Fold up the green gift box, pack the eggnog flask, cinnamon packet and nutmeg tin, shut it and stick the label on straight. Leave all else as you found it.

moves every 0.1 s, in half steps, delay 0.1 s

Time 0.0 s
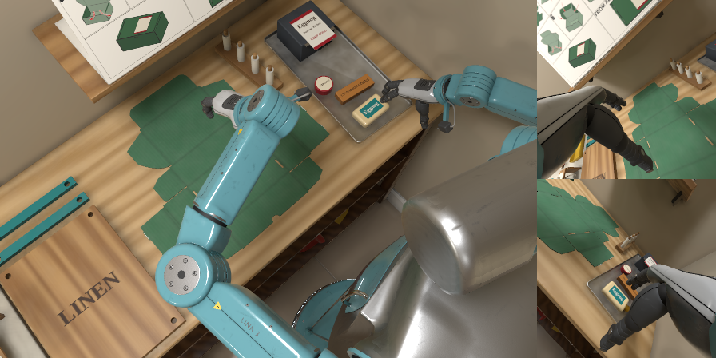C568 R579771405500600500423500564096t515488623i521606624m504606625e664723361 L481726370500600500577500436096t515512623i521394624m504394625e469695290

hold
B499504494
B496513479
B493524463
B492529455
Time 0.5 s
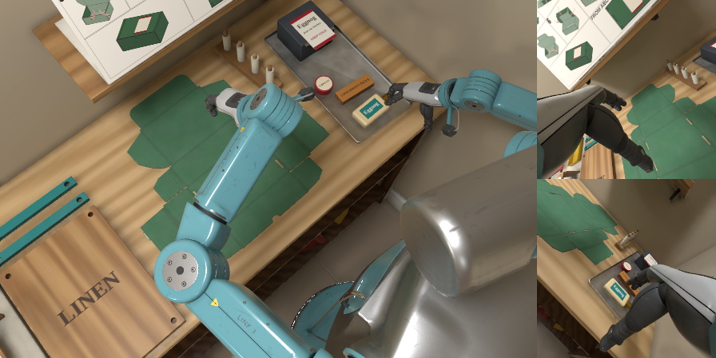C568 R583772402500600500426500567096t515488623i521606624m504606625e666723356 L483726371500600500574500433096t515512623i521394624m504394625e469695290

B493526459
B496517474
hold
hold
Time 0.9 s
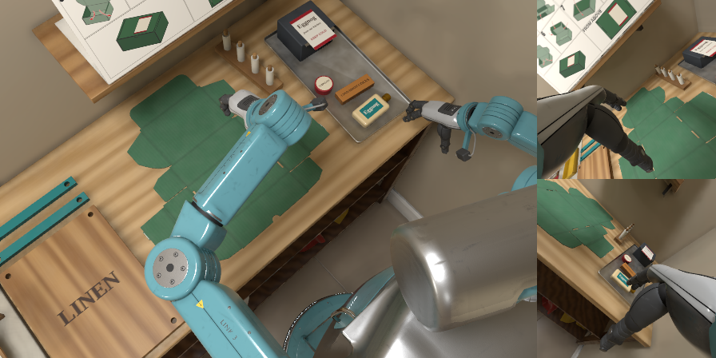C568 R591771391500600500433500574096t515488623i521606624m504606625e669723334 L488726370500600500567500426096t515512623i521394624m504394625e465695292

hold
hold
hold
hold
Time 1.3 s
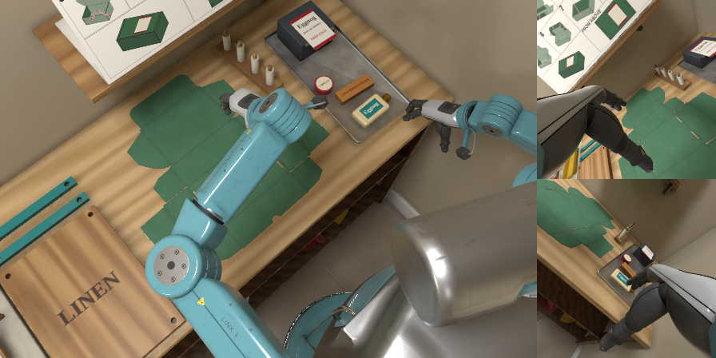C568 R591771391500600500433500574096t515488623i521606624m504606625e669723335 L488726370500600500567500426096t515512623i521394624m504394625e466695292

hold
hold
Li499500500m500505500
Li497500500m500529496
Li496500500m501553477
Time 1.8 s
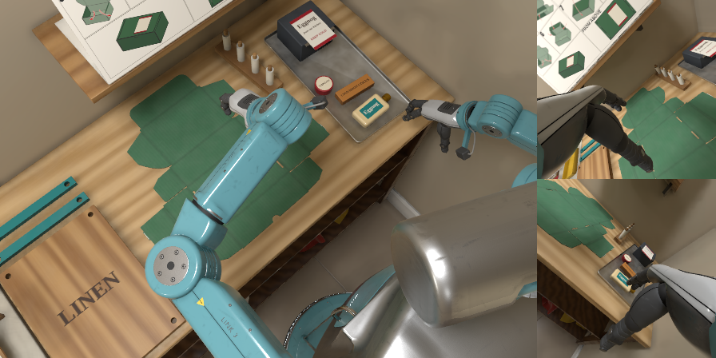C568 R591771391500600500433500574096t515488623i521606624m504606625e669723335 L488726370500600500567500426096t515512623i521394624m504398625e465695292

Li495500500m502552460
Lm501530456
Lm501510472
Lm501501489
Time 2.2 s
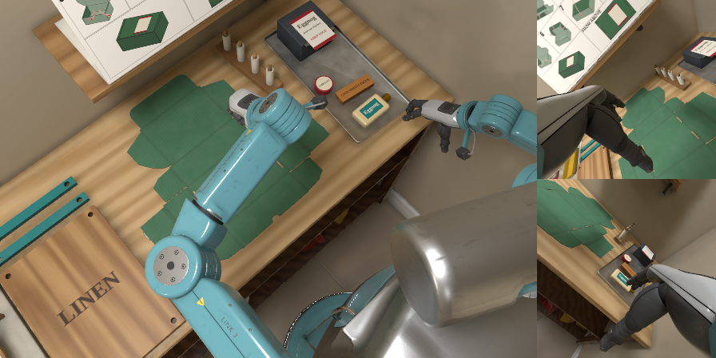C568 R591771391500600500433500574096t515488623i521606624m504606625e669723335 L488726370500600500567500426072t515512623i515395624m506455581e465695292

Lm500501497
hold
hold
Ri498500500m500487500 Lm500500499
Ri496500500m500461491
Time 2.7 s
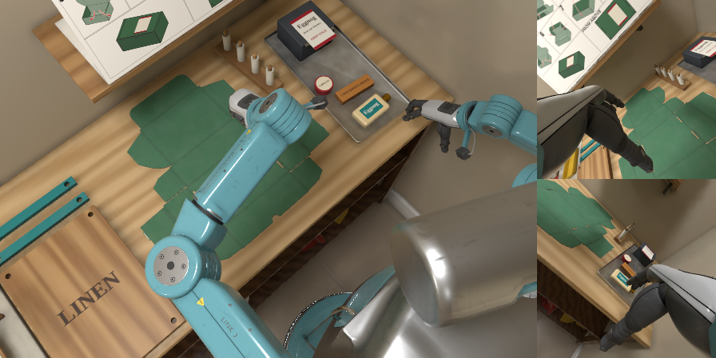C568 R591771391500600500433500574096t515488623i521606624m504606625e669723335 L488726371500600500567500426072t515512623i515395624m506457575e465695292

Ri495500500m501444468
Rm502455454
Ri498500500m502478461
hold
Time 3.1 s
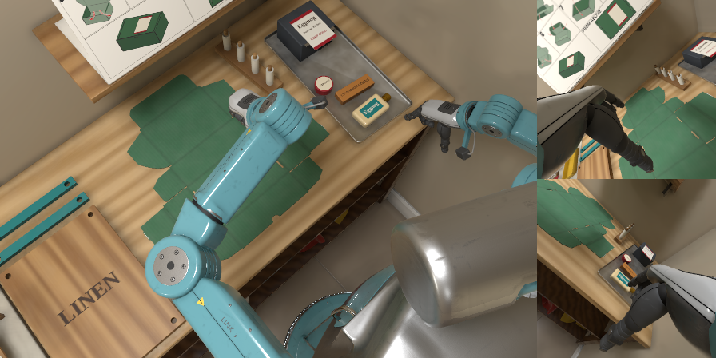C568 R591771391500600500433500574072t515488623i516604624m505546587e669723335 L488726371500600500567500426072t515512623i515395624m506456574e465695292

Rm500499493
Rm500500498
hold
hold
R486500504501498502500t500503501i500498501 L488508499501502502500t500497501i500508502
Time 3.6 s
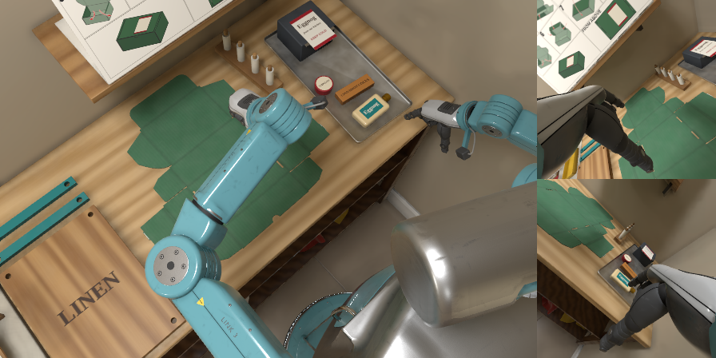C568 R591771391500600500433500574072t515488623i516606624m506544575e669723335 L488726371500600500567500426072t515512623i515395624m506456574e465695292

R468500512502496504500t500508501i500492501 L475518498503504503500t500492502i500510502
R442502522504494505500t500511501i500489501 L453534497506508504500t500489501i500509501
R418502528505492506500t500506500i500493500 L434548495509510505500t500494500i500505500
R398502536506490508500t500505500i500495500 L417562492511514504500t500497500i500503500
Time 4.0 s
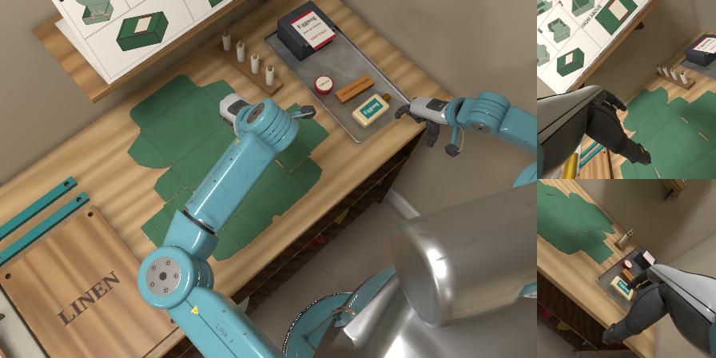C568 R582772395497600502430497572058t515497624i516595625m506544575e665725340 L481731370498600503564504423057t515503625i515405626m506456574e462697289

R385502542507488510500i500496501 L406568492511516506500t500499500i500501500
R377502543507486510500t500508501i500491501m500500498 L401572490512516508500t500494501i500506501
R375504544508486512500t500502500i499500500m500500499e397552549 L401574490515516509500t500499500i500501500e468532431
R375504544508486512500e392550538 L401574490515516509500t500498500i500502500e475528435
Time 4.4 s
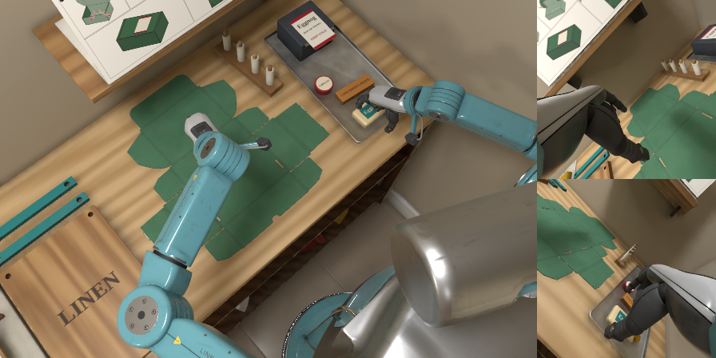C568 R554773405490599506424488564048t515503625i515588626m506544573e644736358 L459747369493599513553515417051t516499625i515410626m506456574e453707271

R374502542509486511500m500500501 L401572490514516507500t500492500i500507500m500500498e483526444
R376502541509486511500i500501500 L401572490514516507500t500501500i500499500m501500500
R376504541508486512500 L401572490514516507500t500501500m500500501
R377504543508486512500 L407570490514514507500
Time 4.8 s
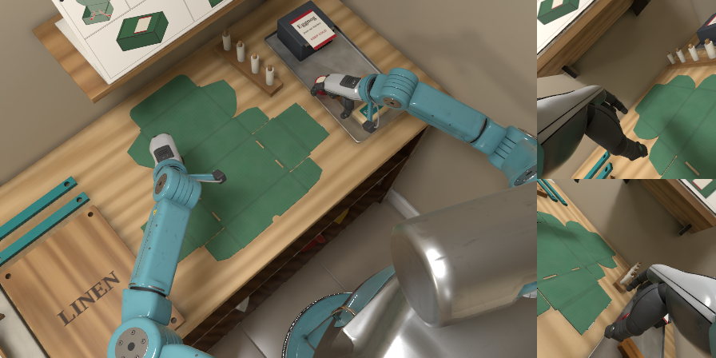C568 R531773413483598510420480556052t515502624i515592625m506544574e626741364 L441761367490597522543524413048t515497625i515411626m506456573e450711263

R377504543508486512500 L417564492511514506500
R378504541508486512500 L436548494509510505500
R384504540508486512500 L454532497509506505500
R403504533507490510500 L475518498505504502500
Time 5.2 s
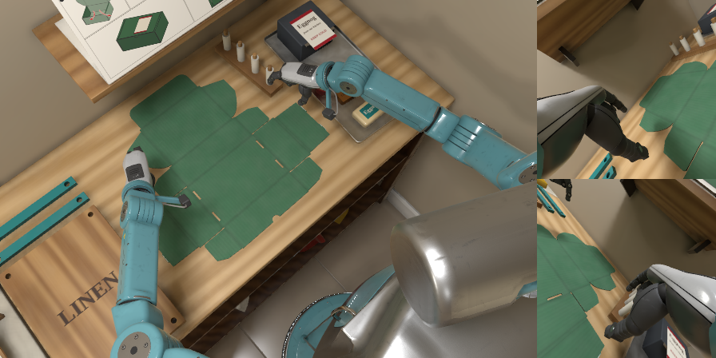C568 R505774422475596513416472547052t515502624i515592626m506544574e603740369 L425773365489595530534532412051t515498625i515408626m506456575e451714261

R426502525506492508500 L488508499
R451502514505494506500
R473502508
hold
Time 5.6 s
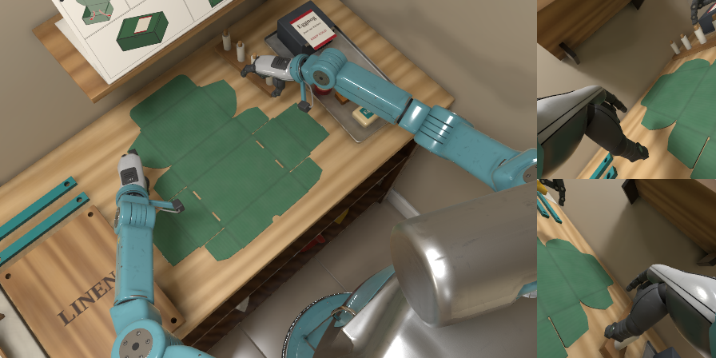C568 R491774427470594515415466541052t515502624i515592626m506544574e587735372 L422774365489594532533534412051t515498625i515408626m506456575e451714262

hold
R500500500
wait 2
R500506500 L500506500e501512497
R500522500e497524497 L500520500e506542493
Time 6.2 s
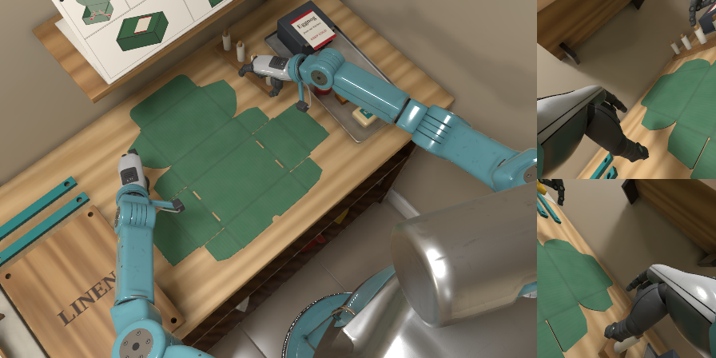C568 R490774427469594515415466541052t515502624i515592626m506544574e585735372 L422774365488594532533534412051t515498625i515408626m506456575e451715262

R500538500e497542497 L502538499e511574491
R500546500e497552499 L500546500e514586492
R500540500e500552500 L498540501e513584494
R500526500e501542502 L500526500e515570495
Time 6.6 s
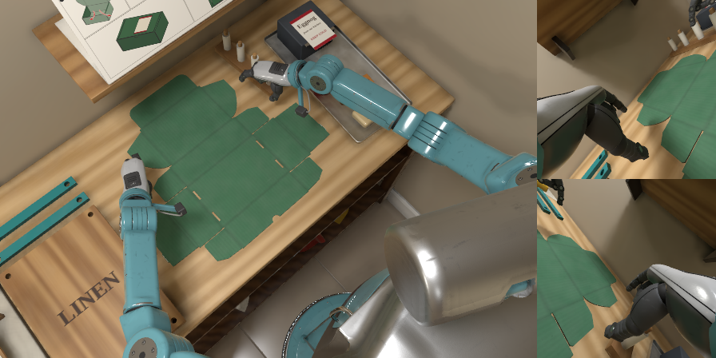C568 R490781427469594515415466541052t515502624i515592626m506544574e585742371 L422781365489594532533534412051t515498625i515408626m506456575e453727261

Re500520500 L500510500501500502500e516548497
R500498500 Le511520499
hold
hold
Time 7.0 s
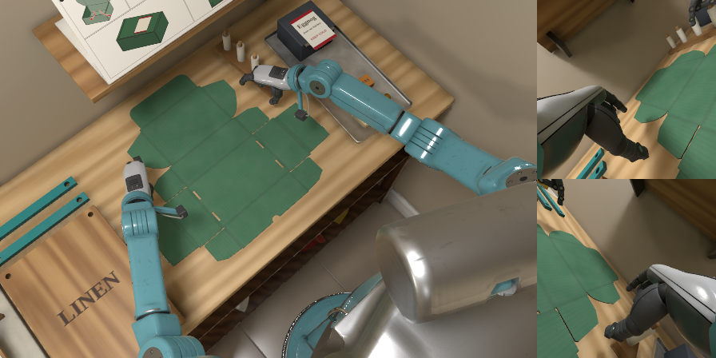C568 R490784427469594515415466541052t515502624i515592626m506544574e585747371 L422784365488594532533534412051t515498625i515408626m506456575e456737260

L500502500
hold
R499510498 L501508497
R498524496 L500522496
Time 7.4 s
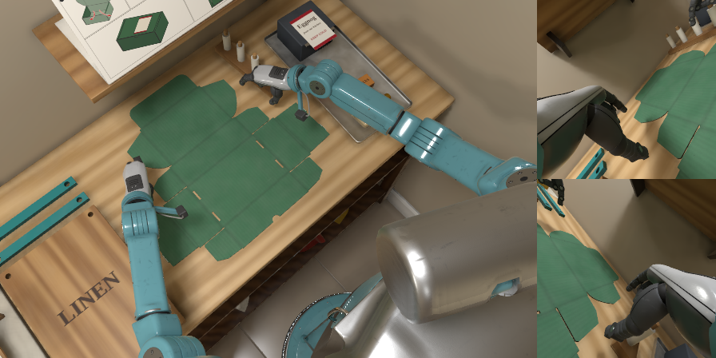C568 R490784427469594515415466541052t515502624i515592626m506544574e585747371 L422784365488594532533534412051t515498625i515408626m506456575e456737260

R498540495 L499540494
R499554494 L499554494
R500554496 L500554496
R500544500 L499542498
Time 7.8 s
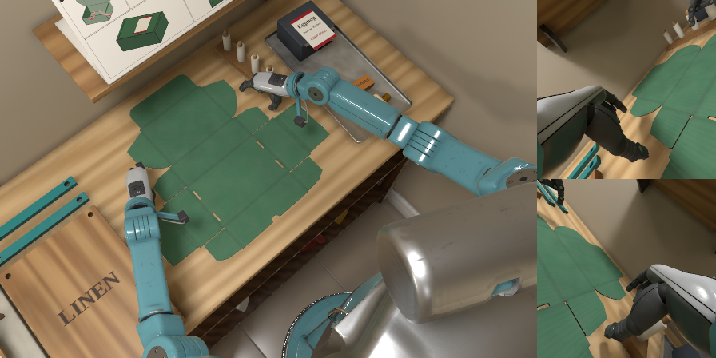C568 R490792426469594515415466541052t515502624i515592626m506544574e584748369 L422792364488594532533534412051t515498625i515408626m506456575e458739261

R504526494 L505526496
R510512484 L511514486
R521512469 L522514470t500501499
R529512454t501495500 L533512456t501505499
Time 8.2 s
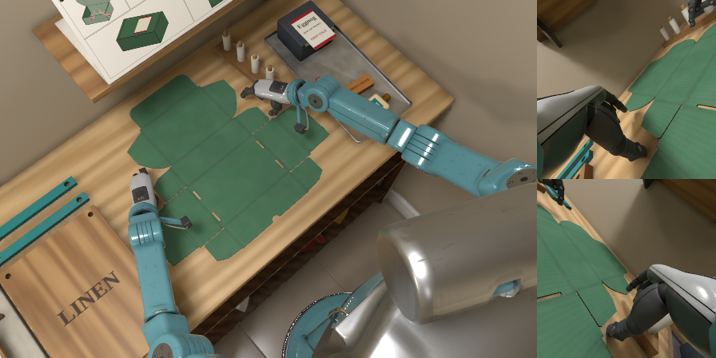C568 R490797425469594515415465541048t514505624i515592626m506544574e584749368 L423797363488594532532535412047t514494625i515408626m506456575e459741261

R536510444t502493500 L539510447t502508499
R539510440t503491500 L543508445t502510499
R539510440t503490500 L541508446t502511499
R540512442t503490499 L541508446t502511499
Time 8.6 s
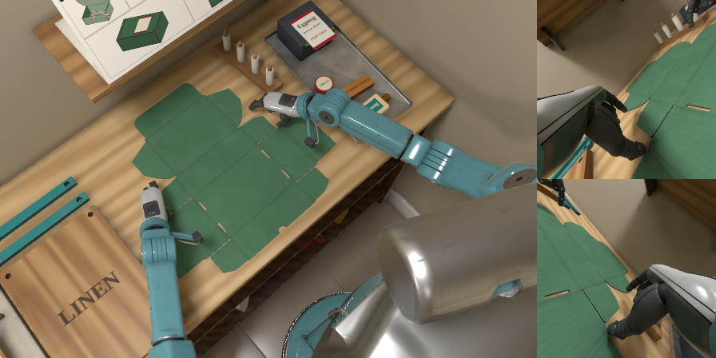C568 R497797414469594515415465540047t513506625i515592626m506544574e594757362 L431797354488594532532534412046t515493624i515408626m506456575e461747248

R533510452t504490499 L534508454t501511499
R525508464t504489499 L524506467t501511499
R514498478t504490499 L513496481
R507484490t503491498 L507482490t501509499
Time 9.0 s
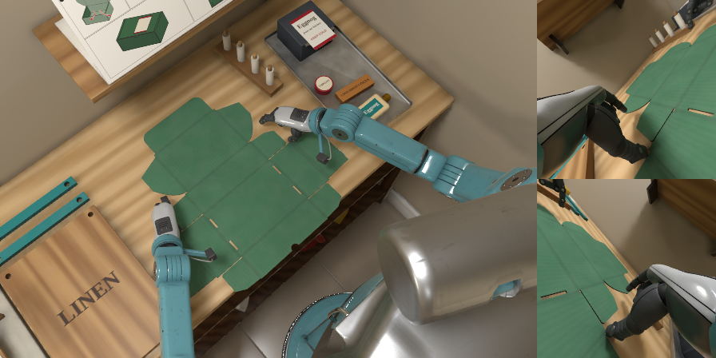C568 R504797404469594515415466540051t515502625i515592626m506544574e603762355 L438797344488594532533534412052t515499624i515408626m506456575e463751236

R502478499 L501476497
R503484501t499502500 L500482500t499497501
R500494500t497506501 Lt499494501
Lt499493501
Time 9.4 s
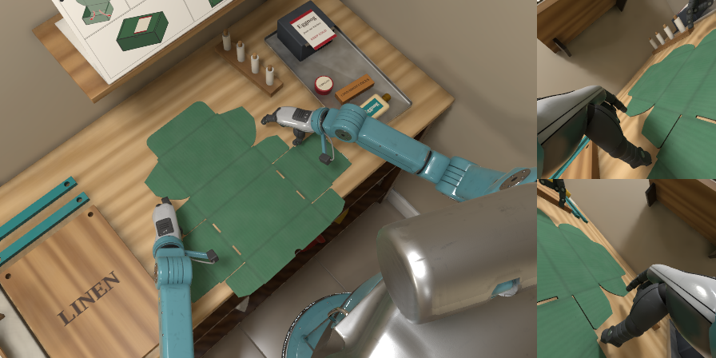C568 R504793404469594515415466541058t517495623i515592626m506544574e604761356 L439793344488594532533534412058t516506623i515408626m506456575e463750235

hold
Rt500502500
hold
R501498497t500503500i500498499 L502500499500502500500
R504492489500498500500t500506496i500492490 L509500500497508499500
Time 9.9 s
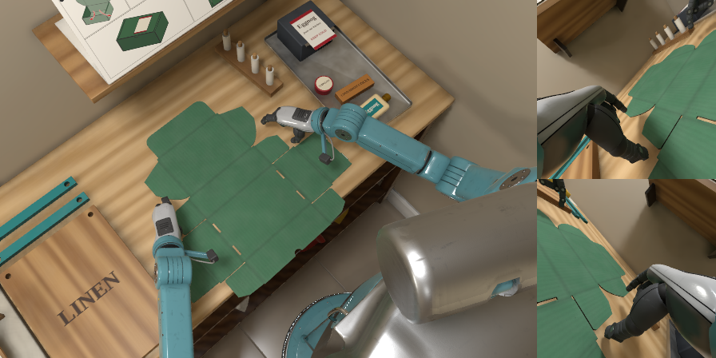C568 R504793404469594515415466541052t515501624i515592626m506544574e604761356 L439793344488594532533534412052t515499624i515408626m506456575e463750235

R508488474500496500500t500510489i500488483 L521498502494516501500
R514488443500494500500t500512483i501489484 L537498505487530501500
R519492412500490500500t501509486i501497492 L553498505483542501500
R524500388500488500500t500503493i501498498 L559498504481548502500
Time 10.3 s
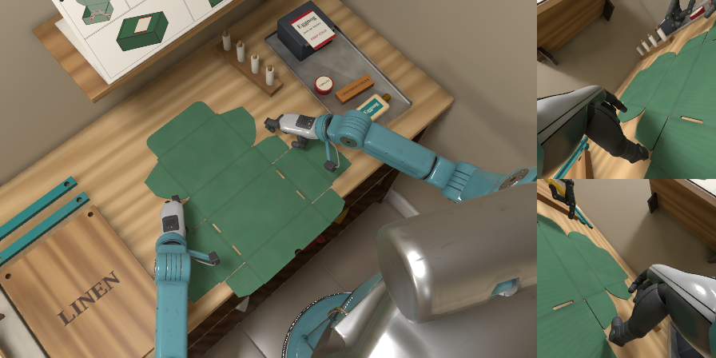C568 R506791395469594514414466538031t516514611i516577608m506544574e607763353 L445793344492596528517528406052t515499624i515408626m506456575e459746236

R529508375500486500500t499501499i500498499 L563498504481550502500
R530510369498486501500t500504499i501494498m500500498 L563498504481550502500
R530510368498486501500t500501499i500499499m500499500 L566498505480550500500
R529510370500486500500i500501500 L566498505478552501500
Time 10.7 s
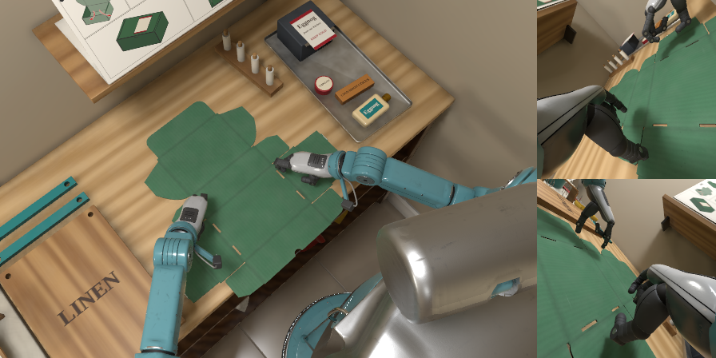C568 R512792368467594511411465529026t516518607i517574607m506544573e617766340 L458793345498599516482515403052t515499624i515408626m506456575e453738242

R529510372499486498500m500500501 L565498508480550500500
R528510379499486498500i500501501 L565502512483546501500
R523510393500488500500 L562508516487538501500
R516506424498490501500 L556516521492528502500
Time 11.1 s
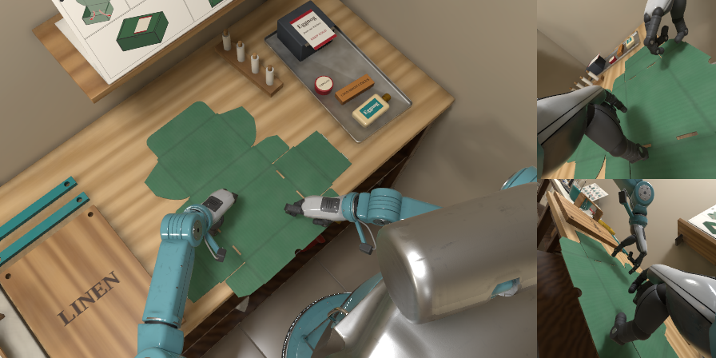C568 R519794342467594508408466520027t516517606i516576607m506543574e627767325 L472793346500600503450502414052t515499624i515408626m506456575e452735253

R510504454498494501500 L545520521496518500500
R504504480 L530516517497510499500
L516510510500506500500
L507504506
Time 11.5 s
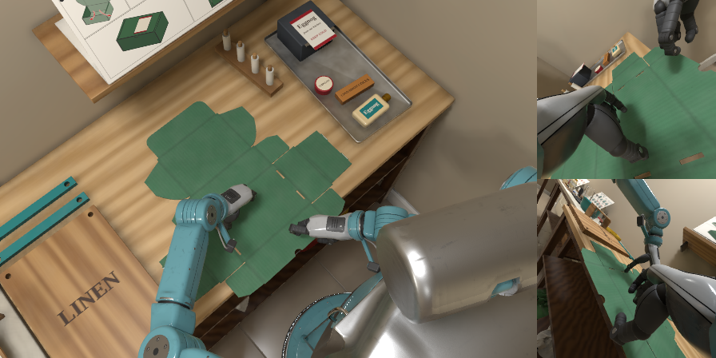C568 R520795333466594506408465517027t516517606i516576608m506544574e630766318 L480797350500600500439500420052t515499624i515408626m506456575e456736262

R500500500
L500500500
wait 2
L500502500
L500506500
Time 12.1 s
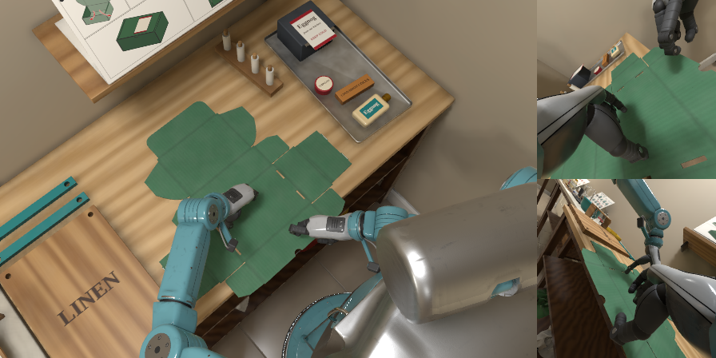C568 R520795333466594506408466517027t516517606i516576608m506544574e630766318 L481797350500600500439500421052t515499624i515408626m506456575e457737263

L500510500
L500512500
L500512500
L500510500
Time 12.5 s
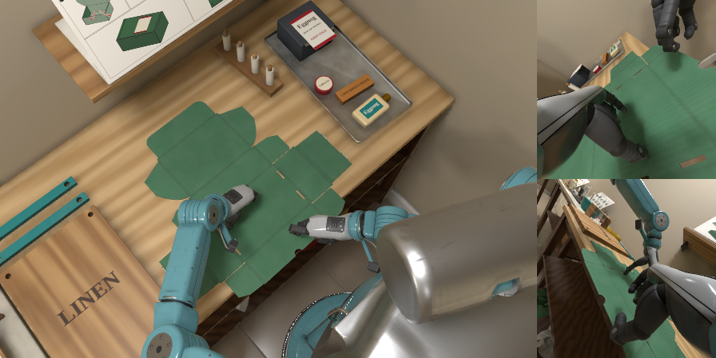C568 R520795333466594506408466517027t516517606i516576608m506544574e630766318 L481799350500600500439500421052t515499624i515408626m506456575e457738263

L500510500
L500510500
L500500500
Li500499499
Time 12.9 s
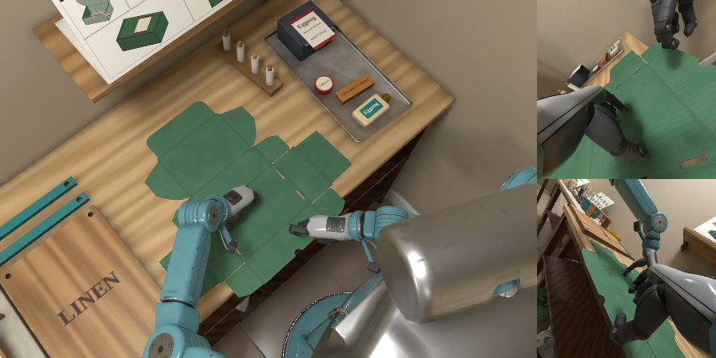C568 R520795333466594506408466517027t516517606i516576608m506544574e630766318 L481800350500600500439500421052t515499624i515409626m506456575e458738263

hold
Li500499500
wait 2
R500502500 L500500500
R500514500 L502504499500498500500
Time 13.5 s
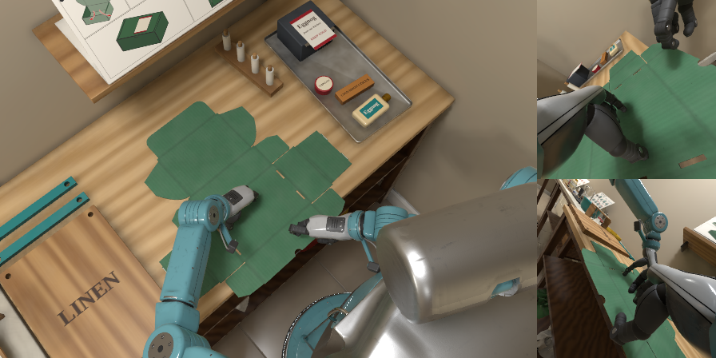C568 R520795333466594506408466517027t516517606i516576608m506544574e630766318 L481800350500600500439500421052t515499624i515407625m506456575e458738263

R500528500 L502510499
R499544503 L501518497
R498554505 L499526498
R492546510 L499530498
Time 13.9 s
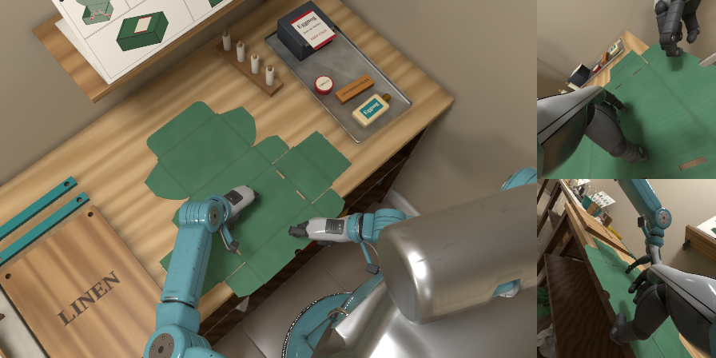C568 R520800333466594506408466517027t516517606i516576608m506544574e630766318 L481800351500600501440501420053t515500624i515408626m506456575e458738263

R485528516 Lt500497500
R482502519501500506500 L498532495
R486482517502500510500
R488462517503500512500 Lt500495501i499497499
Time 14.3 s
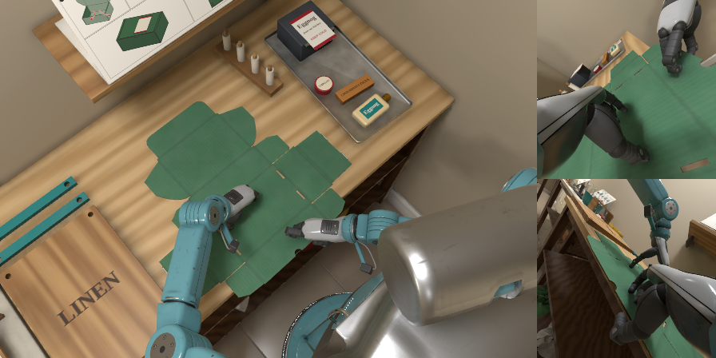C568 R518806336464593506408464517027t516517606i516576608m506544574e629766320 L481800351501600501439501420054t515502624i516410626m506456575e458739264

R485446520502500510500 Lt500494501i499497499
R478442528 Li499496499
R467444535 Li499497500
R458454543t499502499 Lt499493501
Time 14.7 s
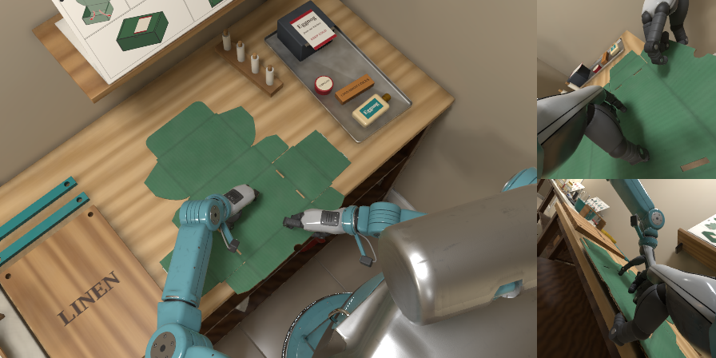C568 R515796340459591508411458516029t517516607i516576608m506544574e626767325 L481800351500600501440500420054t516501624i515408625m506456575e458738264

R453466550
R451482556 Lt499493501
R451496556t498502499
R455510551t498502499 Lt499492501i500498500
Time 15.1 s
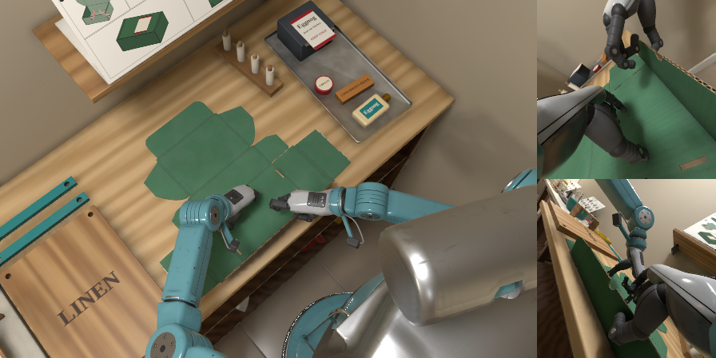C568 R507790348458591508411458516028t517517607i516576608m506544574e619768332 L481800351500600501440500420053t515500624i514408625m506456575e458738264

R461516544
R477510531t497502499
R490498516
R505470506 Lt499492501i500498501
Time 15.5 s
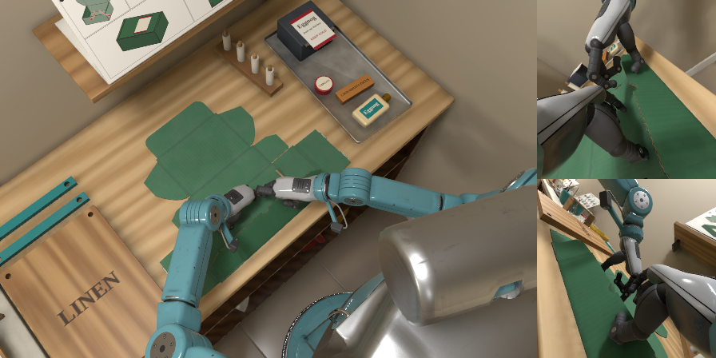C568 R500791356458591508411458516027t517518606i516576608m506544574e612768338 L481800351500600500440500420053t515500624i515407625m506456575e458738264

R517446503 Lt499491501
R540444501t499500500 Li501498500
R565456499 L500532496t500495501i501501500m500500499
R591478498t501499501 Lt500490500i501509500m500500497
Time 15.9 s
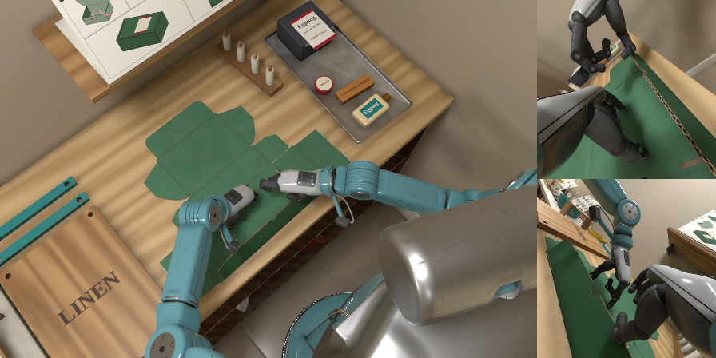C568 R504782356458591508411458516026t515519606i516576608m506544574e615767340 L481800351500600501440501420053t516499625i515407626m506456575e458738264

R608494497 Lt500483500i501515500
R608502497 Lt500481500i501516500m500500497
R595504496t501499500 Lt500482501i501514501m500500497
R559502499 Lt500486501i501510501m500500497
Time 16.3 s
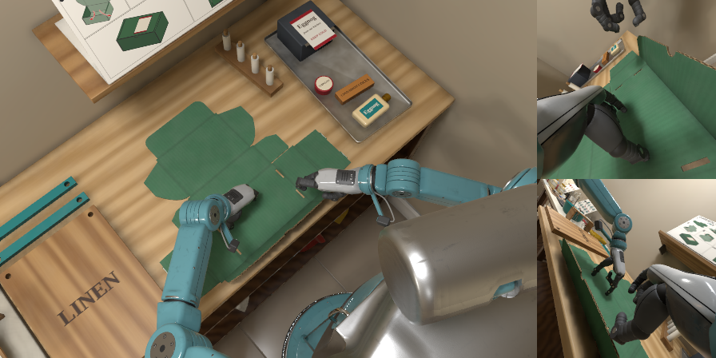C568 R525779355458591508411458516027t516518607i516576608m506544574e637760340 L481800351500600501440501420053t516500624i515410626m506456571e458739264

R527502501 Lt500490501i501506501m500500497
Lt500493500i501504500m500500497
Lt500494500i500503500m500500497
Lt499495500
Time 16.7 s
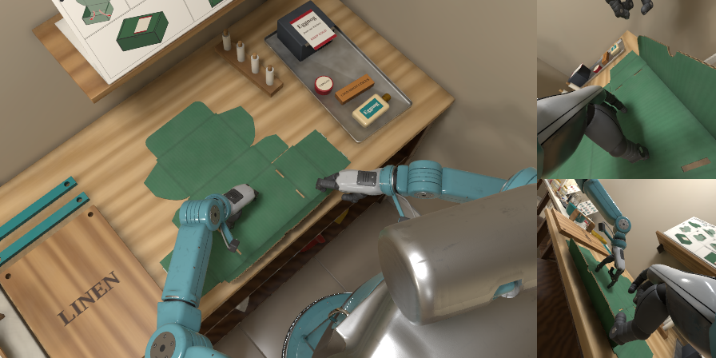C568 R534779355458591508411457516027t516517606i516576608m506544574e646754340 L481800351500600501440501420051t516499624i515410626m506456568e458738264

Lt499496500i500502500m500500501
R499502503 Li500501500m500500502
R497510503 Lt500497501m500500503
R493522508500504500500 Lt500498501i500500501m500500503
R488536512500508500500 Lm500500503
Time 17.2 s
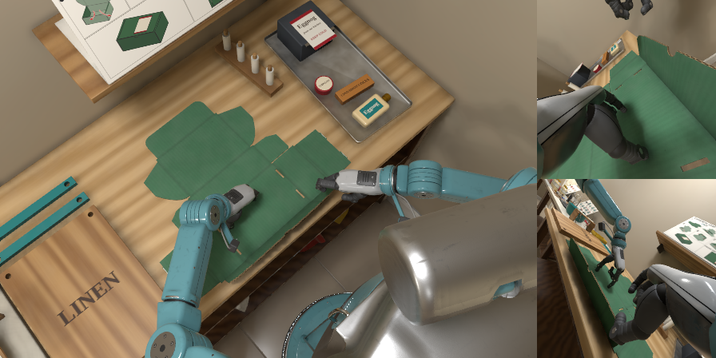C568 R534780355458591508411458516027t516517606i516576608m506544574e646754339 L481800351500600501440501420052t515499624i515409625m506456568e458738264

R484550514500510500500 Li500499500m500500503
R482556517500510500500
R481554522499508498500 Lt500496500i501501500
R479536525499494498500 Li500501500
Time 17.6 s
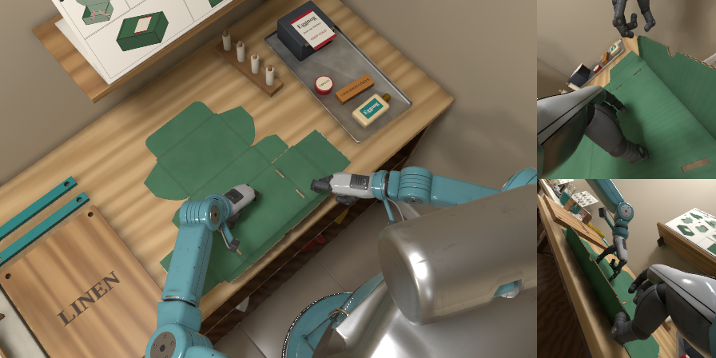C568 R531789358459590511412457522027t516517606i516576608m506544574e643758334 L481800351500600501440501420052t515499624i515410625m506456572e458738264

R473508528498474501500 Lt499497500i500500501
R471492529498460501500
R471488522500454500500 Lt499498501
R473488517500452500500 Lt500498501i500499500
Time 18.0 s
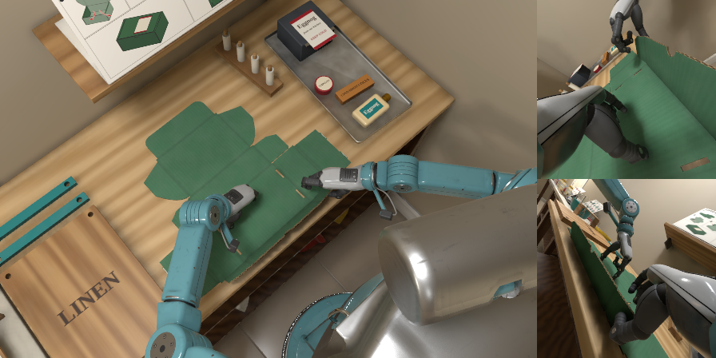C568 R526793362458591504410458509027t517517606i516576608m506544574e639754352 L481800351500600501440501420051t515499624i515409626m506456572e458739264

R475490512498456501500e456422615
R475494513499460498500t499501500e453446574 Lt500496500i501501499
R472496506499460498500e450484536 Lt500492501i501505500m500500499
R465496496500456500500 Lm500500497
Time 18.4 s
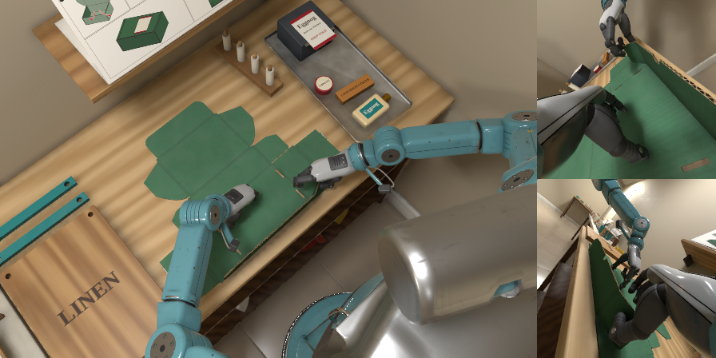C568 R520791364460591490412459477028t517517607i516576608m506544574e628739376 L481800351500600501440501420051t516499624i515410625m506456572e458738264

R457496482498452501500 Lt499494501i500504501
R451498470498456501500t499501499 Lt500495500i500502500m500500497
R450502459498466501500 Lt500496500i500501500
R458510451500474500500 Lm501500500
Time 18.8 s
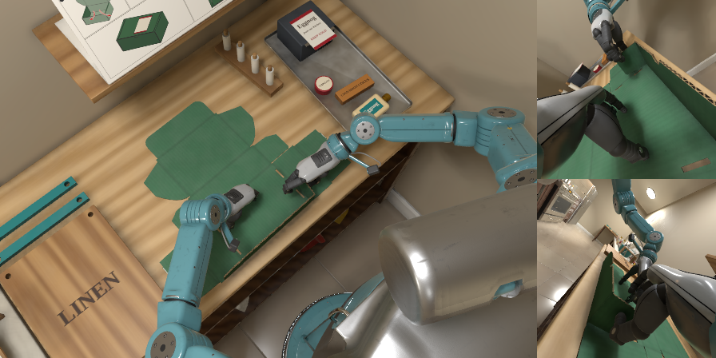C568 R513790361464591479422458454028t516517607i516576608m506544574e617743376 L481800351500600501440501420052t516500624i515410626m506456569e458738264

R469516446500476500500 Lt499497500i500500501m500500502
R484518450500480500500 Lm500500503
R493516457500486500500
R499516470499492498500 Lt500498501m500500502
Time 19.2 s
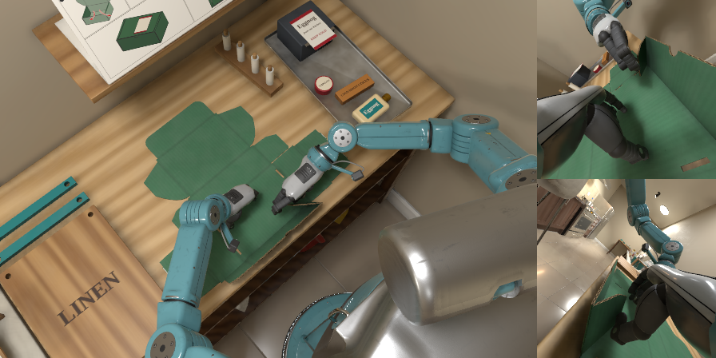C568 R507793349468591472432458440027t515518606i516576608m506544574e606747374 L481800351500600501440501420051t515499624i515409626m506456570e458738264

R502510481t501499500 Li500499500
R501496493
R498478501 Lt500498500m500500501
R498452510e506476522 Lt500495501i501502500
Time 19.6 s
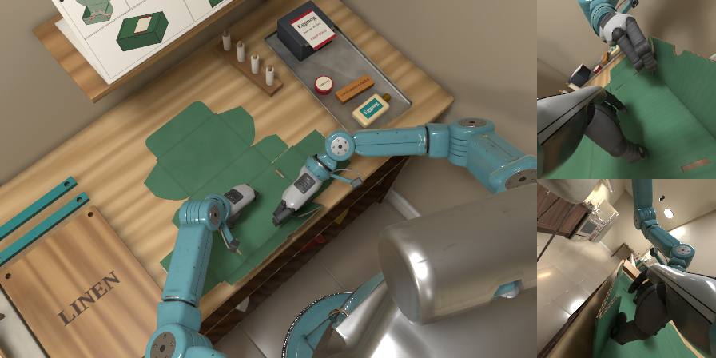C568 R508794345470591471433458438027t516518606i516576608m506544574e606748373 L481800351500600501440501420051t515499624i515410626m506456572e458738264

R498432521500502500500e508466532 Lt500494501i501504500m500500498
R499442551504508494500 Li501503500m500500497
R499466584507516490500 Lt499495500i500502500m500500497
R497488614509524487500 Lt499496500i500501500
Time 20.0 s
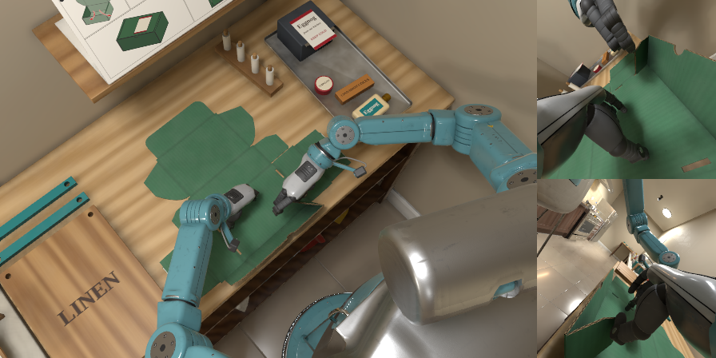C568 R508783350470592473431460439027t516518606i516576608m506544574e607742379 L481800351500600501440501420052t516500625i515410626m506456570e458738264

R496506630512528483500 Lt499497500i500501500
R491522634511526482500 Li500500501m500500501
R487536631510524482500 Lt500498500m500500502
R483548622509522485500
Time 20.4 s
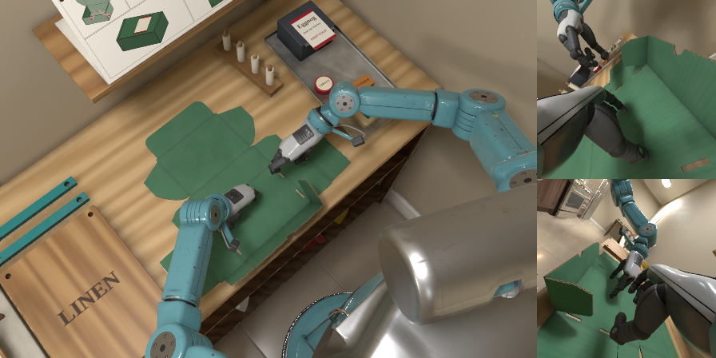C568 R507783376477596485417473451027t516518606i516576608m506544574e606736383 L481800351500600501440501420052t515499624i515410625m506456569e458739264

R481558608509518485500 Li500499500m500500502
R480570573509512485500
R483578539507506486500
R487570515507502490500 Lm500500501
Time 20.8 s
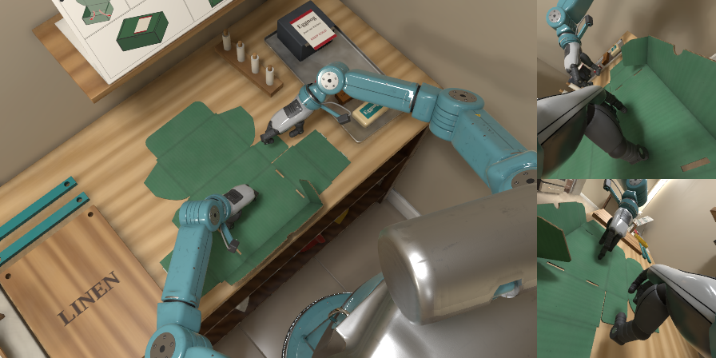C568 R504794398486599493409484461027t516518606i516576608m506544574e593736382 L481800351500600501440501420052t515499624i515410626m506456572e458739264

R490552502
R492536497
R491524495 Lm500500501
R488522488 Lt500499501
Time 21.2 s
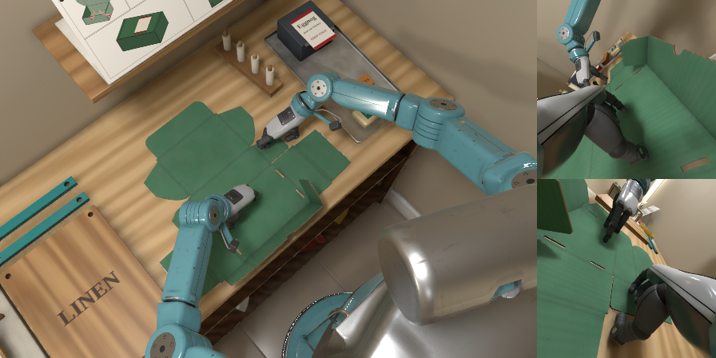C568 R503805399490599496408489461027t516518606i516576608m506544574e585738379 L481800351500600501440501420051t515499624i515409626m506456572e458739264

R484522483e487502495
R483520482
R485518482495498504500t501501500
R488508483491498515500 Lt500495501i501501500m500500499
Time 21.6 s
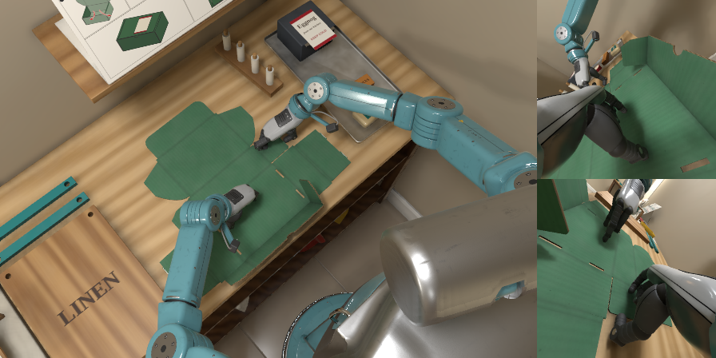C568 R501805398491600497408491462029t515516607i516576608m506544574e584737379 L481800351500600501440501420051t515500624i514410626m506456573e458738264

R492496486487500526500 Lt500493501i501503500m500500497
R493484490483500534500t502503499
R491470491482500537500t503504499 Lm500500497
R484456483486500528500 Lt500494500i501501500m500500497
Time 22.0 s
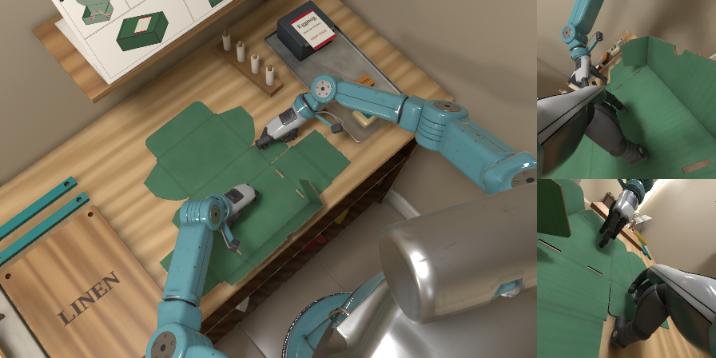C568 R501803398477597491411475462030t514515608i516576608m506544574e588740378 L481800351500600501440501420052t515500624i515411626m506456571e458738264

R473450475492500517500t504505498 Lt499495500m500500498
R458456462495506509500t505505498 Li500499500m500500501
R456472465498514501500t501500500 Lt499496500
R451488461500518500500t499498500 Lt499497500m500500502
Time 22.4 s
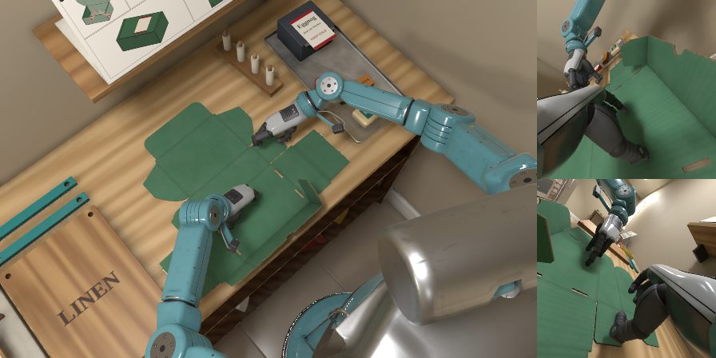C568 R495793393464592486415461466025t517519606i516576608m506544574e592742378 L481800351500600501440501420052t516500624i515410625m506456569e458738264

R447500461500522500500e493502499 Li501499500m500500502
R449514460498524501500t499499500 Lt500498501
R451522465498524501500
R460530470501518502500 Lm500500501
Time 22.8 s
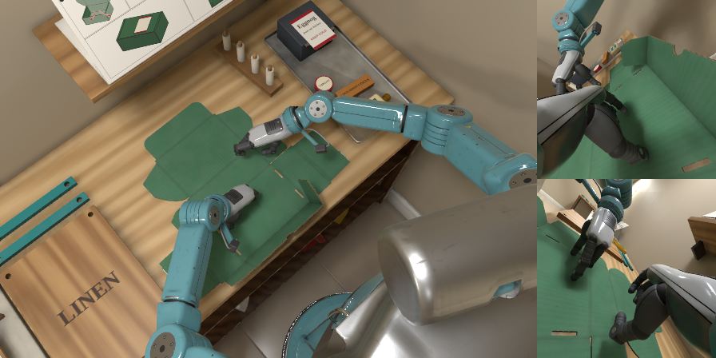C568 R485792385463592491410462479027t517518606i516576608m506544574e591742377 L481800351500600501440501420052t516500624i515410625m506456571e458739264

R468532477501512502500
R480530485500508500500 Lm500500501
R488522492
R495504498 Lm500500501
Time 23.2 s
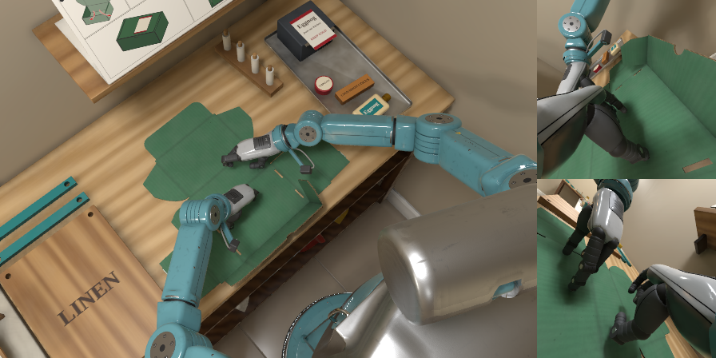C568 R478798379461592495409461489027t516518606i516576608m506544574e586745373 L481800351500600501440501420052t516500624i515411625m506456572e458738264

R502482504
R506452508
R511428510499498498500
R523424507501490493500
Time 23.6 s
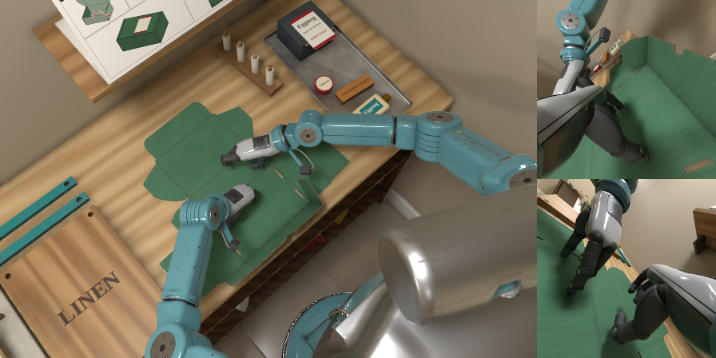C568 R479792380461592495409461489027t516518606i516576608m506544574e589742377 L481800351500600501440501420052t516500624i515411625m506456573e458738264

R537434503506482484500e525450539
R549448497508470474500
R560460492511460466500
R565468488511456462500
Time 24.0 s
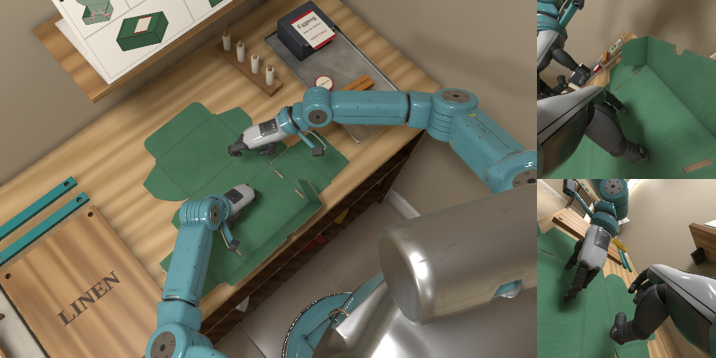C568 R489779380475597495407474472027t516518606i516576608m506544574e593731385 L481800351500600501440501420052t516500624i515411625m506456573e458738264

R563470489511458462500
R547478492509468472500
R529486496505478482500
R513496499
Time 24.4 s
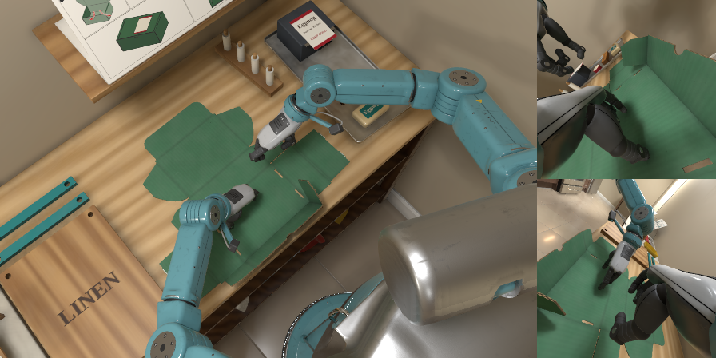C568 R500773378496600500414496450027t516518606i516576608m506544574e592725388 L481800351500600501440501420052t516500624i515411625m506456573e458738264

R503500501498496496500
hold
hold
hold
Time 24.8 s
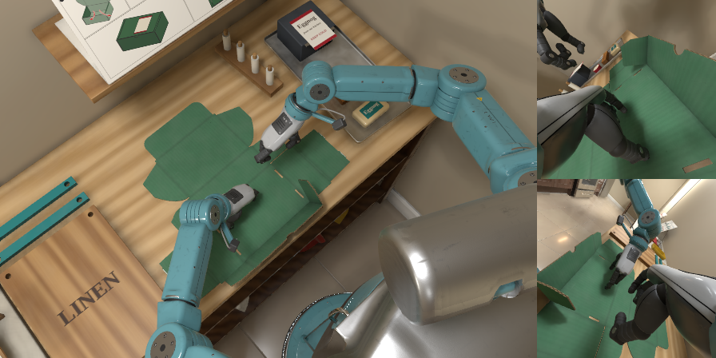C568 R503772377500600500416500445027t516518606i516576608m506544574e592723388 L481800351500600501440501420052t516500624i515411625m506456573e458738264

hold
R495504502
hold
hold
hold
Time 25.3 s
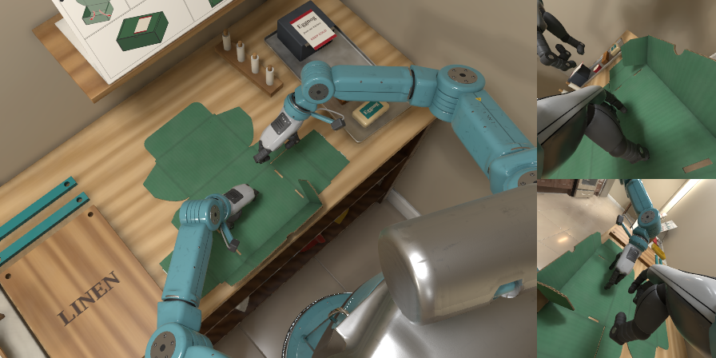C568 R502773377500600500416500445027t516518606i516576608m506544574e591724388 L481800351500600501440501420052t516500624i515411625m506456573e458738264

R499520522497506503500
R503542545495510509500
R508564571493516514500
R509580588492520517500
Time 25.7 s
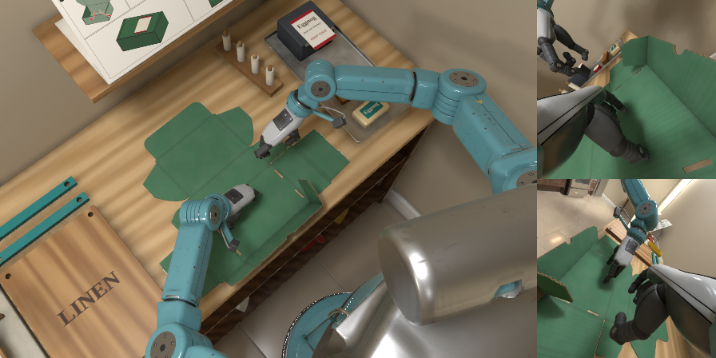C568 R502778383495600497414495450027t516518606i516576608m506544574e593726388 L481800351500600501440501420052t516500624i515411625m506456573e458738264

R506590581492518512500
R499594560498512505500
R493586534502506499500
R491572513504502494500
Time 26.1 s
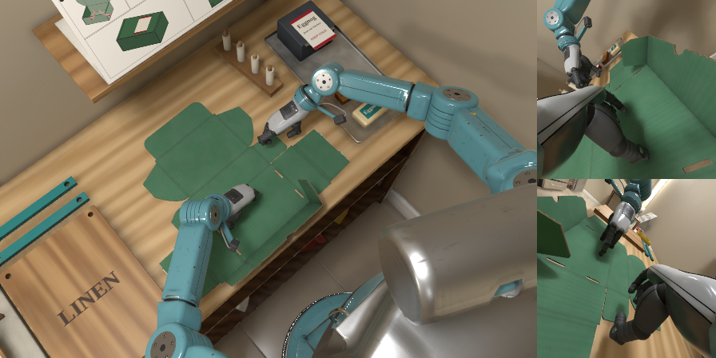C568 R503797398488599494409487460027t516518606i516576608m506544574e592734383 L481800351500600501440501420052t516500624i515411625m506456573e458738264

R490554502
R492538497
R491522495
R489524490
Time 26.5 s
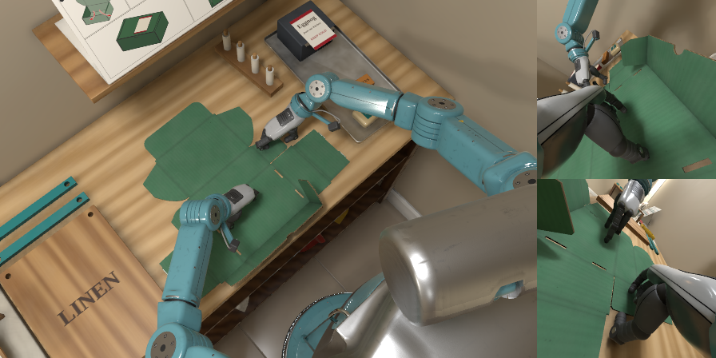C568 R502805399490599496409490460027t516518606i516576608m506544574e585737379 L481800351500600501440500420052t516500624i515410625m506456573e458738264

R484524483
R482524480
R482522480495500504500e493508494
R484518479493498508500
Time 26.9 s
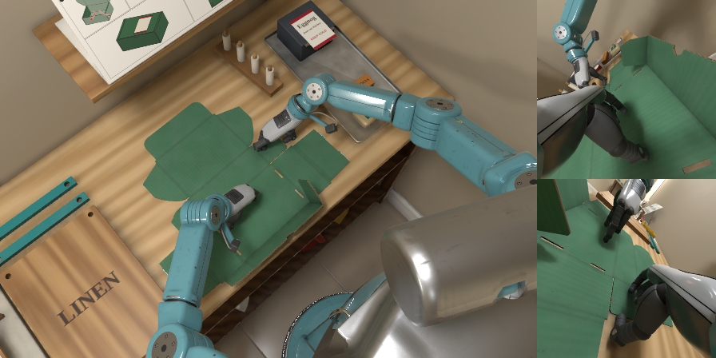C568 R501805398491600498408491461029t515516607i516576608m506544574e583737379 L481800351499600501440501420052t515500624i514411625m506456573e459738264

R487506482490498518500
R491494484486498526500t502503500
R492480488483500534500t503504499
R491466489482500537500t504505499
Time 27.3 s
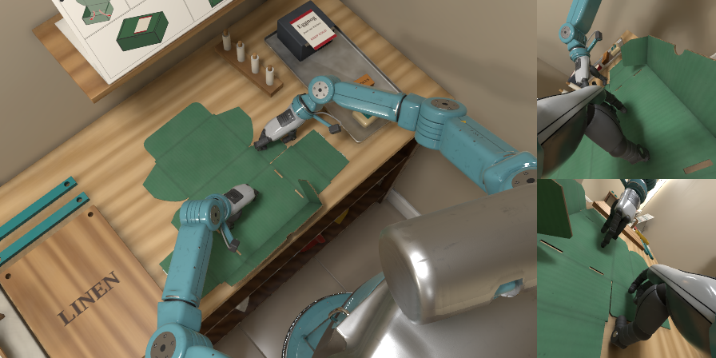C568 R500803397480598492411478461031t513514608i516576608m506544574e587738379 L481800351500600501440501420052t516501624i515411625m506456573e458739264

R480452481486500528500t505506498
R469448470491502515500t505506497
R457460465498508505500t503504498
R456474465498514501500t500499500
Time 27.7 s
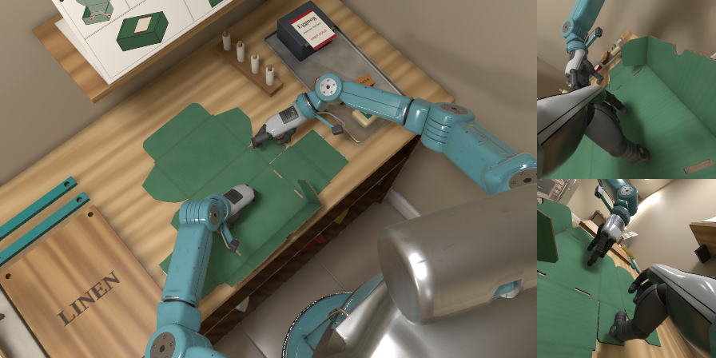C568 R494793392464592486414462465025t518520606i516576608m506544574e592741378 L481800351500600501440501420052t516501624i515411625m506456573e458738264

R449490462498520501500t499497501
R446502459500522500500
R449516460500524500500t499499500e484502494
R454524466500524500500e480502494
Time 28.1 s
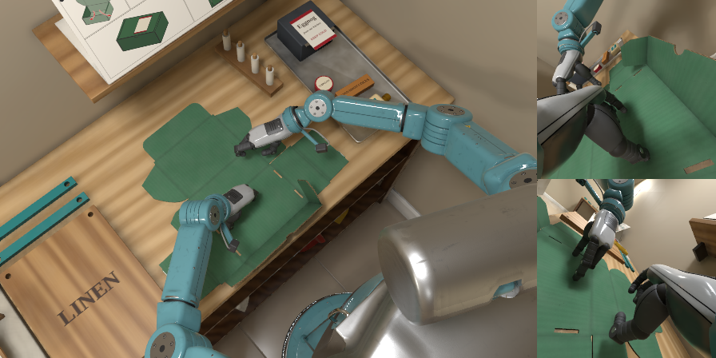C568 R485792384463592491410462477027t517518607i516576608m506544574e591742378 L481800351500600501440501420052t516501624i515411625m506456573e458738264

R463532471499518503500e477508488
R470534478499510503500e477512484
R482528489500506500500e482512484
R491518495
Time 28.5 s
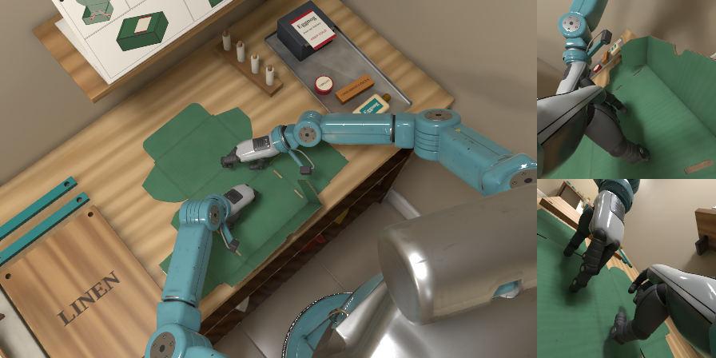C568 R478798378461592494409461488027t517518606i516576608m506544574e586743375 L481800351500600501440501420053t516501624i515411625m506456573e458738264

R498496501
R502474504
R508446507
R513426509501496497500
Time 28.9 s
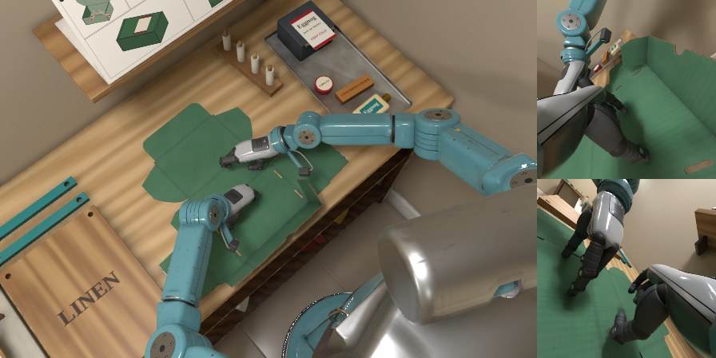C568 R478795378461592495409461488027t517518606i516576608m506544574e586743375 L481800351500600501440501420053t516501624i515411625m506456573e458738264

R527426507502488490500
R540438501506478480500
R553452496509466472500
R562462491511458466500
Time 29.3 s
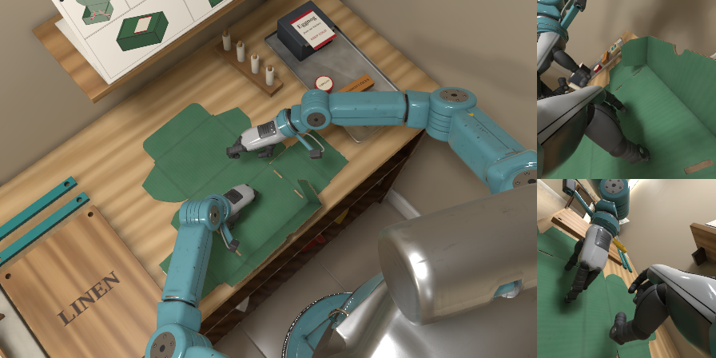C568 R486780379471596495407471477027t516518606i516576608m506544574e592735383 L481800351500600501440501420053t516501624i515411625m506456573e458738264

R566468490512456464500
R559472490512460464500
R543480493507472473500
R523490496504482485500
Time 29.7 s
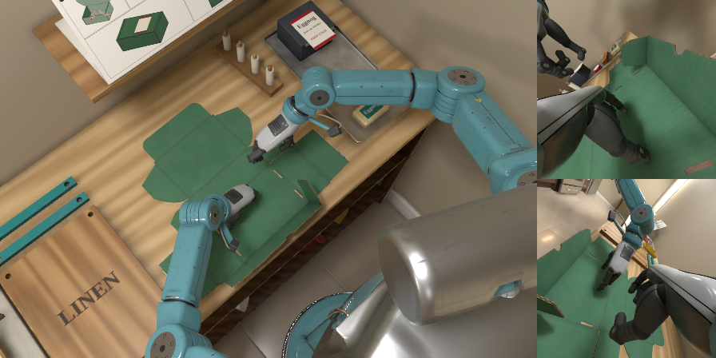C568 R500773377495600500414496449027t516518606i516576608m506544574e592725388 L481800351500600501440501420053t516501624i515411625m506456573e458738264

R509498500
hold
R498502501499500498500
Re497492503
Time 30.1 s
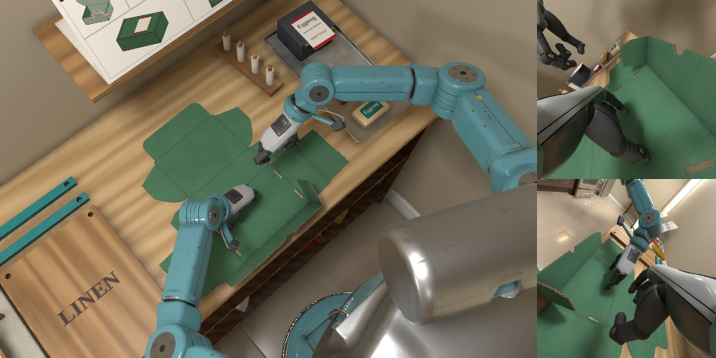C568 R502772377500600501416500445027t516518606i516576608m506544574e591722389 L481800351500600501440501420053t516501624i515411625m506456573e458738264

hold
hold
hold
R500520524497504503500
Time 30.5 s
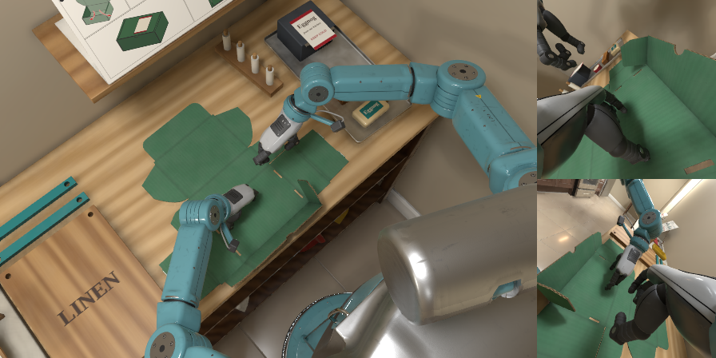C568 R502772376500600501417500445027t516518606i516576608m506544574e591721389 L481800351500600501440501420053t516501624i515411625m506456573e458739264

R502540548493510510500
R505564573491516513500
R508580589490518516500
R504590582493516514500
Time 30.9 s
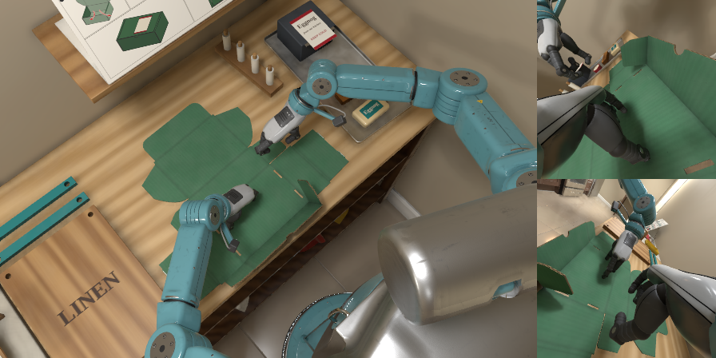C568 R503784390491599495412490454027t516518606i516576608m506544574e594728387 L481800351500600501440501420053t516501624i515411625m506456573e458739264

R499592564497514508500
R492586536502508499500
R490574516504504494500
R490556502
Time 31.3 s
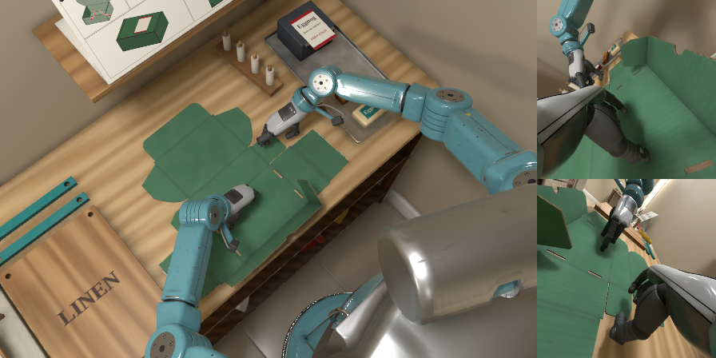C568 R502802398489599495409488460027t516518606i516576608m506544574e586735381 L481800351500600501440501420053t516501624i515411625m506456573e458739264

R493538499
R492524497
R490526492
R484526485499498498500
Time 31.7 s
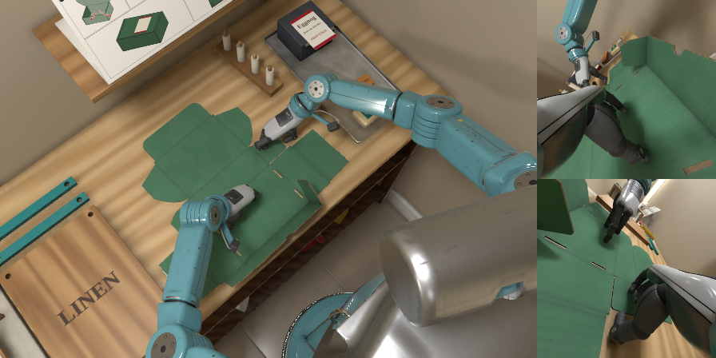C568 R501805398490599496409489460027t517518606i516576608m506544574e584736380 L481800351500600501440501420052t516501624i514411625m506456573e458739264

R482526480t499499501
R481524478496498502500
R480524476495498504500
R484516479492498512500t500502500
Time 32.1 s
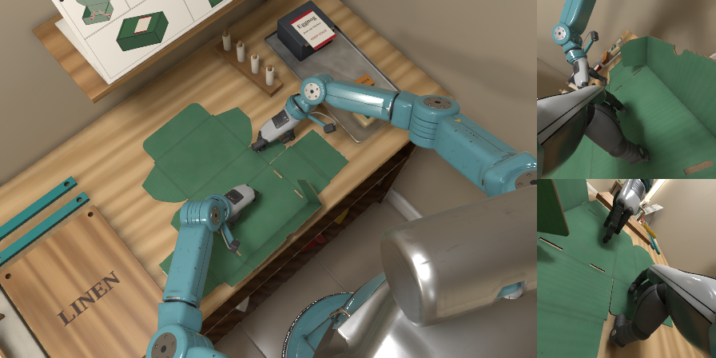C568 R499804397492600497409491460030t515514607i516576608m506544574e582736379 L481800351500600501440501420053t515502624i514412625m506456573e458739264

R488504483488498521500t501504499
R492492486483498530500e523520492
R490478487482498537500t503506498
R487462486485500533500
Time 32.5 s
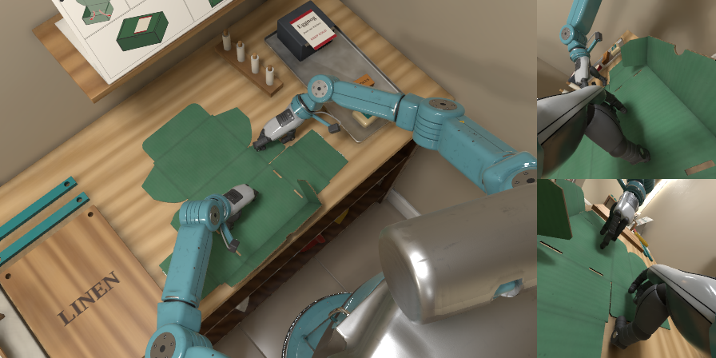C568 R499802397475596489412472461030t513514608i516576608m506544574e587739379 L481800351500600501440501420053t517503624i515412625m506456573e458739264

R482450480488500523500t504506497
R468452468492504512500t505506497
R453462455494508505500
R442482445496514502500
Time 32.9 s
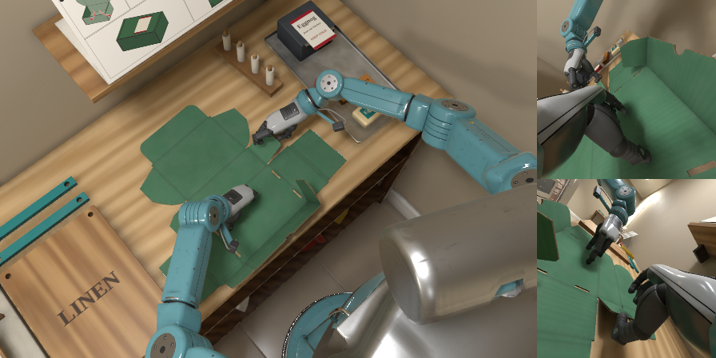C568 R496792394465592486415462464025t515520605i516576608m506544574e591740379 L481800351500600502440501420054t517504624i514414625m506456573e458739263

R437506443498520501500t504500500
R441530448498522501500t502497502e484512490
R444532455499524503500t501495502e480510489
R455524464499522503500t499496502e480506489
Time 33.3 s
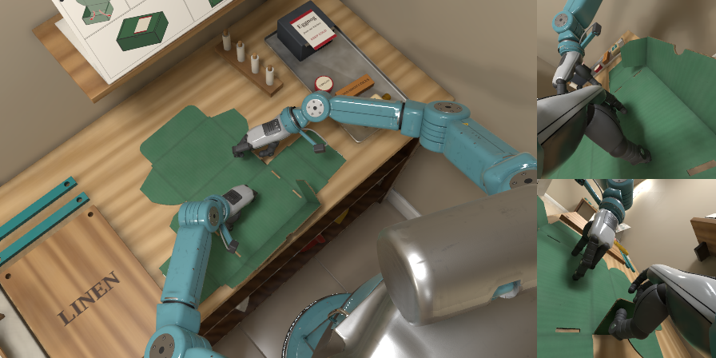C568 R483793383463592491410462479024t519520605i516576608m506544574e589740378 L481800351500600501440501420054t517503624i515413625m506456573e458739263

R464530468499518503500t499496501
R474534481t499497501
R483528488500504500500t499498500
R494512496t498499500
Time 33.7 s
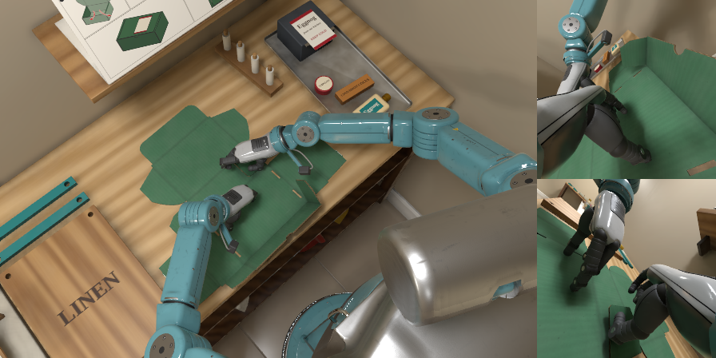C568 R478798378461592494409461486028t518517607i516576608m506544574e585742376 L481800351500600502440501420054t517503624i515413625m506456573e458739263

R498494501
R503466507t499500500
R509440509
R518426510501496497500
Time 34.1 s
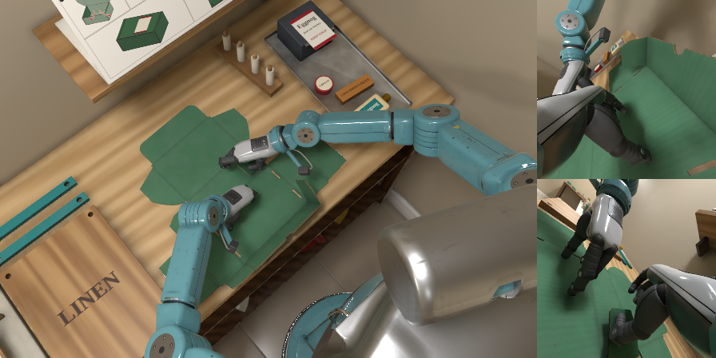C568 R478794378461592494409461487028t516516607i516576608m506544574e585741377 L481800351500600502440501420054t517503624i515413625m506456573e458739263

R527428505504488489500t500501500
R542440501508476479500
R557456496510464469500
R567464492512456464500
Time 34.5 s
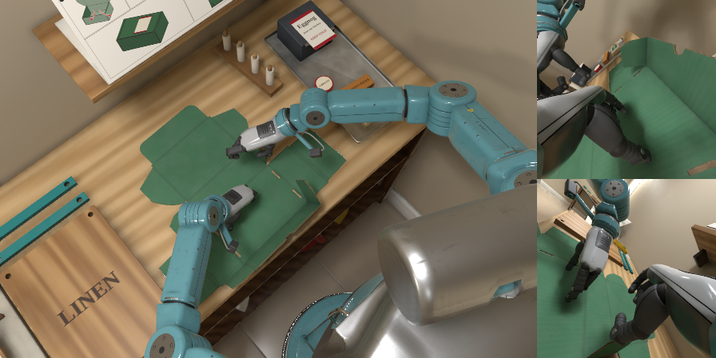C568 R488779378475597495408475471027t516517607i516576608m506544574e592729386 L481800351500600502440501420054t517503624i515413625m506456573e458739263

R566466490511456462500e496444524
R554474493509462467500
R540482495506472475500
R522492499502484486500
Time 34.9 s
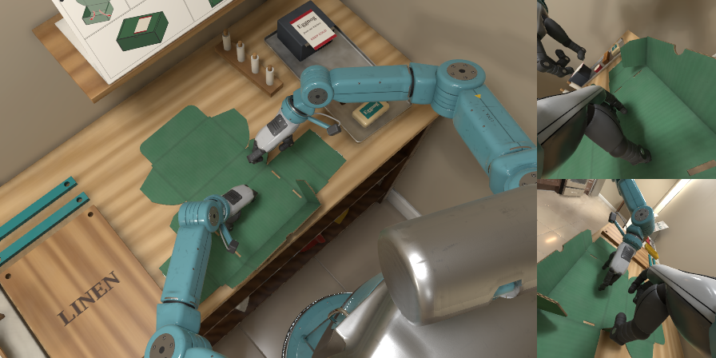C568 R499773377496600499415496448027t516517607i516576608m506544574e591721389 L481800351500600502440501420054t517503624i515413625m506456573e458739263

R507498501
hold
R498502501500500500500
hold
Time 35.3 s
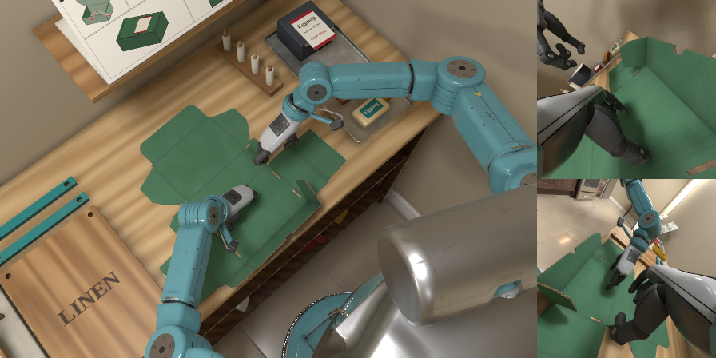C568 R502772376500600499417500444027t516517607i516576608m506544574e590719390 L481800351500600502440501420054t517503624i515413625m506456573e458739263

R497502503
hold
hold
Le521526497
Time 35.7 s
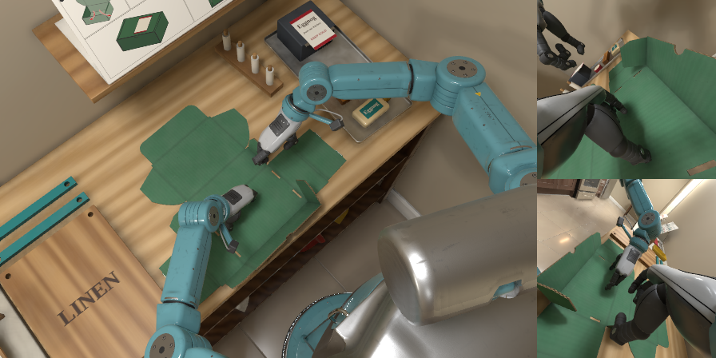C568 R501772376500600500417500444027t516517607i516576608m506544574e590719390 L481800351500600502440501420054t517503624i515413625m506456573e458739263

Le535544495
L504530494e544552495
Le547552496
Le550548499
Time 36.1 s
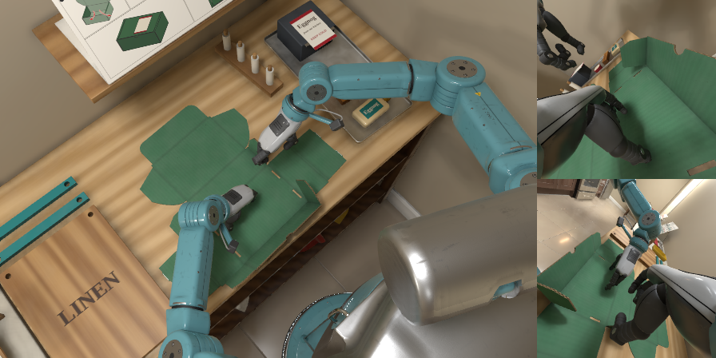C568 R501772376500600500417500444027t516517607i516576608m506544574e590719390 L481800351500600501440501420054t517503624i514413625m506456573e463744262

Le554546502
Le557542505
Le559538508
Le560534510
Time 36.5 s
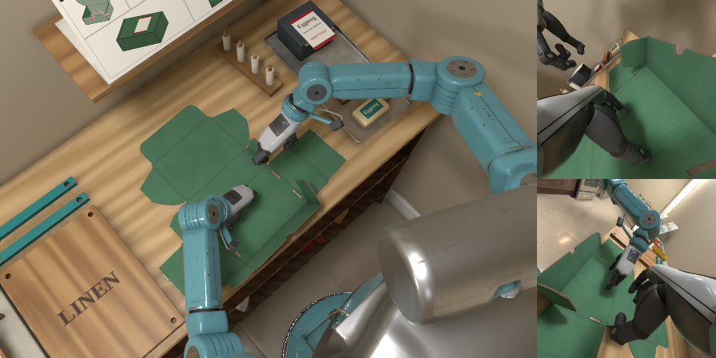C568 R501772376500600500417500444027t516517607i516576608m506544574e590719390 L481800351500600502440501420054t517503624i514413625m506456573e472753263

Le559530513
hold
hold
hold
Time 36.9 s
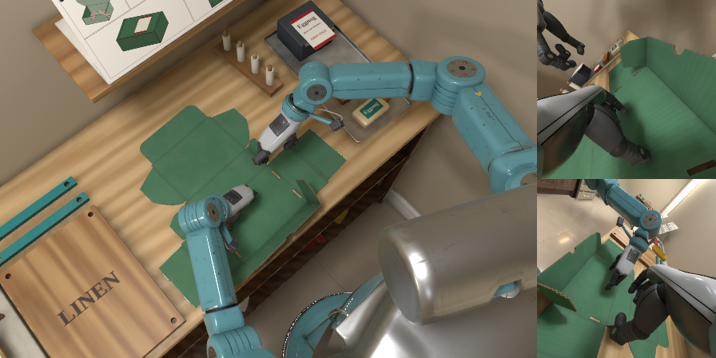C568 R501772376500600500417500444027t516517607i516576608m506544574e590719390 L481800351500600502440501420054t517503624i514413625m506456573e482758265

Rt500497501i499503501 L505534491494502501500t498490500i501500501
R500502500t499492509i498509509 L505530487494504501500t499480500i502509501m500500499
Rt500489514i499514517 L502498479t500469498i503521499m500500497e472492482
R498504501t501487515i500509514 L501458473t501462496i504531496e453484473
R494506492t502492509 L494420468498498501500i503525496m500500497
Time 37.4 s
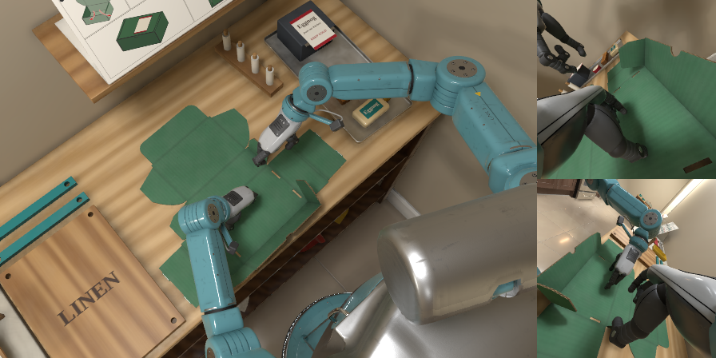C568 R501773376500600499417500444044t516508618i514589622m506544574e591719390 L481799348500600499439499421025t516481624i516426625m506456571e477756262

R487510477i500502502 L496406458504494498500t501488497i501510497m500500497
R474526457500498500500t499500501 L501432445511482495500t498528502i498472500m500500504
R477524464t498499500 L503472459509484496500t498527497i497476490
R488510483 L501496482503492497500t499515488i499487485m500500505
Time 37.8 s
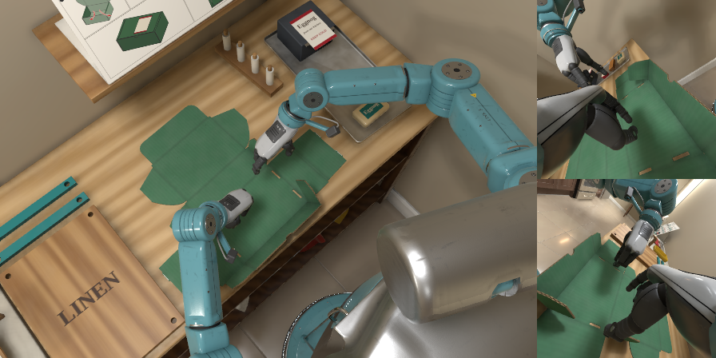C568 R499775372500600499417500444051t517502625i515592625m506544574e587721389 L481783341501600503444503417009t517470622i517435623m506457569e473757254

Lt500499485i500502487
Lt500499491i501502494
Lt500500497i500499500
R499500498 L499500498t500498498i500501500
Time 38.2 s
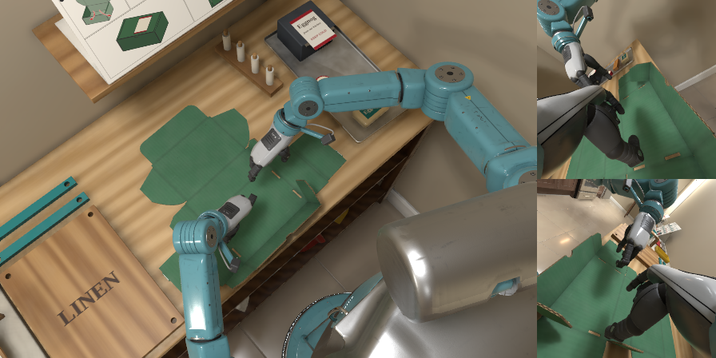C568 R497776370500600500418500443052t515501624i515592626m506544574e586722388 L481783338502600504447505415030t516485609i516424607m506457574e474757251

R495506489 L500486491504494500500i500501500
R486514474500498500500 L501468478513486499500
R477534460 L506474451520472495500
R474556457502498499500 L513494423526460490500
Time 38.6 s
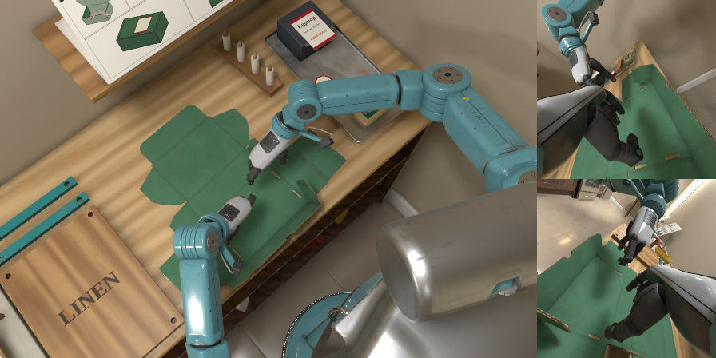C568 R496778367500600499418500443052t515501624i515592626m506544574e585722387 L481779337502600509451509413027t516483607i516424608m506457574e474758247

R483572468 L517506408530454489500e585528345
R493576485 L518508404533452489500e611514339
R499572498 L517514413529454491500
R501560502 L512522426523462492500
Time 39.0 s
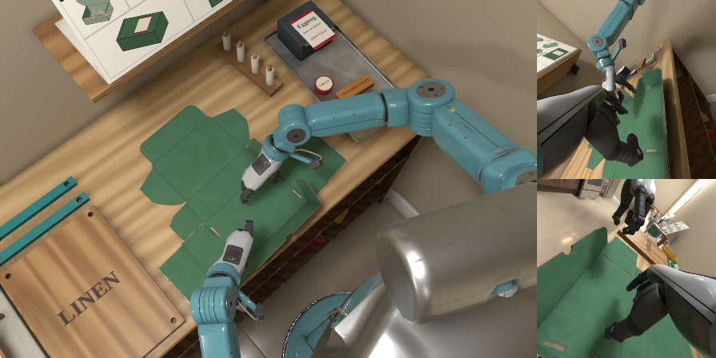C568 R492791361501600500418501442052t515501624i515592626m506544574e579729382 L484779320503595531482531407027t516483607i516424608m506457574e490763217

R500546500 L505538454515474495500
R500534500 L499552483508486498500
R499524503 L497560503
R502530504 L492560512
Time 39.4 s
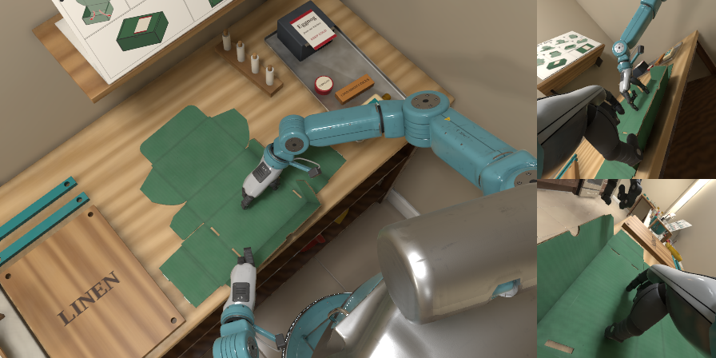C568 R492800361499600500418499442052t515501624i515591626m506544574e578734379 L486786310499591542502543410027t516483607i516424608m506457574e507760201

R503532503 L484542518
R505532502501500497500t499503500i499503499 L472516521500504500500
L469494528500514500500
Ri499504499 L469482534497526499500e411492532
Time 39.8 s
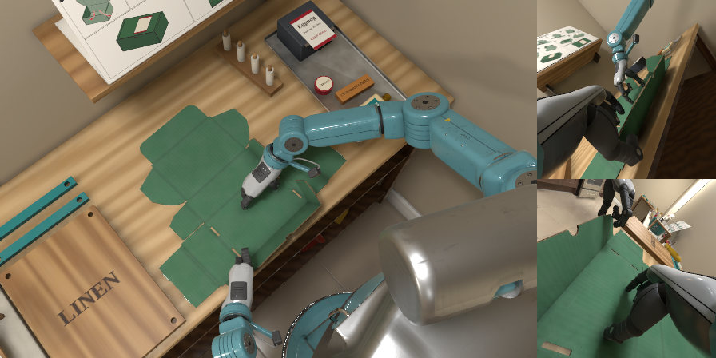C568 R491800360499600500419499442053t516499624i516590626m506544574e578734379 L483794313499590543501543410027t516483607i516424608m506457574e504761203

Rt498505501i499505500 L480480538497540499500e396484541
L490484540500552500500e395480550
Rt498506501i499505500 L499490540500554500500t500499499
Ri499506500 L508492542499554498500t500499499
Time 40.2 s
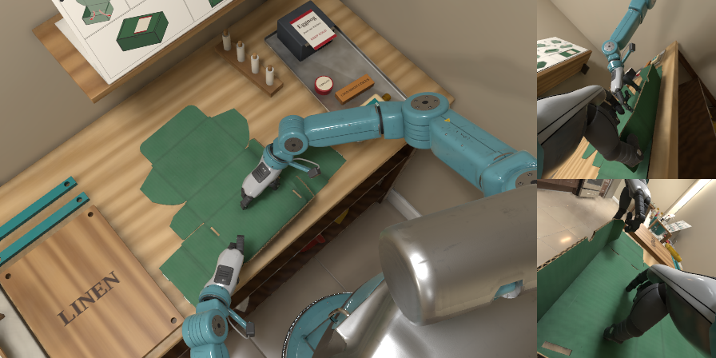C568 R491800360499600500419499442053t516499624i515590625m506544574e578734379 L480790320510591541477542412028t516483607i516424608m506457574e483758211

Rt498506501 L523494545501546497500
Rt498507501i499507500 L535500548502536499500
Rt497507501i498507499 L544508544500530500500
Rt498505500i499503499 L550516537499526498500
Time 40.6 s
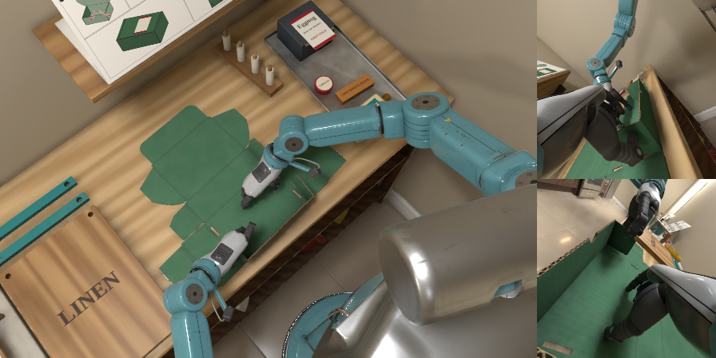C568 R491800361499600500419499442052t516500624i515590626m506544574e578734379 L484789328523591536450543425028t516483606i516424608m506457574e474758226

Rt499508501i500494500m500500499 L548520524499520498500
Rt499515501i501485501m500500497 L545522512500516500500t500499500
Rt500520501i502481501 L535520504500512500500
Rt499518501i501483501m500500497 L524516500
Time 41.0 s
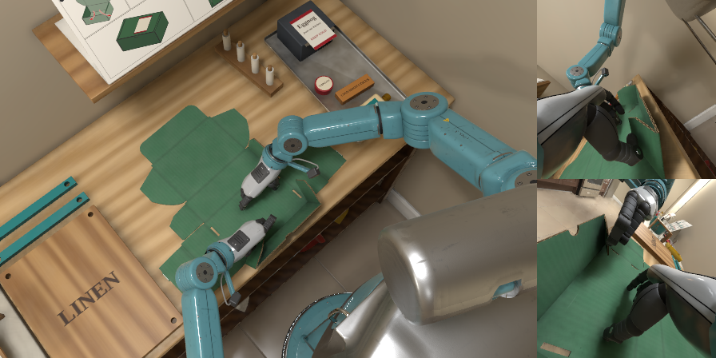C568 R491800360499600500418500442056t516498624i514594625m506544572e578734379 L496793333529591531437543435027t516482606i516424608m506457574e476760236

Ri501484501m500500497 L513504500
Rt499516501i501486501m500500497 L503488501t501501500
Rt499515501i501488501m500500497 L494462501
Rt499514501i501489501m500500497 L487440500498500501500
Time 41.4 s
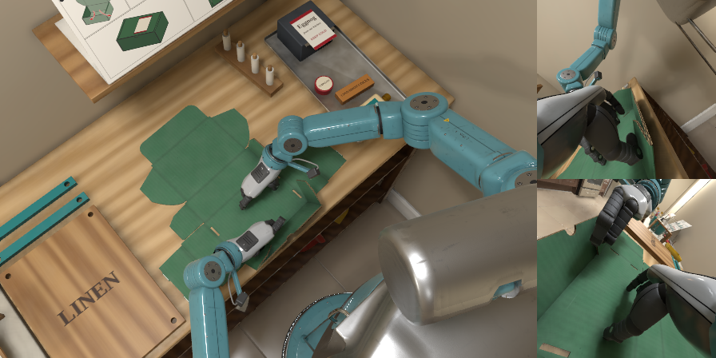C568 R491800360499600500418499442054t516499624i515592625m506544569e578734379 L498793333530590531437543436026t516482606i516424608m506457574e477760235

Rm500500497 L465438492496496502500
Rt499513501m500500497 L439454477493488503500
Rm500500497 L413476463490482507500
Ri501490501m500501498 L393496450488478508500
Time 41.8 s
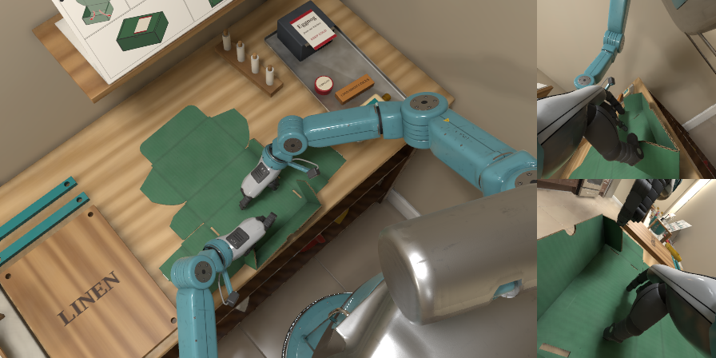C568 R491800360499600500418499442054t516499624i515592625m506544565e578734379 L491781330527592529439540432027t517482606i516424608m506457574e471756233

Rm500501498 L384510448486476508500
L381518451485474511500
L382532459483474512500
L386548467481474511500
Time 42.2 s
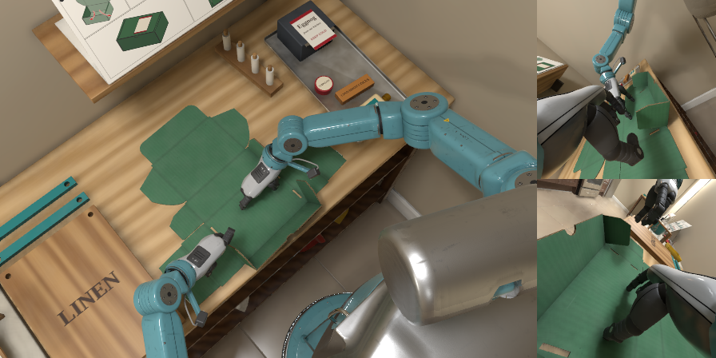C568 R491800360499600500418499442055t516499624i515592626m506545563e578734379 L468782319516596524449529419027t517482606i516424608m506457574e465749222

L396554475480476509500
L408552481482478508500
L435538488485484507500
L464522494
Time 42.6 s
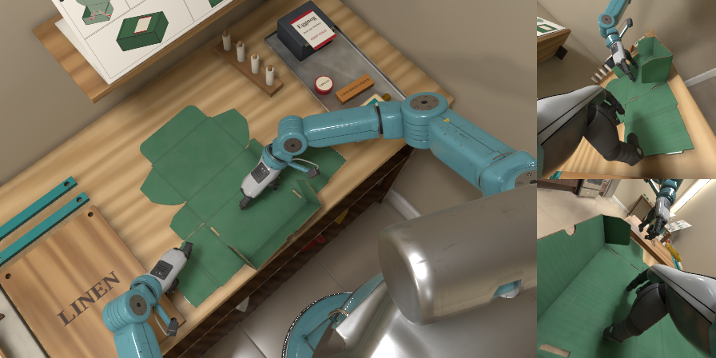C568 R491800360499600500418499442055t516499624i515592626m506545563e578734379 L445792312506599513463515408027t517482606i516424608m506457574e462746222

L485510500497496503500
L495504502
hold
hold
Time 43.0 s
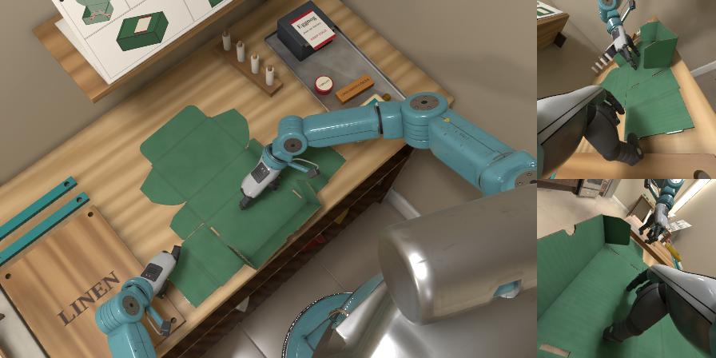C568 R491800360499600500418499442055t516499624i515592626m506545563e578734379 L441795311504599510467511406027t517482606i516424608m506457574e461746223

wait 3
L497504503
hold
L497502503
hold
hold
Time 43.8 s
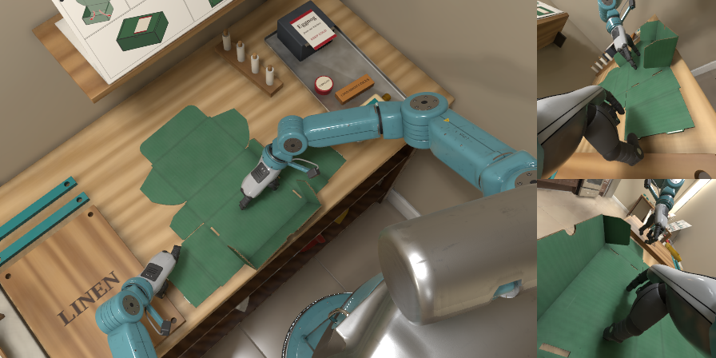C568 R491800360499600500418499442055t516499624i515592626m506545563e578734379 L441795311503599510467511406027t517482606i516424608m506457574e461746223

L499500516502498499500t499501501i500499500
L499500531504498498500t499507506i499493506
L498498549505496498500t499510513i499488515
L500496562505494498500t499513516i499489516
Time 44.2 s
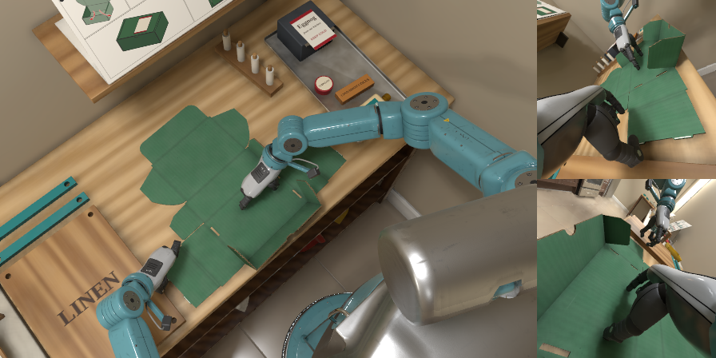C568 R491800360499600500418499442055t516499624i515592626m506545563e578734379 L441795315504599512468513406033t516486610i515419612m506457574e461747225

L499496566507492497500t500509511i500494509
L498498567508492498500t501505505i500496503
R509530505 L498496567508492498500t501501501
R509526505 L499496566508492498500t499501500
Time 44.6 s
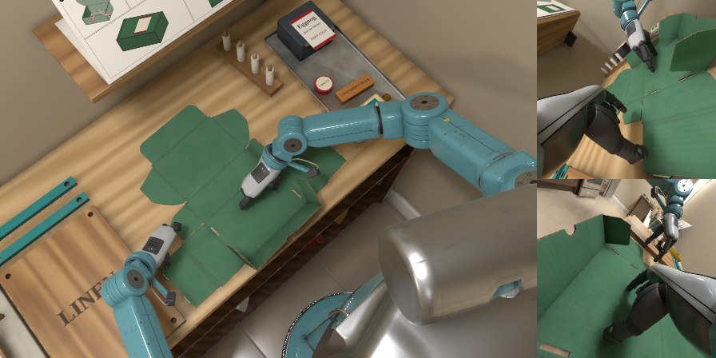C568 R491800360499600500418499442055t516499624i515592626m506545563e578734379 L441794331505598518474519405050t516497624i515408625m506457574e462749238

R508518503 L500500564507494497500t500501500
R508508503 L500504557507494497500t499501500
R505498502t499513501i501488501 L500516539
R503492501t500509500 L503528521503498501500
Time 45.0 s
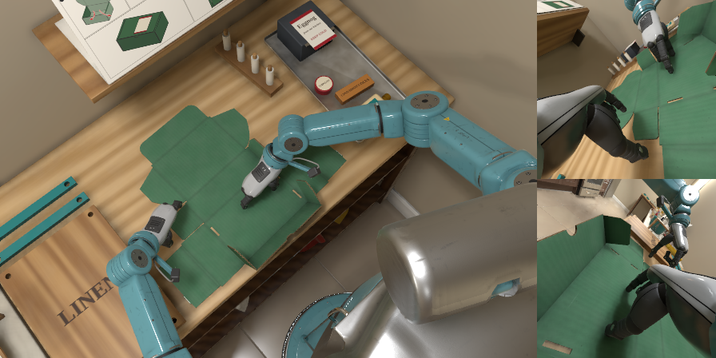C568 R491800361500600500418500442046t516506625i515588626m506545563e578734379 L441794342506597523478524405051t515498624i515407625m506457574e463750246

R500492500t500502500i500497500 L504528509
R500494500t500490499i500510499m500499508 L505520506
L508510507
L500500500
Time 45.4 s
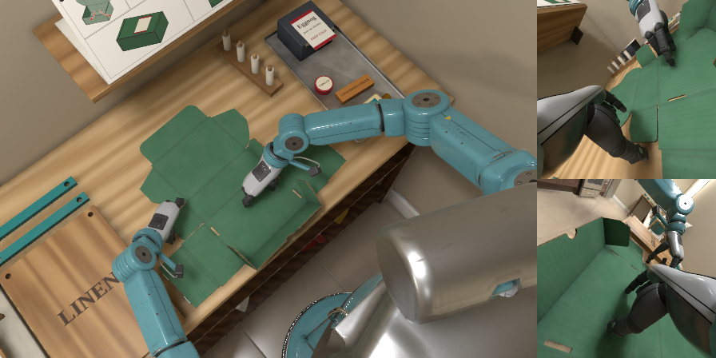C568 R492798361500600500419500442044t515506625i515588626m506544567e579733380 L441798344506597523479524405053t515500624i515407625m506457574e465751249

Rm500500506
Lt501498500
hold
hold
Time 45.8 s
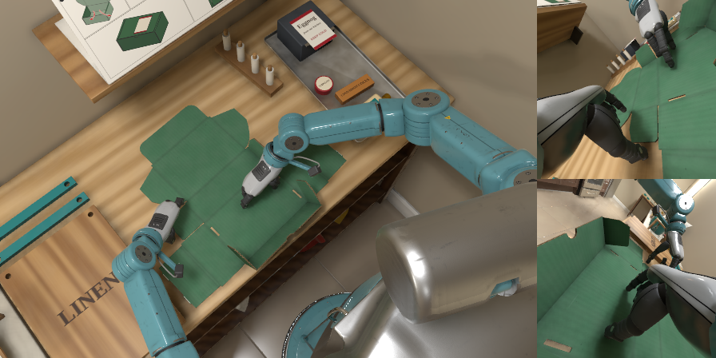C568 R492799361500600500419500442051t516501624i515592626m506543574e579733380 L441798344506597523478524405051t515498624i515407625m506457574e465751249

L506504504
R501502502 L512508508
L518508511
L519508513
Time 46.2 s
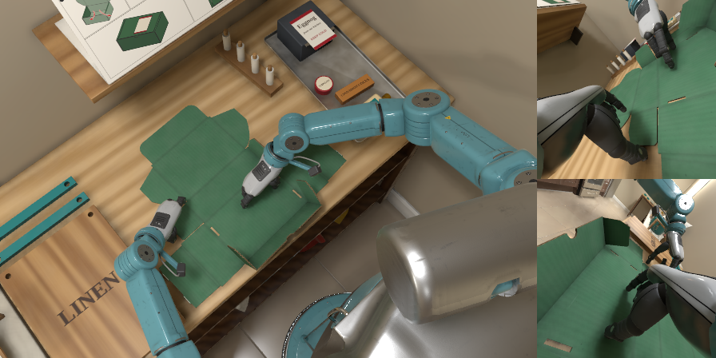C568 R492799361500600500419500442052t516501624i515592626m506543574e579733380 L443798345505597524478524405053t513500624i515407625m506457574e465751249

R498508501 L514504511
R498516501 L508498503t503498501
R500520500 L501486484500500500500
R502522499 L494474463498502501500t503498501
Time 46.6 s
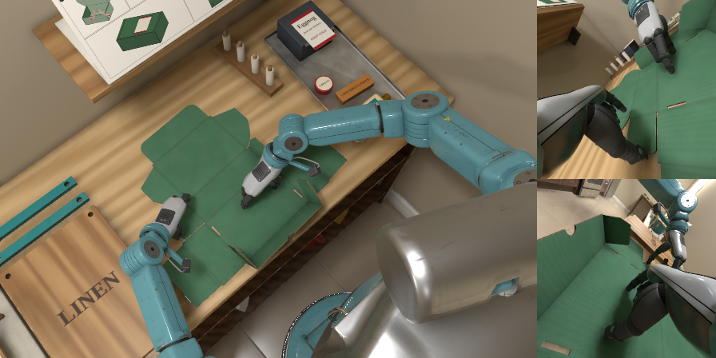C568 R491800361500600500419500442051t516501624i516591626m506543574e578734379 L445797346506597523478524405052t515499624i515407625m506457574e466752250

R502528499i499501500 L490482434495506502500t500499500
R503532501 L491498414490510502500t499500500
R504534500t499502500 L493506402487512501500
Rt499503500i499504499 L493506402487512501500
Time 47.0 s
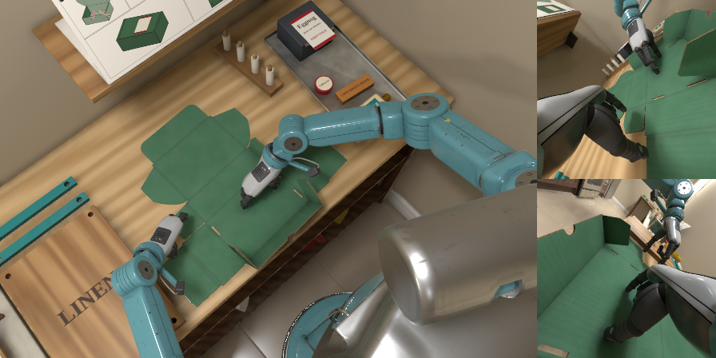C568 R491800361499600499419499442053t516499624i516589626m506543574e578734379 L444794331504598518473518405051t515498625i515407625m506457574e463750239

Rt499504500i499505499 L493506417488510503500
Rt499505501i499506499 L494506439490508502500
Rt499505501 L496504467
Rt498506501i498506500
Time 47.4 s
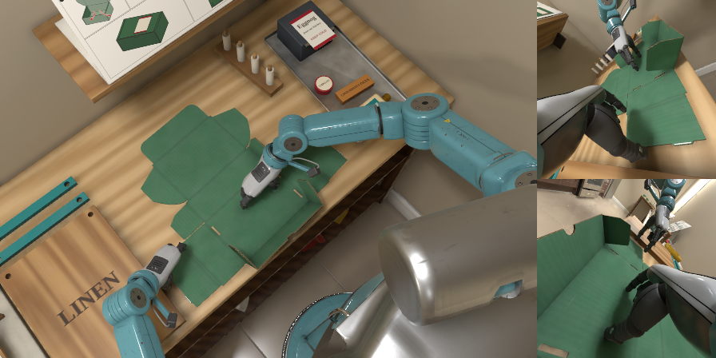C568 R491800361499600500419499442053t516499624i516590625m506543574e578734379 L443795314503599510467511406052t515498625i515407625m506457574e462747225

Ri498507500
hold
Rt499507501i499508499
hold
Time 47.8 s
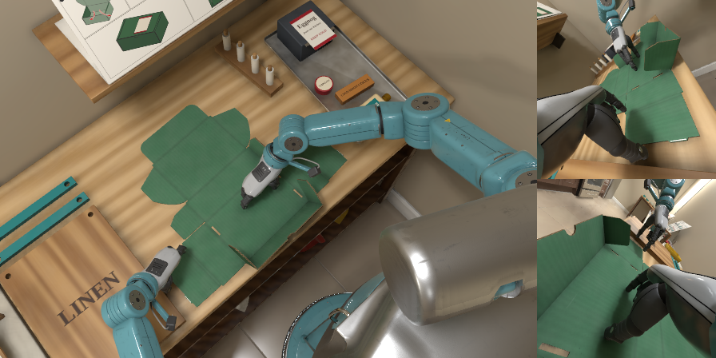C568 R491800361499600499419499442052t515500624i515590626m506543574e578734379 L443795314503599510467511406052t515498625i515407625m506457574e462747224

Ri499509499
Ri499507499 L496502502
Rt498508501 L496502502
Rt498509501i500501499
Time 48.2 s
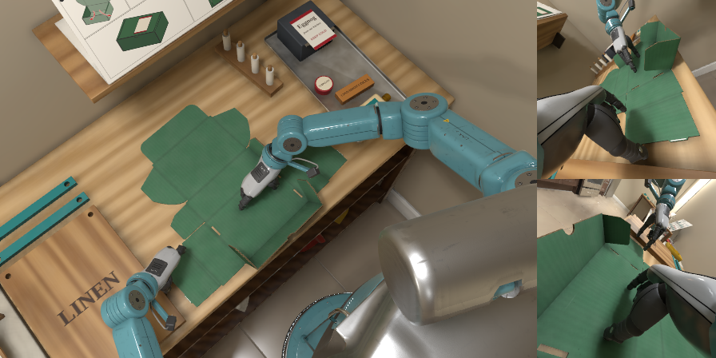C568 R491800361500600500418500442057t516499624i514598625m506543574e577734379 L443795314503599510467511406052t515498625i515407625m506457574e462747224

Ri500499500
Rt498510501i500498500
Ri500497500
R508528503t497509501i500498501 L499504503
R509522505 L501510502
R511512504i501497501 L505516502
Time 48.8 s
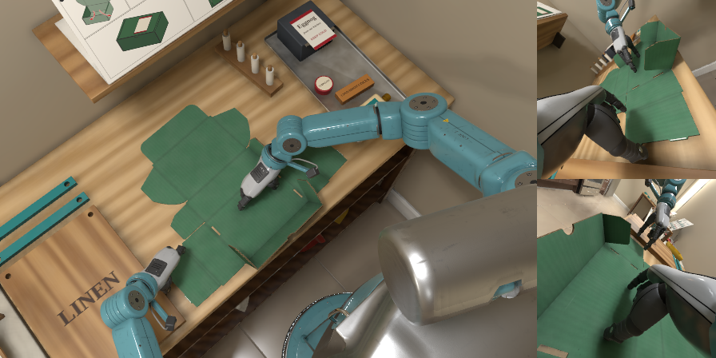C568 R491800361501600501418501442057t516499624i514598624m506543574e577734379 L443795314503599510467511406052t515498625i515407625m506457574e462747224

R511500506i501495501 L507520501
R510494508t499504500i501494501m500500499 L506518499
R506490508t501502500i501492501m500500497 L504516500
R506490508t501493499i501500500m499500500 L503512501
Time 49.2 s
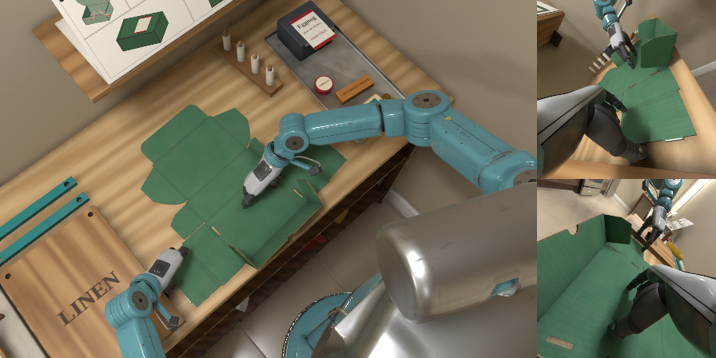C568 R493800362501600501418501442048t514506625i515594625m506544574e579734380 L444799314504599510467511406052t515498625i515407625m506457574e463748224

R504496509t501493499i500502499m500500501 L503508501
R502500510 L504508505
R504502509i499501500 L505508511
R503502507t500499500 L507508515
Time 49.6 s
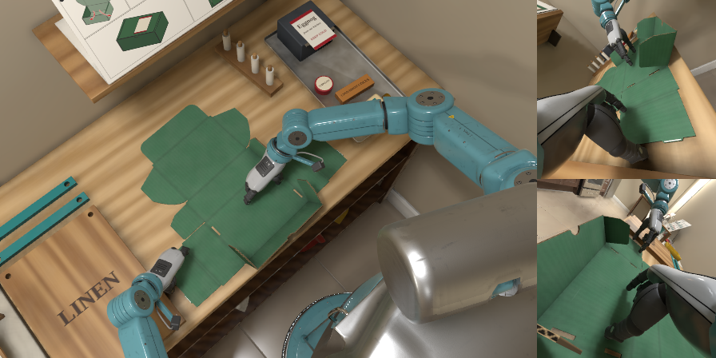C568 R494798364500600500419500442053t515500624i515594625m506544574e581733381 L445800314503600509467510406053t515500624i515407625m506457574e463748225

L508506518
L511506519t501494500
R500500500 L509506520t501493500
R500502500 L507506516t501492501
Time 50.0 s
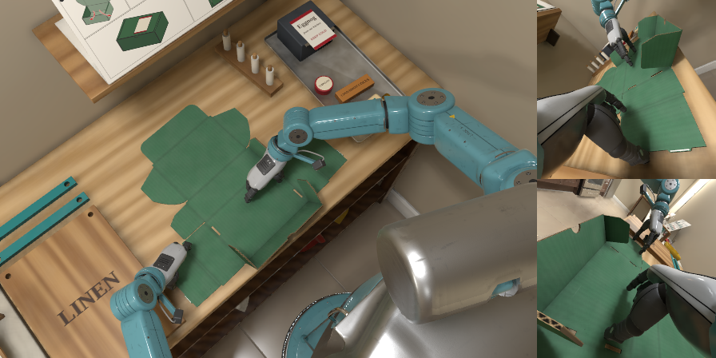C568 R494799365500600500419500442055t515499624i515594625m506544574e581733381 L446800317503600509467510406057t515504624i515407625m506457574e463749227

Lt501493501
R500510500 L503504503t501493501
R500518500 L502502499t501492501
R500524500 L498494492
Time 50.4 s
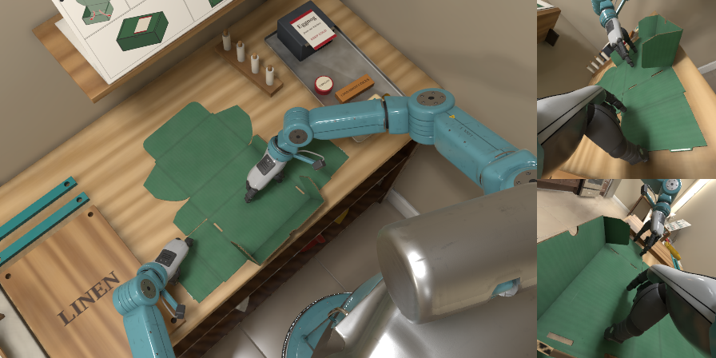C568 R494799365500600500419500442055t515499624i515594625m506544574e581734380 L447800319503600509467510406054t515500624i515407625m506457574e463750229

R500524500 L494484487t500494500
R503530501 L492480486t500499500
R503532501i500502500 L493486490t499503500
Rt499503501i500503500 L496494495t500505500
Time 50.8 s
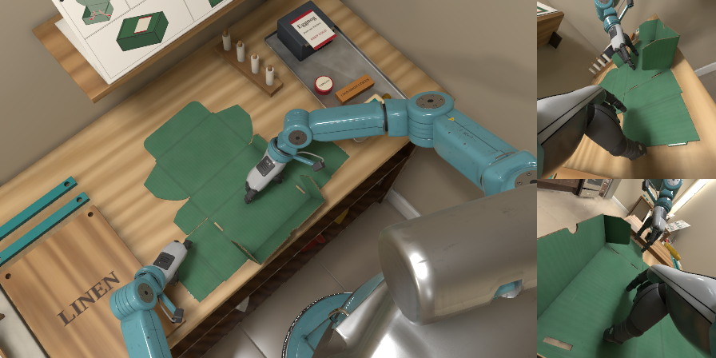C568 R494800365499600500419499442056t515497624i515592626m506544574e581734380 L446797317503599510467510406047t516494625i515407625m506457574e463748227

Rt499504501i500504499
Ri500505499 Lt500502500
Rt499505501i500506499
Ri499506499
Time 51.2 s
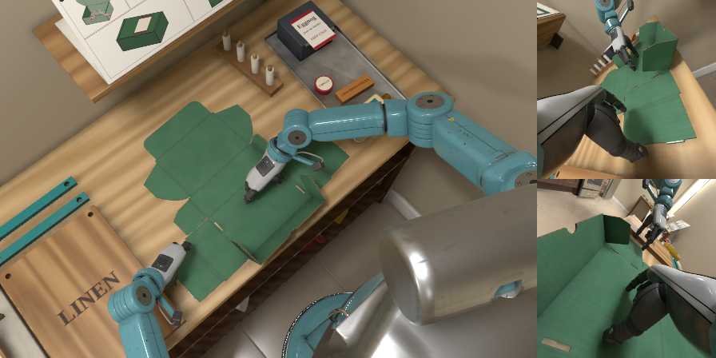C568 R493800365499600500418499442056t516497624i516592625m506544574e580735380 L446796316503599510467511406052t515499625i515407625m506457574e462748226

Rt498506501i499507499 Lt500498500i501503499
Ri499507499 L496502502t500495496i500509490
Rt498507500i499507499 L496504500t500491490i501513483
Ri499508499 L493506499t501488483i501511485
L492506497t501490486i501503493
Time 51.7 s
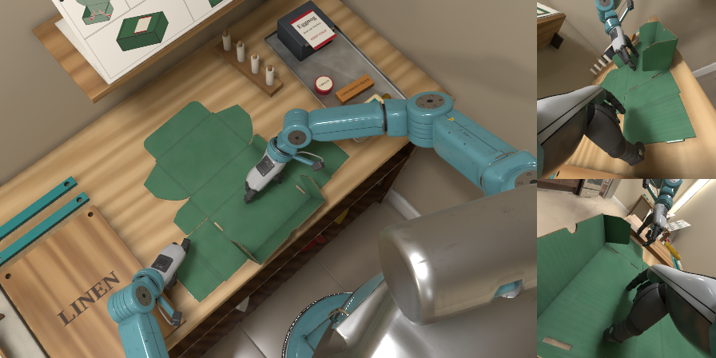C568 R494800365499600500418499442056t516498624i516593625m506544574e580734380 L446796316503599510467511406037t516490618i516421612m506457574e462748225

Rt498507501i499508499 L494506496t500496492i500502498
L494508496t499501500i500500499
Rt497508501i499502500 L495508498t500496499i501506498m500500498
Rt497509501i500499500 L495508498t500499499i500501499m500499500
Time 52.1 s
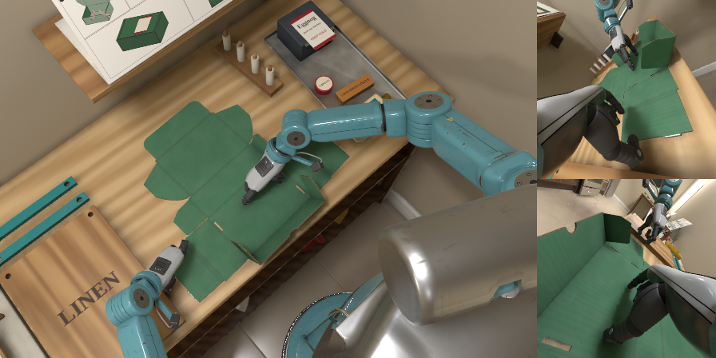C568 R493800365500600500418500442060t516497624i515600625m506544574e580734380 L444797315503599510467511406030t516484608i516423608m506457574e463748225

Rt497510501i500498500 L494512496t500496498i500503499m500500499
Ri500497500 L494518496t500501499i499498501m500500501
Ri500496501 L497530499i500498501
Rt497511501i500495501 L499538503
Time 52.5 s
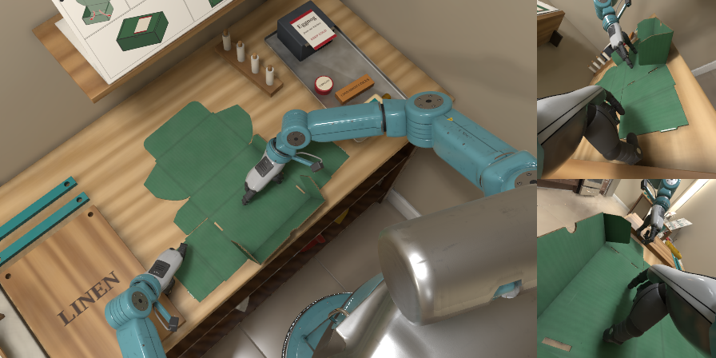C568 R493800365500600501418501442060t516497624i514600624m506544574e580734380 L444800314503599510467511406026t516482606i516425607m506456574e463748225

Rt497512501i501494501 L500538504i500499500
Ri501493502 L500530504
Rt497513502i501492502 L506522508
R505530502i501491502 L510524513
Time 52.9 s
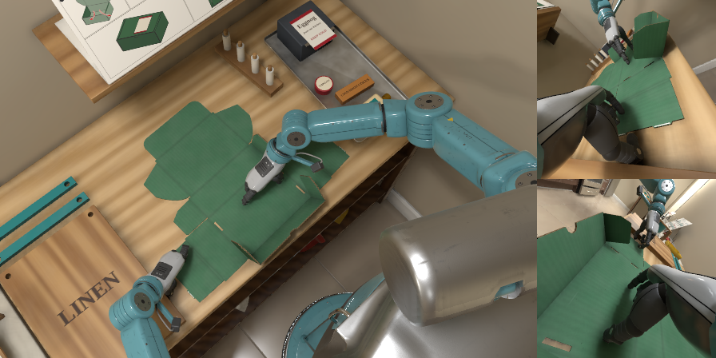C568 R493800365500600501418501443060t515497624i514600624m506544574e580734379 L444805314503599510467511406027t516482606i516424608m506456574e464750226

Rt497514502i501490502 L517524518
Ri502490501 L520524519
Rt497515501i502489501 L519520518504502494500
Rt497516501 L518516516507502492500t502499500
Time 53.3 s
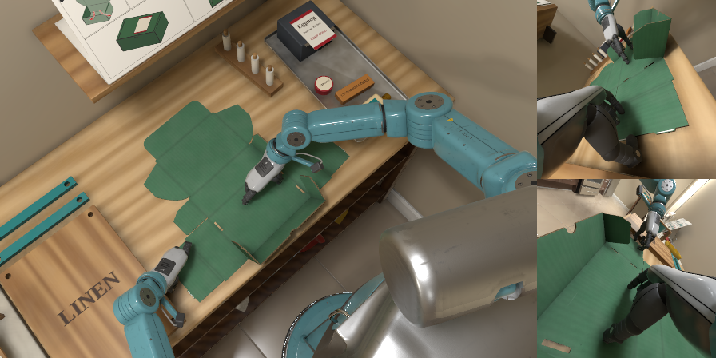C568 R493800364500600501418500443060t515496624i514598625m506544574e580734379 L445805316502600509467509406029t514484607i516424608m506456574e465750228

Ri502488502 L516506510517502490500t503498500
Rt497518500i502487502 L512494508527502488500t504497499
Rt497519500 L510478507535500484500t505496499
Ri502486502 L511464510536498483500t506495498
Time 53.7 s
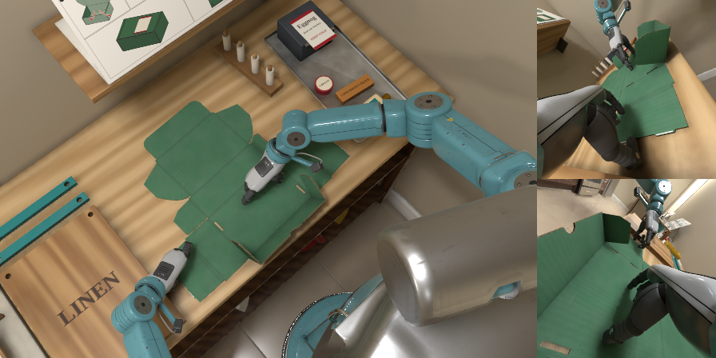C568 R493800365500600500418500443058t514497624i515596625m506544574e580734380 L446803316507597521466523409030t514485608i516424608m506456574e466751225

Rt499518501 L516448517526498490500
L527438530515500493500t504494498
Ri501489502 L526434532t500499499
Rt501514501 L528434531t498501500
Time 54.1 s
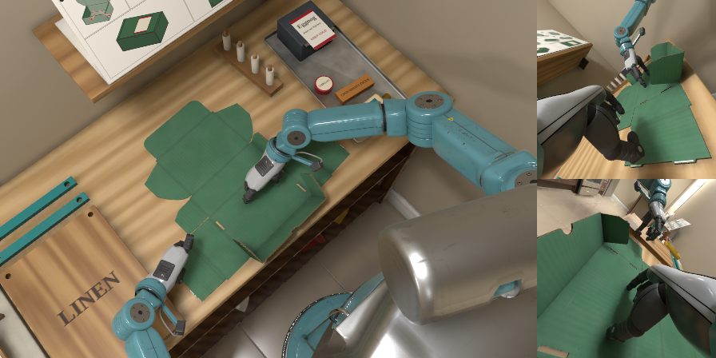C568 R493800365499600500418500443053t513501624i516594625m506544574e580734380 L450791321513592536469539413026t518480606i516424608m506456574e469753222

L531440534
Rt501513501i501489501 L529446535
Rt502513501 L510458517
L485472500t500501500
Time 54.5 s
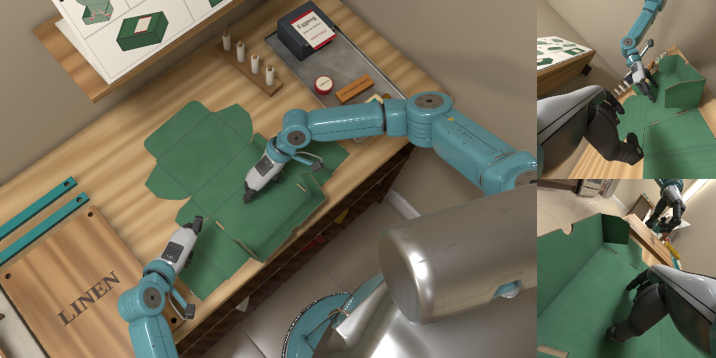C568 R493800365499600500418499442053t513501624i515593626m506544574e580734380 L456779327513592537469539413027t517482606i516424608m506456574e466751224

Rt503513501i501490501 L457500502
L438526518
Rt503512501i501491501 L435542530
Ri501491500 L444542532
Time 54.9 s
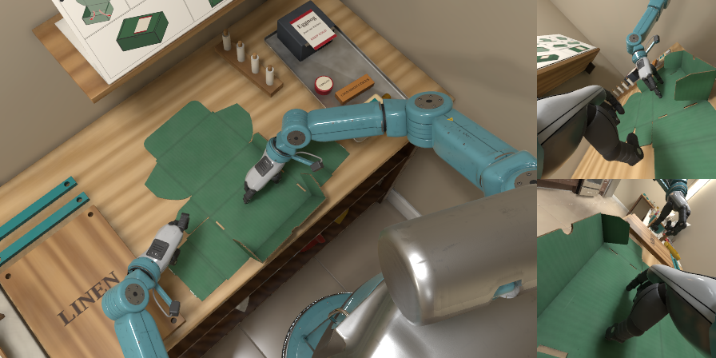C568 R493800365499600500418499442053t513501624i515593626m506544574e580734380 L447780328514592537469539413027t517482606i516424608m506456574e463749227

Rt504512501 L468528521
Ri501492500
Rt504512501 L496502502
Ri500492501
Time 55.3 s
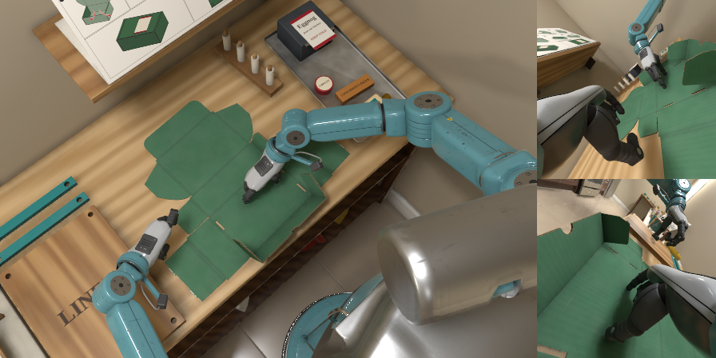C568 R493800365499600501418500442053t514500624i516593625m506544574e580734380 L442784332514592537469539414027t517482606i516424608m506456574e463750235

Rt504511501
L499508494496500502500
Rt505511501 L503518477489500505500
Rt505510501 L505532458481498507500
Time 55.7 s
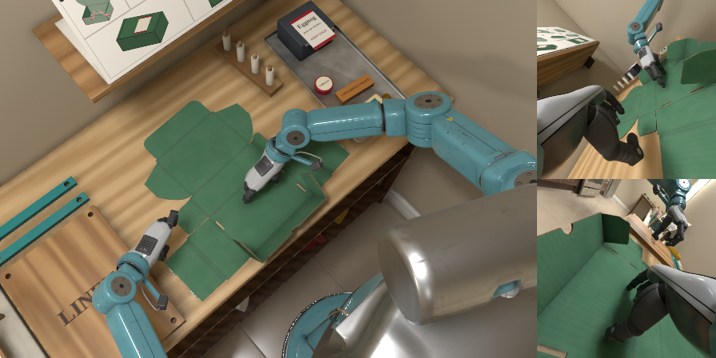C568 R493800365499600501419500442053t514500624i515593625m506544574e580734379 L441785330513593535468537413027t517482606i516424608m506456574e463750235

L510546440474498510500
Ri500493501 L511558438470498511500
Rt506510501 L512568450471498509500
L512568468478500506500
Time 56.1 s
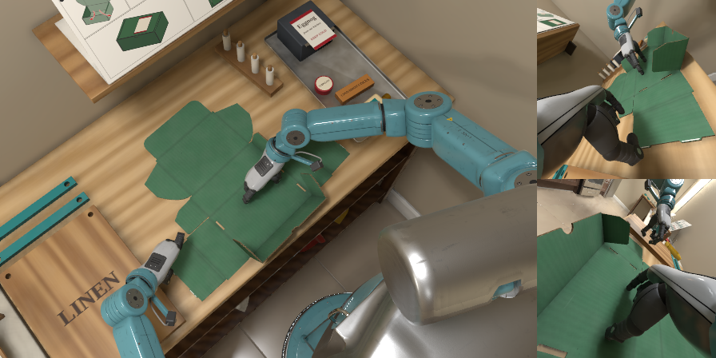C568 R493800365499600501419500442053t514500624i515593625m506544574e580734379 L443795317505598517468518407027t517482606i516424608m506456574e463748226

Rt506509501 L509558485
L504542498496500502500
L502530504
Ri500494501 L502524504
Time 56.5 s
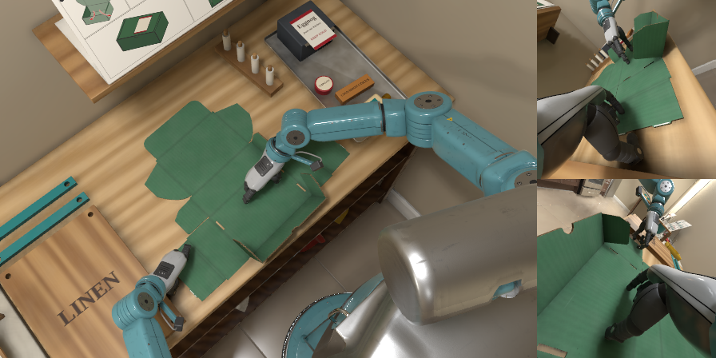C568 R493800365499600501419500442053t514501624i515594625m506544574e580734379 L445805314503599510468511406027t517482606i516424608m506456574e464750225

Rt507508501i500494502 L505524506
L509524511t499501501
L516524517
Rt508507501 L519524518
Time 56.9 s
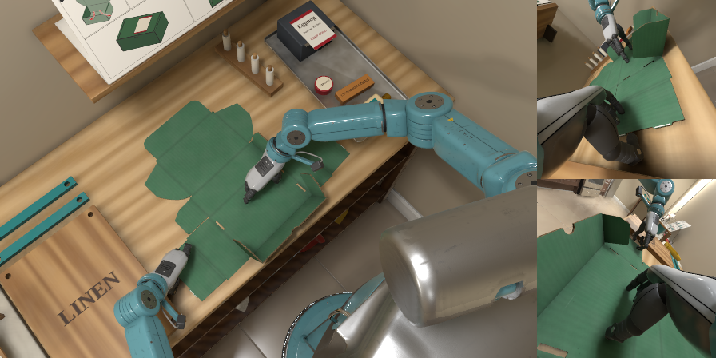C568 R493800365499600501419499442053t514501624i515593626m506544574e580734379 L445805315501600509468509406028t516483606i516424608m506456574e464750226

Ri500495500 L519524518
L519524518
Rt509506501 L518526516
Ri501496500 L517522514506502493500
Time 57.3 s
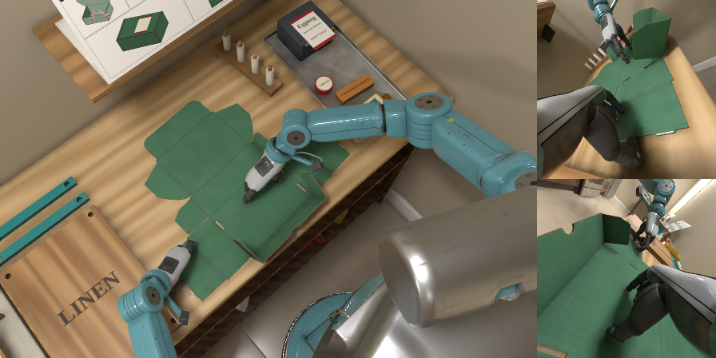C568 R493800365499600501419499441053t514500624i515593626m506544574e580734379 L447805316501600508468508406030t514485607i516424608m506456574e465750227

Ri501497500 L515516513512502492500t503496499
L511506510521500488500
Rt509507501 L510494508528500485500t505495498
Ri500498500 L510480508533500485500t505494498
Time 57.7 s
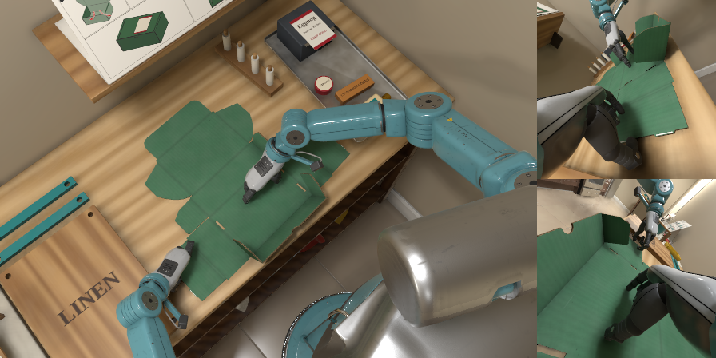C568 R493800365499600501419500441054t515500624i516593625m506544574e580734379 L447804317504599517468517407031t513486607i516424608m506456574e465751226

Rt509507501 L514466511535500486500t506494498
L513458514528500489500t505494497
Rt506507501i500501500 L516462517516500493500
Ri500502501 L517476518t505495498
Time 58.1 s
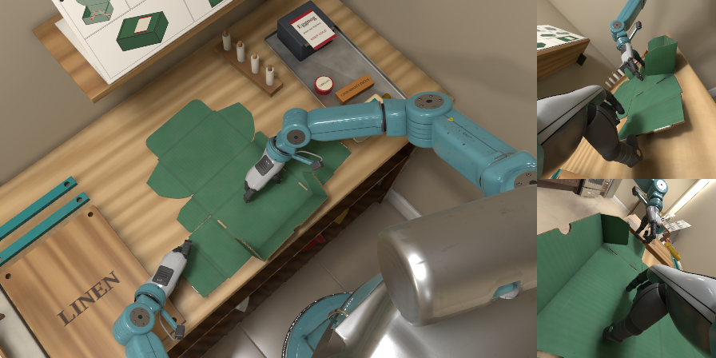C568 R493800365499600500419499442054t517499624i515590625m506544574e580734380 L448796317511593535469537412027t515482606i516424608m506456574e469752221

Rt505507501
Ri500504500
Lt503499500
Rt504507501i499505499 Lt503500500
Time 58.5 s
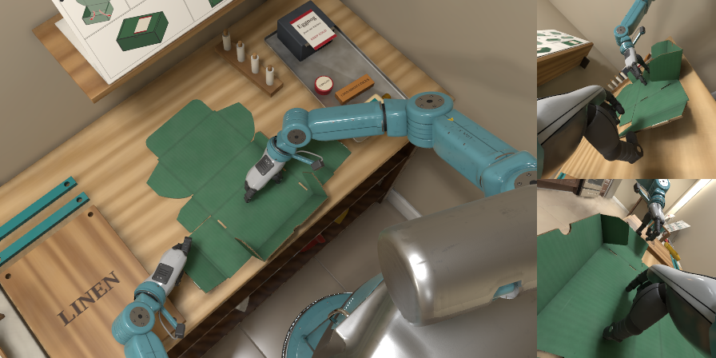C568 R493800365499600500419499442053t517499625i515590626m506544574e580734380 L449793318511592537470538413025t517480605i516424608m506456574e468752220

Ri500506499 L512506512t503501500
Rt504507501i500507499 L513498514499500498500t503501500
Ri500507499 L516488517496500500500
Rt503506501i499508499 L523476522492500502500t503501500
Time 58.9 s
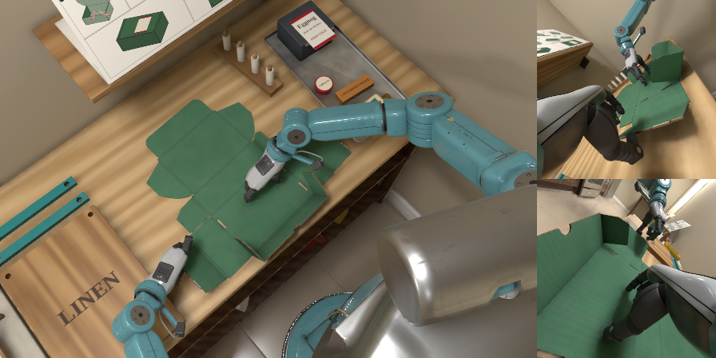C568 R493800365499600500419499442053t517500625i515591626m506544574e580734380 L449792319511593536469537412026t517481606i516424608m506456574e468752221

L528466527488500503500
Ri500508499 L530462532484500503500
Ri501500500 L528460533483498506500t498501501
Rt502506500 L532464536483498506500t497501501
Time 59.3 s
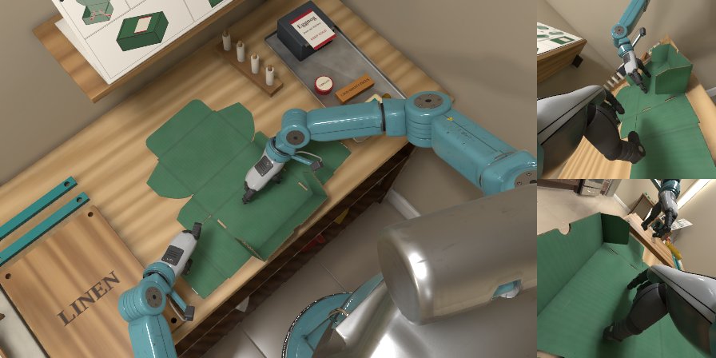C568 R493800365500600501419501442057t517499625i515598625m506544574e580734380 L455785324509596526468528409027t519481606i516424608m506456574e464749223

Ri500498500 L533468538485500505500
Ri500497500 L534472540488500503500
Rt501506501 L534474540493500503500
Ri500496501 L533478538
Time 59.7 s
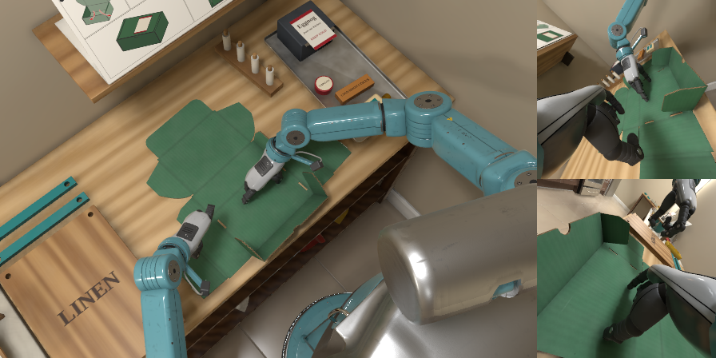C568 R493800365500600501419500442057t516498624i515598624m506544574e580734379 L462778331505599516468517407027t517482607i516424608m506456574e461748232

Ri501496501 L531484534
Rt501507501i501495501 L520490524501500497500
Ri501495501 L508496514
Rt501508501i501494501
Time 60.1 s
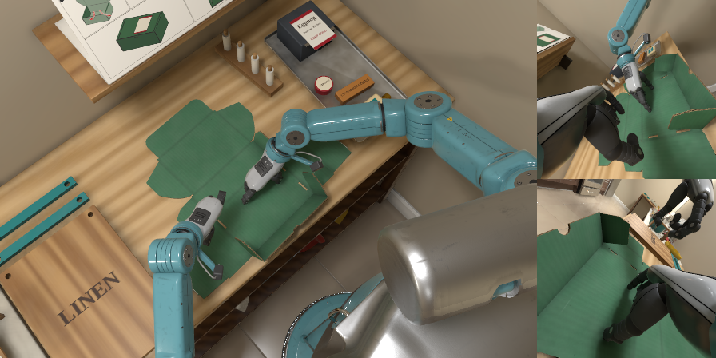C568 R493800365500600501418500442057t516498624i515597625m506544574e579734379 L468775337505599516468517407027t517482607i516424608m506456574e462749239

Rt500508501 L500502504
Ri501493501 L499502503
Rt500509501
Ri501493502
Ri502492502
Rt500510501 L496504500
Ri502491501 L483514486
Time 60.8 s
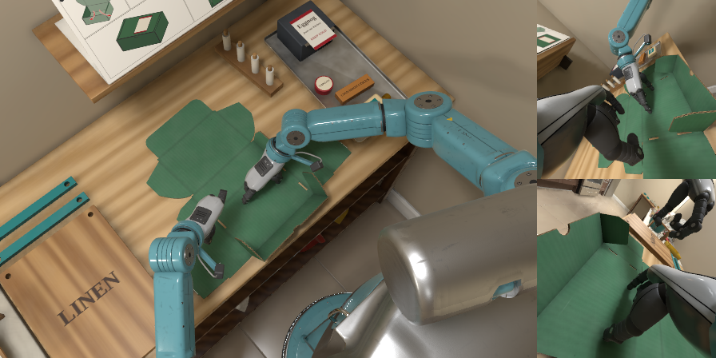C568 R493800365500600500418500442057t516498624i515597625m506544574e580734379 L468775337506599516468517407027t517482607i516424608m506456574e462749240

L470526472498500501500
Rt499510501 L462532465
Rt499511502i501490502 L461532463498500501500
L461532463498500501500
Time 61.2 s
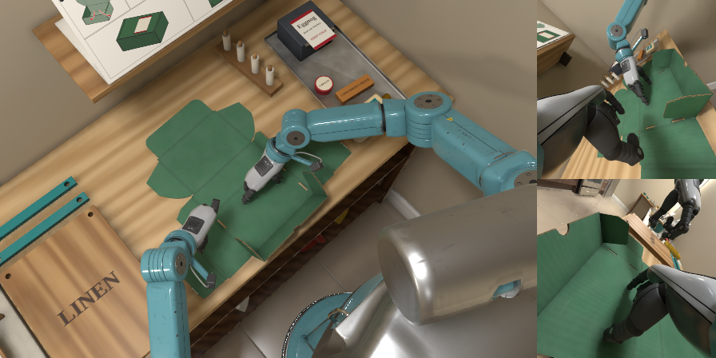C568 R493800365499600500418500443058t516497624i515596625m506544574e580734379 L462780331505599516468516407027t517482607i516424608m506456574e461748232

Ri502490502 L458534462
Rt499512501i502490501 L450546453496500500500
Ri502489501 L442560445494500501500
L451574454495500502500
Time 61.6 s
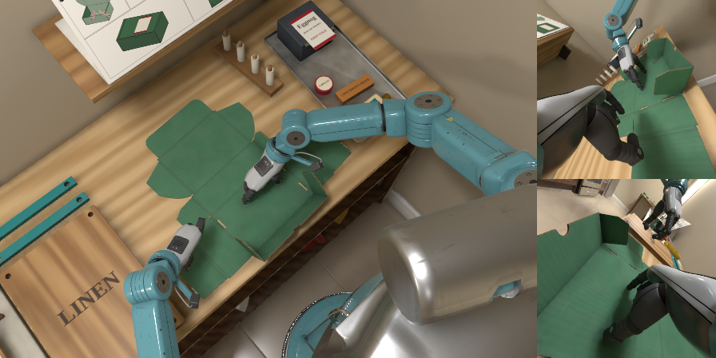C568 R493800365499600500418500443057t516498625i515596625m506544574e580734379 L454786323505599514468515406027t517482607i516424608m506456574e461747227

L466578469495500502500
L483568486
Ri502489501 L494556496496500502500
Rt498513501i502488501 L499540503
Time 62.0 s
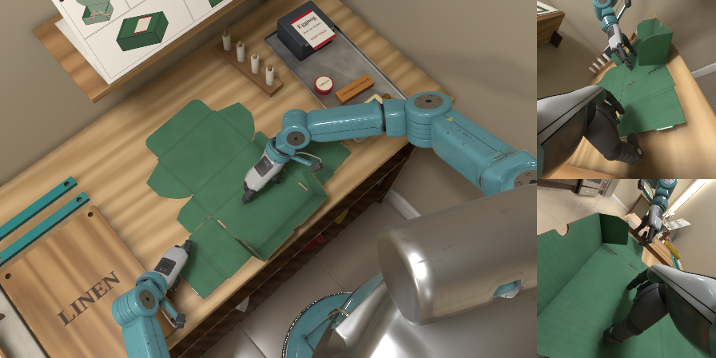C568 R493800365499600500418500443057t516497624i515596625m506544574e580734379 L446801315504599511468512406027t517482607i516424608m506456574e463748224

L502526504
L505524506
L509524509t499501500
L514524516
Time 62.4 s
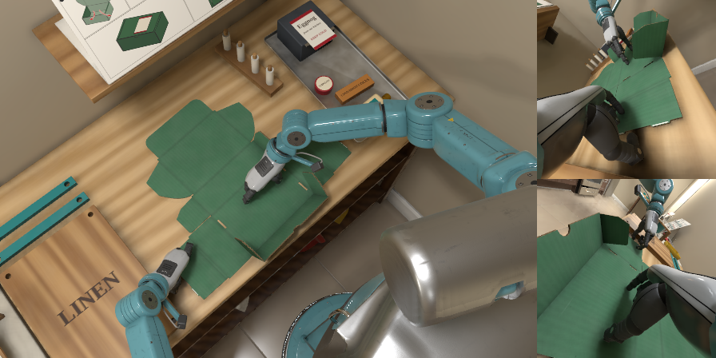C568 R493800365499600501418500443056t515498624i515594625m506544574e580734379 L446805315502599510468510406027t517482606i516424607m506456574e464749226

L519524518
L519522518
L517520514505500496500
Rt500513501i502490502 L514512511512502492500t502499500
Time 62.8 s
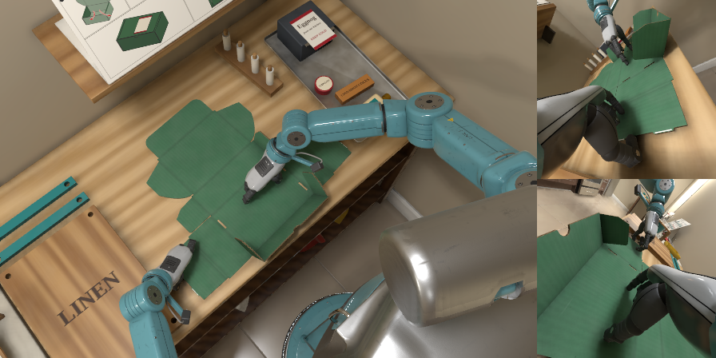C568 R493800365499600500418500443056t515498624i515594625m506544574e580734379 L448805317501600509468509406028t514483606i516424607m506456574e464750227

L512502508519502489500t503498500
L512492508528500485500t504498499
Rt499514501 L510480508536500483500t505497499
L511476510534500487500t506497499
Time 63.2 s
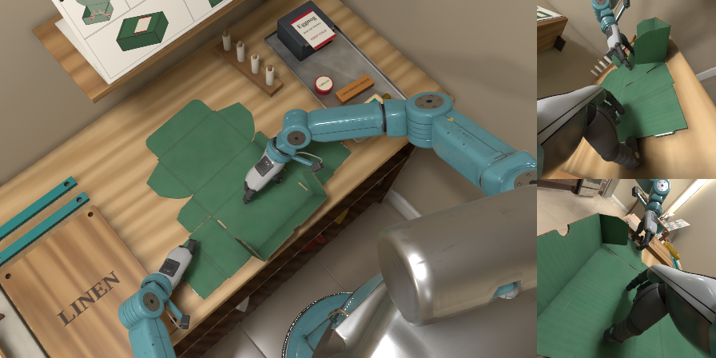C568 R493800365499600500418499443056t515497624i516593626m506544574e580734380 L448803318506598520468521408030t512485607i516424607m506456574e466751224

L513476514526500490500t506496498
Ri501492501 L516478515522500490500t506496498
Rt499515501 L518480516522500490500t506495498
Rt500514501 L523472520520500491500
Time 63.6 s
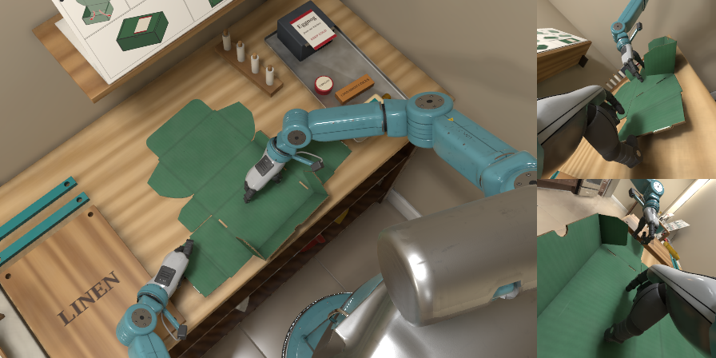C568 R493800365498600500418499443054t514498624i516591626m506544574e580734380 L449798318512591539470541414029t515484607i516424607m506456574e469753221

Ri501495500 L530466528517500490500
L536464536510500493500
Rt501514501i501496500 L529466535502500499500
L524462529496500502500
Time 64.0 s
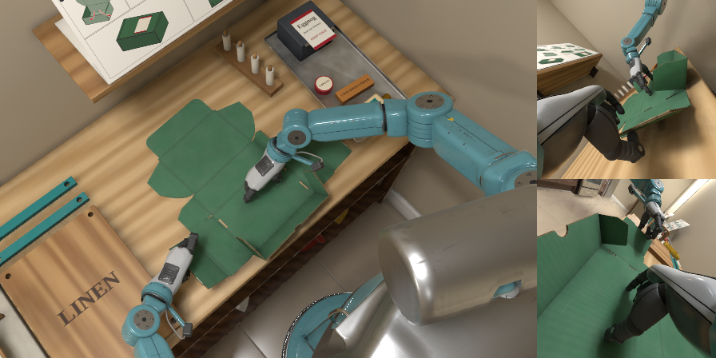C568 R493800365499600500418499443054t514499624i515592626m506544574e580734380 L454791323517586549472551419025t519480605i516424607m506456574e472755221

Ri501496501 L524462529492500502500t500501500
L526462532490500502500t499501501
Rt501513501 L529462535490500502500t498502501
Ri501497501 L533462538492500502500t498501501
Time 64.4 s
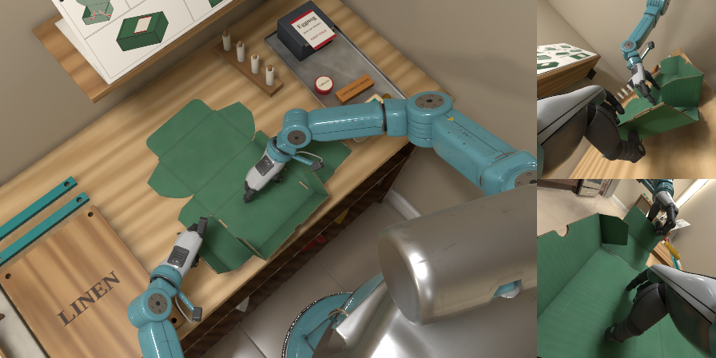C568 R493800365499600500418499442054t514499624i515593626m506544574e580734380 L459782329515588544471547416026t520481606i516424607m506456574e468752223

L536464541495500502500t498501500
Ri501497500 L530472537496500502500t498500500
Rt502512501 L521484528
Ri501498500 L509492516
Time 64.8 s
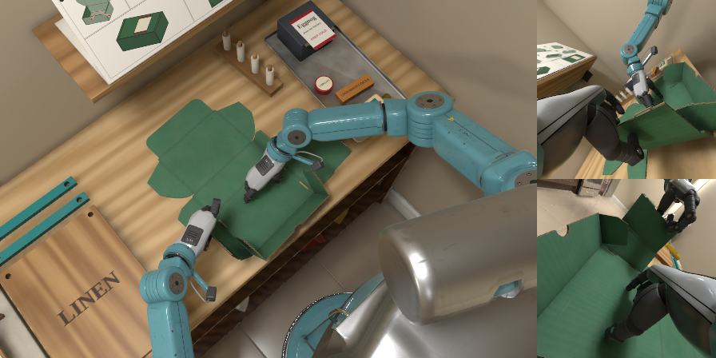C568 R493800365499600500418499442054t514500624i515593626m506544574e580734380 L467775336513591540470542414028t517483607i516424607m506456574e466752228

hold
Ri500498501
Rt502511501
Lm500501500
Ri500499500 L502502505t500499499
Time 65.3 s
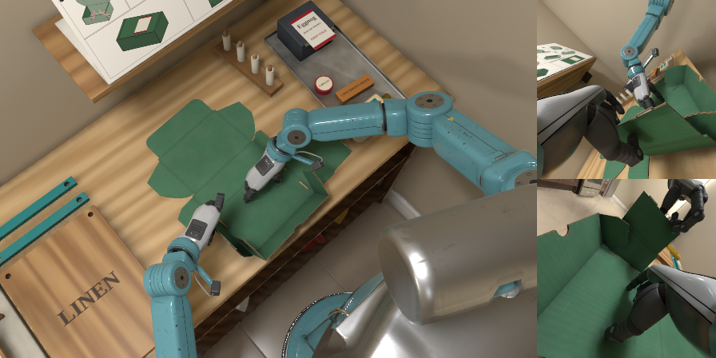C568 R493800365499600500418499442054t515500624i515593626m506544574e580734380 L468774338513591540470542414028t516483607i516424607m506456575e466752230

L510498513
L521496521
Ri501500500 L529496529t500499499m500501499
Ri500500501 L525498526
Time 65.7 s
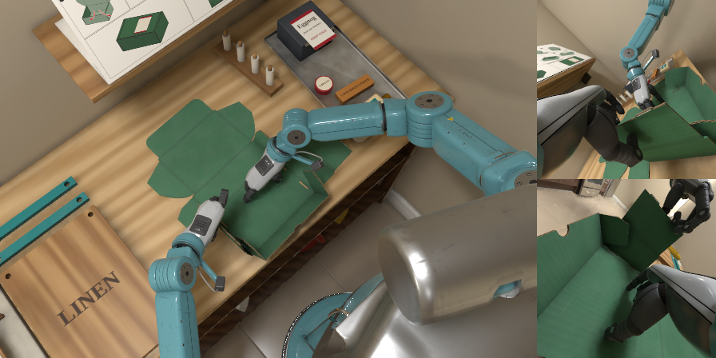C568 R493800365499600500419500442054t515500624i515593625m506544574e580734380 L471773340513591540470542414028t515483607i516424607m506456575e466752232

Rt502510500i500501500 L514500516t502499499
L492500497
L467496476t503498499
L440496461497500499500
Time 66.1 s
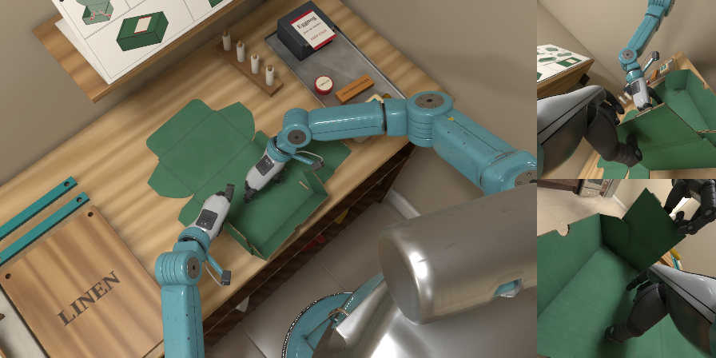C568 R493800365499600500419500442054t515500624i515594625m506544574e580734380 L471772340513591540470542414027t516482606i516424607m506457574e466752233

Rt503509501 L418500456494502501500t502499499
L408514467486504504500
L406530492479506507500t500501500m500499501
Rt503509502 L420548521476508509500t499501501
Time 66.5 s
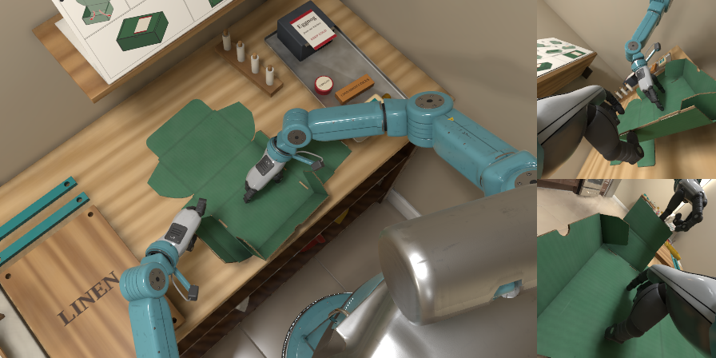C568 R493800365499600500419499442054t515500624i515594625m506544574e580734380 L456773333512594533467535412026t517481606i516424607m506457574e461747229

Ri500501500 L438564548476506509500
L463578554478504510500
Rt503509501 L490586546482502508500
L508588532485502507500
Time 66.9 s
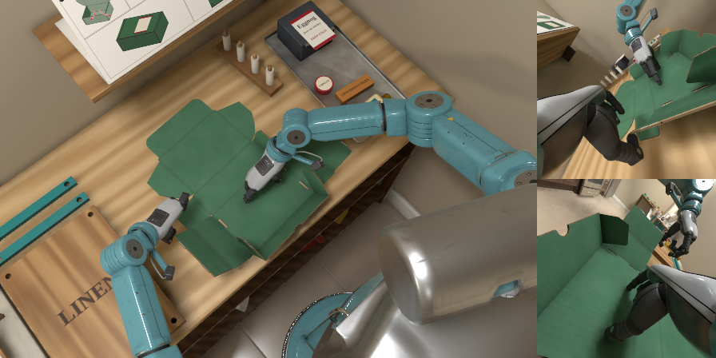C568 R493800365499600500419500442054t515500625i515593625m506544574e580734380 L445787341508598517462519410027t516482607i516424607m506456575e458745246

Rt503508501i500502500 L515584524488500508500
L514570516492500506500
L509554509
L502536505
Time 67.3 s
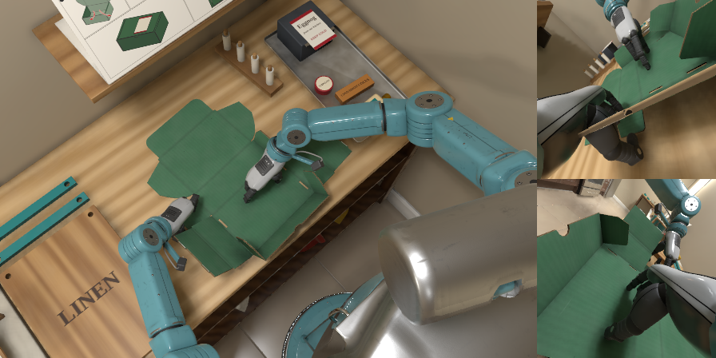C568 R493800365499600501419500442054t515500625i515593626m506544574e580734380 L448803345504599510460511409027t516482607i516424607m506456575e462747256

L500524504
Rt503507501i499503500 L504524505
Ri500503500 L509524509t499501500
L513524514
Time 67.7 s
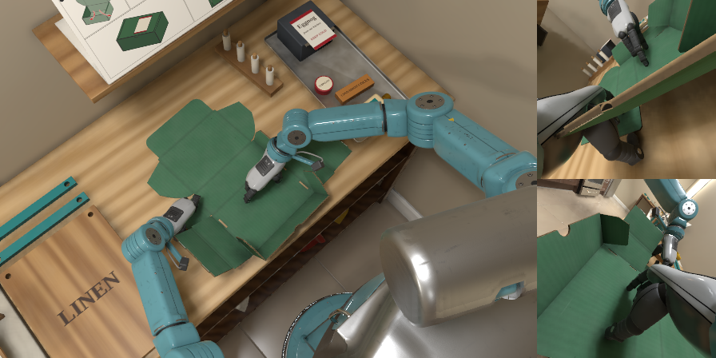C568 R493800365499600501419500442053t514500625i515593626m506544574e580734379 L448805346503600509461510409027t516482606i516424607m506456575e464747258

Rt504506500 L516524517501500497500
L517522514
Rt505506500i501504499 L517520514505500496500t501499500
Rt505506501 L517512512511502491500
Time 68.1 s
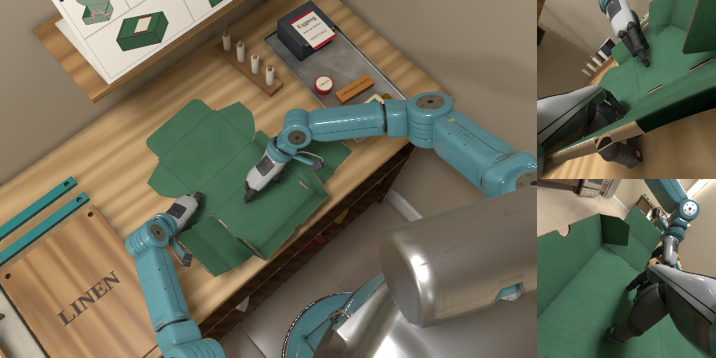C568 R493800365499600500419499442054t514500624i515593626m506544574e580734380 L449805347502600509461509408030t514485607i516424607m506456575e464747259

L514500511522502486500t502497499
Ri501505499 L513488509532500483500t503496499
L513478509538500483500t504495499
L517466512542500481500t504494498
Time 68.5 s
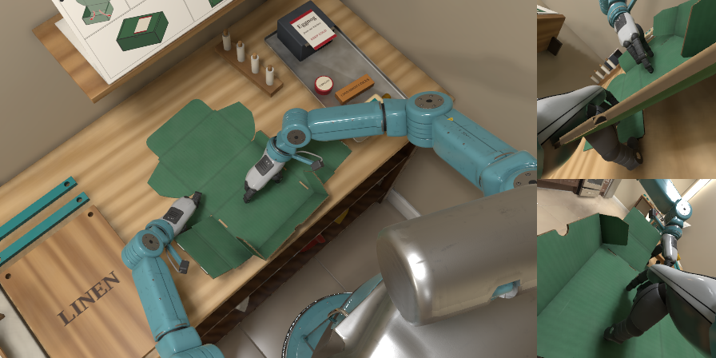C568 R493800365499600500419499442055t516498624i516593625m506544574e580734380 L450803348510597523461525411031t514486608i516424607m506456575e465749256

Ri500506499 L517458514540498482500t505493497
L524458520531498486500
Rt502509501 L534466531518500492500t506493497
Ri500507499 L544480544503500497500
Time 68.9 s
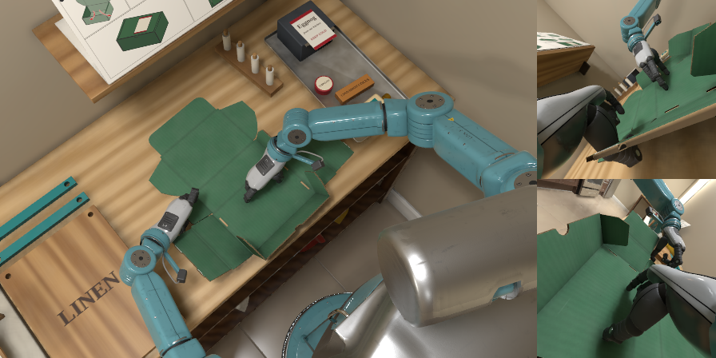C568 R493800365499600500418499442056t517498624i515593625m506544574e580734380 L451792350518587545465549420027t514481606i516424607m506456575e468753251

Rt501510501 L553496553489500501500
L554514556485500505500t503503501e502494534
Rt502511502 L554526555485500505500t502507503
Ri500503500 L544518553493498503500t500505502
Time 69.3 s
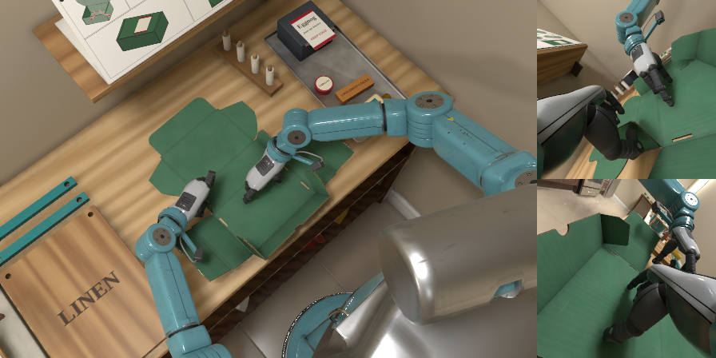C568 R493800365500600501418500442057t516498624i515597625m506544574e580734380 L463791361516591537464541416024t519479605i516424607m506456575e469752259

Rt501511501i500502500 L540526545t499504502
Rt501511501 L531530534498500501500t499503501
Ri500501500 L517524523t498503501
L508516512
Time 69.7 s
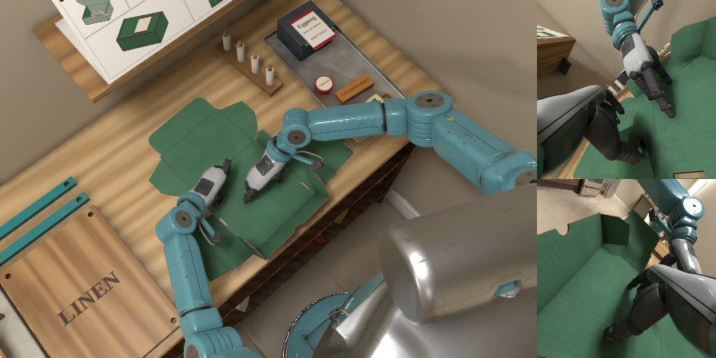C568 R494800365500600501418500442057t516498624i515597625m506544574e580734380 L469796368515592536463539415028t518483607i516424607m506456575e472752264

Ri500500501 Lt498501500
Ri500499501
hold
Rt500511501i500499500 Lt499499500
Lt500498500i500503500
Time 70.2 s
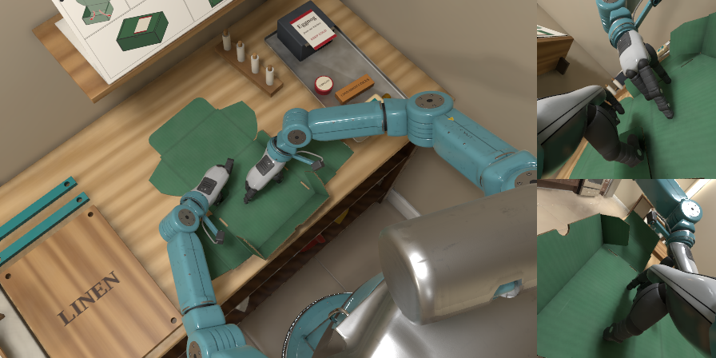C568 R494800365500600500419500442057t516498624i515596626m506544574e580734380 L470797369515592536463539415029t516484607i516424607m506456575e473752266

Ri500498499 L494500501501502502500t500495500i500505500
L490494498502504504500t501494500
Rt500512501 L485486496502508508500i501505500
Ri500497500 L481484491501512513500i501505500
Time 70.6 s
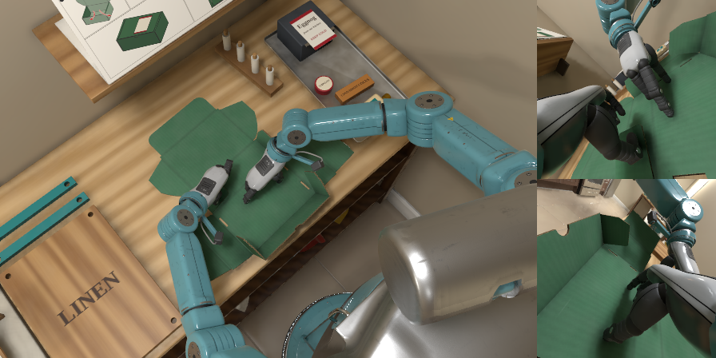C568 R493800365500600500418500442058t516497624i515596625m506544574e580734380 L469796368514592536462539416023t516480607i517428608m506456575e473752265

Rt500513501i500497501 L477484488501512517500i500505500
L474488486499512518500i500505500
Ri501496501 L470494483498512521500t500497499i500505500
Rt501514501i501496501 L468498482498512521500t501496500i501505500
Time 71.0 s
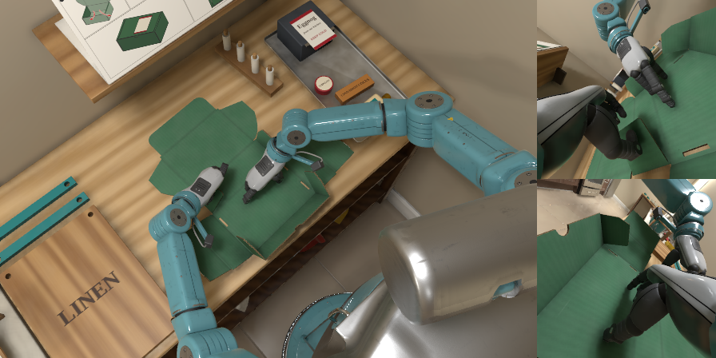C568 R493800365500600500418500442058t516497624i515596625m506544574e580734380 L465793365506593536451534420017t517477607i517434608m506456575e469750264

Rt500514501i501495501 L469502481501512522500t501495500i501505500
L472506482501512522500t501496500i501505500
L477510484502510519500t500496500i500505500
Rt500515502i501494502 L482510489503508516500t500496500i500505500
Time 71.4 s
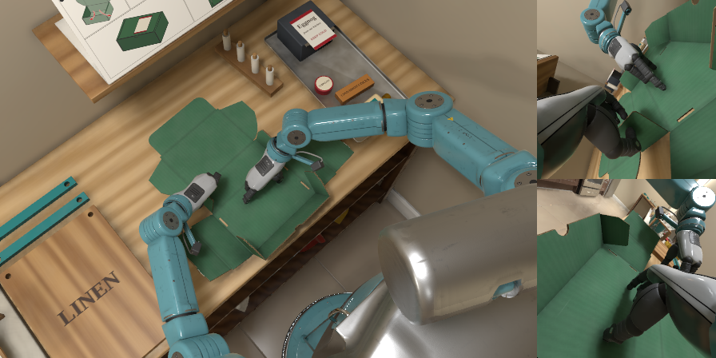C568 R493800365500600500418500442058t516497624i515596625m506544574e580734380 L457793361493593536438524426008t518471607i519441608m506456575e465748260

L487510491501506511500t500496500i500505500
L490508493500502504500t500496500i501505500
Ri501494501 L493506499t500502500i501505500
L496506500500500500500t501497498i501503498m500500499
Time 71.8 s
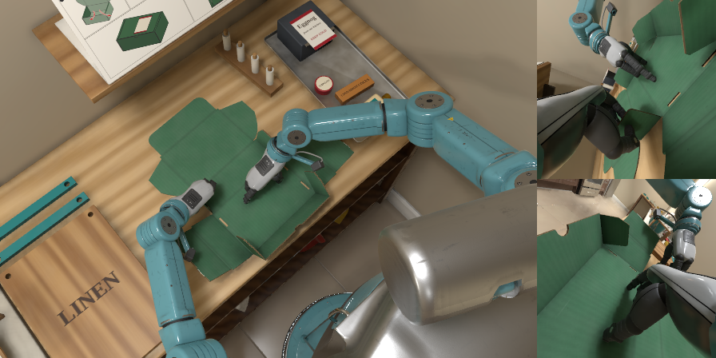C568 R493800365499600500418500442057t516497625i515595626m506544574e580734380 L455793359488592538434521428002t517467607i519446608m506456574e465748258

Rt500516501 Lt501491495i501506494m500500497
Ri501494501 Lt502483492i503512491
Lt502483491i503512492m500500497
Li502511494m500500497
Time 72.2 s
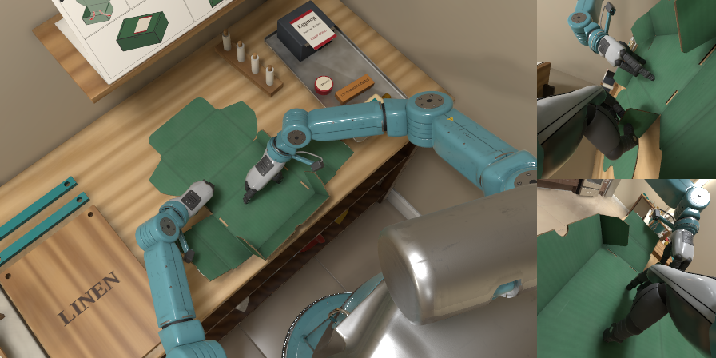C568 R493800365499600500418500442057t516497625i515595626m506544574e580734380 L455794358488592538434521428000t518465606i520451604m506455573e465748258

Ri501493501 Lt502483490m500500497
Lm500500497
Ri501493500 Li502511492m500500497
Lm500500497
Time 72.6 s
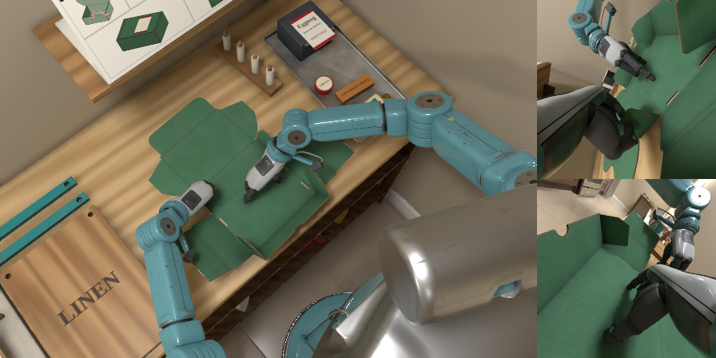C568 R493800365499600500418500442057t516497625i515595626m506544574e580734380 L455794358488592538434521428000t518465606i520451606m506455570e465748258

hold
Ri501492501 Lm500500497
hold
Rt499517501
Ri500491502 Lm500500498
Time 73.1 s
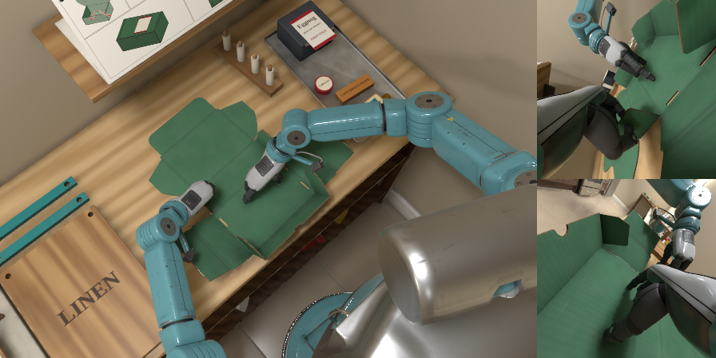C568 R493800365500600500418500442058t516497624i515595625m506544574e580734380 L455794358488592538434521428000t518465606i520451606m506455565e465748258

L502500499
Ri501491502 L506496495
L515490484
Rt499518500i501490501 L522488477
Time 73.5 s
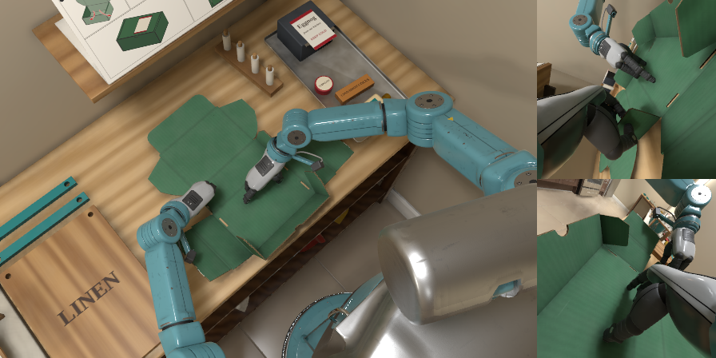C568 R493800365499600500418500442057t515497624i515595625m506544574e580734380 L456793357488592538434521428000t517465606i520451606m506455563e465749257

L531488471t503481489i503514490m500500499
L534492469
L536498468498504501500
Rt500518501 L537506470496510502500i503516488
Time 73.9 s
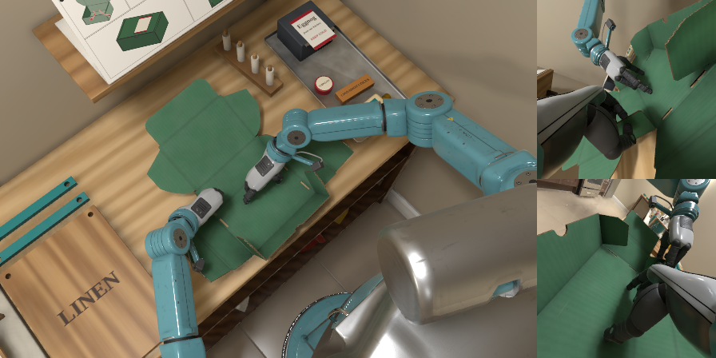C568 R493800365499600500418499442056t515498624i515595625m506544574e580734380 L462790352487592538434521428000t516463606i519450608m506455563e464750250

L539514471491516504500
L541522475490522507500t505483490i504516486
L537530479489520509500
Ri500490501 L529534482491516509500
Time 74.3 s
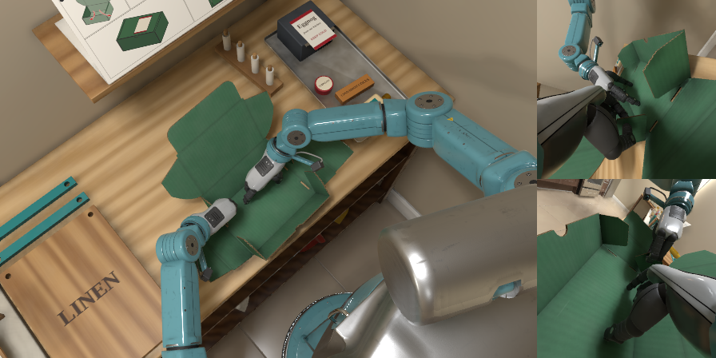C568 R493800365499600500418500442056t515499624i515595625m506544574e580734380 L469792346487593535425514435000t515463606i519449609m506455562e464751246

L521534488493510503500
L511532495496506500500
L506530499496504500500
Rt501517502 L501528502
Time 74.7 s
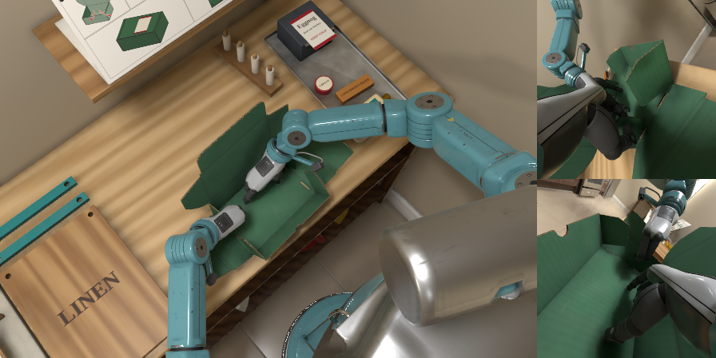C568 R493800365499600500418500442055t514499624i515595625m506544574e580734380 L472795344485593534421509439000t516464606i519450609m506454561e464751245

Ri501489501 Lt504482490i504516487
L496524502
Rt502516501
hold
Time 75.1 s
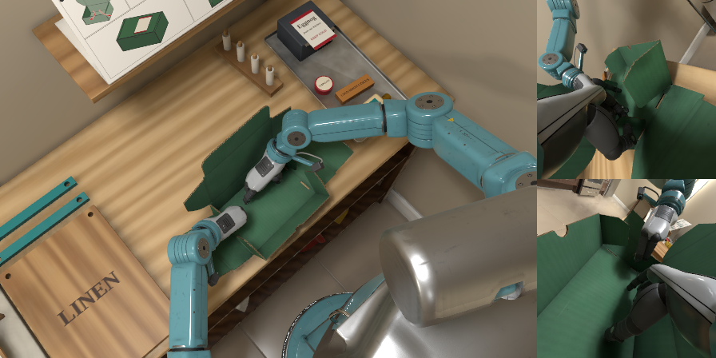C568 R493800364500600501418500442055t514499625i515595625m506544574e580734379 L473796343484593534421508439000t516464606i519450609m507454560e465751245

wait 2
Ri502489501e509532481
Rt503515501e510548469
Re510552465
Re509550463
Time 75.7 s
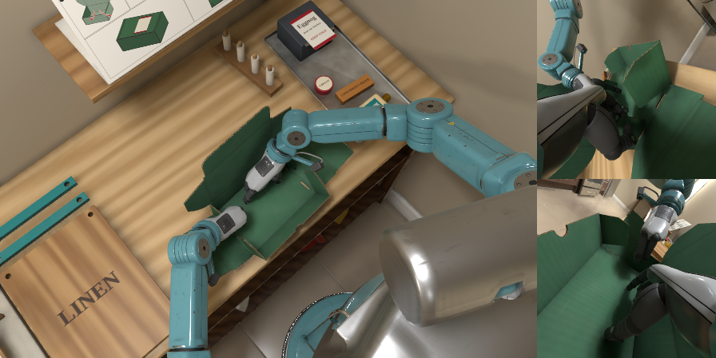C568 R493800365499600501418500442055t515499625i515594625m506544574e580738377 L473796343484593534421508439000t516464606i519450609m507454560e465751245

Re506548460
Re504546456
Re502542455
hold
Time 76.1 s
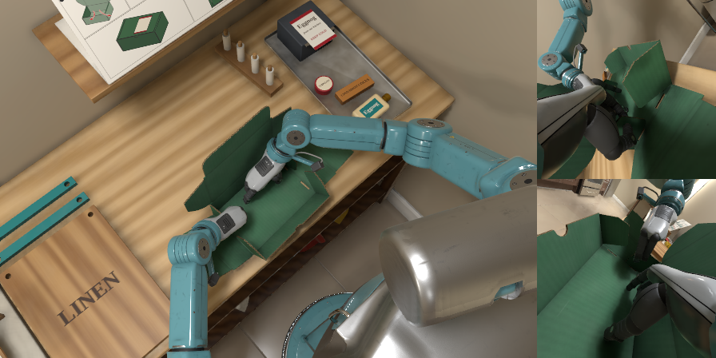C568 R493800365499600501418500442055t515499625i516594625m506544574e581746370 L473796343484593534421508439000t516464606i519450609m507454560e465751245

Ri501491502
Rt503514501
hold
hold
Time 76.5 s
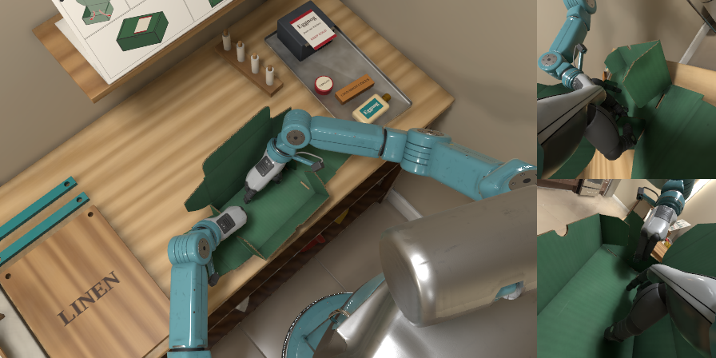C568 R493800365499600501418500442054t515499625i515594626m506544574e580748368 L473796343484593534421508439000t516464606i519450609m507454560e465751245

Rt503513501
R509536500t503511501i501494501
R512540501498500496500
R518528501498500495500t503510501
R525496502i500495501
R531460501497500497500t504507500i501494500
R530422504496504502500t501497500i500498500
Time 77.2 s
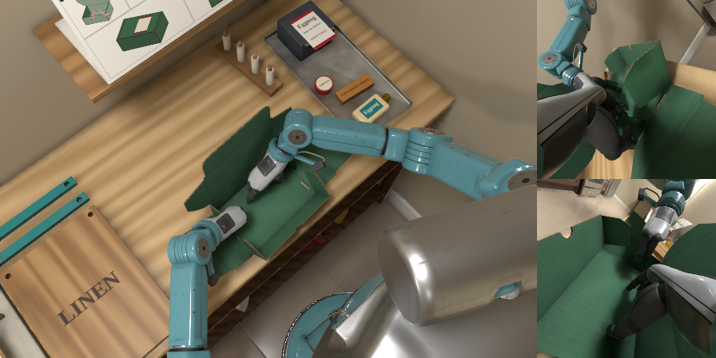C568 R497799365501600500419501442044t517508626i515590627m506544574e585748370 L473796344484593534421508439000t516464606i519450609m507454560e465752245

R531414506492510502500t499491499i500505499
R529434506483522501500t498490499i500506499e540500510
R526458508474534501500i500505499
R524476509468544502500
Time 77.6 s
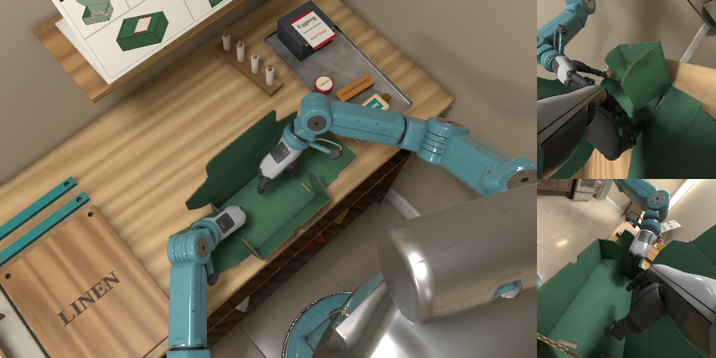C568 R503784365500600494414497449053t516501625i515593626m506544574e591747373 L473796344484593533421508439000t515464606i519450608m507454560e465751245

R524486509463548501500
R524490509461550502500
R524492509462550504500
R526492508462550504500
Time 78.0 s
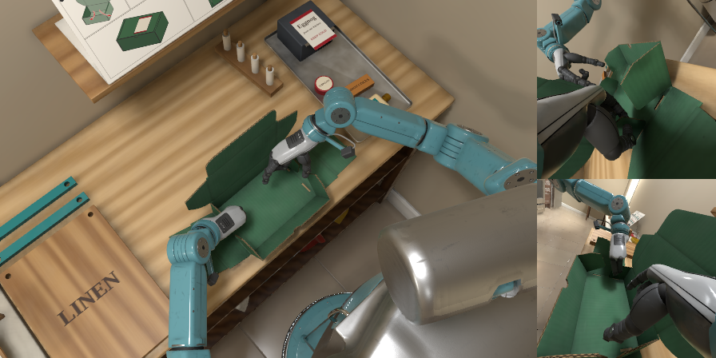C568 R508779366492595470402487483057t515498624i515596625m506544574e602751370 L473796344484593533421508440000t515464606i519450608m507454560e465751245

R526492508463550501500
R525492506463550501500
R524492504464550503500
R524492504464550503500
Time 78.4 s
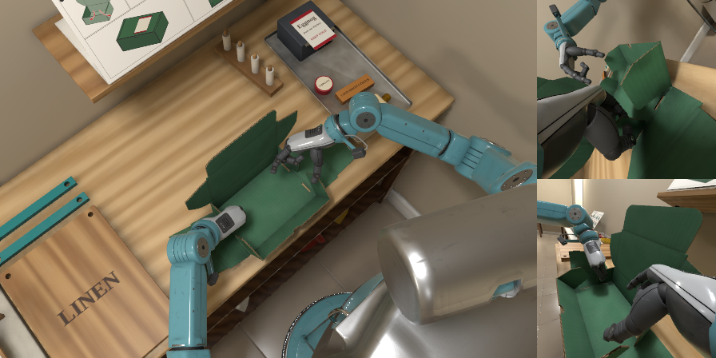C568 R513776366476584452404486524057t515498624i515596625m506544574e615755364 L473796344484593533421508440000t515464606i519450608m507454560e465751245

R527494505462548504500
R526498504461546507500
R524506500461536511500
R521518497462522522500e533518439
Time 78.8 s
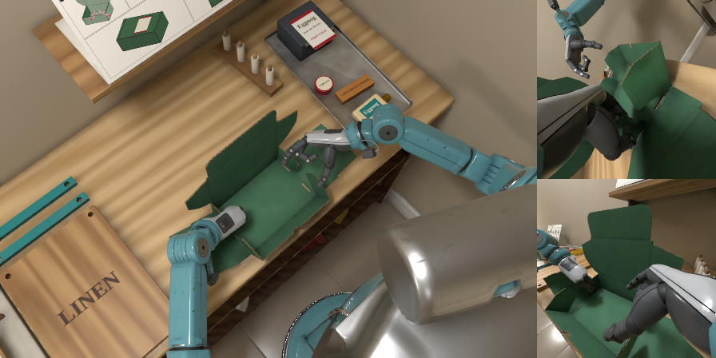C568 R518774367454568443419494559057t515498624i515596625m506544574e626759354 L473796344484593533421508440000t515464606i519450608m507454560e465751245

R519530493461512531500e525516438
R519542493463504539500e507520438
R518546496465498543500e482526438
R514544498471498542500
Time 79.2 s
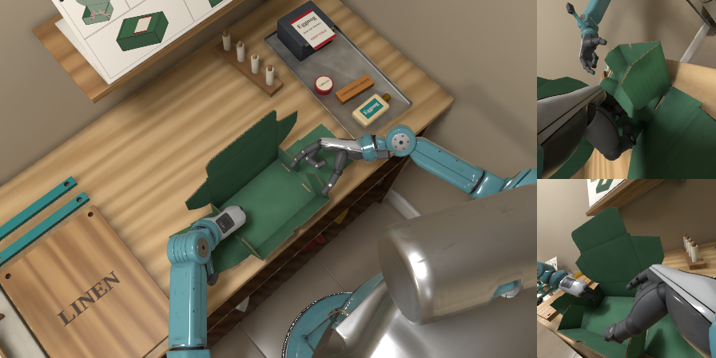C568 R522778365436539433427496568057t515498624i515596625m506544574e631762342 L473796344484593533421508439000t515464606i519450608m507454560e465751245

R506536499481498535500
R499532503493496527500
R493526508502496519500
R486518513505498511500
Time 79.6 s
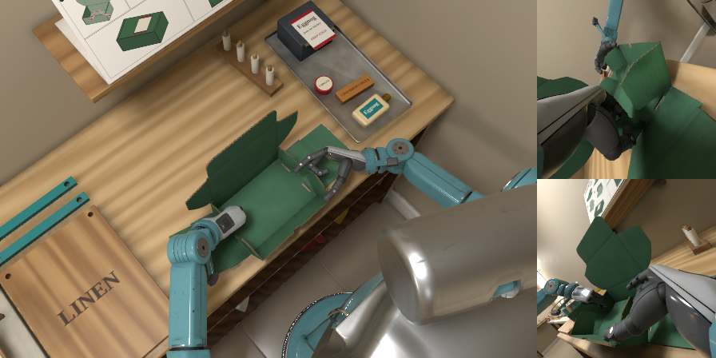C568 R524785364431511428427487568057t516498624i515596625m506544574e621767333 L473796344484593533421508439000t515464606i519450608m507454560e465751245

R482516517t495501500
R479512521501500497500t491503500
R476512524499500494500t490504501
R474512525499502494500t484505501
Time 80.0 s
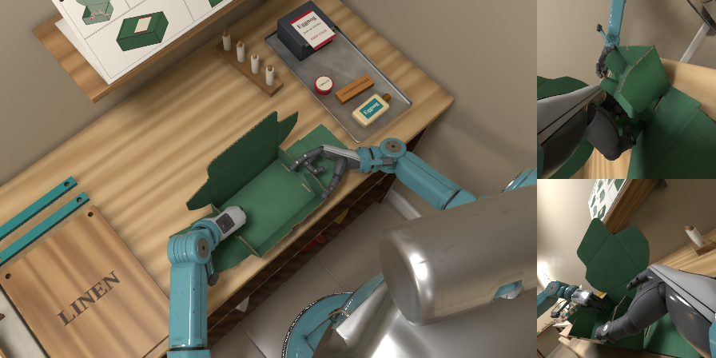C568 R520786367431508428427484567061t528494623i515596625m506544574e615768336 L473797344484593533421508439000t515464606i519450608m507454560e465751245

R472512526499502494500t481506501
R473514523t479505501
R474520521501500497500t477504500
R476526515498500496500t476502499
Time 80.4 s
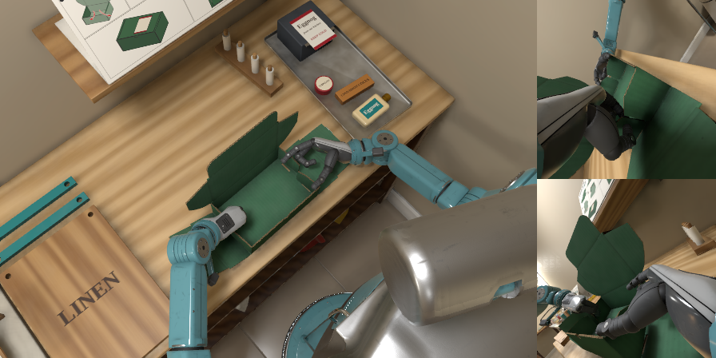C568 R516787372431509428427489568056t528499625i515596625m506544574e611767340 L473797344484593533421508439000t515464606i519450608m507454560e465751245

R483532510497502493500t474502498
R489538505495504489500t472502498
R494544501494504487500t471503498
R497544499496502491500t469505498i497503499
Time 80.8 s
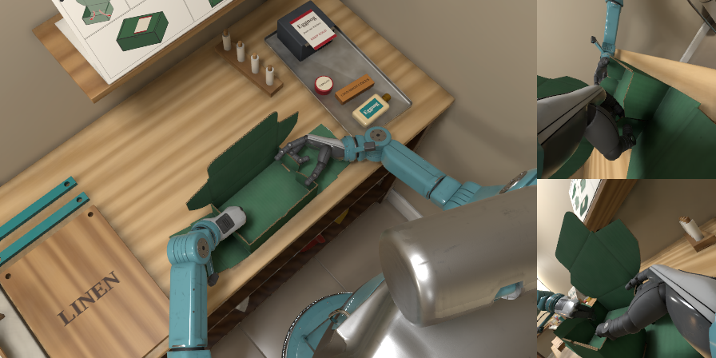C568 R512788374431508428428496569058t527496624i520593626m506544574e608767343 L473797343484593533421508439000t515464606i519450609m507454560e465751245

R499544498498500492500t469506498i495504499
Rt468507498i493505499
R496504506500500500500i491506498 L496504506500500500500
Rt468508497i490505498
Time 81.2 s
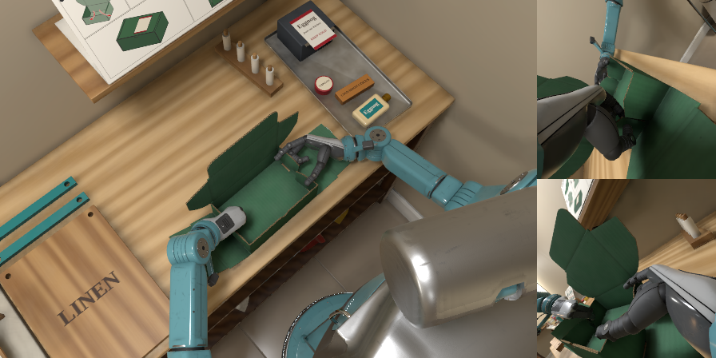C568 R512788374431508428428498569058t527495624i522593627m506544574e609767343 L473797343484593533421508439000t515464606i519450608m507454560e465751245

R495512504500500500500t471508497i492504498 L497506503
Rt474507496i493503498
Rt475507497
Li503514488
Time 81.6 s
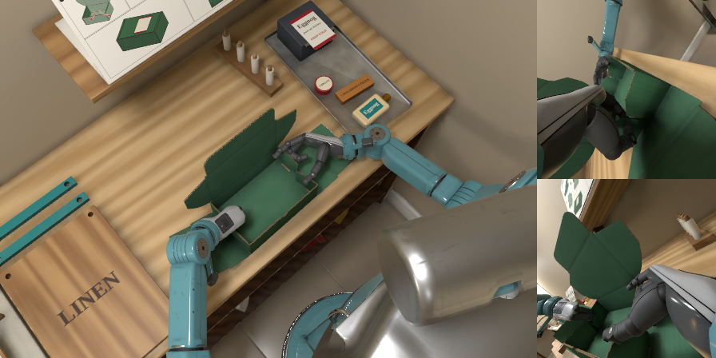C568 R511786375431508428428499569057t516497624i514595625m506544574e609767343 L472796344483592534421508439000t516464606i519450608m506454560e465751245

Rt476507497 L499508503t502491496i502507495m500500501
Ri497504499 L499506503t500501500i500501500
L499502503i500499500
Rt477507497i498503499 L499496503t500502500i500498500
L499484503t500502500i499498500
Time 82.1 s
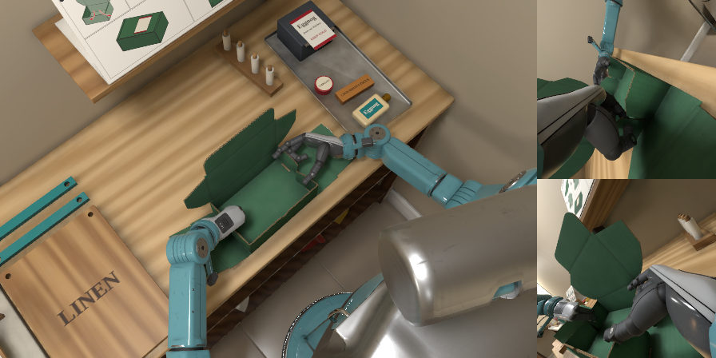C568 R511786375431507428427499569058t515498624i513597625m506544574e609767343 L472796344484593534421508439000t516465607i519450609m506454561e465751245

Ri498502499 L499468503t500504500i499496501m500501501
Ri499501499 L496452502499500498500t501508501i499488499m500500502
Ri499500500 L496436500498498496500t500511500i498485499m500501505
Rt478506496i499499500 L491434489497494488500t499513501i498482499m500500507
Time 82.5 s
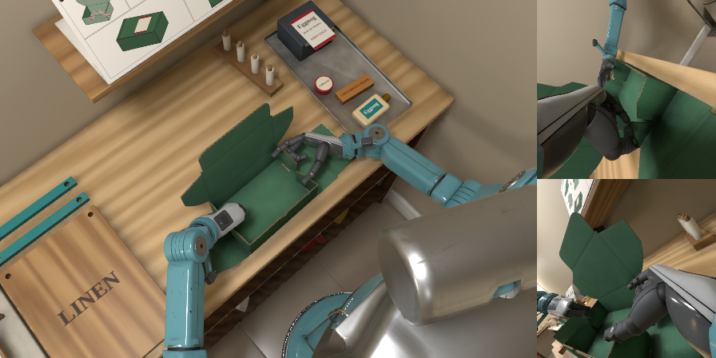C568 R511786375431507428428499569058t515499625i514598625m506544574e609767343 L472788343484593533421508439009t516472607i518441609m506455563e462749245

L479444472496488477500t499511502i498486500
Ri498498500 L468460455495480465500t500507500i499491499m500500506
Ri498498500 L460476441494474454500t500502499m500501505
Rt478505497 L454486433496474453500t501498498m500501504
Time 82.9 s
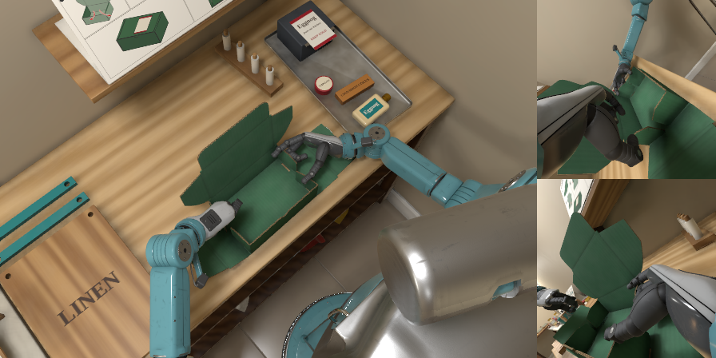C568 R511786375431507428428500569057t515499624i515598625m506544574e609767343 L469777337496595530429518432029t515484608i516425608m506455570e459746239

Rt478504497i498498501 L451496430497476460500m500501503
Rt479504497i498498501 L447506427500482471500
Ri498497501 L444518426504488480500
Rt479504497 L444524431506492489500
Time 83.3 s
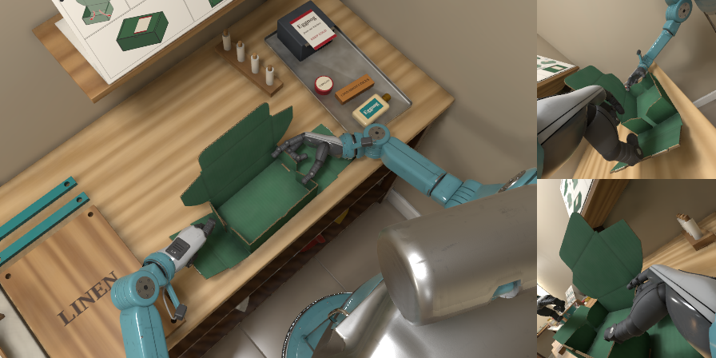C568 R511786375431507428428500569057t515499624i515597625m506544574e609767343 L460775322518594530449535422027t516482606i516424607m506456574e459744224

Ri498497500 L450524439506494495500
Rt480504497 L462518456505496498500
L478512475
Ri498498499 L490508492
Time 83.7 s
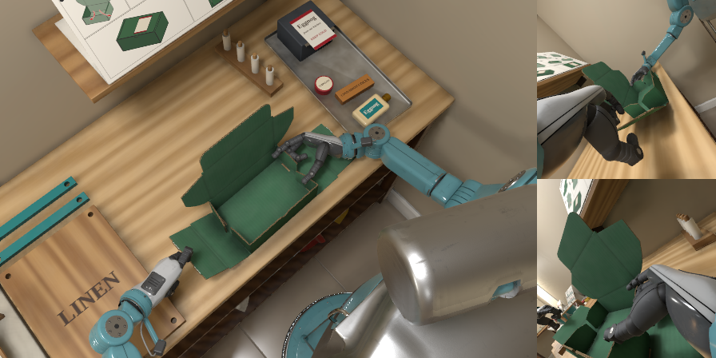C568 R511786375431507428428500569056t515498624i515595626m506544574e609767343 L450779309522591536455542421027t516482606i516424607m506456575e462743214

hold
Rt480503497i498499499
Rt481503498m499500501
Ri498501500
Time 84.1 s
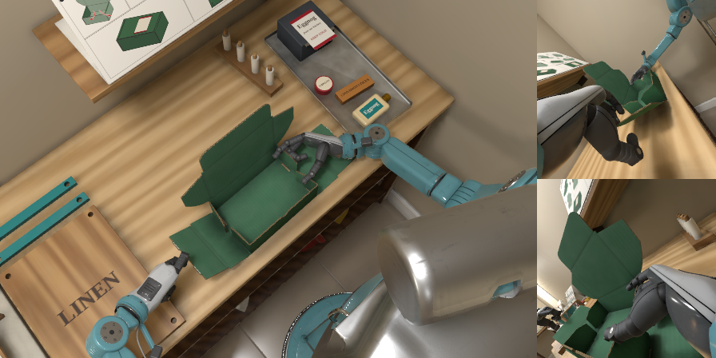C568 R511786375431507428428500569055t515499624i515594625m506544574e609767343 L449780307522591536455542421027t516482606i516424607m506456575e462743213

Rt481503498
Ri498501500
L501500502
Rt481503498
Rt481503498i497500500m501500499
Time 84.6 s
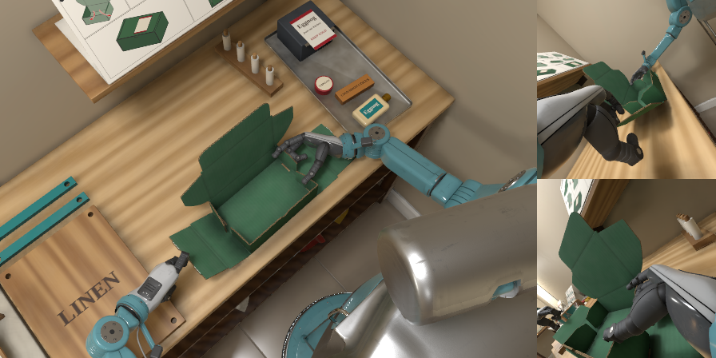C568 R511786375431507428428500569057t516498625i516596625m505544575e609767343 L449780308522591536455542421027t516482606i516424607m506456575e462743213

Rt482503497
Rt482503497
Rt490501499i498497500
Rt497505501i500493501m500500498 L497504503
Rt498505501i500494501m500500497 L489516505500502500500
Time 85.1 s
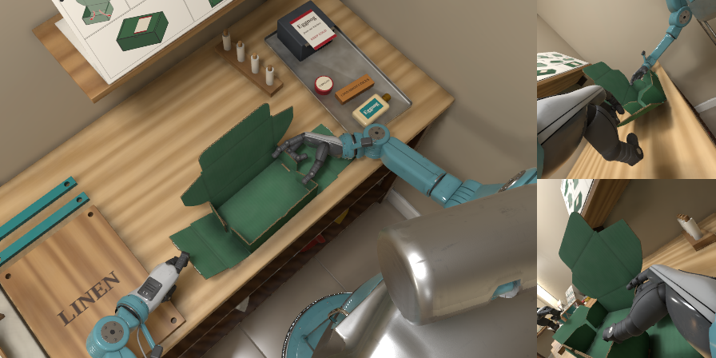C568 R511786375431508428428499569057t517497624i516595625m506544574e609767343 L449780307522591536455542421027t516482606i516424607m506456575e462743213

Rt497503500i499498500m500500497 L482532508500504500500
Rt495501500m500500497 L481550511500506500500
Rt494500500i497501500 L487556515502506499500
Ri497502500m500500499 L504536523502504499500
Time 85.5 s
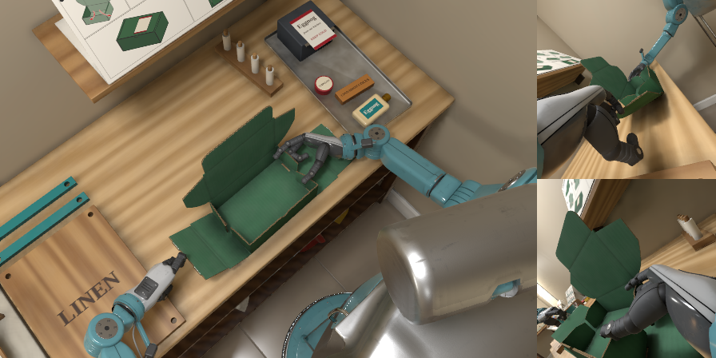C568 R511787375431508428428498569054t522499625i518592626m506544570e609767343 L446788309523590536453543423027t516482606i516424607m506456575e462745218

Rm500500501 L521508528502504499500
Rt494502500i497499500 L534484535
Rt494506500i497494500m500500499 L540470539
Rt494508500i497493500m500500497 L542466538i500498501
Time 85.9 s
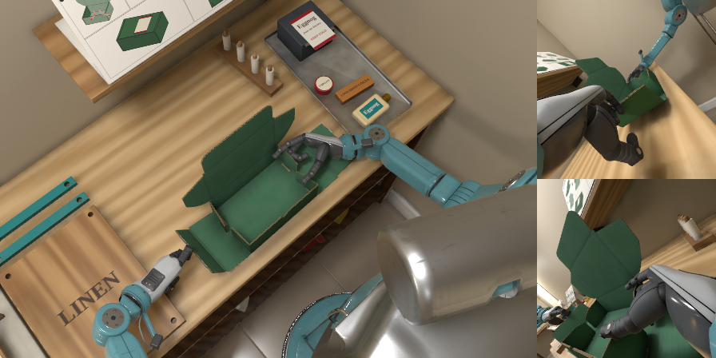C568 R511787375431508428428498569054t522500625i518593626m506544570e609767343 L451787316525590537451544425027t516482606i516425607m506456575e463748223

L542468540
Rt493502500i497498500m500500497 L544474544500500500500i500499501
Rt493499500i497501500 L547480545503502497500
Rt493498500i497503500m500500499 L548486546506504495500
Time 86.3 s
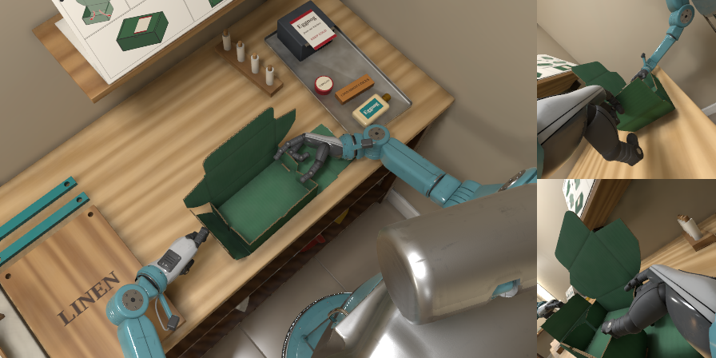C568 R511787375431508428428498569049t522503625i518590626m506544567e609767343 L460781324525589538451545425027t516482606i516423608m506456575e463749226

Rt493498500m500500502 L548494546508506494500e509512529
Rt493498500i497502499m500500503 L548500546510506493500
Rm500500503 L545506545512508492500
Rt493498499m500500503 L541514543512508492500
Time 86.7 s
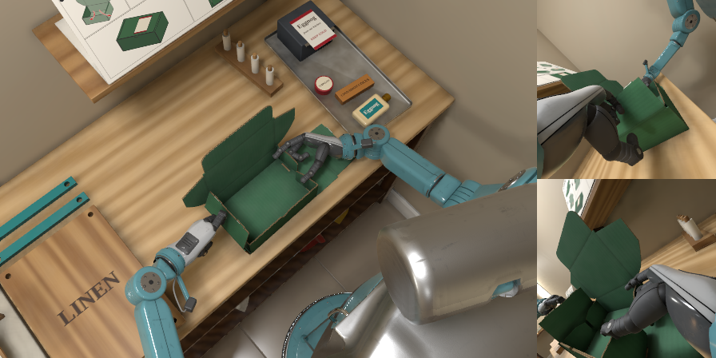C568 R511787375431508428428497569053t522501625i518593626m506544569e608767343 L471780334532585542450553431027t516482606i516423608m506456575e466753234

L536520536506508495500i500501500
Ri497501500m500500502 L529524531498508501500
L522524525491508509500
L518526520481508515500
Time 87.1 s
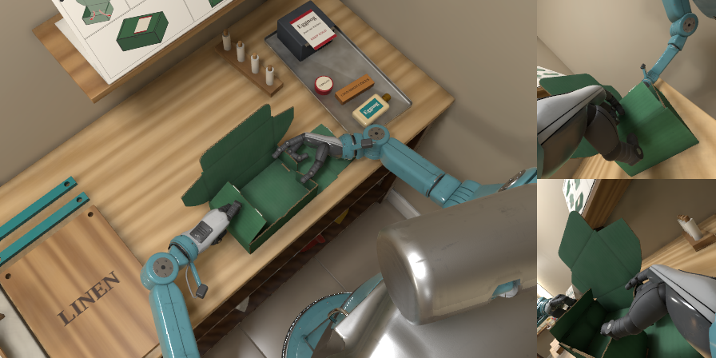C568 R511787375431508428428497569053t522501625i518595626m506544571e608767343 L476784340535584542447554435026t516482606i516426607m506456575e469755239

Rm500500501 L514528516473508523500i499497501
Rt494497500 L508526512469510528500
Rm500500501 L504520509468510530500
L503518507467508533500
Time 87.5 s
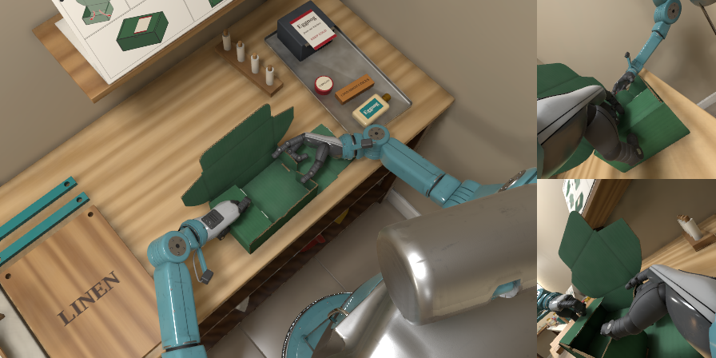C568 R511787375431508428428497569054t522501625i518595626m506543572e608767343 L478789342522595523435531431027t516482606i516424607m506456575e465752247

L502516505466508536500
Rt493500500i497498500 L499516503464506536500t499500500
Rt493502500i497497500m500500499 L498516501464504536500
Ri497496500m500500498 L498516501466504536500
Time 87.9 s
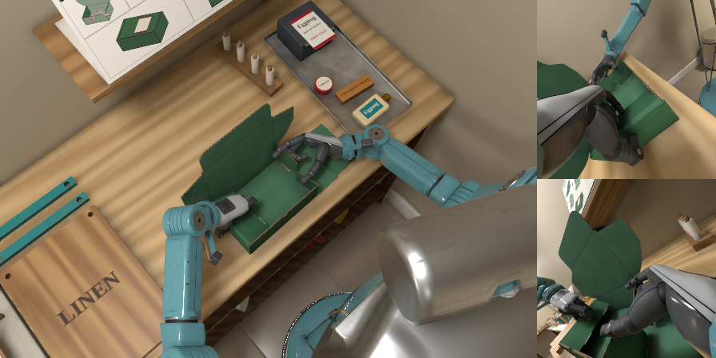C568 R511787375431508428428497569054t522500625i518595626m506543573e608767343 L478792342498600497428496431028t516482606i516423607m506456575e462746257

Rm500500497 L496514502466502536500
Ri497498500 L496512502469500534500
Rt493499500i497500500 L498512501472500530500
L498510501481500522500
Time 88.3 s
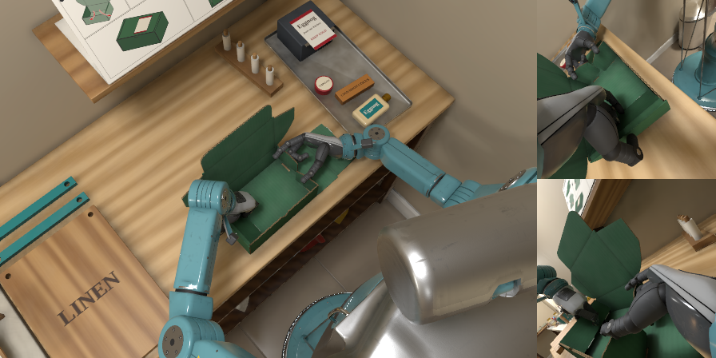C568 R511787375431508428428497569052t522501625i518593626m506544570e608767343 L476795341471592472433460437028t516483606i516423607m506456575e464741271

Ri497501500m500500501 L498504501488500512500
Rt493499499
Rt493502500i497497500 Li500501501
Rt493505500i497494500m500500498 L501502502
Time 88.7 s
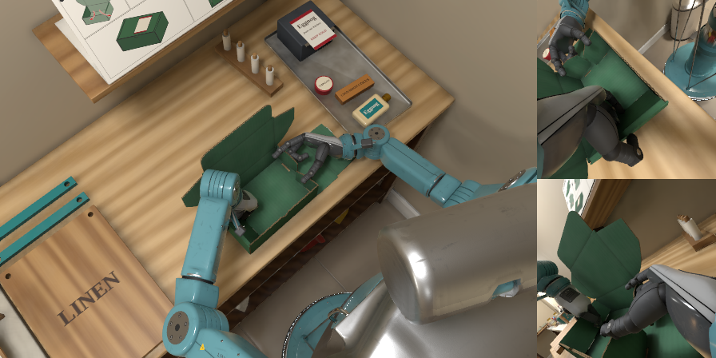C568 R511787375431508428428498569054t522501625i518595626m506543570e608767343 L476795341466588468436453439028t516483606i516423608m506456575e465740274

Rt493504500m500500497
Rt493501500i497498500 Lt501500500i500501500
Rt493499500i497501500
Ri497502500m500500501
Rt493499500i497502499m500500502 L500504500t500499500
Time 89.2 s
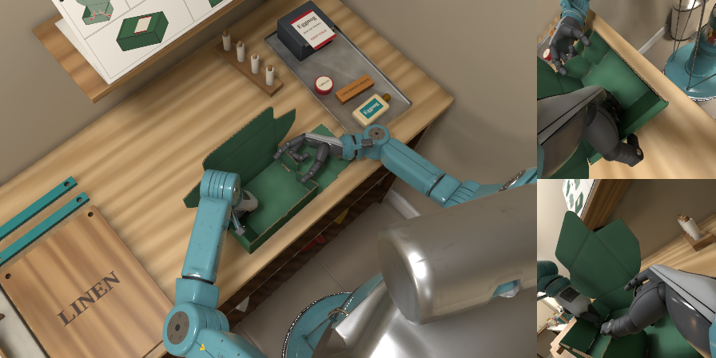C568 R511787375431508428428498569051t522501625i518592627m506544568e609767343 L476795341466588468436453439028t516483607i516424608m506456575e465740274

Rt493499500
Rm500500502
L500502500i500501500
Li500501499
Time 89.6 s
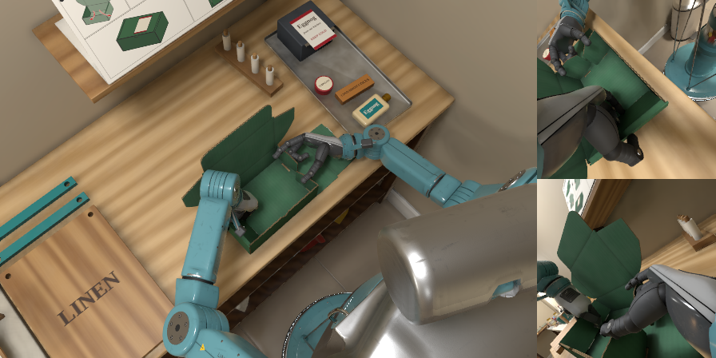C568 R511787375431508428428497569053t522500625i518593626m506543570e608767343 L476795341466589468436453439028t516483607i516424608m506456575e465740274

Rt493499500i497501500m500500501
L500504500t501492498i501507498m500500498
Rt493499499m500500502 L501508502499502503500t501486496i502513496m500500497
Rt493502500i497497500m500500501 L502510504t502481495i503517494m500500497
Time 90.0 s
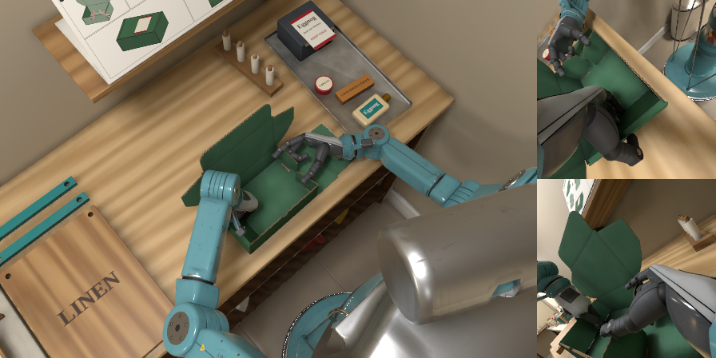C568 R511787375431508428428497569054t522500625i518595626m506543571e608767343 L476795340466588468436453439026t516482607i516425607m506456574e465740274

Rt493506500i497492500m500500498 L504506505500502500500i502511496m500500497
Rm500500497 L505504506t502481495i501507499m500500497
Rt493503500i497497500m500500497 L502502504t502484495i501506501m500500497
Rt493500500i497501500m500500497 L501502502t502484495m500500497
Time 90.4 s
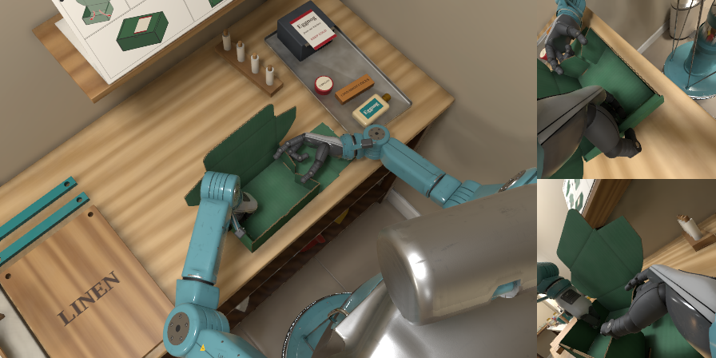C568 R511787375431508428428498569050t522502625i518590626m506543570e608767343 L476796340465588468435453440010t517473605i519439603m506456570e465740274

Rt493499500i497502500m500501498 L501502502t502485495i501507499m500500497
Rt493498500i497502500m500501500 L503504501t502485494i501508498m500500497
Rm500500502 L501504502t502484493m500500497
Rt493498499i497501499m500500503 L500504500t502483492i501509497m500500497
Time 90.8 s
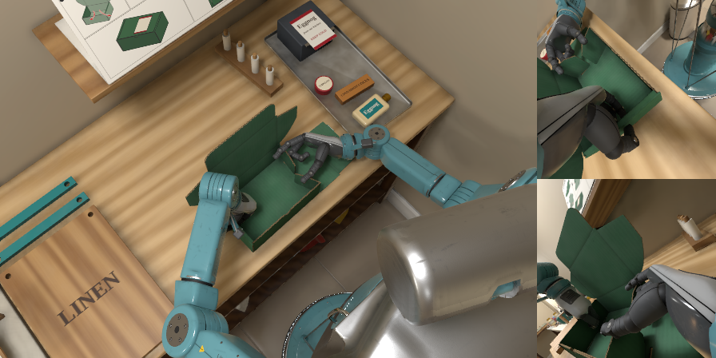C568 R511787375431508428428498569052t522501625i518593626m506544567e609767343 L475796340465588468435453440003t518467605i519443605m506455567e465740273

Rt493501500i497498500 Lm500500497
Rt493503500i497496500m500500499 L497506499
Rt493501500i497498500 Lm500500498
Rt493500500i497500500
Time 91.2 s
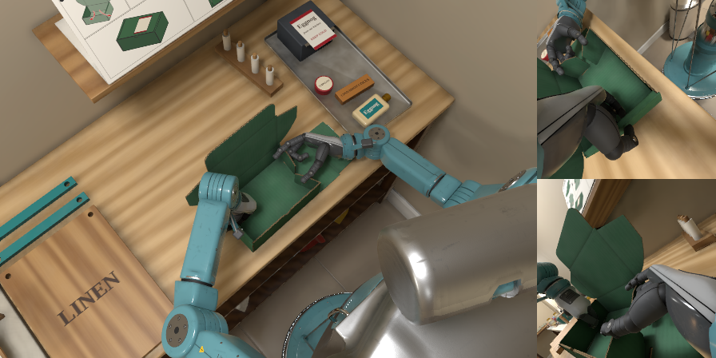C568 R511787375431508428428498569051t522502625i518592626m506544570e609767343 L475796340466589469435453440003t517466606i519442605m506455564e465740273

Rt493499500
Rt493498499i497501499m500500501
Rm500500502
Rt493502500i497498500m500500501
Rt493500500i497499500 L500506500
Rt493499500i497500500 L501506502
Rt493498500i497501500
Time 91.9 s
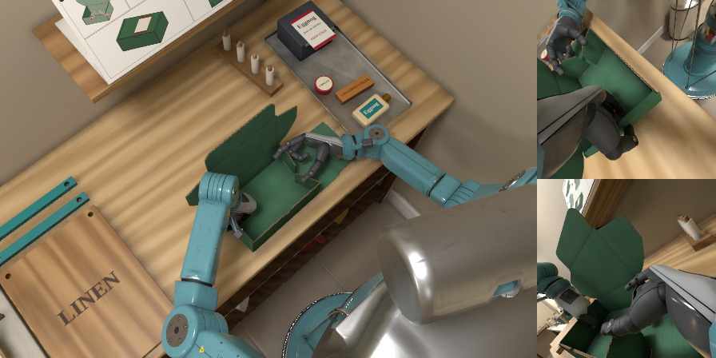C568 R511787375431508428428498569051t522502625i518592626m506544570e609767343 L475796340466588468435453440003t517466606i519442605m506455563e465740273

Rm500500501 Lt503483490
Ri497501499
Rt493500500i497499500
Rt494505500i498495500m500500499 Lt502485492i501507498
Rt494504500i498496500m500500497 Lt502488493i500505499
L501506502502500499500t502491495i500502501
Rt493500500i497499500m500500497 L500502500506500493500t502492495i500501501
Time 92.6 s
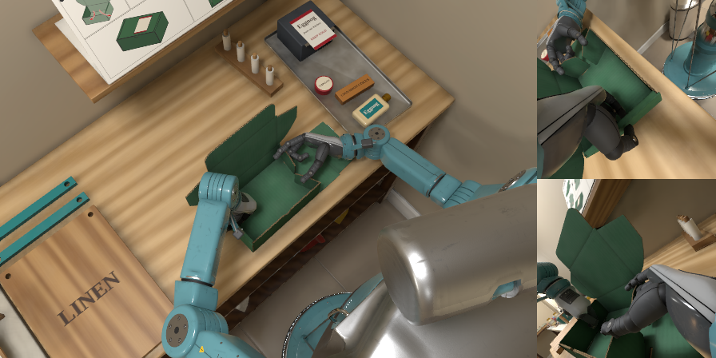C568 R511787375431508428428498569050t522503625i518591626m506544569e609767343 L475796340466589469435454440003t518466606i519442606m506455563e464740272

Rt493499500i497501500m500500499 L500498500510498489500t502493496i500500502
Rt493498500i497502500m500500501 L498494501516498482500t502494496i500499501
Rm500500502 L498488501522498477500t501495497
Rt493499499i497501499m500500503 L496484500527498472500
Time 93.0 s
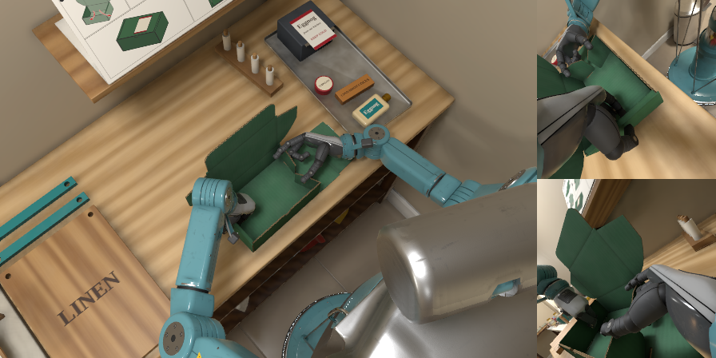C568 R511787375431508428428498569052t522501625i518592626m506544567e609767343 L476795340473593475431463437004t518467606i519442607m506453564e463741269

Rt493503500i497497500 L496484500526496470500t501495497m500502499
Rt493503500i497496500m500500499 L494486501528496470500m500502499
Rt493501500i497498500m500500498 L494488501528498470500m500502500
Rt493499500i497500500 L495490498528498470500
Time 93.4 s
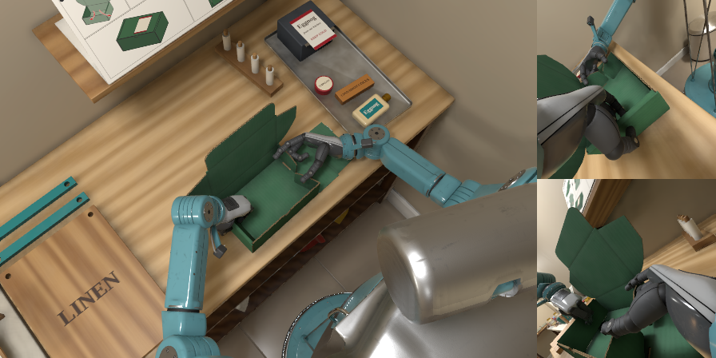C568 R511787375431508428428498569050t522503625i518591626m506544569e609767343 L477793340492599492427489432009t518470609i518440608m506451565e461744260

Rt493498499i497502499 L493492499526498470500t501492494m500502500
Rt493497499m500500501 L494494501522498477500t501492494i499500500m500502500
R504514498i497502499m500500502 L494494501517498484500
Rm500500503 L496496500510498489500m500502500
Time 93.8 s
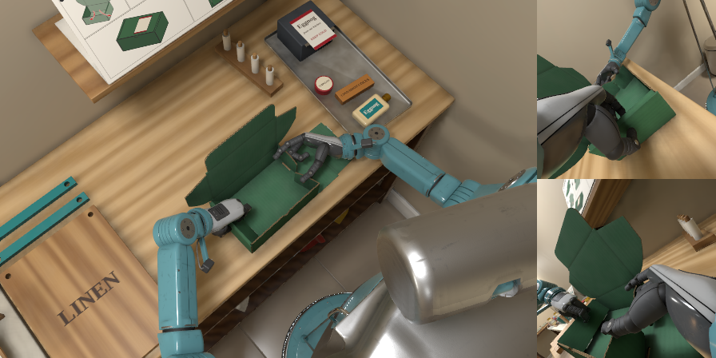C568 R511787375431508428428498569050t522503625i518591626m506544568e608767343 L477792341510599509427514433013t518472610i518440608m506450568e462748253

Rt493496500i497502500 Li500501499
Ri497502500m500500502
Rm500500502 Lm500502499
hold
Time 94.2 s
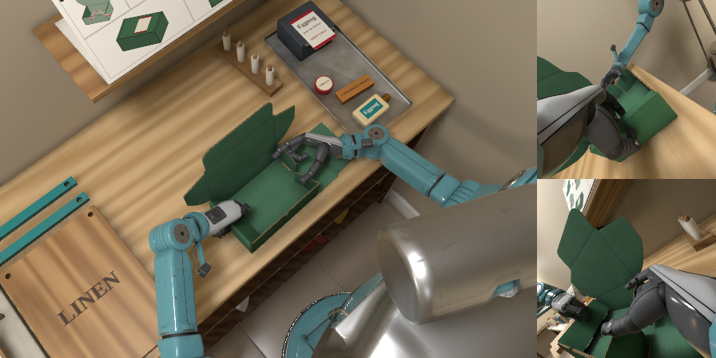C568 R511787375431508428428497569052t522502625i518595626m506543571e608767343 L477791341514598513428519433014t518473609i518438608m506450570e463748251

Rt493502500i497495500m500501500 L499500503t501487493i501504499
Rt494506500i498491501m500500497 L499502503t501483491i502508497
R505514498t494506500 L499508503i501508497
R505514498t494503500i498495500m500500497 L501512502
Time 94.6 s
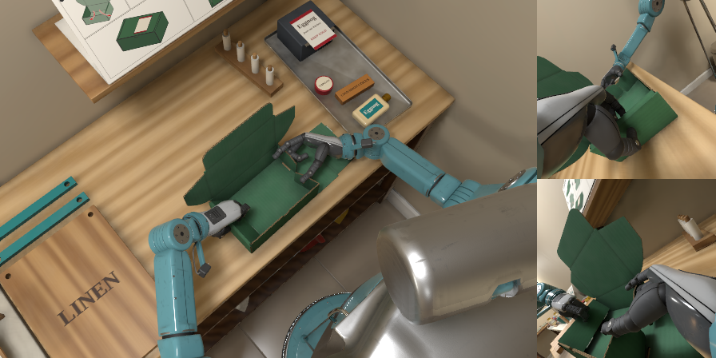C568 R511787375431508428428498569049t522504626i518591627m506544571e608767343 L477792341514598514428520433013t518472609i519440608m506450570e463748251

R505514496t493499499i497500499m500500497 L501514502498498501500i500504498
Rt493496499i497503499 L501518502496498502500
Rt493495499i498504499m500500499 L501520502492500506500t501485492
Rt493494500m500500501 L502522504487500510500
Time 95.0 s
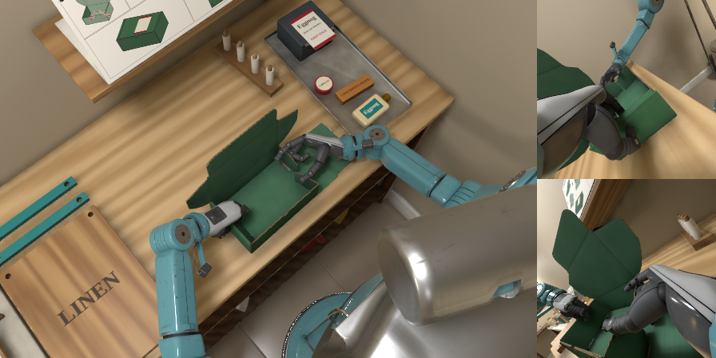C568 R511787375431508428428498569045t522507625i518589626m506544567e609767343 L476793341512598513428518432010t518470607i519443607m506449569e463748252

R504512500i498503500m500500502 L502524504484500514500m500503499
Rt493494499m500500503 L503524503482500515500t500488495i501504497
R503512501m500500503 L503524503482500515500
Ri498501499m500500503 L503524503484498514500
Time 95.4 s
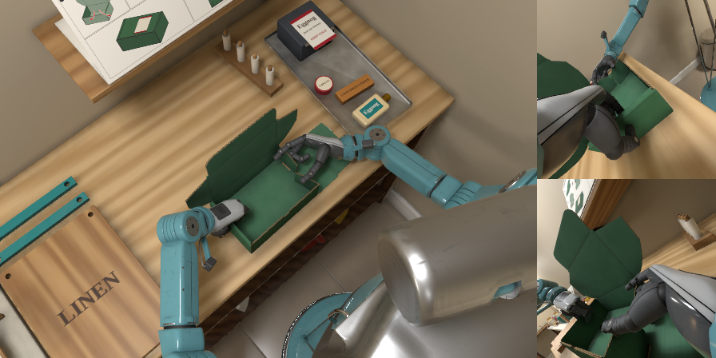C568 R512787375431508428428498569049t522505625i518594626m506543569e609767343 L476794340499600501427500432006t519468606i519445605m506448568e462746256

L505522502485498511500i500502500
Rt493495499m500500502 L505520502489500509500
L506520504492500506500t500491496m500502500
L506518504495500502500i500502499
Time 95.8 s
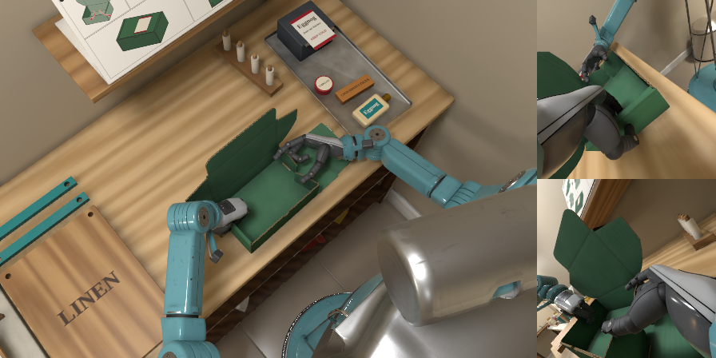C568 R511787374431508428428498569049t522504625i518593626m506543571e609767343 L475795340491599493428488432004t519466605i519445605m506450567e462745259

Rt493495500
Lm500502500
Rm500500501
Rt493496499
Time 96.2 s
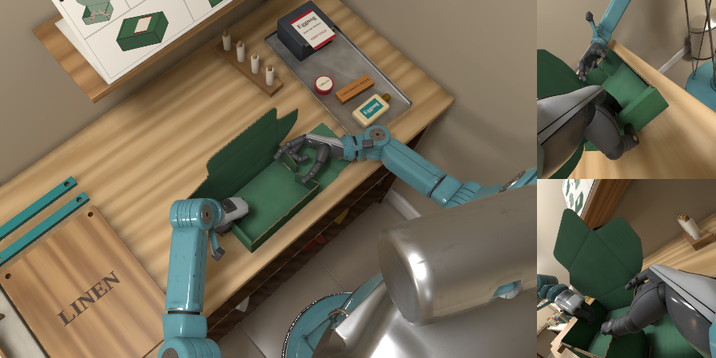C568 R512787375431508428428498569051t522502625i518593626m506543573e609767343 L475796340489599491428486432003t519466605i519445605m506450567e462745260

hold
R499502503500500500500
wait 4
R499502503500500500500
hold
hold
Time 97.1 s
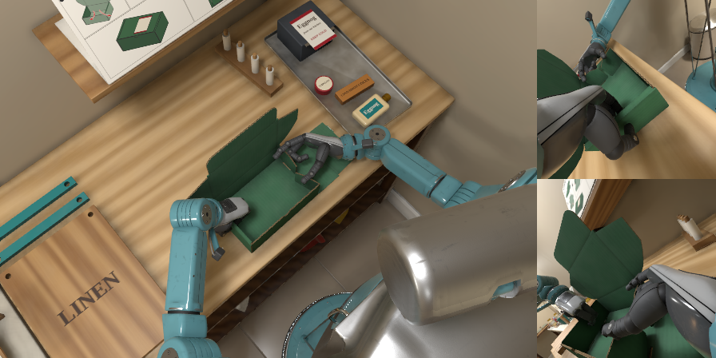C568 R511786375431507428428498569052t520501625i516594626m506543573e609767343 L475796340489599491428486432003t519466605i519445605m506450567e462745260

Ri499501500
hold
R499502503500500500500
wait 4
Ri500501500 L504514500t500493497i500501500
Rt497497500i500502500m500501501 L504510500502500495500t500495498i500499500
R500504500t497495500i500503500 L504504500505500491500t500496499i500498501
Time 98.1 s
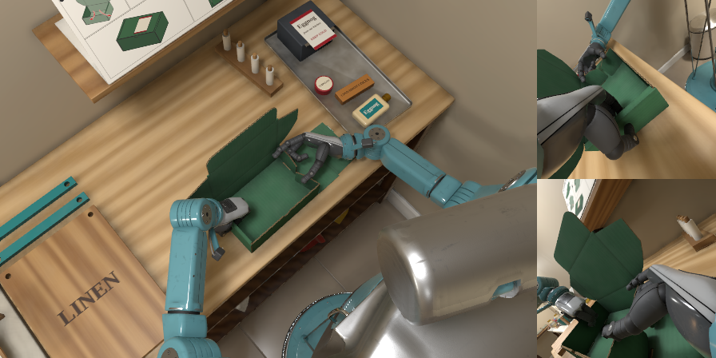C568 R511786375431507428428498569054t519500625i515595626m506543573e609767343 L475796340489599491428486432004t519466605i519445605m506450567e462745260

R505510498501500497500i500503500 L502498499509500487500t499496499
R508516494t496496499m500500501 L501490497515498484500t499497498
R508516494501498497500t494496499 L498486496516498482500t499497498i499499501
R506514493t492496499i498500500 L497484497518500481500m500502499
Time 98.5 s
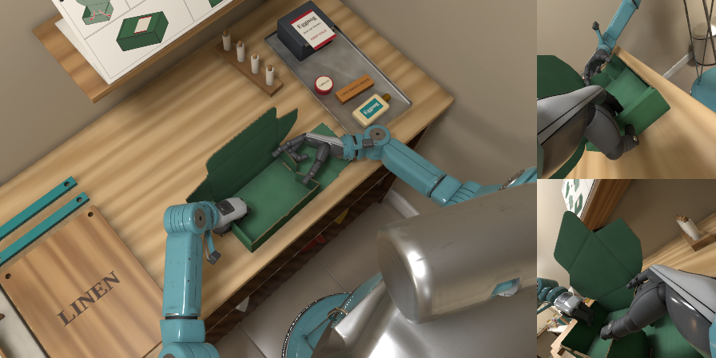C568 R512786375430507428428498570059t521498625i517599626m506544574e609767342 L476794340497600497427496432006t518467607i519443606m506449570e462746257

Rt490495498 L495486498518500481500
R505512496t489496498i497499500 L495490498518498481500i500500499
Rt490497499i497498500 L496492500515498484500
R505514496501500497500t493504501i498493501m500500498 L496494500510498489500
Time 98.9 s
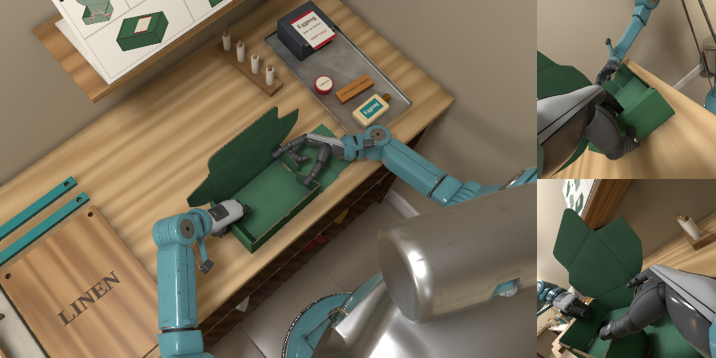C568 R512786375431507428428498569061t521496625i517600626m506544575e610767342 L476792340511599510427515433011t518470609i518440607m506448572e463748252

Rt494505501m500500497 L496496500506498493500
Rm500500497
Rt494502500m500500497
Ri498498500m500500497
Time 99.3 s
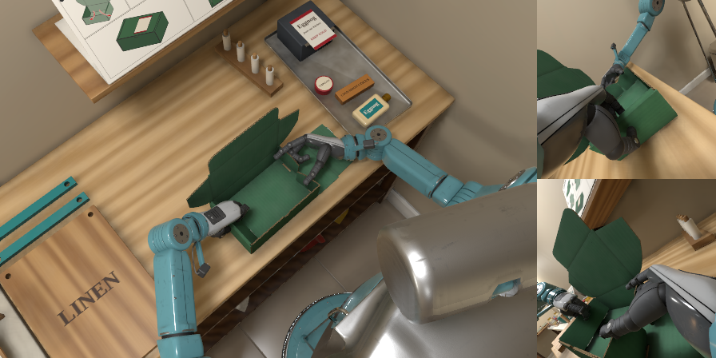C568 R512787374431508428428498569056t522499626i517596626m506544572e610767342 L476792340514598513428519433012t518471610i518440607m506449572e463748251

Rt493500500i498499500m500500497
Rt493499500i498500500 Lt500490493i501505498m500504498
Rt493498499m500499500 L498502501t500486490i501508496
Rt493499499m500500501 L497508499t500484490i502509496m500503497
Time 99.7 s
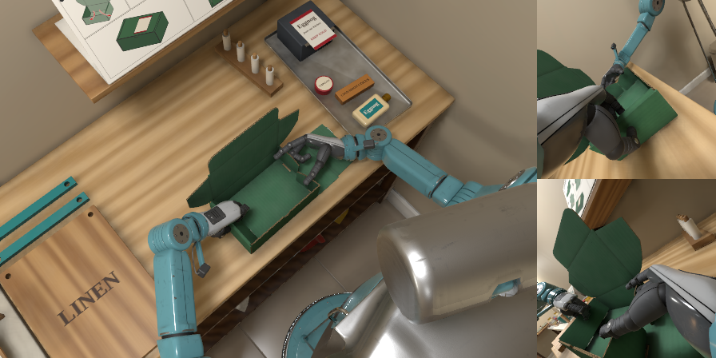C568 R512787374431508428428498569057t522498626i517597626m506544569e610767342 L476792340514598513428519433011t518471609i518440607m506449572e463748251

Rt493502500i498497500 L499512498
Rt493501500m500500499 L499514498
Rt493500500i498499500m500500499 L499516498498500501500i500505497
Rt493498500i498500500 L502520499494500505500
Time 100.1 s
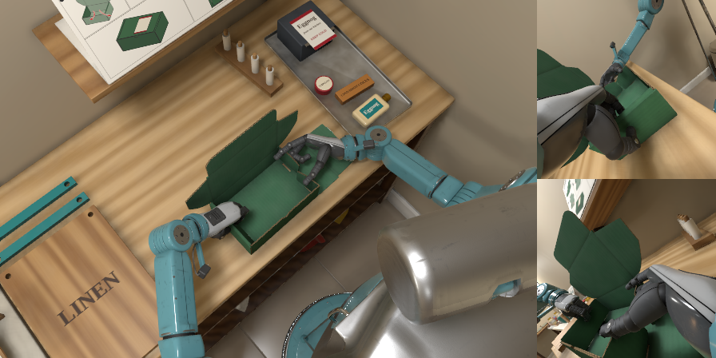C568 R512787374431508428428498569055t522500625i518596626m506544569e610767342 L476793340513598512428518433009t518470608i519444605m506447570e463749251

Ri498501500m500500501 L502522499489500509500t500485492i500504498
R502510499t493498499m500500502 L502524499486498513500
Rt493500499i498497500 L502526499483498516500m500504499
R502508499t494504500i498493501m500500499 L502526499482500515500
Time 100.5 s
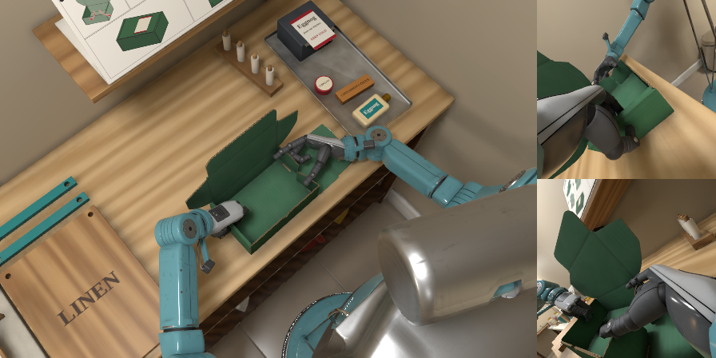C568 R512787374431508428428498569057t522499626i518598626m506544570e610767342 L476794340503600504427505432007t519468607i519444605m506448569e462747253

Rt494502500i498495501m500500497 L503526501484500514500t501488494
Rt494500500i498498500 L503524501486500513500
Rt494498500i498501500m500500499 L504524500489500509500t500489495m500503500
Rt493497499m500500501 L504522500492500506500
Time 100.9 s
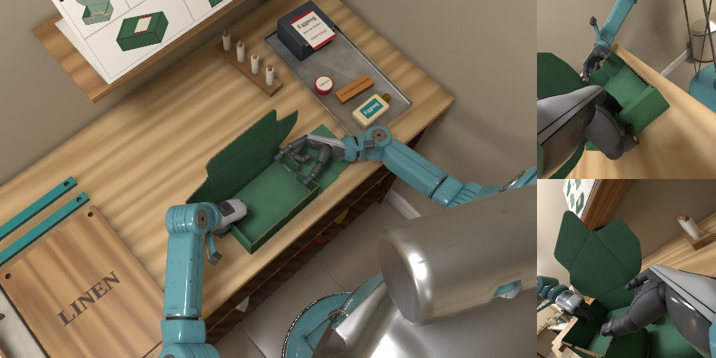C568 R512787374431508428428498569053t522501626i517594627m506544568e610767342 L475796340491599494427489432004t519466605i519445604m506449568e462745258

Rt493497499i498501499m500500502 L504520500493500503500t500490496
Rt494498499 Lm500502500
hold
Rm500500501
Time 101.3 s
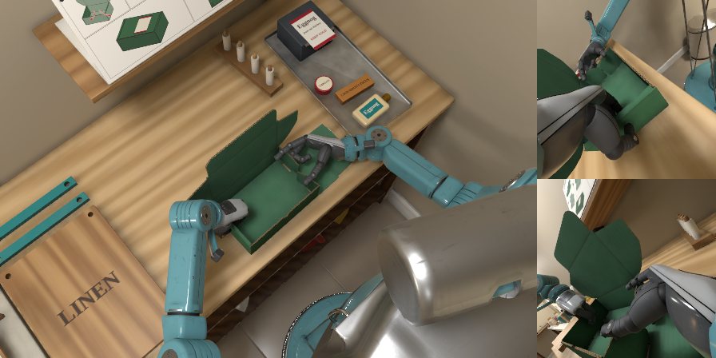C568 R512786374431508428428498569054t521500625i517595626m506544570e610767342 L475796339489599491427486433003t519466605i519445604m506450567e462745260

Rt494497500i498502500 Lm500502500
Rm500500502
Rt494496499
Rm500500502 L504514500499498498500
Rt494499500i499498500m500500501 L504512498501500497500
Ri499499500m500500499 L501508497502500495500
R499510498t494498500m500500499 L499502494502500495500
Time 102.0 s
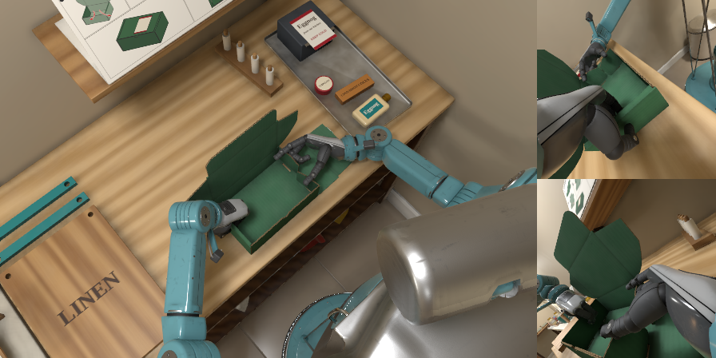C568 R512787374431508428428498569055t521499626i517595626m506543571e610767342 L475796339491599492427488433003t519466606i519445605m506450568e462745259

R495508494 L493500490502500495500
R490508487t494501500i498498500m500500499 L487500486503498497500
R485508482t494503500i498497500m500500498 L479500483i501504497m500502499
R483508482t494504500i498497500m500500497 L478500481
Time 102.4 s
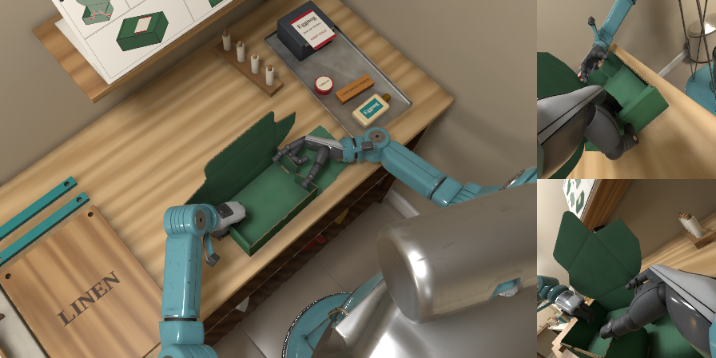C568 R511787373431508428428498569055t521499626i517594627m506544570e610767342 L474795337493599493427490433004t519466606i519445605m506449569e461745257

R486508484t494502500m500500497 L482500484
R490508487t494500500i498500500 L486500489
Rt494498499i498502499
R498510496t494498499i498503499m500500501
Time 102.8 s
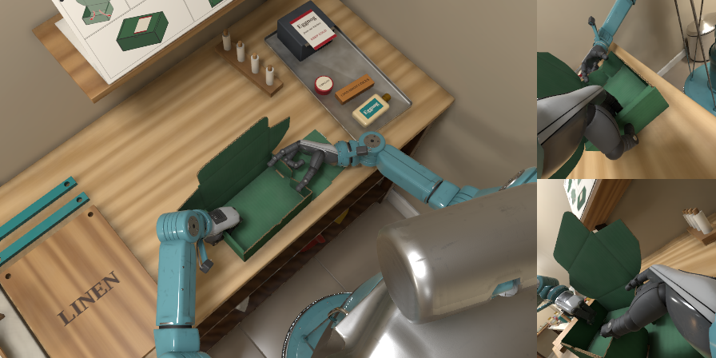C568 R508786370431508428427498569054t521500626i517593627m506544567e608768340 L471795335492599493427490432004t519466606i519445605m506449569e460745254

Rt494498499m500500502
Rm500500503 L497500499
Rt494497500i498503500
Rt494497499m500500502 Lt500495498i500502499m500501500
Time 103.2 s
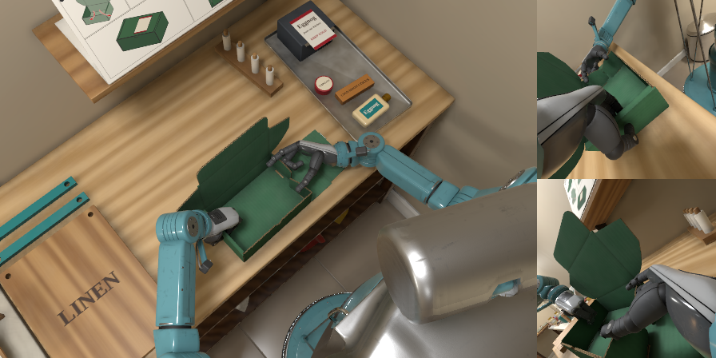C568 R508786370431508428427498569055t521499625i517595626m506543570e608768340 L471795335492599493427490432004t519466606i519445605m506449569e460745254

Rm500500502 Lt500501500i500501500m500501500
Rt494500500i498498500 Li500499500m500501500
Rt495502500i499495500m500500499 Lt500502500i500498500m500500499
Ri499497500m500500498 Lt500502500i500498500
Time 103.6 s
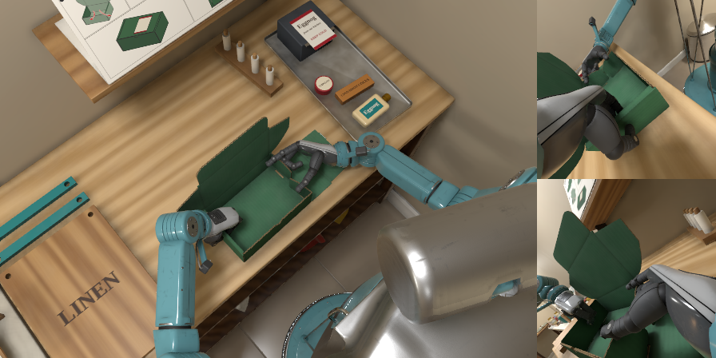C568 R508786370431508428428498569055t521499625i517595627m506543571e608768340 L471795335493600493427490432006t519467606i519443606m506449569e460745253

Rt494500500m500500497 Lt500503500i500497500
Rt494498500i498502500 Lt499507499i498490501m500502500
Rm500501500 Lt499507500i498488501m500505502
Rt494498499i498502499m500500501 Lt499504500i498490501m500507505
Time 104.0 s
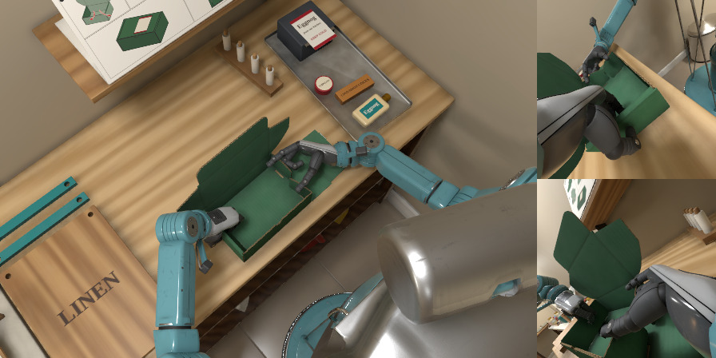C568 R508786370431508428428498569056t521499626i517596627m506544569e608768340 L471795335493600494427490432017t518474606i518434607m506450570e460745253

Rt494501500i498498500 Li499497501m501506504
Rt494503500i498496500m500500499 Li500501501m501505503
Rt494501500i498498500m500500498 Lm501505503
Rt494500500i498500500 Lm500505503
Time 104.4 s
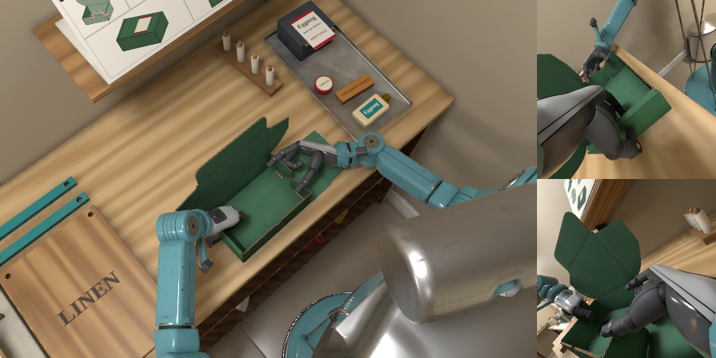C568 R508786370431508428427498569053t521501626i517592627m506544569e608768340 L471795335493600494427490432017t517475606i517431608m507456574e460745254

Rt494498499i498503499 L497504497m500504503
Rt494497499m500500501
Ri498502499m500500502 L496504495m500502502
Ri498503499 L496504495t500499500m500502502
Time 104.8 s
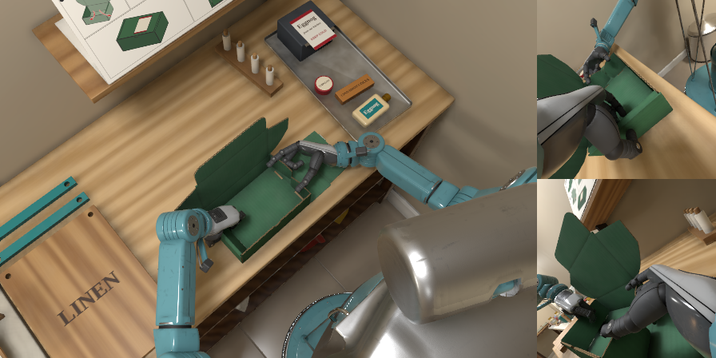C568 R508786370431508428427498569054t521500625i517594626m506544568e608768340 L471794335493600494427490432016t517476607i517431608m507459575e460744254

Rm500500502 L496504495499500498500m500501501
Rt494497499m500500502 Lm499500500
Ri498502500m500500502 Lt499498499
hold
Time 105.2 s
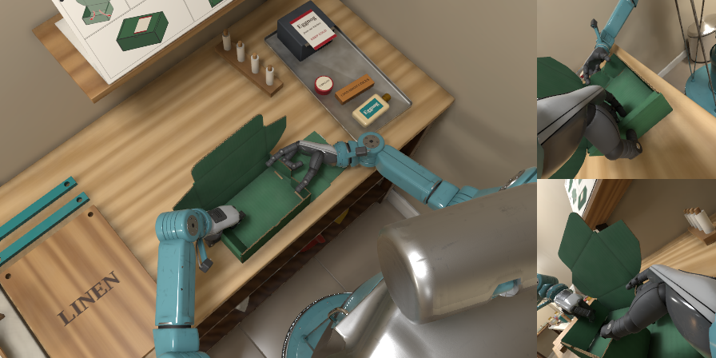C568 R507786370431508428427498569056t521499625i517596626m506543571e608768340 L471794335493600494427491432016t517476607i517431608m506458576e460744254

Lm500501501
Rm500500501
L497506497498500501500t500499500i500503500m500499499
L497508497490500511500t501500500i500505500
Rm500500501 L497512499481500520500i500505500
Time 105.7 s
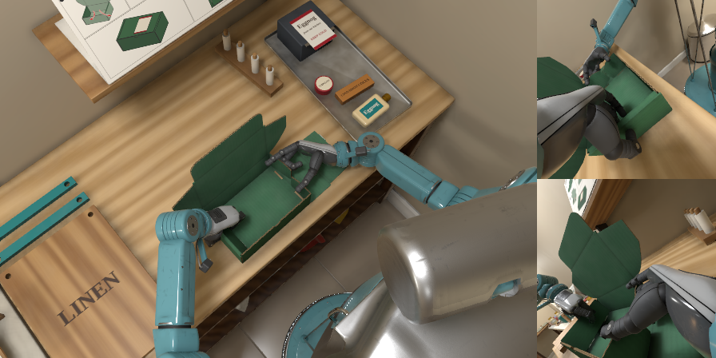C568 R507786370431508428427498569057t521499625i517598626m506543572e608768340 L471794335492599493427489433015t517475606i517433608m506457575e460744254

L500514500476498524500i501505500
L500514500475498527500i501505500
L497512499475500527500i501505500
L498510501478500523500i500501500
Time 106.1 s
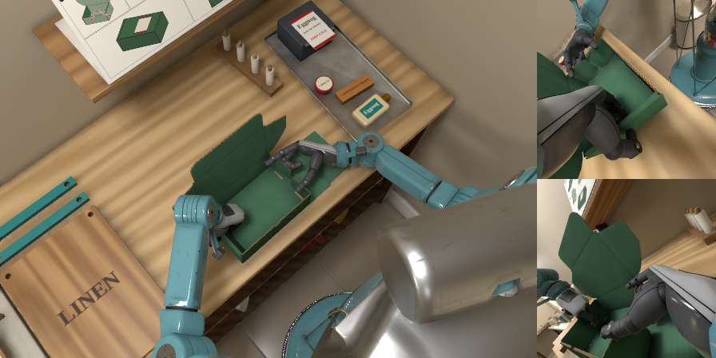C568 R507786370431508428427498569057t521499625i517598626m506543572e608768340 L470796334474594476432465436012t518475606i518438608m506457574e460742261

L501506502485500516500t500496499i500503498m500500499
Rt494497500 Lm501500498
Lt500495499i500504499m501500497
L500500500t500496499i501504499
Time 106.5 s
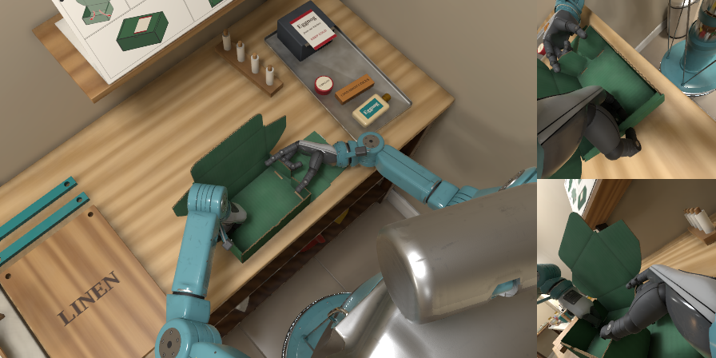C568 R507786370431508428427498569059t521497625i517598626m506543572e608768340 L470797334466588468436453440008t518472606i518441607m507457573e462741267

Rt495501500i498497500 Lt500495499i501505499m500500498
Rt495506501i498492501m500500498 Lt500495498i501505498m500499498
Rt495507501i498492501m500500497 Lt501494498i501506498m500499498
Rt495505500i498495500m500500497 L503502501t501494497i501506498m500499498
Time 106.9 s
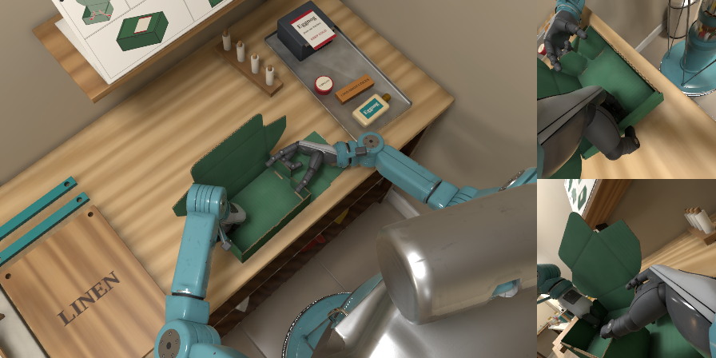C568 R507786370431508428427498569055t521499626i517594627m506543572e608768340 L469797333466588468436453440004t518469606i519443607m507456570e462741267

Rt495502500i498498500m500500497 L503502501t500494497
Rt494500500i498500500m500500497 L500502500t500493496i501507497m500500499
Rt494498500i498502500 Li501507496m500500499
Rt494498499i498502499 Lt500493496i501508496
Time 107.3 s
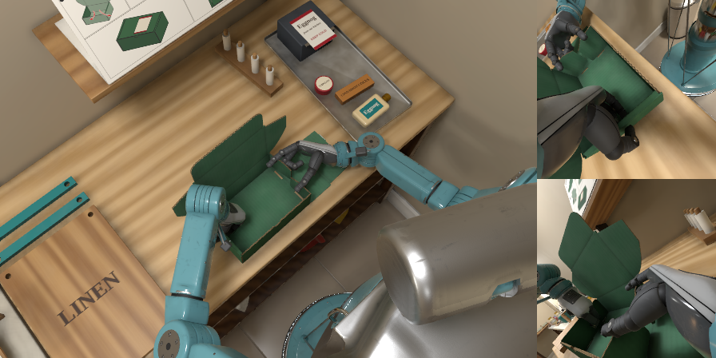C568 R507786370431508428427498569053t521501626i517594627m506544568e608768340 L469797333466588468435453440003t518468607i519443608m507456569e461741266

Rm500500501 L500504500t500492495i501509495m500500499
Rt495501500i498498500
Rt495499500i498500500
Rt494498500i498501500 Lt501491494i502510494m500500498
Rt494497499i498502499m500500501
Rm500500502 Lt501490494i502511494
hold
Lt501489493i502512493m500500499
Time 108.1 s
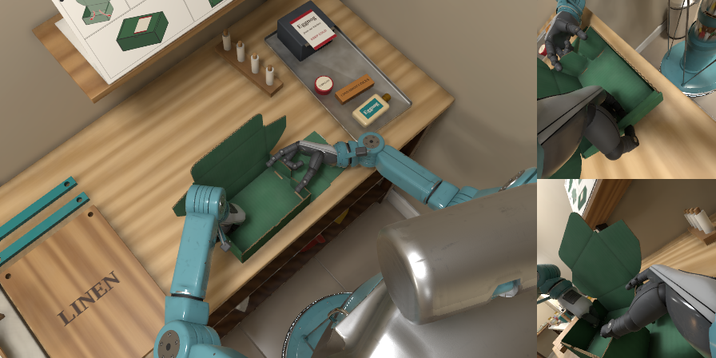C568 R507786370431508428427498569054t521500626i517595626m506543569e608768340 L469797333466589468435453440003t518467607i518443607m507456566e461741266

Ri498502500m500500501
Rt495497499m500500502 Lt501487492i501513492
hold
Rt495497499i498501499 Li497512494m500499499
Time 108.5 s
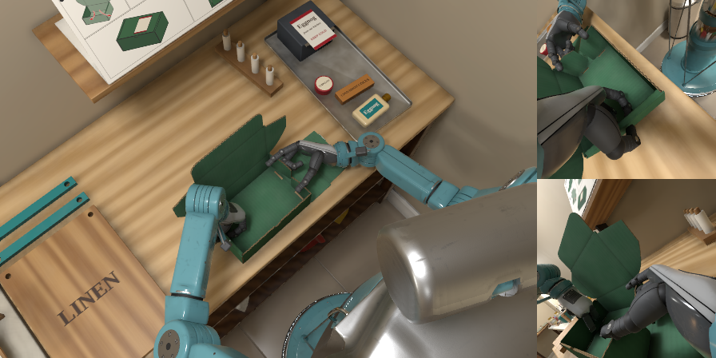C568 R507786370431508428427498569056t521499625i517596626m506543571e608768340 L469797334466589468436454439003t520468607i525444607m507456565e461741266

Rm500500501 Lt501489493i500509497m500499498
L498502501500500500500t502492495i501506499
L498500501505500496500t502494495i501505500
L497496499509500491500t501495496i500504500
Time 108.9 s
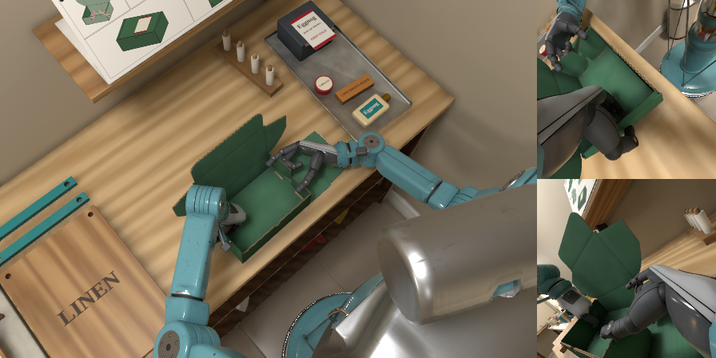C568 R508786370431508428428498569056t521498625i517596626m506543572e608768340 L469796333467589469435455439003t517467607i519444606m507455563e461741265

Rm500501501 L498490496515500484500t501496496i500503500
R502508499 L498484496520500477500
L498482495523500474500t501497496
R502506499t494498500 L496482495524500471500i500501500
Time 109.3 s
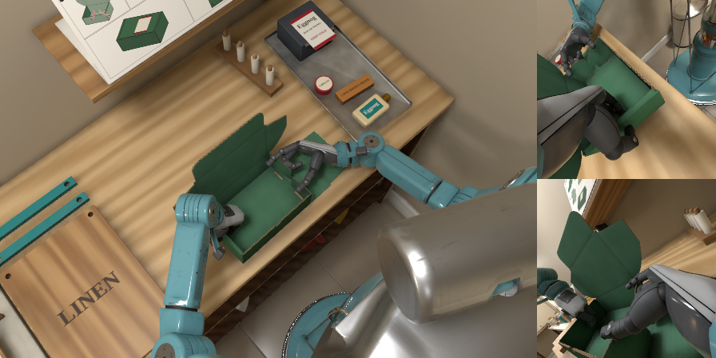C568 R507786370431508428427498569057t521498625i518596626m506544573e608768340 L470794333478596480430471435004t518468607i519445607m507452564e459743258

R503504501 L497484497528498470500t500498497i500501499m500502500
L495488498530498469500i500500499
R503504501 L497490497528498470500m500502500
R502502499 L496492500525498473500
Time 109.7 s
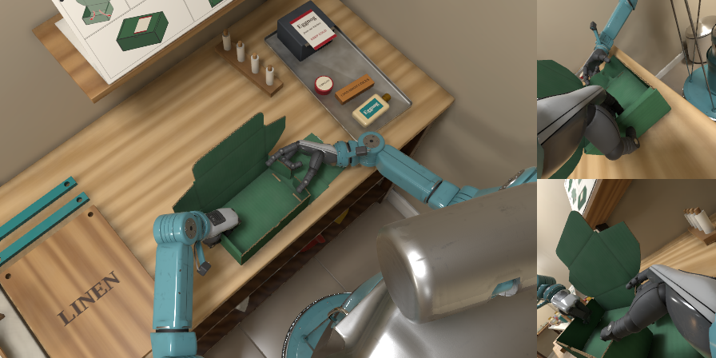C568 R507786370431508428427498569059t519497625i517597626m506544573e608768340 L471792333496600496426494433007t518471609i519446606m507451566e459744251

Lm500503500
R503504501 Lm500503500
L500498500502498495500
L500498500m500502500
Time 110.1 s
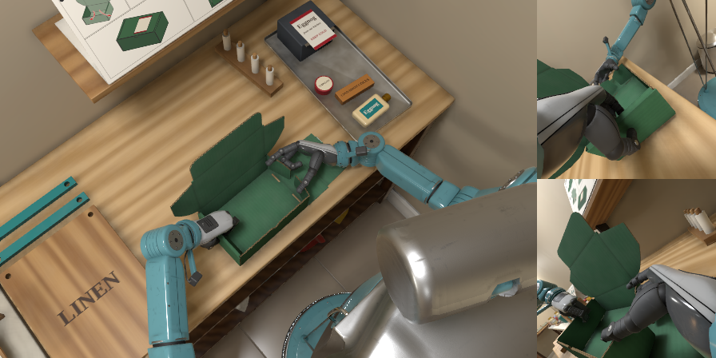C568 R508786369431508428427498569059t518496625i517597625m506544573e608768340 L471791333506600506426509433010t517472610i519445606m506450568e460746247

hold
R500500500500500500500 L500500500500500500500
hold
hold
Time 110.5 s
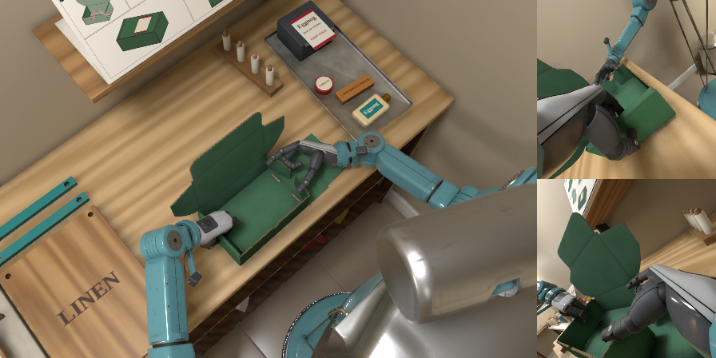C568 R507786369431508428427498569060t518496625i516598625m506544573e608768340 L471791333506600506426509433010t517472610i519445607m506450568e460746247

hold
hold
R502496499499500498500 L499496503506498493500
R502488499498502496500 L500494504509496487500
R502490499 L499494503511496486500
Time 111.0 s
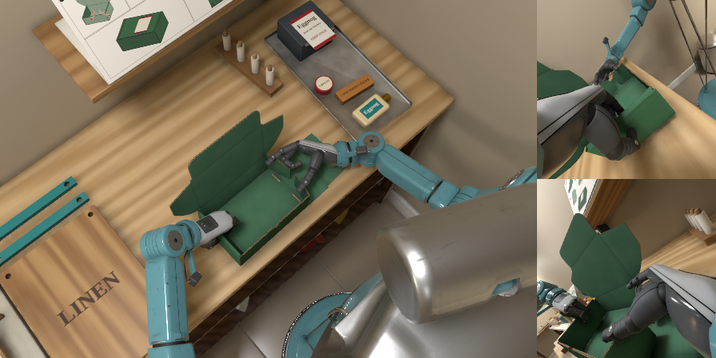C568 R508785370431508428427499569060t517496625i516598625m506544573e609768340 L471791334508599508427512433010t518472610i519445607m506450569e460746246

L501496502511498486500m500503500
L498496501508500490500
Lm500503499
Rt498498499i500501500m500500501
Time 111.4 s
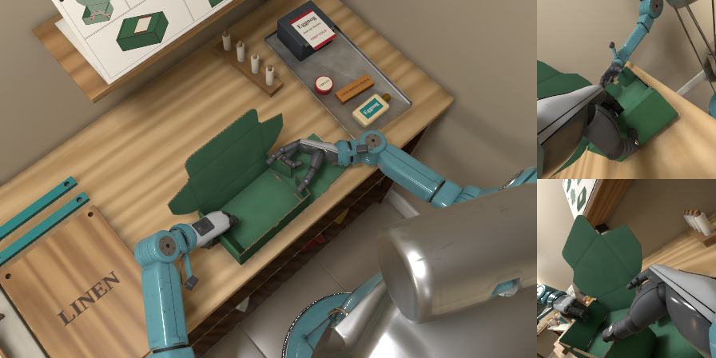C568 R508784369431508428428500569059t517497625i515598625m506544573e610768340 L471791334515598513428520433012t518473611i519444607m506449570e461747245

hold
hold
Rt497498499
hold
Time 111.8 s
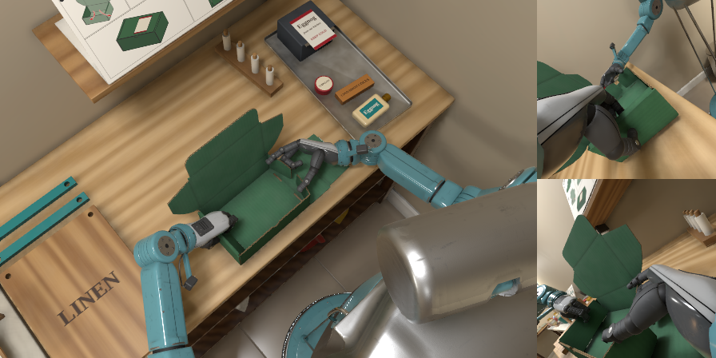C568 R508784369431508428428500569061t517496624i515599625m506544574e610768340 L471790334515598513428520434012t518473611i519443607m506449570e461747245

Rt498505500i500494500 L500500500
Rt499504501i500495501 L500502500500498500500
Rt499508501i500492501m500500497 L502504499498498501500
R500498500t499508501i500493501 L502506499495498504500
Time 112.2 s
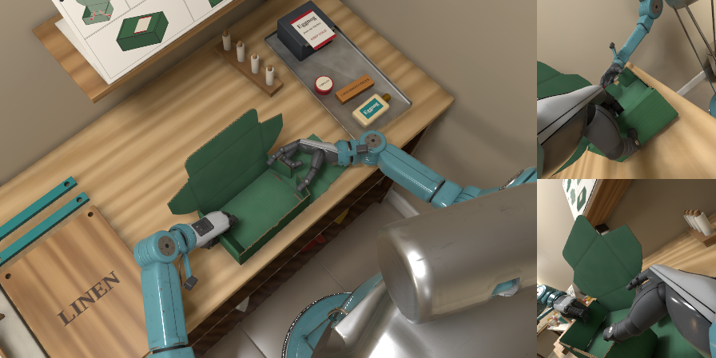C568 R508784369431508428428500569055t516499625i515594626m506544574e610768340 L471791334514598513428519433012t518473611i519443607m506449570e461747245

R500490500t499506500m500500497 L502508499494500507500
R500478500i500497500m500500497 L502510499493500508500
R501468497503500497500t499502500i500498500m500500497 L502510499493500508500
R504462494509500491500t499495499i499505499m500499504 L502510499493498508500t498496496
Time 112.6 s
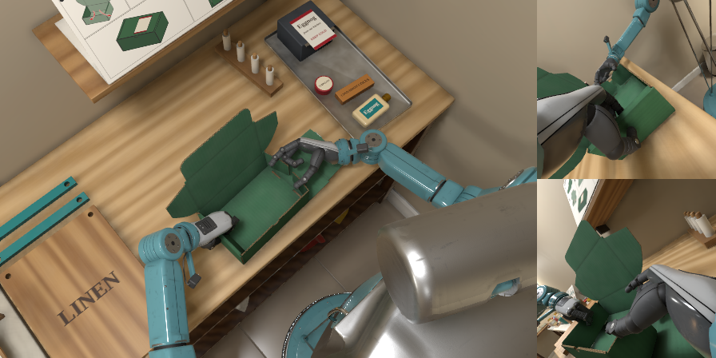C568 R508782370431508428428500569044t516507625i516587626m506544570e611767340 L471793334509599508427512432008t519471609i519444607m506450569e460747246

R509460487518502481500m500500505 L502510499493500508500m500502499
R514462478528504470500m500500505 L502508499494500505500t498498498i500502499
R517464470536504464500 L502504499
R516468468540504462500e537478527 Lm500502499
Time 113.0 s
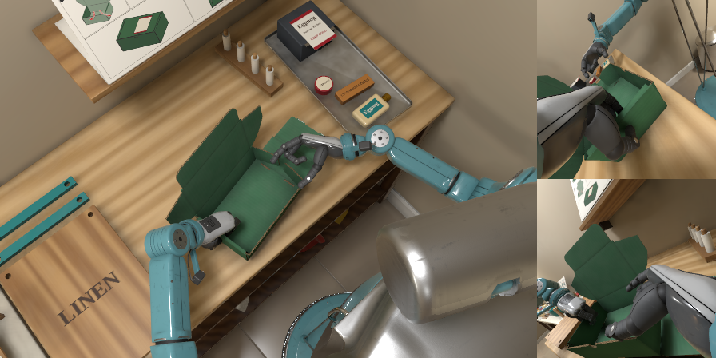C568 R509774367432527431429501570051t515502624i515592625m506544574e621764345 L471794333504600503427505432006t518469607i519445606m506452568e460746248

R512474473542500463500
R504482480543490469500
R493490490541476479500
R482500495538464487500
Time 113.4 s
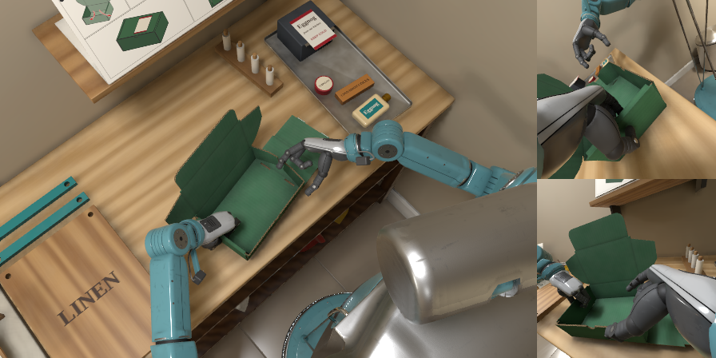C568 R512770361445562445428497569051t515502624i515592625m506544574e624761351 L471794333504600503427504432006t518469607i519445606m506452568e460746248

R475506498538454491500 L500502500i501502499m500502499
R473508499537450494500
R474508501535448495500
R475508498535450495500 Li500502499
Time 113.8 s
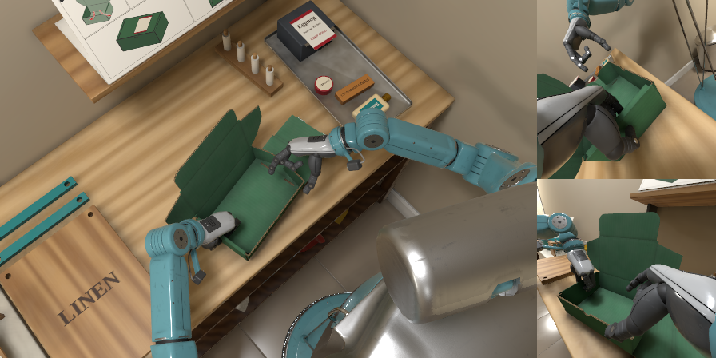C568 R509772361466580451410487542051t515502624i515592625m506544574e616755363 L471794333503600502427504432006t518469607i519445606m506453568e460746248

R474508496536450497500 Lm500501499
R474510496536450497500
R474510496535450495500
R474508496535450495500
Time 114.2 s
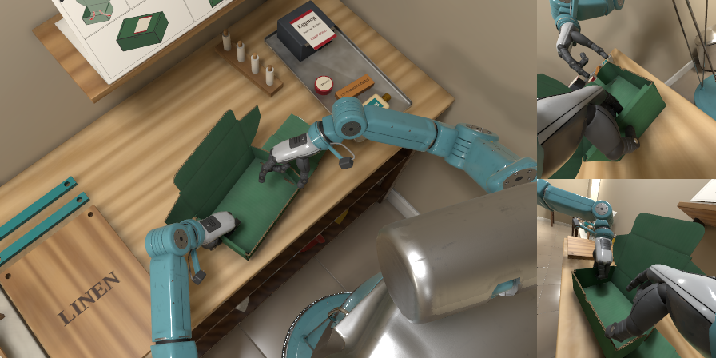C568 R504774361484592465401484502051t515502624i515592625m506544574e605750372 L471794333503600502427504432005t518469607i519445606m506453567e460746248

R474510496535450495500 L500502500
R476512496535450495500
R476520496533456496500
R479536497525466497500
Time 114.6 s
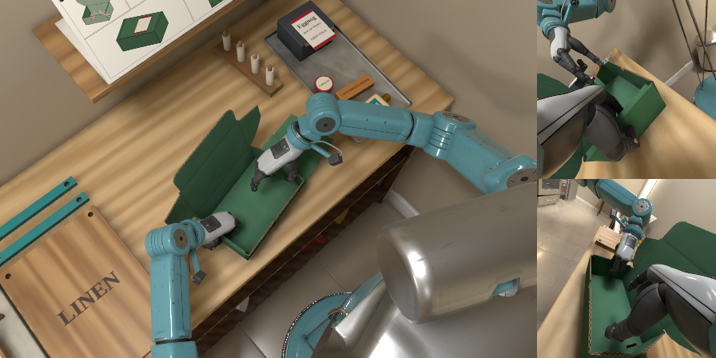C568 R499777361497599487408492463051t515502624i515592625m506544574e592744375 L471794333503600502427504432005t518469607i519445606m506453567e460746248

R483554497517478499500
R488568499508490498500
R494570501
R497558499
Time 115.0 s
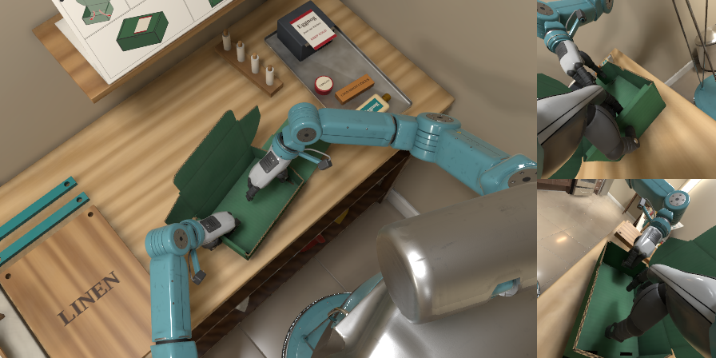C568 R496787361500600500416500446051t515502624i515592625m506544574e585745373 L471794333504600502427504432005t518469607i519445606m506453567e460746248

R498538501501500502500
hold
R500504500
hold
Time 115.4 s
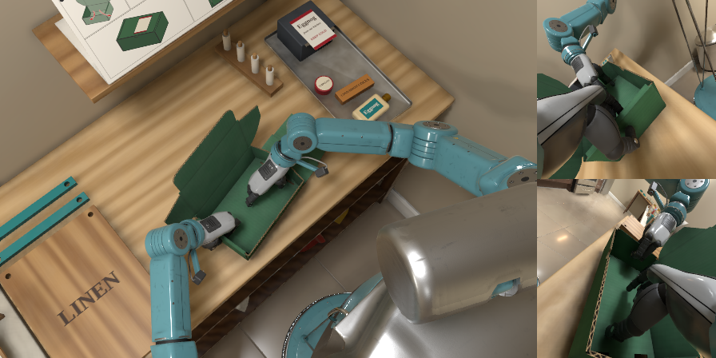C568 R495796361500600500416500446051t515502624i515592625m506544574e585747371 L471794333504600502427504432005t518469607i519445606m506453567e460746248

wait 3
R500498500
R502496499
hold
hold
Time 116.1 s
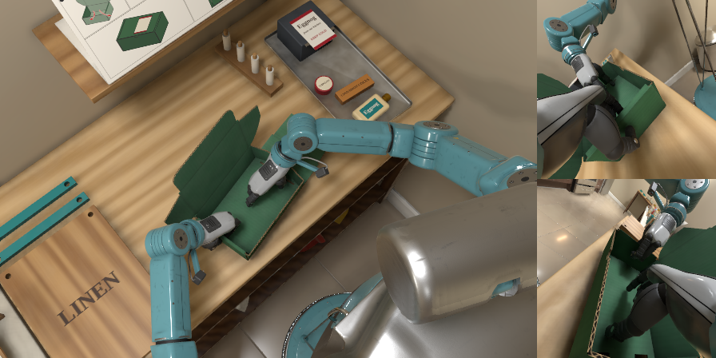C568 R495796360500600500416500446051t515502624i515592625m506544574e585747371 L471794333504600502427504432005t518469607i519445606m506453567e460746248

hold
R503504497 L500502500497500503500t499497499i500503499m500502499
R507510492 L501504502493500508500t500494498i501506497
R511514486 L501504502489500514500t500492496i501507495m500501498
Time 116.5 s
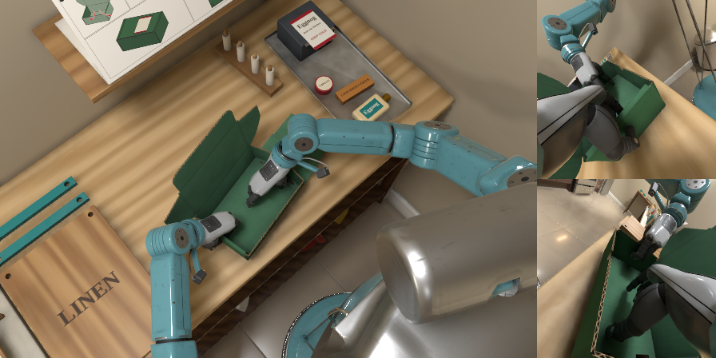C568 R496796360500600500416500446051t515502624i515592625m506544574e585747371 L471795333502600501427502432004t518469607i519446606m506453567e460746248

R516516482 L501504502484500518500
R520512477 L501506502482500519500
R522506477 L503506501482500519500t500494497
R521502473 L503506501481500522500m500501498
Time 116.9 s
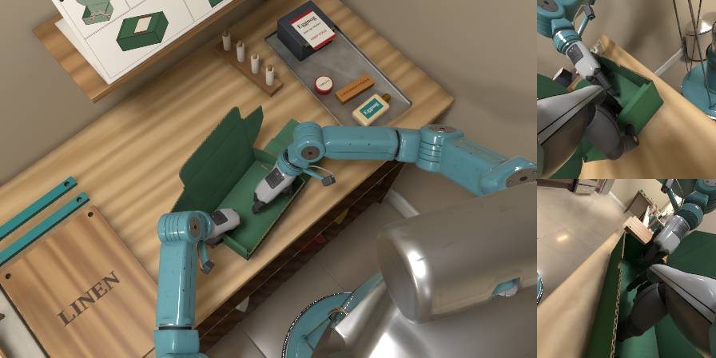C568 R500799356499600500416500446051t515502624i515592625m506544574e589749370 L471795333489599489428484432003t518467607i519446605m506453566e460745253

R519500474 L503508501481500522500
R518500472 L503508501481500522500
R516500473 L502508499481500520500m500501498
R512502477 L502510499482500517500
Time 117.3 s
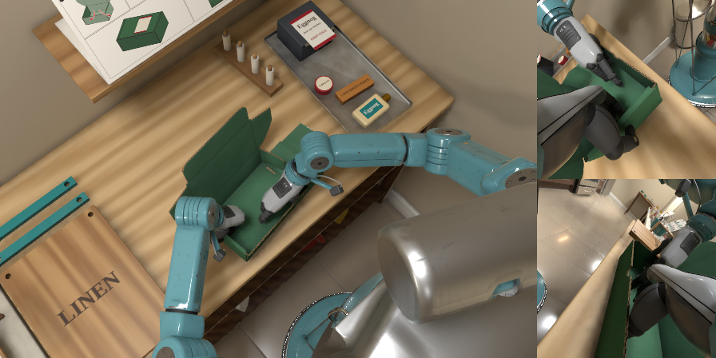C568 R504799349499600501416500446051t514502624i515592625m506544574e594751369 L471795333473593474433463436003t518468608i519446603m506454564e460742262

R507500486t501499500 L500510500487500515500
R495498502 L499508498493500508500
R483496521 L499508498495500504500i501506499
R471494537
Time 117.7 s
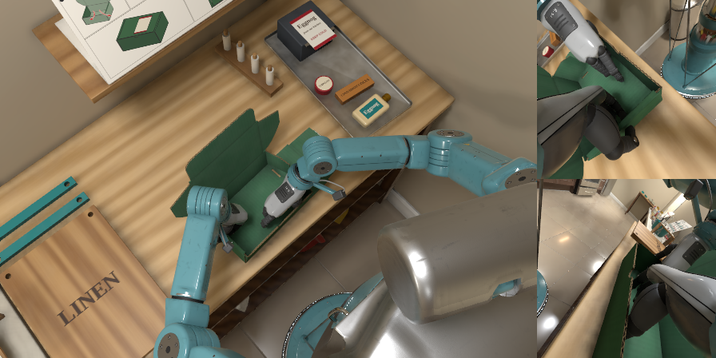C568 R504799349500600500416500446052t515501624i515592625m506544574e594752368 L471795333467589469435455439002t518468608i520446603m506455563e461741265

R466494546499498498500
R470494540
R478496528
R489498514
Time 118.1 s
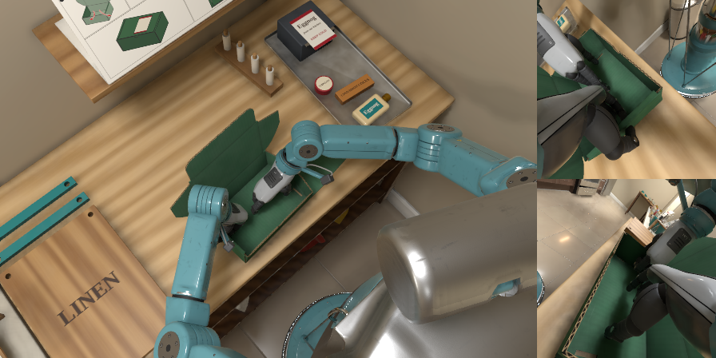C568 R498797357501600500416500445052t515501624i515592625m506544574e588749370 L471795333466589468436454439003t518468608i520447603m506455563e461741266

hold
Lt500492495i501505500
hold
hold
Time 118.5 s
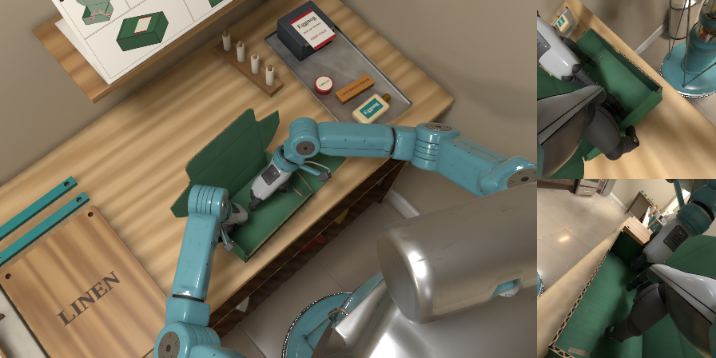C568 R497797358500600500416500445052t515501624i515592625m506544574e586748370 L471795333466589468436454439003t518468608i521446603m506455563e461741266

hold
R495504504500498500500 Lt500490493i500508498
R493508508 Lt501486491i501511496
R490514511498496501500 Lt501485490
R489520514499494503500
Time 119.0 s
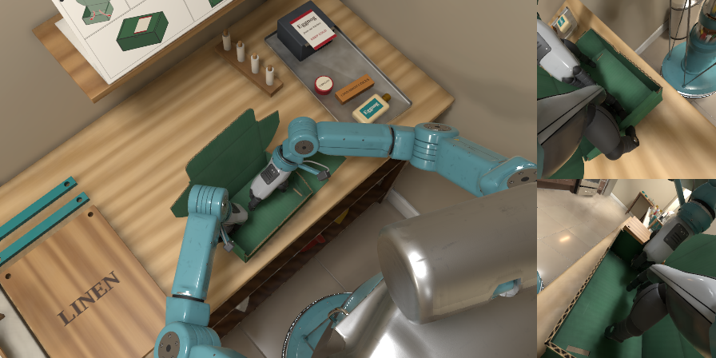C568 R496798359501600500417500444052t515501624i515592625m506544574e585748370 L471795333466589468436454439002t518468608i520447603m506455563e461741266

R490522511501494502500
R494522507 L498508496500500500500
R498526505t497502500
R501532506i500501500 L499508498
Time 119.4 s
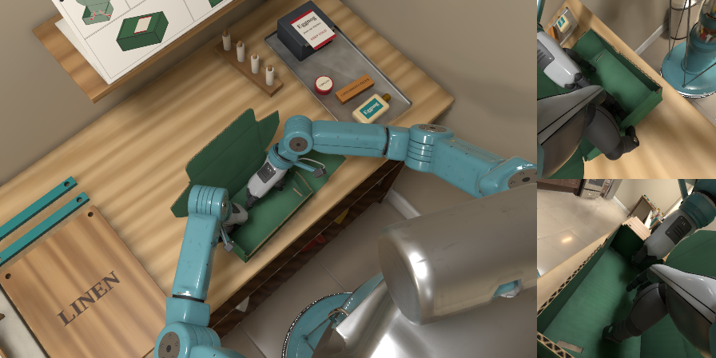C568 R494800360499600500419499442054t519498624i515591625m506544574e582747369 L471795333466589469436454438002t518468608i520447603m506455563e461741265

Rt495504501
Rt493505501
Rt493506501
Rt492507501i499503500
Rt491508500
Rt491509500 Lt500488492i501507498
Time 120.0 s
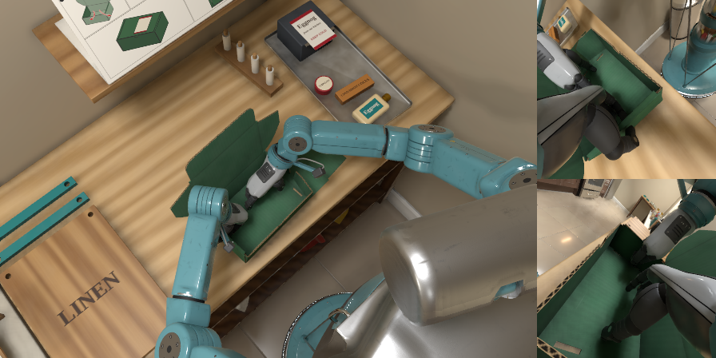C568 R494800361499600500419499442054t519498624i516591626m506544574e582747369 L471795333466589469436454438002t518468608i520447603m506455563e462741266

Rt493505500i499501499 Lt500491494i500505500
Rt495507501i499496500m500500498 L498504496502500495500t500493495i500504501
Rt496508501i499495500m500500497 L498502496507498490500t500495495i500502501
Rt496508501i499497501m500500497 L498496496513498485500t500496496i500502501
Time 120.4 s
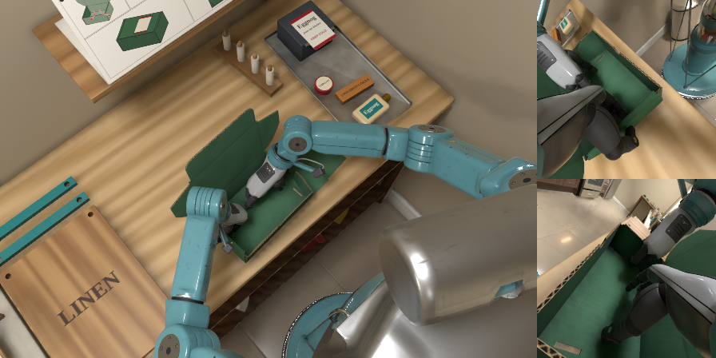C568 R494800360499600500419499442055t519497624i516590625m506544573e582747369 L471795333469590470435457437003t518468608i519446604m506455563e461741265

Rt496507501i499498501m500500497 L498490495519498478500t500497496i500502501
Rt496506500i499499500m500500497 L498486495523496474500t500498497
Rm500500499 L498482495527496472500t500499497
Rt496508501i499497500 L496482495529496471500
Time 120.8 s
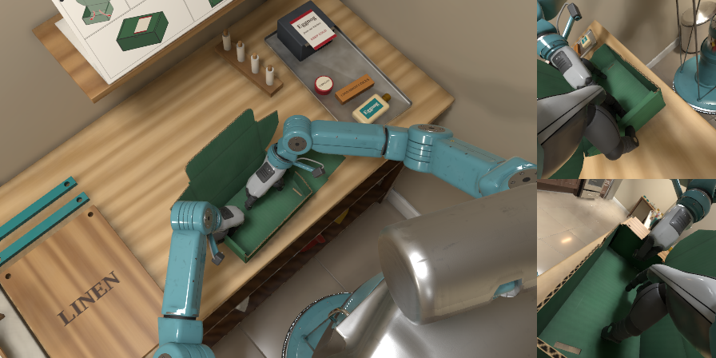C568 R494800360499600499419499442055t519498624i517591626m506544569e582747369 L472794333484597483431476431005t517469608i519445607m506453564e460743258

R507532506t496506501i499497501 L494486496529496471500
Ri499498501 L494492501529498471500t500499499i501503498
Rt496505500i499499500 L495494502529500471500
Rm500500501 L495496502526500475500i501505497
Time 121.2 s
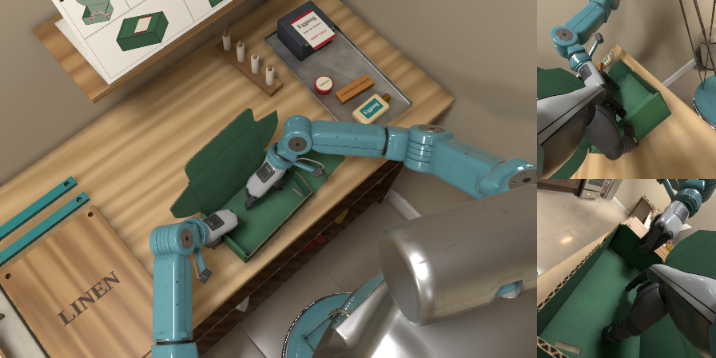C568 R494800361499600500419499442054t519498624i516591626m506544570e582747369 L472791333504600503430505428003t518468606i519444607m506455563e460746247

Rt496507501i499497500 L496498502520500482500t500498500m500500501
Rt496506501i499498500 L496498502512500488500
Rt496505501
Ri499499500
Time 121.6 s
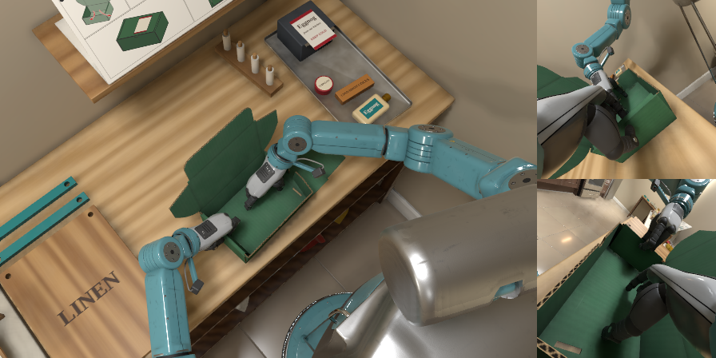C568 R494800360499600500419499442055t519498624i516591625m506544571e582747369 L472790333515598515432522430003t518468608i519445608m506455564e461748243

Rt496504500
Ri499500500m500500501 L497502503
Li501506496
Rm500500501 L497504503500498500500t500494497i502509494m500501501
Rm500500501 L497508503t500492496i502511493
L498514501500498500500m500500499
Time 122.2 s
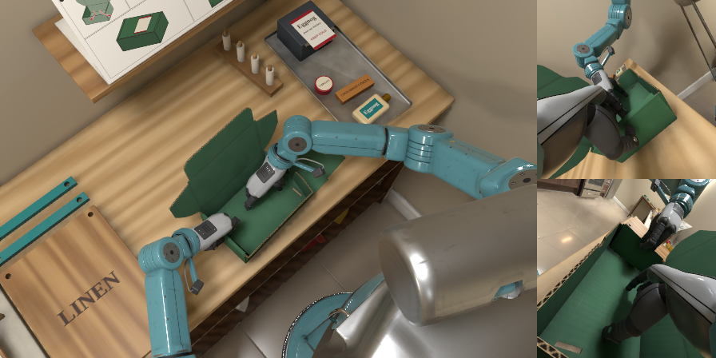C568 R494800361499600500419499442054t519498624i516592625m506544572e582747369 L472790333515598516432522430002t518467607i520445607m506456564e462748242

Rm500500501 L498518501500496500500t500491496i501512492
L500522500496496502500i499511493
L500526500493498503500t500492497
L500528500486500508500
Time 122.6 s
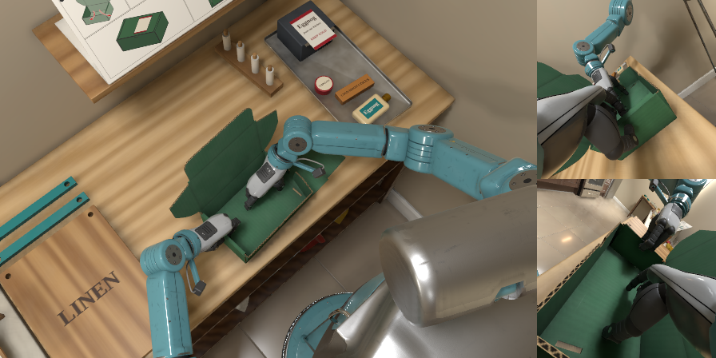C568 R494800361499600500419499442054t519499624i516592625m506544573e582747369 L472791333513598516434520427001t518466606i520446606m506455563e462749242

L500530500482500515500
L500530500481500515500t501490495i500509496
L500530500481502515500
L500532500478502514500
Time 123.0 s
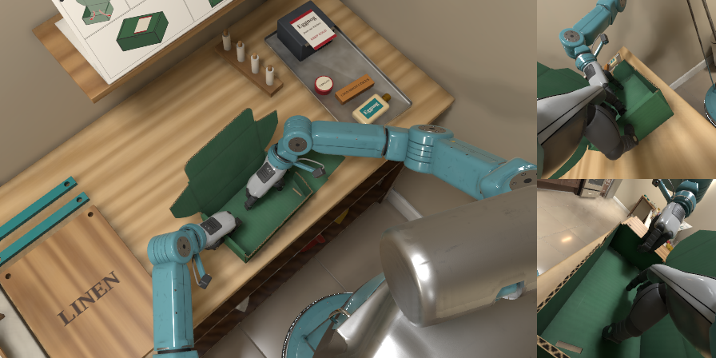C568 R494800361499600500419499442054t519499624i516592625m506544573e582747369 L472792333503600505433506426001t518466606i520446606m506455560e461747244

L500532500480500514500
L499532498483500512500
L499532498484500509500
L499532498487500506500
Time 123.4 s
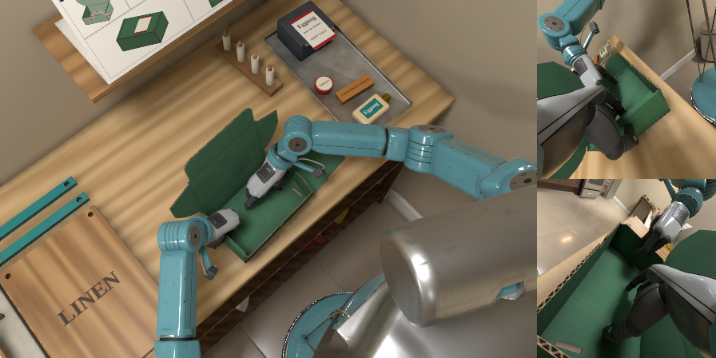C568 R494800361499600500419499442054t519499624i516592625m506544573e582747369 L472793333493600495433492426001t518466606i519446606m506455559e460746249

hold
hold
hold
L498526496497500497500t500493497i501507498
L498520496501500493500t500494497i501506498
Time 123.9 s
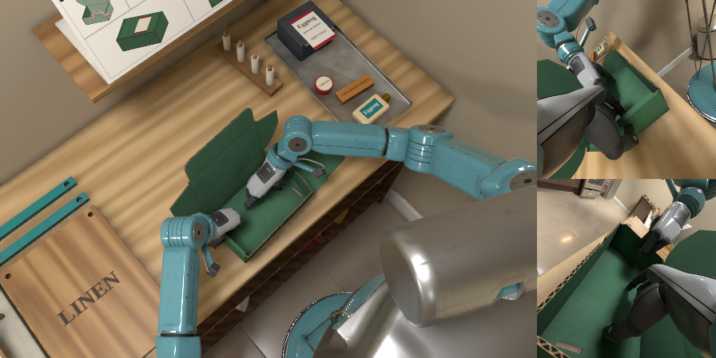C568 R494800361499600500419499442054t519499624i516592625m506544573e582747369 L472793333491599492433488426001t518466606i519446606m506455559e460745251

L497514497505500491500t500495498i500505498m500500503
L497506497509500487500t500496498i500505498
L497498497512500483500i500504498
L497494497518500481500
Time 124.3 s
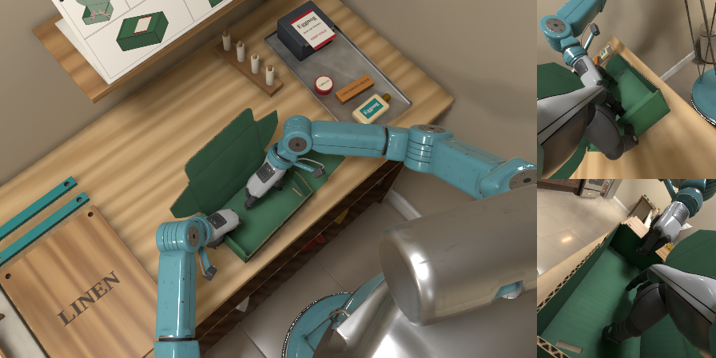C568 R494800361499600500419499442054t519499624i516592625m506544573e582747369 L472792333497600498432496426001t518466606i519446608m506454561e460746248

L497492499519500480500
L496492500519498480500t500497498
L496494502517498484500m500500501
L496498502511500491500
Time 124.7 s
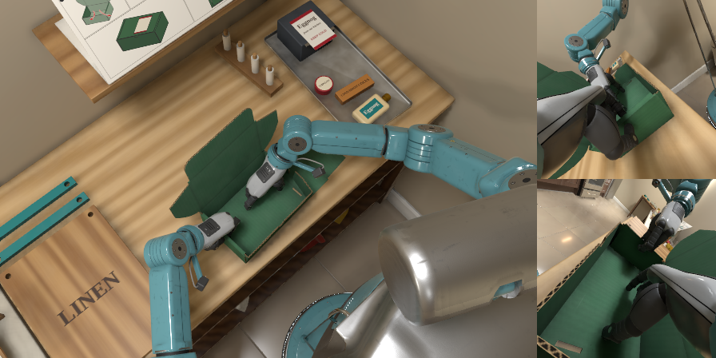C568 R494800361499600500419499442054t519499624i516592625m506544573e582747369 L472791333510599511433515427001t518466606i519445609m506455562e461748243

L497504503
L499508503501500497500m500501501
L499512503
L500516504t499498499
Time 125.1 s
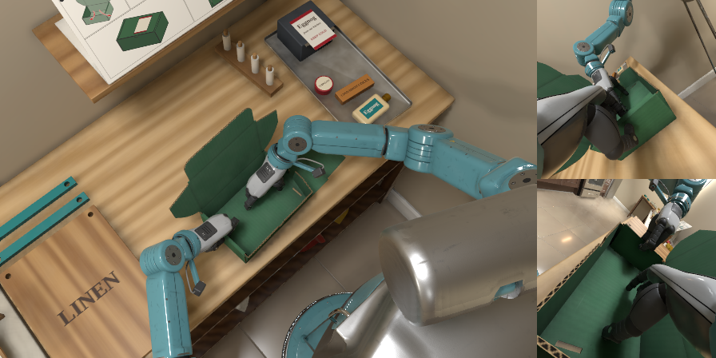C568 R494800361499600500419499442054t519499624i516592625m506544573e582747369 L472791333514598516434522428001t518466606i518444609m506455563e462749241

L500518504498500501500
L502520505
R504532505 L502522505496502502500
L502522505
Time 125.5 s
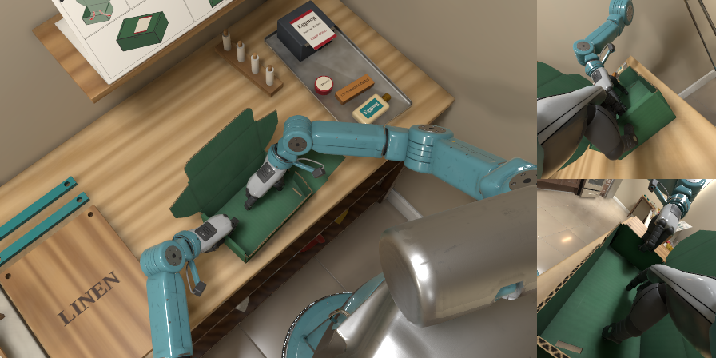C568 R494800361499600500419499442054t519499624i516592625m506544573e582747369 L472791333514598516435521428001t518466606i519445608m506455563e462749241

L502524505
hold
hold
hold
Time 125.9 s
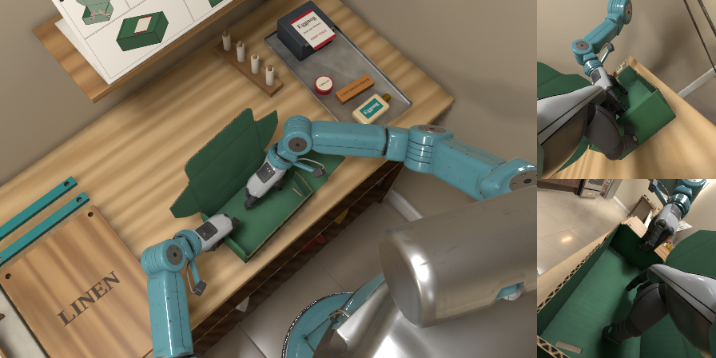C568 R494800361499600500419499442054t519499624i516592625m506544573e582747369 L472792333513598516434521428001t518466606i519445608m506455562e462749242

R497504503
hold
R495504504 L502522504
hold
hold
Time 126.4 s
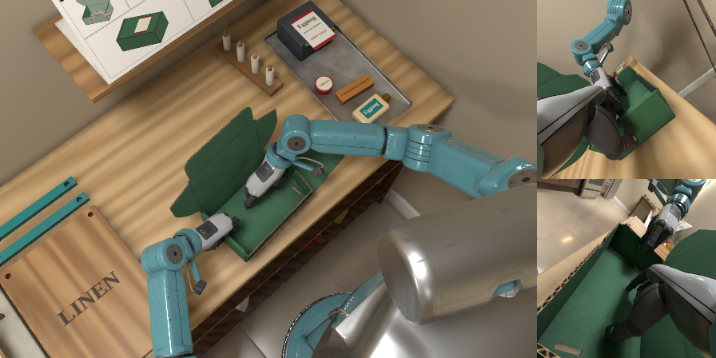C568 R493800361499600500419500442051t515501624i516591625m506544573e582747369 L472792334513598516434521428001t518467606i519446607m506455562e462749242

R499502503
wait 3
L500520500496500500500
Ri500501500m500500501 L500520500494500501500t500494497i501506497m500501503
R498502501t500499500i500502500 L499518498492500502500t501491495i502509495
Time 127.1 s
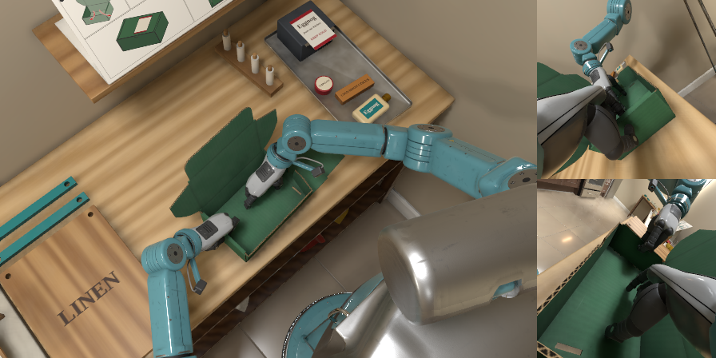C568 R494800361499600500419500442051t515502624i515591625m506544573e582747369 L472792333512598515434520428001t518466606i519446607m506455562e462749242

Rt500498500i500503500m500500501 L499516498491500504500t501490495m500500502
L499516498488500508500m500500501
Rt500498500 L498516496486500508500
L498518496483500512500i500509495
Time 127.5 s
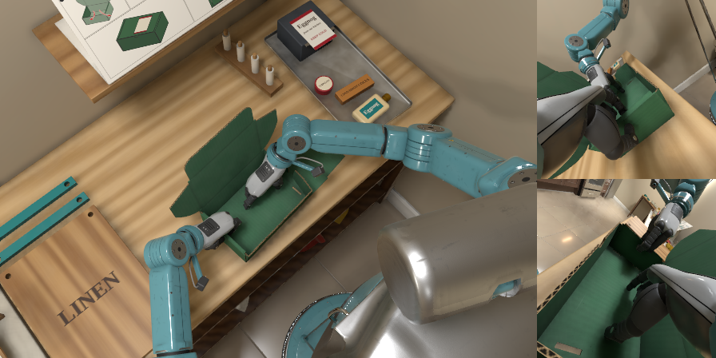C568 R493800361500600500419500442054t515500624i515594625m506544574e582747369 L472792333508599510433513426000t518466606i521446607m506455561e461748243

R500504500 L498520496482500515500
R503514501 L498522496482500515500
R507520501 L498524496483500512500
R508504498 L498526496483502512500
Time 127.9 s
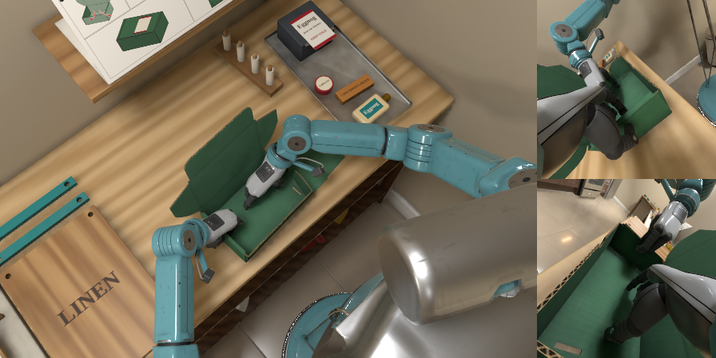C568 R493800361499600500419499442055t515499624i515594625m506544574e582747369 L472792333498600500433499426000t518466606i521446607m506455561e460746247

R511480495 L498526495484502509500
R508442490t501500501 L498526495488500508500
R508412483498500501500 L498526495492500506500
R511410475498504501500 L498526495493500503500
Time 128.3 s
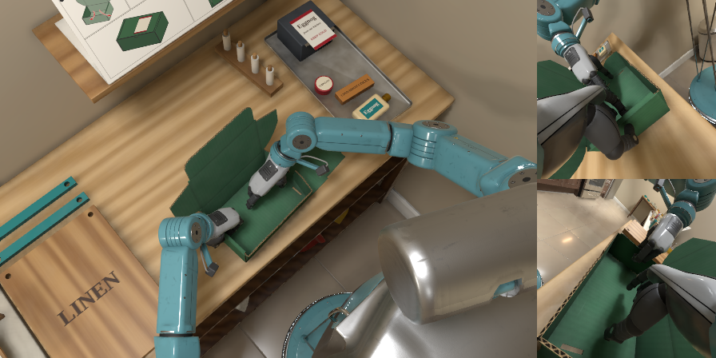C568 R496792359499600500419500442055t515499624i515595625m506544574e584747371 L472793333492599493433490426000t518466606i521446607m506455560e460745250

R513422470496512500500
R511446462492526502500
R510470454490538502500
R511488447488546503500
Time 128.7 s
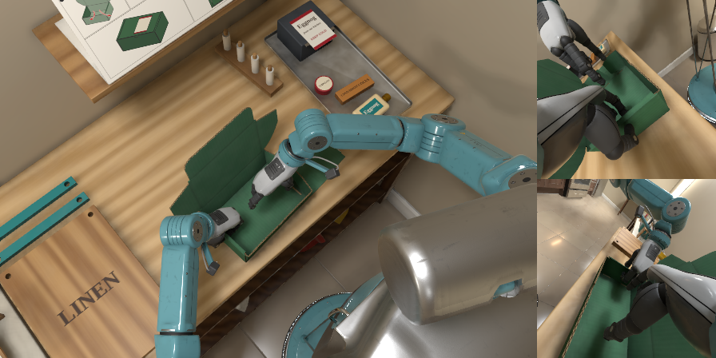C568 R499777350498600496410496457055t515499625i515595625m506544574e589746373 L472793333492599492434488426001t518466606i521446606m506455560e460745251

R507496444488550503500
R506500442489552505500
R504500441489552505500
R497502444489546505500
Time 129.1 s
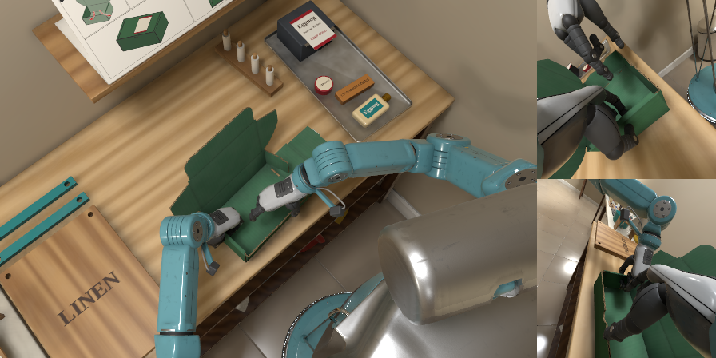C568 R500776339492599491401491488055t515499625i515595625m506544574e593753367 L472793333492599492434488426001t518466606i521446606m506455560e460745251

R486506449491536504500
R476510456495522502500
R468514464498512501500
R468514473
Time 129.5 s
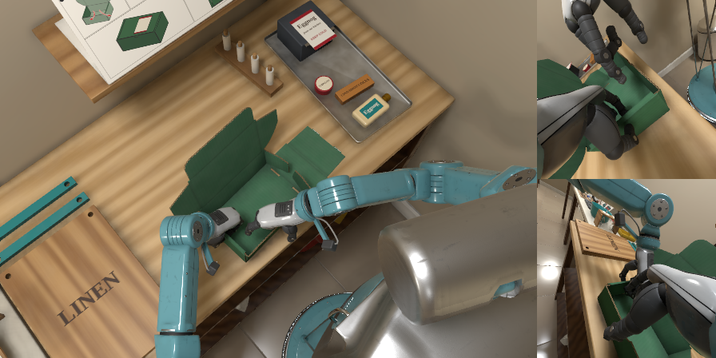C568 R497777328487598488401489512055t515499625i515595625m506544574e591760355 L472793333492599492434488426001t518466606i521446606m506455560e460745251

R473512479
R484508490
hold
hold
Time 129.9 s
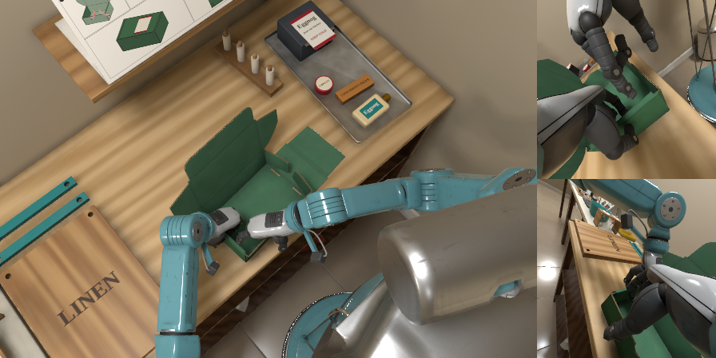C568 R493779325487598488402489513055t515499625i515595625m506544574e587761351 L472793333492599492434488426001t518466606i521446606m506455560e460745251

hold
hold
hold
R496502502
R497504503
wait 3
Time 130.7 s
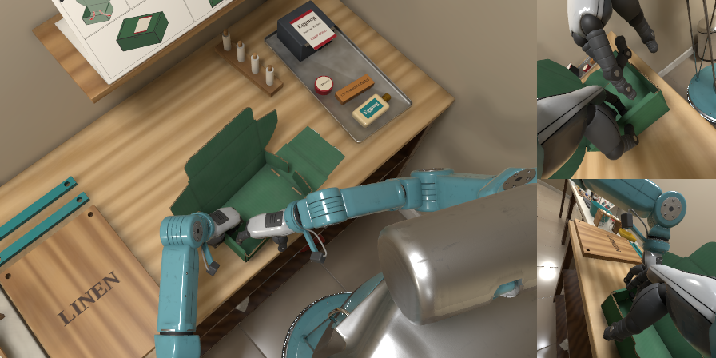C568 R493780325487598488401489513055t515499625i515595625m506544574e587761351 L472793333492599492434488426001t518466606i521446606m506455560e460745251

R497504499
R495506498
R495510498
R495512498
R497514499
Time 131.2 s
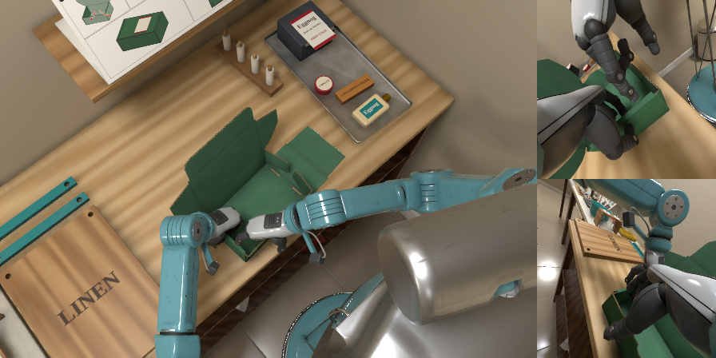C568 R492781324487598488401489513055t515499625i515595625m506544574e587762351 L472793333492599492434488426001t518466606i521446606m506455560e460745251

R498514501
R499512503
R501512502
R502514504499500498500
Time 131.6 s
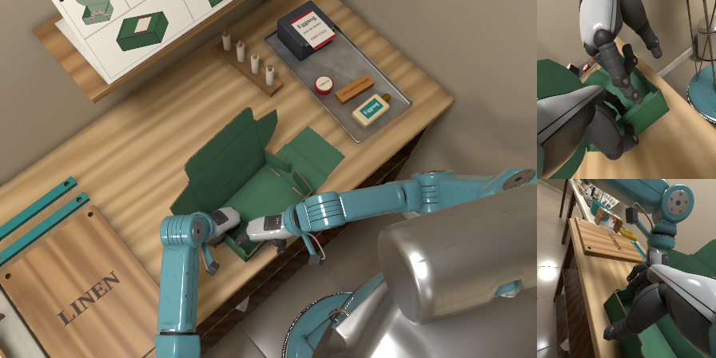C568 R492783324487598488402488513055t515499625i515595625m506544574e588762350 L472793333492599492434488426001t518466606i521446606m506455560e460745251

R502516504
R502518504
R503522503
Ri499498501
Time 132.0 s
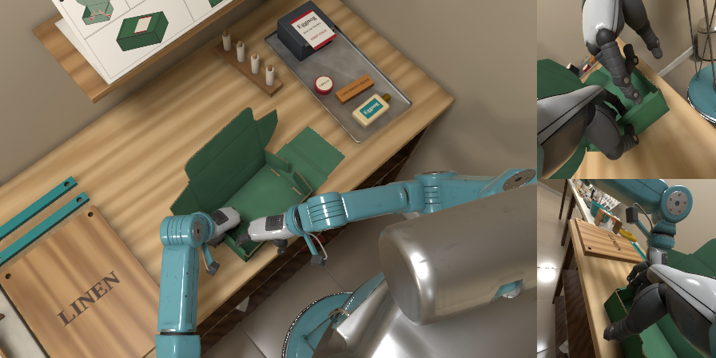C568 R493783324485598488402486513056t515499625i516596625m506544574e589762350 L472793333492599492434488426001t518466606i521446607m506455560e460745251

R502520504i499497501
R500520504i499496501
Ri500495501
hold
Ri500494501
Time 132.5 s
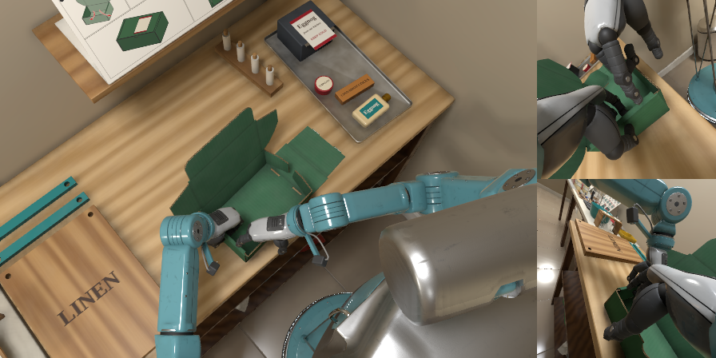C568 R493784324484598488402485512056t515499625i515596625m506544574e590763350 L472793333492599492434488426001t518466606i521446607m506455560e460745251

hold
Ri499494501
hold
R496502502500500500500i499493501
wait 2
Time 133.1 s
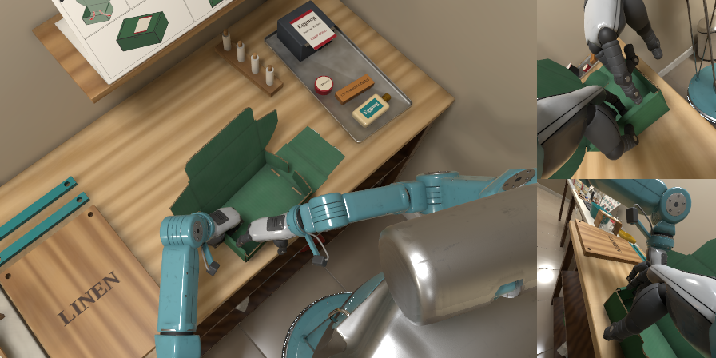C568 R493783324483598488402484512055t515499625i515595626m506544574e590763350 L472793333492599492434488426001t518466606i521446607m506455560e460745251

hold
hold
R498502501500500500500i501498500
hold
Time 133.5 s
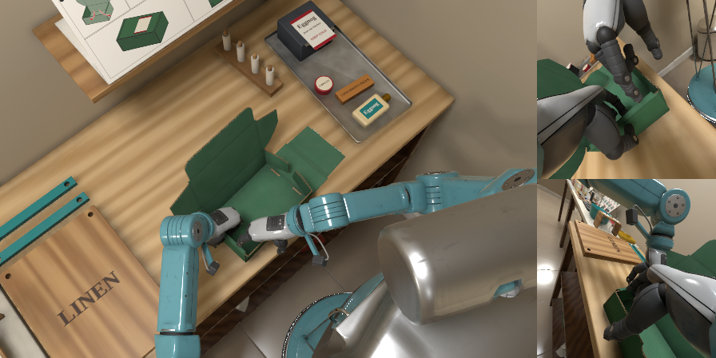C568 R492783324483598488402484512054t515499625i514592626m506544574e590763350 L472793333492599492434488426001t518466606i521446607m506455560e460745251

Ri501499500
Ri501500500
Rt499497499i500504500
Rt499492499i500508500 Lt500493497i499507497
Ri500510499 L498524495t500494497i499506498
Ri500508498 Lt500495498i500505498
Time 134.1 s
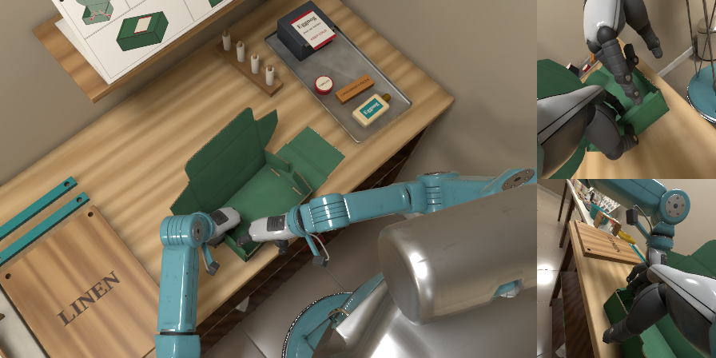C568 R493783324482598488402484512062t515494624i515598626m506544574e590763350 L472793333492599492433488426001t518466606i519446607m506455560e460745251

Ri500504499 Lt500496498i501505498
Rt501500500i500501500
hold
Li501504499
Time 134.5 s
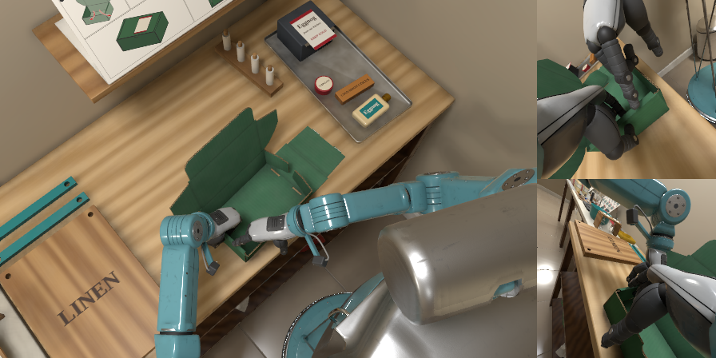C568 R493783324482598488402484512067t515491624i515603625m506544574e590763350 L471793333491599492433488426001t519466606i519445607m506455560e460745251

R501506502i500499500 Lt499497499
R505514502 Li500504499
R512520501 L498522495
R513518499 L498522495497500499500m500501504
R511516499 L498520495
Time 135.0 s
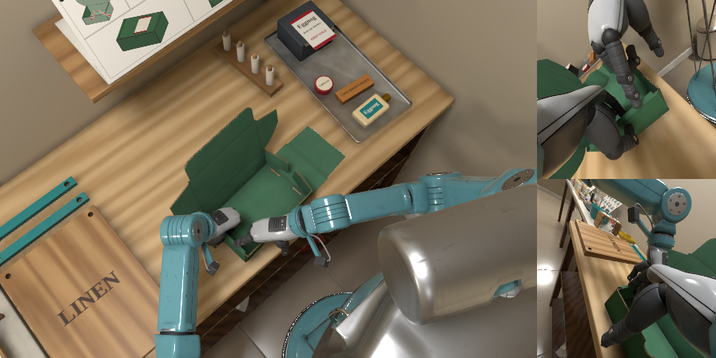C568 R494785324481598488402483512069t515492624i515607623m506544574e593764349 L471793333491599492433488427001t518466606i519445608m506454560e460745251

R506518499i500493502 L498516495
R504520500i500490503 L497510497499500498500
R504520500i500488504 L497504497500500496500
Ri500486504 L497498497504498494500
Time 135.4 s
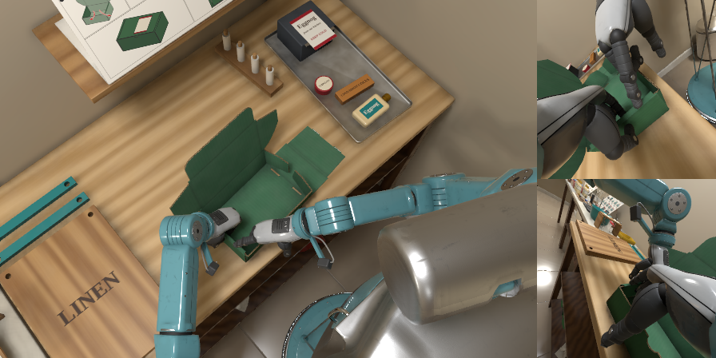C568 R495786324480597488402481512070t515492624i516610622m506544574e594764349 L471793333492599492433489427001t518466606i519445608m506455561e460745251

Ri499484505 L497496497508498490500
Ri499482505 L497494499515500484500
Ri499481505 L497492499521500479500
Ri500480505 L497494499525500478500
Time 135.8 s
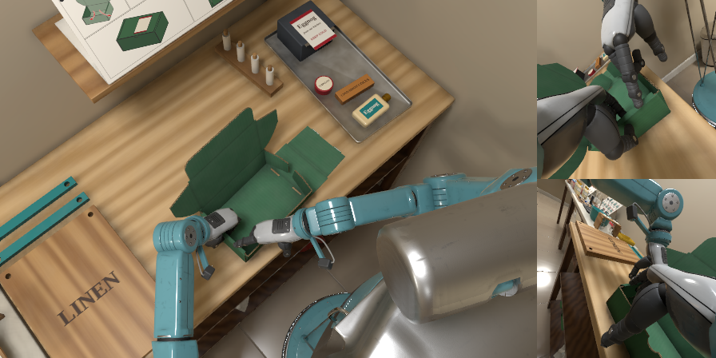C568 R494786324479597488403480512070t515492624i515609622m506544574e595764349 L472792333499600498432498426001t518466607i519445609m506455564e460746248

Ri500479505 L497496499522500481500
R507518501i500478505 L497498499516500486500t501498498
R507516501 L498500501509500491500
R508508503 L498500501504500494500
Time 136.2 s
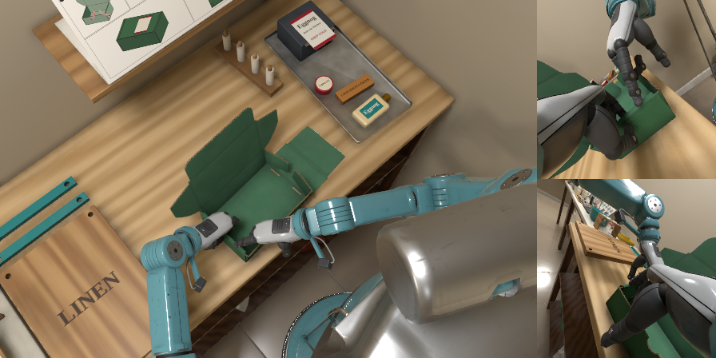C568 R494786324478597488403480512069t515492624i515607623m506544574e595764349 L472791333513598514434519428000t518466606i519445609m506455564e461748242

R509492505498500490500 L500500500501500497500t500498499
R513476518494498492500i499481504
R521466541488496492500 L498502501
R525460565481492493500i500502500
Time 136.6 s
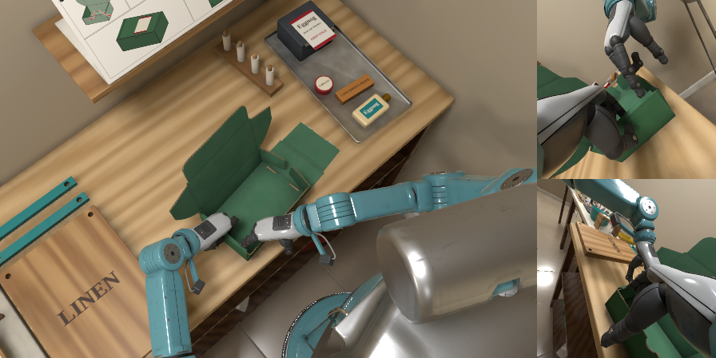C568 R496783325481597487402483512060t515492624i515590627m506544574e594763351 L472791333515598516434522428001t518466606i518444609m506455564e462749242

R534464588475490494500i500513498
R537472595468498497500i500514497
R534482588464510503500
R529492573461522507500
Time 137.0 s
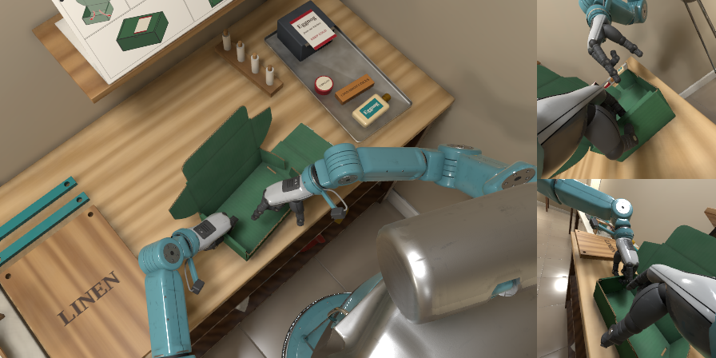C568 R503775341486594469401488510065t516491624i515598626m506544574e602756364 L472791334515598516434522428001t518466606i518445609m506455564e462749242

R524498562459534508500i500504499
R520504554459540508500
R520506553460542509500
R519506551458542510500
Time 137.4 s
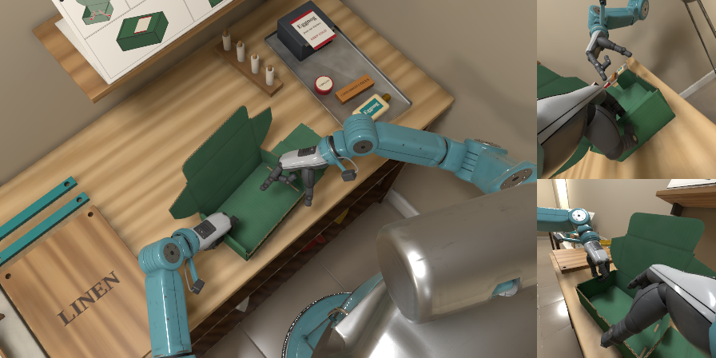C568 R508774356469579446408490538066t516491624i515601625m506544574e616756362 L472791334515598516434522428001t518466606i518445609m506455564e462749242

R518508549459542512500
R514512544460536514500
R507520539458526519500
R497528532457514526500
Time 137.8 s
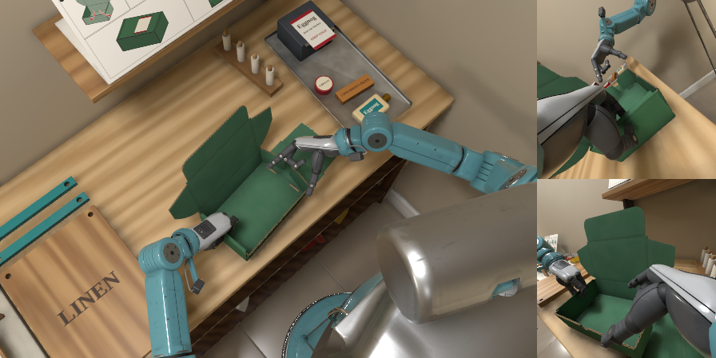C568 R510774364449560438422497562067t516491624i515602625m506544574e622758357 L472791334515598516434521428001t518466606i518445609m506455564e462749242

R491536528456506533500e473528460 Li501506496
R489536525459504536500
R490532516467502533500
R492520510478502523500
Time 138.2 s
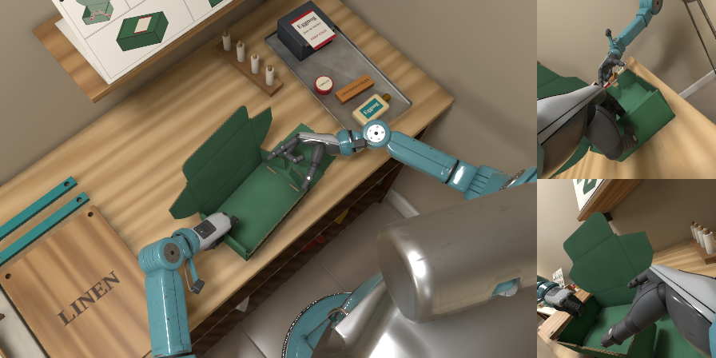C568 R508781371434521428426501568067t516491624i515602625m506544574e615765347 L472791334515598515434521428001t518466606i519445609m506455564e462749242

R495508504490500511500
R498502501497500503500
hold
hold
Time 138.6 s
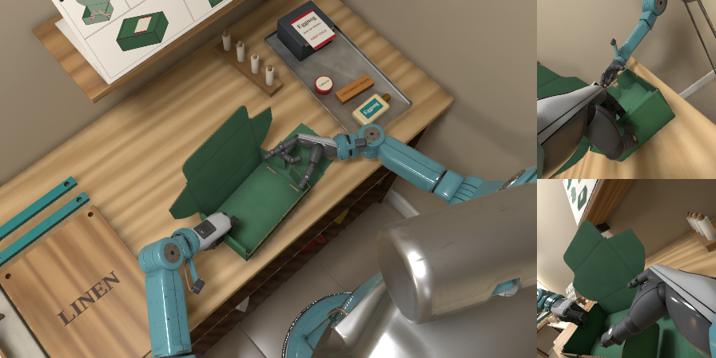C568 R507782372432510427427500568067t516491624i515602625m506544574e611766345 L472791334515598515434521428001t518466606i519445609m506455564e462749242

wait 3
R502500499
hold
hold
Lt500499500
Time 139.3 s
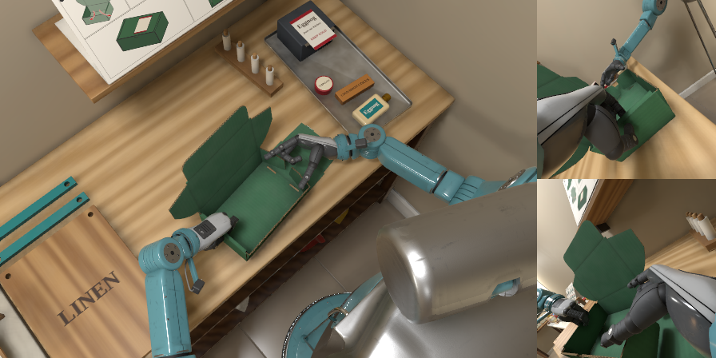C568 R507782371432510427427500568067t516491624i515602625m506544574e612766345 L472791334515598515434521428001t518466606i519445609m506455564e462749242

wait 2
R498500501
R495500504500498500500 L499502498501502502500
R493500510500496500500
R492500512500494500500 L499502498500500500500
R492504510 L500502500
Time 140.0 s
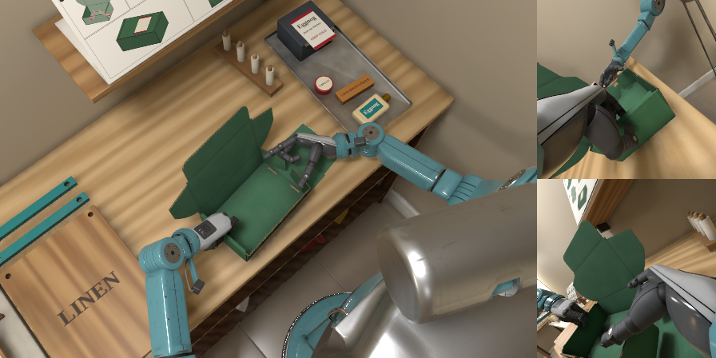C568 R507782372433510426426500567067t516491624i515602625m506544574e610765347 L472791333514598516433521428001t518466606i519445608m506455564e462749242

R494508507500496500500
R495510504
R498512501
R500512500
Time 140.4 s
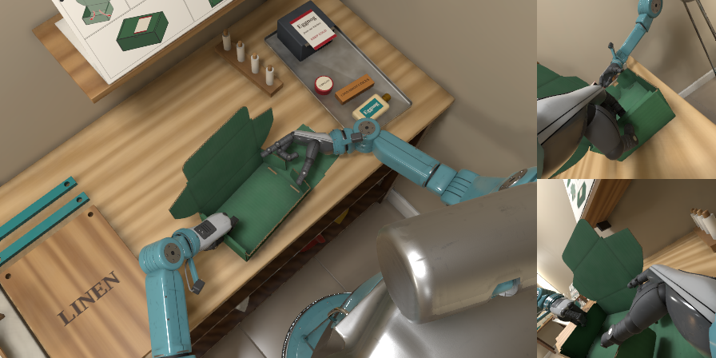C568 R505783374436510424424500565067t516491624i515602625m506544574e607765349 L472791333514598515434521428001t518466606i519445608m506455564e462749242

R500508500
hold
Rt499500500
hold
Rt498501500
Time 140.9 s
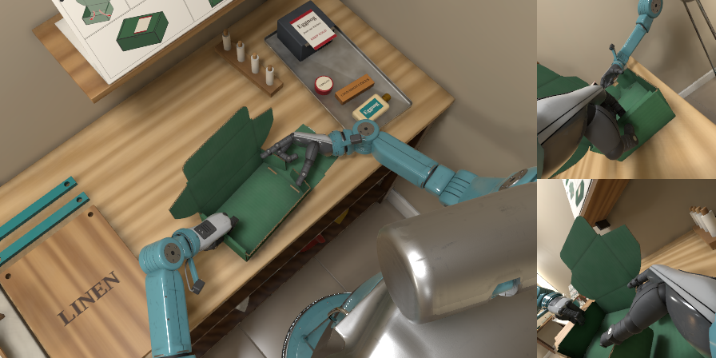C568 R505785374436510424424500565066t516491624i515602625m506544574e606765348 L472791333514598515434521428001t518466606i519445608m506455564e462749242

hold
Rt499507501i500495501 Lt501495498i502509494m500500501
R497502499 Lt501489495i503513491
Rt499505500i500496500 Lt502485492i504517487
R497502497t499505501i500497501 Lm500500499
Rt499517502i500485502m500500498 Lt502484492i504517487
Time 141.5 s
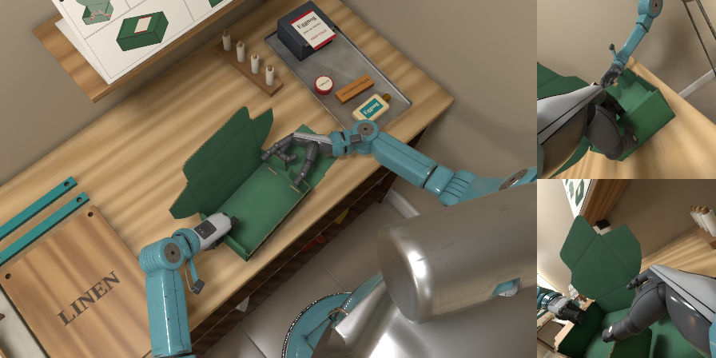C568 R505785374436510424424500565059t517497625i515597626m506544574e606765348 L472791333514598515434521428000t518466606i519445608m506455565e462749242

R497504497t499527501i501474501m500500497
R497504497i501478500m500500497
Rt498512499i501490499m500500497
Rt499498499i500502499m500500497
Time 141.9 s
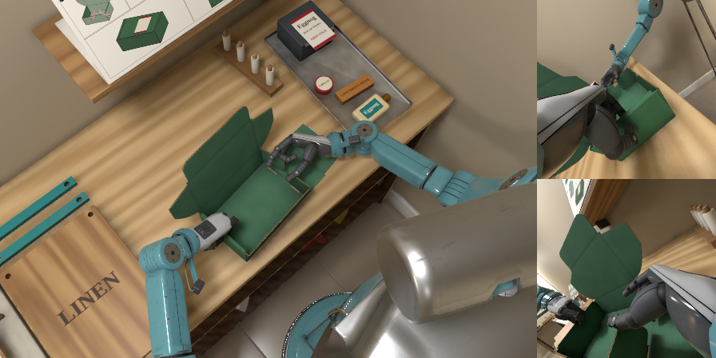C568 R505785373436510424424500565025t517519626i516574627m506544571e606765348 L472791333514598515434521428000t518465606i519445608m506456564e462749242

Rt499490500i499509500m500500497
Rt499486500i499513500m500500497
Rt498486500i499512500m500500497
Rt497488499i499509499m500500497 L500502500
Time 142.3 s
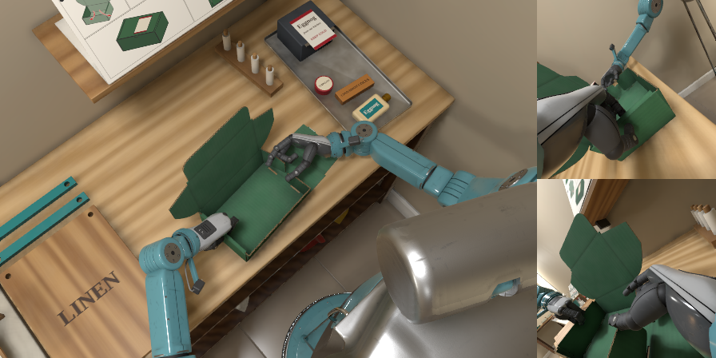C568 R504785373436510424424500565032t518515626i516580627m506544567e606765348 L472791333514598515434521428000t518465606i519445608m506456564e462749242

Rt497491499i499507499m500500499
Rt497493499i499505499m500500501
Rt498494499i500504499m500500503
Rm500500504
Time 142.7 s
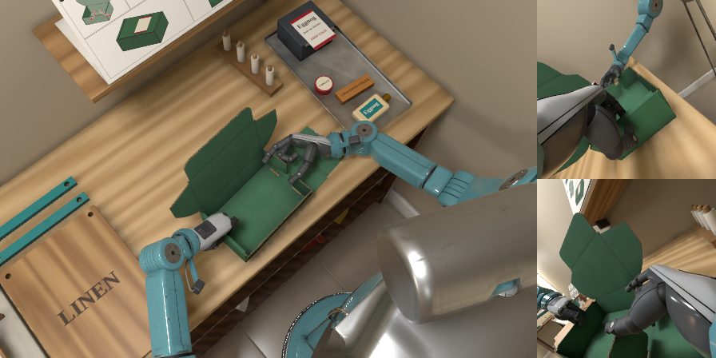C568 R504785373436510424424500565046t518506625i515590626m506544565e606765348 L472791333514598515434521428000t518465606i519445608m506456564e462749242

R502500499t497495500i500503500 Lt501488494i503514490m500499499
R501496497t497492500i500506500m500500504 Lt501490496i502512492
R501492497t497490500i499508500m500500505 Lt501492497i502511493
R504490498t498492499i500507499 Lt500494498i501509494
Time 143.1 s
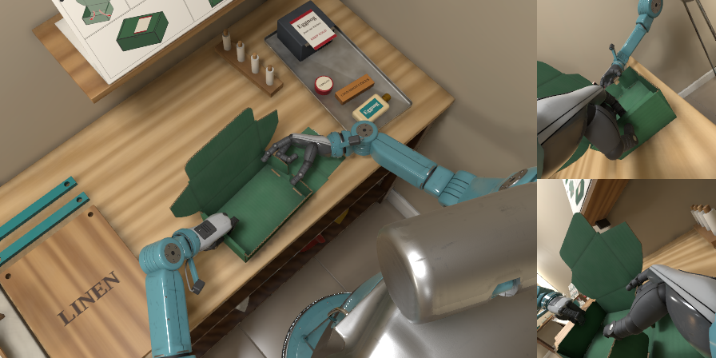C568 R505785373436510424424500565054t517500625i515595626m506544570e606765348 L472791333514598515434521428000t518465606i519446608m506455563e462749242

R506492499500502500500t500495499 Lt500495499i500508495
R508496498500504500500
R509502496500504500500t500499500 Lt501496499i502507496
R506504495500504500500
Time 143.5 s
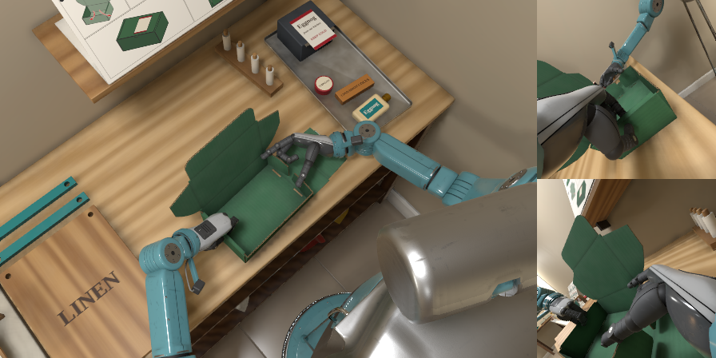C568 R506783372435510425425500566066t515492624i515602625m506544574e608765347 L472791333514598515434521428001t518466606i519446608m506455563e462749242

R505508496 Lt501497499
R501510497 L500502500500502500500i500506496
R499512498
R499514498
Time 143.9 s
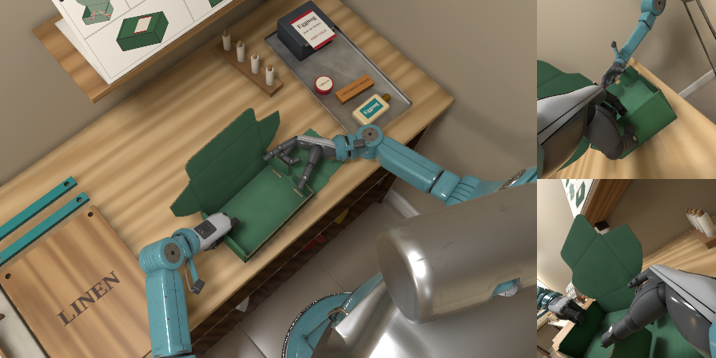C568 R507785372433510426426500567066t516492624i515602625m506544574e609766346 L472791333514598515433521428001t518466606i520445608m506455563e462749242

R499514498 Lm500501501
R500512500t496500500i499500500
Rt494500500i498500500
Rt492500500i497500500
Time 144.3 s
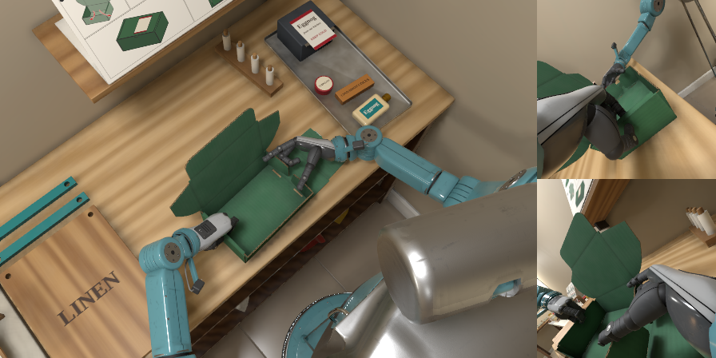C568 R507786372433510426426500567067t520491624i517603625m506544574e608766345 L472791333514598515433521429000t518466606i519445608m506456563e462749242

hold
Rt491501500i497499500
Rt490502500i496499500
Rt493504500i497497500
R501512497t496506501i499494501
Rt497515503i500486503m500500497
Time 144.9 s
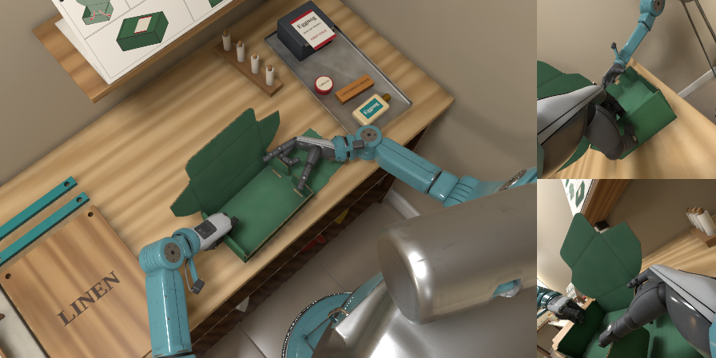C568 R506786372433510426426500567066t518491624i516600625m506544574e608766345 L472791333514598515433521429000t518466606i519445608m506456563e462749242

Rt497523503i499480503
Rt496517502i499485502m500500497
Rt495508500i499493500m500500497
R501512497t495499499i498499499m500500497
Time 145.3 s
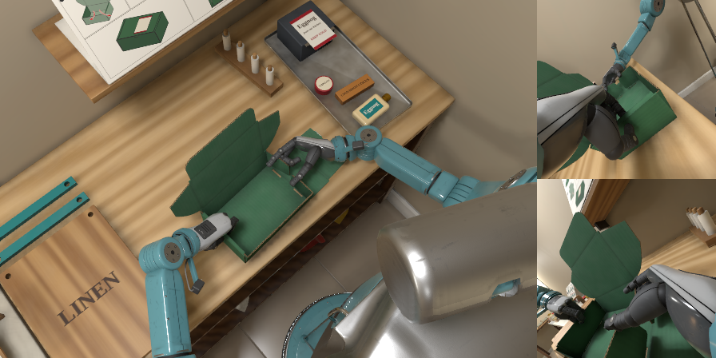C568 R506786372433510426426500567038t520511627i517584628m506544571e608766345 L472791333514598515433521429000t518466606i519445608m506456563e462749242

Rt495495499i498504499m500500497
Rt495491499i498507499m500500497
Rt495489499i498509499m500500497
Rt494488499i498509499
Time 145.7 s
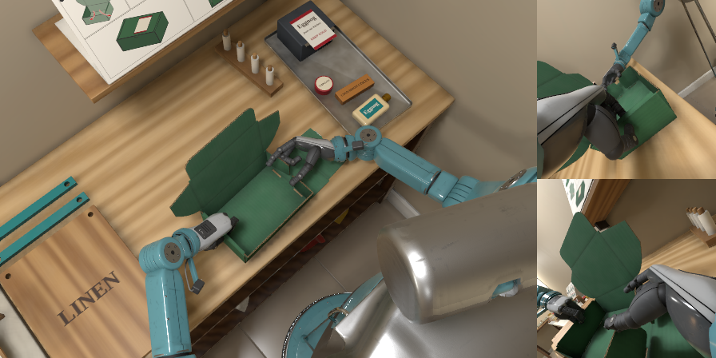C568 R506786372433510426426499567041t521510627i517587628m506544567e608766345 L472791333514598515433521429000t518466606i519445608m506456563e462749242

Rt494489498i498507499m500500501
Rt494490498i498506499m500500502
Ri498504499m500500503
Rm500500503
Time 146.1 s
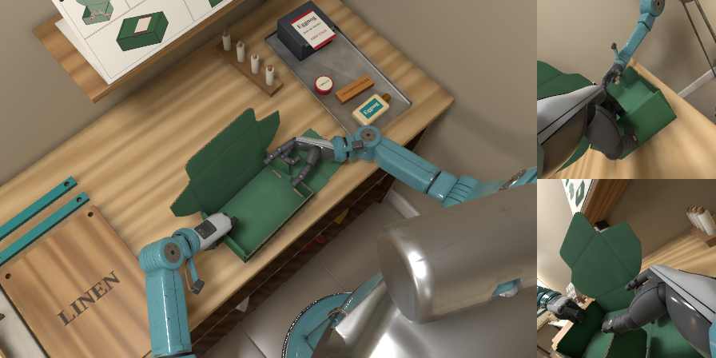C568 R506786372433510426426500567050t522504626i517594627m506544568e608766345 L472791333514598515433521429000t518466606i519445608m506456563e462749242

Rt493493499i498503499
Rt493493499m500500502
Rt493493499m500500502
hold
Rt493495499i498502499
Rt494497499i499500500m500500499
Rt494498499i499499500m500500498 Lt501498499i501505497m500500501
Ri498500500 Li501504498m500500502
Rt493496499i498501499m500500498 Lm500500503
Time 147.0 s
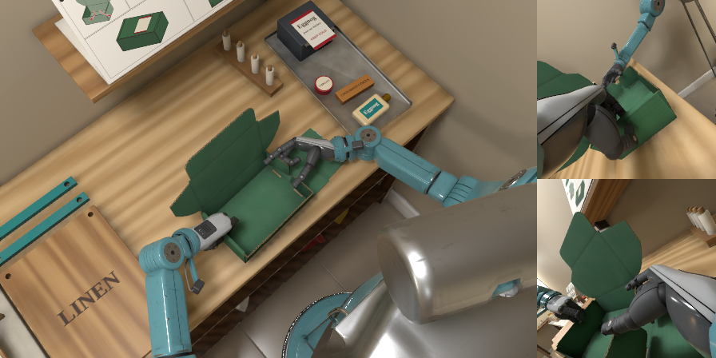C568 R506786372433510426426500567050t522503626i517593627m506544569e608766345 L472791333514598515433521429000t518466606i519445608m506456564e462749242

Rt493494499i498503499m500500499
Rm500500501 Lt500499500m500500502
Rt493493499i498504499 Li500504498m500501502
Ri498504499m500500502 Lm500501503
Rm500500502
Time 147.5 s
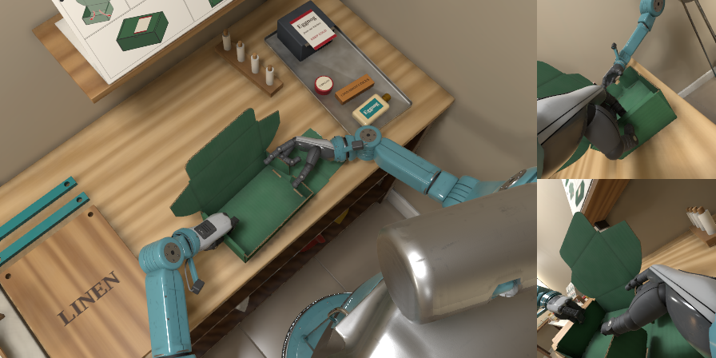C568 R506786372433510426426500567052t522502626i517594627m506544569e608766345 L472791333514598515433521429000t518466607i519445608m507456566e462749242

hold
Rt493496499i498501500
R503514497t493497499i498500500m500500499
R503516497t494498499i498499500 Lm500499503
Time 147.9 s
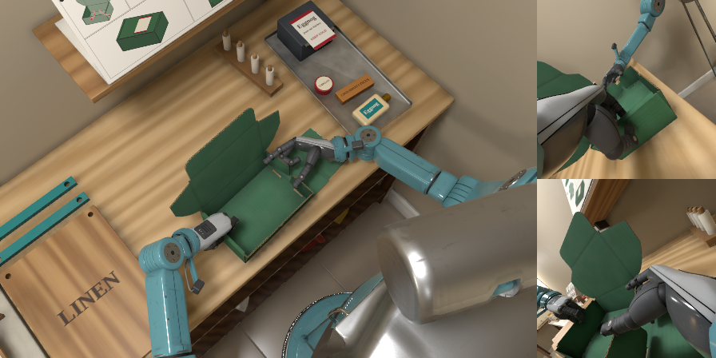C568 R506786372433510426426500567053t522502626i517595627m506544571e608766345 L472791333514598515433521429000t518466607i519445609m507457567e462749242

R504518494t493501499i498495500m500500497
R506520493t493501500m500500497
R506520493t493497500i498499500m500500497
R504520494t492494499i498503499m500500497
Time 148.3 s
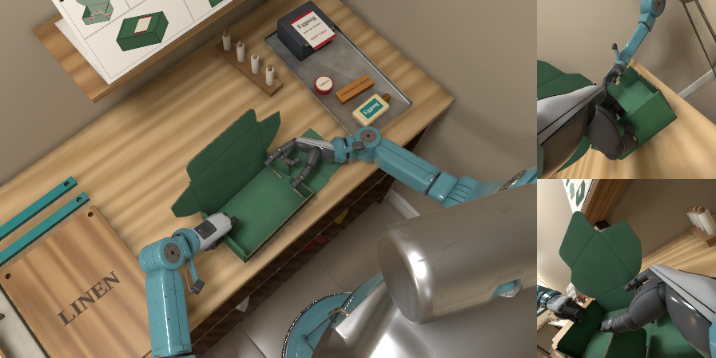C568 R506786371433510426426499567047t524506626i518591627m507544568e608766345 L472791333514598516433521429000t518466607i519445609m507456568e462749242

Rt491493499i497504499m500500499
R505520496t491492498i497504499m500500501
Ri497504499m500500503
Rt491491498i497503499m500500503
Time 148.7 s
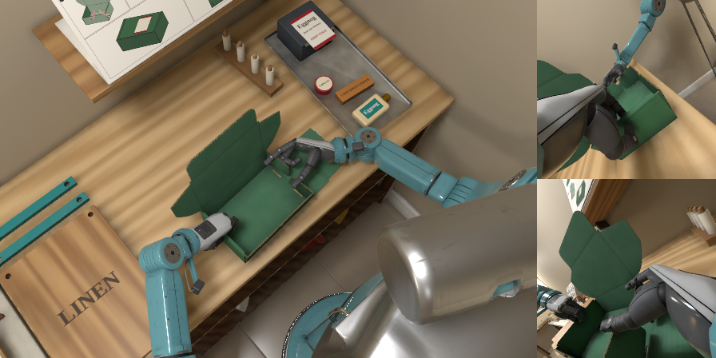C568 R506786371433510426426499567049t525505626i518595627m507544567e608766345 L472791333514598516433521429000t518466607i519445609m507456568e462749242

Rm500500503
Ri497502499m500500503
Rt491494499
Ri496502499m500500502
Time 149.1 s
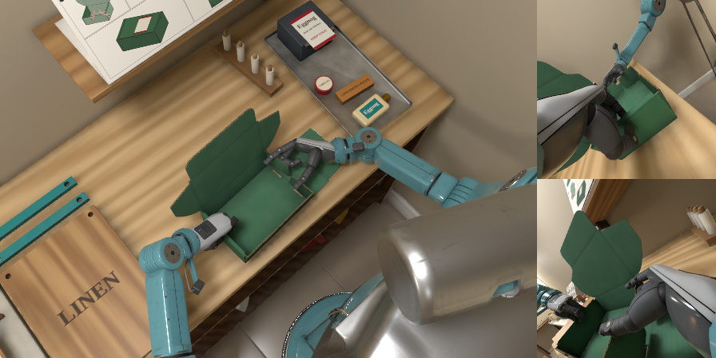C568 R506787371433510426426499567055t524500625i519596626m507543571e608766345 L472791333514598516433521429000t518466607i519445609m507456568e462749242

L498506501
Rt491496499
Rm500500501 L498506501498498501500
hold
R502520499m500500501
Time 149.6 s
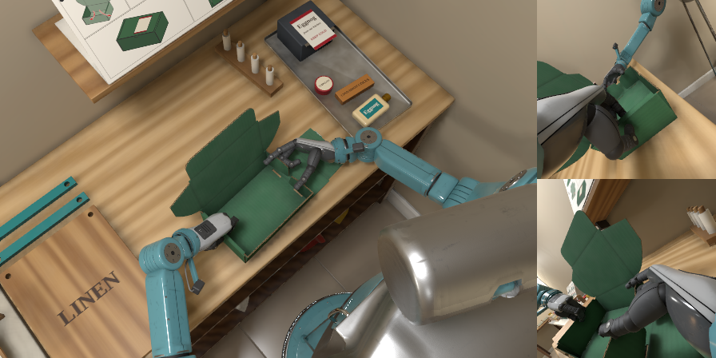C568 R506787371433510426426499567056t524499625i519597626m507543572e608766345 L472791333514598516434521428000t518466607i519445609m507456568e462749242

L498506501499500498500
R504522498
hold
hold
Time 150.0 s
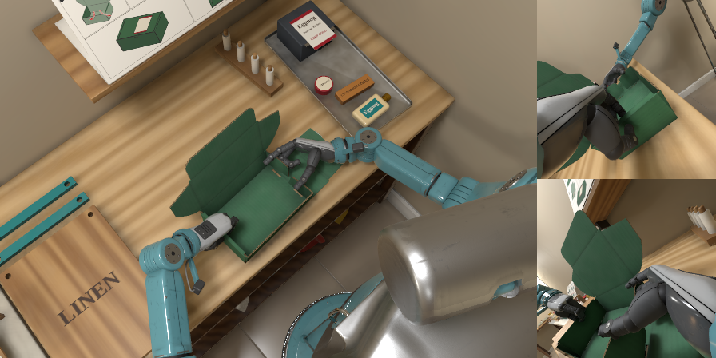C568 R506787371433510426426499567057t525498625i519597626m507543572e608766345 L472791333514598516434521428000t518466607i519445609m507456568e462749242

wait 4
Rt491503500i497495500 L498508501
Rt491509501i497489501m500500498
Rt492515501i497483501m500500497
Rm500500497
Rt492503499i496496499m500500497
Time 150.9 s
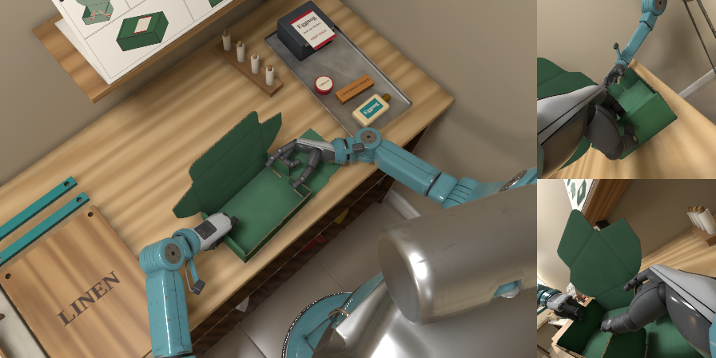C568 R507787371433511426426499567037t523511626i519583627m507543570e608766345 L472791333514598516434521428000t518466607i519445609m507456568e462749242

Rt493495499i497505499m500500497
Rt493492499i497508499m500500497
Rt493490499i497509499
Rt493490499i497508499m500501499
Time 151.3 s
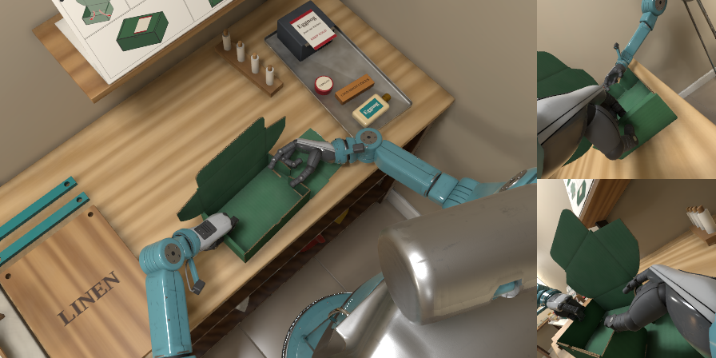C568 R507787371433510426426498567038t522511625i519584627m507543567e608766344 L472791333514598516434521428001t518466607i519445609m507456568e462749242

Rt493491499i496507499m500501501
Rt493492499m500500503
Rt493492499i496505499
Rm500500503
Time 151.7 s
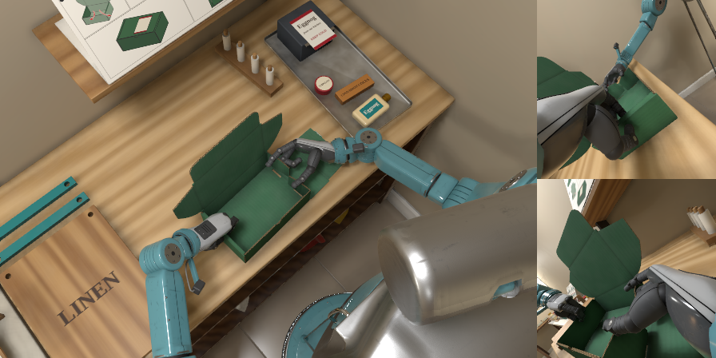C568 R506787371433510426426498567046t522506625i519590627m507544568e608766345 L472791333514598516434521428001t518466607i519445609m507456568e462749242

Rm500500503
Ri496503499
Rm500500502
Rm500500502
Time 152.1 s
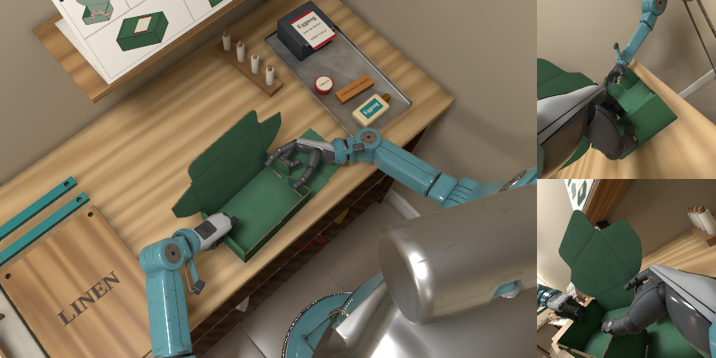C568 R506787371433510426426498567048t523504625i519592626m507543571e608766345 L472791333514598516434521428001t518466607i519445609m507456568e462749242

hold
R502522499
hold
R504524498
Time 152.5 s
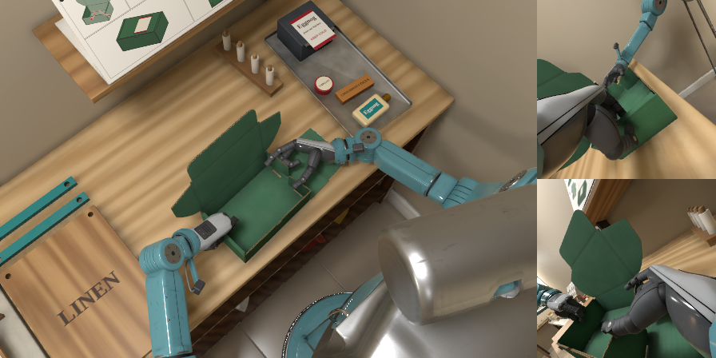C568 R506787371433510426426498567049t523504625i519593626m507543572e608766345 L472791333514598516434521428001t518466607i519445609m507456568e462749242

R505526498
hold
R507526497m500500501
hold
R507524497
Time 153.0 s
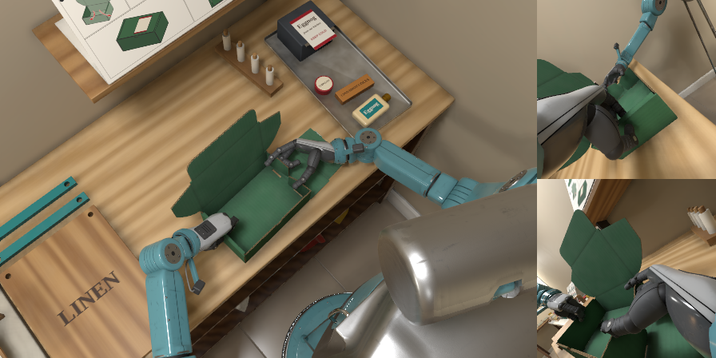C568 R506787371433510426426498567049t524504625i520593626m507543572e608766344 L472791333514598516434521428001t518466607i519445609m507456568e462749242

hold
hold
R505524498
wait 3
R506524495
R508524494
R508524494
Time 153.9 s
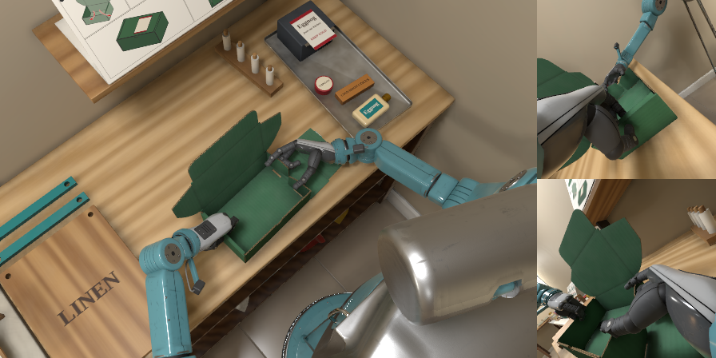C568 R507787370434510426425498567050t524504625i520594626m507543573e608766344 L472791333514598516434521428001t518466607i519445609m507456568e462749242

R509524496
hold
R507524497
hold
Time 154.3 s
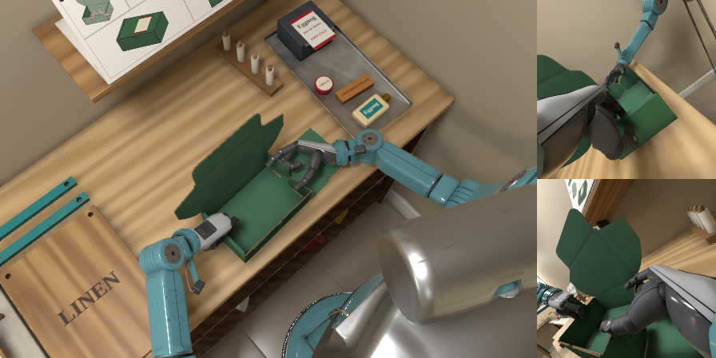C568 R507787370434510426425498567050t525504625i520594626m507543573e609766344 L472791333514598516434521428001t518466607i519445609m507456568e462749242

hold
L498510501498502501500t501498499
L498514501t501494497i502507496m500500502
L498518501497502499500t501491496i502510494m499500500
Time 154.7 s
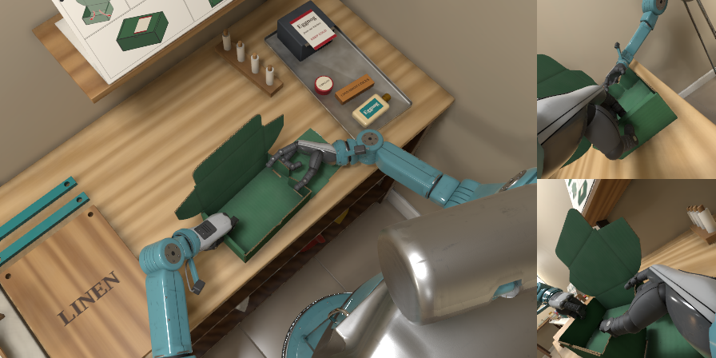C568 R507787370434510426425498567050t525504625i520594626m507543573e609766344 L472791333514598516433521428000t518466607i519445609m507456568e462749242

L498522501497504499500t501490495i502511493m500500498
L500526500496504502500m500500498
L500530500493502503500m500500498
L500532500486502508500t500490496m500500498
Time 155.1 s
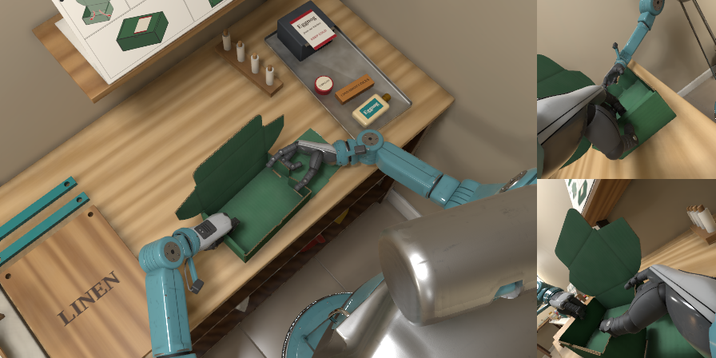C568 R508787370434510426425499567050t525504625i520594626m507543573e609766344 L472791333513598515432520430000t519466605i520446608m506455565e462748243

L502534499482502513500
L502536499481500515500
R504522498 L502536499481500515500
L501538497481500515500
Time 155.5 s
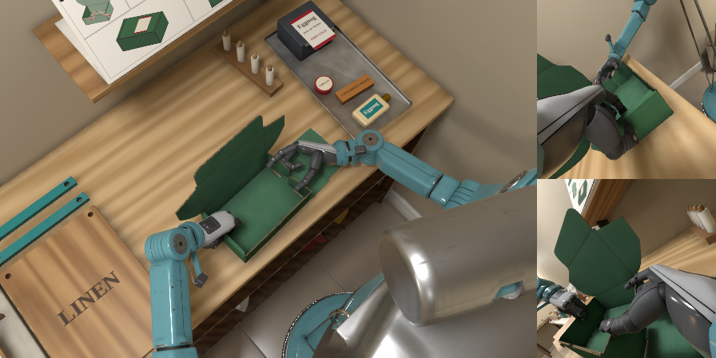C568 R508787369434510426425499567050t526504625i520594626m507543573e609766344 L471792333502600504430505428001t519466606i521446607m506454562e460746247

L499538498480502514500
L499538498482502513500
L498536496484500509500
L498534496490500507500
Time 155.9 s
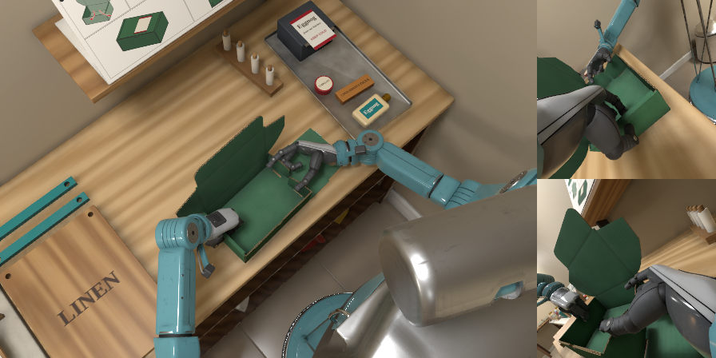C568 R508787369434510426426499567050t525504625i520594626m507543573e609766344 L471793333493600495430491429001t519466606i521446607m507454560e460745251

hold
L498534495494502501500
hold
hold
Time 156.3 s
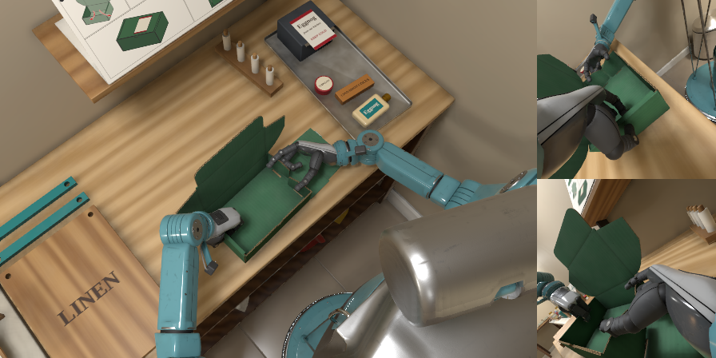C568 R508787369434510426426499567050t525504625i520594626m507543573e609766344 L471793333490599492431487429001t519466606i521446607m507454560e460745252

L497502503500500500500
hold
hold
hold
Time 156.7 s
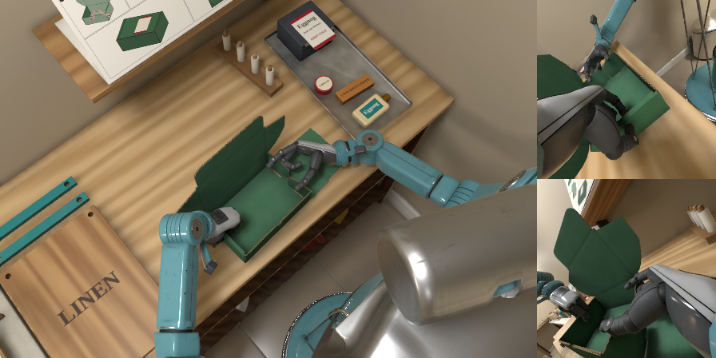C568 R507787369434510426425499567050t525504625i520593626m507543573e609767344 L471793333491599492431488429001t519466607i521446608m506455562e460745252

L499502503500500500500
hold
L499502503
hold
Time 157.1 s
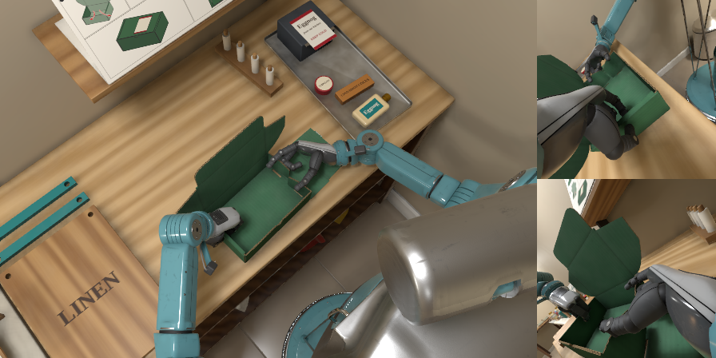C568 R508787369433510426426499567050t525504625i520593626m507543573e609766344 L471793333491599493431488429001t518466607i521446608m506455562e460745252

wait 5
R504516498t490503500i496494499 Lt500494497i499506496m500500501
R505506498t491513500i497484499m500500499 L498504501t500499500i500501500m500500501
R505490498t492524498i498474498m500500497 L499518498496500500500t500501500i500499500m500500501
R506474499t495529495i500470495 L498532496494500501500t500502500i501498500m500501500
R514456502m500500497 L498528495t500502499i500497500m500500501
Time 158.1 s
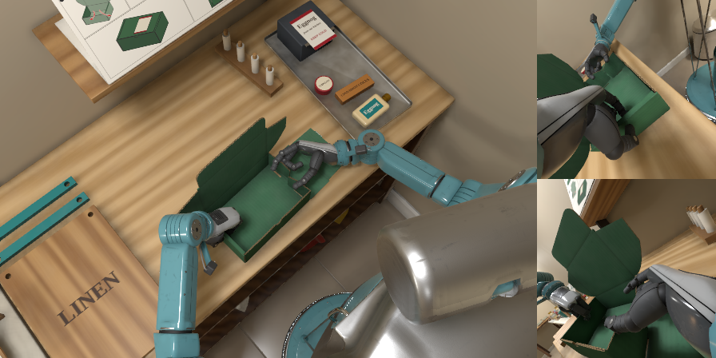C568 R508786369434511426426500567030t520516625i517578625m507543572e611766343 L471793334491599492431488429002t518467607i520446608m507454561e460745252

R526448504502500499500t499511497i500491497m500500497 L498516495t500502499i501497500m500500502
R536450508509502491500t497470503i497529502m500500499 L498502496t499507499i499490500m500501506
R527470505509500491500t497471499i497525493m500500506 L499500498t498512500i498486500m500502512
R512490501t499483490i499513485 L499502498499498498500t497516501i497483499m500503514
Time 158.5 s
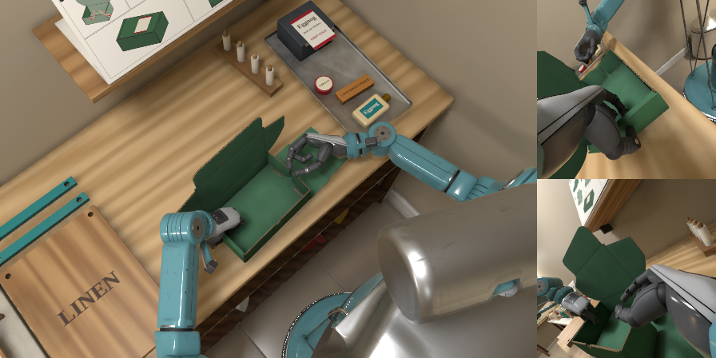C568 R514775370433517427426500568023t516521624i516574624m507543569e622763347 L471793333490599490431486429012t518474606i520438608m507455561e460745253

Rt500501483i500498485 Lt496514509i496483505m499500512
Rt501506487i501499493 Lt498513515i497483514m499499511
Rt500503493i500499498 Lt500514515i498488516m499498512
Rt500503499i501496499m500500499 L497516497t502509508m500498512
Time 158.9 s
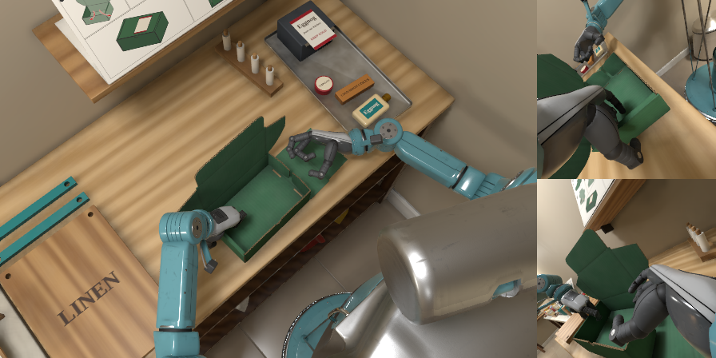C568 R515775370434517427426500567030t516516609i516577608m507543575e622763347 L471792333490599491431487429037t515490616i516417616m506458567e459745252

Rt500501499i500499500 Lt502504503i500496504m500497513
R498500501 Li500497501m500499502
Lt499500500
R504498500502500499500m500500501 L500496500m500501495
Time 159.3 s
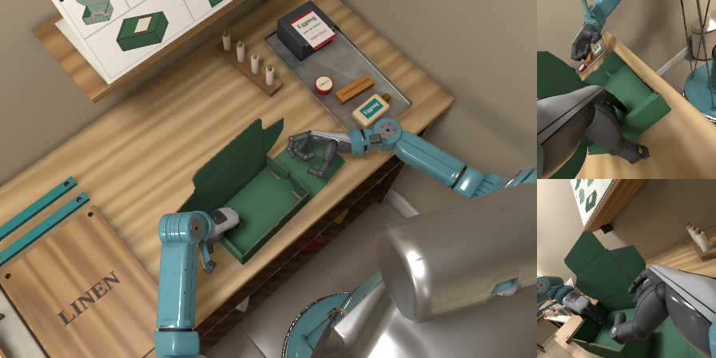C568 R515775370434517427426500567027t516518607i516576607m507543574e622763347 L471794333491599490431486429052t517498625i515409626m506456580e460745252

R512490501505502496500 L503488501
R523482507512502488500 L505476502502498499500
R534476513526502475500 L509458509505492496500m500500499
R540474521537502465500 L514448520508488494500m500500499
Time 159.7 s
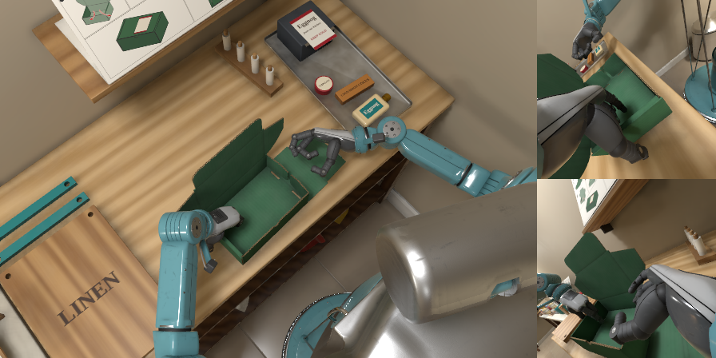C568 R518773371435526429427500568027t516518606i516576607m507543575e630759351 L472790334492599491432488428051t515499624i515408626m506456575e459744252

R539476524542500463500 L525450539509484491500
R532482527544496467500 L535466552509484491500
R519494533544484476500 L537492556510486493500
R506502537543472485500 L531520549508488494500
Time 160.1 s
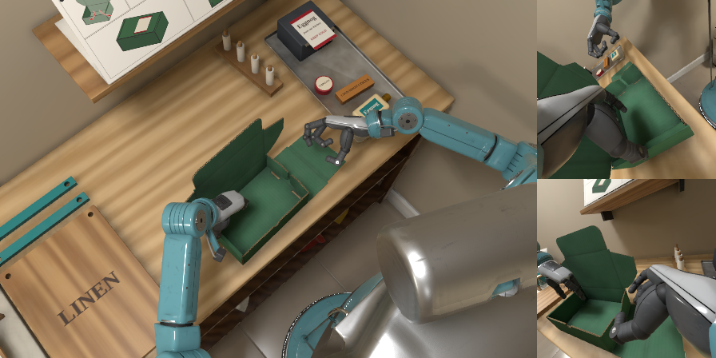C568 R526770376444558441426498567027t516518606i516576607m507543575e637749361 L476781341497600496439495421051t515499624i515408626m506456574e460744256

R497510541542464492500 L519552533
R491516544541458494500 L509570516502498499500
R491518544540456495500 L504572505
R492518541540456495500 L501564502
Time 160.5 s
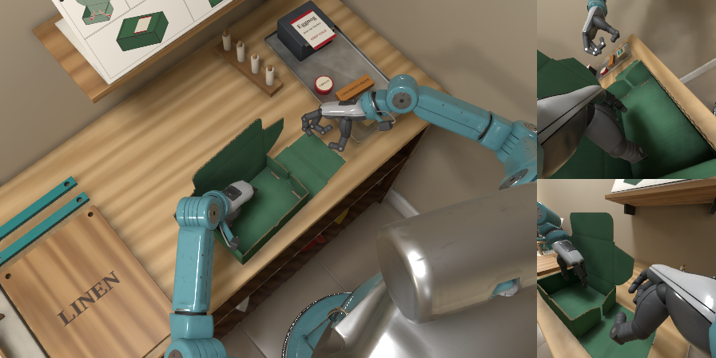C568 R526773386466581453410485541027t516518606i516576607m507543575e629744371 L481792349500600499443500418051t515499624i515408626m506456574e466749260

R494520540540456495500 L500550500
R496526539540456497500 L500536500
R501538535540456497500 L500526500
R505552531540456495500 L498528496
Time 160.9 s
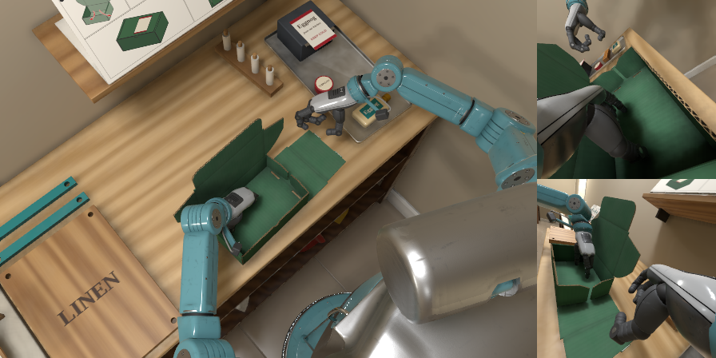C568 R526777394479592467402481509027t516518606i516576607m507543575e621743375 L481800349500600501443501418051t515499624i516409626m506456574e468750260

R511566528540458495500 L498530496
R513570523536462497500 Li499497499
R510558517527470496500 Lt499498501i499496499
R506540513518480496500
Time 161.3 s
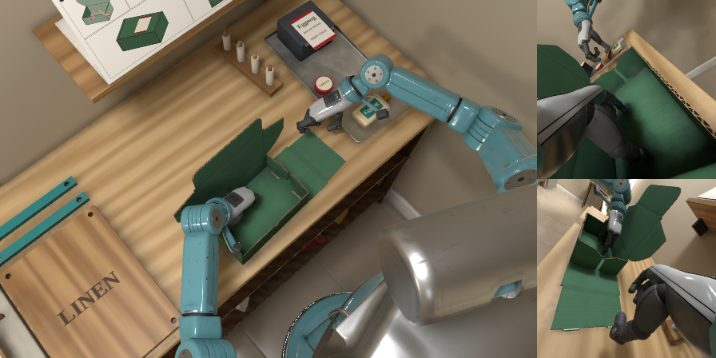C568 R528790400488599489404486475027t516518606i516576607m507543575e615743376 L481800350500600501443501418052t516500624i516410626m506456574e468751260

R502520508510490498500 Lt499497501i499495500
hold
Li498494500
Lt499497500
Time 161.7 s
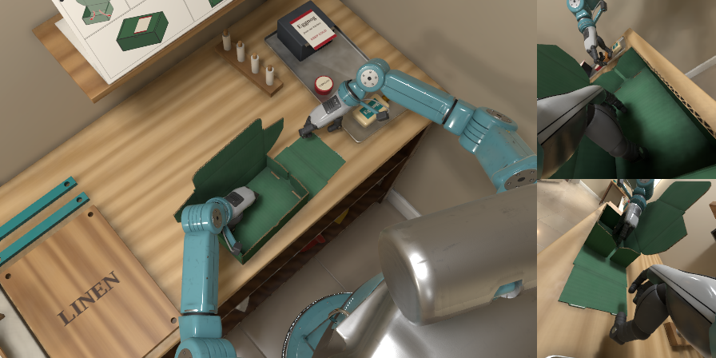C568 R529795402490599497407490465027t516518606i516576607m507543575e613744376 L482800350500600501443501418052t516500624i516410626m506456574e468750260

L498532495i498493499
Lt499497500
Li498492499
R498502505 Lt499496501
Li500496499
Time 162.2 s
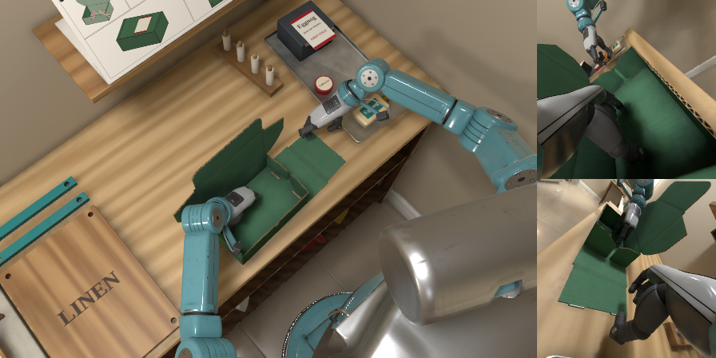C568 R529795402490599497407490465027t516518606i516576607m507543575e614744376 L482800350500600501443501418054t516500624i514407625m506456574e468750260

Lt499495501i501500500
R496502502 Lt499491501i501507501m500500499
Lt499486501i501513502m500500497
Lt499484501i501515502
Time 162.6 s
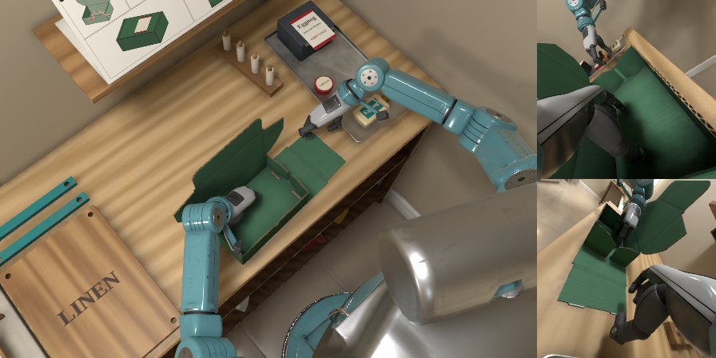C568 R529795403490599497407490465027t516518606i516576607m507543575e613744376 L481800350499600500443500417055t516500624i514404625m506456574e468750261

R497514497 Lt500483500m500500497
R494530492500502500500 Lt500481500i502517501m500500497
R492542488 Lt500479500i502519501m500500497
R493548490500502500500 Lt500480500i502518501m500500497
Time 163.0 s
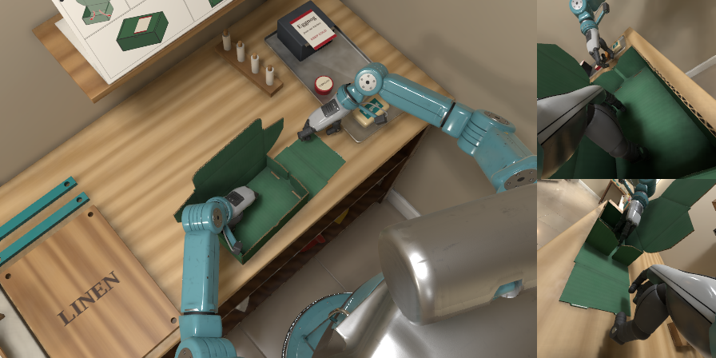C568 R529799401490599497407490465027t516518606i516576607m507543575e613745376 L481800350500600501443500418054t516500624i514406626m506456570e468750261

R495544494 Lt499483500i501514501m500500497
R495532498 Lt499488501i501510501m500500497
R496522500 Lt499492501i501507501m500500497
R493524494 Lt500495500i501504500
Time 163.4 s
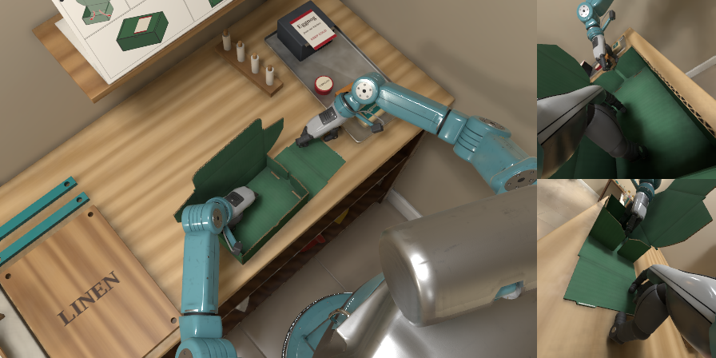C568 R528805400490599497406490466027t517518606i516576607m507543575e611747373 L481800350499600501444501417050t515498624i514409626m506456566e468750261

R489524490t499499501 Lt500496500i501503500m500499499
R484524483 Lt500496500i501502500m500500501
R483524482 Lt500497501m500500502
R483524482 Lt500498501m500500503
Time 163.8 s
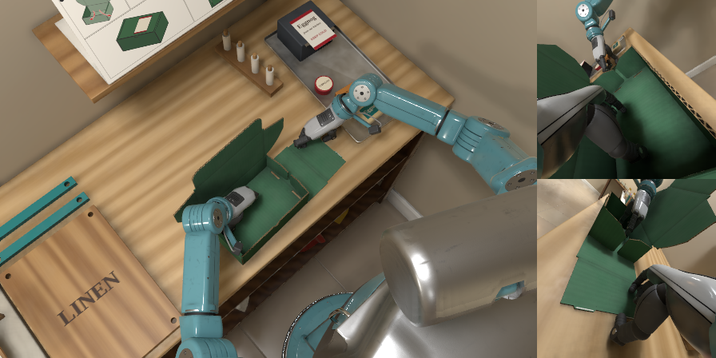C568 R527805399491600499406492466029t515516607i516576607m507543575e610747373 L482800350499600501444501417051t515499624i514409625m506456565e469750261

R484518483493500508500 Li501501500m500500504
R486508484490500518500 Lt500498500i501500500m500500504
R489498485486498528500t502503499
R490486487485498535500t503504499 Lt500498500m500500502
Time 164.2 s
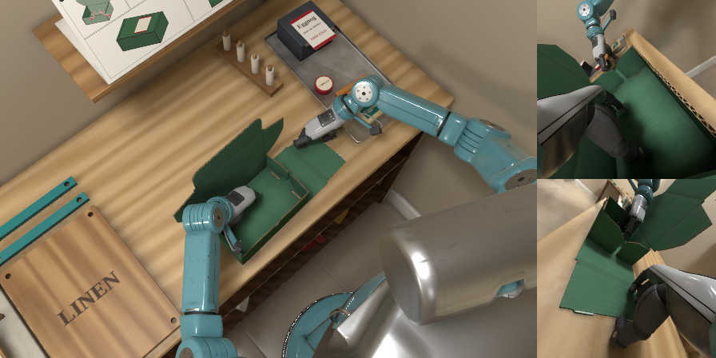C568 R526804398485599496407485467031t513514608i516576607m507543575e611748373 L482800350499600501444500417052t516500624i514410625m506456570e469751261

R488474488483500541500t504505498 Lm500500502
R485462487482500541500t505506497
R480458481485500535500t505506497 Li501497501
R481460482490502527500t502502499 Lt500496501m500500501
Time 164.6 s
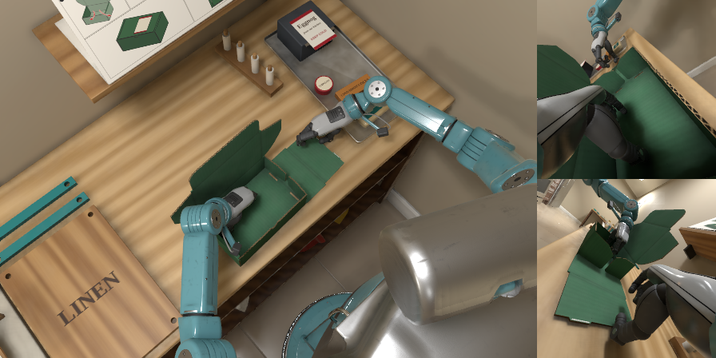C568 R523796395457589484416455470025t517520606i516576607m507543575e614752367 L481800350500600502444501417053t515501624i514412625m506456572e468751260

R479458483494500516500t499498501 Li501497500
R476460480
R473464479501500497500
R474466477501500493500
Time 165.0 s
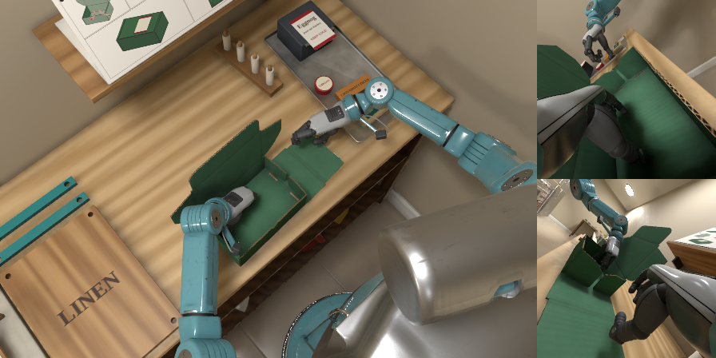C568 R519788391452586482419449471027t517518606i516576607m507543575e615753366 L481800350500600502444501417053t515502624i514412625m506456572e468751260

R478470481501500493500 Lm500500501
R483480488502500495500
R489490494
hold
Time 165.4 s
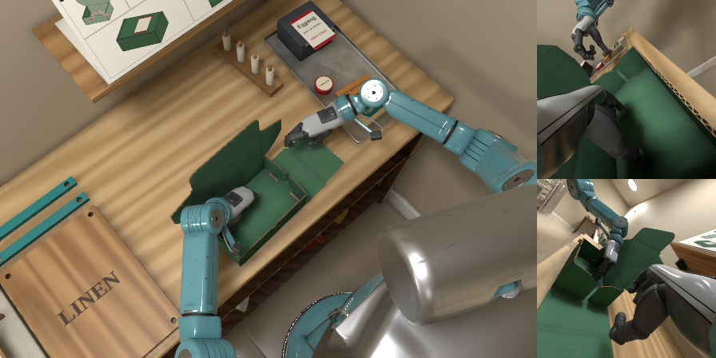C568 R515782387456588484417453470027t516518607i516576607m507543575e615752368 L481800350500600502444501417053t515502624i514412625m506456573e468751260

hold
R511514515502500490500
R525528530506500480500
R539544546511500466500
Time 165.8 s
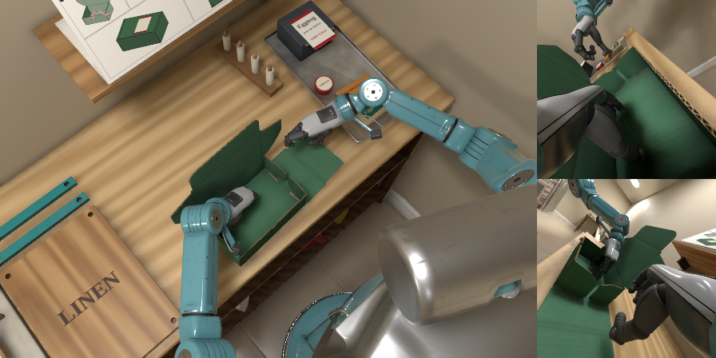C568 R517784389460590485415457469027t516518607i516576607m507543575e615751369 L481800350500600502444501417053t515502624i514412625m506456573e468751260

R547558551513500461500
R540570543514500463500
R524578529510500469500
R508568514506500480500
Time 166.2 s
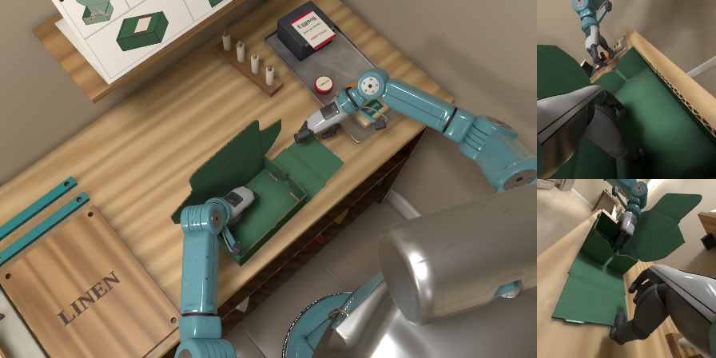C568 R526797398484599494407483467027t516518607i516576607m507543575e614747374 L481800350500600502444501417053t515502624i514412625m506456573e468751260

R500550504504500489500
R498534501
R497524499
R494524496
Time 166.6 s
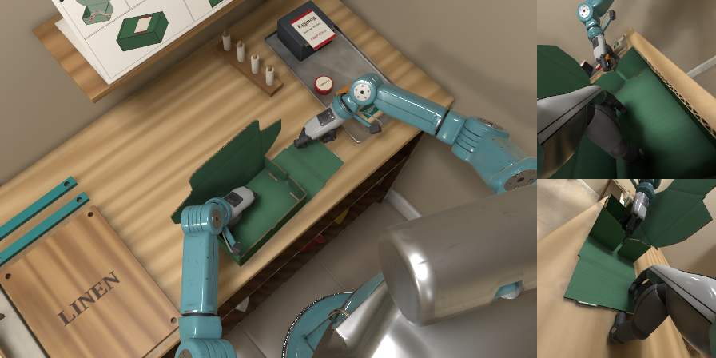C568 R527805399491600497406490467027t517518606i516576607m507543575e610748373 L481800350500600502444501417053t515502624i514412625m506456573e468750260

R490524492t499499500
R484524485
R482524480
R483524482
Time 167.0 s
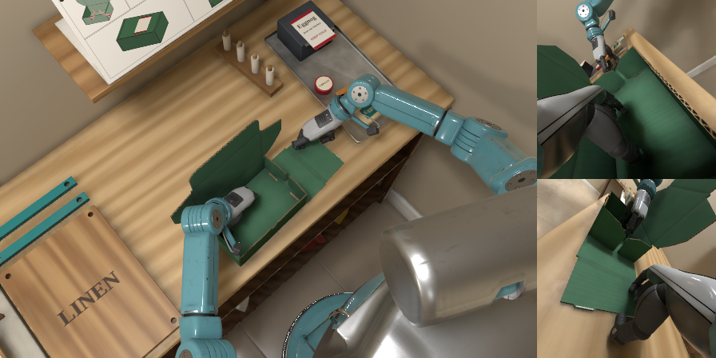C568 R526805398492600498406492467028t515517606i516576607m507543575e610748373 L481800350499600502444501417053t515502624i514412625m506456573e468750260

R483522482494500505500
R485516482492500512500
R486506484489498520500t502503500
R487494486486498531500t503504499
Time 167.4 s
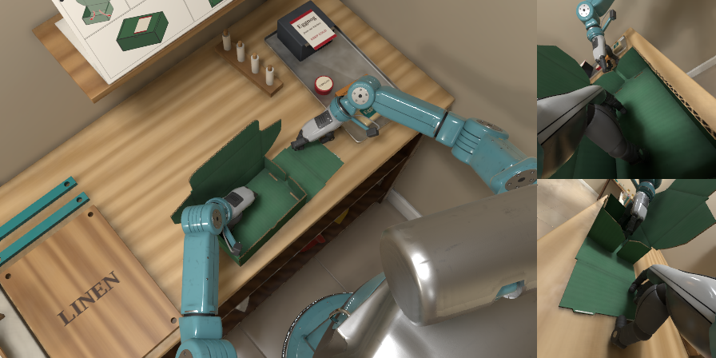C568 R525804398488599497406488467030t513515607i516576607m507543575e610748373 L481800350500600502444501417053t515502624i514413625m506456573e468751260

R487484486484500536500t504505499
R487482486485500533500t505506498
R485482487488500527500t505507497
R488490488t505507497
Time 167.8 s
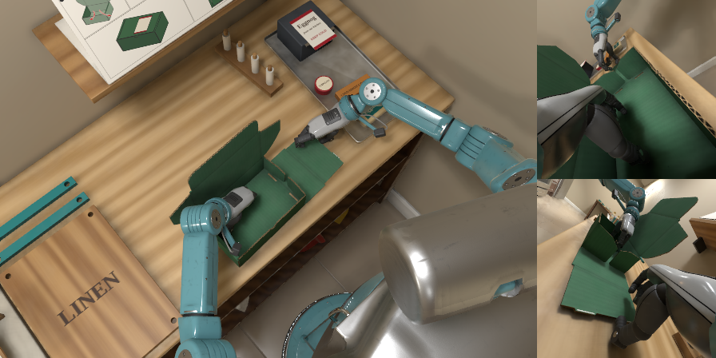C568 R524801397468594489411466468030t513515608i516576607m507543575e613751370 L481800350500600502444502417054t515503624i514413625m506456573e468751260

Rt505506497
Rt505505498
Rt505504498 Lt501493501m500500499
hold
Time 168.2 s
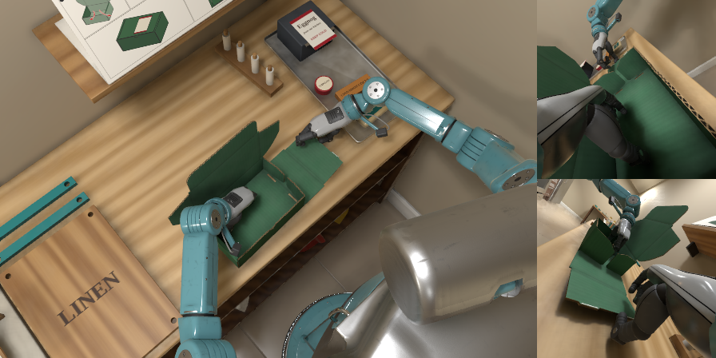C568 R524799397465593488413463469026t515519606i516576607m507543575e614752369 L481800350500600502444502417054t514504624i514413625m506456573e468751260

R486498489496500506500t505502499
R485490487494500511500
R484480483490500518500e503506492
R480472481487500526500t504501499
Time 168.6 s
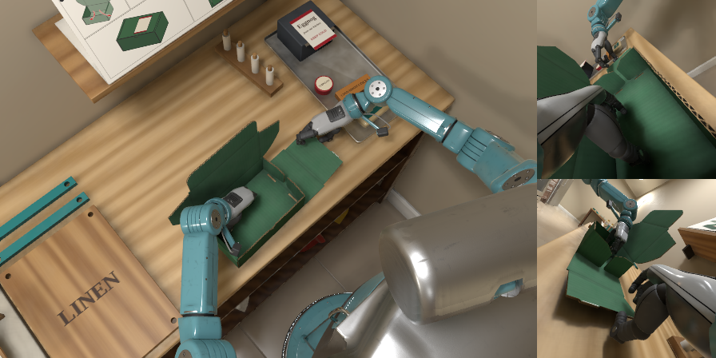C568 R524797397460591486415458469026t516519606i516576607m507543575e614752368 L481800350500600502444502417054t514504624i514413625m506456572e468751260

R478468477487500530500t504501500
R475472474487500530500t504500500
R475476479492500521500
R477482480t500499500
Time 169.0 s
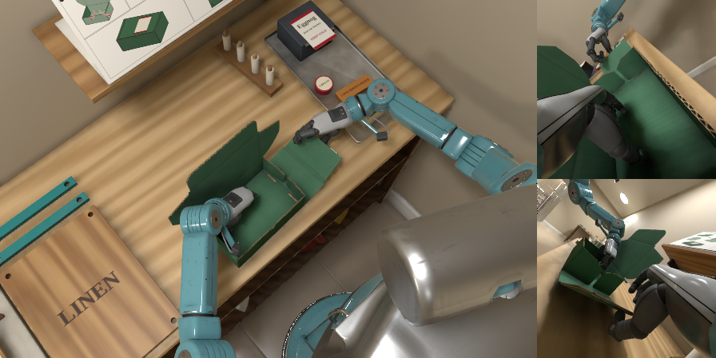C568 R519790392444580479425440473026t520519606i516576607m507543575e614754365 L481800350500600502444501417054t515503624i514412625m506456572e468751260

R475486479501500497500t499499500
R472484478505500487500t498499500
R473478479507502481500t498499500 Lt501495500
R476476482507502481500t498499500
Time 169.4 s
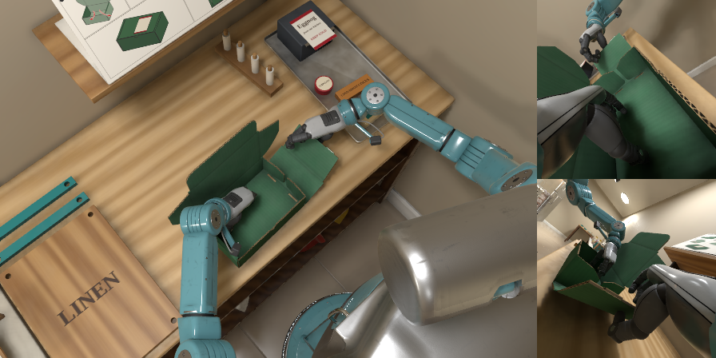C568 R515786387447583481422444471027t519518606i516576607m507543575e614755365 L481800350500600502444501417054t515503624i514413625m506456572e468750260

R481480487504500485500t498499500
R489488496
R496496500 Lm500500501
Rt499500500
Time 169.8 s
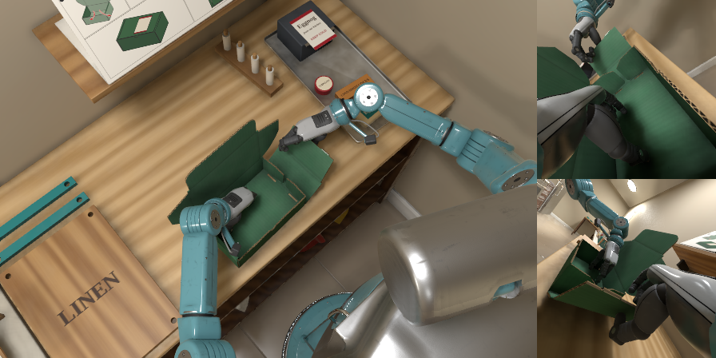C568 R512783384455588483418452470028t517517606i516576607m507543575e614752368 L481800350500600502444501417054t515503624i514412625m506456572e468750260

Rt499500500
hold
hold
R493492494500500496500
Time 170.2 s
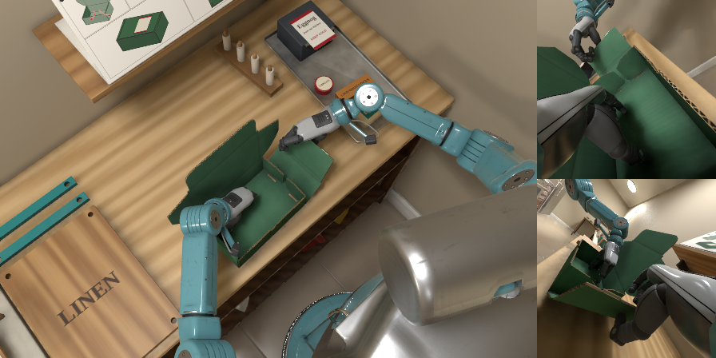C568 R512783384454587483418451470028t516517607i516576607m507543575e614752368 L481800350500600502444501417054t515503624i514412625m506456573e468750260

R486480484503500492500
R476470471505498491500t500501500
R471466461502496490500
R465466452501492493500
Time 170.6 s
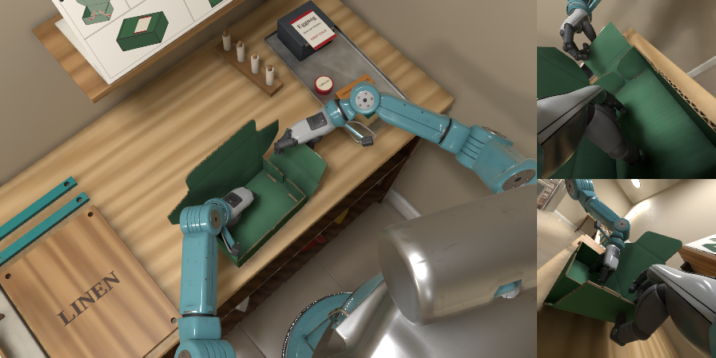C568 R509778380459590485416456469028t515517607i516576607m507543575e613751370 L481800350500600502444501417054t515503624i514412625m506456573e468750260

R463474449499490498500
R465482452500490500500
R473488460500492500500t502501499m499500499
R492492482
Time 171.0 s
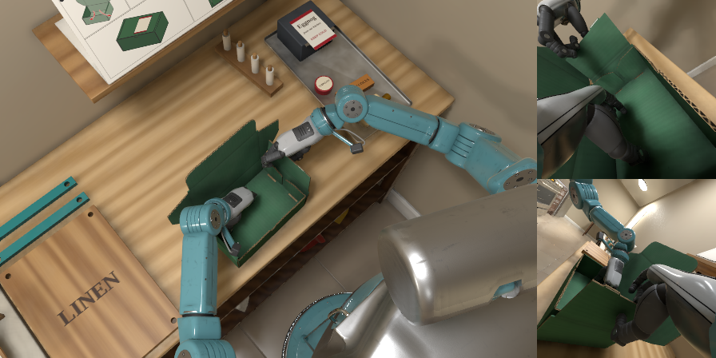C568 R502773369462591483417459463028t514517607i516576607m506544575e607750371 L481800350500600502444501417054t515503624i514412625m506456573e468750260

R512492508498498501500t502501499
R542488534m500499499
R566482553498498501500
R582490568500496500500t501500500
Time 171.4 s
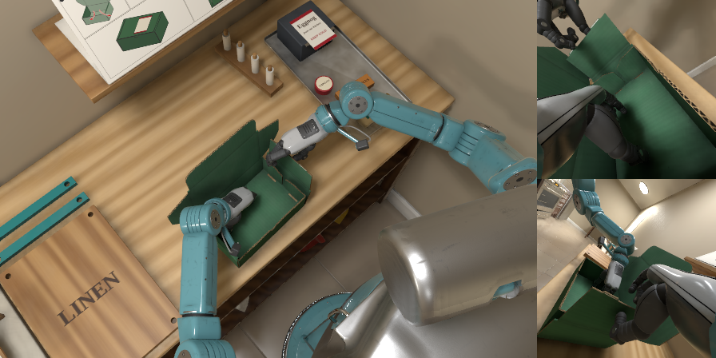C568 R509769373462591482418458461027t517518606i516576607m506543574e612748373 L481800350500600502444501417054t515503624i514412625m506456573e468750260

R587500575500494500500m500500501
R588512576499494498500t500499500
R582522574499492498500
R564540563499492498500
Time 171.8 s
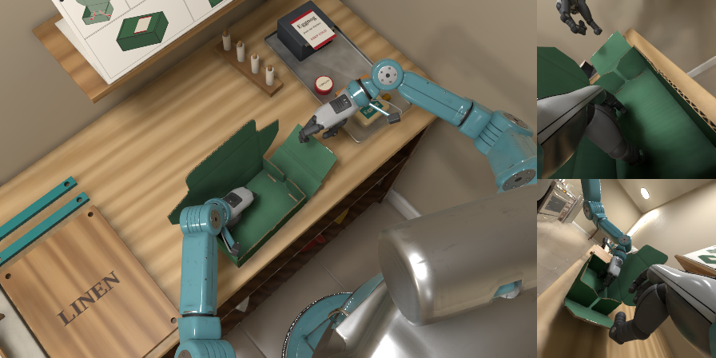C568 R526770387463591481419458458027t517518606i516576607m506543575e621744374 L481800350500600502444501417054t515503624i514412625m506456573e468750260

R547554549500494500500t499500500
R525544530500496500500
R511524515499496498500
R501510506
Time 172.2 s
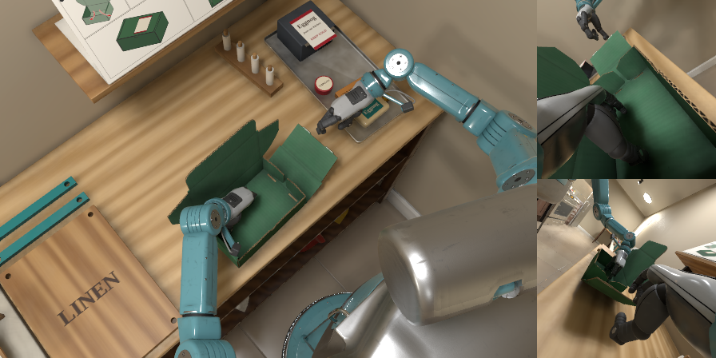C568 R534778395463590479422457455027t516518606i516576607m506543575e623744374 L481800350500600502444501417054t515503624i514412625m506456573e468750260

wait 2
R499502503
hold
L504526494
L504518494
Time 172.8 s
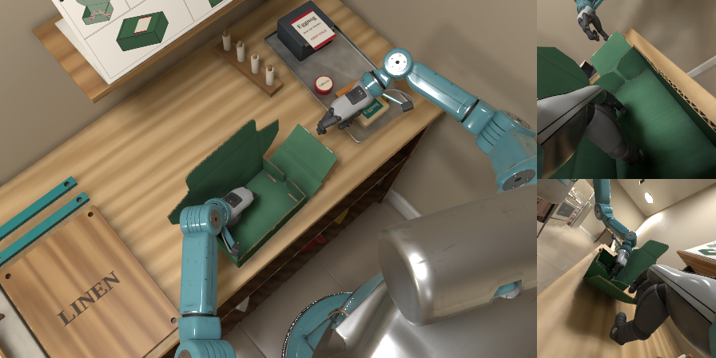C568 R535779395464591479422458454027t516518606i516576607m506543575e622744374 L481800350500600502444501417054t515503624i514412625m506456573e468750260

L504506494
L504492494
R501502502 L498482490t500498501
R503508501 L484482485i500499500m500500501
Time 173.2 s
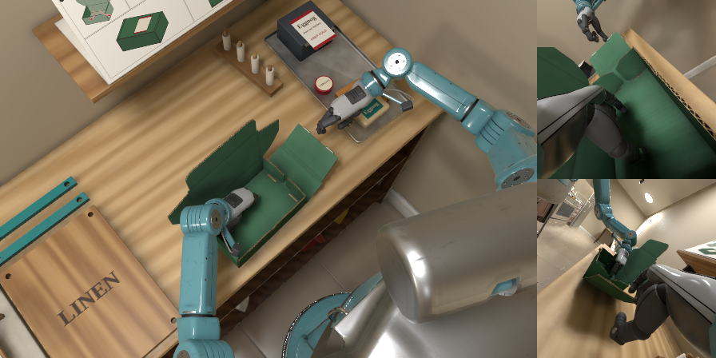C568 R535779396464591478421458454027t516518606i516576607m506543575e622744374 L481799349500600500443500418051t515499624i515409625m506456573e468751259

R503524501500502500500 L481496482500502500500i500499500
R501534502 L486508489
R500524500 L496508495
L499504498t500501500
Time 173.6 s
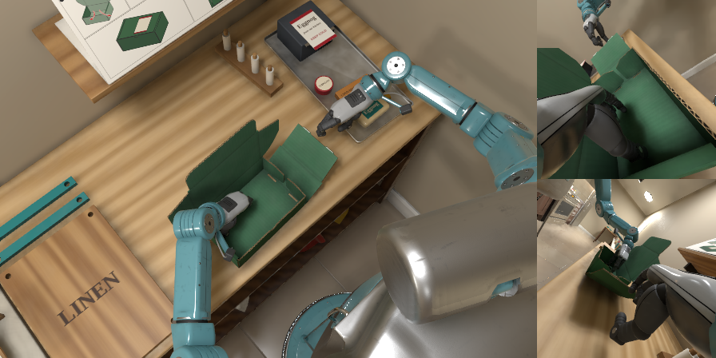C568 R535784396464591479421458455027t516518606i516576607m506543575e622745373 L478798346500600500443500418051t515498625i515408625m506456574e466750257

hold
L500500500
R502508499 L497504499
R501520497 L497510497
R493524490499498503500 L497518497
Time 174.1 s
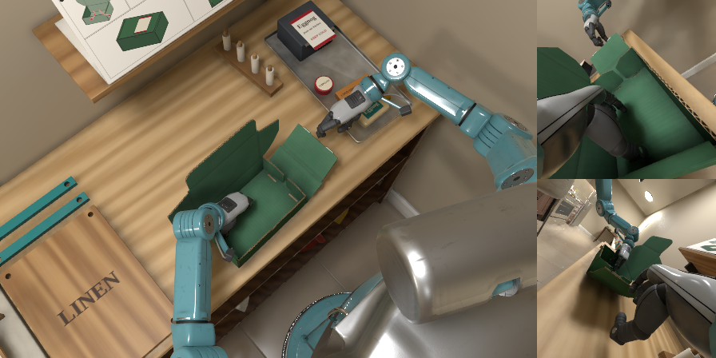C568 R535784396464591479421458455027t516518606i516576607m506543575e622745373 L478799345500600500443500418052t515499625i515408625m506456574e466750256

R483522482 L497522499
R472504473499498503500 L499524498t500499500
R461488463 L499530498
R457476458500498500500 Lt500497500i500498500
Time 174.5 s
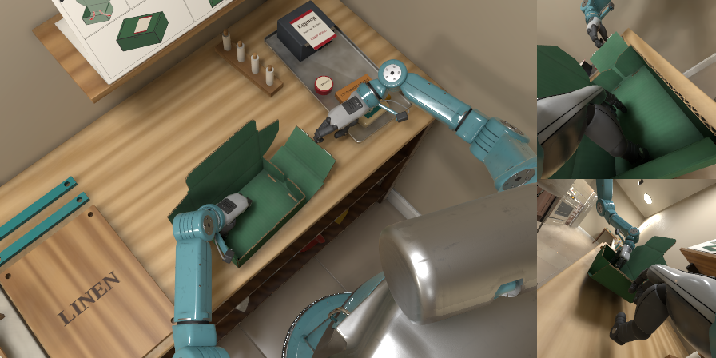C568 R532787393462590478423456455027t516518606i516576607m506543575e620747371 L478800346500600501443501418053t515501624i515410625m506456574e467750257

R456474456 L498532495t499495500i499497500
R454480457498496501500i500500501 Li499496500
R450482459497496503500 Lt499494500
R450488459496496506500 Lt499494501i499496500
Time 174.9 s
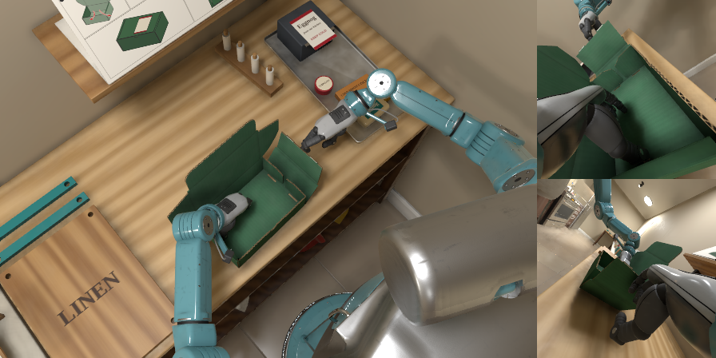C568 R522781382462589476424455453027t516518606i516576608m506543575e616749370 L477800346500600501443501418054t516501624i516409626m506456574e467750257

R450494457495494509500 Lt499494501i499496500
R450500459494494511500 Lt499494501
R451506461492494512500 Lt499493501i499495499
R456514465493492510500
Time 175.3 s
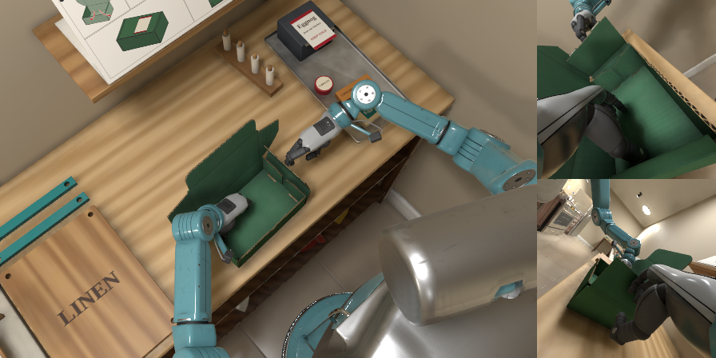C568 R513780374457586472428449452027t516518606i516576608m506543575e611752368 L477800346500600501442501418053t516501624i516409626m506456574e466750257

R460520470496492506500i500501499 Lt498492501
R467524476501492497500
R474528481508492488500 Li498495499
R480528485517490479500 Lt498491500
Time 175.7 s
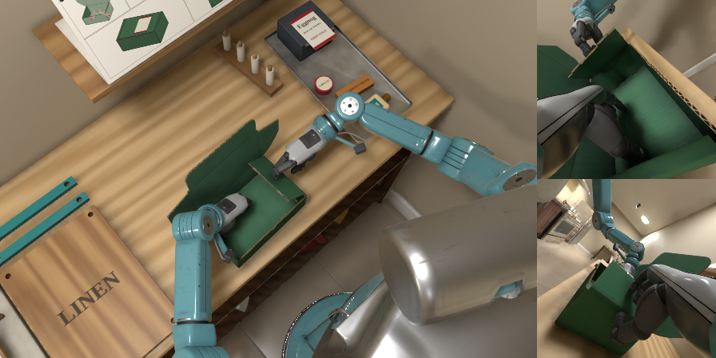C568 R505784366457584468433446449027t516518606i516575606m506543575e602755366 L477800346500600501443501418053t516500624i515409625m506456574e466750257

R482528490522490472500 Li498494499
R486524493526490466500i499502502 Lt498491501
R489522496528492465500 Lt498491501
R490520498530492464500 Lt498490501
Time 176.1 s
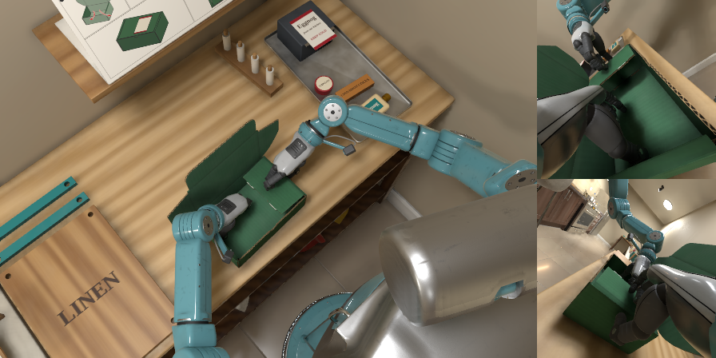C568 R503788364474594478429466438028t516517607i516576607m506543575e597751369 L477800345500600501442501418053t515500624i515408625m506456574e466750257

R494518501532492464500 Li500497500
R495516502534494463500i500500501 Lt498489501i500498500
R497516503534496464500 Lt498489501
R498516505534496464500 Lt498489501i501500500
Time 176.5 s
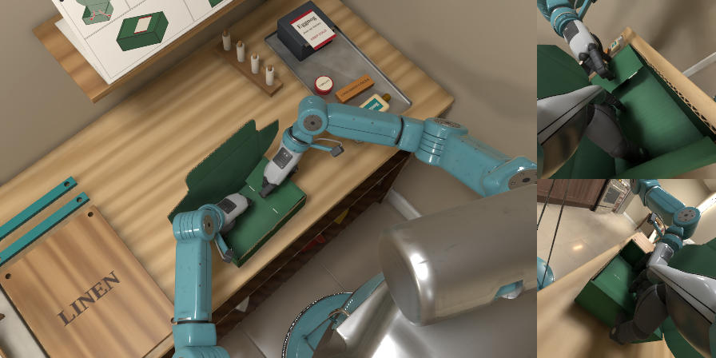C568 R503792365500600500428500431028t516517607i516577608m506543575e588746373 L477800345499600500443500418055t515500624i514405625m506456574e466750257

R497516503534498463500i500499500
R497514503531500466500 Lt498488501i501501501
R499512503529500471500t500501500 Lt497488501
R499510503519500480500 Li501502501
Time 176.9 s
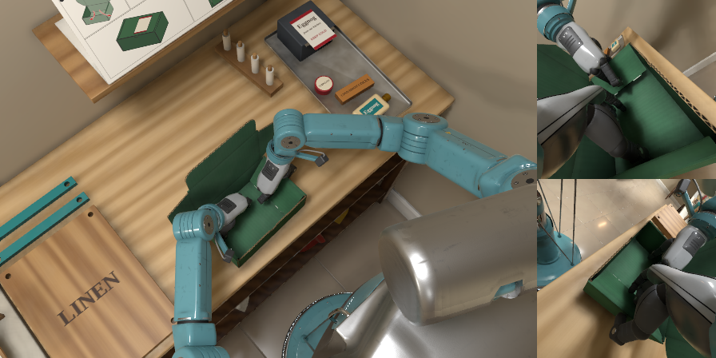C568 R504794366525594524434535434028t516517607i516576608m506543575e576741372 L477800346499600500443500418055t516500624i515405625m506456574e466750257

R497506503510500489500 Li501503500
Lt497487501
Li500504500
Rt499502499 Lt496486500
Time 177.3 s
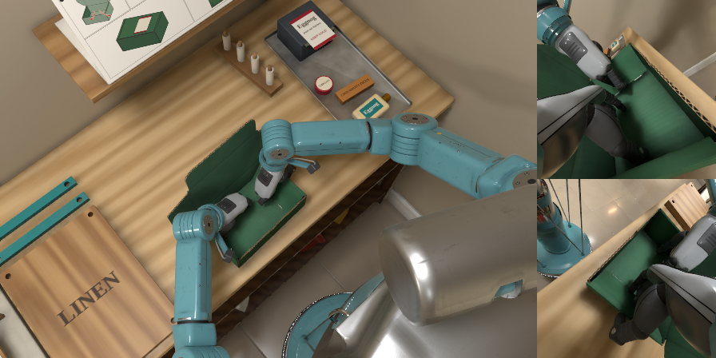C568 R505794367533588533437547438028t517517607i516576608m506543575e572740371 L477800346499600500443500418055t516500624i515405625m506456574e466750257

hold
Li501505501
R496506502t500501500i501496500 Lt496485500
R496512502i501495500 Li501506501
R496518500i501495500 Li501507501
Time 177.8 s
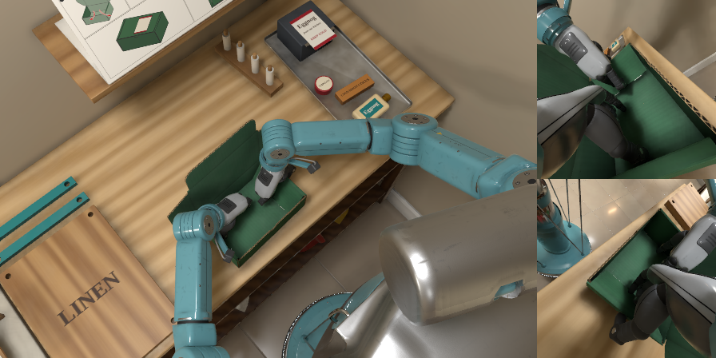C568 R505795367533588533437547438027t517517607i516575608m506543575e572740371 L477800346500600500443500418055t516500624i515405625m506456574e467750257

Ri500499499 Lt496484500
Rt500509498i500495498m501500498 Li501508501
R498504501t501516496i502490496m501500497
Rt501520494i502486495m500500497 Lt496483501i501509501
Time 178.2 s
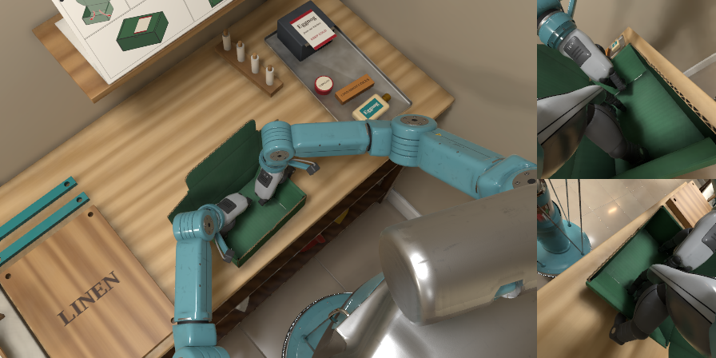C568 R505796367533588533437547438024t516518607i517570606m506543574e572740371 L477800346500600501443500418055t515501624i515405625m506456574e467750257

R497504499m500500497
R495504498t502519494i501492499m500500497 Lt496482501
R495504498t502519494i501493500m500500497 Li502509501
R497504499m500500497
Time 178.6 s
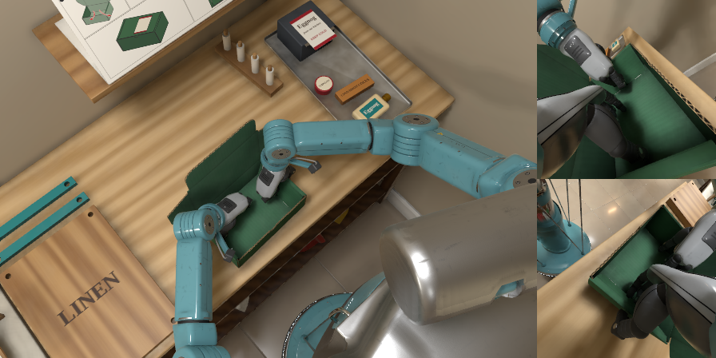C568 R505796368533588533437547438014t517524606i518562604m506543570e572740371 L477800346499600500443500418054t515500624i515406625m506456574e467750257

R498506501m500500497 Lt497482500
R498508501t502517492i501491498m500500497 Li501510502
R498510501m500500497
R499510503m500500497
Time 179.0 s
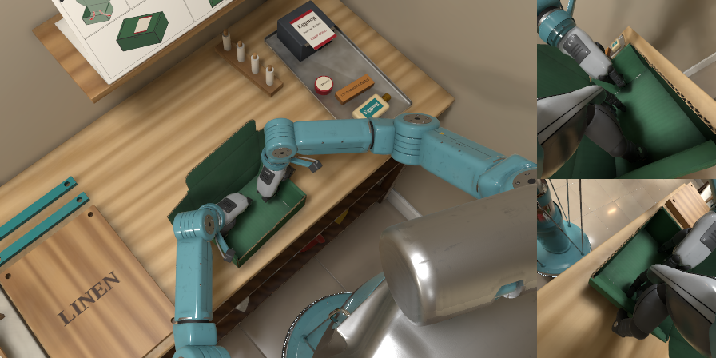C568 R506796368533589533437546438013t516526607i518563605m506543566e573740371 L477800346499600500443500418052t514498624i515406625m506456574e467750257

Li502511501
R499510503m500501499 Lt498484500
R501510502
L499532494i501511501
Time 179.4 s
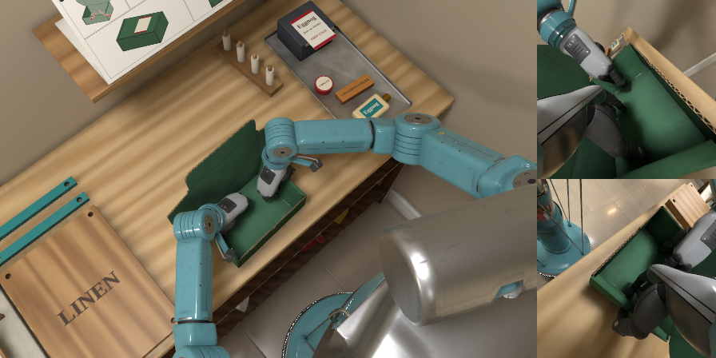C568 R506796368532589533437546437011t517527607i518562605m506544563e573740371 L477800346499600501443500418051t514497624i515407626m506456574e467750257

hold
Lt499486500
R497508497 Li501511500
hold
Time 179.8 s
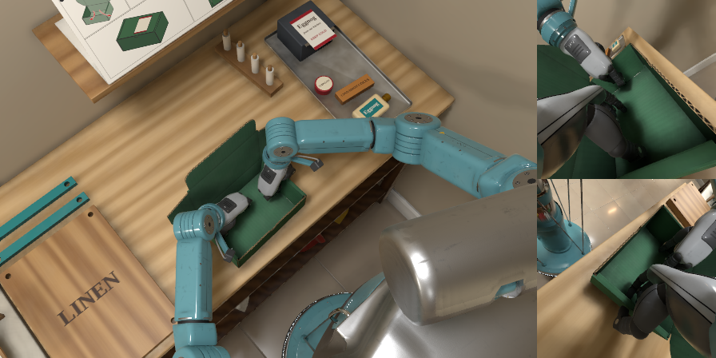C568 R506796369533589533437546438008t517530606i518560605m506544563e574740372 L477800346499600501443500418050t514497624i515408626m506456574e467750257

hold
hold
Rt503511493i501495498m500501499 Lt500486501i501510501
R494510496
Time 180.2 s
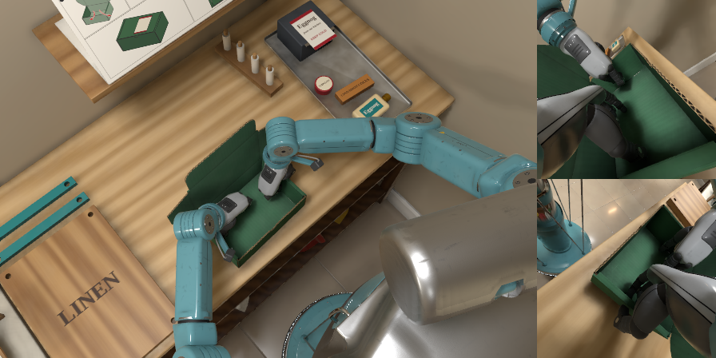C568 R507796369533588533437547438006t517531606i518560605m506545563e574740372 L478800346499600501443500418051t514498624i515408625m506456574e467750257

R494514496t502511493i501495499
R496516495 Lt500487500i501509501
R497516497t500509495i501494497 Lt501487500
R498516496
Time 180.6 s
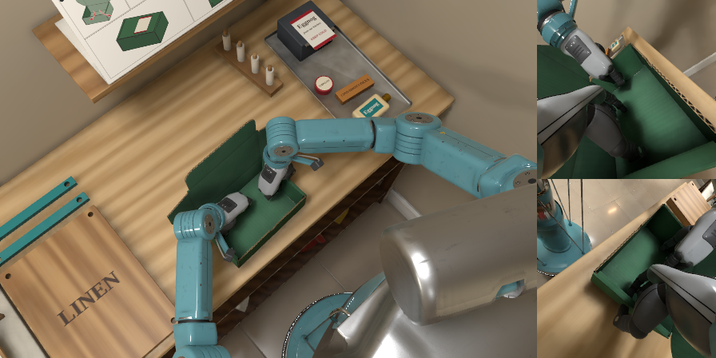C568 R506796369533589533437546438006t518532605i519559604m506546562e574740372 L477800346499600501443500418050t514498624i515408625m506456574e467750257

R499514498
Ri500495499
R499512498 Lt501488500
hold
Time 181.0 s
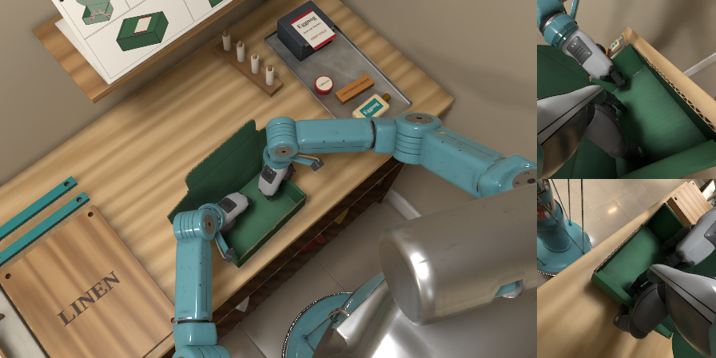C568 R507797369533589533437547438005t518532605i519559602m506546562e574740372 L477800346499600501443500418050t514497624i515408625m506456574e467750257

hold
R499512498t500509494 Lt502489501
Ri500496500
Li501509501
Rt500508495
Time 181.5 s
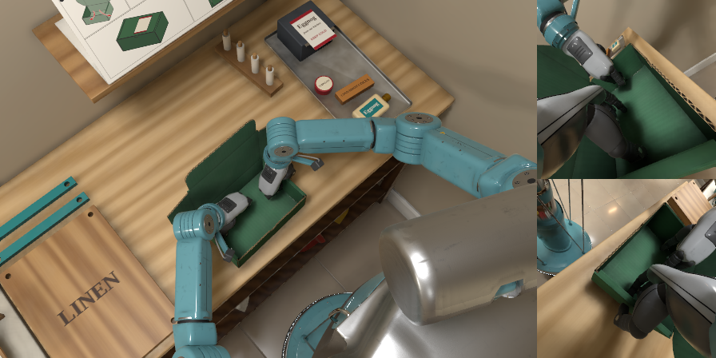C568 R507797369533588533437547438004t519533605i519558603m506546561e574740372 L477800346499600501443500418051t514498624i515408625m506456574e467750257

R499512498 Lt502489501
hold
Lt503490501
hold
Li500508501
Lt503490501
hold
Lt504490501
Lt504491501
Rt500508494
Li500507501
Li500507500
Rt500504496i500500501
R499510498t499502497i499502502 Li500506500
R499508498495500502500t499500498i499504503
R501504497490500507500t499498499i499504503
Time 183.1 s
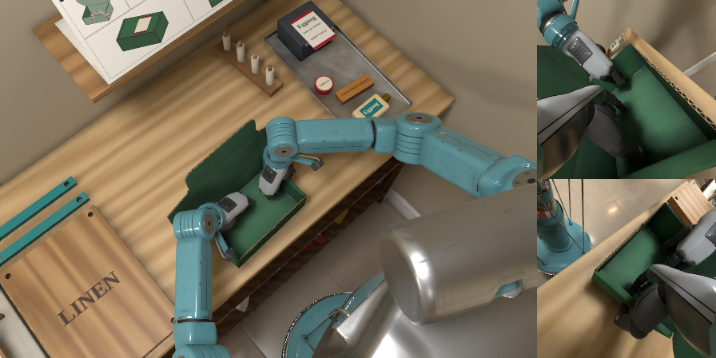C568 R507797369533589533437547437005t518533605i519559604m506546561e574741372 L477800346499600501442500418051t515498625i515409625m506456574e467750257

R502496499482500515500t499497500 Lt504492501
R503488501477502522500t500499500i500500501
R503486503481502520500t500504500i500496500 Lt504492500i500506501
hold
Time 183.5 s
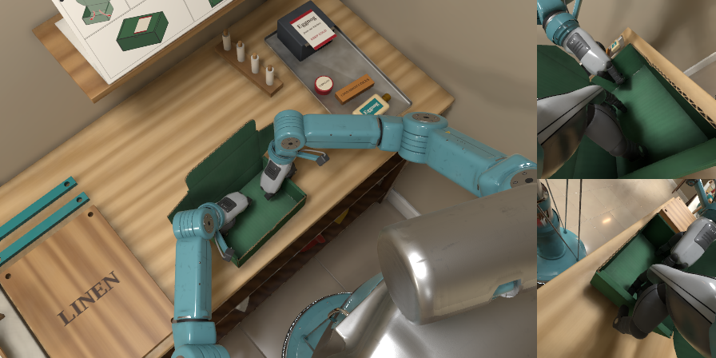C568 R506796368524594523434533433010t518530605i518562606m506547563e579742373 L477800346499600501442500418050t515498625i516408625m506456574e466750257

R499504503505500496500m500498499 L499502503500500500500t504493500
Rt501506498i500498500
R499504503 L499502503t501500500i500505500
Lt497506500i499498500
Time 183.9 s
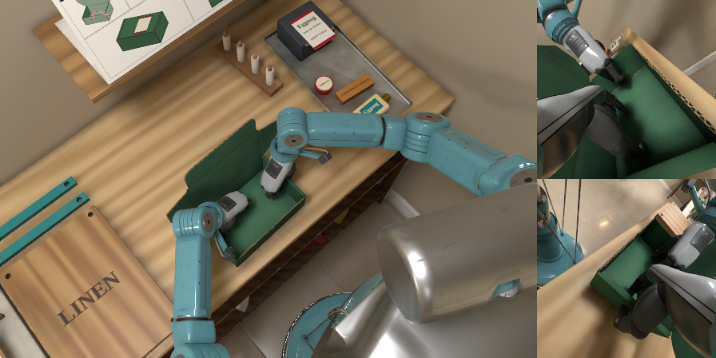C568 R506795368523595523434532433006t518531607i519558606m506547563e580742373 L477800347499600501442500419042t519491625i515413626m506456574e466750258

Lt496507500
L500504500i500497500
R503494503487502510500t500504498 L501514497i500497499
R505482506472502526500 L502530490497500499500i500496499
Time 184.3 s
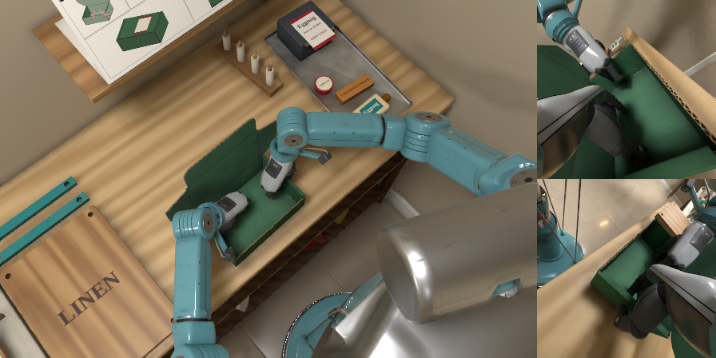C568 R506795368522595522433531432006t518531607i519557606m506547563e581742373 L477800346499600501442501418049t515498625i515411626m506456574e467750257

R507478510467502535500 L501536488
R505480511469502534500m500498499
R502488510469502529500 Li501499500
R500496504470502527500t500503498i501496498m500499500
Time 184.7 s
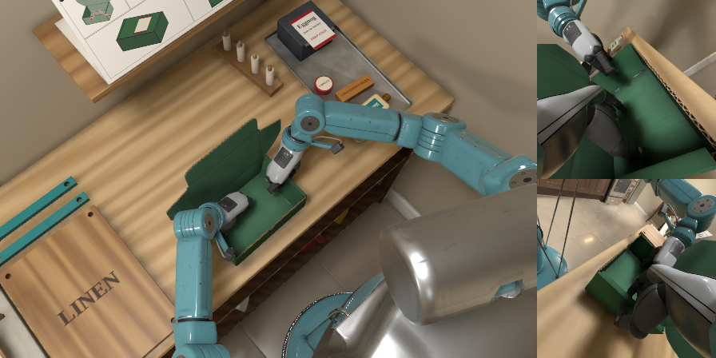C568 R507792368504600503429505429005t518533607i518559607m506546564e589745374 L478800346499600500442500418050t514497625i514408625m506456574e467750258

R499498503478502523500t500503499 Lt501502499
R499498503484500518500 Lt501502500
R497498503489500509500
R496500502 Lt501502500
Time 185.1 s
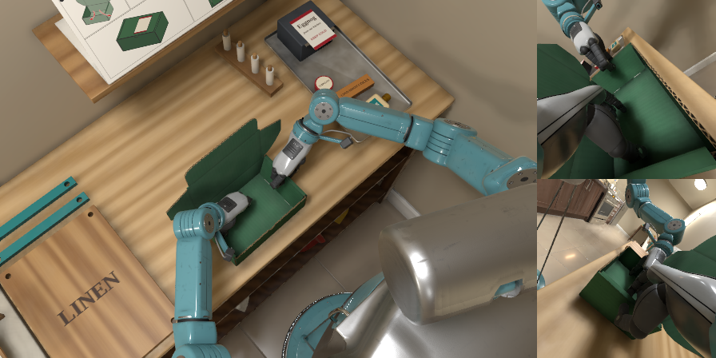C568 R506791368487598487430481431004t518533606i519559607m506545564e594748372 L477800346499600501442500418051t515498624i515408625m506456574e467750257

R496500502498500501500i500496498 Li501499501
Rt500503499 Lt501503500
L499534489497500499500
Li502498500
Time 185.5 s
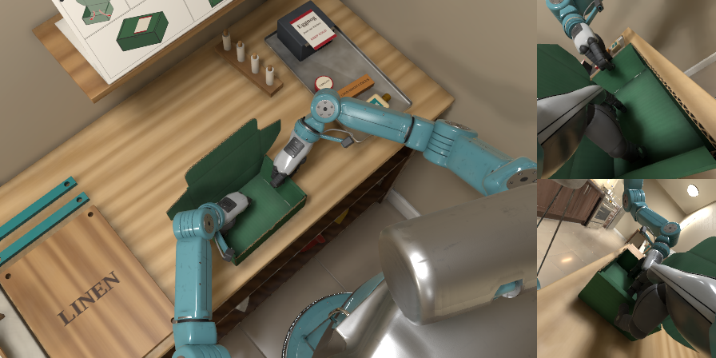C568 R506791368485598484431478431004t518533607i518559607m506545564e594748372 L477800346500600501442501418051t515498624i515408626m506456574e467750257

Li502498500
Rt500504498i501495497m500500501 Lt502503500
R496504502t500508497i501492496 Lt502504500
R496508502t500510496i502490495
R498514501m500500499
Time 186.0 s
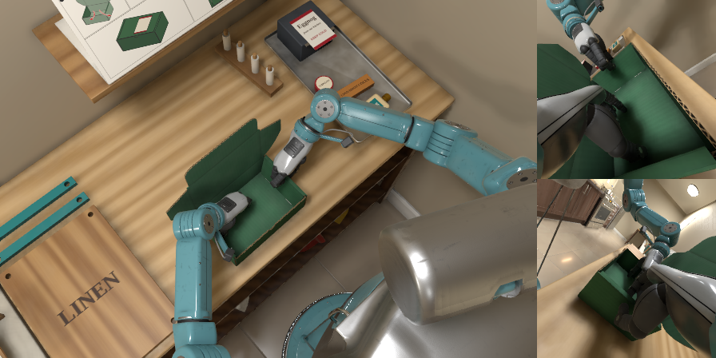C568 R506791368485598484431478431002t518534606i519557607m506545564e594748372 L477800346499600501443501418051t515498624i515408626m506456574e467750257

R498518501i502491495
R498524501503500497500 Lt502505500i502498499
R497528499507500492500m500500499
R497528499511500486500
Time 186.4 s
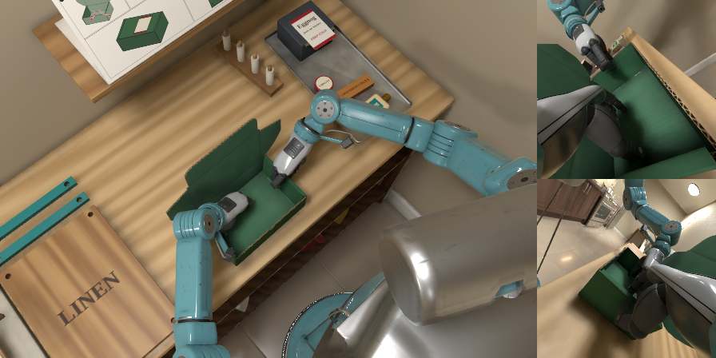C568 R506792368485598486430480431002t518534606i519557606m506545563e594748372 L477800346499600501443500418051t515498624i515408625m506456574e467750257

R498528501514500483500t501511495i501492496 Li501498500
R500530500515498480500 Lt502505500
R500532500517498479500
R500532500517500479500
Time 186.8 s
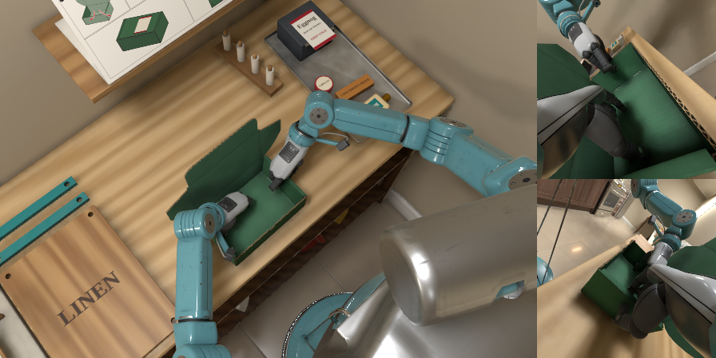C568 R506793368497600499429497430003t518534606i519557606m506545560e591746373 L477800346499600500443500418051t515498625i515407625m506456574e467750258

R502534499515500480500 Lt503506500
R503534501511500482500 Li501498501
R503534501507500486500
R503532501504500489500
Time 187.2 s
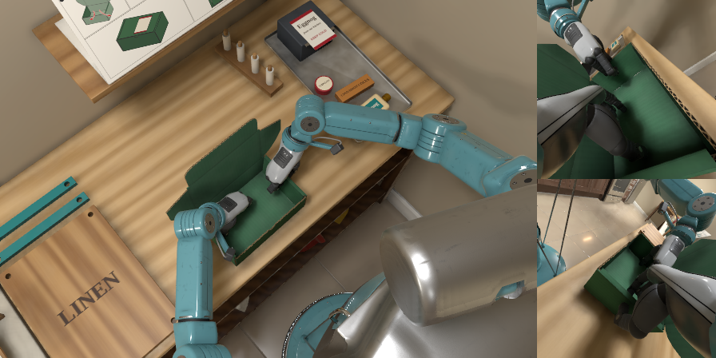C568 R506793369506600507429509430003t519534606i519557605m506545559e588745374 L477800346499600501443500418051t515498625i515408625m506456574e467750258

Lt503507499i501498500
hold
R505532502
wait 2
R505528502t500513494i501490497 Lt504507499
R505526502t501517491i502487494 Li501497499
R505520502i502486494
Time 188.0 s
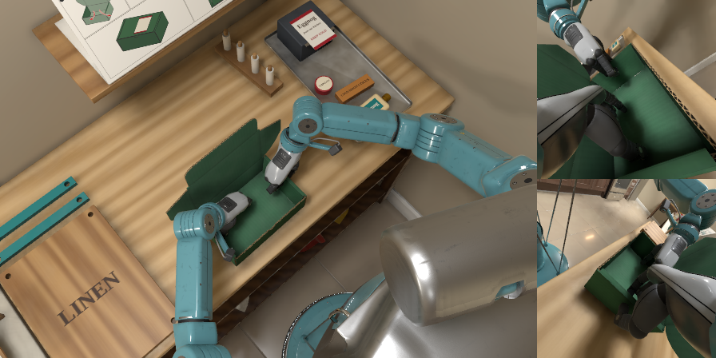C568 R506793368508599509430512430003t518534606i519557606m506545559e586744374 L478800346499600501443500418051t515498625i515408626m506456574e467750258

R503514503t501518491 Lt504507499
R503510503i502486493
R504506500 Lt504507499
hold
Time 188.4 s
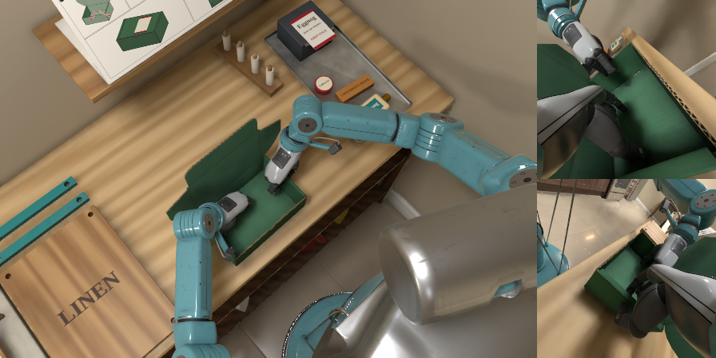C568 R506793369508599509429512430001t519535606i520555606m506546561e587744374 L477800347499600501442500418052t515499624i516408625m506456574e467750258

hold
hold
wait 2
R503510501t501515491i501489493 Li500497500
R503512501501502497500t501514491i501490493
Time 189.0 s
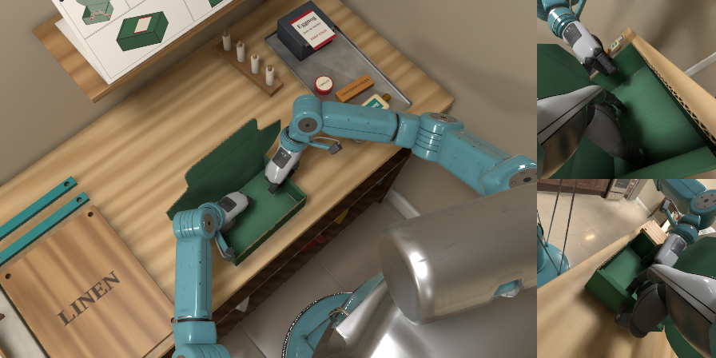C568 R506793369509599509429512430000t519535607i520555607m506546561e587744374 L477800347499600501442500418052t515499624i516408625m506456574e467750258

R503514501t501513492i501491494 Lt503506500
R502518504501504497500
R502520504502504495500t502513493i502492495 Lt503505500
R502524504505502491500t501512494 Lt504504499
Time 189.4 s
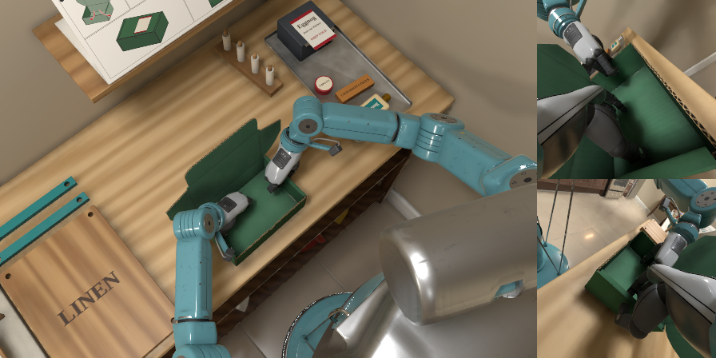C568 R506793369509599509428513432001t518534606i519555606m506546561e587744374 L477800346499600501442500418052t515499624i515408625m506456574e467750258

R502526504508500490500
R503528503509502487500i500493496 Lt504504500
R504530505509502485500
R504530505509500485500 Lt504503500
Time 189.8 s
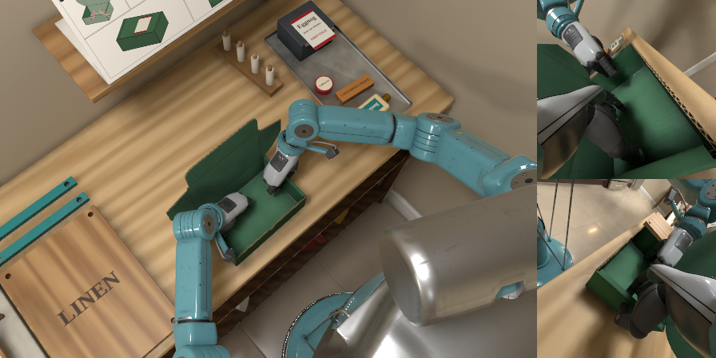C568 R506793369515598515429521433001t518534606i519556605m506545560e585744374 L477800346499600501442500418052t515498624i515407625m506456574e467750257

R504530505506500489500 Li500498501
R504530505503502492500 Lt504503500i500499501
R504530505
Li501499500
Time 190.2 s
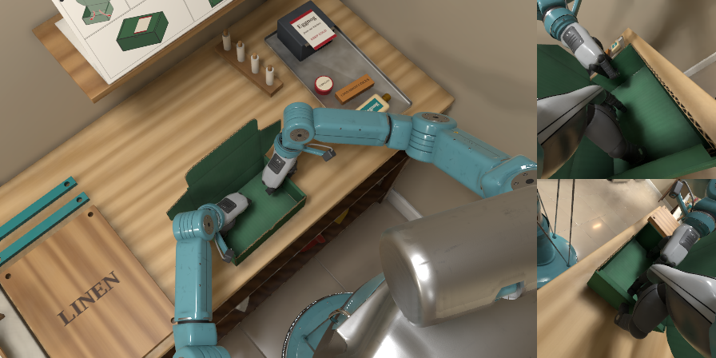C568 R506794369519596519430526434002t518534606i519556604m506545560e582743374 L477800346499600501442501418051t515498624i515407626m506456574e467750257

Ri501493499 Lt504502500
hold
Li501499499
R504528505t500506497i500496499m500500502
R504526505t500500499i500499500m500500501
R505520502t500499500i500501500 Li501500500
R505514502500500496500t500498500i500502500m500500501 Lt503501501
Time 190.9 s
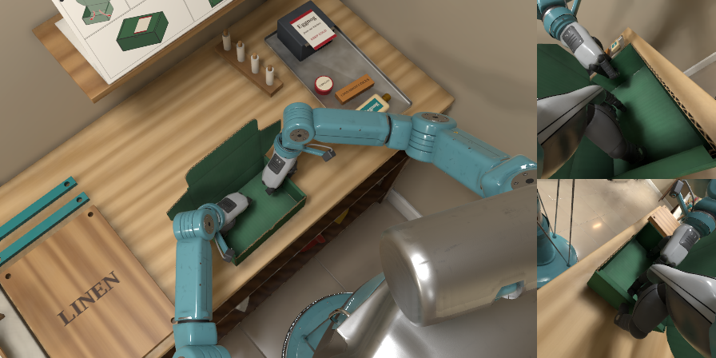C568 R506794369519596519430527434002t518533606i519556604m506546559e582743374 L477800346499600501442500418052t515498624i515407625m506456574e467750257

R505502502t500498500i500503500 Lt503501501
R504488500t500497500i500504501 L500530491i501501500
R504466500t499492501i498510502m500499504 L499516489
R505444502500502500500t498488501i497515503m500499508 L501494488
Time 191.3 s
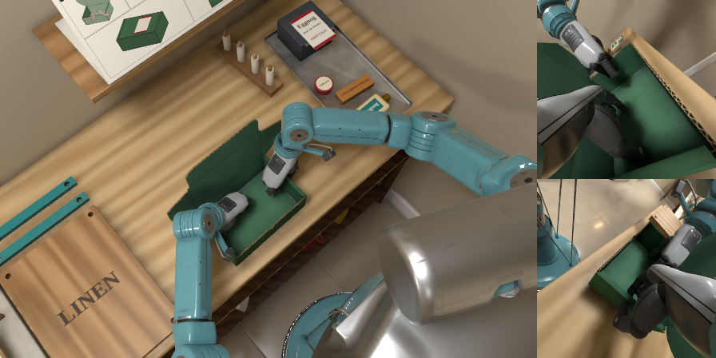C568 R507793369521596519430528434007t518530606i519559604m506546560e582742374 L477800346499600501442500418052t515498624i515407625m506456574e467750257

R514434507497510503500t497490500i497514502m500498510 L501460488i501502501
R529434511493520510500t498494500m500500507 L500416491t499500500i500502501
R546442519491530515500m500500506 L497398484502498499500t498500500
R559454524489540518500i500502501m500500504 L486402469500494500500t498500500i499500500
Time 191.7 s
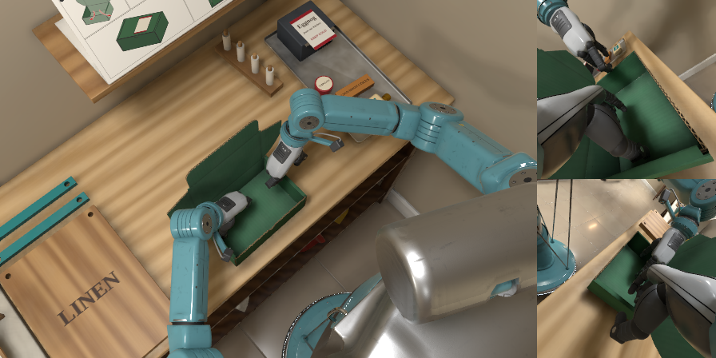C568 R510780370518597516425524439026t516519607i516574607m506544570e587740378 L477792344500600500443500418052t517499624i516408625m506456574e464748255

R566460525488544521500 L469420446499488498500
R567462526488544521500i500501500 L452442423499480498500
R559468524489540518500m500500501 L441460404499474498500
R545478517491530515500 L433468397500472500500
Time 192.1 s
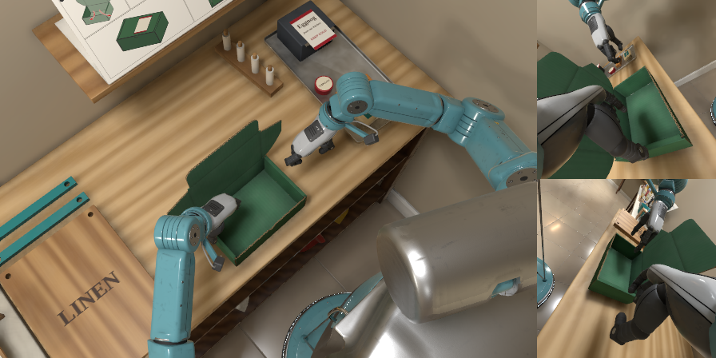C568 R523770375506600504407507464027t516518607i516576608m506544574e609740380 L471774333500600500450500413052t516499624i515408626m506456574e457743245

R527488510495518509500 L435472402498474501500
R511496506497508503500 L443476414497478499500
L459484440497486499500
L480494472
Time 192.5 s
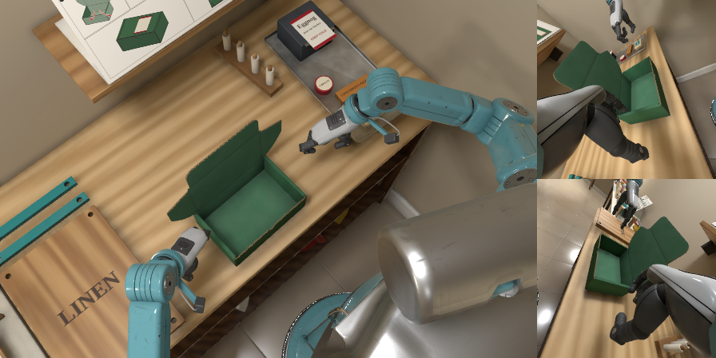C568 R529766377499600499402499478027t516518607i516576607m506544574e621739379 L458767313500600500467500405052t516499624i515408626m506456574e453735222

R500502500 L496500495500498500500
hold
hold
hold
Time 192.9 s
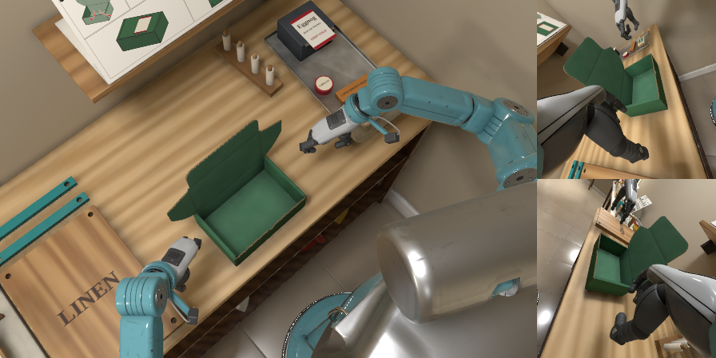C568 R529767377499600499402499478027t516518607i516576607m506544574e621739379 L456766309500600500470500405052t516499624i515408626m506456574e453733218

hold
R499500498 L499500498
R501500497
hold
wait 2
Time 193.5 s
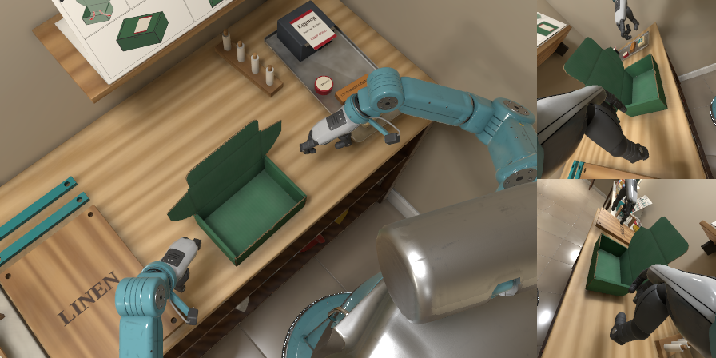C568 R530766377499600499402499478027t516518607i516576607m506544574e621739378 L456766309500600500470500405052t516499624i515408626m506456574e453733218

Li500499500m500500501
Lt499503500i502496500m499499511
Lt499508500i504491500m499491532
Lt500511499i505492500m498463546
Lt500510499i504492499m499441537
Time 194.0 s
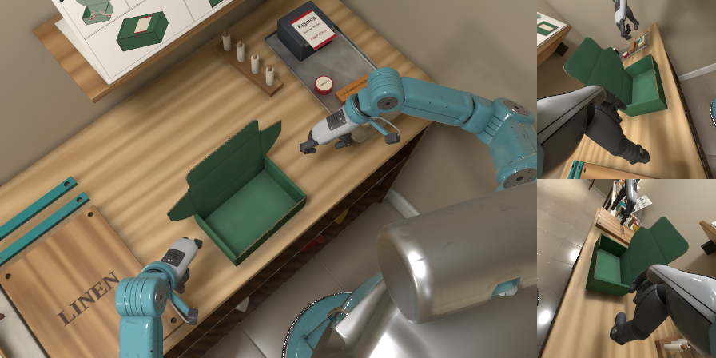C568 R530767377499600499402499478027t516518607i516576607m506544574e621739378 L456766309500600500470500405063t515505625i518400626m505453598e453733218

Li502495499m499449517
Lm500474502
Lm500490499
hold
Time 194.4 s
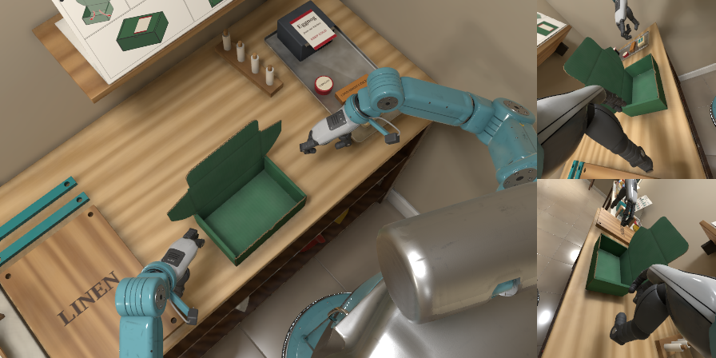C568 R530767377499600499402499478027t516518607i516576607m506544574e621739378 L456766309500600500470500405096t515512623i521395624m504397626e453733218

Rt501499501i500501503m500500501
Rt502495508i500507511m499501512
Rt502486515i501518516m499509531
Rt498477515i503523513m498537546
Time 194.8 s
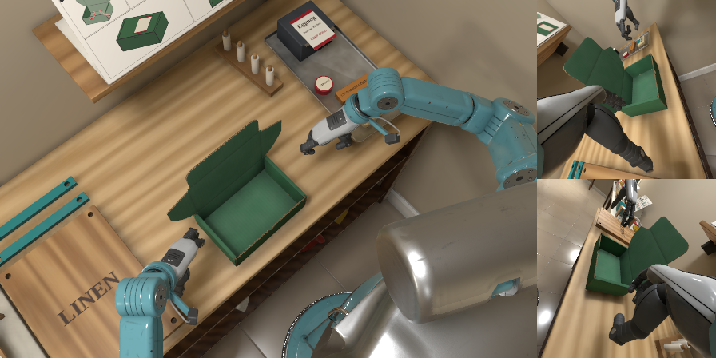C568 R530767377499600499402499478033t517514612i516582616m506544582e621739378 L456766309500600500470500405096t515512623i521394624m504394625e453733218

Rt498477508i505516506m499559536
Rt500484501i503506501m499551517
Rt500493499i502504499
Rm500510499
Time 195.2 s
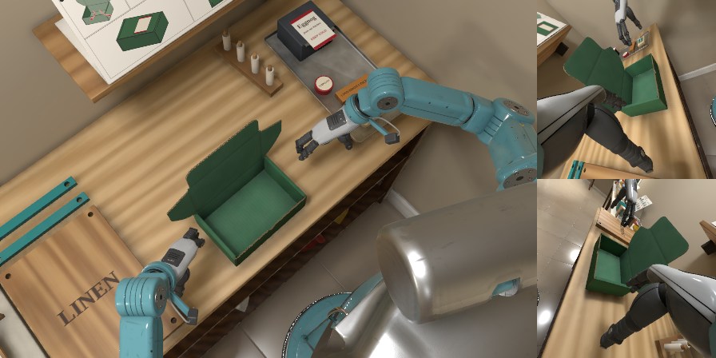C568 R530767377499600499402499478096t516489623i520603625m504601626e621739378 L456766309500600500470500405096t515512623i521394624m504394625e453733218

hold
R504502505500504500500t499505501i500493501m500493500 L497500499499498498500t500495501i500509501m500506500
R511502515500510500500t499509501i500488501m500487500 L496498500498494496500t500489501i500515501m500511500
R525506530500522500500i500494500m500489500 L489494501499488494500t500486501m500512500
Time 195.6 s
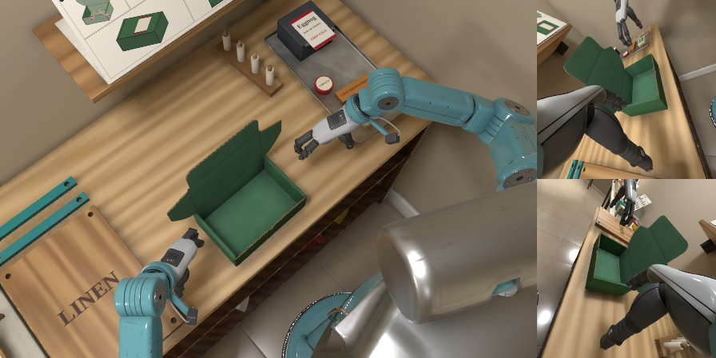C568 R530767378499600499402499480095t515491624i521600625m504601625e621739378 L456766309501600499471500404096t515509624i521401625m504397625e453733218

R540510548500534500500t500506500i500496500 L484490503500480491500t500494500i500504500m500505500
R552512562500544500500m500499500 L479486503500474487500t500495500i500501500m500505500
R563514575501552497500t500508501i500493501m500497500e566468490 L475484503500470485500t500497500i500503500m500501500
R567516584501558497500t500503500i500499500m500499500 L470484503499466483500t500492501i500506500m500502500
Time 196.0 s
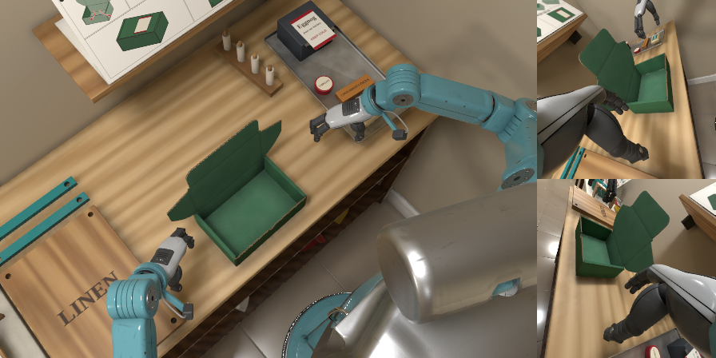C568 R539769389499600499400499507080t515499624i521594626m504594625e631736377 L452764309509600500487501401076t515499624i521409625m504407625e453733217

R569516587502560499500t500501500 L469484503499464483500t500498500i500501500
R570516587502560499500m500501500 L470484503500466485500t500501500i500498500m500502500
R570516585502558499500t500498500 L475484503500470487500
R564516578500554500500 L481490502500476487500
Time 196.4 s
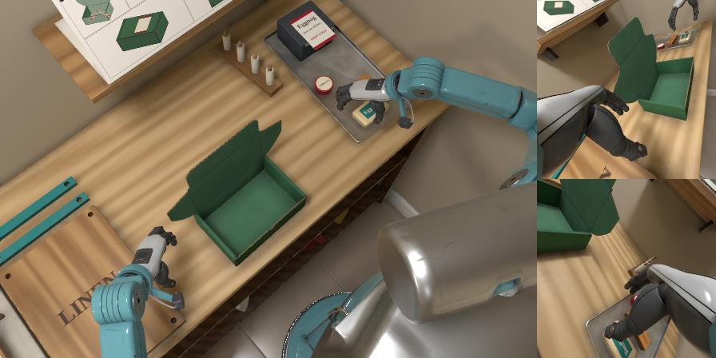C568 R554772407500600500413500549077t515501624i521593626m504593625e643730374 L446760310520598503512501401072t515496625i521410625m504408625e453732217

R556514569500548500500 L486492502500484491500
R545510556501538497500 L491496500500490496500
R531506539501526497500 L496498500
R516504521502516499500
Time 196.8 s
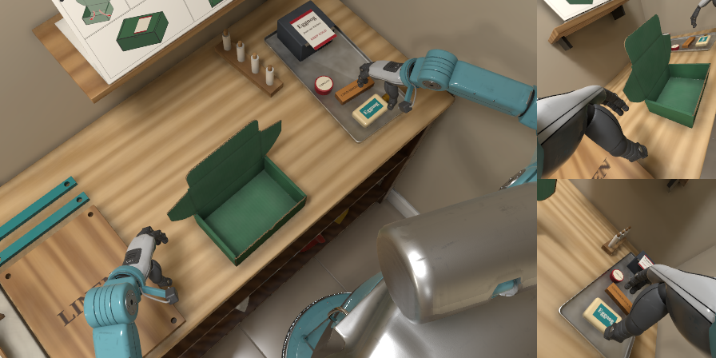C568 R565775421500600499432500574078t515500624i521593626m504593625e647728372 L444759310525597506523500403072t515497625i521410625m504409625e453731216

hold
hold
hold
hold
hold
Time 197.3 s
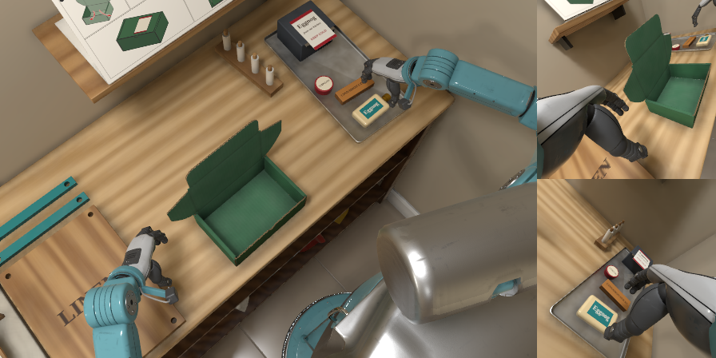C568 R566775422500600500436500577078t515500624i521593626m504593625e647728372 L444759310525597506523500403072t515497625i521410625m504409625e453731216

hold
L502498499
hold
R502500499
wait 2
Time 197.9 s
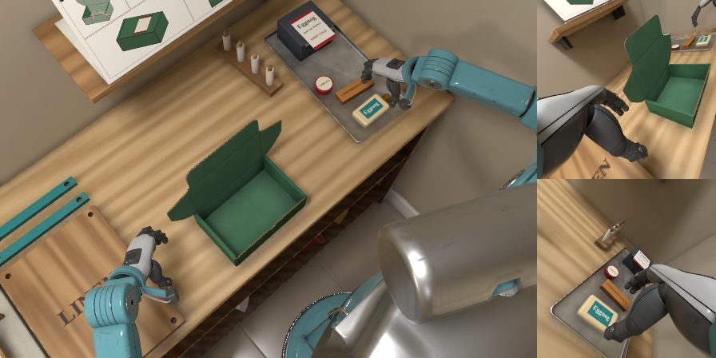C568 R566775422500600500436500577078t515500624i521593626m504593625e648728372 L444759310525597506523500403072t515497625i521410625m504409625e453731216

R498512501
R498528501
R496550500500498500500
R496566500500496500500
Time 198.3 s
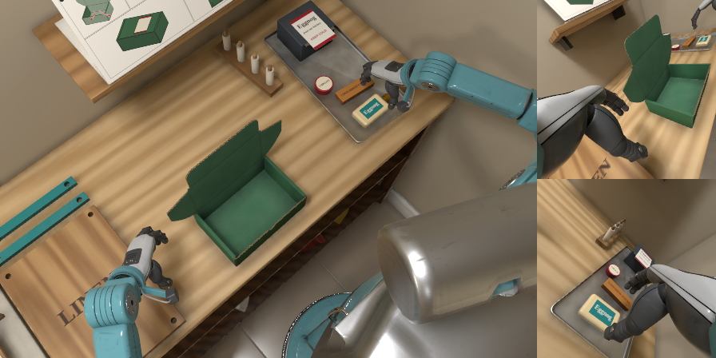C568 R566779422500600500436500577078t515500624i521593626m504593625e647729371 L444759310525597506523500403072t515497625i521410625m504409625e453731216

R496570500
R497566499500498500500
R497556499
R499544498
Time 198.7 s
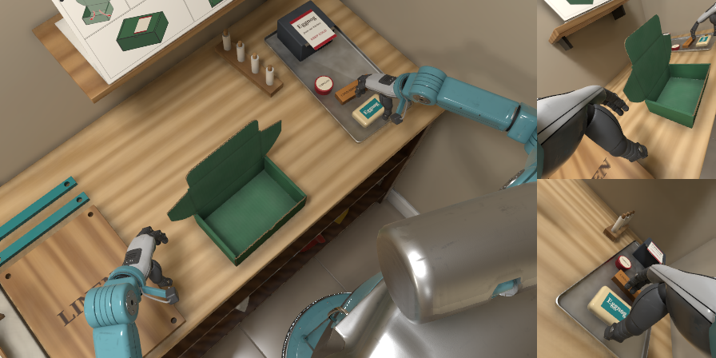C568 R565793422500600500434500575078t515500624i521593626m504593625e644736369 L444759310525597506523500403072t515497625i521410625m504409625e453731216

R500528500
R500516500
R500510500t500501500
R502510499t500502500
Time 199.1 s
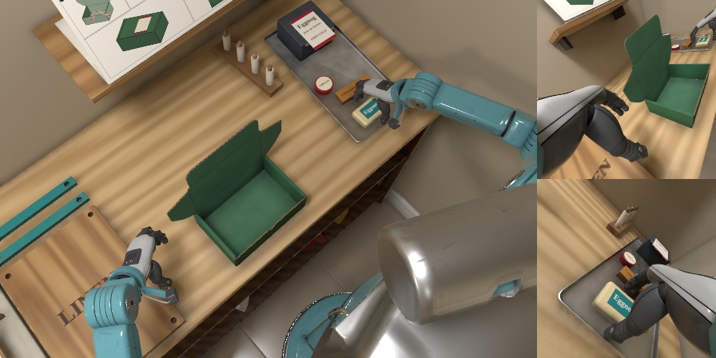C568 R565798422500600500434500575080t515499624i521593626m504593625e643739367 L444758310525597506523500403072t515497625i521410625m504409625e453731216

hold
Rt500503500
hold
Rt500508500i500496500m500495500
hold
Ri500496500m500495500
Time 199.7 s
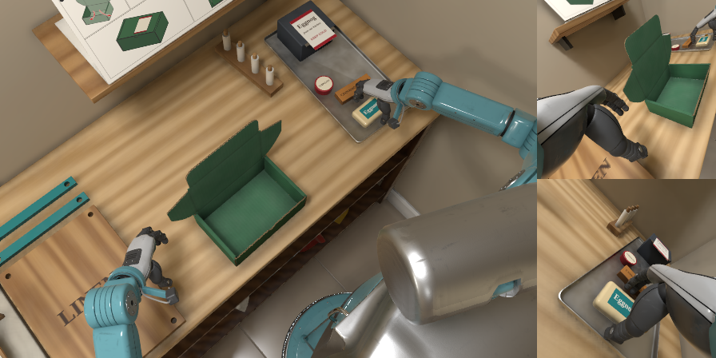C568 R565798422501600499434501575076t515499624i521591626m504590625e642739367 L444759310525597506523500403072t515497625i521410625m504409625e453731216

Rt500508501i500496500m500495500
Ri500496500m500495500
Ri500496500m500495500
Ri500496500m500495500
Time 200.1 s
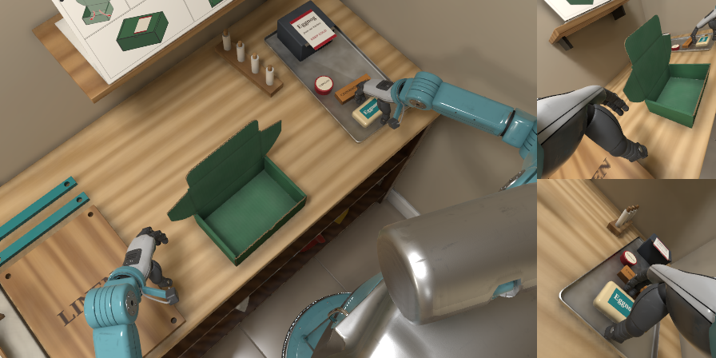C568 R565798422501600499434501575070t515500624i521586625m504584625e642739368 L444759310525597506523500403072t515497625i521410625m504409625e453731216

Ri501495500m500495500
Ri501495500m500495500
Rt500507500i500495500m500501500
Rt500502500i500495500m500502500
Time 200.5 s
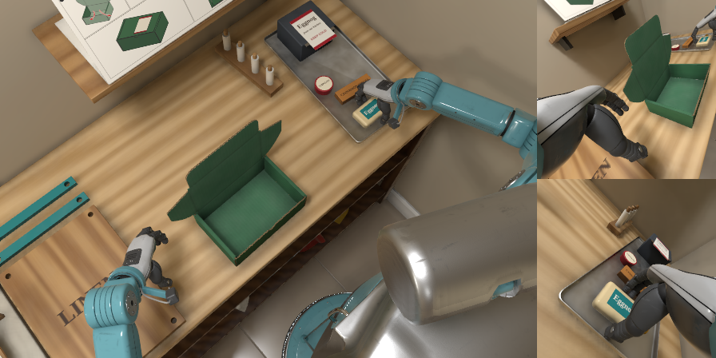C568 R565798422501600499434501575064t515500624i521580625m504579625e642739368 L444759310525597506523500403072t515497625i521410625m504409625e453731216

Ri500495500
Rt500504501i500499500m500499500
Rt500509501i500498500m500498500
Rt500515501i500495499m500496500
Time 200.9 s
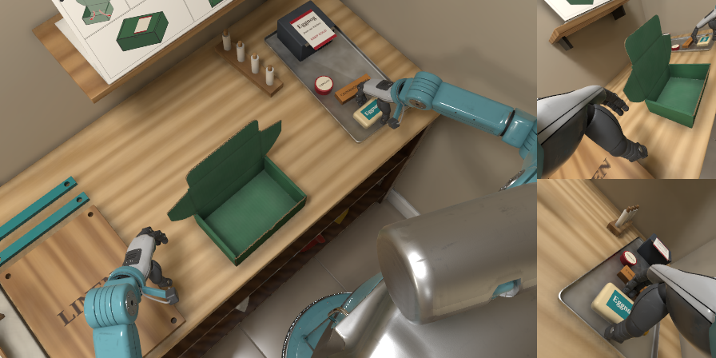C568 R565798422501600499434501575064t515500624i521577626m504580625e642739368 L444759310525597506523500403072t515497625i521410625m504409625e453731216

Rt501521500i499491498m500495499
Rt501521500m500495499
Rt501516499i500491499m500495499
Rt501516499i500489499m500495500
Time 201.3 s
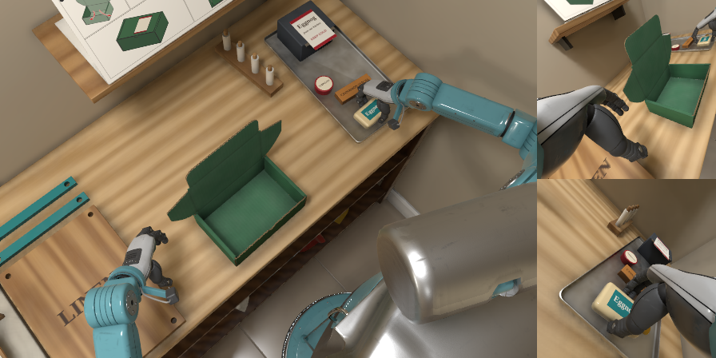C568 R565798422500600500434501575052t515508625i521574625m504576625e643739367 L444759310525597506523500403072t515497625i521410625m504409625e453731216

hold
Rm500496499
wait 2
R500496500
R500486500500498500500
R500462500500494500500
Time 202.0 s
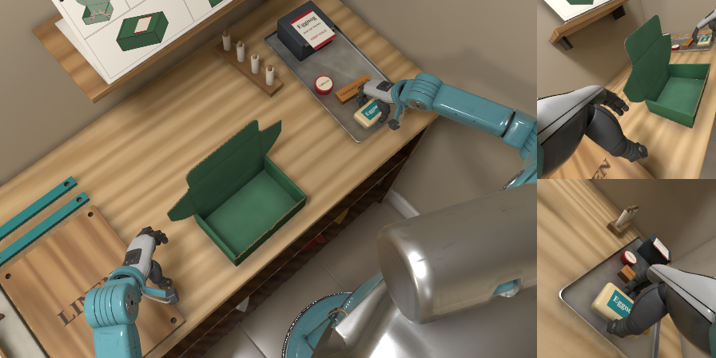C568 R565798422500600500434500575051t515508625i521574625m504575625e643739367 L444759310525597506523500403072t515497625i521410625m504409625e453731216

R497440499500490500500
R494422496500484500500
R488416488500476500500
R476424471500464500500
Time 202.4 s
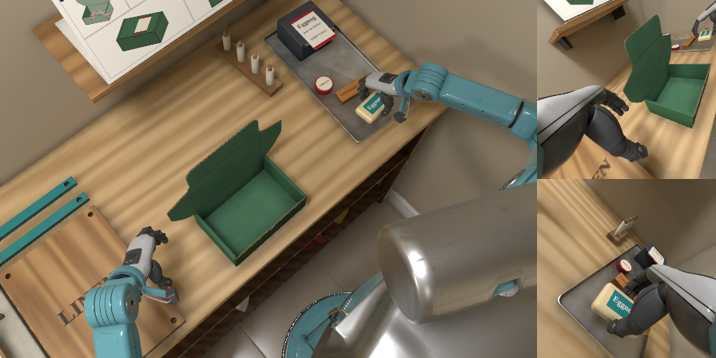C568 R564787422500600500429500570051t515508625i521574626m504575625e645733370 L444758310525597506523500403072t515497625i521410625m504409625e453731216

R460438455500456500500
R442460436497448499500
R429476422498444501500
R422486415500442500500
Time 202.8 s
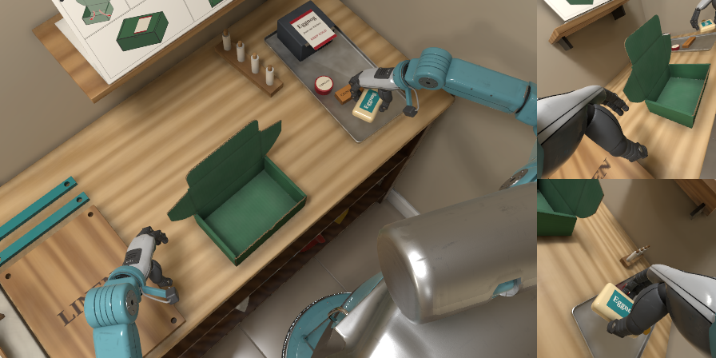C568 R557774413501600500411500545051t515508625i521574626m504575625e645727375 L444758310525597506523500403072t515497625i521410625m504409625e453731216

R421488413500440500500
R421488413498440501500
R421490413498442501500
R415492411500446500500
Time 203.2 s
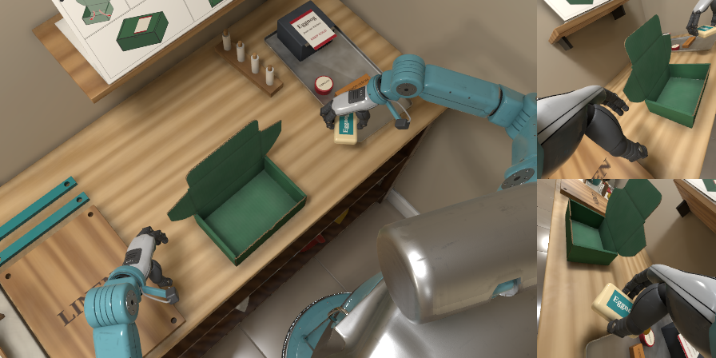C568 R540771394500600500400500503051t515508625i521574626m504575625e632733378 L444759310525597506523500403072t515497625i521410625m504409625e453731216

R412496408500452500500
R407498406498458501500
R402502406498462501500
R398504406500466500500
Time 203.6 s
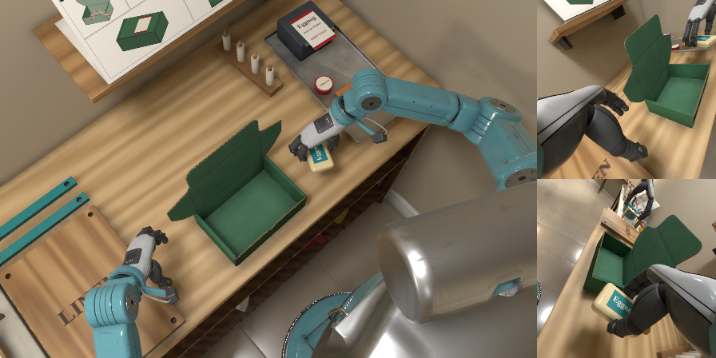C568 R521771375500600500405501467051t515508625i521574626m504575625e612740379 L444759310525597506523500403072t515497625i521410625m504409625e453731216

R398506406500468500500
R398504406500470500500
R401504409501470502500
R413504421499474503500
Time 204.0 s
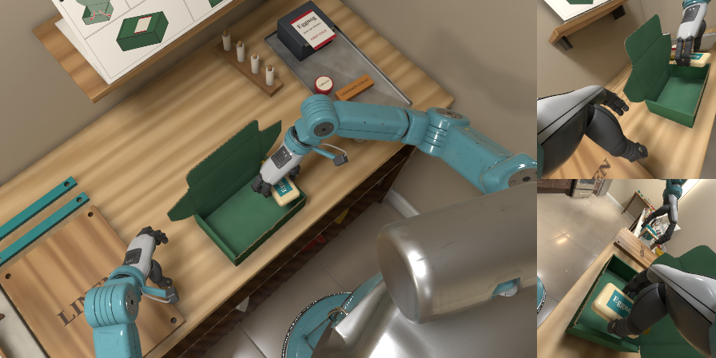C568 R500772355501600500416501445051t515508625i521574626m504575625e586743375 L444759310525597506523500403072t515497625i521410625m504409625e453731216

R429504436499480503500
R451502456501486502500
R472500473501492502500
R489500490
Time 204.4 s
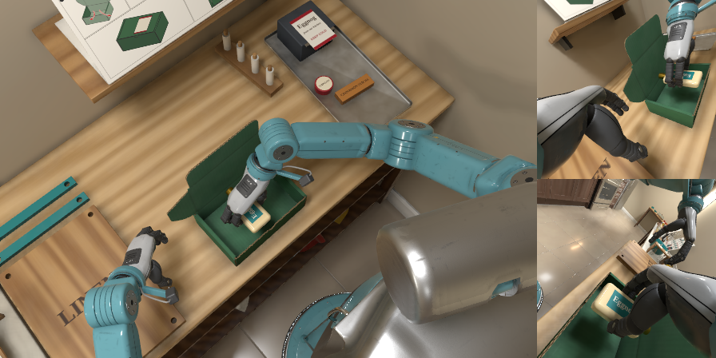C568 R484773341501600501426501433051t515508625i521574626m504575625e569741368 L444759310525597506523500403072t515497625i521410625m504409625e453731216

hold
hold
hold
R496504502
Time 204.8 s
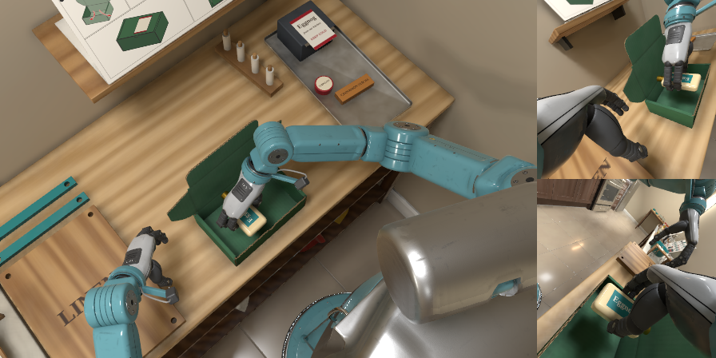C568 R483773339500600500427500432051t515508625i521574626m504575625e567741367 L444759310525597506523500403072t515497625i521410625m504409625e453731216

R491510504
R487526506
R485540507
R489558505
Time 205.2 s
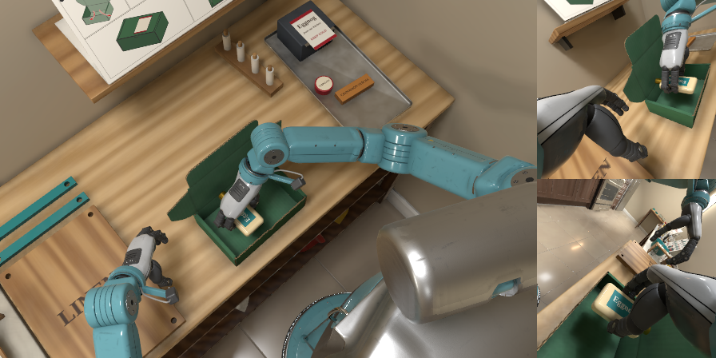C568 R481777340500600500427500432051t515508625i521574626m504575625e566741366 L444759310525597506523500403072t515497625i521410625m504409625e453731216

R494568505
R497570503
R498566501
R498554501
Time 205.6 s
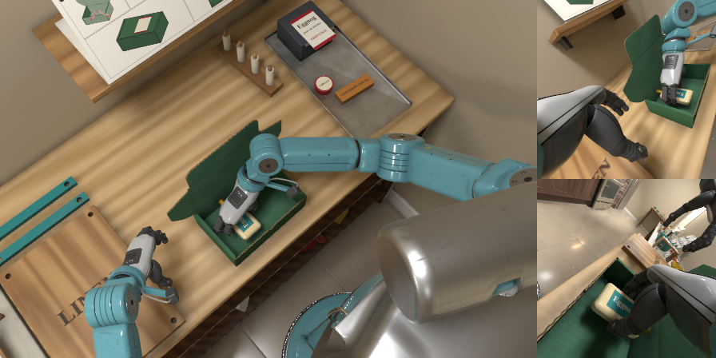C568 R480793341500600500427500432051t515508625i521574626m504575625e566745361 L444759310525597506523500403072t515497625i521410625m504409625e453731216

R500540500
R500522500
R500510500
R500504500
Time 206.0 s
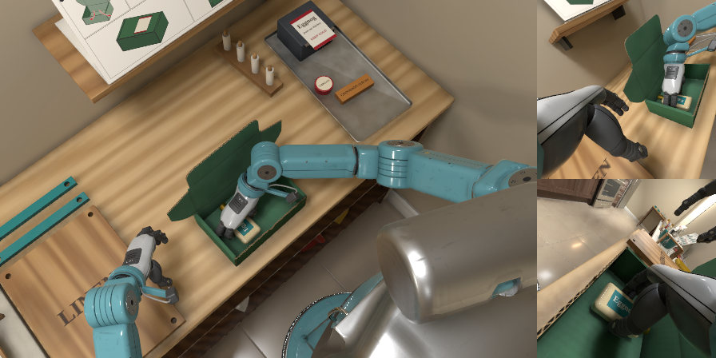C568 R479798341500600500427500432051t515508625i521574626m504575625e566746359 L444759310525597506523500403072t515497625i521410625m504409625e453731216

hold
hold
R500500500
hold
hold
hold
R500500500
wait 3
Rt501511499i500492498m500497499
R500502500t500503500i500498500m500499500
R500504500t500499500i500501500m500501500
Rt500499500i500502500m500502500
Rt500498500i500502500m500502500
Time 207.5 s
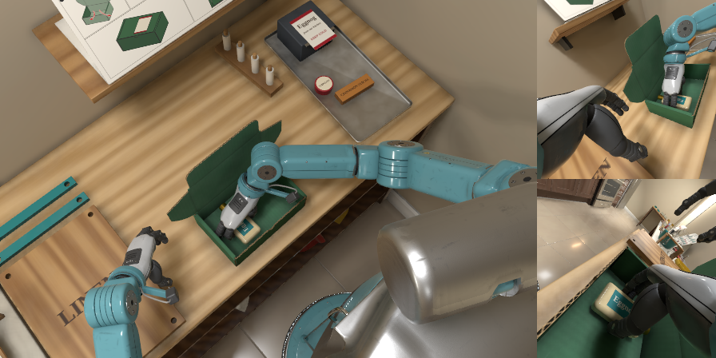C568 R479799341500600500427500432055t515506625i521576626m504576625e566746359 L444758310525597506523500403072t515497625i521410625m504409625e453731216

Rt500498500i500502500m500503500
Rt500497500i500503500m500504500
Rt500499500m500504500
R499500498t500501500m500503500
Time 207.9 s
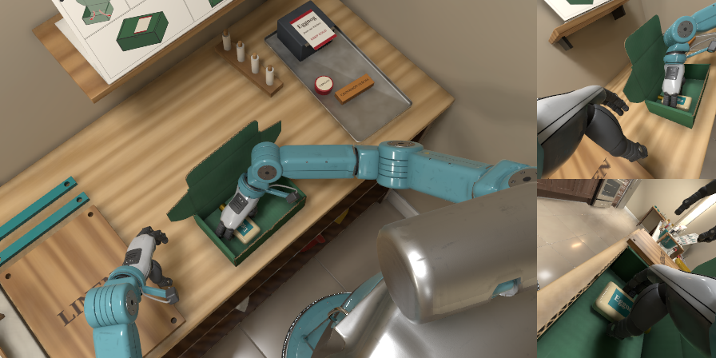C568 R480799341500600500427500432060t515504625i521579626m504580625e566746359 L444759310525597506523500403072t515497625i521410625m504409625e453731216

Rt500503500m500502500
Rt500504500m500502500
hold
R500498500
R500490500
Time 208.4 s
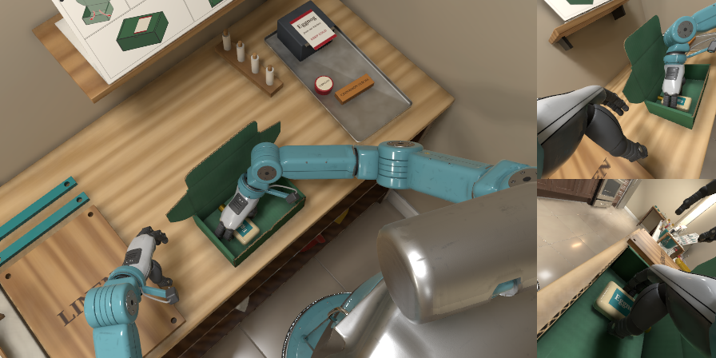C568 R479799341500600500427500432058t515508625i521579626m504581625e566746359 L444759310525597506523500403072t515497625i521410625m504409625e453731216

R500480500m500500499
R500470500
R500466500
R500472500
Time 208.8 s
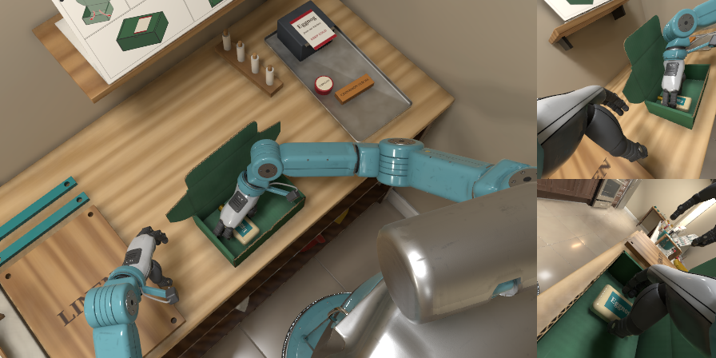C568 R480793341500600500427500432057t515508625i521579626m504581624e566745361 L444759310525597506523500403072t515497625i521410625m504409625e453731216

R500482500i500501500m500501501
R500492500i500506500m500503501
Rm500503501
hold
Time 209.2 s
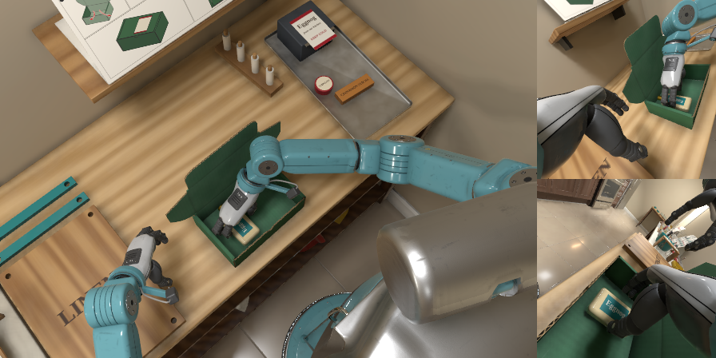C568 R479791341500600501427500432060t515508625i521583626m504583625e566745361 L444759310525597506523500403072t515497625i521410625m504409625e453731216

hold
R500498500m500499500
R500486500t500503500i500499500
R501470502t500507500i499496500m500498500
R502448504t500501500i500499500m500499500
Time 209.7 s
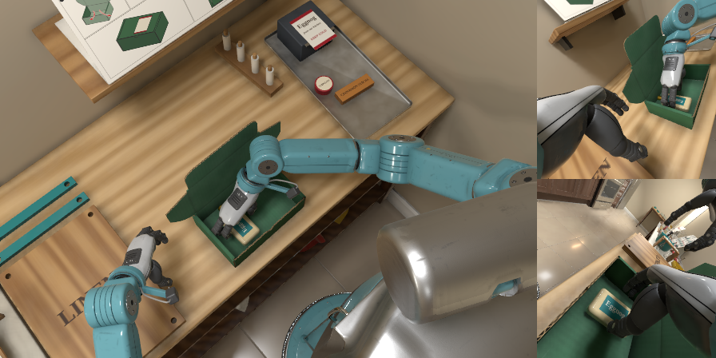C568 R480789341500600500427500432060t515510625i521585626m504584625e566744362 L444759310525597506523500403072t515497625i521410625m504409625e453731216

R504430505500502500500t500499500
R516426515500510500500i500501500
R531434530499522498500t500499500
R551452549499534498500
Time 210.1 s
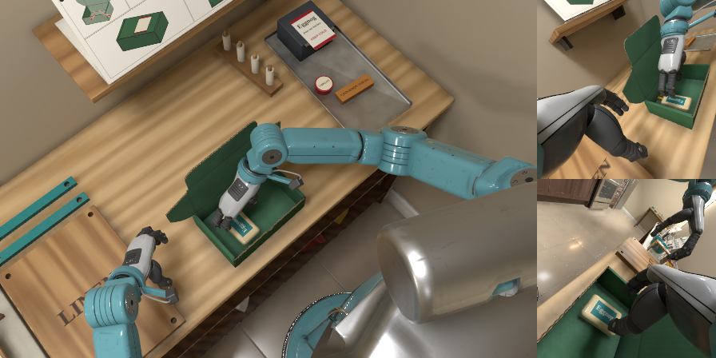C568 R482775343500600501423500436058t515510625i521584626m504583625e569741368 L444759310525597506523500403072t515497625i521410625m504409625e453731216

R567474564500546500500
R579490576498554501500
R585498580497558499500
R586500582499558498500
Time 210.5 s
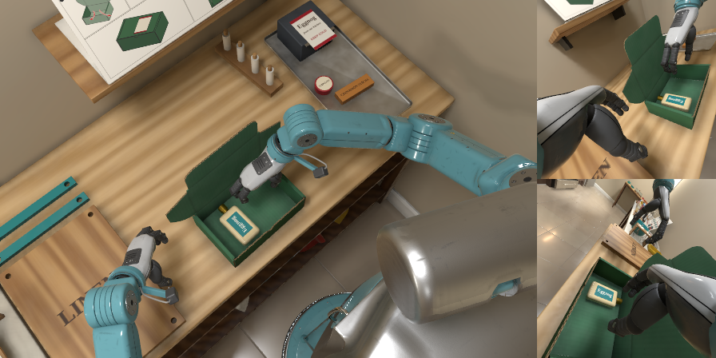C568 R494770355500600500408500461058t515510625i521584626m504583625e583743373 L444759310525597506523500403072t515497625i521410625m504409625e453731216

R587502584500558500500
R587502585500558500500
R586502586499558498500
R582502592499558498500
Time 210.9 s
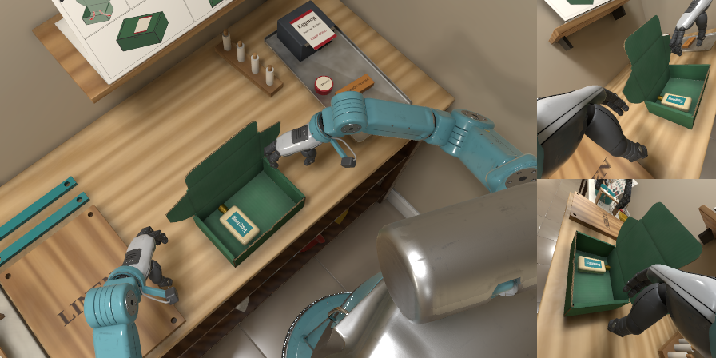C568 R513770373499600500400499503058t515510625i521584626m504583625e605745376 L444759310525597506523500403072t515497625i521410625m504409625e453731216

R579502600499556498500
R574502609502554499500
R571504617502552499500
R571504621500552500500
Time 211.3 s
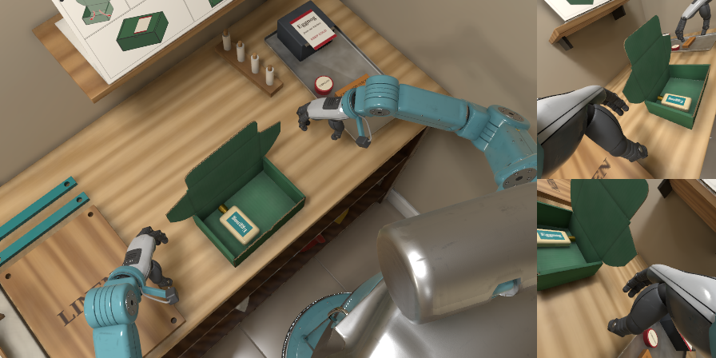C568 R529770395499600499410500544058t515510625i521584626m504583625e621742376 L444759310525597506523500403072t515497625i521410625m504409625e453731216

R571506621499552498500
R568514614501548497500
R562524608502540499500
R553536592502530499500
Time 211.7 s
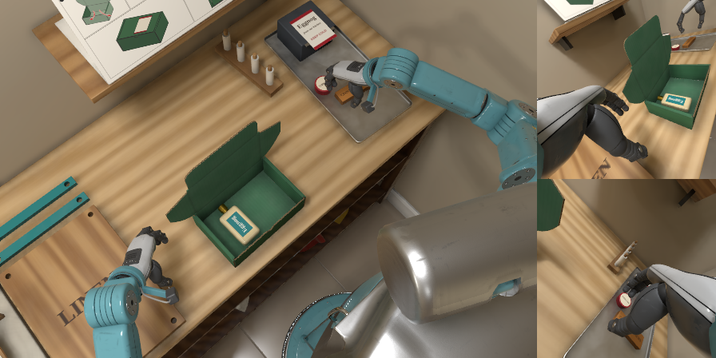C568 R544772420500600499432501573058t515510625i521584626m504583625e627738377 L444759310525597506523500403072t515497625i521410625m504409625e453731216

R544546577502520499500
R531550554502510499500
R520544535
R509526516
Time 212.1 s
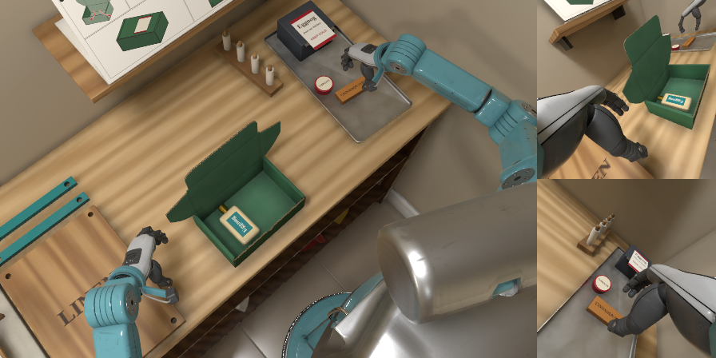C568 R554780437500600499445501584058t515510625i521584626m504583625e628738376 L444759310525597506523500403072t515497625i521410625m504409625e453731216

R502510505
hold
hold
hold
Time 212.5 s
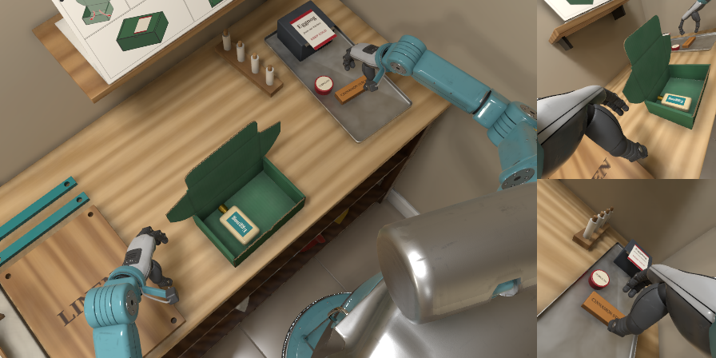C568 R555784439500600500445500583058t515510625i521584626m504583625e628739376 L444759310525597506523500403072t515497625i521410625m504409625e453731216

hold
R499512498
R499526498
R500542500
R500552500500502500500
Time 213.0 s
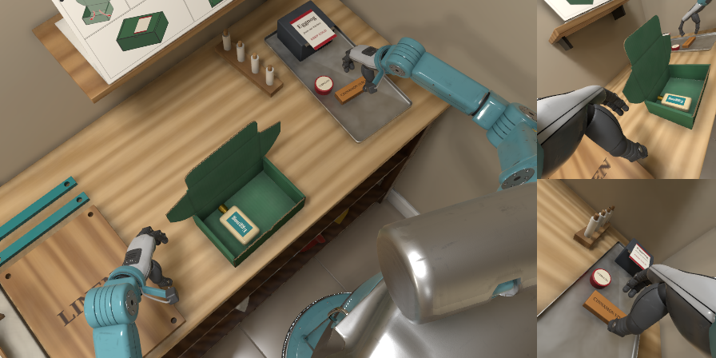C568 R555787439500600500445500583058t515510625i521584626m504583625e627741375 L444759310525597506523500403072t515497625i521410625m504409625e453731216

R499552498
R500542500
R500528500
R500516500
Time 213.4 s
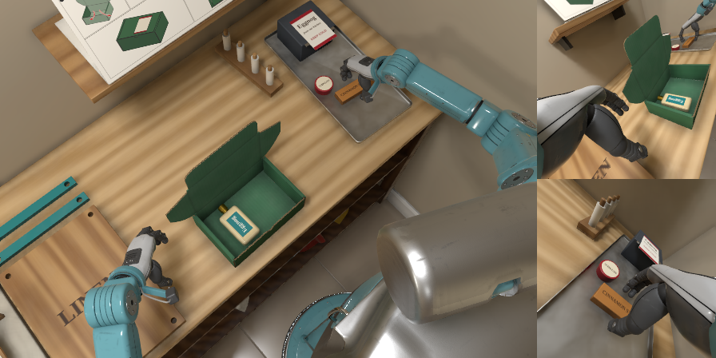C568 R555796439500600500446500584058t515510625i521584626m504583625e625743373 L444759310525597506523500403072t515497625i521410625m504409625e453731216

R500508500
hold
hold
hold
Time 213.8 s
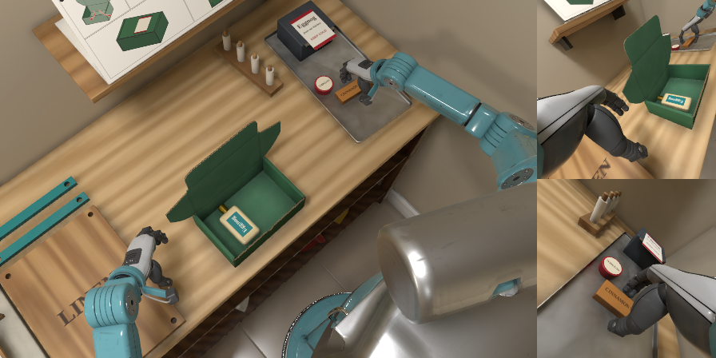C568 R555799439500600500446500584058t515510625i521584626m504583625e625744373 L444759310525597506523500403072t515497625i521410625m504409625e453731216

hold
hold
R500498500
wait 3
Rt500505500i500495500m500495500
hold
Ri500495500m500495500
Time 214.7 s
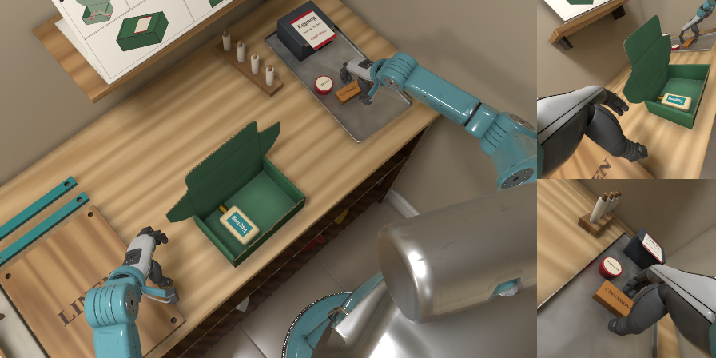C568 R555798439500600500446500584053t515512625i521581626m504580625e625744373 L444759310525597506523500403072t515497625i521410625m504409625e453731216

Rt500504500i500495500m500495500
Rt500504500i500495500m500495500
Rt500504500i500495500m500495500
Rt500504500i500494500m500495500
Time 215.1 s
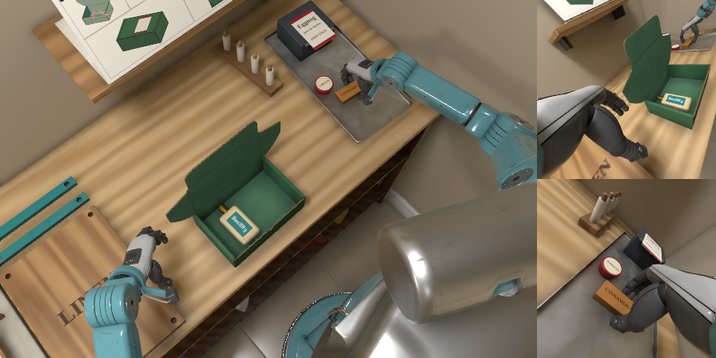C568 R555798439500600500446500584042t515517625i521575626m504574625e625744373 L444759310525597506523500403072t515497625i521410625m504409625e453731216

Rt500505500i500494500m500495500
Rt500505500i500494500m500495500
Rt500501500i500494500m500495500
Rt500504499i500497499m500499499
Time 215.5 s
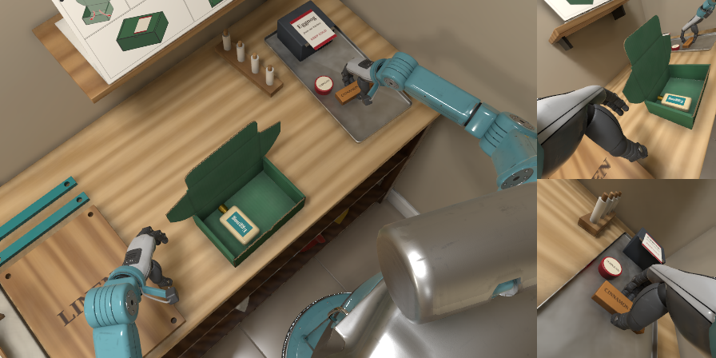C568 R555798439500600500446500584033t515520625i521568626m504569626e625744373 L444759310525597506523500403072t515497625i521410625m504409625e453731216

Rt501511498i500495498m500498499
Rt501518496i500492497m500497498
Ri500491497m500495498
Rt501517496i499489497m500494498
hold
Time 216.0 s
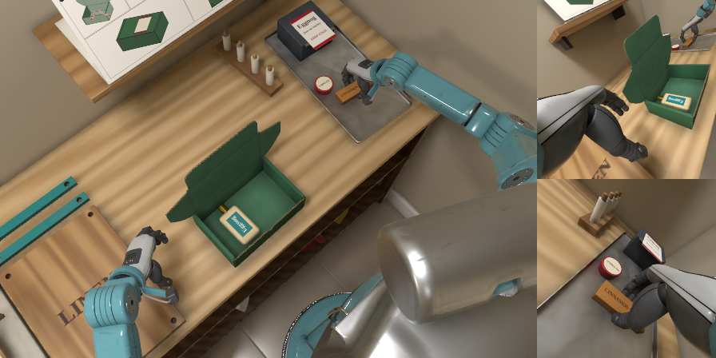C568 R555798439500600500446500584031t515523624i521568625m504569625e625744373 L444759310525597506523500403072t515497625i521410625m504409625e453731216

hold
R500492500
R500482500500498500500
R500462500500494500500
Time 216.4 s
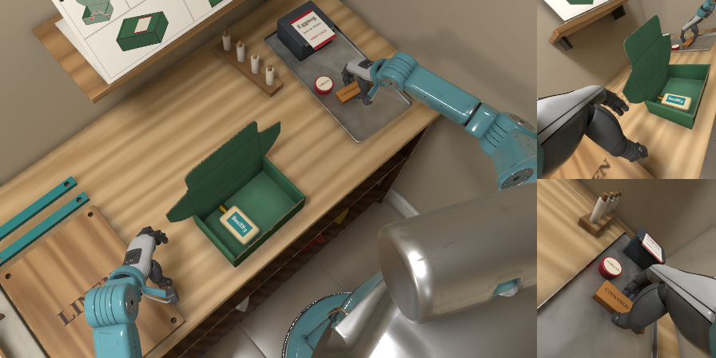C568 R555798439500600500446500584031t515523624i521568625m504569625e625744373 L444759310525597506523500403072t515497625i521410625m504409625e453731216

R500442500500490500500
R498424495500482500500
R493418484500474500500
R483426464500464500500
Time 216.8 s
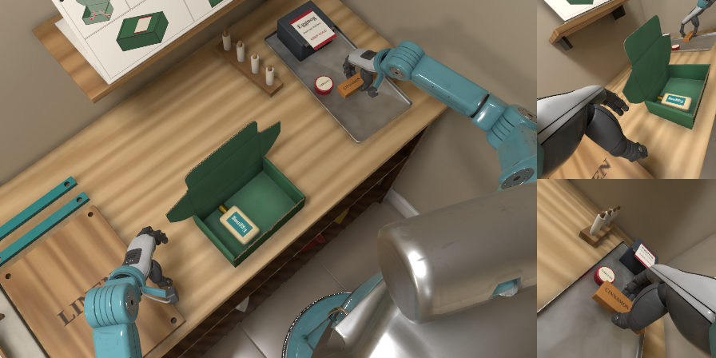C568 R555787438500600500439500579031t515523624i521568625m504569625e628739376 L444759310525597506523500403072t515497625i521410625m504409625e453731216

R473440442500454500500
R462462416498446501500
R452478399498442501500
R447488390497442499500
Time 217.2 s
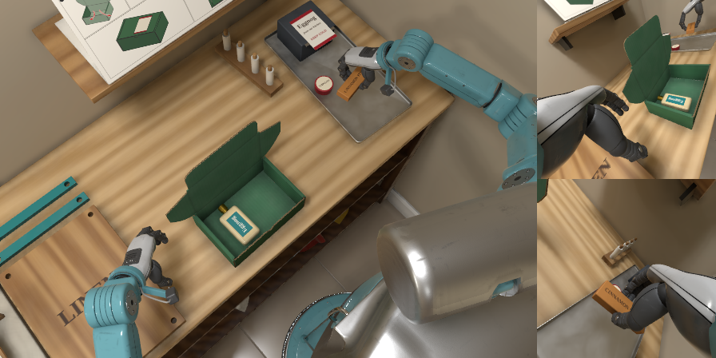C568 R548773424500600500415500552031t515523624i520568625m504569625e632734378 L444759310525597506523500403072t515497625i521410625m504409625e453731216

R446490386498440501500
R446492386498440501500
R445492384498440501500
R439492387500442500500
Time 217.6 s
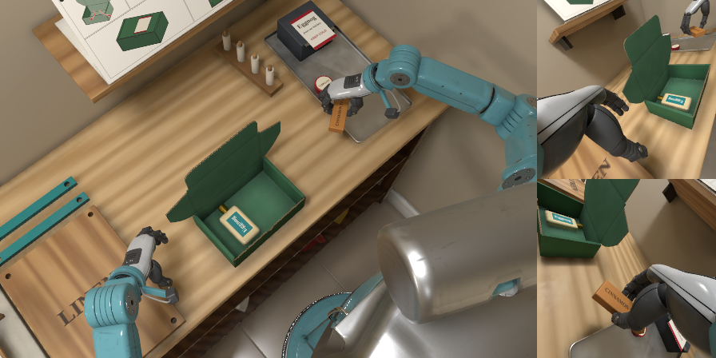C568 R538771403500600500401500517031t515523624i520568625m504569625e629735378 L444759310525597506523500403072t515497625i521410625m504409625e453731216

R432494390500442500500
R422498397497446499500
R411502402497448499500
R400506407498450501500
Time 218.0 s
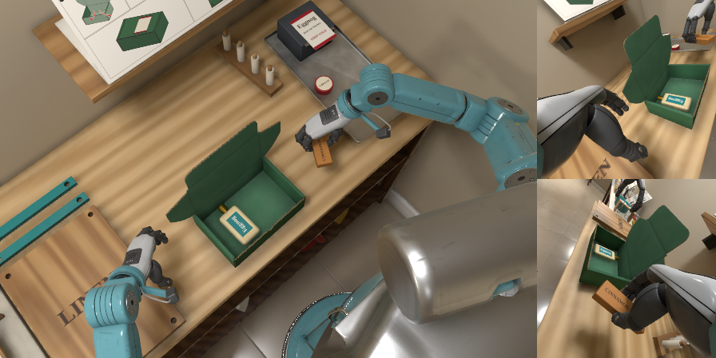C568 R524770380500600500403500475031t515523624i520568625m504569625e615740379 L444759310525597506523500403072t515497625i521410625m504409625e453731216

R396508411500454500500
R401506418500458500500
R414506427501464502500
R436504446499472503500
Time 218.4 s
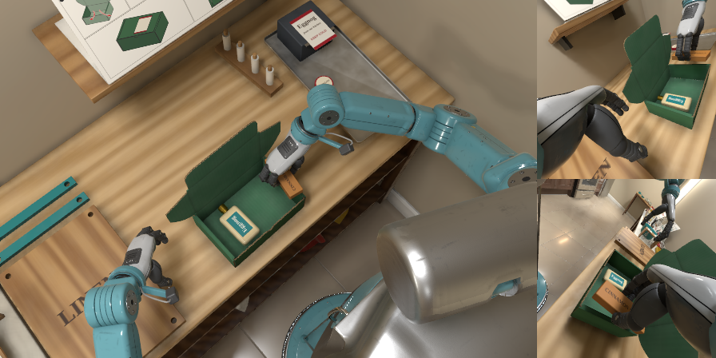C568 R503772361501600500418501443031t515523624i520568625m504569625e590742377 L444759310525597506523500403072t515497625i521410625m504409625e453731216

R455504464500482500500
R476502482500490500500
hold
R500498500
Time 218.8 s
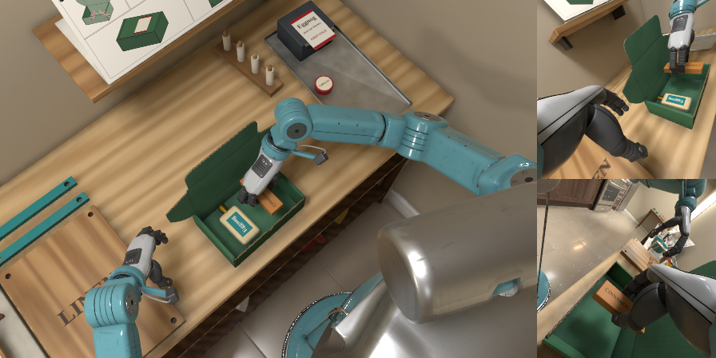C568 R493773352501600500427501431031t515523624i520568625m504569625e577741373 L444759310525597506523500403072t515497625i521410625m504409625e453731216

hold
R500500500
R498504501
R495508504
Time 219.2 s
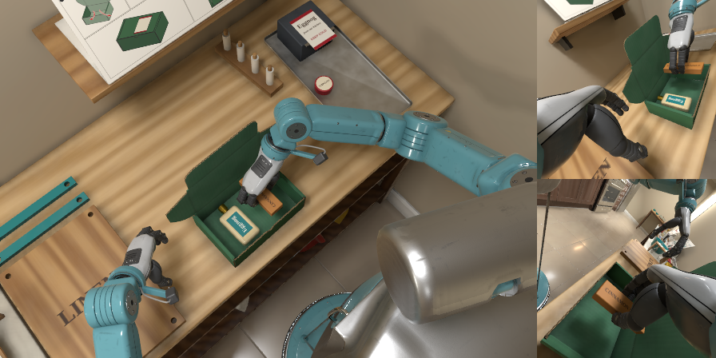C568 R493773352500600500427500431031t515523624i520568625m504569625e577741373 L444759310525597506523500403072t515497625i521410625m504409625e453731216

R491518509
R487534510
R489552509
R494566505
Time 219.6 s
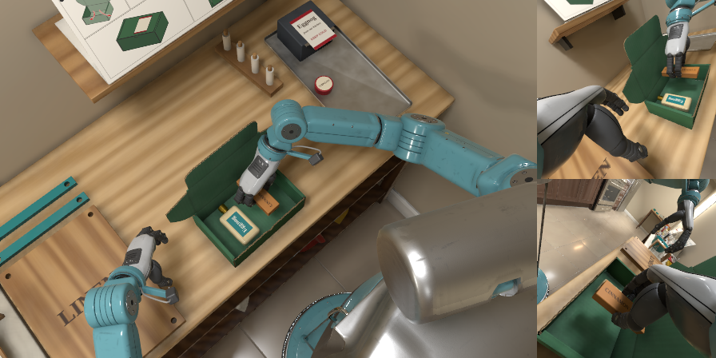C568 R491780354501600500427500431031t515523624i520568625m504569625e576742371 L444759310525597506523500403072t515497625i521410625m504409625e453731216

R497572503
R498570501
R498560501
R500546500
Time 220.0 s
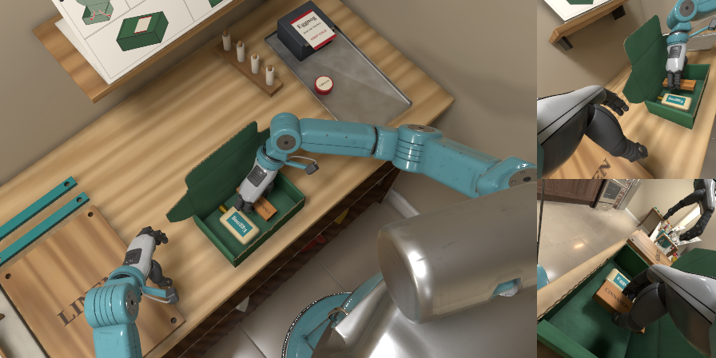C568 R490793354501600500427500431031t515523624i520568625m504569625e576745368 L444759310525597506523500403072t515497625i521410625m504409625e453731216

R500530500
R500516500
R503514501
R503514501
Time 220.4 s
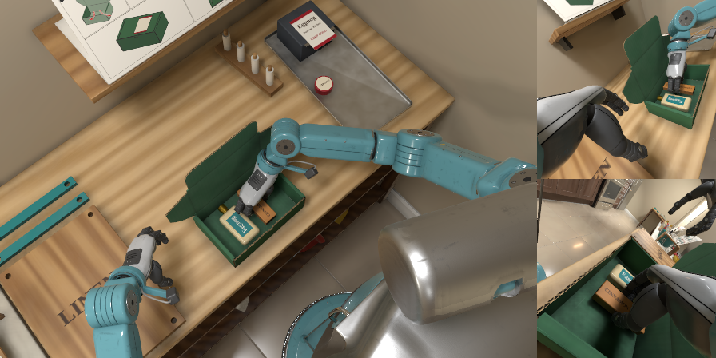C568 R490797354499600499427499431031t515522624i520568625m504568625e576747366 L444758310525597506523500403072t515497625i521410625m504409625e453731216

hold
hold
R498500501500500500500
hold
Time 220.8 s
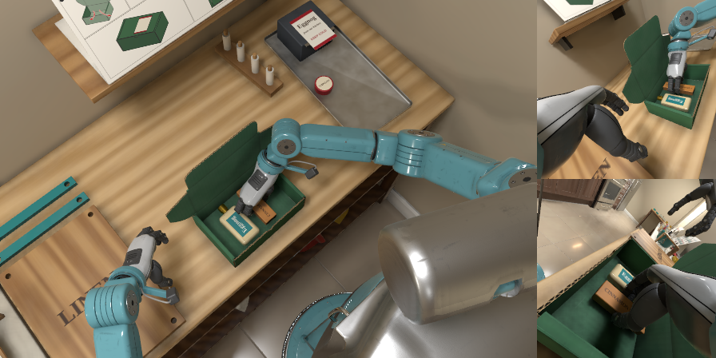C568 R490797354498600499428498431031t515522624i520568625m504568624e576747366 L444759310525597506523500403072t515497625i521410625m504409625e453731216

hold
hold
Rt500516496i500490498
R500500500500500500500
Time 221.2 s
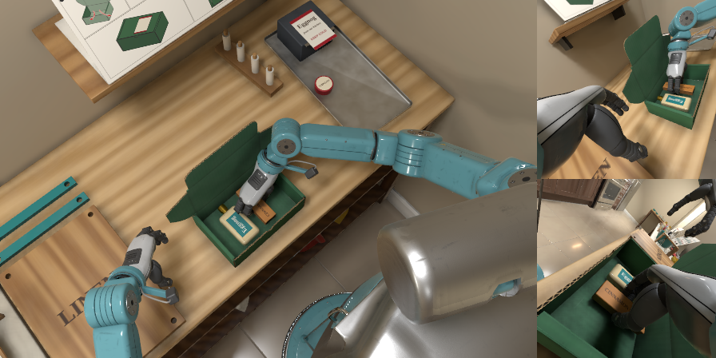C568 R490797354498600499428498431031t515522624i520568625m504568625e576747366 L444758310525597506523500403072t515497625i521410625m504409625e453731216

hold
hold
hold
Rt500513497i500492498m500496499
R502506499501500497500t500505499i500497499m500498499
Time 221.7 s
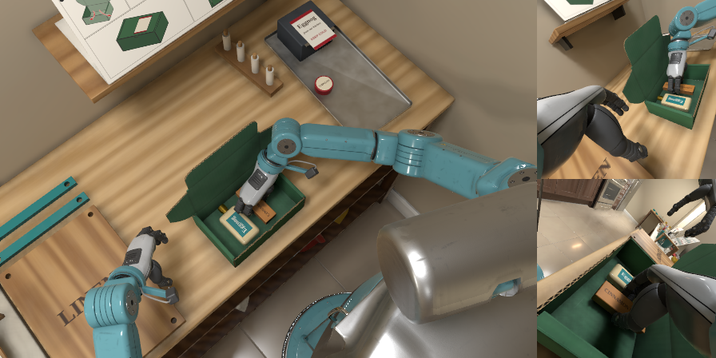C568 R490797355498600499427498431031t515522624i521568625m504568625e576747366 L444759310525597506523500403072t515497625i521410625m504409625e453731216

R503512501502502495500t500499500i500501500m500501500
R504514500t500499500
Rt500499500i500502500m500502500
Rt500499500i500503500m500503501
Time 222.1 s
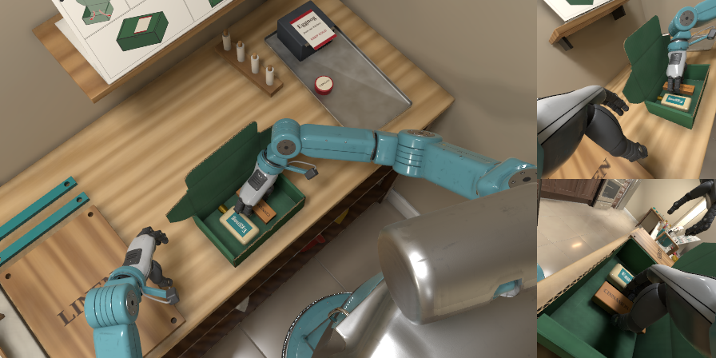C568 R490797354498600499427498432034t514520624i521569625m504569624e576747366 L444758310525597506523500403072t515497625i521410625m504409625e453731216

Rt500497500i500504500m500505501
Rm500506501
Rt500499500m500506501
R502512499m500506501
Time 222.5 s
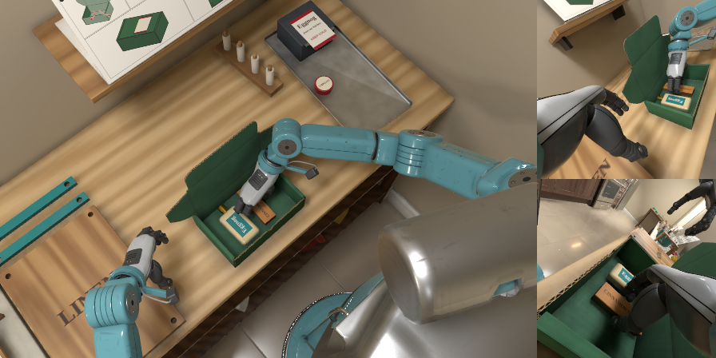C568 R490797355498600499427498432040t514517624i521573625m504570624e576747366 L444758310525597506523500403072t515497625i521410625m504409625e453731216

Rm500507502
hold
Rm500507502
R501504497m500508502
R501494497
R499480498
R500466500
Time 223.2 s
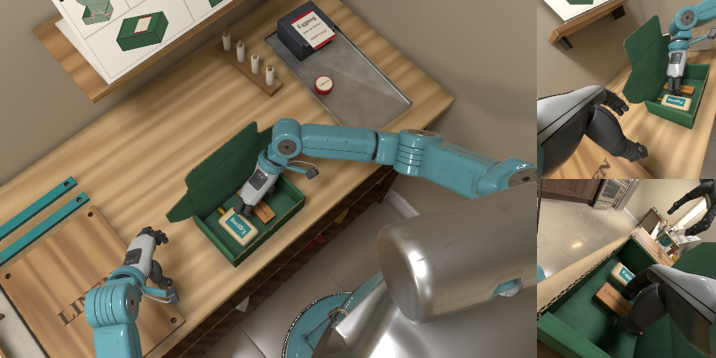C568 R490797355499600499427499432043t514518624i521573625m504577626e576747366 L444759310525597506523500403072t515497625i521410625m504409625e453731216

R500468500t501501500i500502500m500498500
R500478500m500496499
Ri500501500
hold
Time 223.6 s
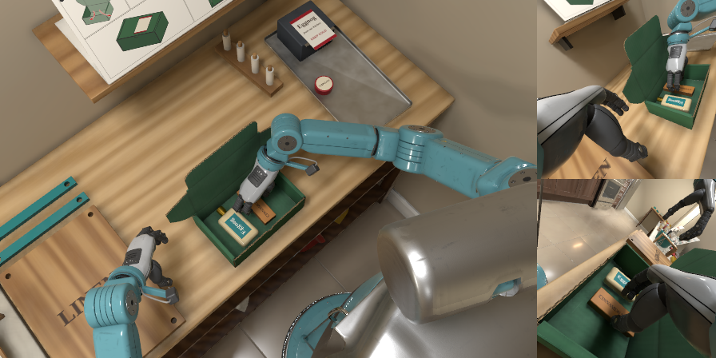C568 R490791354500600500427500432043t515518624i521575625m504577626e576746368 L444758310525597506523500403072t515497625i521410625m504409625e453731216

hold
R500486500t500495500i500506500m500505500
R500470500t500489500i500511500m500511500
R501448502t500485500i500515500m500515500
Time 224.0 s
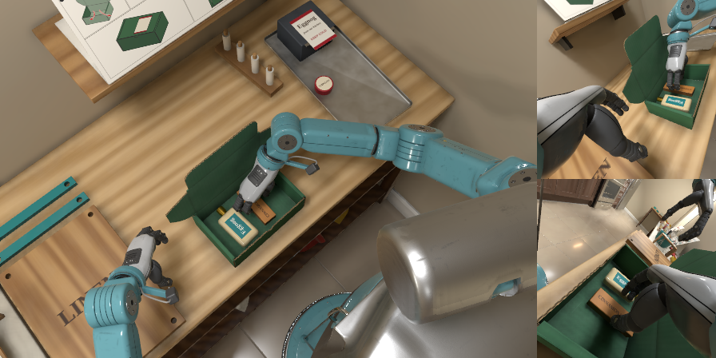C568 R490789354500600500427500432047t515516624i521578625m504578625e576745369 L444759310525597506523500403072t515497625i521410625m504409625e453731216

R504430505500502500500i500511500
R515426513500510500500
R526434523500522500500
R543452537499536498500t500499500
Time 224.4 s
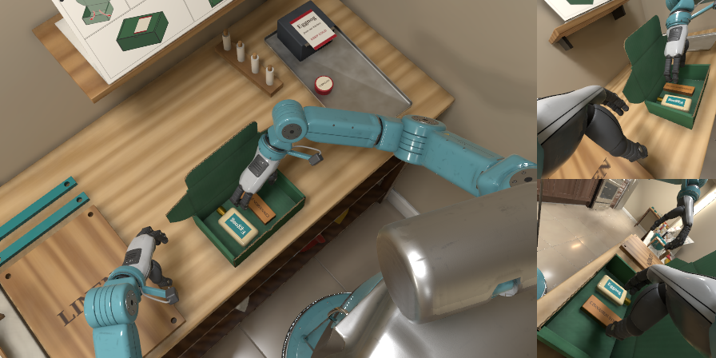C568 R491776356500600500425500434072t515503624i521591626m504591625e577742372 L444759310525597506523500403072t515497625i521410625m504409625e453731216

R557474549499546498500
R565490556500552500500
R569498561500556500500
R573502563498560501500
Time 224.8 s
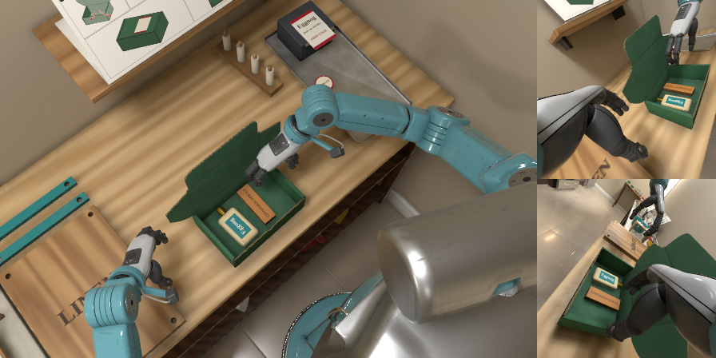C568 R502769365500600500408500461074t515502624i521591626m504591625e592742377 L444759310525597506523500403072t515497625i521410625m504409625e453731216

R574502565500560500500
R568502572499558498500
R562504582499556498500
R551504598500554500500
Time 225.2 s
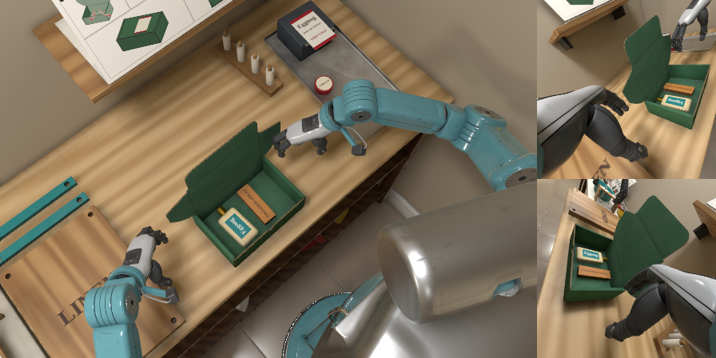C568 R518770380500600500400500504074t515502624i521591626m504591625e610743377 L444758310525597506523500403072t515497625i521410625m504409625e453731216

R543504612502552499500
R533504626502552499500
R528504634500550500500
R525508636500548500500
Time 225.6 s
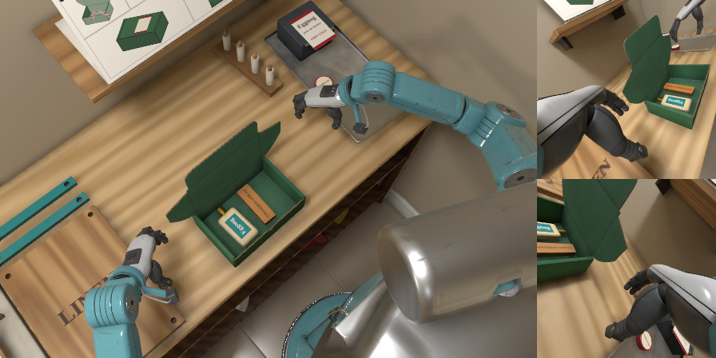C568 R527770403500600500409500542074t515502624i521591626m504591625e617741378 L444759310525597506523500403072t515497625i521410625m504409625e453731216

R524516630502544499500
R519530614502534499500
R518542597502524499500
R513552576502514499500
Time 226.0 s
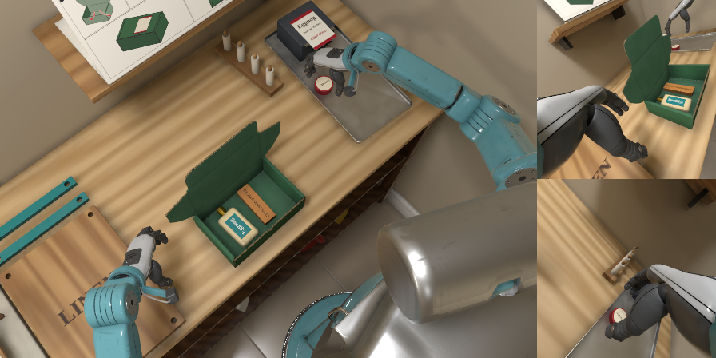C568 R532774430500600499426501568074t515502624i521591626m504591625e613739380 L444759310525597506523500403072t515497625i521410625m504409625e453731216

R510552555
R504536529
R500514509503500501500
hold
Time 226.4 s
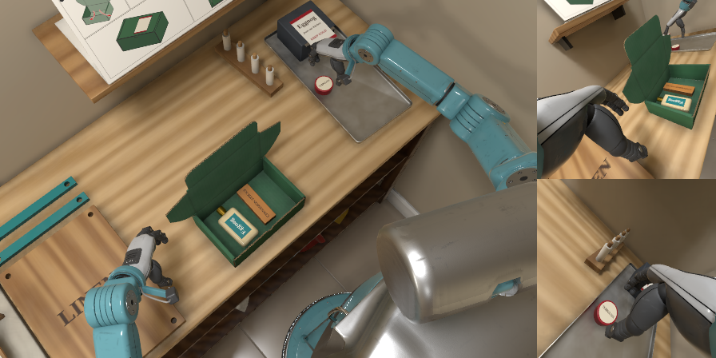C568 R535783442500600499431501572074t515502624i521591626m504591625e608739381 L444759310525597506523500403072t515497625i521410625m504409625e453731216

hold
hold
hold
R499512498
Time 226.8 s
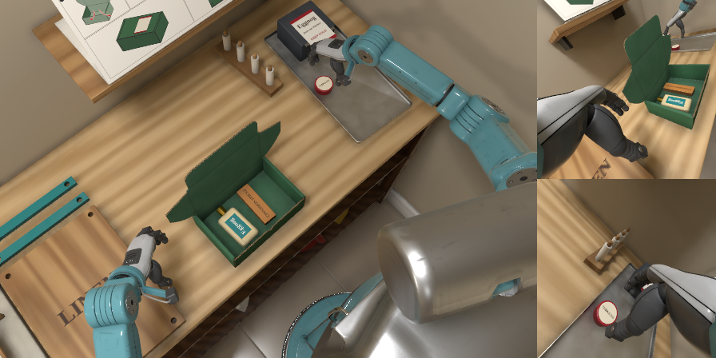C568 R534784442500600500431500573074t515502624i521591626m504591625e608739380 L444759310525597506523500403072t515497625i521410625m504409625e453731216

R499526498
R499542498499500498500
R497552499
R499552498
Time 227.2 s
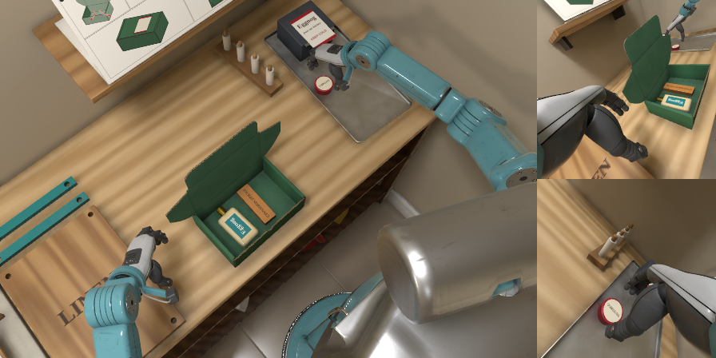C568 R534792442500600499431501573074t515502624i521591626m504591625e606741379 L444759310525597506523500403072t515497625i521410625m504409625e453731216

R499544498
R500528500
R501516502
R500508500
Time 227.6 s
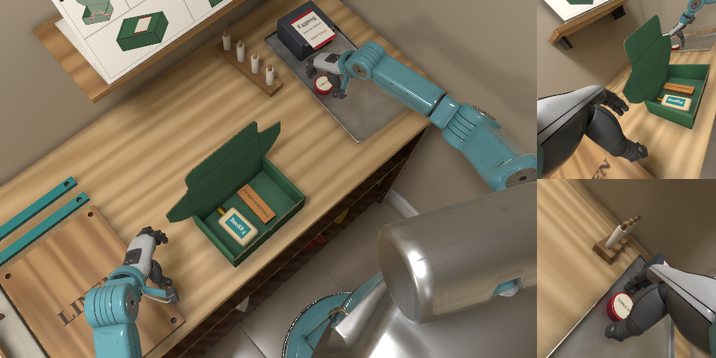C568 R534798442500600500431501573074t515502624i521591626m504591625e605743378 L444759310525597506523500403072t515497625i521410625m504409625e453731216

hold
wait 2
Rt500505500i500496500m500495500
hold
Rt500505500i500496500m500495500
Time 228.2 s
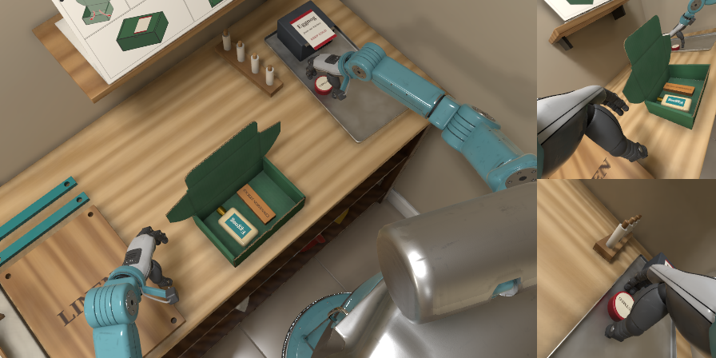C568 R534799442500600500431501573072t515503624i521590626m504590625e605743377 L444759310525597506523500403072t515497625i521410625m504409625e453731216

Rt500505500i500496500m500495500
Ri500495500m500495500
Rt500504500m500495500
Rt500504500i500495500m500495500
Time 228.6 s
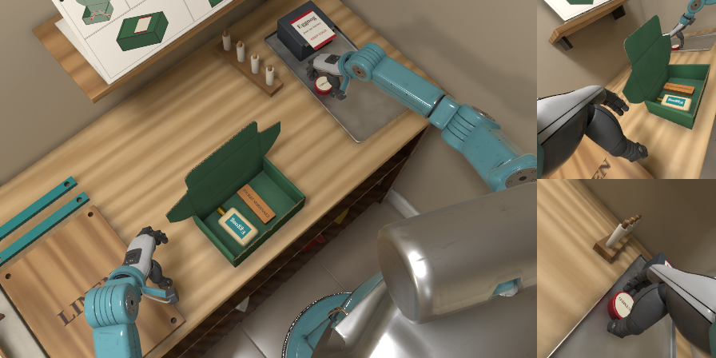C568 R534799442500600500431501573059t515510624i521584625m504583625e605743377 L444759310525597506523500403072t515497625i521410625m504409625e453731216

Rt500504500i500495500m500495500
Rt500504500i500495500m500495500
Rt500504500i500495500m500495500
Rt500499500i500495500m499500500
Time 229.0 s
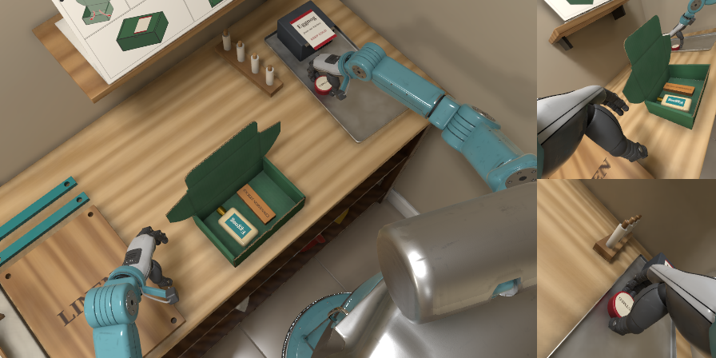C568 R534799442500600500431501573049t515514624i521578626m504577625e605743377 L444759310525597506523500403072t515497625i521410625m504409625e453731216

Ri500495500m500501500
Rt500506499i500497499m500498499
Rt501514498i500495499m500495499
Rt501519498i500492499m500494499
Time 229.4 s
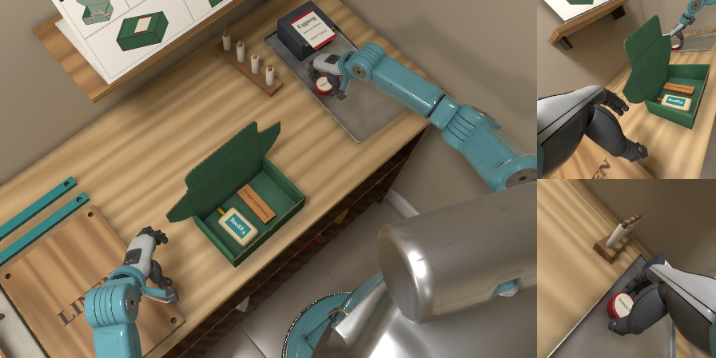C568 R534799442500600500431501573048t515513624i521575626m504577625e605743377 L444759310525597506523500403072t515497625i521410625m504409625e453731216

Rt501517498i500491499
Ri500489498m501493499
hold
Ri499489498
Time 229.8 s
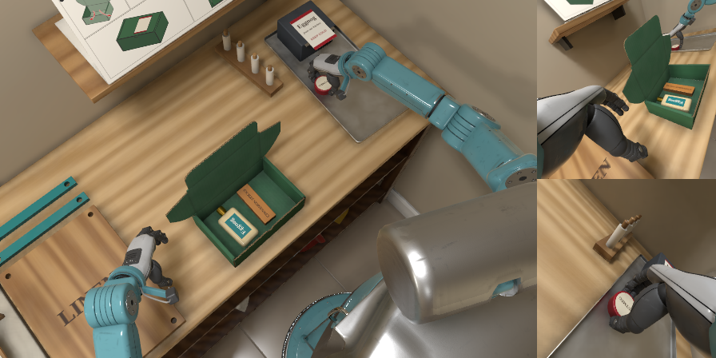C568 R534799442500600500431500573045t515516624i522575625m504576625e605743377 L444759310525597506523500403072t515497625i521410625m504409625e453731216

hold
hold
R500492500
R500482500
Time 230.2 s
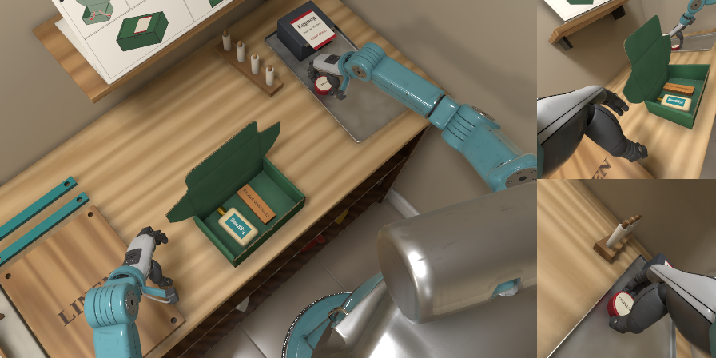C568 R534799442500600500431500573045t515516624i521575625m504576625e605743377 L444759310525597506523500403072t515497625i521410625m504409625e453731216

R500462500
R500442500
R499424494
R497418479
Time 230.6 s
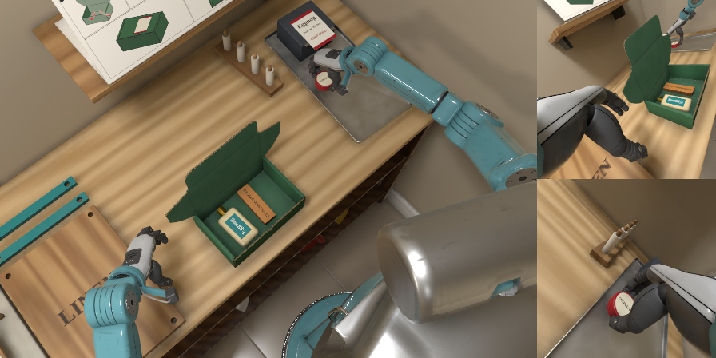C568 R534789442500600500431500573045t515516624i521575625m504576625e607741379 L444759310525597506523500403072t515497625i521410625m504409625e453731216

R496426453
R493440426
R491462399
R487478376
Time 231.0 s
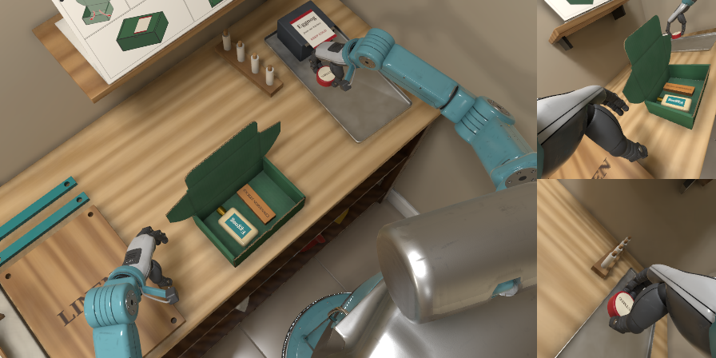C568 R533776433500600500431500573045t515516624i521575625m504576625e612740379 L444759310525597506523500403072t515497625i521410625m504409625e453731216

R488486363e520522477
R486490359e508524479
R481492362e489530476
R473494363e468534473
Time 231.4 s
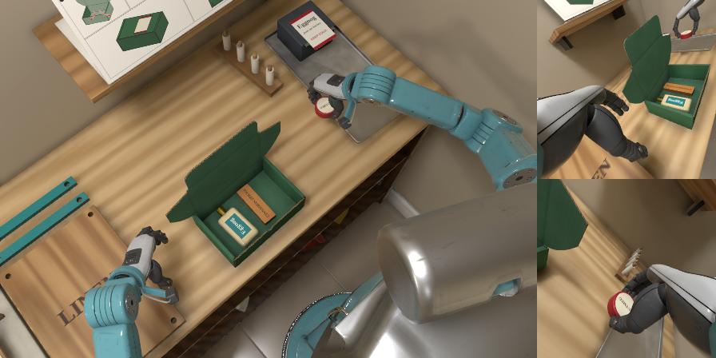C568 R531772405500600501431500573045t515516624i521575625m504576625e616745375 L444759310525597506523500403072t515497625i521410625m504409625e453731216

R457496372
R440502382
R419506394
R408508406
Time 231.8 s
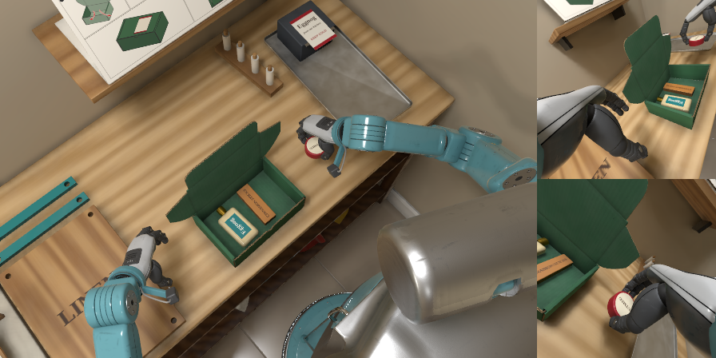C568 R522771378500600500431500573045t515516624i521575625m504576625e606752369 L444758310525597506523500403072t515497625i521410625m504409625e453731216

R414508423
R431506439
R453504460
R474504477
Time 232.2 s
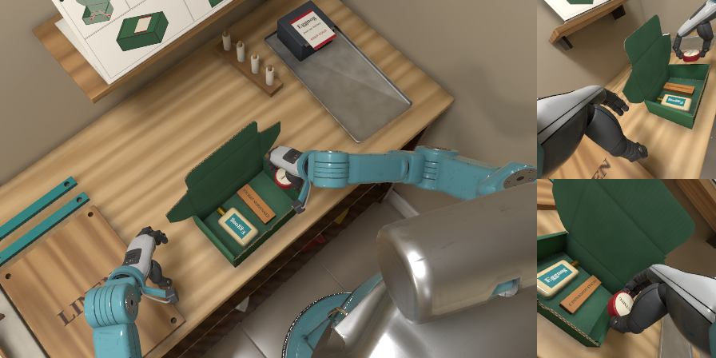C568 R504773360501600500431501573045t515516624i521575625m504576625e583756359 L444759310525597506523500403072t515497625i521410625m504409625e453731216

R489502490
hold
hold
hold
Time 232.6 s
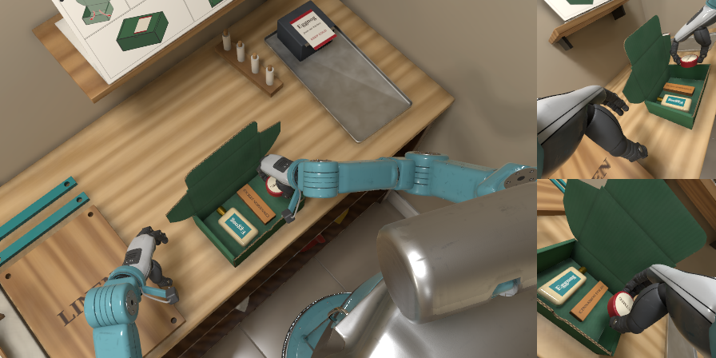C568 R501773358500600500431500573045t515516624i521575625m504576625e582756358 L444759310525597506523500403072t515497625i521410625m504409625e453731216

R498504505
R496512511e503496507
R493528514500502500500e509500505
R493542514e513504499
R495558509
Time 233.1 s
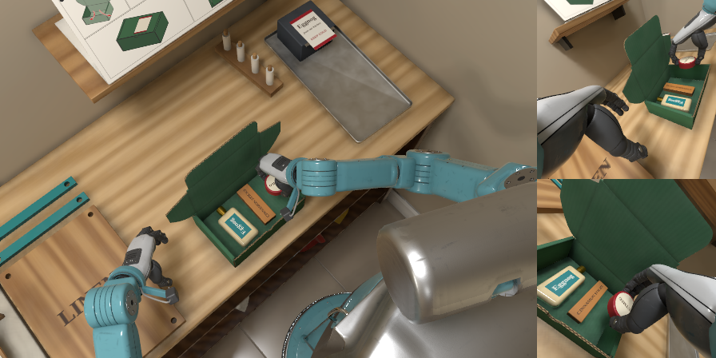C568 R501776360500600500432501573045t515516624i521575625m504576625e583756359 L444759310525597506523500403072t515497625i521410625m504409625e453731216

R496568506
R499570503
R499564503
R499552498
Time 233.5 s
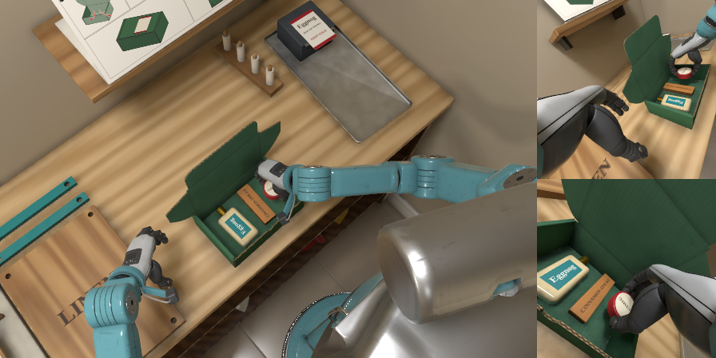C568 R500789361501600500432501573045t515516624i521575625m504576625e587758357 L444759310525597506523500403072t515497625i521410625m504409625e453731216

R497540497
R492526493
R490516492
R491514491
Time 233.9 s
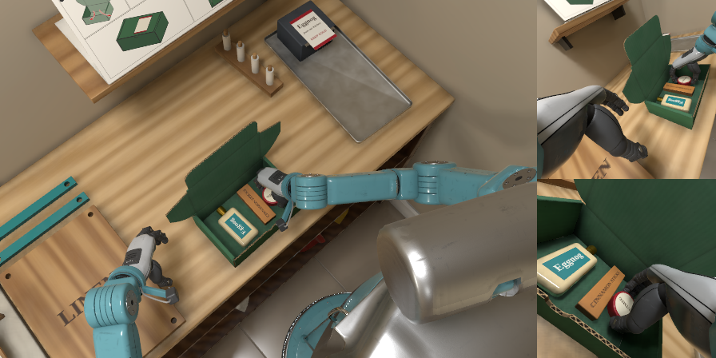C568 R499799361500600500432501573045t515516624i521575625m504576625e587760354 L444759310525597506523500403072t515497625i521410625m504409625e453731216

R494514492
R498516495
R499516498
hold
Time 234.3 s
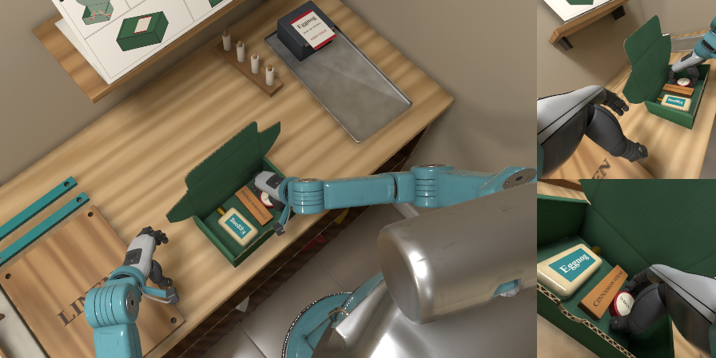C568 R497800360500600500432500573044t515515624i521574625m504575625e587760353 L444758310525597506523500403072t515497625i521410625m504409625e453731216

R502516499
hold
hold
R504514498t501508499i500496499m500497499 Lt500495500i500506500m500506500
R504512498t500499500i500501500m500501500 Lt500490500i500511500m500511500
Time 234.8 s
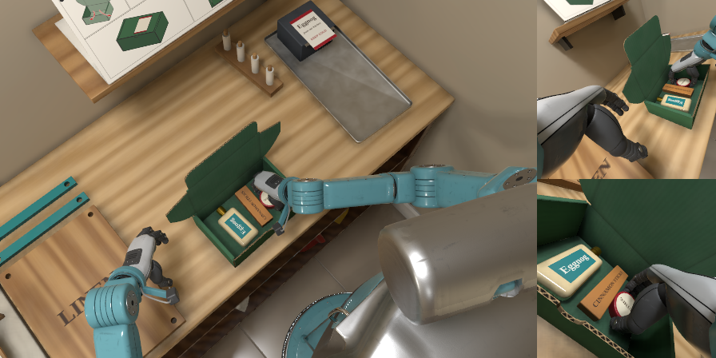C568 R497800360500600500432500573044t514515624i521573625m504574625e586760353 L444759310525597506523500403072t515497625i521410625m504409625e453731216

R504508498 Lt500489500i500512500m500512500
R504500498t500498500i500502500m500502500 Lt500490500i500505500m500505500
R502490499t500498500i500503500m500503500 L502496504500498500500t500497500i500504500m500505500
R500476500t500497500i500503500m500503500e497494512 L509492509502496499500t500497500
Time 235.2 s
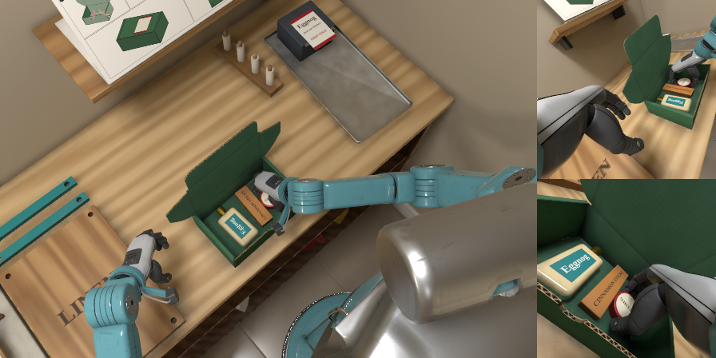C568 R497800359500600500432500573048t514513624i521576625m504576625e586760353 L444759310525597506523500403049t515485625i521421625m504420625e453731216

R500456500t500495500i500506500m500506500 L526478523504492500500t500499500m500502500
R501438502t501497500i500506500 L545462541509486500500t500492499i500506499m500503499
R501420502t501500500 L564444559514480502500t500499500i500501500m500501500
R506406504498498501500 L577434568517478503500
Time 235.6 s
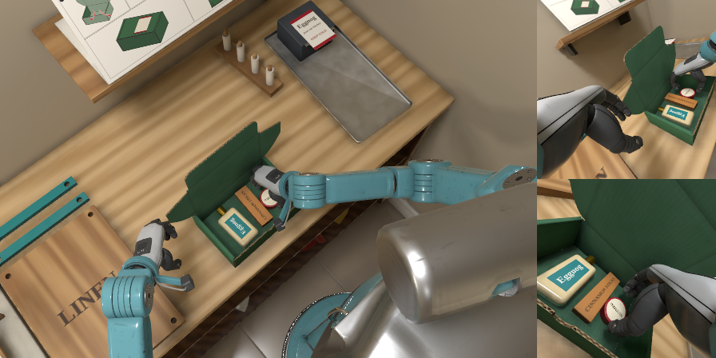C568 R497789359500600500432500573058t515509624i521582625m504582625e585759355 L451752317524596513530505405040t515480624i521426625m504424625e452732219

R526408514495494504500 L582430573517476503500
R548418529492488506500 L578432574516474501500
R574436547485482511500e581484551 L570436580513474500500
R588454563482478515500e616478552 L558442588511476499500
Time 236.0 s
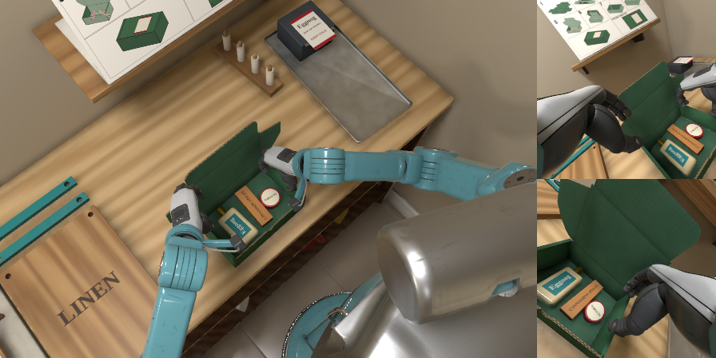C568 R504771363496600495427501569058t515510624i521583625m504583625e586756361 L467738333519594528547516413043t515482625i521425625m504424625e452737237

R586468577481476515500e625472546 L542448597507476497500
R571478584482478513500 L530456603502476495500
R549486574487484510500 L522468602500480496500
R528492556490490507500 L520480596500484496500
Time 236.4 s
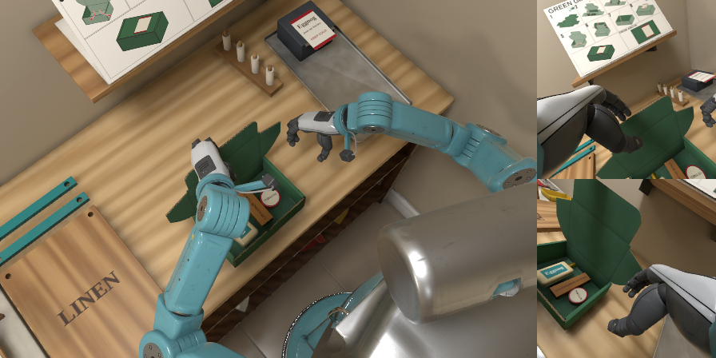C568 R521764379488598481417501556058t515510624i521583625m504583625e610750371 L475727354516593534562518423043t515482625i521425625m504424625e456735265

R513498529 L516496578501488497500
R502500510498498501500 L513506558e517482538
R500500500 L507510534500498500500e500482515
L502508514e493486503
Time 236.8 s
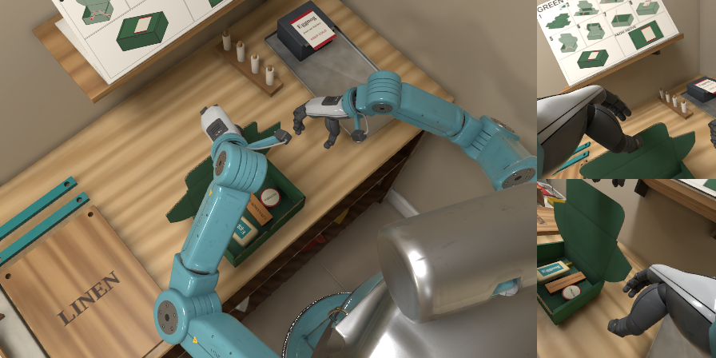C568 R523764384487597477415501553058t515510624i521583625m504583625e616747373 L479727370514593535567516428043t515482625i521425625m504424625e462728281

R500500500
hold
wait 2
L502502499t500495500i500505500m500505500
L503506497
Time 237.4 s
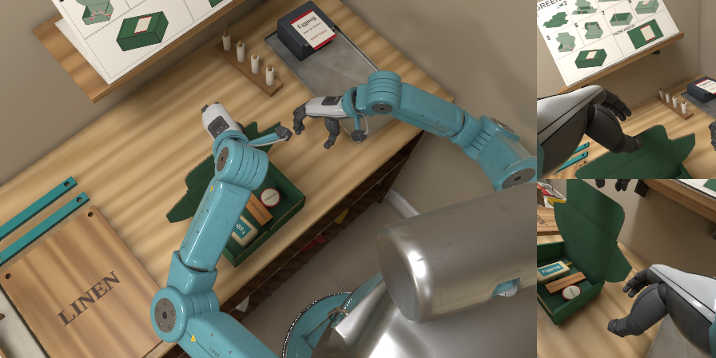C568 R523764384487597478415501553058t515510624i521583625m504583625e616747373 L479727370514593535567517428043t515482625i521425625m504424625e461728281

L505512496501500502500t500495500i500505500m500505500
L506518493t500495500i500505500m500505500
L505526496t500495500i500505500m500505500
L503532497t500495500i500505500m500505500
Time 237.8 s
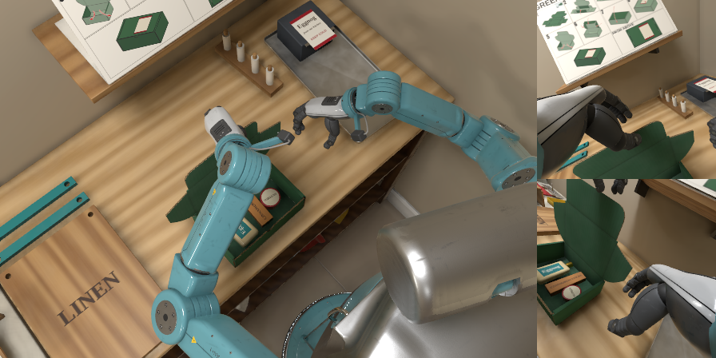C568 R523764384487597478415501553058t515510624i521583625m504583625e616747373 L480730369514593535567517428030t515476625i521432625m504431625e462731279

L501532497t500495500i500505500m500505500
L500526500t500495500i500505500m500505500
L500518500t500495500i501505500m500505500
L500510500t500495500i501505500m500505500
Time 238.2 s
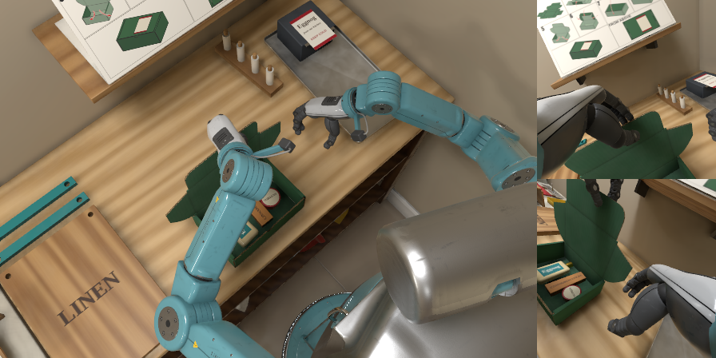C568 R523764384487597478415501553058t515510624i521583625m504583625e616747373 L480736369514593535567517428019t515471625i521437625m504437625e462733277

Lt500495500i500505500m500505500
Lt500495500i500506500m500505500
Lt500495500i500506500m500506500
Lt500494500i500506500m500506500
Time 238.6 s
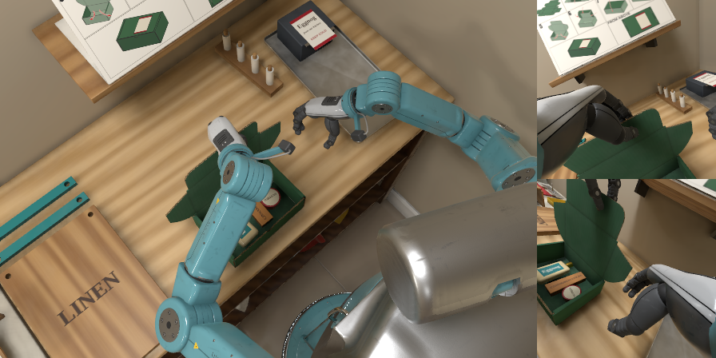C568 R523764384487597478415501553058t515510624i521583625m504583625e616747373 L480737369514593535567517428007t515465625i521443626m504443626e463734277

Lt500494500m500505500
Lt500494498i499505498m500502499
Lt501483492i499512494m500505496
L499504503t503472486i498519490m500509494
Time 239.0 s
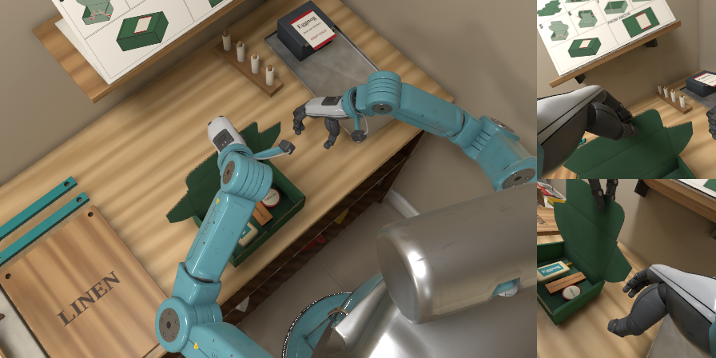C568 R523764384487597478415501553058t515510624i521583625m504583625e616747373 L480737369514593535567517428000t515462625i521447626m504447626e463734277

L498506501t504470485i498520490
L498512501m501509495
L500518500t503471486i498520490
L500522500
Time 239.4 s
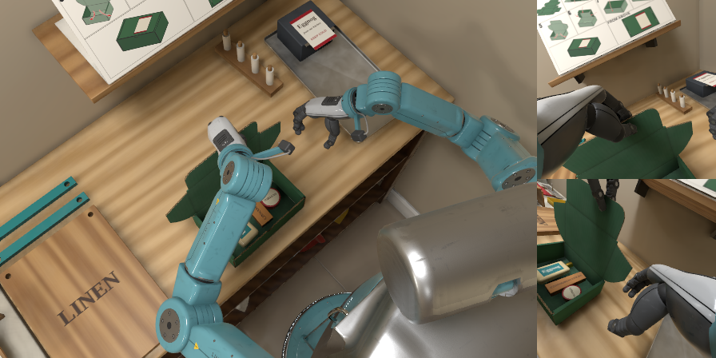C568 R523764384487597478415501553058t515510624i521583625m504583625e616747373 L480737369514592536567518428000t516460624i521448625m504448625e463734277

L500522500t503472486i498521490
hold
hold
R489502518t500495500i500505500m500505500
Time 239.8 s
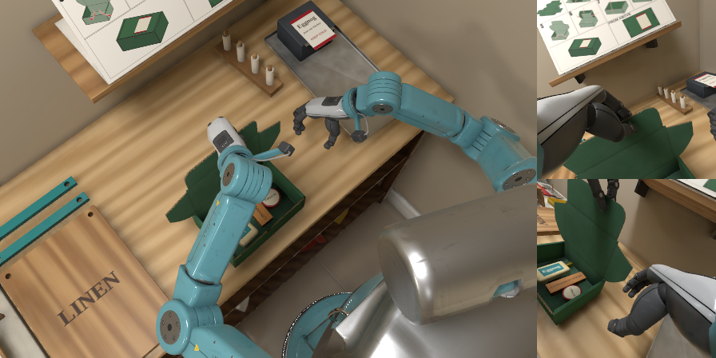C568 R523764384487597478415500553058t515510624i521583625m504583625e616747373 L480738369514592537567519428000t516459624i522447626m505448625e463735276

R476502535t500493500i500508500m500508500
R461504544
R451508542503500501500
R450510516
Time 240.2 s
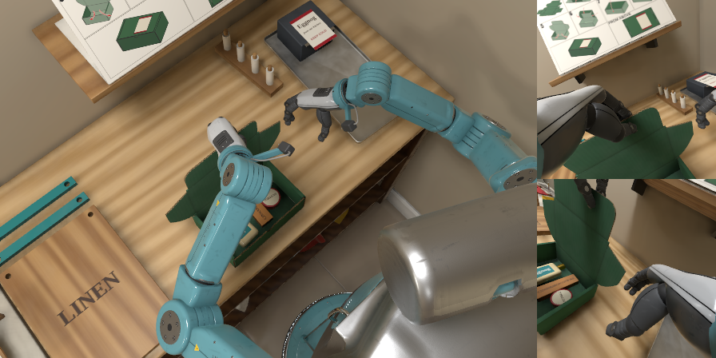C568 R516765392487597478415500553072t515504624i521590625m504590625e608746375 L480738369513592537567519428000t516459623i522447626m505447625e463735276

R457510487
R476510467
R497508460501498502500
R515506451502492504500
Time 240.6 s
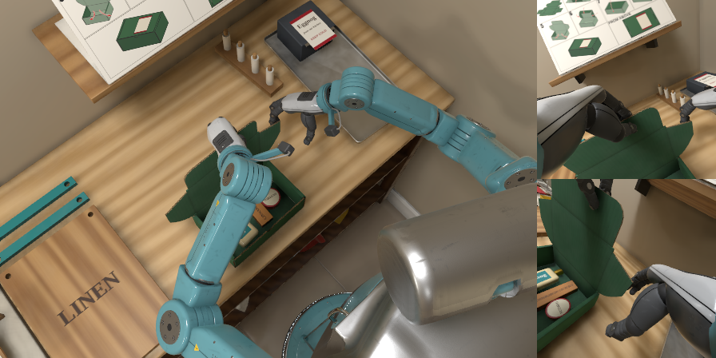C568 R511766386486597479415499552072t515504624i521591625m504590625e604748373 L480738369514592537567519428000t516459623i522447626m505447625e463735276

R524506447502490505500
R517506442506488513500
R503510435508486518500i501497501
R482512438511484524500 Lt502473487i497522489
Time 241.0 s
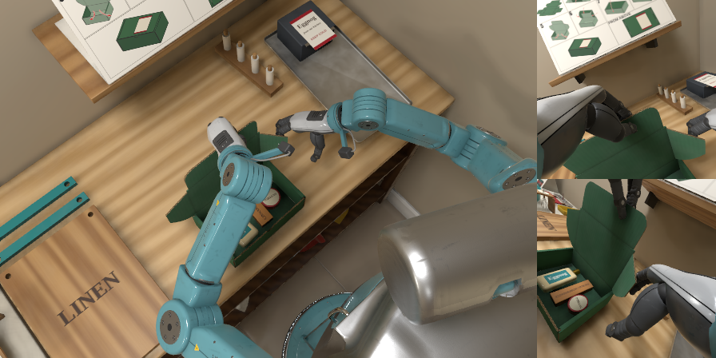C568 R514767376481596481412491546073t515504624i520592625m504590625e610751370 L480738369514592537567519428000t516459623i522447626m505448625e463735276

R466514445512484527500i502497501
R452512454511486528500
R445510461510488526500
R443508476511490524500
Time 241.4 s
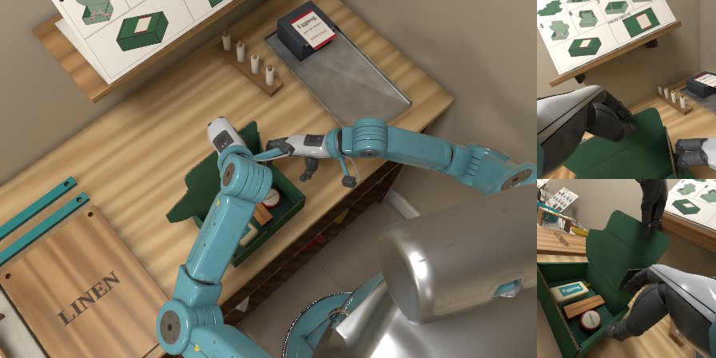C568 R506769365464592487411471536071t515503624i521588626m504590625e613757362 L480738369514592537567519428000t516459623i521447626m505447625e463735276

R446508487512494521500i500501500
R453508499513498518500i500502499
R465506510510500513500m501503500
R484500507i499501500m500503501
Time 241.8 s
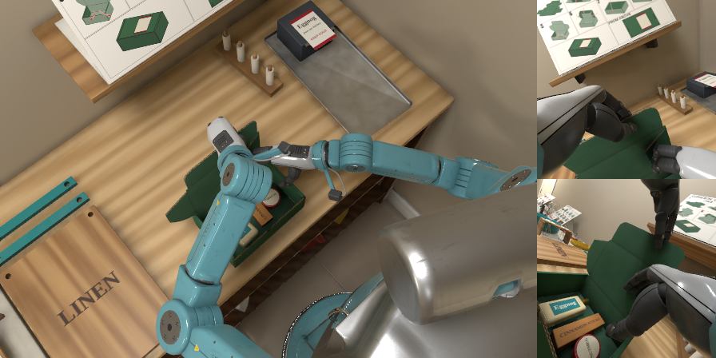C568 R495771363451587494416455529071t515503624i522590625m504587625e608761356 L480738369513592537567519428000t516459623i521447626m505447625e463735276

R499492503500500500500m500506501
R521478497495498494500
R540466497491500489500m500506500
R553450505488504483500m500504500
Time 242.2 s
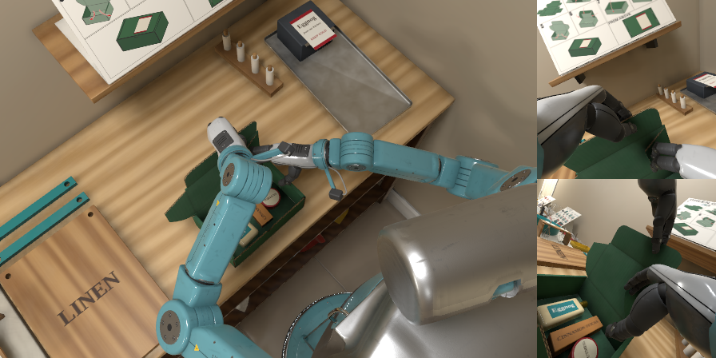C568 R497768363453588492415457530073t515503624i521591626m504591626e609760357 L480738369513592537567519428000t516459623i521447626m505447625e463735276

R558438515487508482500
R558426531488514483500m500502499
R551418540487520486500m500500499
R539420542489520490500m500498500
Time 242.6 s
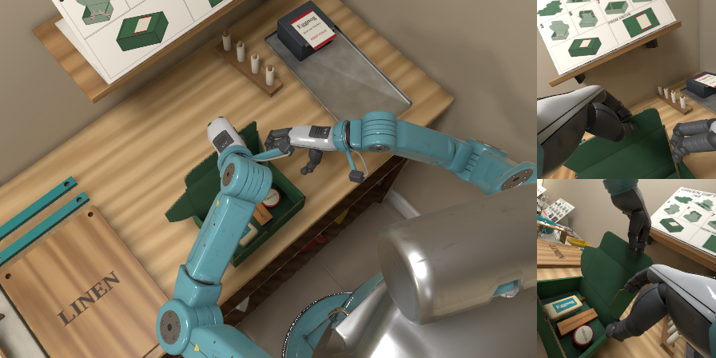C568 R509754367461591488414469540074t515503624i521591626m504594625e612755364 L480738369514592537567519428000t516459623i521447626m505447625e463735276

R528432538490518492500m500497500
R516456526493512494500
R508478514497506497500
R503492507
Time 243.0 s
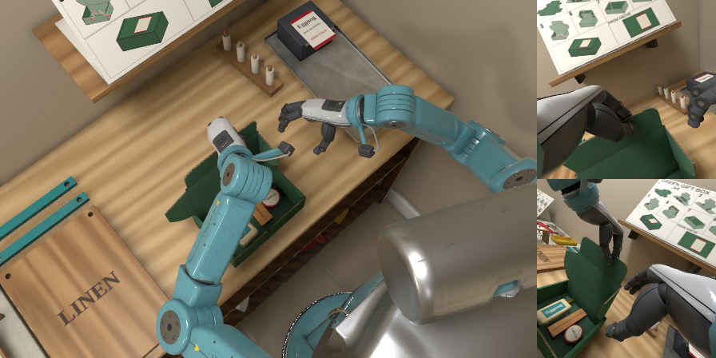C568 R515741373464592486417475551073t515503624i521591626m504591625e609749372 L480738369514592537567519428000t516459623i521447626m505447625e463735276

R500498504500502500500
hold
Lt502474488
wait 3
R499504503
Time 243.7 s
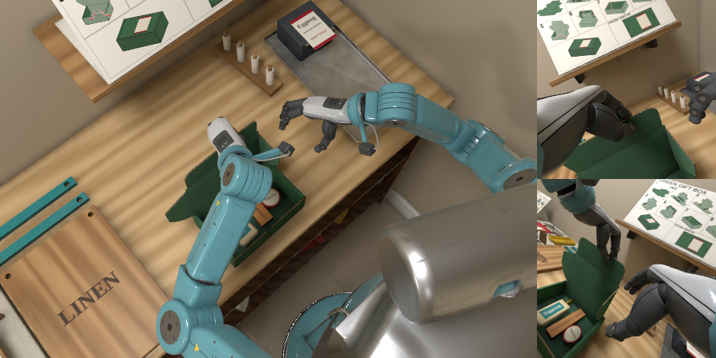C568 R515741373464592486418475552073t515503624i521591626m504591625e609749372 L480738369514592537567519428000t516459624i521447626m505447625e463735276

hold
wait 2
Rt500506500i500495500m500494500 L500520500t501486495i499512495m500505498
Rt500512500i500490500m500489500 L500516500t499500500i500501500m500501500
Rt500513500i500489500m500488500 L500512500t500501500i500499500m500499500
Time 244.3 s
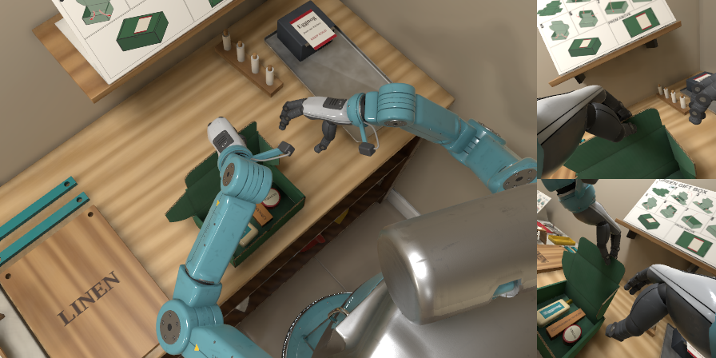C568 R515741373464592486418475552070t515504624i521589626m504590625e609749372 L480738369514592537567519428000t516459624i522447626m505447625e463735276

Rt500501500i500499500m500498500 L501504502t500501500i499498500m500498500
Rt500504500i500498500m500499500 L500488500500500500500t500501499i500498499m500498499
Rt500500501i500498500m500498500 L501474497t500502500i500498500m500497500
Rt500504500i500496500m500495500 L498464490501502502500t500509500i500491500m500492501
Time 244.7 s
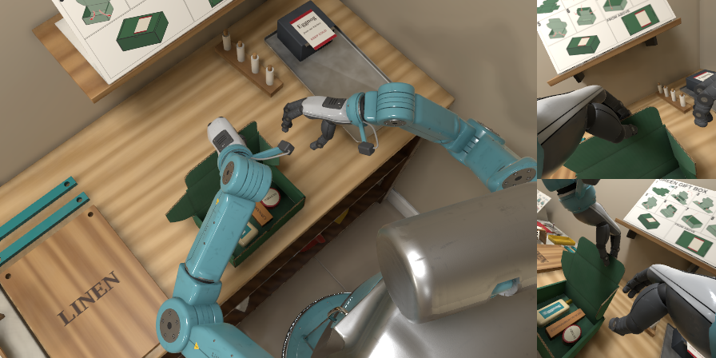C568 R515741374464592486418475552052t515514624i521581626m504581625e609749372 L480737369514592535567518428002t516462624i522444626m505445624e463734277

Rt500501500i500499500m500499500 L493460475501506502500t499514501i500486500m499486501
Rt501508499i500495500m500498500 L483466444501512502500t499517500i500483499m499483500e466486459
Rt500501500i500497500 L475478412500516504500t499518500i500482500m499483500
Rt500504500i500496500m500497500 L465494391500520504500t500514500i500486500m500486500
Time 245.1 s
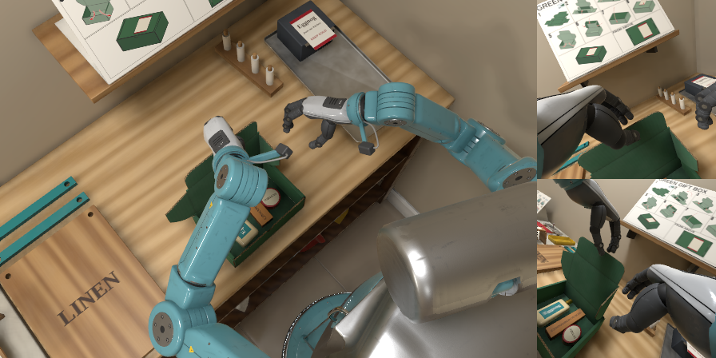C568 R515741374464592486418475552046t515517624i521578626m504578625e609749372 L478730363514592536564519425028t515475625i522431625m505431625e459732274

R497500499t500498500i501500500m500499500 L458508383500522504500t500509500m500491500
R495498498 L446522386499516503500
R487494491t500498500i500501500 L433538392498510501500
R467484476498502496500 L423550399498506501500
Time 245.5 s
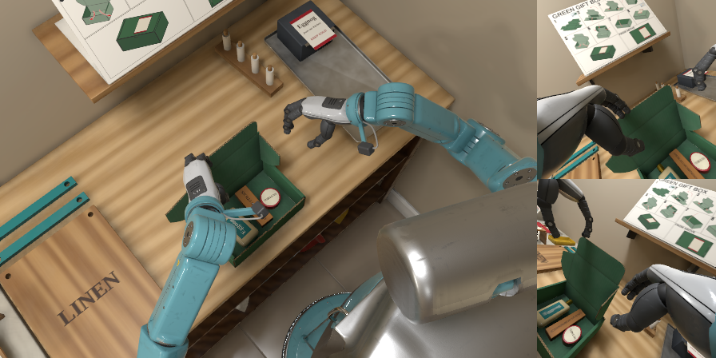C568 R514741373464592486418475552042t515518624i521576626m504576625e608749372 L470731340515593534553521418056t515488624i522418625m504417625e451733248

R445474461498506496500 L418558408497504499500
R421464453498508496500 L424566425492502497500
R405460451496512495500 L435572444485502496500
R395456462494516496500e368458490 L450576468478504495500
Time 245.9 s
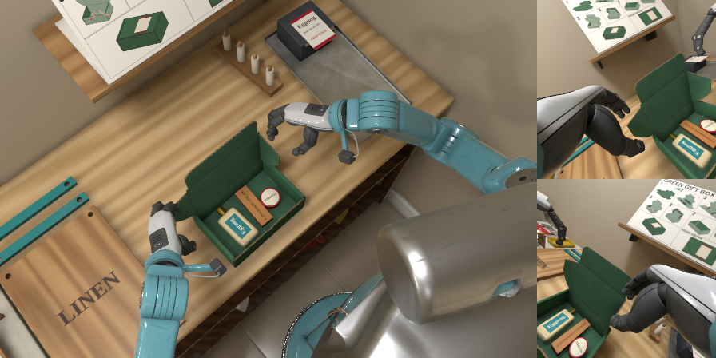C568 R501735365465593486420478556043t515518624i521576626m504576625e584746371 L452745319518594530550518415057t515489624i522418625m504417625e452728214

R391458473495520498500e391432508 L463572486473506493500
R393464483496522500500e414414519 L479552497478504495500
R400472488496520502500e428412515 L488530499488502497500
R414486489496514502500e444432502
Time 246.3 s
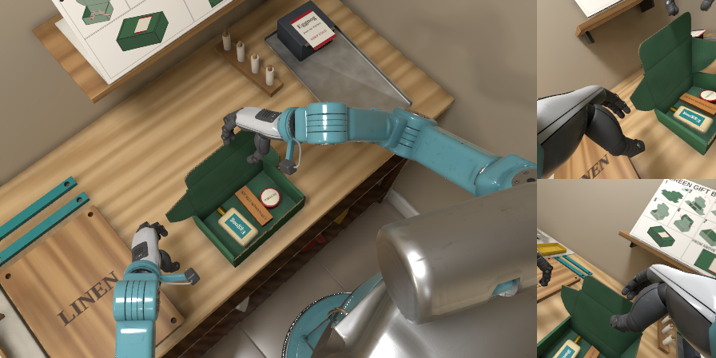C568 R481728360466593487427482566043t515518624i521576626m504576625e567734373 L446757315522596515547503412057t515489624i522418625m504417625e451729216

R430500490498508501500e457462487 L499504498
R454508495499504503500e474488486
R475510498
R491506500
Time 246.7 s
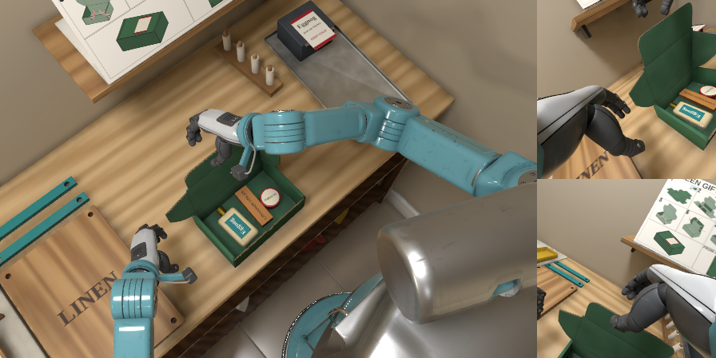C568 R466727357465593489432483571043t515518624i521576626m504576625e557724371 L445759315523597513547501412057t515489624i522418625m504417625e451729216

hold
hold
hold
hold
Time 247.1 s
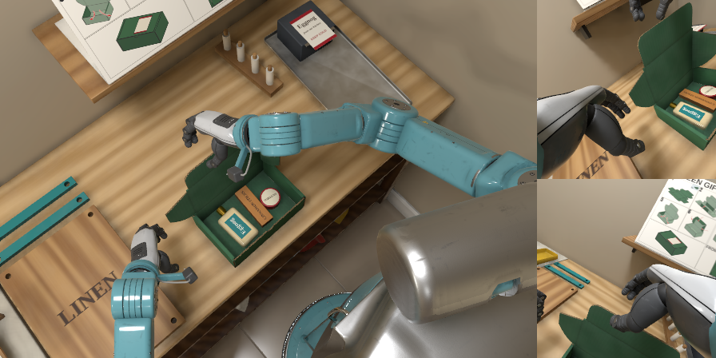C568 R464727357464593488432483572043t515518624i521576626m504576625e557724371 L445759315523597513547501412057t515489624i522418625m504417625e451729216

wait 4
R504502498t500505500i500494500m500495500
R505504496
R506510493t500505500i500494500m500495500
R507518492t500504500i500494500m500495500
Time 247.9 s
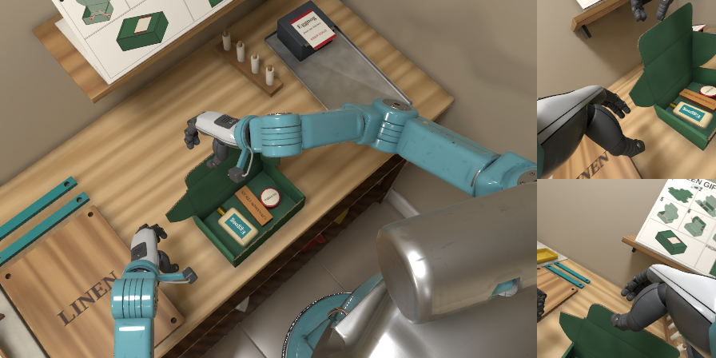C568 R465728357464593488432483572036t515521624i521572626m505572625e557725371 L445759315523597513547501412057t515489624i522418625m504417625e451729216

R506526495t500504500i500494500m500495500
R504532498t500504500i500494500m500495500
R502532499t500504500i500493500m500495500
R500528500t500505500i500494500m500495500
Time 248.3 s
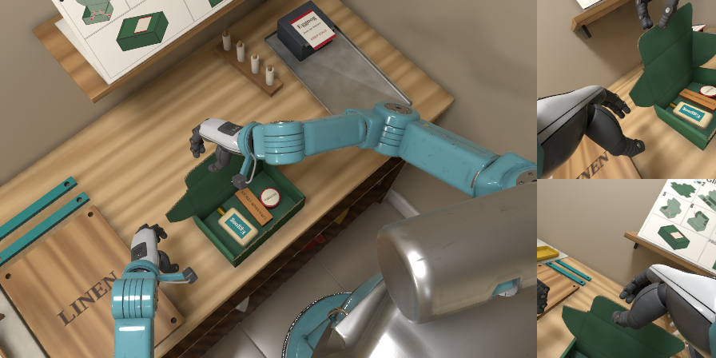C568 R466733356464593488432483572025t516525624i521564626m505566625e559728370 L445759315523597513547501412057t515489624i522418625m504417625e451729216

R500518500t500505500i500493500m500495500
R500508500t500505500i500493500m500495500
R500502500t499505500i500493499m500495500
Rt499505500i500494499m500495500
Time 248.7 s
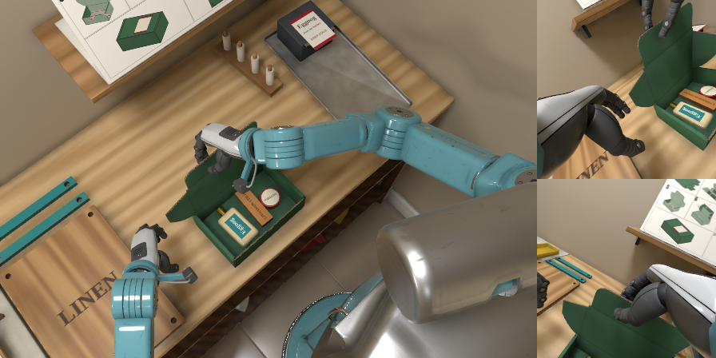C568 R466737356464593488432483572011t516532625i521555626m505559625e560731370 L445759315523597513547501412057t515489624i522418625m504417625e451729216

Rt500505500m500495500
Rt500505500m500495500
R498500501t500501500i500499500m500495500
Rt501511496i499492497m500498498
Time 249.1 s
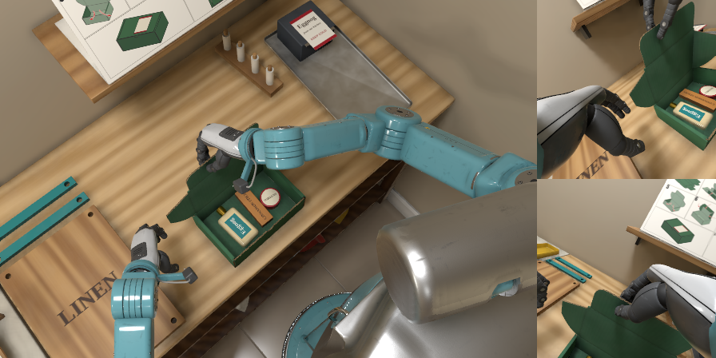C568 R466737356464593488432483572002t515536625i521552626m505554626e560731370 L445759315523597513547501412057t515489624i522418625m504417625e451729216

R495502504t502522491i499484493m500495496
R494504505t504530486i498479490m500493495
R494506505i496480489
R495512504t502529486i493480490m500493497
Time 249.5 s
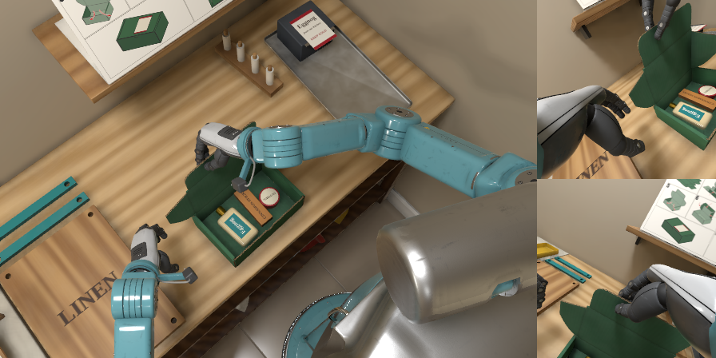C568 R465737356464593488432483572000t517538624i525550625m504551624e560731370 L445759315523597513547501412057t515489624i522418625m504417625e451729216

R499518503i496479489
R501524502i497478489
hold
hold
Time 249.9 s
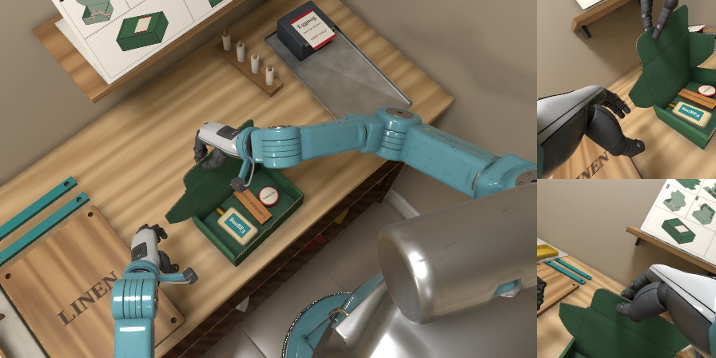C568 R465737357463592489432481571000t516540623i522551626m504552624e560731369 L445759315523597513547501412057t515489624i522418625m504417625e451729216

R501522502498500496500t502526488i497477488m501492496
L499500503
hold
L491504509t500505500i499495500m500495500
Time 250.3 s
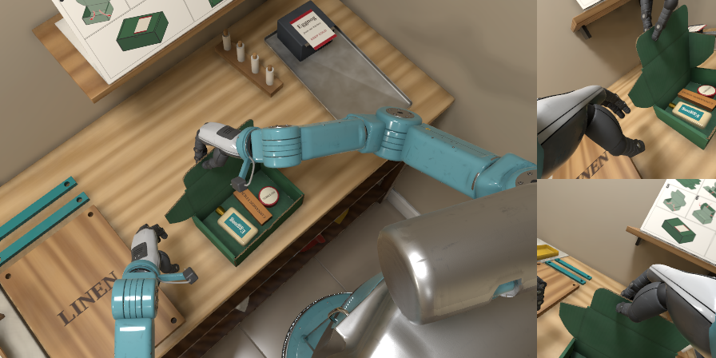C568 R465738357463592488432482571000t516540623i522552626m504552624e560731370 L445759315523597513547501412057t515489624i522418625m504417625e451729216

L478512519498500501500t500508500i499492500m500492500
L469522534i500493500
L468528550
L485530553499498498500
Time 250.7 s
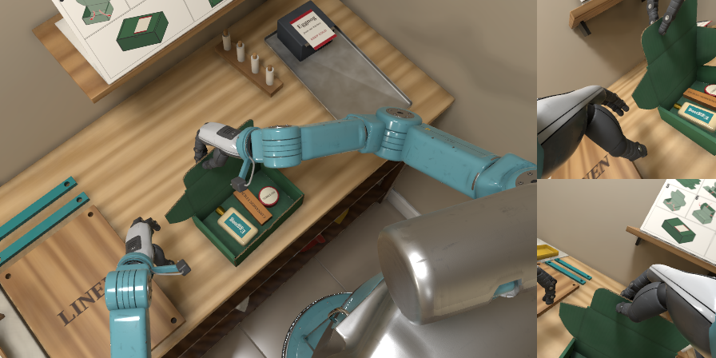C568 R465738357463592488432482571000t516540623i522552626m504552624e560731370 L441762320523597512547500412071t515496624i521410626m504410625e451731221

L511524548
L531516530500500500500
Rt501526488i497476487 L541510508501502502500
L545506488501506502500
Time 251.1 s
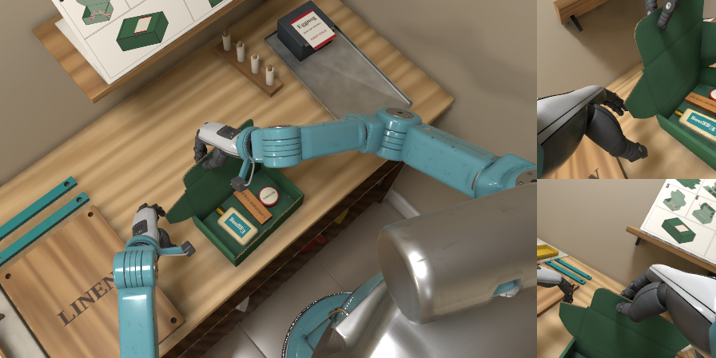C568 R465738357463592488432482571000t516540623i522551626m504552624e560731370 L445766328523597512547500412072t515497624i521410626m504409625e452736230

L550504475503510503500
L555506475511512504500
L562508487519512507500
L566512505524514509500i501502500
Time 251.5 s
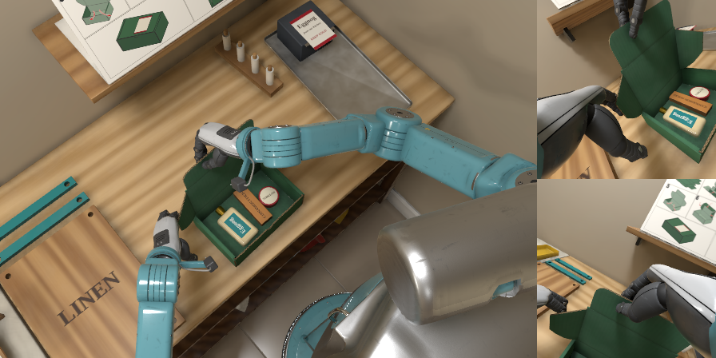C568 R465738357463592488432482571000t516540623i521551626m504552624e560731370 L454767323521597516542506409073t515497624i520408625m504409625e454737224

L562514525527516510500i501502500
L551514540528514509500
L546510552526514508500
Rt500526488 L537508556524512509500i502500500
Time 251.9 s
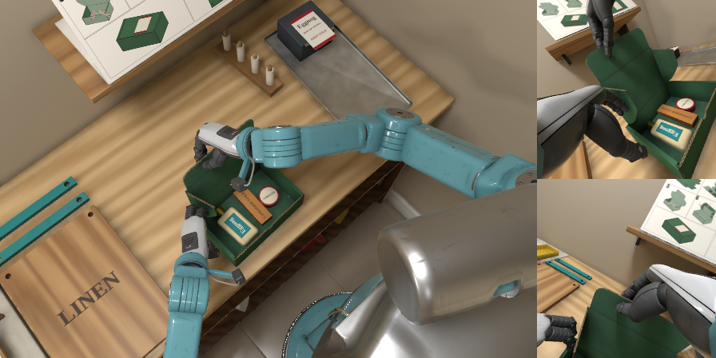C568 R465738357463592488432482571000t516540623i521551626m504552624e560731370 L467769331516593534530528409072t515497624i520411625m504410625e461745221

L523508555525508511500i501499500
L509508549521504512500i500499500
L495506542516500510500
L493504527510500507500m500497500
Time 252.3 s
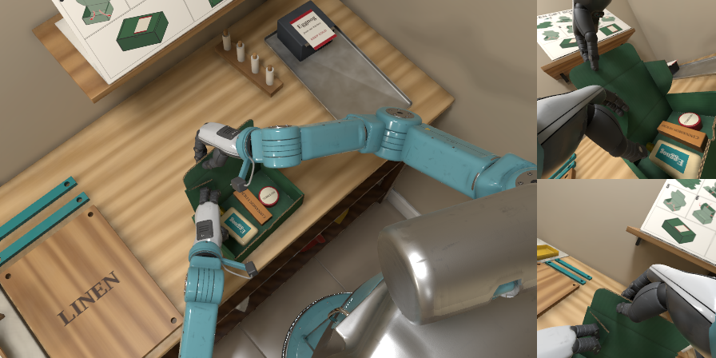C568 R465738357463592488432482571000t515540623i521551626m504552624e560731369 L470770340510588546525543413071t515497624i521410625m504412625e465750225

L496498511503500501500m500494500
L501484488496500495500e483482492
L503470468490500492500m499492500e473468479
L497460451485500491500e466460469
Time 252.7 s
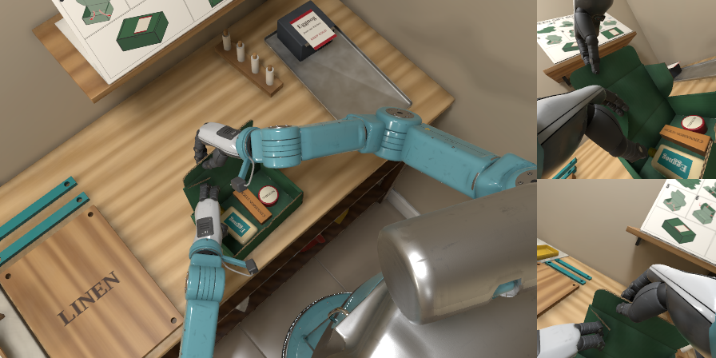C568 R464738357462592488432482571000t515540623i521551625m504552624e560731369 L470768340511587547525544414072t515497624i521410625m505410625e465751226

L489456441483500492500e463450462
L478466437484508499500e460436455
L471484441487520506500
L469506446494534511500m500501500
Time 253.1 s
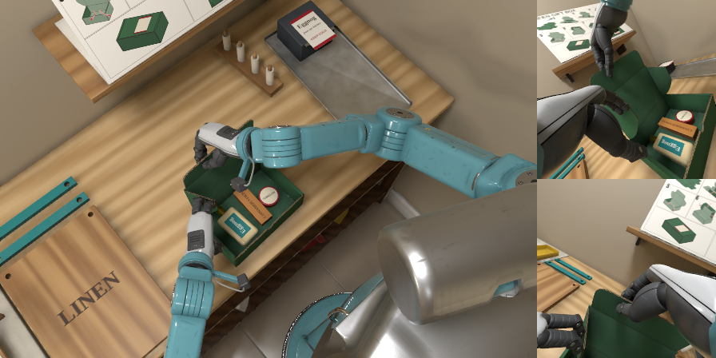C568 R465738357463592488432482571000t515540623i521551625m504552624e560731369 L468761328514592538522534409074t515497624i521410625m504406625e458741218

L471526452500544513500m501503500
L477536460503548516500
L483540468506550517500
L490542478507548516500m500501500
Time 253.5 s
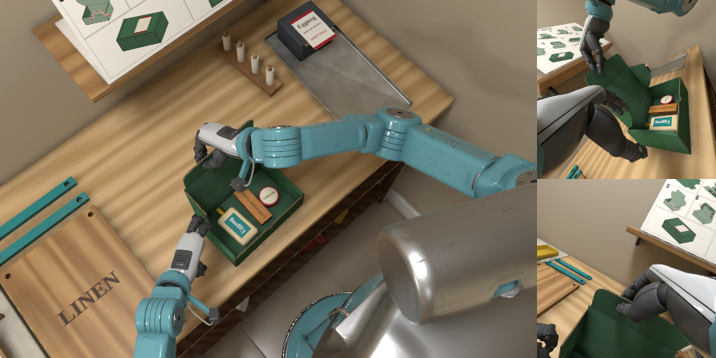C568 R465738357463592488432482571000t515540623i521551625m504552624e560731369 L463766318515593533489535407073t515497624i521410625m504408625e453726209

Rt500526488i498475487m501493497 L496544486508542512500
L501548497506532508500
L502554508502520505500
L501554513502510504500
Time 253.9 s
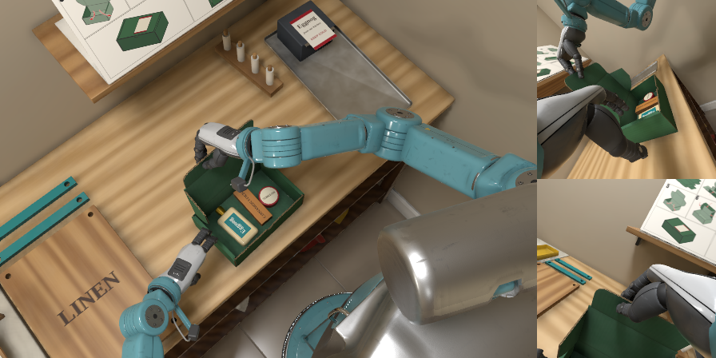C568 R465738357463592488432482571000t515540623i521551626m504552624e560731369 L462777316516593534461537416073t515497624i521410625m504409625e454731212

L501550513
L501542511
L501536506
L499528503
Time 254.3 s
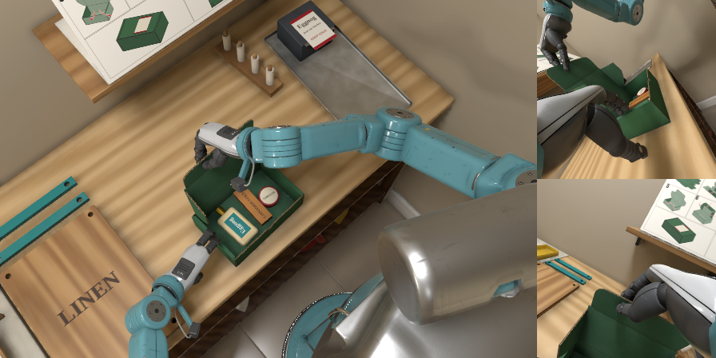C568 R465738357463592488432482571000t515540623i521551626m504552624e560731369 L463786318516593534459538417073t515497624i521410625m504409625e456736215

L497524499498500501500
L500524500
L500524500m499503501
Lm499503502
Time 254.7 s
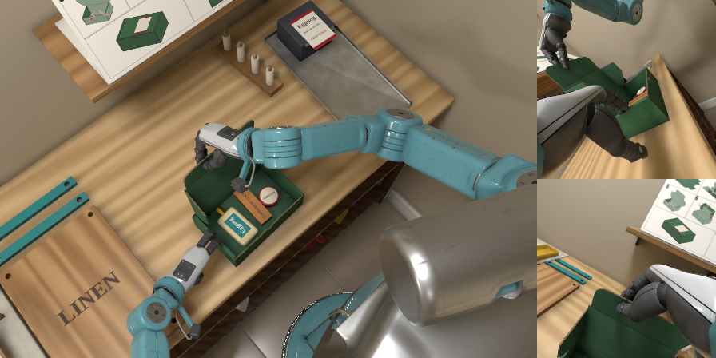C568 R465738356463592488432482571000t515540623i521551626m504552624e561731369 L463787318517592536459540418074t515497624i521408625m505407624e457737215

Lm499504502
hold
Lm498505503
Li500502501
Lm498505503
R501518502501498497500 Lm498505503
R503514501502498499500t499525489i497474486m500494498
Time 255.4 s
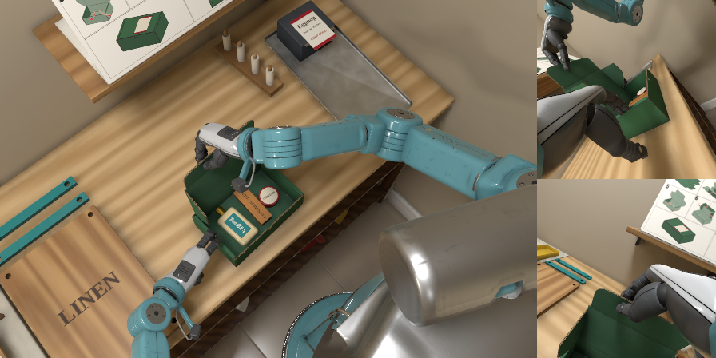C568 R465738356463592488432482571000t515540623i521551626m504552624e560731369 L463787318517591537459541418074t515497624i521409626m504408625e457738215

R504512498509498505500 Lm498505502
R505508498514498511500 Lm498506502
R505510498523498520500
R505514498530498526500e537528505
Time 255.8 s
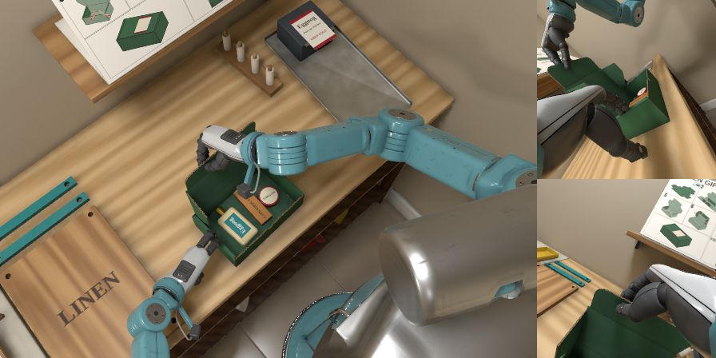C568 R466737355458591493433474569000t515539624i521551626m504551625e562733370 L463787318517591537459541418073t515497624i521410626m504408625e457738215

R505518498532500532500e540532501 Li500501499
R503524501535500533500
R496534506535500533500
R492544512535500533500
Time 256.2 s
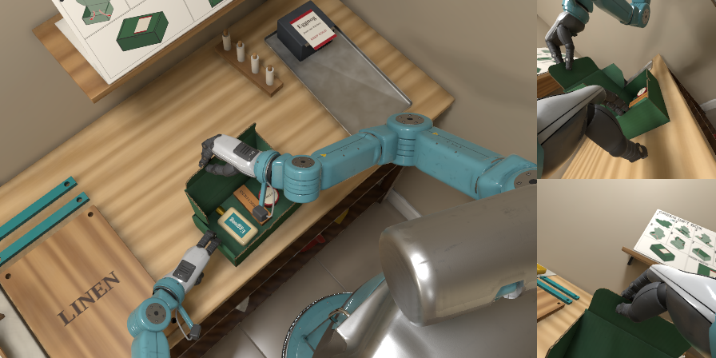C568 R466738355439578512441445560000t515539624i521551626m504551625e570739370 L463786318517591537459541418073t515497624i521410625m504408625e458738215

R486558517534500531500 Li500499500
R483568521530500528500e528538479 Lm499506501
R480576523526500523500e516530477
R479576525521500517500 Lm499507501
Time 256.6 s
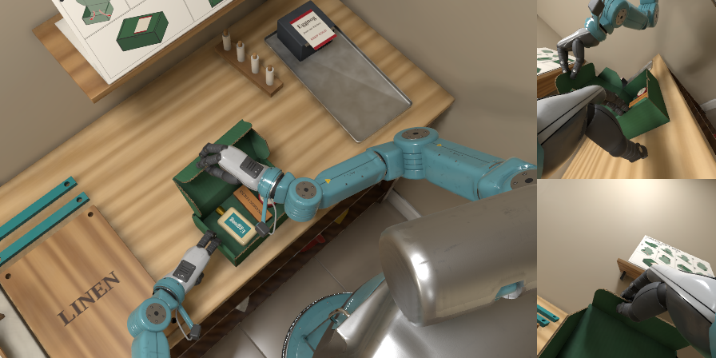C568 R464745358423557529458421544000t515540624i521551626m504552625e576747366 L463787318517591537459541418073t515497624i521410625m504408625e458738215

R479570525515498513500 Lm499507502
R481560522509498509500t501527487m501493496
R493540510 Li500500501
R507520497
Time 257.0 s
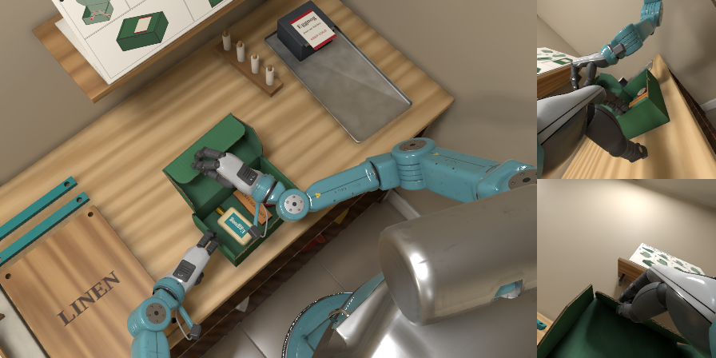C568 R459755362417543535468411533000t514538624i521550625m504553625e575751361 L463787318517591537459541418073t515497624i521410625m504408625e457738215

R522498481497500493500
R532482470493500490500 Lm498507502
R542476461491498489500e528504509 Lm498508502
R544478458491498489500e526504508
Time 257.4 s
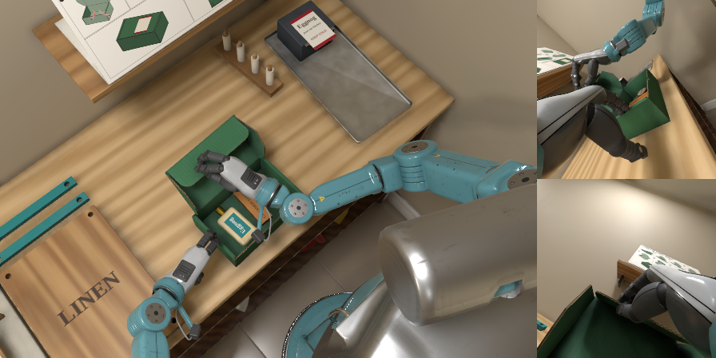C568 R462753359417544535468412534000t514538624i521550625m505554625e578752361 L463787318517591537459541418073t515497624i521409626m504408625e457738215

R543486459493500490500e523508503
R539492465494500492500e519510498
R528498474495500494500 Li500499499
R518504485
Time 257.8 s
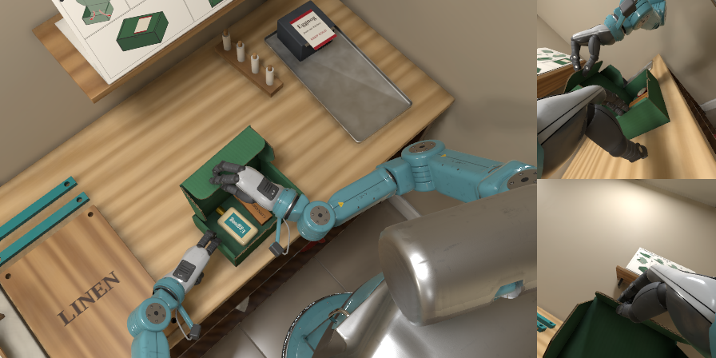C568 R471747350419549533464415538000t514538624i521549625m505553625e583753362 L463786318517591537459541419073t515497624i521410626m504409625e458738215

R509508496498500495500
Rt503528487i497476486m500493497
hold
Li500501500
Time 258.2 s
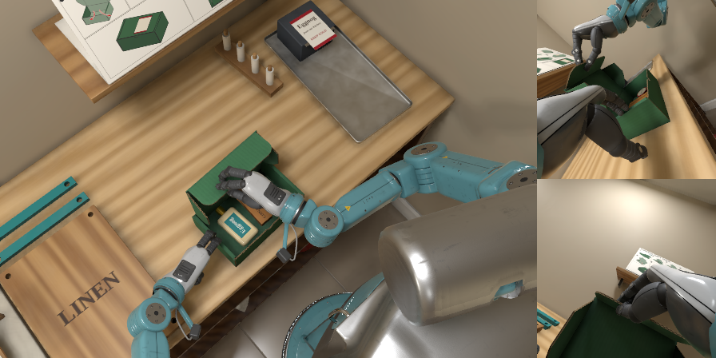C568 R474747347420550532463416539000t514538624i521549625m505553625e584754361 L463786318517591537459541419073t515497624i521409625m504409625e457738215

hold
R497502503500500500500 Lm499508501
hold
hold
hold
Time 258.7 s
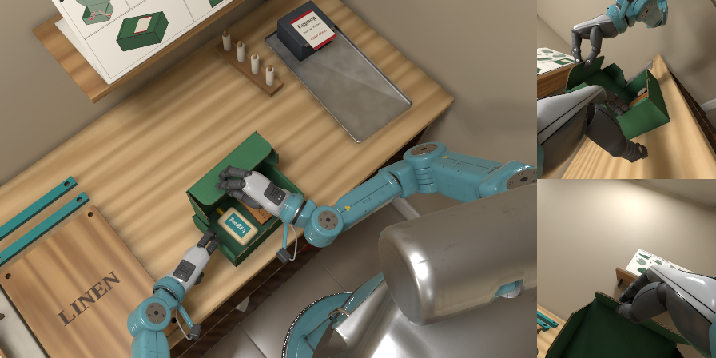C568 R474746347419549532464415538000t514537624i521549625m504552625e583754361 L463787318517591537459541418073t515497624i521409625m504409625e458738215

R497502503500500500500
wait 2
Lm498508502
hold
R497502503500500500500
hold
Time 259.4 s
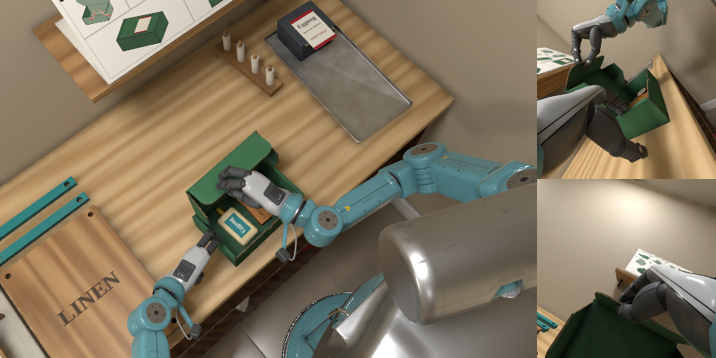C568 R474746347419549532464415538000t514537624i521549625m504552625e583754361 L463786318517591537459541419073t515497624i521409625m504409625e457738215

hold
Rt504529487m500495498
Rt502518493i498486493m500497499 Lm499508502
Rt500503499i500497499m500499500
R498502501t500499500i500501500m500501500
Rt499499500i498502500m500502500 L497526499
Rt500499500i499502500m500502500
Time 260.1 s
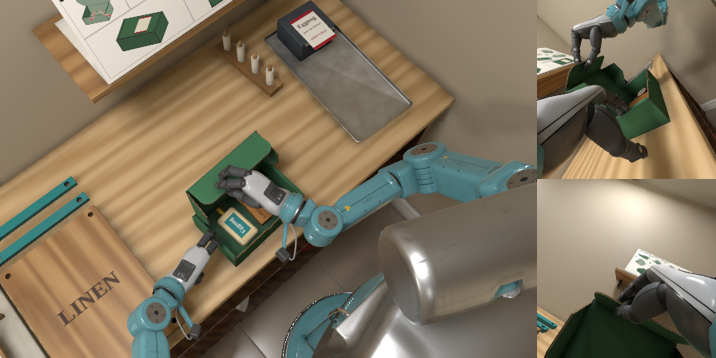C568 R474746347419548533464415538002t514535625i522550625m504553625e583754361 L463786318517591537459541419073t515497624i521409625m504409625e457738215

Rt500498500i500502500m500503500
Rt500494500i500511500m500508500
Rt501489499i500518499m500513500
Rt501486500i500522499m500516501
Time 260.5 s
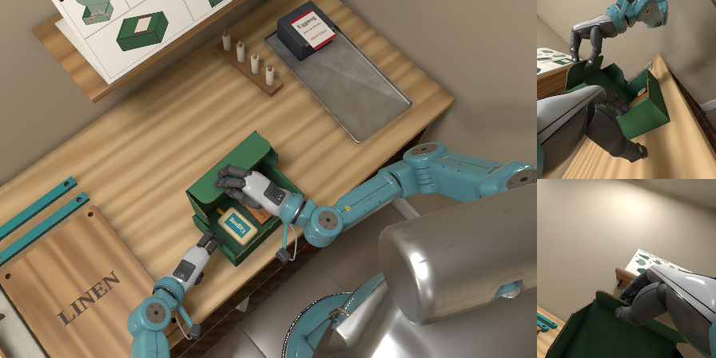C568 R474746347419549532464415538012t514531625i521558625m504559625e583754361 L463786318517591537459541419073t515497624i521409625m504409625e458738215

Rt501483500i499520500m500516500
Rt500485500i500515501m500516500
Rt500491500i500508501
Ri500503500 Lm498508502
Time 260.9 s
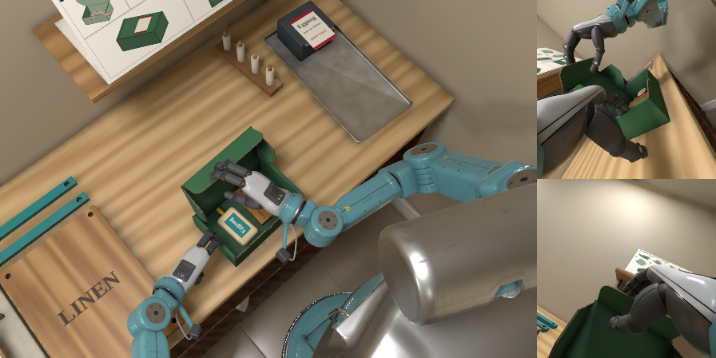C568 R474746347419549532464415538053t515513625i521582625m504580625e583754361 L463786318517591537459541419073t515497624i521409625m504409625e458738215

hold
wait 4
R497504503499500498500
R500510504498500495500
R502510504497500493500
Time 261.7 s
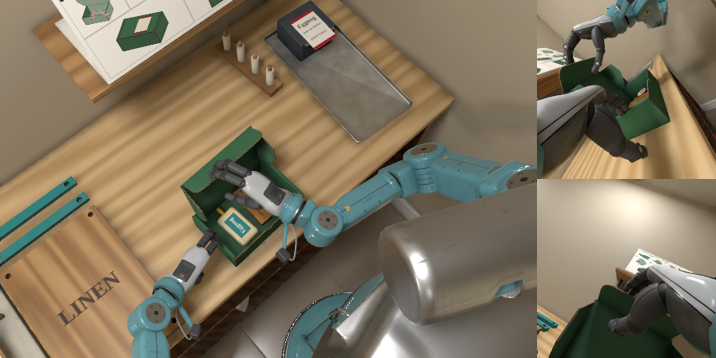C568 R474747347420550532463416539058t515511625i521583625m504583625e584754361 L463786318517591537459541419073t515497624i521409625m504409625e458738215

R501502502498502492500
R500494500498506492500
R499488498498508490500 Lm498508501
R501484497495508489500
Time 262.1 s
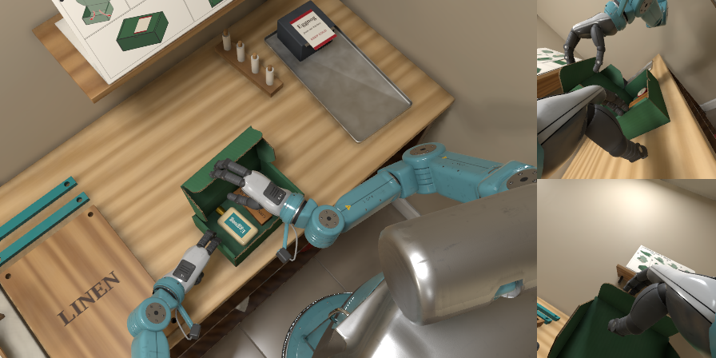C568 R475746347423554534460418541058t515511625i521583625m504583625e583754361 L463786318517591537459541419073t515497624i521409625m504409625e458738215

R501484497492506486500
R501484497488504483500
R503484497481502478500
R502482499478502475500e468484502
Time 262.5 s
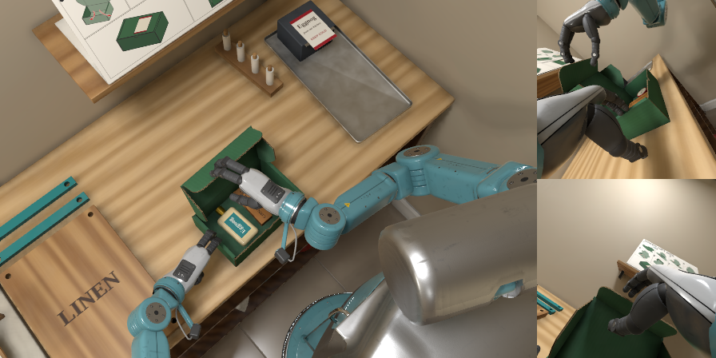C568 R476743346431565532453426548058t515511625i521583625m504583625e579754359 L463787318517591537459541419073t515497624i521409625m504409625e458738215

R496480502474500472500e460478503
R491476509471500471500e454474501 Lm499508502
R485472516469500470500e449468499
R479472521471500469500e445462499
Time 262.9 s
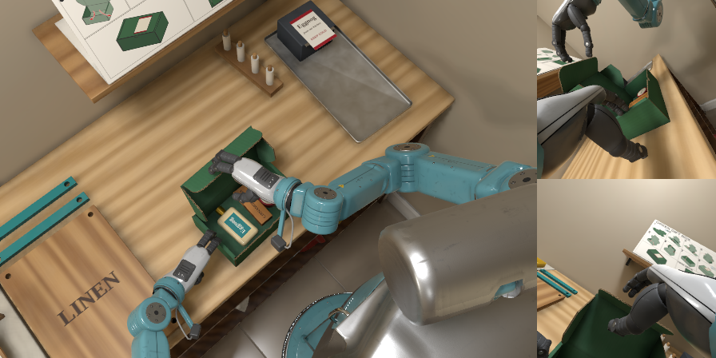C568 R476739346446582518440447560058t515511625i521583625m504583625e571750359 L463787318517591537459541419073t515497624i521409625m504409625e458738215

R474476525471500469500e444456502
R471482529469500470500e448442515
R468488532469500470500e456430529
R466496536469500470500e463426530
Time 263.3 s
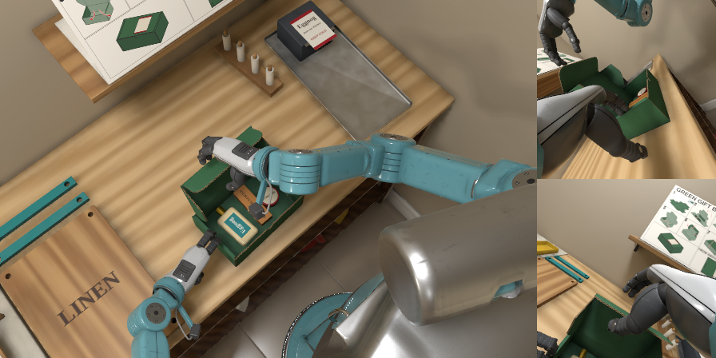C568 R472734350466594498431476569058t515511625i521583625m504583625e559740360 L463787318517591537459541419073t515497624i521409625m504409625e458738215

R467506535471500471500e471432522
R470512531473500475500e477444517
R476514524478500481500e484454514
R483512516485500487500e490466511
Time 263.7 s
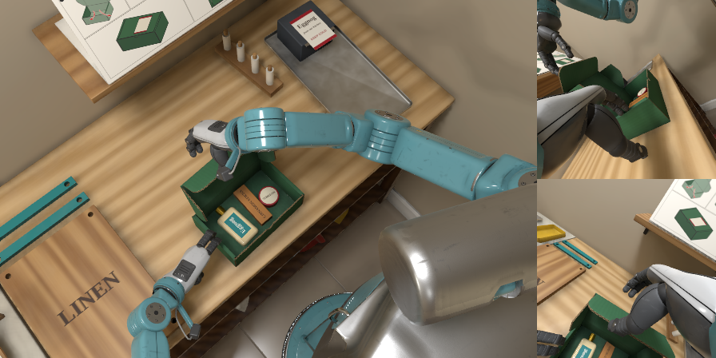C568 R466735356485596478429505571058t515511625i521583625m504583625e553726365 L463787318517591537459541419073t515497624i521409625m504409625e458738215

R492506510
R496504506
hold
hold
hold
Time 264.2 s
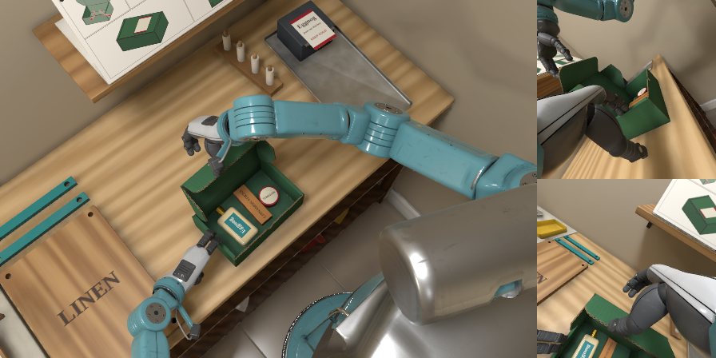C568 R465736357489596474430511570058t515511625i521583625m504583625e551721367 L463787318517591537459541419073t515497624i521409625m504409625e457738215

hold
R497504503
R495504504
R495504504
hold
Lm498509502
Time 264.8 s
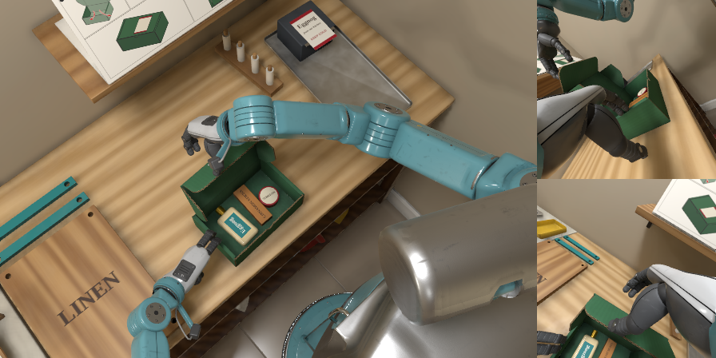C568 R465736357489596474430510570058t515511625i521583625m504583625e551721367 L463786318517591537459541419073t515497624i521409625m504409625e457738215

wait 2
R495508504496500495500
R494514505491500491500e494484501
R491524509484502483500e488470503
R488532512476502476500e482456499
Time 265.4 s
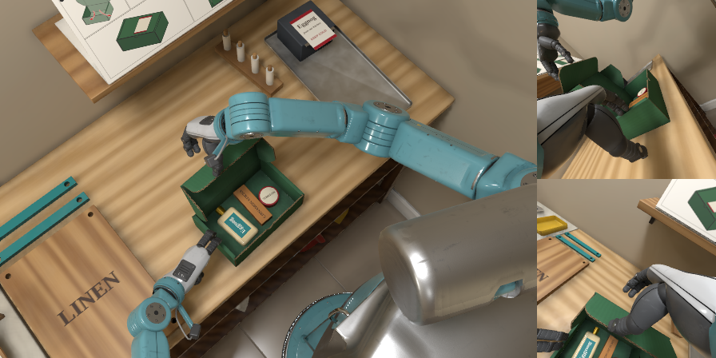C568 R464738357493595470430517570058t515511625i521583625m504583625e551720367 L463786318517591537459541419073t515497624i521409625m504409625e458738215

R493538508476502476500e483462497
R500536500481502482500e491478500 Lm498508502
R510534489493500494500t501501500e509508509
R521530479506500504500
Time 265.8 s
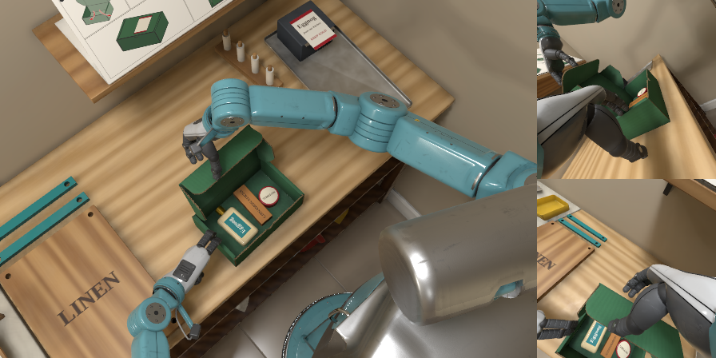C568 R465745357507590456435537567059t515510625i521583625m504583625e548713366 L463786318517591537459541419073t515497624i521409625m504409625e458738215

R527530472512500512500
R529530471513500514500
R527536472509500511500t500502500
R523542474507500506500 Lm499508501
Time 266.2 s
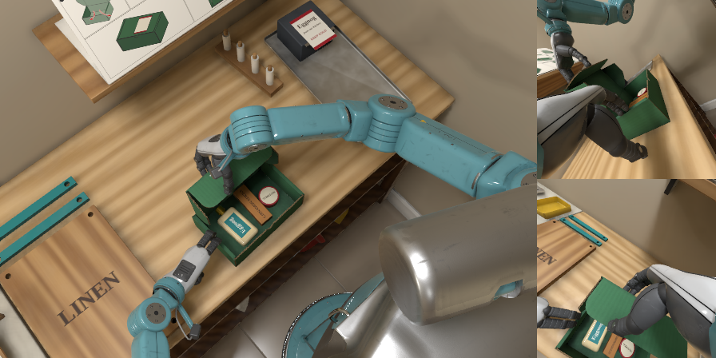C568 R471751351499593464433526569059t515510625i521583625m504583625e554721370 L463786318517591537459541419073t515497624i521409625m504409625e457738215

R520548477
R519550480501500502500m500499500
R518550481504500505500
R518550481510500508500t500502500m500499500
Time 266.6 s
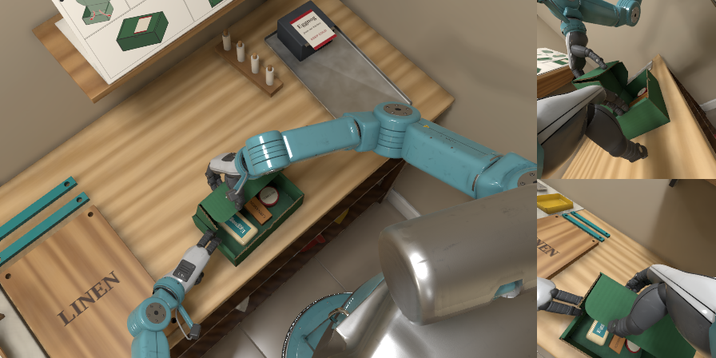C568 R475760346496594466432522570060t515509624i521583625m504585625e559729370 L463787318517591537459541419073t515497624i521409625m504409625e457738215

R518550481515500513500t501505500i500497500m500498500
R518548481520500519500t501508500i500495500m500496500e535532499
R517542484520500519500i500496500
R514538487518500516500 Lm499508502
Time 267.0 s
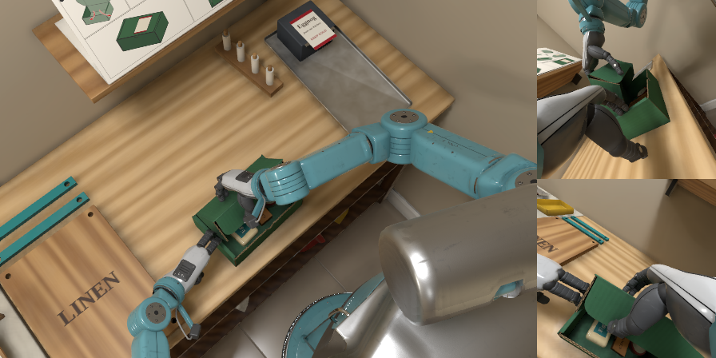C568 R479768342484597479430504571060t515509625i521581625m504586625e566735370 L463786318517591537459541419073t515497624i521409625m504409625e458738215

R507530492511502510500
Ri500499500
hold
Ri500498500
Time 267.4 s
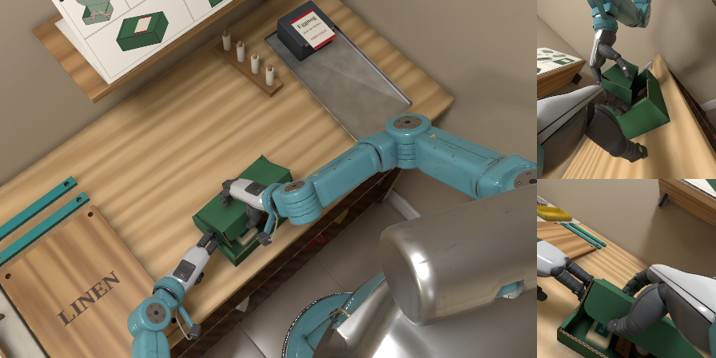C568 R480771341477596487431493572058t515510625i521580625m505585625e570739370 L463786318517591537459541419073t515497624i521409625m504409625e458738215

hold
R499512503498500496500
R501516502503500501500i500499500m500497500
R504522498507500506500t500505500
R507530497511500510500
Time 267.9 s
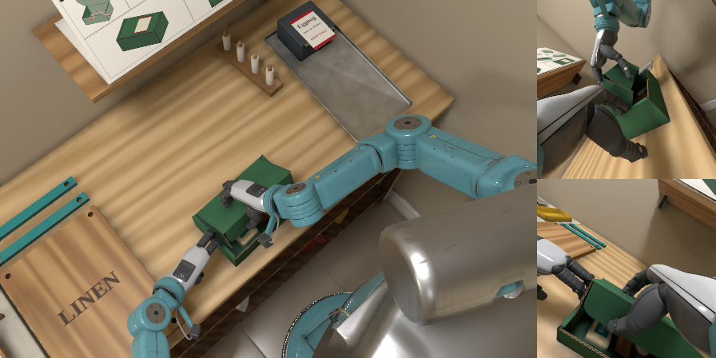C568 R481772341475596489431490571058t515510625i521580625m505585625e570740369 L463786318517591537459541419073t515497624i521409625m504409625e458738215

R509534491515500513500t500504500i499500500 L497522499
R511534486512500512500 L497514499
R511530482508500507500 L497504497
R513520474t500507499i500498500e502512490 L493486490
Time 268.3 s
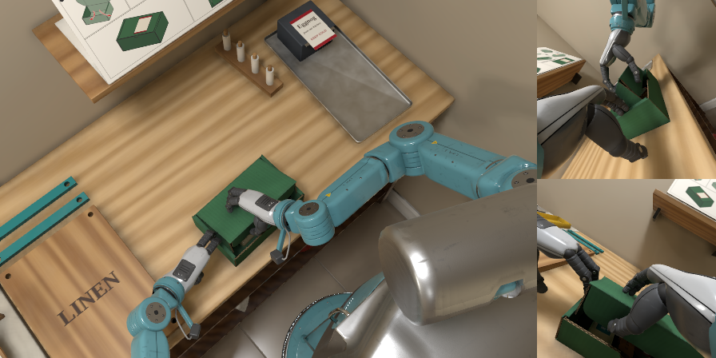C568 R483777338465594498432476569060t515509625i521581625m505587625e574744368 L463786318517592536459540418073t515497624i521410625m504409626e457737215

R514514467 L486468480m499507500
R515512467495500494500 L479448468m500498499
R518516472491500491500t501505500 L475448461498494501500m501494498
R517522479489500490500t500497500i500503500 L478458466498486501500m501493499
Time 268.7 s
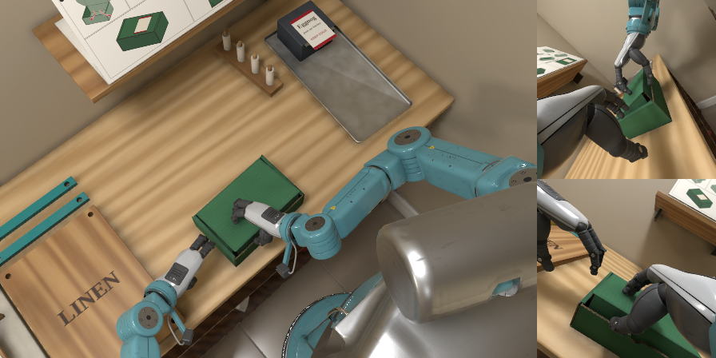C568 R486779332466594498432477570053t515515624i521579625m505587625e574747365 L459779313516593534459537417070t515497624i521410625m503415626e455732211

R515524484489500490500t500495500i500504500m499496500 L484470474497478499500
R509518491 L490480483497472499500
R503510497m499497500
R500506500499500498500 L499500498500494500500
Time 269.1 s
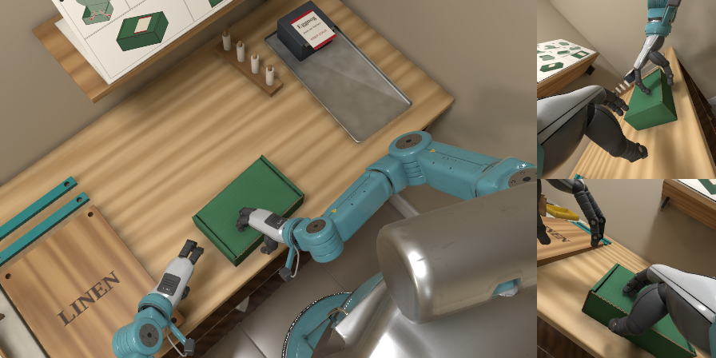C568 R489783329471595493431485571057t515512624i521582625m504584625e575749364 L456773308510593534474536410073t515497624i521410625m504409625e454722203

Rm500497500
R500504500
R500500500500500500500 L500500500
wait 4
R501504497497500499500 L498498496500492500500
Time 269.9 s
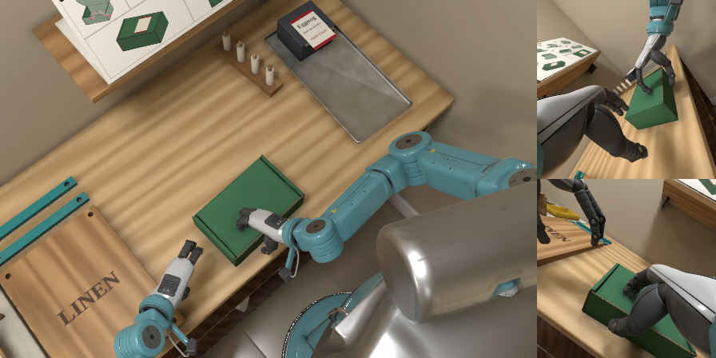C568 R489783329471596493431485571056t515511624i521583625m504582625e575749364 L456773308510593535474536410073t515497624i521410625m504409625e454721202

R505506496 L498496495500484500500
R505496496m500499501 L496492491500476500500
R504484500 L494490492499468498500
R509468516499498498500m500499500 L497488493499466498500e507486481
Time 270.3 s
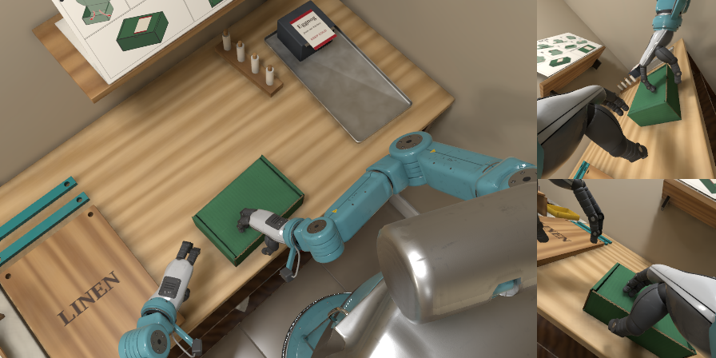C568 R490783329472596492431486571057t515511624i521583625m504583625e575749364 L455772307506593535484536408073t515497624i521410625m504409625e454717200

R518458534500498496500m500501499 L497488493500466500500e519510478
R529454555501496493500 L495490494498464501500
R542456578503494492500e548458562 L492488493498462501500
R550462589502492490500m500501500e561452567 L492488493498462501500
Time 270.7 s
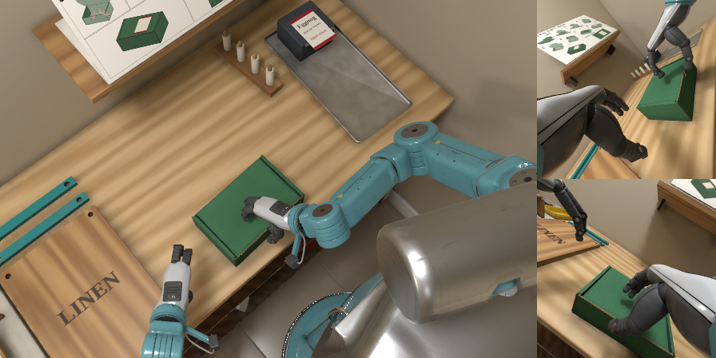C568 R493775335474596491429487569057t515511624i521583625m504582625e578745370 L454769305498594535507535407073t515497624i521410625m504409625e457718196

R547464588502492490500e564452559 L493488494498466501500
R538472568503494492500e552462542 L493492494500476500500
R524482544502496495500 L496496495500486500500
R513492523
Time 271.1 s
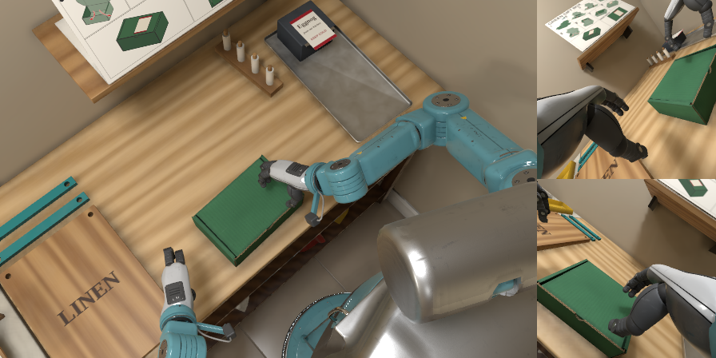C568 R503767353481598492425490565057t515511624i521583625m504583625e591736382 L452767304490594533529534411073t515497624i521410625m504409625e463726194

L500500500500498500500
R501500502
hold
hold
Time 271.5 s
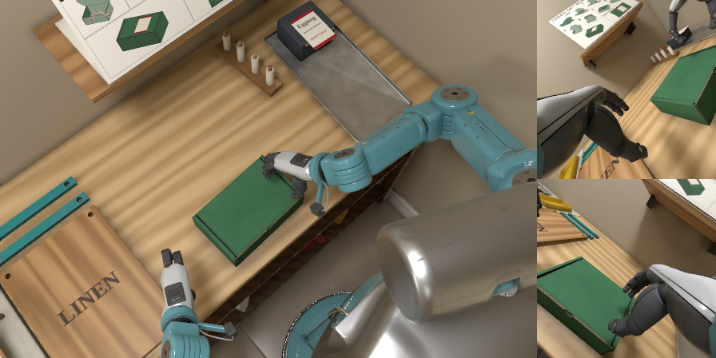C568 R505766356482598492424491565057t515511624i521583625m504583625e593734383 L452767304489594533532534412073t515497624i521410625m504409625e464727193

hold
hold
R501500497
hold
R501500497
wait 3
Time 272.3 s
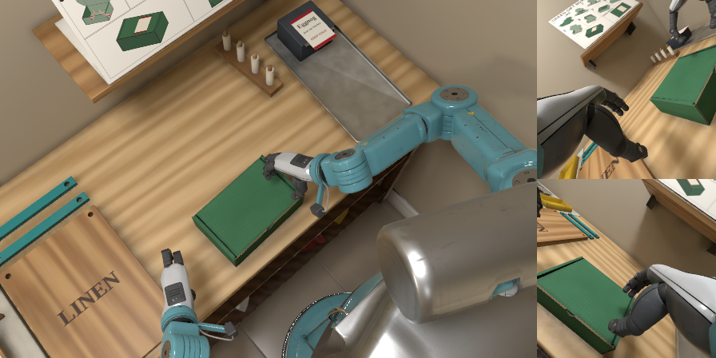C568 R505766355482598492424491565057t515511624i521583625m504583625e593734383 L452767304489594533532534412073t515497624i521410625m504409625e464727193

B499499505
B495497519
B489494536
B485491550
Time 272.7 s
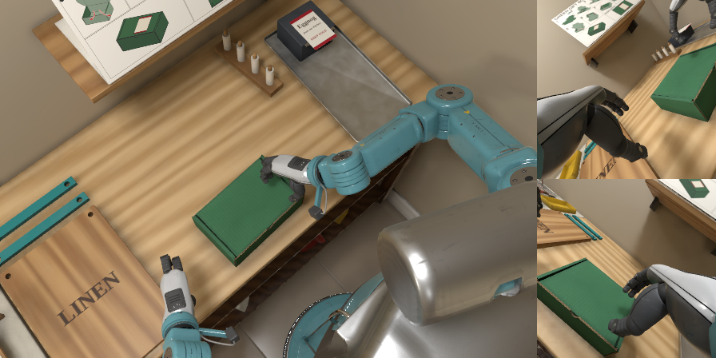C568 R503766352482598492422491562057t515511624i521583625m504583625e591734383 L452767299488594532535534413073t515497624i521410625m504409625e467727191

B484490554
L501500502 B486492550
B490494537
R498500501 B495497519
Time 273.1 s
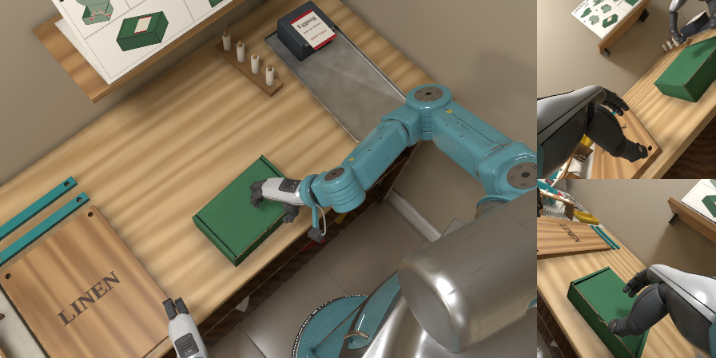C568 R499766339484598489413491549057t515511624i521583625m504583625e580734384 L457767278483594530548534419073t515497624i521410625m504409625e488727174

hold
hold
hold
hold
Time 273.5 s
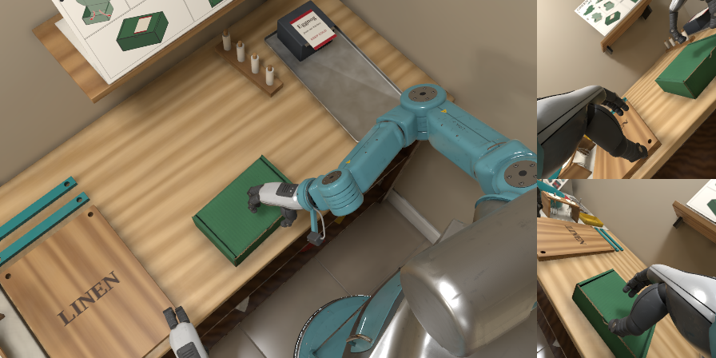C568 R498766338484598489412491547057t515511624i521583625m504583625e578734384 L457767276482594529550534420073t515497624i521410625m504409625e492728171

hold
hold
R506500517502502499500t500502500i500499500m500499500
R516498539503504501500t500507500i500493500m500494500
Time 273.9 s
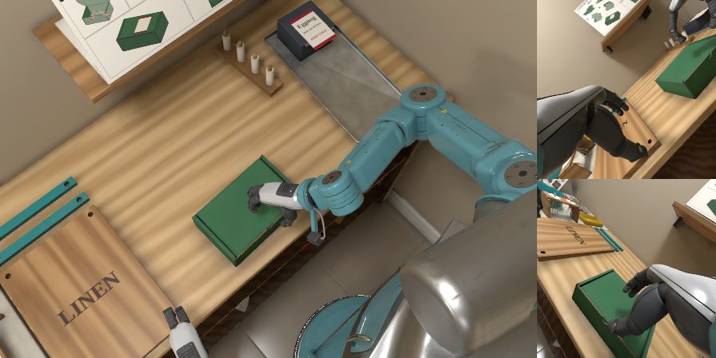C568 R498766338484598489412491547057t515511624i521583625m504583625e578734384 L457767276482594529550534420073t515497624i521410625m504409625e492728171

R530496570505508502500t500512500i500488500m500488500
R540494596508510503500t500507500i500492500m500492500
R544494612509512505500t501507500m500499500e590460538
R545494618509514505500t500499500i500499500m500499500e594454532
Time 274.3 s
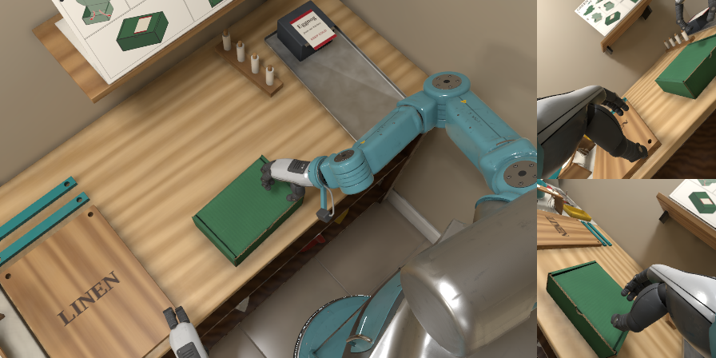C568 R505765354482598494415488552038t515520624i521573625m504573625e589731389 L457767276482594529550534420073t515497624i521410625m504409625e492728171

R547492622510514502500t500502500i500497500m500496500e592454524
R549494623510514502500t500504500i500496500m500498500e590454514
R549494621510514502500t501517497i500489498m500495499e583454508
R549494621511514504500t500499500i501500500m500500501e576454503
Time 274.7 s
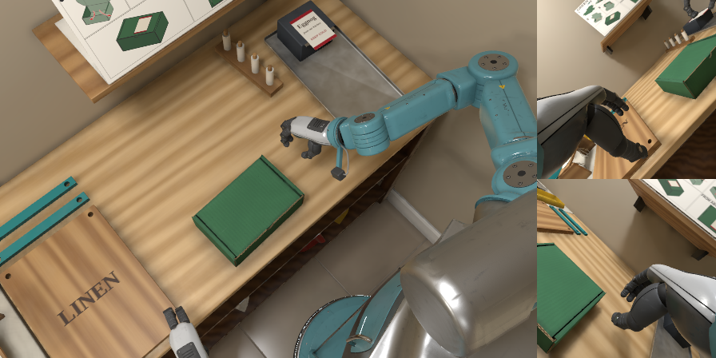C568 R514764380479598503422482559031t515524624i521569625m504571625e609721394 L457767276482594530550534420073t515497624i521410625m504409625e492728171

R547494622511514504500t500506499i500496499m500496499e567456498
R546494620511514504500t499493501i500505501m500500501
R548494619510514502500t500496501
R549494621510514502500
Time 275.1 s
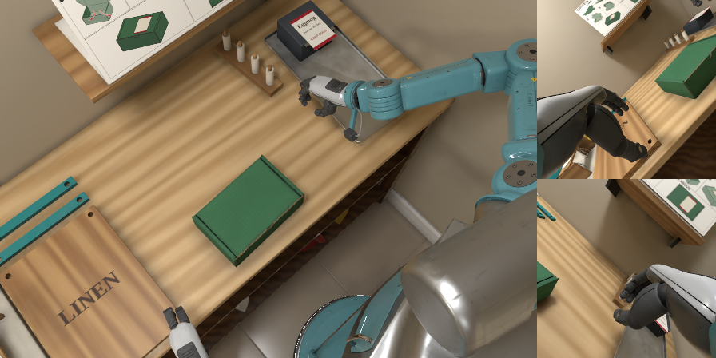C568 R524762406478597512428475565026t515527623i521567625m504569625e624712394 L457767276482594529550534420073t515497624i521410625m504409625e492727171

R547492622511514504500m500501500
R548494619511514504500
R548494619511514504500
R548494619511514504500
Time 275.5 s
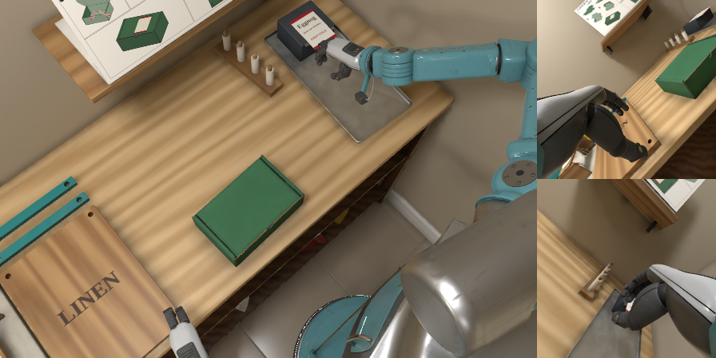C568 R534761432477595521436469570031t515524624i521570625m504570626e631706393 L457767276482594529550534420073t515497624i521410625m504409625e492728171

R542494606508512503500
R534496590508510503500
R522496558505508502500
R511498530
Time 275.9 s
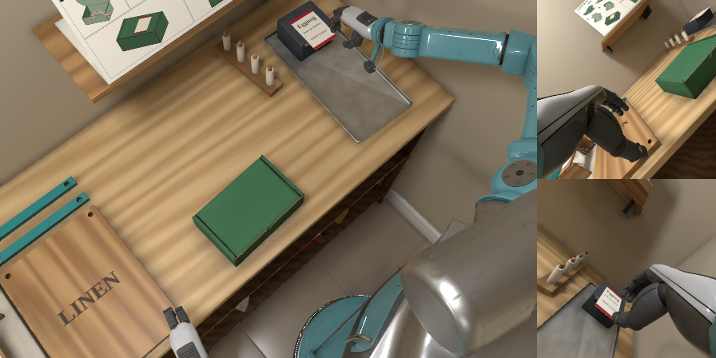C568 R543760454477593528442464573031t515524624i521570625m504570626e632705393 L457767276482594529550534420073t515497624i521410625m504409625e492728171

R503498512503502501500
hold
hold
R500500500
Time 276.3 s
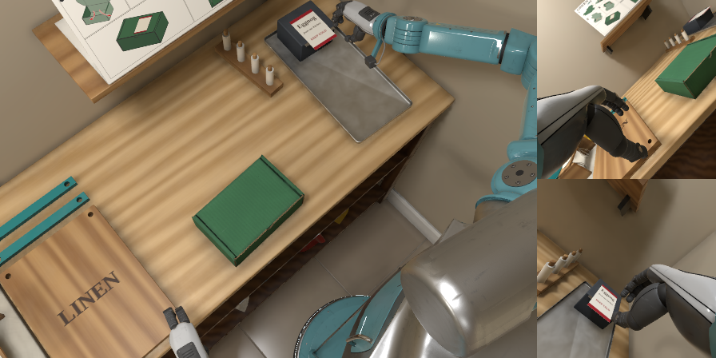C568 R543760456477593530443462573031t515524624i521570625m504570626e631706393 L457767276482594529550534420073t515497624i521410625m504409625e492728171

hold
R500508500503500503500
R498518501510502507500
R498534501517502512500
R496548500524500518500
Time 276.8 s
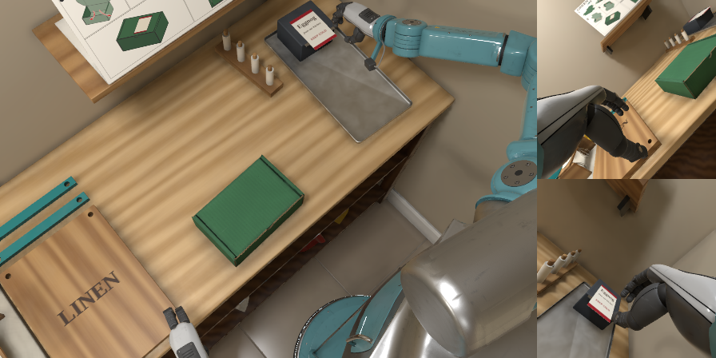C568 R543761457475591533445459572031t515524624i521570625m504570626e632707392 L457767276482594529550534420073t515497624i521410625m504409625e492728171

R494556501527500521500
R490560502530500522500e489590476
R490564507531502523500e478610466
R489562514527502521500
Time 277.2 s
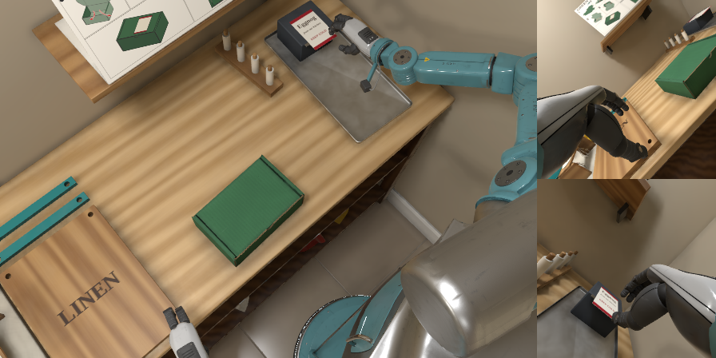C568 R541772458463579549452439563031t515524624i521570625m504570626e630719390 L457767276482594529550534420073t515497624i521410625m504409625e492728171

R480546524519502513500
R474530530510500507500
R473514532
R479506527
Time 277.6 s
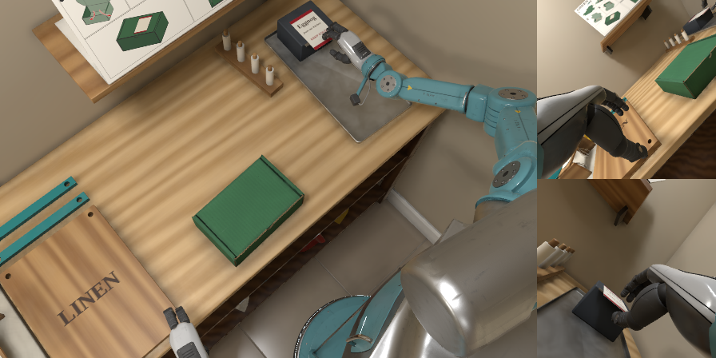C568 R537782462456568559460426554031t515524624i521570625m504570626e622737384 L457767276482594529550534420073t515497624i521410625m504409625e492728171

R483502521
R491500513
hold
hold
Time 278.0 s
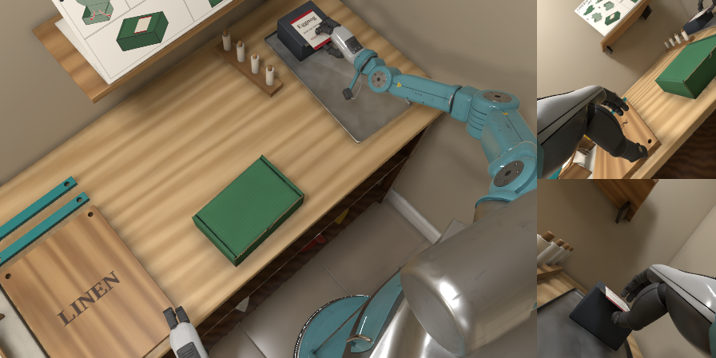C568 R534782467456567559460426554031t515524624i521570625m504570626e615739384 L457767276482594529550534420073t515497624i521410625m504409625e492728171

R500500500
hold
Rt500503500i500497500m500496500
Rt500505500i500495500m500494500
hold
Rt500504500i500495500m500494500
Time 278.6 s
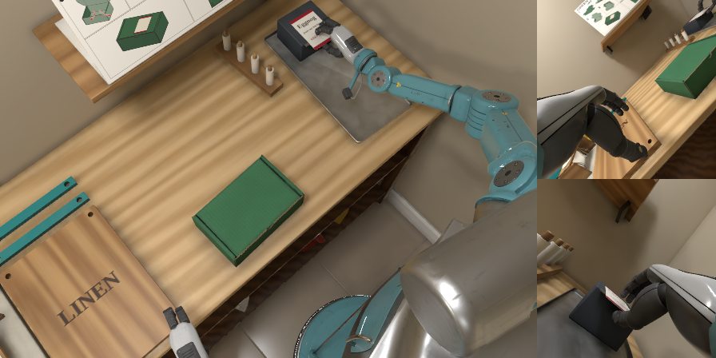C568 R534782467456567559460426554026t515526624i521567625m504567626e615739384 L457767276482594529550534420073t515497624i521410625m504409625e492728171

Rt500504500i500495500m500494500
Ri500495500m500494500
Rt500504500i500495500m500494500
Rt499504500i500495500m500494500
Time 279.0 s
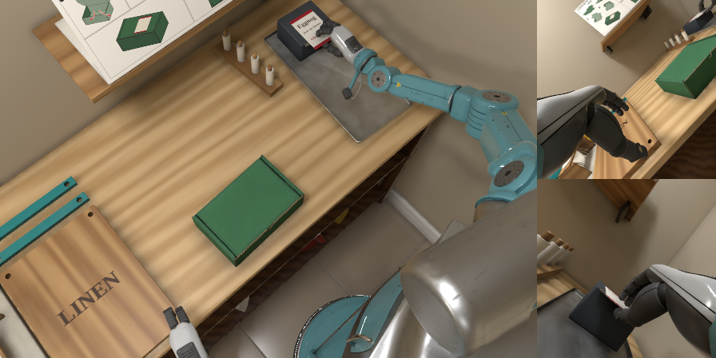C568 R534782467456567559460426554014t516531624i521561625m504560626e615739384 L457767276482594529550534420073t515497624i521410625m504409625e492728171

Rt499504500i500495500m500494499
Rt500504500i500495500m500494499
Rt500499500i500495500m500499499
Rt500501500i500498500m500498499
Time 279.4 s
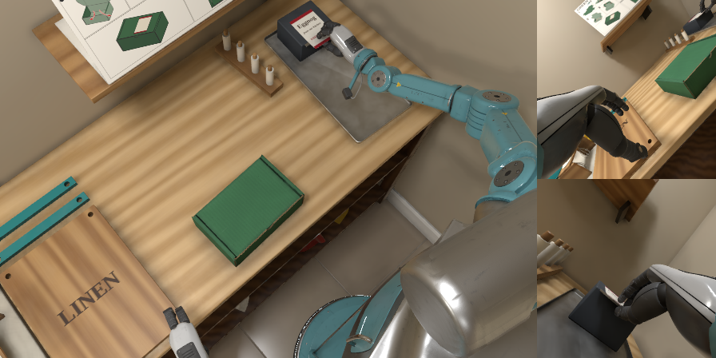C568 R534782467456567559460426554005t515535625i521555626m504555626e615739384 L457767276482594529550534420073t515497624i521410625m504409625e492728171

Rt501513495i499493496m501495497
Rt503526490i499486493m501491496
Rt504530486i499482491m501488494
Rt503524489i499482491
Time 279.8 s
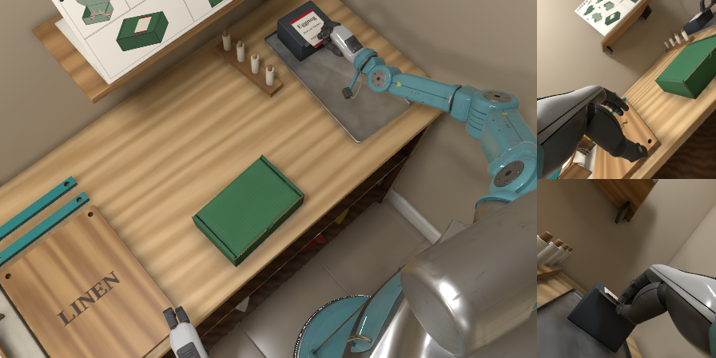C568 R534782467456567560460426554000t515540623i521553625m505554626e615739384 L457767276482594529550534420073t515497624i521410625m504409625e492728171

Rm500487493
hold
hold
R502504499 L503498516497502499500t500497500i500505500m500503500
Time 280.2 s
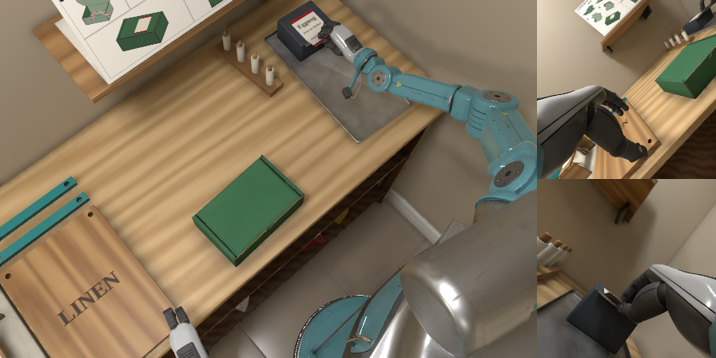C568 R533781467455567560460425553000t515541623i520552624m503554625e615739384 L457767276482594529550534420073t515497624i521410625m504409625e492728171

R503498497 L506496537492506497500t500495500i500507500m500505500
R506490493 L509492564484510494500t500495500m500505500e462554575
R509480487 L513490586479514492500t500495500m500505500e451566610
R518470476 L518486602476518491500t500497500i500503500m500501500e443558640
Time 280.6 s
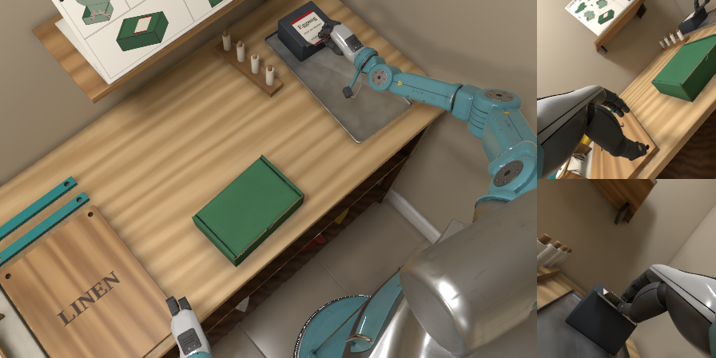C568 R534780467455567559460426554000t515542622i520552624m503553625e617738384 L458766283485596524548528417063t515493624i521416625m504413625e488734179

R522460466t503521490m501491495 L519484610474520492500t500491500i500507500m500503499
R513450452 L520484612473520490500t500499500i500501501m500501500
R501440440 L518484613473520490500i500498500m500501500
R483436424501498502500 L518486613476520491500
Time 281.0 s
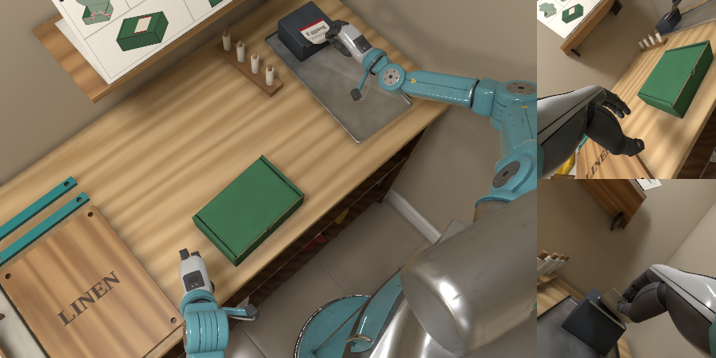C568 R537772460456567559460426554000t515542622i520552624m503551624e627731385 L463764305495600507537509407053t515487624i521420625m504417625e476743211

R469440413503498501500e518466510 L518486613476518491500
R458458403503498501500 L519488608476518491500
R452478395501496502500 L515488601479516492500
R448494387501496502500 L513490576484512494500
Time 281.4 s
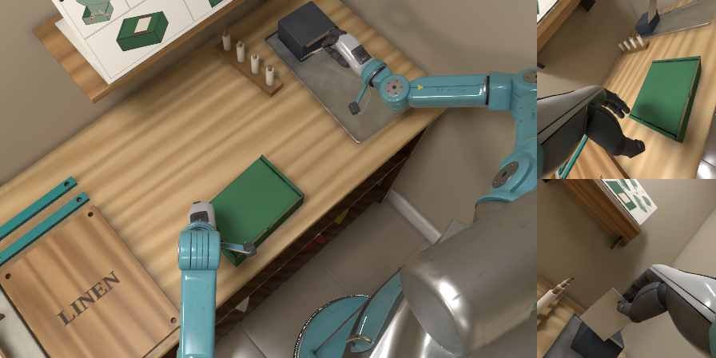C568 R532760442455566560460425553000t515542622i520552624m503551624e632724387 L467761328502599488523488403057t515489624i521417625m504417625e472737243

R448500385503496501500e469550486 L507494549490508498500
R447502384t502521490i500482491e460558481 L501498522496504500500
R447500384503496503500e453564473
R447498384e447568467 L500502500
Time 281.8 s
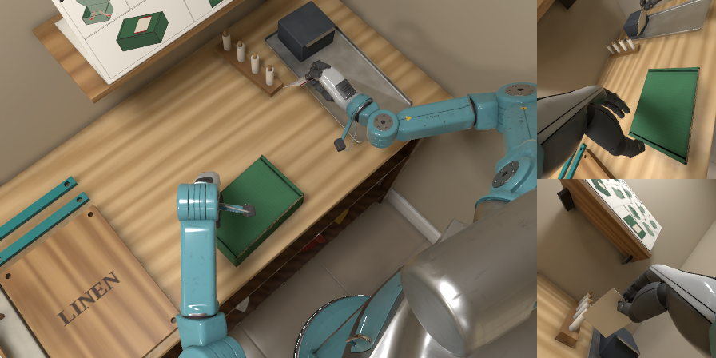C568 R520760414453565559459424551000t515542622i520552624m503551624e623738382 L469760339503598479516478404057t515489624i521417625m504417625e474730258

R447494384503498503500e440568461
R446490382503498503500e434566456
R445488380503496503500e428562449
R445488380503496503500e423556443
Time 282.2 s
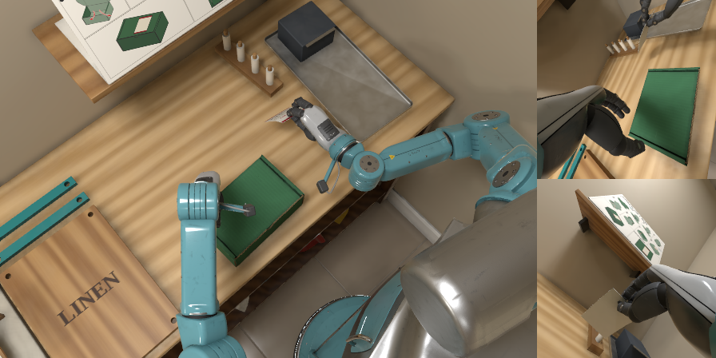C568 R510758392451563560460422549000t515542622i520552624m503551624e613749376 L469760339503598479516479404058t515489624i521417625m504417625e474730258

R446488382e420550435
R448490385502498504500t501521490e422542430 L504504505
R450494391504498505500e426534430 L512512512
R455508411503496503500e442524441 L523524522
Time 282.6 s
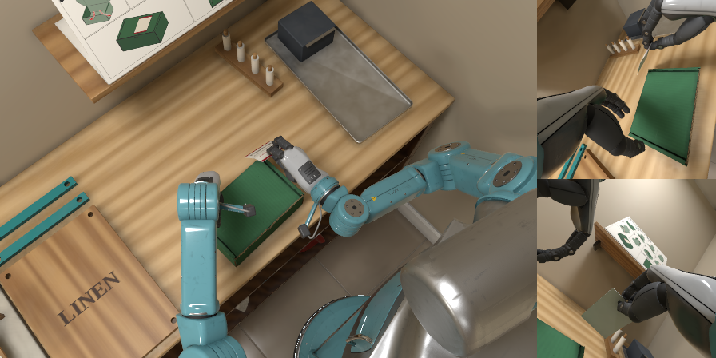C568 R499756367449561561461421546000t515542622i520552624m503551624e597760362 L469760340503598479516479404058t515489624i521417625m504417625e474730258

R459526435503496503500e460516455 L532532532
R472540462e480508470 L535532533
R485546481501498502500e494506483 L529528531
R499544487e506506489 L520518519
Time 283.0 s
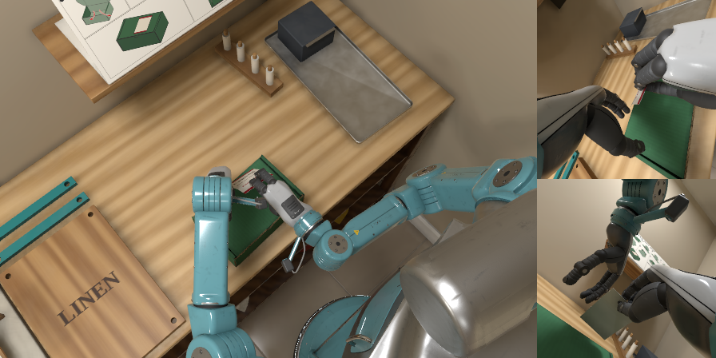C568 R490760352446558561462418543000t515542622i520552624m503551624e587763351 L475766345503598479516479404058t515489624i521417625m504417625e478732263

R509540487e511506491 L510510508
R515534484 L503502503
R517528484t500520490
R512520488
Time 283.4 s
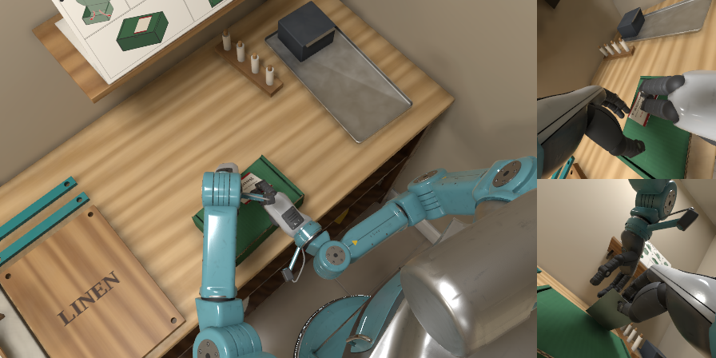C568 R491768349446557561462418543000t515542622i520552624m503551624e589765349 L478769348503598479516479404058t515489624i521417625m504417625e480733265

R506510493
hold
hold
hold
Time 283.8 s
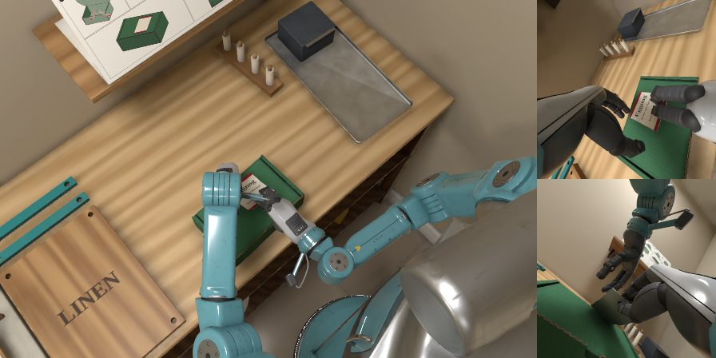C568 R493771348446557561462418543000t515542622i520551624m503551624e590765348 L478768348503598479516479404058t515489624i521417625m504417625e480733265

R501500502500498500500
R501500502501496497500
R501500502503492497500
R503500501505488496500
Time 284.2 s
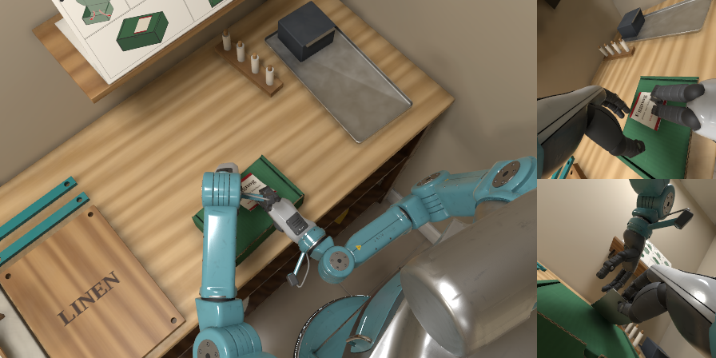C568 R493771348445558560461418542000t515542622i520551624m503551624e591765349 L478768348503598479516479404058t515489624i521417625m504417625e480733265

R503500503505490496500
R502500504503492497500
hold
R500500500502498499500
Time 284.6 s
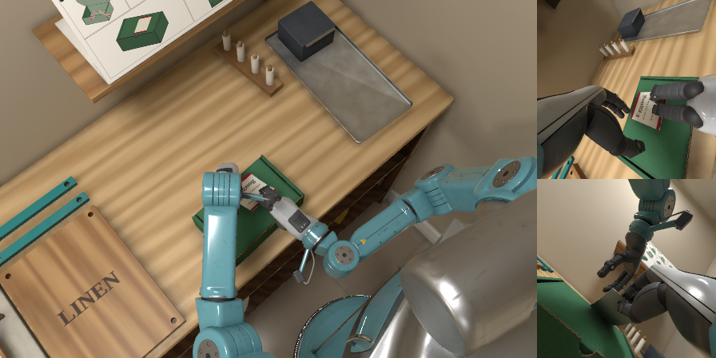C568 R493771348443558558456418537000t515542622i520551624m503551624e593764352 L478768348503598479516479404058t515489624i521417625m504417625e480733265

hold
hold
R502506499 L503504503
R505512496 L507510506
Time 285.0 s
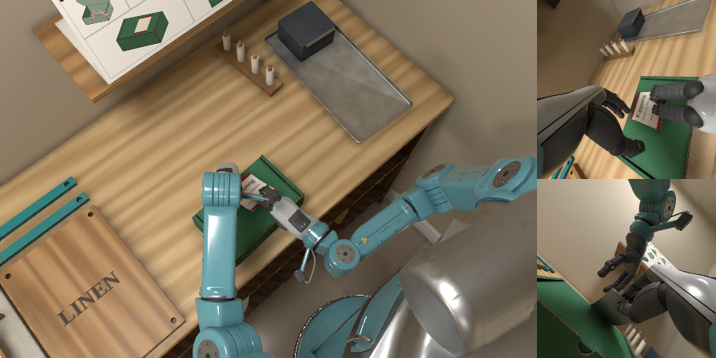C568 R493771348442557558455418536000t515542622i520551624m503551624e593764353 L478768348503598479516479404058t515489624i521417625m504417625e480733265

R507522492 L511516510
R507528492 L515522513
R507528492 L516526517
R506524493t499520491m502491495 L516528517
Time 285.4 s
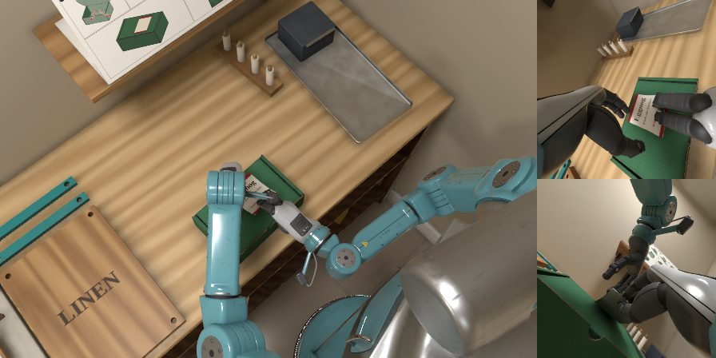C568 R495775347442557558455418536000t515542622i520551624m503551624e595765351 L480772350503598479516479404058t515489624i521417625m504417625e482734266

R503514497 L515528513
R502508499 L510530508
L504530505502500499500
L501526502
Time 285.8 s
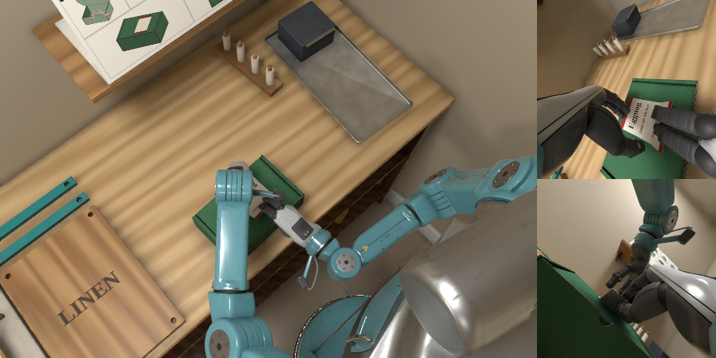C568 R495779346442557558455418536000t514542622i520551624m503551624e595765350 L483778353503598479516479404058t515489624i521417625m504417625e485736268

L500518500
L502514499
L501514497i500498501
hold
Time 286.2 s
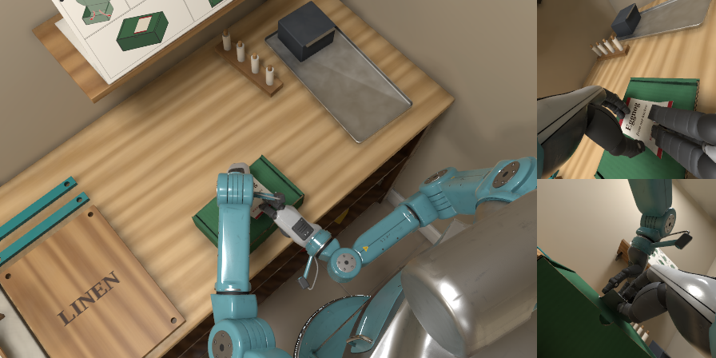C568 R495779346442557558455418536000t514542622i520551624m503551624e595765350 L483780354503598481516481403055t515489624i521419625m504419625e486737268

Li500496501m500497501
hold
Li501495501m500497501
Rt500510496i500491496m501496498 Lm500496501
Rt501500500i500499500m500499500 Li501494500
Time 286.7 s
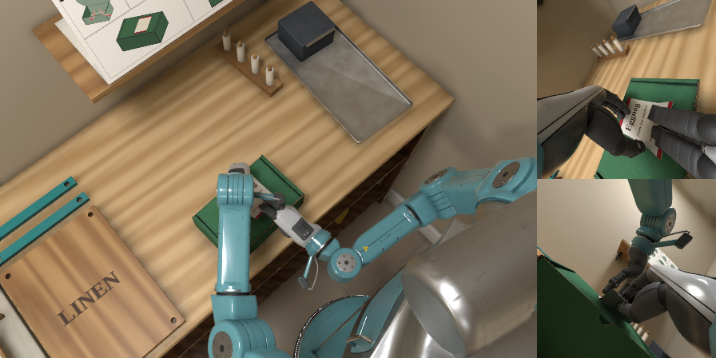C568 R495779346442557558455418536000t514542622i520551624m503551624e595765350 L483780354503598482516482403055t515489624i521420625m504419625e486737267

Rt500499500i500501500m500501500
Rt500499500i500502500m500502500 Li501493500
Rt500498500i500502500m500503500 Li501493500
Rt500497500i500503500m500503500 Li501492500m501496501
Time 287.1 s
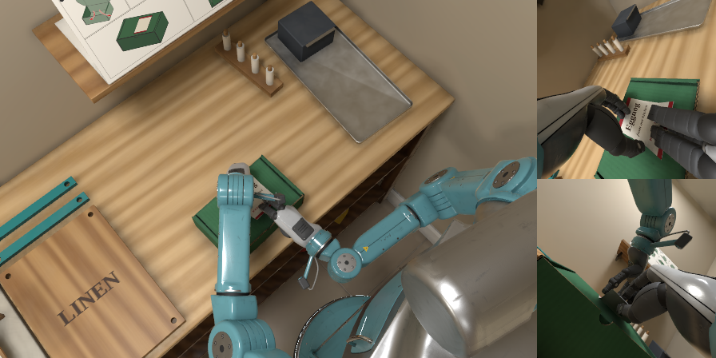C568 R496779346442557558455418536000t515540623i520553624m503552625e595765350 L483780354503598482516482403056t515489624i521419625m504418625e486737267

Rt500491501i500507500m500509500
Rt500489501i500508500m500509500 Li501492500
Rt500489502i501506501 Li501492500m500496501
Rt500492501m501503501
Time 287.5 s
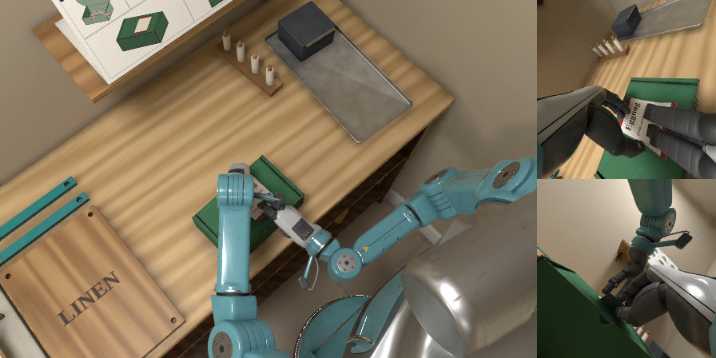C568 R496779346442557558455418536013t515532623i520559624m503560625e595765350 L483780353503598482516482403056t515489624i521419625m505417625e486737267

Ri501502501 Li501491500
Ri500501500
hold
Rt500500501 Lm500495502
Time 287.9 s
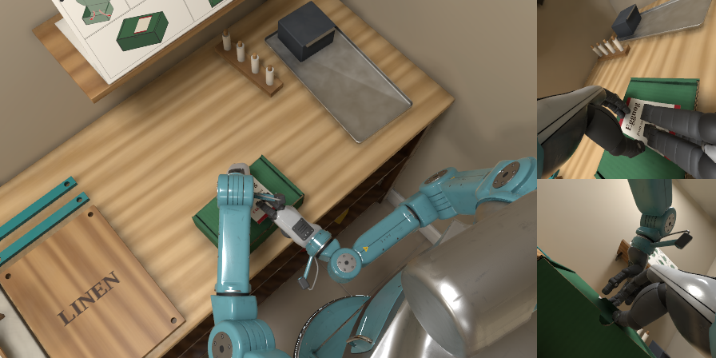C568 R495779346442557558455418536023t515525624i521563625m504563625e595765350 L483780353503598482516482403057t515489624i521418625m504417625e486737267

Li500491500
Rt500501500 Li500491500
Rt500502500
R500502500 Lm500495501
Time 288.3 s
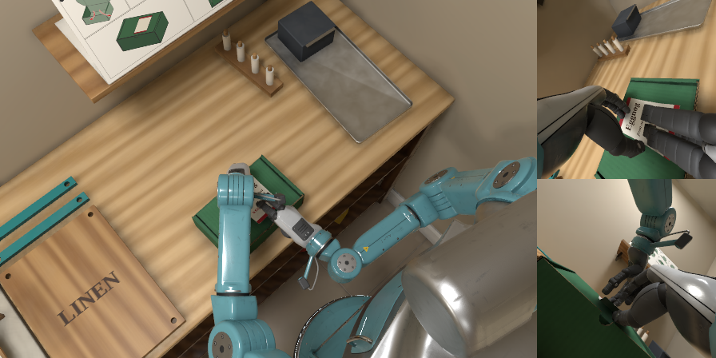C568 R496779346442557558455418536023t515526625i521563625m504563625e595765350 L483780353503598482516482403058t515489624i521416625m504417625e486737267

R503502497t499502500
R508500490t499502499
R515498484e507500501
R523494478497498499500 Li500493500
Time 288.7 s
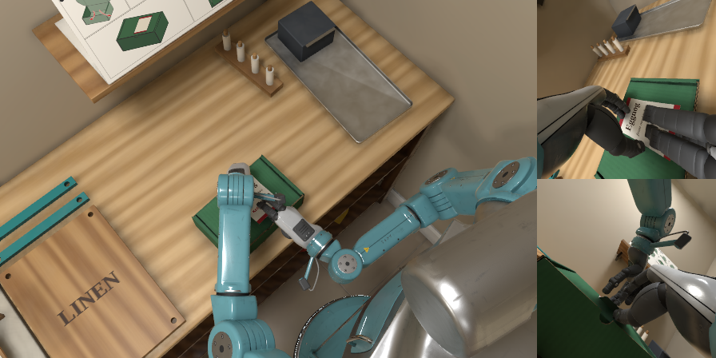C568 R496779345442557558455418536019t515529625i521563625m504563625e596765350 L483780353503598482516482403058t515489624i521416625m504418625e486737267

R528486485493498499500
R529476500489498496500t500501500 Li499495500
R526472528487496495500
R529474555488488492500
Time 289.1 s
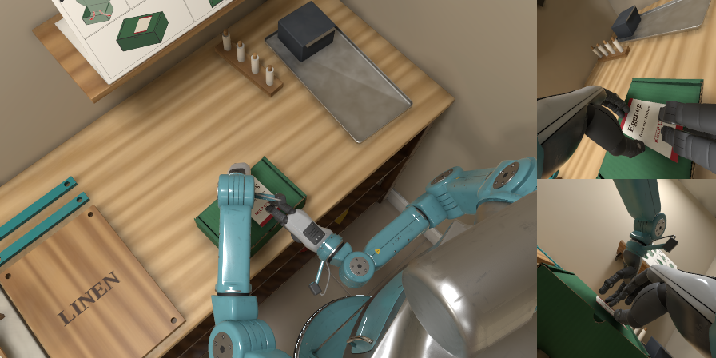C568 R502776342442561555454420539019t515529624i521563625m504563625e600765351 L483780353503598482515482403059t515489624i521415625m504416625e486737267

R535482576490482492500 Li499497500
R535488592493476494500e572428604
R535494596495474494500e572410604 Li499498500
R532496593495476494500e569402587
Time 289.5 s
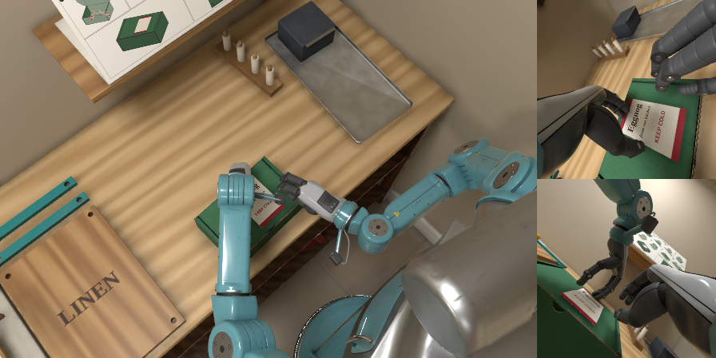C568 R509772356440567543445426538018t515530624i521563625m504563625e612755368 L483780354503598482515482403059t515490624i521415625m504417625e486737267

R526496576496480495500
R518498553497486497500 Li500498501
R510500531499492498500 Li500499501
hold
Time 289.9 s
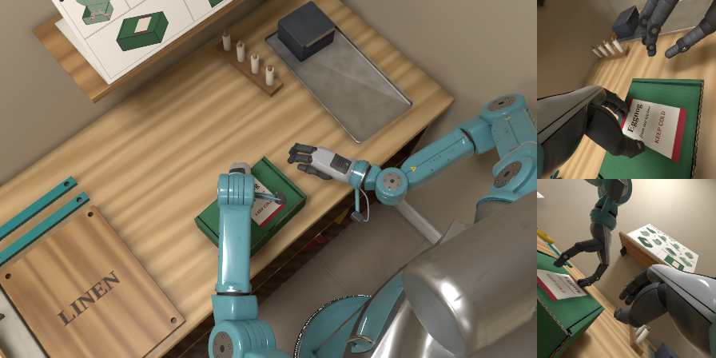C568 R514771372437571531437429532018t515530624i521563625m504563625e624738382 L483780354503598482515482403059t515490624i521415625m504417625e486737267

Li499499500
Li499499500
hold
Li499500499m500497500
hold
R499502503
Li499501500
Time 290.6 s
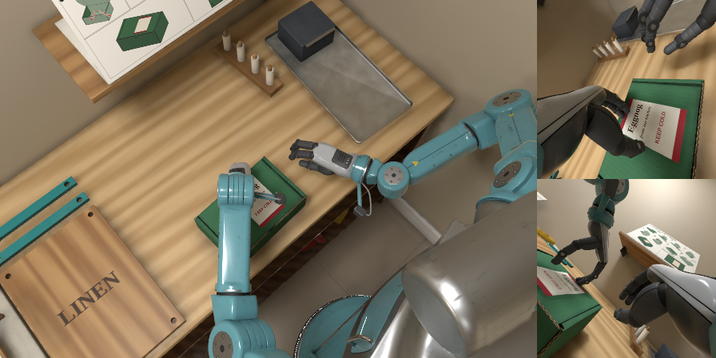C568 R515771373436571531436429531018t515530624i521563625m504563625e625737382 L483780354503598482515482403058t515490624i521416625m504417625e486737267

hold
R498502501
Lm501497501
Li500502501
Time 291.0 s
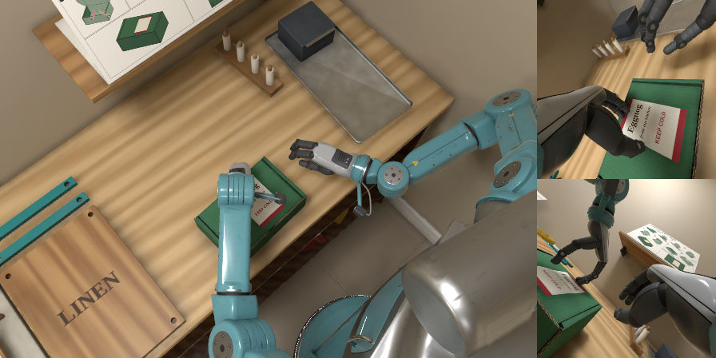C568 R515771373436571531436429531018t515530624i521563625m504563625e625737382 L483780354503598482515482403058t515490624i521416625m504417625e486737267

R498500501
L500510491
L503504488494498501500m500498501
L513496481494496501500i500503500
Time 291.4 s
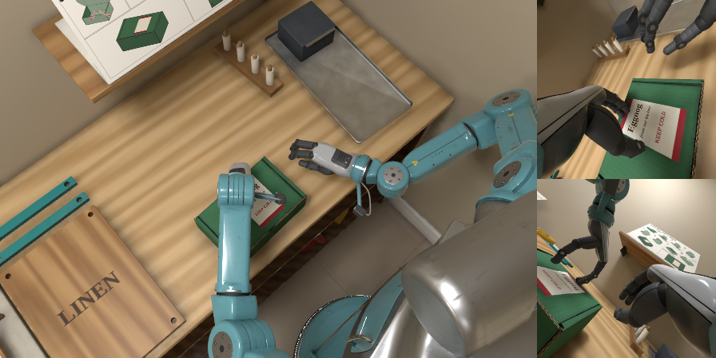C568 R515771373436571531436429531018t515530624i521563625m504563625e625737382 L483780353503598482516482403059t515490624i521416626m505415625e486737267

L522490472496496500500
L532490468i500500499m500502501
L534498464i500499500m500502500
L529508471m500502499
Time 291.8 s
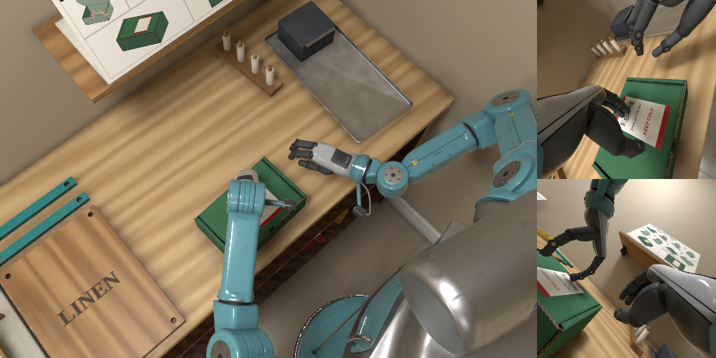C568 R515771373436571531436429531018t515530624i521563625m504563625e625737382 L489778348503598480518480404058t515490624i521418625m505415626e485740264

L519514480
L511516491
L503514497
L501506497
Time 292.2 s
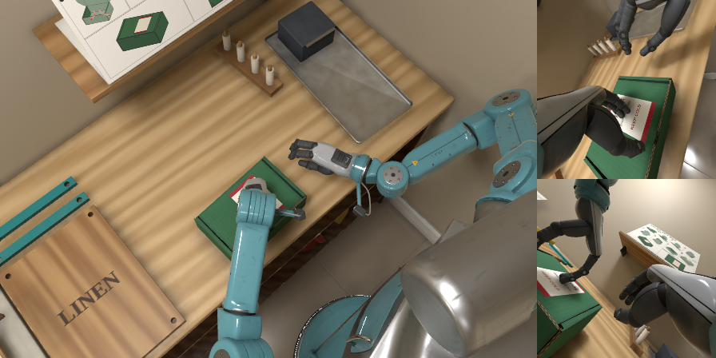C568 R515771373436571531436429531018t515530624i521563625m504563625e625737382 L492780344503598481518480404057t515490624i521418625m505417625e486743260

L503500497m499500500
L510494489497500499500
L518488481
L527490472
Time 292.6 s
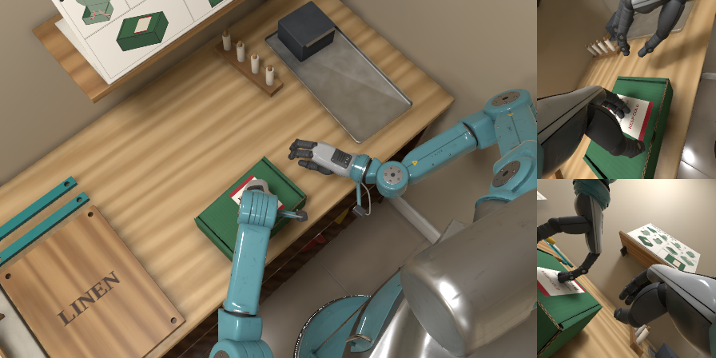C568 R515771374436571531436429531018t515530624i521563625m504563625e625737382 L494780343504598480518480404058t515490624i521417626m504417625e485743259

L532500468
L528512474
L517516484
L507516492
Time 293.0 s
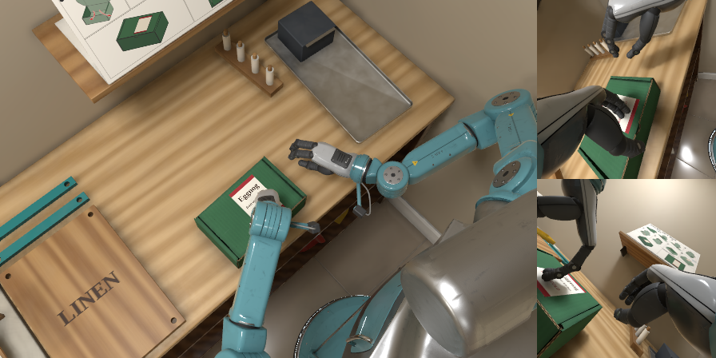C568 R515771373436571531436429531018t515530624i521563625m504563625e625737382 L499780337504598480518480404058t515490624i521417626m504417625e486746255

L502510499
L501500497
L500488496
L494466487
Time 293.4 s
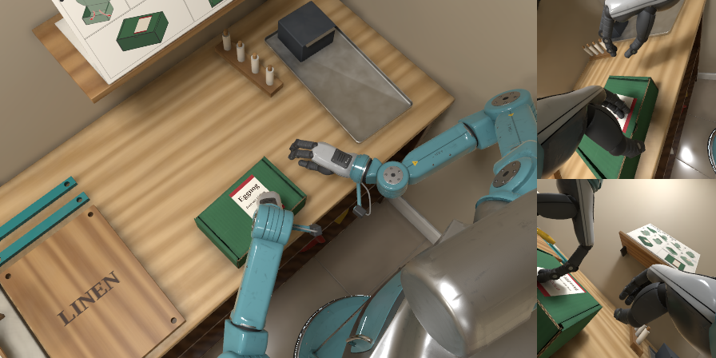C568 R515771374436571531436429531018t515530624i521563625m504563625e625737382 L500780336504598480518480404058t515490624i521417626m504417625e486747254

L486444474e473480490
L476436452e463480473
L465434433
L460432422
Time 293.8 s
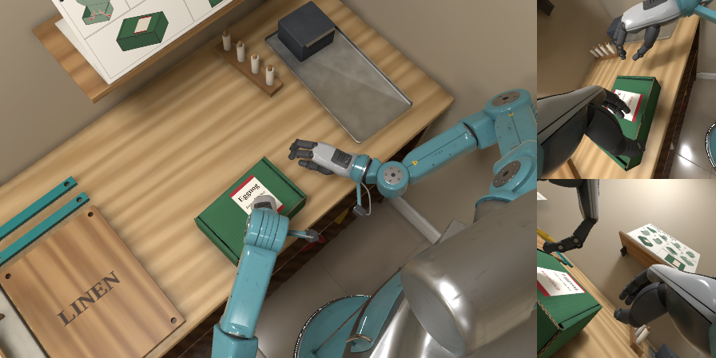C568 R515771374436571531436429531018t515530624i521563625m504563625e625737382 L495767327504598480518480404058t515490624i521417626m504417625e479744249

L458432418
L463440424e462472445
L468450435e459460448
L478466457e470466463
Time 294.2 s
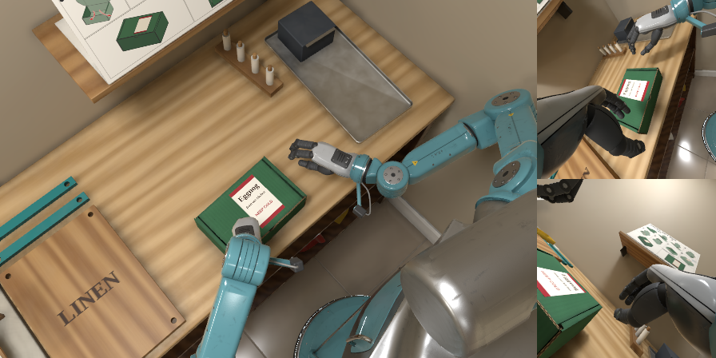C568 R515771373436571531436429531018t515530624i521563625m504563625e625737382 L488756312504598480518480404058t515490624i521417626m504417625e473740240

L488482479e485482482
L497494493
hold
hold
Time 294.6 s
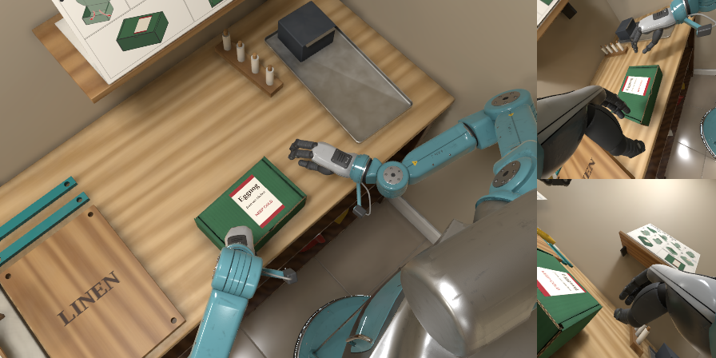C568 R515771374436571531436429531018t515530624i521563625m504563625e625737382 L486752308504598480518480404058t515490624i521417626m504417625e469735234

R502488504498500496500t500497500i500503500m500503500 L495498498t500503500i500497500m500497500
R504476505497498493500t500491500i500509500m500509500 L489492494t500508500i500492500m500492500
R507456510495498489500t500486500i500514500m500514500 L478486490t500507500e484478485
R508440514493498484500t501483500i500517500m500516500 L470480487e478466475
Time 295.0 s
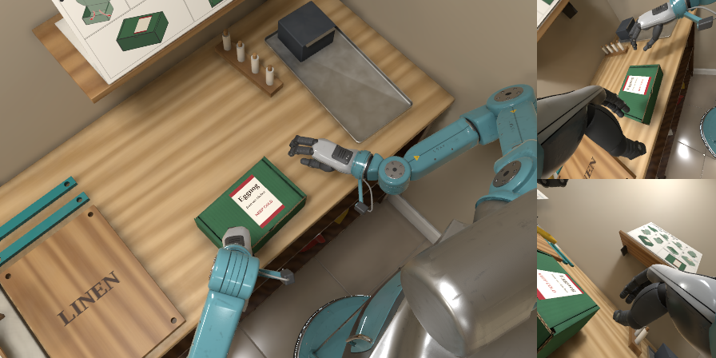C568 R515768374439573529434432531029t515525624i521569625m504569625e625734384 L485751307504598480518479404068t515494624i521412626m504412625e469735234

R510430513491496480500t500482500i500517500m500517500 L466476483e479468474
R513428514491494480500t500486500i500514500m500514500 L465476481
R513430514491496480500i500508500 L466476483
R510432513492496482500 L468476484
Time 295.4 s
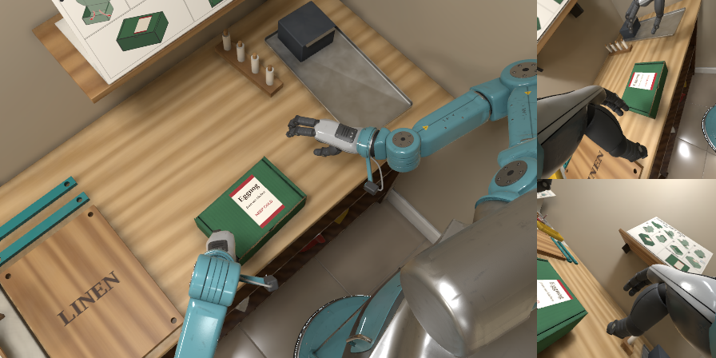C568 R518752377450584522423446533071t515504624i521590625m504590626e627718391 L477745303504598480518479404073t515497624i521409626m504409625e465728228

R509446509493496485500 L472480486
R507464506493498490500 L478486490
R503482503 L489492494
R501494502499500498500
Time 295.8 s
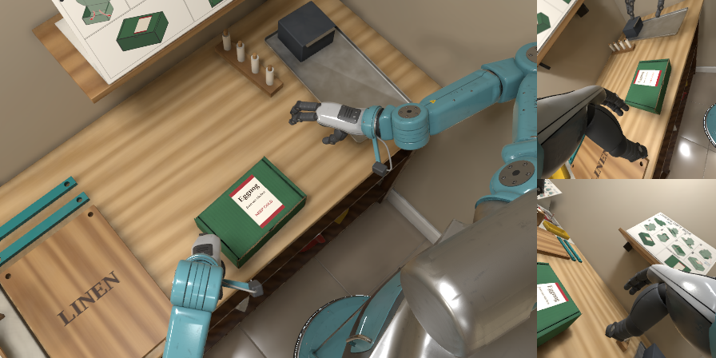C568 R520744379457588518419453534073t515503624i521591625m504591626e628712393 L472742301504598480518479404073t515497624i521409626m504409625e464726226

hold
hold
hold
hold
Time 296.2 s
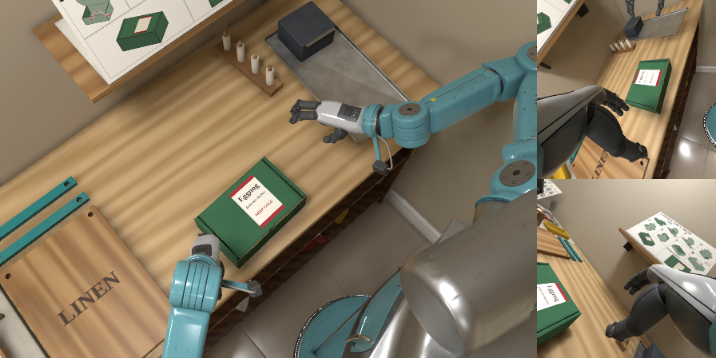C568 R520744379457588518418453534073t515503624i521591625m504591626e628712393 L472742301504598480518479404073t515497624i521409626m504409625e463726226

hold
hold
hold
hold
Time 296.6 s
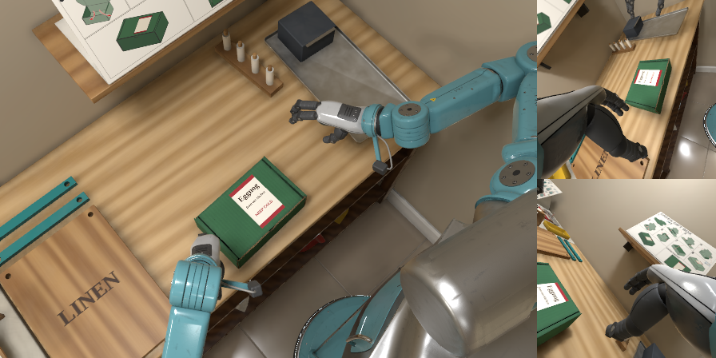C568 R520744379457588518418453534073t515503624i521591625m504591626e628712393 L472742301504598480518479404073t515497624i521409626m504409625e463726226

done
